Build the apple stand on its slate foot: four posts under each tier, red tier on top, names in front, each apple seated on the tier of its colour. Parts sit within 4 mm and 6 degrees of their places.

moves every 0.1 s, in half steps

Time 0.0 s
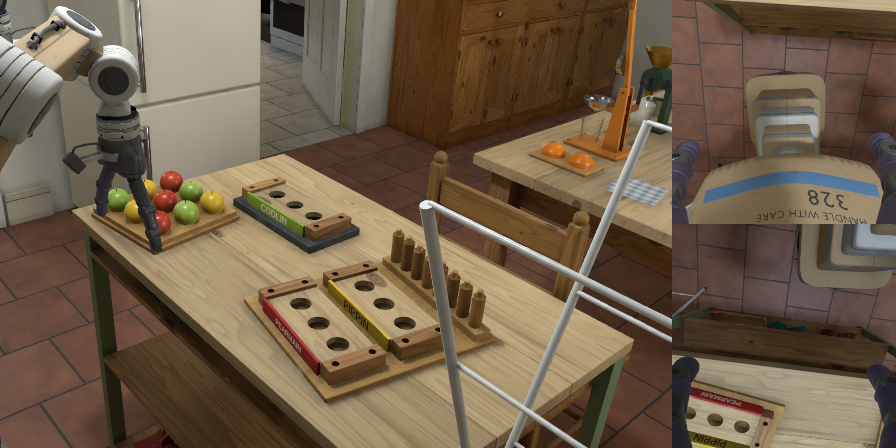C528 R427634493500600500426500567126t500426646i500574647e413565439 L362614546500600500574500433126t500575646i500426647e303559542

R496498500 L496498500
B500499502
B500497509
R498496498 B501494517
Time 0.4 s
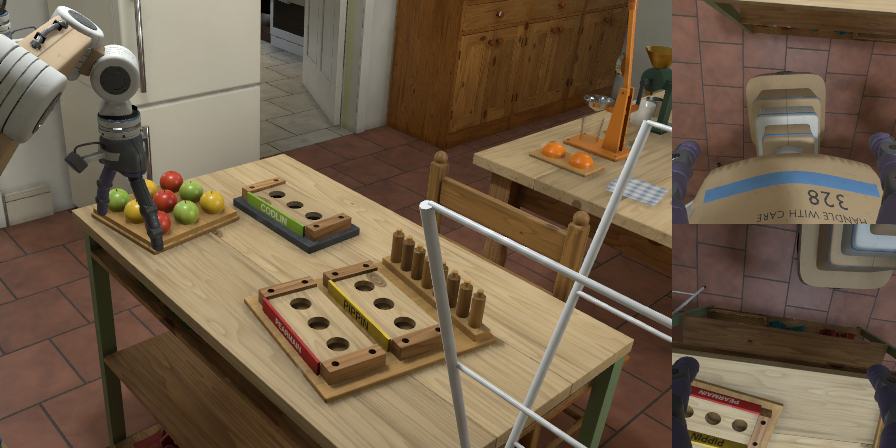C528 R427634495500600500425500566126t500426646i500574647e414565440 L362614547500600500575500434126t500575646i500426647e303559542

B501491526
B501488535
B501486543
B502483551
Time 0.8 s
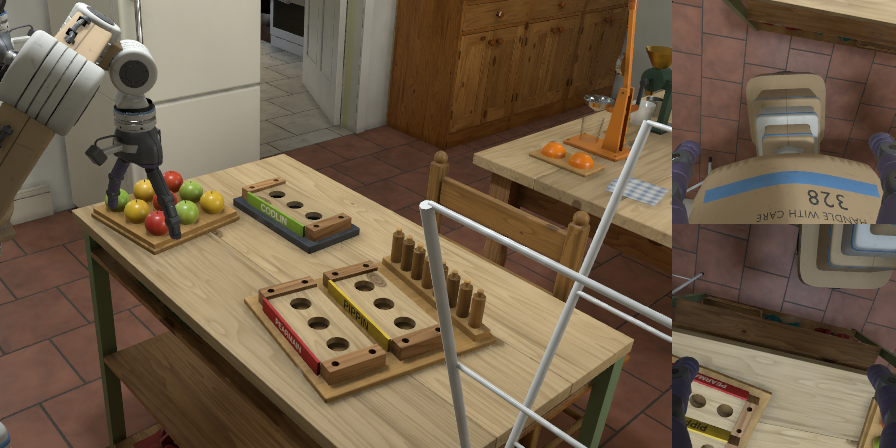C528 R431634504500600500418500558126t500426646i500574647e423565447 L360614548500600500582500443126t500575646i500426647e303560538

B503481559
R498498500 B503479564
B503477569
B504474575
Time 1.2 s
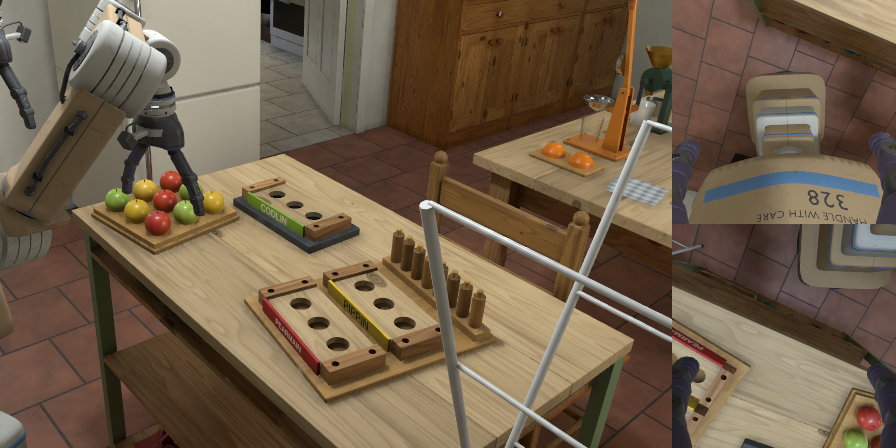C528 R435634521500600500409500541126t500426646i500574647e437565463 L356614551500600500591500459126t500575646i500426647e302560530

B504474579
B504473582
B504472585
B504472583
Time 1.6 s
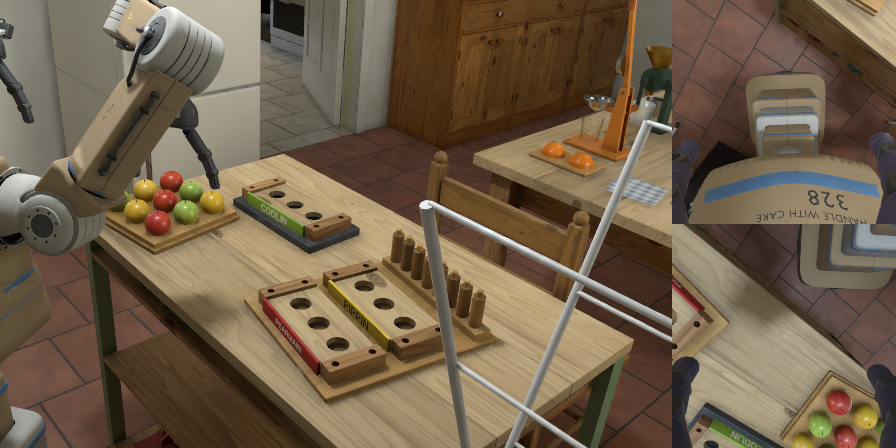C528 R435634543500600500402500517126t500426646i500574647e451565487 L351614553500600500599500483126t500575646i500426647e304559520

B504472584
B504473582
B504473580
B504474578
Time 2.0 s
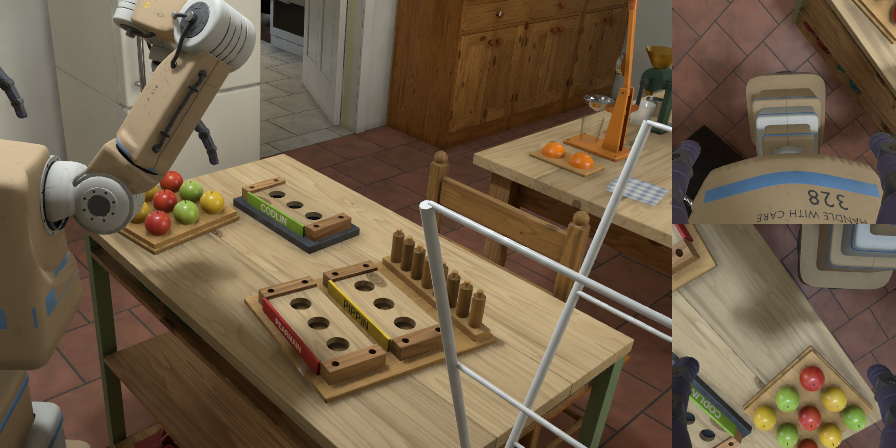C528 R429634564500600500400500493126t500426646i500574647e458565514 L346614554500600500600500507126t500575646i500426647e307559510

B504475575
B503477570
B503478565
B503481558
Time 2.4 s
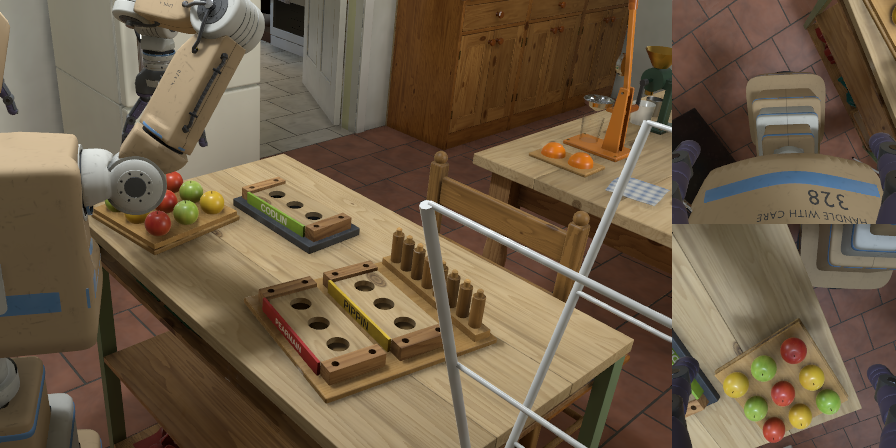C528 R421634581500600500404500473126t500426646i500574647e459565538 L341614554500600500596500527126t500575646i500426647e313559503

B502483550
B501485543
B501488535
B501492526
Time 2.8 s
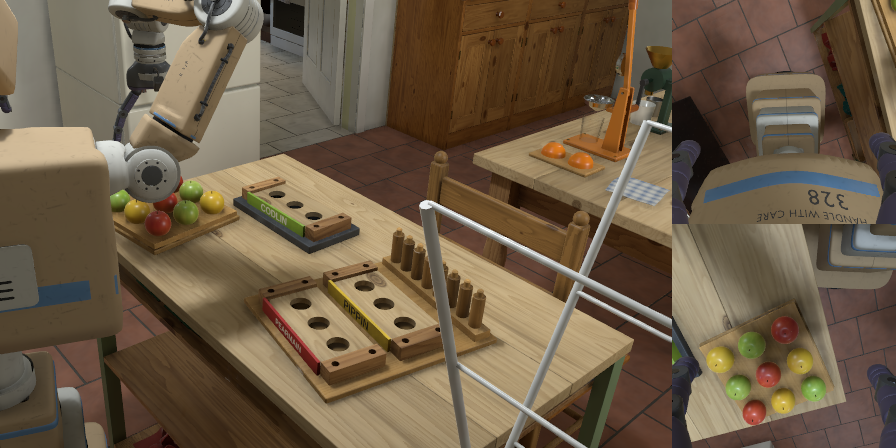C528 R415634589500600500407500462126t500426646i500574647e458565553 L339614553500600500592500538126t500575646i500426647e317559499

B501495517
B501497509
hold
hold
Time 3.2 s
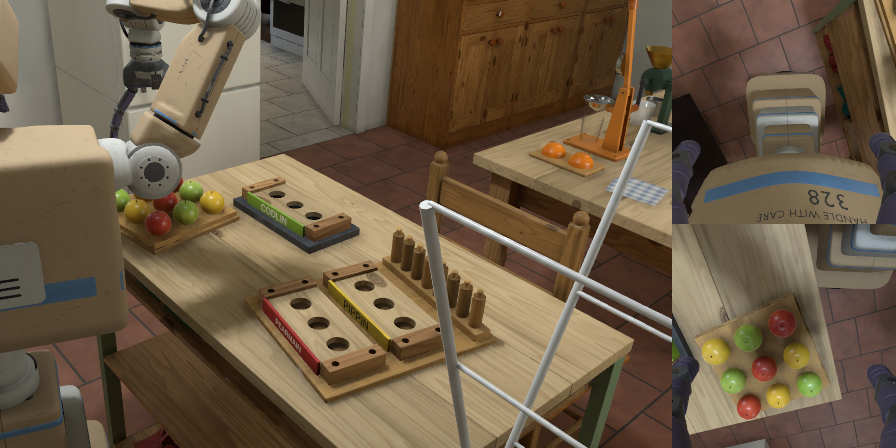C528 R413634591500600500408500460126t500426646i500574647e457565557 L338614553500600500591500540126t500575646i500426647e318559498

hold
hold
hold
R500496498 L498496496
R500486496e495484492 L500488496e490486495
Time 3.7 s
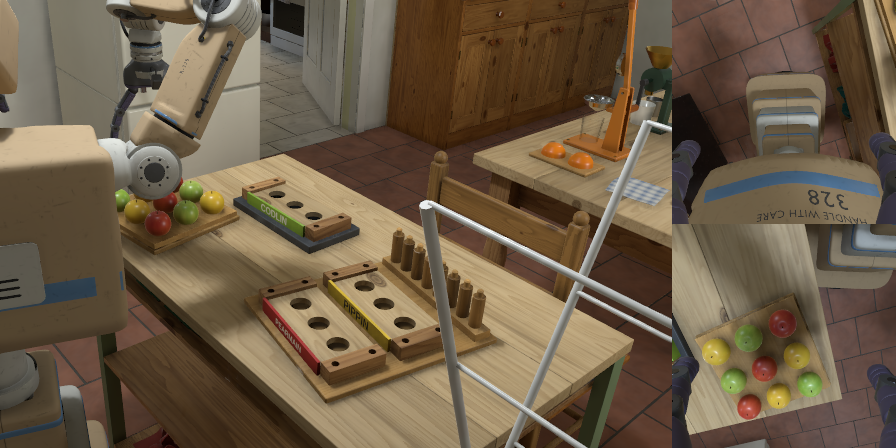C528 R413634591500600500408500460126t500426646i500574647e457565557 L338614553500600500592500540126t500575646i500426647e318559498

R498472496e493466485 L500474496e481466489
R498458494e493452485 L498460494e483454487
R498448496e491448485 L498450496e491452487
R500446498e491450489 L500446498e497454490
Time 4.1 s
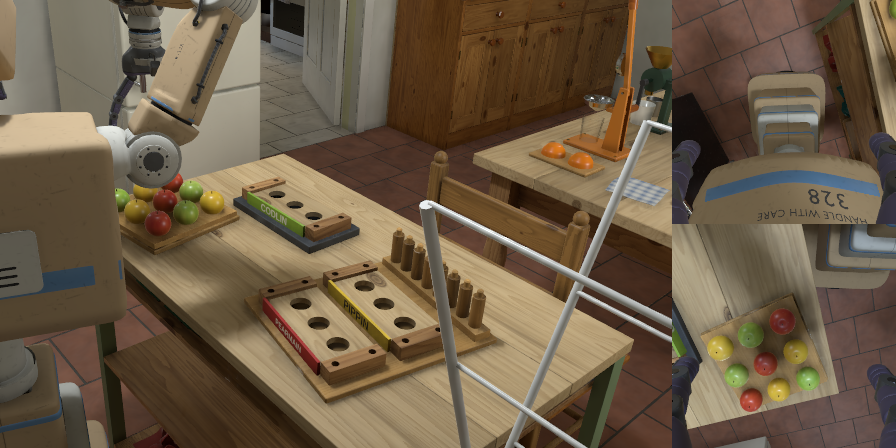C528 R413626591500600500408500460126t500426646i500574647e455556553 L338606553500600500592500540126t500575646i500426647e315551495

R500452498e496456498 L500450498e498456494
R500456498e500458502 L500454498e496456496
R498456498e498460502 L498456496e496456496
R498454496e498458502 L498456496e496456498
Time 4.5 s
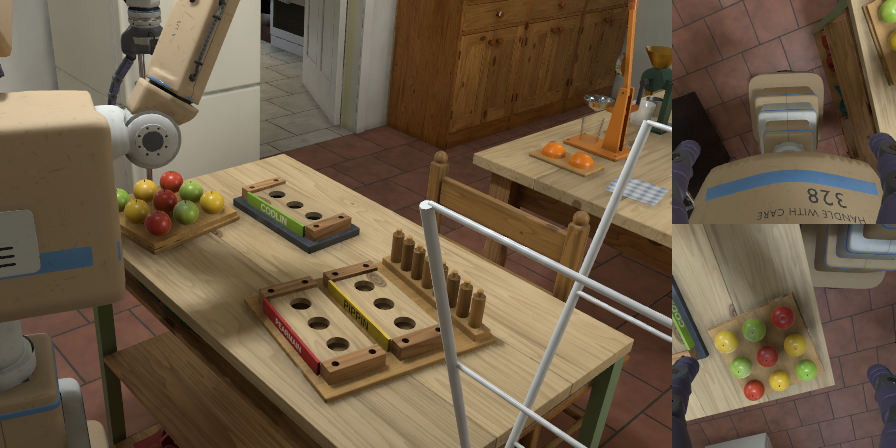C528 R413617591500600500408500460126t500426646i500574647e454546552 L338596553500600500592500540126t500575646i500426647e315541493

R498458496e500460504 L498460496e496458500
R500456496e500460504 L498456496e498458500
R500458498e500460504 L498458496e498458498
R498456498e498458504 L500456498e496456498
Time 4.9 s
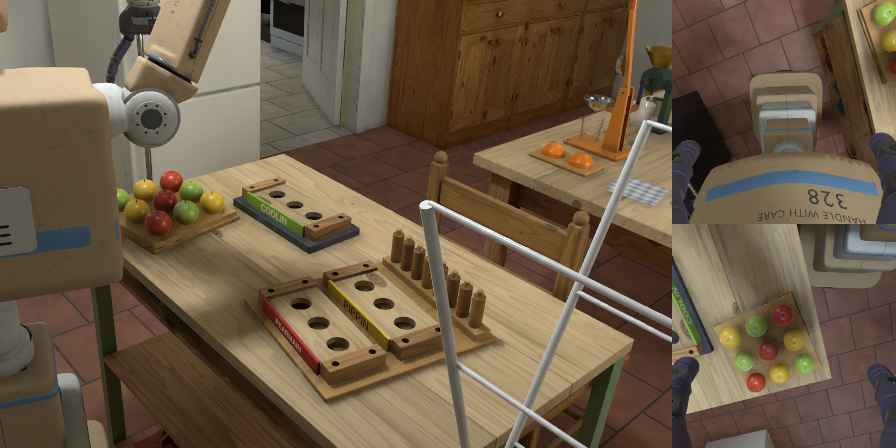C528 R413608591500600500408500460126t500426646i500574647e455537552 L338587553500600500592500540126t500575646i500426647e314532492

R498462496e500462506 L498464498e494458500
R498472496e503470508 L498474496e492464503
Le494480502
R500496498
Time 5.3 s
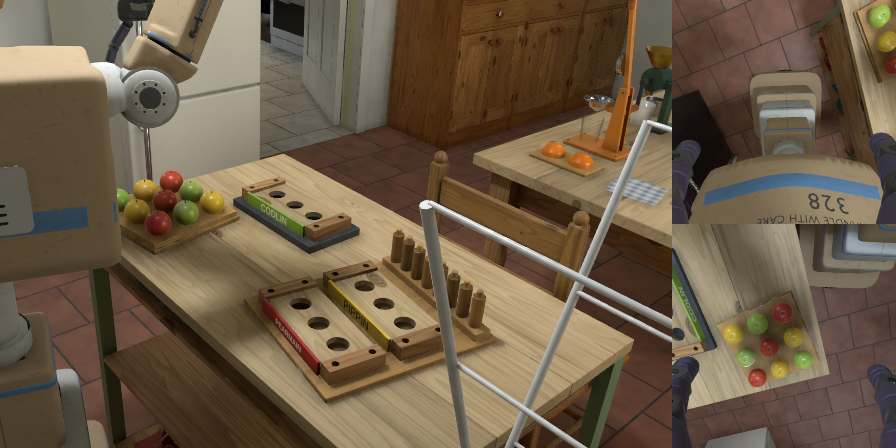C528 R413603591500600500408500460126t500426646i500574647e455531554 L338582553500600500592500540126t500575646i500426647e312524492

hold
hold
L498496496
hold
R498496496
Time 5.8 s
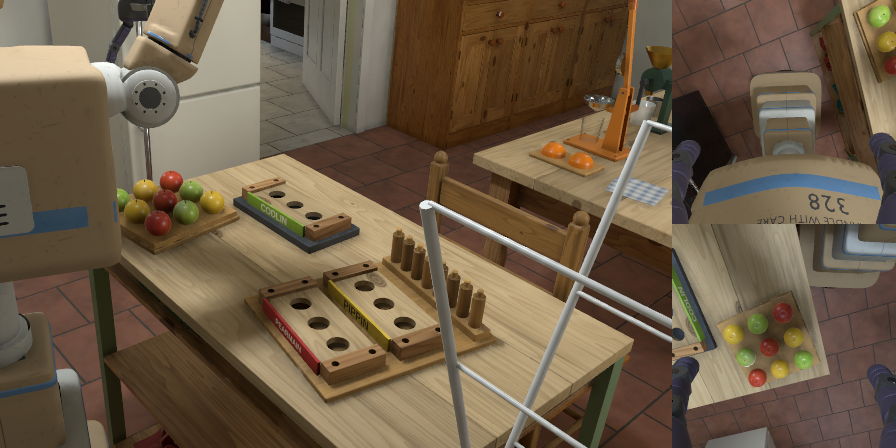C528 R413603591500600500408500460126t500426646i500574647e455531554 L338582553500600500592500540126t500575646i500426647e312524492

R498496496500500504500
R496496498498500506500
R496496498497502510500e512506499
R496498498495502514500
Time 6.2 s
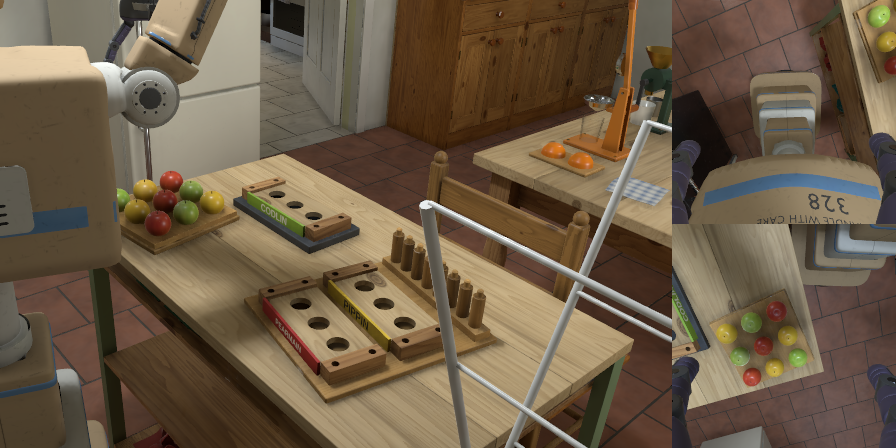C528 R412603591494600498408494461126t500426646i500574647e457532554 L338582553500600500592500540126t500575646i500426647e312525492

R494496498495500516500e526512498
R494494500496500520500e530514496
R492494501496502524500
R490494499494502527500e540524497
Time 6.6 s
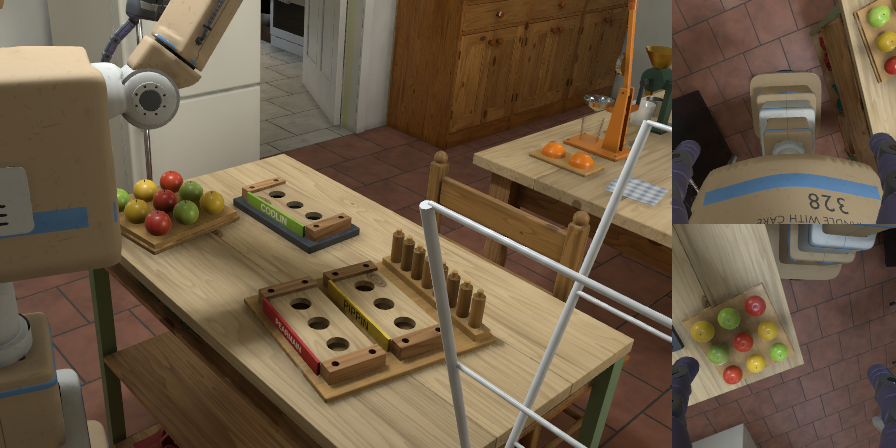C528 R410602592478597494410478462126t500426646i500574647e464536553 L338582553500600500592500540126t500575646i500426647e312525492

R488492499492500531500e540524495
R488488499493498535500e546530494
R486486499493498539500e550538496
R486482499491496541500e550546498
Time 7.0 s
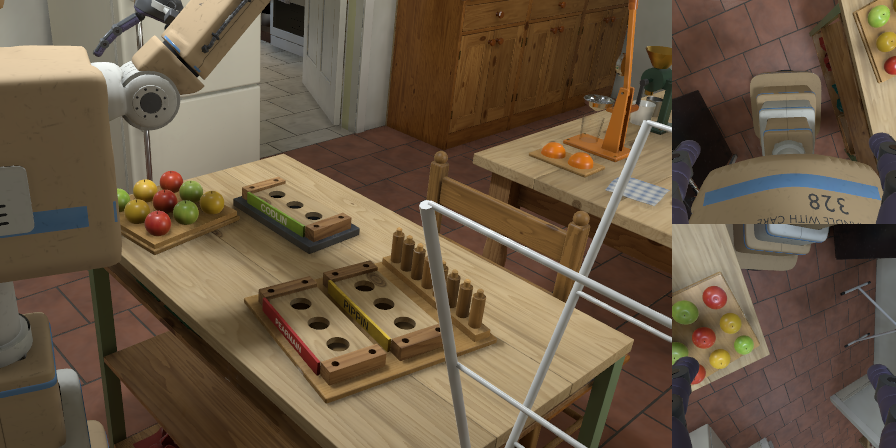C528 R407600592454588488420454463126t500426646i500574647e474542552 L338582553500600500592500540126t500575646i500426647e312524492

R486480499491494545500e552554500
R486476497492494547500e552560500
R486474495492492551500e550566500
R487470493492488553500e548572502
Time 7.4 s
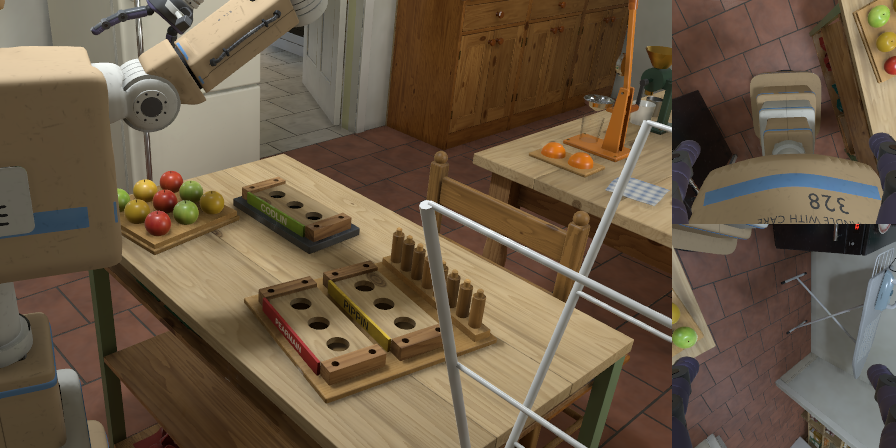C528 R404595592428566480443427463126t500426646i500574647e484554551 L338582553500600500592500540126t500575646i500426647e312525492

R489468489494486557500e543582507
R489466487494484559500e539590509
R491466485494480559500e531596516
R495468482497478560500e520602521
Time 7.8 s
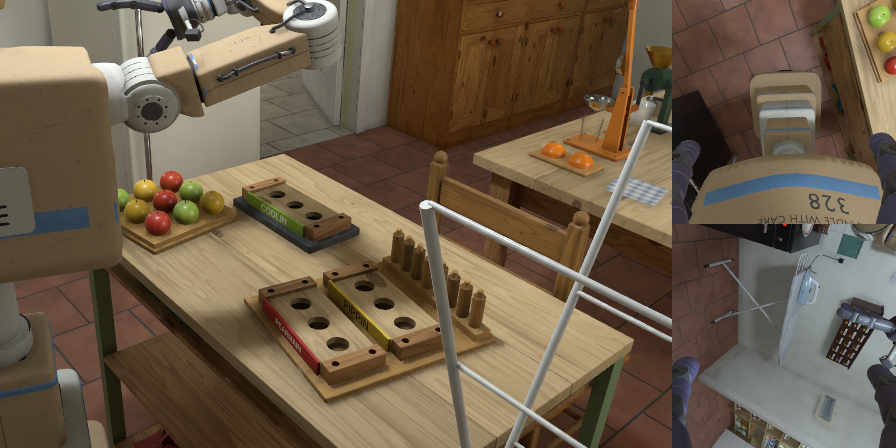C528 R402588589411531467483409461126t500426646i500574647e492572553 L338582553500600500592500540126t500575646i500426647e312525492

R496468478499476562500e514604521
R496470472501474564500
R498474468503472562500
R497480464507468564500e471610542
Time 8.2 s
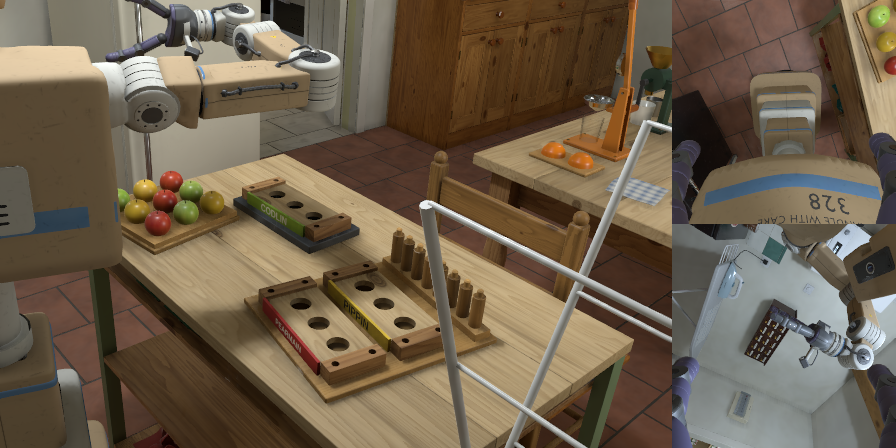C528 R402581584414490449532413462126t500426646i500574647e493593559 L338582553500600500592500540126t500575646i500426647e312524492

R495486460509466565500e456614548
R491490457511466563500e440608549
R486496455511466563500e424600552
R481500457511468559500e410588553
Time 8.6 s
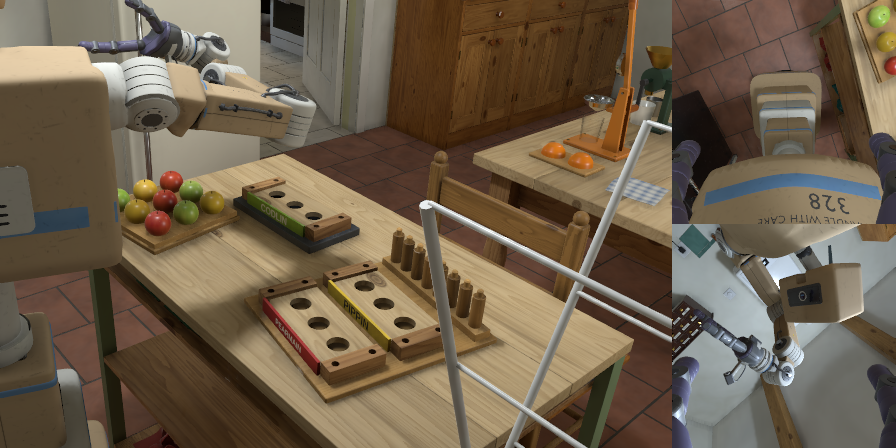C528 R400579575441461429575441470126t500426646i500574647e481615568 L338582553500600500592500540126t500575646i500426647e312525491

R475502466508472558500e398584550
R470500480504480554500e391578539
R466496501496490550500e386576525
R466492525485498545500
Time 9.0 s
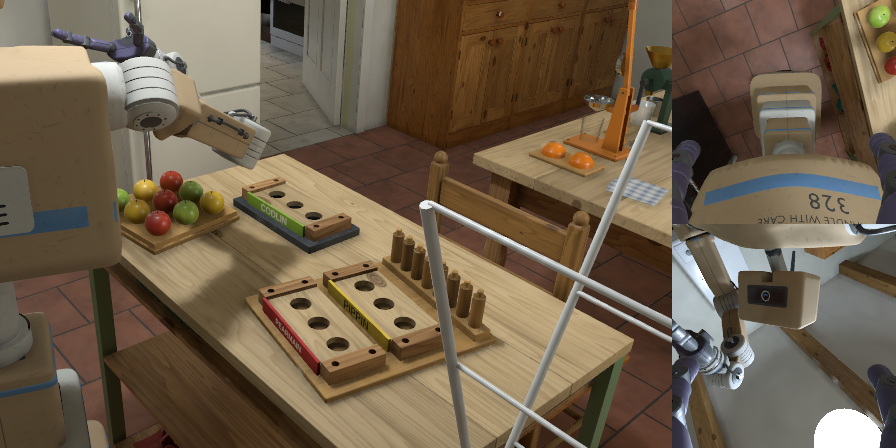C528 R395579573469443424595475480126t500426646i500574647e459630577 L338582553500600500592500540126t500575646i500426647e312524491

R470494550471504542500
R477502572459510539500
R487514585449514540500
R499526594443516541500
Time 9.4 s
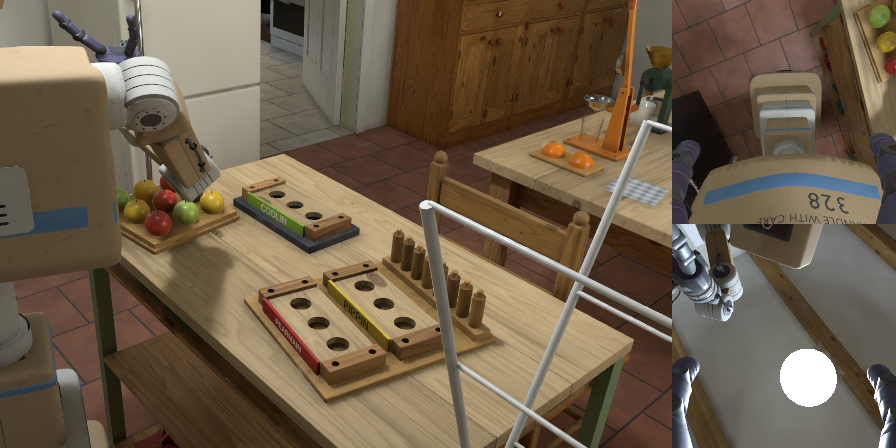C528 R391580590484417447597497476126t500426646i500574647e435646571 L338582553500600500592500540126t500575646i500426647e312525491

R520532601441518545500
R552528602448524550500
R587508588466530553500e397486490
R613488565482534554500e413458521
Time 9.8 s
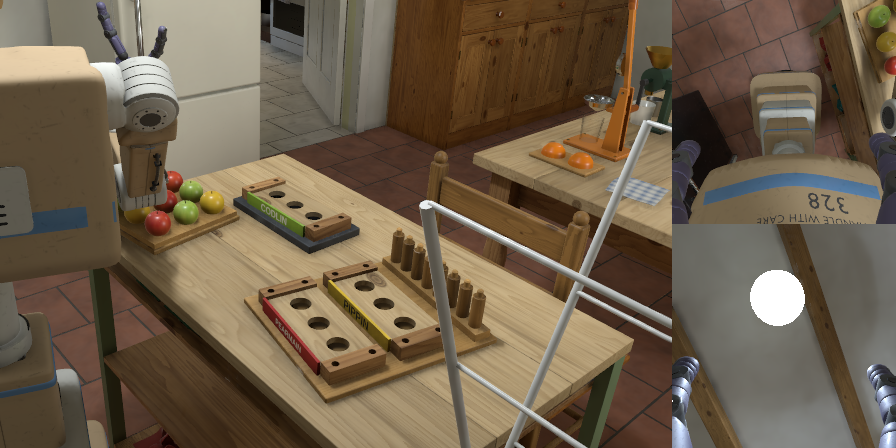C528 R405584611511404475588521456126t500426646i500574647e413650563 L338582553500600500592500540126t500575646i500426647e313525492

R626478544492534553500e431444537
R629484528494532553500e443436543
R622496517494530555500e447430542
R607512508494526555500e453428538
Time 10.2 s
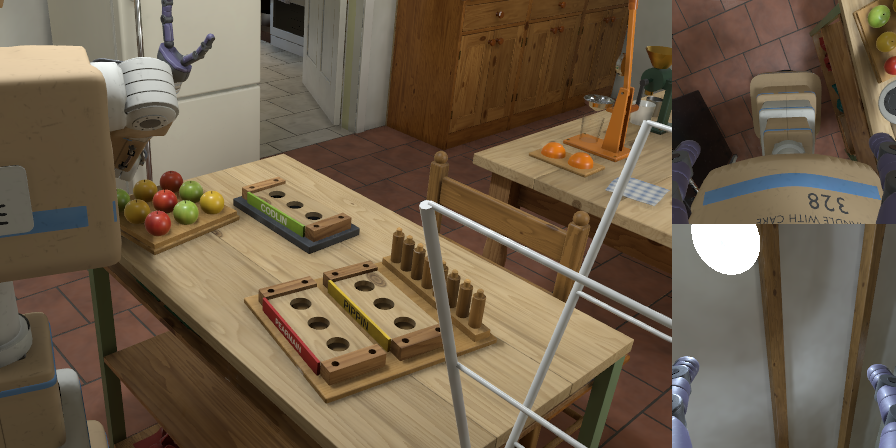C528 R431583618539412474563546437126t500426646i500574647e400638571 L338582553500600500592500540126t500575646i500426647e312524492

R596526501492524557500e459426535
R588540491492524557500e464428531
R577548480492526555500e474434526
R568558469490528555500e480434524
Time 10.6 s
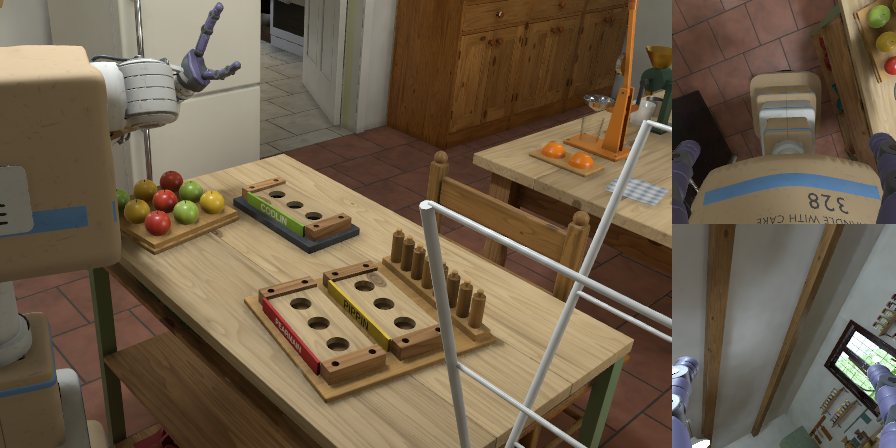C528 R449594616565430470529559425126t500426646i500574647e393625577 L338582553500600500592500540126t500575646i500426647e312524491

R555566464488528555500e484436523
R539570461486526555500e485438519
R521572460486522555500e487440515
R501572462484518553500e487442511
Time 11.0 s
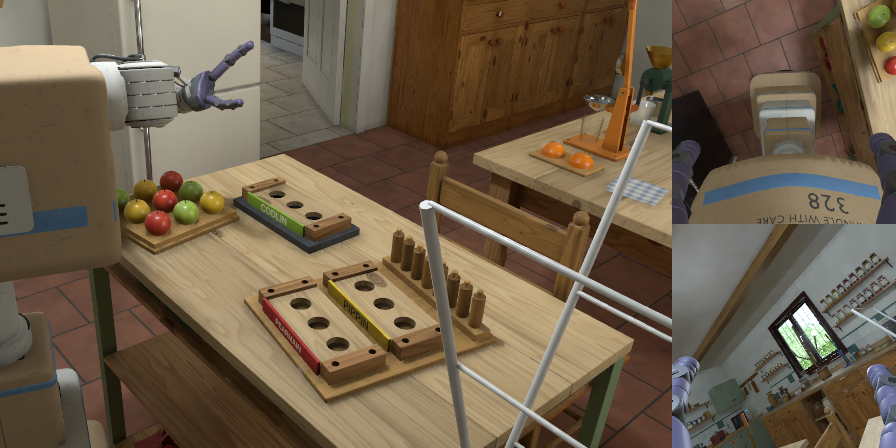C528 R456610609582456464492554416126t500426646i500574647e390613580 L338582553500600500592500540126t500575646i500426647e312524491

R483572465482514552500e489444509
R469570468480510554500e488442507
R457568465478510558500e492440503
R448566456467516571500e492430505
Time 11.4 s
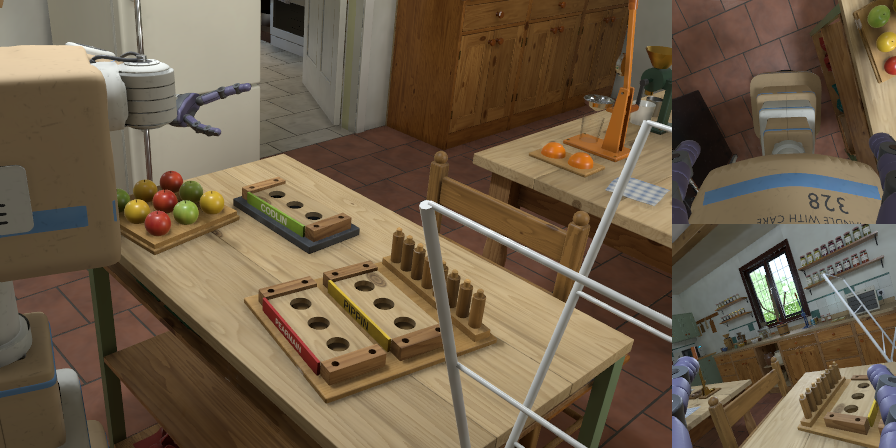C528 R449626602591484462468531410126t500426646i500574647e387601581 L338582553500600500592500540126t500575646i500426647e312524491

R450560444455524588500e498424502
R457550439445528596500e502424504
R472536448451524590500e508436505
R481528457458518585500e517444507
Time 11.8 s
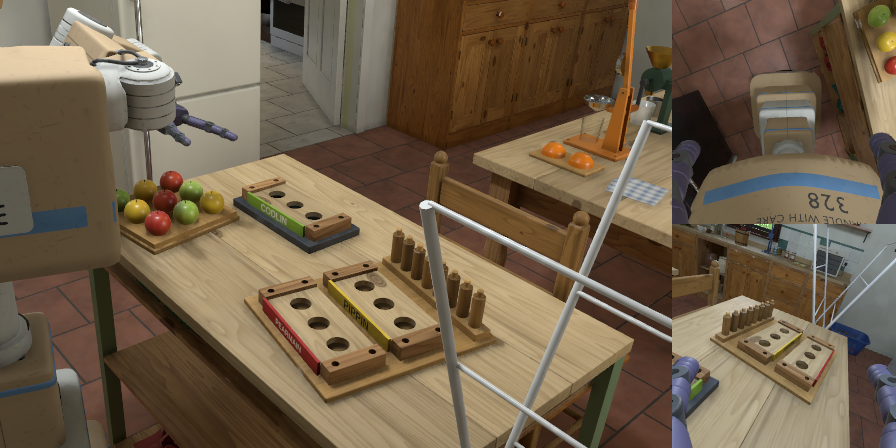C528 R440638591580525445453470417126t500426646i500574647e386587581 L338582553500600500592500540126t500575646i500426647e312525492

R483524465466512581500e519450509
R482522473474506574500e519454507
R478520480480500574500e518458505
R479516488485494571500e516462503
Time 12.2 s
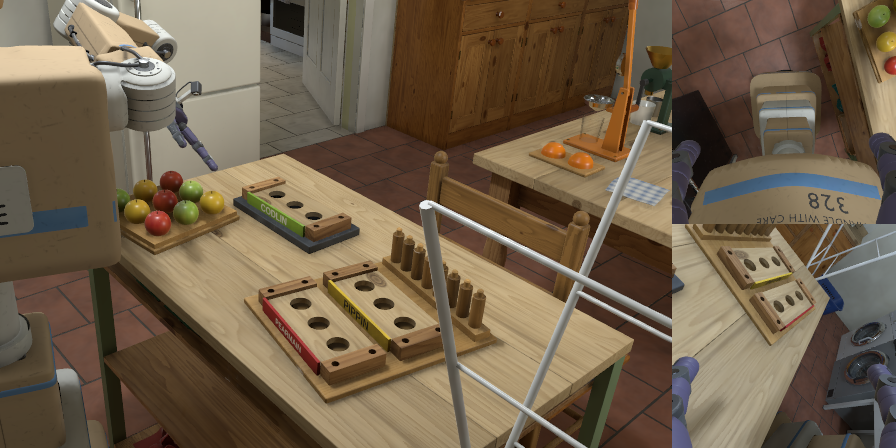C528 R435644587557552436478434428126t500426646i500574647e389578582 L338582553500600500592500540126t500575646i500426647e312525492

R477514494491490569500e516462501
R476514498495486567500e516462499
R474512502501482562500e516466499
R477508508504480558500e516470499
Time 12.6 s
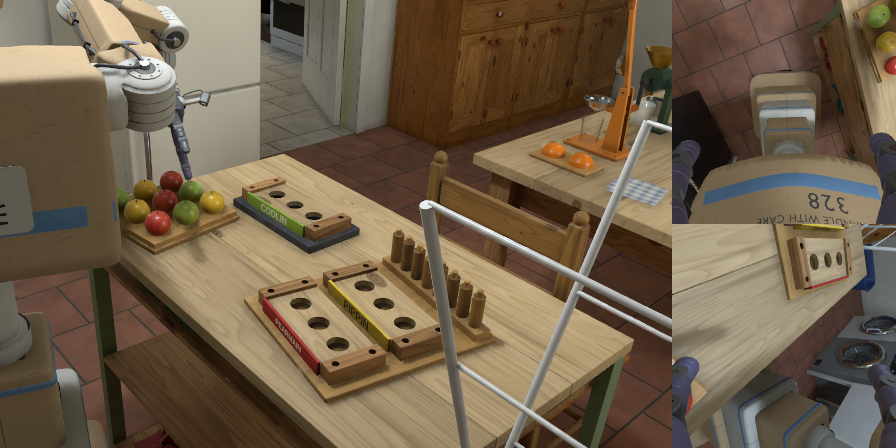C528 R430648587534572439519431430126t500426646i500574647e391571581 L338582553500600500592500540126t500575646i500426647e312524492

R477506512508480556500e518470499
R477504512510478549500e516474499
R477502514512478547500e514474497
R481498515515478543500e514476497
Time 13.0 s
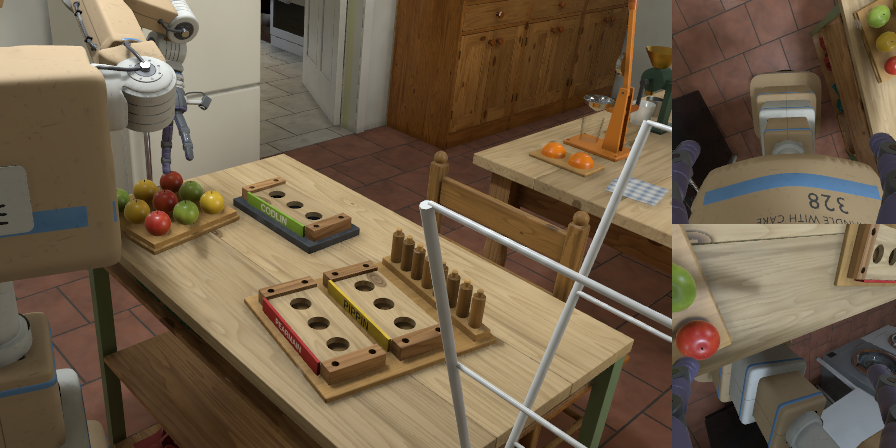C528 R424649591515585449552449431126t500426646i500574647e394565580 L338582553500600500592500540126t500575646i500426647e312524492

R483498515517478537500e514478497
R483496517517478533500e512480497
R485496515516478529500e512482497
R487494515516480527500e512484497
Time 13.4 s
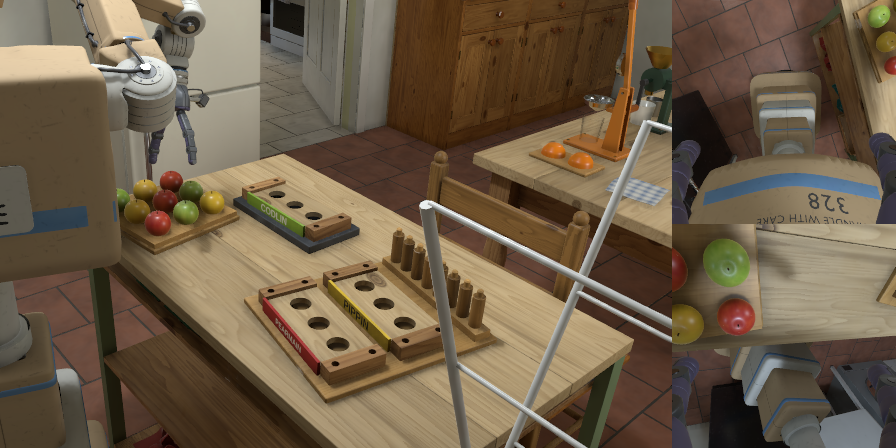C528 R421650595501592460572472437126t500426646i500574647e396560579 L338582553500600500592500540126t500575646i500426647e312524492

R487494515516482523500e512484497
R489492515516484521500
R491492513515484517500
R493492511513486513500
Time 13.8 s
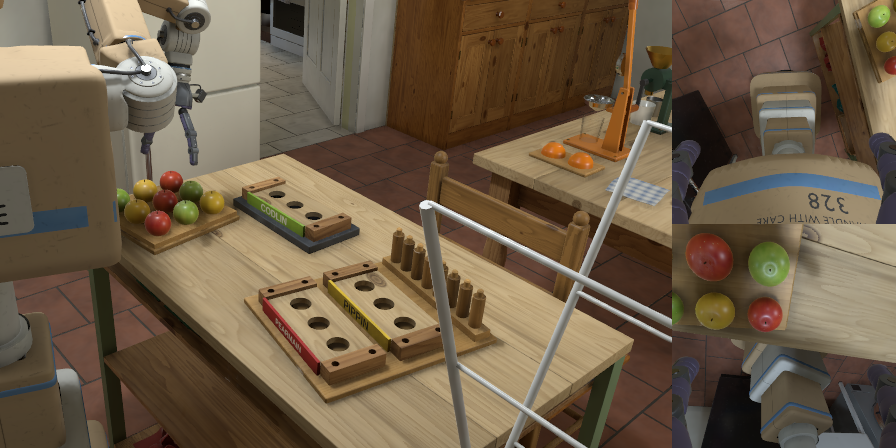C528 R419649599492595470582489444126t500426646i500574647e398557578 L338582553500600500592500540126t500575646i500426647e312525492

R495494508511488511500
R494494506511490509500e508492499
R496494504509492507500
R496494502506496506500
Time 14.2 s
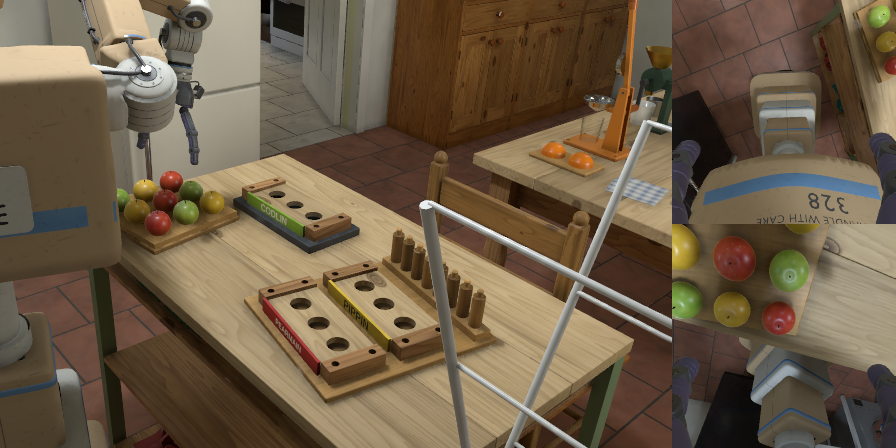C528 R418648601488596476586498449126t500426646i500574647e398556578 L338582553500600500592500540126t500575646i500426647e312524492

R498496500504498504500
hold
R500496498
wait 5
R498496494
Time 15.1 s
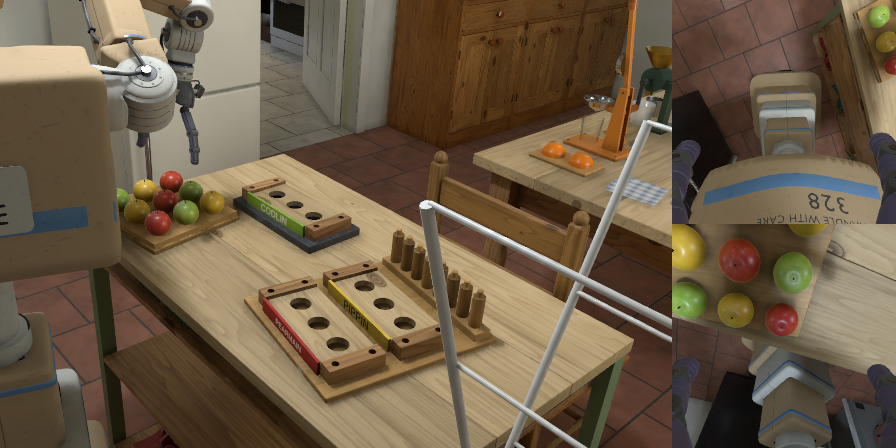C528 R418648602487596477586500450126t500426646i500574647e399555578 L338582553500600500592500540126t500575646i500426647e312524492

R498494494
hold
hold
hold
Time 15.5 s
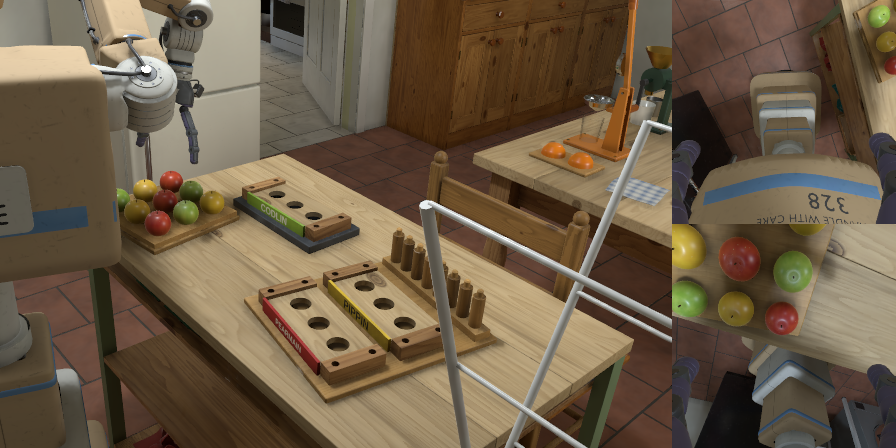C528 R417647602487596477586500450126t500426646i500574647e398555577 L338582553500600500592500540126t500575646i500426647e312524492

R482500505502512500500t500509500i500491500e508492497
R463506515502530500500t500512500i500488500e508492497
R440520527502550500500t500511500i500489500e500502502
R423536536502564498500t500508499i500490499e492514507
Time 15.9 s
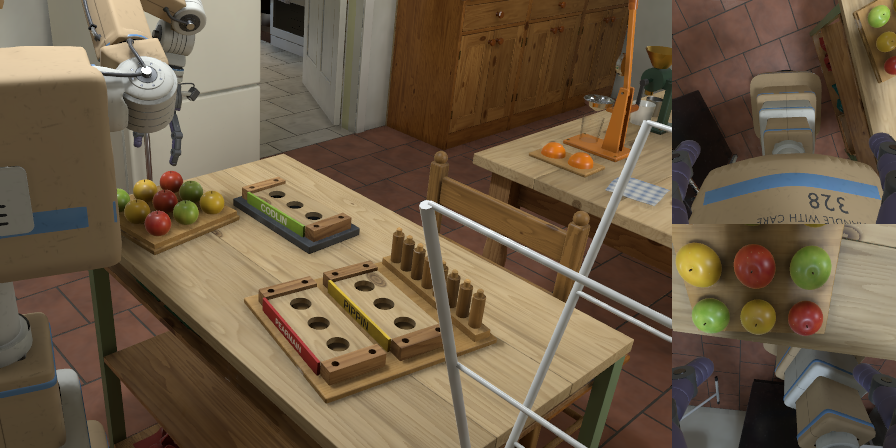C528 R408651606482597482571500429107t500438646i500561647e399554577 L338582553500600500592500540126t500575646i500426647e312525491

R413550541502572498500t500506500i500489500e483526507
R413554541502572498500t500505500i500489500e475536508
R417560539502570500500t500506500i500488500e464548507
R424558534504564500500t500507500i500489500e462552505
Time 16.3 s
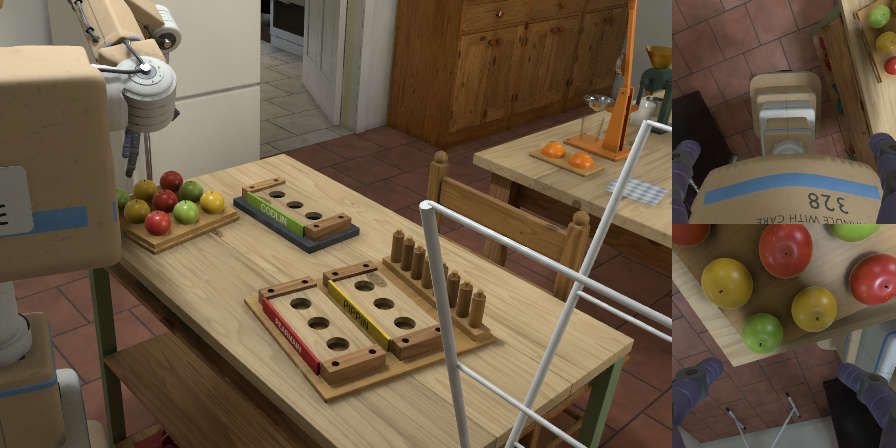C528 R391663615477597493527499404085t500446646i500548647e394561578 L338582553500600500592500540126t500575646i500426647e312525492

R444552524504548500500t500508500i500496500e470546504
R465540515502528500500t500508500i500496500
R484522505502514500500t500508500
Rt500499500i500494500
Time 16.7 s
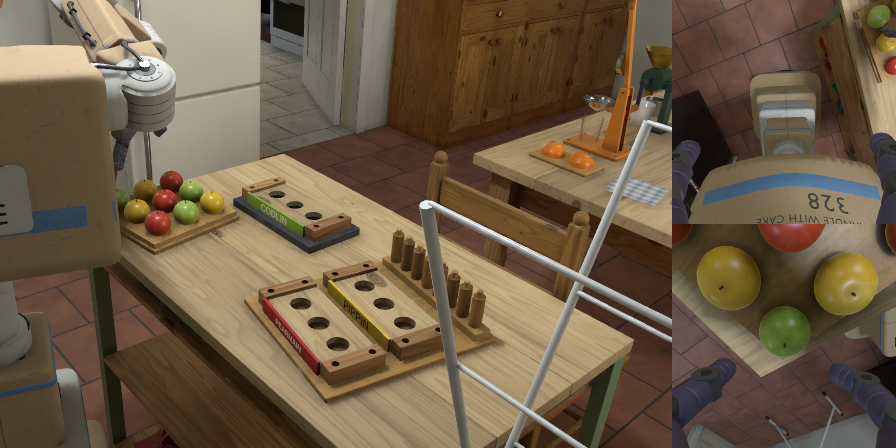C528 R384671619476597498508500400071t500455646i500543647e389568579 L338582553500600500592500540126t500575646i500426647e312524491

Rt500508500i500479497
Rt500502500i500499500
R500500498t500503500i500505500
R498514496
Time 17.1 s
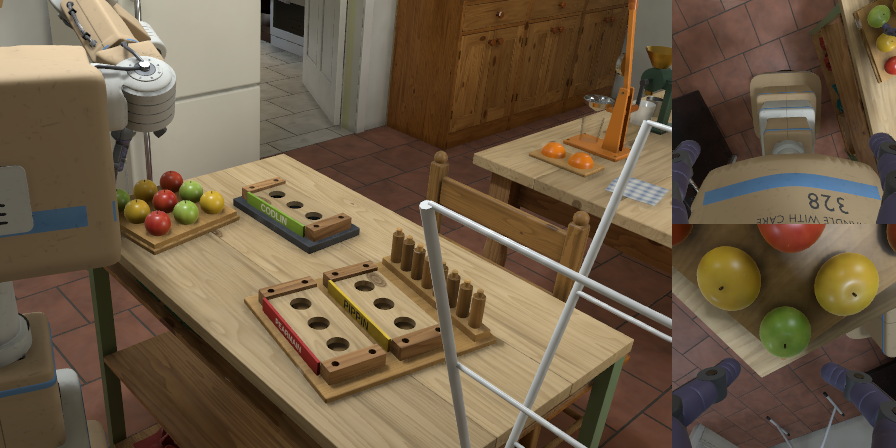C528 R384671619476597498508500400064t500458646i500538647e389568579 L338582553500600500592500540126t500575646i500426647e312524492

R498528496
R498540496e493544511
R500548496e491554511
R498548496e499546512
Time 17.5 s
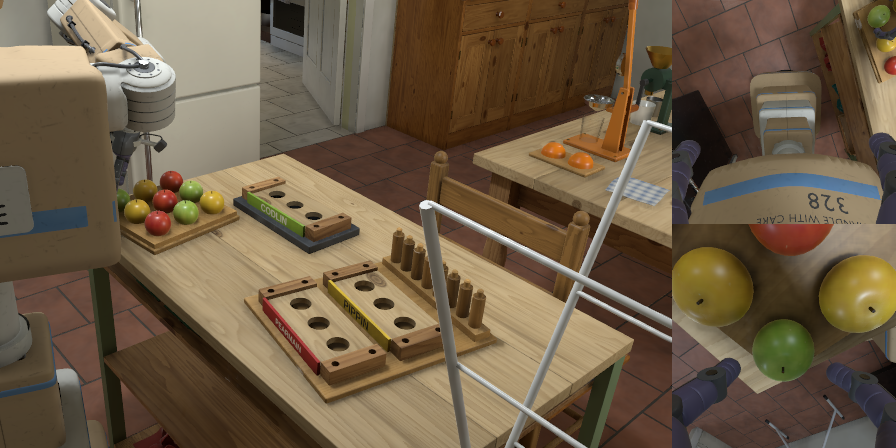C528 R384681618476597498509500400067t500458646i500541646e388576580 L338582553500600500592500540126t500575646i500426647e312525492

R500538498
R500526498
R500516496
R498506496
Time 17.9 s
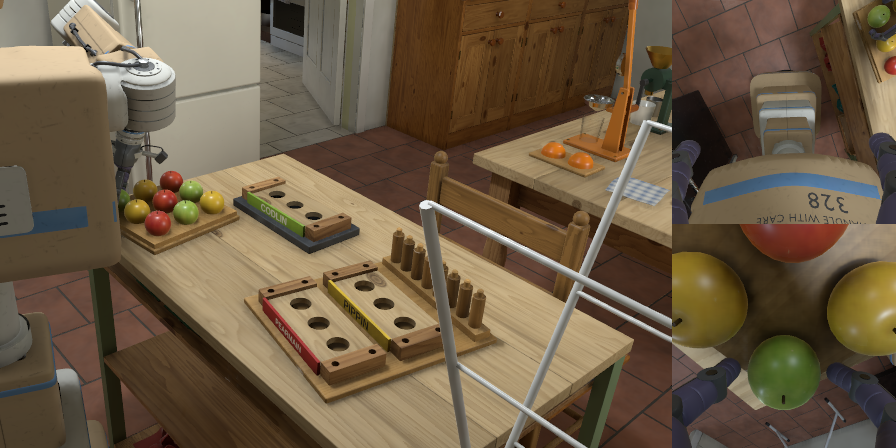C528 R384687618476597498508500400067t500458646i500541646e388580582 L338582553500600500592500540126t500575646i500426647e313525491

hold
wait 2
Rt500505500i500495500
hold
Rt500505500i500495500
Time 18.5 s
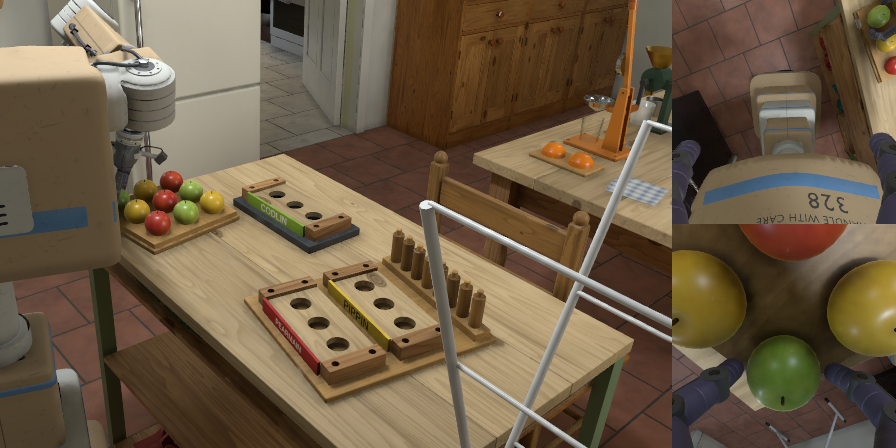C528 R384687618476597498508500400060t500462646i500538646e388581582 L338582553500600500592500540126t500575646i500426647e312525491

Rt500505500i500495500
Rt500505500i500495500
Rt500502500i500495500
Rt500502499i500497500
Rt500507498i500491498
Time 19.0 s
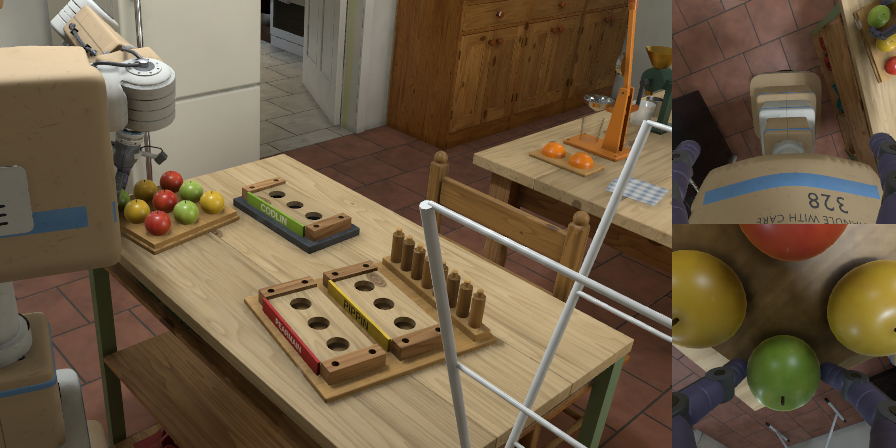C528 R384687618476597498508500400053t500465646i500534647e388581582 L338582553500600500592500540126t500575646i500426647e313525491

Rt500512498i500485497
Rt500512497i500483496
R502486498t500512497i500483496
R502468498i500482496
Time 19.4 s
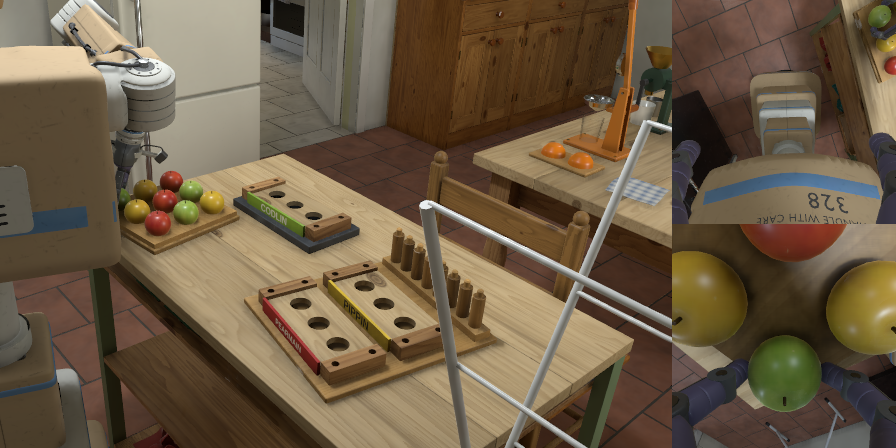C528 R384685618476597498508500400050t500467646i500534646e388580582 L338582553500600500592500540126t500575646i500426647e313525491

R516444501500506500500t500511498
R541422507500516500500
R571420515500526500500
R596436521500536500500
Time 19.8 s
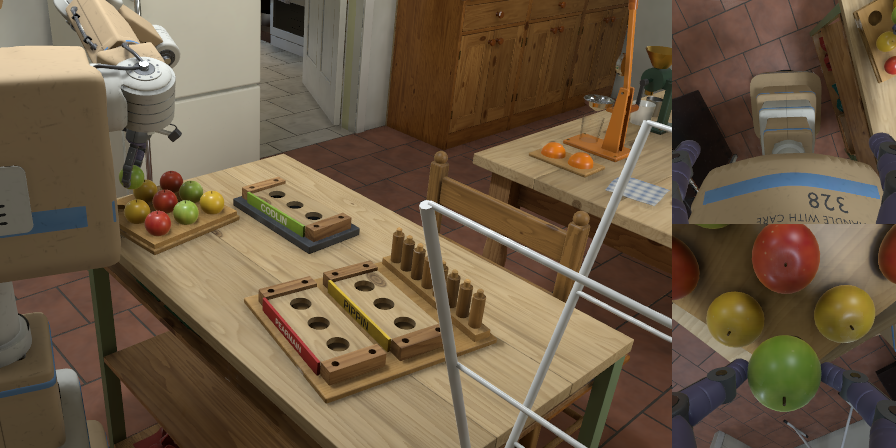C528 R395671621476597502494501400050t500466646i500533646e391570581 L338582553500600500592500540126t500575646i500426647e312525491

R610454524500542500500
R618468525498544500500e566490529
R622478527498546500500e571500531
R622488527500546500500
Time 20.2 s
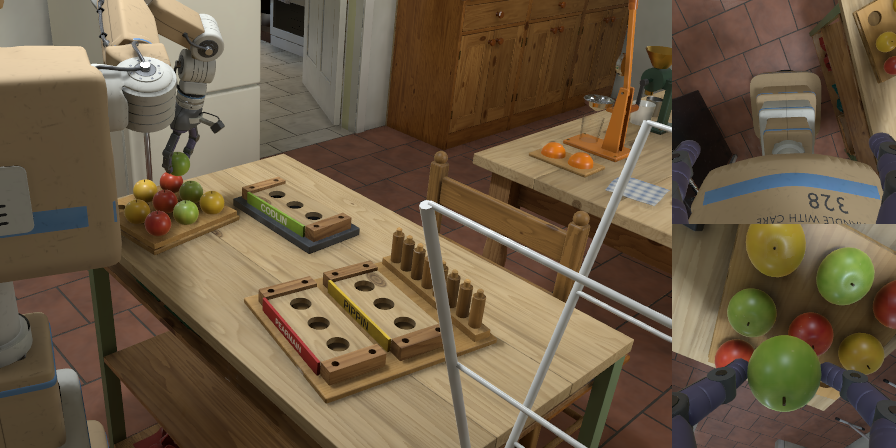C528 R420666627477597509462500407050t500466646i500533646e405566586 L338582553500600500592500540126t500575646i500426647e312525492

R620492525502546500500
R620496525502546498500
R618502525500546498500
R620508527500548500500
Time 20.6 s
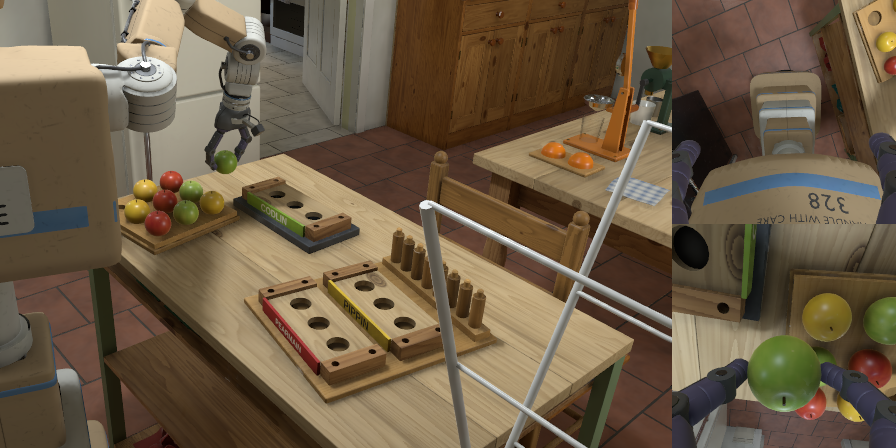C528 R446666634482597516433500426050t500466646i500533646e423568591 L338582553500600500592500540126t500575646i500426647e312524491

R618512527502546500500
R614516525502544498500
R598520521500538498500
R573522514502530500500
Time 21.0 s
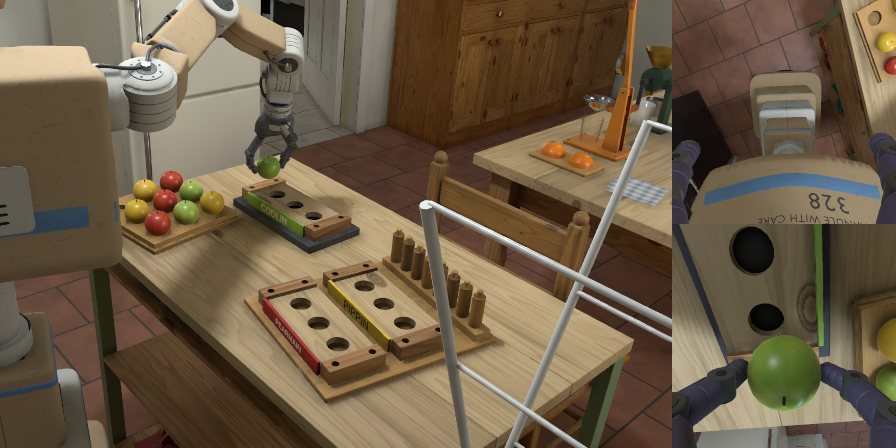C528 R469671640487597520414499449050t500466646i500533646e442574592 L338582553500600500592500540126t500575646i500426647e312524491

R543516509502518500500
hold
R500496498
R498496496502500498500
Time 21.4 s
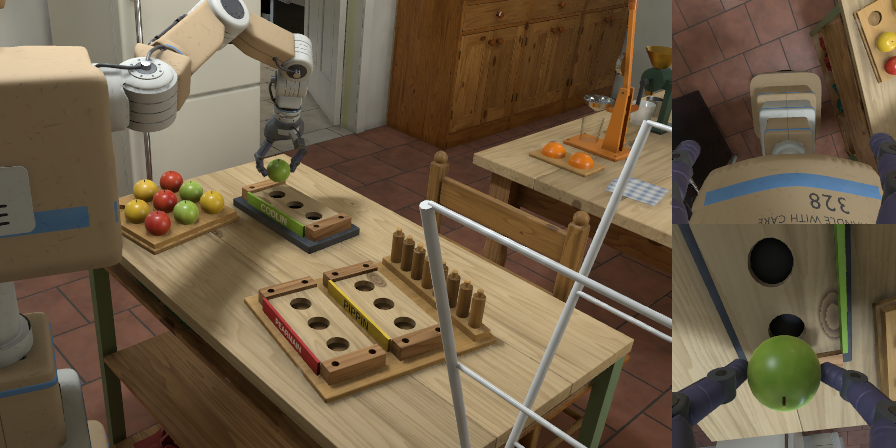C528 R473673641489597521411500454050t500466646i500533646e446576592 L338582553500600500592500540126t500575646i500426647e312524491

R498496496
hold
hold
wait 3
R496496498
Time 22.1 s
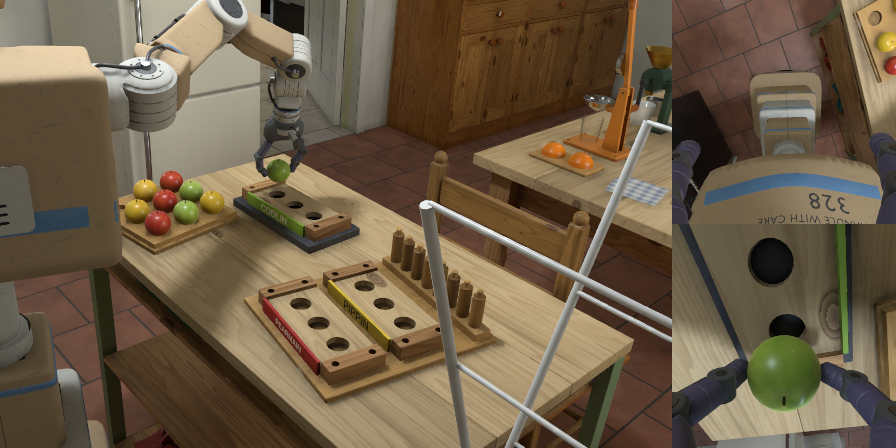C528 R473673641489597522411501454050t500466646i500533646e446576592 L338582553500600500592500540126t500575646i500426647e312524491

hold
hold
R500494496
R500498496
R500510494
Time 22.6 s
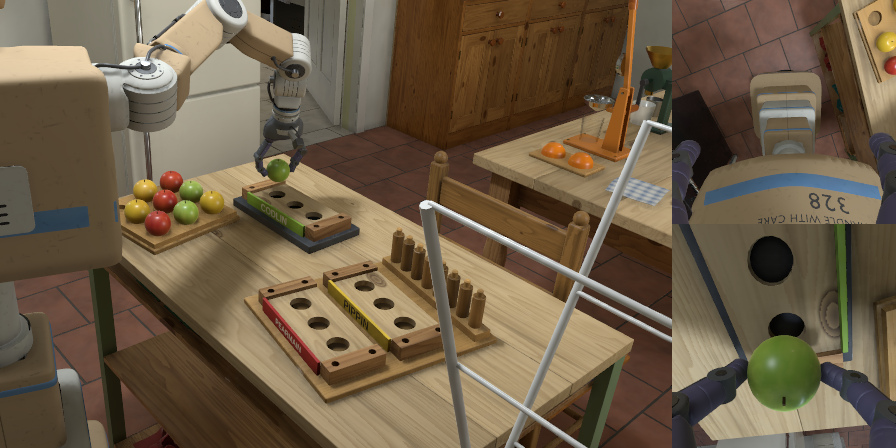C528 R472673641489597522411501454050t500466646i500533646e446576592 L338582553500600500592500540126t500575646i500426647e312524491

R497526492
R499536492
R500536494
R498526496
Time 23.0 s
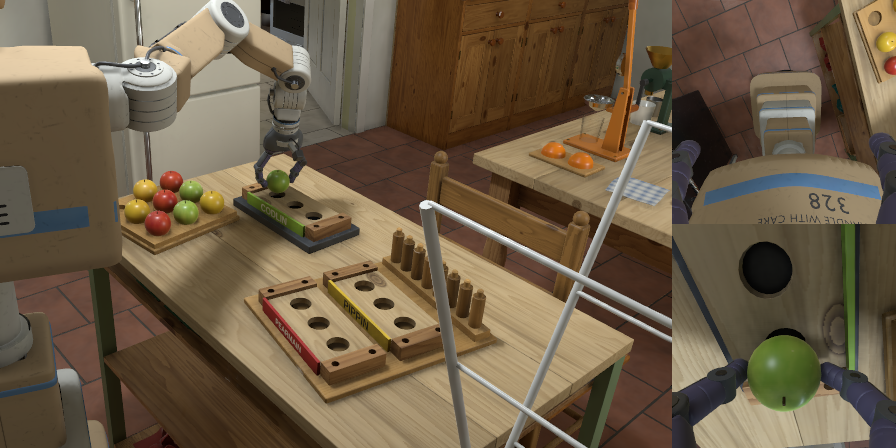C528 R473680640489597522411500454050t500466646i500533646e446582593 L338582553500600500592500540126t500575646i500426647e312524491

R498516496
hold
hold
hold
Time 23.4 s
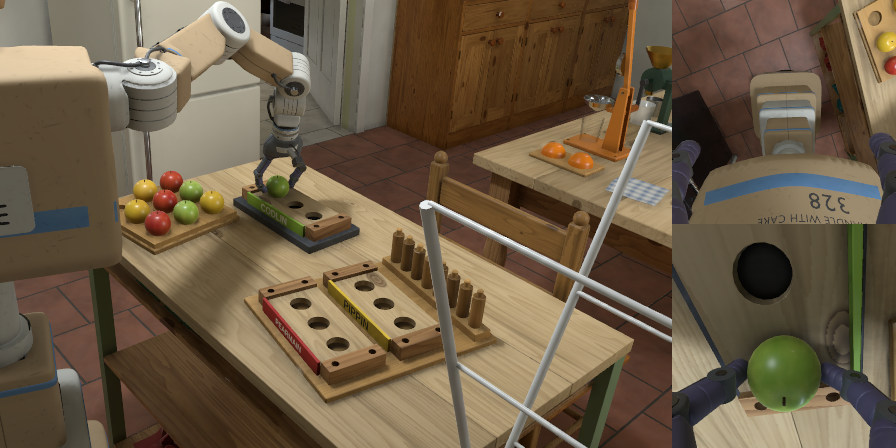C528 R472683640489597522411501454050t500466646i500533646e447584593 L338582553500600500592500540126t500575646i500426647e312524491

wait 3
R500496496
hold
hold
Rt500506499i500491498
Rt500501500i500499500
Rt500498500i500502500
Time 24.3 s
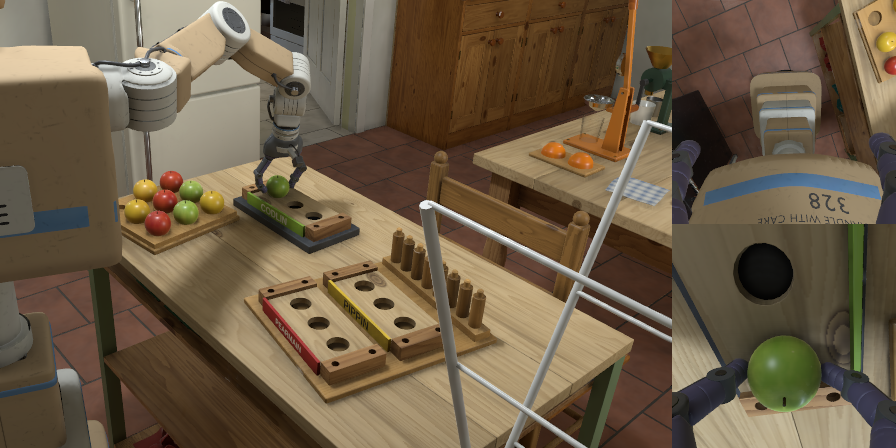C528 R473683640489597522411501454053t500466646i500535646e447584593 L338582553500600500592500540126t500575646i500426647e312524491

Rt500496500i500504500
Rt500492500i500507500
Ri500507500
Rt500496500i500504500
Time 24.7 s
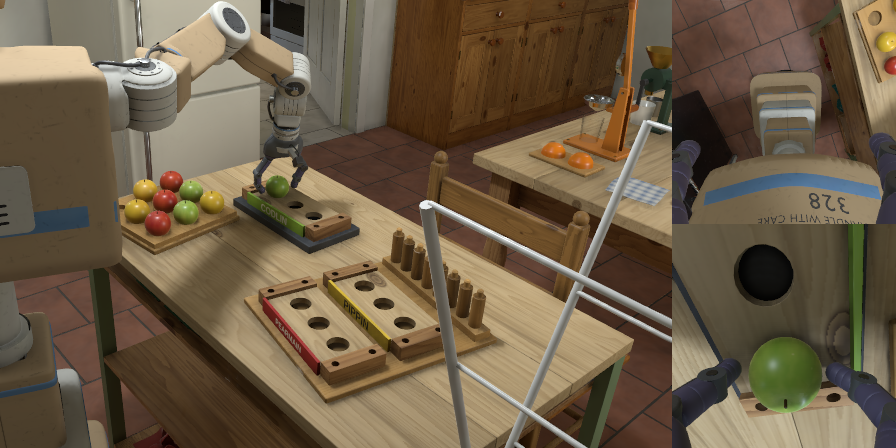C528 R473683640489597522411501454067t500458646i500541646e447584593 L338582553500600500592500540126t500575646i500426647e312524491

hold
R494482494
R487458491498502500500
R466438479494508498500
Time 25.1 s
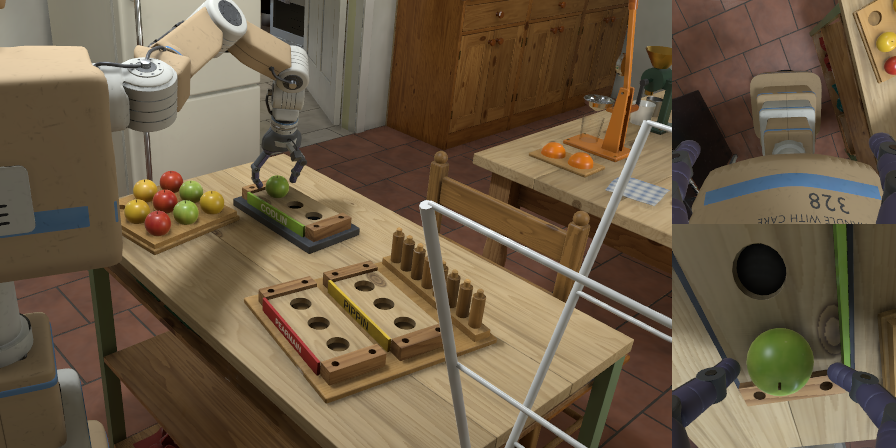C528 R471678639489597521411500455067t500458646i500542646e445580593 L338582553500600500592500540126t500575646i500426647e312524491

R437430461488514495500
R413438444483518491500
R399454436479522492500
R392472430475524494500e392456474
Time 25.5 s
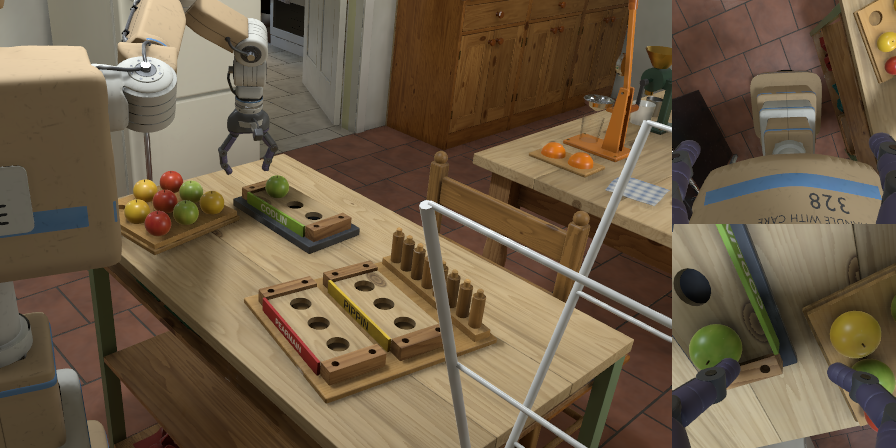C528 R453667628497599511405501468067t500458646i500542646e424566591 L337582553500600500592500540126t500575646i500426647e312524491

R390484428475526494500
R392496428475526494500
R394508430476524496500
R407516439478520498500e432518481
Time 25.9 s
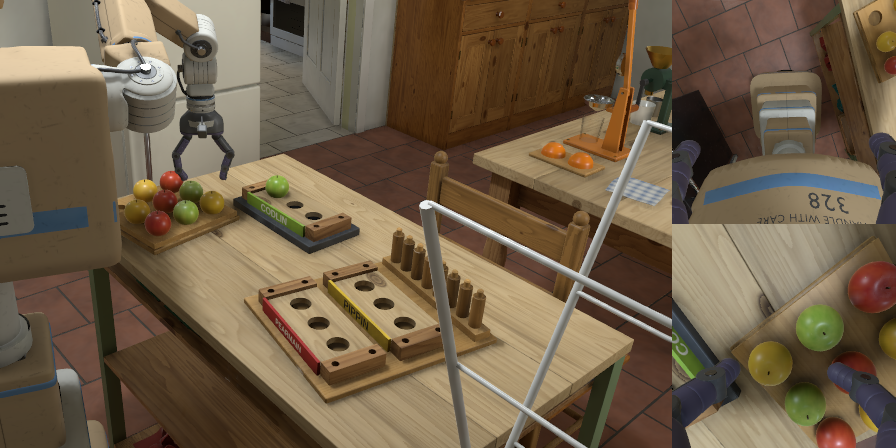C528 R431667613501600494401500485067t500458646i500542646e403562584 L338582553500600500592500540126t500575646i500426647e312525491

R432522455484516499500e453526492
R462520473490510501500
R483510487
hold
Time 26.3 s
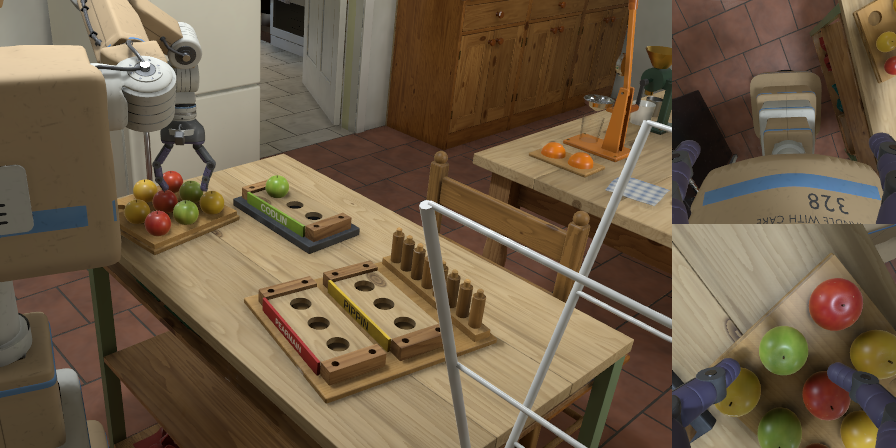C528 R424671608501599488400500492067t500458646i500542646e397565582 L338582553500600500592500540126t500575646i500426647e312524492

hold
hold
R500512498
R500530500
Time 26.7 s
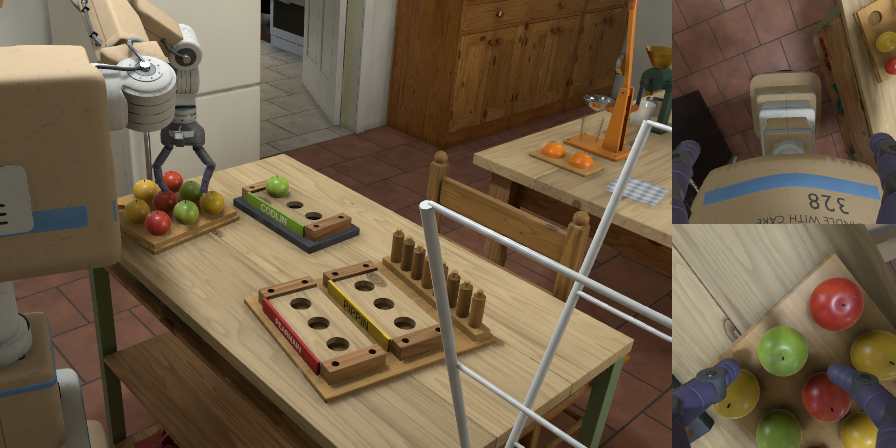C528 R424673608501599488400500491067t500458646i500542646e397566583 L338582553500600500592500540126t500575646i500426647e312524492

R500544500e499544516
R498548500e493554515
R498548498
R500540498
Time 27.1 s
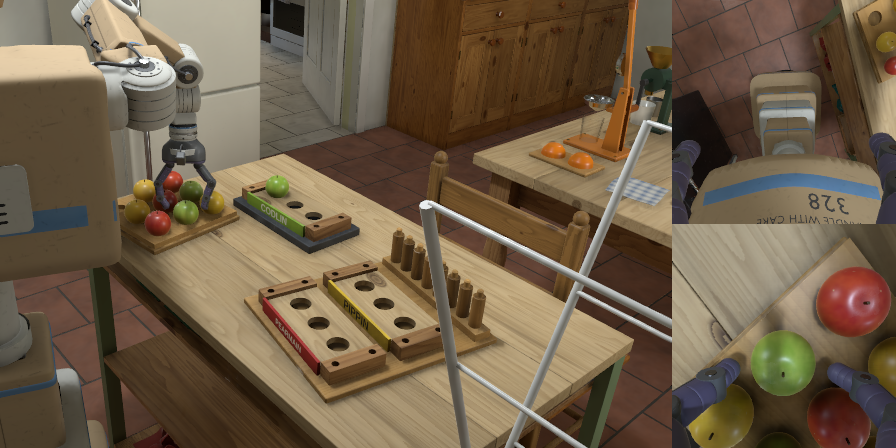C528 R424684609501599488400500491067t500458646i500542646e396575586 L338582553500600500592500540126t500575646i500426647e312524492

R500528498
R500518498e498526504
hold
hold
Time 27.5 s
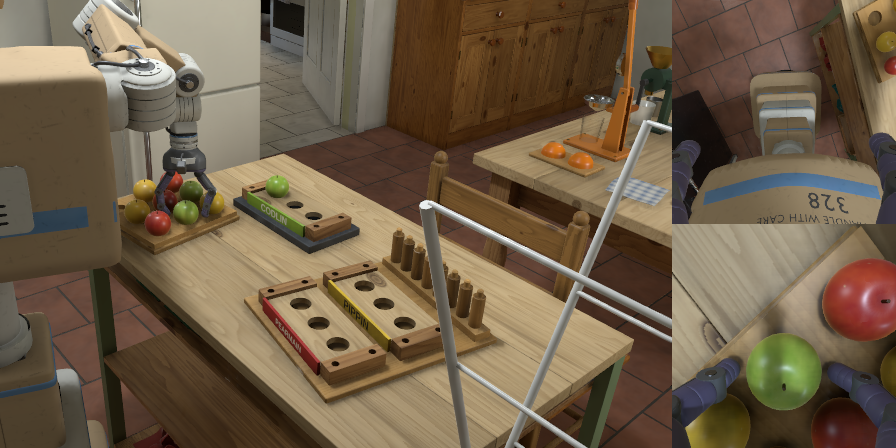C528 R424687609501599488400500491067t500458646i500542646e396580586 L338582553500600500592500540126t500575646i500426647e312525491

R500496496
hold
Rt500505500i500495500
hold
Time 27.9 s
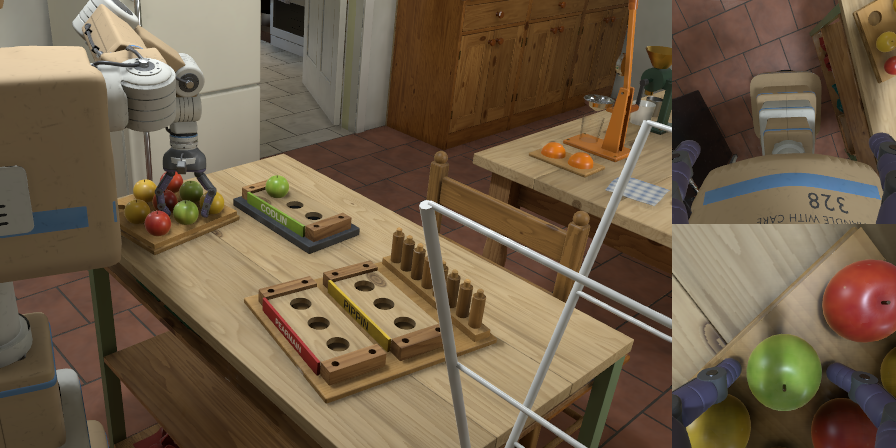C528 R424687609501599488400500491063t500460646i500540646e396580586 L338582553500600500592500540126t500575646i500426647e312525491

Rt500505500i500495500
Rt500505500i500495500
Rt500505500i500495500
Rt500505500i500495500
Rt500501500i500499500
Rt500504499i500493499
Rt500509498i500486497
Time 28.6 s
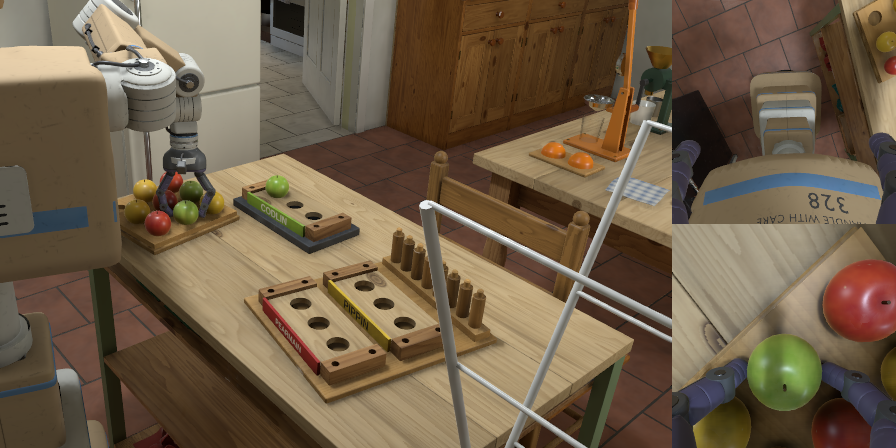C528 R424687609501599488400500491053t500465646i500535647e396580586 L338582553500600500592500540126t500575646i500426647e312525491

Rt500512497i500483496
R500494498t500511498
R500480498t500512498i500483497
R506462498
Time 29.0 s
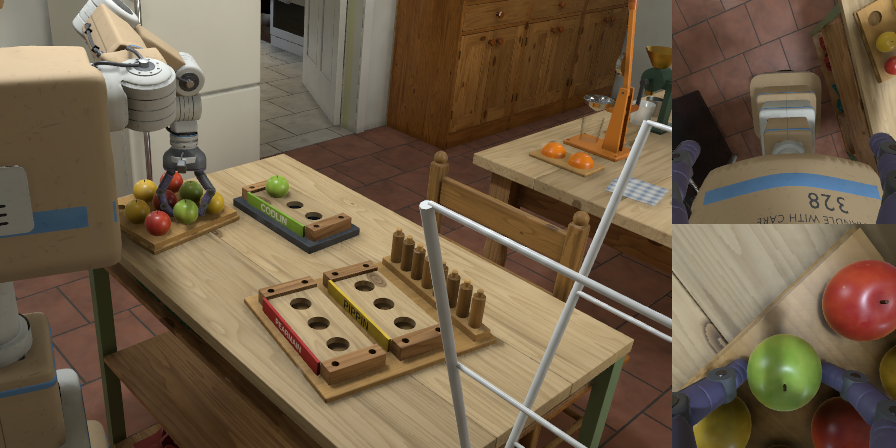C528 R424686609501599488400500491050t500467646i500533646e396579586 L338582553500600500592500540126t500575646i500426647e312525491

R526442498500498500500
R550430502500496500500
R579436506500496500500
R597450507498494500500
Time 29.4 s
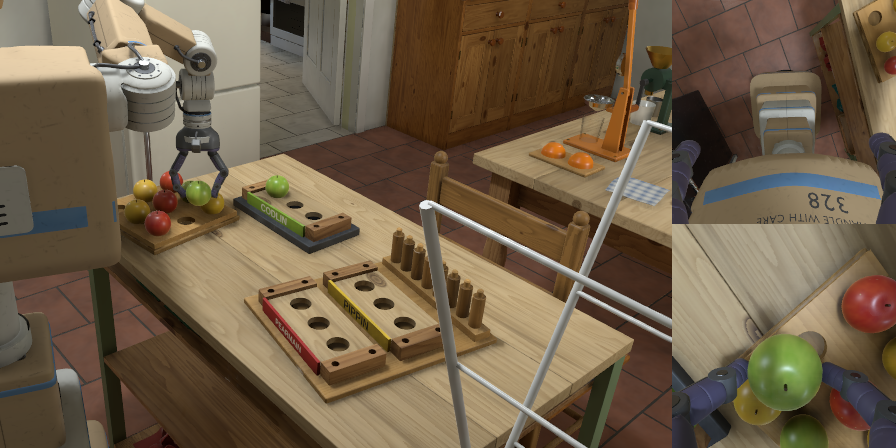C528 R434674610501599489401500489050t500467646i500534647e401572587 L338582553500600500592500540126t500575646i500426647e312525491

R607464508498494498500
R611474507500494498500
R613484507502494500500
R613488507502494500500
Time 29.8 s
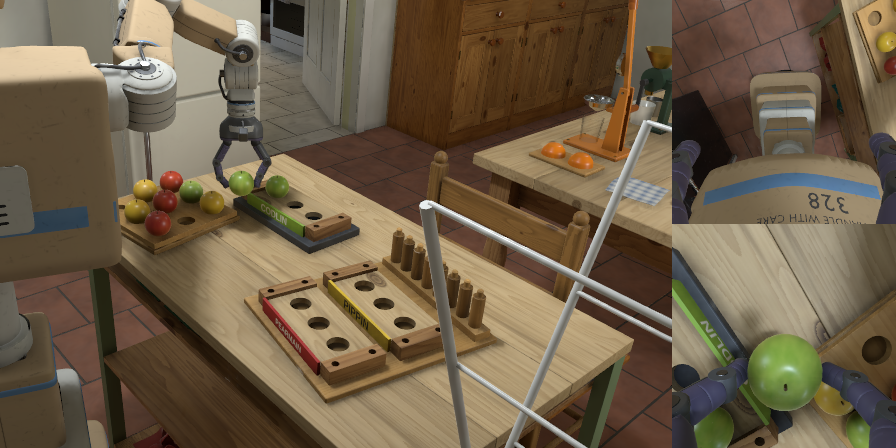C528 R458669612501599488401500485050t500467646i500534647e418571591 L338582553500600500592500540126t500575646i500426647e312525491

R615494509500494498500
R613500507500494498500
R609506508502494500500
R601510506502494500500
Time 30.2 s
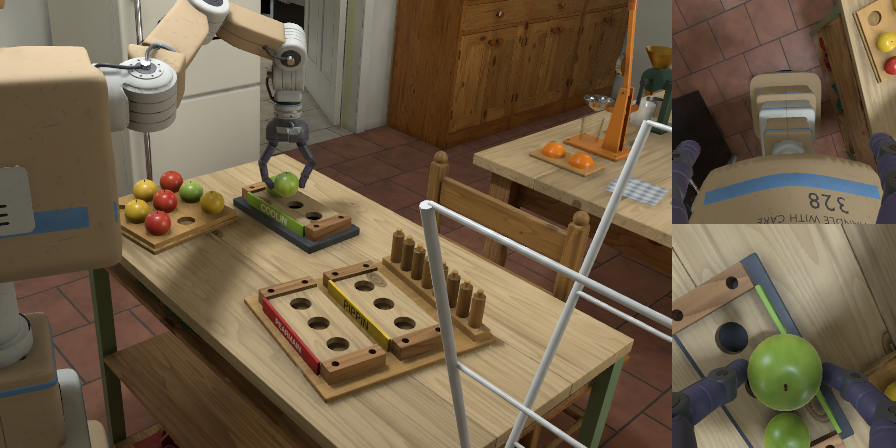C528 R482669615502599488402499480050t500467646i500534647e441575592 L338582553500600500592500540126t500575646i500426647e312525491

R579516504
R552518502502498498500
R524508500
R506500500
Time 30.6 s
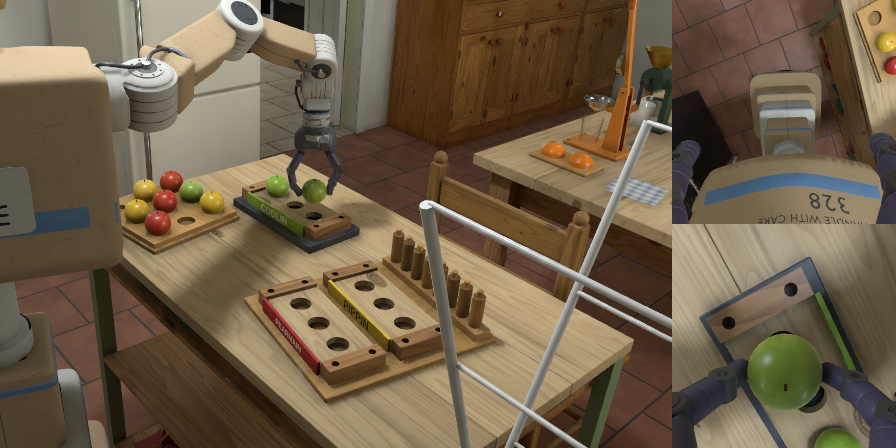C528 R495673616502599488402500478050t500467646i500534647e454580590 L338582553500600500592500540126t500575646i500426647e312524491

hold
hold
R498512494
R499528492
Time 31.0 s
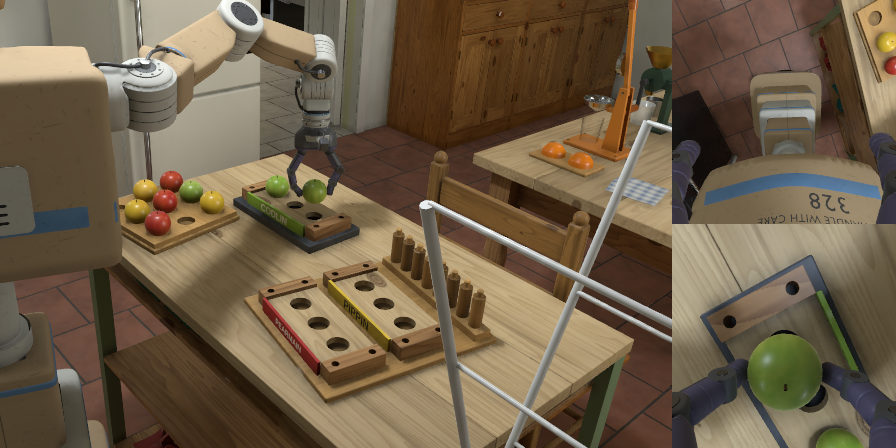C528 R495674616503599488402500478050t500467646i500534647e454581590 L338582553500600500592500540126t500575646i500426647e312524491

R500538494
R500538496
R498528496
R498516496
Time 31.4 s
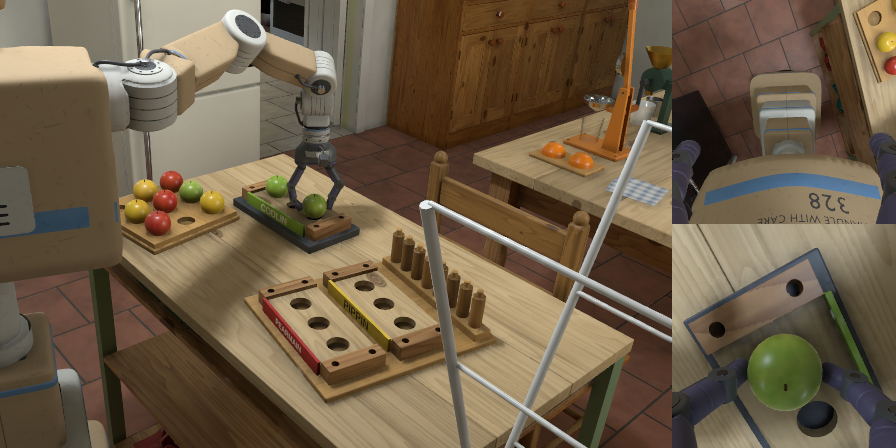C528 R495682616503599488402500479050t500467646i500534647e455587590 L338582553500600500592500540126t500575646i500426647e312525491

hold
hold
R498498496
hold
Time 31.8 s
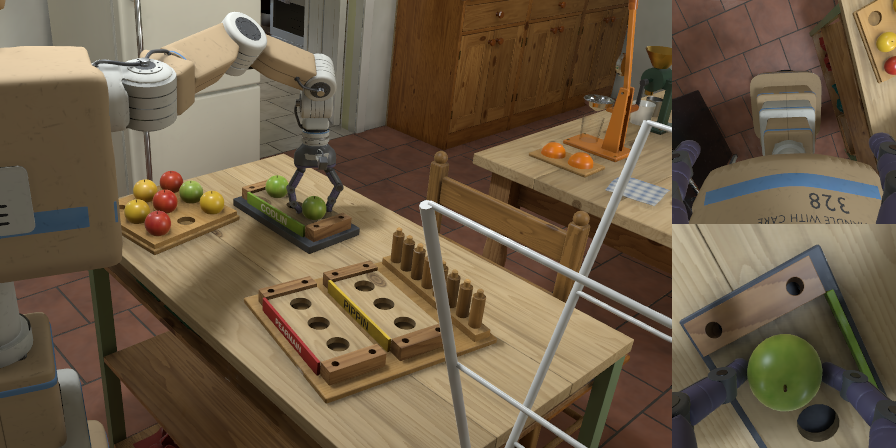C528 R495683616503599488402500478050t500467646i500533647e455588591 L338582553500600500592500540126t500575646i500426647e312524491

Rt500508498i500487497
Rt500503499i500495499
Rt500499500i500501500
Rt500497500i500503500
Rt500495500i500505500
Rt500492500i500508500
Rt500494500i500506500
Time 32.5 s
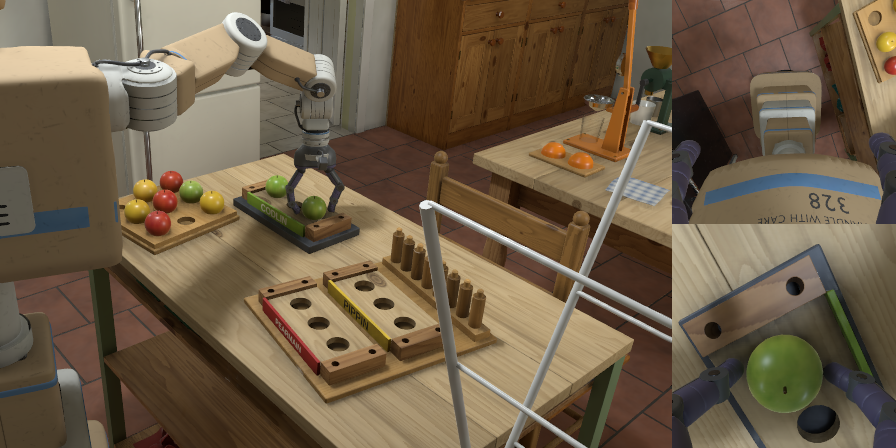C528 R495684616503599488402500479065t500459646i500540646e455588591 L338582553500600500592500540126t500575646i500426647e312525491

Rt500497500i500503500
R496492498
R492472499
R484450501
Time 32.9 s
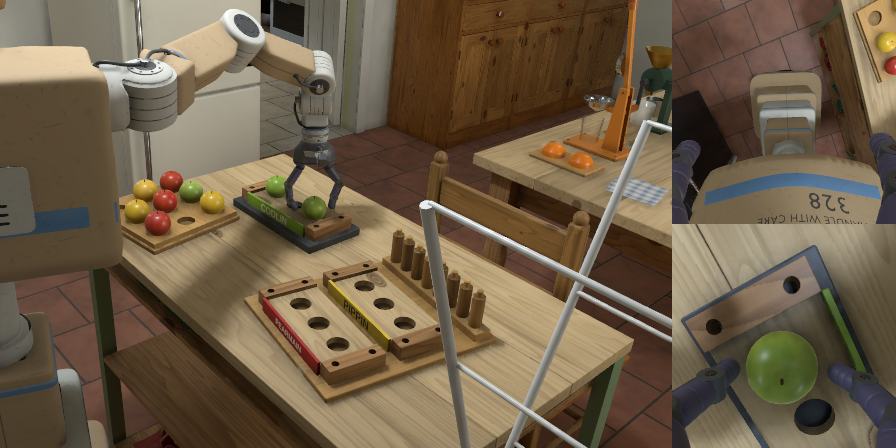C528 R494680616503599489402500478067t500458646i500542646e454586591 L338582553500600500592500540126t500575646i500426647e312525491

R456436507500498500500
R429432514500496500500
R405440519498494500500
R396458524498494500500
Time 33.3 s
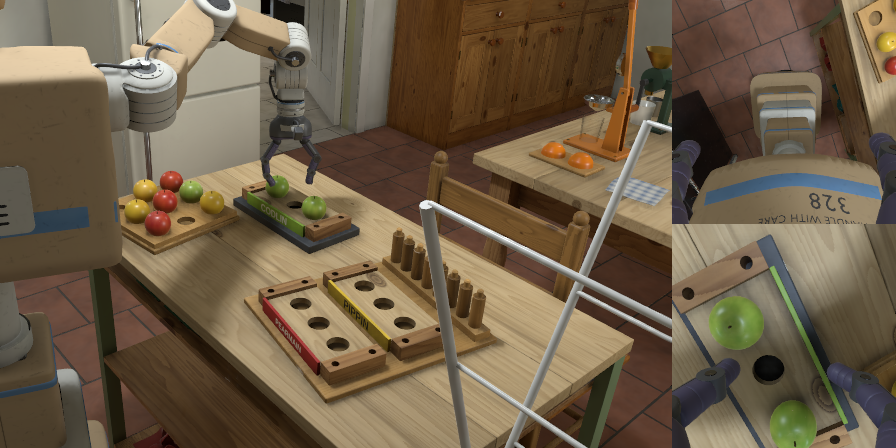C528 R478668620503599489403500475067t500458646i500542646e441576593 L337582553500600500592500540126t500575646i500426647e312525491

R390474527500494500500
R386482527500494500500
R388488525498494500500
R388494525498494502500
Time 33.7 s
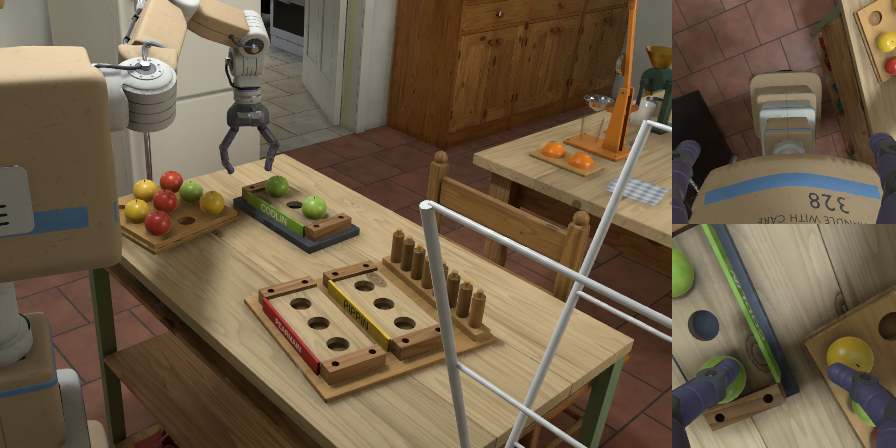C528 R455665626504599488404501471067t500458646i500542646e424572592 L338582553500600500592500540126t500575646i500426647e312525491

R388500527500494502500
R388504527500494500500
R390510527500494500500
R398516524
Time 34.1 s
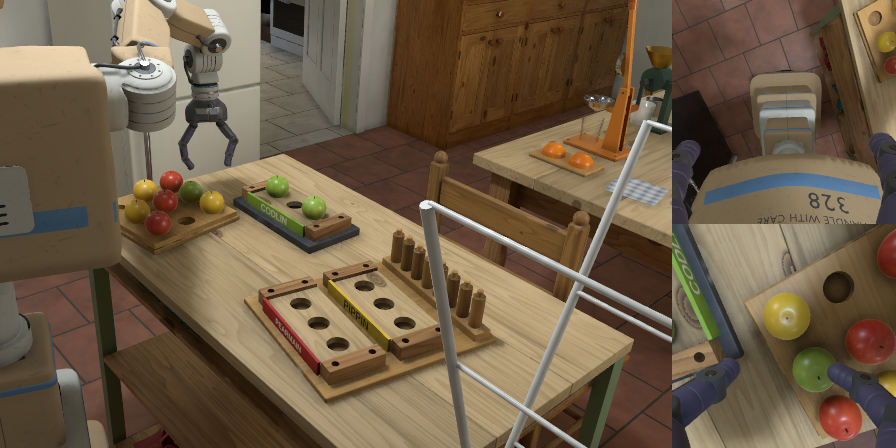C528 R431667632505599488406501467067t500458646i500542646e413573591 L338582553500600500592500540126t500575646i500426647e312525491

R421520518502498502500e480534504
R449520510502498502500e486536505
R474512502
hold
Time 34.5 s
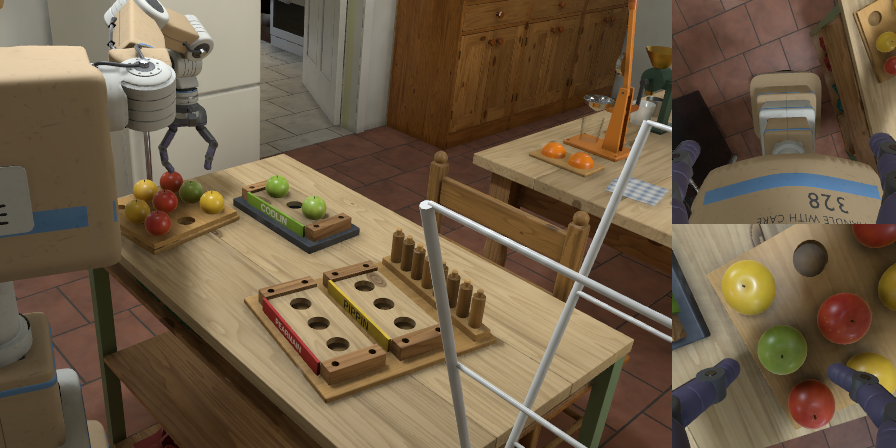C528 R421671635505599489406501466067t500458646i500542646e409578591 L338582553500600500592500540126t500575646i500426647e312525491

hold
hold
hold
hold
R502512498
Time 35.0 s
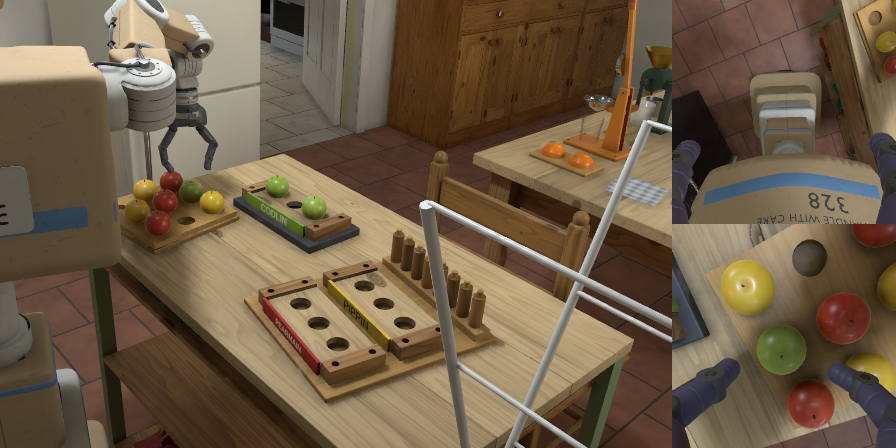C528 R421671635504599489406500466067t500458646i500542646e409578591 L338582553500600500592500540126t500575646i500426647e312525491

R502528498
R502542498
R502548498e509554509
R500548498e511554509
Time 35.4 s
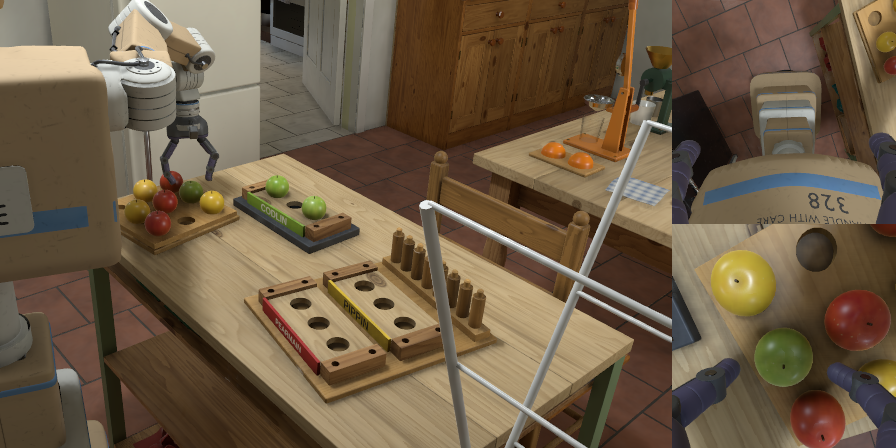C528 R422680635504599489406500466067t500458646i500542646e410585593 L338582553500600500592500540126t500575646i500426647e312525491

R500540496
R500526496
R498516496
hold
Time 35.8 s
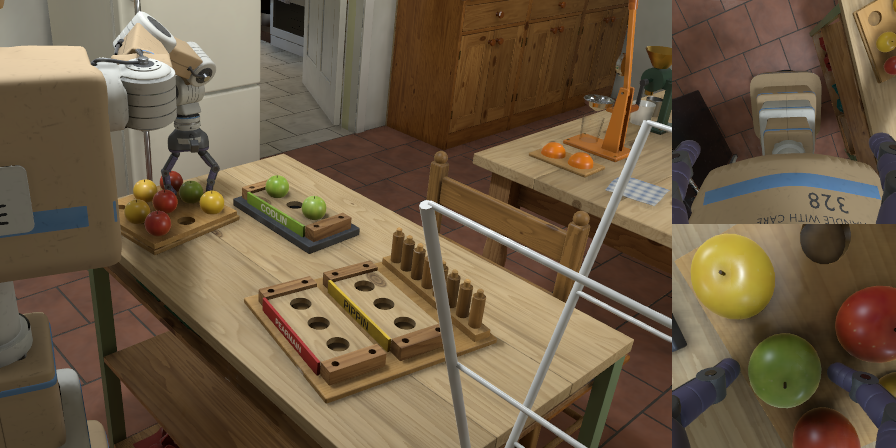C528 R422687635504599489406500466067t500458646i500542646e412591593 L338582553500600500592500540126t500575646i500426647e312524491

R500500496
hold
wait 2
Rt500505500i500495500
hold
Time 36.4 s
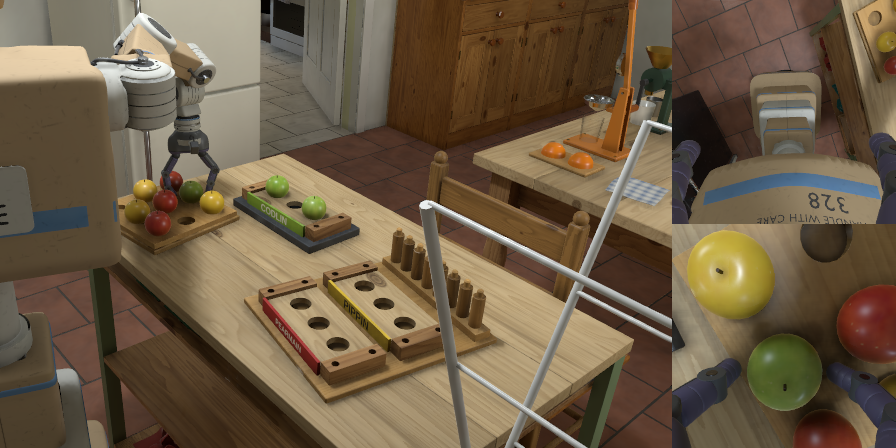C528 R422687635504599489406500466063t500460646i500540646e412591593 L338582553500600500592500540126t500575646i500426647e312524491

Rt500505500i500495500
Rt500505500i500495500
Rt500505500i500495500
Rt500505500i500495500
Rt500501500i500498500
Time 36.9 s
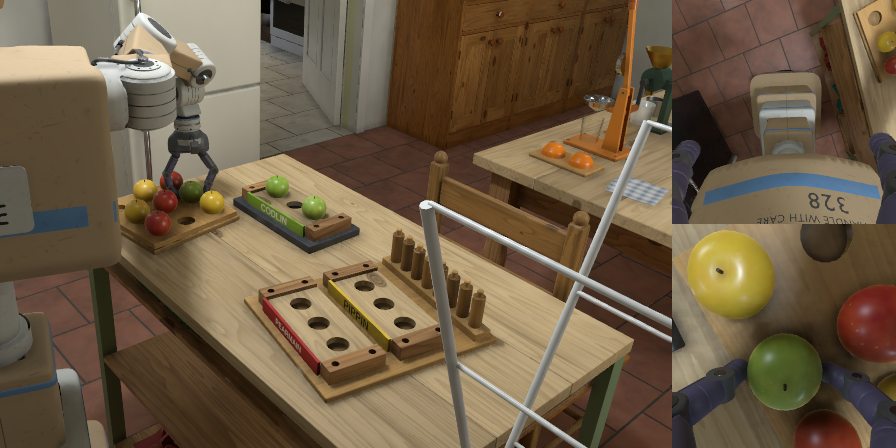C528 R422687635504599489406500466053t500466646i500535647e412591593 L338582553500600500592500540126t500575646i500426647e312524491

Rt500505499i500491499
Rt500510498i500485497
Rt500511497i500483496
R500492496t500512498i500482496
R502476496t500512498
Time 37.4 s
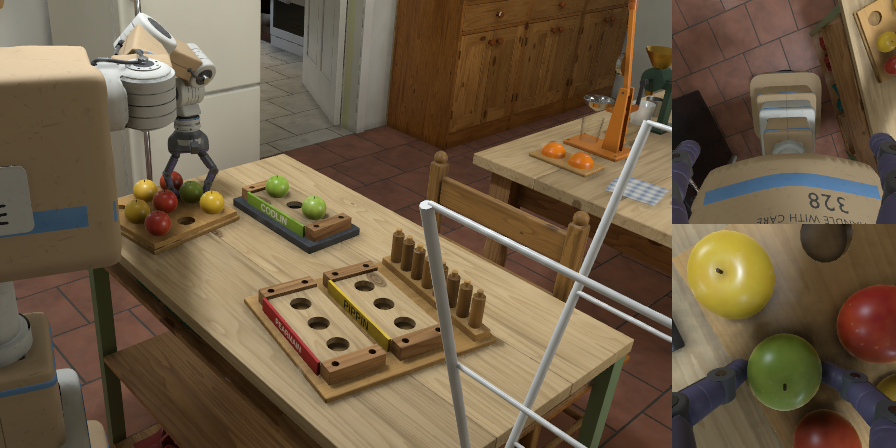C528 R422687635504599489406500466050t500467646i500533646e412591593 L338582553500600500592500540126t500575646i500426647e312524491

R506458494500498500500
R523434492
R547420488500496500500
R577428486500494500500
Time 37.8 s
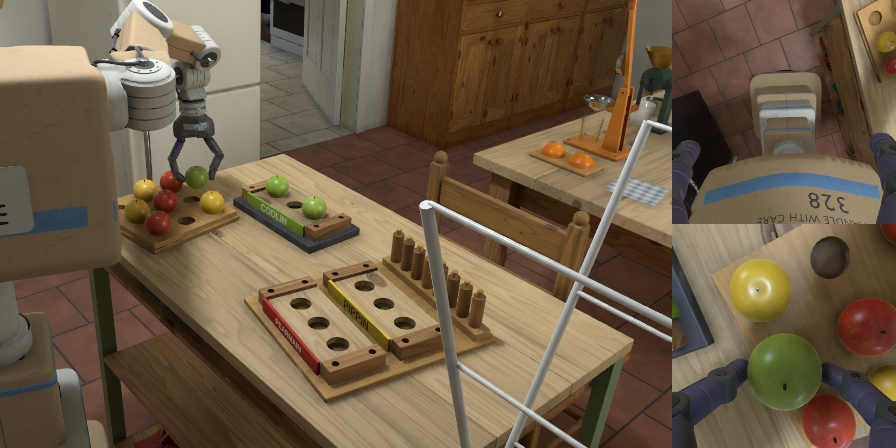C528 R427675635504599489406500465050t500467646i500533646e411582593 L338582553500600500592500540126t500575646i500426647e312524491

R603444484498494500500
R617464483498494500500
R621478481500492498500
R619490481500492498500
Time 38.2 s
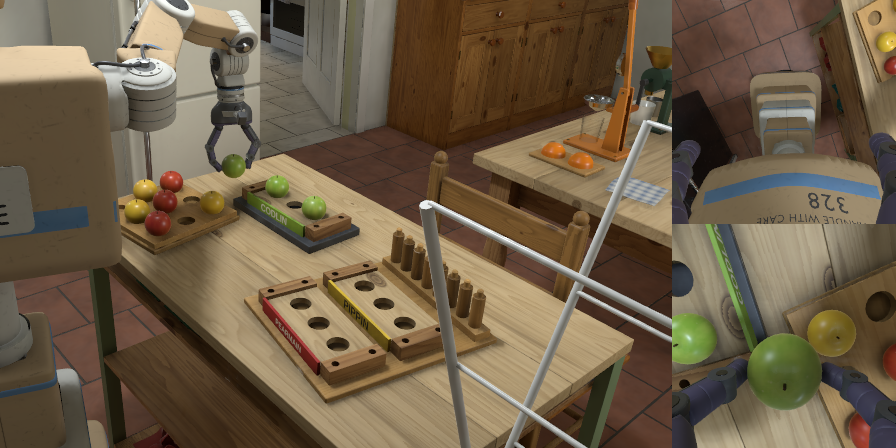C528 R451667632505599489408500460050t500467646i500533646e422578594 L338582553500600500592500540126t500575646i500426647e312525491

R621498481500492498500
R619510481500492500500
R611518483500492500500
R587522487
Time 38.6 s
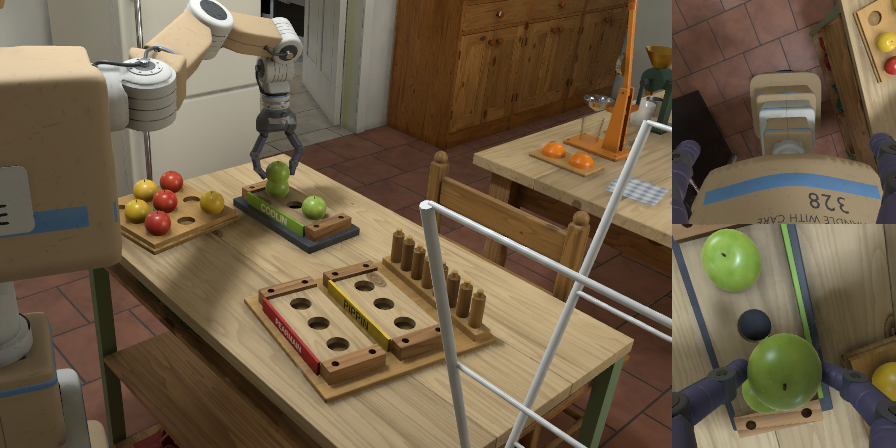C528 R476670629505599489411499455050t500467646i500533646e442582594 L338582553500600500592500540126t500575646i500426647e312524491

R553522490502496498500
R525512492
hold
hold
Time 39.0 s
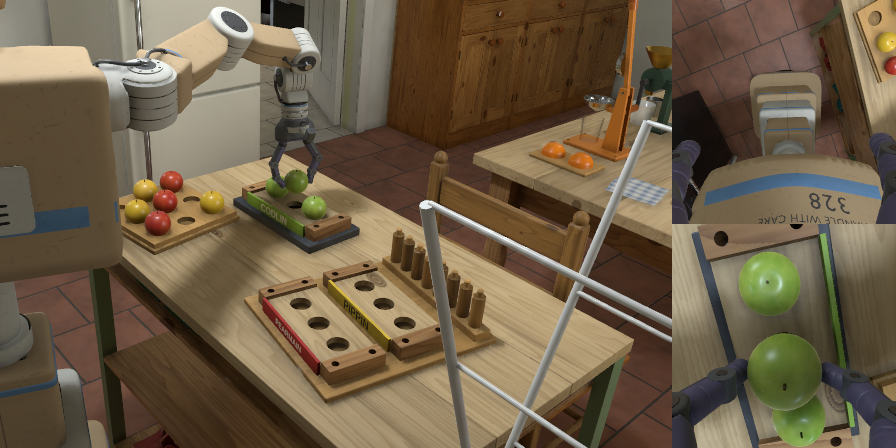C528 R484673628506599489412500453050t500467646i500533646e449586592 L338582553500600500592500540126t500575646i500426647e312524491

R498496496
hold
R498498496
R496512494
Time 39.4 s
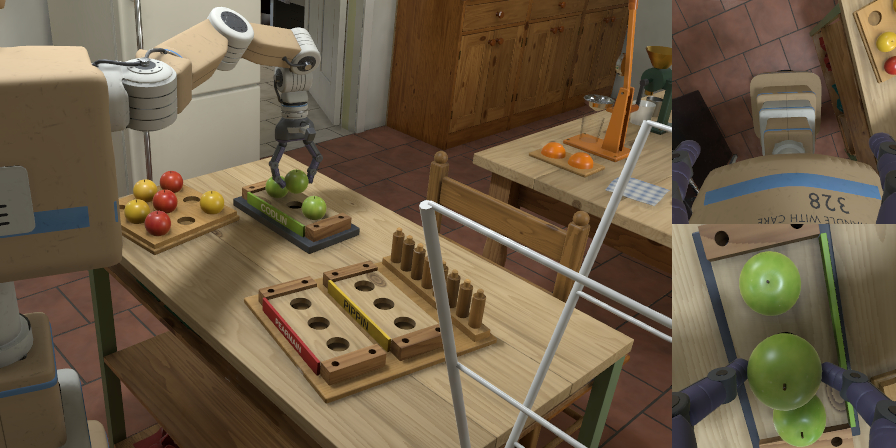C528 R484673629506599489412500453050t500467646i500533646e449586592 L338582553500600500592500540126t500575646i500426647e312524491

R496528494
R498536496
R500536496
R500528496
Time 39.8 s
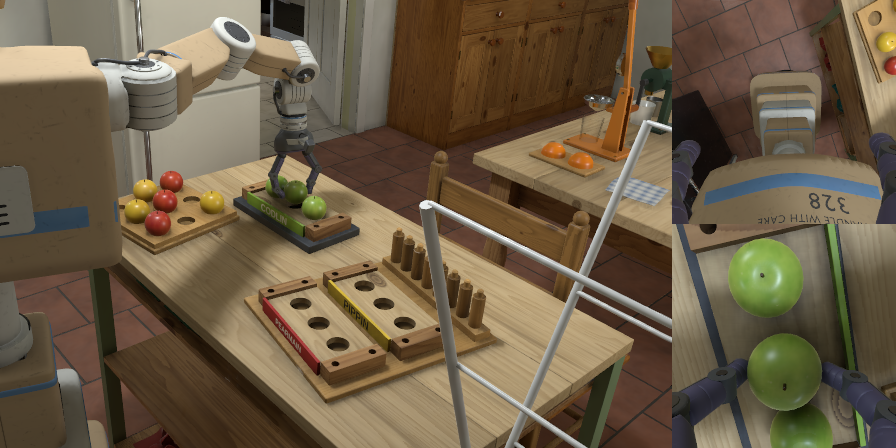C528 R484681628506599489412500453050t500467646i500533646e450591592 L338582553500600500592500540126t500575646i500426647e312524491

R498516496
hold
hold
R498500496
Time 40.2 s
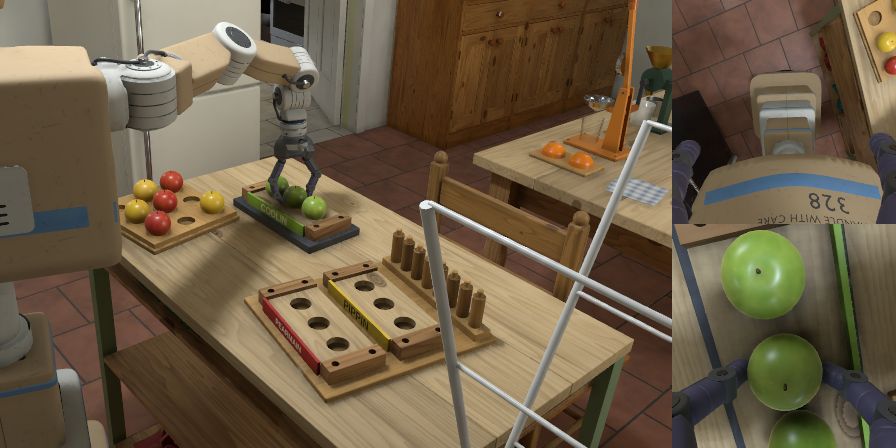C528 R483683628506599490412501453050t500467646i500534646e450593592 L338582553500600500592500540126t500575646i500426647e312524491

hold
R498496496
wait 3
Rt500510498i500485497
Rt500504499i500494499
Rt500499500i500501500
Rt500497500i500503500
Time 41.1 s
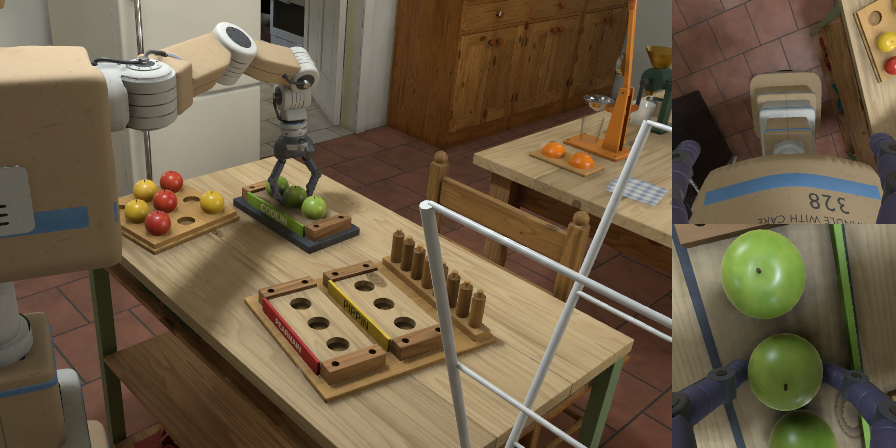C528 R483683629506599489412500453052t500466646i500535646e450593592 L338582553500600500592500540126t500575646i500426647e312524491

Rt500495500i500504500
Rt500492500i500507500
Rt500494500i500505500
Rt500497500i500503500
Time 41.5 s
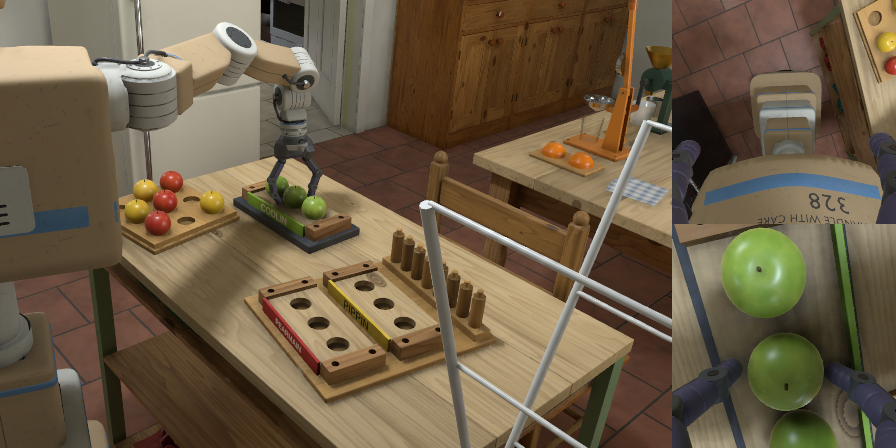C528 R483684629506599490412500453065t500459646i500541646e450593592 L338582553500600500592500540126t500575646i500426647e312524491

R500494494
R503480490
R511460483
R529444464502498502500
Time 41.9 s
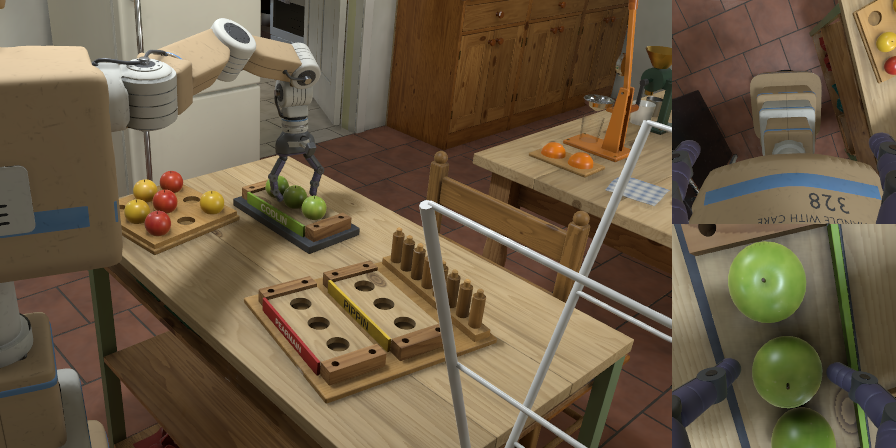C528 R485680628506599490412501453066t500458646i500541646e449590593 L338582553500600500592500540126t500575646i500426647e312524491

R552440442
R569444429504498502500e517458491
R576454422504498502500e535462483
R580462418504498502500e546468478
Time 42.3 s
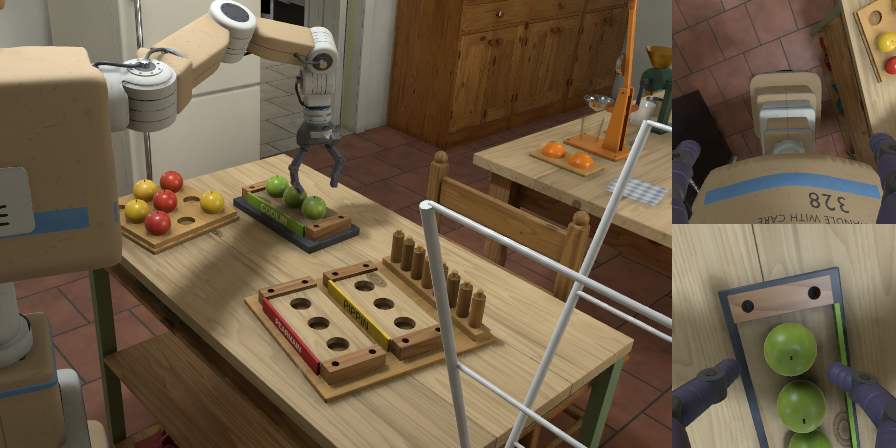C528 R498669615504600493412500452066t500458646i500541646e452581591 L338582553500600500592500540126t500575646i500426647e312525491

R580468418502496502500e560476471
R582474417504496502500
R584478417504498502500e573488458
R582482419504498502500e576490450
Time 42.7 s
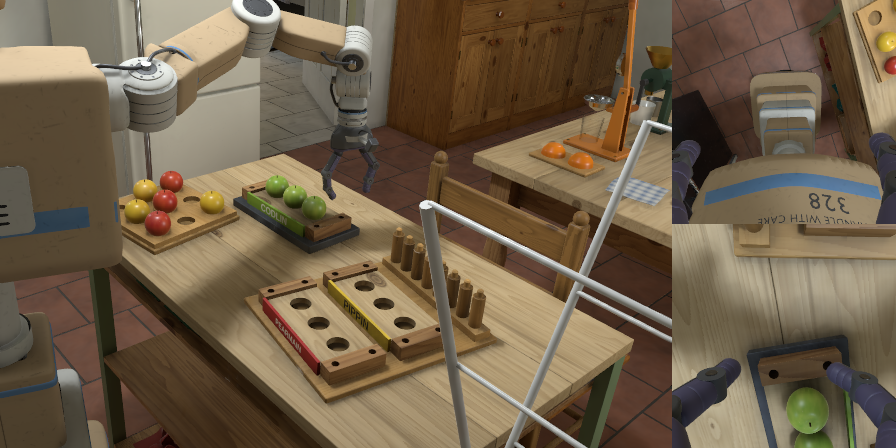C528 R516664598503600496414500450066t500458646i500541646e465576584 L338582553500600500592500540126t500575646i500426647e312524491

R582486417504496502500
R580490420504496502500
R578494422504498502500e580506424
R563504435504498502500
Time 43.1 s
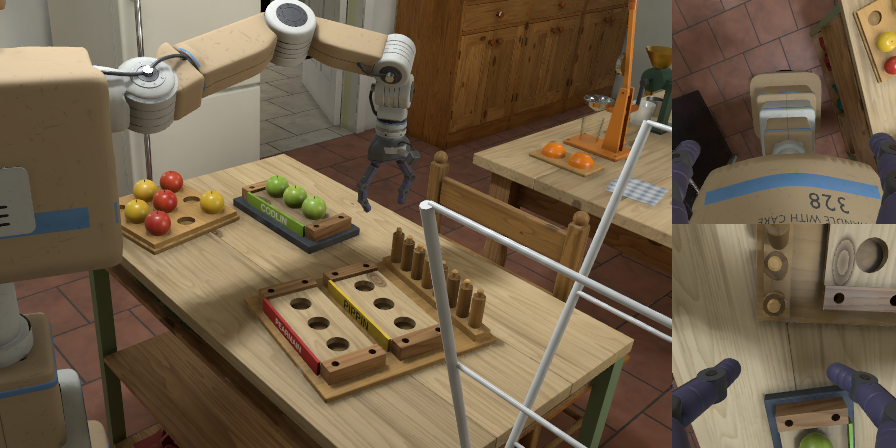C528 R534662582500600499415500448066t500458646i500541646e482576570 L338582553500600500592500540126t500575646i500426647e312525491

R543512455
R522510476
hold
R498496496
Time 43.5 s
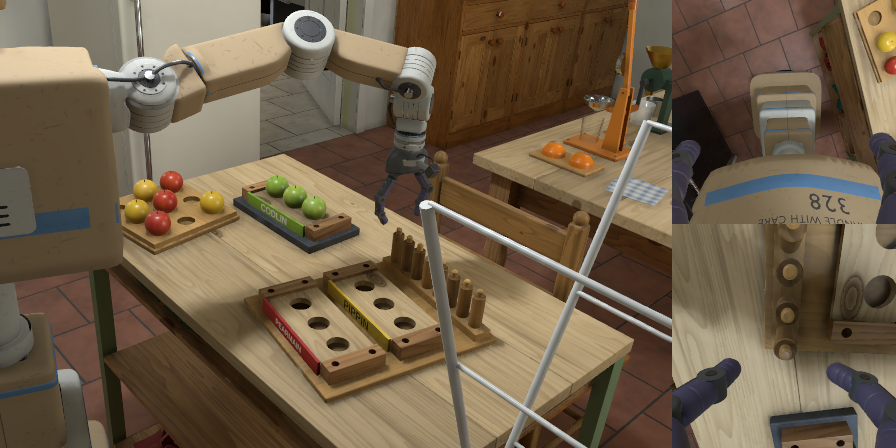C528 R540665576500600500415500447066t500458646i500541646e488579563 L338582553500600500591500540126t500575646i500426647e312525492

hold
hold
R498516496t500504500i500496500
R498538496t500512500i500488500
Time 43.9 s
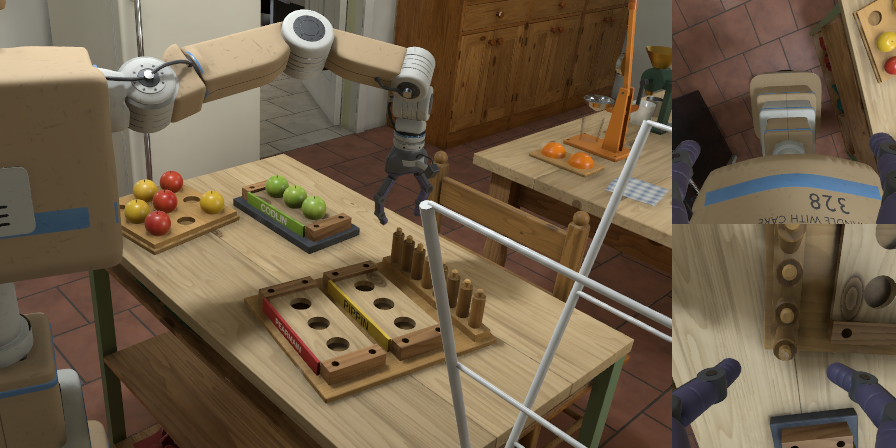C528 R540666576500600500415500447065t500459646i500541646e488580564 L338582553500600500592500540126t500575646i500426647e312525492

R498550496t500512500i500488500
R498550498t500511500i500488500
R498538496t500503499i500495499
R498524496t500503500i500496500
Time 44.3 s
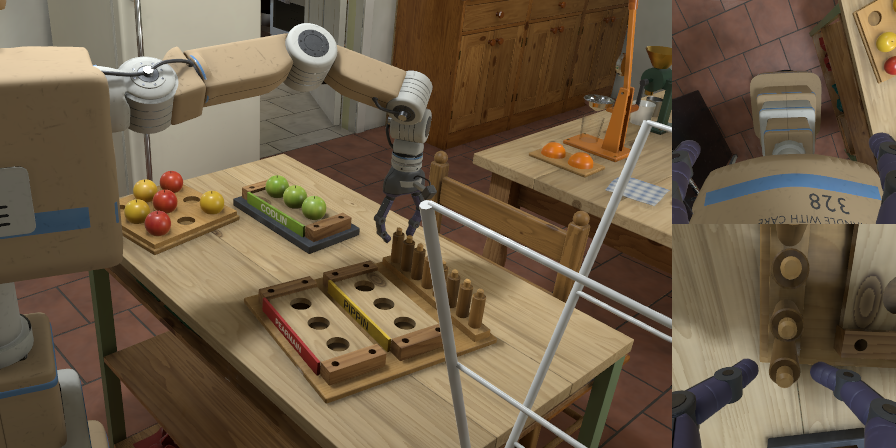C528 R540677576500600500415500447039t500472646i500528646e489585563 L338582553500600500592500540126t500575646i500426647e312525492

Rt500503499i500496499
Rt500507499i500490498
Rt500501500i500498500
Rt500504500i500493499
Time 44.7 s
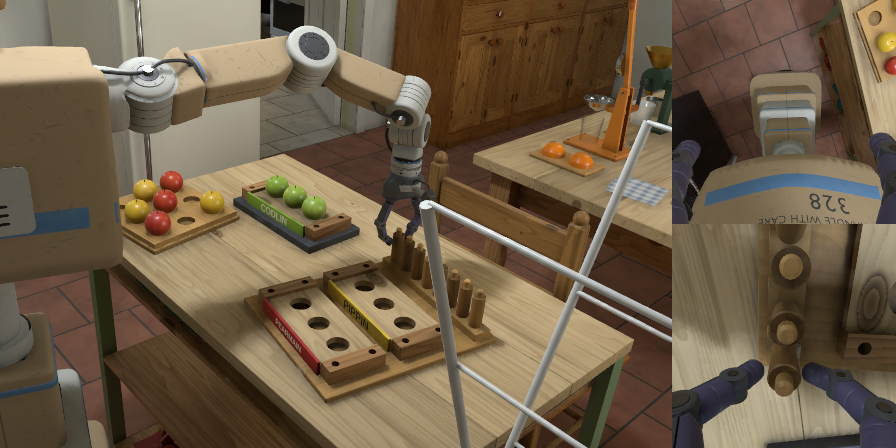C528 R540678576500600500415500447028t500477645i500521645e489586564 L338582553500600500592500540126t500575646i500426647e312525492

Rt500502501i500498501
Rt500503501i500498501
Rt500503501i500498501
Rt500504501i500497501
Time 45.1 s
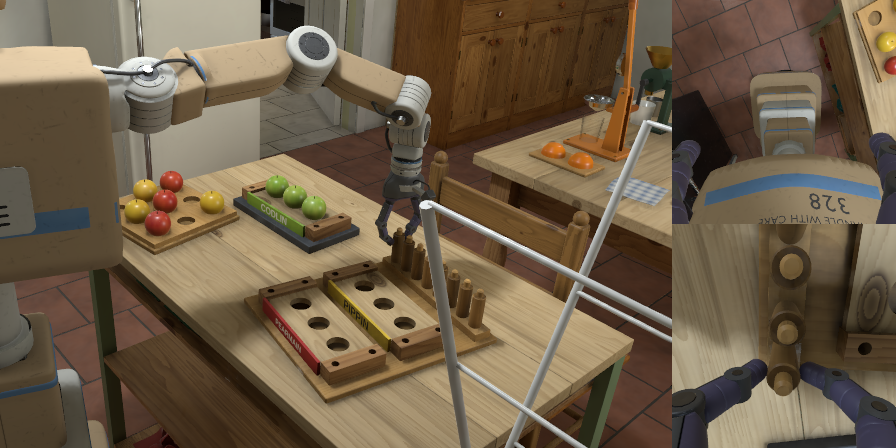C528 R540678576500600500415500447023t500480646i500519646e489586564 L338582553500600500592500540126t500575646i500426647e312525492

Rt500505500i500496500
Rt500504498i500495498
Rt500510495i500484493
R498498496t500517492i500475488
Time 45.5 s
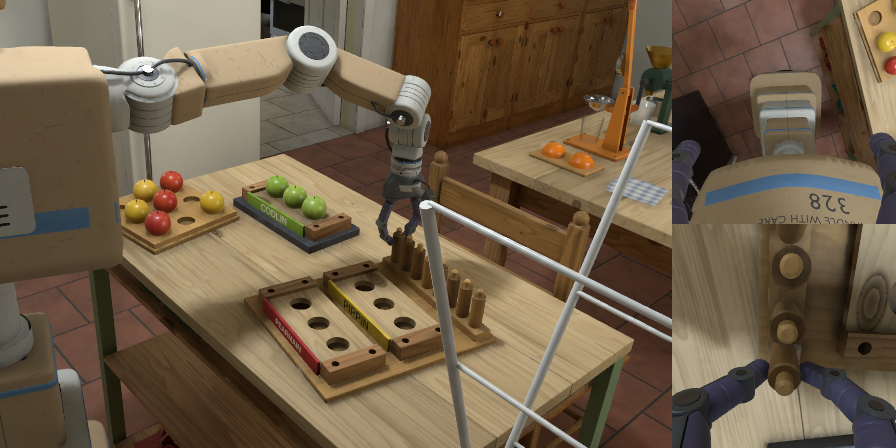C528 R540678576500600500415500447019t500482646i500518646e489586564 L338582553500600500592500540126t500575646i500426647e312525492

R498496496t500518492i500473487
R498484496t500518492i500473487
R496468500500498500500t500519492i500473487
R485456509i500472487
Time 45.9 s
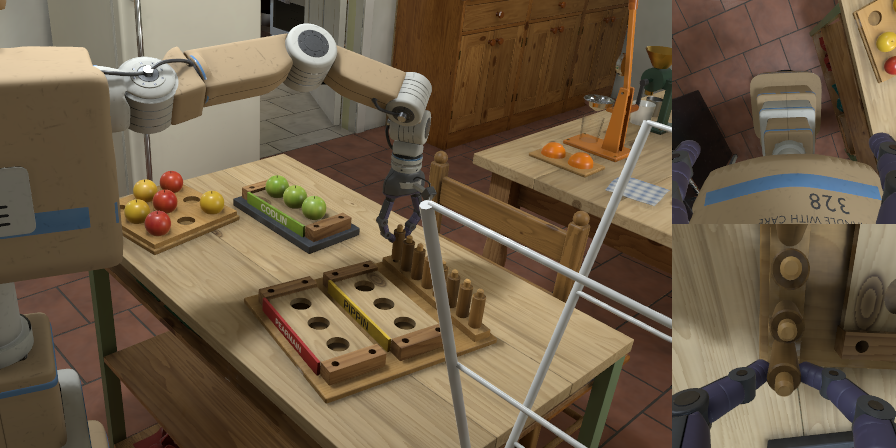C528 R540675576500600500415500447017t500483645i500517646e489584564 L338582553500600500592500540126t500575646i500426647e312525492

R467452521500498500500i500472486
R443450541500496500500t500520491i500471485
R422450558500494500500
R409456569500494500500
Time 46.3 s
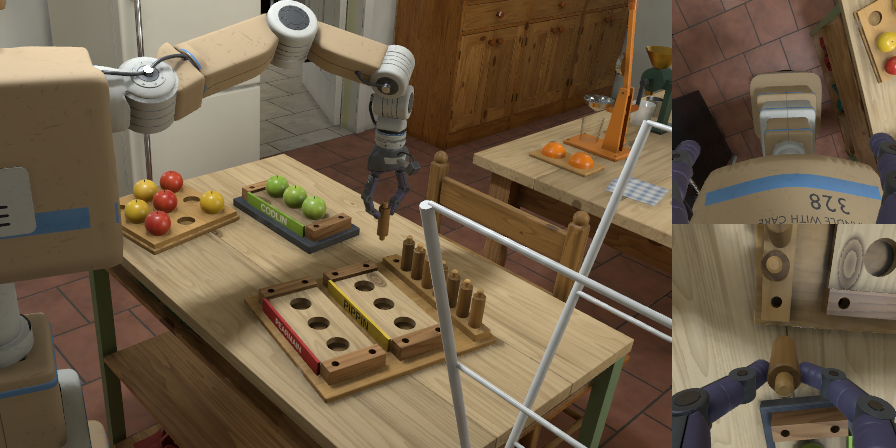C528 R529666584501600500417501445017t500483645i500517646e478576574 L338582553500600500592500540126t500575646i500426647e312525492

R403462574500494502500
R405468572500494502500
R403470574500494502500
R405474572500494500500
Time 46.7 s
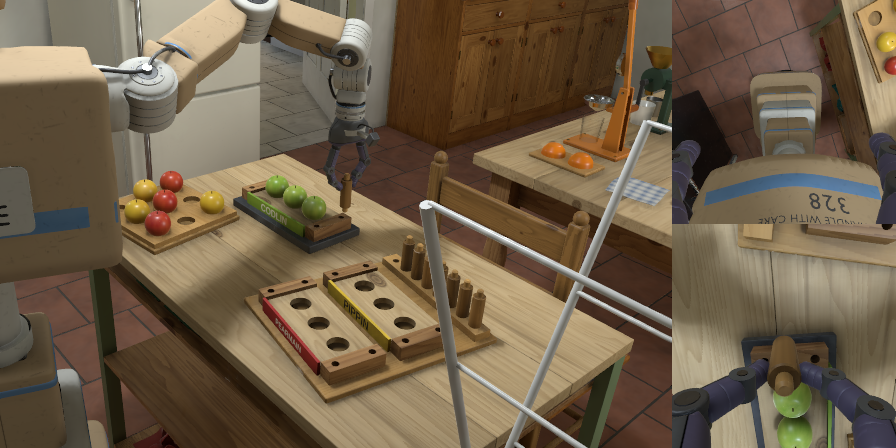C528 R509659601501600501419501441017t500483645i500517646e459569585 L338582553500600500592500540126t500575646i500426647e312525491

R405478573500494500500
R404482576500494502500
R404484578500494502500
R406488575500494500500
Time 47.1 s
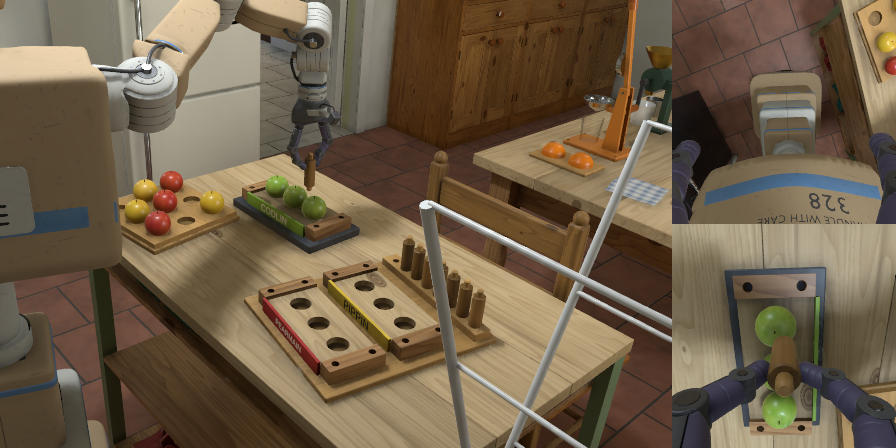C528 R489656617500600500422500438017t500483645i500517646e444566589 L338582553500600500592500540126t500575646i500426647e312525491

R404492576500494500500
R403500574500494502500
R405508573500494502500
R411522569502494500500
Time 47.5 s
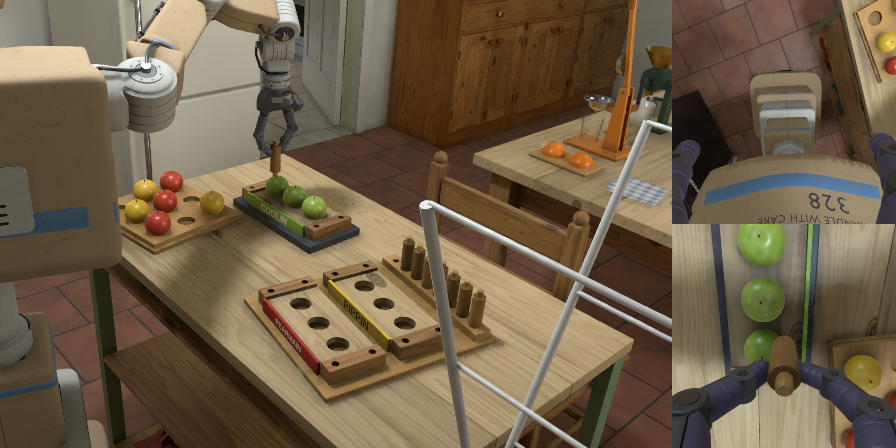C528 R469656633500600499425500434017t500483645i500517646e436568591 L338582553500600500592500540126t500575646i500426647e312525491

R419536562502494500500
R445544540
R469544520
R490526505
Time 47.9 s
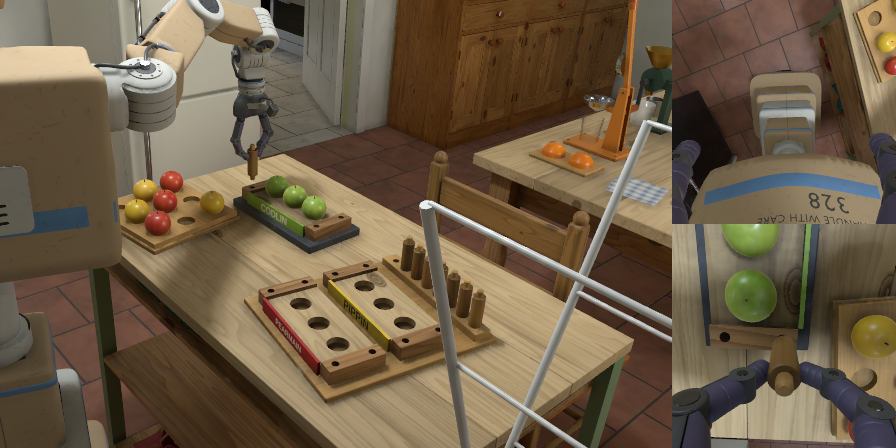C528 R456666643501600499427500432017t500483645i500517646e435576593 L338582553500600500592500540126t500575646i500426647e312525491

hold
hold
hold
hold
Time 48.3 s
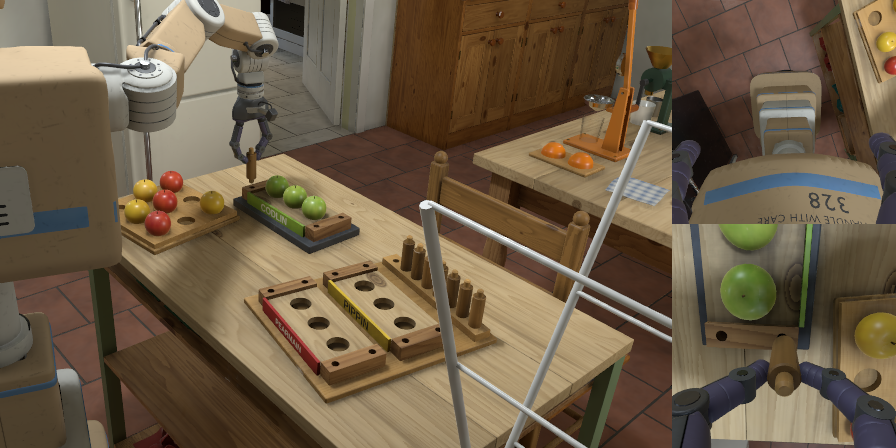C528 R456667644500600500426500432017t500483645i500517646e435577594 L338582553500600500592500540126t500575646i500426647e312525491

R502500498
R502502498
R502504498
R500506496
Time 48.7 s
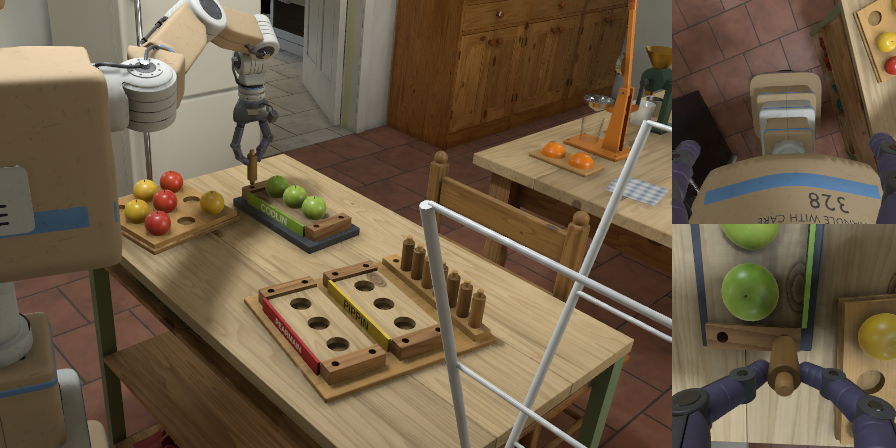C528 R457668644500600500426500432017t500483645i500517646e436578594 L338582553500600500592500540126t500575646i500426647e312525491

R498508496
R498508496
R500508496
R500508494
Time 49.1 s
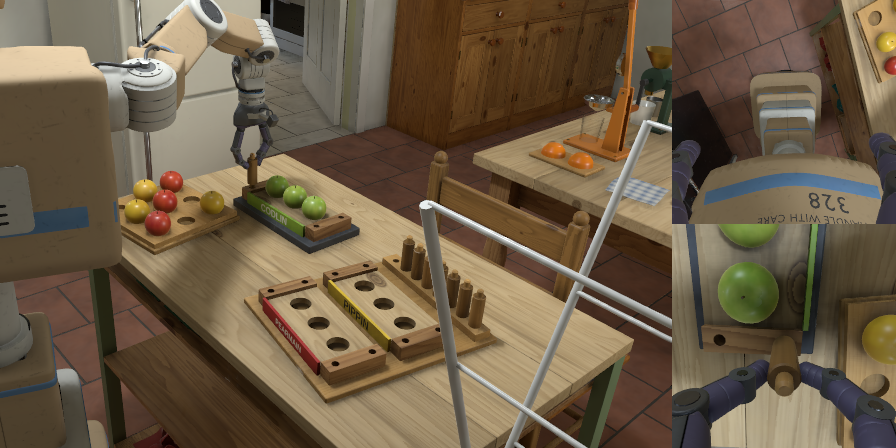C528 R457671644500600500426500432017t500483645i500517646e436580594 L338582553500600500592500540126t500575646i500426647e312525491

R498508494
R498506496
R498506496
R500508496
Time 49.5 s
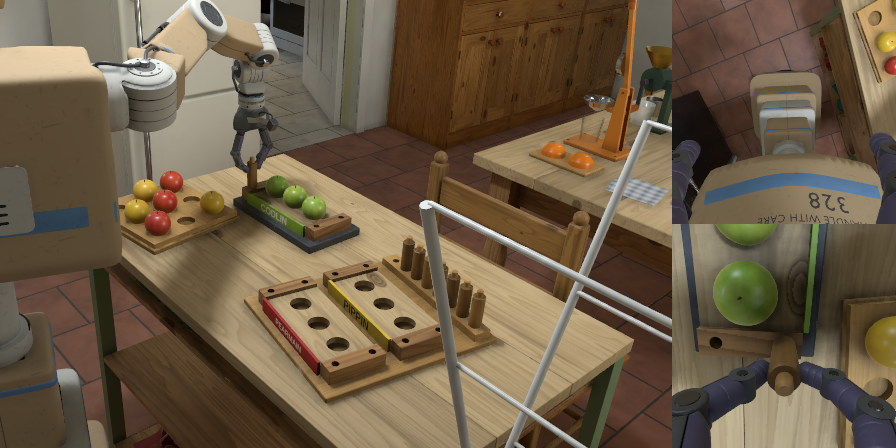C528 R456673644500600500426500432017t500483645i500517646e436582594 L338582553500600500592500540126t500575646i500426647e312525491

R500506496
R500496496
hold
hold
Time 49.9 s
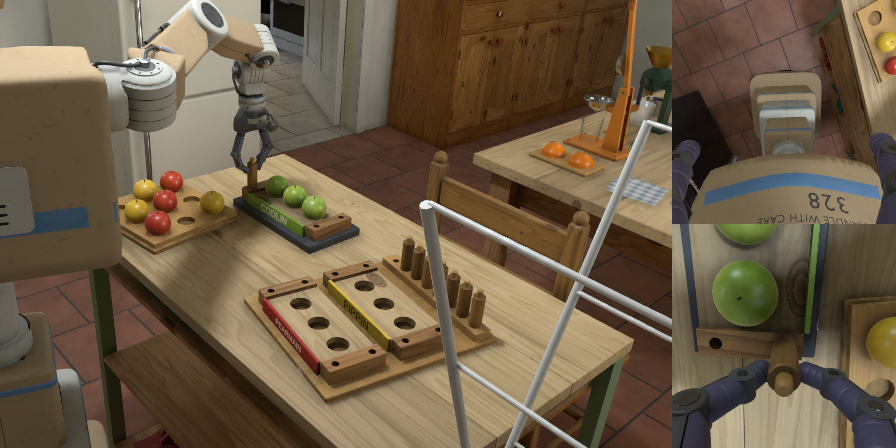C528 R457673644500600500427500432017t500483645i500517645e436582594 L338582553500600500592500540126t500575646i500426647e312525491

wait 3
Rt500519492i500472487
Rt500509497i500486495
Rt500499500i500500501
Rt500498500i500502500
Rt500496500i500504500
Rt500494500i500506500
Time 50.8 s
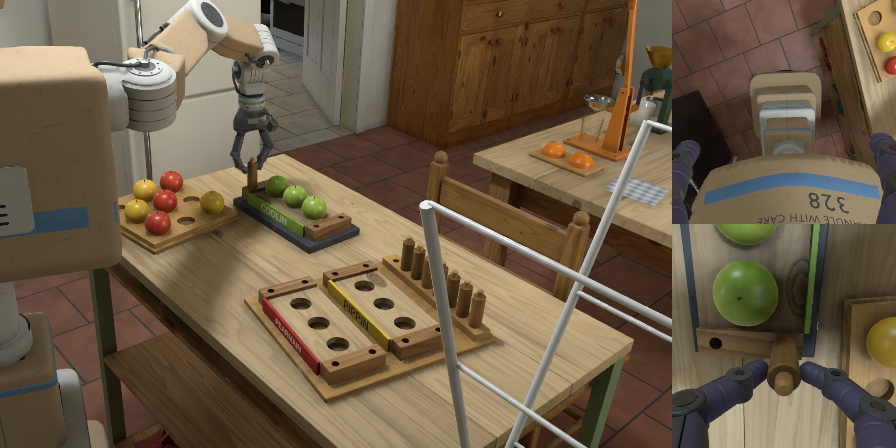C528 R457673644500600500426500432023t500480646i500519646e436582594 L338582553500600500592500540126t500575646i500426647e312525491

Rt500494500i500507500
Ri500504500
hold
R509488485
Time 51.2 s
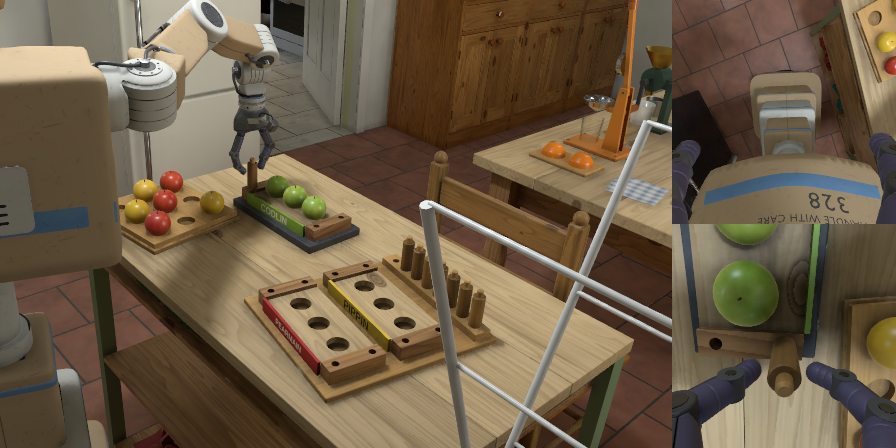C528 R457673644500600500426500432034t500474646i500525646e436582594 L338582553500600500592500540126t500575646i500426647e312525491

R524478472498498498500
R546472452496498496500
R571470432494498494500
R584474421491498493500
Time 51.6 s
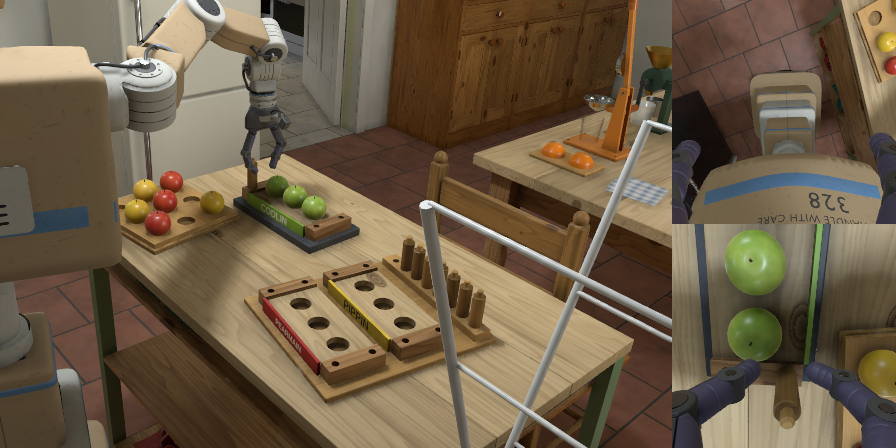C528 R467669636503600498427500431034t500474646i500525646e435577594 L338582553500600500592500540126t500575646i500426647e312525491

R590478417489498491500
R592482415489498491500
R592482415491498491500
R590484417491498491500
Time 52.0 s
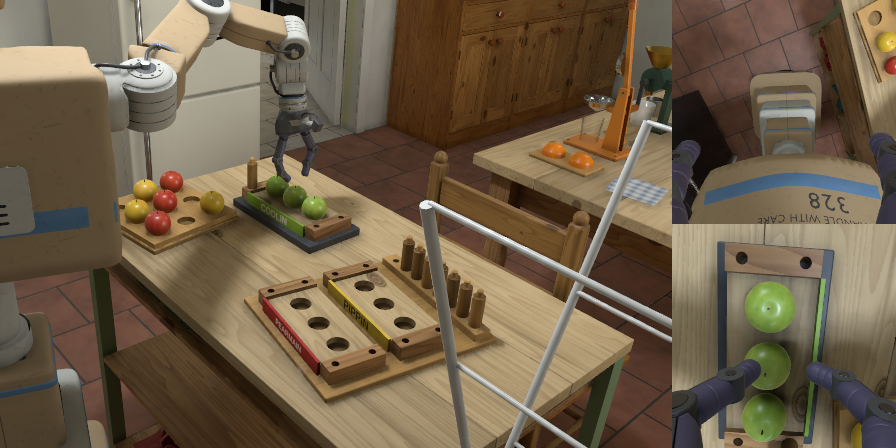C528 R486665618509599492428500430034t500474646i500525646e439575593 L338582553500600500592500540126t500575646i500426647e312525491

R590486417489498491500
R592488415489498491500
R592488415491496491500
R592490417491496491500
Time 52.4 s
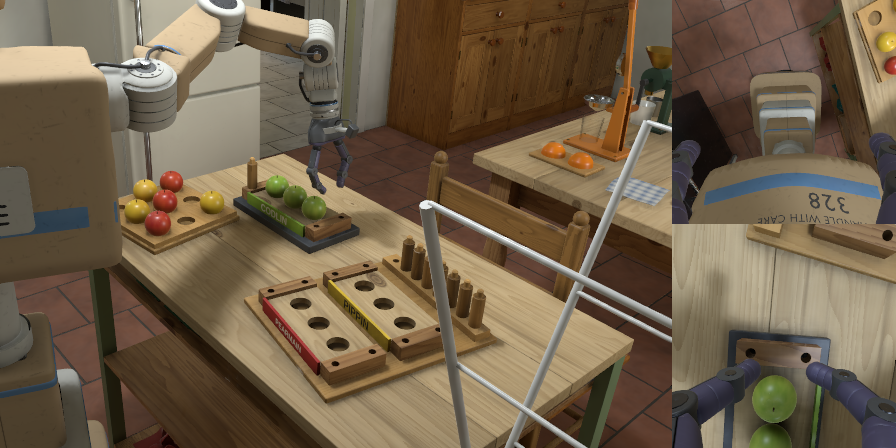C528 R506663601515598485430500429034t500474646i500525646e447577592 L338582553500600500592500540126t500575646i500426647e312525491

R590490419491498491500
R590492419491498491500
R592494417491498491500
R590496417491498491500
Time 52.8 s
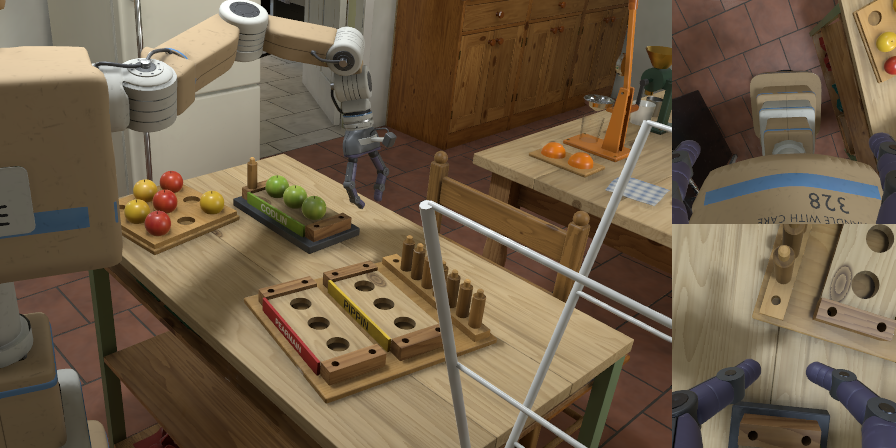C528 R526662584521596480431500428034t500474646i500525646e459581588 L338582553500600500592500540126t500575646i500426647e312525491

R590498417491498489500
R575504430493498490500
R556510448495498492500
R532508469
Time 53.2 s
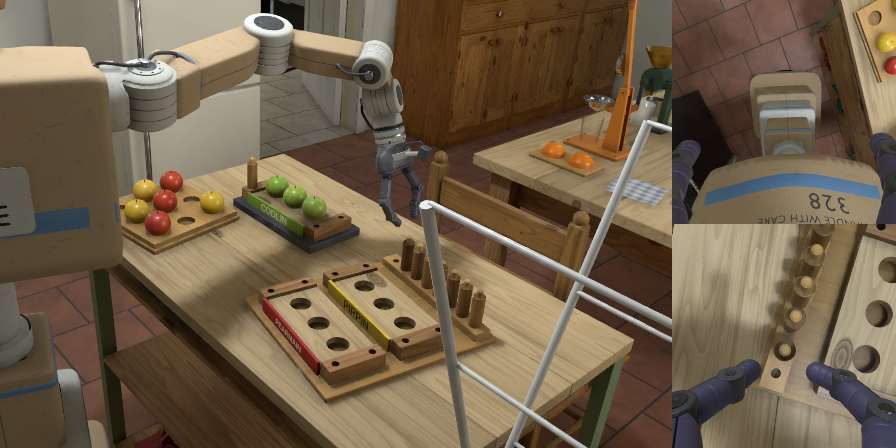C528 R543664570527593475432500427034t500474646i500525646e471585582 L338582553500600500592500540126t500575646i500426647e312525491

R511502487
hold
hold
R498500496
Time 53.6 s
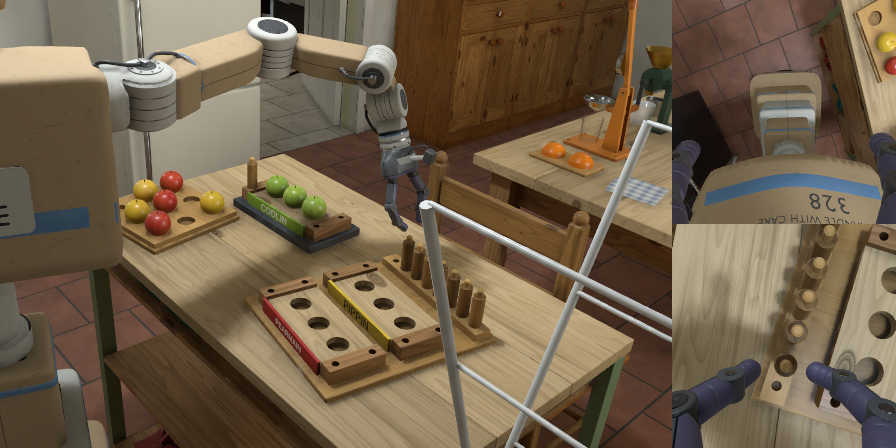C528 R544664569528593475432500427034t500474646i500525646e472586581 L338582553500600500592500540126t500575646i500426647e312525492

R496516494
R496536494500502500500
R498548496
R498552496
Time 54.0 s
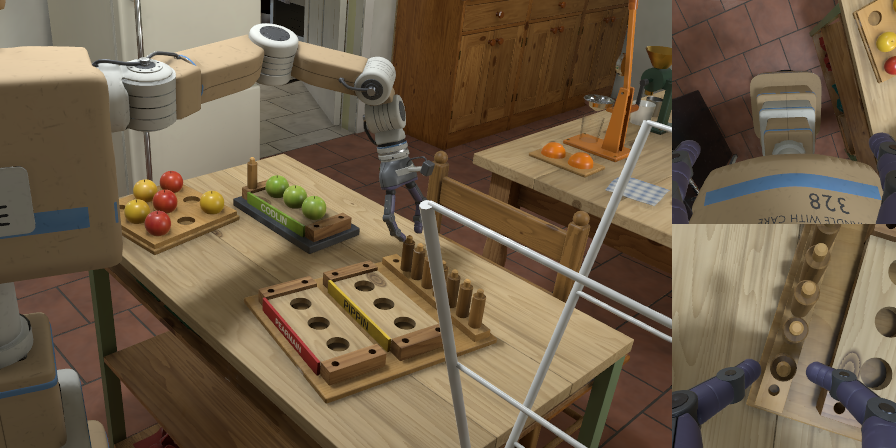C528 R544672568527593474431500427034t500474646i500525646e472590581 L338582553500600500592500540126t500575646i500426647e312525492

R496540496
R498524496
R498510498
hold
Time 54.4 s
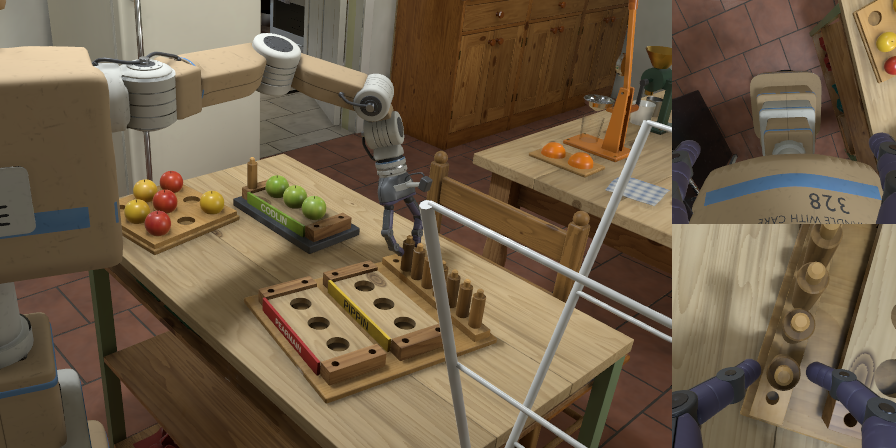C528 R544678568527593474431500427034t500474646i500525646e473593581 L338582553500600500592500540126t500575646i500426647e312525491

hold
hold
Rt500504500i500496500
hold
Rt500504500
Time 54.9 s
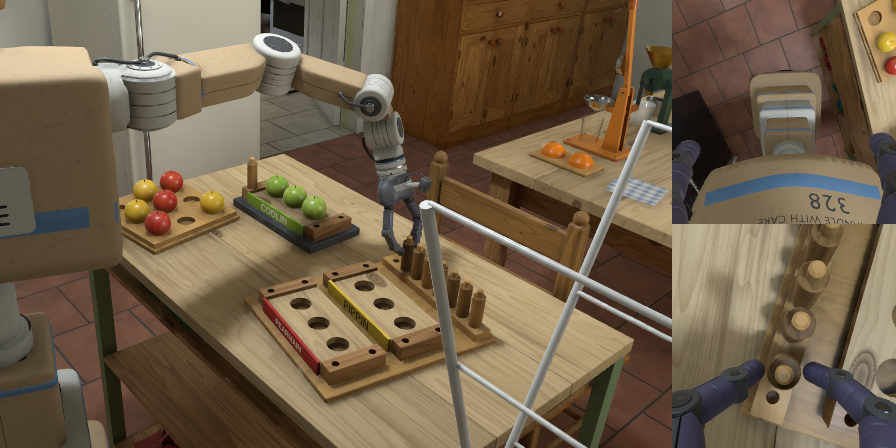C528 R544678568527593474431500427028t500477646i500522646e473593581 L338582553500600500592500540126t500575646i500426647e312525491

Rt500504500i500496500
Rt500504500i500496500
Rt500504500
Rt500504500i500496500
Rt500503499i500494498
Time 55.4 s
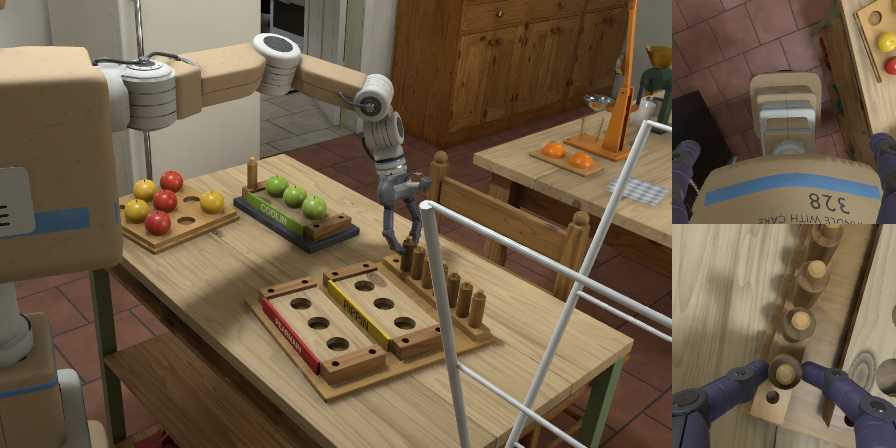C528 R544678568527593474431500427021t500482646i500519647e473593581 L338582553500600500592500540126t500575646i500426647e312525491

Rt500511496i500482493
Rt500518491i500472486
R498490496t500520490i500471485
R498478496t500520491i500470486
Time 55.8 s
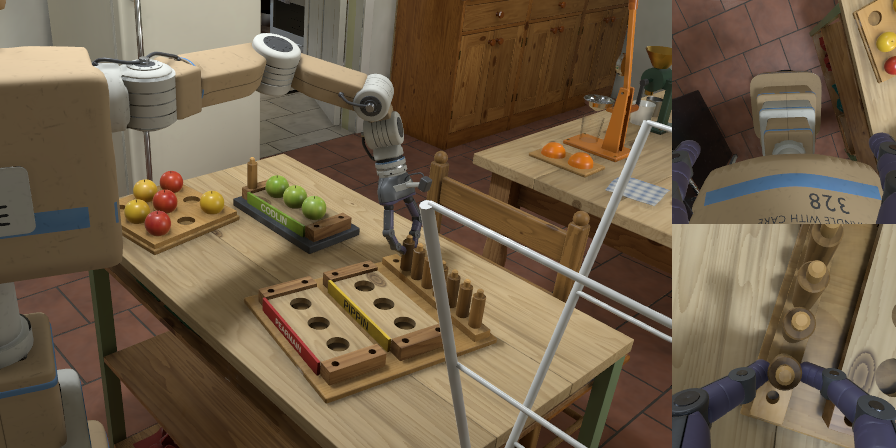C528 R544678568527593474431500427018t500483645i500517646e473593581 L338582553500600500592500540126t500575646i500426647e312525491

R492468505500498500500
R485466513500494500500
R466468533500484500500i500470485
R448466556500476500500
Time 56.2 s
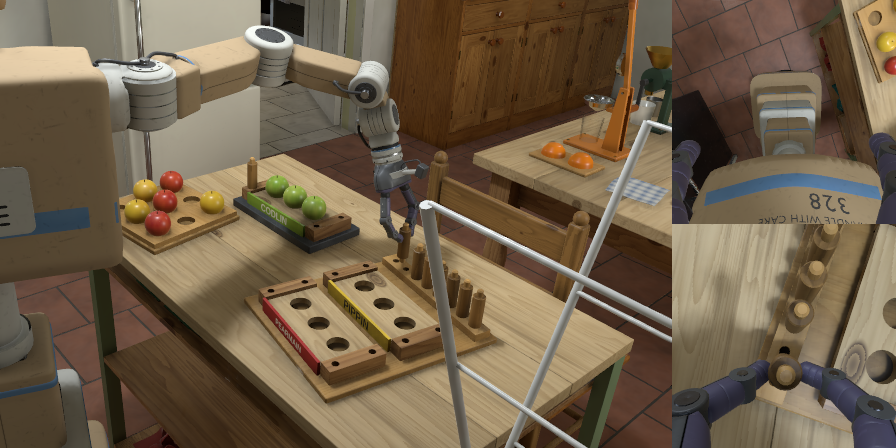C528 R540672572529593476436500423017t500483645i500517646e468590584 L338582553500600500591500540126t500575646i500426647e312525491

R433466573500470500500
R424466582500466500500
R422468582500464500500
R424470582500464500500
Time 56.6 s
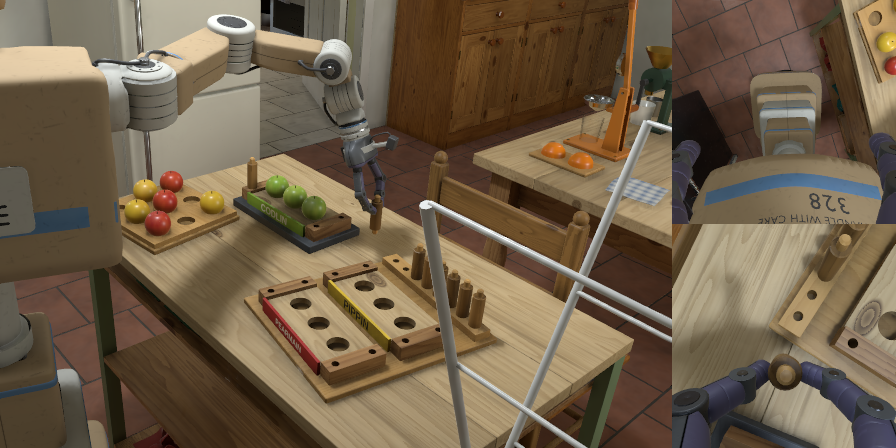C528 R526665590534593484456500410017t500483645i500517646e449588592 L338582553500600500592500540126t500575646i500426647e312525491

R424474584500464500500
R420474586500464500500
R420476586500464502500
R422476584500464502500
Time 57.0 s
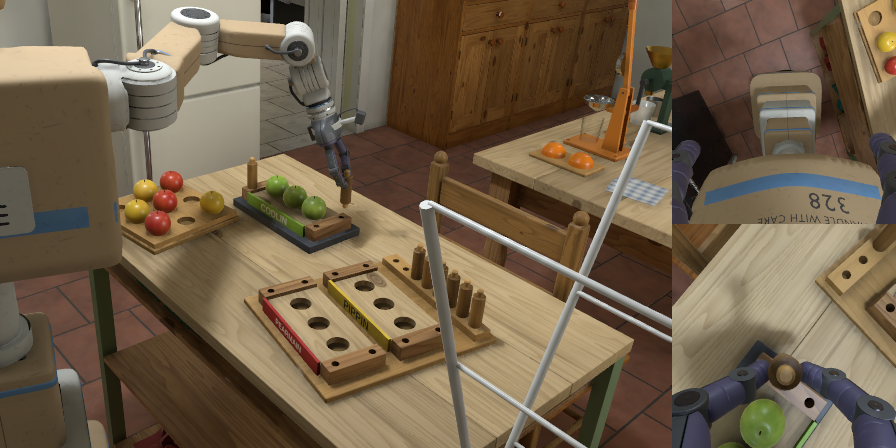C528 R509661608537593493481500402017t500483645i500517646e433585595 L338582553500600500592500540126t500575646i500426647e312525491

R422478584500464500500
R422482586500464500500
R422486586502464500500
R423488588502462500500
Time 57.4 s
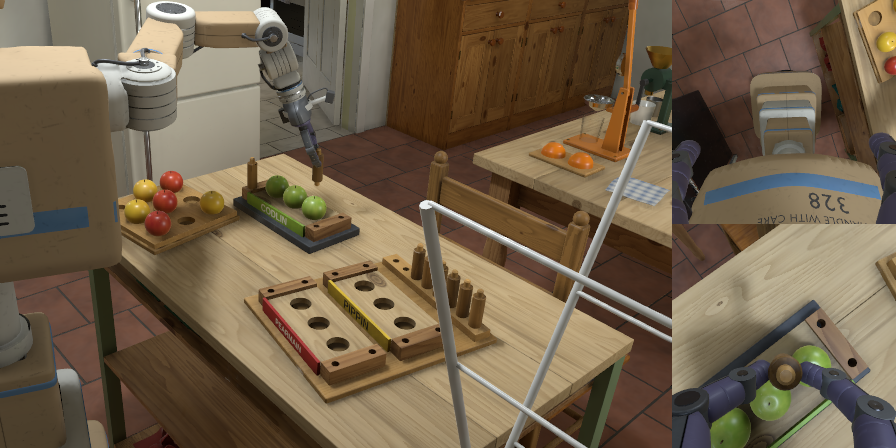C528 R493658627538593503508500400017t500483645i500517646e422584595 L338582553500600500592500540126t500575646i500426647e312525491

R422492586500462500500
R424498584500464502500
R424510582502464502500
R430524578502466500500
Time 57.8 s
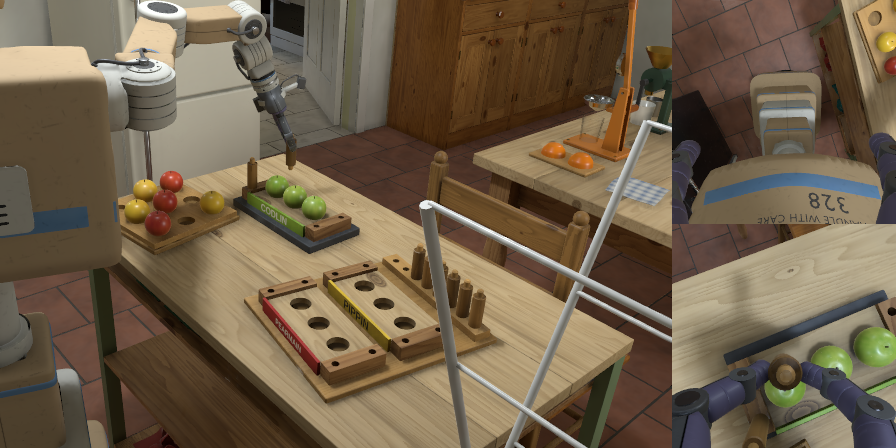C528 R477658646536593512534499406017t500483645i500517646e419584594 L338582553500600500592500540126t500575646i500426647e312525491

R443538563502472500500
R467542537502484502500
R487532513502492502500
R496516500
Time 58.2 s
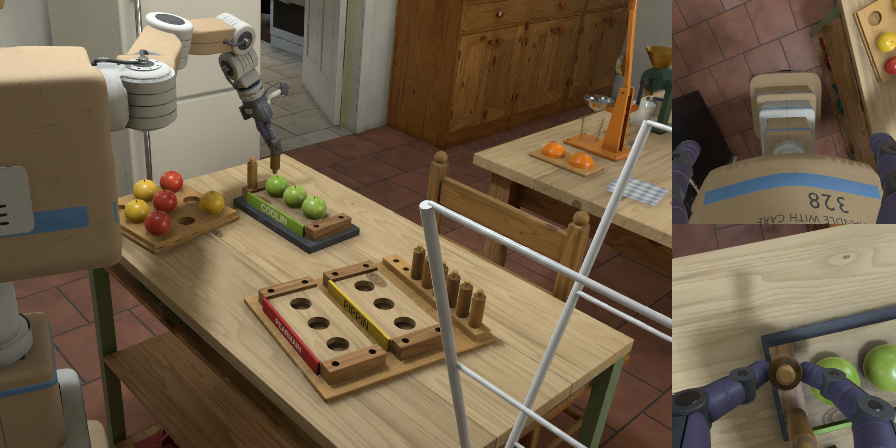C528 R469667656533593517546500411017t500483645i500517646e421590595 L338582553500600500592500540126t500575646i500426647e312525491

hold
hold
hold
hold
hold
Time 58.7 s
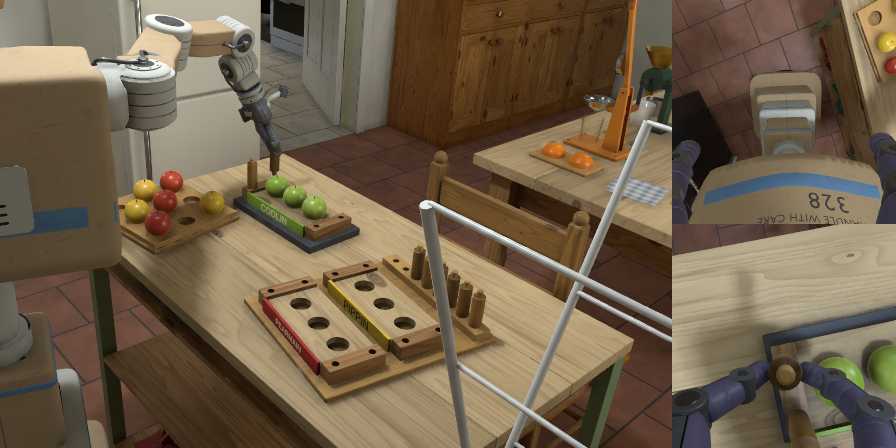C528 R468667656533593518547500412017t500483645i500517646e421590595 L338582553500600500592500540126t500575646i500426647e312525491

R502496494
hold
hold
hold
R502498496
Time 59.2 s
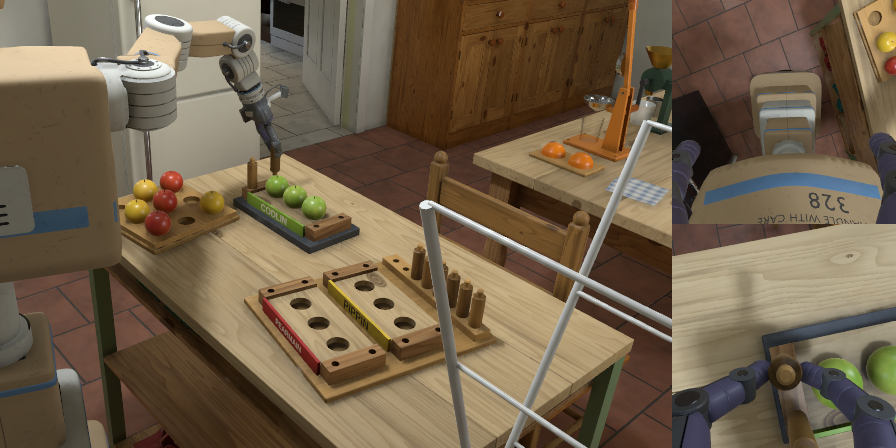C528 R469667656533593518547500412017t500483645i500517646e421590595 L338582553500600500592500540126t500575646i500426647e312525491

R504500498
R504502498
R502506496
R500508496
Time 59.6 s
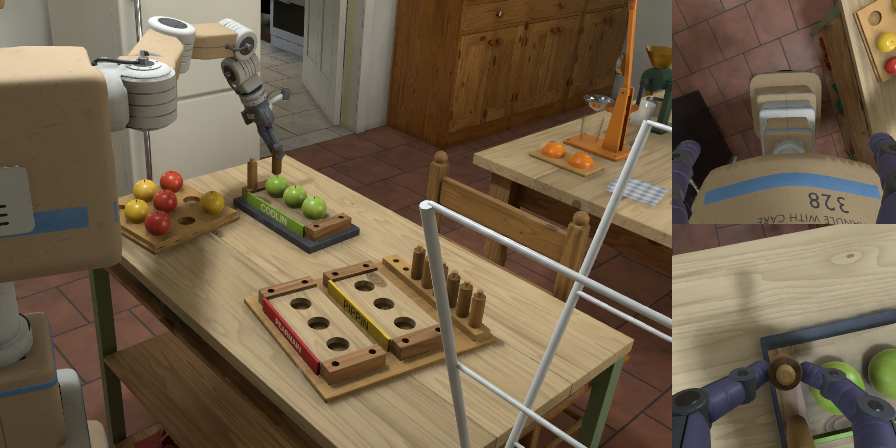C528 R470669656533593518547500412017t500483645i500517646e422591595 L338582553500600500592500540126t500575646i500426647e312525491

R500508496
R500506496
R498508494
R498508494
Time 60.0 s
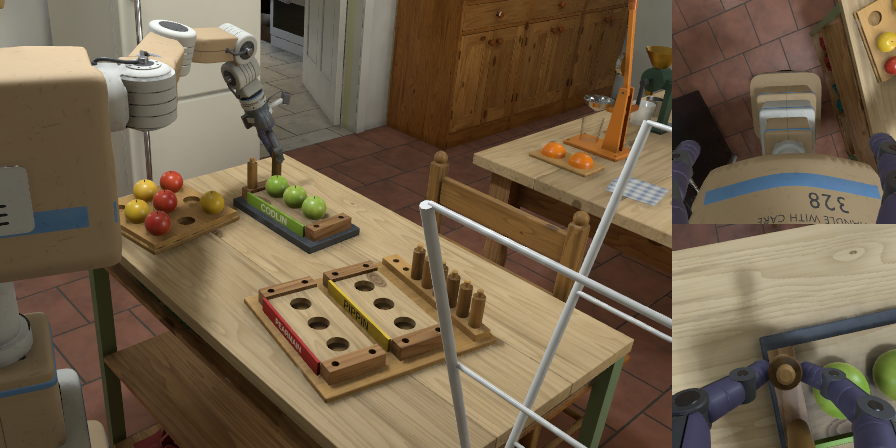C528 R470671656533593518547500412017t500483645i500517646e423593595 L338582553500600500592500540126t500575646i500426647e312525491

R498508496
R500508496
R500508496
R500504496
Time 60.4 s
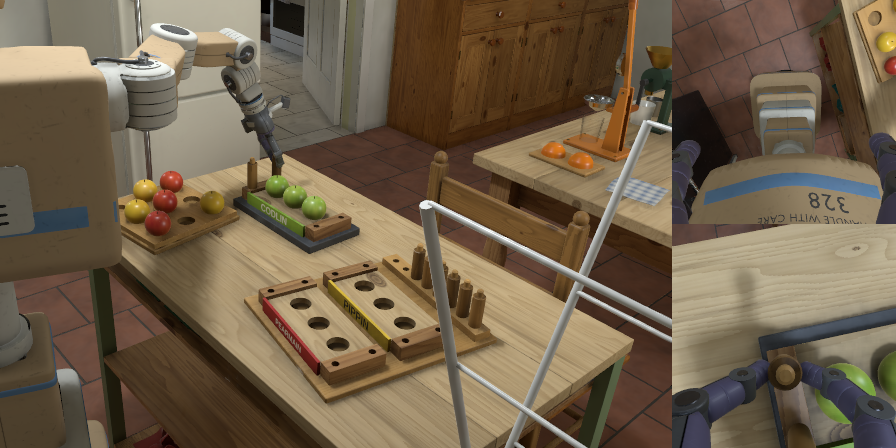C528 R470674656533593518547500412017t500483645i500517646e423594595 L338582553500600500592500540126t500575646i500426647e312525491

hold
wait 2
Rt500510497i500484494
Rt500499500i500499500
Rt500498500i500502500
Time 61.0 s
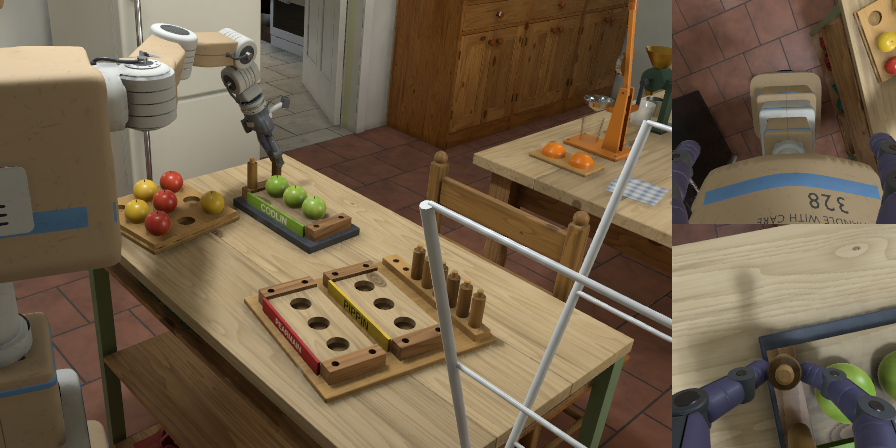C528 R470674656533593518547500412020t500481645i500518646e423594595 L338582553500600500592500540126t500575646i500426647e312525491

Rt500496500i500504500
Rt500494500i500506500
R498496494t500494500i500507500
Ri500504500
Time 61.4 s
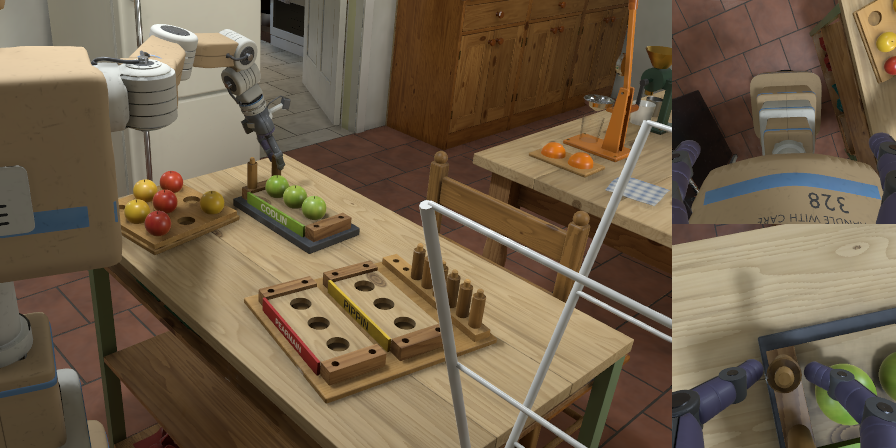C528 R470674656533593518547500412033t500475645i500524646e423595595 L338582553500600500592500540126t500575646i500426647e312525491

hold
R500482496
R500458496t500500501
R505434488500504500500
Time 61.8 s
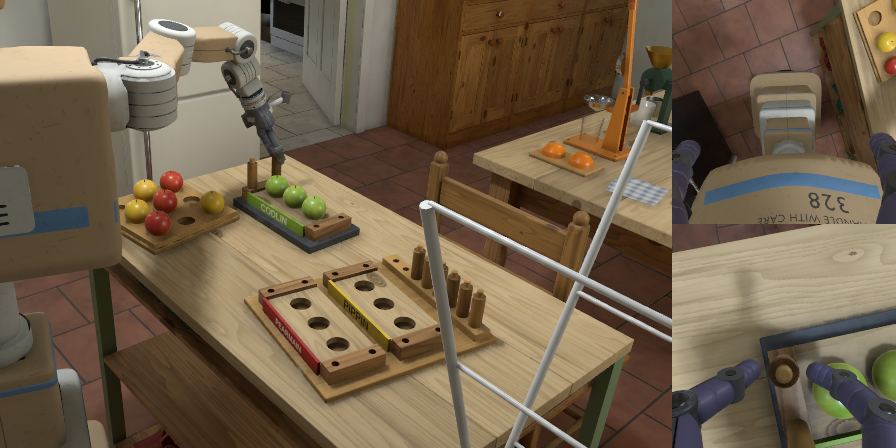C528 R470669656533593518547500412035t500474646i500525646e422592595 L338582553500600500592500540126t500575646i500426647e312525491

R516420473500508500500
R534426451498512502500
R557444427498520502500
R569466412498526502500e508474497
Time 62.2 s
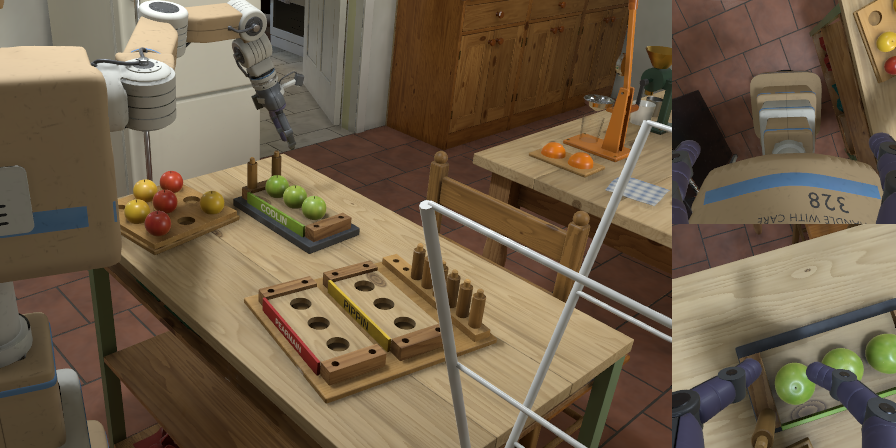C528 R479656645534593514536501407034t500474646i500525646e420584594 L338582553500600500592500540126t500575646i500426647e312525491

R575480404498528504500
R577492402498528504500
R577496404498528502500
R579500402496528502500
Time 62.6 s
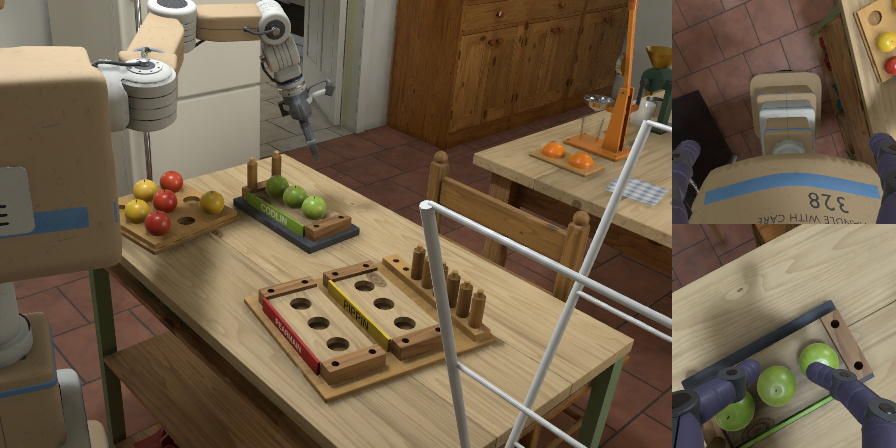C528 R495655625533594507517501401034t500474646i500525646e424581594 L338582553500600500592500540126t500575646i500426647e312525491

R579504402498528504500
R577506404498528504500
R575506406498528504500
R577506404500528504500
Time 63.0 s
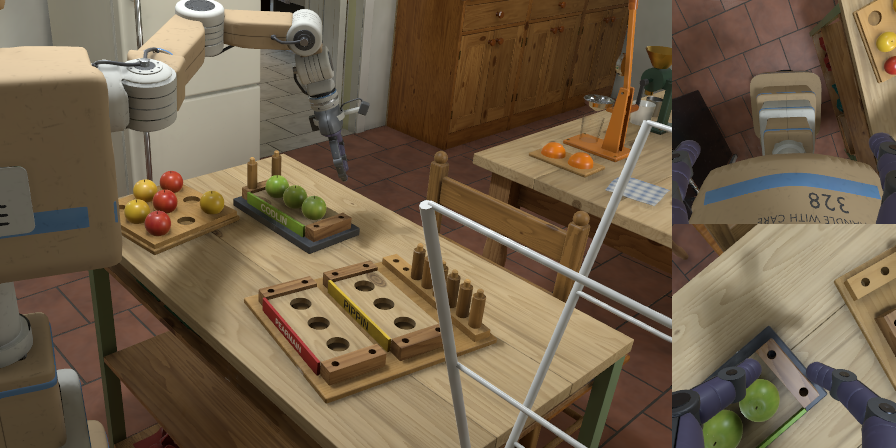C528 R512657605530595499497500400034t500474646i500525646e437581594 L338582553500600500592500540126t500575646i500426647e312525491

R575506406500528502500
R575508404500528502500
R577510404500528504500
R575510406500526504500
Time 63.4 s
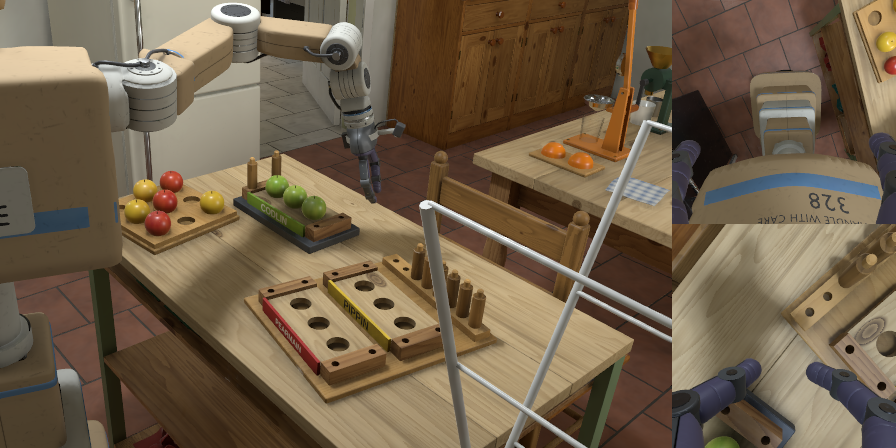C528 R529659585526596494476500403034t500474646i500525646e455582590 L338582553500600500592500540126t500575646i500426647e312525491

R577512404500528502500
R575512406500526502500
R573512410502526502500
R562514421502522502500
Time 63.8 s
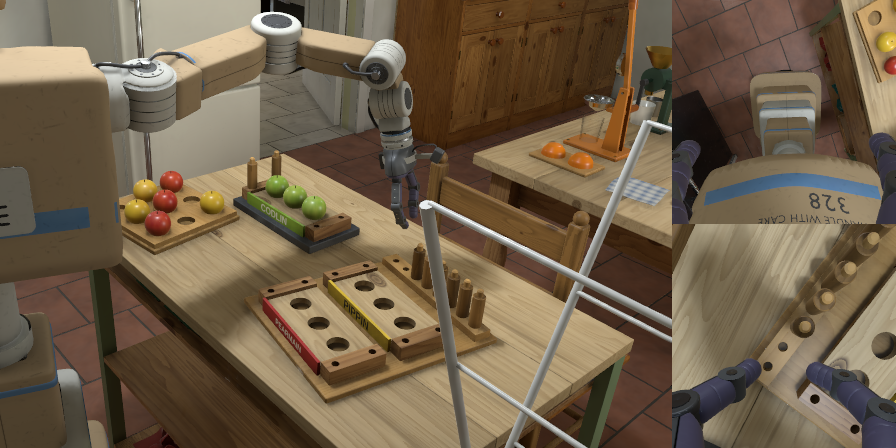C528 R545663566522597490458500409034t500474646i500525646e474583579 L338582553500600500592500540126t500575646i500426647e312525491

R544516442502516502500
R524510468500508500500
R509504485500504498500
hold
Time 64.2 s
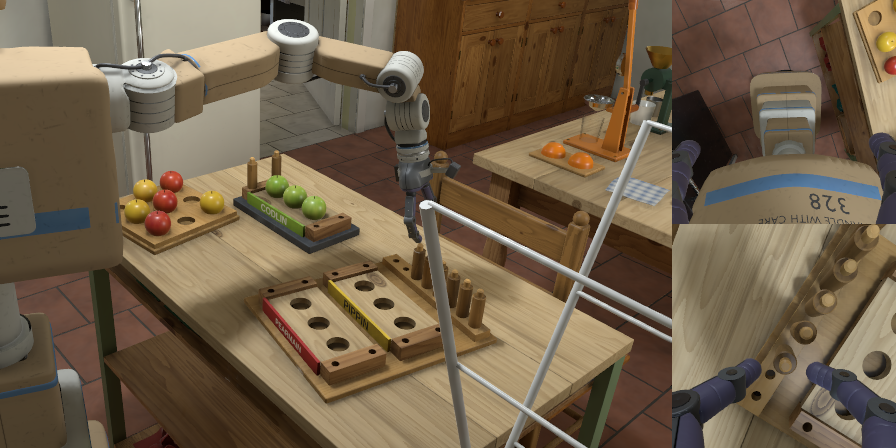C528 R549665560521597488453500412034t500474646i500525646e482584572 L338582553500600500592500540126t500575646i500426647e312525492

hold
R498496498
hold
hold
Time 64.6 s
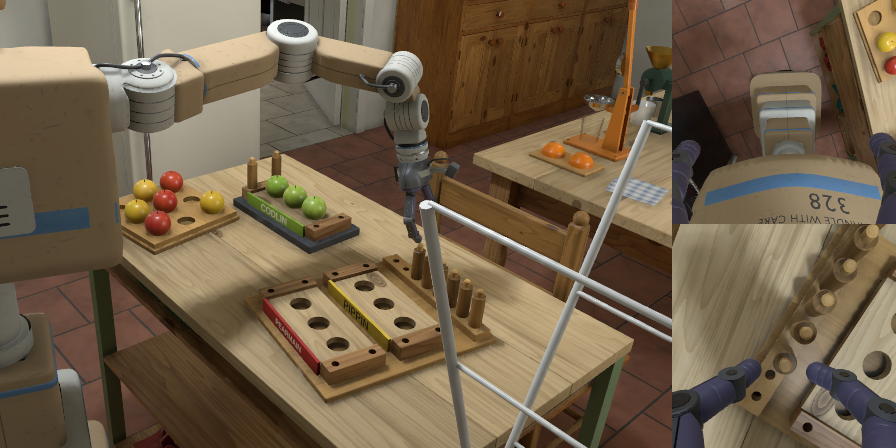C528 R549665560522597488453500412034t500474646i500525646e482585572 L338582553500600500592500540126t500575646i500426647e312525492

R496496500
hold
hold
hold
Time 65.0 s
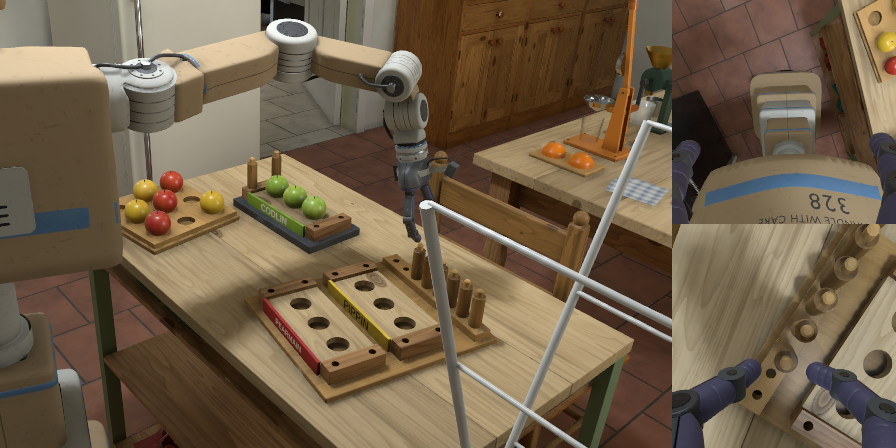C528 R549665561522597488453500412034t500474646i500525646e481584573 L338582553500600500592500540126t500575646i500426647e312525492

R498516494
R496536494
R496548494
R496546496
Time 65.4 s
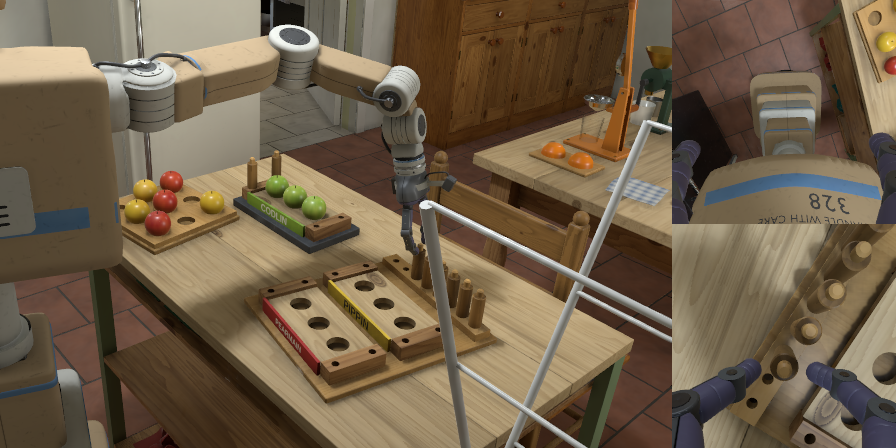C528 R549673560522597488453500412034t500474646i500525646e482587573 L338582553500600500592500540126t500575646i500426647e312525492

R498536496
R498524498
R498508498
hold
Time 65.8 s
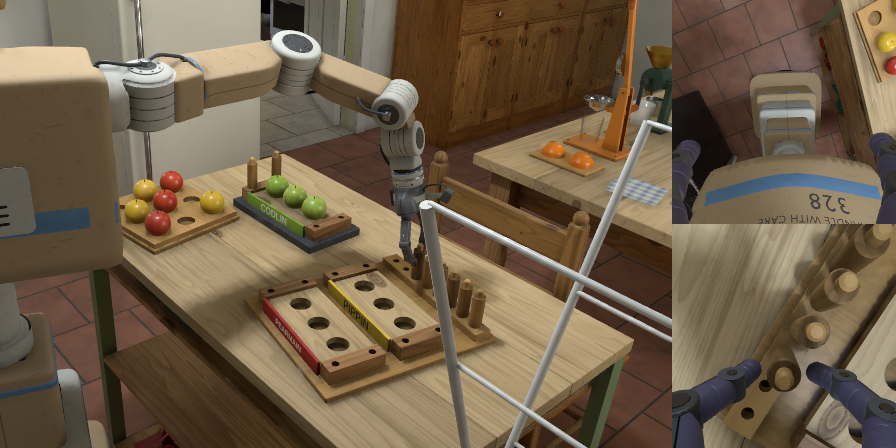C528 R549678560522597488453500412034t500474646i500525646e482590572 L338582553500600500592500540126t500575646i500426647e312525492

hold
Rt500506500i500496501
hold
Rt500506499i500496500
Rt500506500i500494500
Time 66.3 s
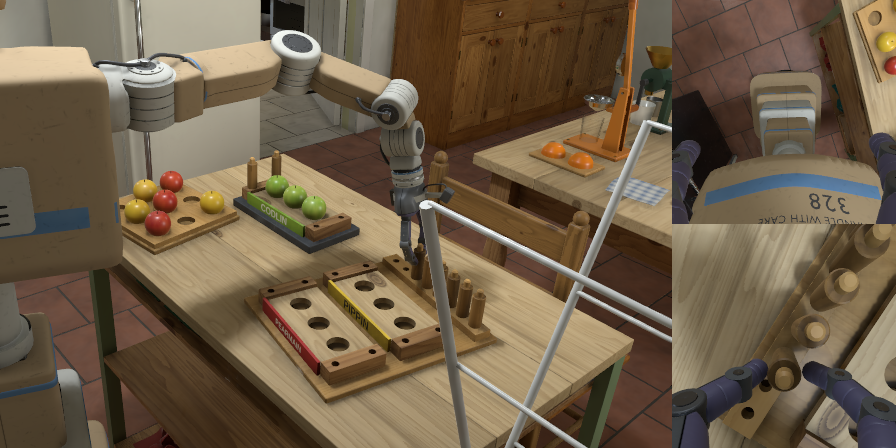C528 R549678560522597488453500412025t500480646i500522647e482590572 L338582553500600500592500540126t500575646i500426647e312525492

Rt500505500i500494500
Rt500502500i500498500
Rt500507497i500488496
Rt500515493i500477489
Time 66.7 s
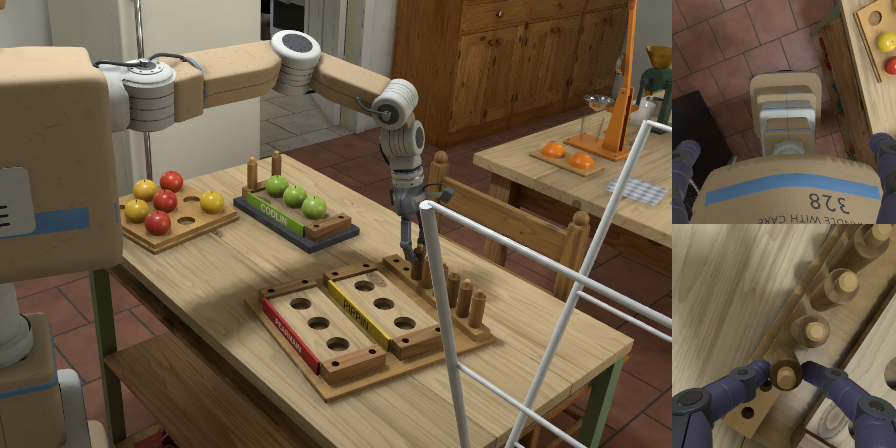C528 R549678561522597488453500412020t500483646i500519647e482590572 L338582553500600500592500540126t500575646i500426647e312525492

R500496496t500521490i500469484
R500482496
R496470498t500521490i500469485
R481466510
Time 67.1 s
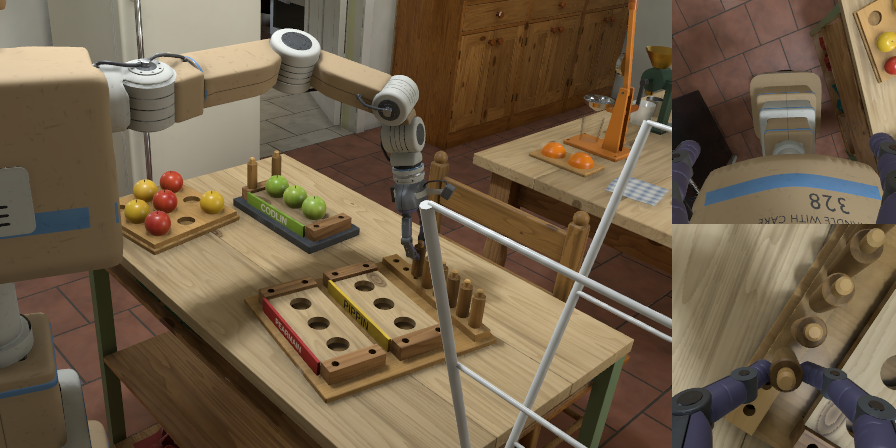C528 R549676560522597489453500412017t500484646i500518646e482589573 L338582553500600500592500540126t500575646i500426647e312525492

R462466525
R435468545500502500500
R413470563500504502500
R399472574500506502500
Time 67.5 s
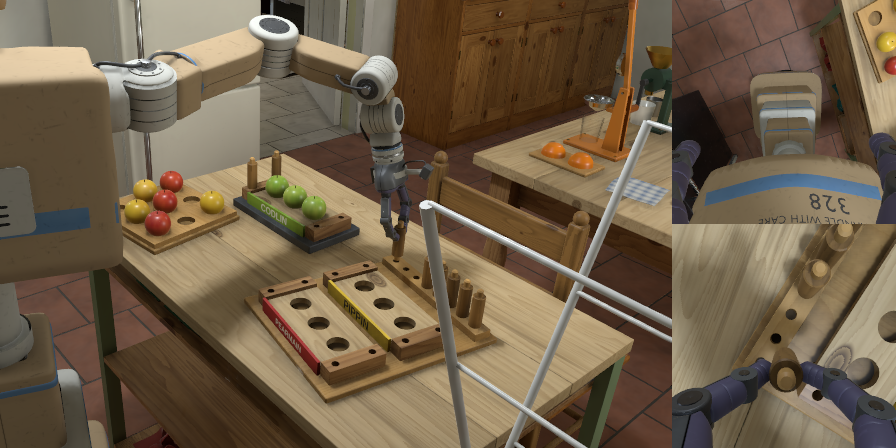C528 R536669570522597489452501412017t500484646i500518646e469585583 L338582553500600500592500540126t500575646i500426647e312525492

R397476574
R395480574500504500500
R395482574500506500500
R395486574
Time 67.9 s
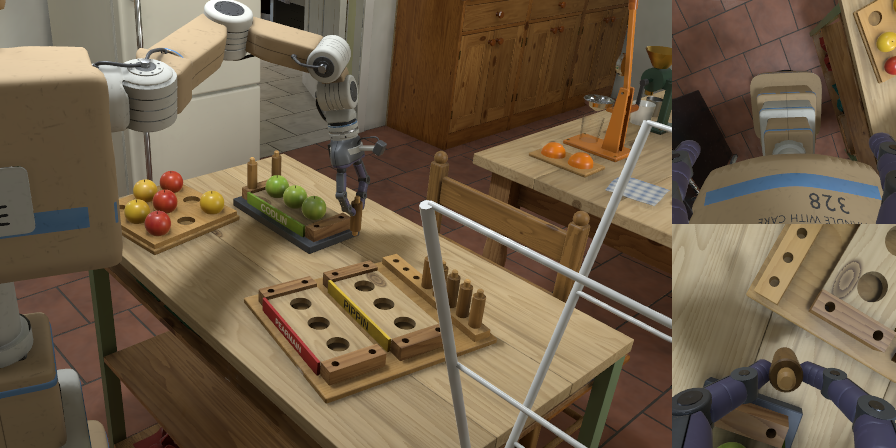C528 R514665586522597488449501414017t500484646i500518646e447581592 L338582553500600500592500540126t500575646i500426647e312525491

R401492572500504502500
R422502556
R445510538500502502500
R471508518
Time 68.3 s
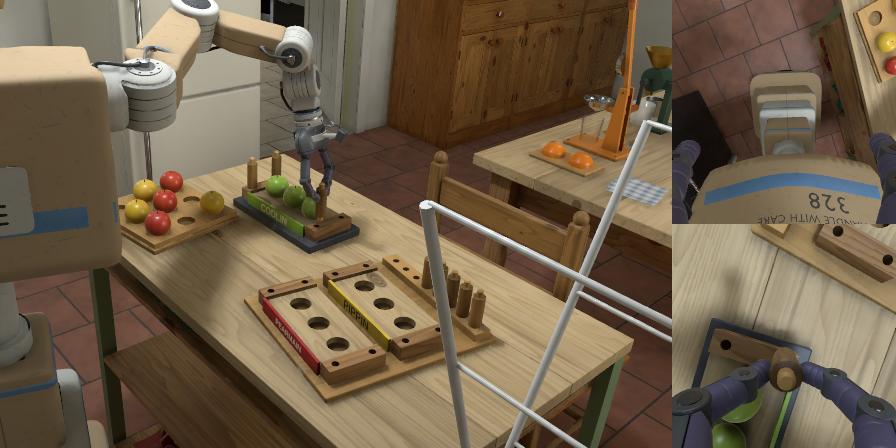C528 R498666598521597487447500415017t500484646i500518646e433580594 L338582553500600500592500540126t500575646i500426647e312525491

hold
hold
hold
hold
hold
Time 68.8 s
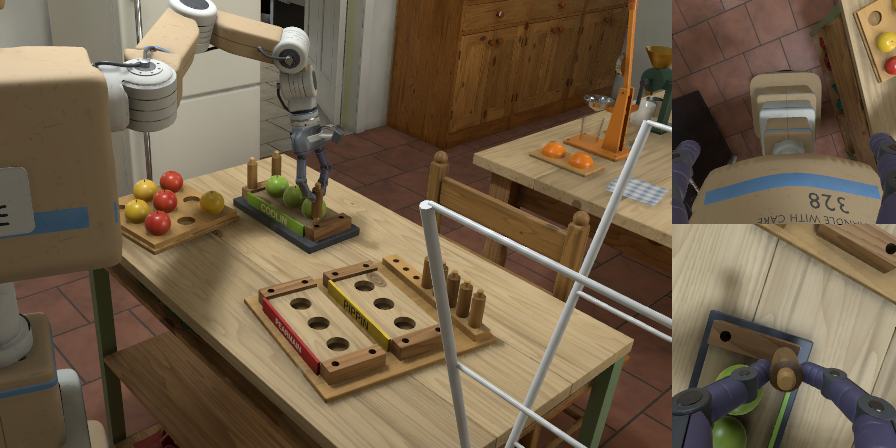C528 R497667599520597487447500415017t500484646i500518646e433580594 L338582553500600500592500540126t500575646i500426647e312525491

R500498498
R500502500
R500504502
R500506500
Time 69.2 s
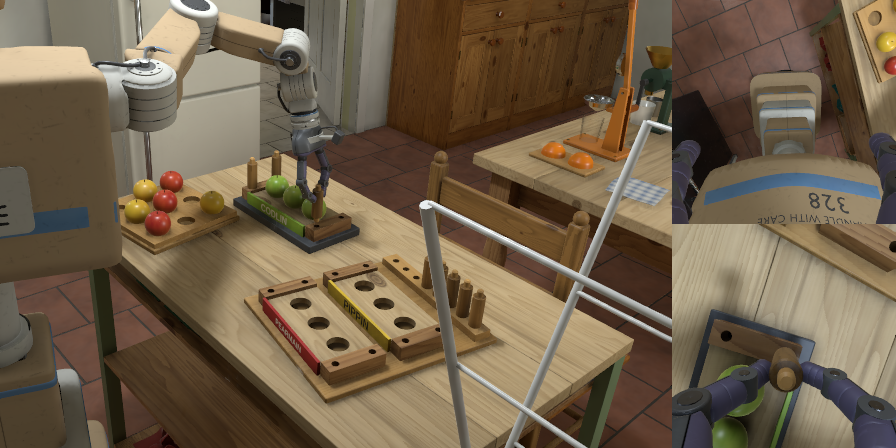C528 R497668600520597487447500415017t500484646i500518646e433580594 L338582553500600500592500540126t500575646i500426647e312525491

R500508498
R498508496
R498508498
R498506498
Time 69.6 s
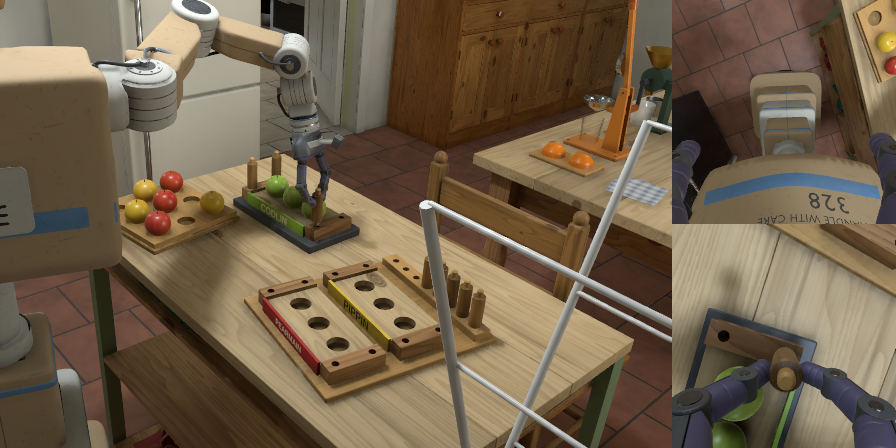C528 R497670600520597487447500415017t500484646i500518646e433582595 L338582553500600500592500540126t500575646i500426647e312525491

R500508496
R500508496
R500508498
R498508498
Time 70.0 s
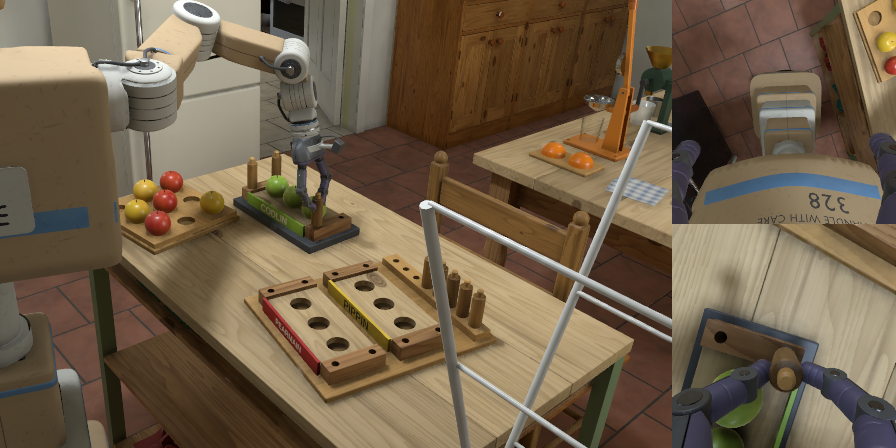C528 R497673600520597487447500415017t500484646i500518646e434583595 L338582553500600500592500540126t500575646i500426647e312525491

R498508496
R498506496
hold
R500496498
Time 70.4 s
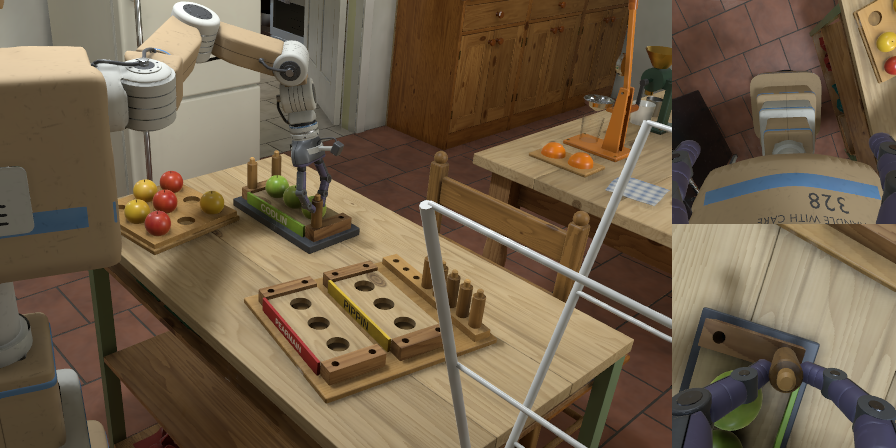C528 R497674600521597487447500415017t500484645i500518646e434584595 L338582553500600500592500540126t500575646i500426647e312525491

hold
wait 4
Rt500511496i500484494
Rt500501500i500499500
Rt500498500i500502500
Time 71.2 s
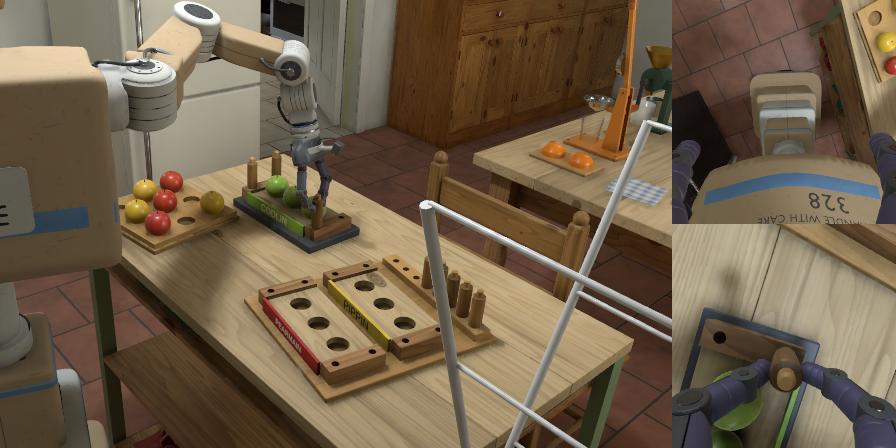C528 R497673600520597487447500415019t500483646i500519646e434584595 L338582553500600500592500540126t500575646i500426647e312525491

Rt500496500i500504500
R498498496t500492500i500506500
Rt500492500i500506500
Rt500495500i500503500
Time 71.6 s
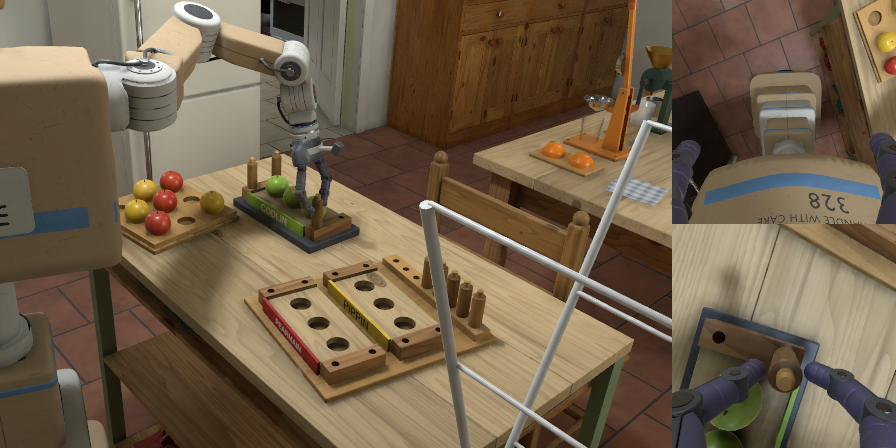C528 R497674600520597487447500415032t500476646i500524647e434584595 L338582553500600500592500540126t500575646i500426647e312525491

hold
R509490489
R524482476
R547476456500498500500
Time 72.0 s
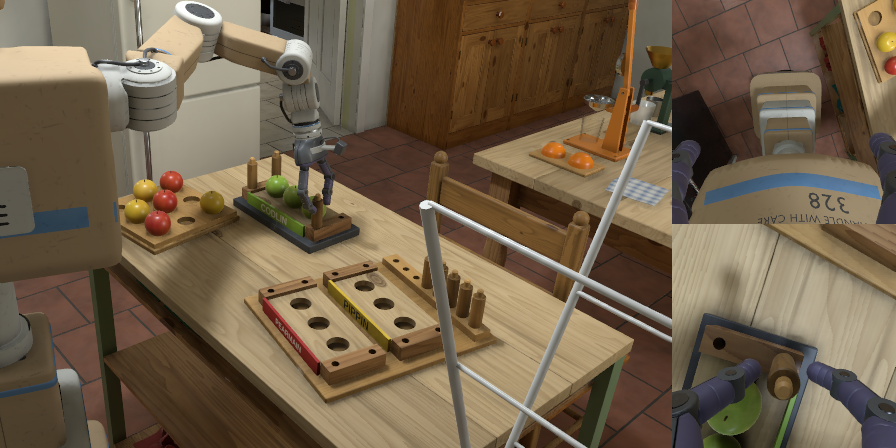C528 R499672598520597487447500415035t500474646i500525647e436584595 L338582553500600500592500540126t500575646i500426647e312525491

R569472436
R586472423500498500500
R590474421500496500500
R590476421
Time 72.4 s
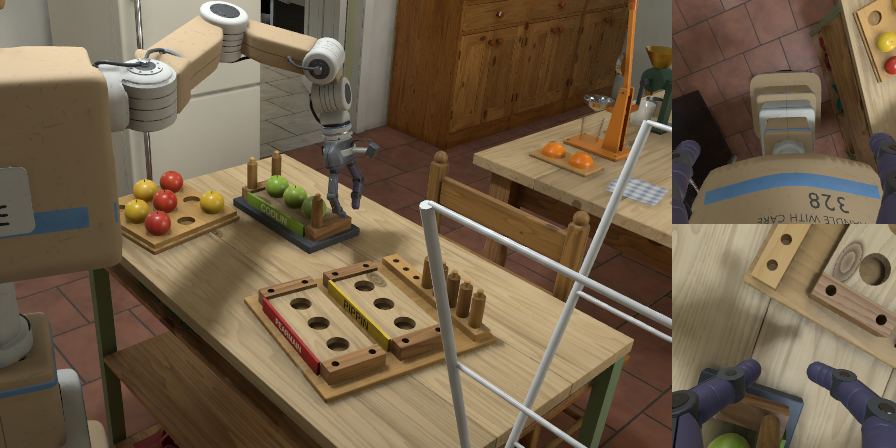C528 R516667584520597488449500414035t500474646i500525647e450582592 L338582553500600500592500540126t500575646i500426647e312525491

R590478421500496498500
R590480421500496498500
R592482419500496498500
R590486421
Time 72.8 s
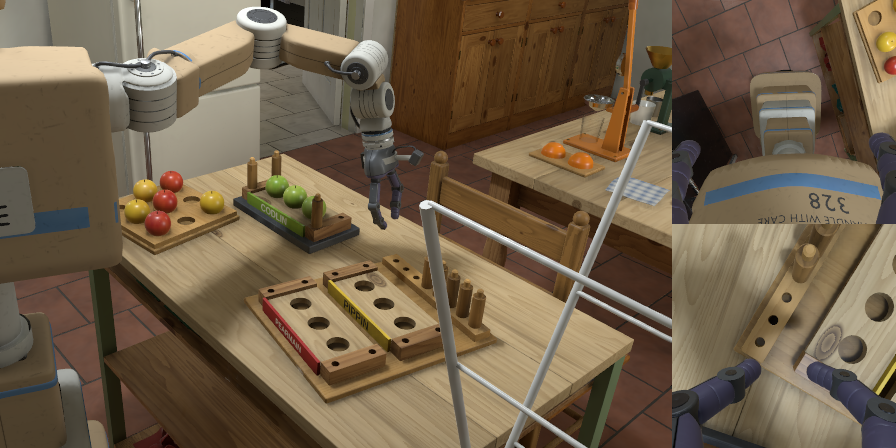C528 R536664568521597488451500413035t500474646i500525647e469582583 L338582553500600500592500540126t500575646i500426647e312525491

R588490423502496498500
R575498432
R554506450500498500500
R530508470
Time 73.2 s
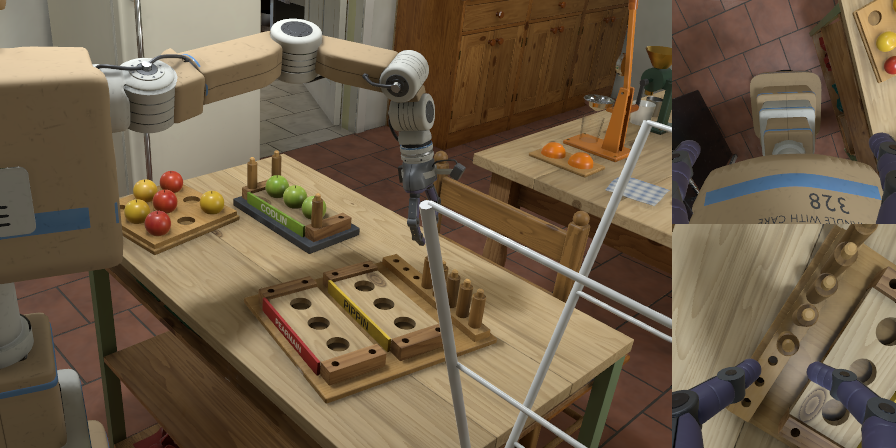C528 R552664554521597488452500412035t500474646i500525647e485584569 L338582553500600500592500540126t500575646i500426647e312525492

R511504487
hold
hold
hold
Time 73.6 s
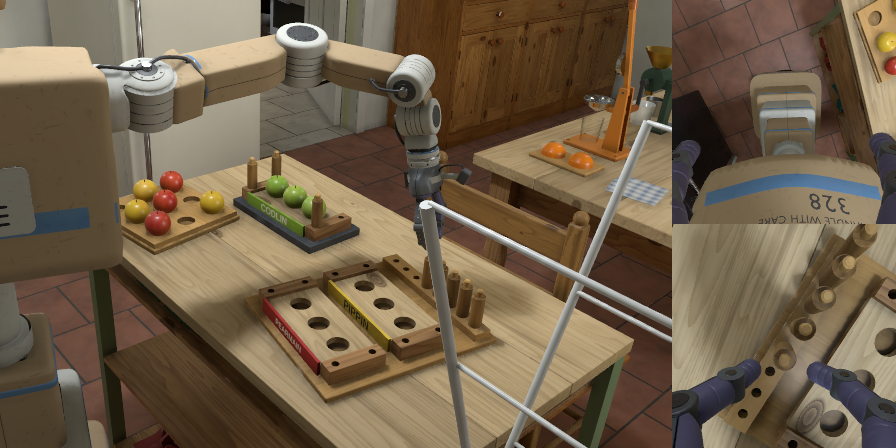C528 R553665553521597488453500412035t500474646i500525647e486585567 L338582553500600500592500540126t500575646i500426647e312525492

R500516496
R500536494
R498548494
R498548496
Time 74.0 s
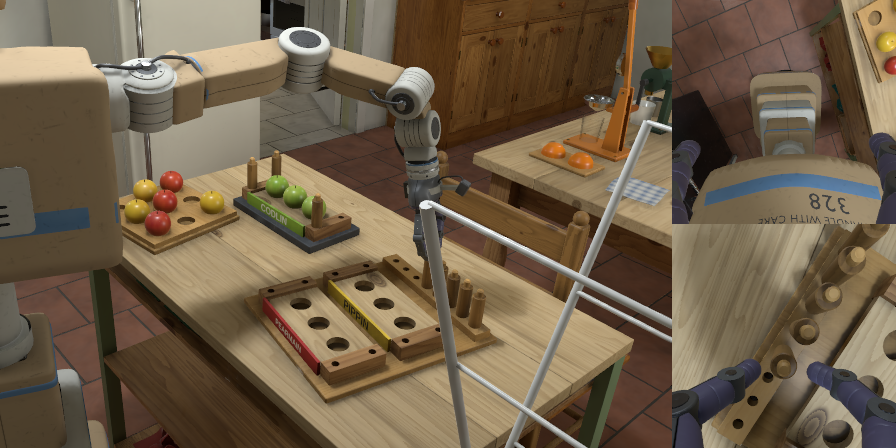C528 R554672553521597488453500412035t500474646i500525647e487587566 L338582553500600500592500540126t500575646i500426647e312525492

R498538498
R498524498
hold
R498500498
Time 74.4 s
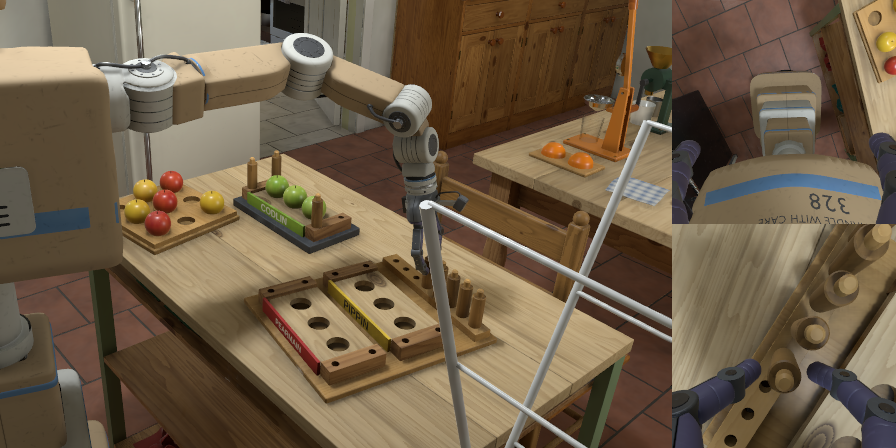C528 R554678553521597488452500412035t500474646i500525647e488589566 L338582553500600500592500540126t500575646i500426647e312525492

hold
hold
Rt500505500i500495500
hold
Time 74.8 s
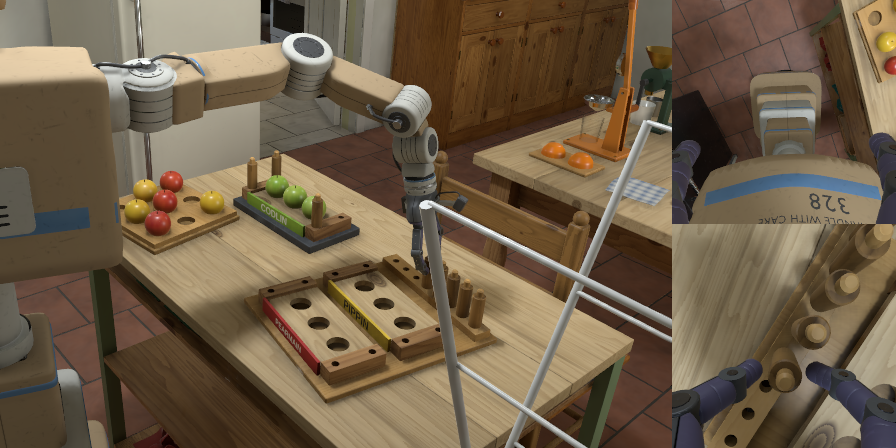C528 R554678553521597488453500412030t500477646i500523647e488589566 L338582553500600500592500540126t500575646i500426647e312525492

Rt500505500i500495500
Rt500505500i500495500
Rt500505500i500495500
Rt500505500i500495500
Rt500504499i500494498
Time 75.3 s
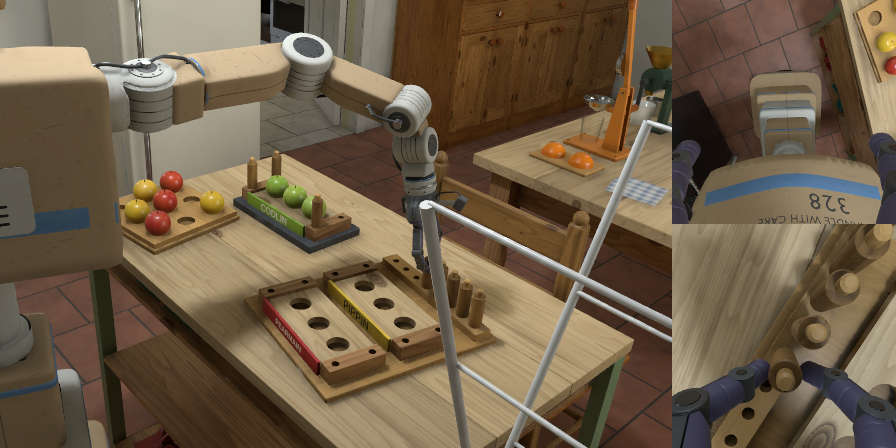C528 R554678553521597488453500412021t500482646i500519647e488589566 L338582553500600500592500540126t500575646i500426647e312525492

Rt500511495i500482492
Rt500519491i500471486
Rt500520490i500470485
R498494496t500521490i500469485
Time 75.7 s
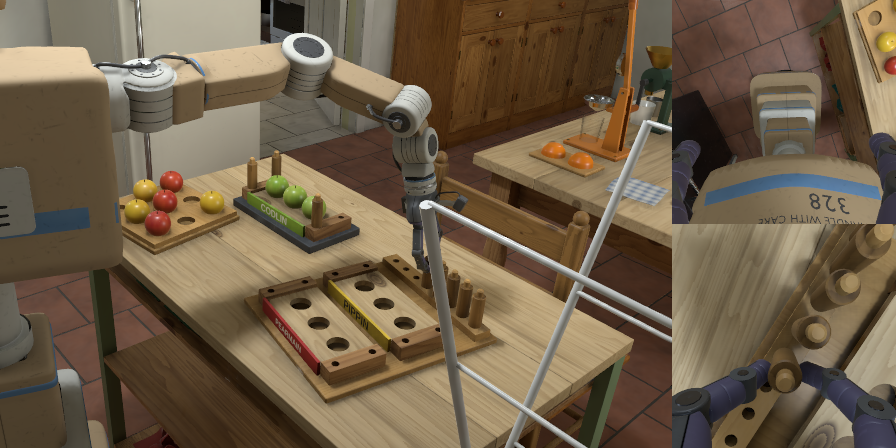C528 R554678553521597488453500412018t500483645i500517646e488589566 L338582553500600500592500540126t500575646i500426647e312525492

R498482496
R496470500t500520491
R489466511500496498500
R476470526500492500500
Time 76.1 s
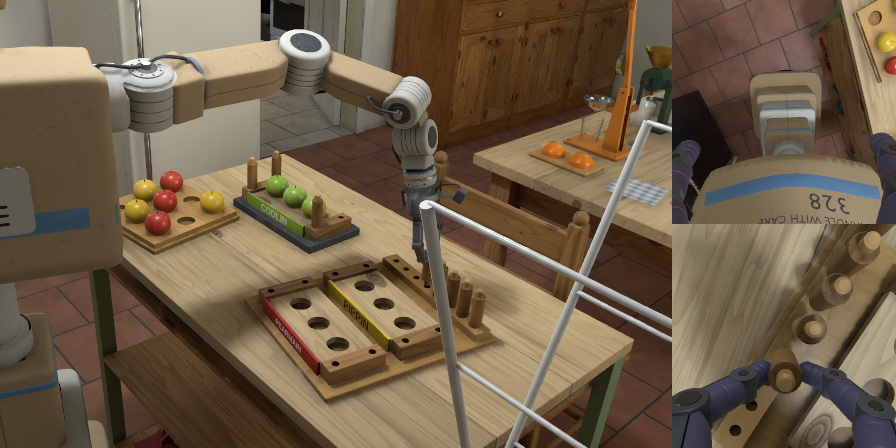C528 R553674554522597489454500411017t500484645i500517646e486588568 L338582553500600500592500540126t500575646i500426647e312525492

R458472551500488500500
R440472575500484500500
R429476590500480500500
R425478596500478500500
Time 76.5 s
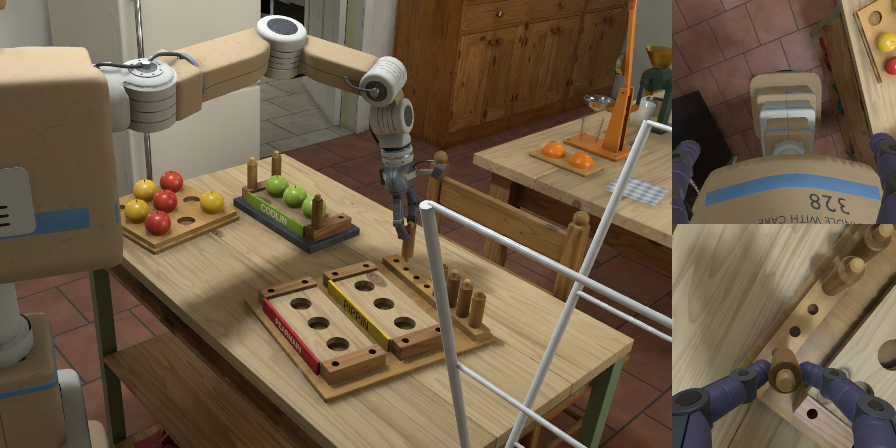C528 R542669569523597491464500407017t500484645i500517646e474584580 L338582553500600500592500540126t500575646i500426647e312525492

R425480596500478502500
R425482594500478502500
R427484594500478500500
R425486596500478500500
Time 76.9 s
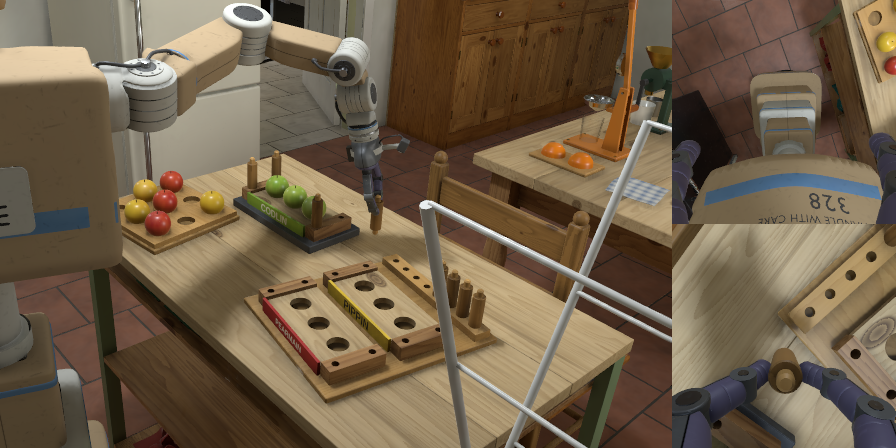C528 R526666589524597495479500402017t500484645i500517646e457582589 L338582553500600500592500540126t500575646i500426647e312525491

R425490596500478502500
R429496592500480502500
R445504570500484500500
R463508545502490500500
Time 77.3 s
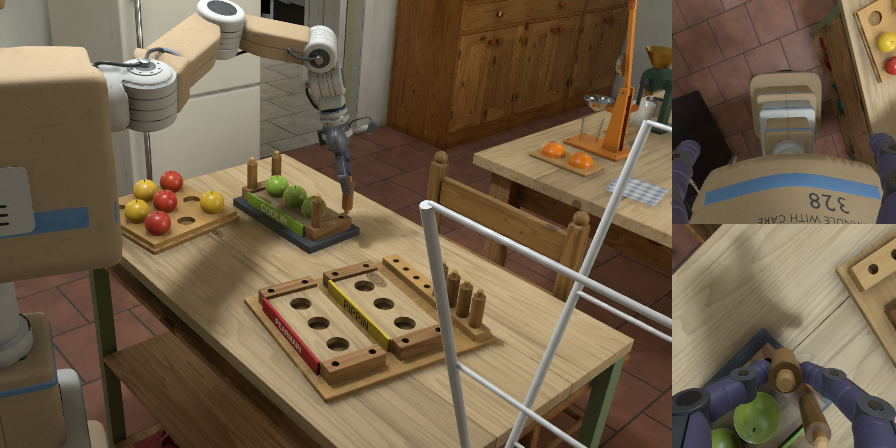C528 R512666608524597498493499400017t500484645i500517646e445582593 L338582553500600500592500540126t500575646i500426647e312525491

R482506521502494500500
R492500507
hold
hold
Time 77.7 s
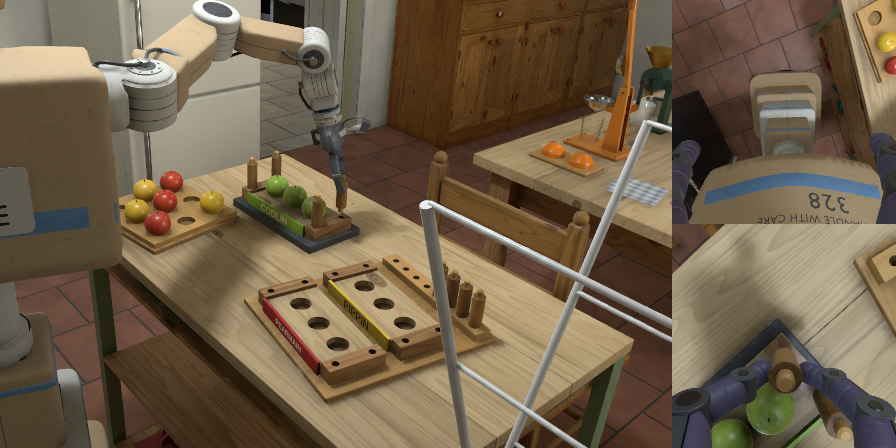C528 R509667612524597499496500400017t500484645i500517646e444582593 L338582553500600500592500540126t500575646i500426647e312525491

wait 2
R500496496
R500496494
hold
R500496496
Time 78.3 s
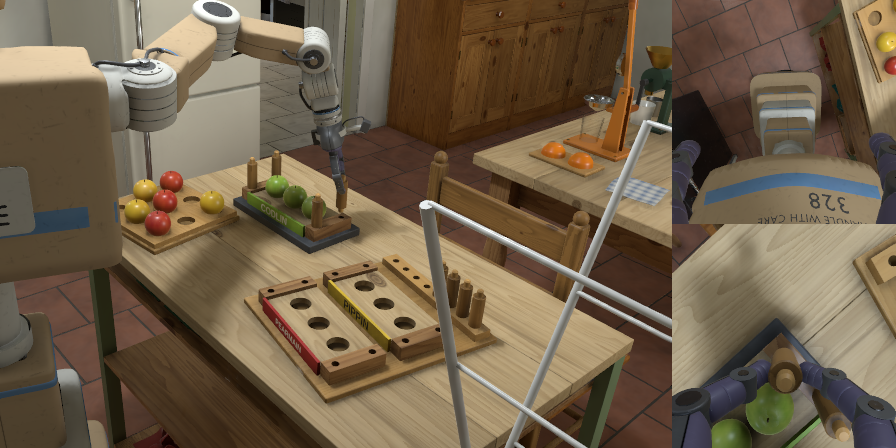C528 R510667611524597499496500400017t500484645i500517646e444582593 L338582553500600500592500540126t500575646i500426647e312525491

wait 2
R500498498
R502500500
R502502500
R500506498
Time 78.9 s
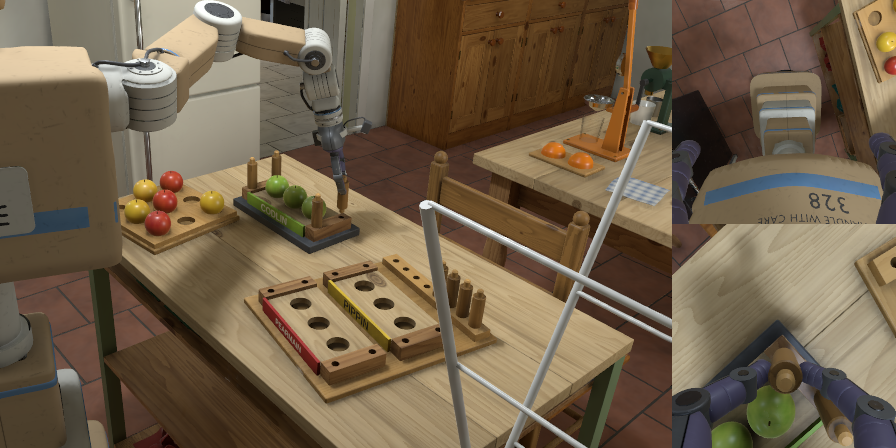C528 R510668612524597499496500400017t500484645i500517646e445583593 L338582553500600500592500540126t500575646i500426647e312525491

R498508498
R498508498
R500508498
R500508496
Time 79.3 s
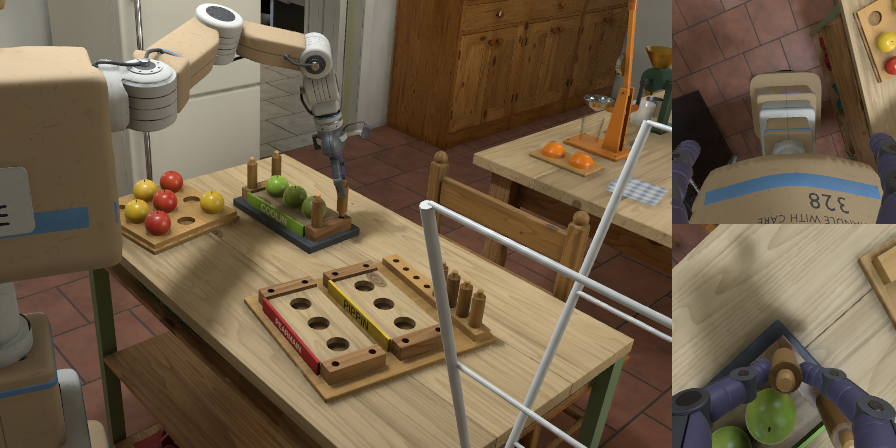C528 R510670612524597499496500400017t500484645i500517646e445584593 L338582553500600500592500540126t500575646i500426647e312525491

R498508496
R498508496
R498508498
R500508498
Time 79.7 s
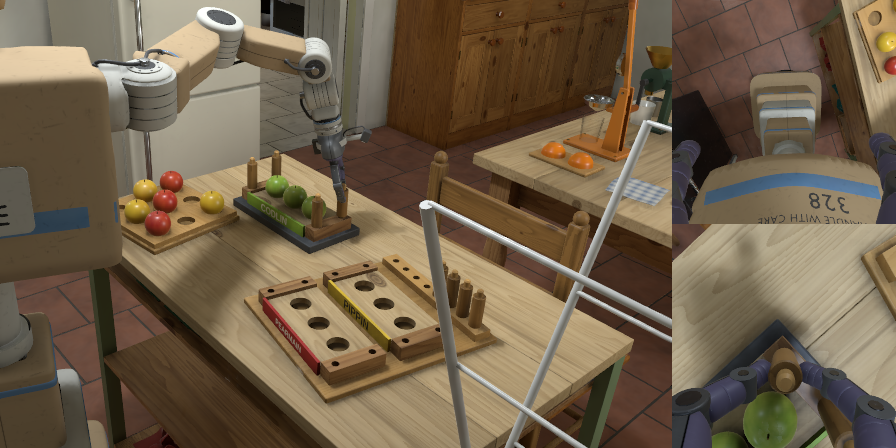C528 R510673612524597499496500400017t500484645i500517646e445586593 L338582553500600500592500540126t500575646i500426647e312525491

R500506496
R500504496
hold
R500496496
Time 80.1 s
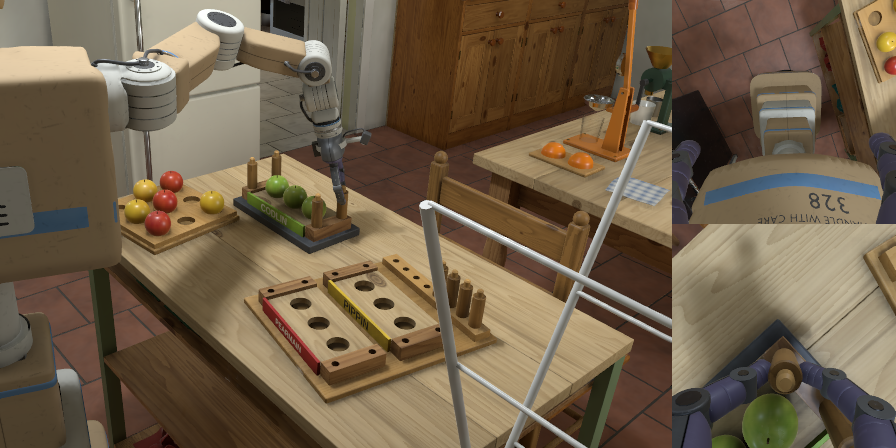C528 R510674612525597499496500400017t500484645i500517646e445587593 L338582553500600500592500540126t500575646i500426647e312525491

hold
hold
hold
hold
hold
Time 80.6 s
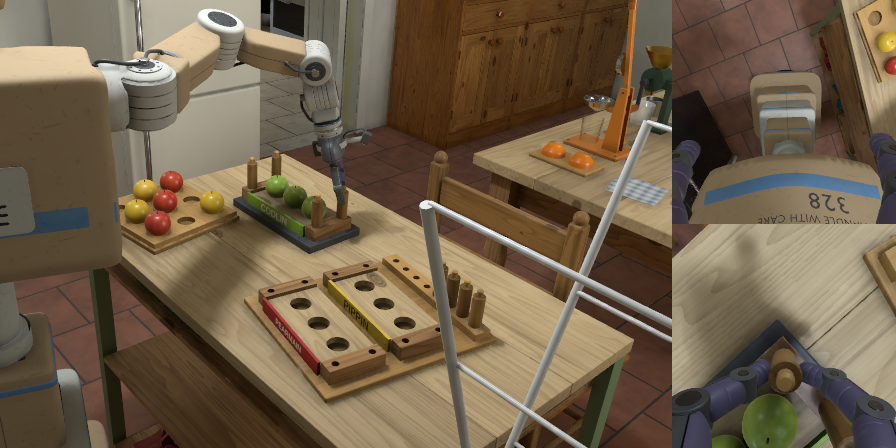C528 R510674612524597499496500400017t500484645i500517646e445587593 L338582553500600500592500540126t500575646i500426647e312525491

Rt500513494i500479491
R498496498500498500500t500503499i500495499
R498498498500496500500t500498500i500501500
R498498496500496500500t500497500i500504500
R500498496500496500500t500494500i500506500
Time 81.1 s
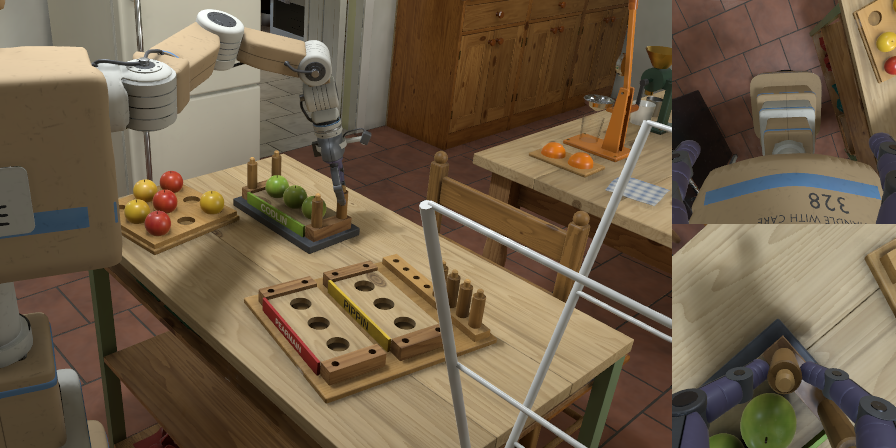C528 R510674612524597500498500400024t500480646i500520646e445587593 L338582553500600500592500540126t500575646i500426647e312525491

R500492496t500480500i500520500
R500472494500502500500t500471500i500529500
R499448490502504500500t500465500i500536500
R504424472502500502500t500477500
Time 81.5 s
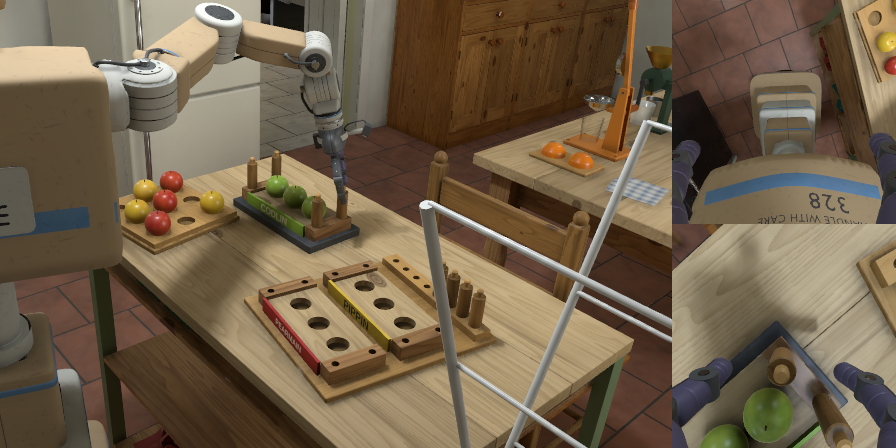C528 R510667611524597500498501400090t500446646i500553647e445584593 L338582553500600500592500540126t500575646i500426647e312525491

R512414449500492502500t500486500
R520428420498484504500
R526452400498480504500e531464484
R531478387498476506500e548470478
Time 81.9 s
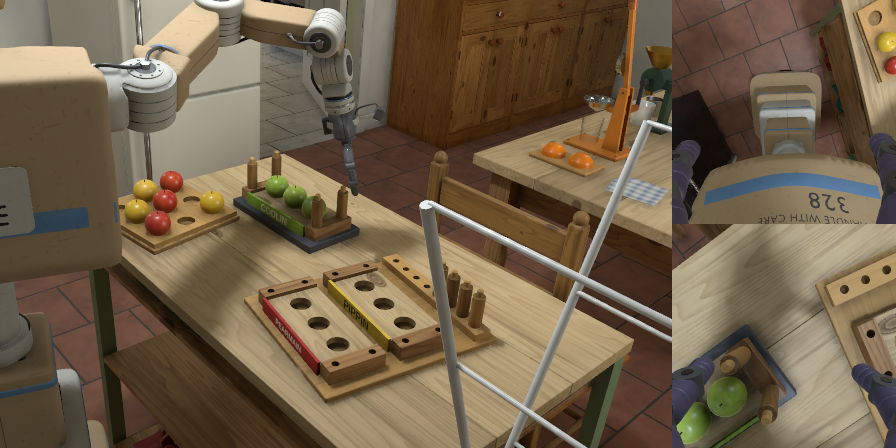C528 R515654594522598503510501400107t500438646i500561647e447575591 L338582553500600500592500540126t500575646i500426647e312525491

R531500383498474506500e560474473
R529514383498474504500e568490471
R527524386498476504500
R528530390496476504500e579508460
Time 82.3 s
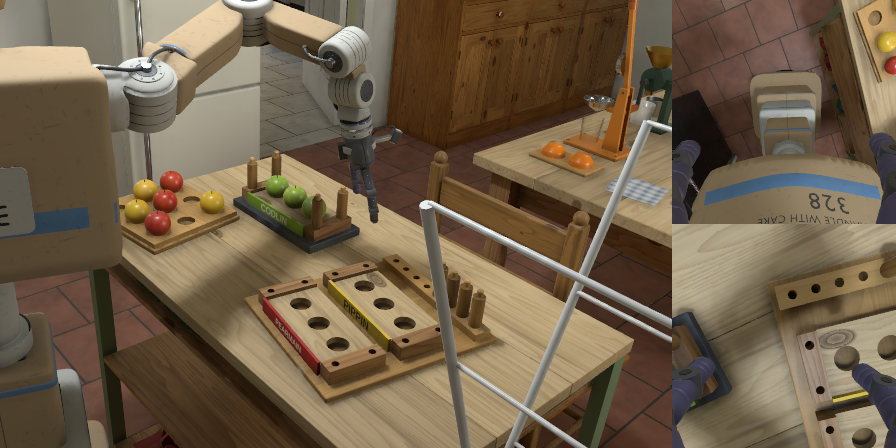C528 R522658570517598506528501404108t500437646i500561647e461572585 L338582553500600500592500540126t500575646i500426647e312525492

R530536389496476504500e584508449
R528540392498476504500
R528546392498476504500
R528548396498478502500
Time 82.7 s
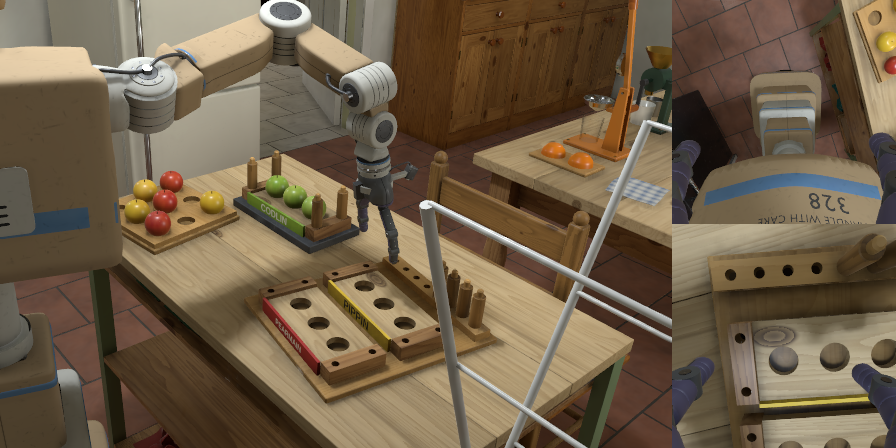C528 R528668548512599507544501410108t500437646i500561647e479576574 L338582553500600500592500540126t500575646i500426647e312525492

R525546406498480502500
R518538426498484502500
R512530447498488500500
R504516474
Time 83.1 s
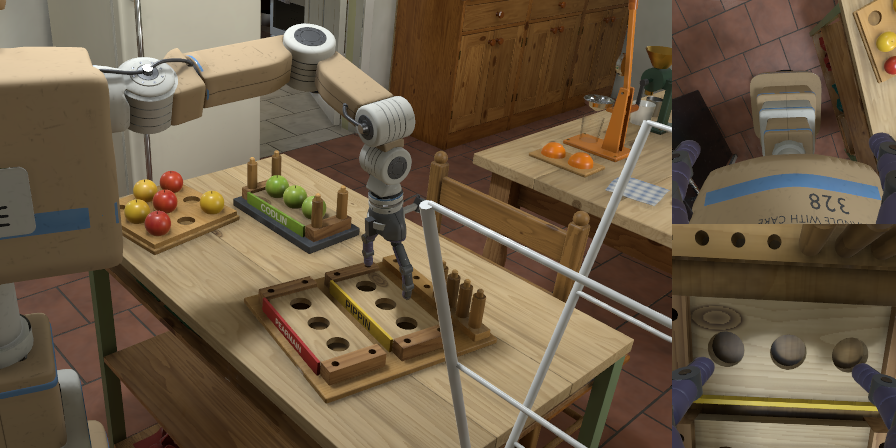C528 R532676534510599507553500415108t500437646i500561647e490584563 L338582553500600500591500540126t500575646i500426647e312525492

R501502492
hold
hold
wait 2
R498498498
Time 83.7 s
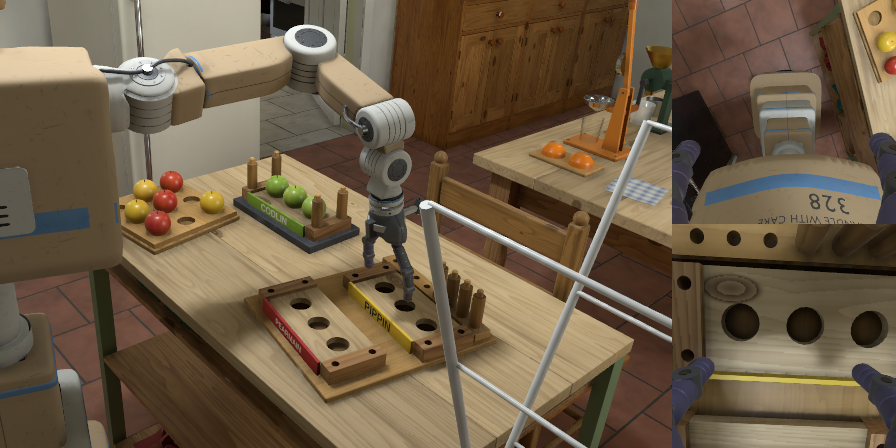C528 R532677534511599507553500415108t500437646i500561647e490585562 L338582553500600500592500540126t500575646i500426647e312525492

hold
hold
hold
R516504497
R532514496
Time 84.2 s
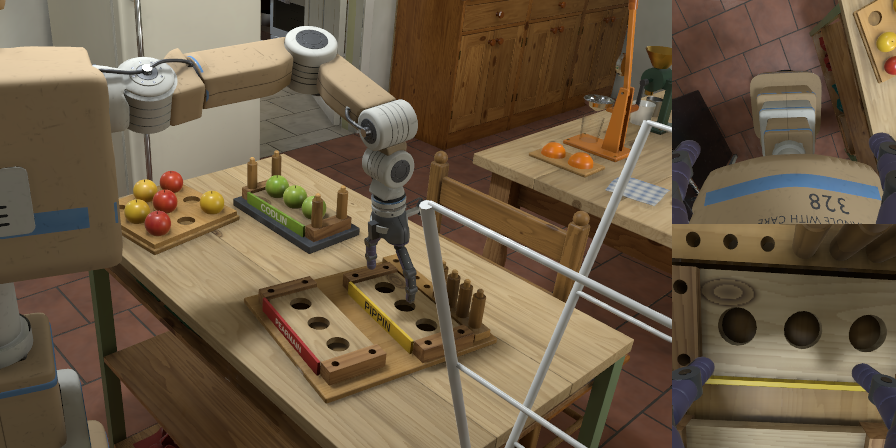C528 R534678534511599507553500415108t500437646i500561647e491585561 L338582553500600500592500540126t500575646i500426647e312525492

R538530493
R536540493500502500500
R524544496
R512544497
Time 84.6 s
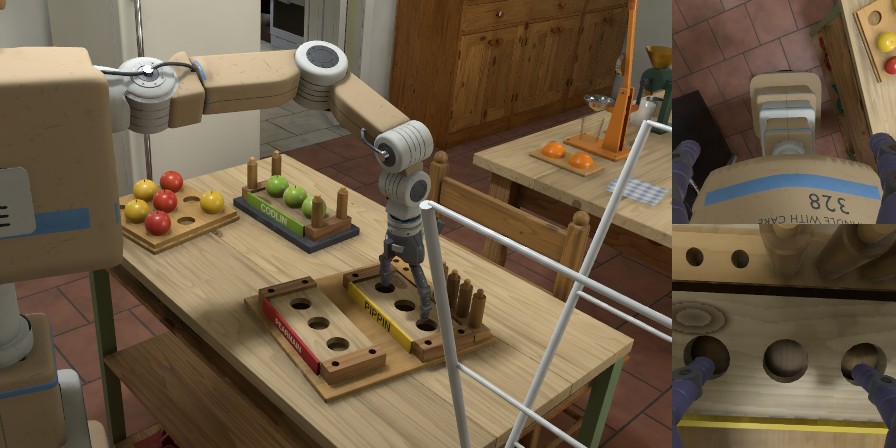C528 R541687533510599506552500415108t500437646i500561647e495590555 L338582553500600500592500540126t500575646i500426647e312525492

R502534498
R500520498
R500508498
hold
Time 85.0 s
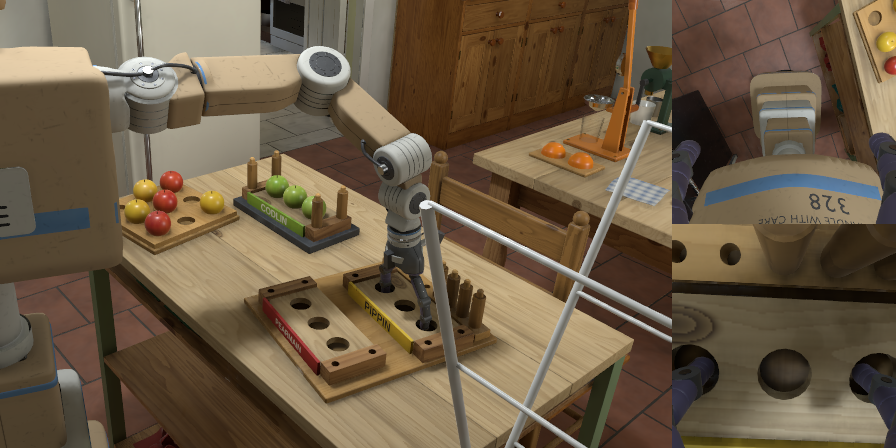C528 R541691533510599506552500415108t500437646i500561647e496592553 L338582553500600500592500540126t500575646i500426647e312525492

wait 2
Rt500506500i500495500
hold
Ri500495500
Ri500495500
Rt500501500i500495500
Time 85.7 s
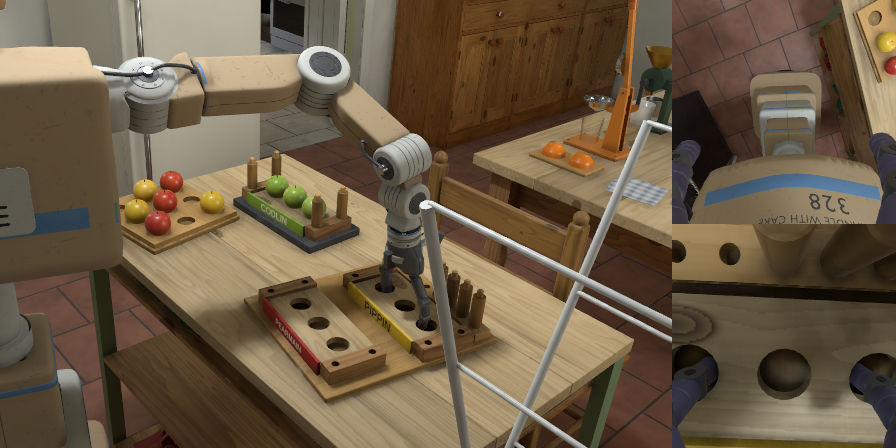C528 R541691533511599506552500415096t500443646i500555647e496592553 L338582553500600500592500540126t500575646i500426647e312525492

Rt500502500i500495500
Rt500503500i500501500
Ri500494500
Rt500512501i500479500
Rt500521500i500465497
R498484498t500524499i500463496
R496460500t500526498i500463495
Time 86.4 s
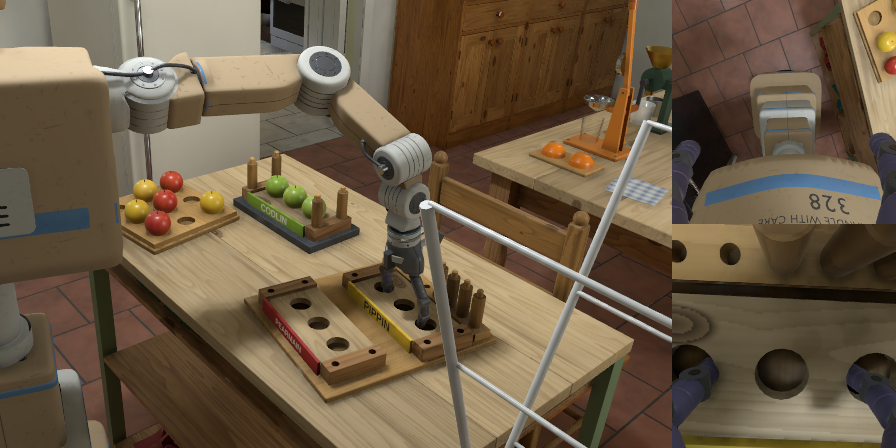C528 R541690533511599506552500415090t500445646i500551647e496591553 L338582553500600500592500540126t500575646i500426647e312525492

R491430509
R484404521500498500500
R471394540500496500500i500463495e466452551
R461398561500496502500e454430554
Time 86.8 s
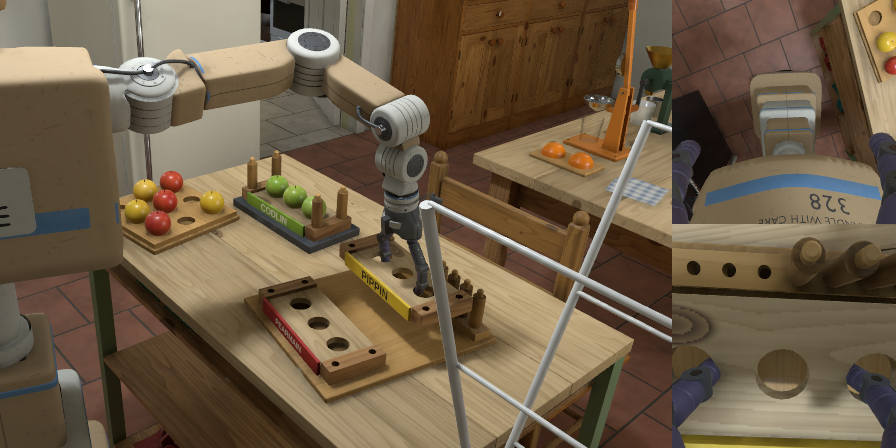C528 R538673538511599506553500415090t500445646i500551647e490584562 L338582553500600500592500540126t500575646i500426647e312525492

R452412576500496502500e440412553
R444426587500494500500e430422554
R439442591500494500500
R435454599500494502500
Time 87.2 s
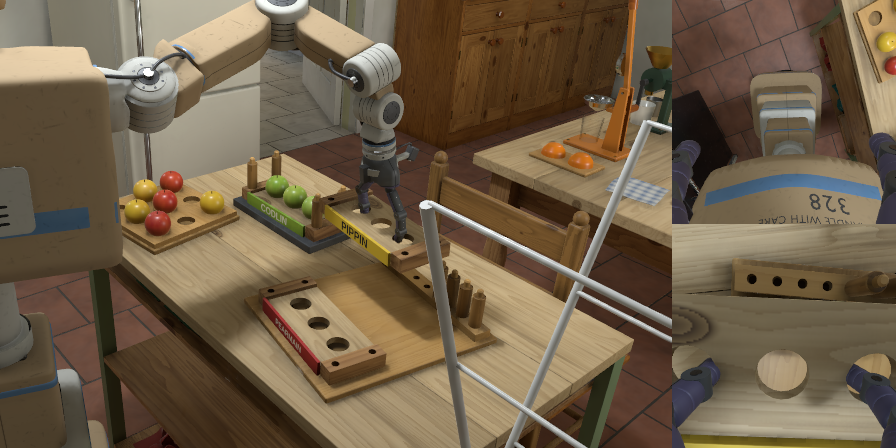C528 R527658556511599507556499417090t500445646i500551647e475568574 L338582553500600500592500540126t500575646i500426647e312525492

R436466603500494502500
R436474601500494502500
R432480606502494502500
R432484604502494502500
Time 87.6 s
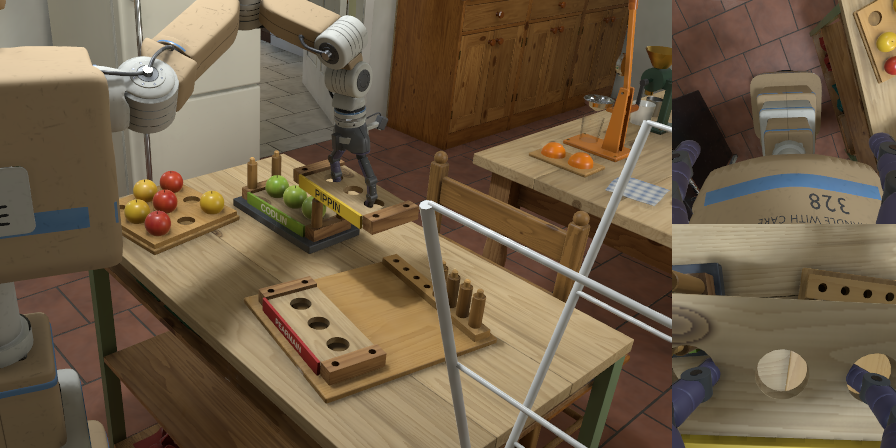C528 R513653578510599507560500420090t500445646i500551647e457564584 L338582553500600500592500540126t500575646i500426647e312525492

R432490606500492500500
R432496608500492500500
R434500603502494500500e447502514
R434504605502494502500e455502510
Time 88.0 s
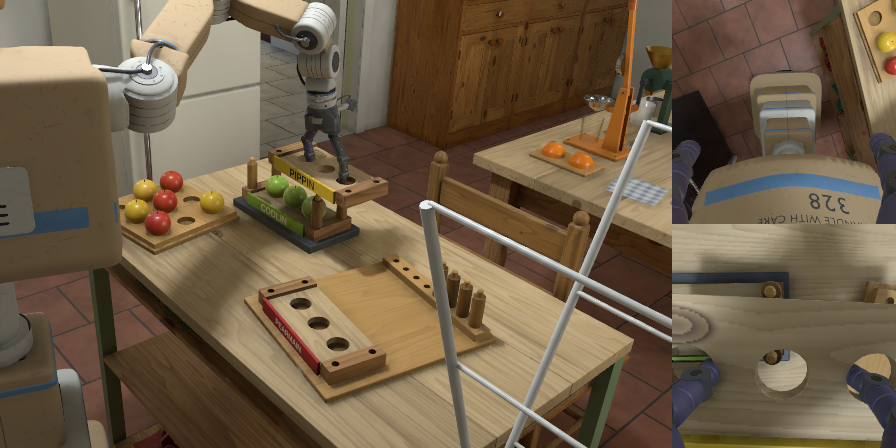C528 R499653601510599507564499423090t500445646i500551647e442563588 L338582553500600500592500540126t500575646i500426647e312525491

R434508603502494500500e465510511
R437514599502494500500e471516510
R444516585502494500500
R459520563
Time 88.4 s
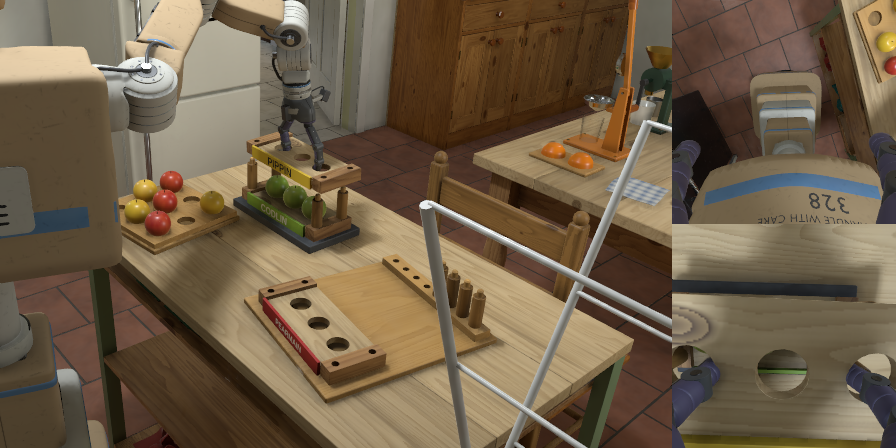C528 R486657622510599508567499426090t500445646i500551647e435566590 L338582553500600500592500540126t500575646i500426647e312525491

R477514534
R491504511502498502500
hold
hold
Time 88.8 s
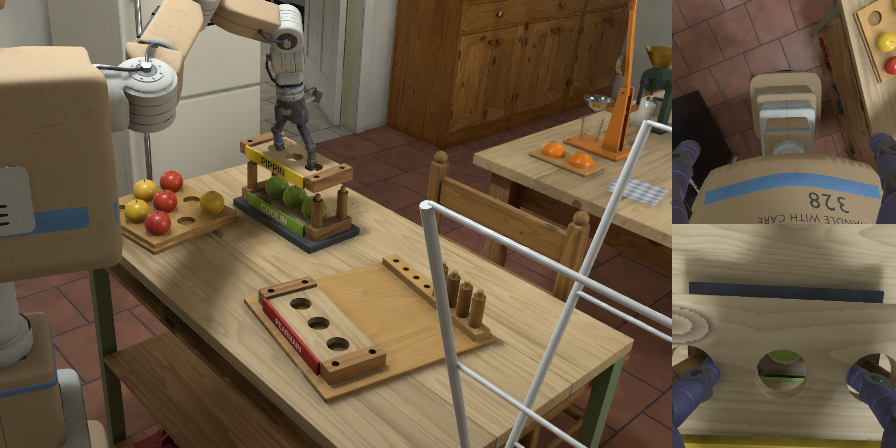C528 R483659628509599508568500427090t500445646i500551647e435568591 L338582553500600500592500540126t500575646i500426647e312525491

hold
hold
hold
hold
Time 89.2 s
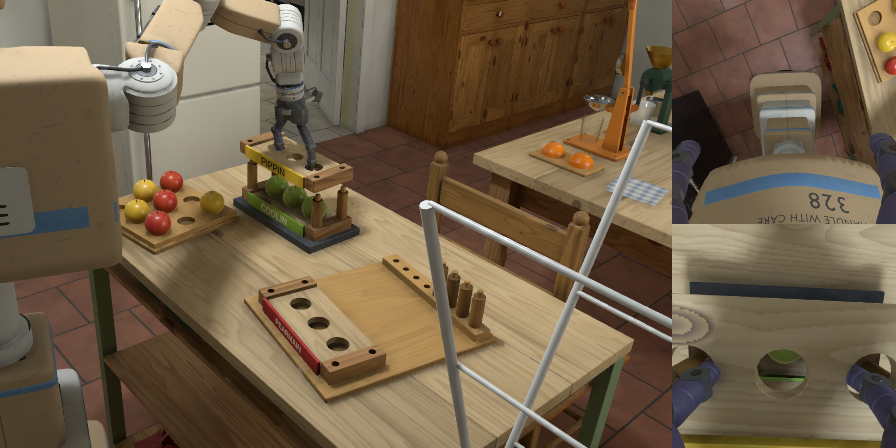C528 R483659628509599509568500427090t500445646i500551647e435568591 L338582553500600500592500540126t500575646i500426647e312525491

R500494494
hold
hold
hold
R502498498498500502500
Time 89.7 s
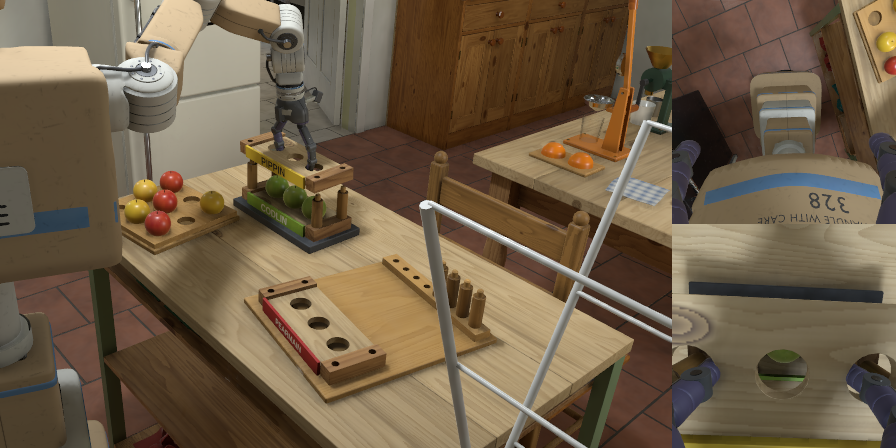C528 R483659627509599509568500427090t500445646i500551647e435568591 L338582553500600500592500540126t500575646i500426647e312525491

R506500500494502506500
R506502500492502507500
R502504498496500504500
R500504496
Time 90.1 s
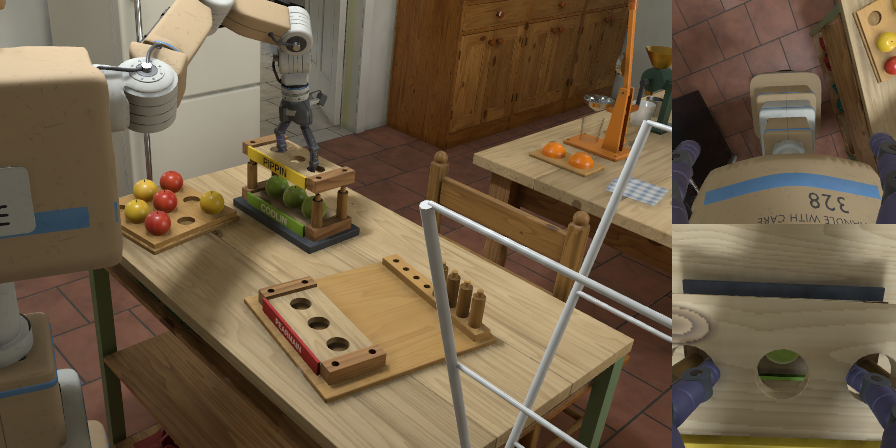C528 R484661628505600504567500426090t500445646i500551647e440570591 L338582553500600500592500540126t500575646i500426647e312525491

R498506496
R498506496
R500508496
R500506496
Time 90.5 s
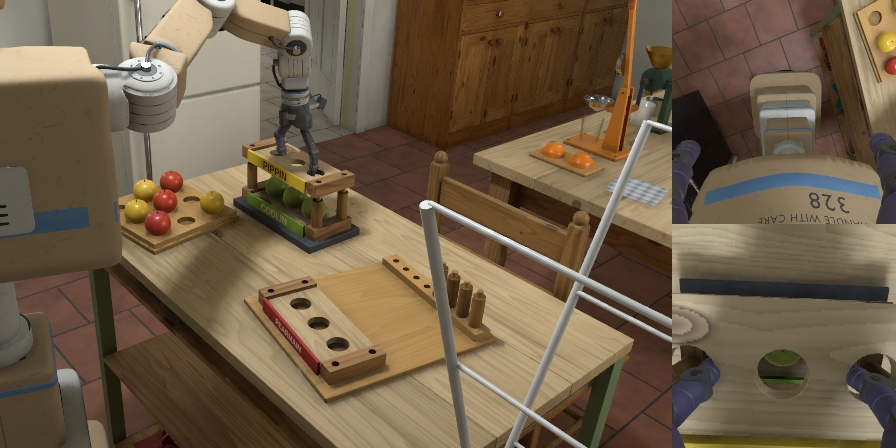C528 R484663628505600505567500426090t500445646i500551647e440571591 L338582553500600500592500540126t500575646i500426647e312525491

R498506496
R498506496
R498506496
R500506498
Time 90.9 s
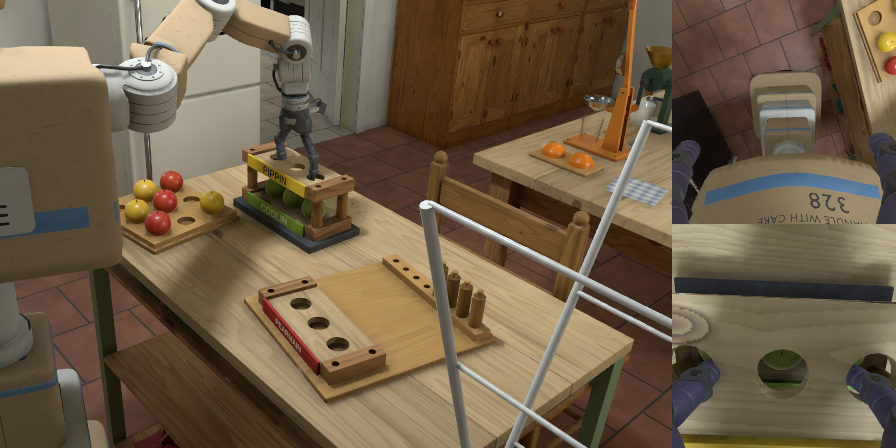C528 R484665627505600505567500426090t500445646i500551647e441573592 L338582553500600500592500540126t500575646i500426647e312525491

R500506498
R498502496
R498494496
hold
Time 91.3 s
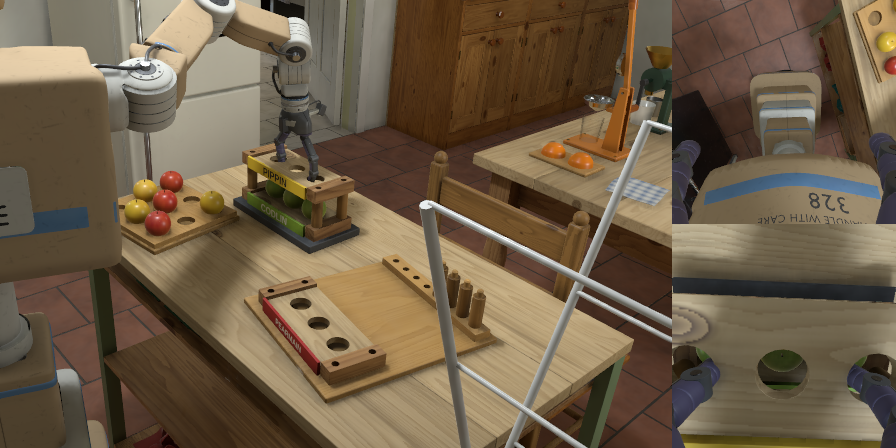C528 R484666628505600505567500426090t500445646i500551647e441574592 L338582553500600500592500540126t500575646i500426647e312525491

hold
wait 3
R498498496t500521500i500470497
Rt500508500i500488500
Rt500499500i500501500
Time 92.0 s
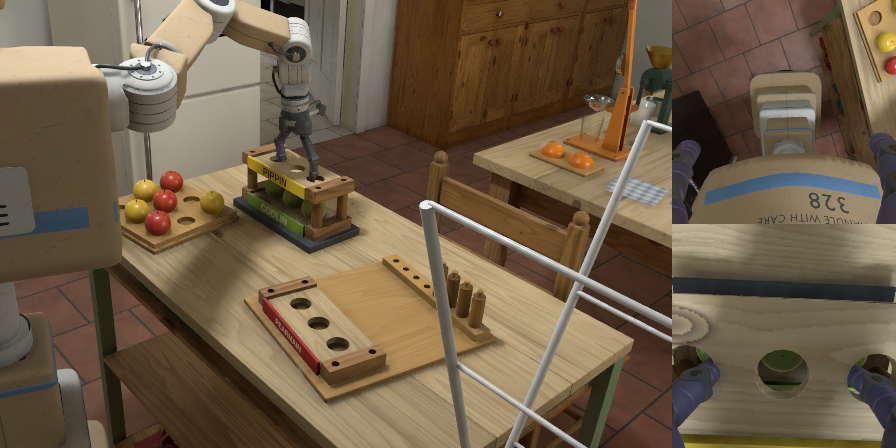C528 R484666628505600505567500426090t500445646i500552647e440573592 L338582553500600500592500540126t500575646i500426647e312525491

Rt500497500i500503500
Rt500495500i500504500
Rt500493500i500508500
Rt500495500
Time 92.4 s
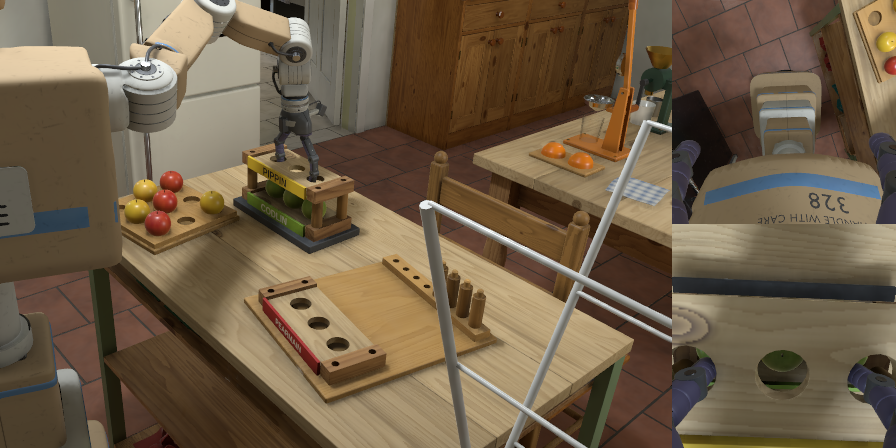C528 R484666628505600505567500426101t500439646i500557647e441574592 L338582553500600500592500540126t500575646i500426647e312525491

Rt500498500i500504500
Rt500501500
hold
R500492498
R500468496
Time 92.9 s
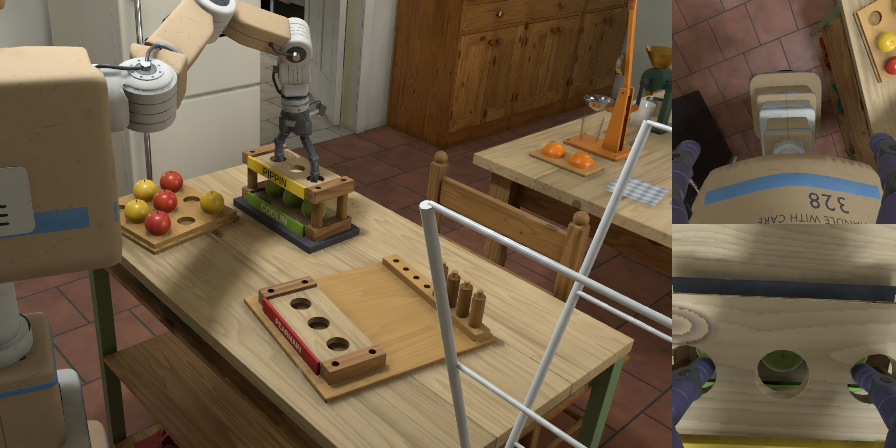C528 R484666628505600505567500426106t500438646i500561647e441573592 L338582553500600500592500540126t500575646i500426647e312525491

R498442496
R498428496
R500432496
R498456496
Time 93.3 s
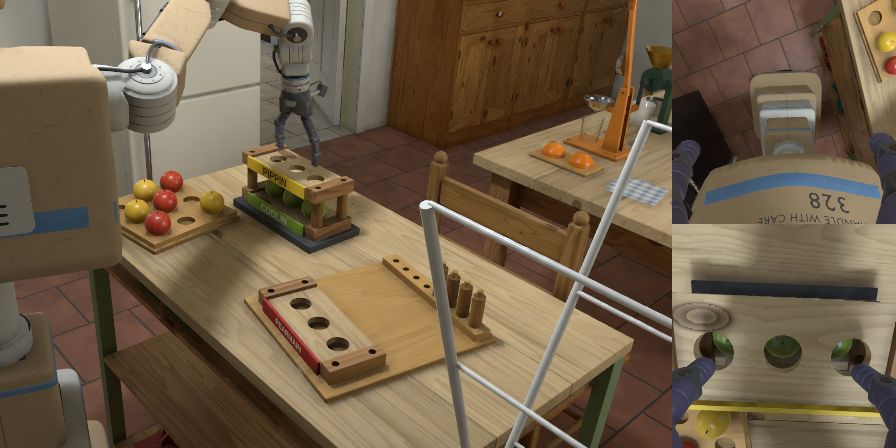C528 R484654627505600505567500426106t500438646i500561647e440566590 L338582553500600500592500540126t500575646i500426647e312525491

hold
hold
hold
R500496496
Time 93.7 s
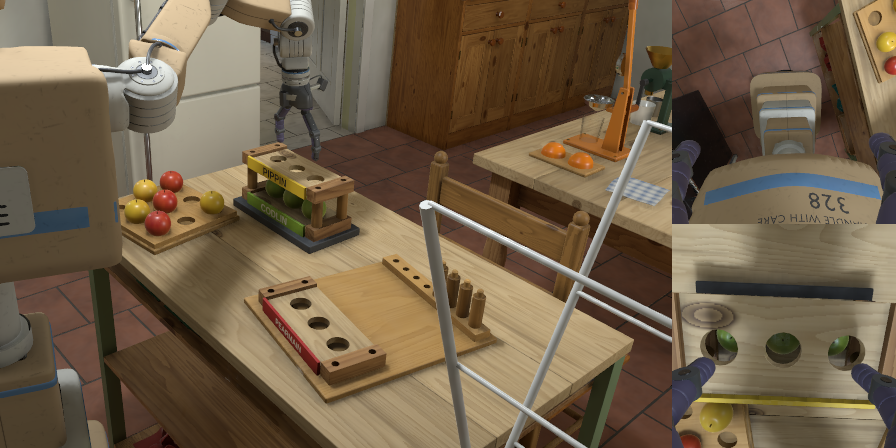C528 R484652628505600505567500426106t500438646i500561647e440565589 L338582553500600500592500540126t500575646i500426647e312525491

hold
R487496493500502500500t500511500i500489500
R463494489498508502500t500512500i500488500
R434496483496514506500t500510500i500488500
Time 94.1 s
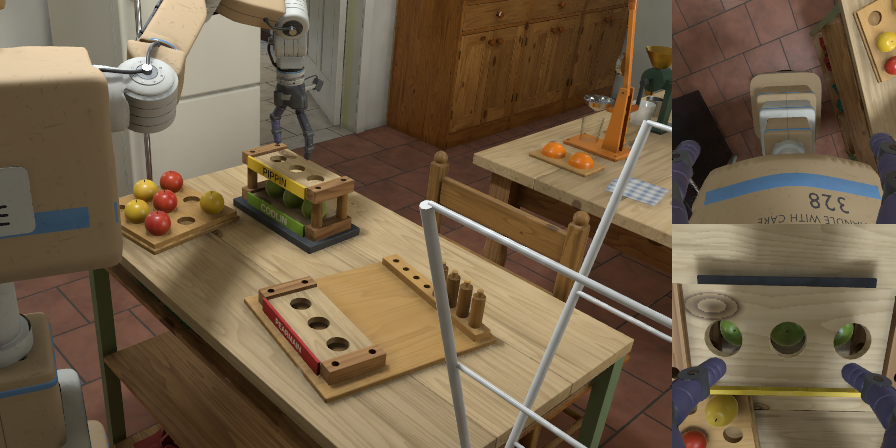C528 R479652626504600504565500424087t500448646i500551647e437564589 L338582553500600500592500540126t500575646i500426647e312525491

R404504475495520508500t500505500i500488500
R387512469493524509500t500503500i500495500
R379516467491526511500t500504500i500495500
R381518469493526513500i500499500e439488487
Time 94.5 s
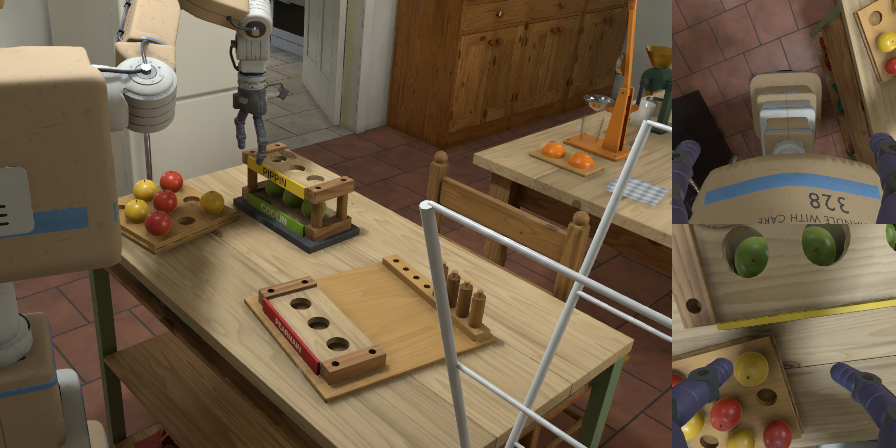C528 R455655620497600499550500413074t500453646i500544647e421561588 L338582553500600500592500540126t500575646i500426647e312525491

R381520467493526513500t500501500i500490499
R385518469493526513500i500498500
R383520469495526512500t500503500
R381524469497526512500t500501500i500501500
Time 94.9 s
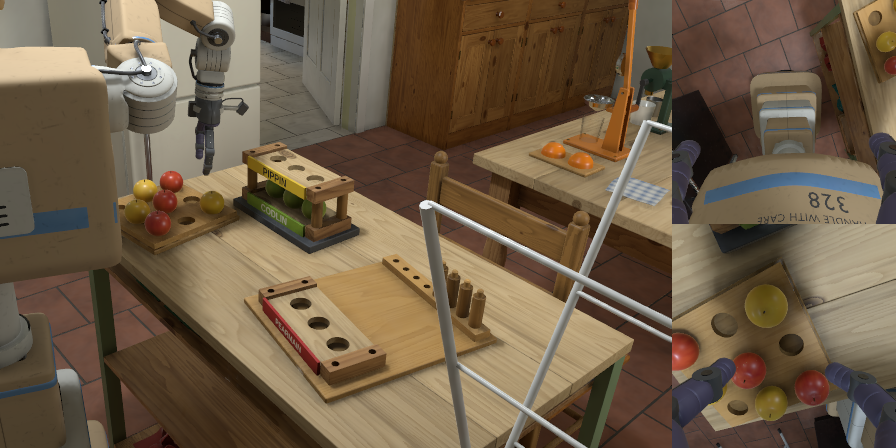C528 R430660614488599496532500405069t500455646i500540647e408560584 L338582553500600500592500540126t500575646i500426647e312525491

R383526467497524512500t500508500i500487499
R383528467497524512500t500502500i500501500e450504480
R387530469497524512500t500501500
R402530471497522512500
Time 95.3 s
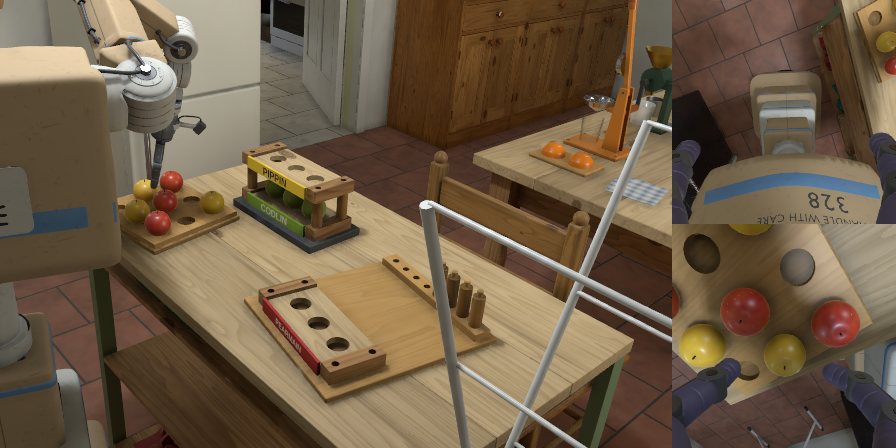C528 R406667608480598497515500401065t500458646i500539647e396560579 L338582553500600500592500540126t500575646i500426647e313525491

R428530479499516508500
R455522487500510506500
R479508494
R496500494
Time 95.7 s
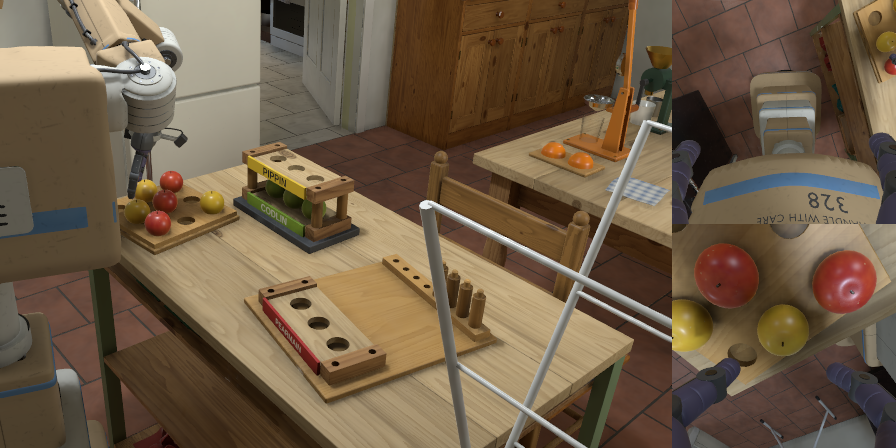C528 R398671606476597498509500400067t500458646i500541647e391563578 L338582553500600500592500540126t500575646i500426647e313525492

hold
hold
R500512500
R498528502
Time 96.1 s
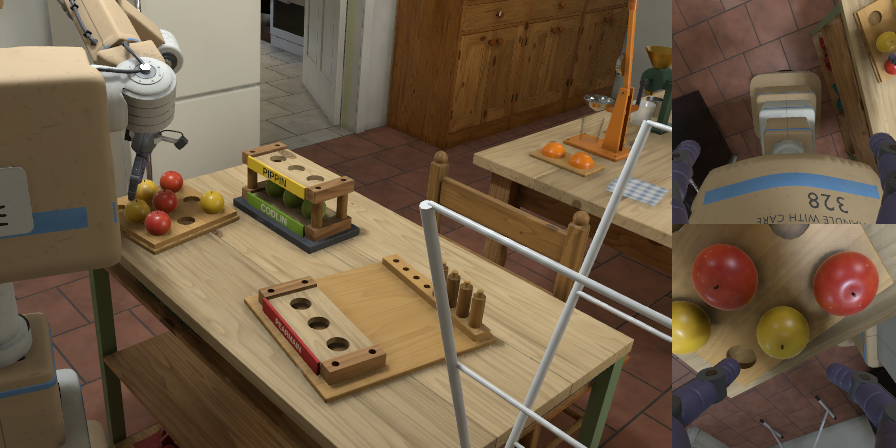C528 R398673606476597498509500400067t500458646i500541647e391564578 L338582553500600500592500540126t500575646i500426647e313525492

R498542500
R500548500
R500546498
R500538498
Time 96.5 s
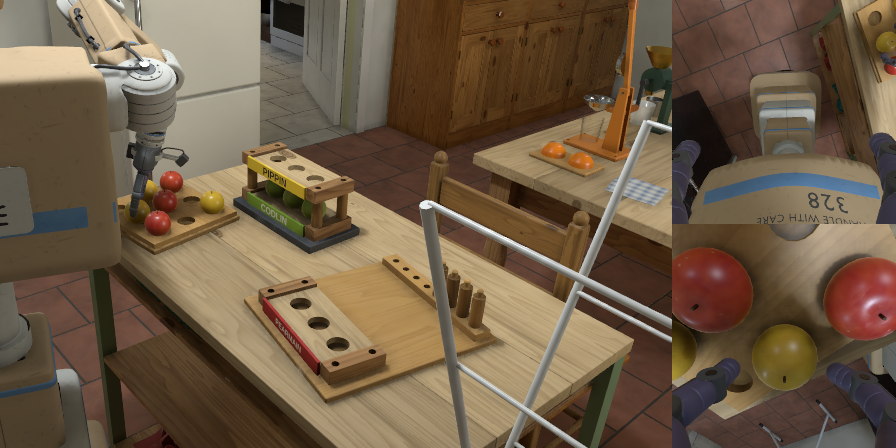C528 R398683606476597498509500400067t500458646i500541647e392572582 L338582553500600500592500540126t500575646i500426647e313525491

R500526498e494532506
R500516498e492526503
R498506496e494516500
hold
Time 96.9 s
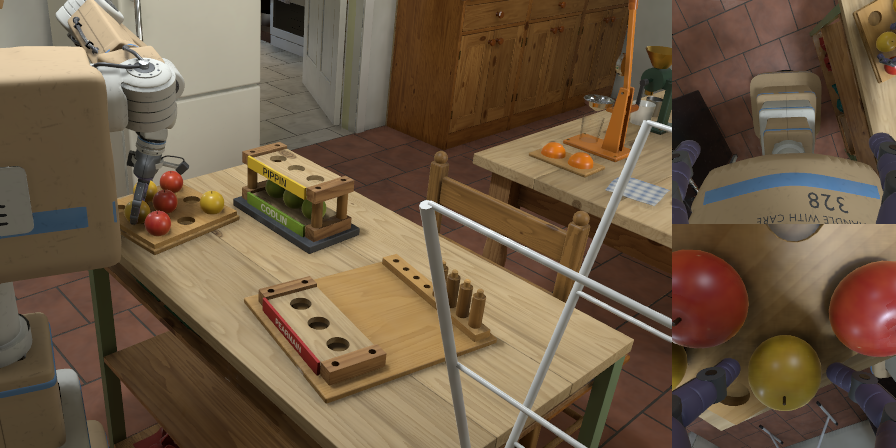C528 R398687606476597498509500400067t500458646i500541647e390577582 L338582553500600500592500540126t500575646i500426647e312525491

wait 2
Rt500505500i500495500
hold
Rt500505500i500495500
Rt500505500i500495500
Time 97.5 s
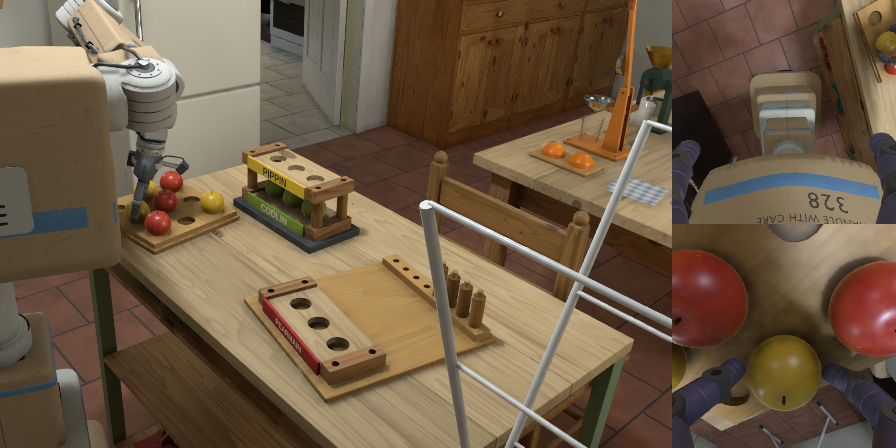C528 R398687606476597498509500400057t500463646i500536647e390577582 L338582553500600500592500540126t500575646i500426647e313525492

Rt500505500i500495500
Rt500505500i500495500
Rt500502499
Rt500506498i500490498
Rt500511497i500484496
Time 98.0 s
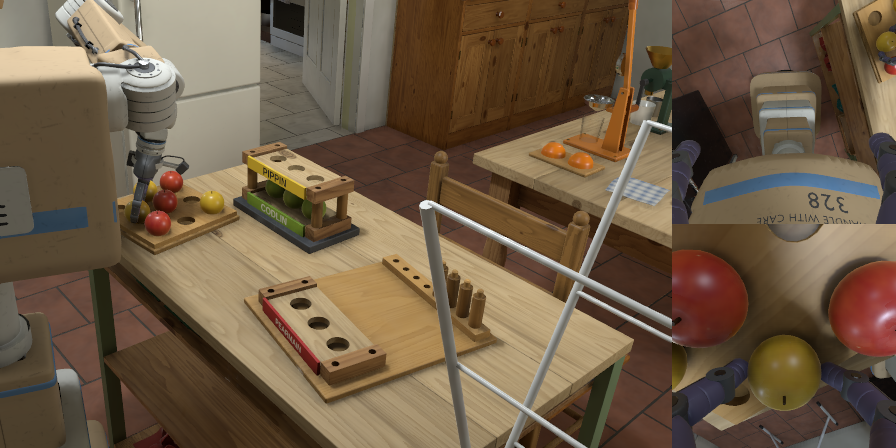C528 R398687606476597498509500400052t500466646i500534647e390577582 L338582553500600500592500540126t500575646i500426647e313525492

Ri500483496
R502486498t500512498i500483496
R502468498
R516446501500504500500
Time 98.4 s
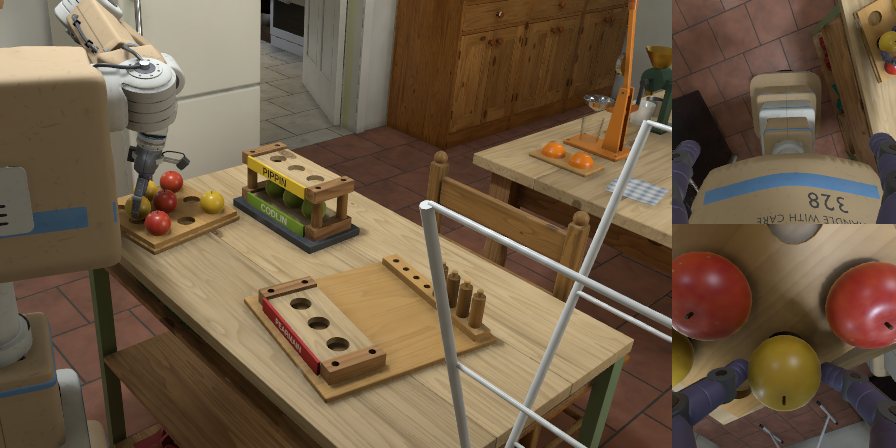C528 R399683606476597498509500400051t500467646i500533646e390575582 L338582553500600500592500540126t500575646i500426647e313525491

R543426507500510500500
R571420515500516500500
R592424519500520500500
R604432522498522500500
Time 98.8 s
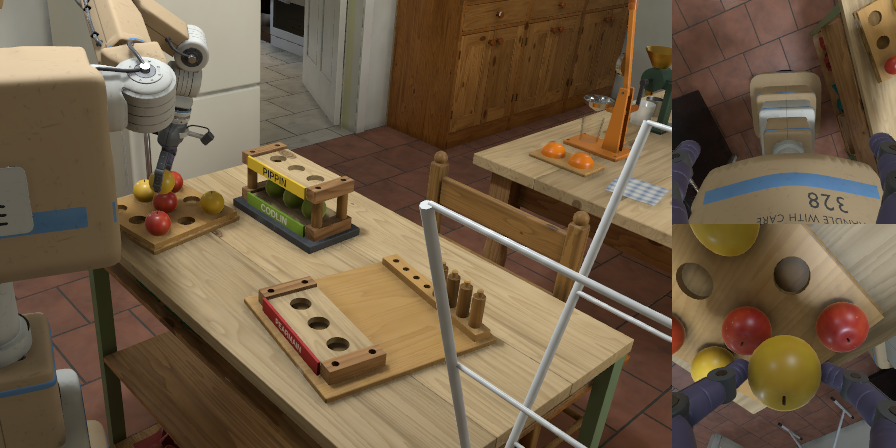C528 R414668610476597502496501400051t500467646i500533646e398564583 L338582553500600500592500540126t500575646i500426647e313525491

R608442524498524500500
R612448525500526500500
R612454525500524500500e593476511
R614456525500524500500
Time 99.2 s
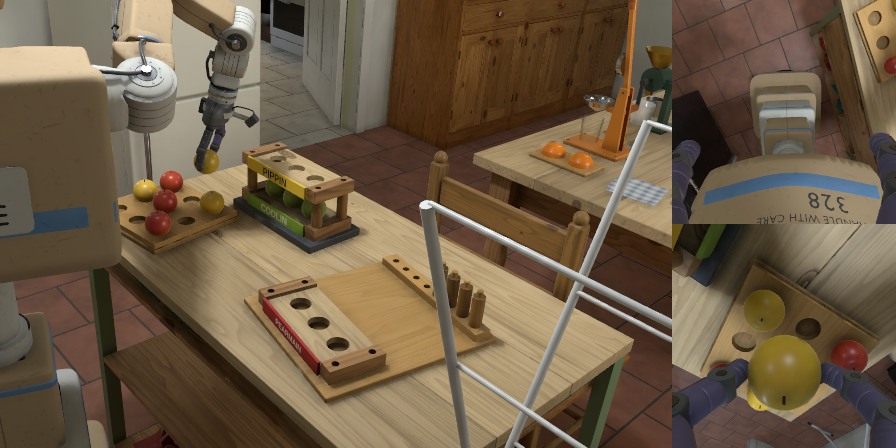C528 R438657617476597505479500402050t500467646i500533646e417558586 L338582553500600500592500540126t500575646i500426647e312525491

R614460525500526498500
R616464525502526498500
R618468525502526500500
R618472525502526500500
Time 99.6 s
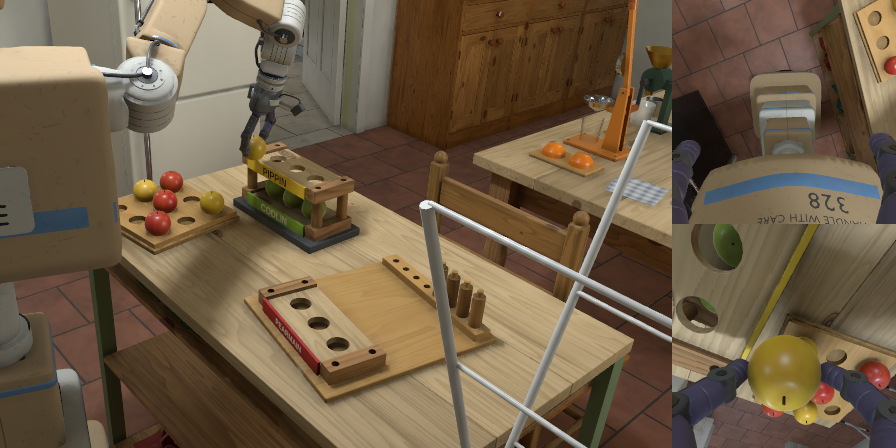C528 R464651623477597509460500408050t500467646i500533646e438557586 L338582553500600500592500540126t500575646i500426647e312525491

R614478525500526498500
R600486522500524498500
R573498516502518500500
R543502509502510500500
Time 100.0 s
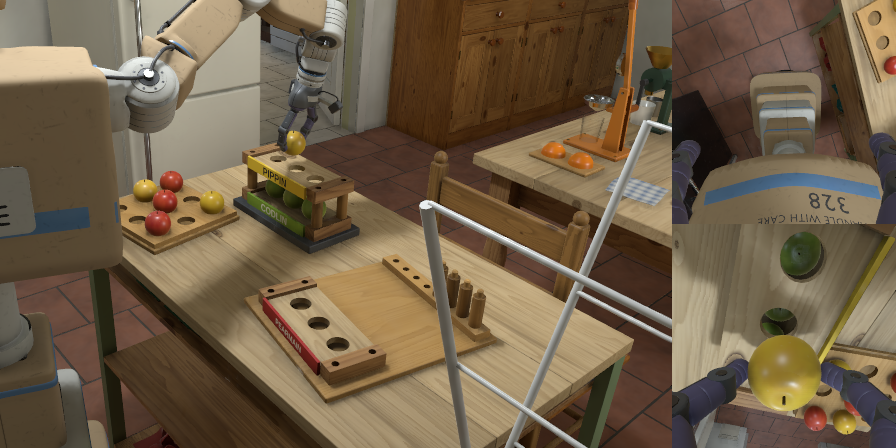C528 R483650628479597513447499415050t500467646i500533646e458561582 L338582553500600500592500540126t500575646i500426647e312525491

R516500501502504498500
hold
hold
hold
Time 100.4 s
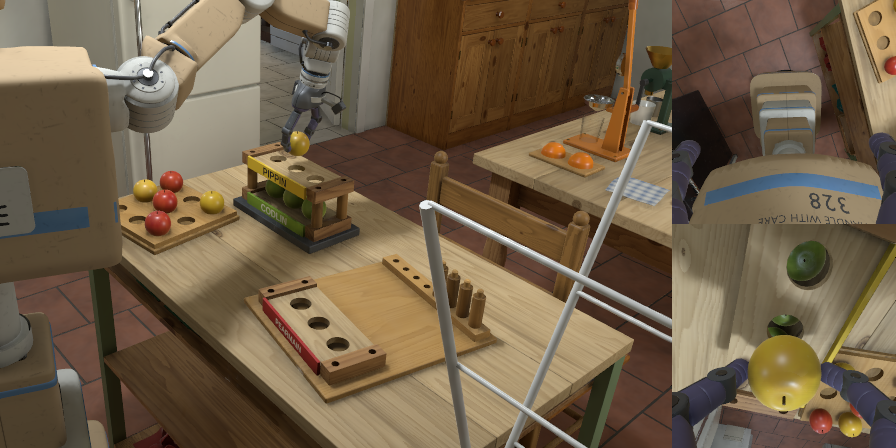C528 R484650628480597513446500416050t500467646i500533646e460562581 L338582553500600500592500540126t500575646i500426647e312525491

hold
R500512496
R498528496
R498538496
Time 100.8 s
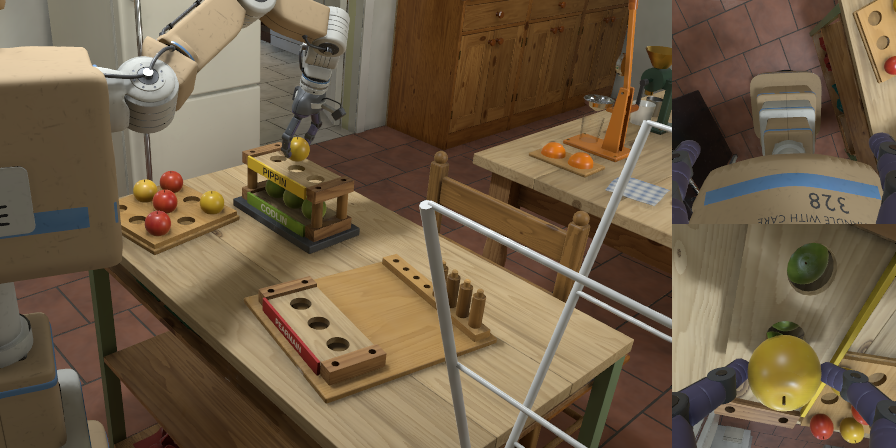C528 R484654628480597513446500416050t500467646i500533646e460564582 L338582553500600500592500540126t500575646i500426647e312525491

R498536496
R498526496
R498516496
R500506496
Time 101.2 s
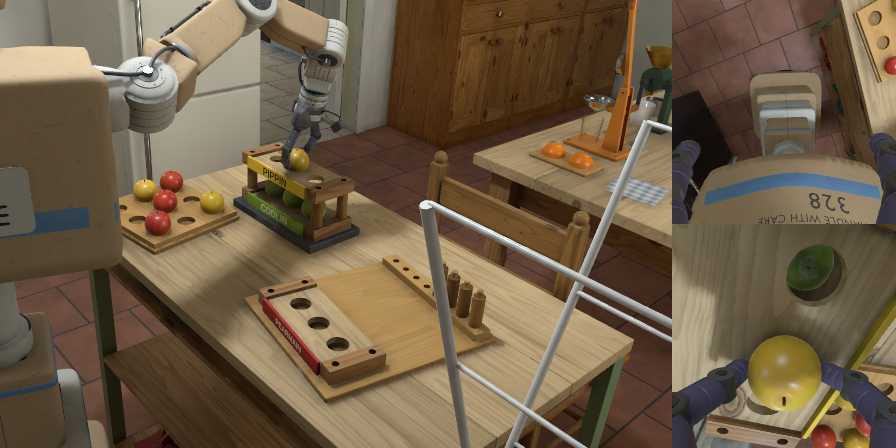C528 R484660628480597513446500416050t500467646i500533646e460568584 L338582553500600500592500540126t500575646i500426647e312525491

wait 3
Rt500506499i500491499
Rt500499500i500499500
Rt500498500i500502500
Rt500496500i500504500
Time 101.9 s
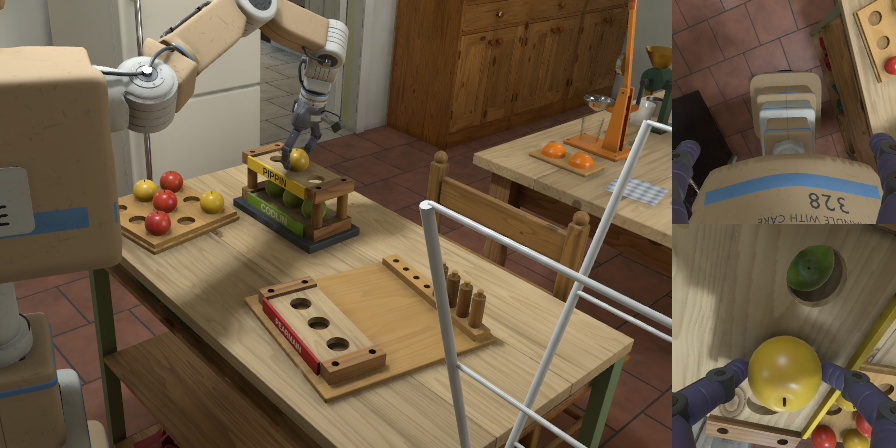C528 R484660628480597513446500416054t500465646i500535646e460568584 L338582553500600500592500540126t500575646i500426647e312525491

Rt500493500i500507500
Ri500507500
Ri500504500
Ri500501500
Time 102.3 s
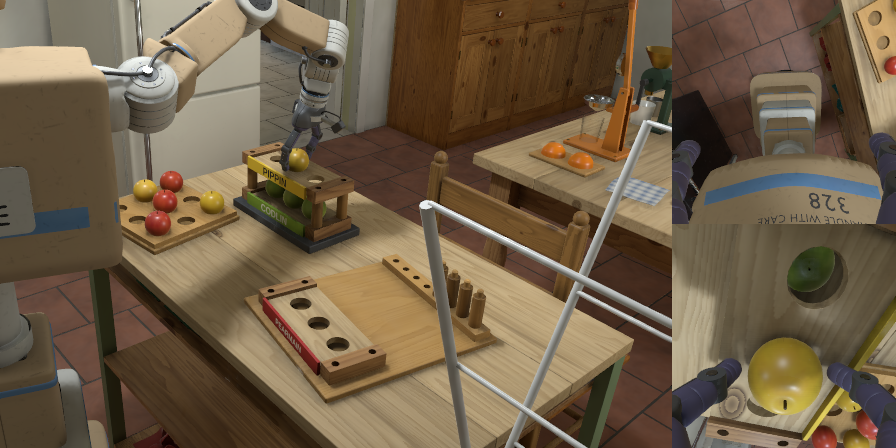C528 R484660628480597513446500416067t500459646i500542646e460568584 L338582553500600500592500540126t500575646i500426647e312525491

R490484497500498500500
R474464498500496500500
R444456500500488498500
R406462503498480496500
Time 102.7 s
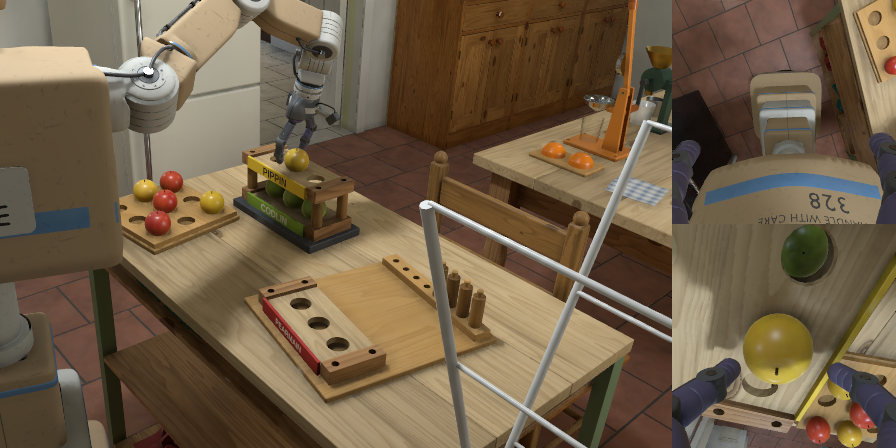C528 R479655628480597513450501414067t500458646i500542646e455564585 L338582553500600500592500540126t500575646i500426647e312525491

R378474505498474496500
R370490504498472496500
R370502504498472496500e402492508
R368510504498472494500e404498503
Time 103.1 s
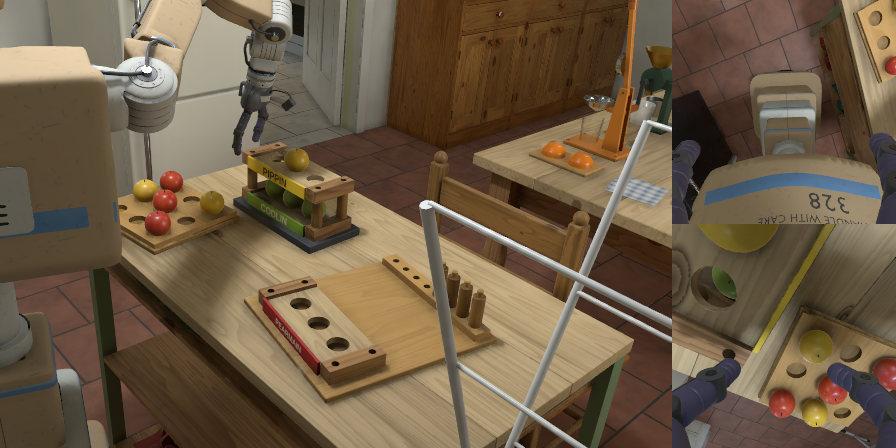C528 R452653630481598507467501405067t500458646i500542646e432559587 L338582553500600500592500540126t500575646i500426647e312525491

R370514504498472494500
R368518504498472496500
R372524504498474496500
R370528506500474496500e415538494
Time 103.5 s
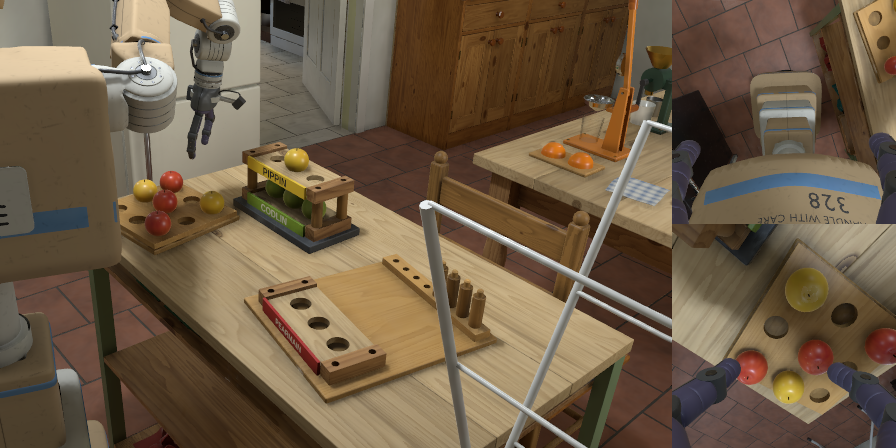C528 R425658631485599502487500401067t500458646i500542646e412561586 L338582553500600500592500540126t500575646i500426647e312525491

R376534506502474496500e415554494
R378540503500474496500e429558495
R400544502500478498500
R430544499500486500500
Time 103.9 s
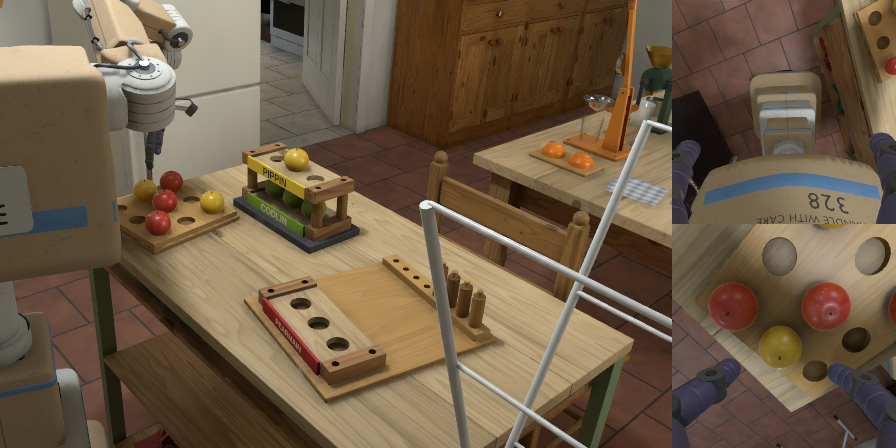C528 R400667632488599499505500400067t500458646i500542646e397572585 L338582553500600500592500540126t500575646i500426647e312524491

R462532499502492500500
hold
R498500498
hold
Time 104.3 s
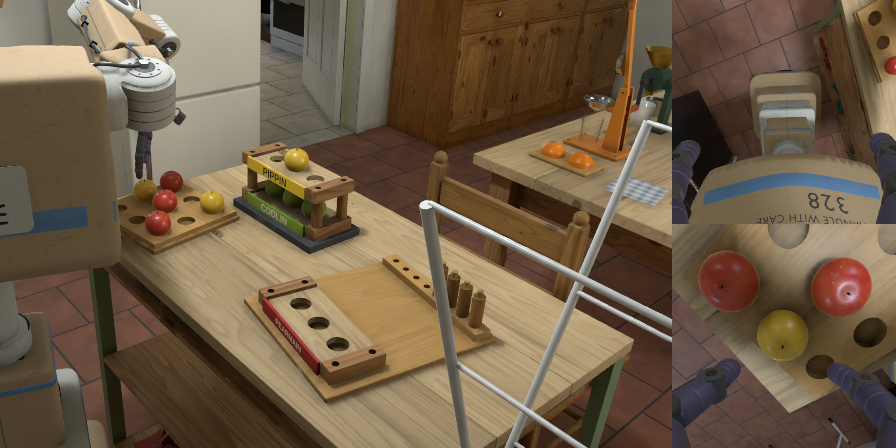C528 R395671632488599499509500400067t500458646i500542646e395575585 L338582553500600500592500540126t500575646i500426647e312524491

hold
R502512498
R502528500e501534508
R500540500e501548510
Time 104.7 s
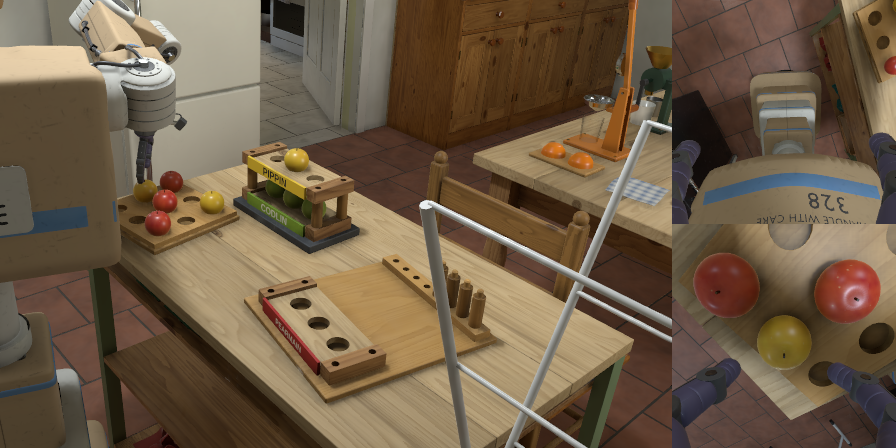C528 R396676633488599499509500400067t500458646i500542646e395578585 L338582553500600500592500540126t500575646i500426647e312525491

R500546498e505544510
R500544498
R500538496
R500526496e502532504
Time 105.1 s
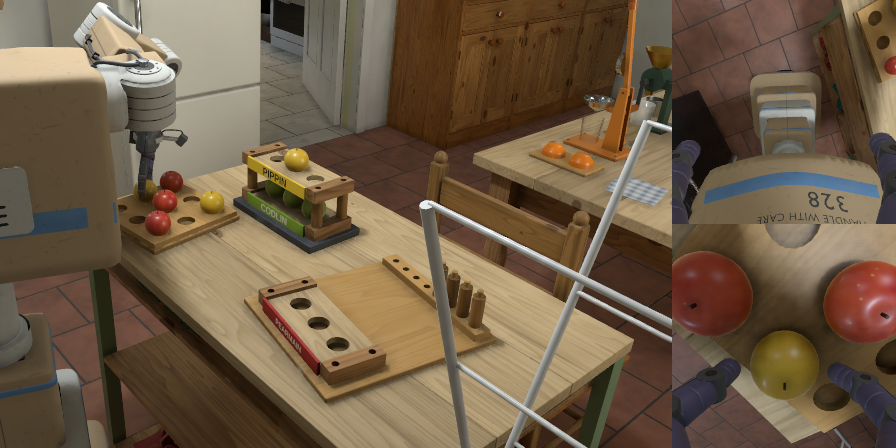C528 R396685633488599499509500400067t500458646i500542646e396586587 L338582553500600500592500540126t500575646i500426647e313525491

R500516496e502524502
Re502514502
R500500496
hold
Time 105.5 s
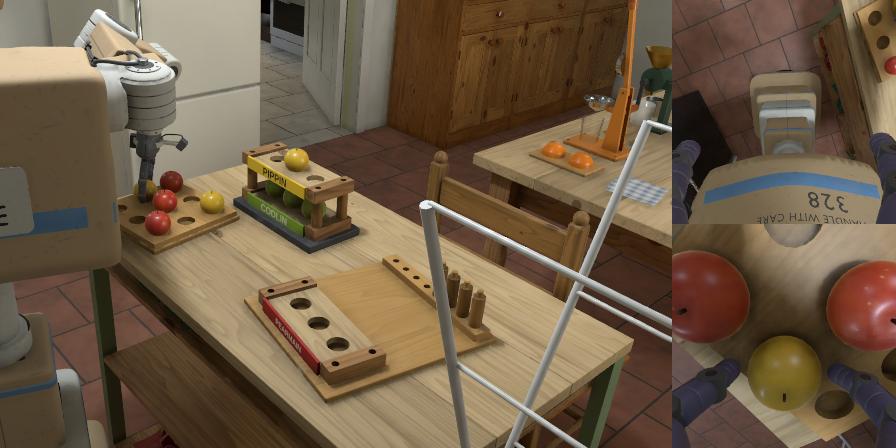C528 R396687633488599499509500400067t500458646i500542646e395589587 L338582553500600500592500540126t500575646i500426647e313525491

hold
Rt500505500i500495500
hold
Rt500505500i500495500
Rt500505500i500495500
Rt500505500i500495500
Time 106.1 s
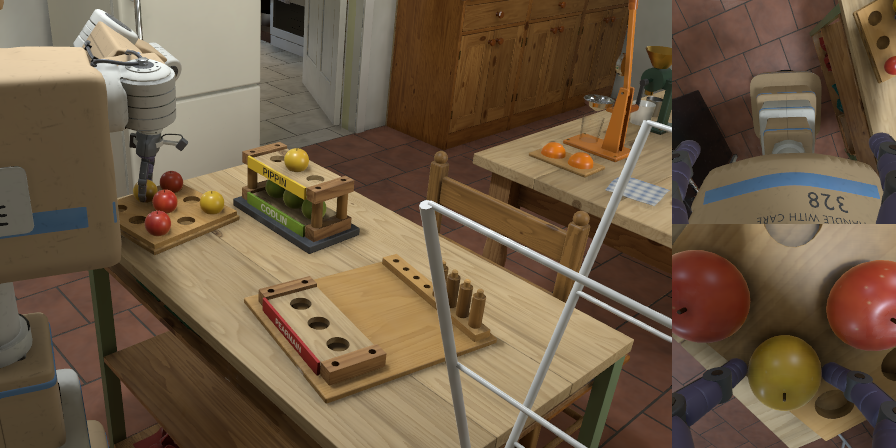C528 R396687633488599499509500400055t500465646i500536646e395589587 L338582553500600500592500540126t500575646i500426647e313525491

Rt500505500i500495500
Rt500502500i500497500
Rt500506499i500490499
Rt500510498i500484497
Rt500511497i500483496
R500494498t500513497i500482496
R502476498
R508454497500502500500
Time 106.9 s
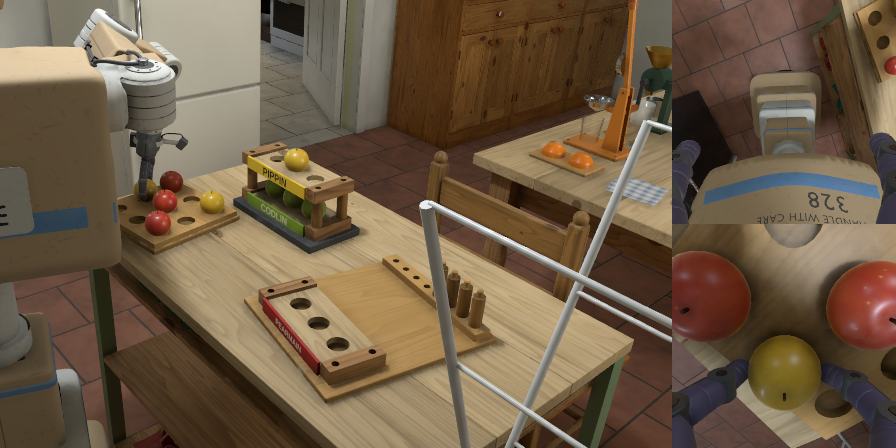C528 R396685633488599499509500400050t500467646i500534646e395588587 L338582553500600500592500540126t500575646i500426647e313525491

R530430498500510500500
R556416502500520500500
R585414506500530500500
R601422506500536500500
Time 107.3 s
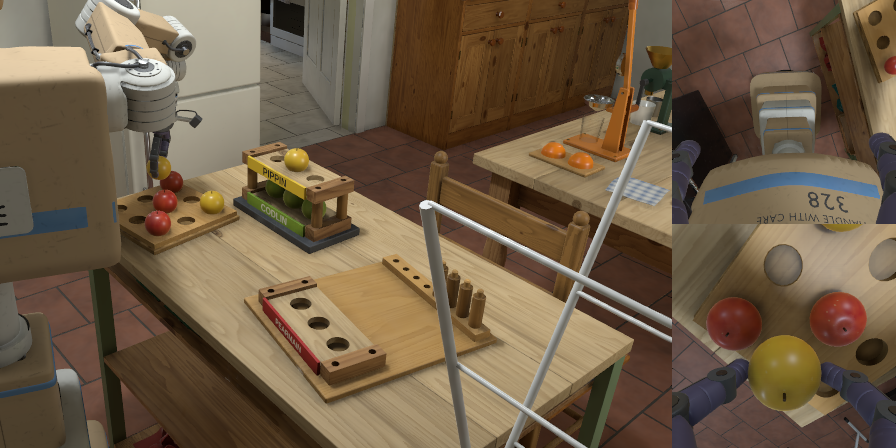C528 R407670634488599501495501400050t500467646i500534646e399577587 L338582553500600500592500540126t500575646i500426647e313525491

R609434506498538500500
R613442507498538500500
R617448507500540500500
R619452509500542498500
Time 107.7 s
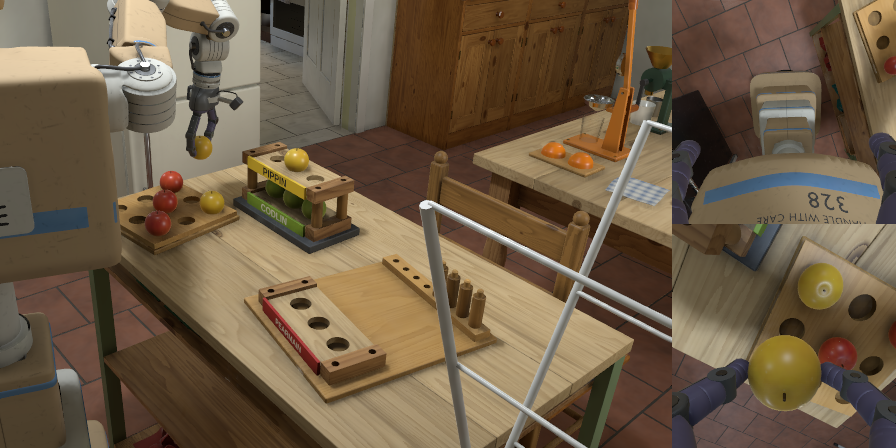C528 R431658637488599504467500406050t500467646i500534646e413569590 L338582553500600500592500540126t500575646i500426647e312525491

R619458507500542498500
R621462509500544500500
R619468509500542500500
R617474507500540498500
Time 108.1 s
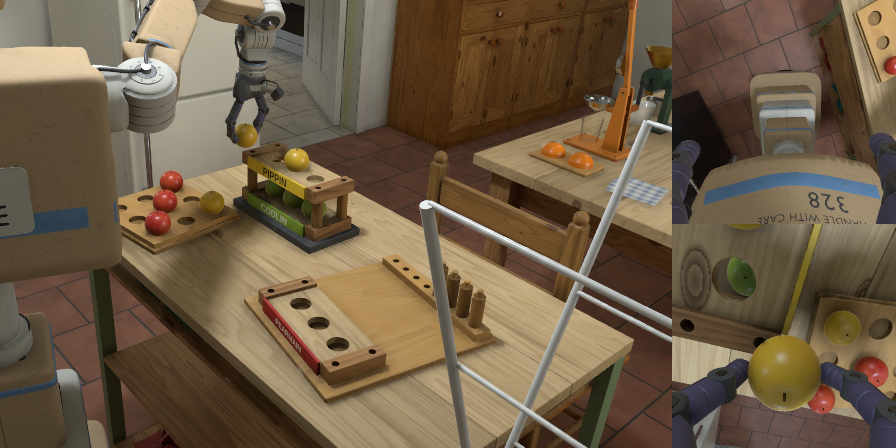C528 R457650639490599507440499420050t500467646i500534646e434566590 L338582553500600500592500540126t500575646i500426647e312525491

R595488505502534498500
R564500503502524500500
R532502500
R510498497500504498500
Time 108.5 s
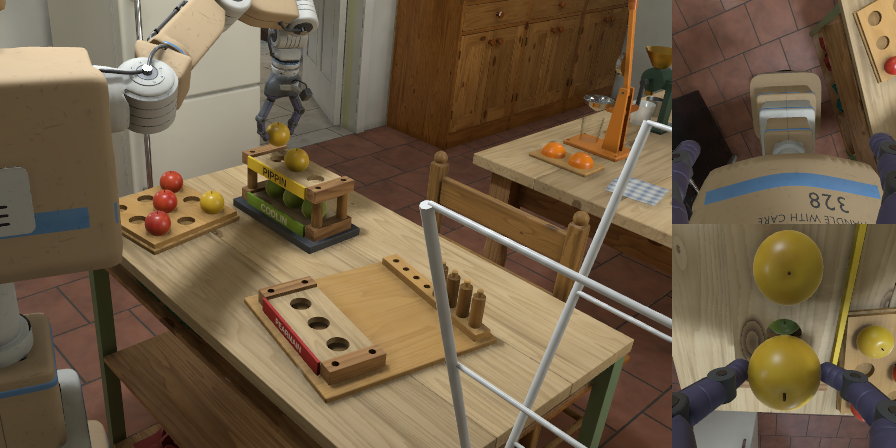C528 R472650641491599509426500433050t500467646i500534646e448568588 L338582553500600500592500540126t500575646i500426647e312525491

hold
hold
hold
hold
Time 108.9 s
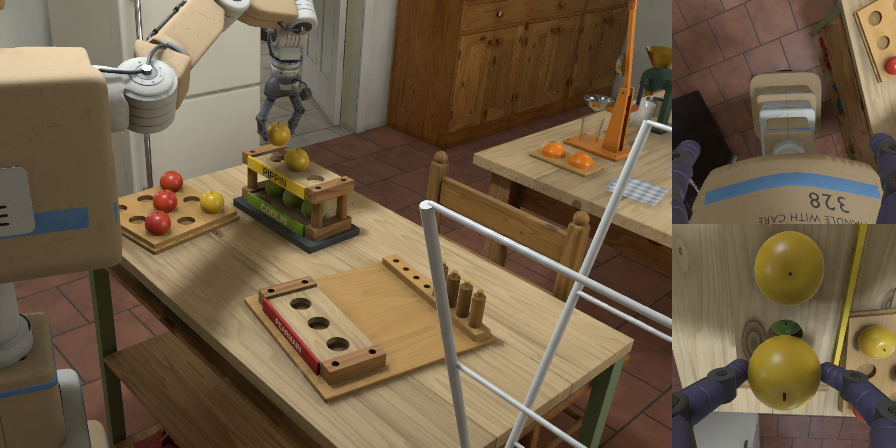C528 R472650641492599509426500433050t500467646i500534646e448568589 L338582553500600500592500540126t500575646i500426647e312525491

R498498496
R496498494
hold
hold
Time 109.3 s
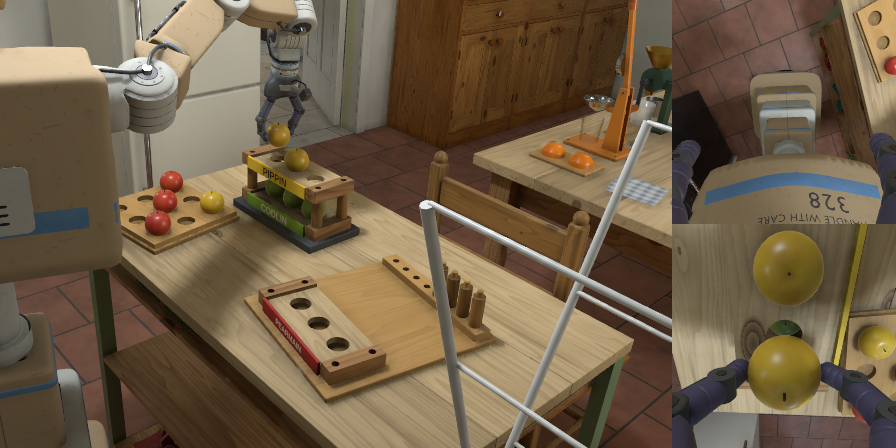C528 R472650641492599509426500433050t500467646i500534646e447568589 L338582553500600500592500540126t500575646i500426647e312525491

hold
R500512496
R500526494
R500536494
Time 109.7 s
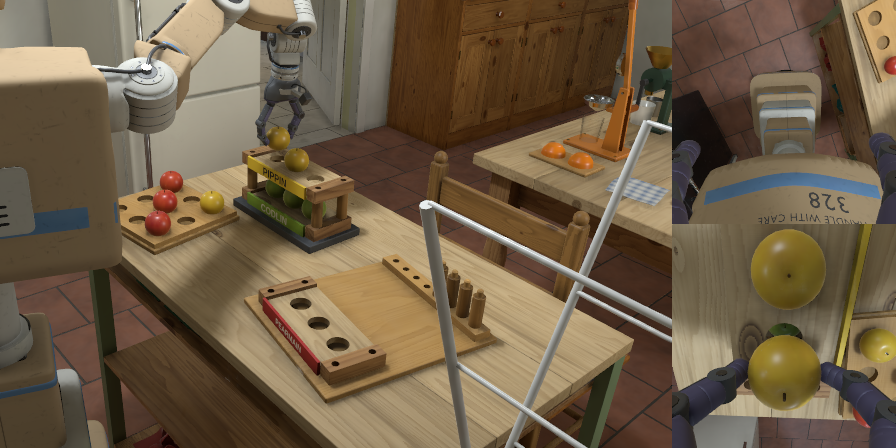C528 R472653640492599509426500433050t500467646i500534646e447570589 L338582553500600500592500540126t500575646i500426647e312525491

R500534496
R500524496
R498514496
R498506494
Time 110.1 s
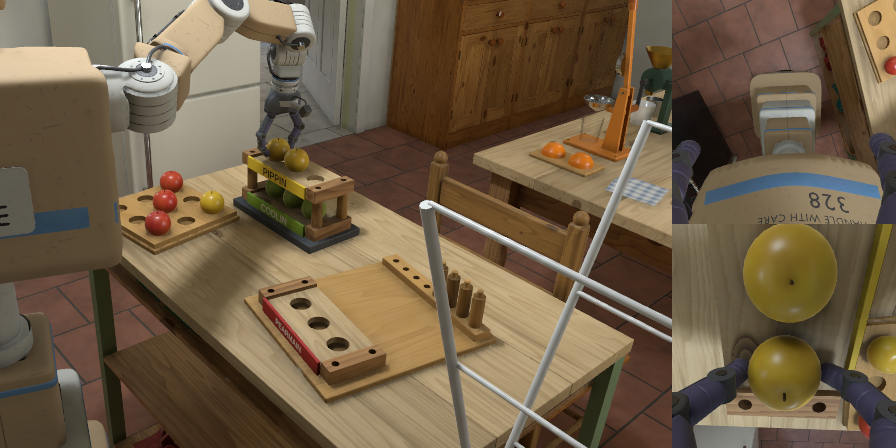C528 R472660641492599509426500433050t500467646i500534646e447573591 L338582553500600500592500540126t500575646i500426647e312525491

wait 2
Rt500509498i500487497
Rt500503500i500495500
Rt500499500i500501500
Rt500497500i500503500
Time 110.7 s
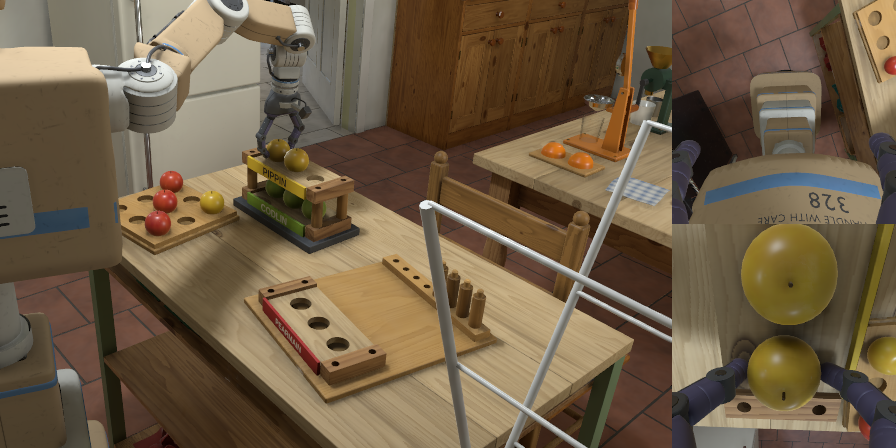C528 R472660640492599509426500433053t500465646i500534647e446573591 L338582553500600500592500540126t500575646i500426647e312525491

Rt500495500i500505500
Rt500493500i500508500
Ri500506500
Rt500497500i500503500
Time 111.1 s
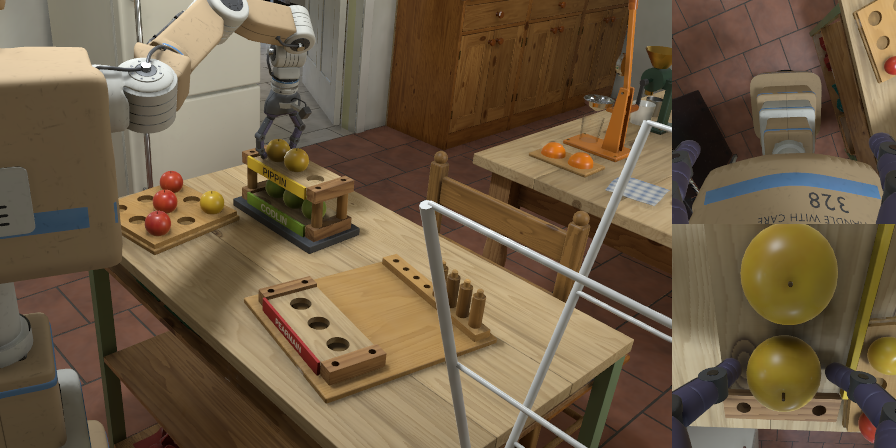C528 R472660640492599509426500433066t500458646i500541647e446573591 L338582553500600500592500540126t500575646i500426647e312525491

R498492496
R496470494
R489448493500500498500
R471438484496502494500
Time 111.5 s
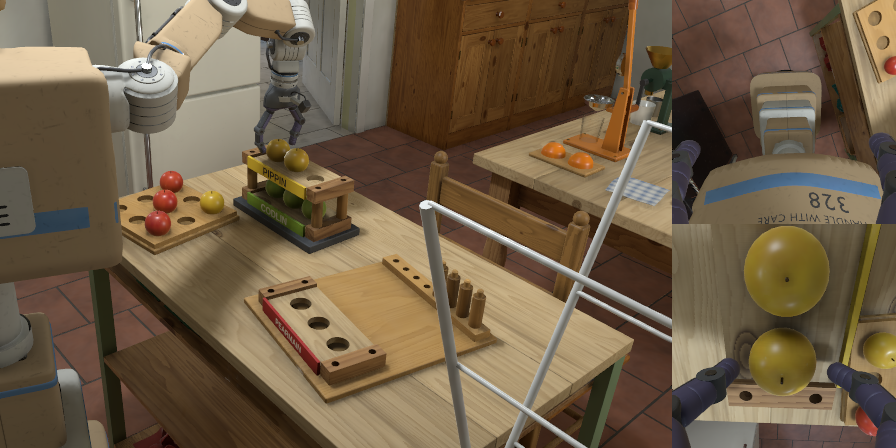C528 R472655640493599509426501433067t500458646i500542647e445570590 L338582553500600500592500540126t500575646i500426647e312525491

R448442474489504491500
R423468464483508487500
R406504455479510484500
R398536452477510482500
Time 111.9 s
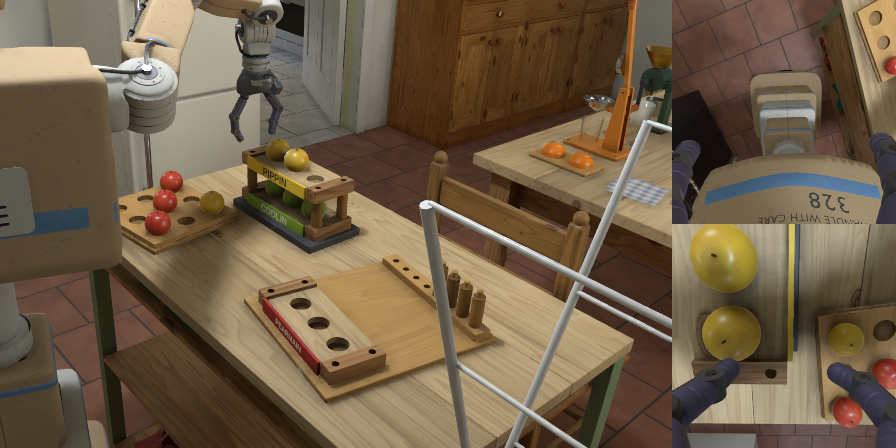C528 R457649633502600499423501437067t500458646i500542647e426564589 L338582553500600500592500540126t500575646i500426647e312525491

R404556455477508484500
R415572458479508486500
R429576463483508487500
R450568474487504493500
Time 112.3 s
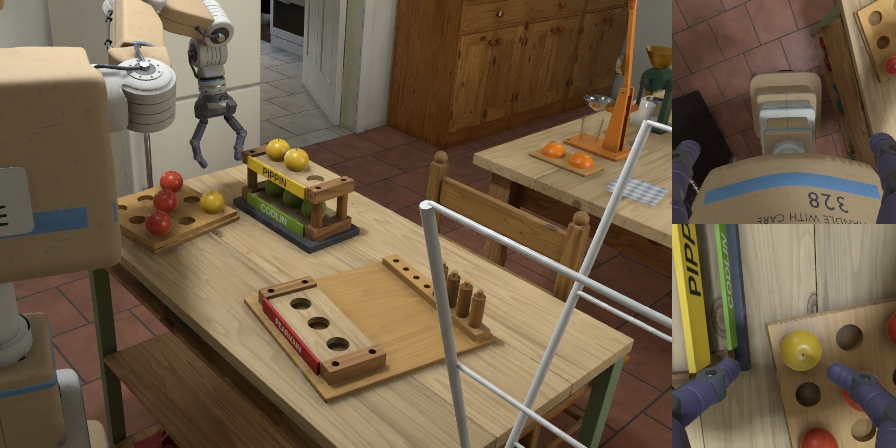C528 R440664625513598484419501442067t500458646i500542647e408572589 L338582553500600500592500540126t500575646i500426647e313525491

R471552484494502496500
R487528491
R496506496500500500500
hold
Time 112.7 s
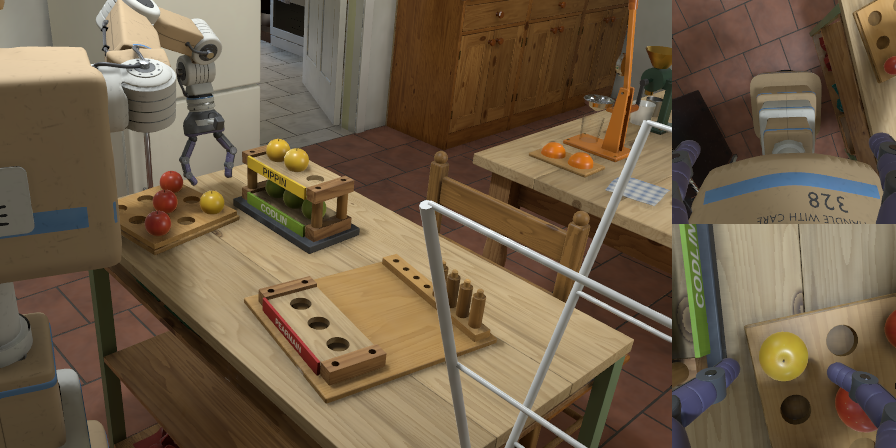C528 R436671623514597480418501442067t500458646i500542647e406577590 L338582553500600500592500540126t500575646i500426647e312525491

hold
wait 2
R500494496
R500494498
hold
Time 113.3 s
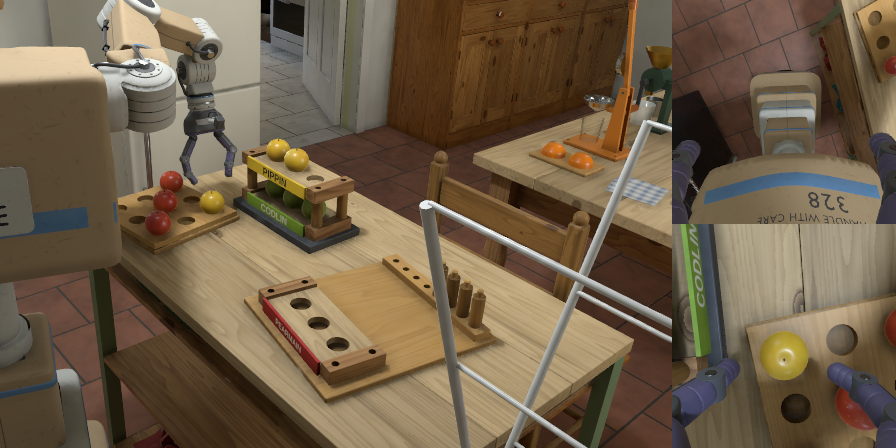C528 R436671623514597480418500442067t500458646i500542647e406577590 L338582553500600500592500540126t500575646i500426647e312525491

hold
hold
R500512496
R500530494
R500544496
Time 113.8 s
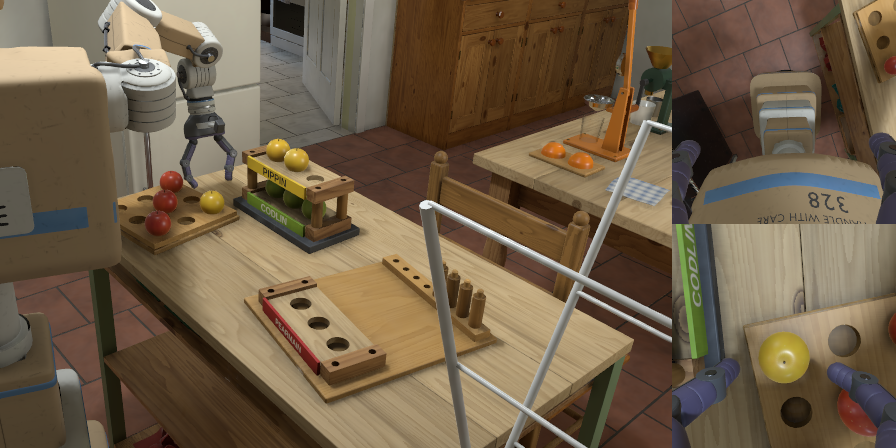C528 R436674623514597480418500442067t500458646i500542647e406580591 L338582553500600500592500540126t500575646i500426647e312525491

R500550496
R500546496
R500540496
R500530498
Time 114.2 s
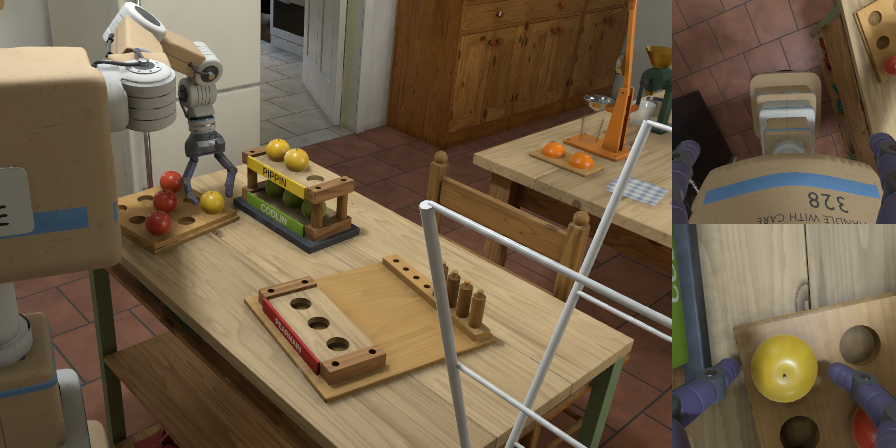C528 R436685623514597480418500442067t500458646i500542647e408587592 L338582553500600500592500540126t500575646i500426647e312525491

R498516498
R498506496
R500500496
hold
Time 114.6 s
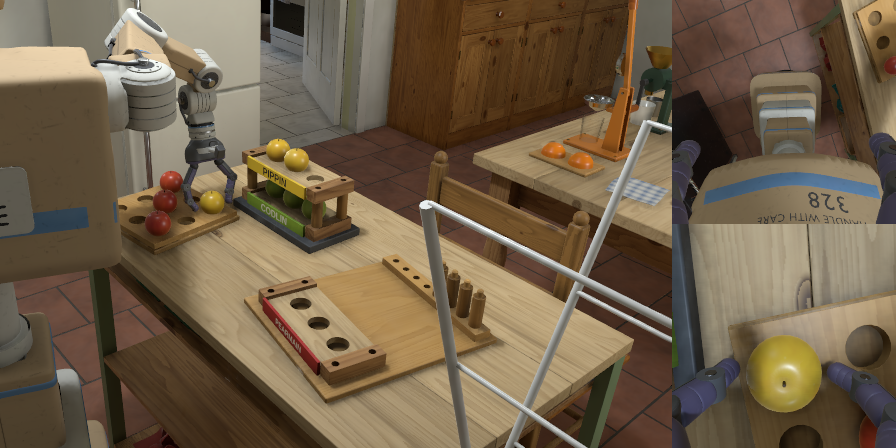C528 R436687623514597480418500442067t500458646i500542647e408589592 L338582553500600500592500540126t500575646i500426647e312525491

hold
Rt500505500i500495500
hold
Rt500505500i500495500
Rt500505500i500495500
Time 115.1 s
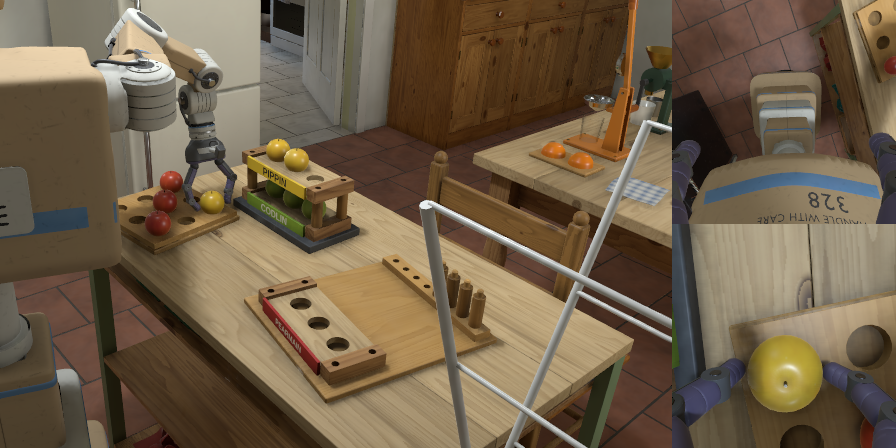C528 R436687623514597480418500442059t500462646i500537647e408589592 L338582553500600500592500540126t500575646i500426647e312525491

Rt500505500i500495500
Rt500505500i500495500
Rt500501500i500498500
Rt500505499i500492498
Rt500509498i500486497
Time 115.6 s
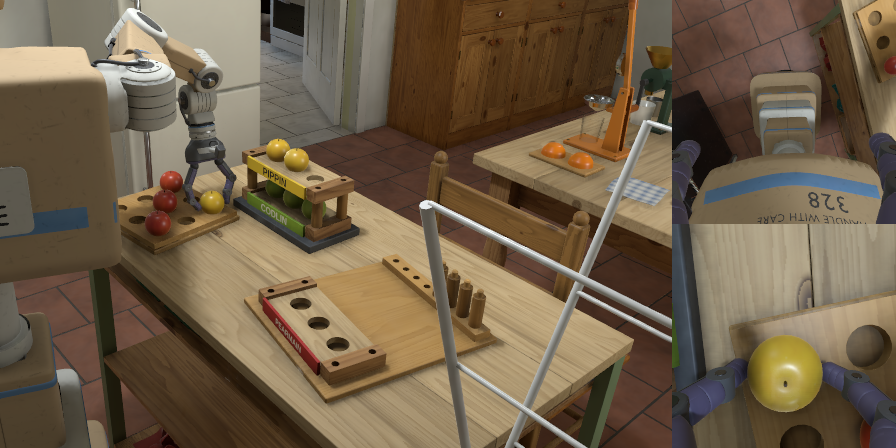C528 R436687623514597480418500442053t500466646i500535647e408589592 L338582553500600500592500540126t500575646i500426647e312525491

Rt500511497i500482496
R500492496t500511498
R500478496t500512498
R500456496
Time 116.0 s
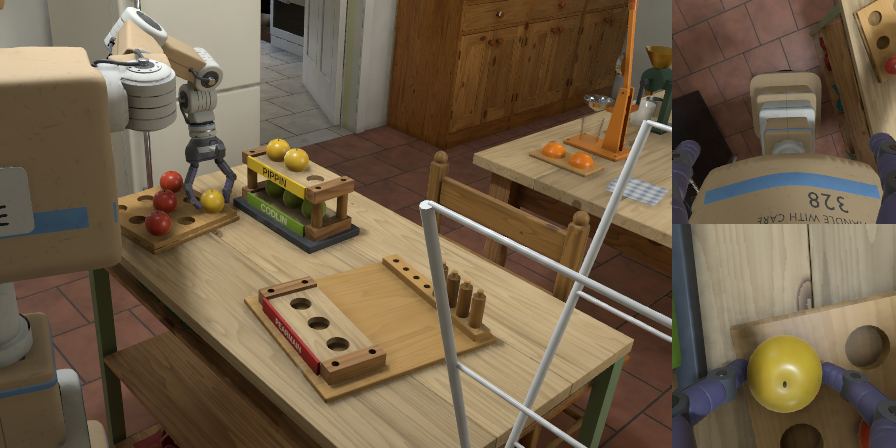C528 R436686623514597480418500442050t500467646i500533646e408588592 L338582553500600500592500540126t500575646i500426647e312525491

R508428495
R520404494
R537396491500498500500
R555396488498496500500
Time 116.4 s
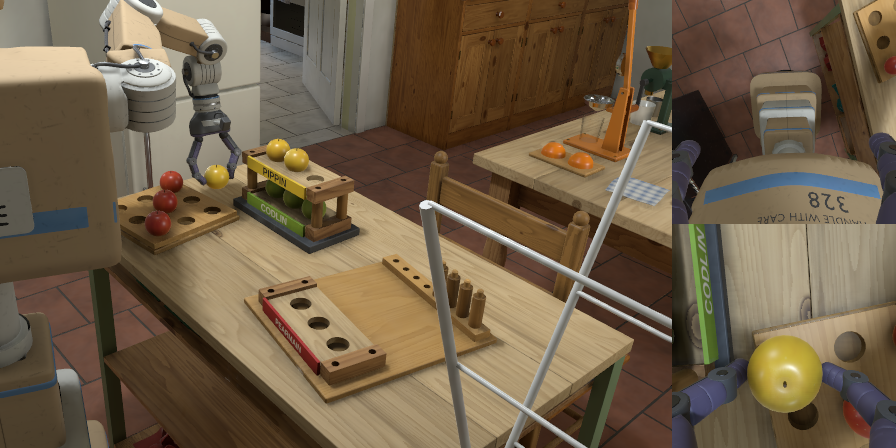C528 R441668623514597481419501442050t500467646i500534646e407576590 L338582553500600500592500540126t500575646i500426647e312525491

R573406486498494500500
R587416485500494500500
R597432484500494500500
R605444484500494498500
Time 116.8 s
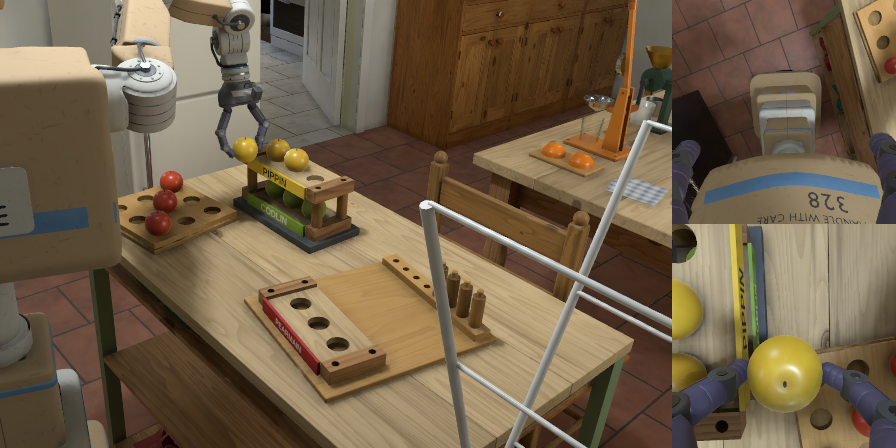C528 R458651620514597482421500438050t500467646i500534646e416566589 L338582553500600500592500540126t500575646i500426647e312525491

R613458483498492498500
R613470481500492498500
R613486481500492498500
R609500484500492500500
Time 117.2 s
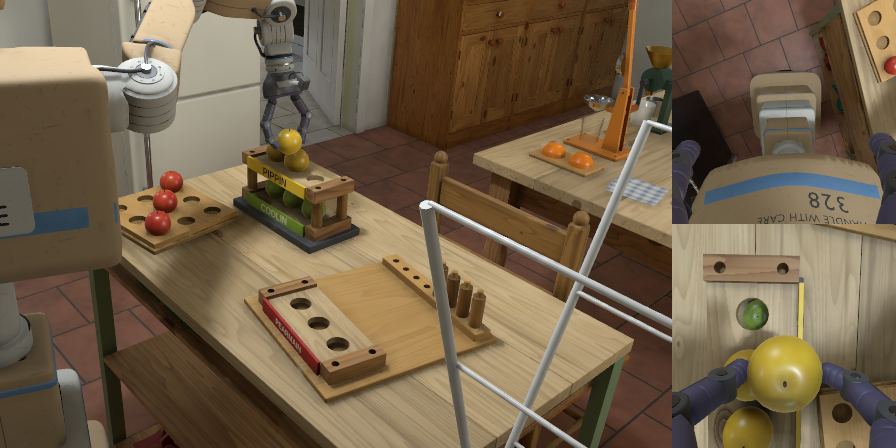C528 R483645618516597482425500434050t500467646i500533646e433565590 L338582553500600500592500540126t500575646i500426647e312525491

R579518486
R547526490502498498500
R518516495
hold
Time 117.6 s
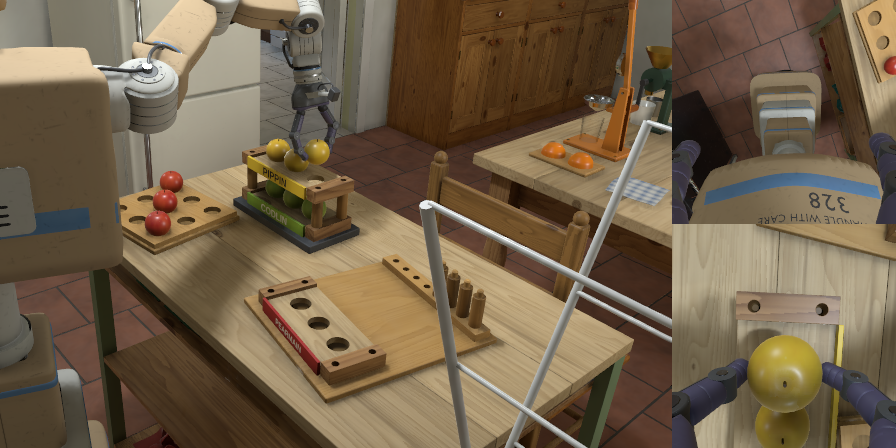C528 R495650616516597482426500432050t500467646i500533646e443569590 L338582553500600500592500540126t500575646i500426647e312525491

R498496496
hold
R500498496
hold
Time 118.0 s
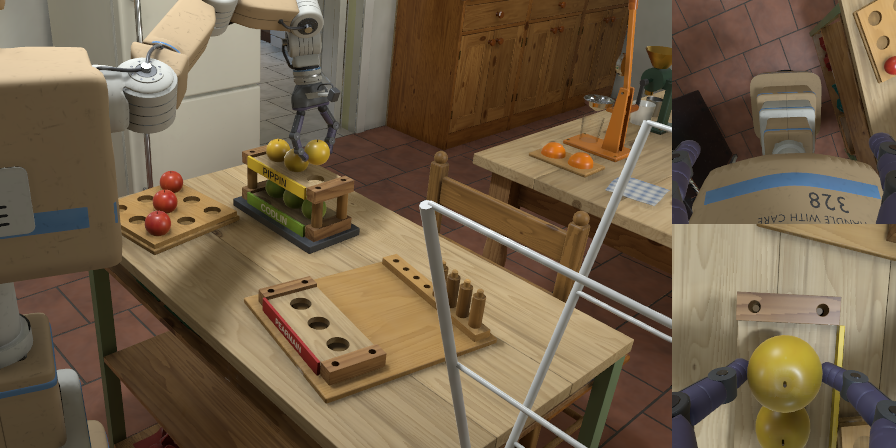C528 R495650616517597483426501432050t500467646i500533646e443569590 L338582553500600500592500540126t500575646i500426647e312525491

R498498496
hold
hold
hold
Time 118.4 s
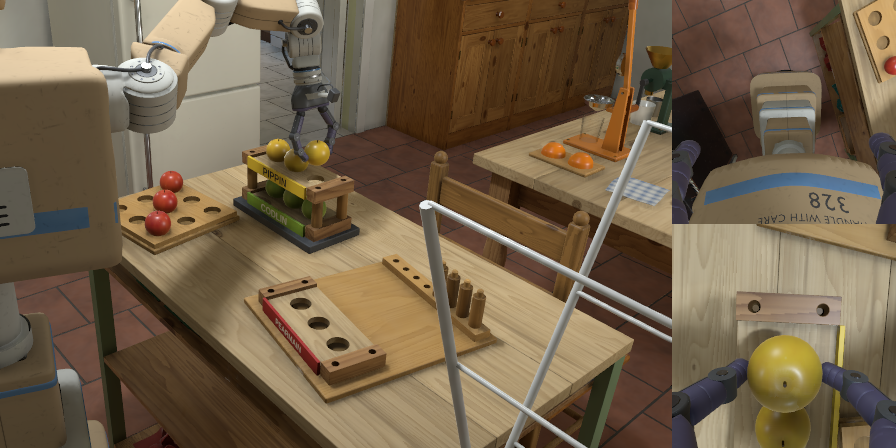C528 R495650616517597483426501432050t500467646i500533646e443570590 L338582553500600500592500540126t500575646i500426647e312525491

R498512494
R497530492
R497538492
R498538494
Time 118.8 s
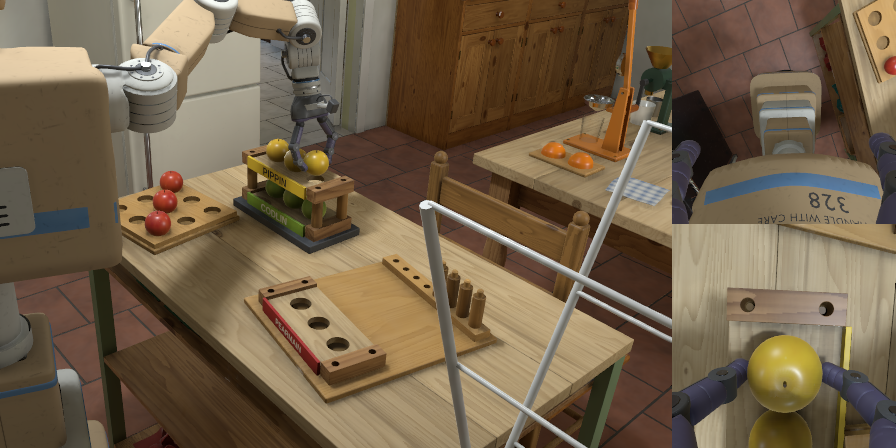C528 R495657615517597482426500432050t500467646i500533646e442573592 L338582553500600500592500540126t500575646i500426647e312525491

R498528496
R498516496
R498504496
hold
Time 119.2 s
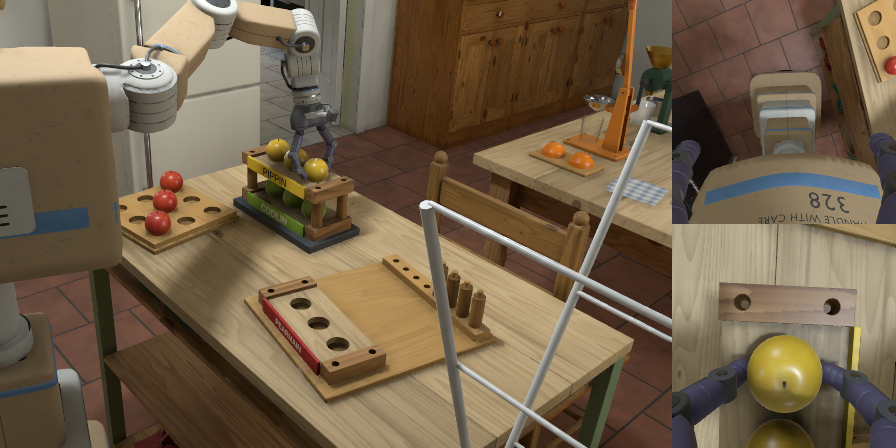C528 R495661615517597483426501432050t500467646i500533646e442576592 L338582553500600500592500540126t500575646i500426647e312525491

hold
R500498496t500506499i500491499
Rt500501500i500500501
Rt500498500i500502500
Rt500496500i500504500
Rt500492500i500507500
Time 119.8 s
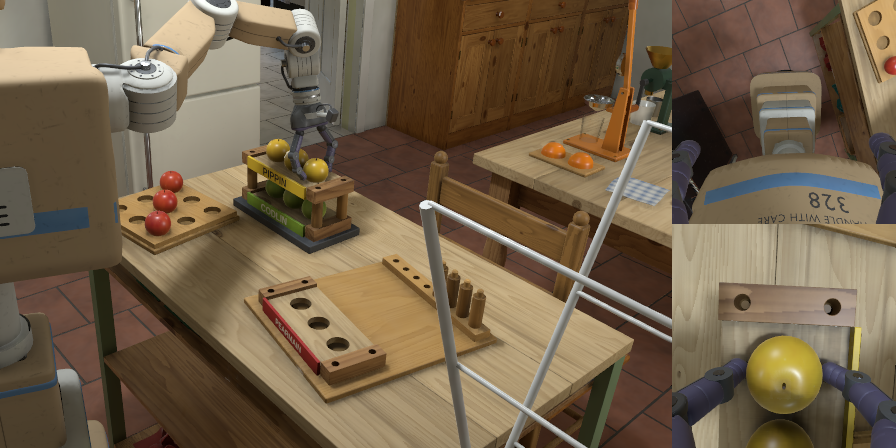C528 R495661615517597483426501432057t500463646i500537647e442576592 L338582553500600500592500540126t500575646i500426647e312525491

Ri500506500
Rt500496500i500503500
hold
R505492490500498500500
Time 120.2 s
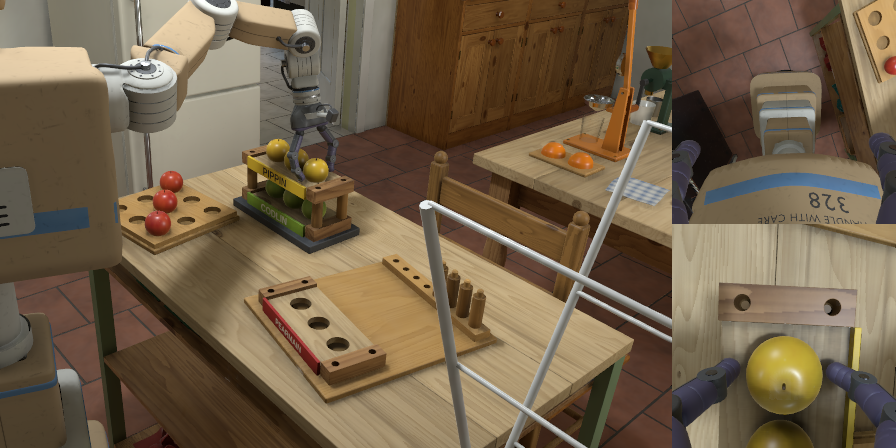C528 R495661615517597483427501432066t500458646i500541647e442576592 L338582553500600500592500540126t500575646i500426647e312525491

R516482475500496500500
R536478453500494500500
R557482431500492500500
R570488418500490500500
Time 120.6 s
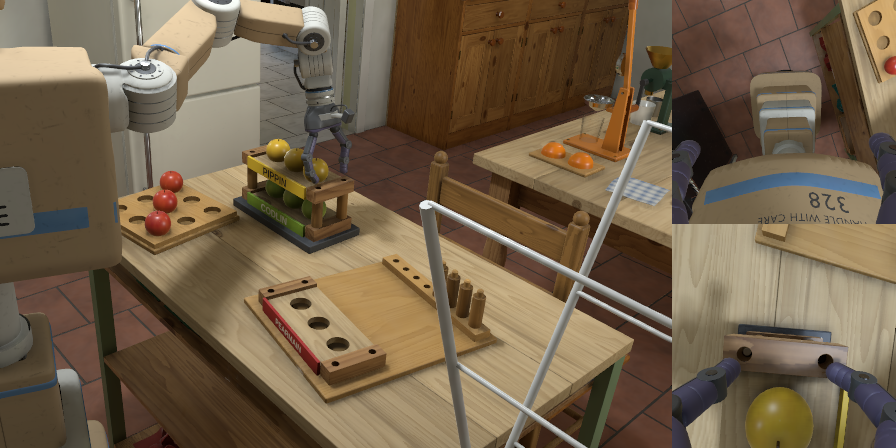C528 R504658605517597483430500429066t500458646i500541647e444575592 L338582553500600500592500540126t500575646i500426647e312525491

R575492410500488500500
R575494410500488500500
R575498410500488498500
R577500410500488498500
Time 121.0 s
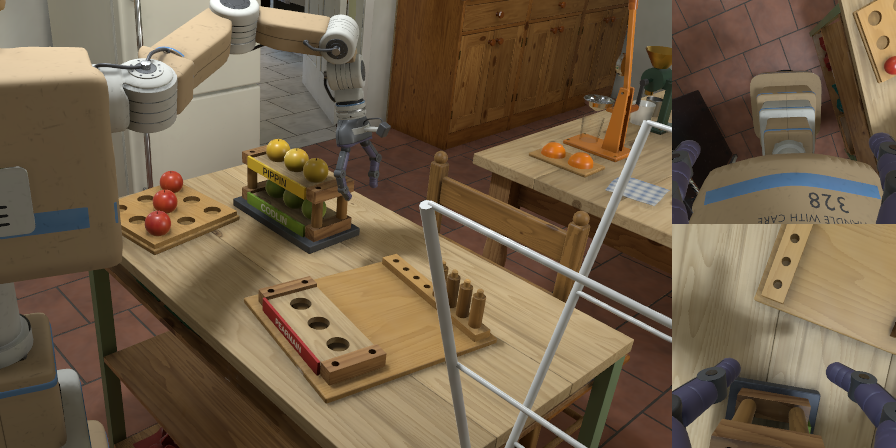C528 R521658586519597485437500423066t500458646i500541647e454577589 L338582553500600500592500540126t500575646i500426647e312525491

R575500412500488500500
R575502412500488500500
R575504412500488498500
R575506412500488498500
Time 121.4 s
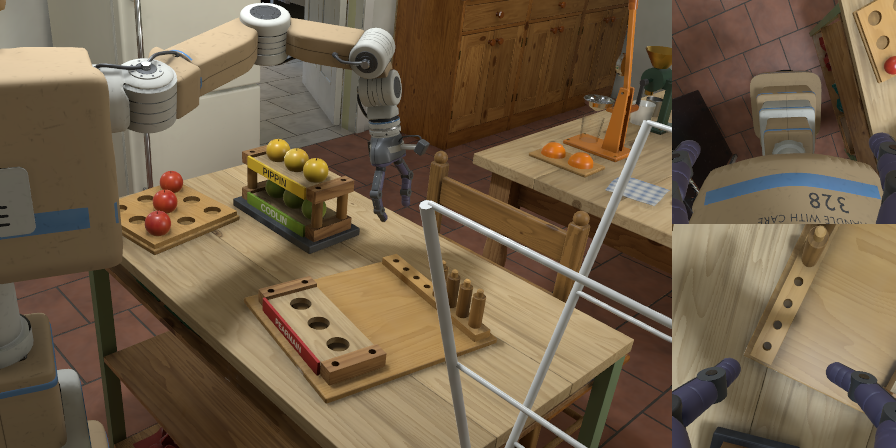C528 R538659569520597487444500417066t500458646i500541647e469580582 L338582553500600500592500540126t500575646i500426647e312525491

R575508408500488498500
R575510410500490498500
R572514416500490498500
R561516427500490500500
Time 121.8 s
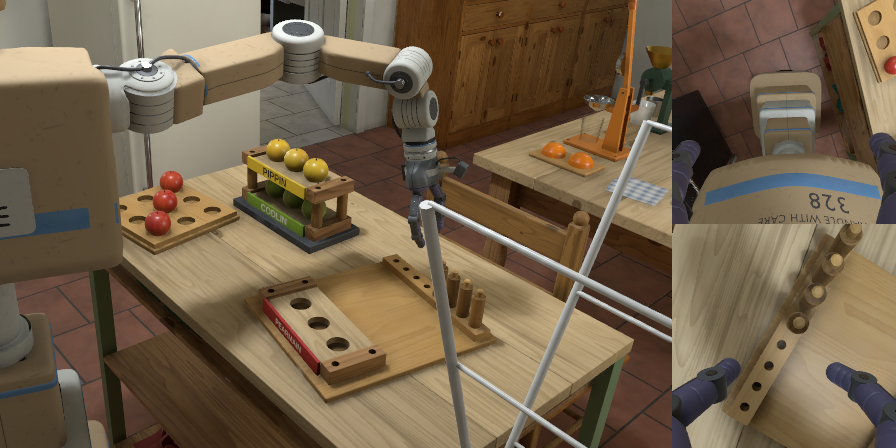C528 R553662551521597488450500413066t500458646i500541647e485584569 L338582553500600500592500540126t500575646i500426647e312525492

R544518444500492500500
R525514466
hold
R500498496
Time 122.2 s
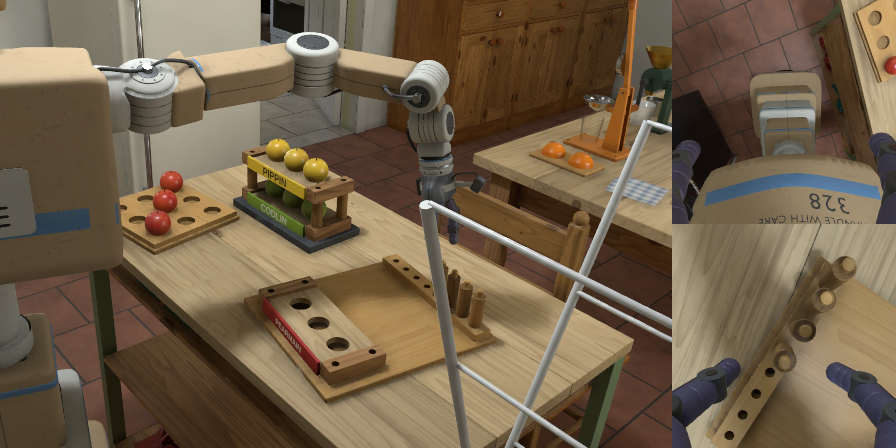C528 R558665545521597488453500412066t500458646i500541647e491587560 L338582553500600500591500540126t500575646i500426647e312525492

hold
hold
hold
hold
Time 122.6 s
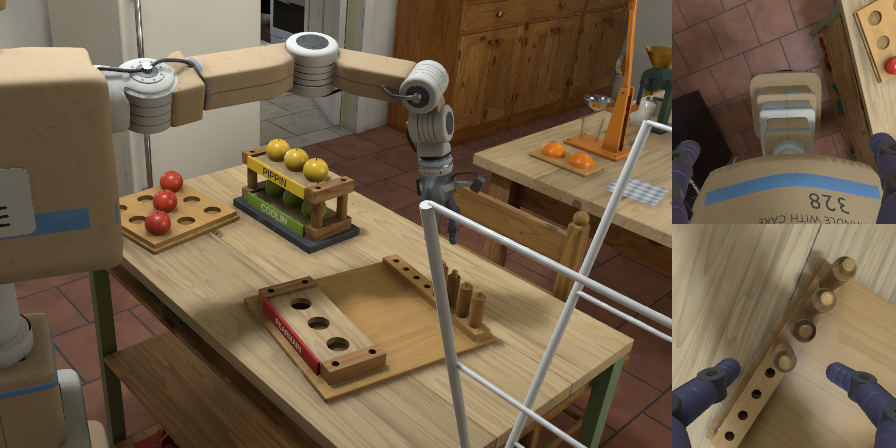C528 R558665545521597488453500412066t500458646i500541647e491587560 L338582553500600500592500540126t500575646i500426647e312525492

R498496498
hold
R498496498
R498496498
hold
R498500498t500506500i500494500
R496516496t500512500i500488500
R496534494t500512500i500488500
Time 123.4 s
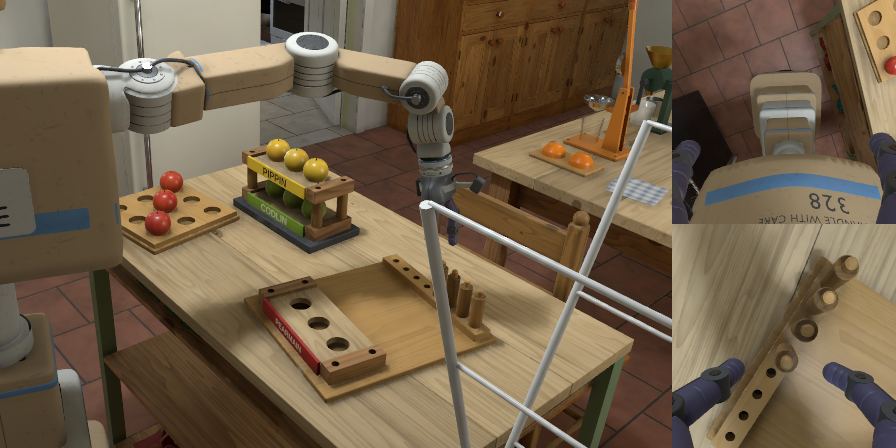C528 R558666546521597489453500412056t500464646i500536647e491587560 L338582553500600500592500540126t500575646i500426647e312525492

R496546494t500504500i500497500
R498550496t500505499i500493499
R498540496t500504500i500495500
R498524496t500504499i500494499
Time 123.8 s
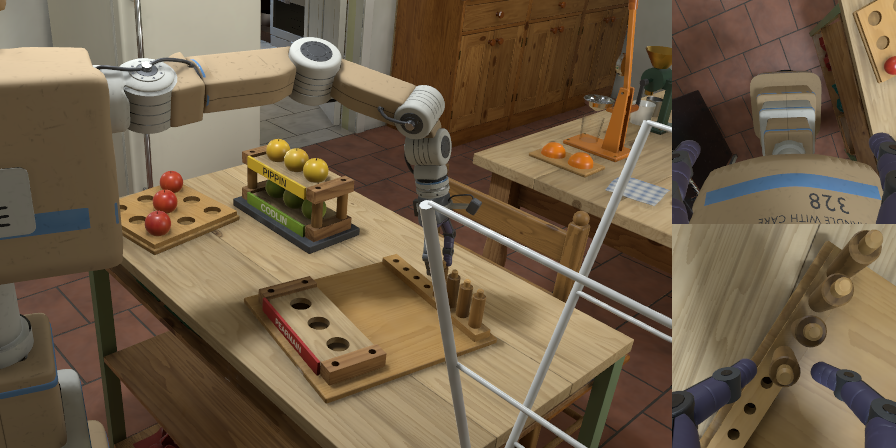C528 R558677545521597488453500412039t500472646i500527646e492590559 L338582553500600500592500540126t500575646i500426647e312525492

R498510498t500502500i500498500
Rt500504499i500494498
Rt500499500i500500501
Rt500500501i500501501
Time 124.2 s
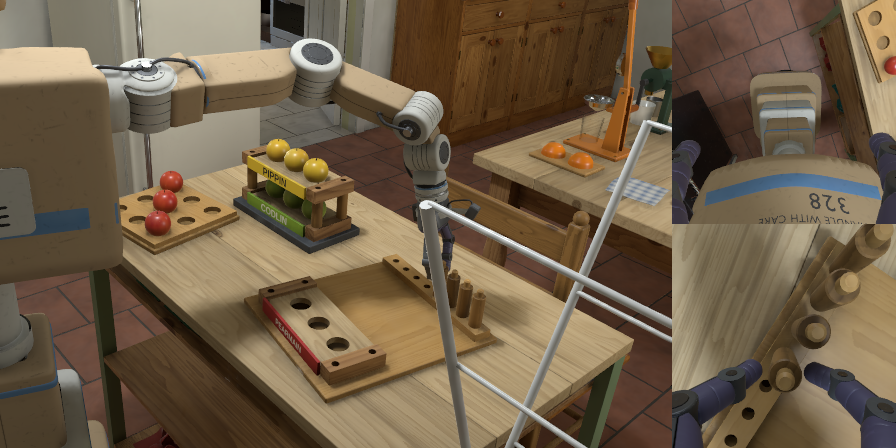C528 R558678545521597488452500412033t500474645i500524646e492590559 L338582553500600500592500540126t500575646i500426647e312525492

Rt500503501i500497501
Ri500495500
Rt500505500i500494500
Rt500505500i500495500
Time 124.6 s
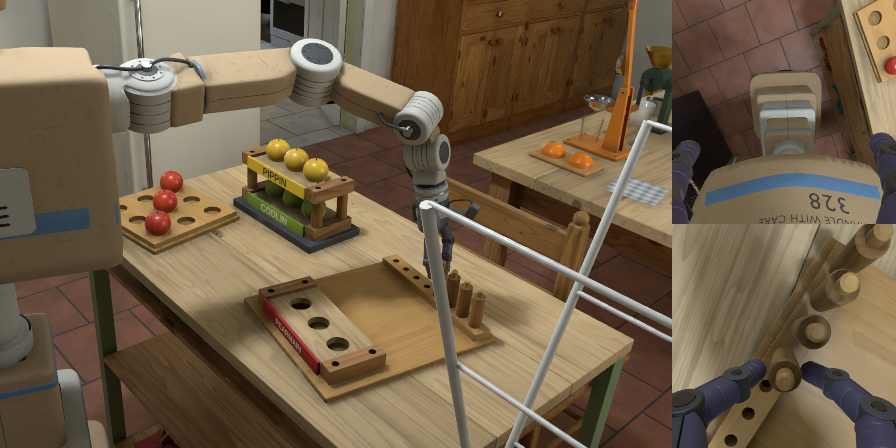C528 R558678545521597488453500412024t500479646i500519647e492590559 L338582553500600500592500540126t500575646i500426647e312525492

Rt500505500i500495500
Rt500505500i500494500
Rt500504498i500492497
Rt500512494i500481491
Rt500520490i500470484
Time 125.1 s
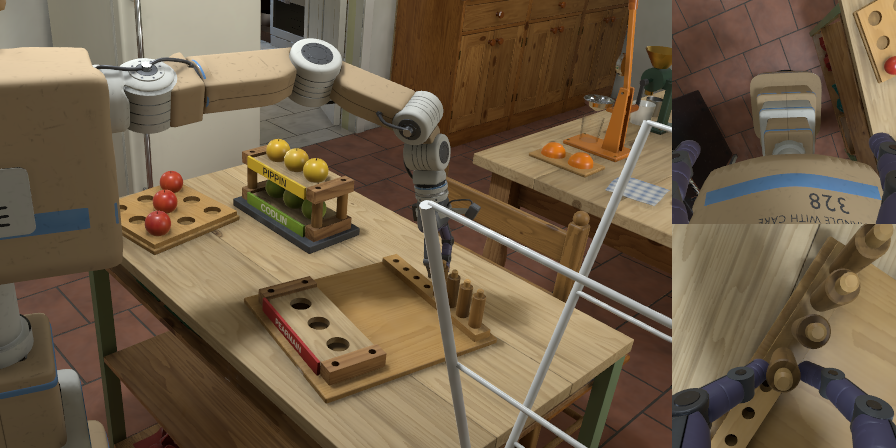C528 R558678545521597488453500412019t500481646i500517647e492590559 L338582553500600500592500540126t500575646i500426647e312525492

Rt500522490i500470484
R498494496
R498482496
R496468500
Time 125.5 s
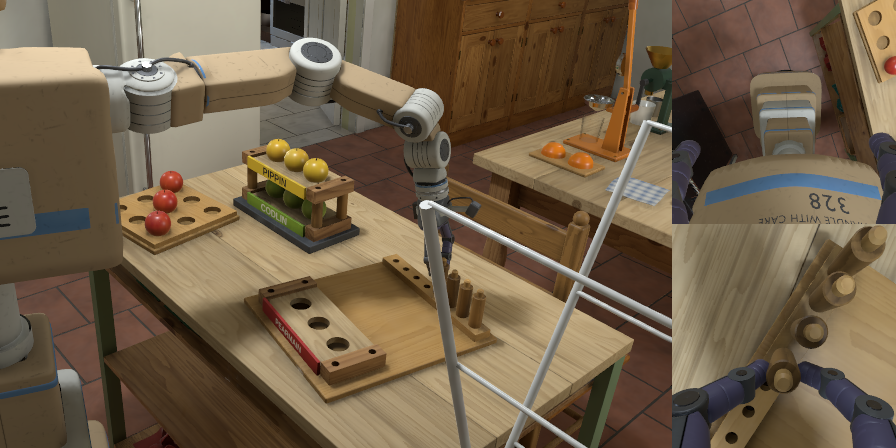C528 R558676545521597488453500412017t500482645i500516646e492590560 L338582553500600500592500540126t500575646i500426647e312525492

R485454509502498500500
R472442522502496500500
R451434544500494500500
R433432561500492500500
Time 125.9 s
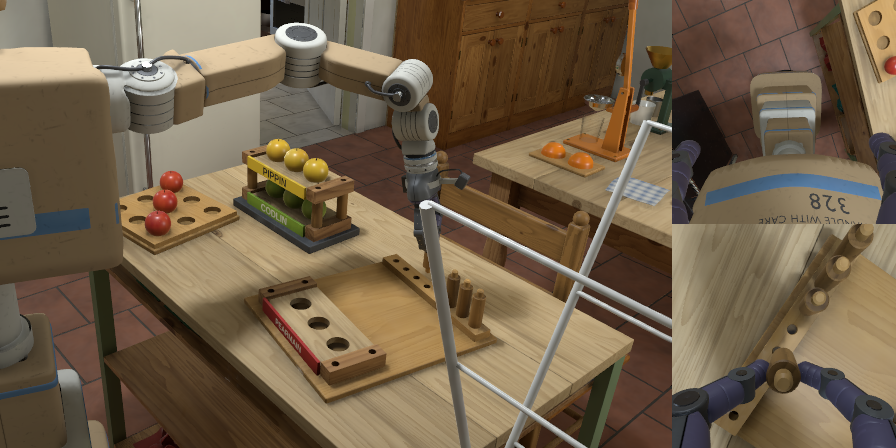C528 R551664552522597490456501410017t500482645i500516646e486585568 L338582553500600500591500540126t500575646i500426647e312525492

R421436570498490500500
R417442575498490500500e417456565
R416448577500490502500e416452553
R416450577500490502500e415456543
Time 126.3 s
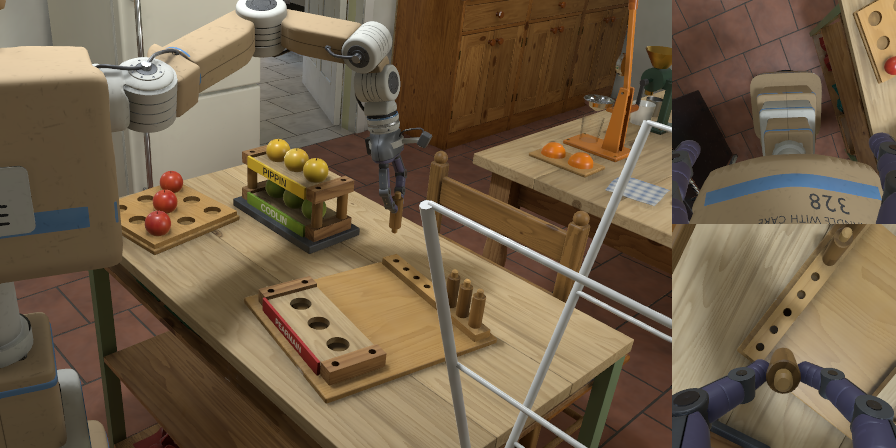C528 R534653569523597492462501407017t500482645i500516646e468576582 L338582553500600500592500540126t500575646i500426647e312525492

R414452577500490502500e410456535
R414452579500490502500e410460527
R414456579500488502500e413470521
R416460579500488502500e417476514
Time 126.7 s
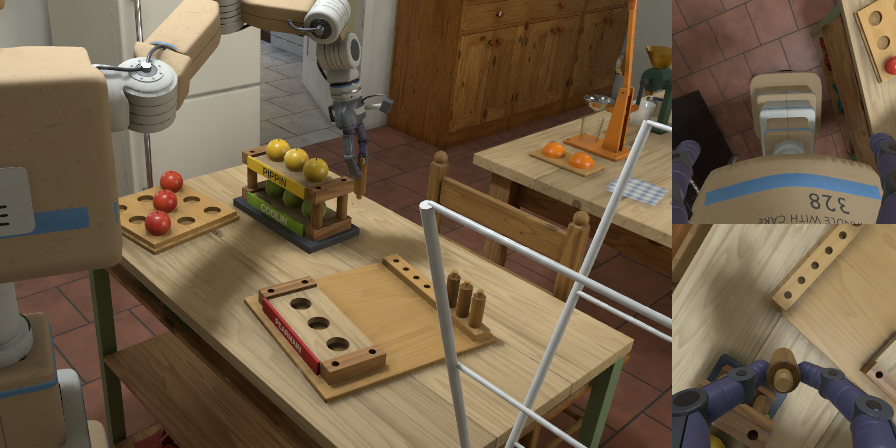C528 R515644586524597493470501405017t500482645i500516646e448568589 L338582553500600500592500540126t500575646i500426647e312525492

R412460581500490502500
R414464579500490500500
R414466581500488500500e431466491
R412468581500488502500
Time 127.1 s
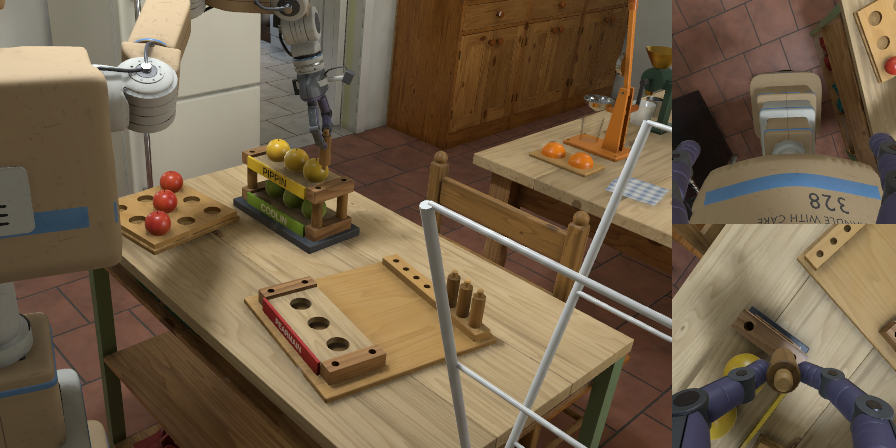C528 R497637604524597495478500402017t500482645i500516646e430563589 L338582553500600500592500540126t500575646i500426647e312525491

R414468579500490502500
R412474583500490500500
R410480583500488500500
R408484583500488502500
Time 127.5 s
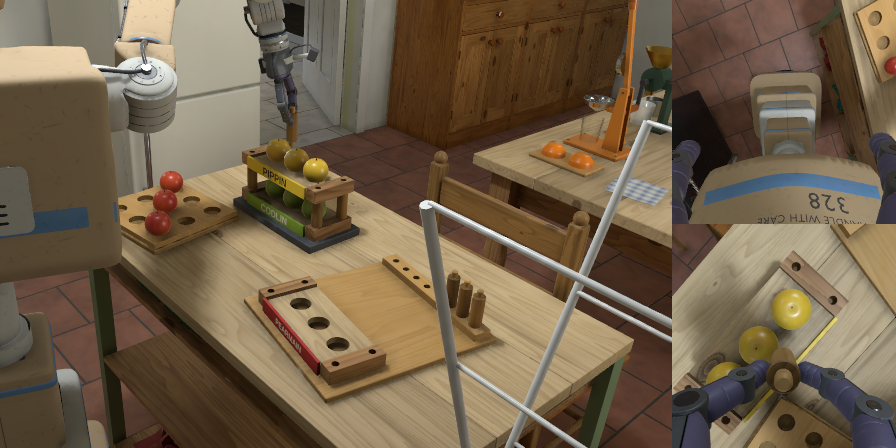C528 R478632622525597496486500401017t500482645i500516646e421559587 L338582553500600500592500540126t500575646i500426647e312525491

R412492581502490502500
R414502581502490500500
R419522574502490500500
R429540566502490502500
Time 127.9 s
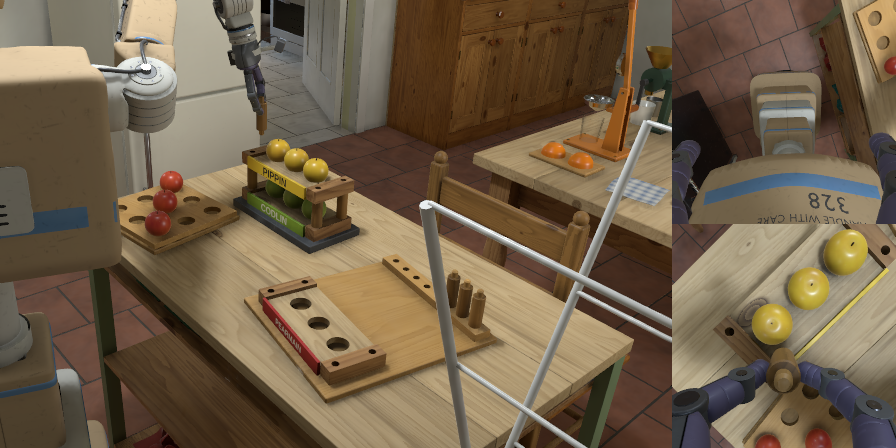C528 R460635639525597498493500400017t500482645i500516646e420561588 L338582553500600500592500540126t500575646i500426647e312525491

R453550542
R477550520502496502500
R492530503
hold
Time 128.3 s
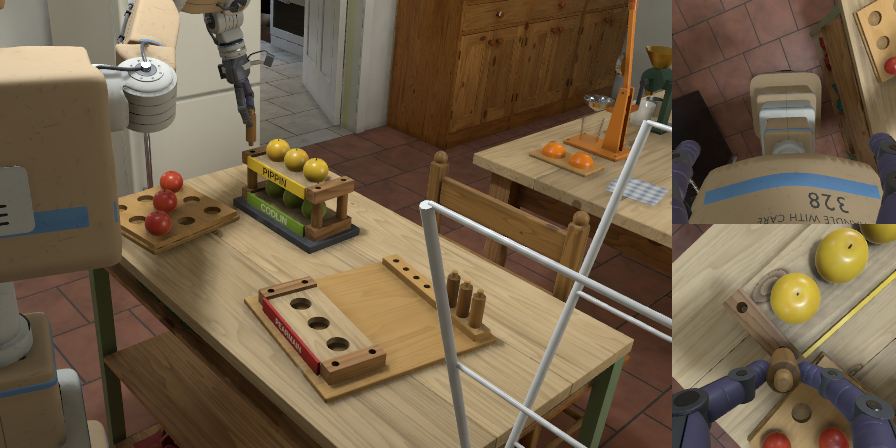C528 R456644644524597499496500400017t500482645i500516646e420567590 L338582553500600500592500540126t500575646i500426647e312525491

hold
hold
hold
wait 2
R502496494
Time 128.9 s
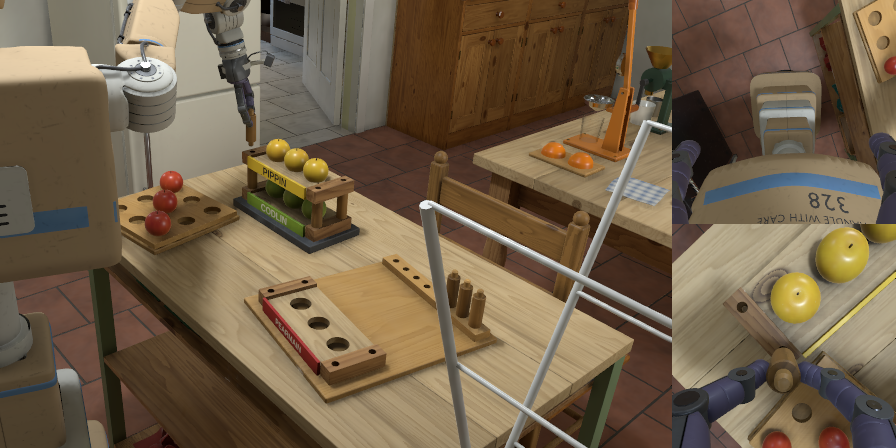C528 R456644644524597499496500400017t500482645i500516646e420567590 L338582553500600500592500540126t500575646i500426647e312525491

hold
hold
hold
R500498496
R502502498
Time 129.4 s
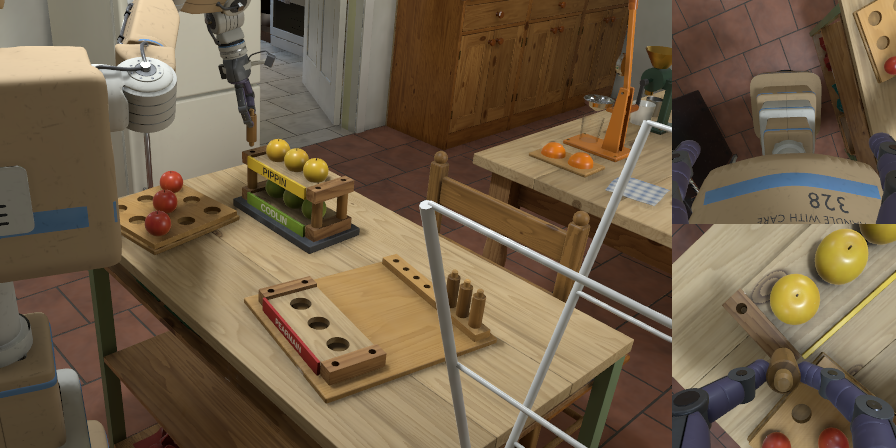C528 R456644644524597499496501400017t500482645i500516646e420567590 L338582553500600500592500540126t500575646i500426647e312525491

R502504498
R502506496
R500508496
R498508496
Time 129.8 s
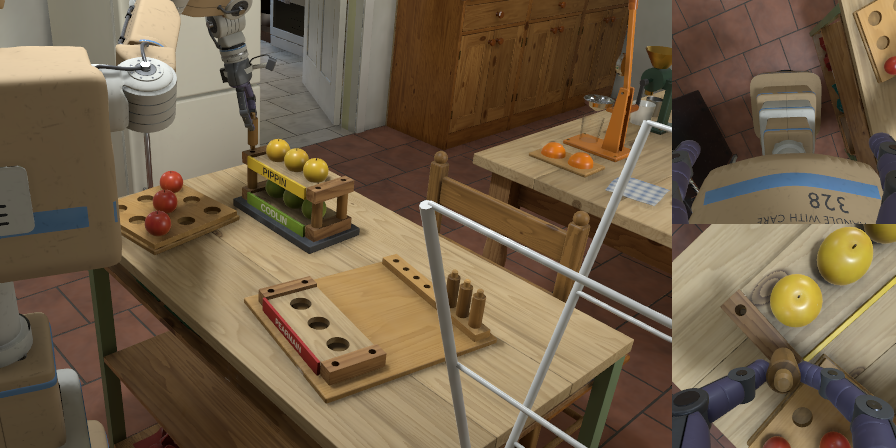C528 R457646644524597499496500400017t500482645i500516646e420569591 L338582553500600500592500540126t500575646i500426647e312525491

R498508496500500500500
R498508494
R500508496
R500508496
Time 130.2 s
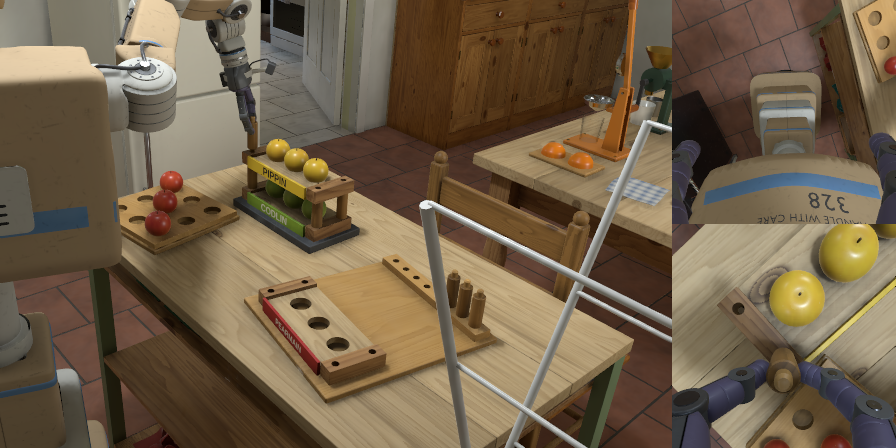C528 R457649644524597499496500400017t500482645i500516646e420570591 L338582553500600500592500540126t500575646i500426647e312525491

R500508496
R498508496
R498508496
R498506496
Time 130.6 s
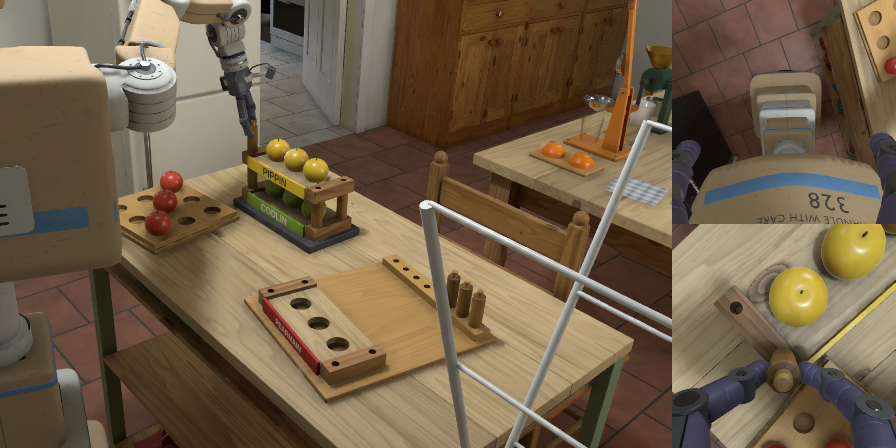C528 R457651644524597499496500400017t500482645i500516646e420571592 L338582553500600500592500540126t500575646i500426647e312525491

hold
R500496496
hold
hold
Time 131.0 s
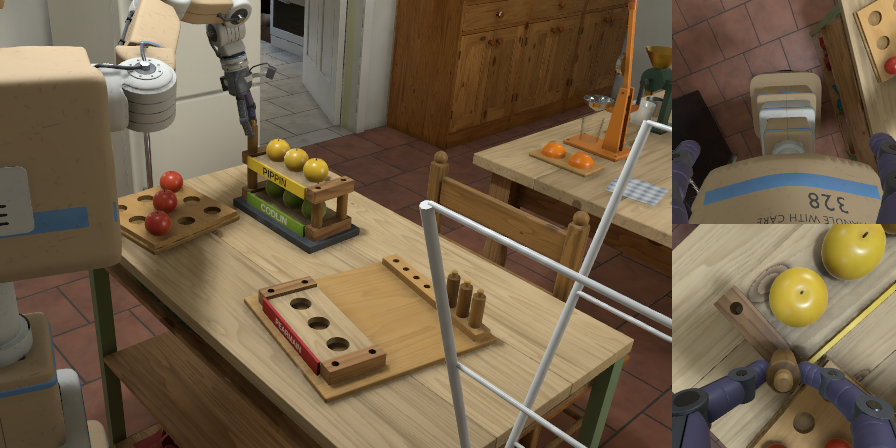C528 R457651644524597499496500400017t500482645i500516646e420572592 L338582553500600500592500540126t500575646i500426647e312525491

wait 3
Rt500519492i500473487
R498498494t500509497i500487495
Rt500499500i500501500
Rt500497500i500502500
Rt500496500i500504500
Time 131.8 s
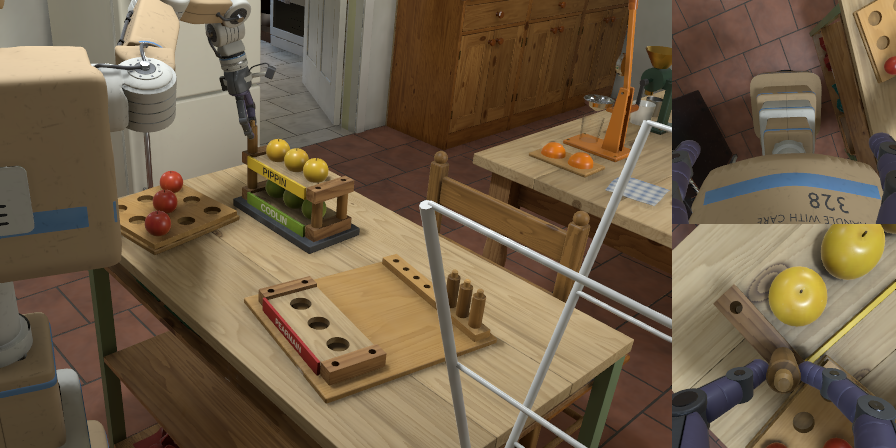C528 R456651644524597499496500400022t500480646i500518646e420571592 L338582553500600500592500540126t500575646i500426647e312525491

Rt500493500i500507500
R500496496i500507500
Rt500497500
hold
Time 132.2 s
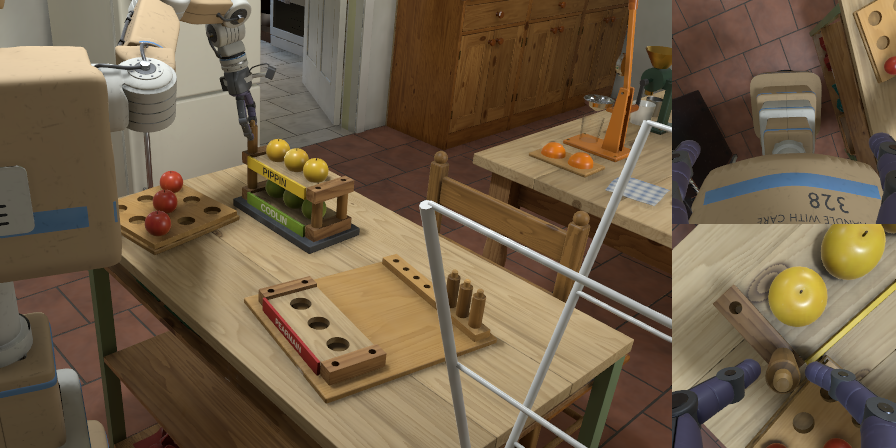C528 R456651644524597499496500400035t500474646i500525646e420571592 L338582553500600500592500540126t500575646i500426647e312525491

R500478496
R502452494
R511432483500502500500
R525424466500504498500
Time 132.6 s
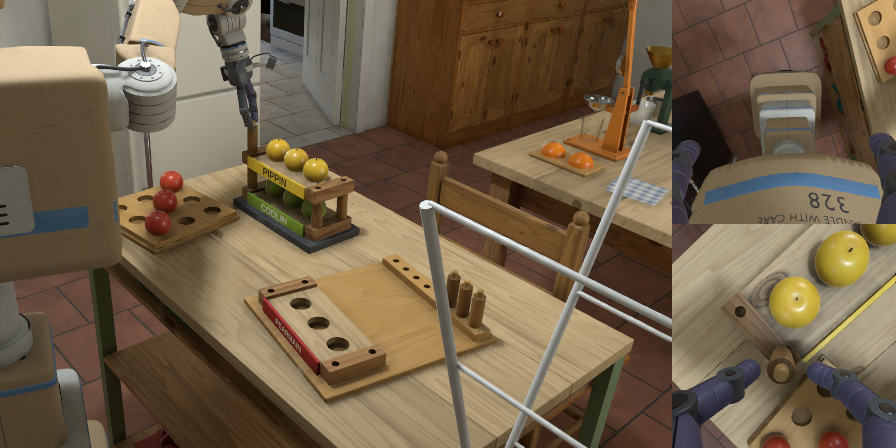C528 R458643643524597499495500400035t500474646i500526646e421566590 L338582553500600500592500540126t500575646i500426647e312525491

R548440444500506498500
R568464425500508498500
R582486413498510496500
R587498409498512496500
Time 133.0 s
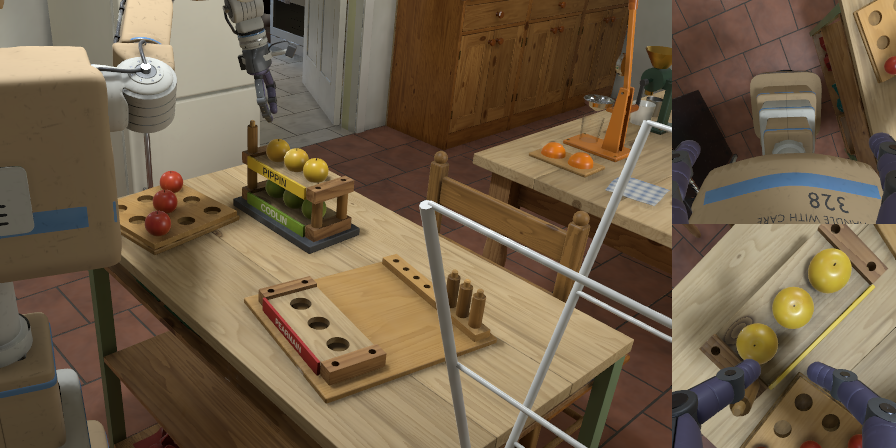C528 R471635629526597498490501401035t500474646i500526646e418561588 L338582553500600500592500540126t500575646i500426647e312525491

R587506409498512496500
R587512407498510496500
R585514409500510494500
R585516409500510494500
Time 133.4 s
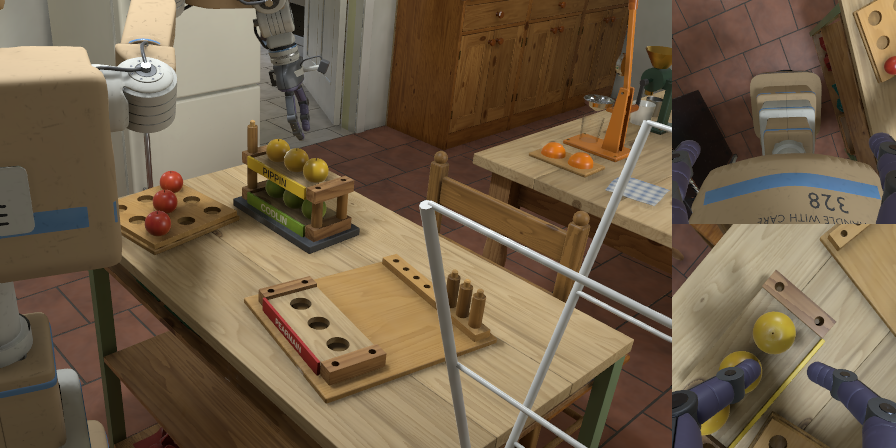C528 R490637611527596496482501402035t500474646i500526646e422564589 L338582553500600500592500540126t500575646i500426647e312525491

R585518409498512496500
R583520411498512496500
R585522409498510496500
R583520411500510496500
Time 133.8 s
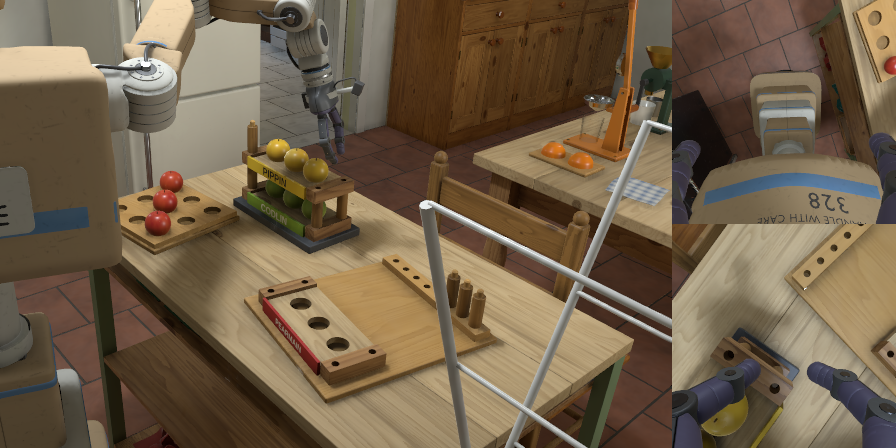C528 R508642592529595492474500403035t500474646i500526646e434568591 L338582553500600500592500540126t500575646i500426647e312525491

R583522411500510496500e580512492
R583522411498510494500
R584522413498510494500
R584522413500510496500
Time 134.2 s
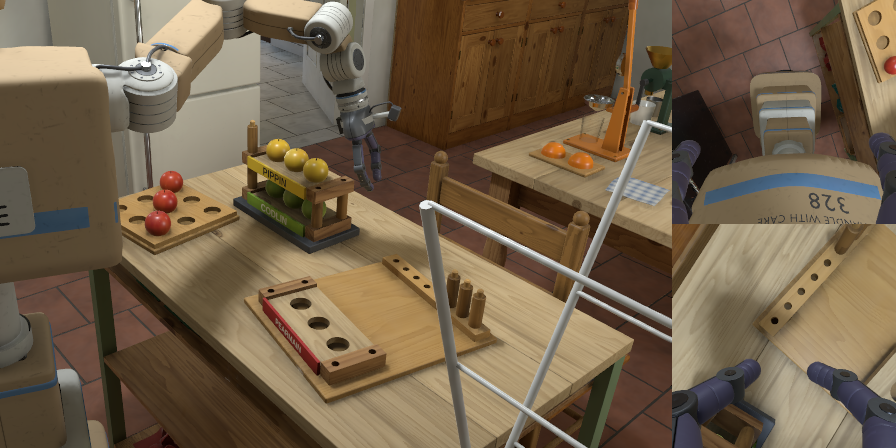C528 R526648574531594489467500405035t500474646i500526646e452571589 L338582553500600500592500540126t500575646i500426647e312525491

R585526411500512496500
R585528411500512496500
R582526413500510496500
R582526413500510496500
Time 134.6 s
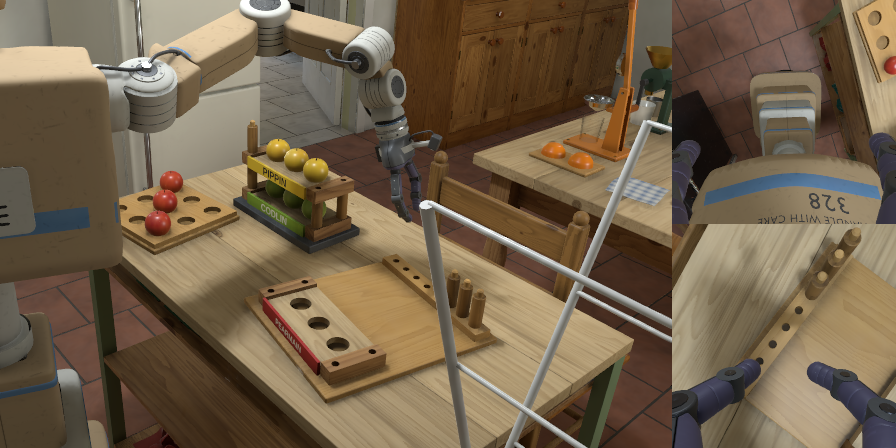C528 R545654556531594486460500409035t500474646i500526646e472576579 L338582553500600500592500540126t500575646i500426647e312525492

R580528416498510494500
R576532420498508494500
R559534437500506496500
R537534461502504498500
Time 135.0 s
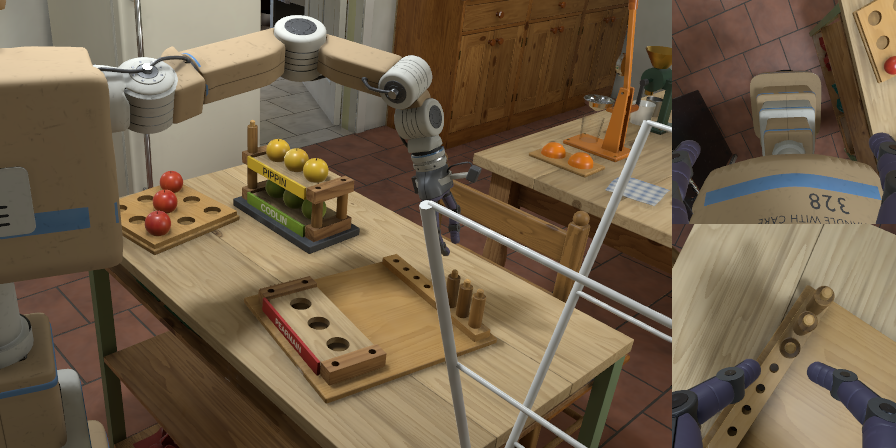C528 R561661540532593483454499411035t500474646i500526646e487582566 L338582553500600500592500540126t500575646i500426647e312525492

R517522483
R504506494
R500498498500500498500
hold
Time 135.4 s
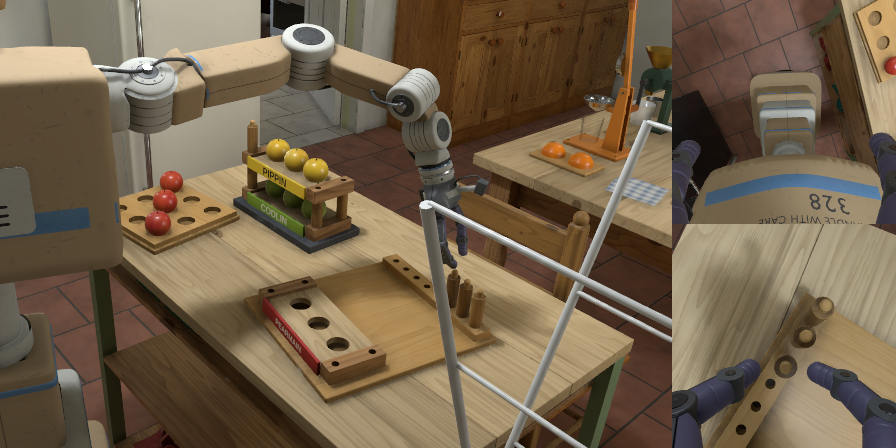C528 R563665538533593483453500412035t500474646i500526646e489584563 L338582553500600500592500540126t500575646i500426647e312525492

hold
R498510498
R496530496
R494544496
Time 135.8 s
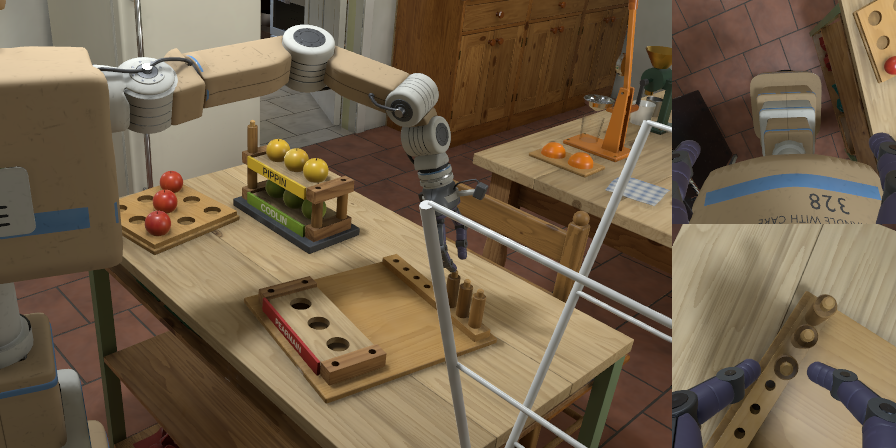C528 R563668538533593483453500412035t500474646i500526646e489585563 L338582553500600500592500540126t500575646i500426647e312525492

R496550496
R498544496
R498528498
R498514498
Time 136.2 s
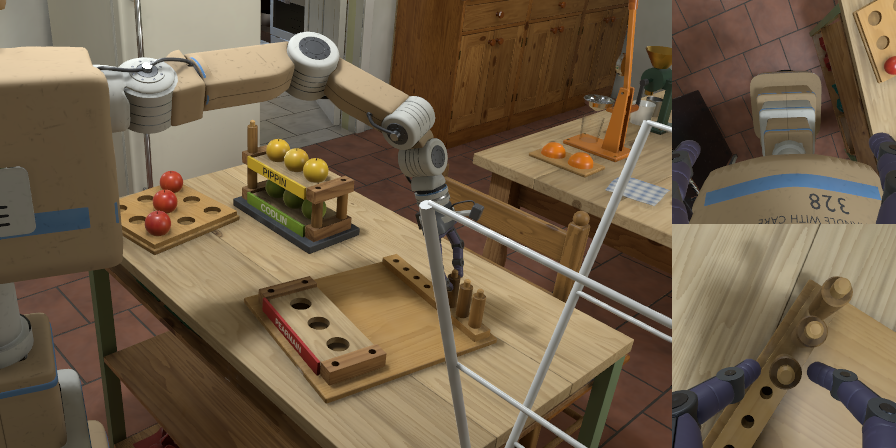C528 R563677538533593483453500412035t500474646i500526646e491588562 L338582553500600500592500540126t500575646i500426647e312525492

hold
hold
hold
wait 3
R496496498
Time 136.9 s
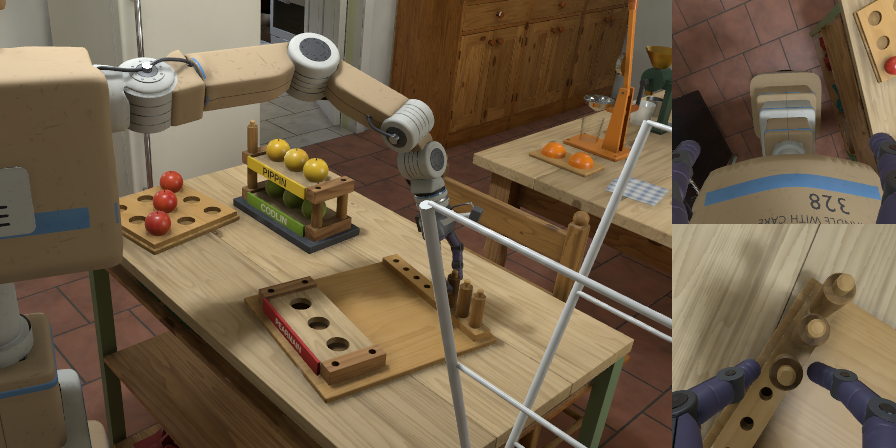C528 R563678538533593483453500412035t500474646i500526646e491588562 L338582553500600500592500540126t500575646i500426647e312525492

hold
R498498498
hold
Rt500504500i500496500
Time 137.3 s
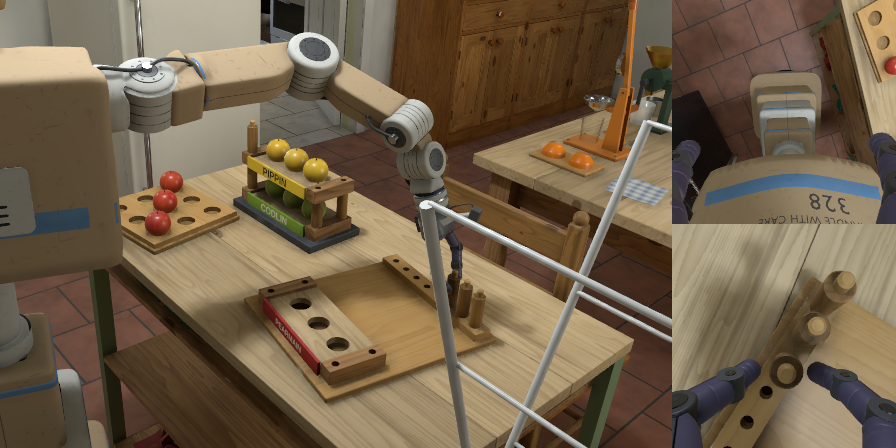C528 R562678538533593483453500412035t500474646i500526646e490588562 L338582553500600500592500540126t500575646i500426647e312525492

hold
Rt500504500i500496500
Rt500504500i500496500
Rt500504500i500496500
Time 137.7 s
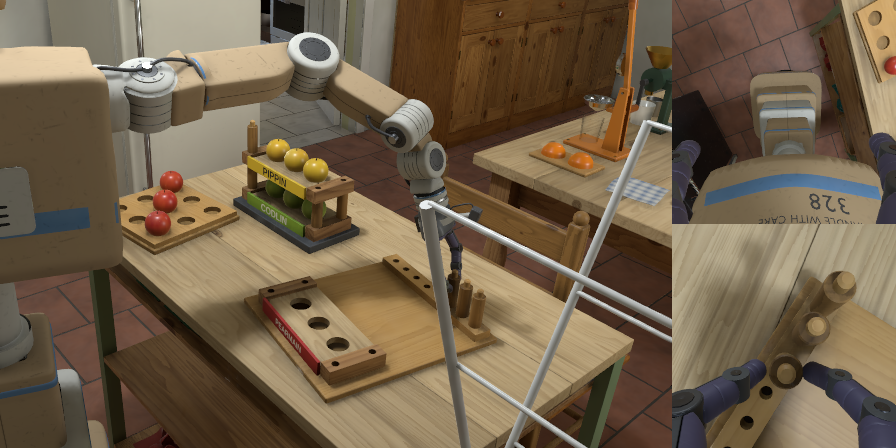C528 R562678538533593483453500412026t500479646i500521646e490588562 L338582553500600500592500540126t500575646i500426647e312525492

Rt500504500i500496500
Rt500504500i500496500
Rt500501500i500498500
Rt500509497i500486495
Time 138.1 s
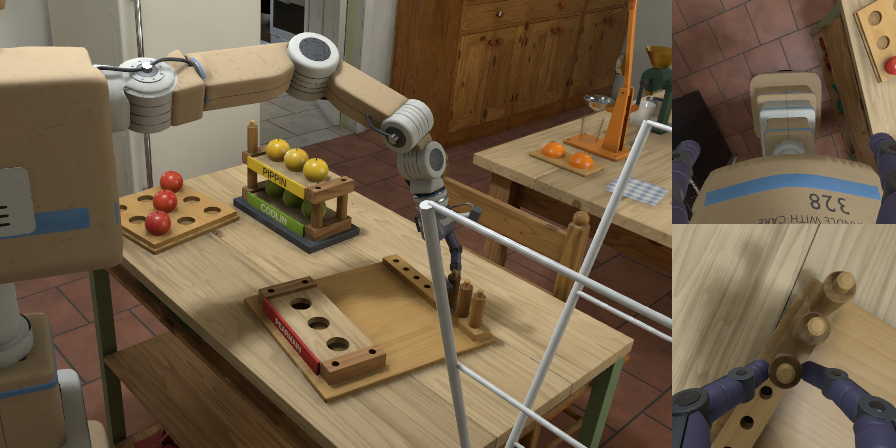C528 R562678538533593483453500412021t500482646i500519647e490588562 L338582553500600500592500540126t500575646i500426647e312525492

Rt500516493i500474488
R498492498t500520490i500470484
R498480496i500471486
R496466500t500521491i500470486
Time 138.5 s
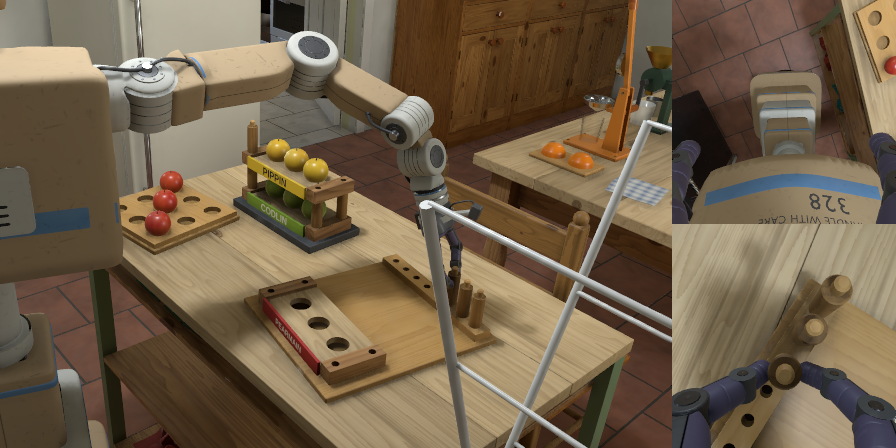C528 R562676538533593483453500412017t500483645i500517646e490588562 L338582553500600500592500540126t500575646i500426647e312525492

R487452511500498500500t500520491
R474444528500494500500i500470485
R456438552500488500500
R441436571500482500500
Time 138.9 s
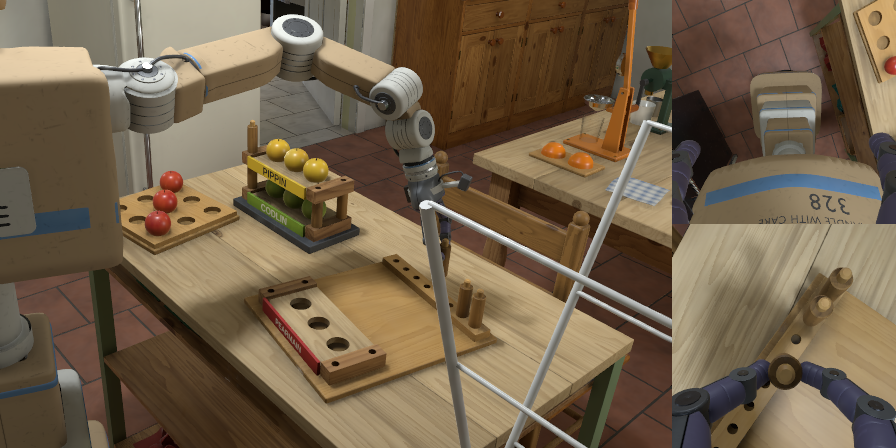C528 R556665546535593485459501409017t500483645i500517646e483582570 L338582553500600500592500540126t500575646i500426647e312525492

R432440579500480500500
R430444582500480500500
R430448584500480502500
R428452586498478502500
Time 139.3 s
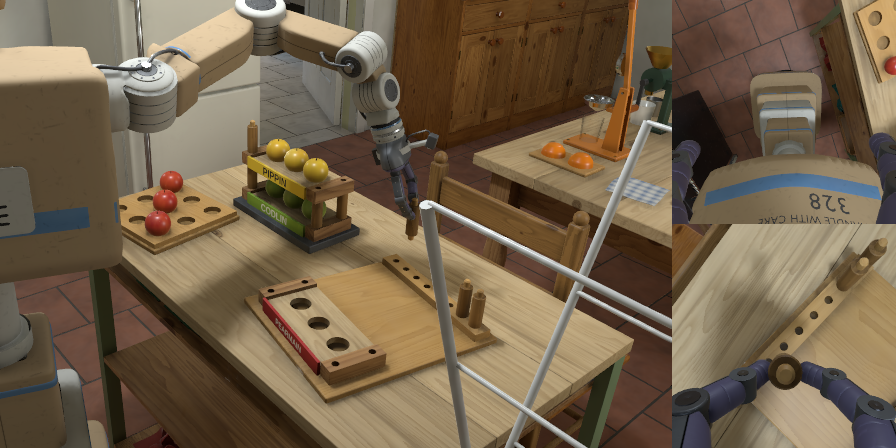C528 R541654564537593490473501404017t500483645i500517646e467575583 L338582553500600500592500540126t500575646i500426647e312525492

R426454586500478502500
R428456584500480500500
R427458588500478502500
R427462588500478502500
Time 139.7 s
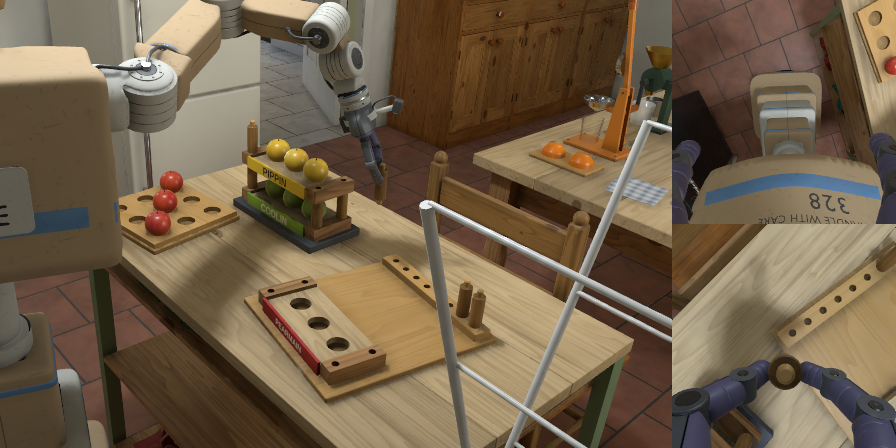C528 R526645584538593496489500401017t500483645i500517646e448571590 L338582553500600500592500540126t500575646i500426647e312525491

R428464586500480502500e426476508
R428464586500480500500
R427464590500478500500
R427466588500478500500
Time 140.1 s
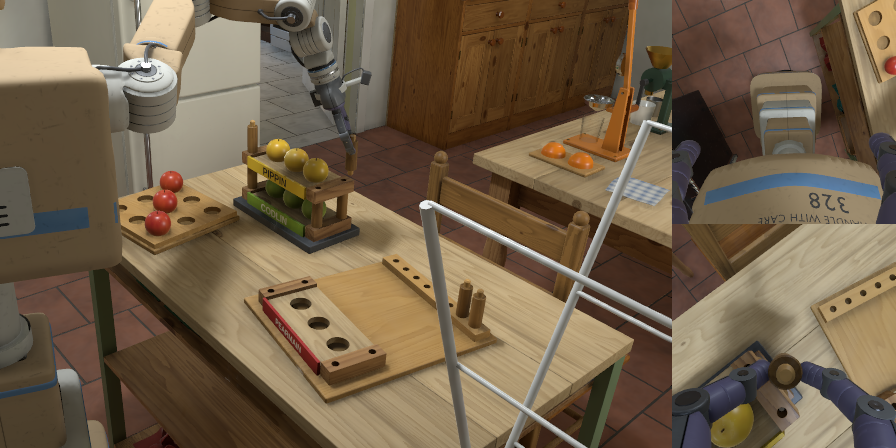C528 R511638603538592501504500400017t500483645i500517646e432567591 L338582553500600500592500540126t500575646i500426647e312525491

R425470590500476502500
R425474588500478502500
R425476590502478500500
R427478590502478500500
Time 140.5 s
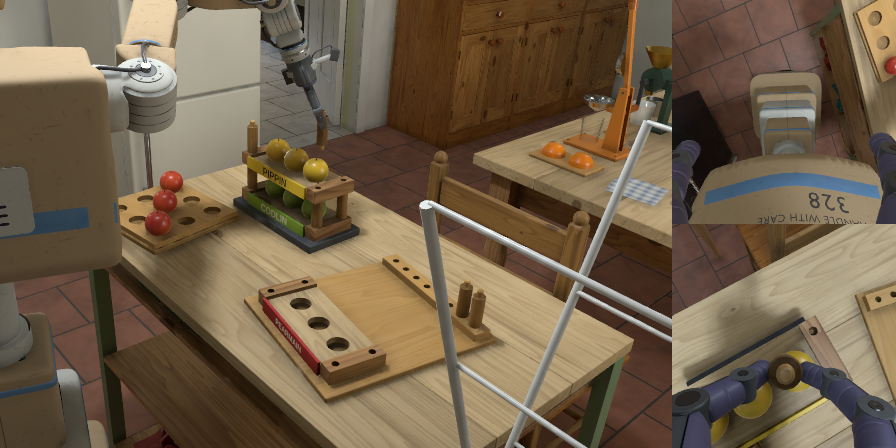C528 R495633622537592507520500402017t500483645i500517646e422565590 L338582553500600500592500540126t500575646i500426647e312525491

R427482590502476500500
R425488592500476502500
R423498592500476502500
R427510590502478500500
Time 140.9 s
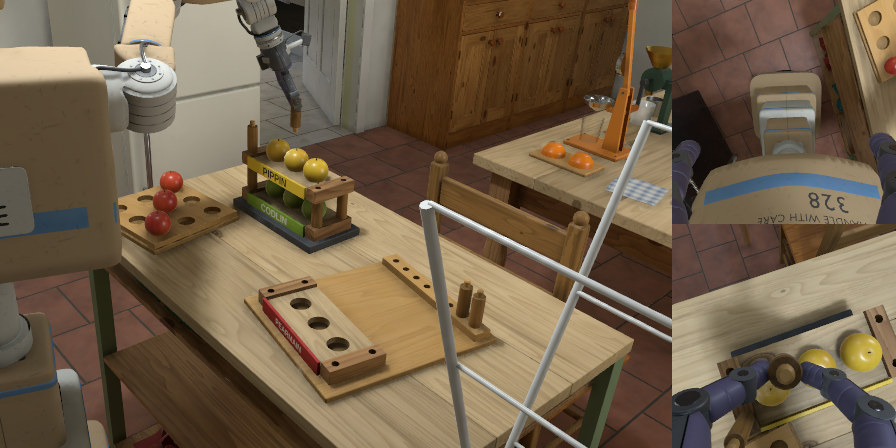C528 R479632642535593513537499407017t500483645i500517646e420564589 L338582553500600500592500540126t500575646i500426647e312525491

R432528581502480500500
R445542566502484502500
R465550541502488502500
R483544517
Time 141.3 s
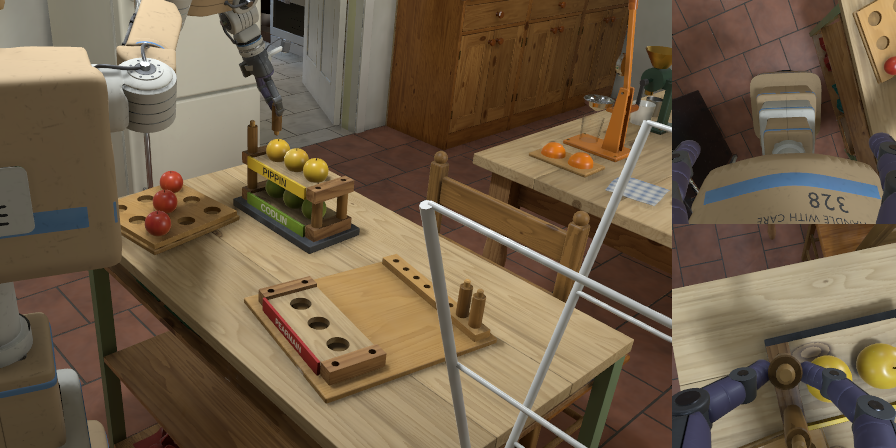C528 R469642655534593517546499411017t500483645i500517646e422571592 L338582553500600500592500540126t500575646i500426647e312525491

R496524502
hold
hold
R500496494
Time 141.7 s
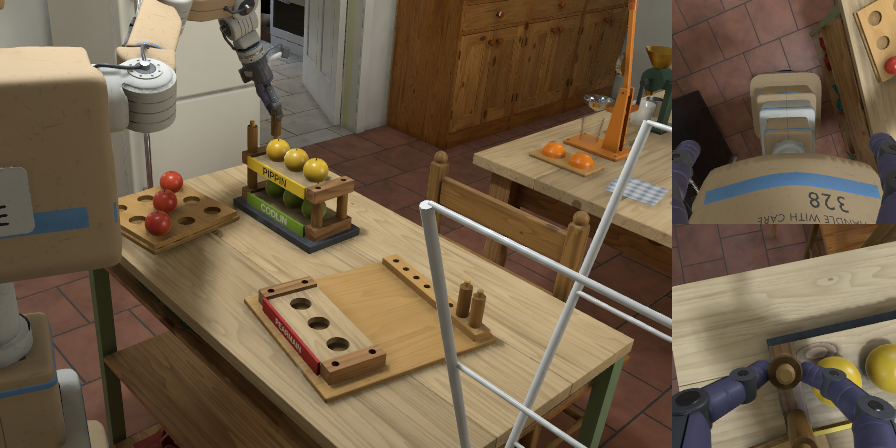C528 R469644655533593517546500411017t500483645i500517646e422573592 L338582553500600500592500540126t500575646i500426647e312525491

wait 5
R500496494
hold
hold
hold
R500498498
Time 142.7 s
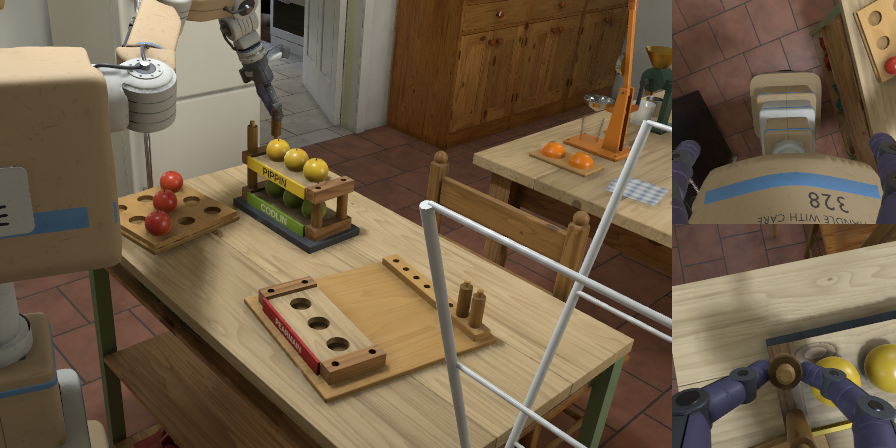C528 R469644655533593517546500411017t500483645i500517646e421573592 L338582553500600500592500540126t500575646i500426647e312525491

R504500500
R506504500
R502506498
R498508496
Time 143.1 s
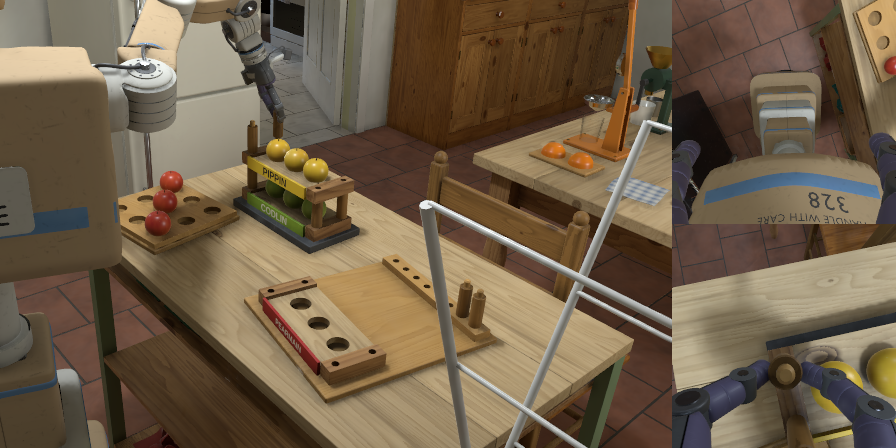C528 R470645656533593517546500411017t500483645i500517646e423574593 L338582553500600500592500540126t500575646i500426647e312525491

R498508494
R498508496
R498508496
R500508496
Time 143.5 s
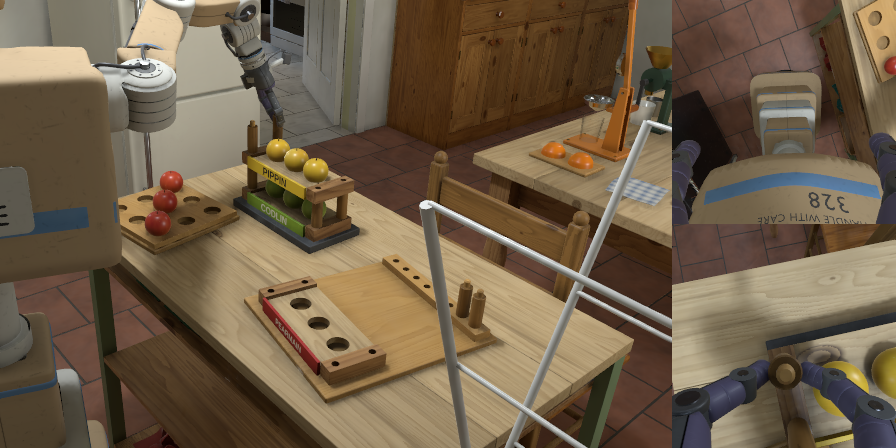C528 R470648656533593517546500411017t500483645i500517646e422575593 L338582553500600500592500540126t500575646i500426647e312525491

R500508496
R500508496
R498508494
R498506494
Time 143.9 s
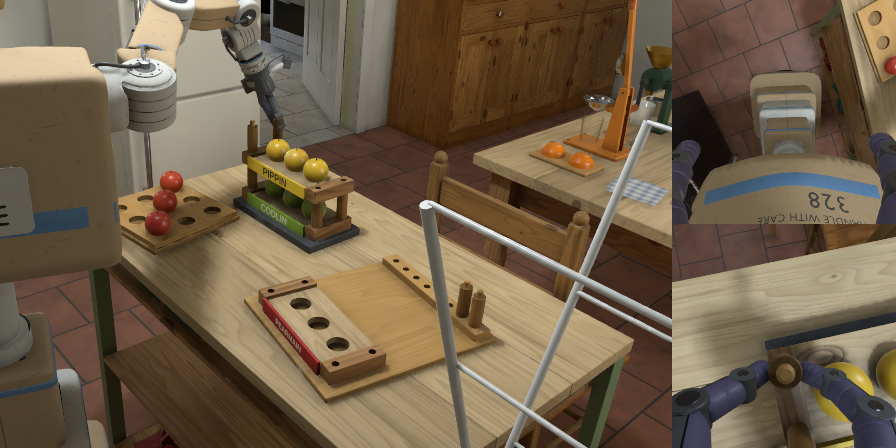C528 R470650656533593517546500411017t500483645i500517646e422577593 L338582553500600500592500540126t500575646i500426647e312525491

hold
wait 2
Rt500513495i500479491
Rt500503499i500495499
Rt500498500i500501500
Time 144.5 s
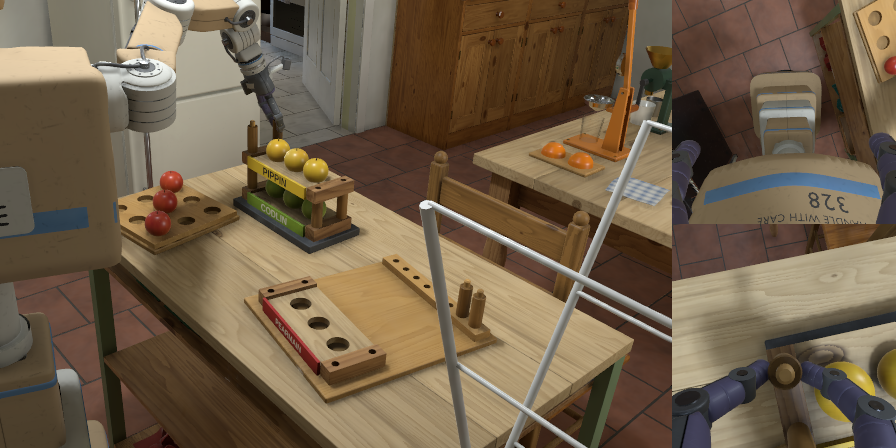C528 R470651656533593517546500411019t500482645i500518646e422577593 L338582553500600500592500540126t500575646i500426647e312525491

Rt500497500i500503500
Rt500494500i500506500
Rt500493500i500507500
R500496496i500505500
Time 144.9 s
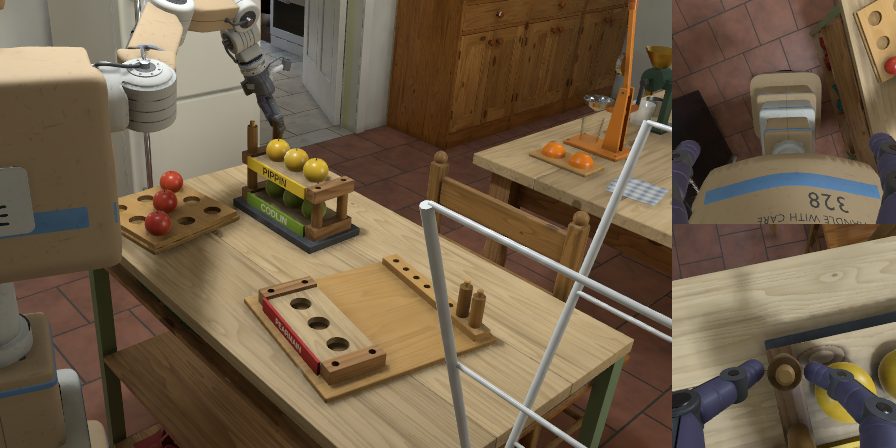C528 R470651656533593517546500411032t500475645i500524646e422577593 L338582553500600500592500540126t500575646i500426647e312525491

hold
R500488496
R500464494
R503438490
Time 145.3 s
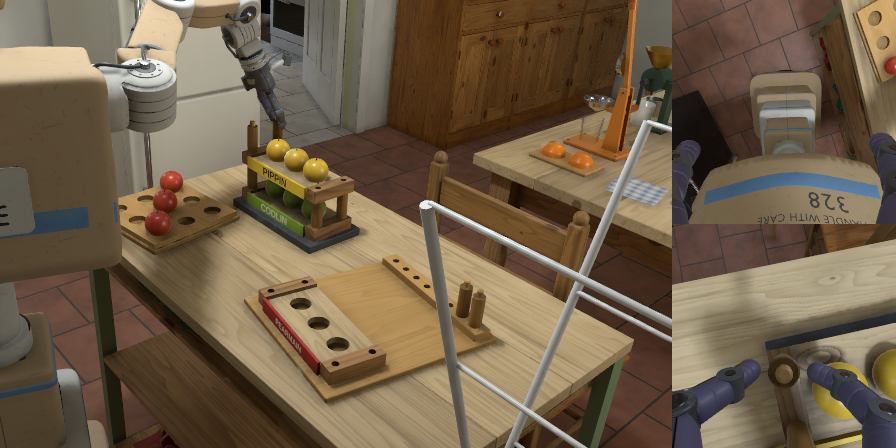C528 R470647656533593517546500411035t500474645i500526646e422576593 L338582553500600500592500540126t500575646i500426647e312525491

R510420477500504500500
R527418458500510500500
R547436432500514500500e495454484
R565460411500518500500
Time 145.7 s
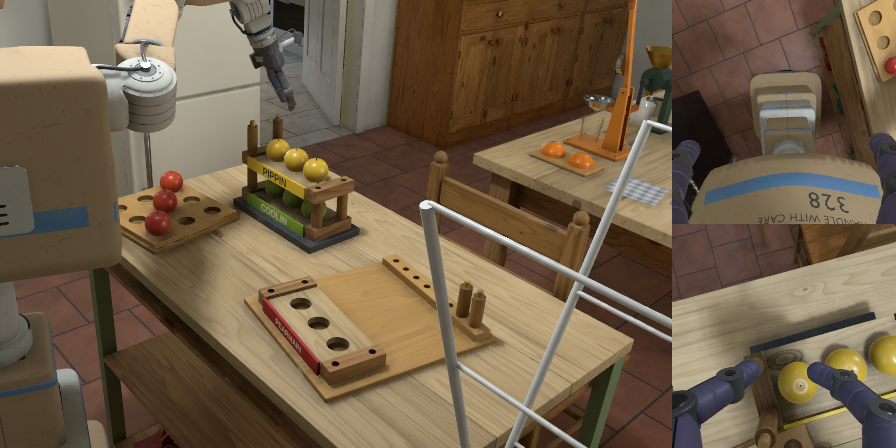C528 R478632646534593515539501408035t500474645i500526646e421565590 L338582553500600500592500540126t500575646i500426647e312525491

R571484402500520500500
R573496400498522500500
R575504400498522498500
R575508400498522498500
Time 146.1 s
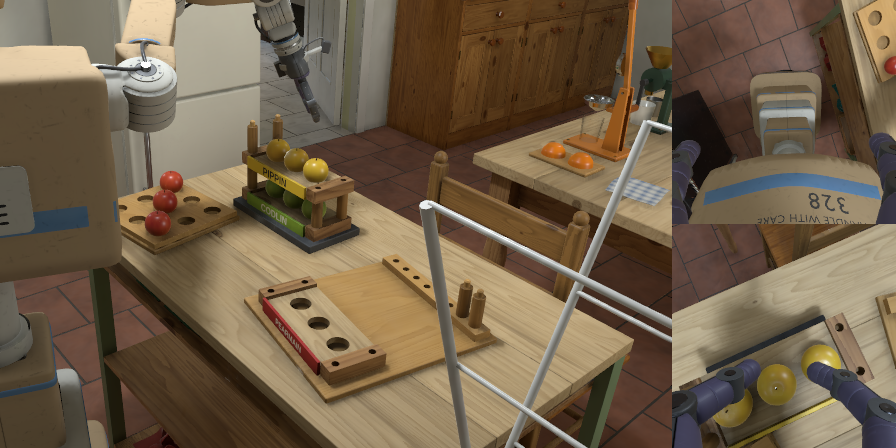C528 R494632625536593510525501403035t500474645i500526646e421564589 L338582553500600500592500540126t500575646i500426647e312524491

R574512398498524498500
R575514400500524500500
R575516400500522500500
R575516400498522500500e556504500
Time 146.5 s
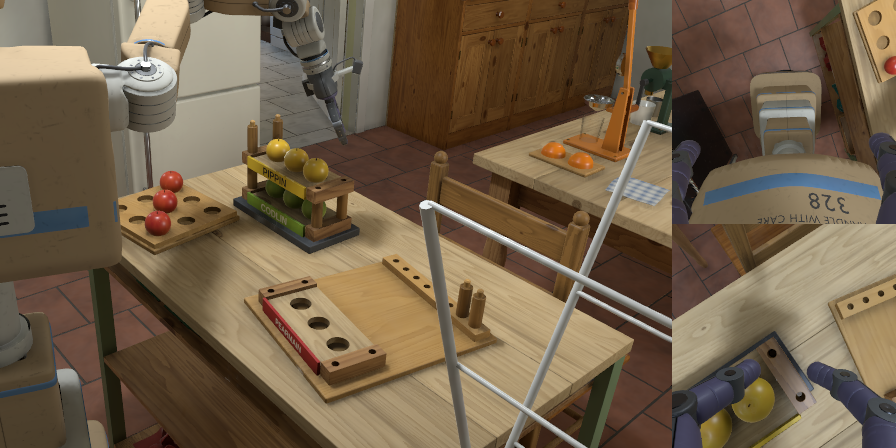C528 R510636604537593504508501400035t500474645i500526646e430565590 L338582553500600500592500540126t500575646i500426647e312524491

R573516400498522498500
R573518400500522498500
R575520400500522498500
R575520402500522500500
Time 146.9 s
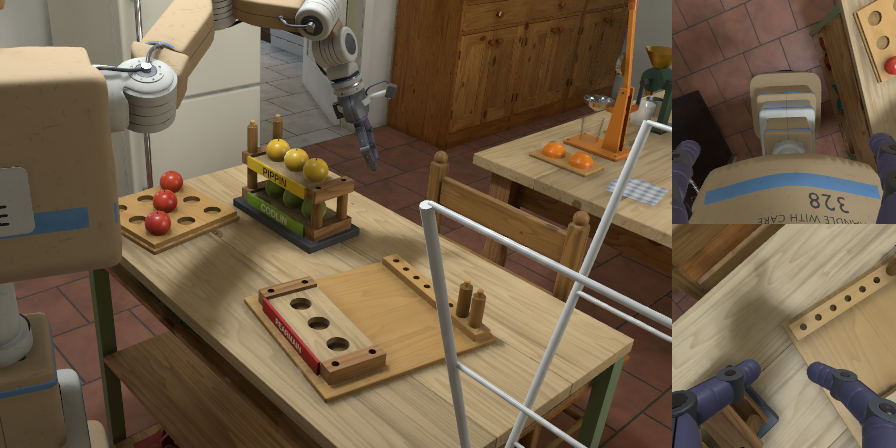C528 R526641584537593497492500400035t500474645i500526646e444567589 L338582553500600500592500540126t500575646i500426647e312525491

R573520404500520500500
R573522402500520500500
R571522402500522498500
R571522404500522498500
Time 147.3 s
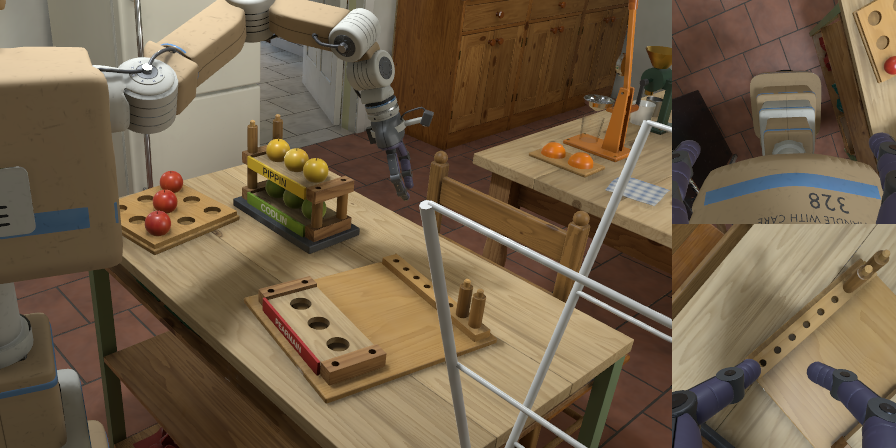C528 R542646563536593491477500403035t500474645i500526646e462570583 L338582553500600500592500540126t500575646i500426647e312525491

R573526402500522498500
R573528402500520500500
R573528402500520498500
R571532404500520498500
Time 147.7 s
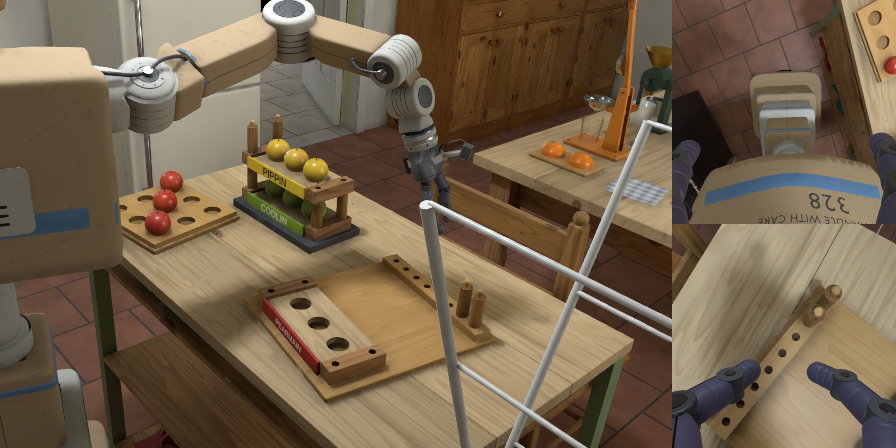C528 R558653543534593486462500408035t500474645i500526646e481575571 L338582553500600500592500540126t500575646i500426647e312525492

R565538413500520498500
R555544428500516498500
R535544453502510498500
R516538477
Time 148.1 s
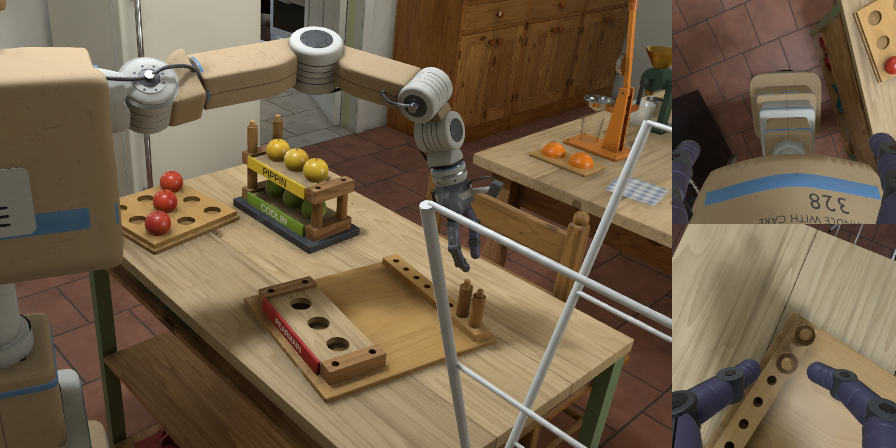C528 R568663530532593483453500412035t500474645i500526646e493584557 L338582553500600500591500540126t500575646i500426647e312525492

R503520492
R498504498500500498500
hold
R498496498
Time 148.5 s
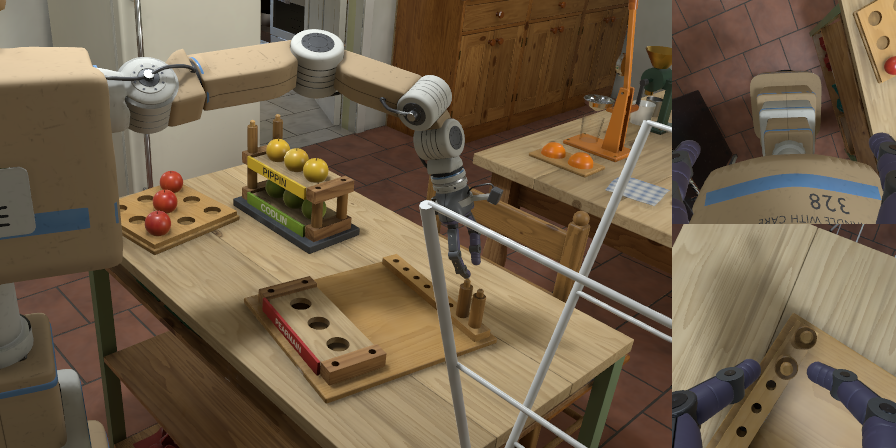C528 R568665530533593483453500412035t500474645i500526646e494585556 L338582553500600500592500540126t500575646i500426647e312525492

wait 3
R498498500
hold
R498496498
hold
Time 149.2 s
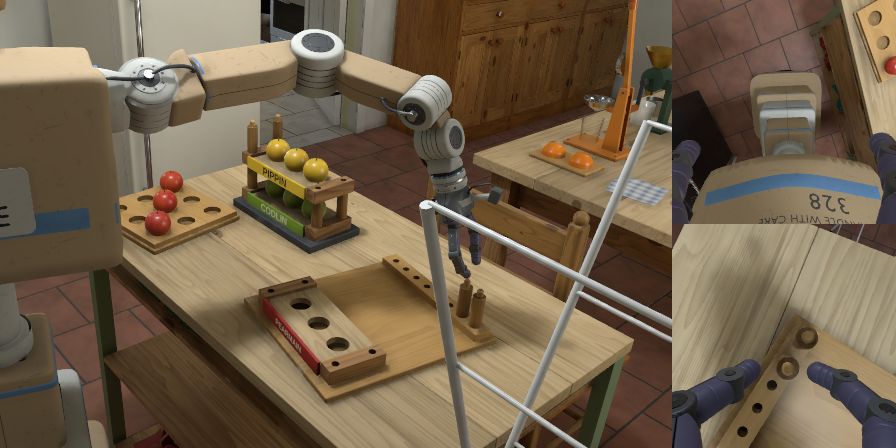C528 R568665530533593483453500412035t500474645i500526646e493585556 L338582553500600500592500540126t500575646i500426647e312525492

hold
R496512496
R494530494
R493544492
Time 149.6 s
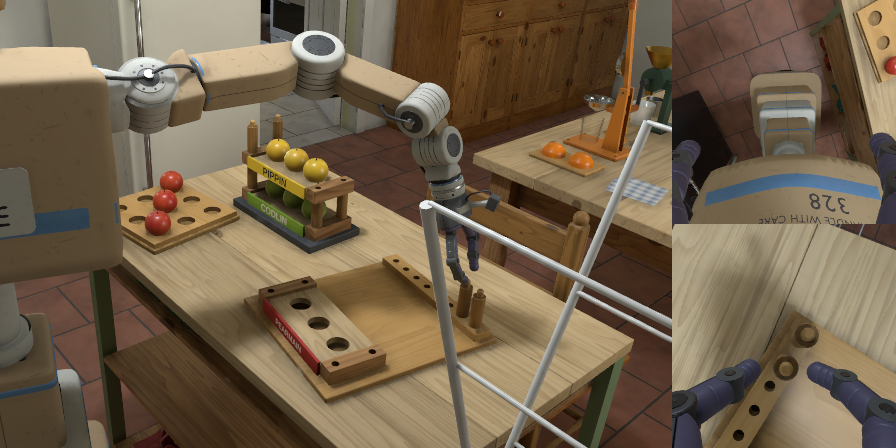C528 R568669530533593483453500412035t500474645i500526646e494586556 L338582553500600500592500540126t500575646i500426647e312525492

R496550494
R498542496
R498528498
R498514498
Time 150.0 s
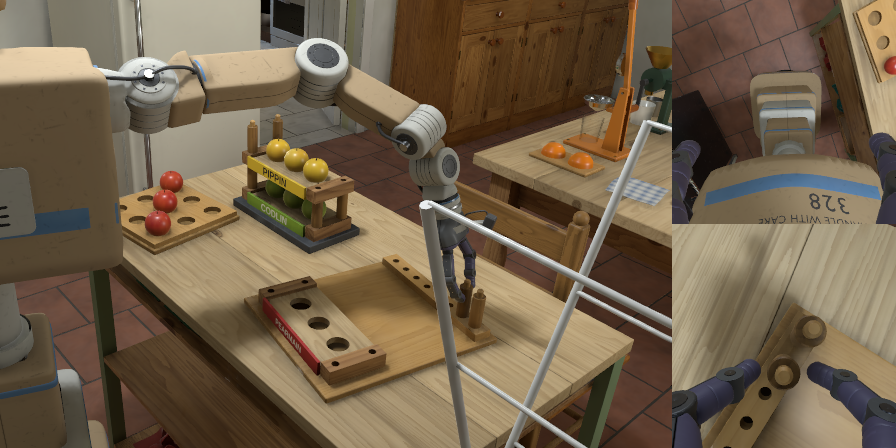C528 R567678530533593483453500412035t500474645i500526646e495589554 L338582553500600500592500540126t500575646i500426647e312525492

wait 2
Rt500501500i500498500
Rt500504500i500496500
Ri500496500
Rt500504500i500496500
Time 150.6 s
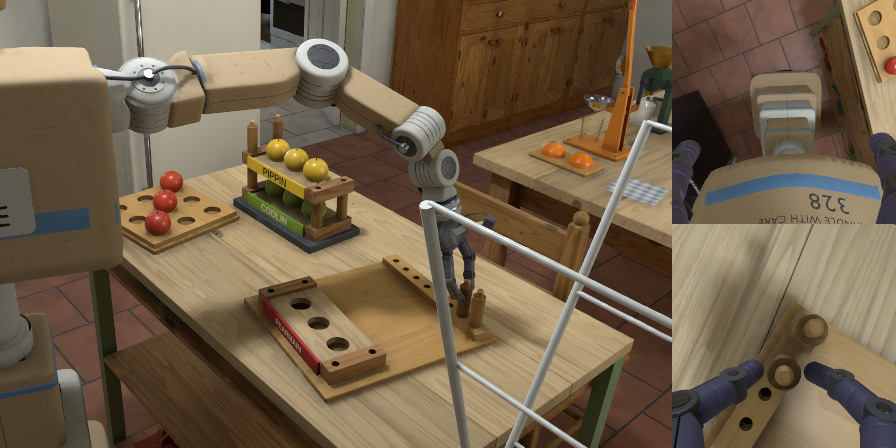C528 R567678530533593483453500412029t500477645i500523646e495589554 L338582553500600500592500540126t500575646i500426647e312525492

Rt500503500i500496500
Rt500503501i500496501
Rt500503501i500496501
Rt500504500i500495500
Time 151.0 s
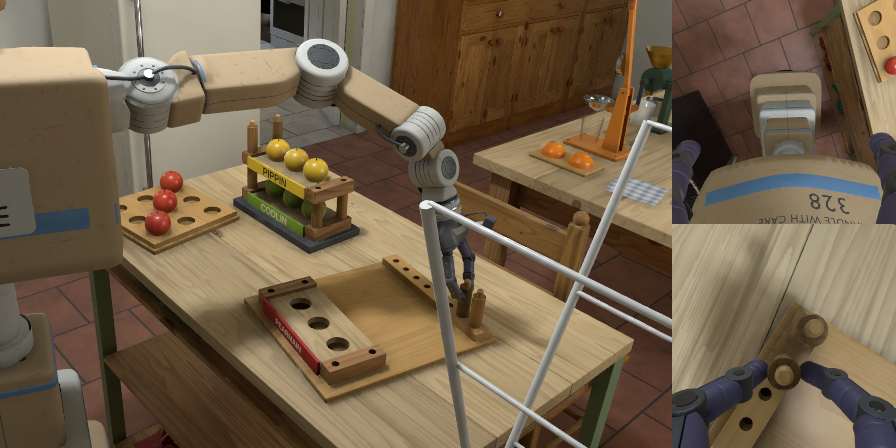C528 R567678530533593483453500412022t500481646i500519647e495589554 L338582553500600500592500540126t500575646i500426647e312525492

Rt500502500i500497499
Rt500510496i500485494
Rt500517492i500474487
Rt500522490i500469484
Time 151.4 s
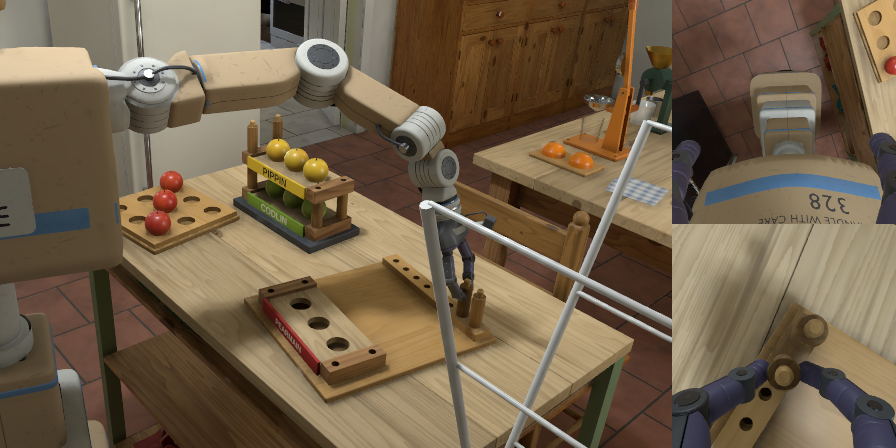C528 R567678530533593483453500412018t500483645i500517646e495589554 L338582553500600500592500540126t500575646i500426647e312525492

hold
R498486498
R498474498
R488462507
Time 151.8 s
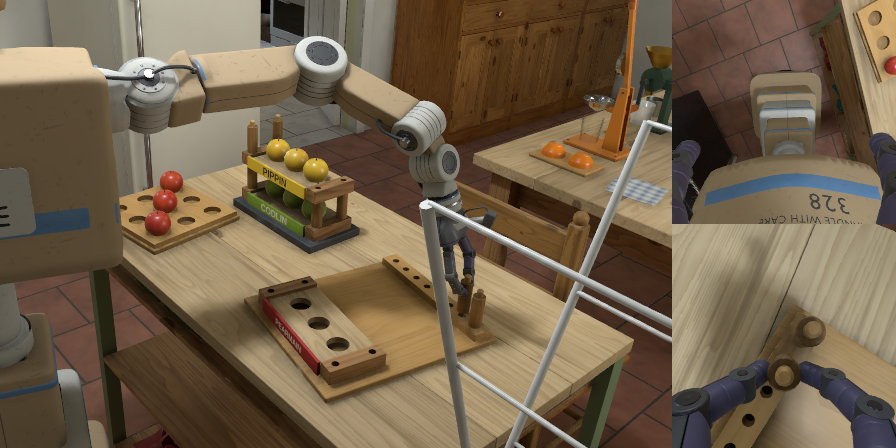C528 R567675530533593483453500412017t500483645i500517646e494588555 L338582553500600500592500540126t500575646i500426647e312525492

R475456520
R453450542500502500500
R433450561
R418448577
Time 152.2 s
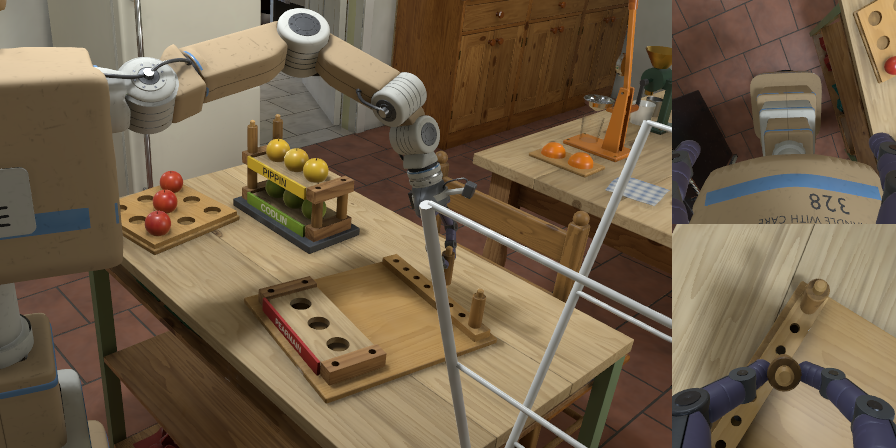C528 R556665540534592483452501412017t500483645i500517646e486579566 L338582553500600500592500540126t500575646i500426647e312525492

R414452583500504502500
R414456583e418452558
R412456583498504502500e412452551
R412458583
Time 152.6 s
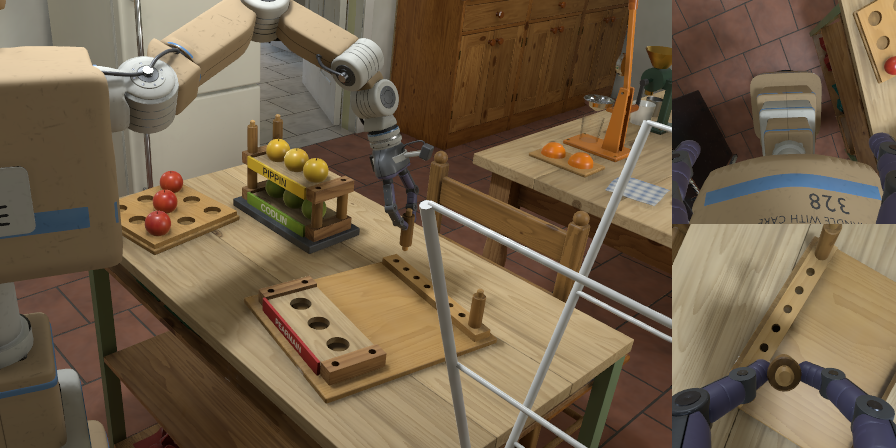C528 R538656558533592481450500413017t500483645i500517646e468568579 L338582553500600500592500540126t500575646i500426647e312525492

R412460583500504502500
R412462585
R412462583500504502500
R412464583
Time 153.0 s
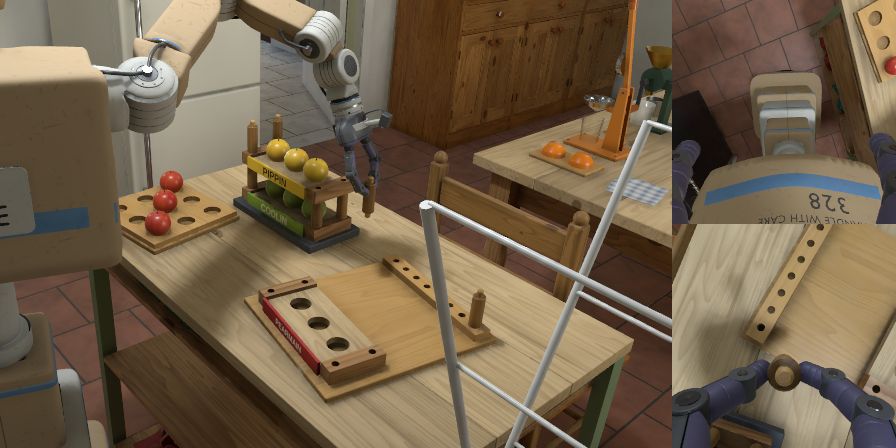C528 R520649576533593481448500414017t500483645i500517646e447561586 L338582553500600500592500540126t500575646i500426647e312525491

R410466585500504500500
R412468585
R414472583500502502500
R429484568500502502500
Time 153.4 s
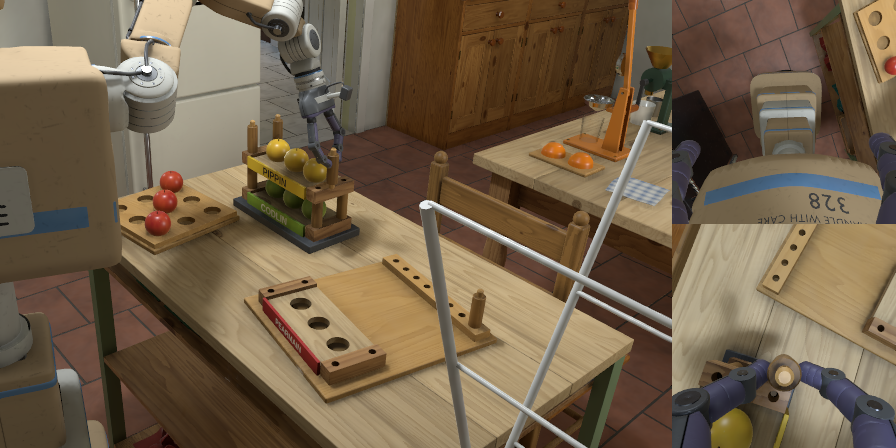C528 R502643594532593480447500415017t500483645i500517646e430558587 L338582553500600500592500540126t500575646i500426647e312525491

R448494548e478492496
R470500526e492496499
hold
hold
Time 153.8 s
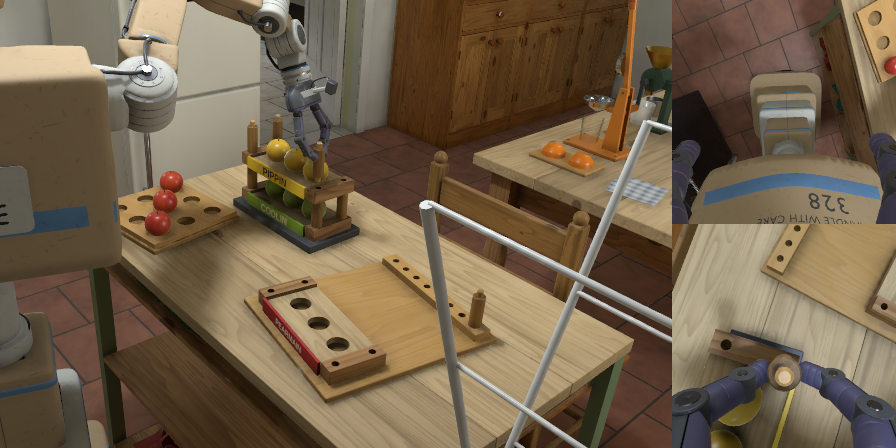C528 R496644600532593480446500416017t500483645i500517646e426557586 L338582553500600500592500540126t500575646i500426647e312524491

hold
hold
R500498498
R500502498
R500504498
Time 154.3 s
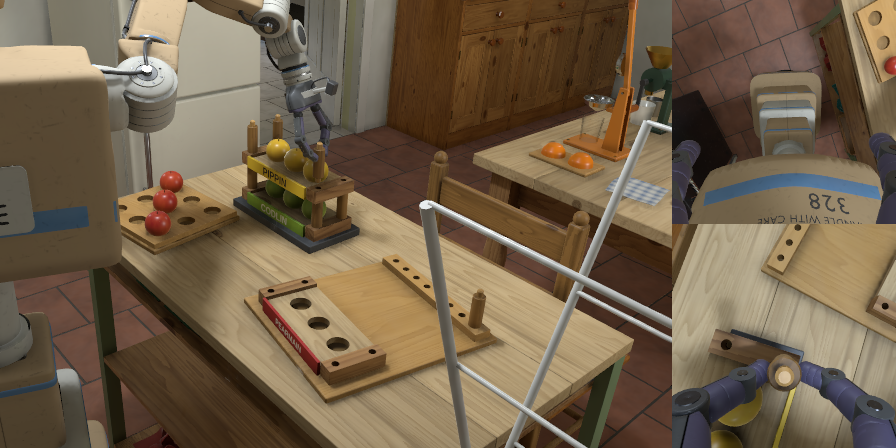C528 R496644600532593480447500416017t500483645i500517646e427557586 L338582553500600500592500540126t500575646i500426647e312524491

R500506498
R500508498
R500510496
R498510496
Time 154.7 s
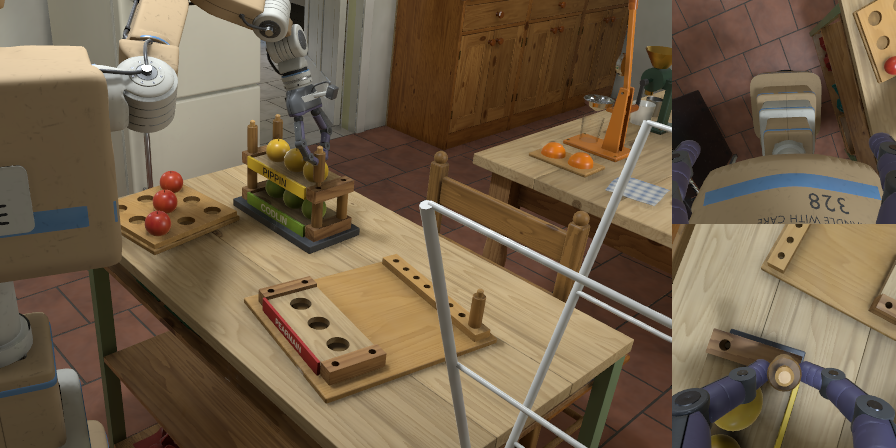C528 R497647600532593480447500416017t500483645i500517646e427558587 L338582553500600500592500540126t500575646i500426647e312524491

R498508496
R500508498
R500508498
R500508498502500500500
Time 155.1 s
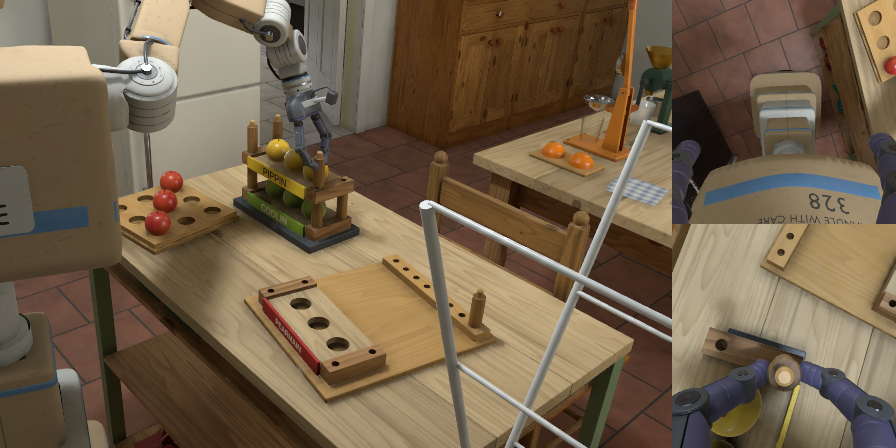C528 R497649600532593480446500416017t500483645i500517646e427560588 L338582553500600500592500540126t500575646i500426647e312524491

R498508496
R498508496
hold
R500496496
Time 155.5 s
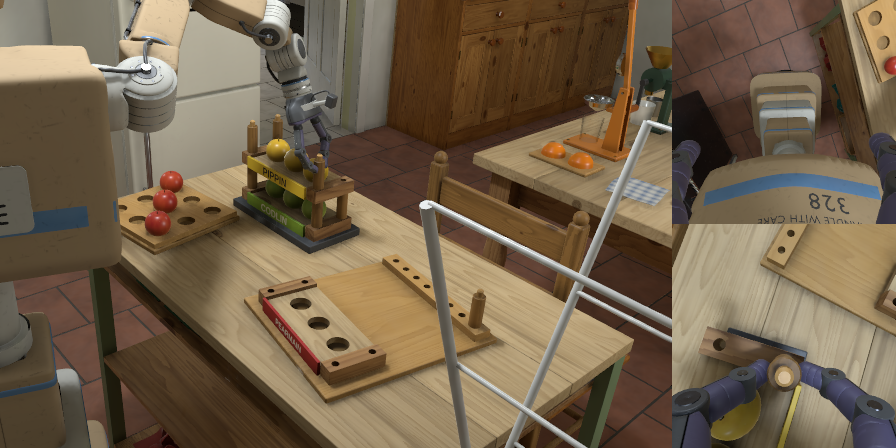C528 R497651600532593481446501416017t500483645i500517646e427561588 L338582553500600500592500540126t500575646i500426647e312524491

hold
hold
R498496498
hold
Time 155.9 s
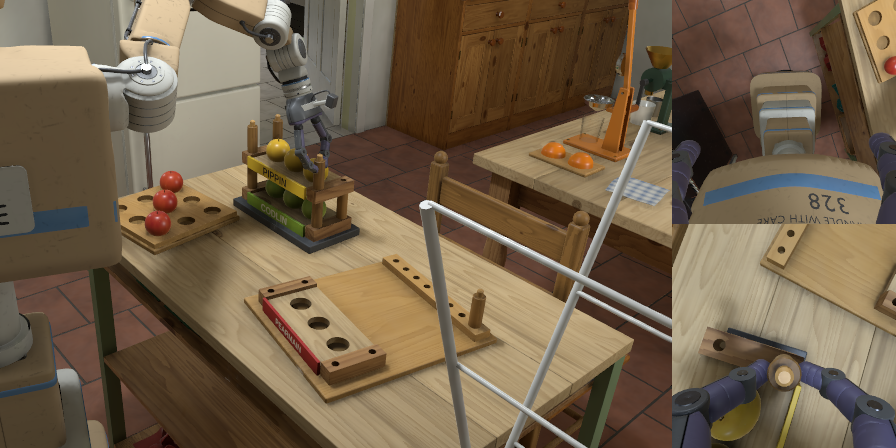C528 R497650600532593480446501416017t500483645i500517646e427561588 L338582553500600500592500540126t500575646i500426647e312524492

hold
Rt500516494i500476490
Rt500505498i500492497
Rt500499500i500501500
Rt500497500i500503500
Rt500495500i500504500
Rt500493500i500507500
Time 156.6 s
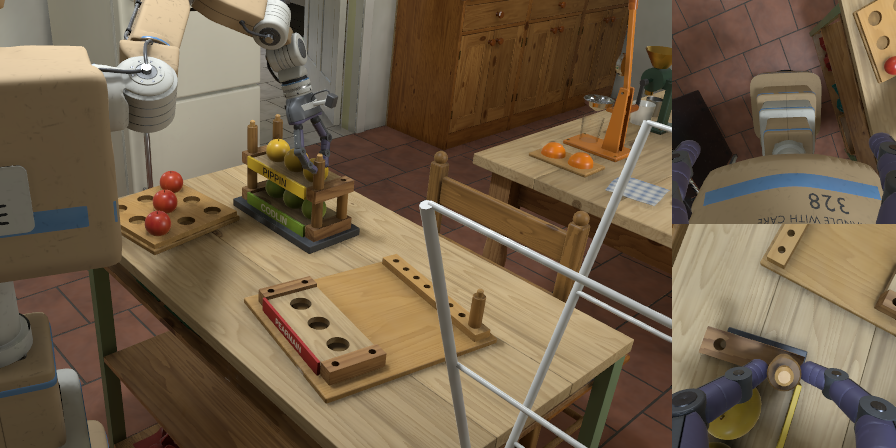C528 R497650600532593481446501416024t500479646i500520646e427560588 L338582553500600500592500540126t500575646i500426647e312524492

hold
Rt500497500i500504500
R502496494
R513490483
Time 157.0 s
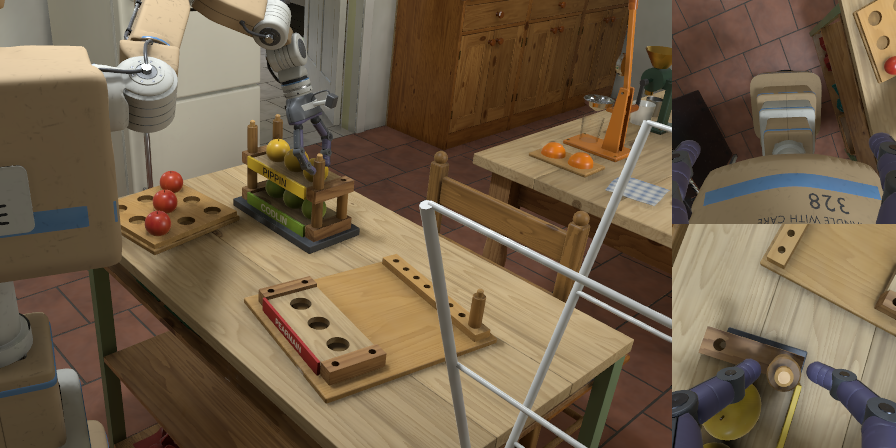C528 R497650600532593481446501416035t500474646i500525647e427561588 L338582553500600500592500540126t500575646i500426647e312524491

R527484466
R550488444498500498500
R568494425498498496500
R578500416498498496500
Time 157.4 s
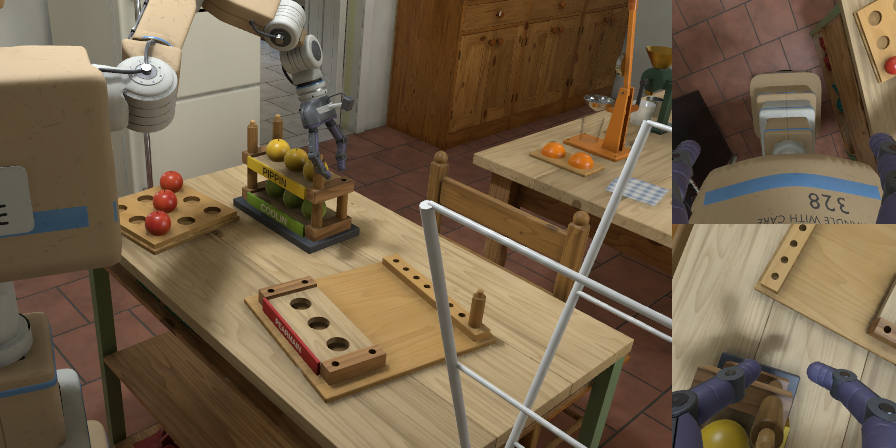C528 R507649589533592480447500415035t500474646i500526647e433561588 L338582553500600500592500540126t500575646i500426647e312524491

R581504411498498496500
R583506409498498496500
R580508414498498496500
R580510414498496494500e577518484
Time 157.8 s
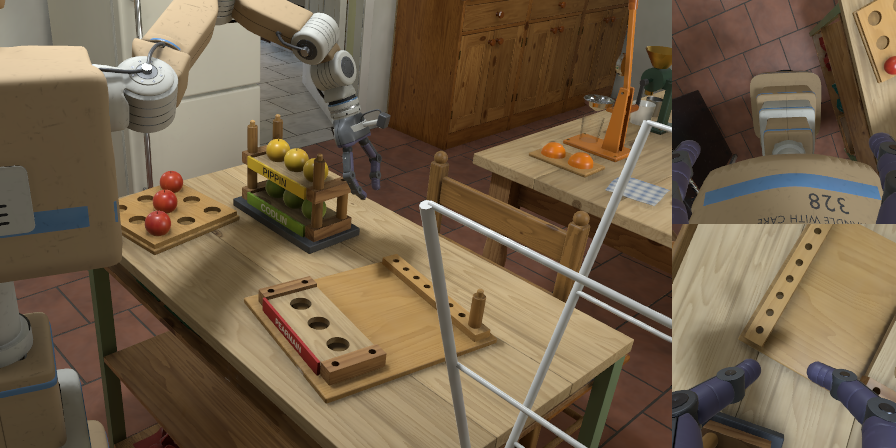C528 R524651572535591479448500415035t500474646i500526647e448564587 L338582553500600500592500540126t500575646i500426647e312524492

R579512412
R579512412498498496500
R580512414498498494500
R582514413498498494500
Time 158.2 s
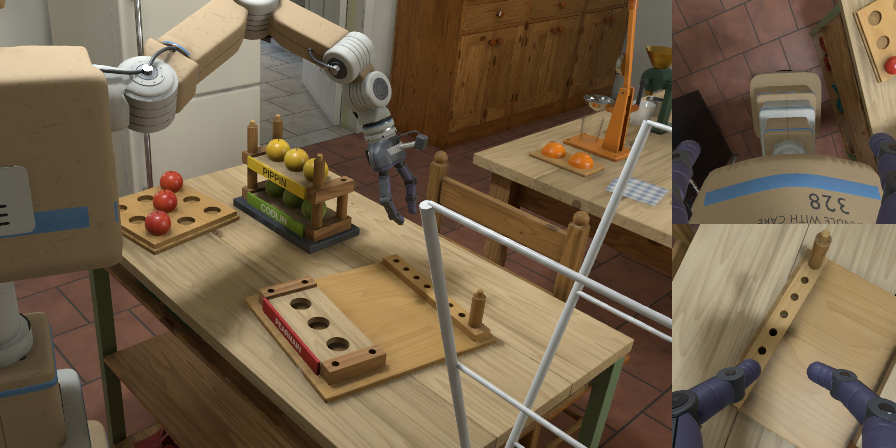C528 R542654554538590478450500413035t500474646i500526647e465569581 L338582553500600500592500540126t500575646i500426647e312524492

R580516414500498494500
R578518416500496496500
R580520414498496496500
R578522416498498494500
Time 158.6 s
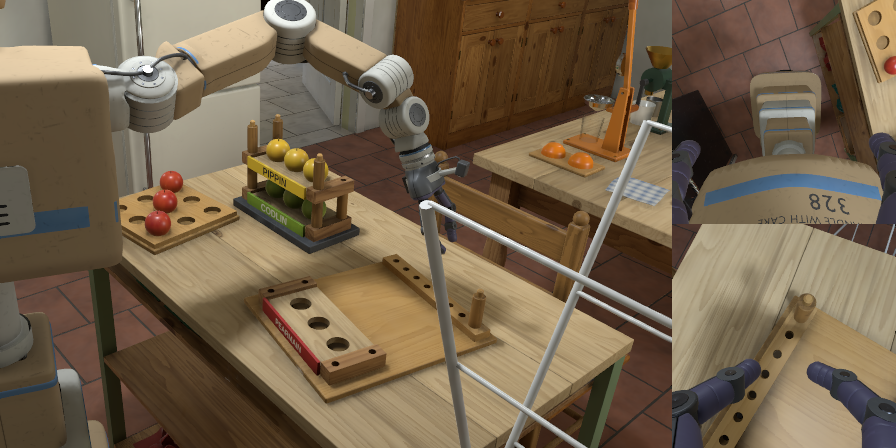C528 R559659536540589477452499412035t500474646i500526647e482576570 L338582553500600500592500540126t500575646i500426647e312524492

R572524422500498494500
R556524440
R537522459500498496500
R516510479
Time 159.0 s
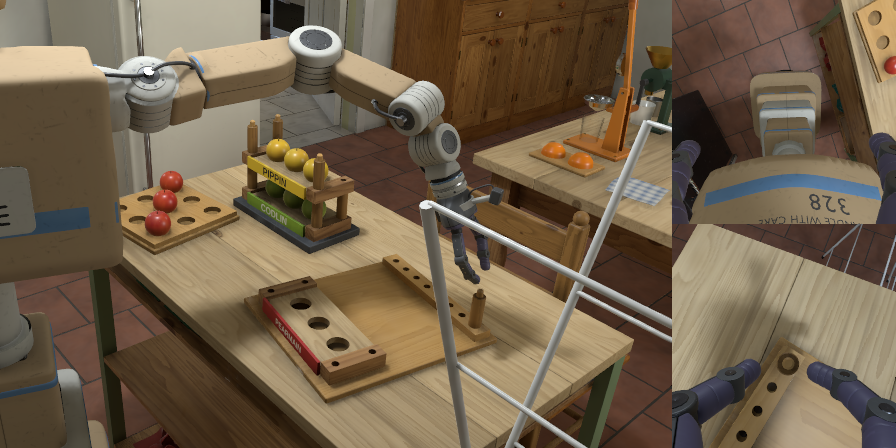C528 R572664523542588477453500412035t500474646i500526647e493585558 L338582553500600500592500540126t500575646i500426647e312524492

R503500492
hold
hold
hold
hold
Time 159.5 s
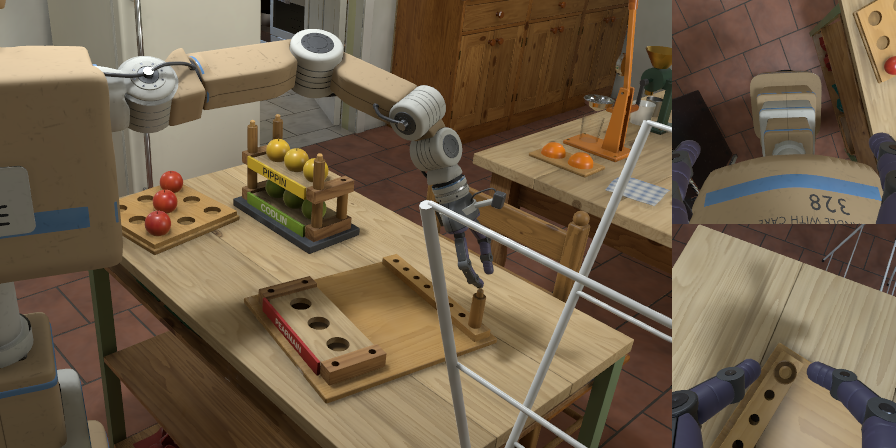C528 R572665522543587477453500412035t500474646i500526647e493585557 L338582553500600500592500540126t500575646i500426647e312524492

R498518498
R496538498
R496552498
R498552498
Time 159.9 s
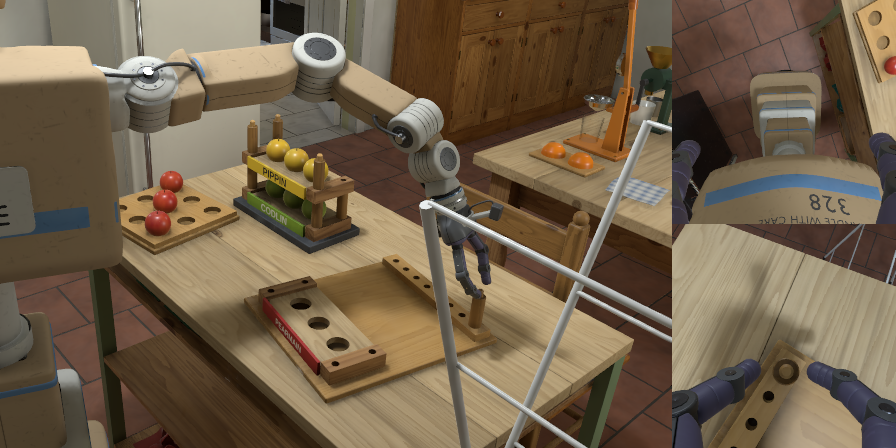C528 R572672523543587477453500412035t500474646i500526647e494587556 L338582553500600500592500540126t500575646i500426647e312524492

R498540498
R496524496
R498508498
hold
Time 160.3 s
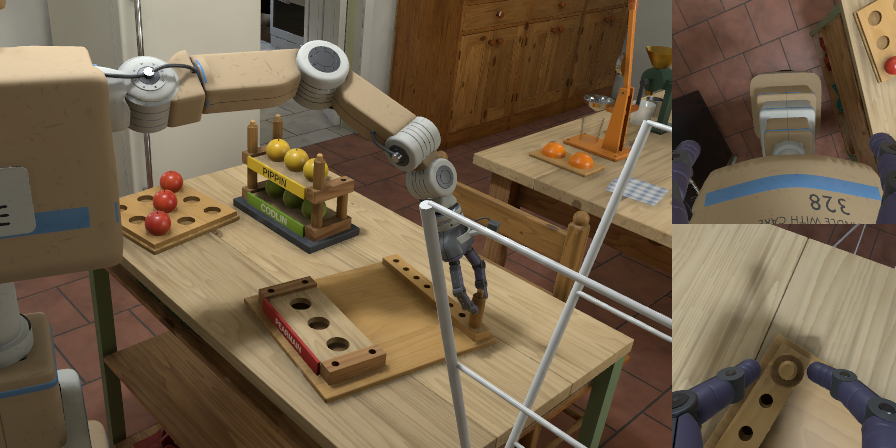C528 R572678523543587477453500412035t500474646i500526647e495590554 L338582553500600500592500540126t500575646i500426647e312524492

hold
R498498496
Rt500504500i500495500
hold
Rt500504500i500495500
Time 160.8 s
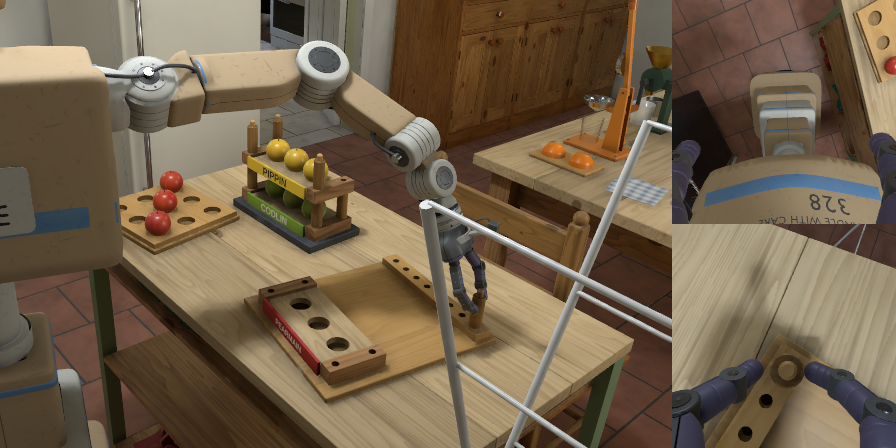C528 R572679523543587477453500412029t500477646i500522647e495590554 L338582553500600500592500540126t500575646i500426647e312524492

Rt500504500i500495500
Rt500504500i500495500
Rt500504500i500495500
Rt500499500i500499500
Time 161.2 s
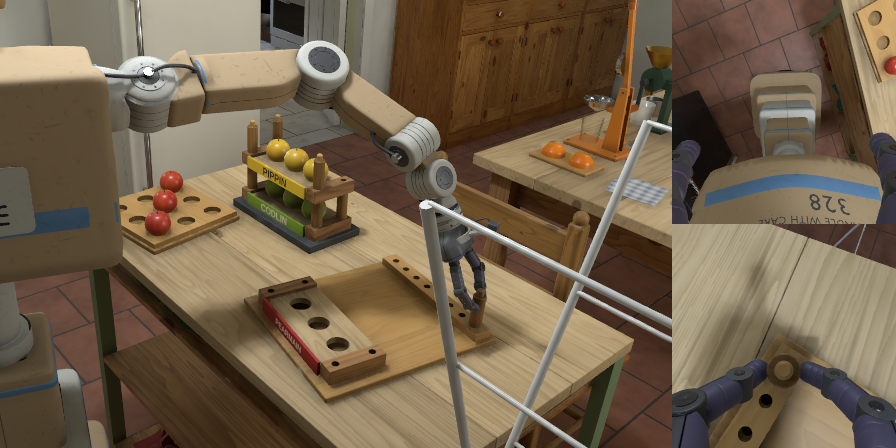C528 R572679523543587477453500412021t500481646i500518647e495590554 L338582553500600500592500540126t500575646i500426647e312524492

Rt500507497i500488495
Rt500515493i500477489
Rt500522490i500470484
R498494498i500472486
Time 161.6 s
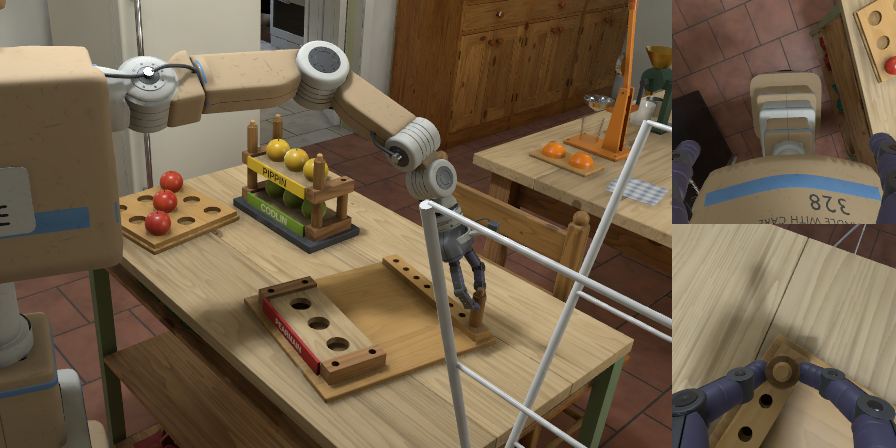C528 R572679523543587477453500412018t500482645i500516645e495590554 L338582553500600500592500540126t500575646i500426647e312524492

R498482498i500472486
R498470500t500519492
R489462511
R478458526500498502500
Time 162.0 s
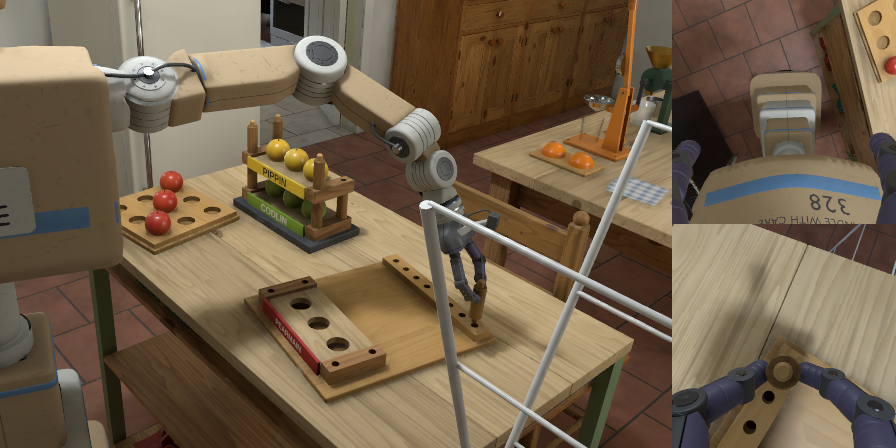C528 R571674524543587477453500412018t500482645i500516645e493587557 L338582553500600500592500540126t500575646i500426647e312524492

R460454553500496500500
R444452577500496500500
R433454589500496500500
R431456592500494502500
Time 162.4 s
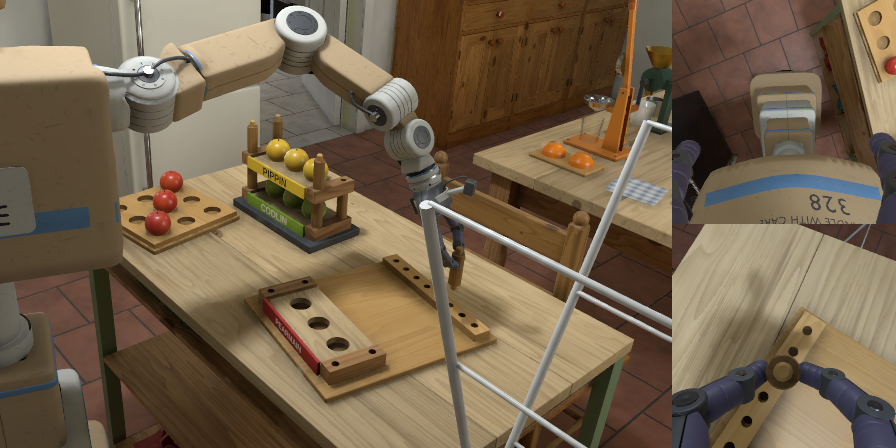C528 R561665538544587478456500410017t500482645i500516645e483577570 L338582553500600500592500540126t500575646i500426647e312524492

R433460591500494502500e430452552
R433462591500496502500
R431462594500496502500
R429462596500494500500
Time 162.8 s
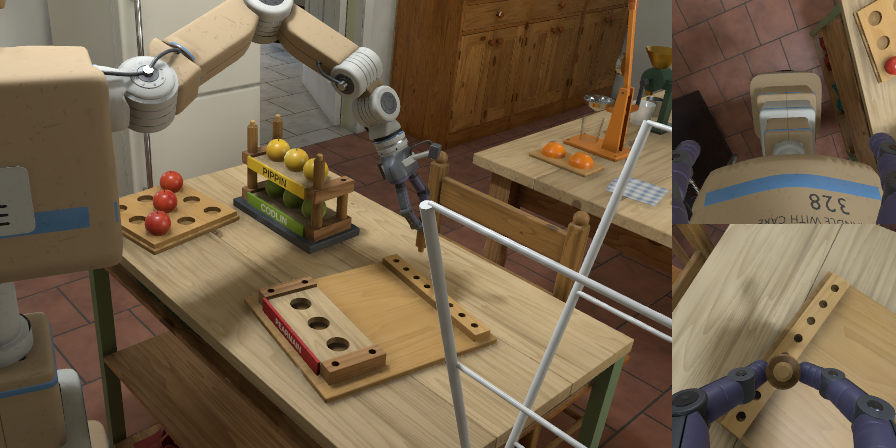C528 R547657558545587480459500409017t500482645i500516645e466568580 L338582553500600500592500540126t500575646i500426647e312524492

R431464596500494500500
R431466596500494502500
R433468591500494502500
R431468592e435480511
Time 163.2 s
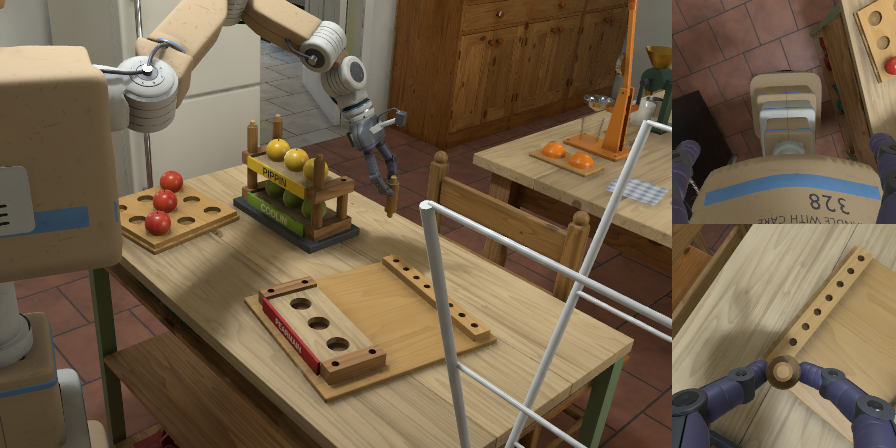C528 R532650579546587482464500407017t500482645i500516645e449563586 L338582553500600500592500540126t500575646i500426647e312524492

R431470594500496500500
R431470596500494500500
R433474593500494502500
R435478589502494502500
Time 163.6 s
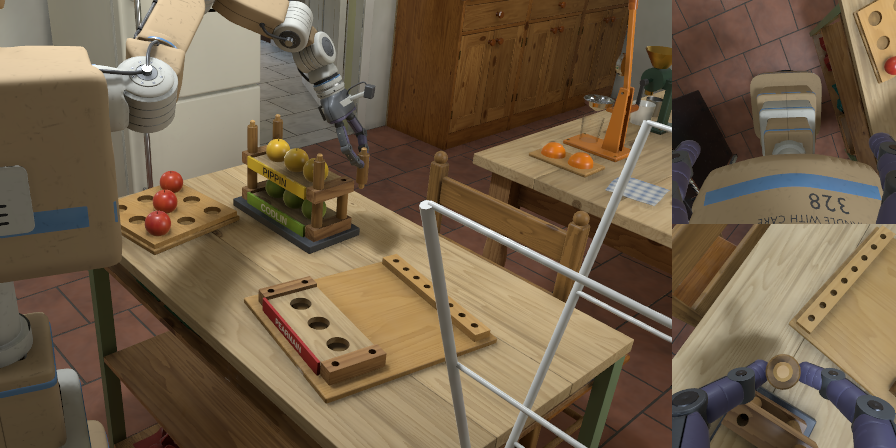C528 R517645600546587484467500406017t500482645i500516645e436560588 L338582553500600500592500540126t500575646i500426647e312524491

R447488570
R464498547500496500500
R482502521
hold
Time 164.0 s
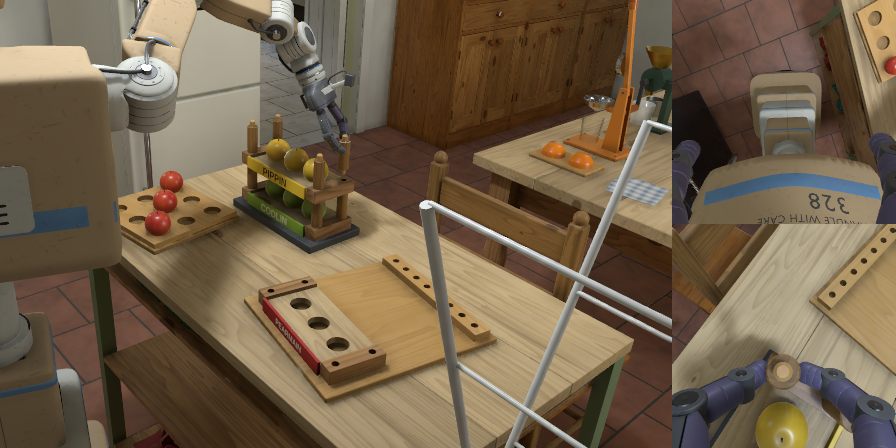C528 R509644611547587485469500405017t500482645i500516645e431561588 L338582553500600500592500540126t500575646i500426647e312524491

R500496498
hold
R500496498502500500500
R502498498502500496500
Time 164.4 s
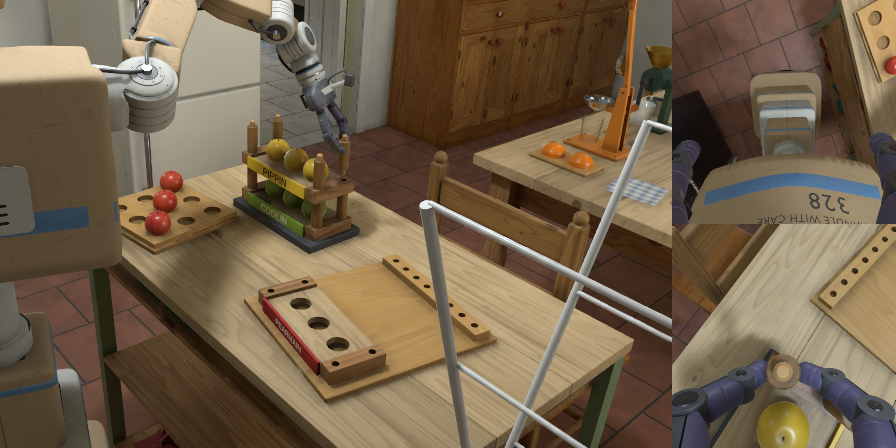C528 R509644611546587485470500405017t500482645i500516645e431561588 L338582553500600500592500540126t500575646i500426647e312524491

R506500498503500492500
R506504498
R502506496
R500508496
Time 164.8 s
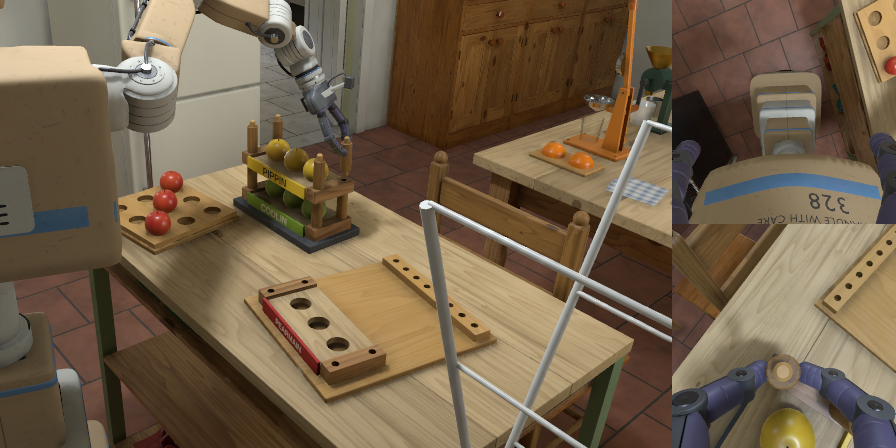C528 R510646612550586487470503405017t500482645i500516645e430563589 L338582553500600500592500540126t500575646i500426647e312524491

R498508496
R498508496
R498508496
R500508496
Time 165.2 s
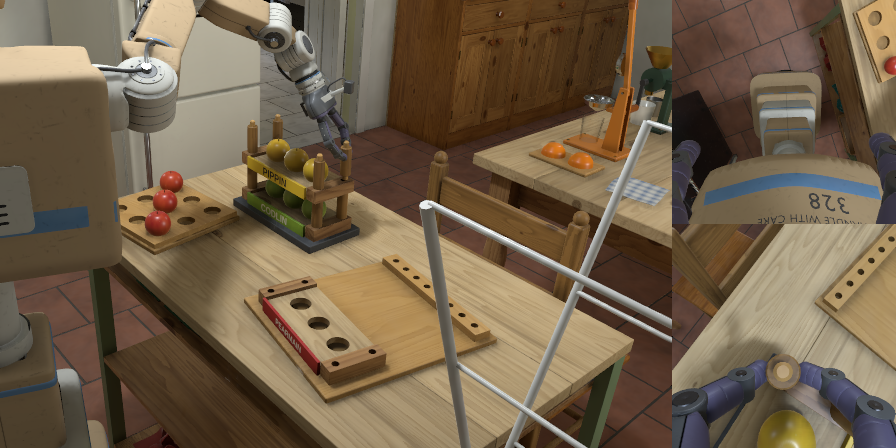C528 R510648612550586487470503405017t500482645i500516645e430564590 L338582553500600500592500540126t500575646i500426647e312524491

R500510498
R500496496
hold
hold
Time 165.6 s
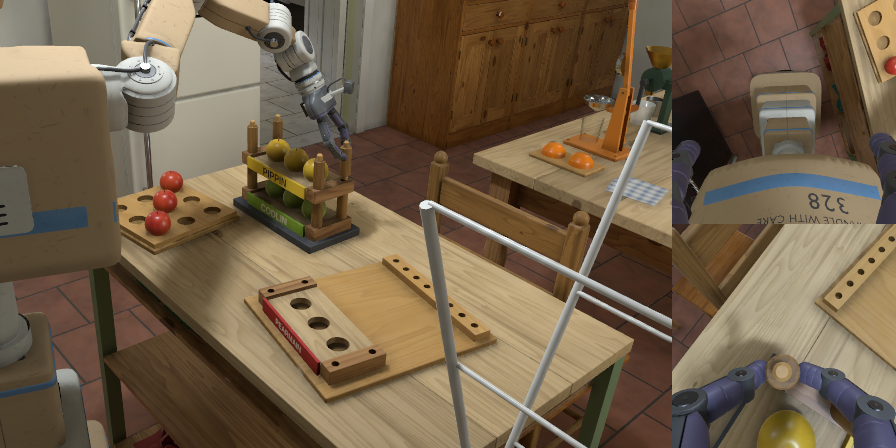C528 R510648611550586487470503405017t500482645i500516645e431564590 L338582553500600500592500540126t500575646i500426647e312525492

hold
hold
hold
R498492498
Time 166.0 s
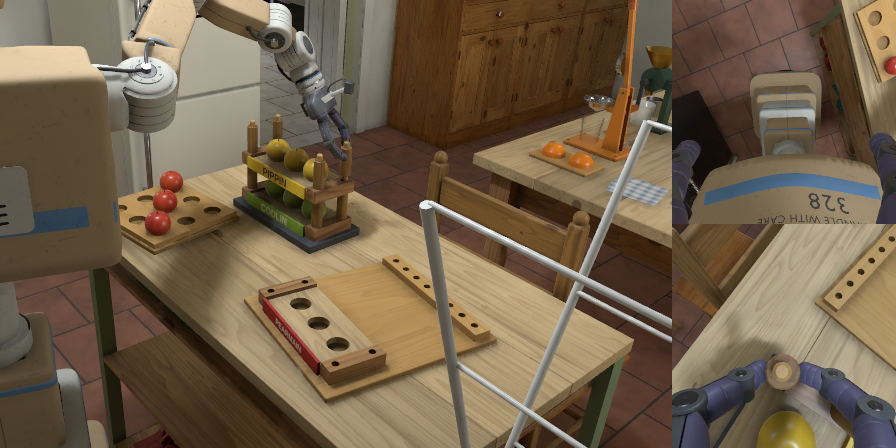C528 R510648611550586487470503405017t500482645i500516645e431564590 L338582553500600500592500540126t500575646i500426647e312525491

R498484498
R498478498
R498478496
R500484496t500520491i500473487
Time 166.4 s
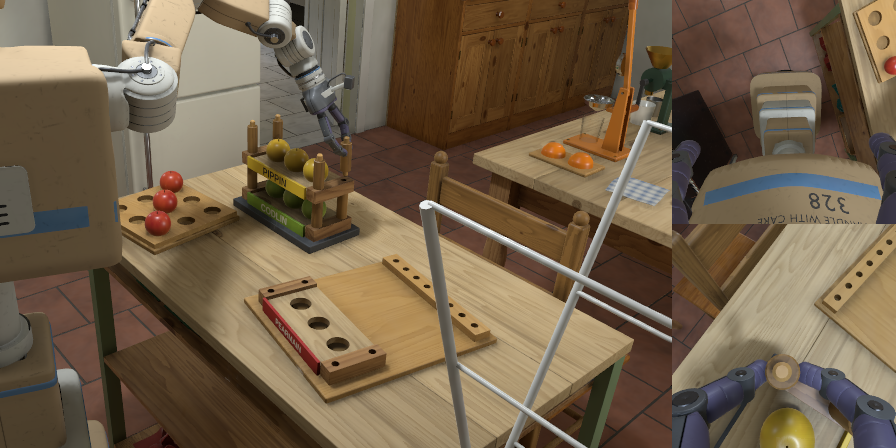C528 R510645612550586487470503405017t500482645i500516645e430562589 L338582553500600500592500540126t500575646i500426647e312524491

hold
hold
hold
R498498496502500504500
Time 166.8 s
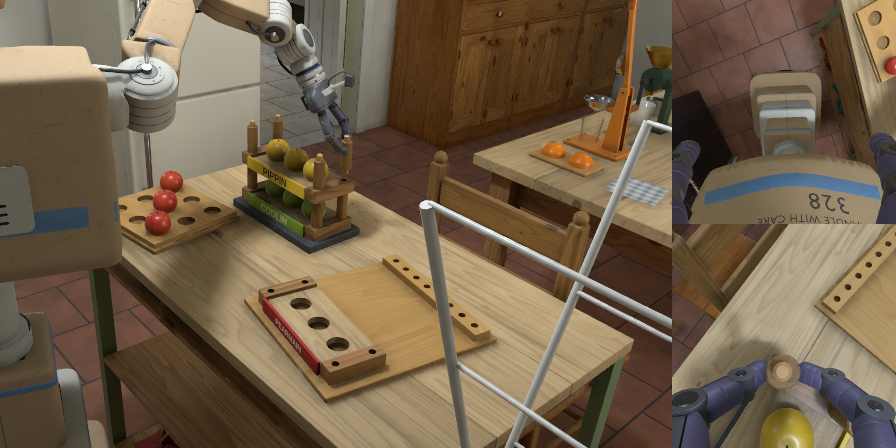C528 R510644612549586487470503405017t500482645i500516645e430562589 L338582553500600500592500540126t500575646i500426647e312524491

R496498496505500510500
R496498496505500514500
R496498496505500512500
R498498496503500508500
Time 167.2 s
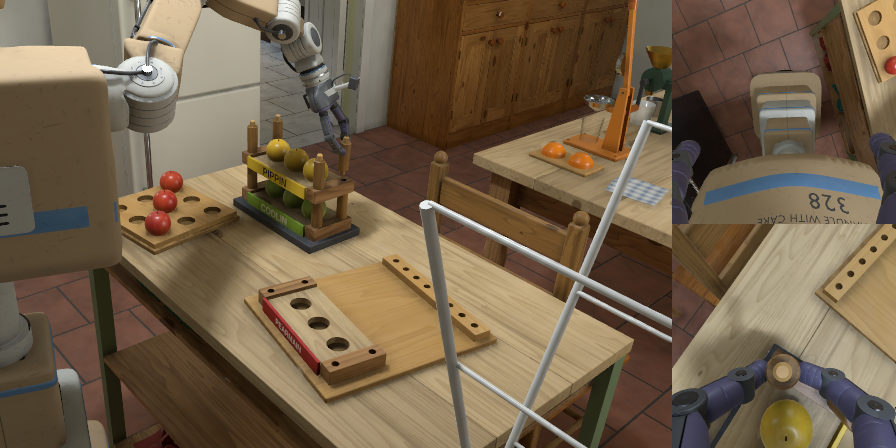C528 R509645611542590490469503405017t500482645i500516645e434560588 L338582553500600500592500540126t500575646i500426647e312524491

hold
hold
R498498498
R498500498
R500502498
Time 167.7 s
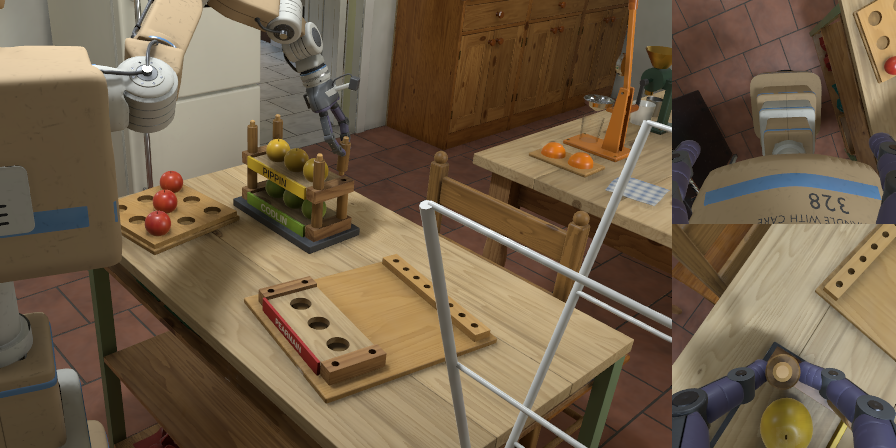C528 R509645612541590489469503405017t500482645i500516645e435559587 L338582553500600500592500540126t500575646i500426647e312524491

R500504498
R500508498
R498508496
R498508496
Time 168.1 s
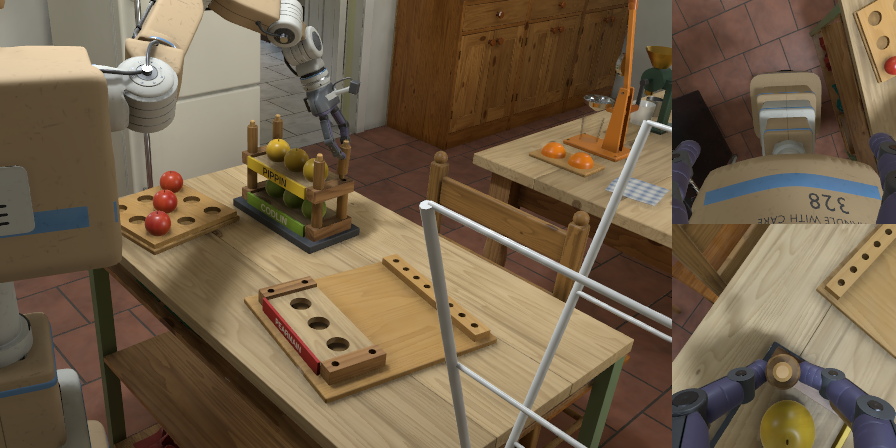C528 R509648612541590489469503405017t500482645i500516645e435561588 L338582553500600500592500540126t500575646i500426647e312524491

R498508496
R498510498
R500496498
R500494498
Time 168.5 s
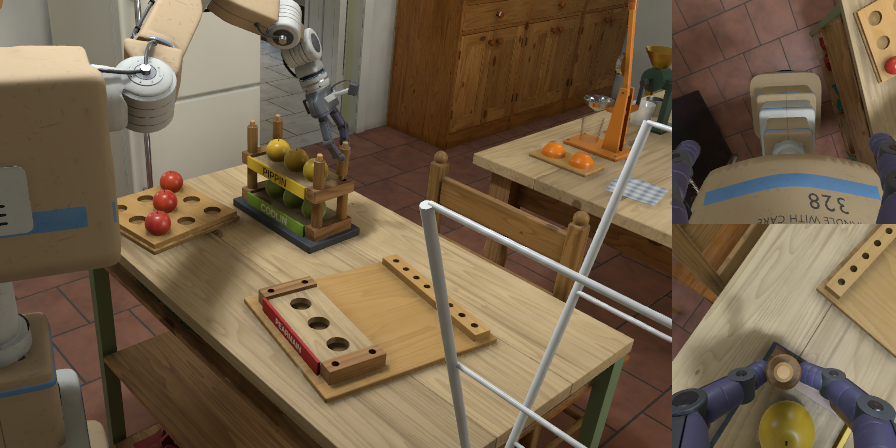C528 R509648612541590490469503405017t500483645i500516645e435561588 L338582553500600500592500540126t500575646i500426647e312525492

hold
hold
hold
hold
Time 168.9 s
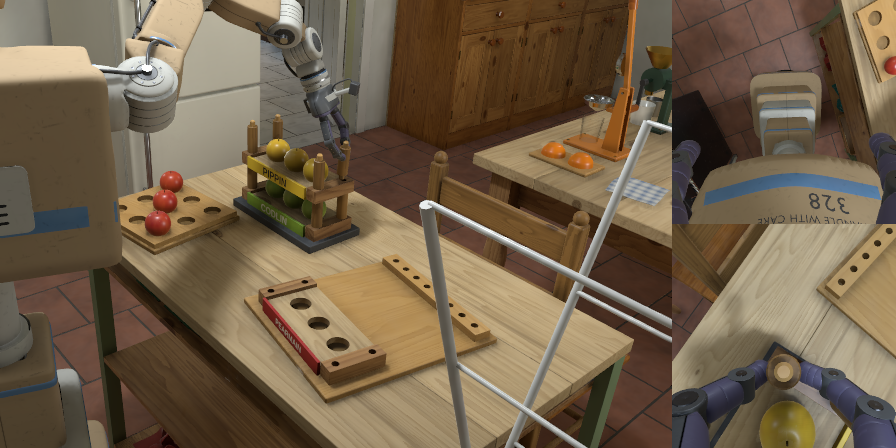C528 R509648612541590489469503405017t500483645i500516645e435561588 L338582553500600500592500540126t500575646i500426647e312525491

R498492496
R500488496
R500482498
R498482498
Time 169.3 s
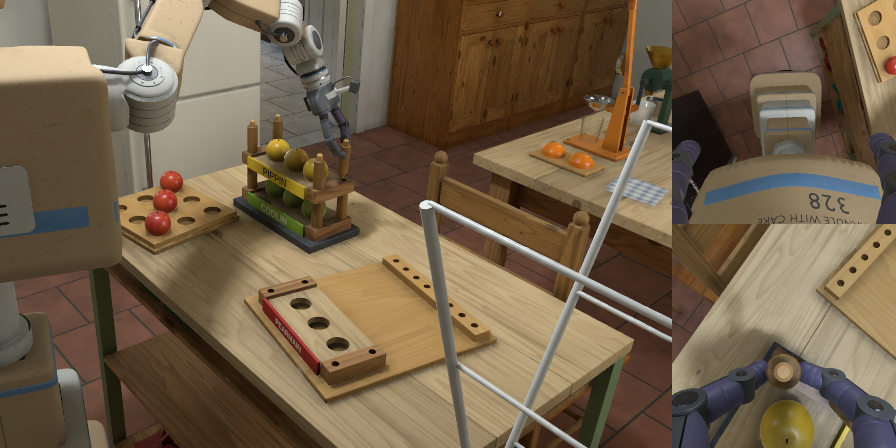C528 R510646612541590490469503405017t500483645i500516645e435560588 L338582553500600500592500540126t500575646i500426647e312524491

R498488496
hold
hold
hold
R500498498502500500500
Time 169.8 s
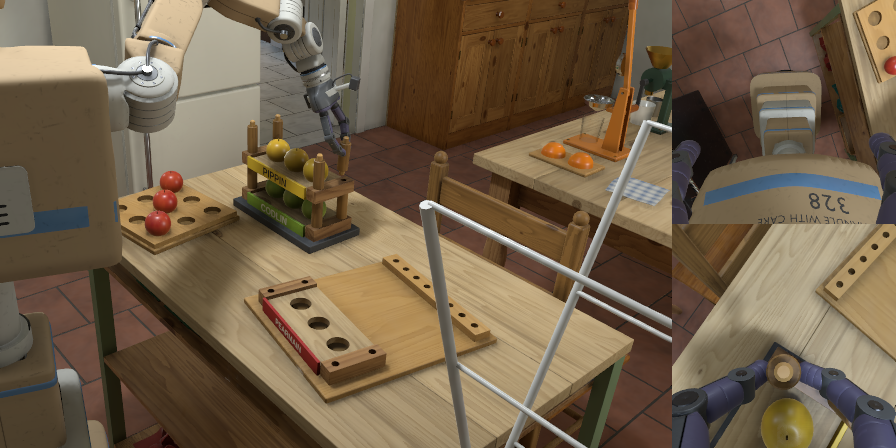C528 R509645612541590490469503405017t500483645i500516645e435559587 L338582553500600500592500540126t500575646i500426647e312524491

R500502498
R498504498
R498508496
R500508496
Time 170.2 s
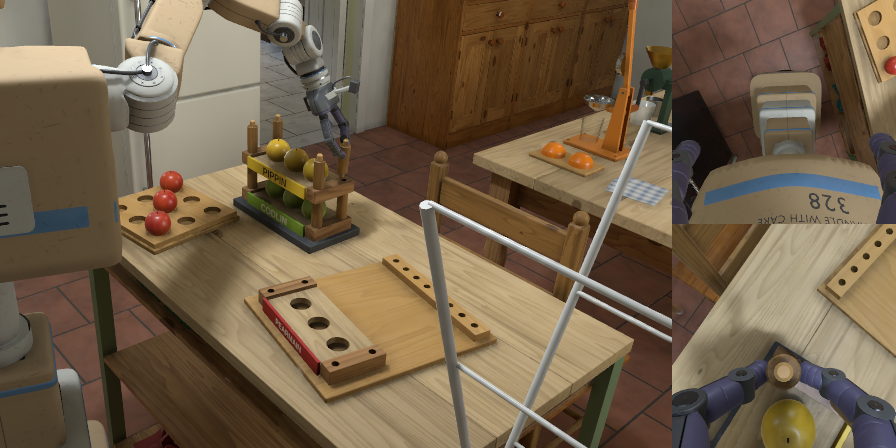C528 R509647612541591490469503405017t500483645i500516645e435560588 L338582553500600500592500540126t500575646i500426647e312524491

R500508496
R498508498
R498508498
R500496498
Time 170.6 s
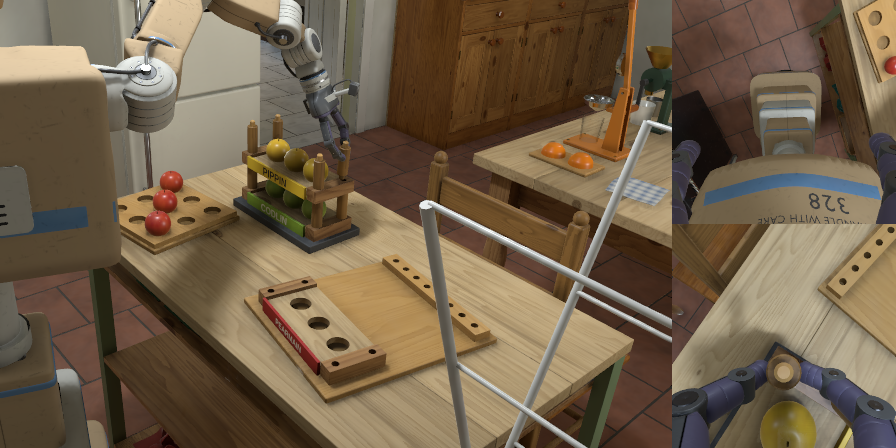C528 R509648612542590490469504405017t500483645i500516645e435561588 L337582553500600500592500540126t500575646i500426647e312524492

hold
hold
R498496496
hold
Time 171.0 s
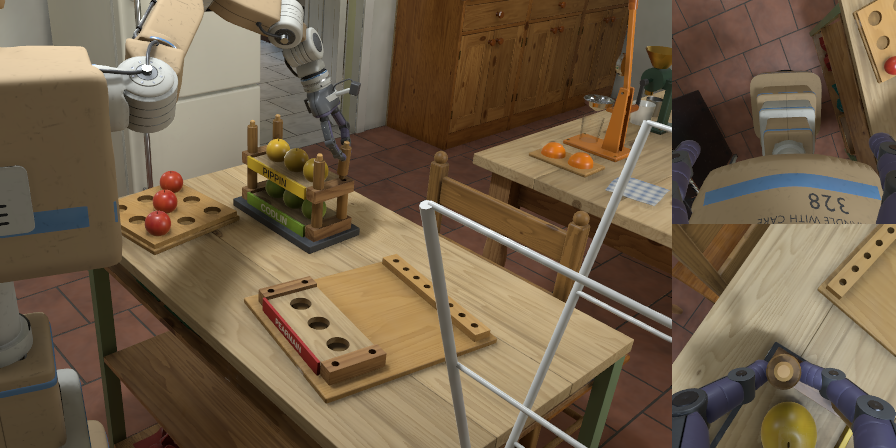C528 R510648612541591490469504405017t500483645i500516645e436561588 L338582553500600500592500540126t500575646i500426647e312525492

hold
R498492496500500496500
R498488496498500494500
R498484496495500492500
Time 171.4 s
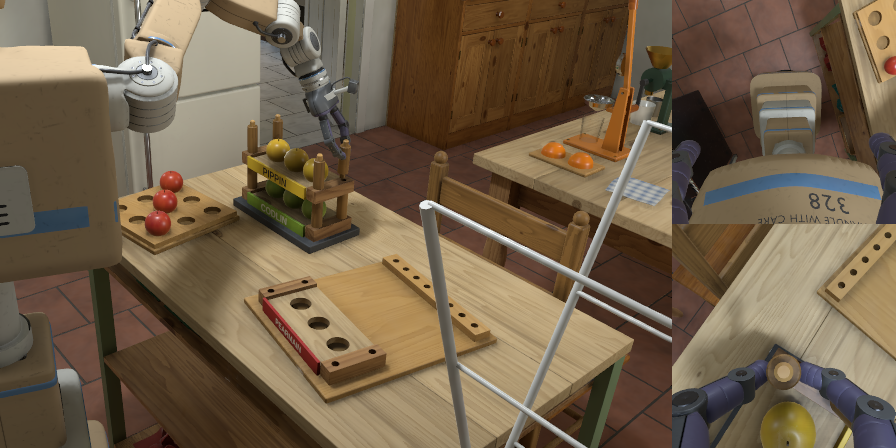C528 R510647612544589489469503405017t500483645i500516645e434561588 L338582553500600500592500540126t500575646i500426647e312524491

R498484496495500492500
hold
hold
hold
R500498496
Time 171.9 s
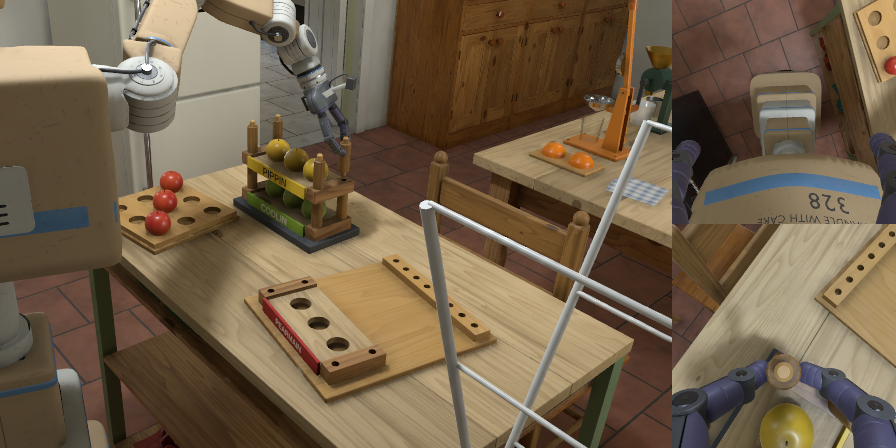C528 R510646612546588488470503405017t500483645i500516645e432562589 L338582553500600500592500540126t500575646i500426647e312524491

R500500494
R502504494
R500506496
R500508498
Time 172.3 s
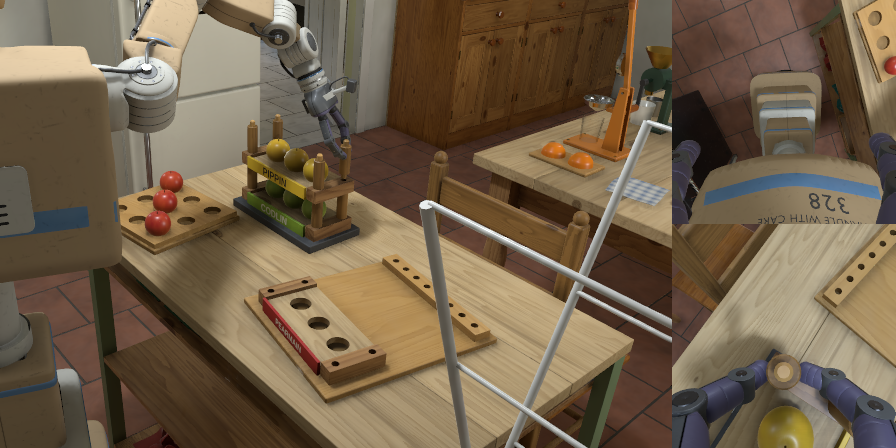C528 R510647611546588488470502405017t500483645i500516645e432563589 L338582553500600500592500540126t500575646i500426647e312524491

R500508498
R500508496
R498508496
R498508496
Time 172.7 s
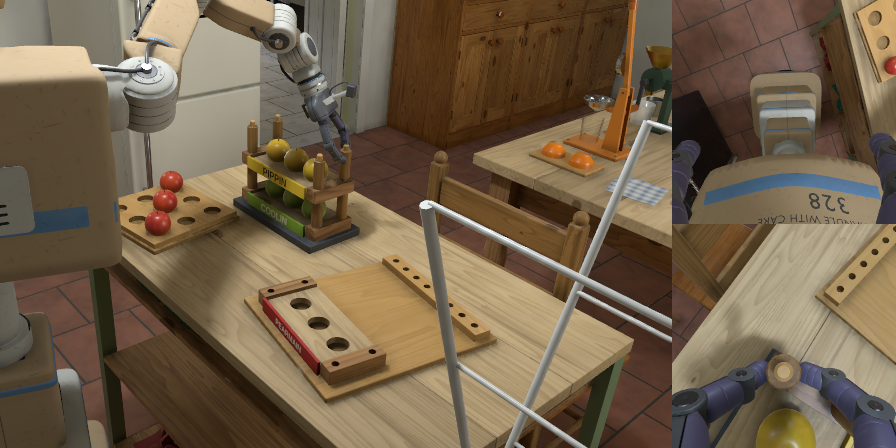C528 R510650611546588488470502405017t500483645i500516645e432564590 L338582553500600500592500540126t500575646i500426647e312524491

R498508498
R498508498
R498508498
R498508496
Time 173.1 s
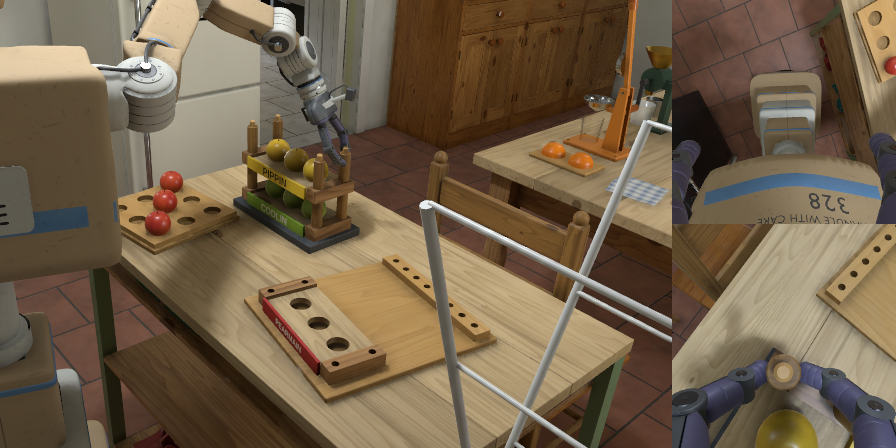C528 R510651612546588488470503405017t500483645i500516645e433565590 L338582553500600500592500540126t500575646i500426647e312524491

R500496496
hold
hold
hold
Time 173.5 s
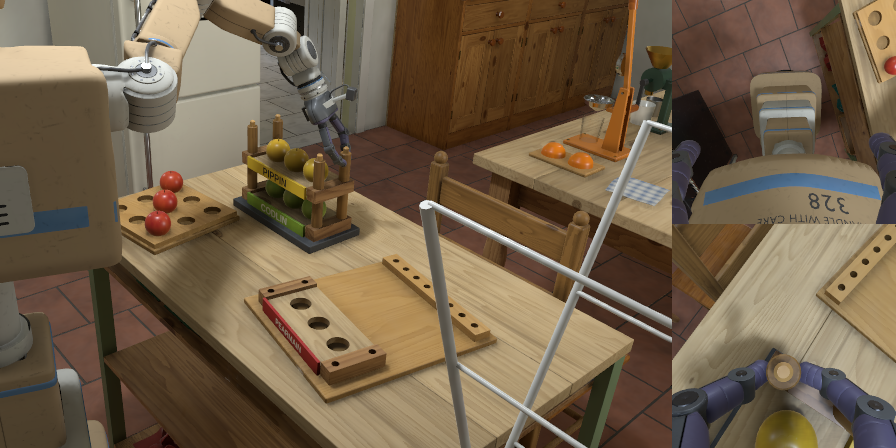C528 R510651611546588487470502405017t500483645i500516645e433565590 L338582553500600500592500540126t500575646i500426647e312525492

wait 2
Rt500510496i500485495
Rt500501500i500499500
Rt500498500i500502500
Rt500496500i500504500
Rt500494500i500506500
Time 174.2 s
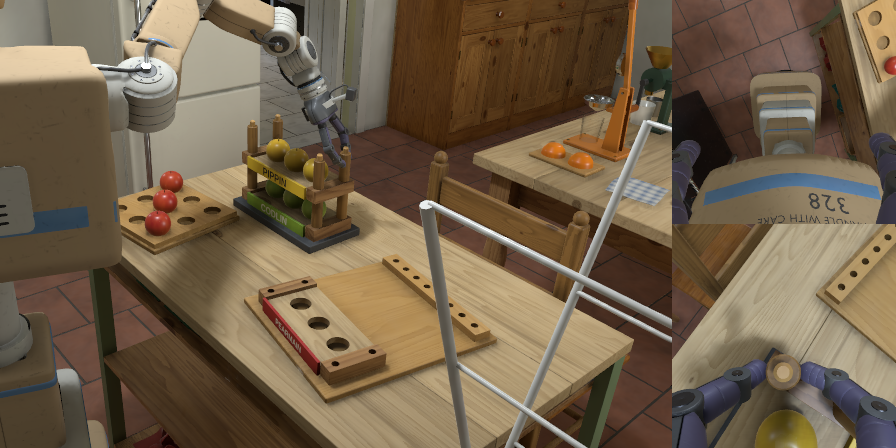C528 R510651611546588488470502405024t500479645i500520646e433565590 L338582553500600500592500540126t500575646i500426647e312525491

Rt500493500i500507500
Rt500496501i500505501
Rt500499501
R498482496
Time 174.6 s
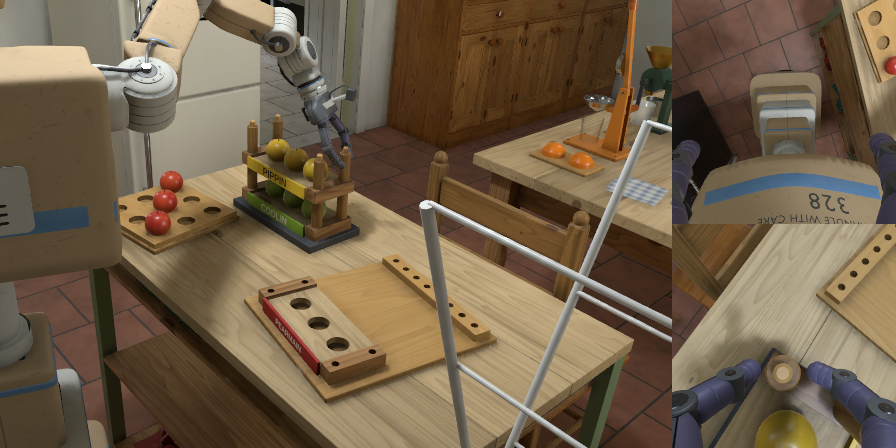C528 R510651611546588488470502405035t500474646i500526647e433565590 L338582553500600500592500540126t500575646i500426647e312524491

R498456496
R497430492500502502500
R498410480498506502500
R497414460498510506500
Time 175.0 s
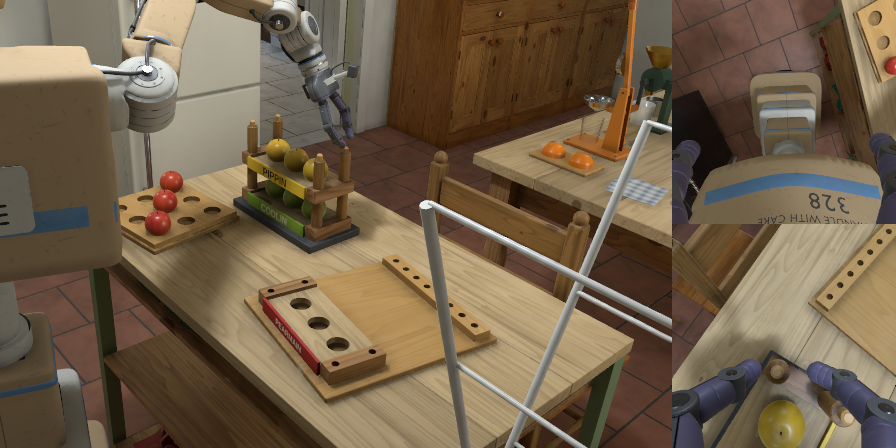C528 R510636609545588486467502406035t500474646i500526647e431558587 L338582553500600500592500540126t500575646i500426647e312524491

R495444434501514510500
R495480410503518514500
R494510392505522514500
R491530386505524516500e525478482
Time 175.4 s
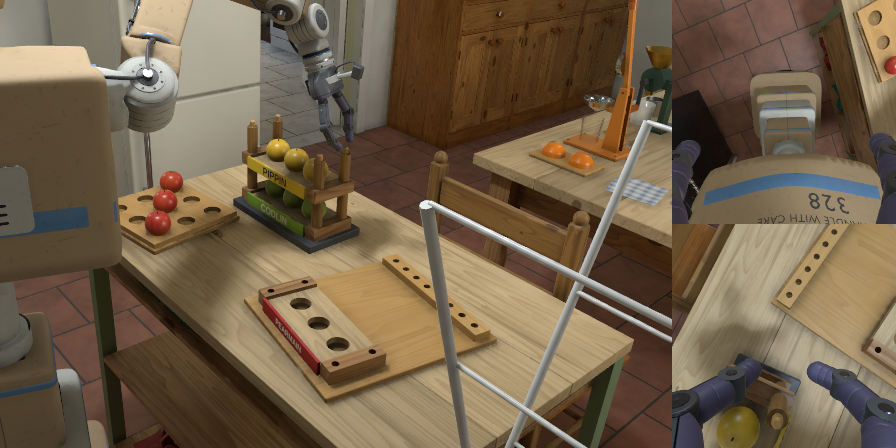C528 R508634590534593484454501411035t500474646i500526647e433549581 L338582553500600500592500540126t500575646i500426647e312525492

R489542384507524515500e535484483
R491548384507524513500e545490486
R491550388507522513500e553498488
R489552388509522513500
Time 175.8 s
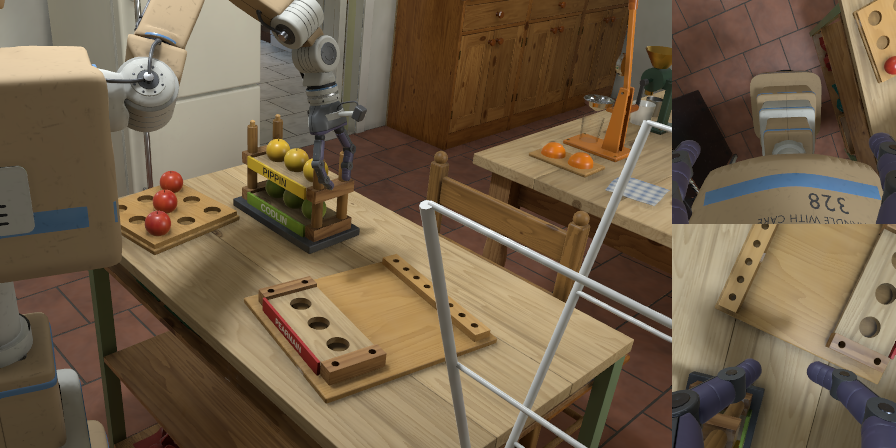C528 R506646566521597485440500420035t500474646i500526647e442546578 L338582553500600500592500540126t500575646i500426647e312525492

R489554388511522513500
R492554390511522511500
R492556390509522511500
R492556390509522511500
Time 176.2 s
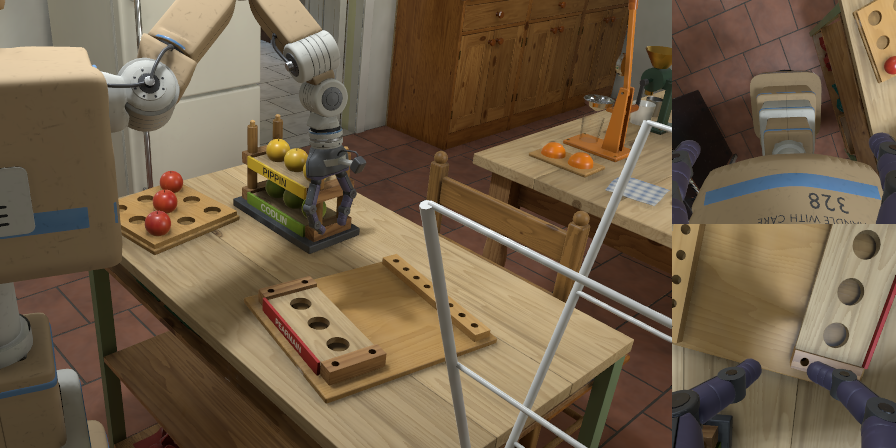C528 R504658543510599490428500431035t500474646i500526647e460549573 L338582553500600500592500540126t500575646i500426647e312525492

R489558388511522509500
R490558392511522509500
R490562392511522509500e606586444
R491556408511518507500e587602459
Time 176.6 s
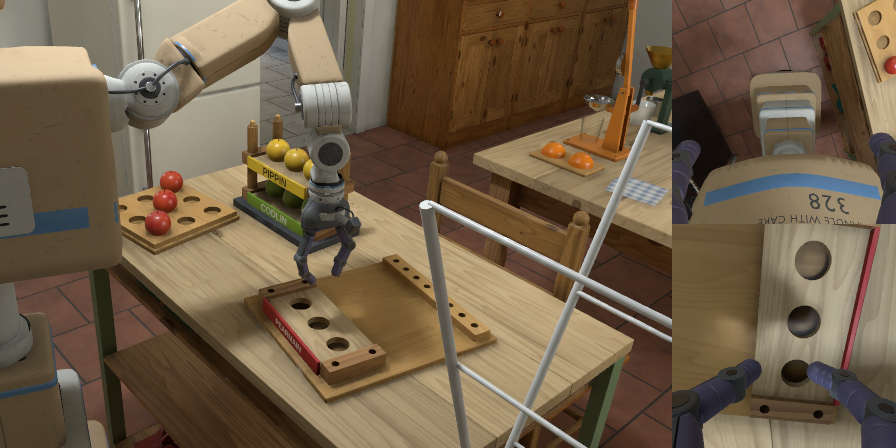C528 R503671521502600497418500443035t500474646i500526647e483562561 L338582553500600500592500540126t500575646i500426647e312525492

R493542434508512503500e558588471
R495526462504508502500e532554475
R497510484
hold
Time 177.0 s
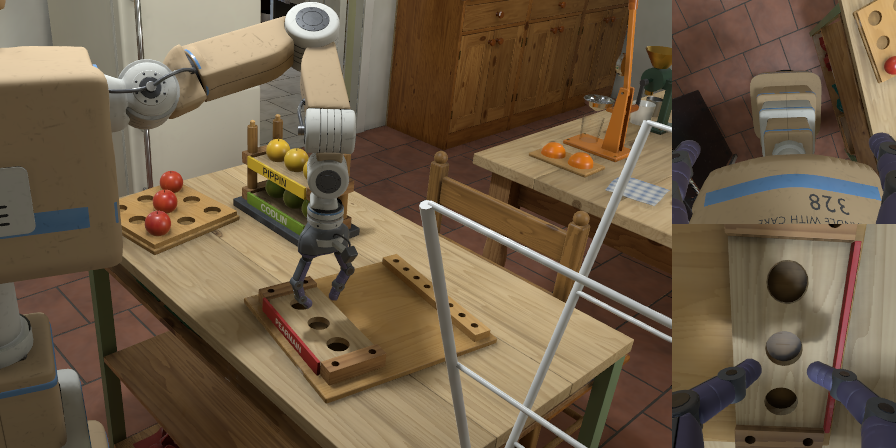C528 R502676515500600500415500447035t500474646i500526647e491574556 L338582553500600500592500540126t500575646i500426647e312525492

R498498498
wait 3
R500498498
hold
R500498498
hold
R500496498
Rt500494500i500505500
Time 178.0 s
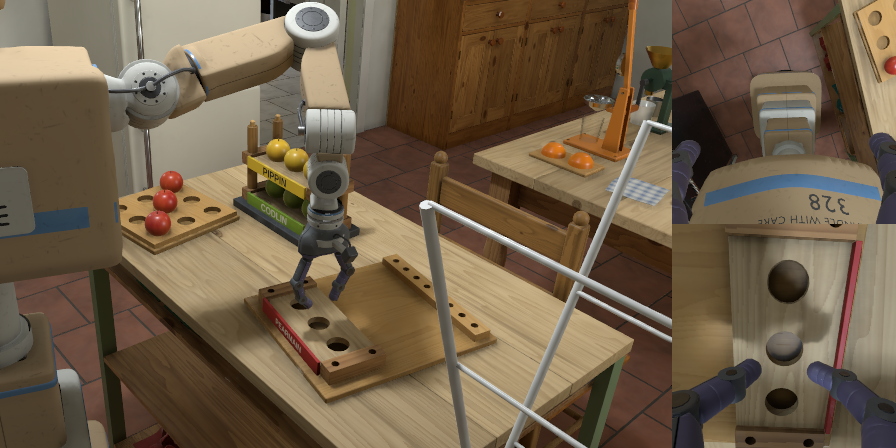C528 R502677515500600500415500447035t500474646i500526647e491574556 L338582553500600500592500540126t500575646i500426647e312525492

Rt500482500i500517500
Rt500472500i500528500
Rt500466500i500536500
Rt500470499i500532499
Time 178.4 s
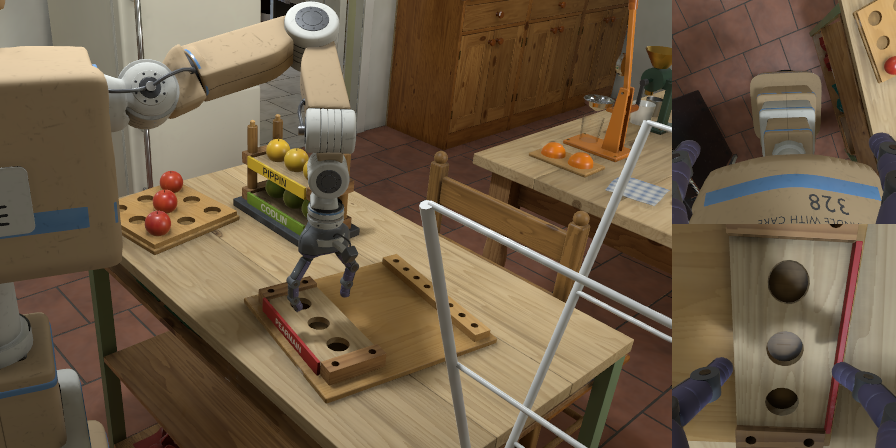C528 R502677515500600500415500447089t500446647i500552648e491574556 L338582553500600500592500540126t500575646i500426647e312525492

Rt500483499
Rt500492500
Rt500497500
hold
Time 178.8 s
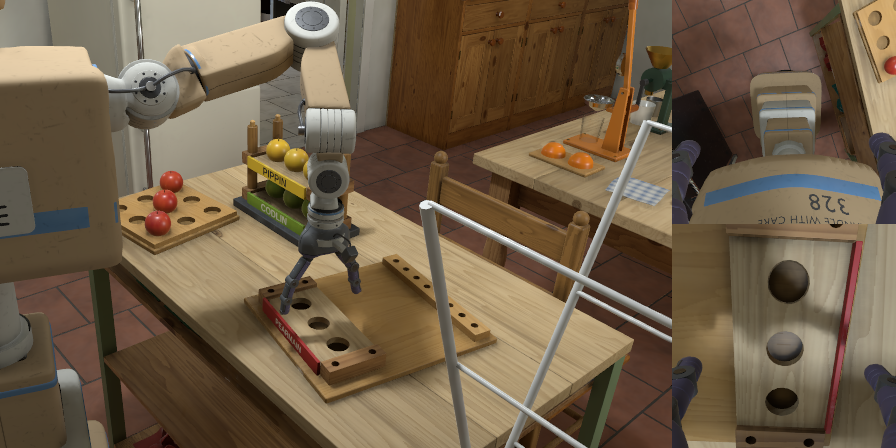C528 R502677515500600500415500447126t500427646i500572647e491574556 L338582553500600500592500540126t500575646i500426647e312525492

hold
R498500498
R496512498
R494526498
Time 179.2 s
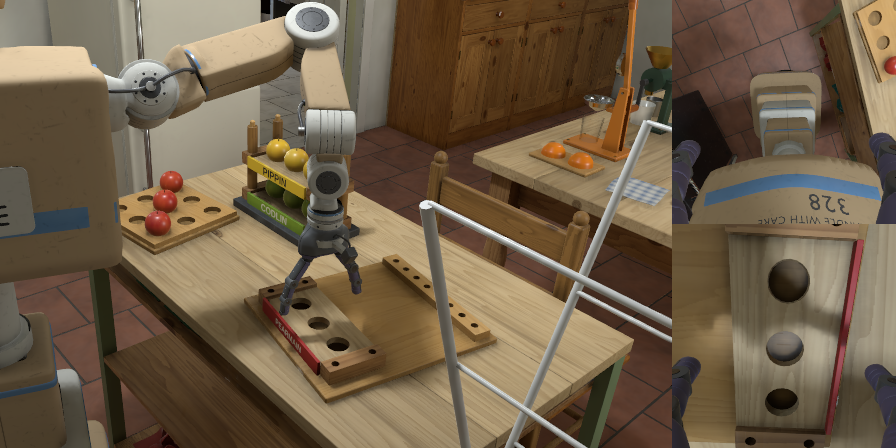C528 R502678515500600500415500447126t500427646i500572647e492575556 L338582553500600500592500540126t500575646i500426647e312525492

R494538498
R494544500
R496544498e510536495
R498536496
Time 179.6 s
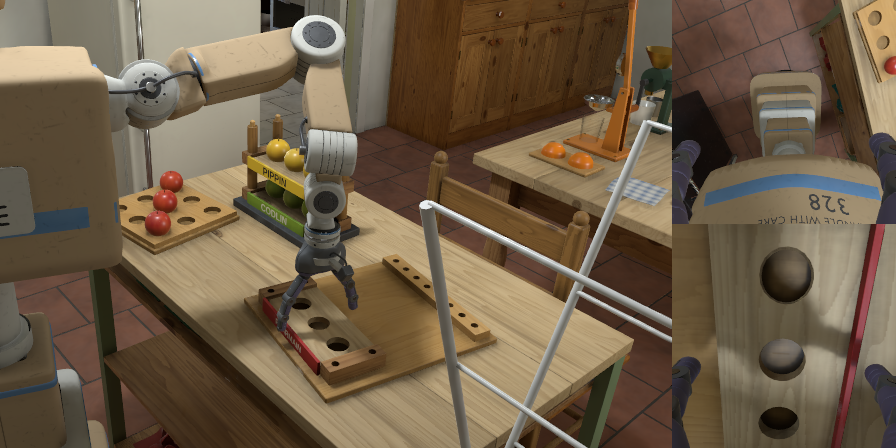C528 R501687516500600500415500447126t500427646i500572647e494580555 L338582553500600500592500540126t500575646i500426647e312525492

R498524496
R498514498
R500506498
hold
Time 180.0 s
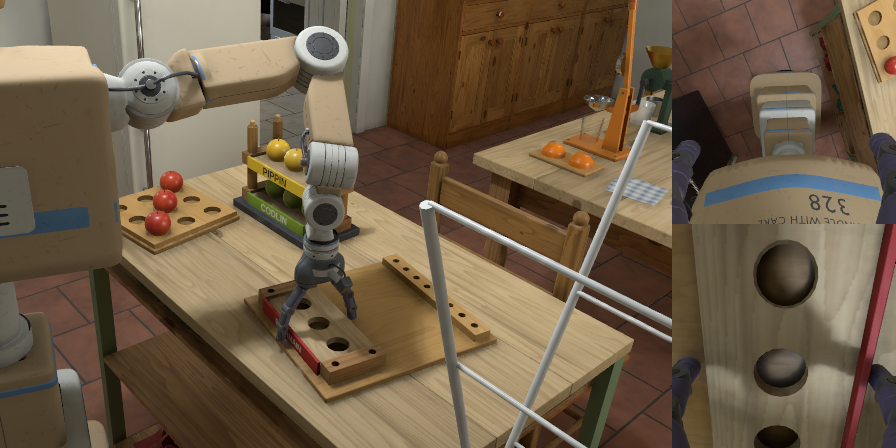C528 R501691515500600500415500447126t500427646i500572647e495583554 L338582553500600500592500540126t500575646i500426647e312524492

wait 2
Rt500505500i500495500
hold
Rt500505500i500495500
Rt500504500i500496500
Ri500495500
Rt500503500i500501500
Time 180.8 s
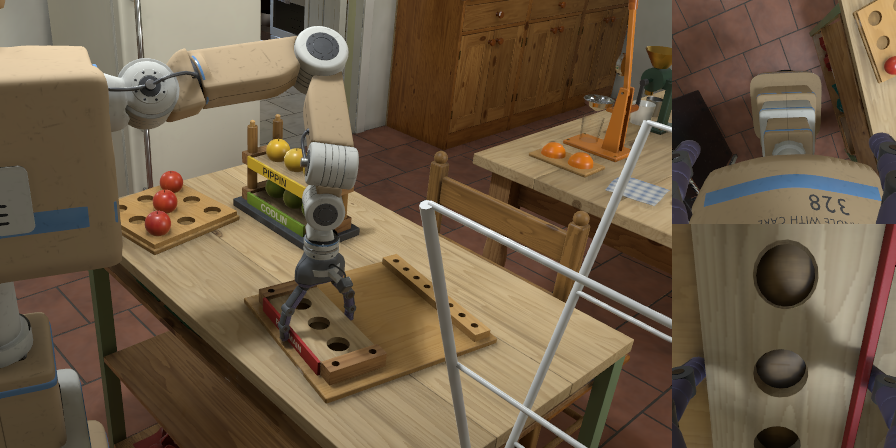C528 R501691515500600500415500447114t500434646i500565647e495583554 L338582553500600500592500540126t500575646i500426647e312524492

Rt500501500i500499500
Rt500507502i500486503
Rt500516503i500470503
Rt500524503i500461501
R498484498t500524502
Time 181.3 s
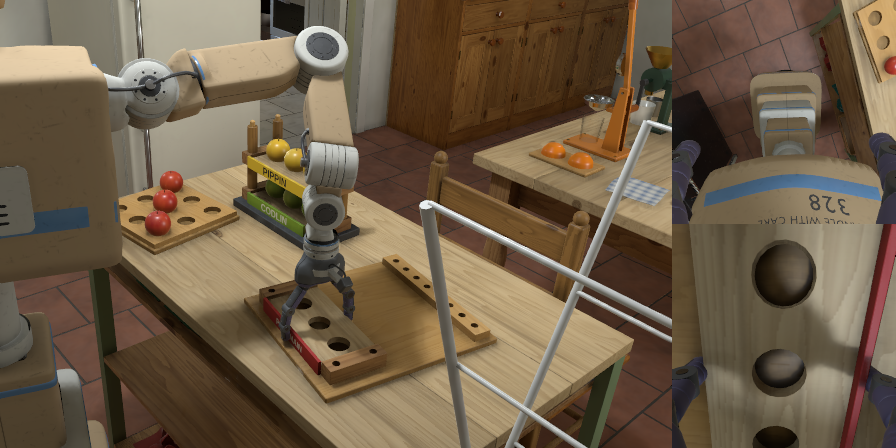C528 R501691515500600500415500447110t500436647i500562647e495583554 L338582553500600500592500540126t500575646i500426647e312524492

R498464500t500525502i500463500
R497436512
R492410533
R488398553500498500500
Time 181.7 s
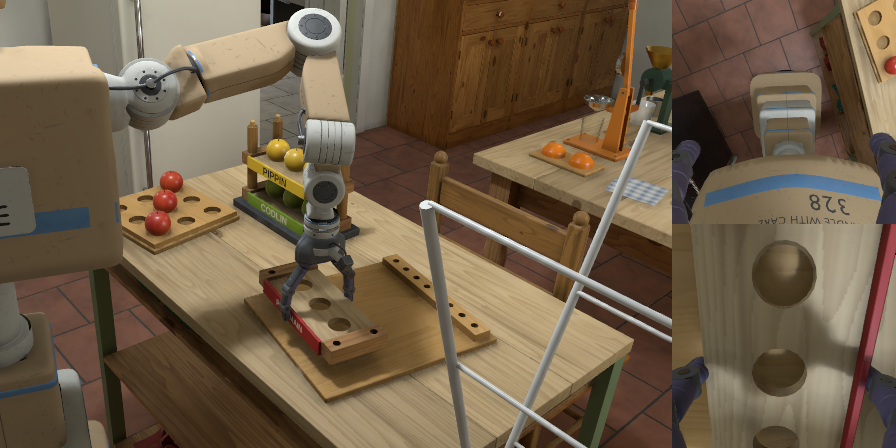C528 R501680519500600500415500447110t500436647i500563647e490575559 L338582553500600500592500540126t500575646i500426647e312524492

R487402569500496500500
R486412581502496502500
R485418591502496502500
R483426594500494500500
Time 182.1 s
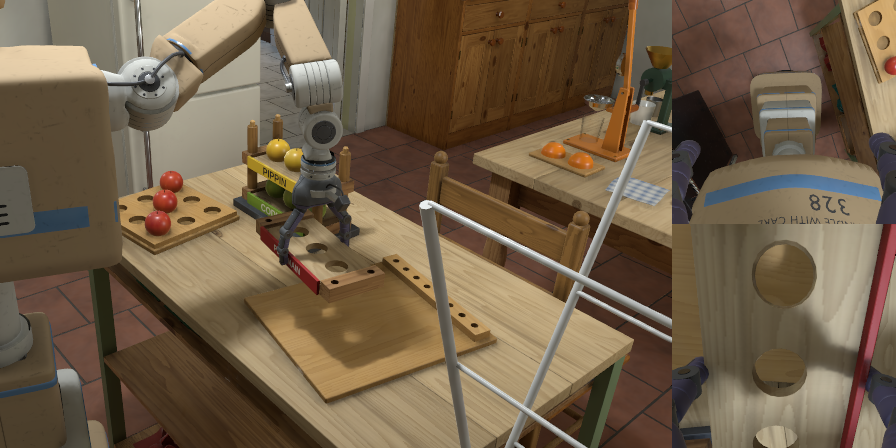C528 R498661536500600500417501445110t500436647i500563647e472557570 L338582553500600500592500540126t500575646i500426647e312524492

R482430600500494500500
R482436604500494502500
R482442604e415466515
R482444606502494500500e422470506
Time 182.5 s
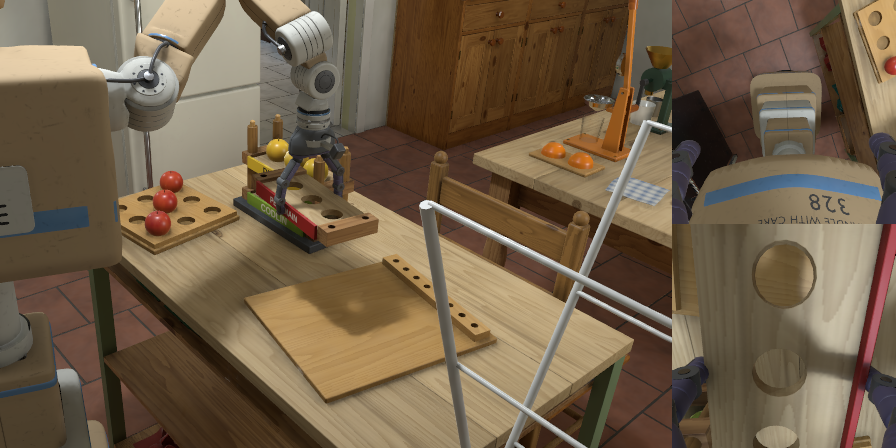C528 R494648558500600499419500442110t500436647i500563647e451548577 L338582553500600500592500540126t500575646i500426647e312524492

R482448608502494500500e436478501
R482452610502494500500e450484500
R482456608502494500500e468488496
R481458612502494500500
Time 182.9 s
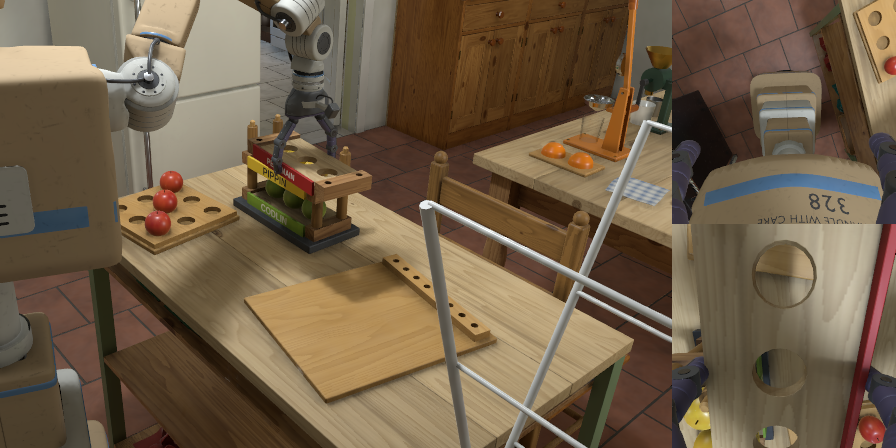C528 R490639581500600499421500438110t500436647i500563647e439544577 L338582553500600500592500540126t500575646i500426647e312524492

R481462612502494500500
R481468612
R481472616502496502500
R481480612502494502500
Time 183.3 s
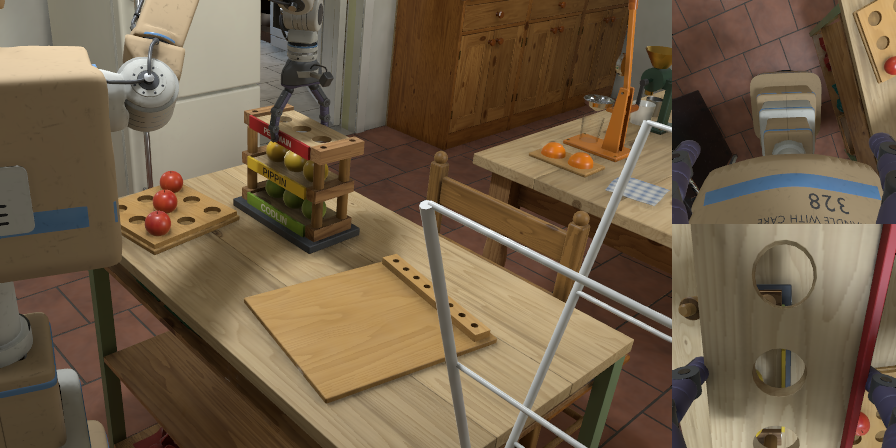C528 R486633606500600499424499435110t500436647i500563647e439545577 L338582553500600500592500540126t500575646i500426647e312525491

R481490612504494500500
R485506593504496500500
R491522559
R494522529502498500500
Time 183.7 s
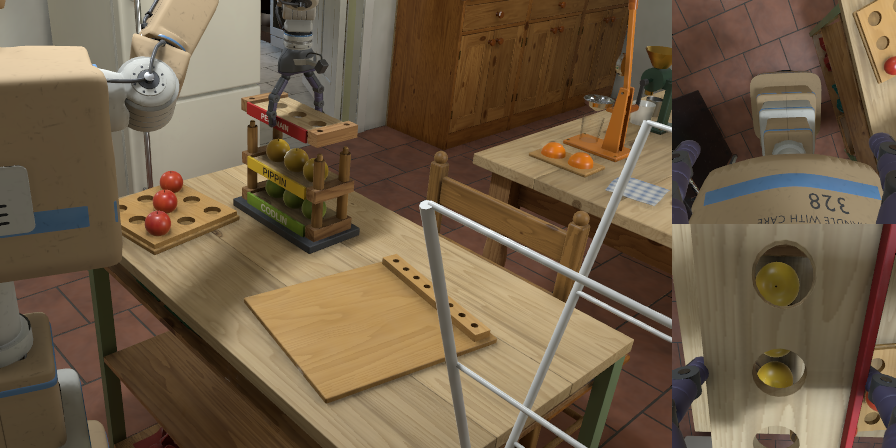C528 R483634626500600499426500433110t500436647i500563647e446551580 L338582553500600500592500540126t500575646i500426647e312524491

R497510508
hold
R500496494
hold
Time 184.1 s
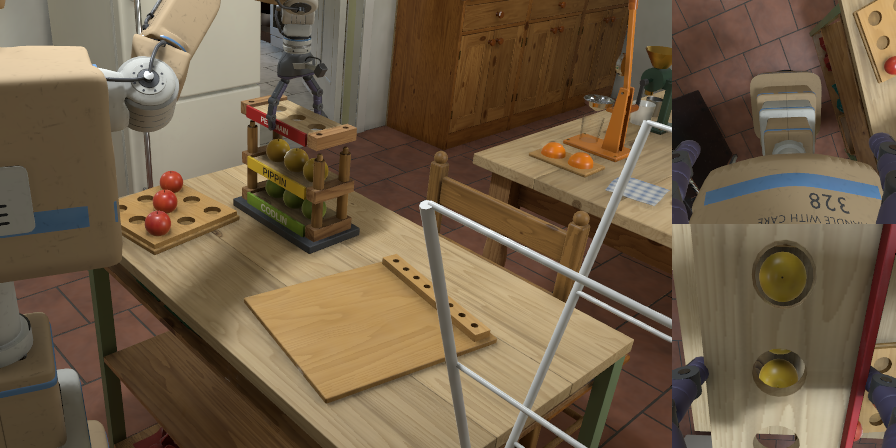C528 R482636627501600500426500433110t500436647i500563647e447552581 L338582553500600500592500540126t500575646i500426647e312524491

hold
hold
R498496494
hold
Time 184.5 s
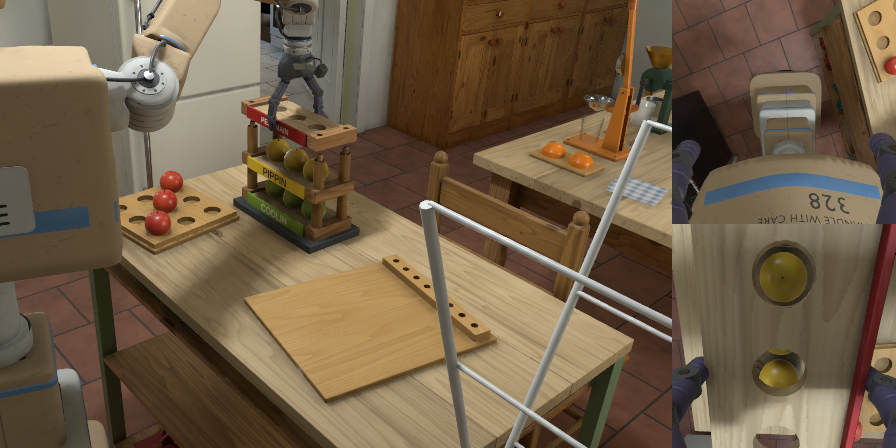C528 R482636627500600500426500433110t500436647i500563647e447552581 L338582553500600500592500540126t500575646i500426647e312524491

hold
hold
R500496496
R502500496
R504502498
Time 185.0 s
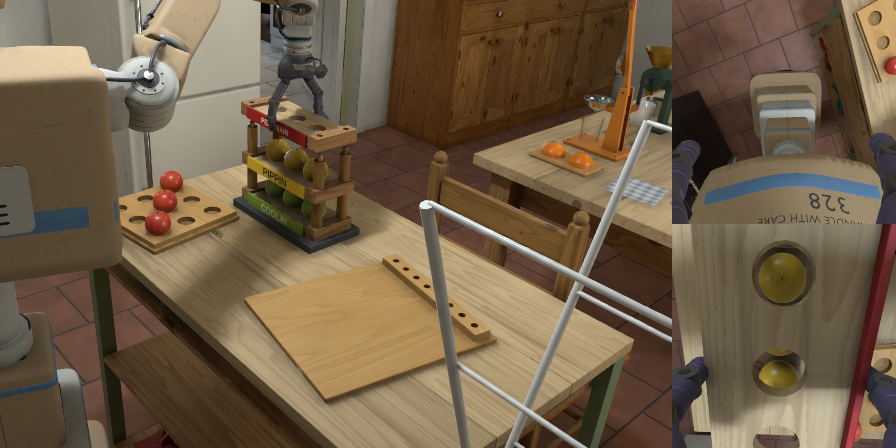C528 R483636627500600500426500433110t500436647i500563647e447552581 L338582553500600500592500540126t500575646i500426647e312524491

R502504498500500498500
R500506496
R498508496
R498506496
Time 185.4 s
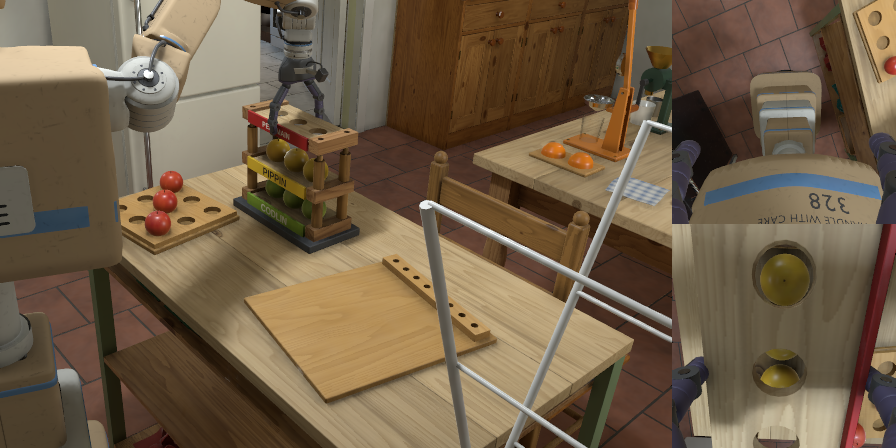C528 R483639627501600500426501432110t500436647i500563647e446554582 L338582553500600500592500540126t500575646i500426647e312524491

R498506496
R498506496
R498508496
R500508496
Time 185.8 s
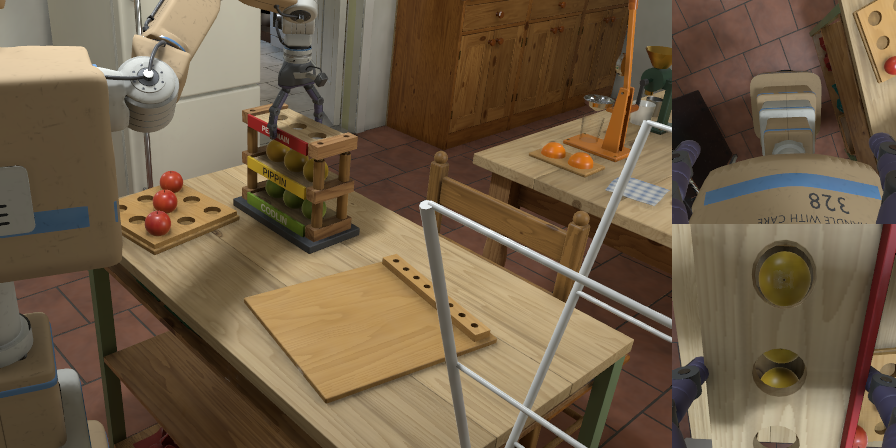C528 R483641627501600500426501432110t500436647i500563647e446555583 L338582553500600500592500540126t500575646i500426647e312524491

R500506496
R498506496
R498504496
hold
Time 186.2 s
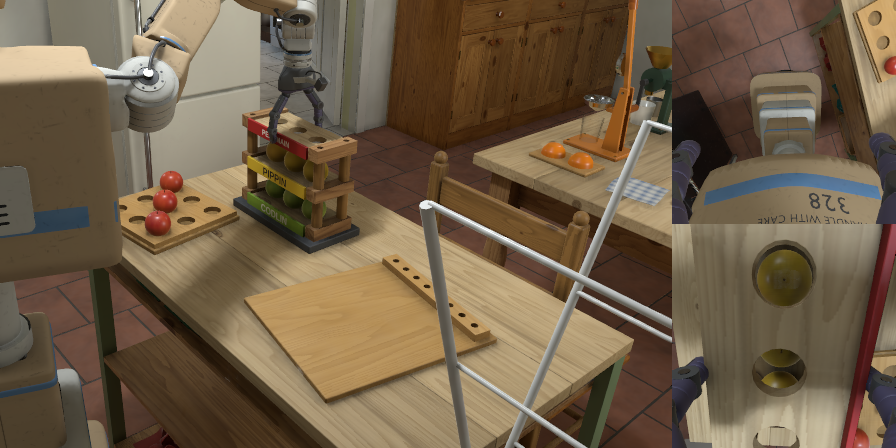C528 R483643627501600500426501432110t500436647i500563647e446556584 L338582553500600500592500540126t500575646i500426647e312524491

hold
hold
R500496496
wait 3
Rt500517502i500473502
Rt500505501i500492501
Rt500499500i500501500
Rt500497500i500503500
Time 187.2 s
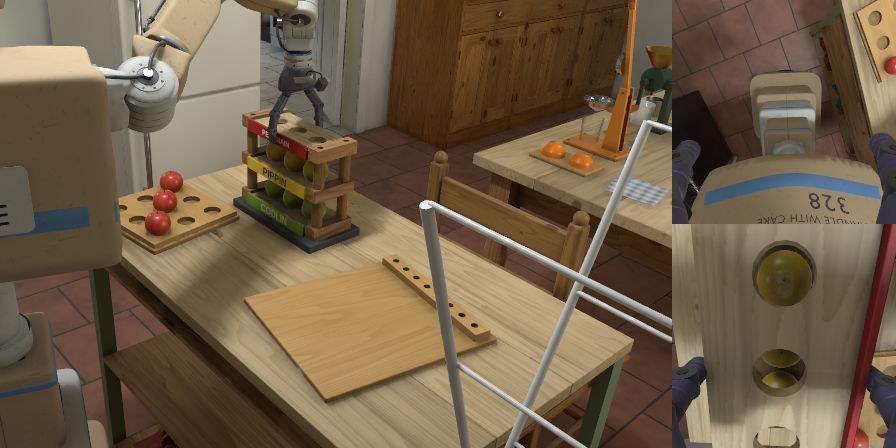C528 R483643627501600500426501433114t500434647i500565647e446556584 L338582553500600500592500540126t500575646i500426647e312524491

Rt500494500i500505501
Rt500493499i500506500
Rt500496500i500504500
Rt500499500
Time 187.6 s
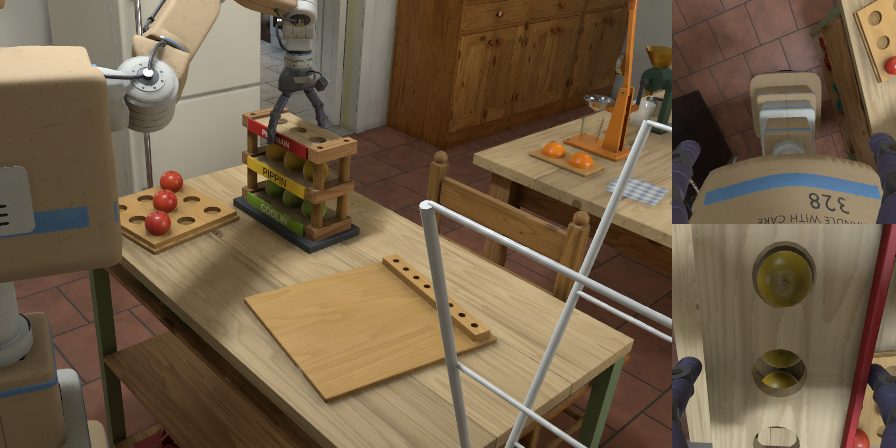C528 R483643627501600500426501433126t500428646i500571647e446556584 L338582553500600500592500540126t500575646i500426647e312524491

R498490498
R498466496
R498442496
R498430496
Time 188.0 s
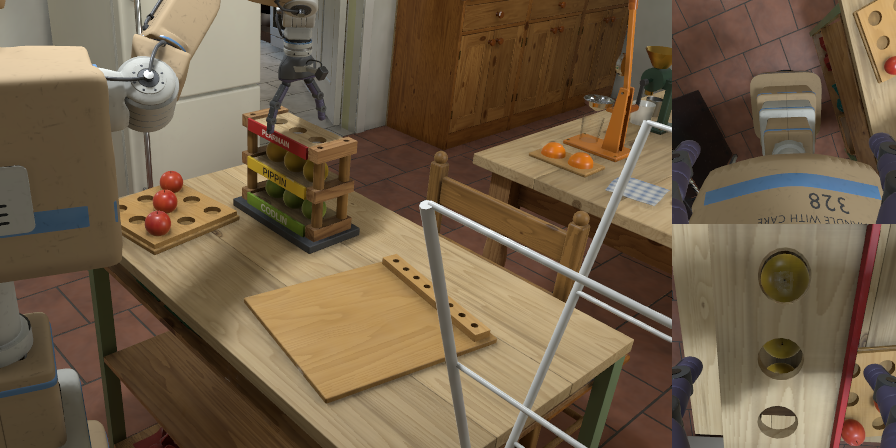C528 R483635627501600500426501433126t500428646i500571647e446553582 L338582553500600500592500540126t500575646i500426647e312524491

R498436494
R500462494
R500486496
hold
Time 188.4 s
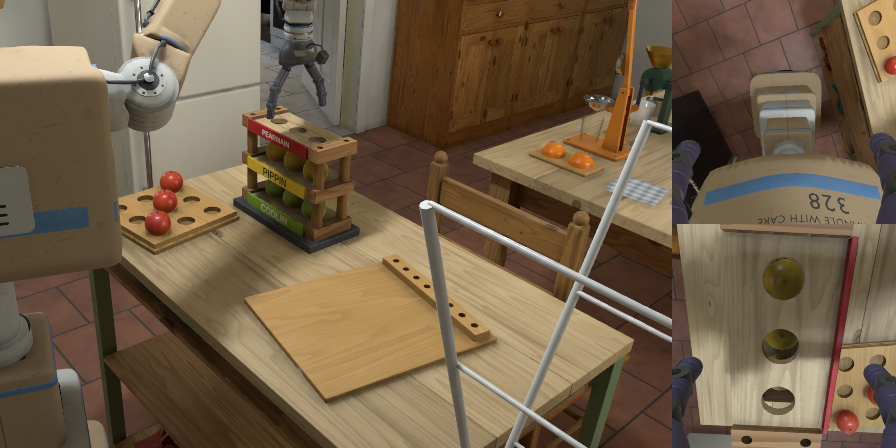C528 R483629627501600500426501433126t500428646i500571647e448549579 L338582553500600500592500540126t500575646i500426647e312525491

hold
R480490502502500502500t500507500i500494500
R456484507504498504500t500512500i500489500
R427490514504496506500i500490499
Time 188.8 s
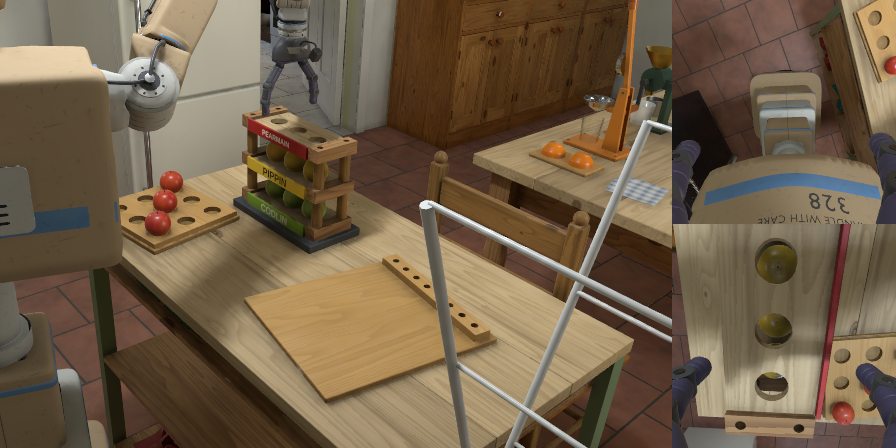C528 R477628629499600502427501432109t500437647i500563647e446548578 L338582553500600500592500540126t500575646i500426647e312524491

R403500521506494506500t500508499i500490499
R394512524507494508500t500505499i500490499
R388520525507494508500t500505500i500488500
R390526525507494508500t500506500i500488500
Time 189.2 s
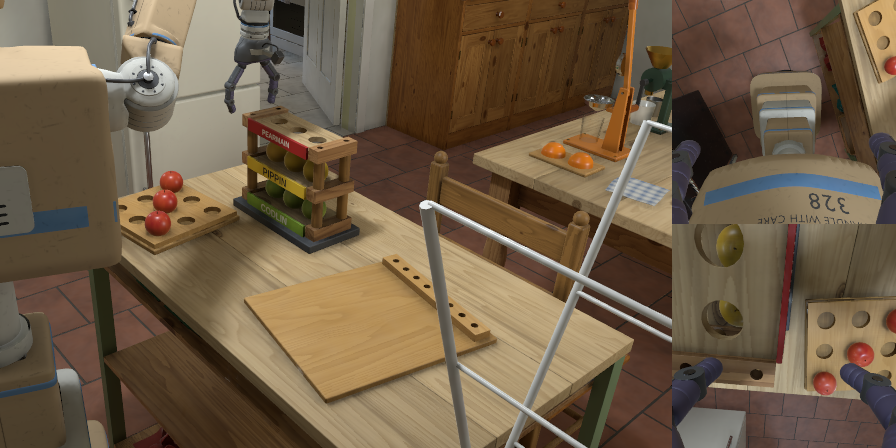C528 R454631635495600506430501429089t500445646i500550646e433547579 L338582553500600500592500540126t500575646i500426647e312525491

R390532525509494509500t500507500i500494500
R395538522509494509500t500508500i500495500
R397542522507496510500t500508500i500496500
R400550524507496508500t500501500i500499500e447540520
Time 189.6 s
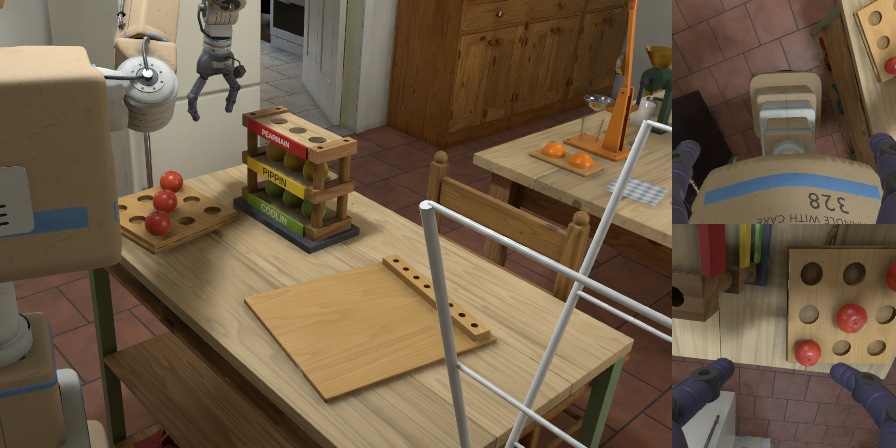C528 R432640640488599510432500426073t500454646i500543646e422550581 L338582553500600500592500540126t500575646i500426647e312525491

R402558524509494507500t500502500i500489499e440556527
R407568521509494507500i500498500e438570527
R419572516507496508500t500503500e448576524
R433582513504498506500i500499500e460584525
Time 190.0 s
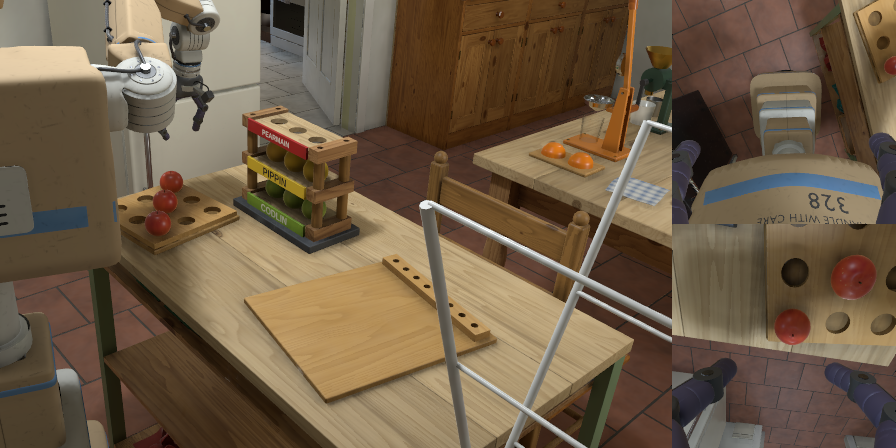C528 R414656645484598514435500424068t500456646i500540646e409563586 L338582553500600500592500540126t500575646i500426647e312525491

R449588510504498506500t500503500i500502500e471580520
R470576504t500502500e487562515
R488554501e493550511
R496526498
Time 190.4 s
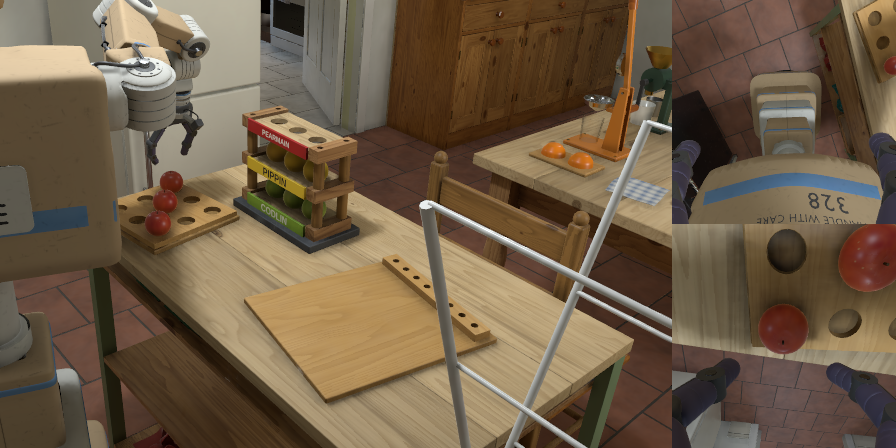C528 R408671646482597515435500424067t500458646i500541646e405576589 L338582553500600500592500540126t500575646i500426647e312524491

hold
hold
hold
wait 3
R500494498
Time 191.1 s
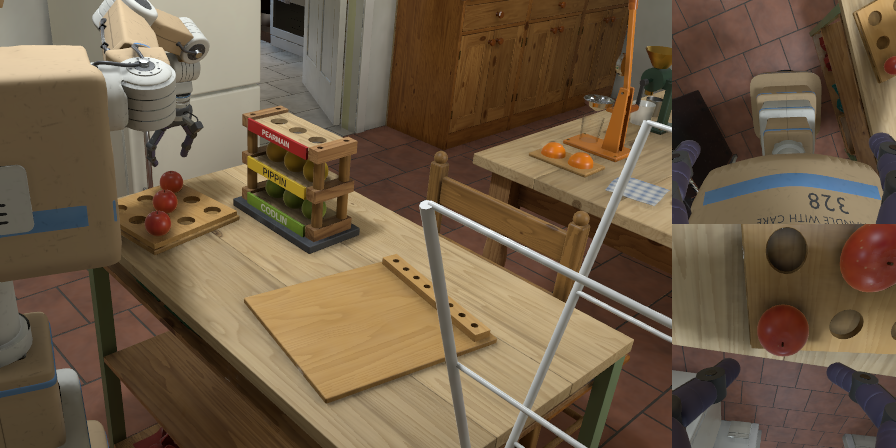C528 R408671647482597516435500424067t500458646i500541646e404578590 L338582553500600500592500540126t500575646i500426647e312524491

hold
hold
hold
R500512498
R500530498
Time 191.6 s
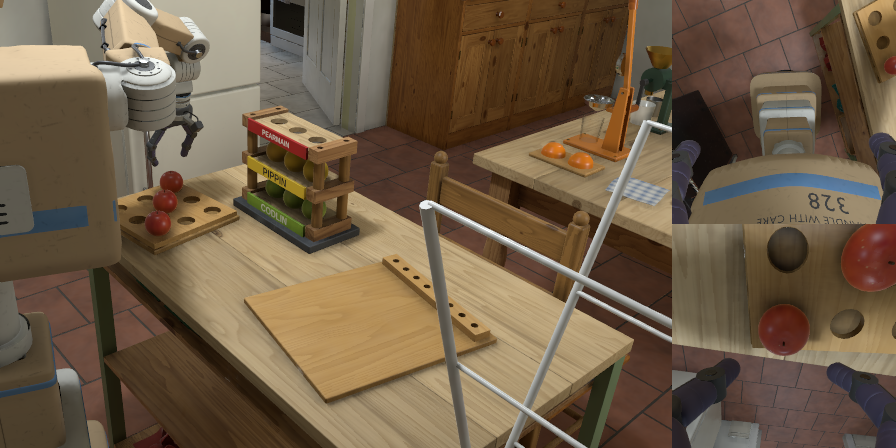C528 R408672647482597516435500424067t500458646i500541646e405578590 L338582553500600500592500540126t500575646i500426647e312524491

R500542498
R500548498
R500546496
R500540496
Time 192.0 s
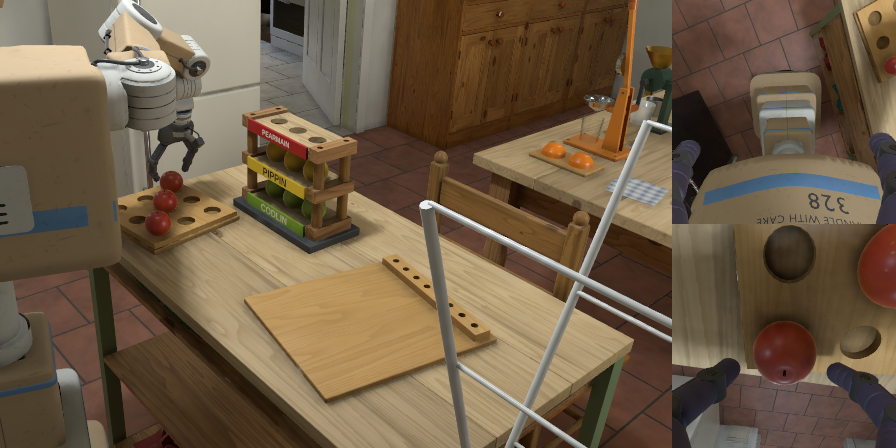C528 R408682647482597515435500424067t500458646i500541646e406585591 L338582553500600500592500540126t500575646i500426647e312524491

R500528496e502536504
R500518496
hold
hold
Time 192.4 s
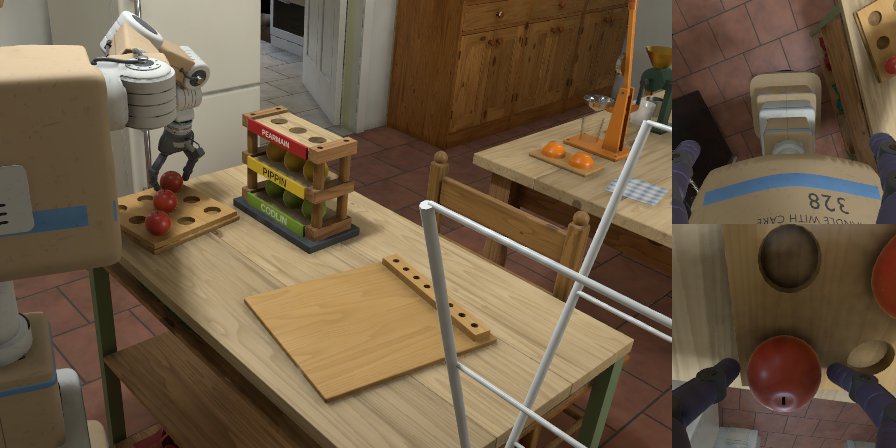C528 R408687647482597516435500424067t500458646i500541646e406590592 L338582553500600500592500540126t500575646i500426647e312524491

hold
Rt500505500i500495500
hold
Rt500505500i500495500
Rt500505500i500495500
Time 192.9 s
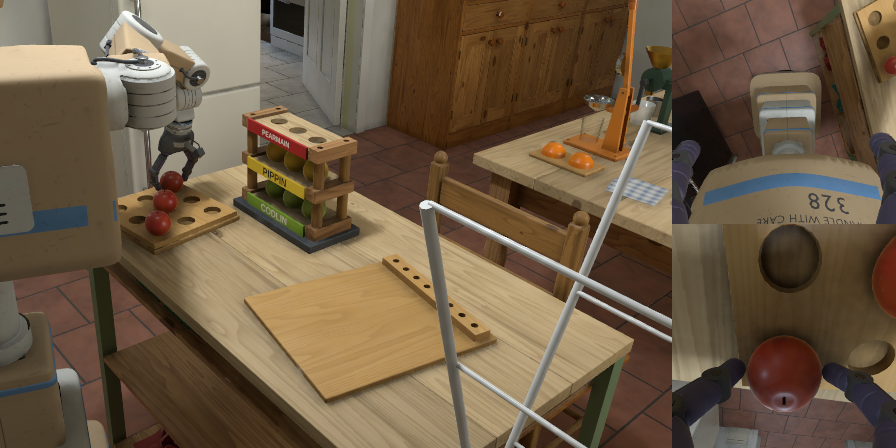C528 R408687647482597516435500424058t500462646i500537646e406590592 L338582553500600500592500540126t500575646i500426647e312524491

Rt500505500i500495500
Rt500505500i500495500
Rt500502500i500497500
Rt500506499i500490499
Rt500510498i500484497
Rt500511497i500483496
R500486498t500513497i500482496
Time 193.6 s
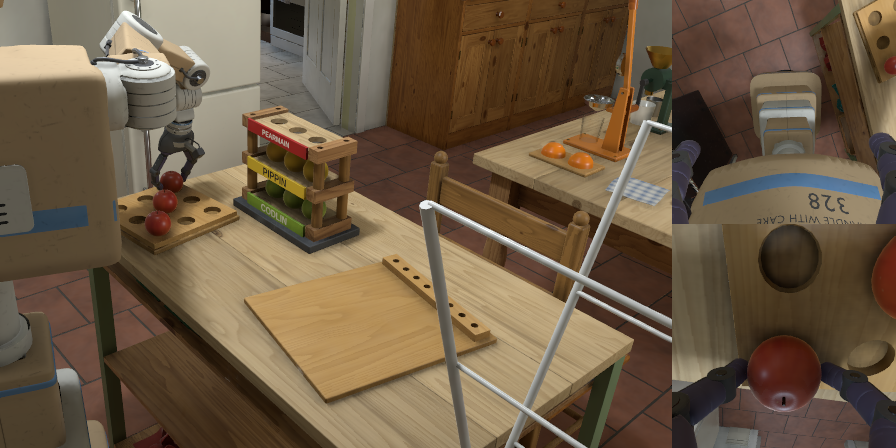C528 R408687647482597516435500424051t500466646i500533647e406590592 L338582553500600500592500540126t500575646i500426647e312524491

R500468498
R506438496
R513406493500502500500
R527386492500504500500
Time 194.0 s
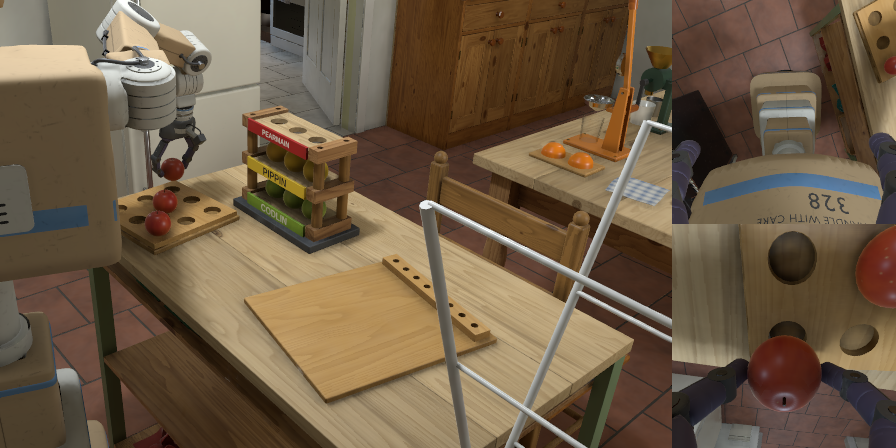C528 R410676647482597516435500424050t500467646i500533646e404582590 L338582553500600500592500540126t500575646i500426647e312524491

R543382491500508500500
R559386489500510500500
R571390488498512500500
R579396488498514500500e557434490
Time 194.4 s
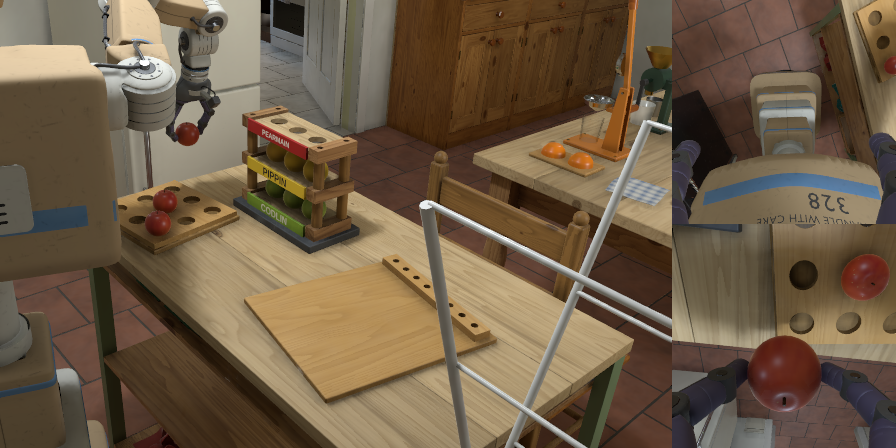C528 R421652646483597518430501429050t500467646i500533646e409567588 L338582553500600500592500540126t500575646i500426647e312524491

R587402487500516500500e567434487
R593412487500516500500e571444482
R601416486500518498500e583448482
R603426484498518498500
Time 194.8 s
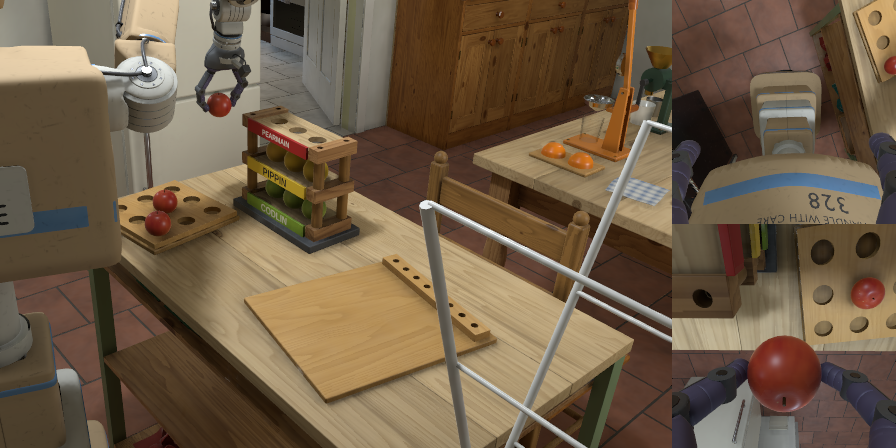C528 R441634644485597520422501438050t500467646i500533646e423554584 L338582553500600500592500540126t500575646i500426647e312525491

R609432484500520500500
R611448483500520500500
R607468486500520500500
R591490487500516498500
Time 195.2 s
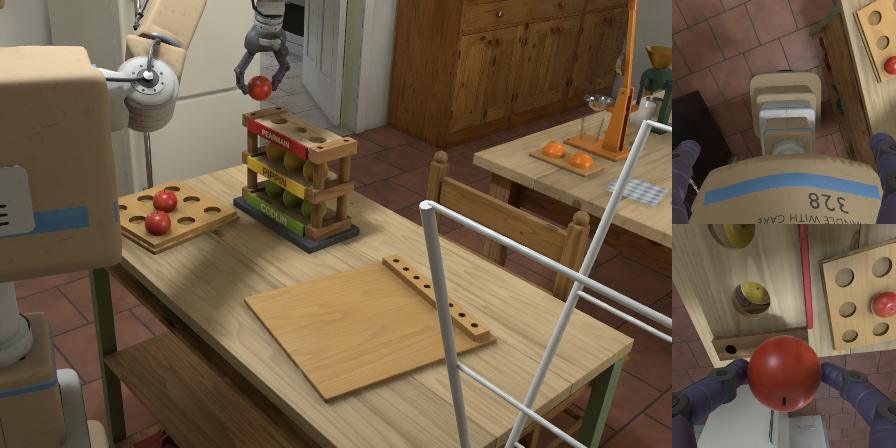C528 R464623641488597521414500450050t500467646i500533646e442550580 L338582553500600500592500540126t500575646i500426647e312525491

R557516490500510498500
R526522494500506500500
R508512495
R500500496
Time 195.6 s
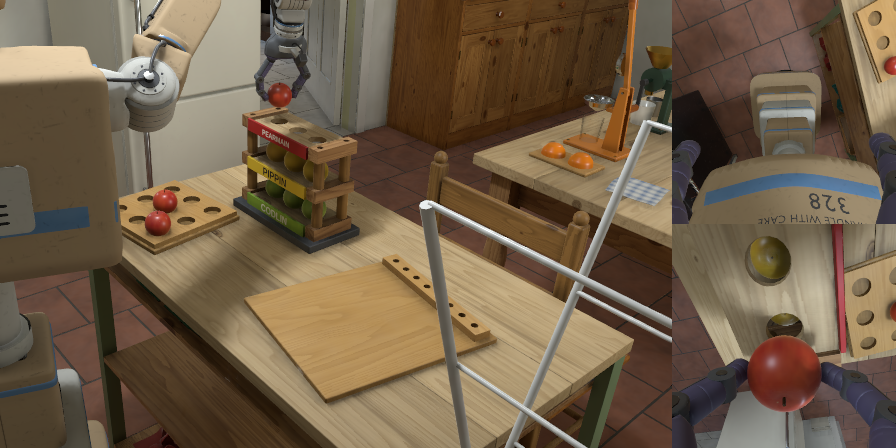C528 R473627641489597521411500454050t500467646i500533646e447552581 L338582553500600500592500540126t500575646i500426647e312524491

R498496496502500498500
R498496496
hold
hold
hold
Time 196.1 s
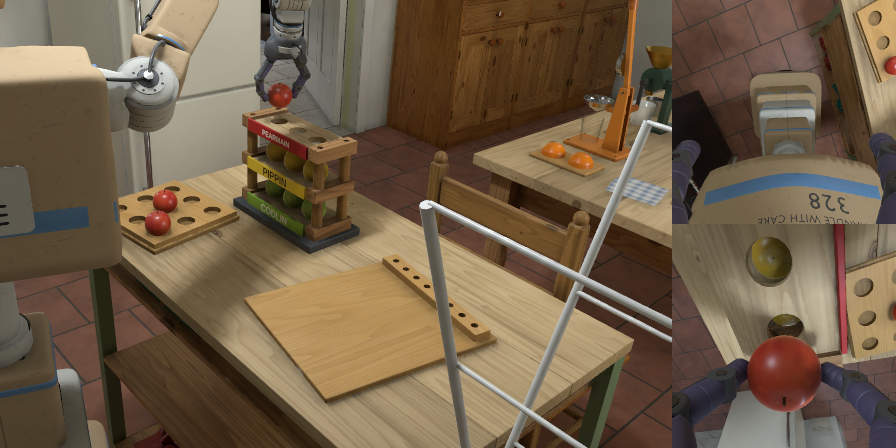C528 R473627641489597522411501454050t500467646i500533646e446552581 L338582553500600500592500540126t500575646i500426647e312524491

hold
R496496494
hold
hold
hold
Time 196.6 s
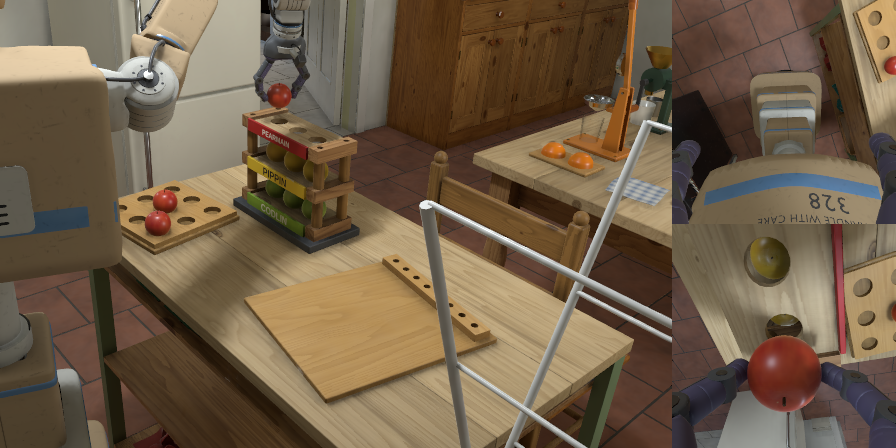C528 R472627640489597522411501454050t500467646i500533646e446552581 L338582553500600500592500540126t500575646i500426647e312524491

R500512496
R502528496
R500538496
R500536496
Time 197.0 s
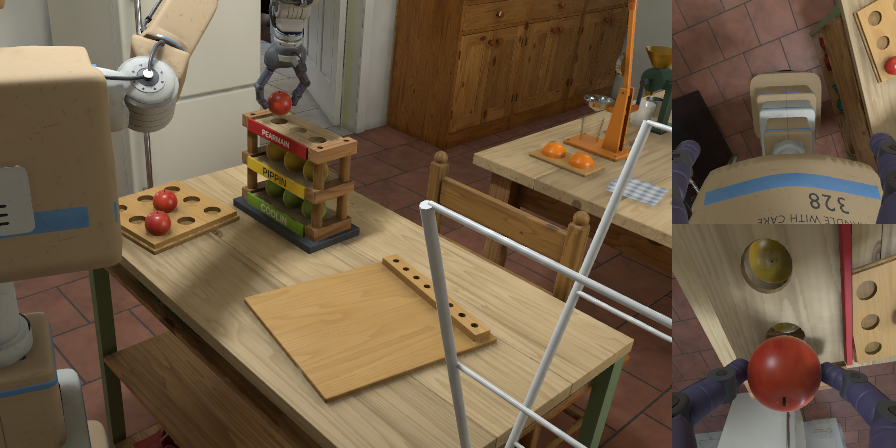C528 R473633640489597522411501454050t500467646i500533646e445554583 L338582553500600500592500540126t500575646i500426647e312524491

R498526494
R498516494500500500500
R498506496
hold
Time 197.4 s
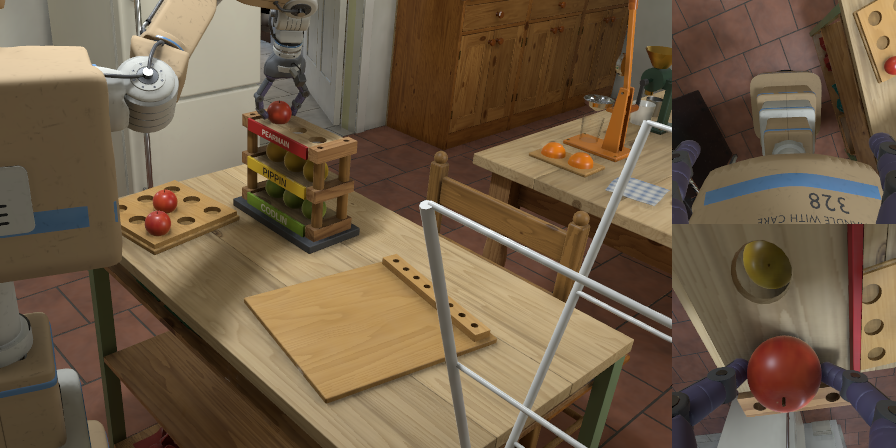C528 R473637640489597522411500454050t500467646i500533646e444556584 L338582553500600500592500540126t500575646i500426647e312524491

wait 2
Rt500506499i500491498
Rt500499500i500500501
Rt500498500i500502500
Rt500496500i500504500
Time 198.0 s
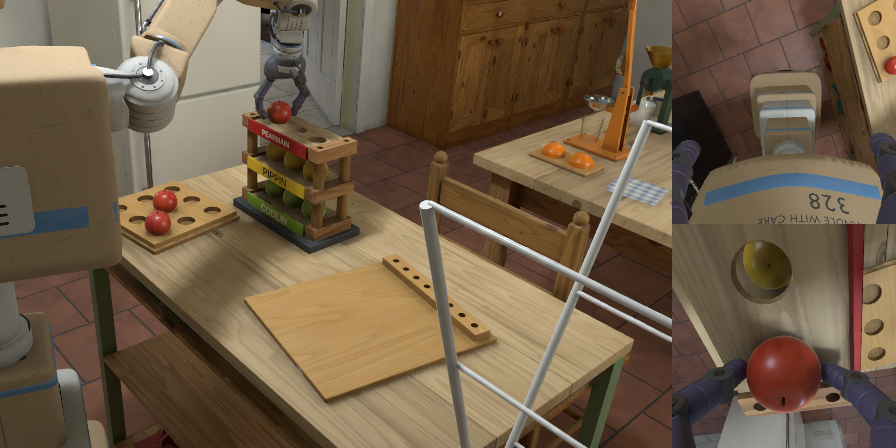C528 R473637640489597522411500454054t500464646i500535647e444556584 L338582553500600500592500540126t500575646i500426647e312525492

Rt500493500i500507500
Rt500493500
Rt500496500
hold
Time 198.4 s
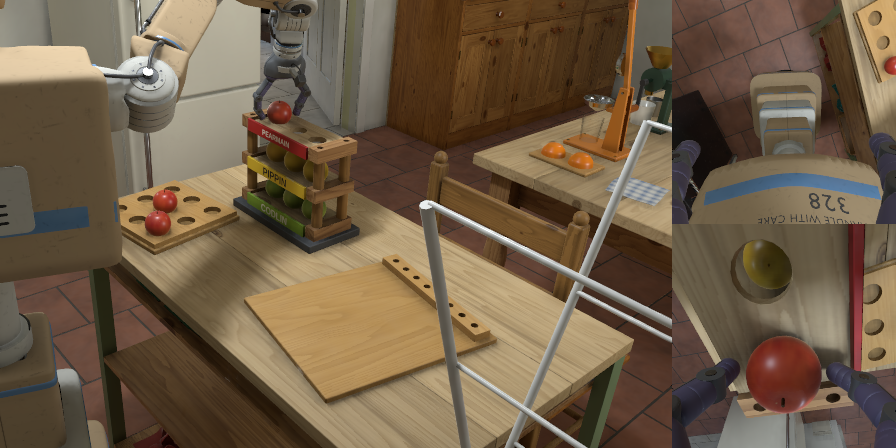C528 R473637640489597522411500454067t500458646i500541647e444556584 L338582553500600500592500540126t500575646i500426647e312524491

R498484496
R496460494
R483442491498498498500
R465436487494498496500
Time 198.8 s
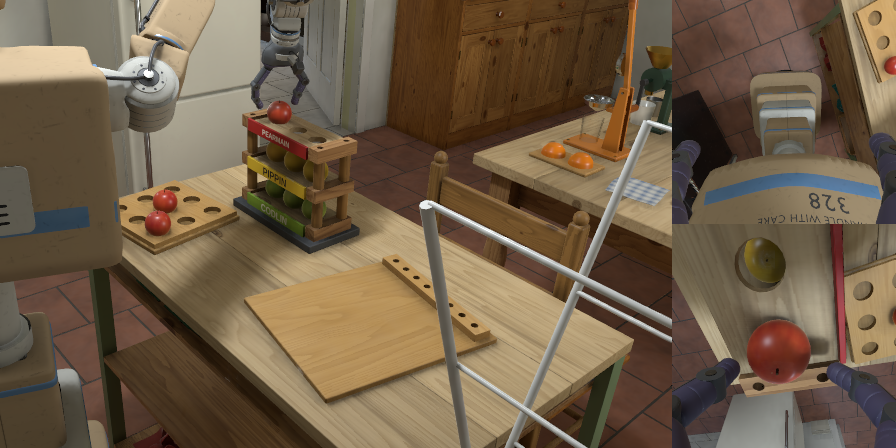C528 R471629639490597521411501454067t500458646i500541647e443553582 L338582553500600500592500540126t500575646i500426647e312524491

R440452481488496495500
R418482474483496491500
R403516469481494489500
R401540468479494490500
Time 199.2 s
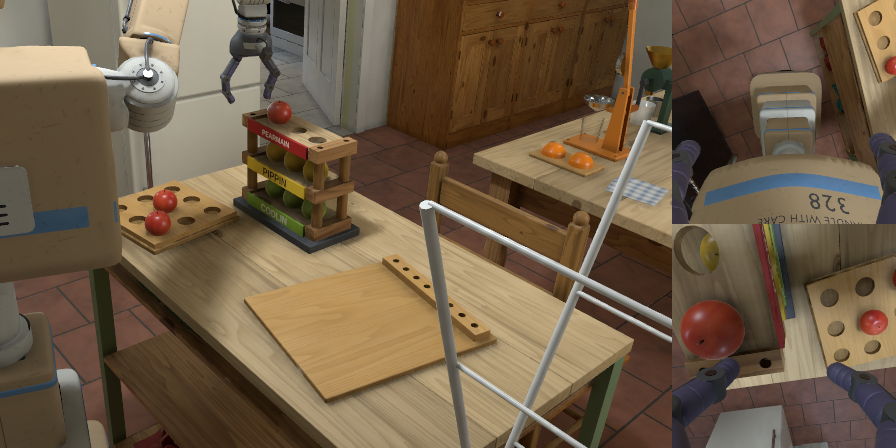C528 R454628634496599509413501451067t500458646i500541647e429549581 L338582553500600500592500540126t500575646i500426647e312525491

R401556468479494490500
R406564471481494491500
R409570471483494491500
R413574471483494491500
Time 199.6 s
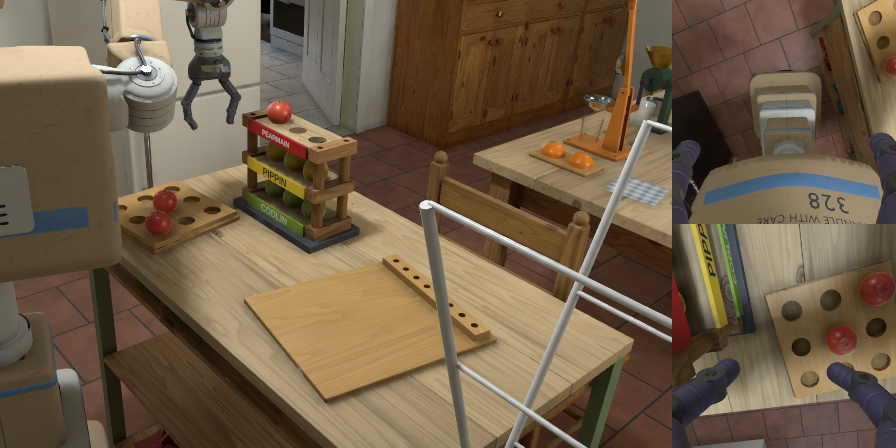C528 R434643628503600496415501447067t500458646i500541647e409556583 L338582553500600500592500540126t500575646i500426647e312525491

R416574472485496491500
R418580474485496491500
R422582476485494491500
R428580477487494491500
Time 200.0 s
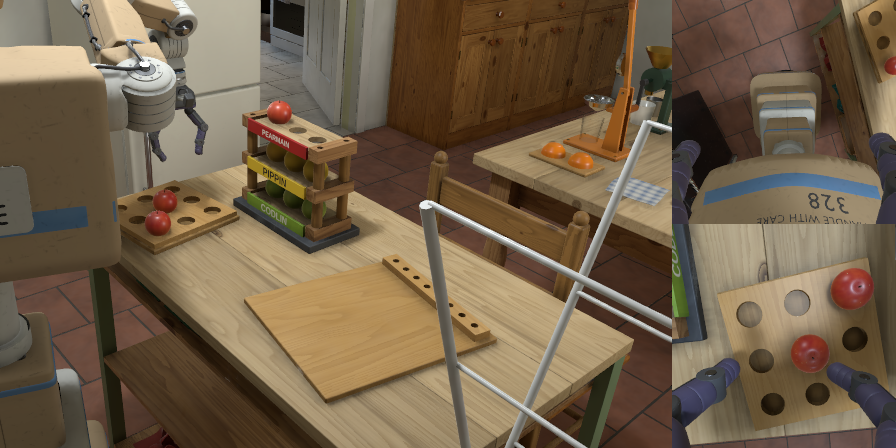C528 R418660623511598485417500444067t500458646i500541647e397567583 L338582553500600500592500540126t500575646i500426647e312525491

R440570481489496493500
R457556485494498496500
R477534490498500498500
R492512495
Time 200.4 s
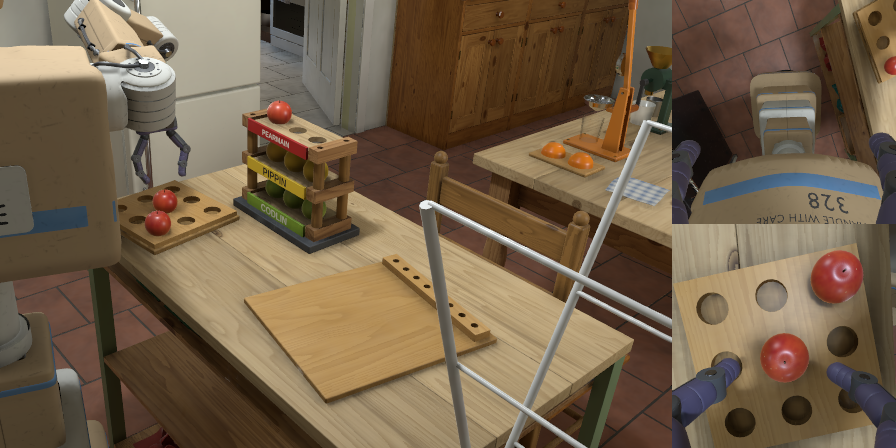C528 R410671621514597480418500443067t500458646i500541647e393576584 L338582553500600500592500540126t500575646i500426647e312525491

R498500496500500500500
hold
hold
R498512498
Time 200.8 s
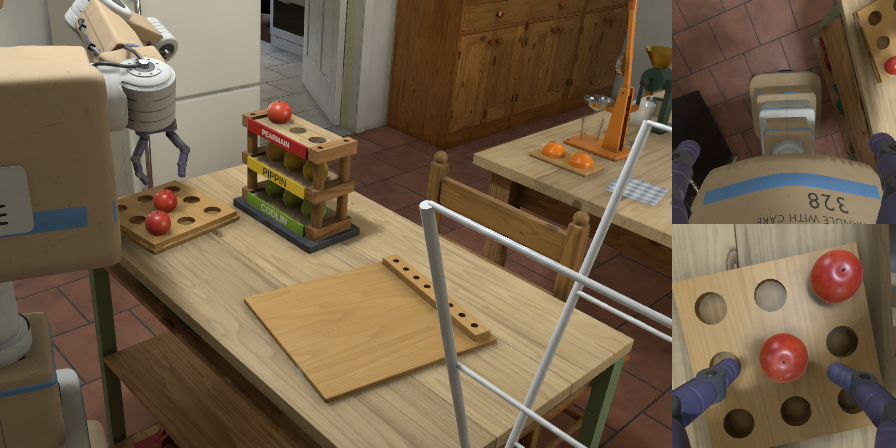C528 R410671621514597480418500443067t500458646i500541647e394577584 L338582553500600500592500540126t500575646i500426647e312525491

R498528498
R500544498
R500548498
R500546498
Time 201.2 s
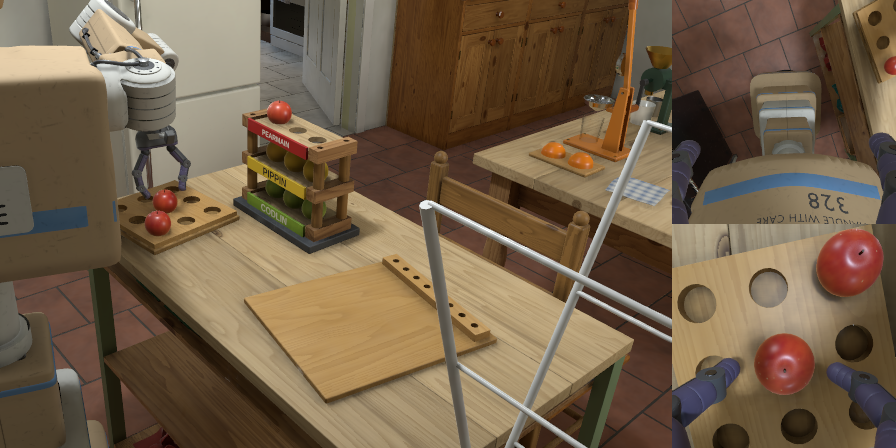C528 R410681621514597480418500443067t500458646i500541647e394583586 L338582553500600500592500540126t500575646i500426647e312525492

R498540496e505540508
R498528496e502534506
R500516496
R500506498
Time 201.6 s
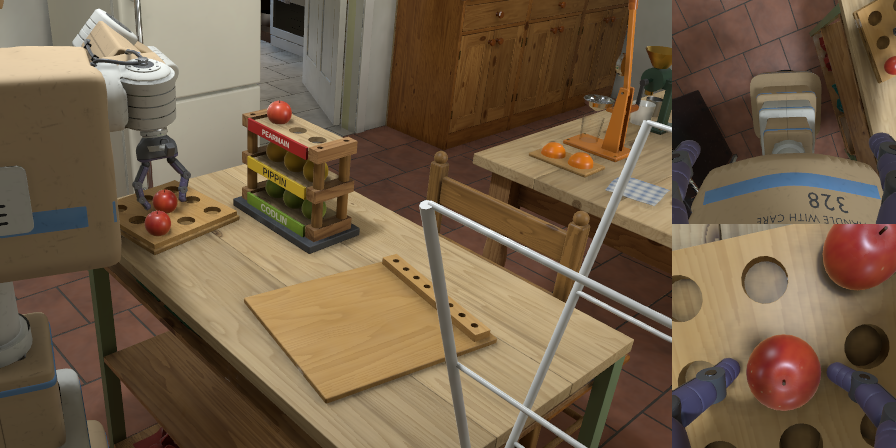C528 R410687621514597480418500443067t500458646i500541647e395589587 L338582553500600500592500540126t500575646i500426647e312525491

hold
R500496496
hold
hold
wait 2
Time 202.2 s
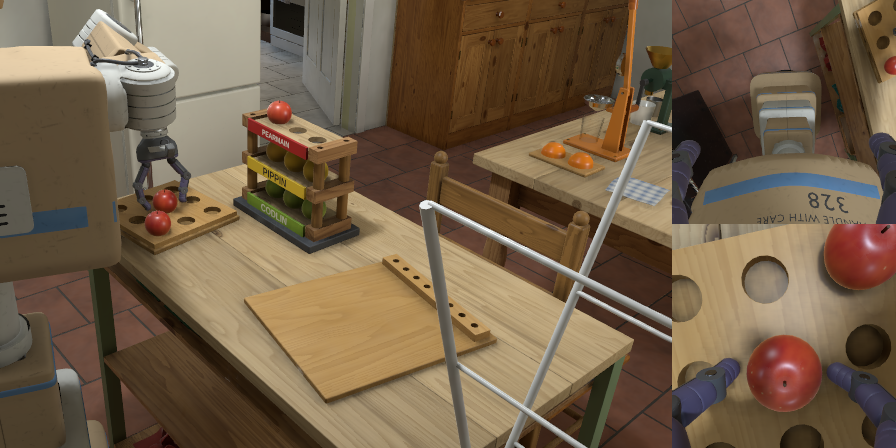C528 R410687621514597480418500443067t500458646i500541647e395589587 L338582553500600500592500540126t500575646i500426647e312525491

hold
R502496498
hold
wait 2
Rt500505500i500495500
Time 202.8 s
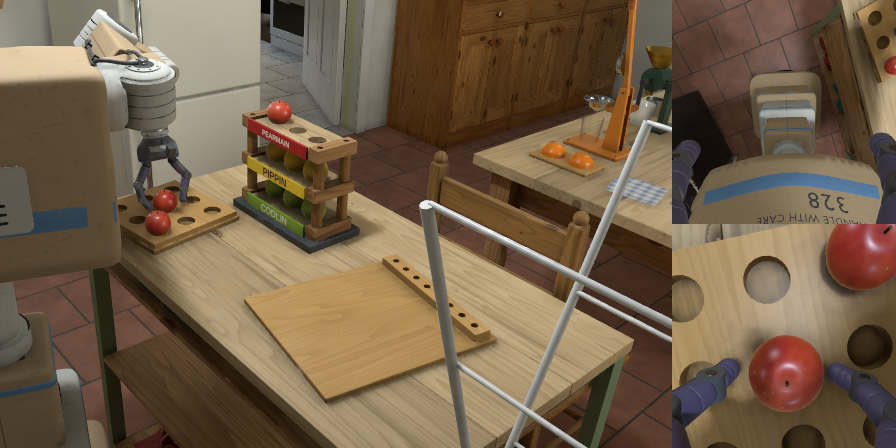C528 R410687621514597480418500443067t500458646i500541647e395589587 L338582553500600500592500540126t500575646i500426647e312525491

hold
Rt500505500i500495500
Rt500505500i500495500
Rt500505500i500495500
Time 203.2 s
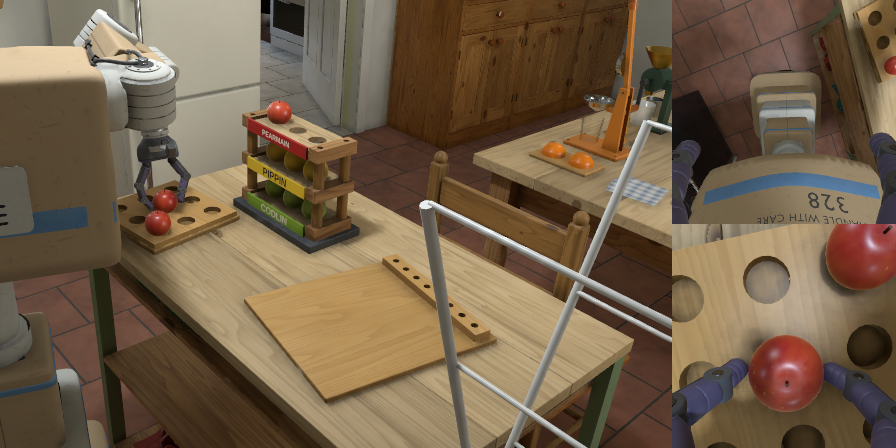C528 R410687621514597480418500443055t500465646i500536647e395589587 L338582553500600500592500540126t500575646i500426647e312525491

Rt500505500i500499500
Rt500501500
Rt500504499i500493498
Rt500508498i500485497
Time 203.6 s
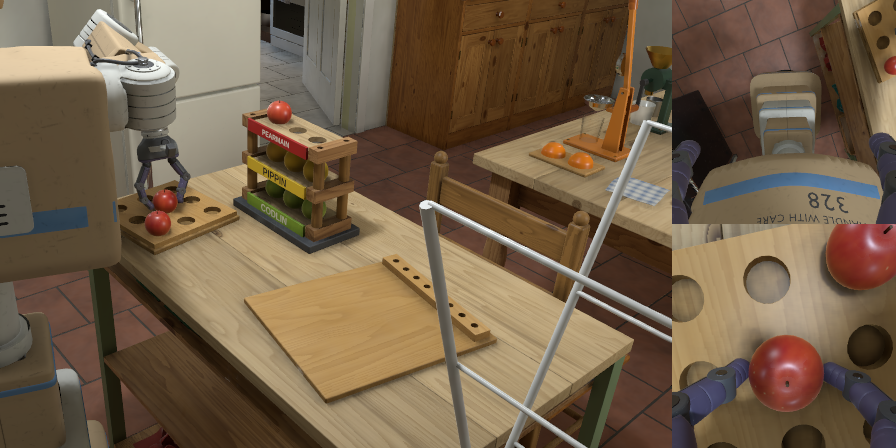C528 R410687621514597480418500443052t500467646i500535647e395589587 L338582553500600500592500540126t500575646i500426647e312525491

Rt500511498i500481496
R500488496
R500470496t500512498
R506444498
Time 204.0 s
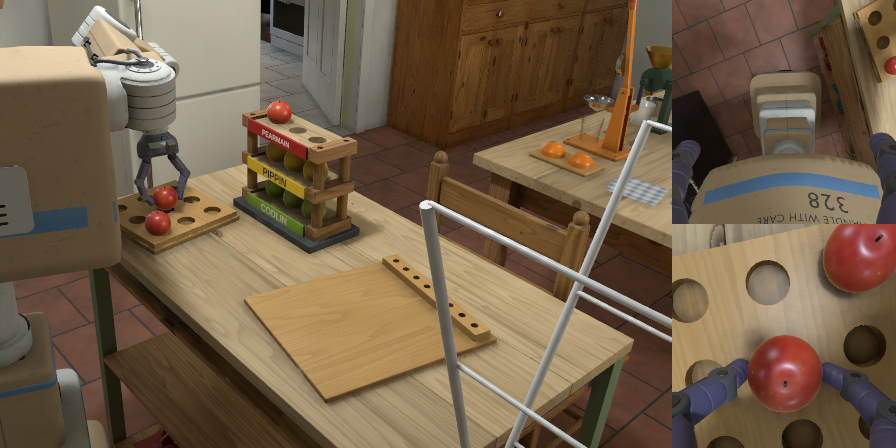C528 R410684621514597480418500443050t500467646i500534646e395587587 L338582553500600500592500540126t500575646i500426647e312525491

R518418499
R534400497500502500500
R548396500
R564396503500504500500
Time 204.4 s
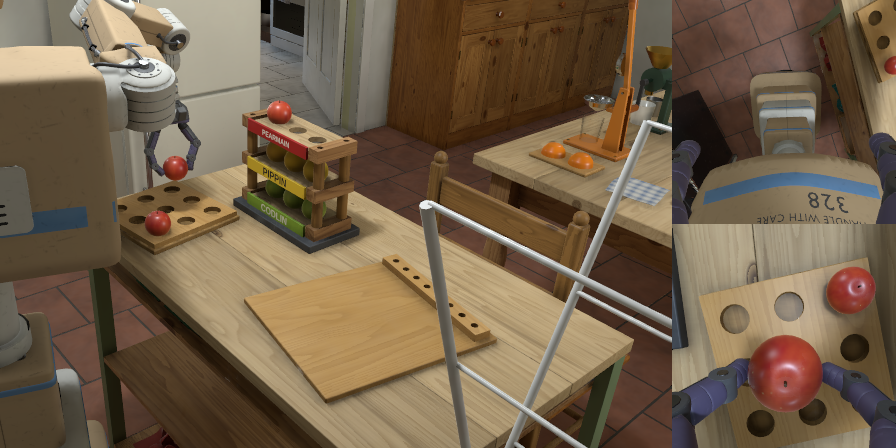C528 R418664622514597481417500444050t500467646i500534646e396575585 L338582553500600500592500540126t500575646i500426647e312525491

R575402504
R581410504498504498500
R585414504498504498500e573448506
R589418505500504500500e581450504
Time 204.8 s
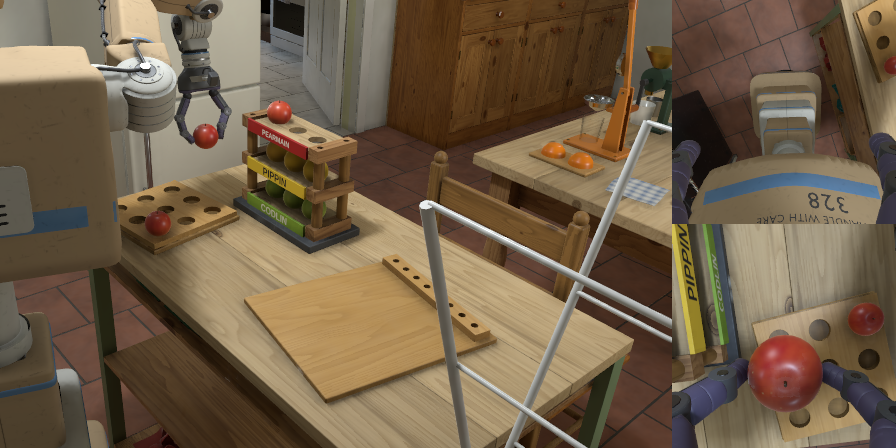C528 R436645624513597480416500446050t500467646i500534646e407563586 L338582553500600500592500540126t500575646i500426647e312525491

R591424505500504500500e587460503
R597428505500506498500e596464499
R599432504500506498500e606472496
R601438506500506500500e612486491
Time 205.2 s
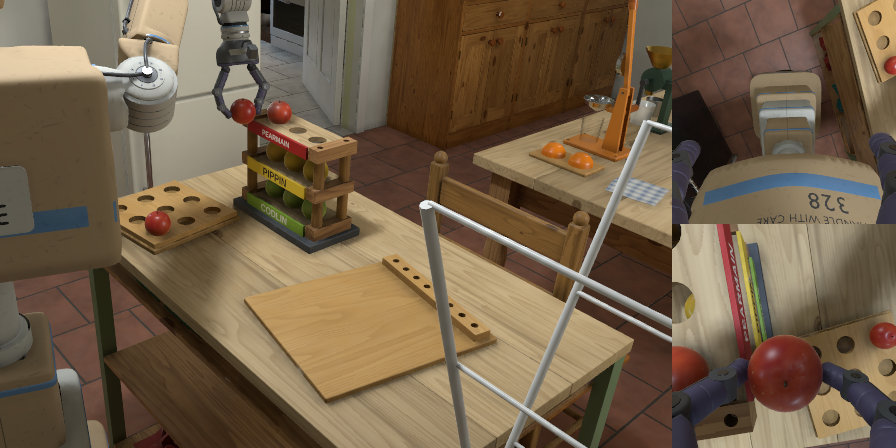C528 R457631626512597479414500449050t500467646i500534646e427555585 L338582553500600500592500540126t500575646i500426647e312525491

R605444506
R603456506500504498500
R603470506500506498500
R583492504
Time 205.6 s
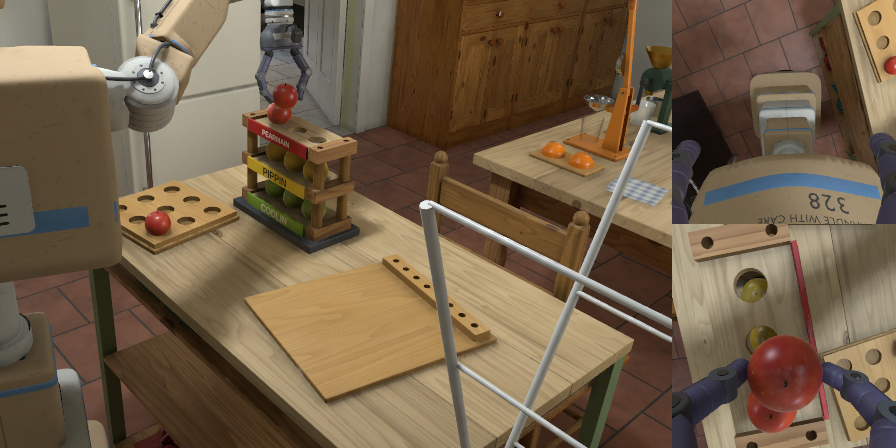C528 R479623628511597479412499453050t500467646i500534646e451556582 L338582553500600500592500540126t500575646i500426647e312524491

R548516500
R520520498500500498500
R506510498
hold
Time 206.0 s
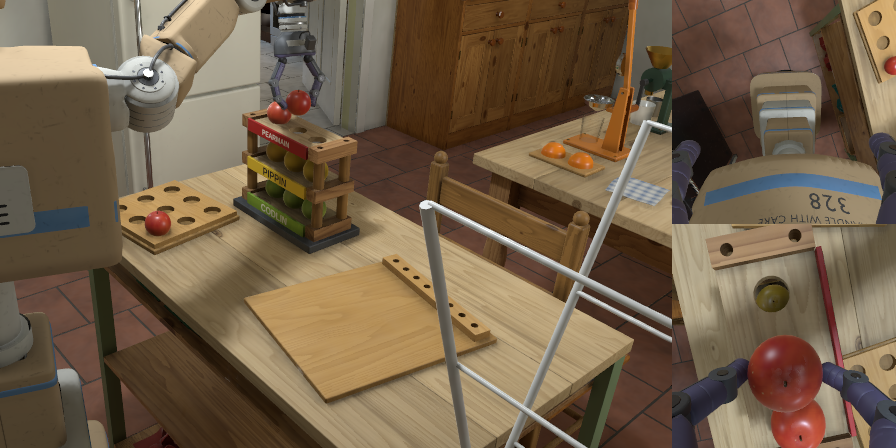C528 R484627629511597478412500453050t500467646i500534646e456561583 L338582553500600500592500540126t500575646i500426647e312524491

hold
hold
hold
hold
R496496494
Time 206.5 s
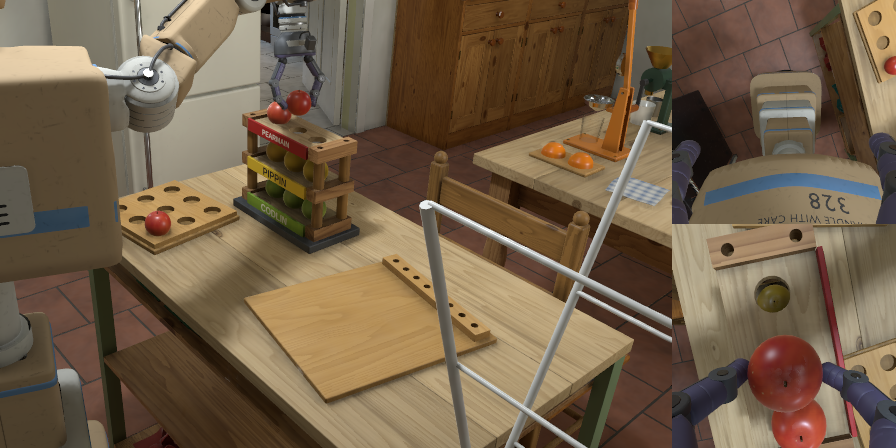C528 R484627629512597478412500453050t500467646i500534646e456561583 L338582553500600500592500540126t500575646i500426647e312524491

hold
R496496494
hold
hold
R499512492
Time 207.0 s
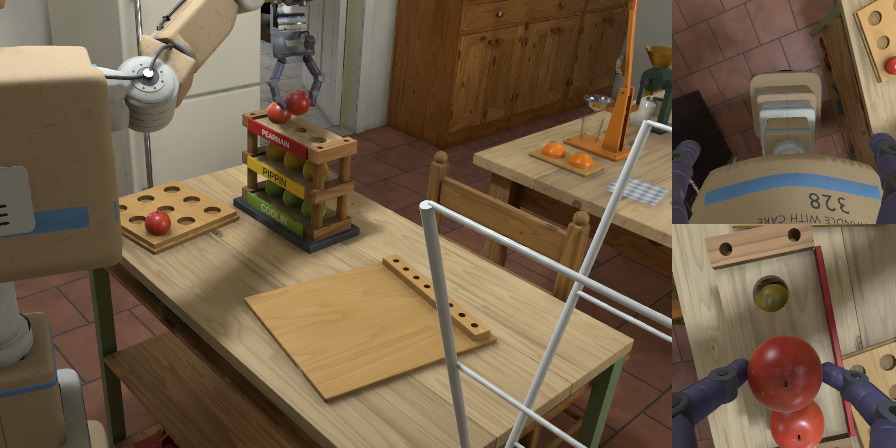C528 R483627629512597478412500453050t500467646i500534646e455561583 L338582553500600500592500540126t500575646i500426647e312524491

R501530492
R501538492e501526512
R502538494
R500530494
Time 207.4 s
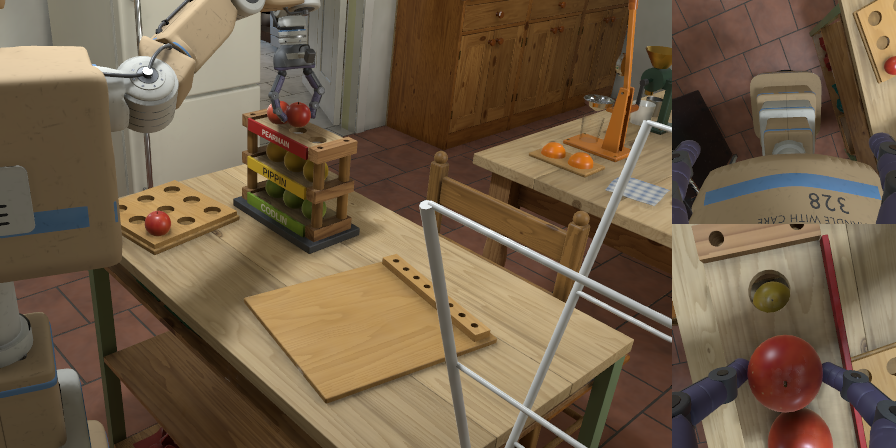C528 R484635628512597478412500453050t500467646i500534646e454564585 L338582553500600500592500540126t500575646i500426647e312525491

R498518494
R498506494
hold
hold
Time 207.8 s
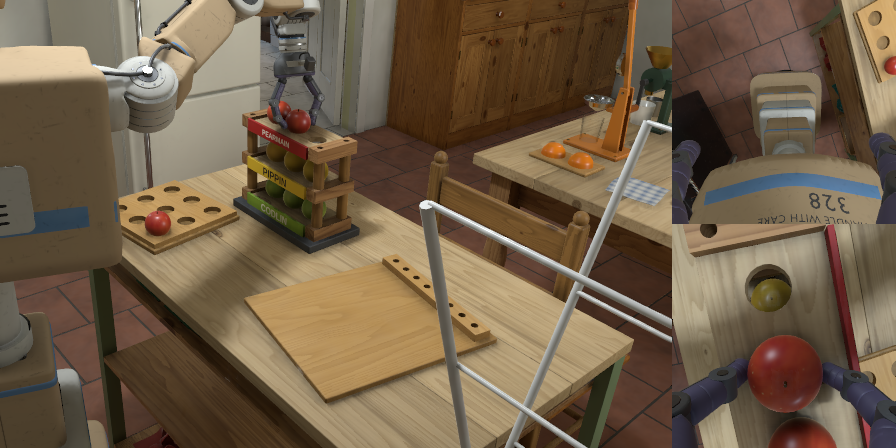C528 R484638628512597478412500453050t500467646i500534646e454565586 L338582553500600500592500540126t500575646i500426647e312524491

hold
hold
hold
R500496494
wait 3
Rt500506499i500491499
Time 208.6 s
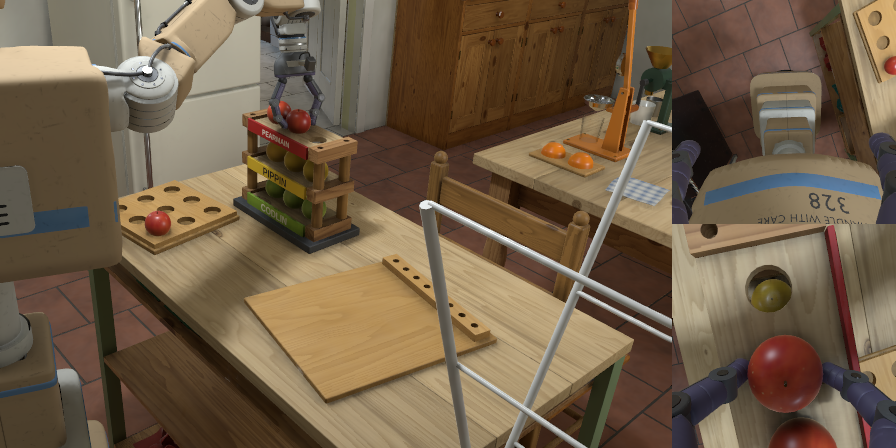C528 R484637628511597478412500453050t500467646i500534646e454565586 L338582553500600500592500540126t500575646i500426647e312524491

Rt500501500i500499500
Rt500498500i500502500
Rt500496500i500504500
Rt500491500i500507500
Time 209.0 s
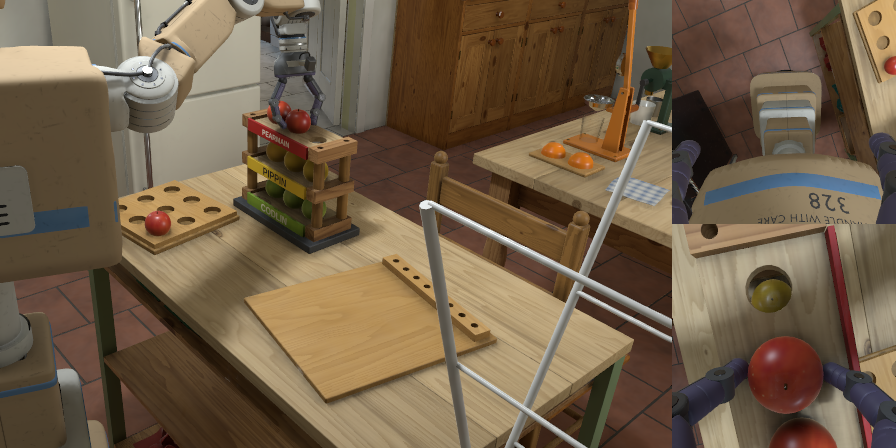C528 R484637628512597478412500453057t500464646i500537647e454565586 L338582553500600500592500540126t500575646i500426647e312524491

Ri500507500
Rt500495500i500503500
Rt500499500
R496484494
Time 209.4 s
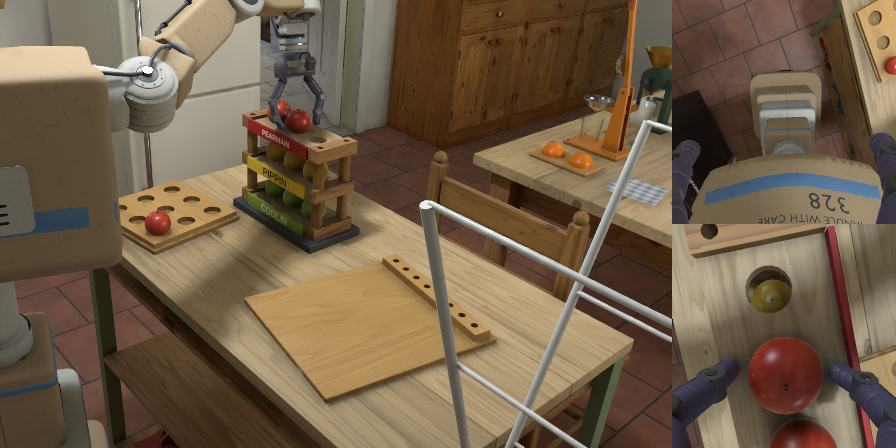C528 R484637628512597478412500453068t500458646i500542647e454565586 L338582553500600500592500540126t500575646i500426647e312524491

R491458493
R475442484500502498500
R450440472496504496500
R421460460492504497500
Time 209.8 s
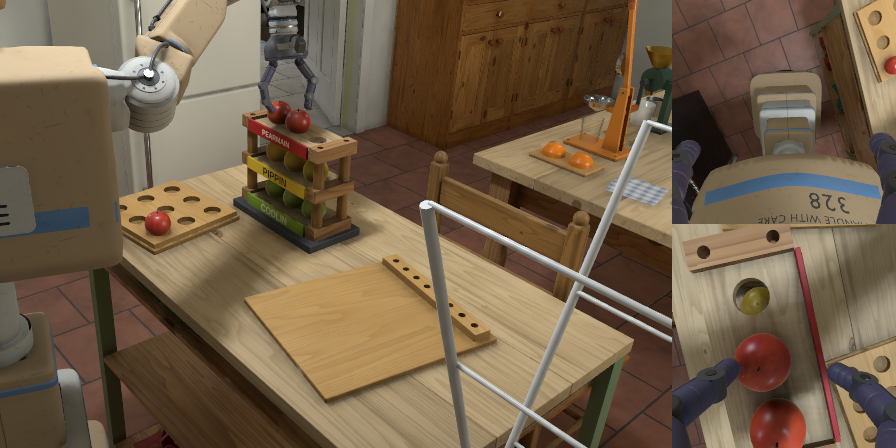C528 R477627625513596477411501455067t500458646i500542647e449557584 L338582553500600500592500540126t500575646i500426647e312524491

R398490452490504497500
R390520448490506495500
R390540446488506495500
R392554446488506497500
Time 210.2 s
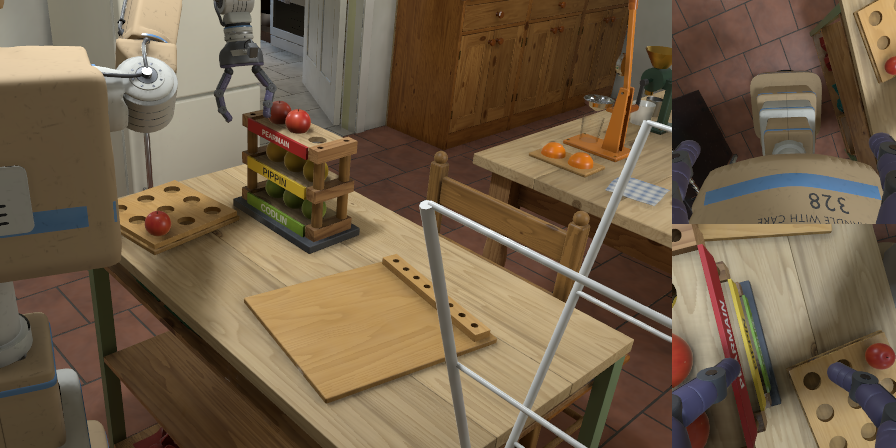C528 R455632614515594469409501458067t500458646i500542647e424553584 L337582553500600500592500540126t500575646i500426647e312525491

R398560448490506497500
R400566450490506497500
R402568451490506497500
R406572455490506497500
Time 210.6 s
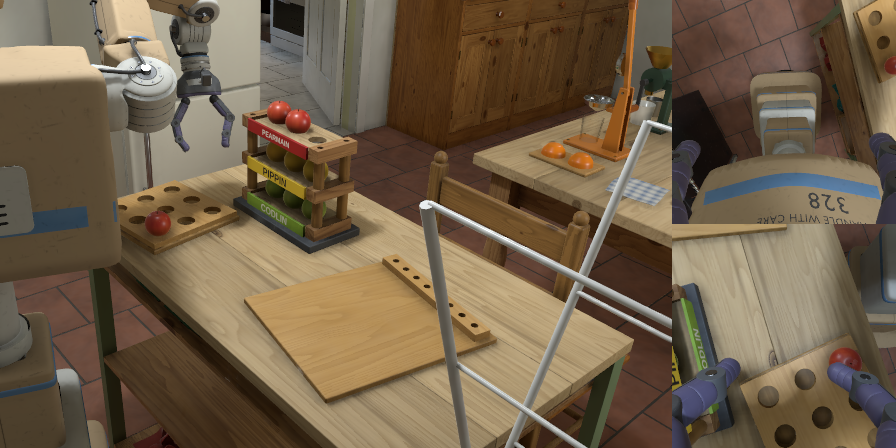C528 R434647604517591462408501462067t500458646i500542647e403559582 L338582553500600500592500540126t500575646i500426647e312525491

R408576457492506499500
R413578459492504499500
R419582460492504499500
R433576467494504498500
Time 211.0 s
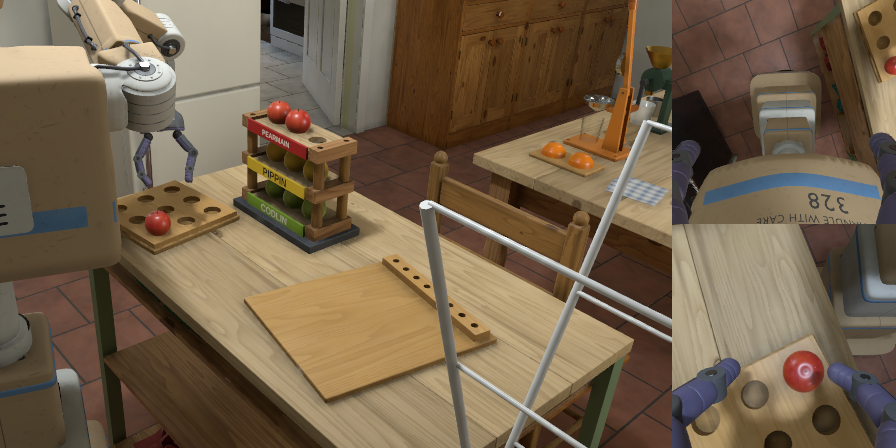C528 R417664596517588456406501465067t500458646i500542647e392569581 L338582553500600500592500540126t500575646i500426647e313525491

R456560477
R475542486498502500500
R489516493
R498500498
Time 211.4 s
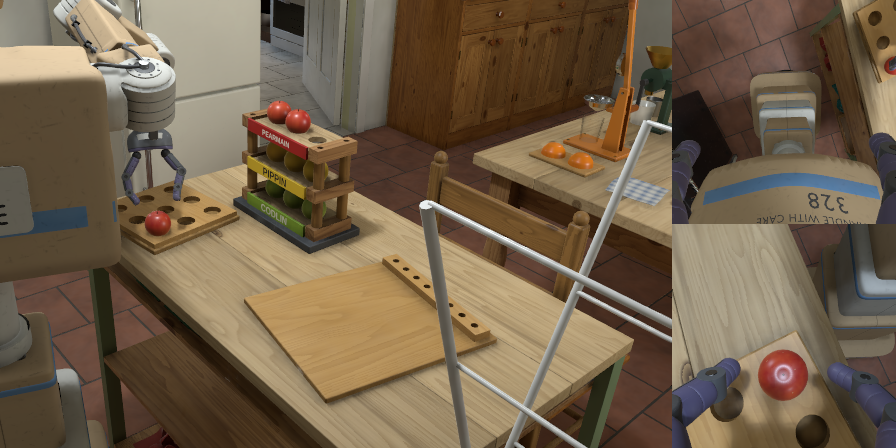C528 R412672594517587454406500466067t500458646i500542647e390575582 L338582553500600500592500540126t500575646i500426647e313525491

R500496498
hold
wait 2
R500496500
hold
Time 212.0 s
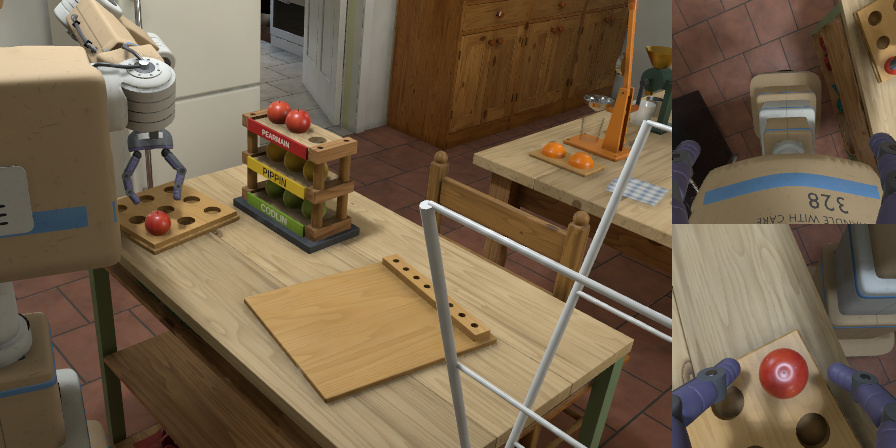C528 R412672595517587454406500466067t500458646i500542647e390575582 L338582553500600500592500540126t500575646i500426647e312525492

hold
hold
R500512498
R498528498
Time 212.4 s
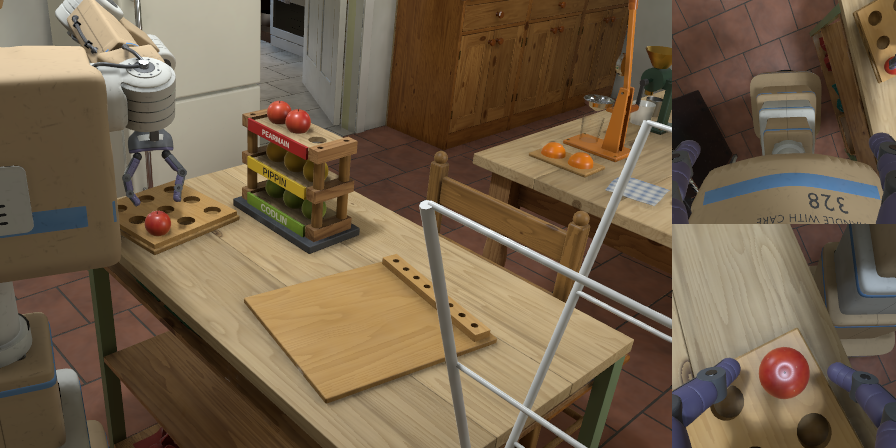C528 R412674595517587454406500466067t500458646i500542647e390576582 L338582553500600500592500540126t500575646i500426647e312525492

R498544498
R498548498e503544512
R500546498e501550510
R500540498
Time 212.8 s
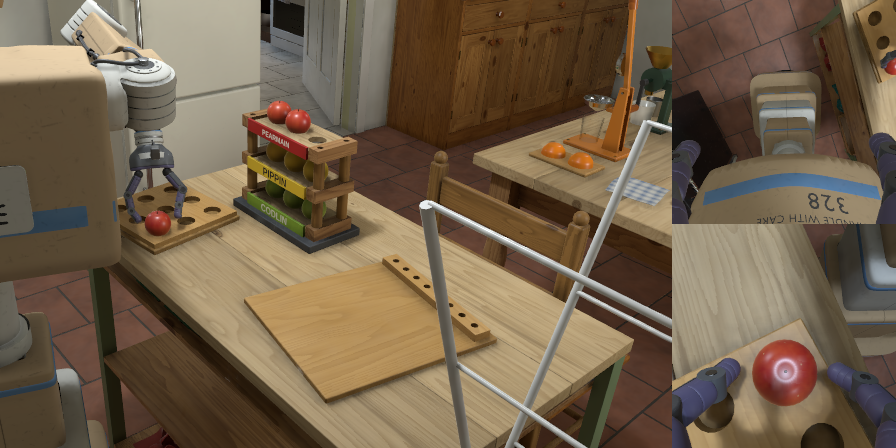C528 R412684595517587454406500466067t500458646i500542647e391584584 L338582553500600500592500540126t500575646i500426647e312524492

R500528496
R500516496
R500506498
hold
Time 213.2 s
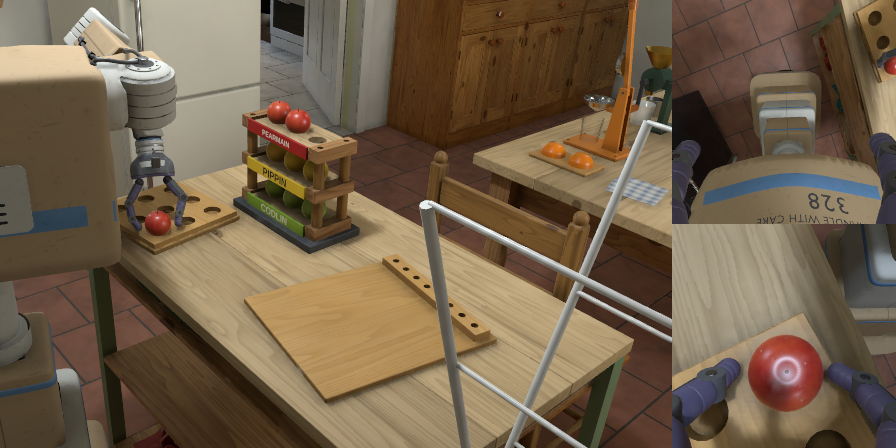C528 R412688595517587454406500466067t500458646i500542647e392588585 L338582553500600500592500540126t500575646i500426647e312524492

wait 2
Rt500505500i500495500
hold
Rt500505500i500495500
Rt500505500i500495500
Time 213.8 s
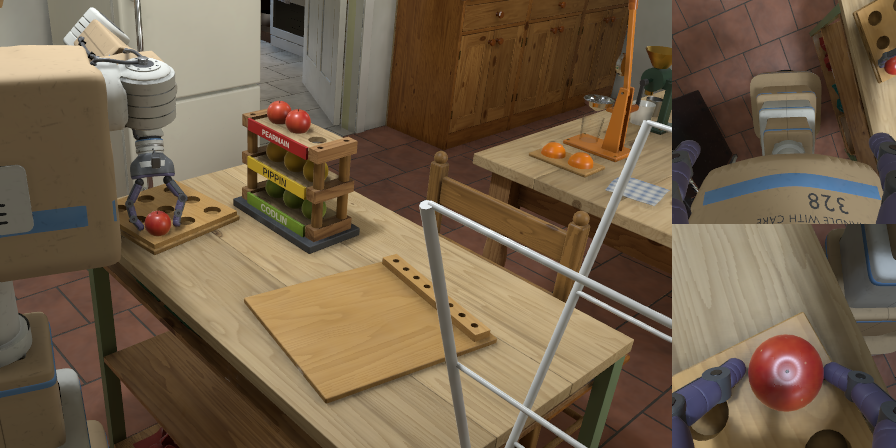C528 R412688595517587454406500466059t500463646i500537647e392588585 L338582553500600500592500540126t500575646i500426647e312524492

Rt500505500i500495500
Rt500505500i500499500
Rt500501500i500499500
Rt500504499i500492499
Rt500509498i500485497
Rt500512497i500481496
R500488496i500483496
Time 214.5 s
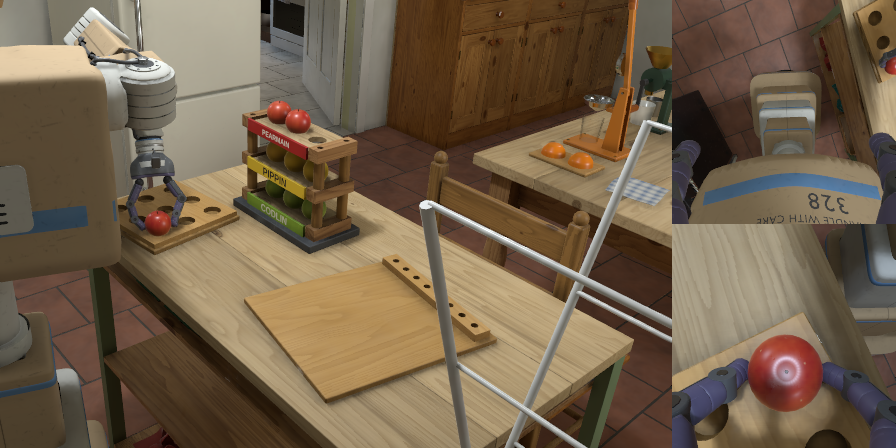C528 R412688595517587454406500466051t500467646i500534646e392588585 L338582553500600500592500540126t500575646i500426647e312524492

R502468498t500512497i500482496
R514442501502498500500
R533418506500492500500
R553404510500486500500
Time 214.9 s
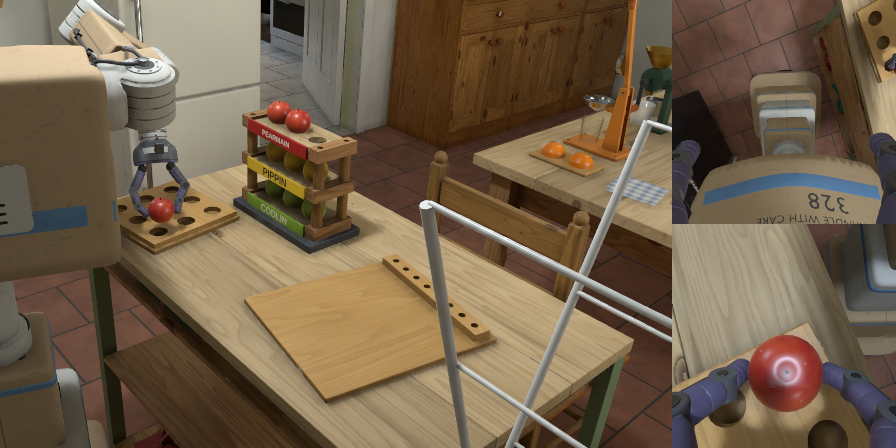C528 R415677596518588455407500464050t500468646i500534646e390581583 L338582553500600500592500540126t500575646i500426647e312524492

R571400515500484500500
R579406516498482498500
R586412517498480498500
R590416519500478498500
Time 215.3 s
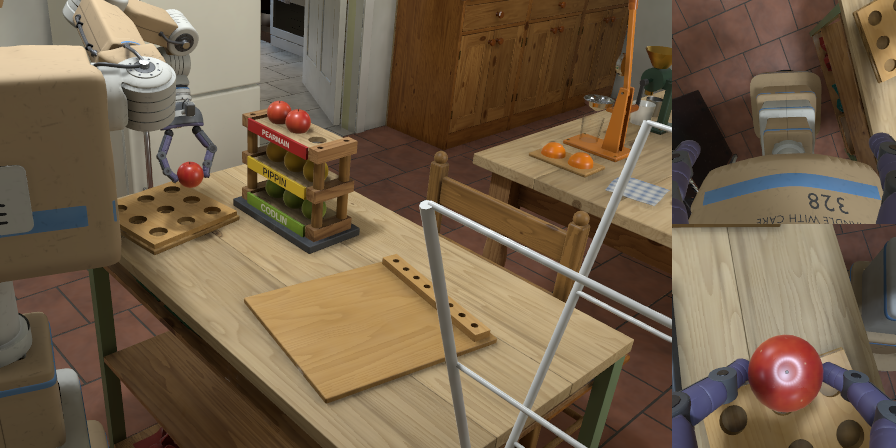C528 R432658600523588458413500452050t500468646i500534646e394571583 L338582553500600500592500540126t500575646i500426647e312524492

R592420519500478498500e539466507
R598420519500478498500e547464508
R600426520500478500500
R600428520500476500500
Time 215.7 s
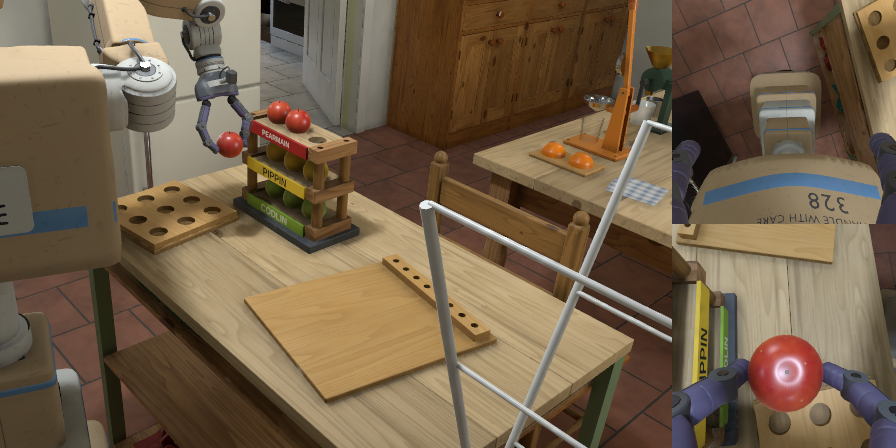C528 R452642605529588462421500439050t500468646i500534646e403564584 L338582553500600500592500540126t500575646i500426647e312525491

R602430522500474498500
R600436522500476498500
R604440522500476498500
R606452522500474498500
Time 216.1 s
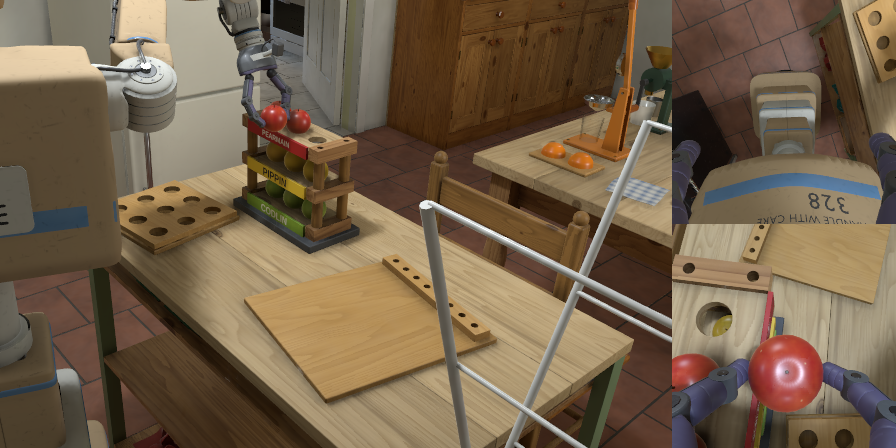C528 R475629611536588468433500425050t500468646i500534646e416560587 L338582553500600500592500540126t500575646i500426647e312524491

R604462522500474498500
R586484517502480498500
R557508510502486498500
R528516504
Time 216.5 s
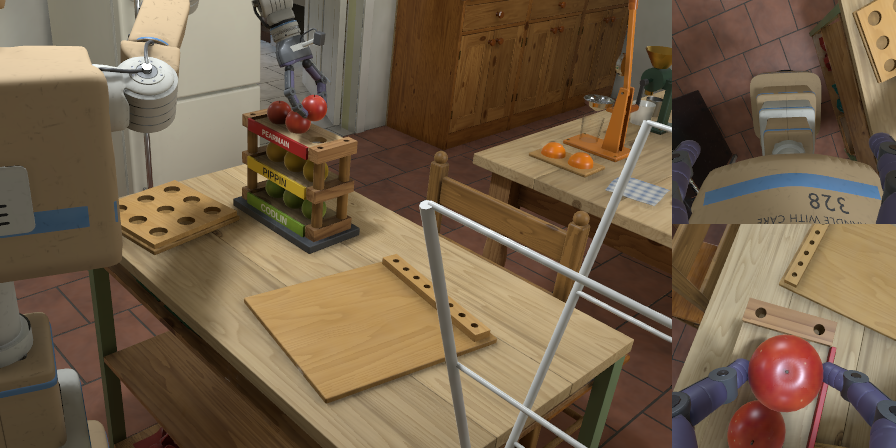C528 R493626615540588473445500416050t500468646i500534646e429561589 L338582553500600500592500540126t500575646i500426647e312524491

hold
R498500498
hold
hold
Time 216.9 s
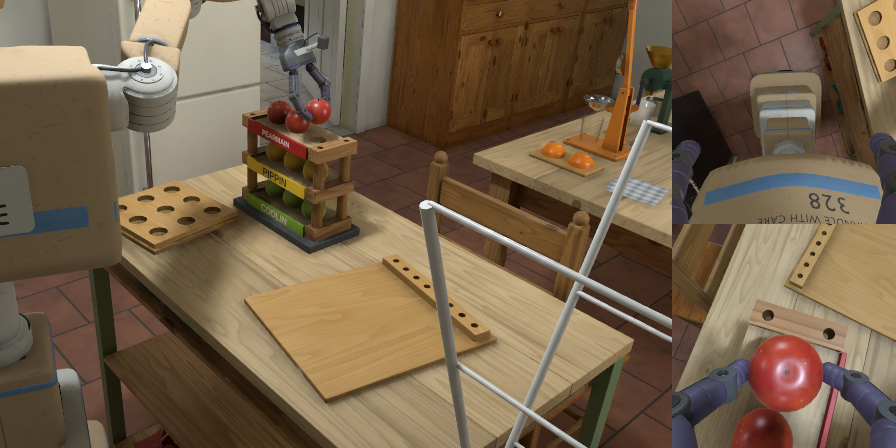C528 R494627616541587474446500416050t500468646i500534646e429563589 L338582553500600500592500540126t500575646i500426647e312524491

hold
hold
R496496494
hold
hold
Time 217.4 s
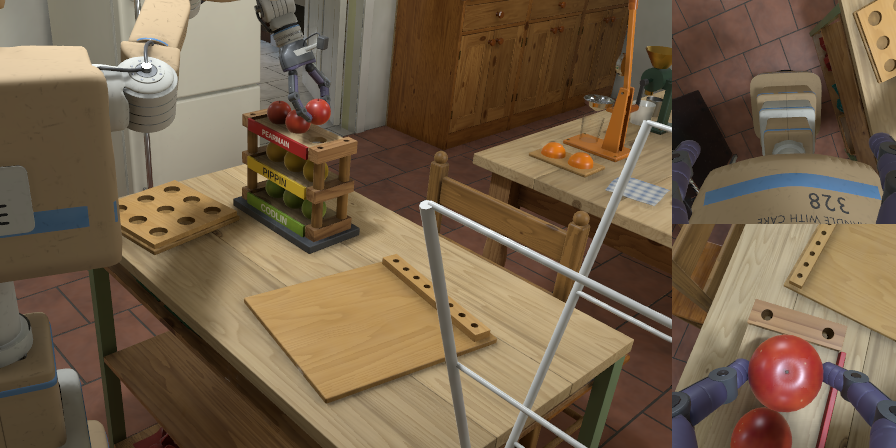C528 R494627616541587474446500416050t500468646i500534646e429563589 L338582553500600500592500540126t500575646i500426647e312524491

hold
R502514496
R504530494
R504538494
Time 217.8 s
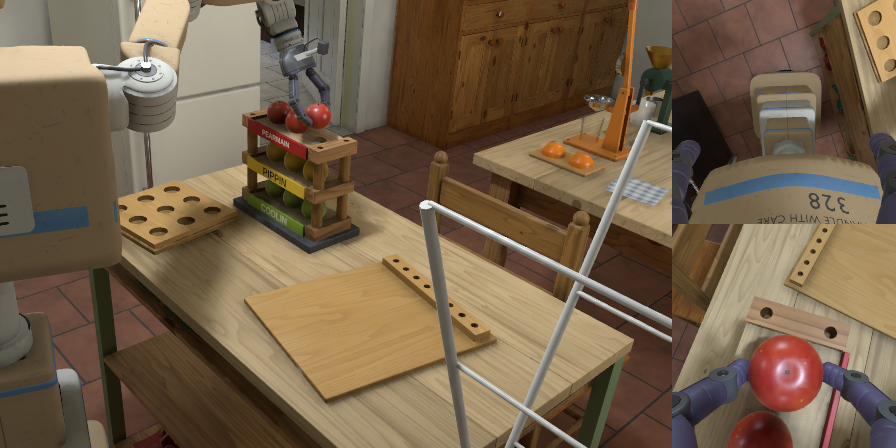C528 R495631616541587474446500416050t500468646i500534646e429565590 L338582553500600500592500540126t500575646i500426647e312524491

R502538496
R500530496
R498518496
R498506496
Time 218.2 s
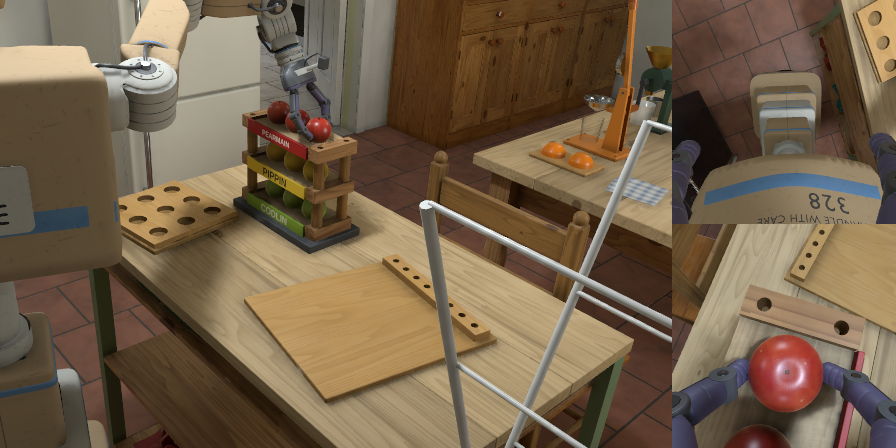C528 R495638615541587474446500416050t500468646i500534646e428570592 L338582553500600500592500540126t500575646i500426647e312524491

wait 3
Rt500506499i500491499
Rt500499500i500499500
Rt500498500i500502500
Rt500496500i500504500
Rt500489500i500510500
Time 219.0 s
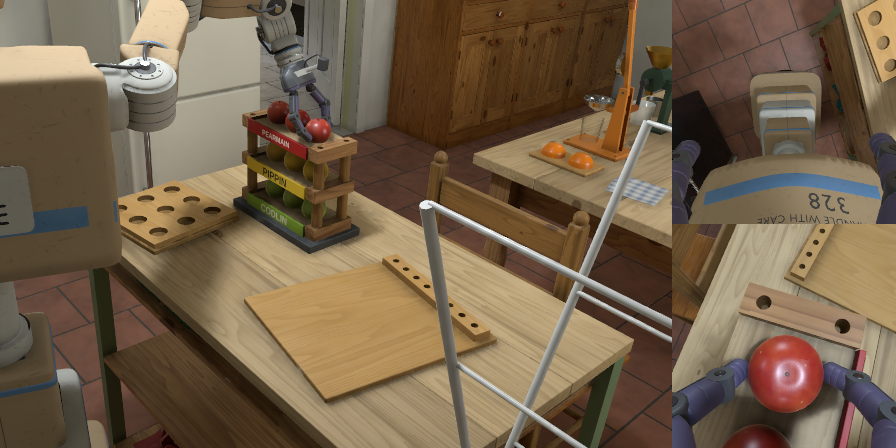C528 R495638615541587474446500416055t500465646i500537647e428570592 L338582553500600500592500540126t500575646i500426647e312524491

Rt500487500i500512500
Rt500491500i500508500
Ri500503500
hold
hold
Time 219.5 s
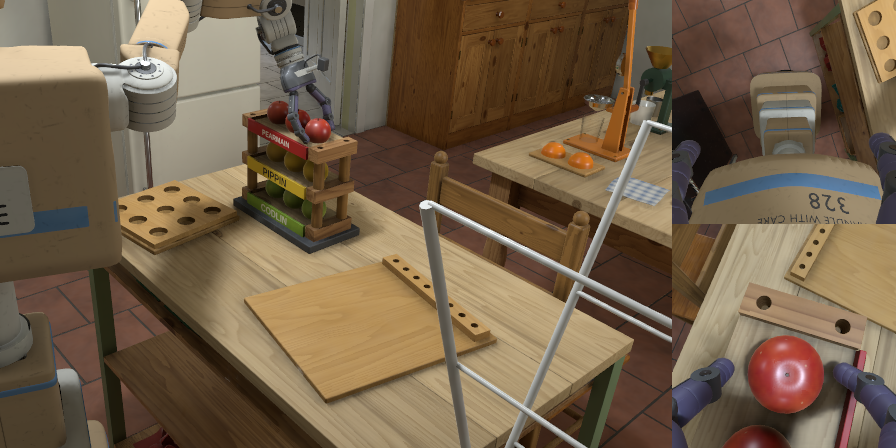C528 R495638615541587474446500416077t500453646i500546647e428570592 L338582553500600500592500540126t500575646i500426647e312524491

R495484492
R491462489
R478442474
R458430453
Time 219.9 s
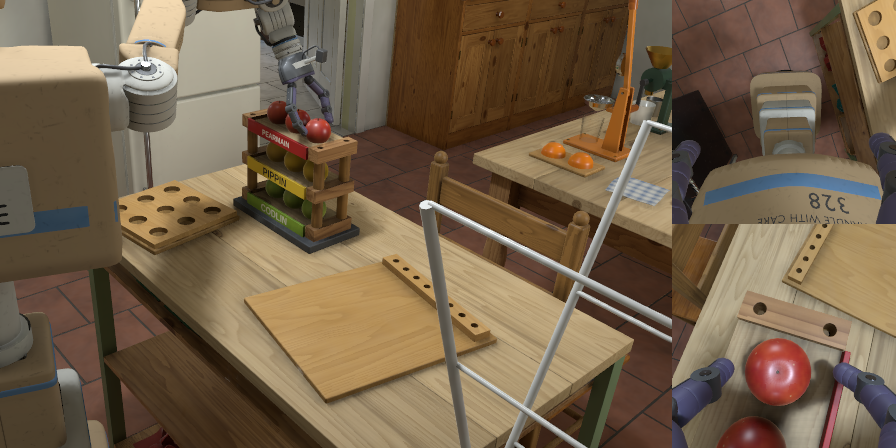C528 R493632613541587474446500416077t500453646i500546647e424566590 L338582553500600500592500540126t500575646i500426647e312524491

R441428434e415460470
R430438425
R425448417
R428464419
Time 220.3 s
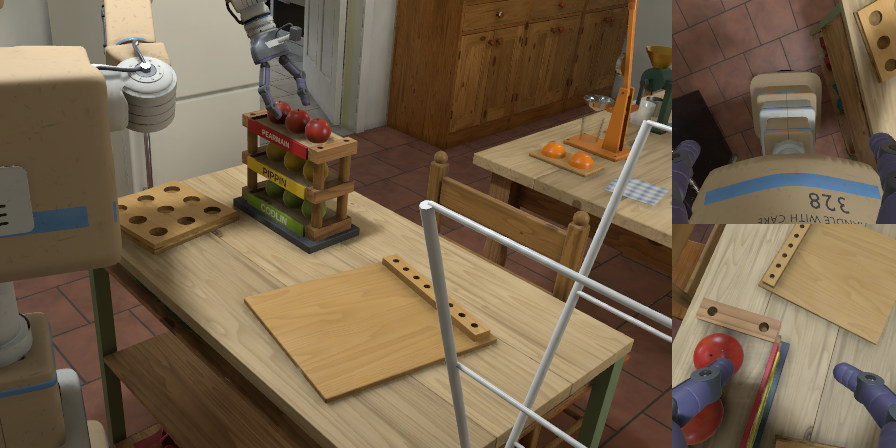C528 R479619599541588475446501416077t500453646i500546647e405560583 L337582553500600500592500540126t500575646i500426647e312524491

R436482429
R454500447
R473508468
hold
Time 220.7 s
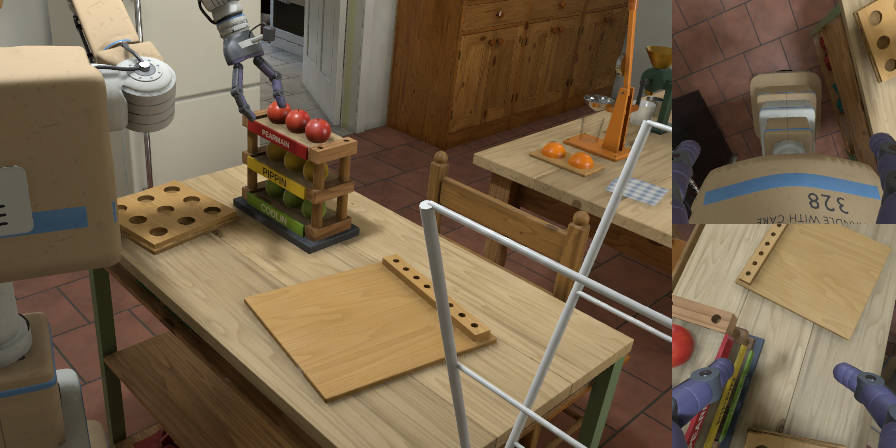C528 R470618588541587475446501416077t500453646i500546647e392562578 L338582553500600500592500540126t500575646i500426647e313525492

hold
hold
hold
hold
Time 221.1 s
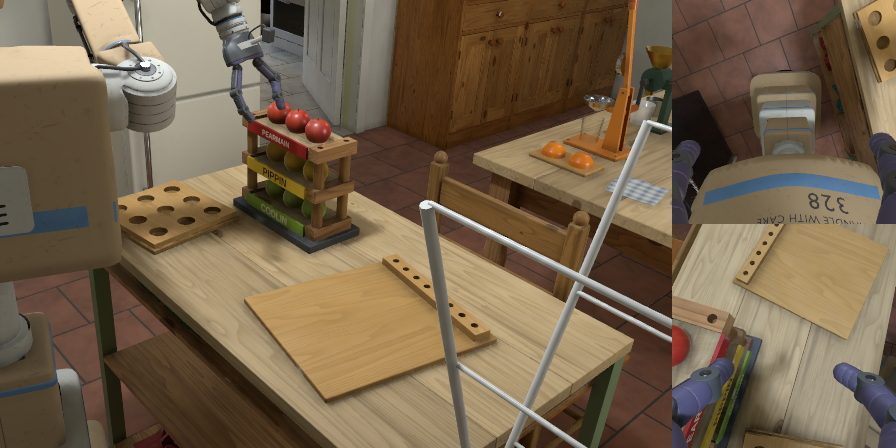C528 R470618588541587474446500416077t500453646i500546647e392562578 L338582553500600500592500540126t500575646i500426647e312525492

R498496496
hold
hold
hold
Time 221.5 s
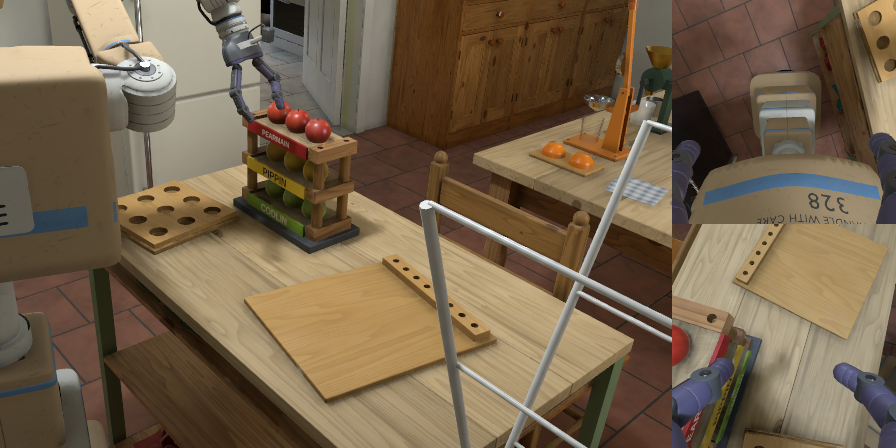C528 R469618588541587474446500416077t500453646i500546647e392562578 L338582553500600500592500540126t500575646i500426647e312525492

hold
hold
hold
hold
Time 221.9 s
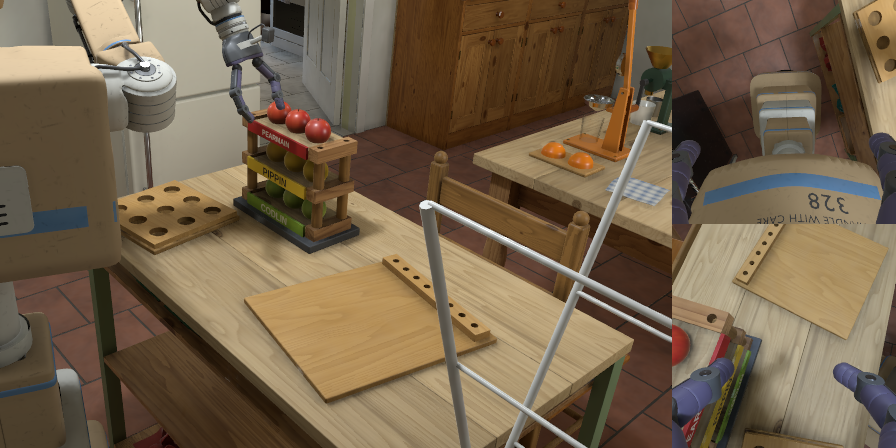C528 R469618588541587474446500416077t500453646i500546647e392562578 L338582553500600500592500540126t500575646i500426647e312525492

done
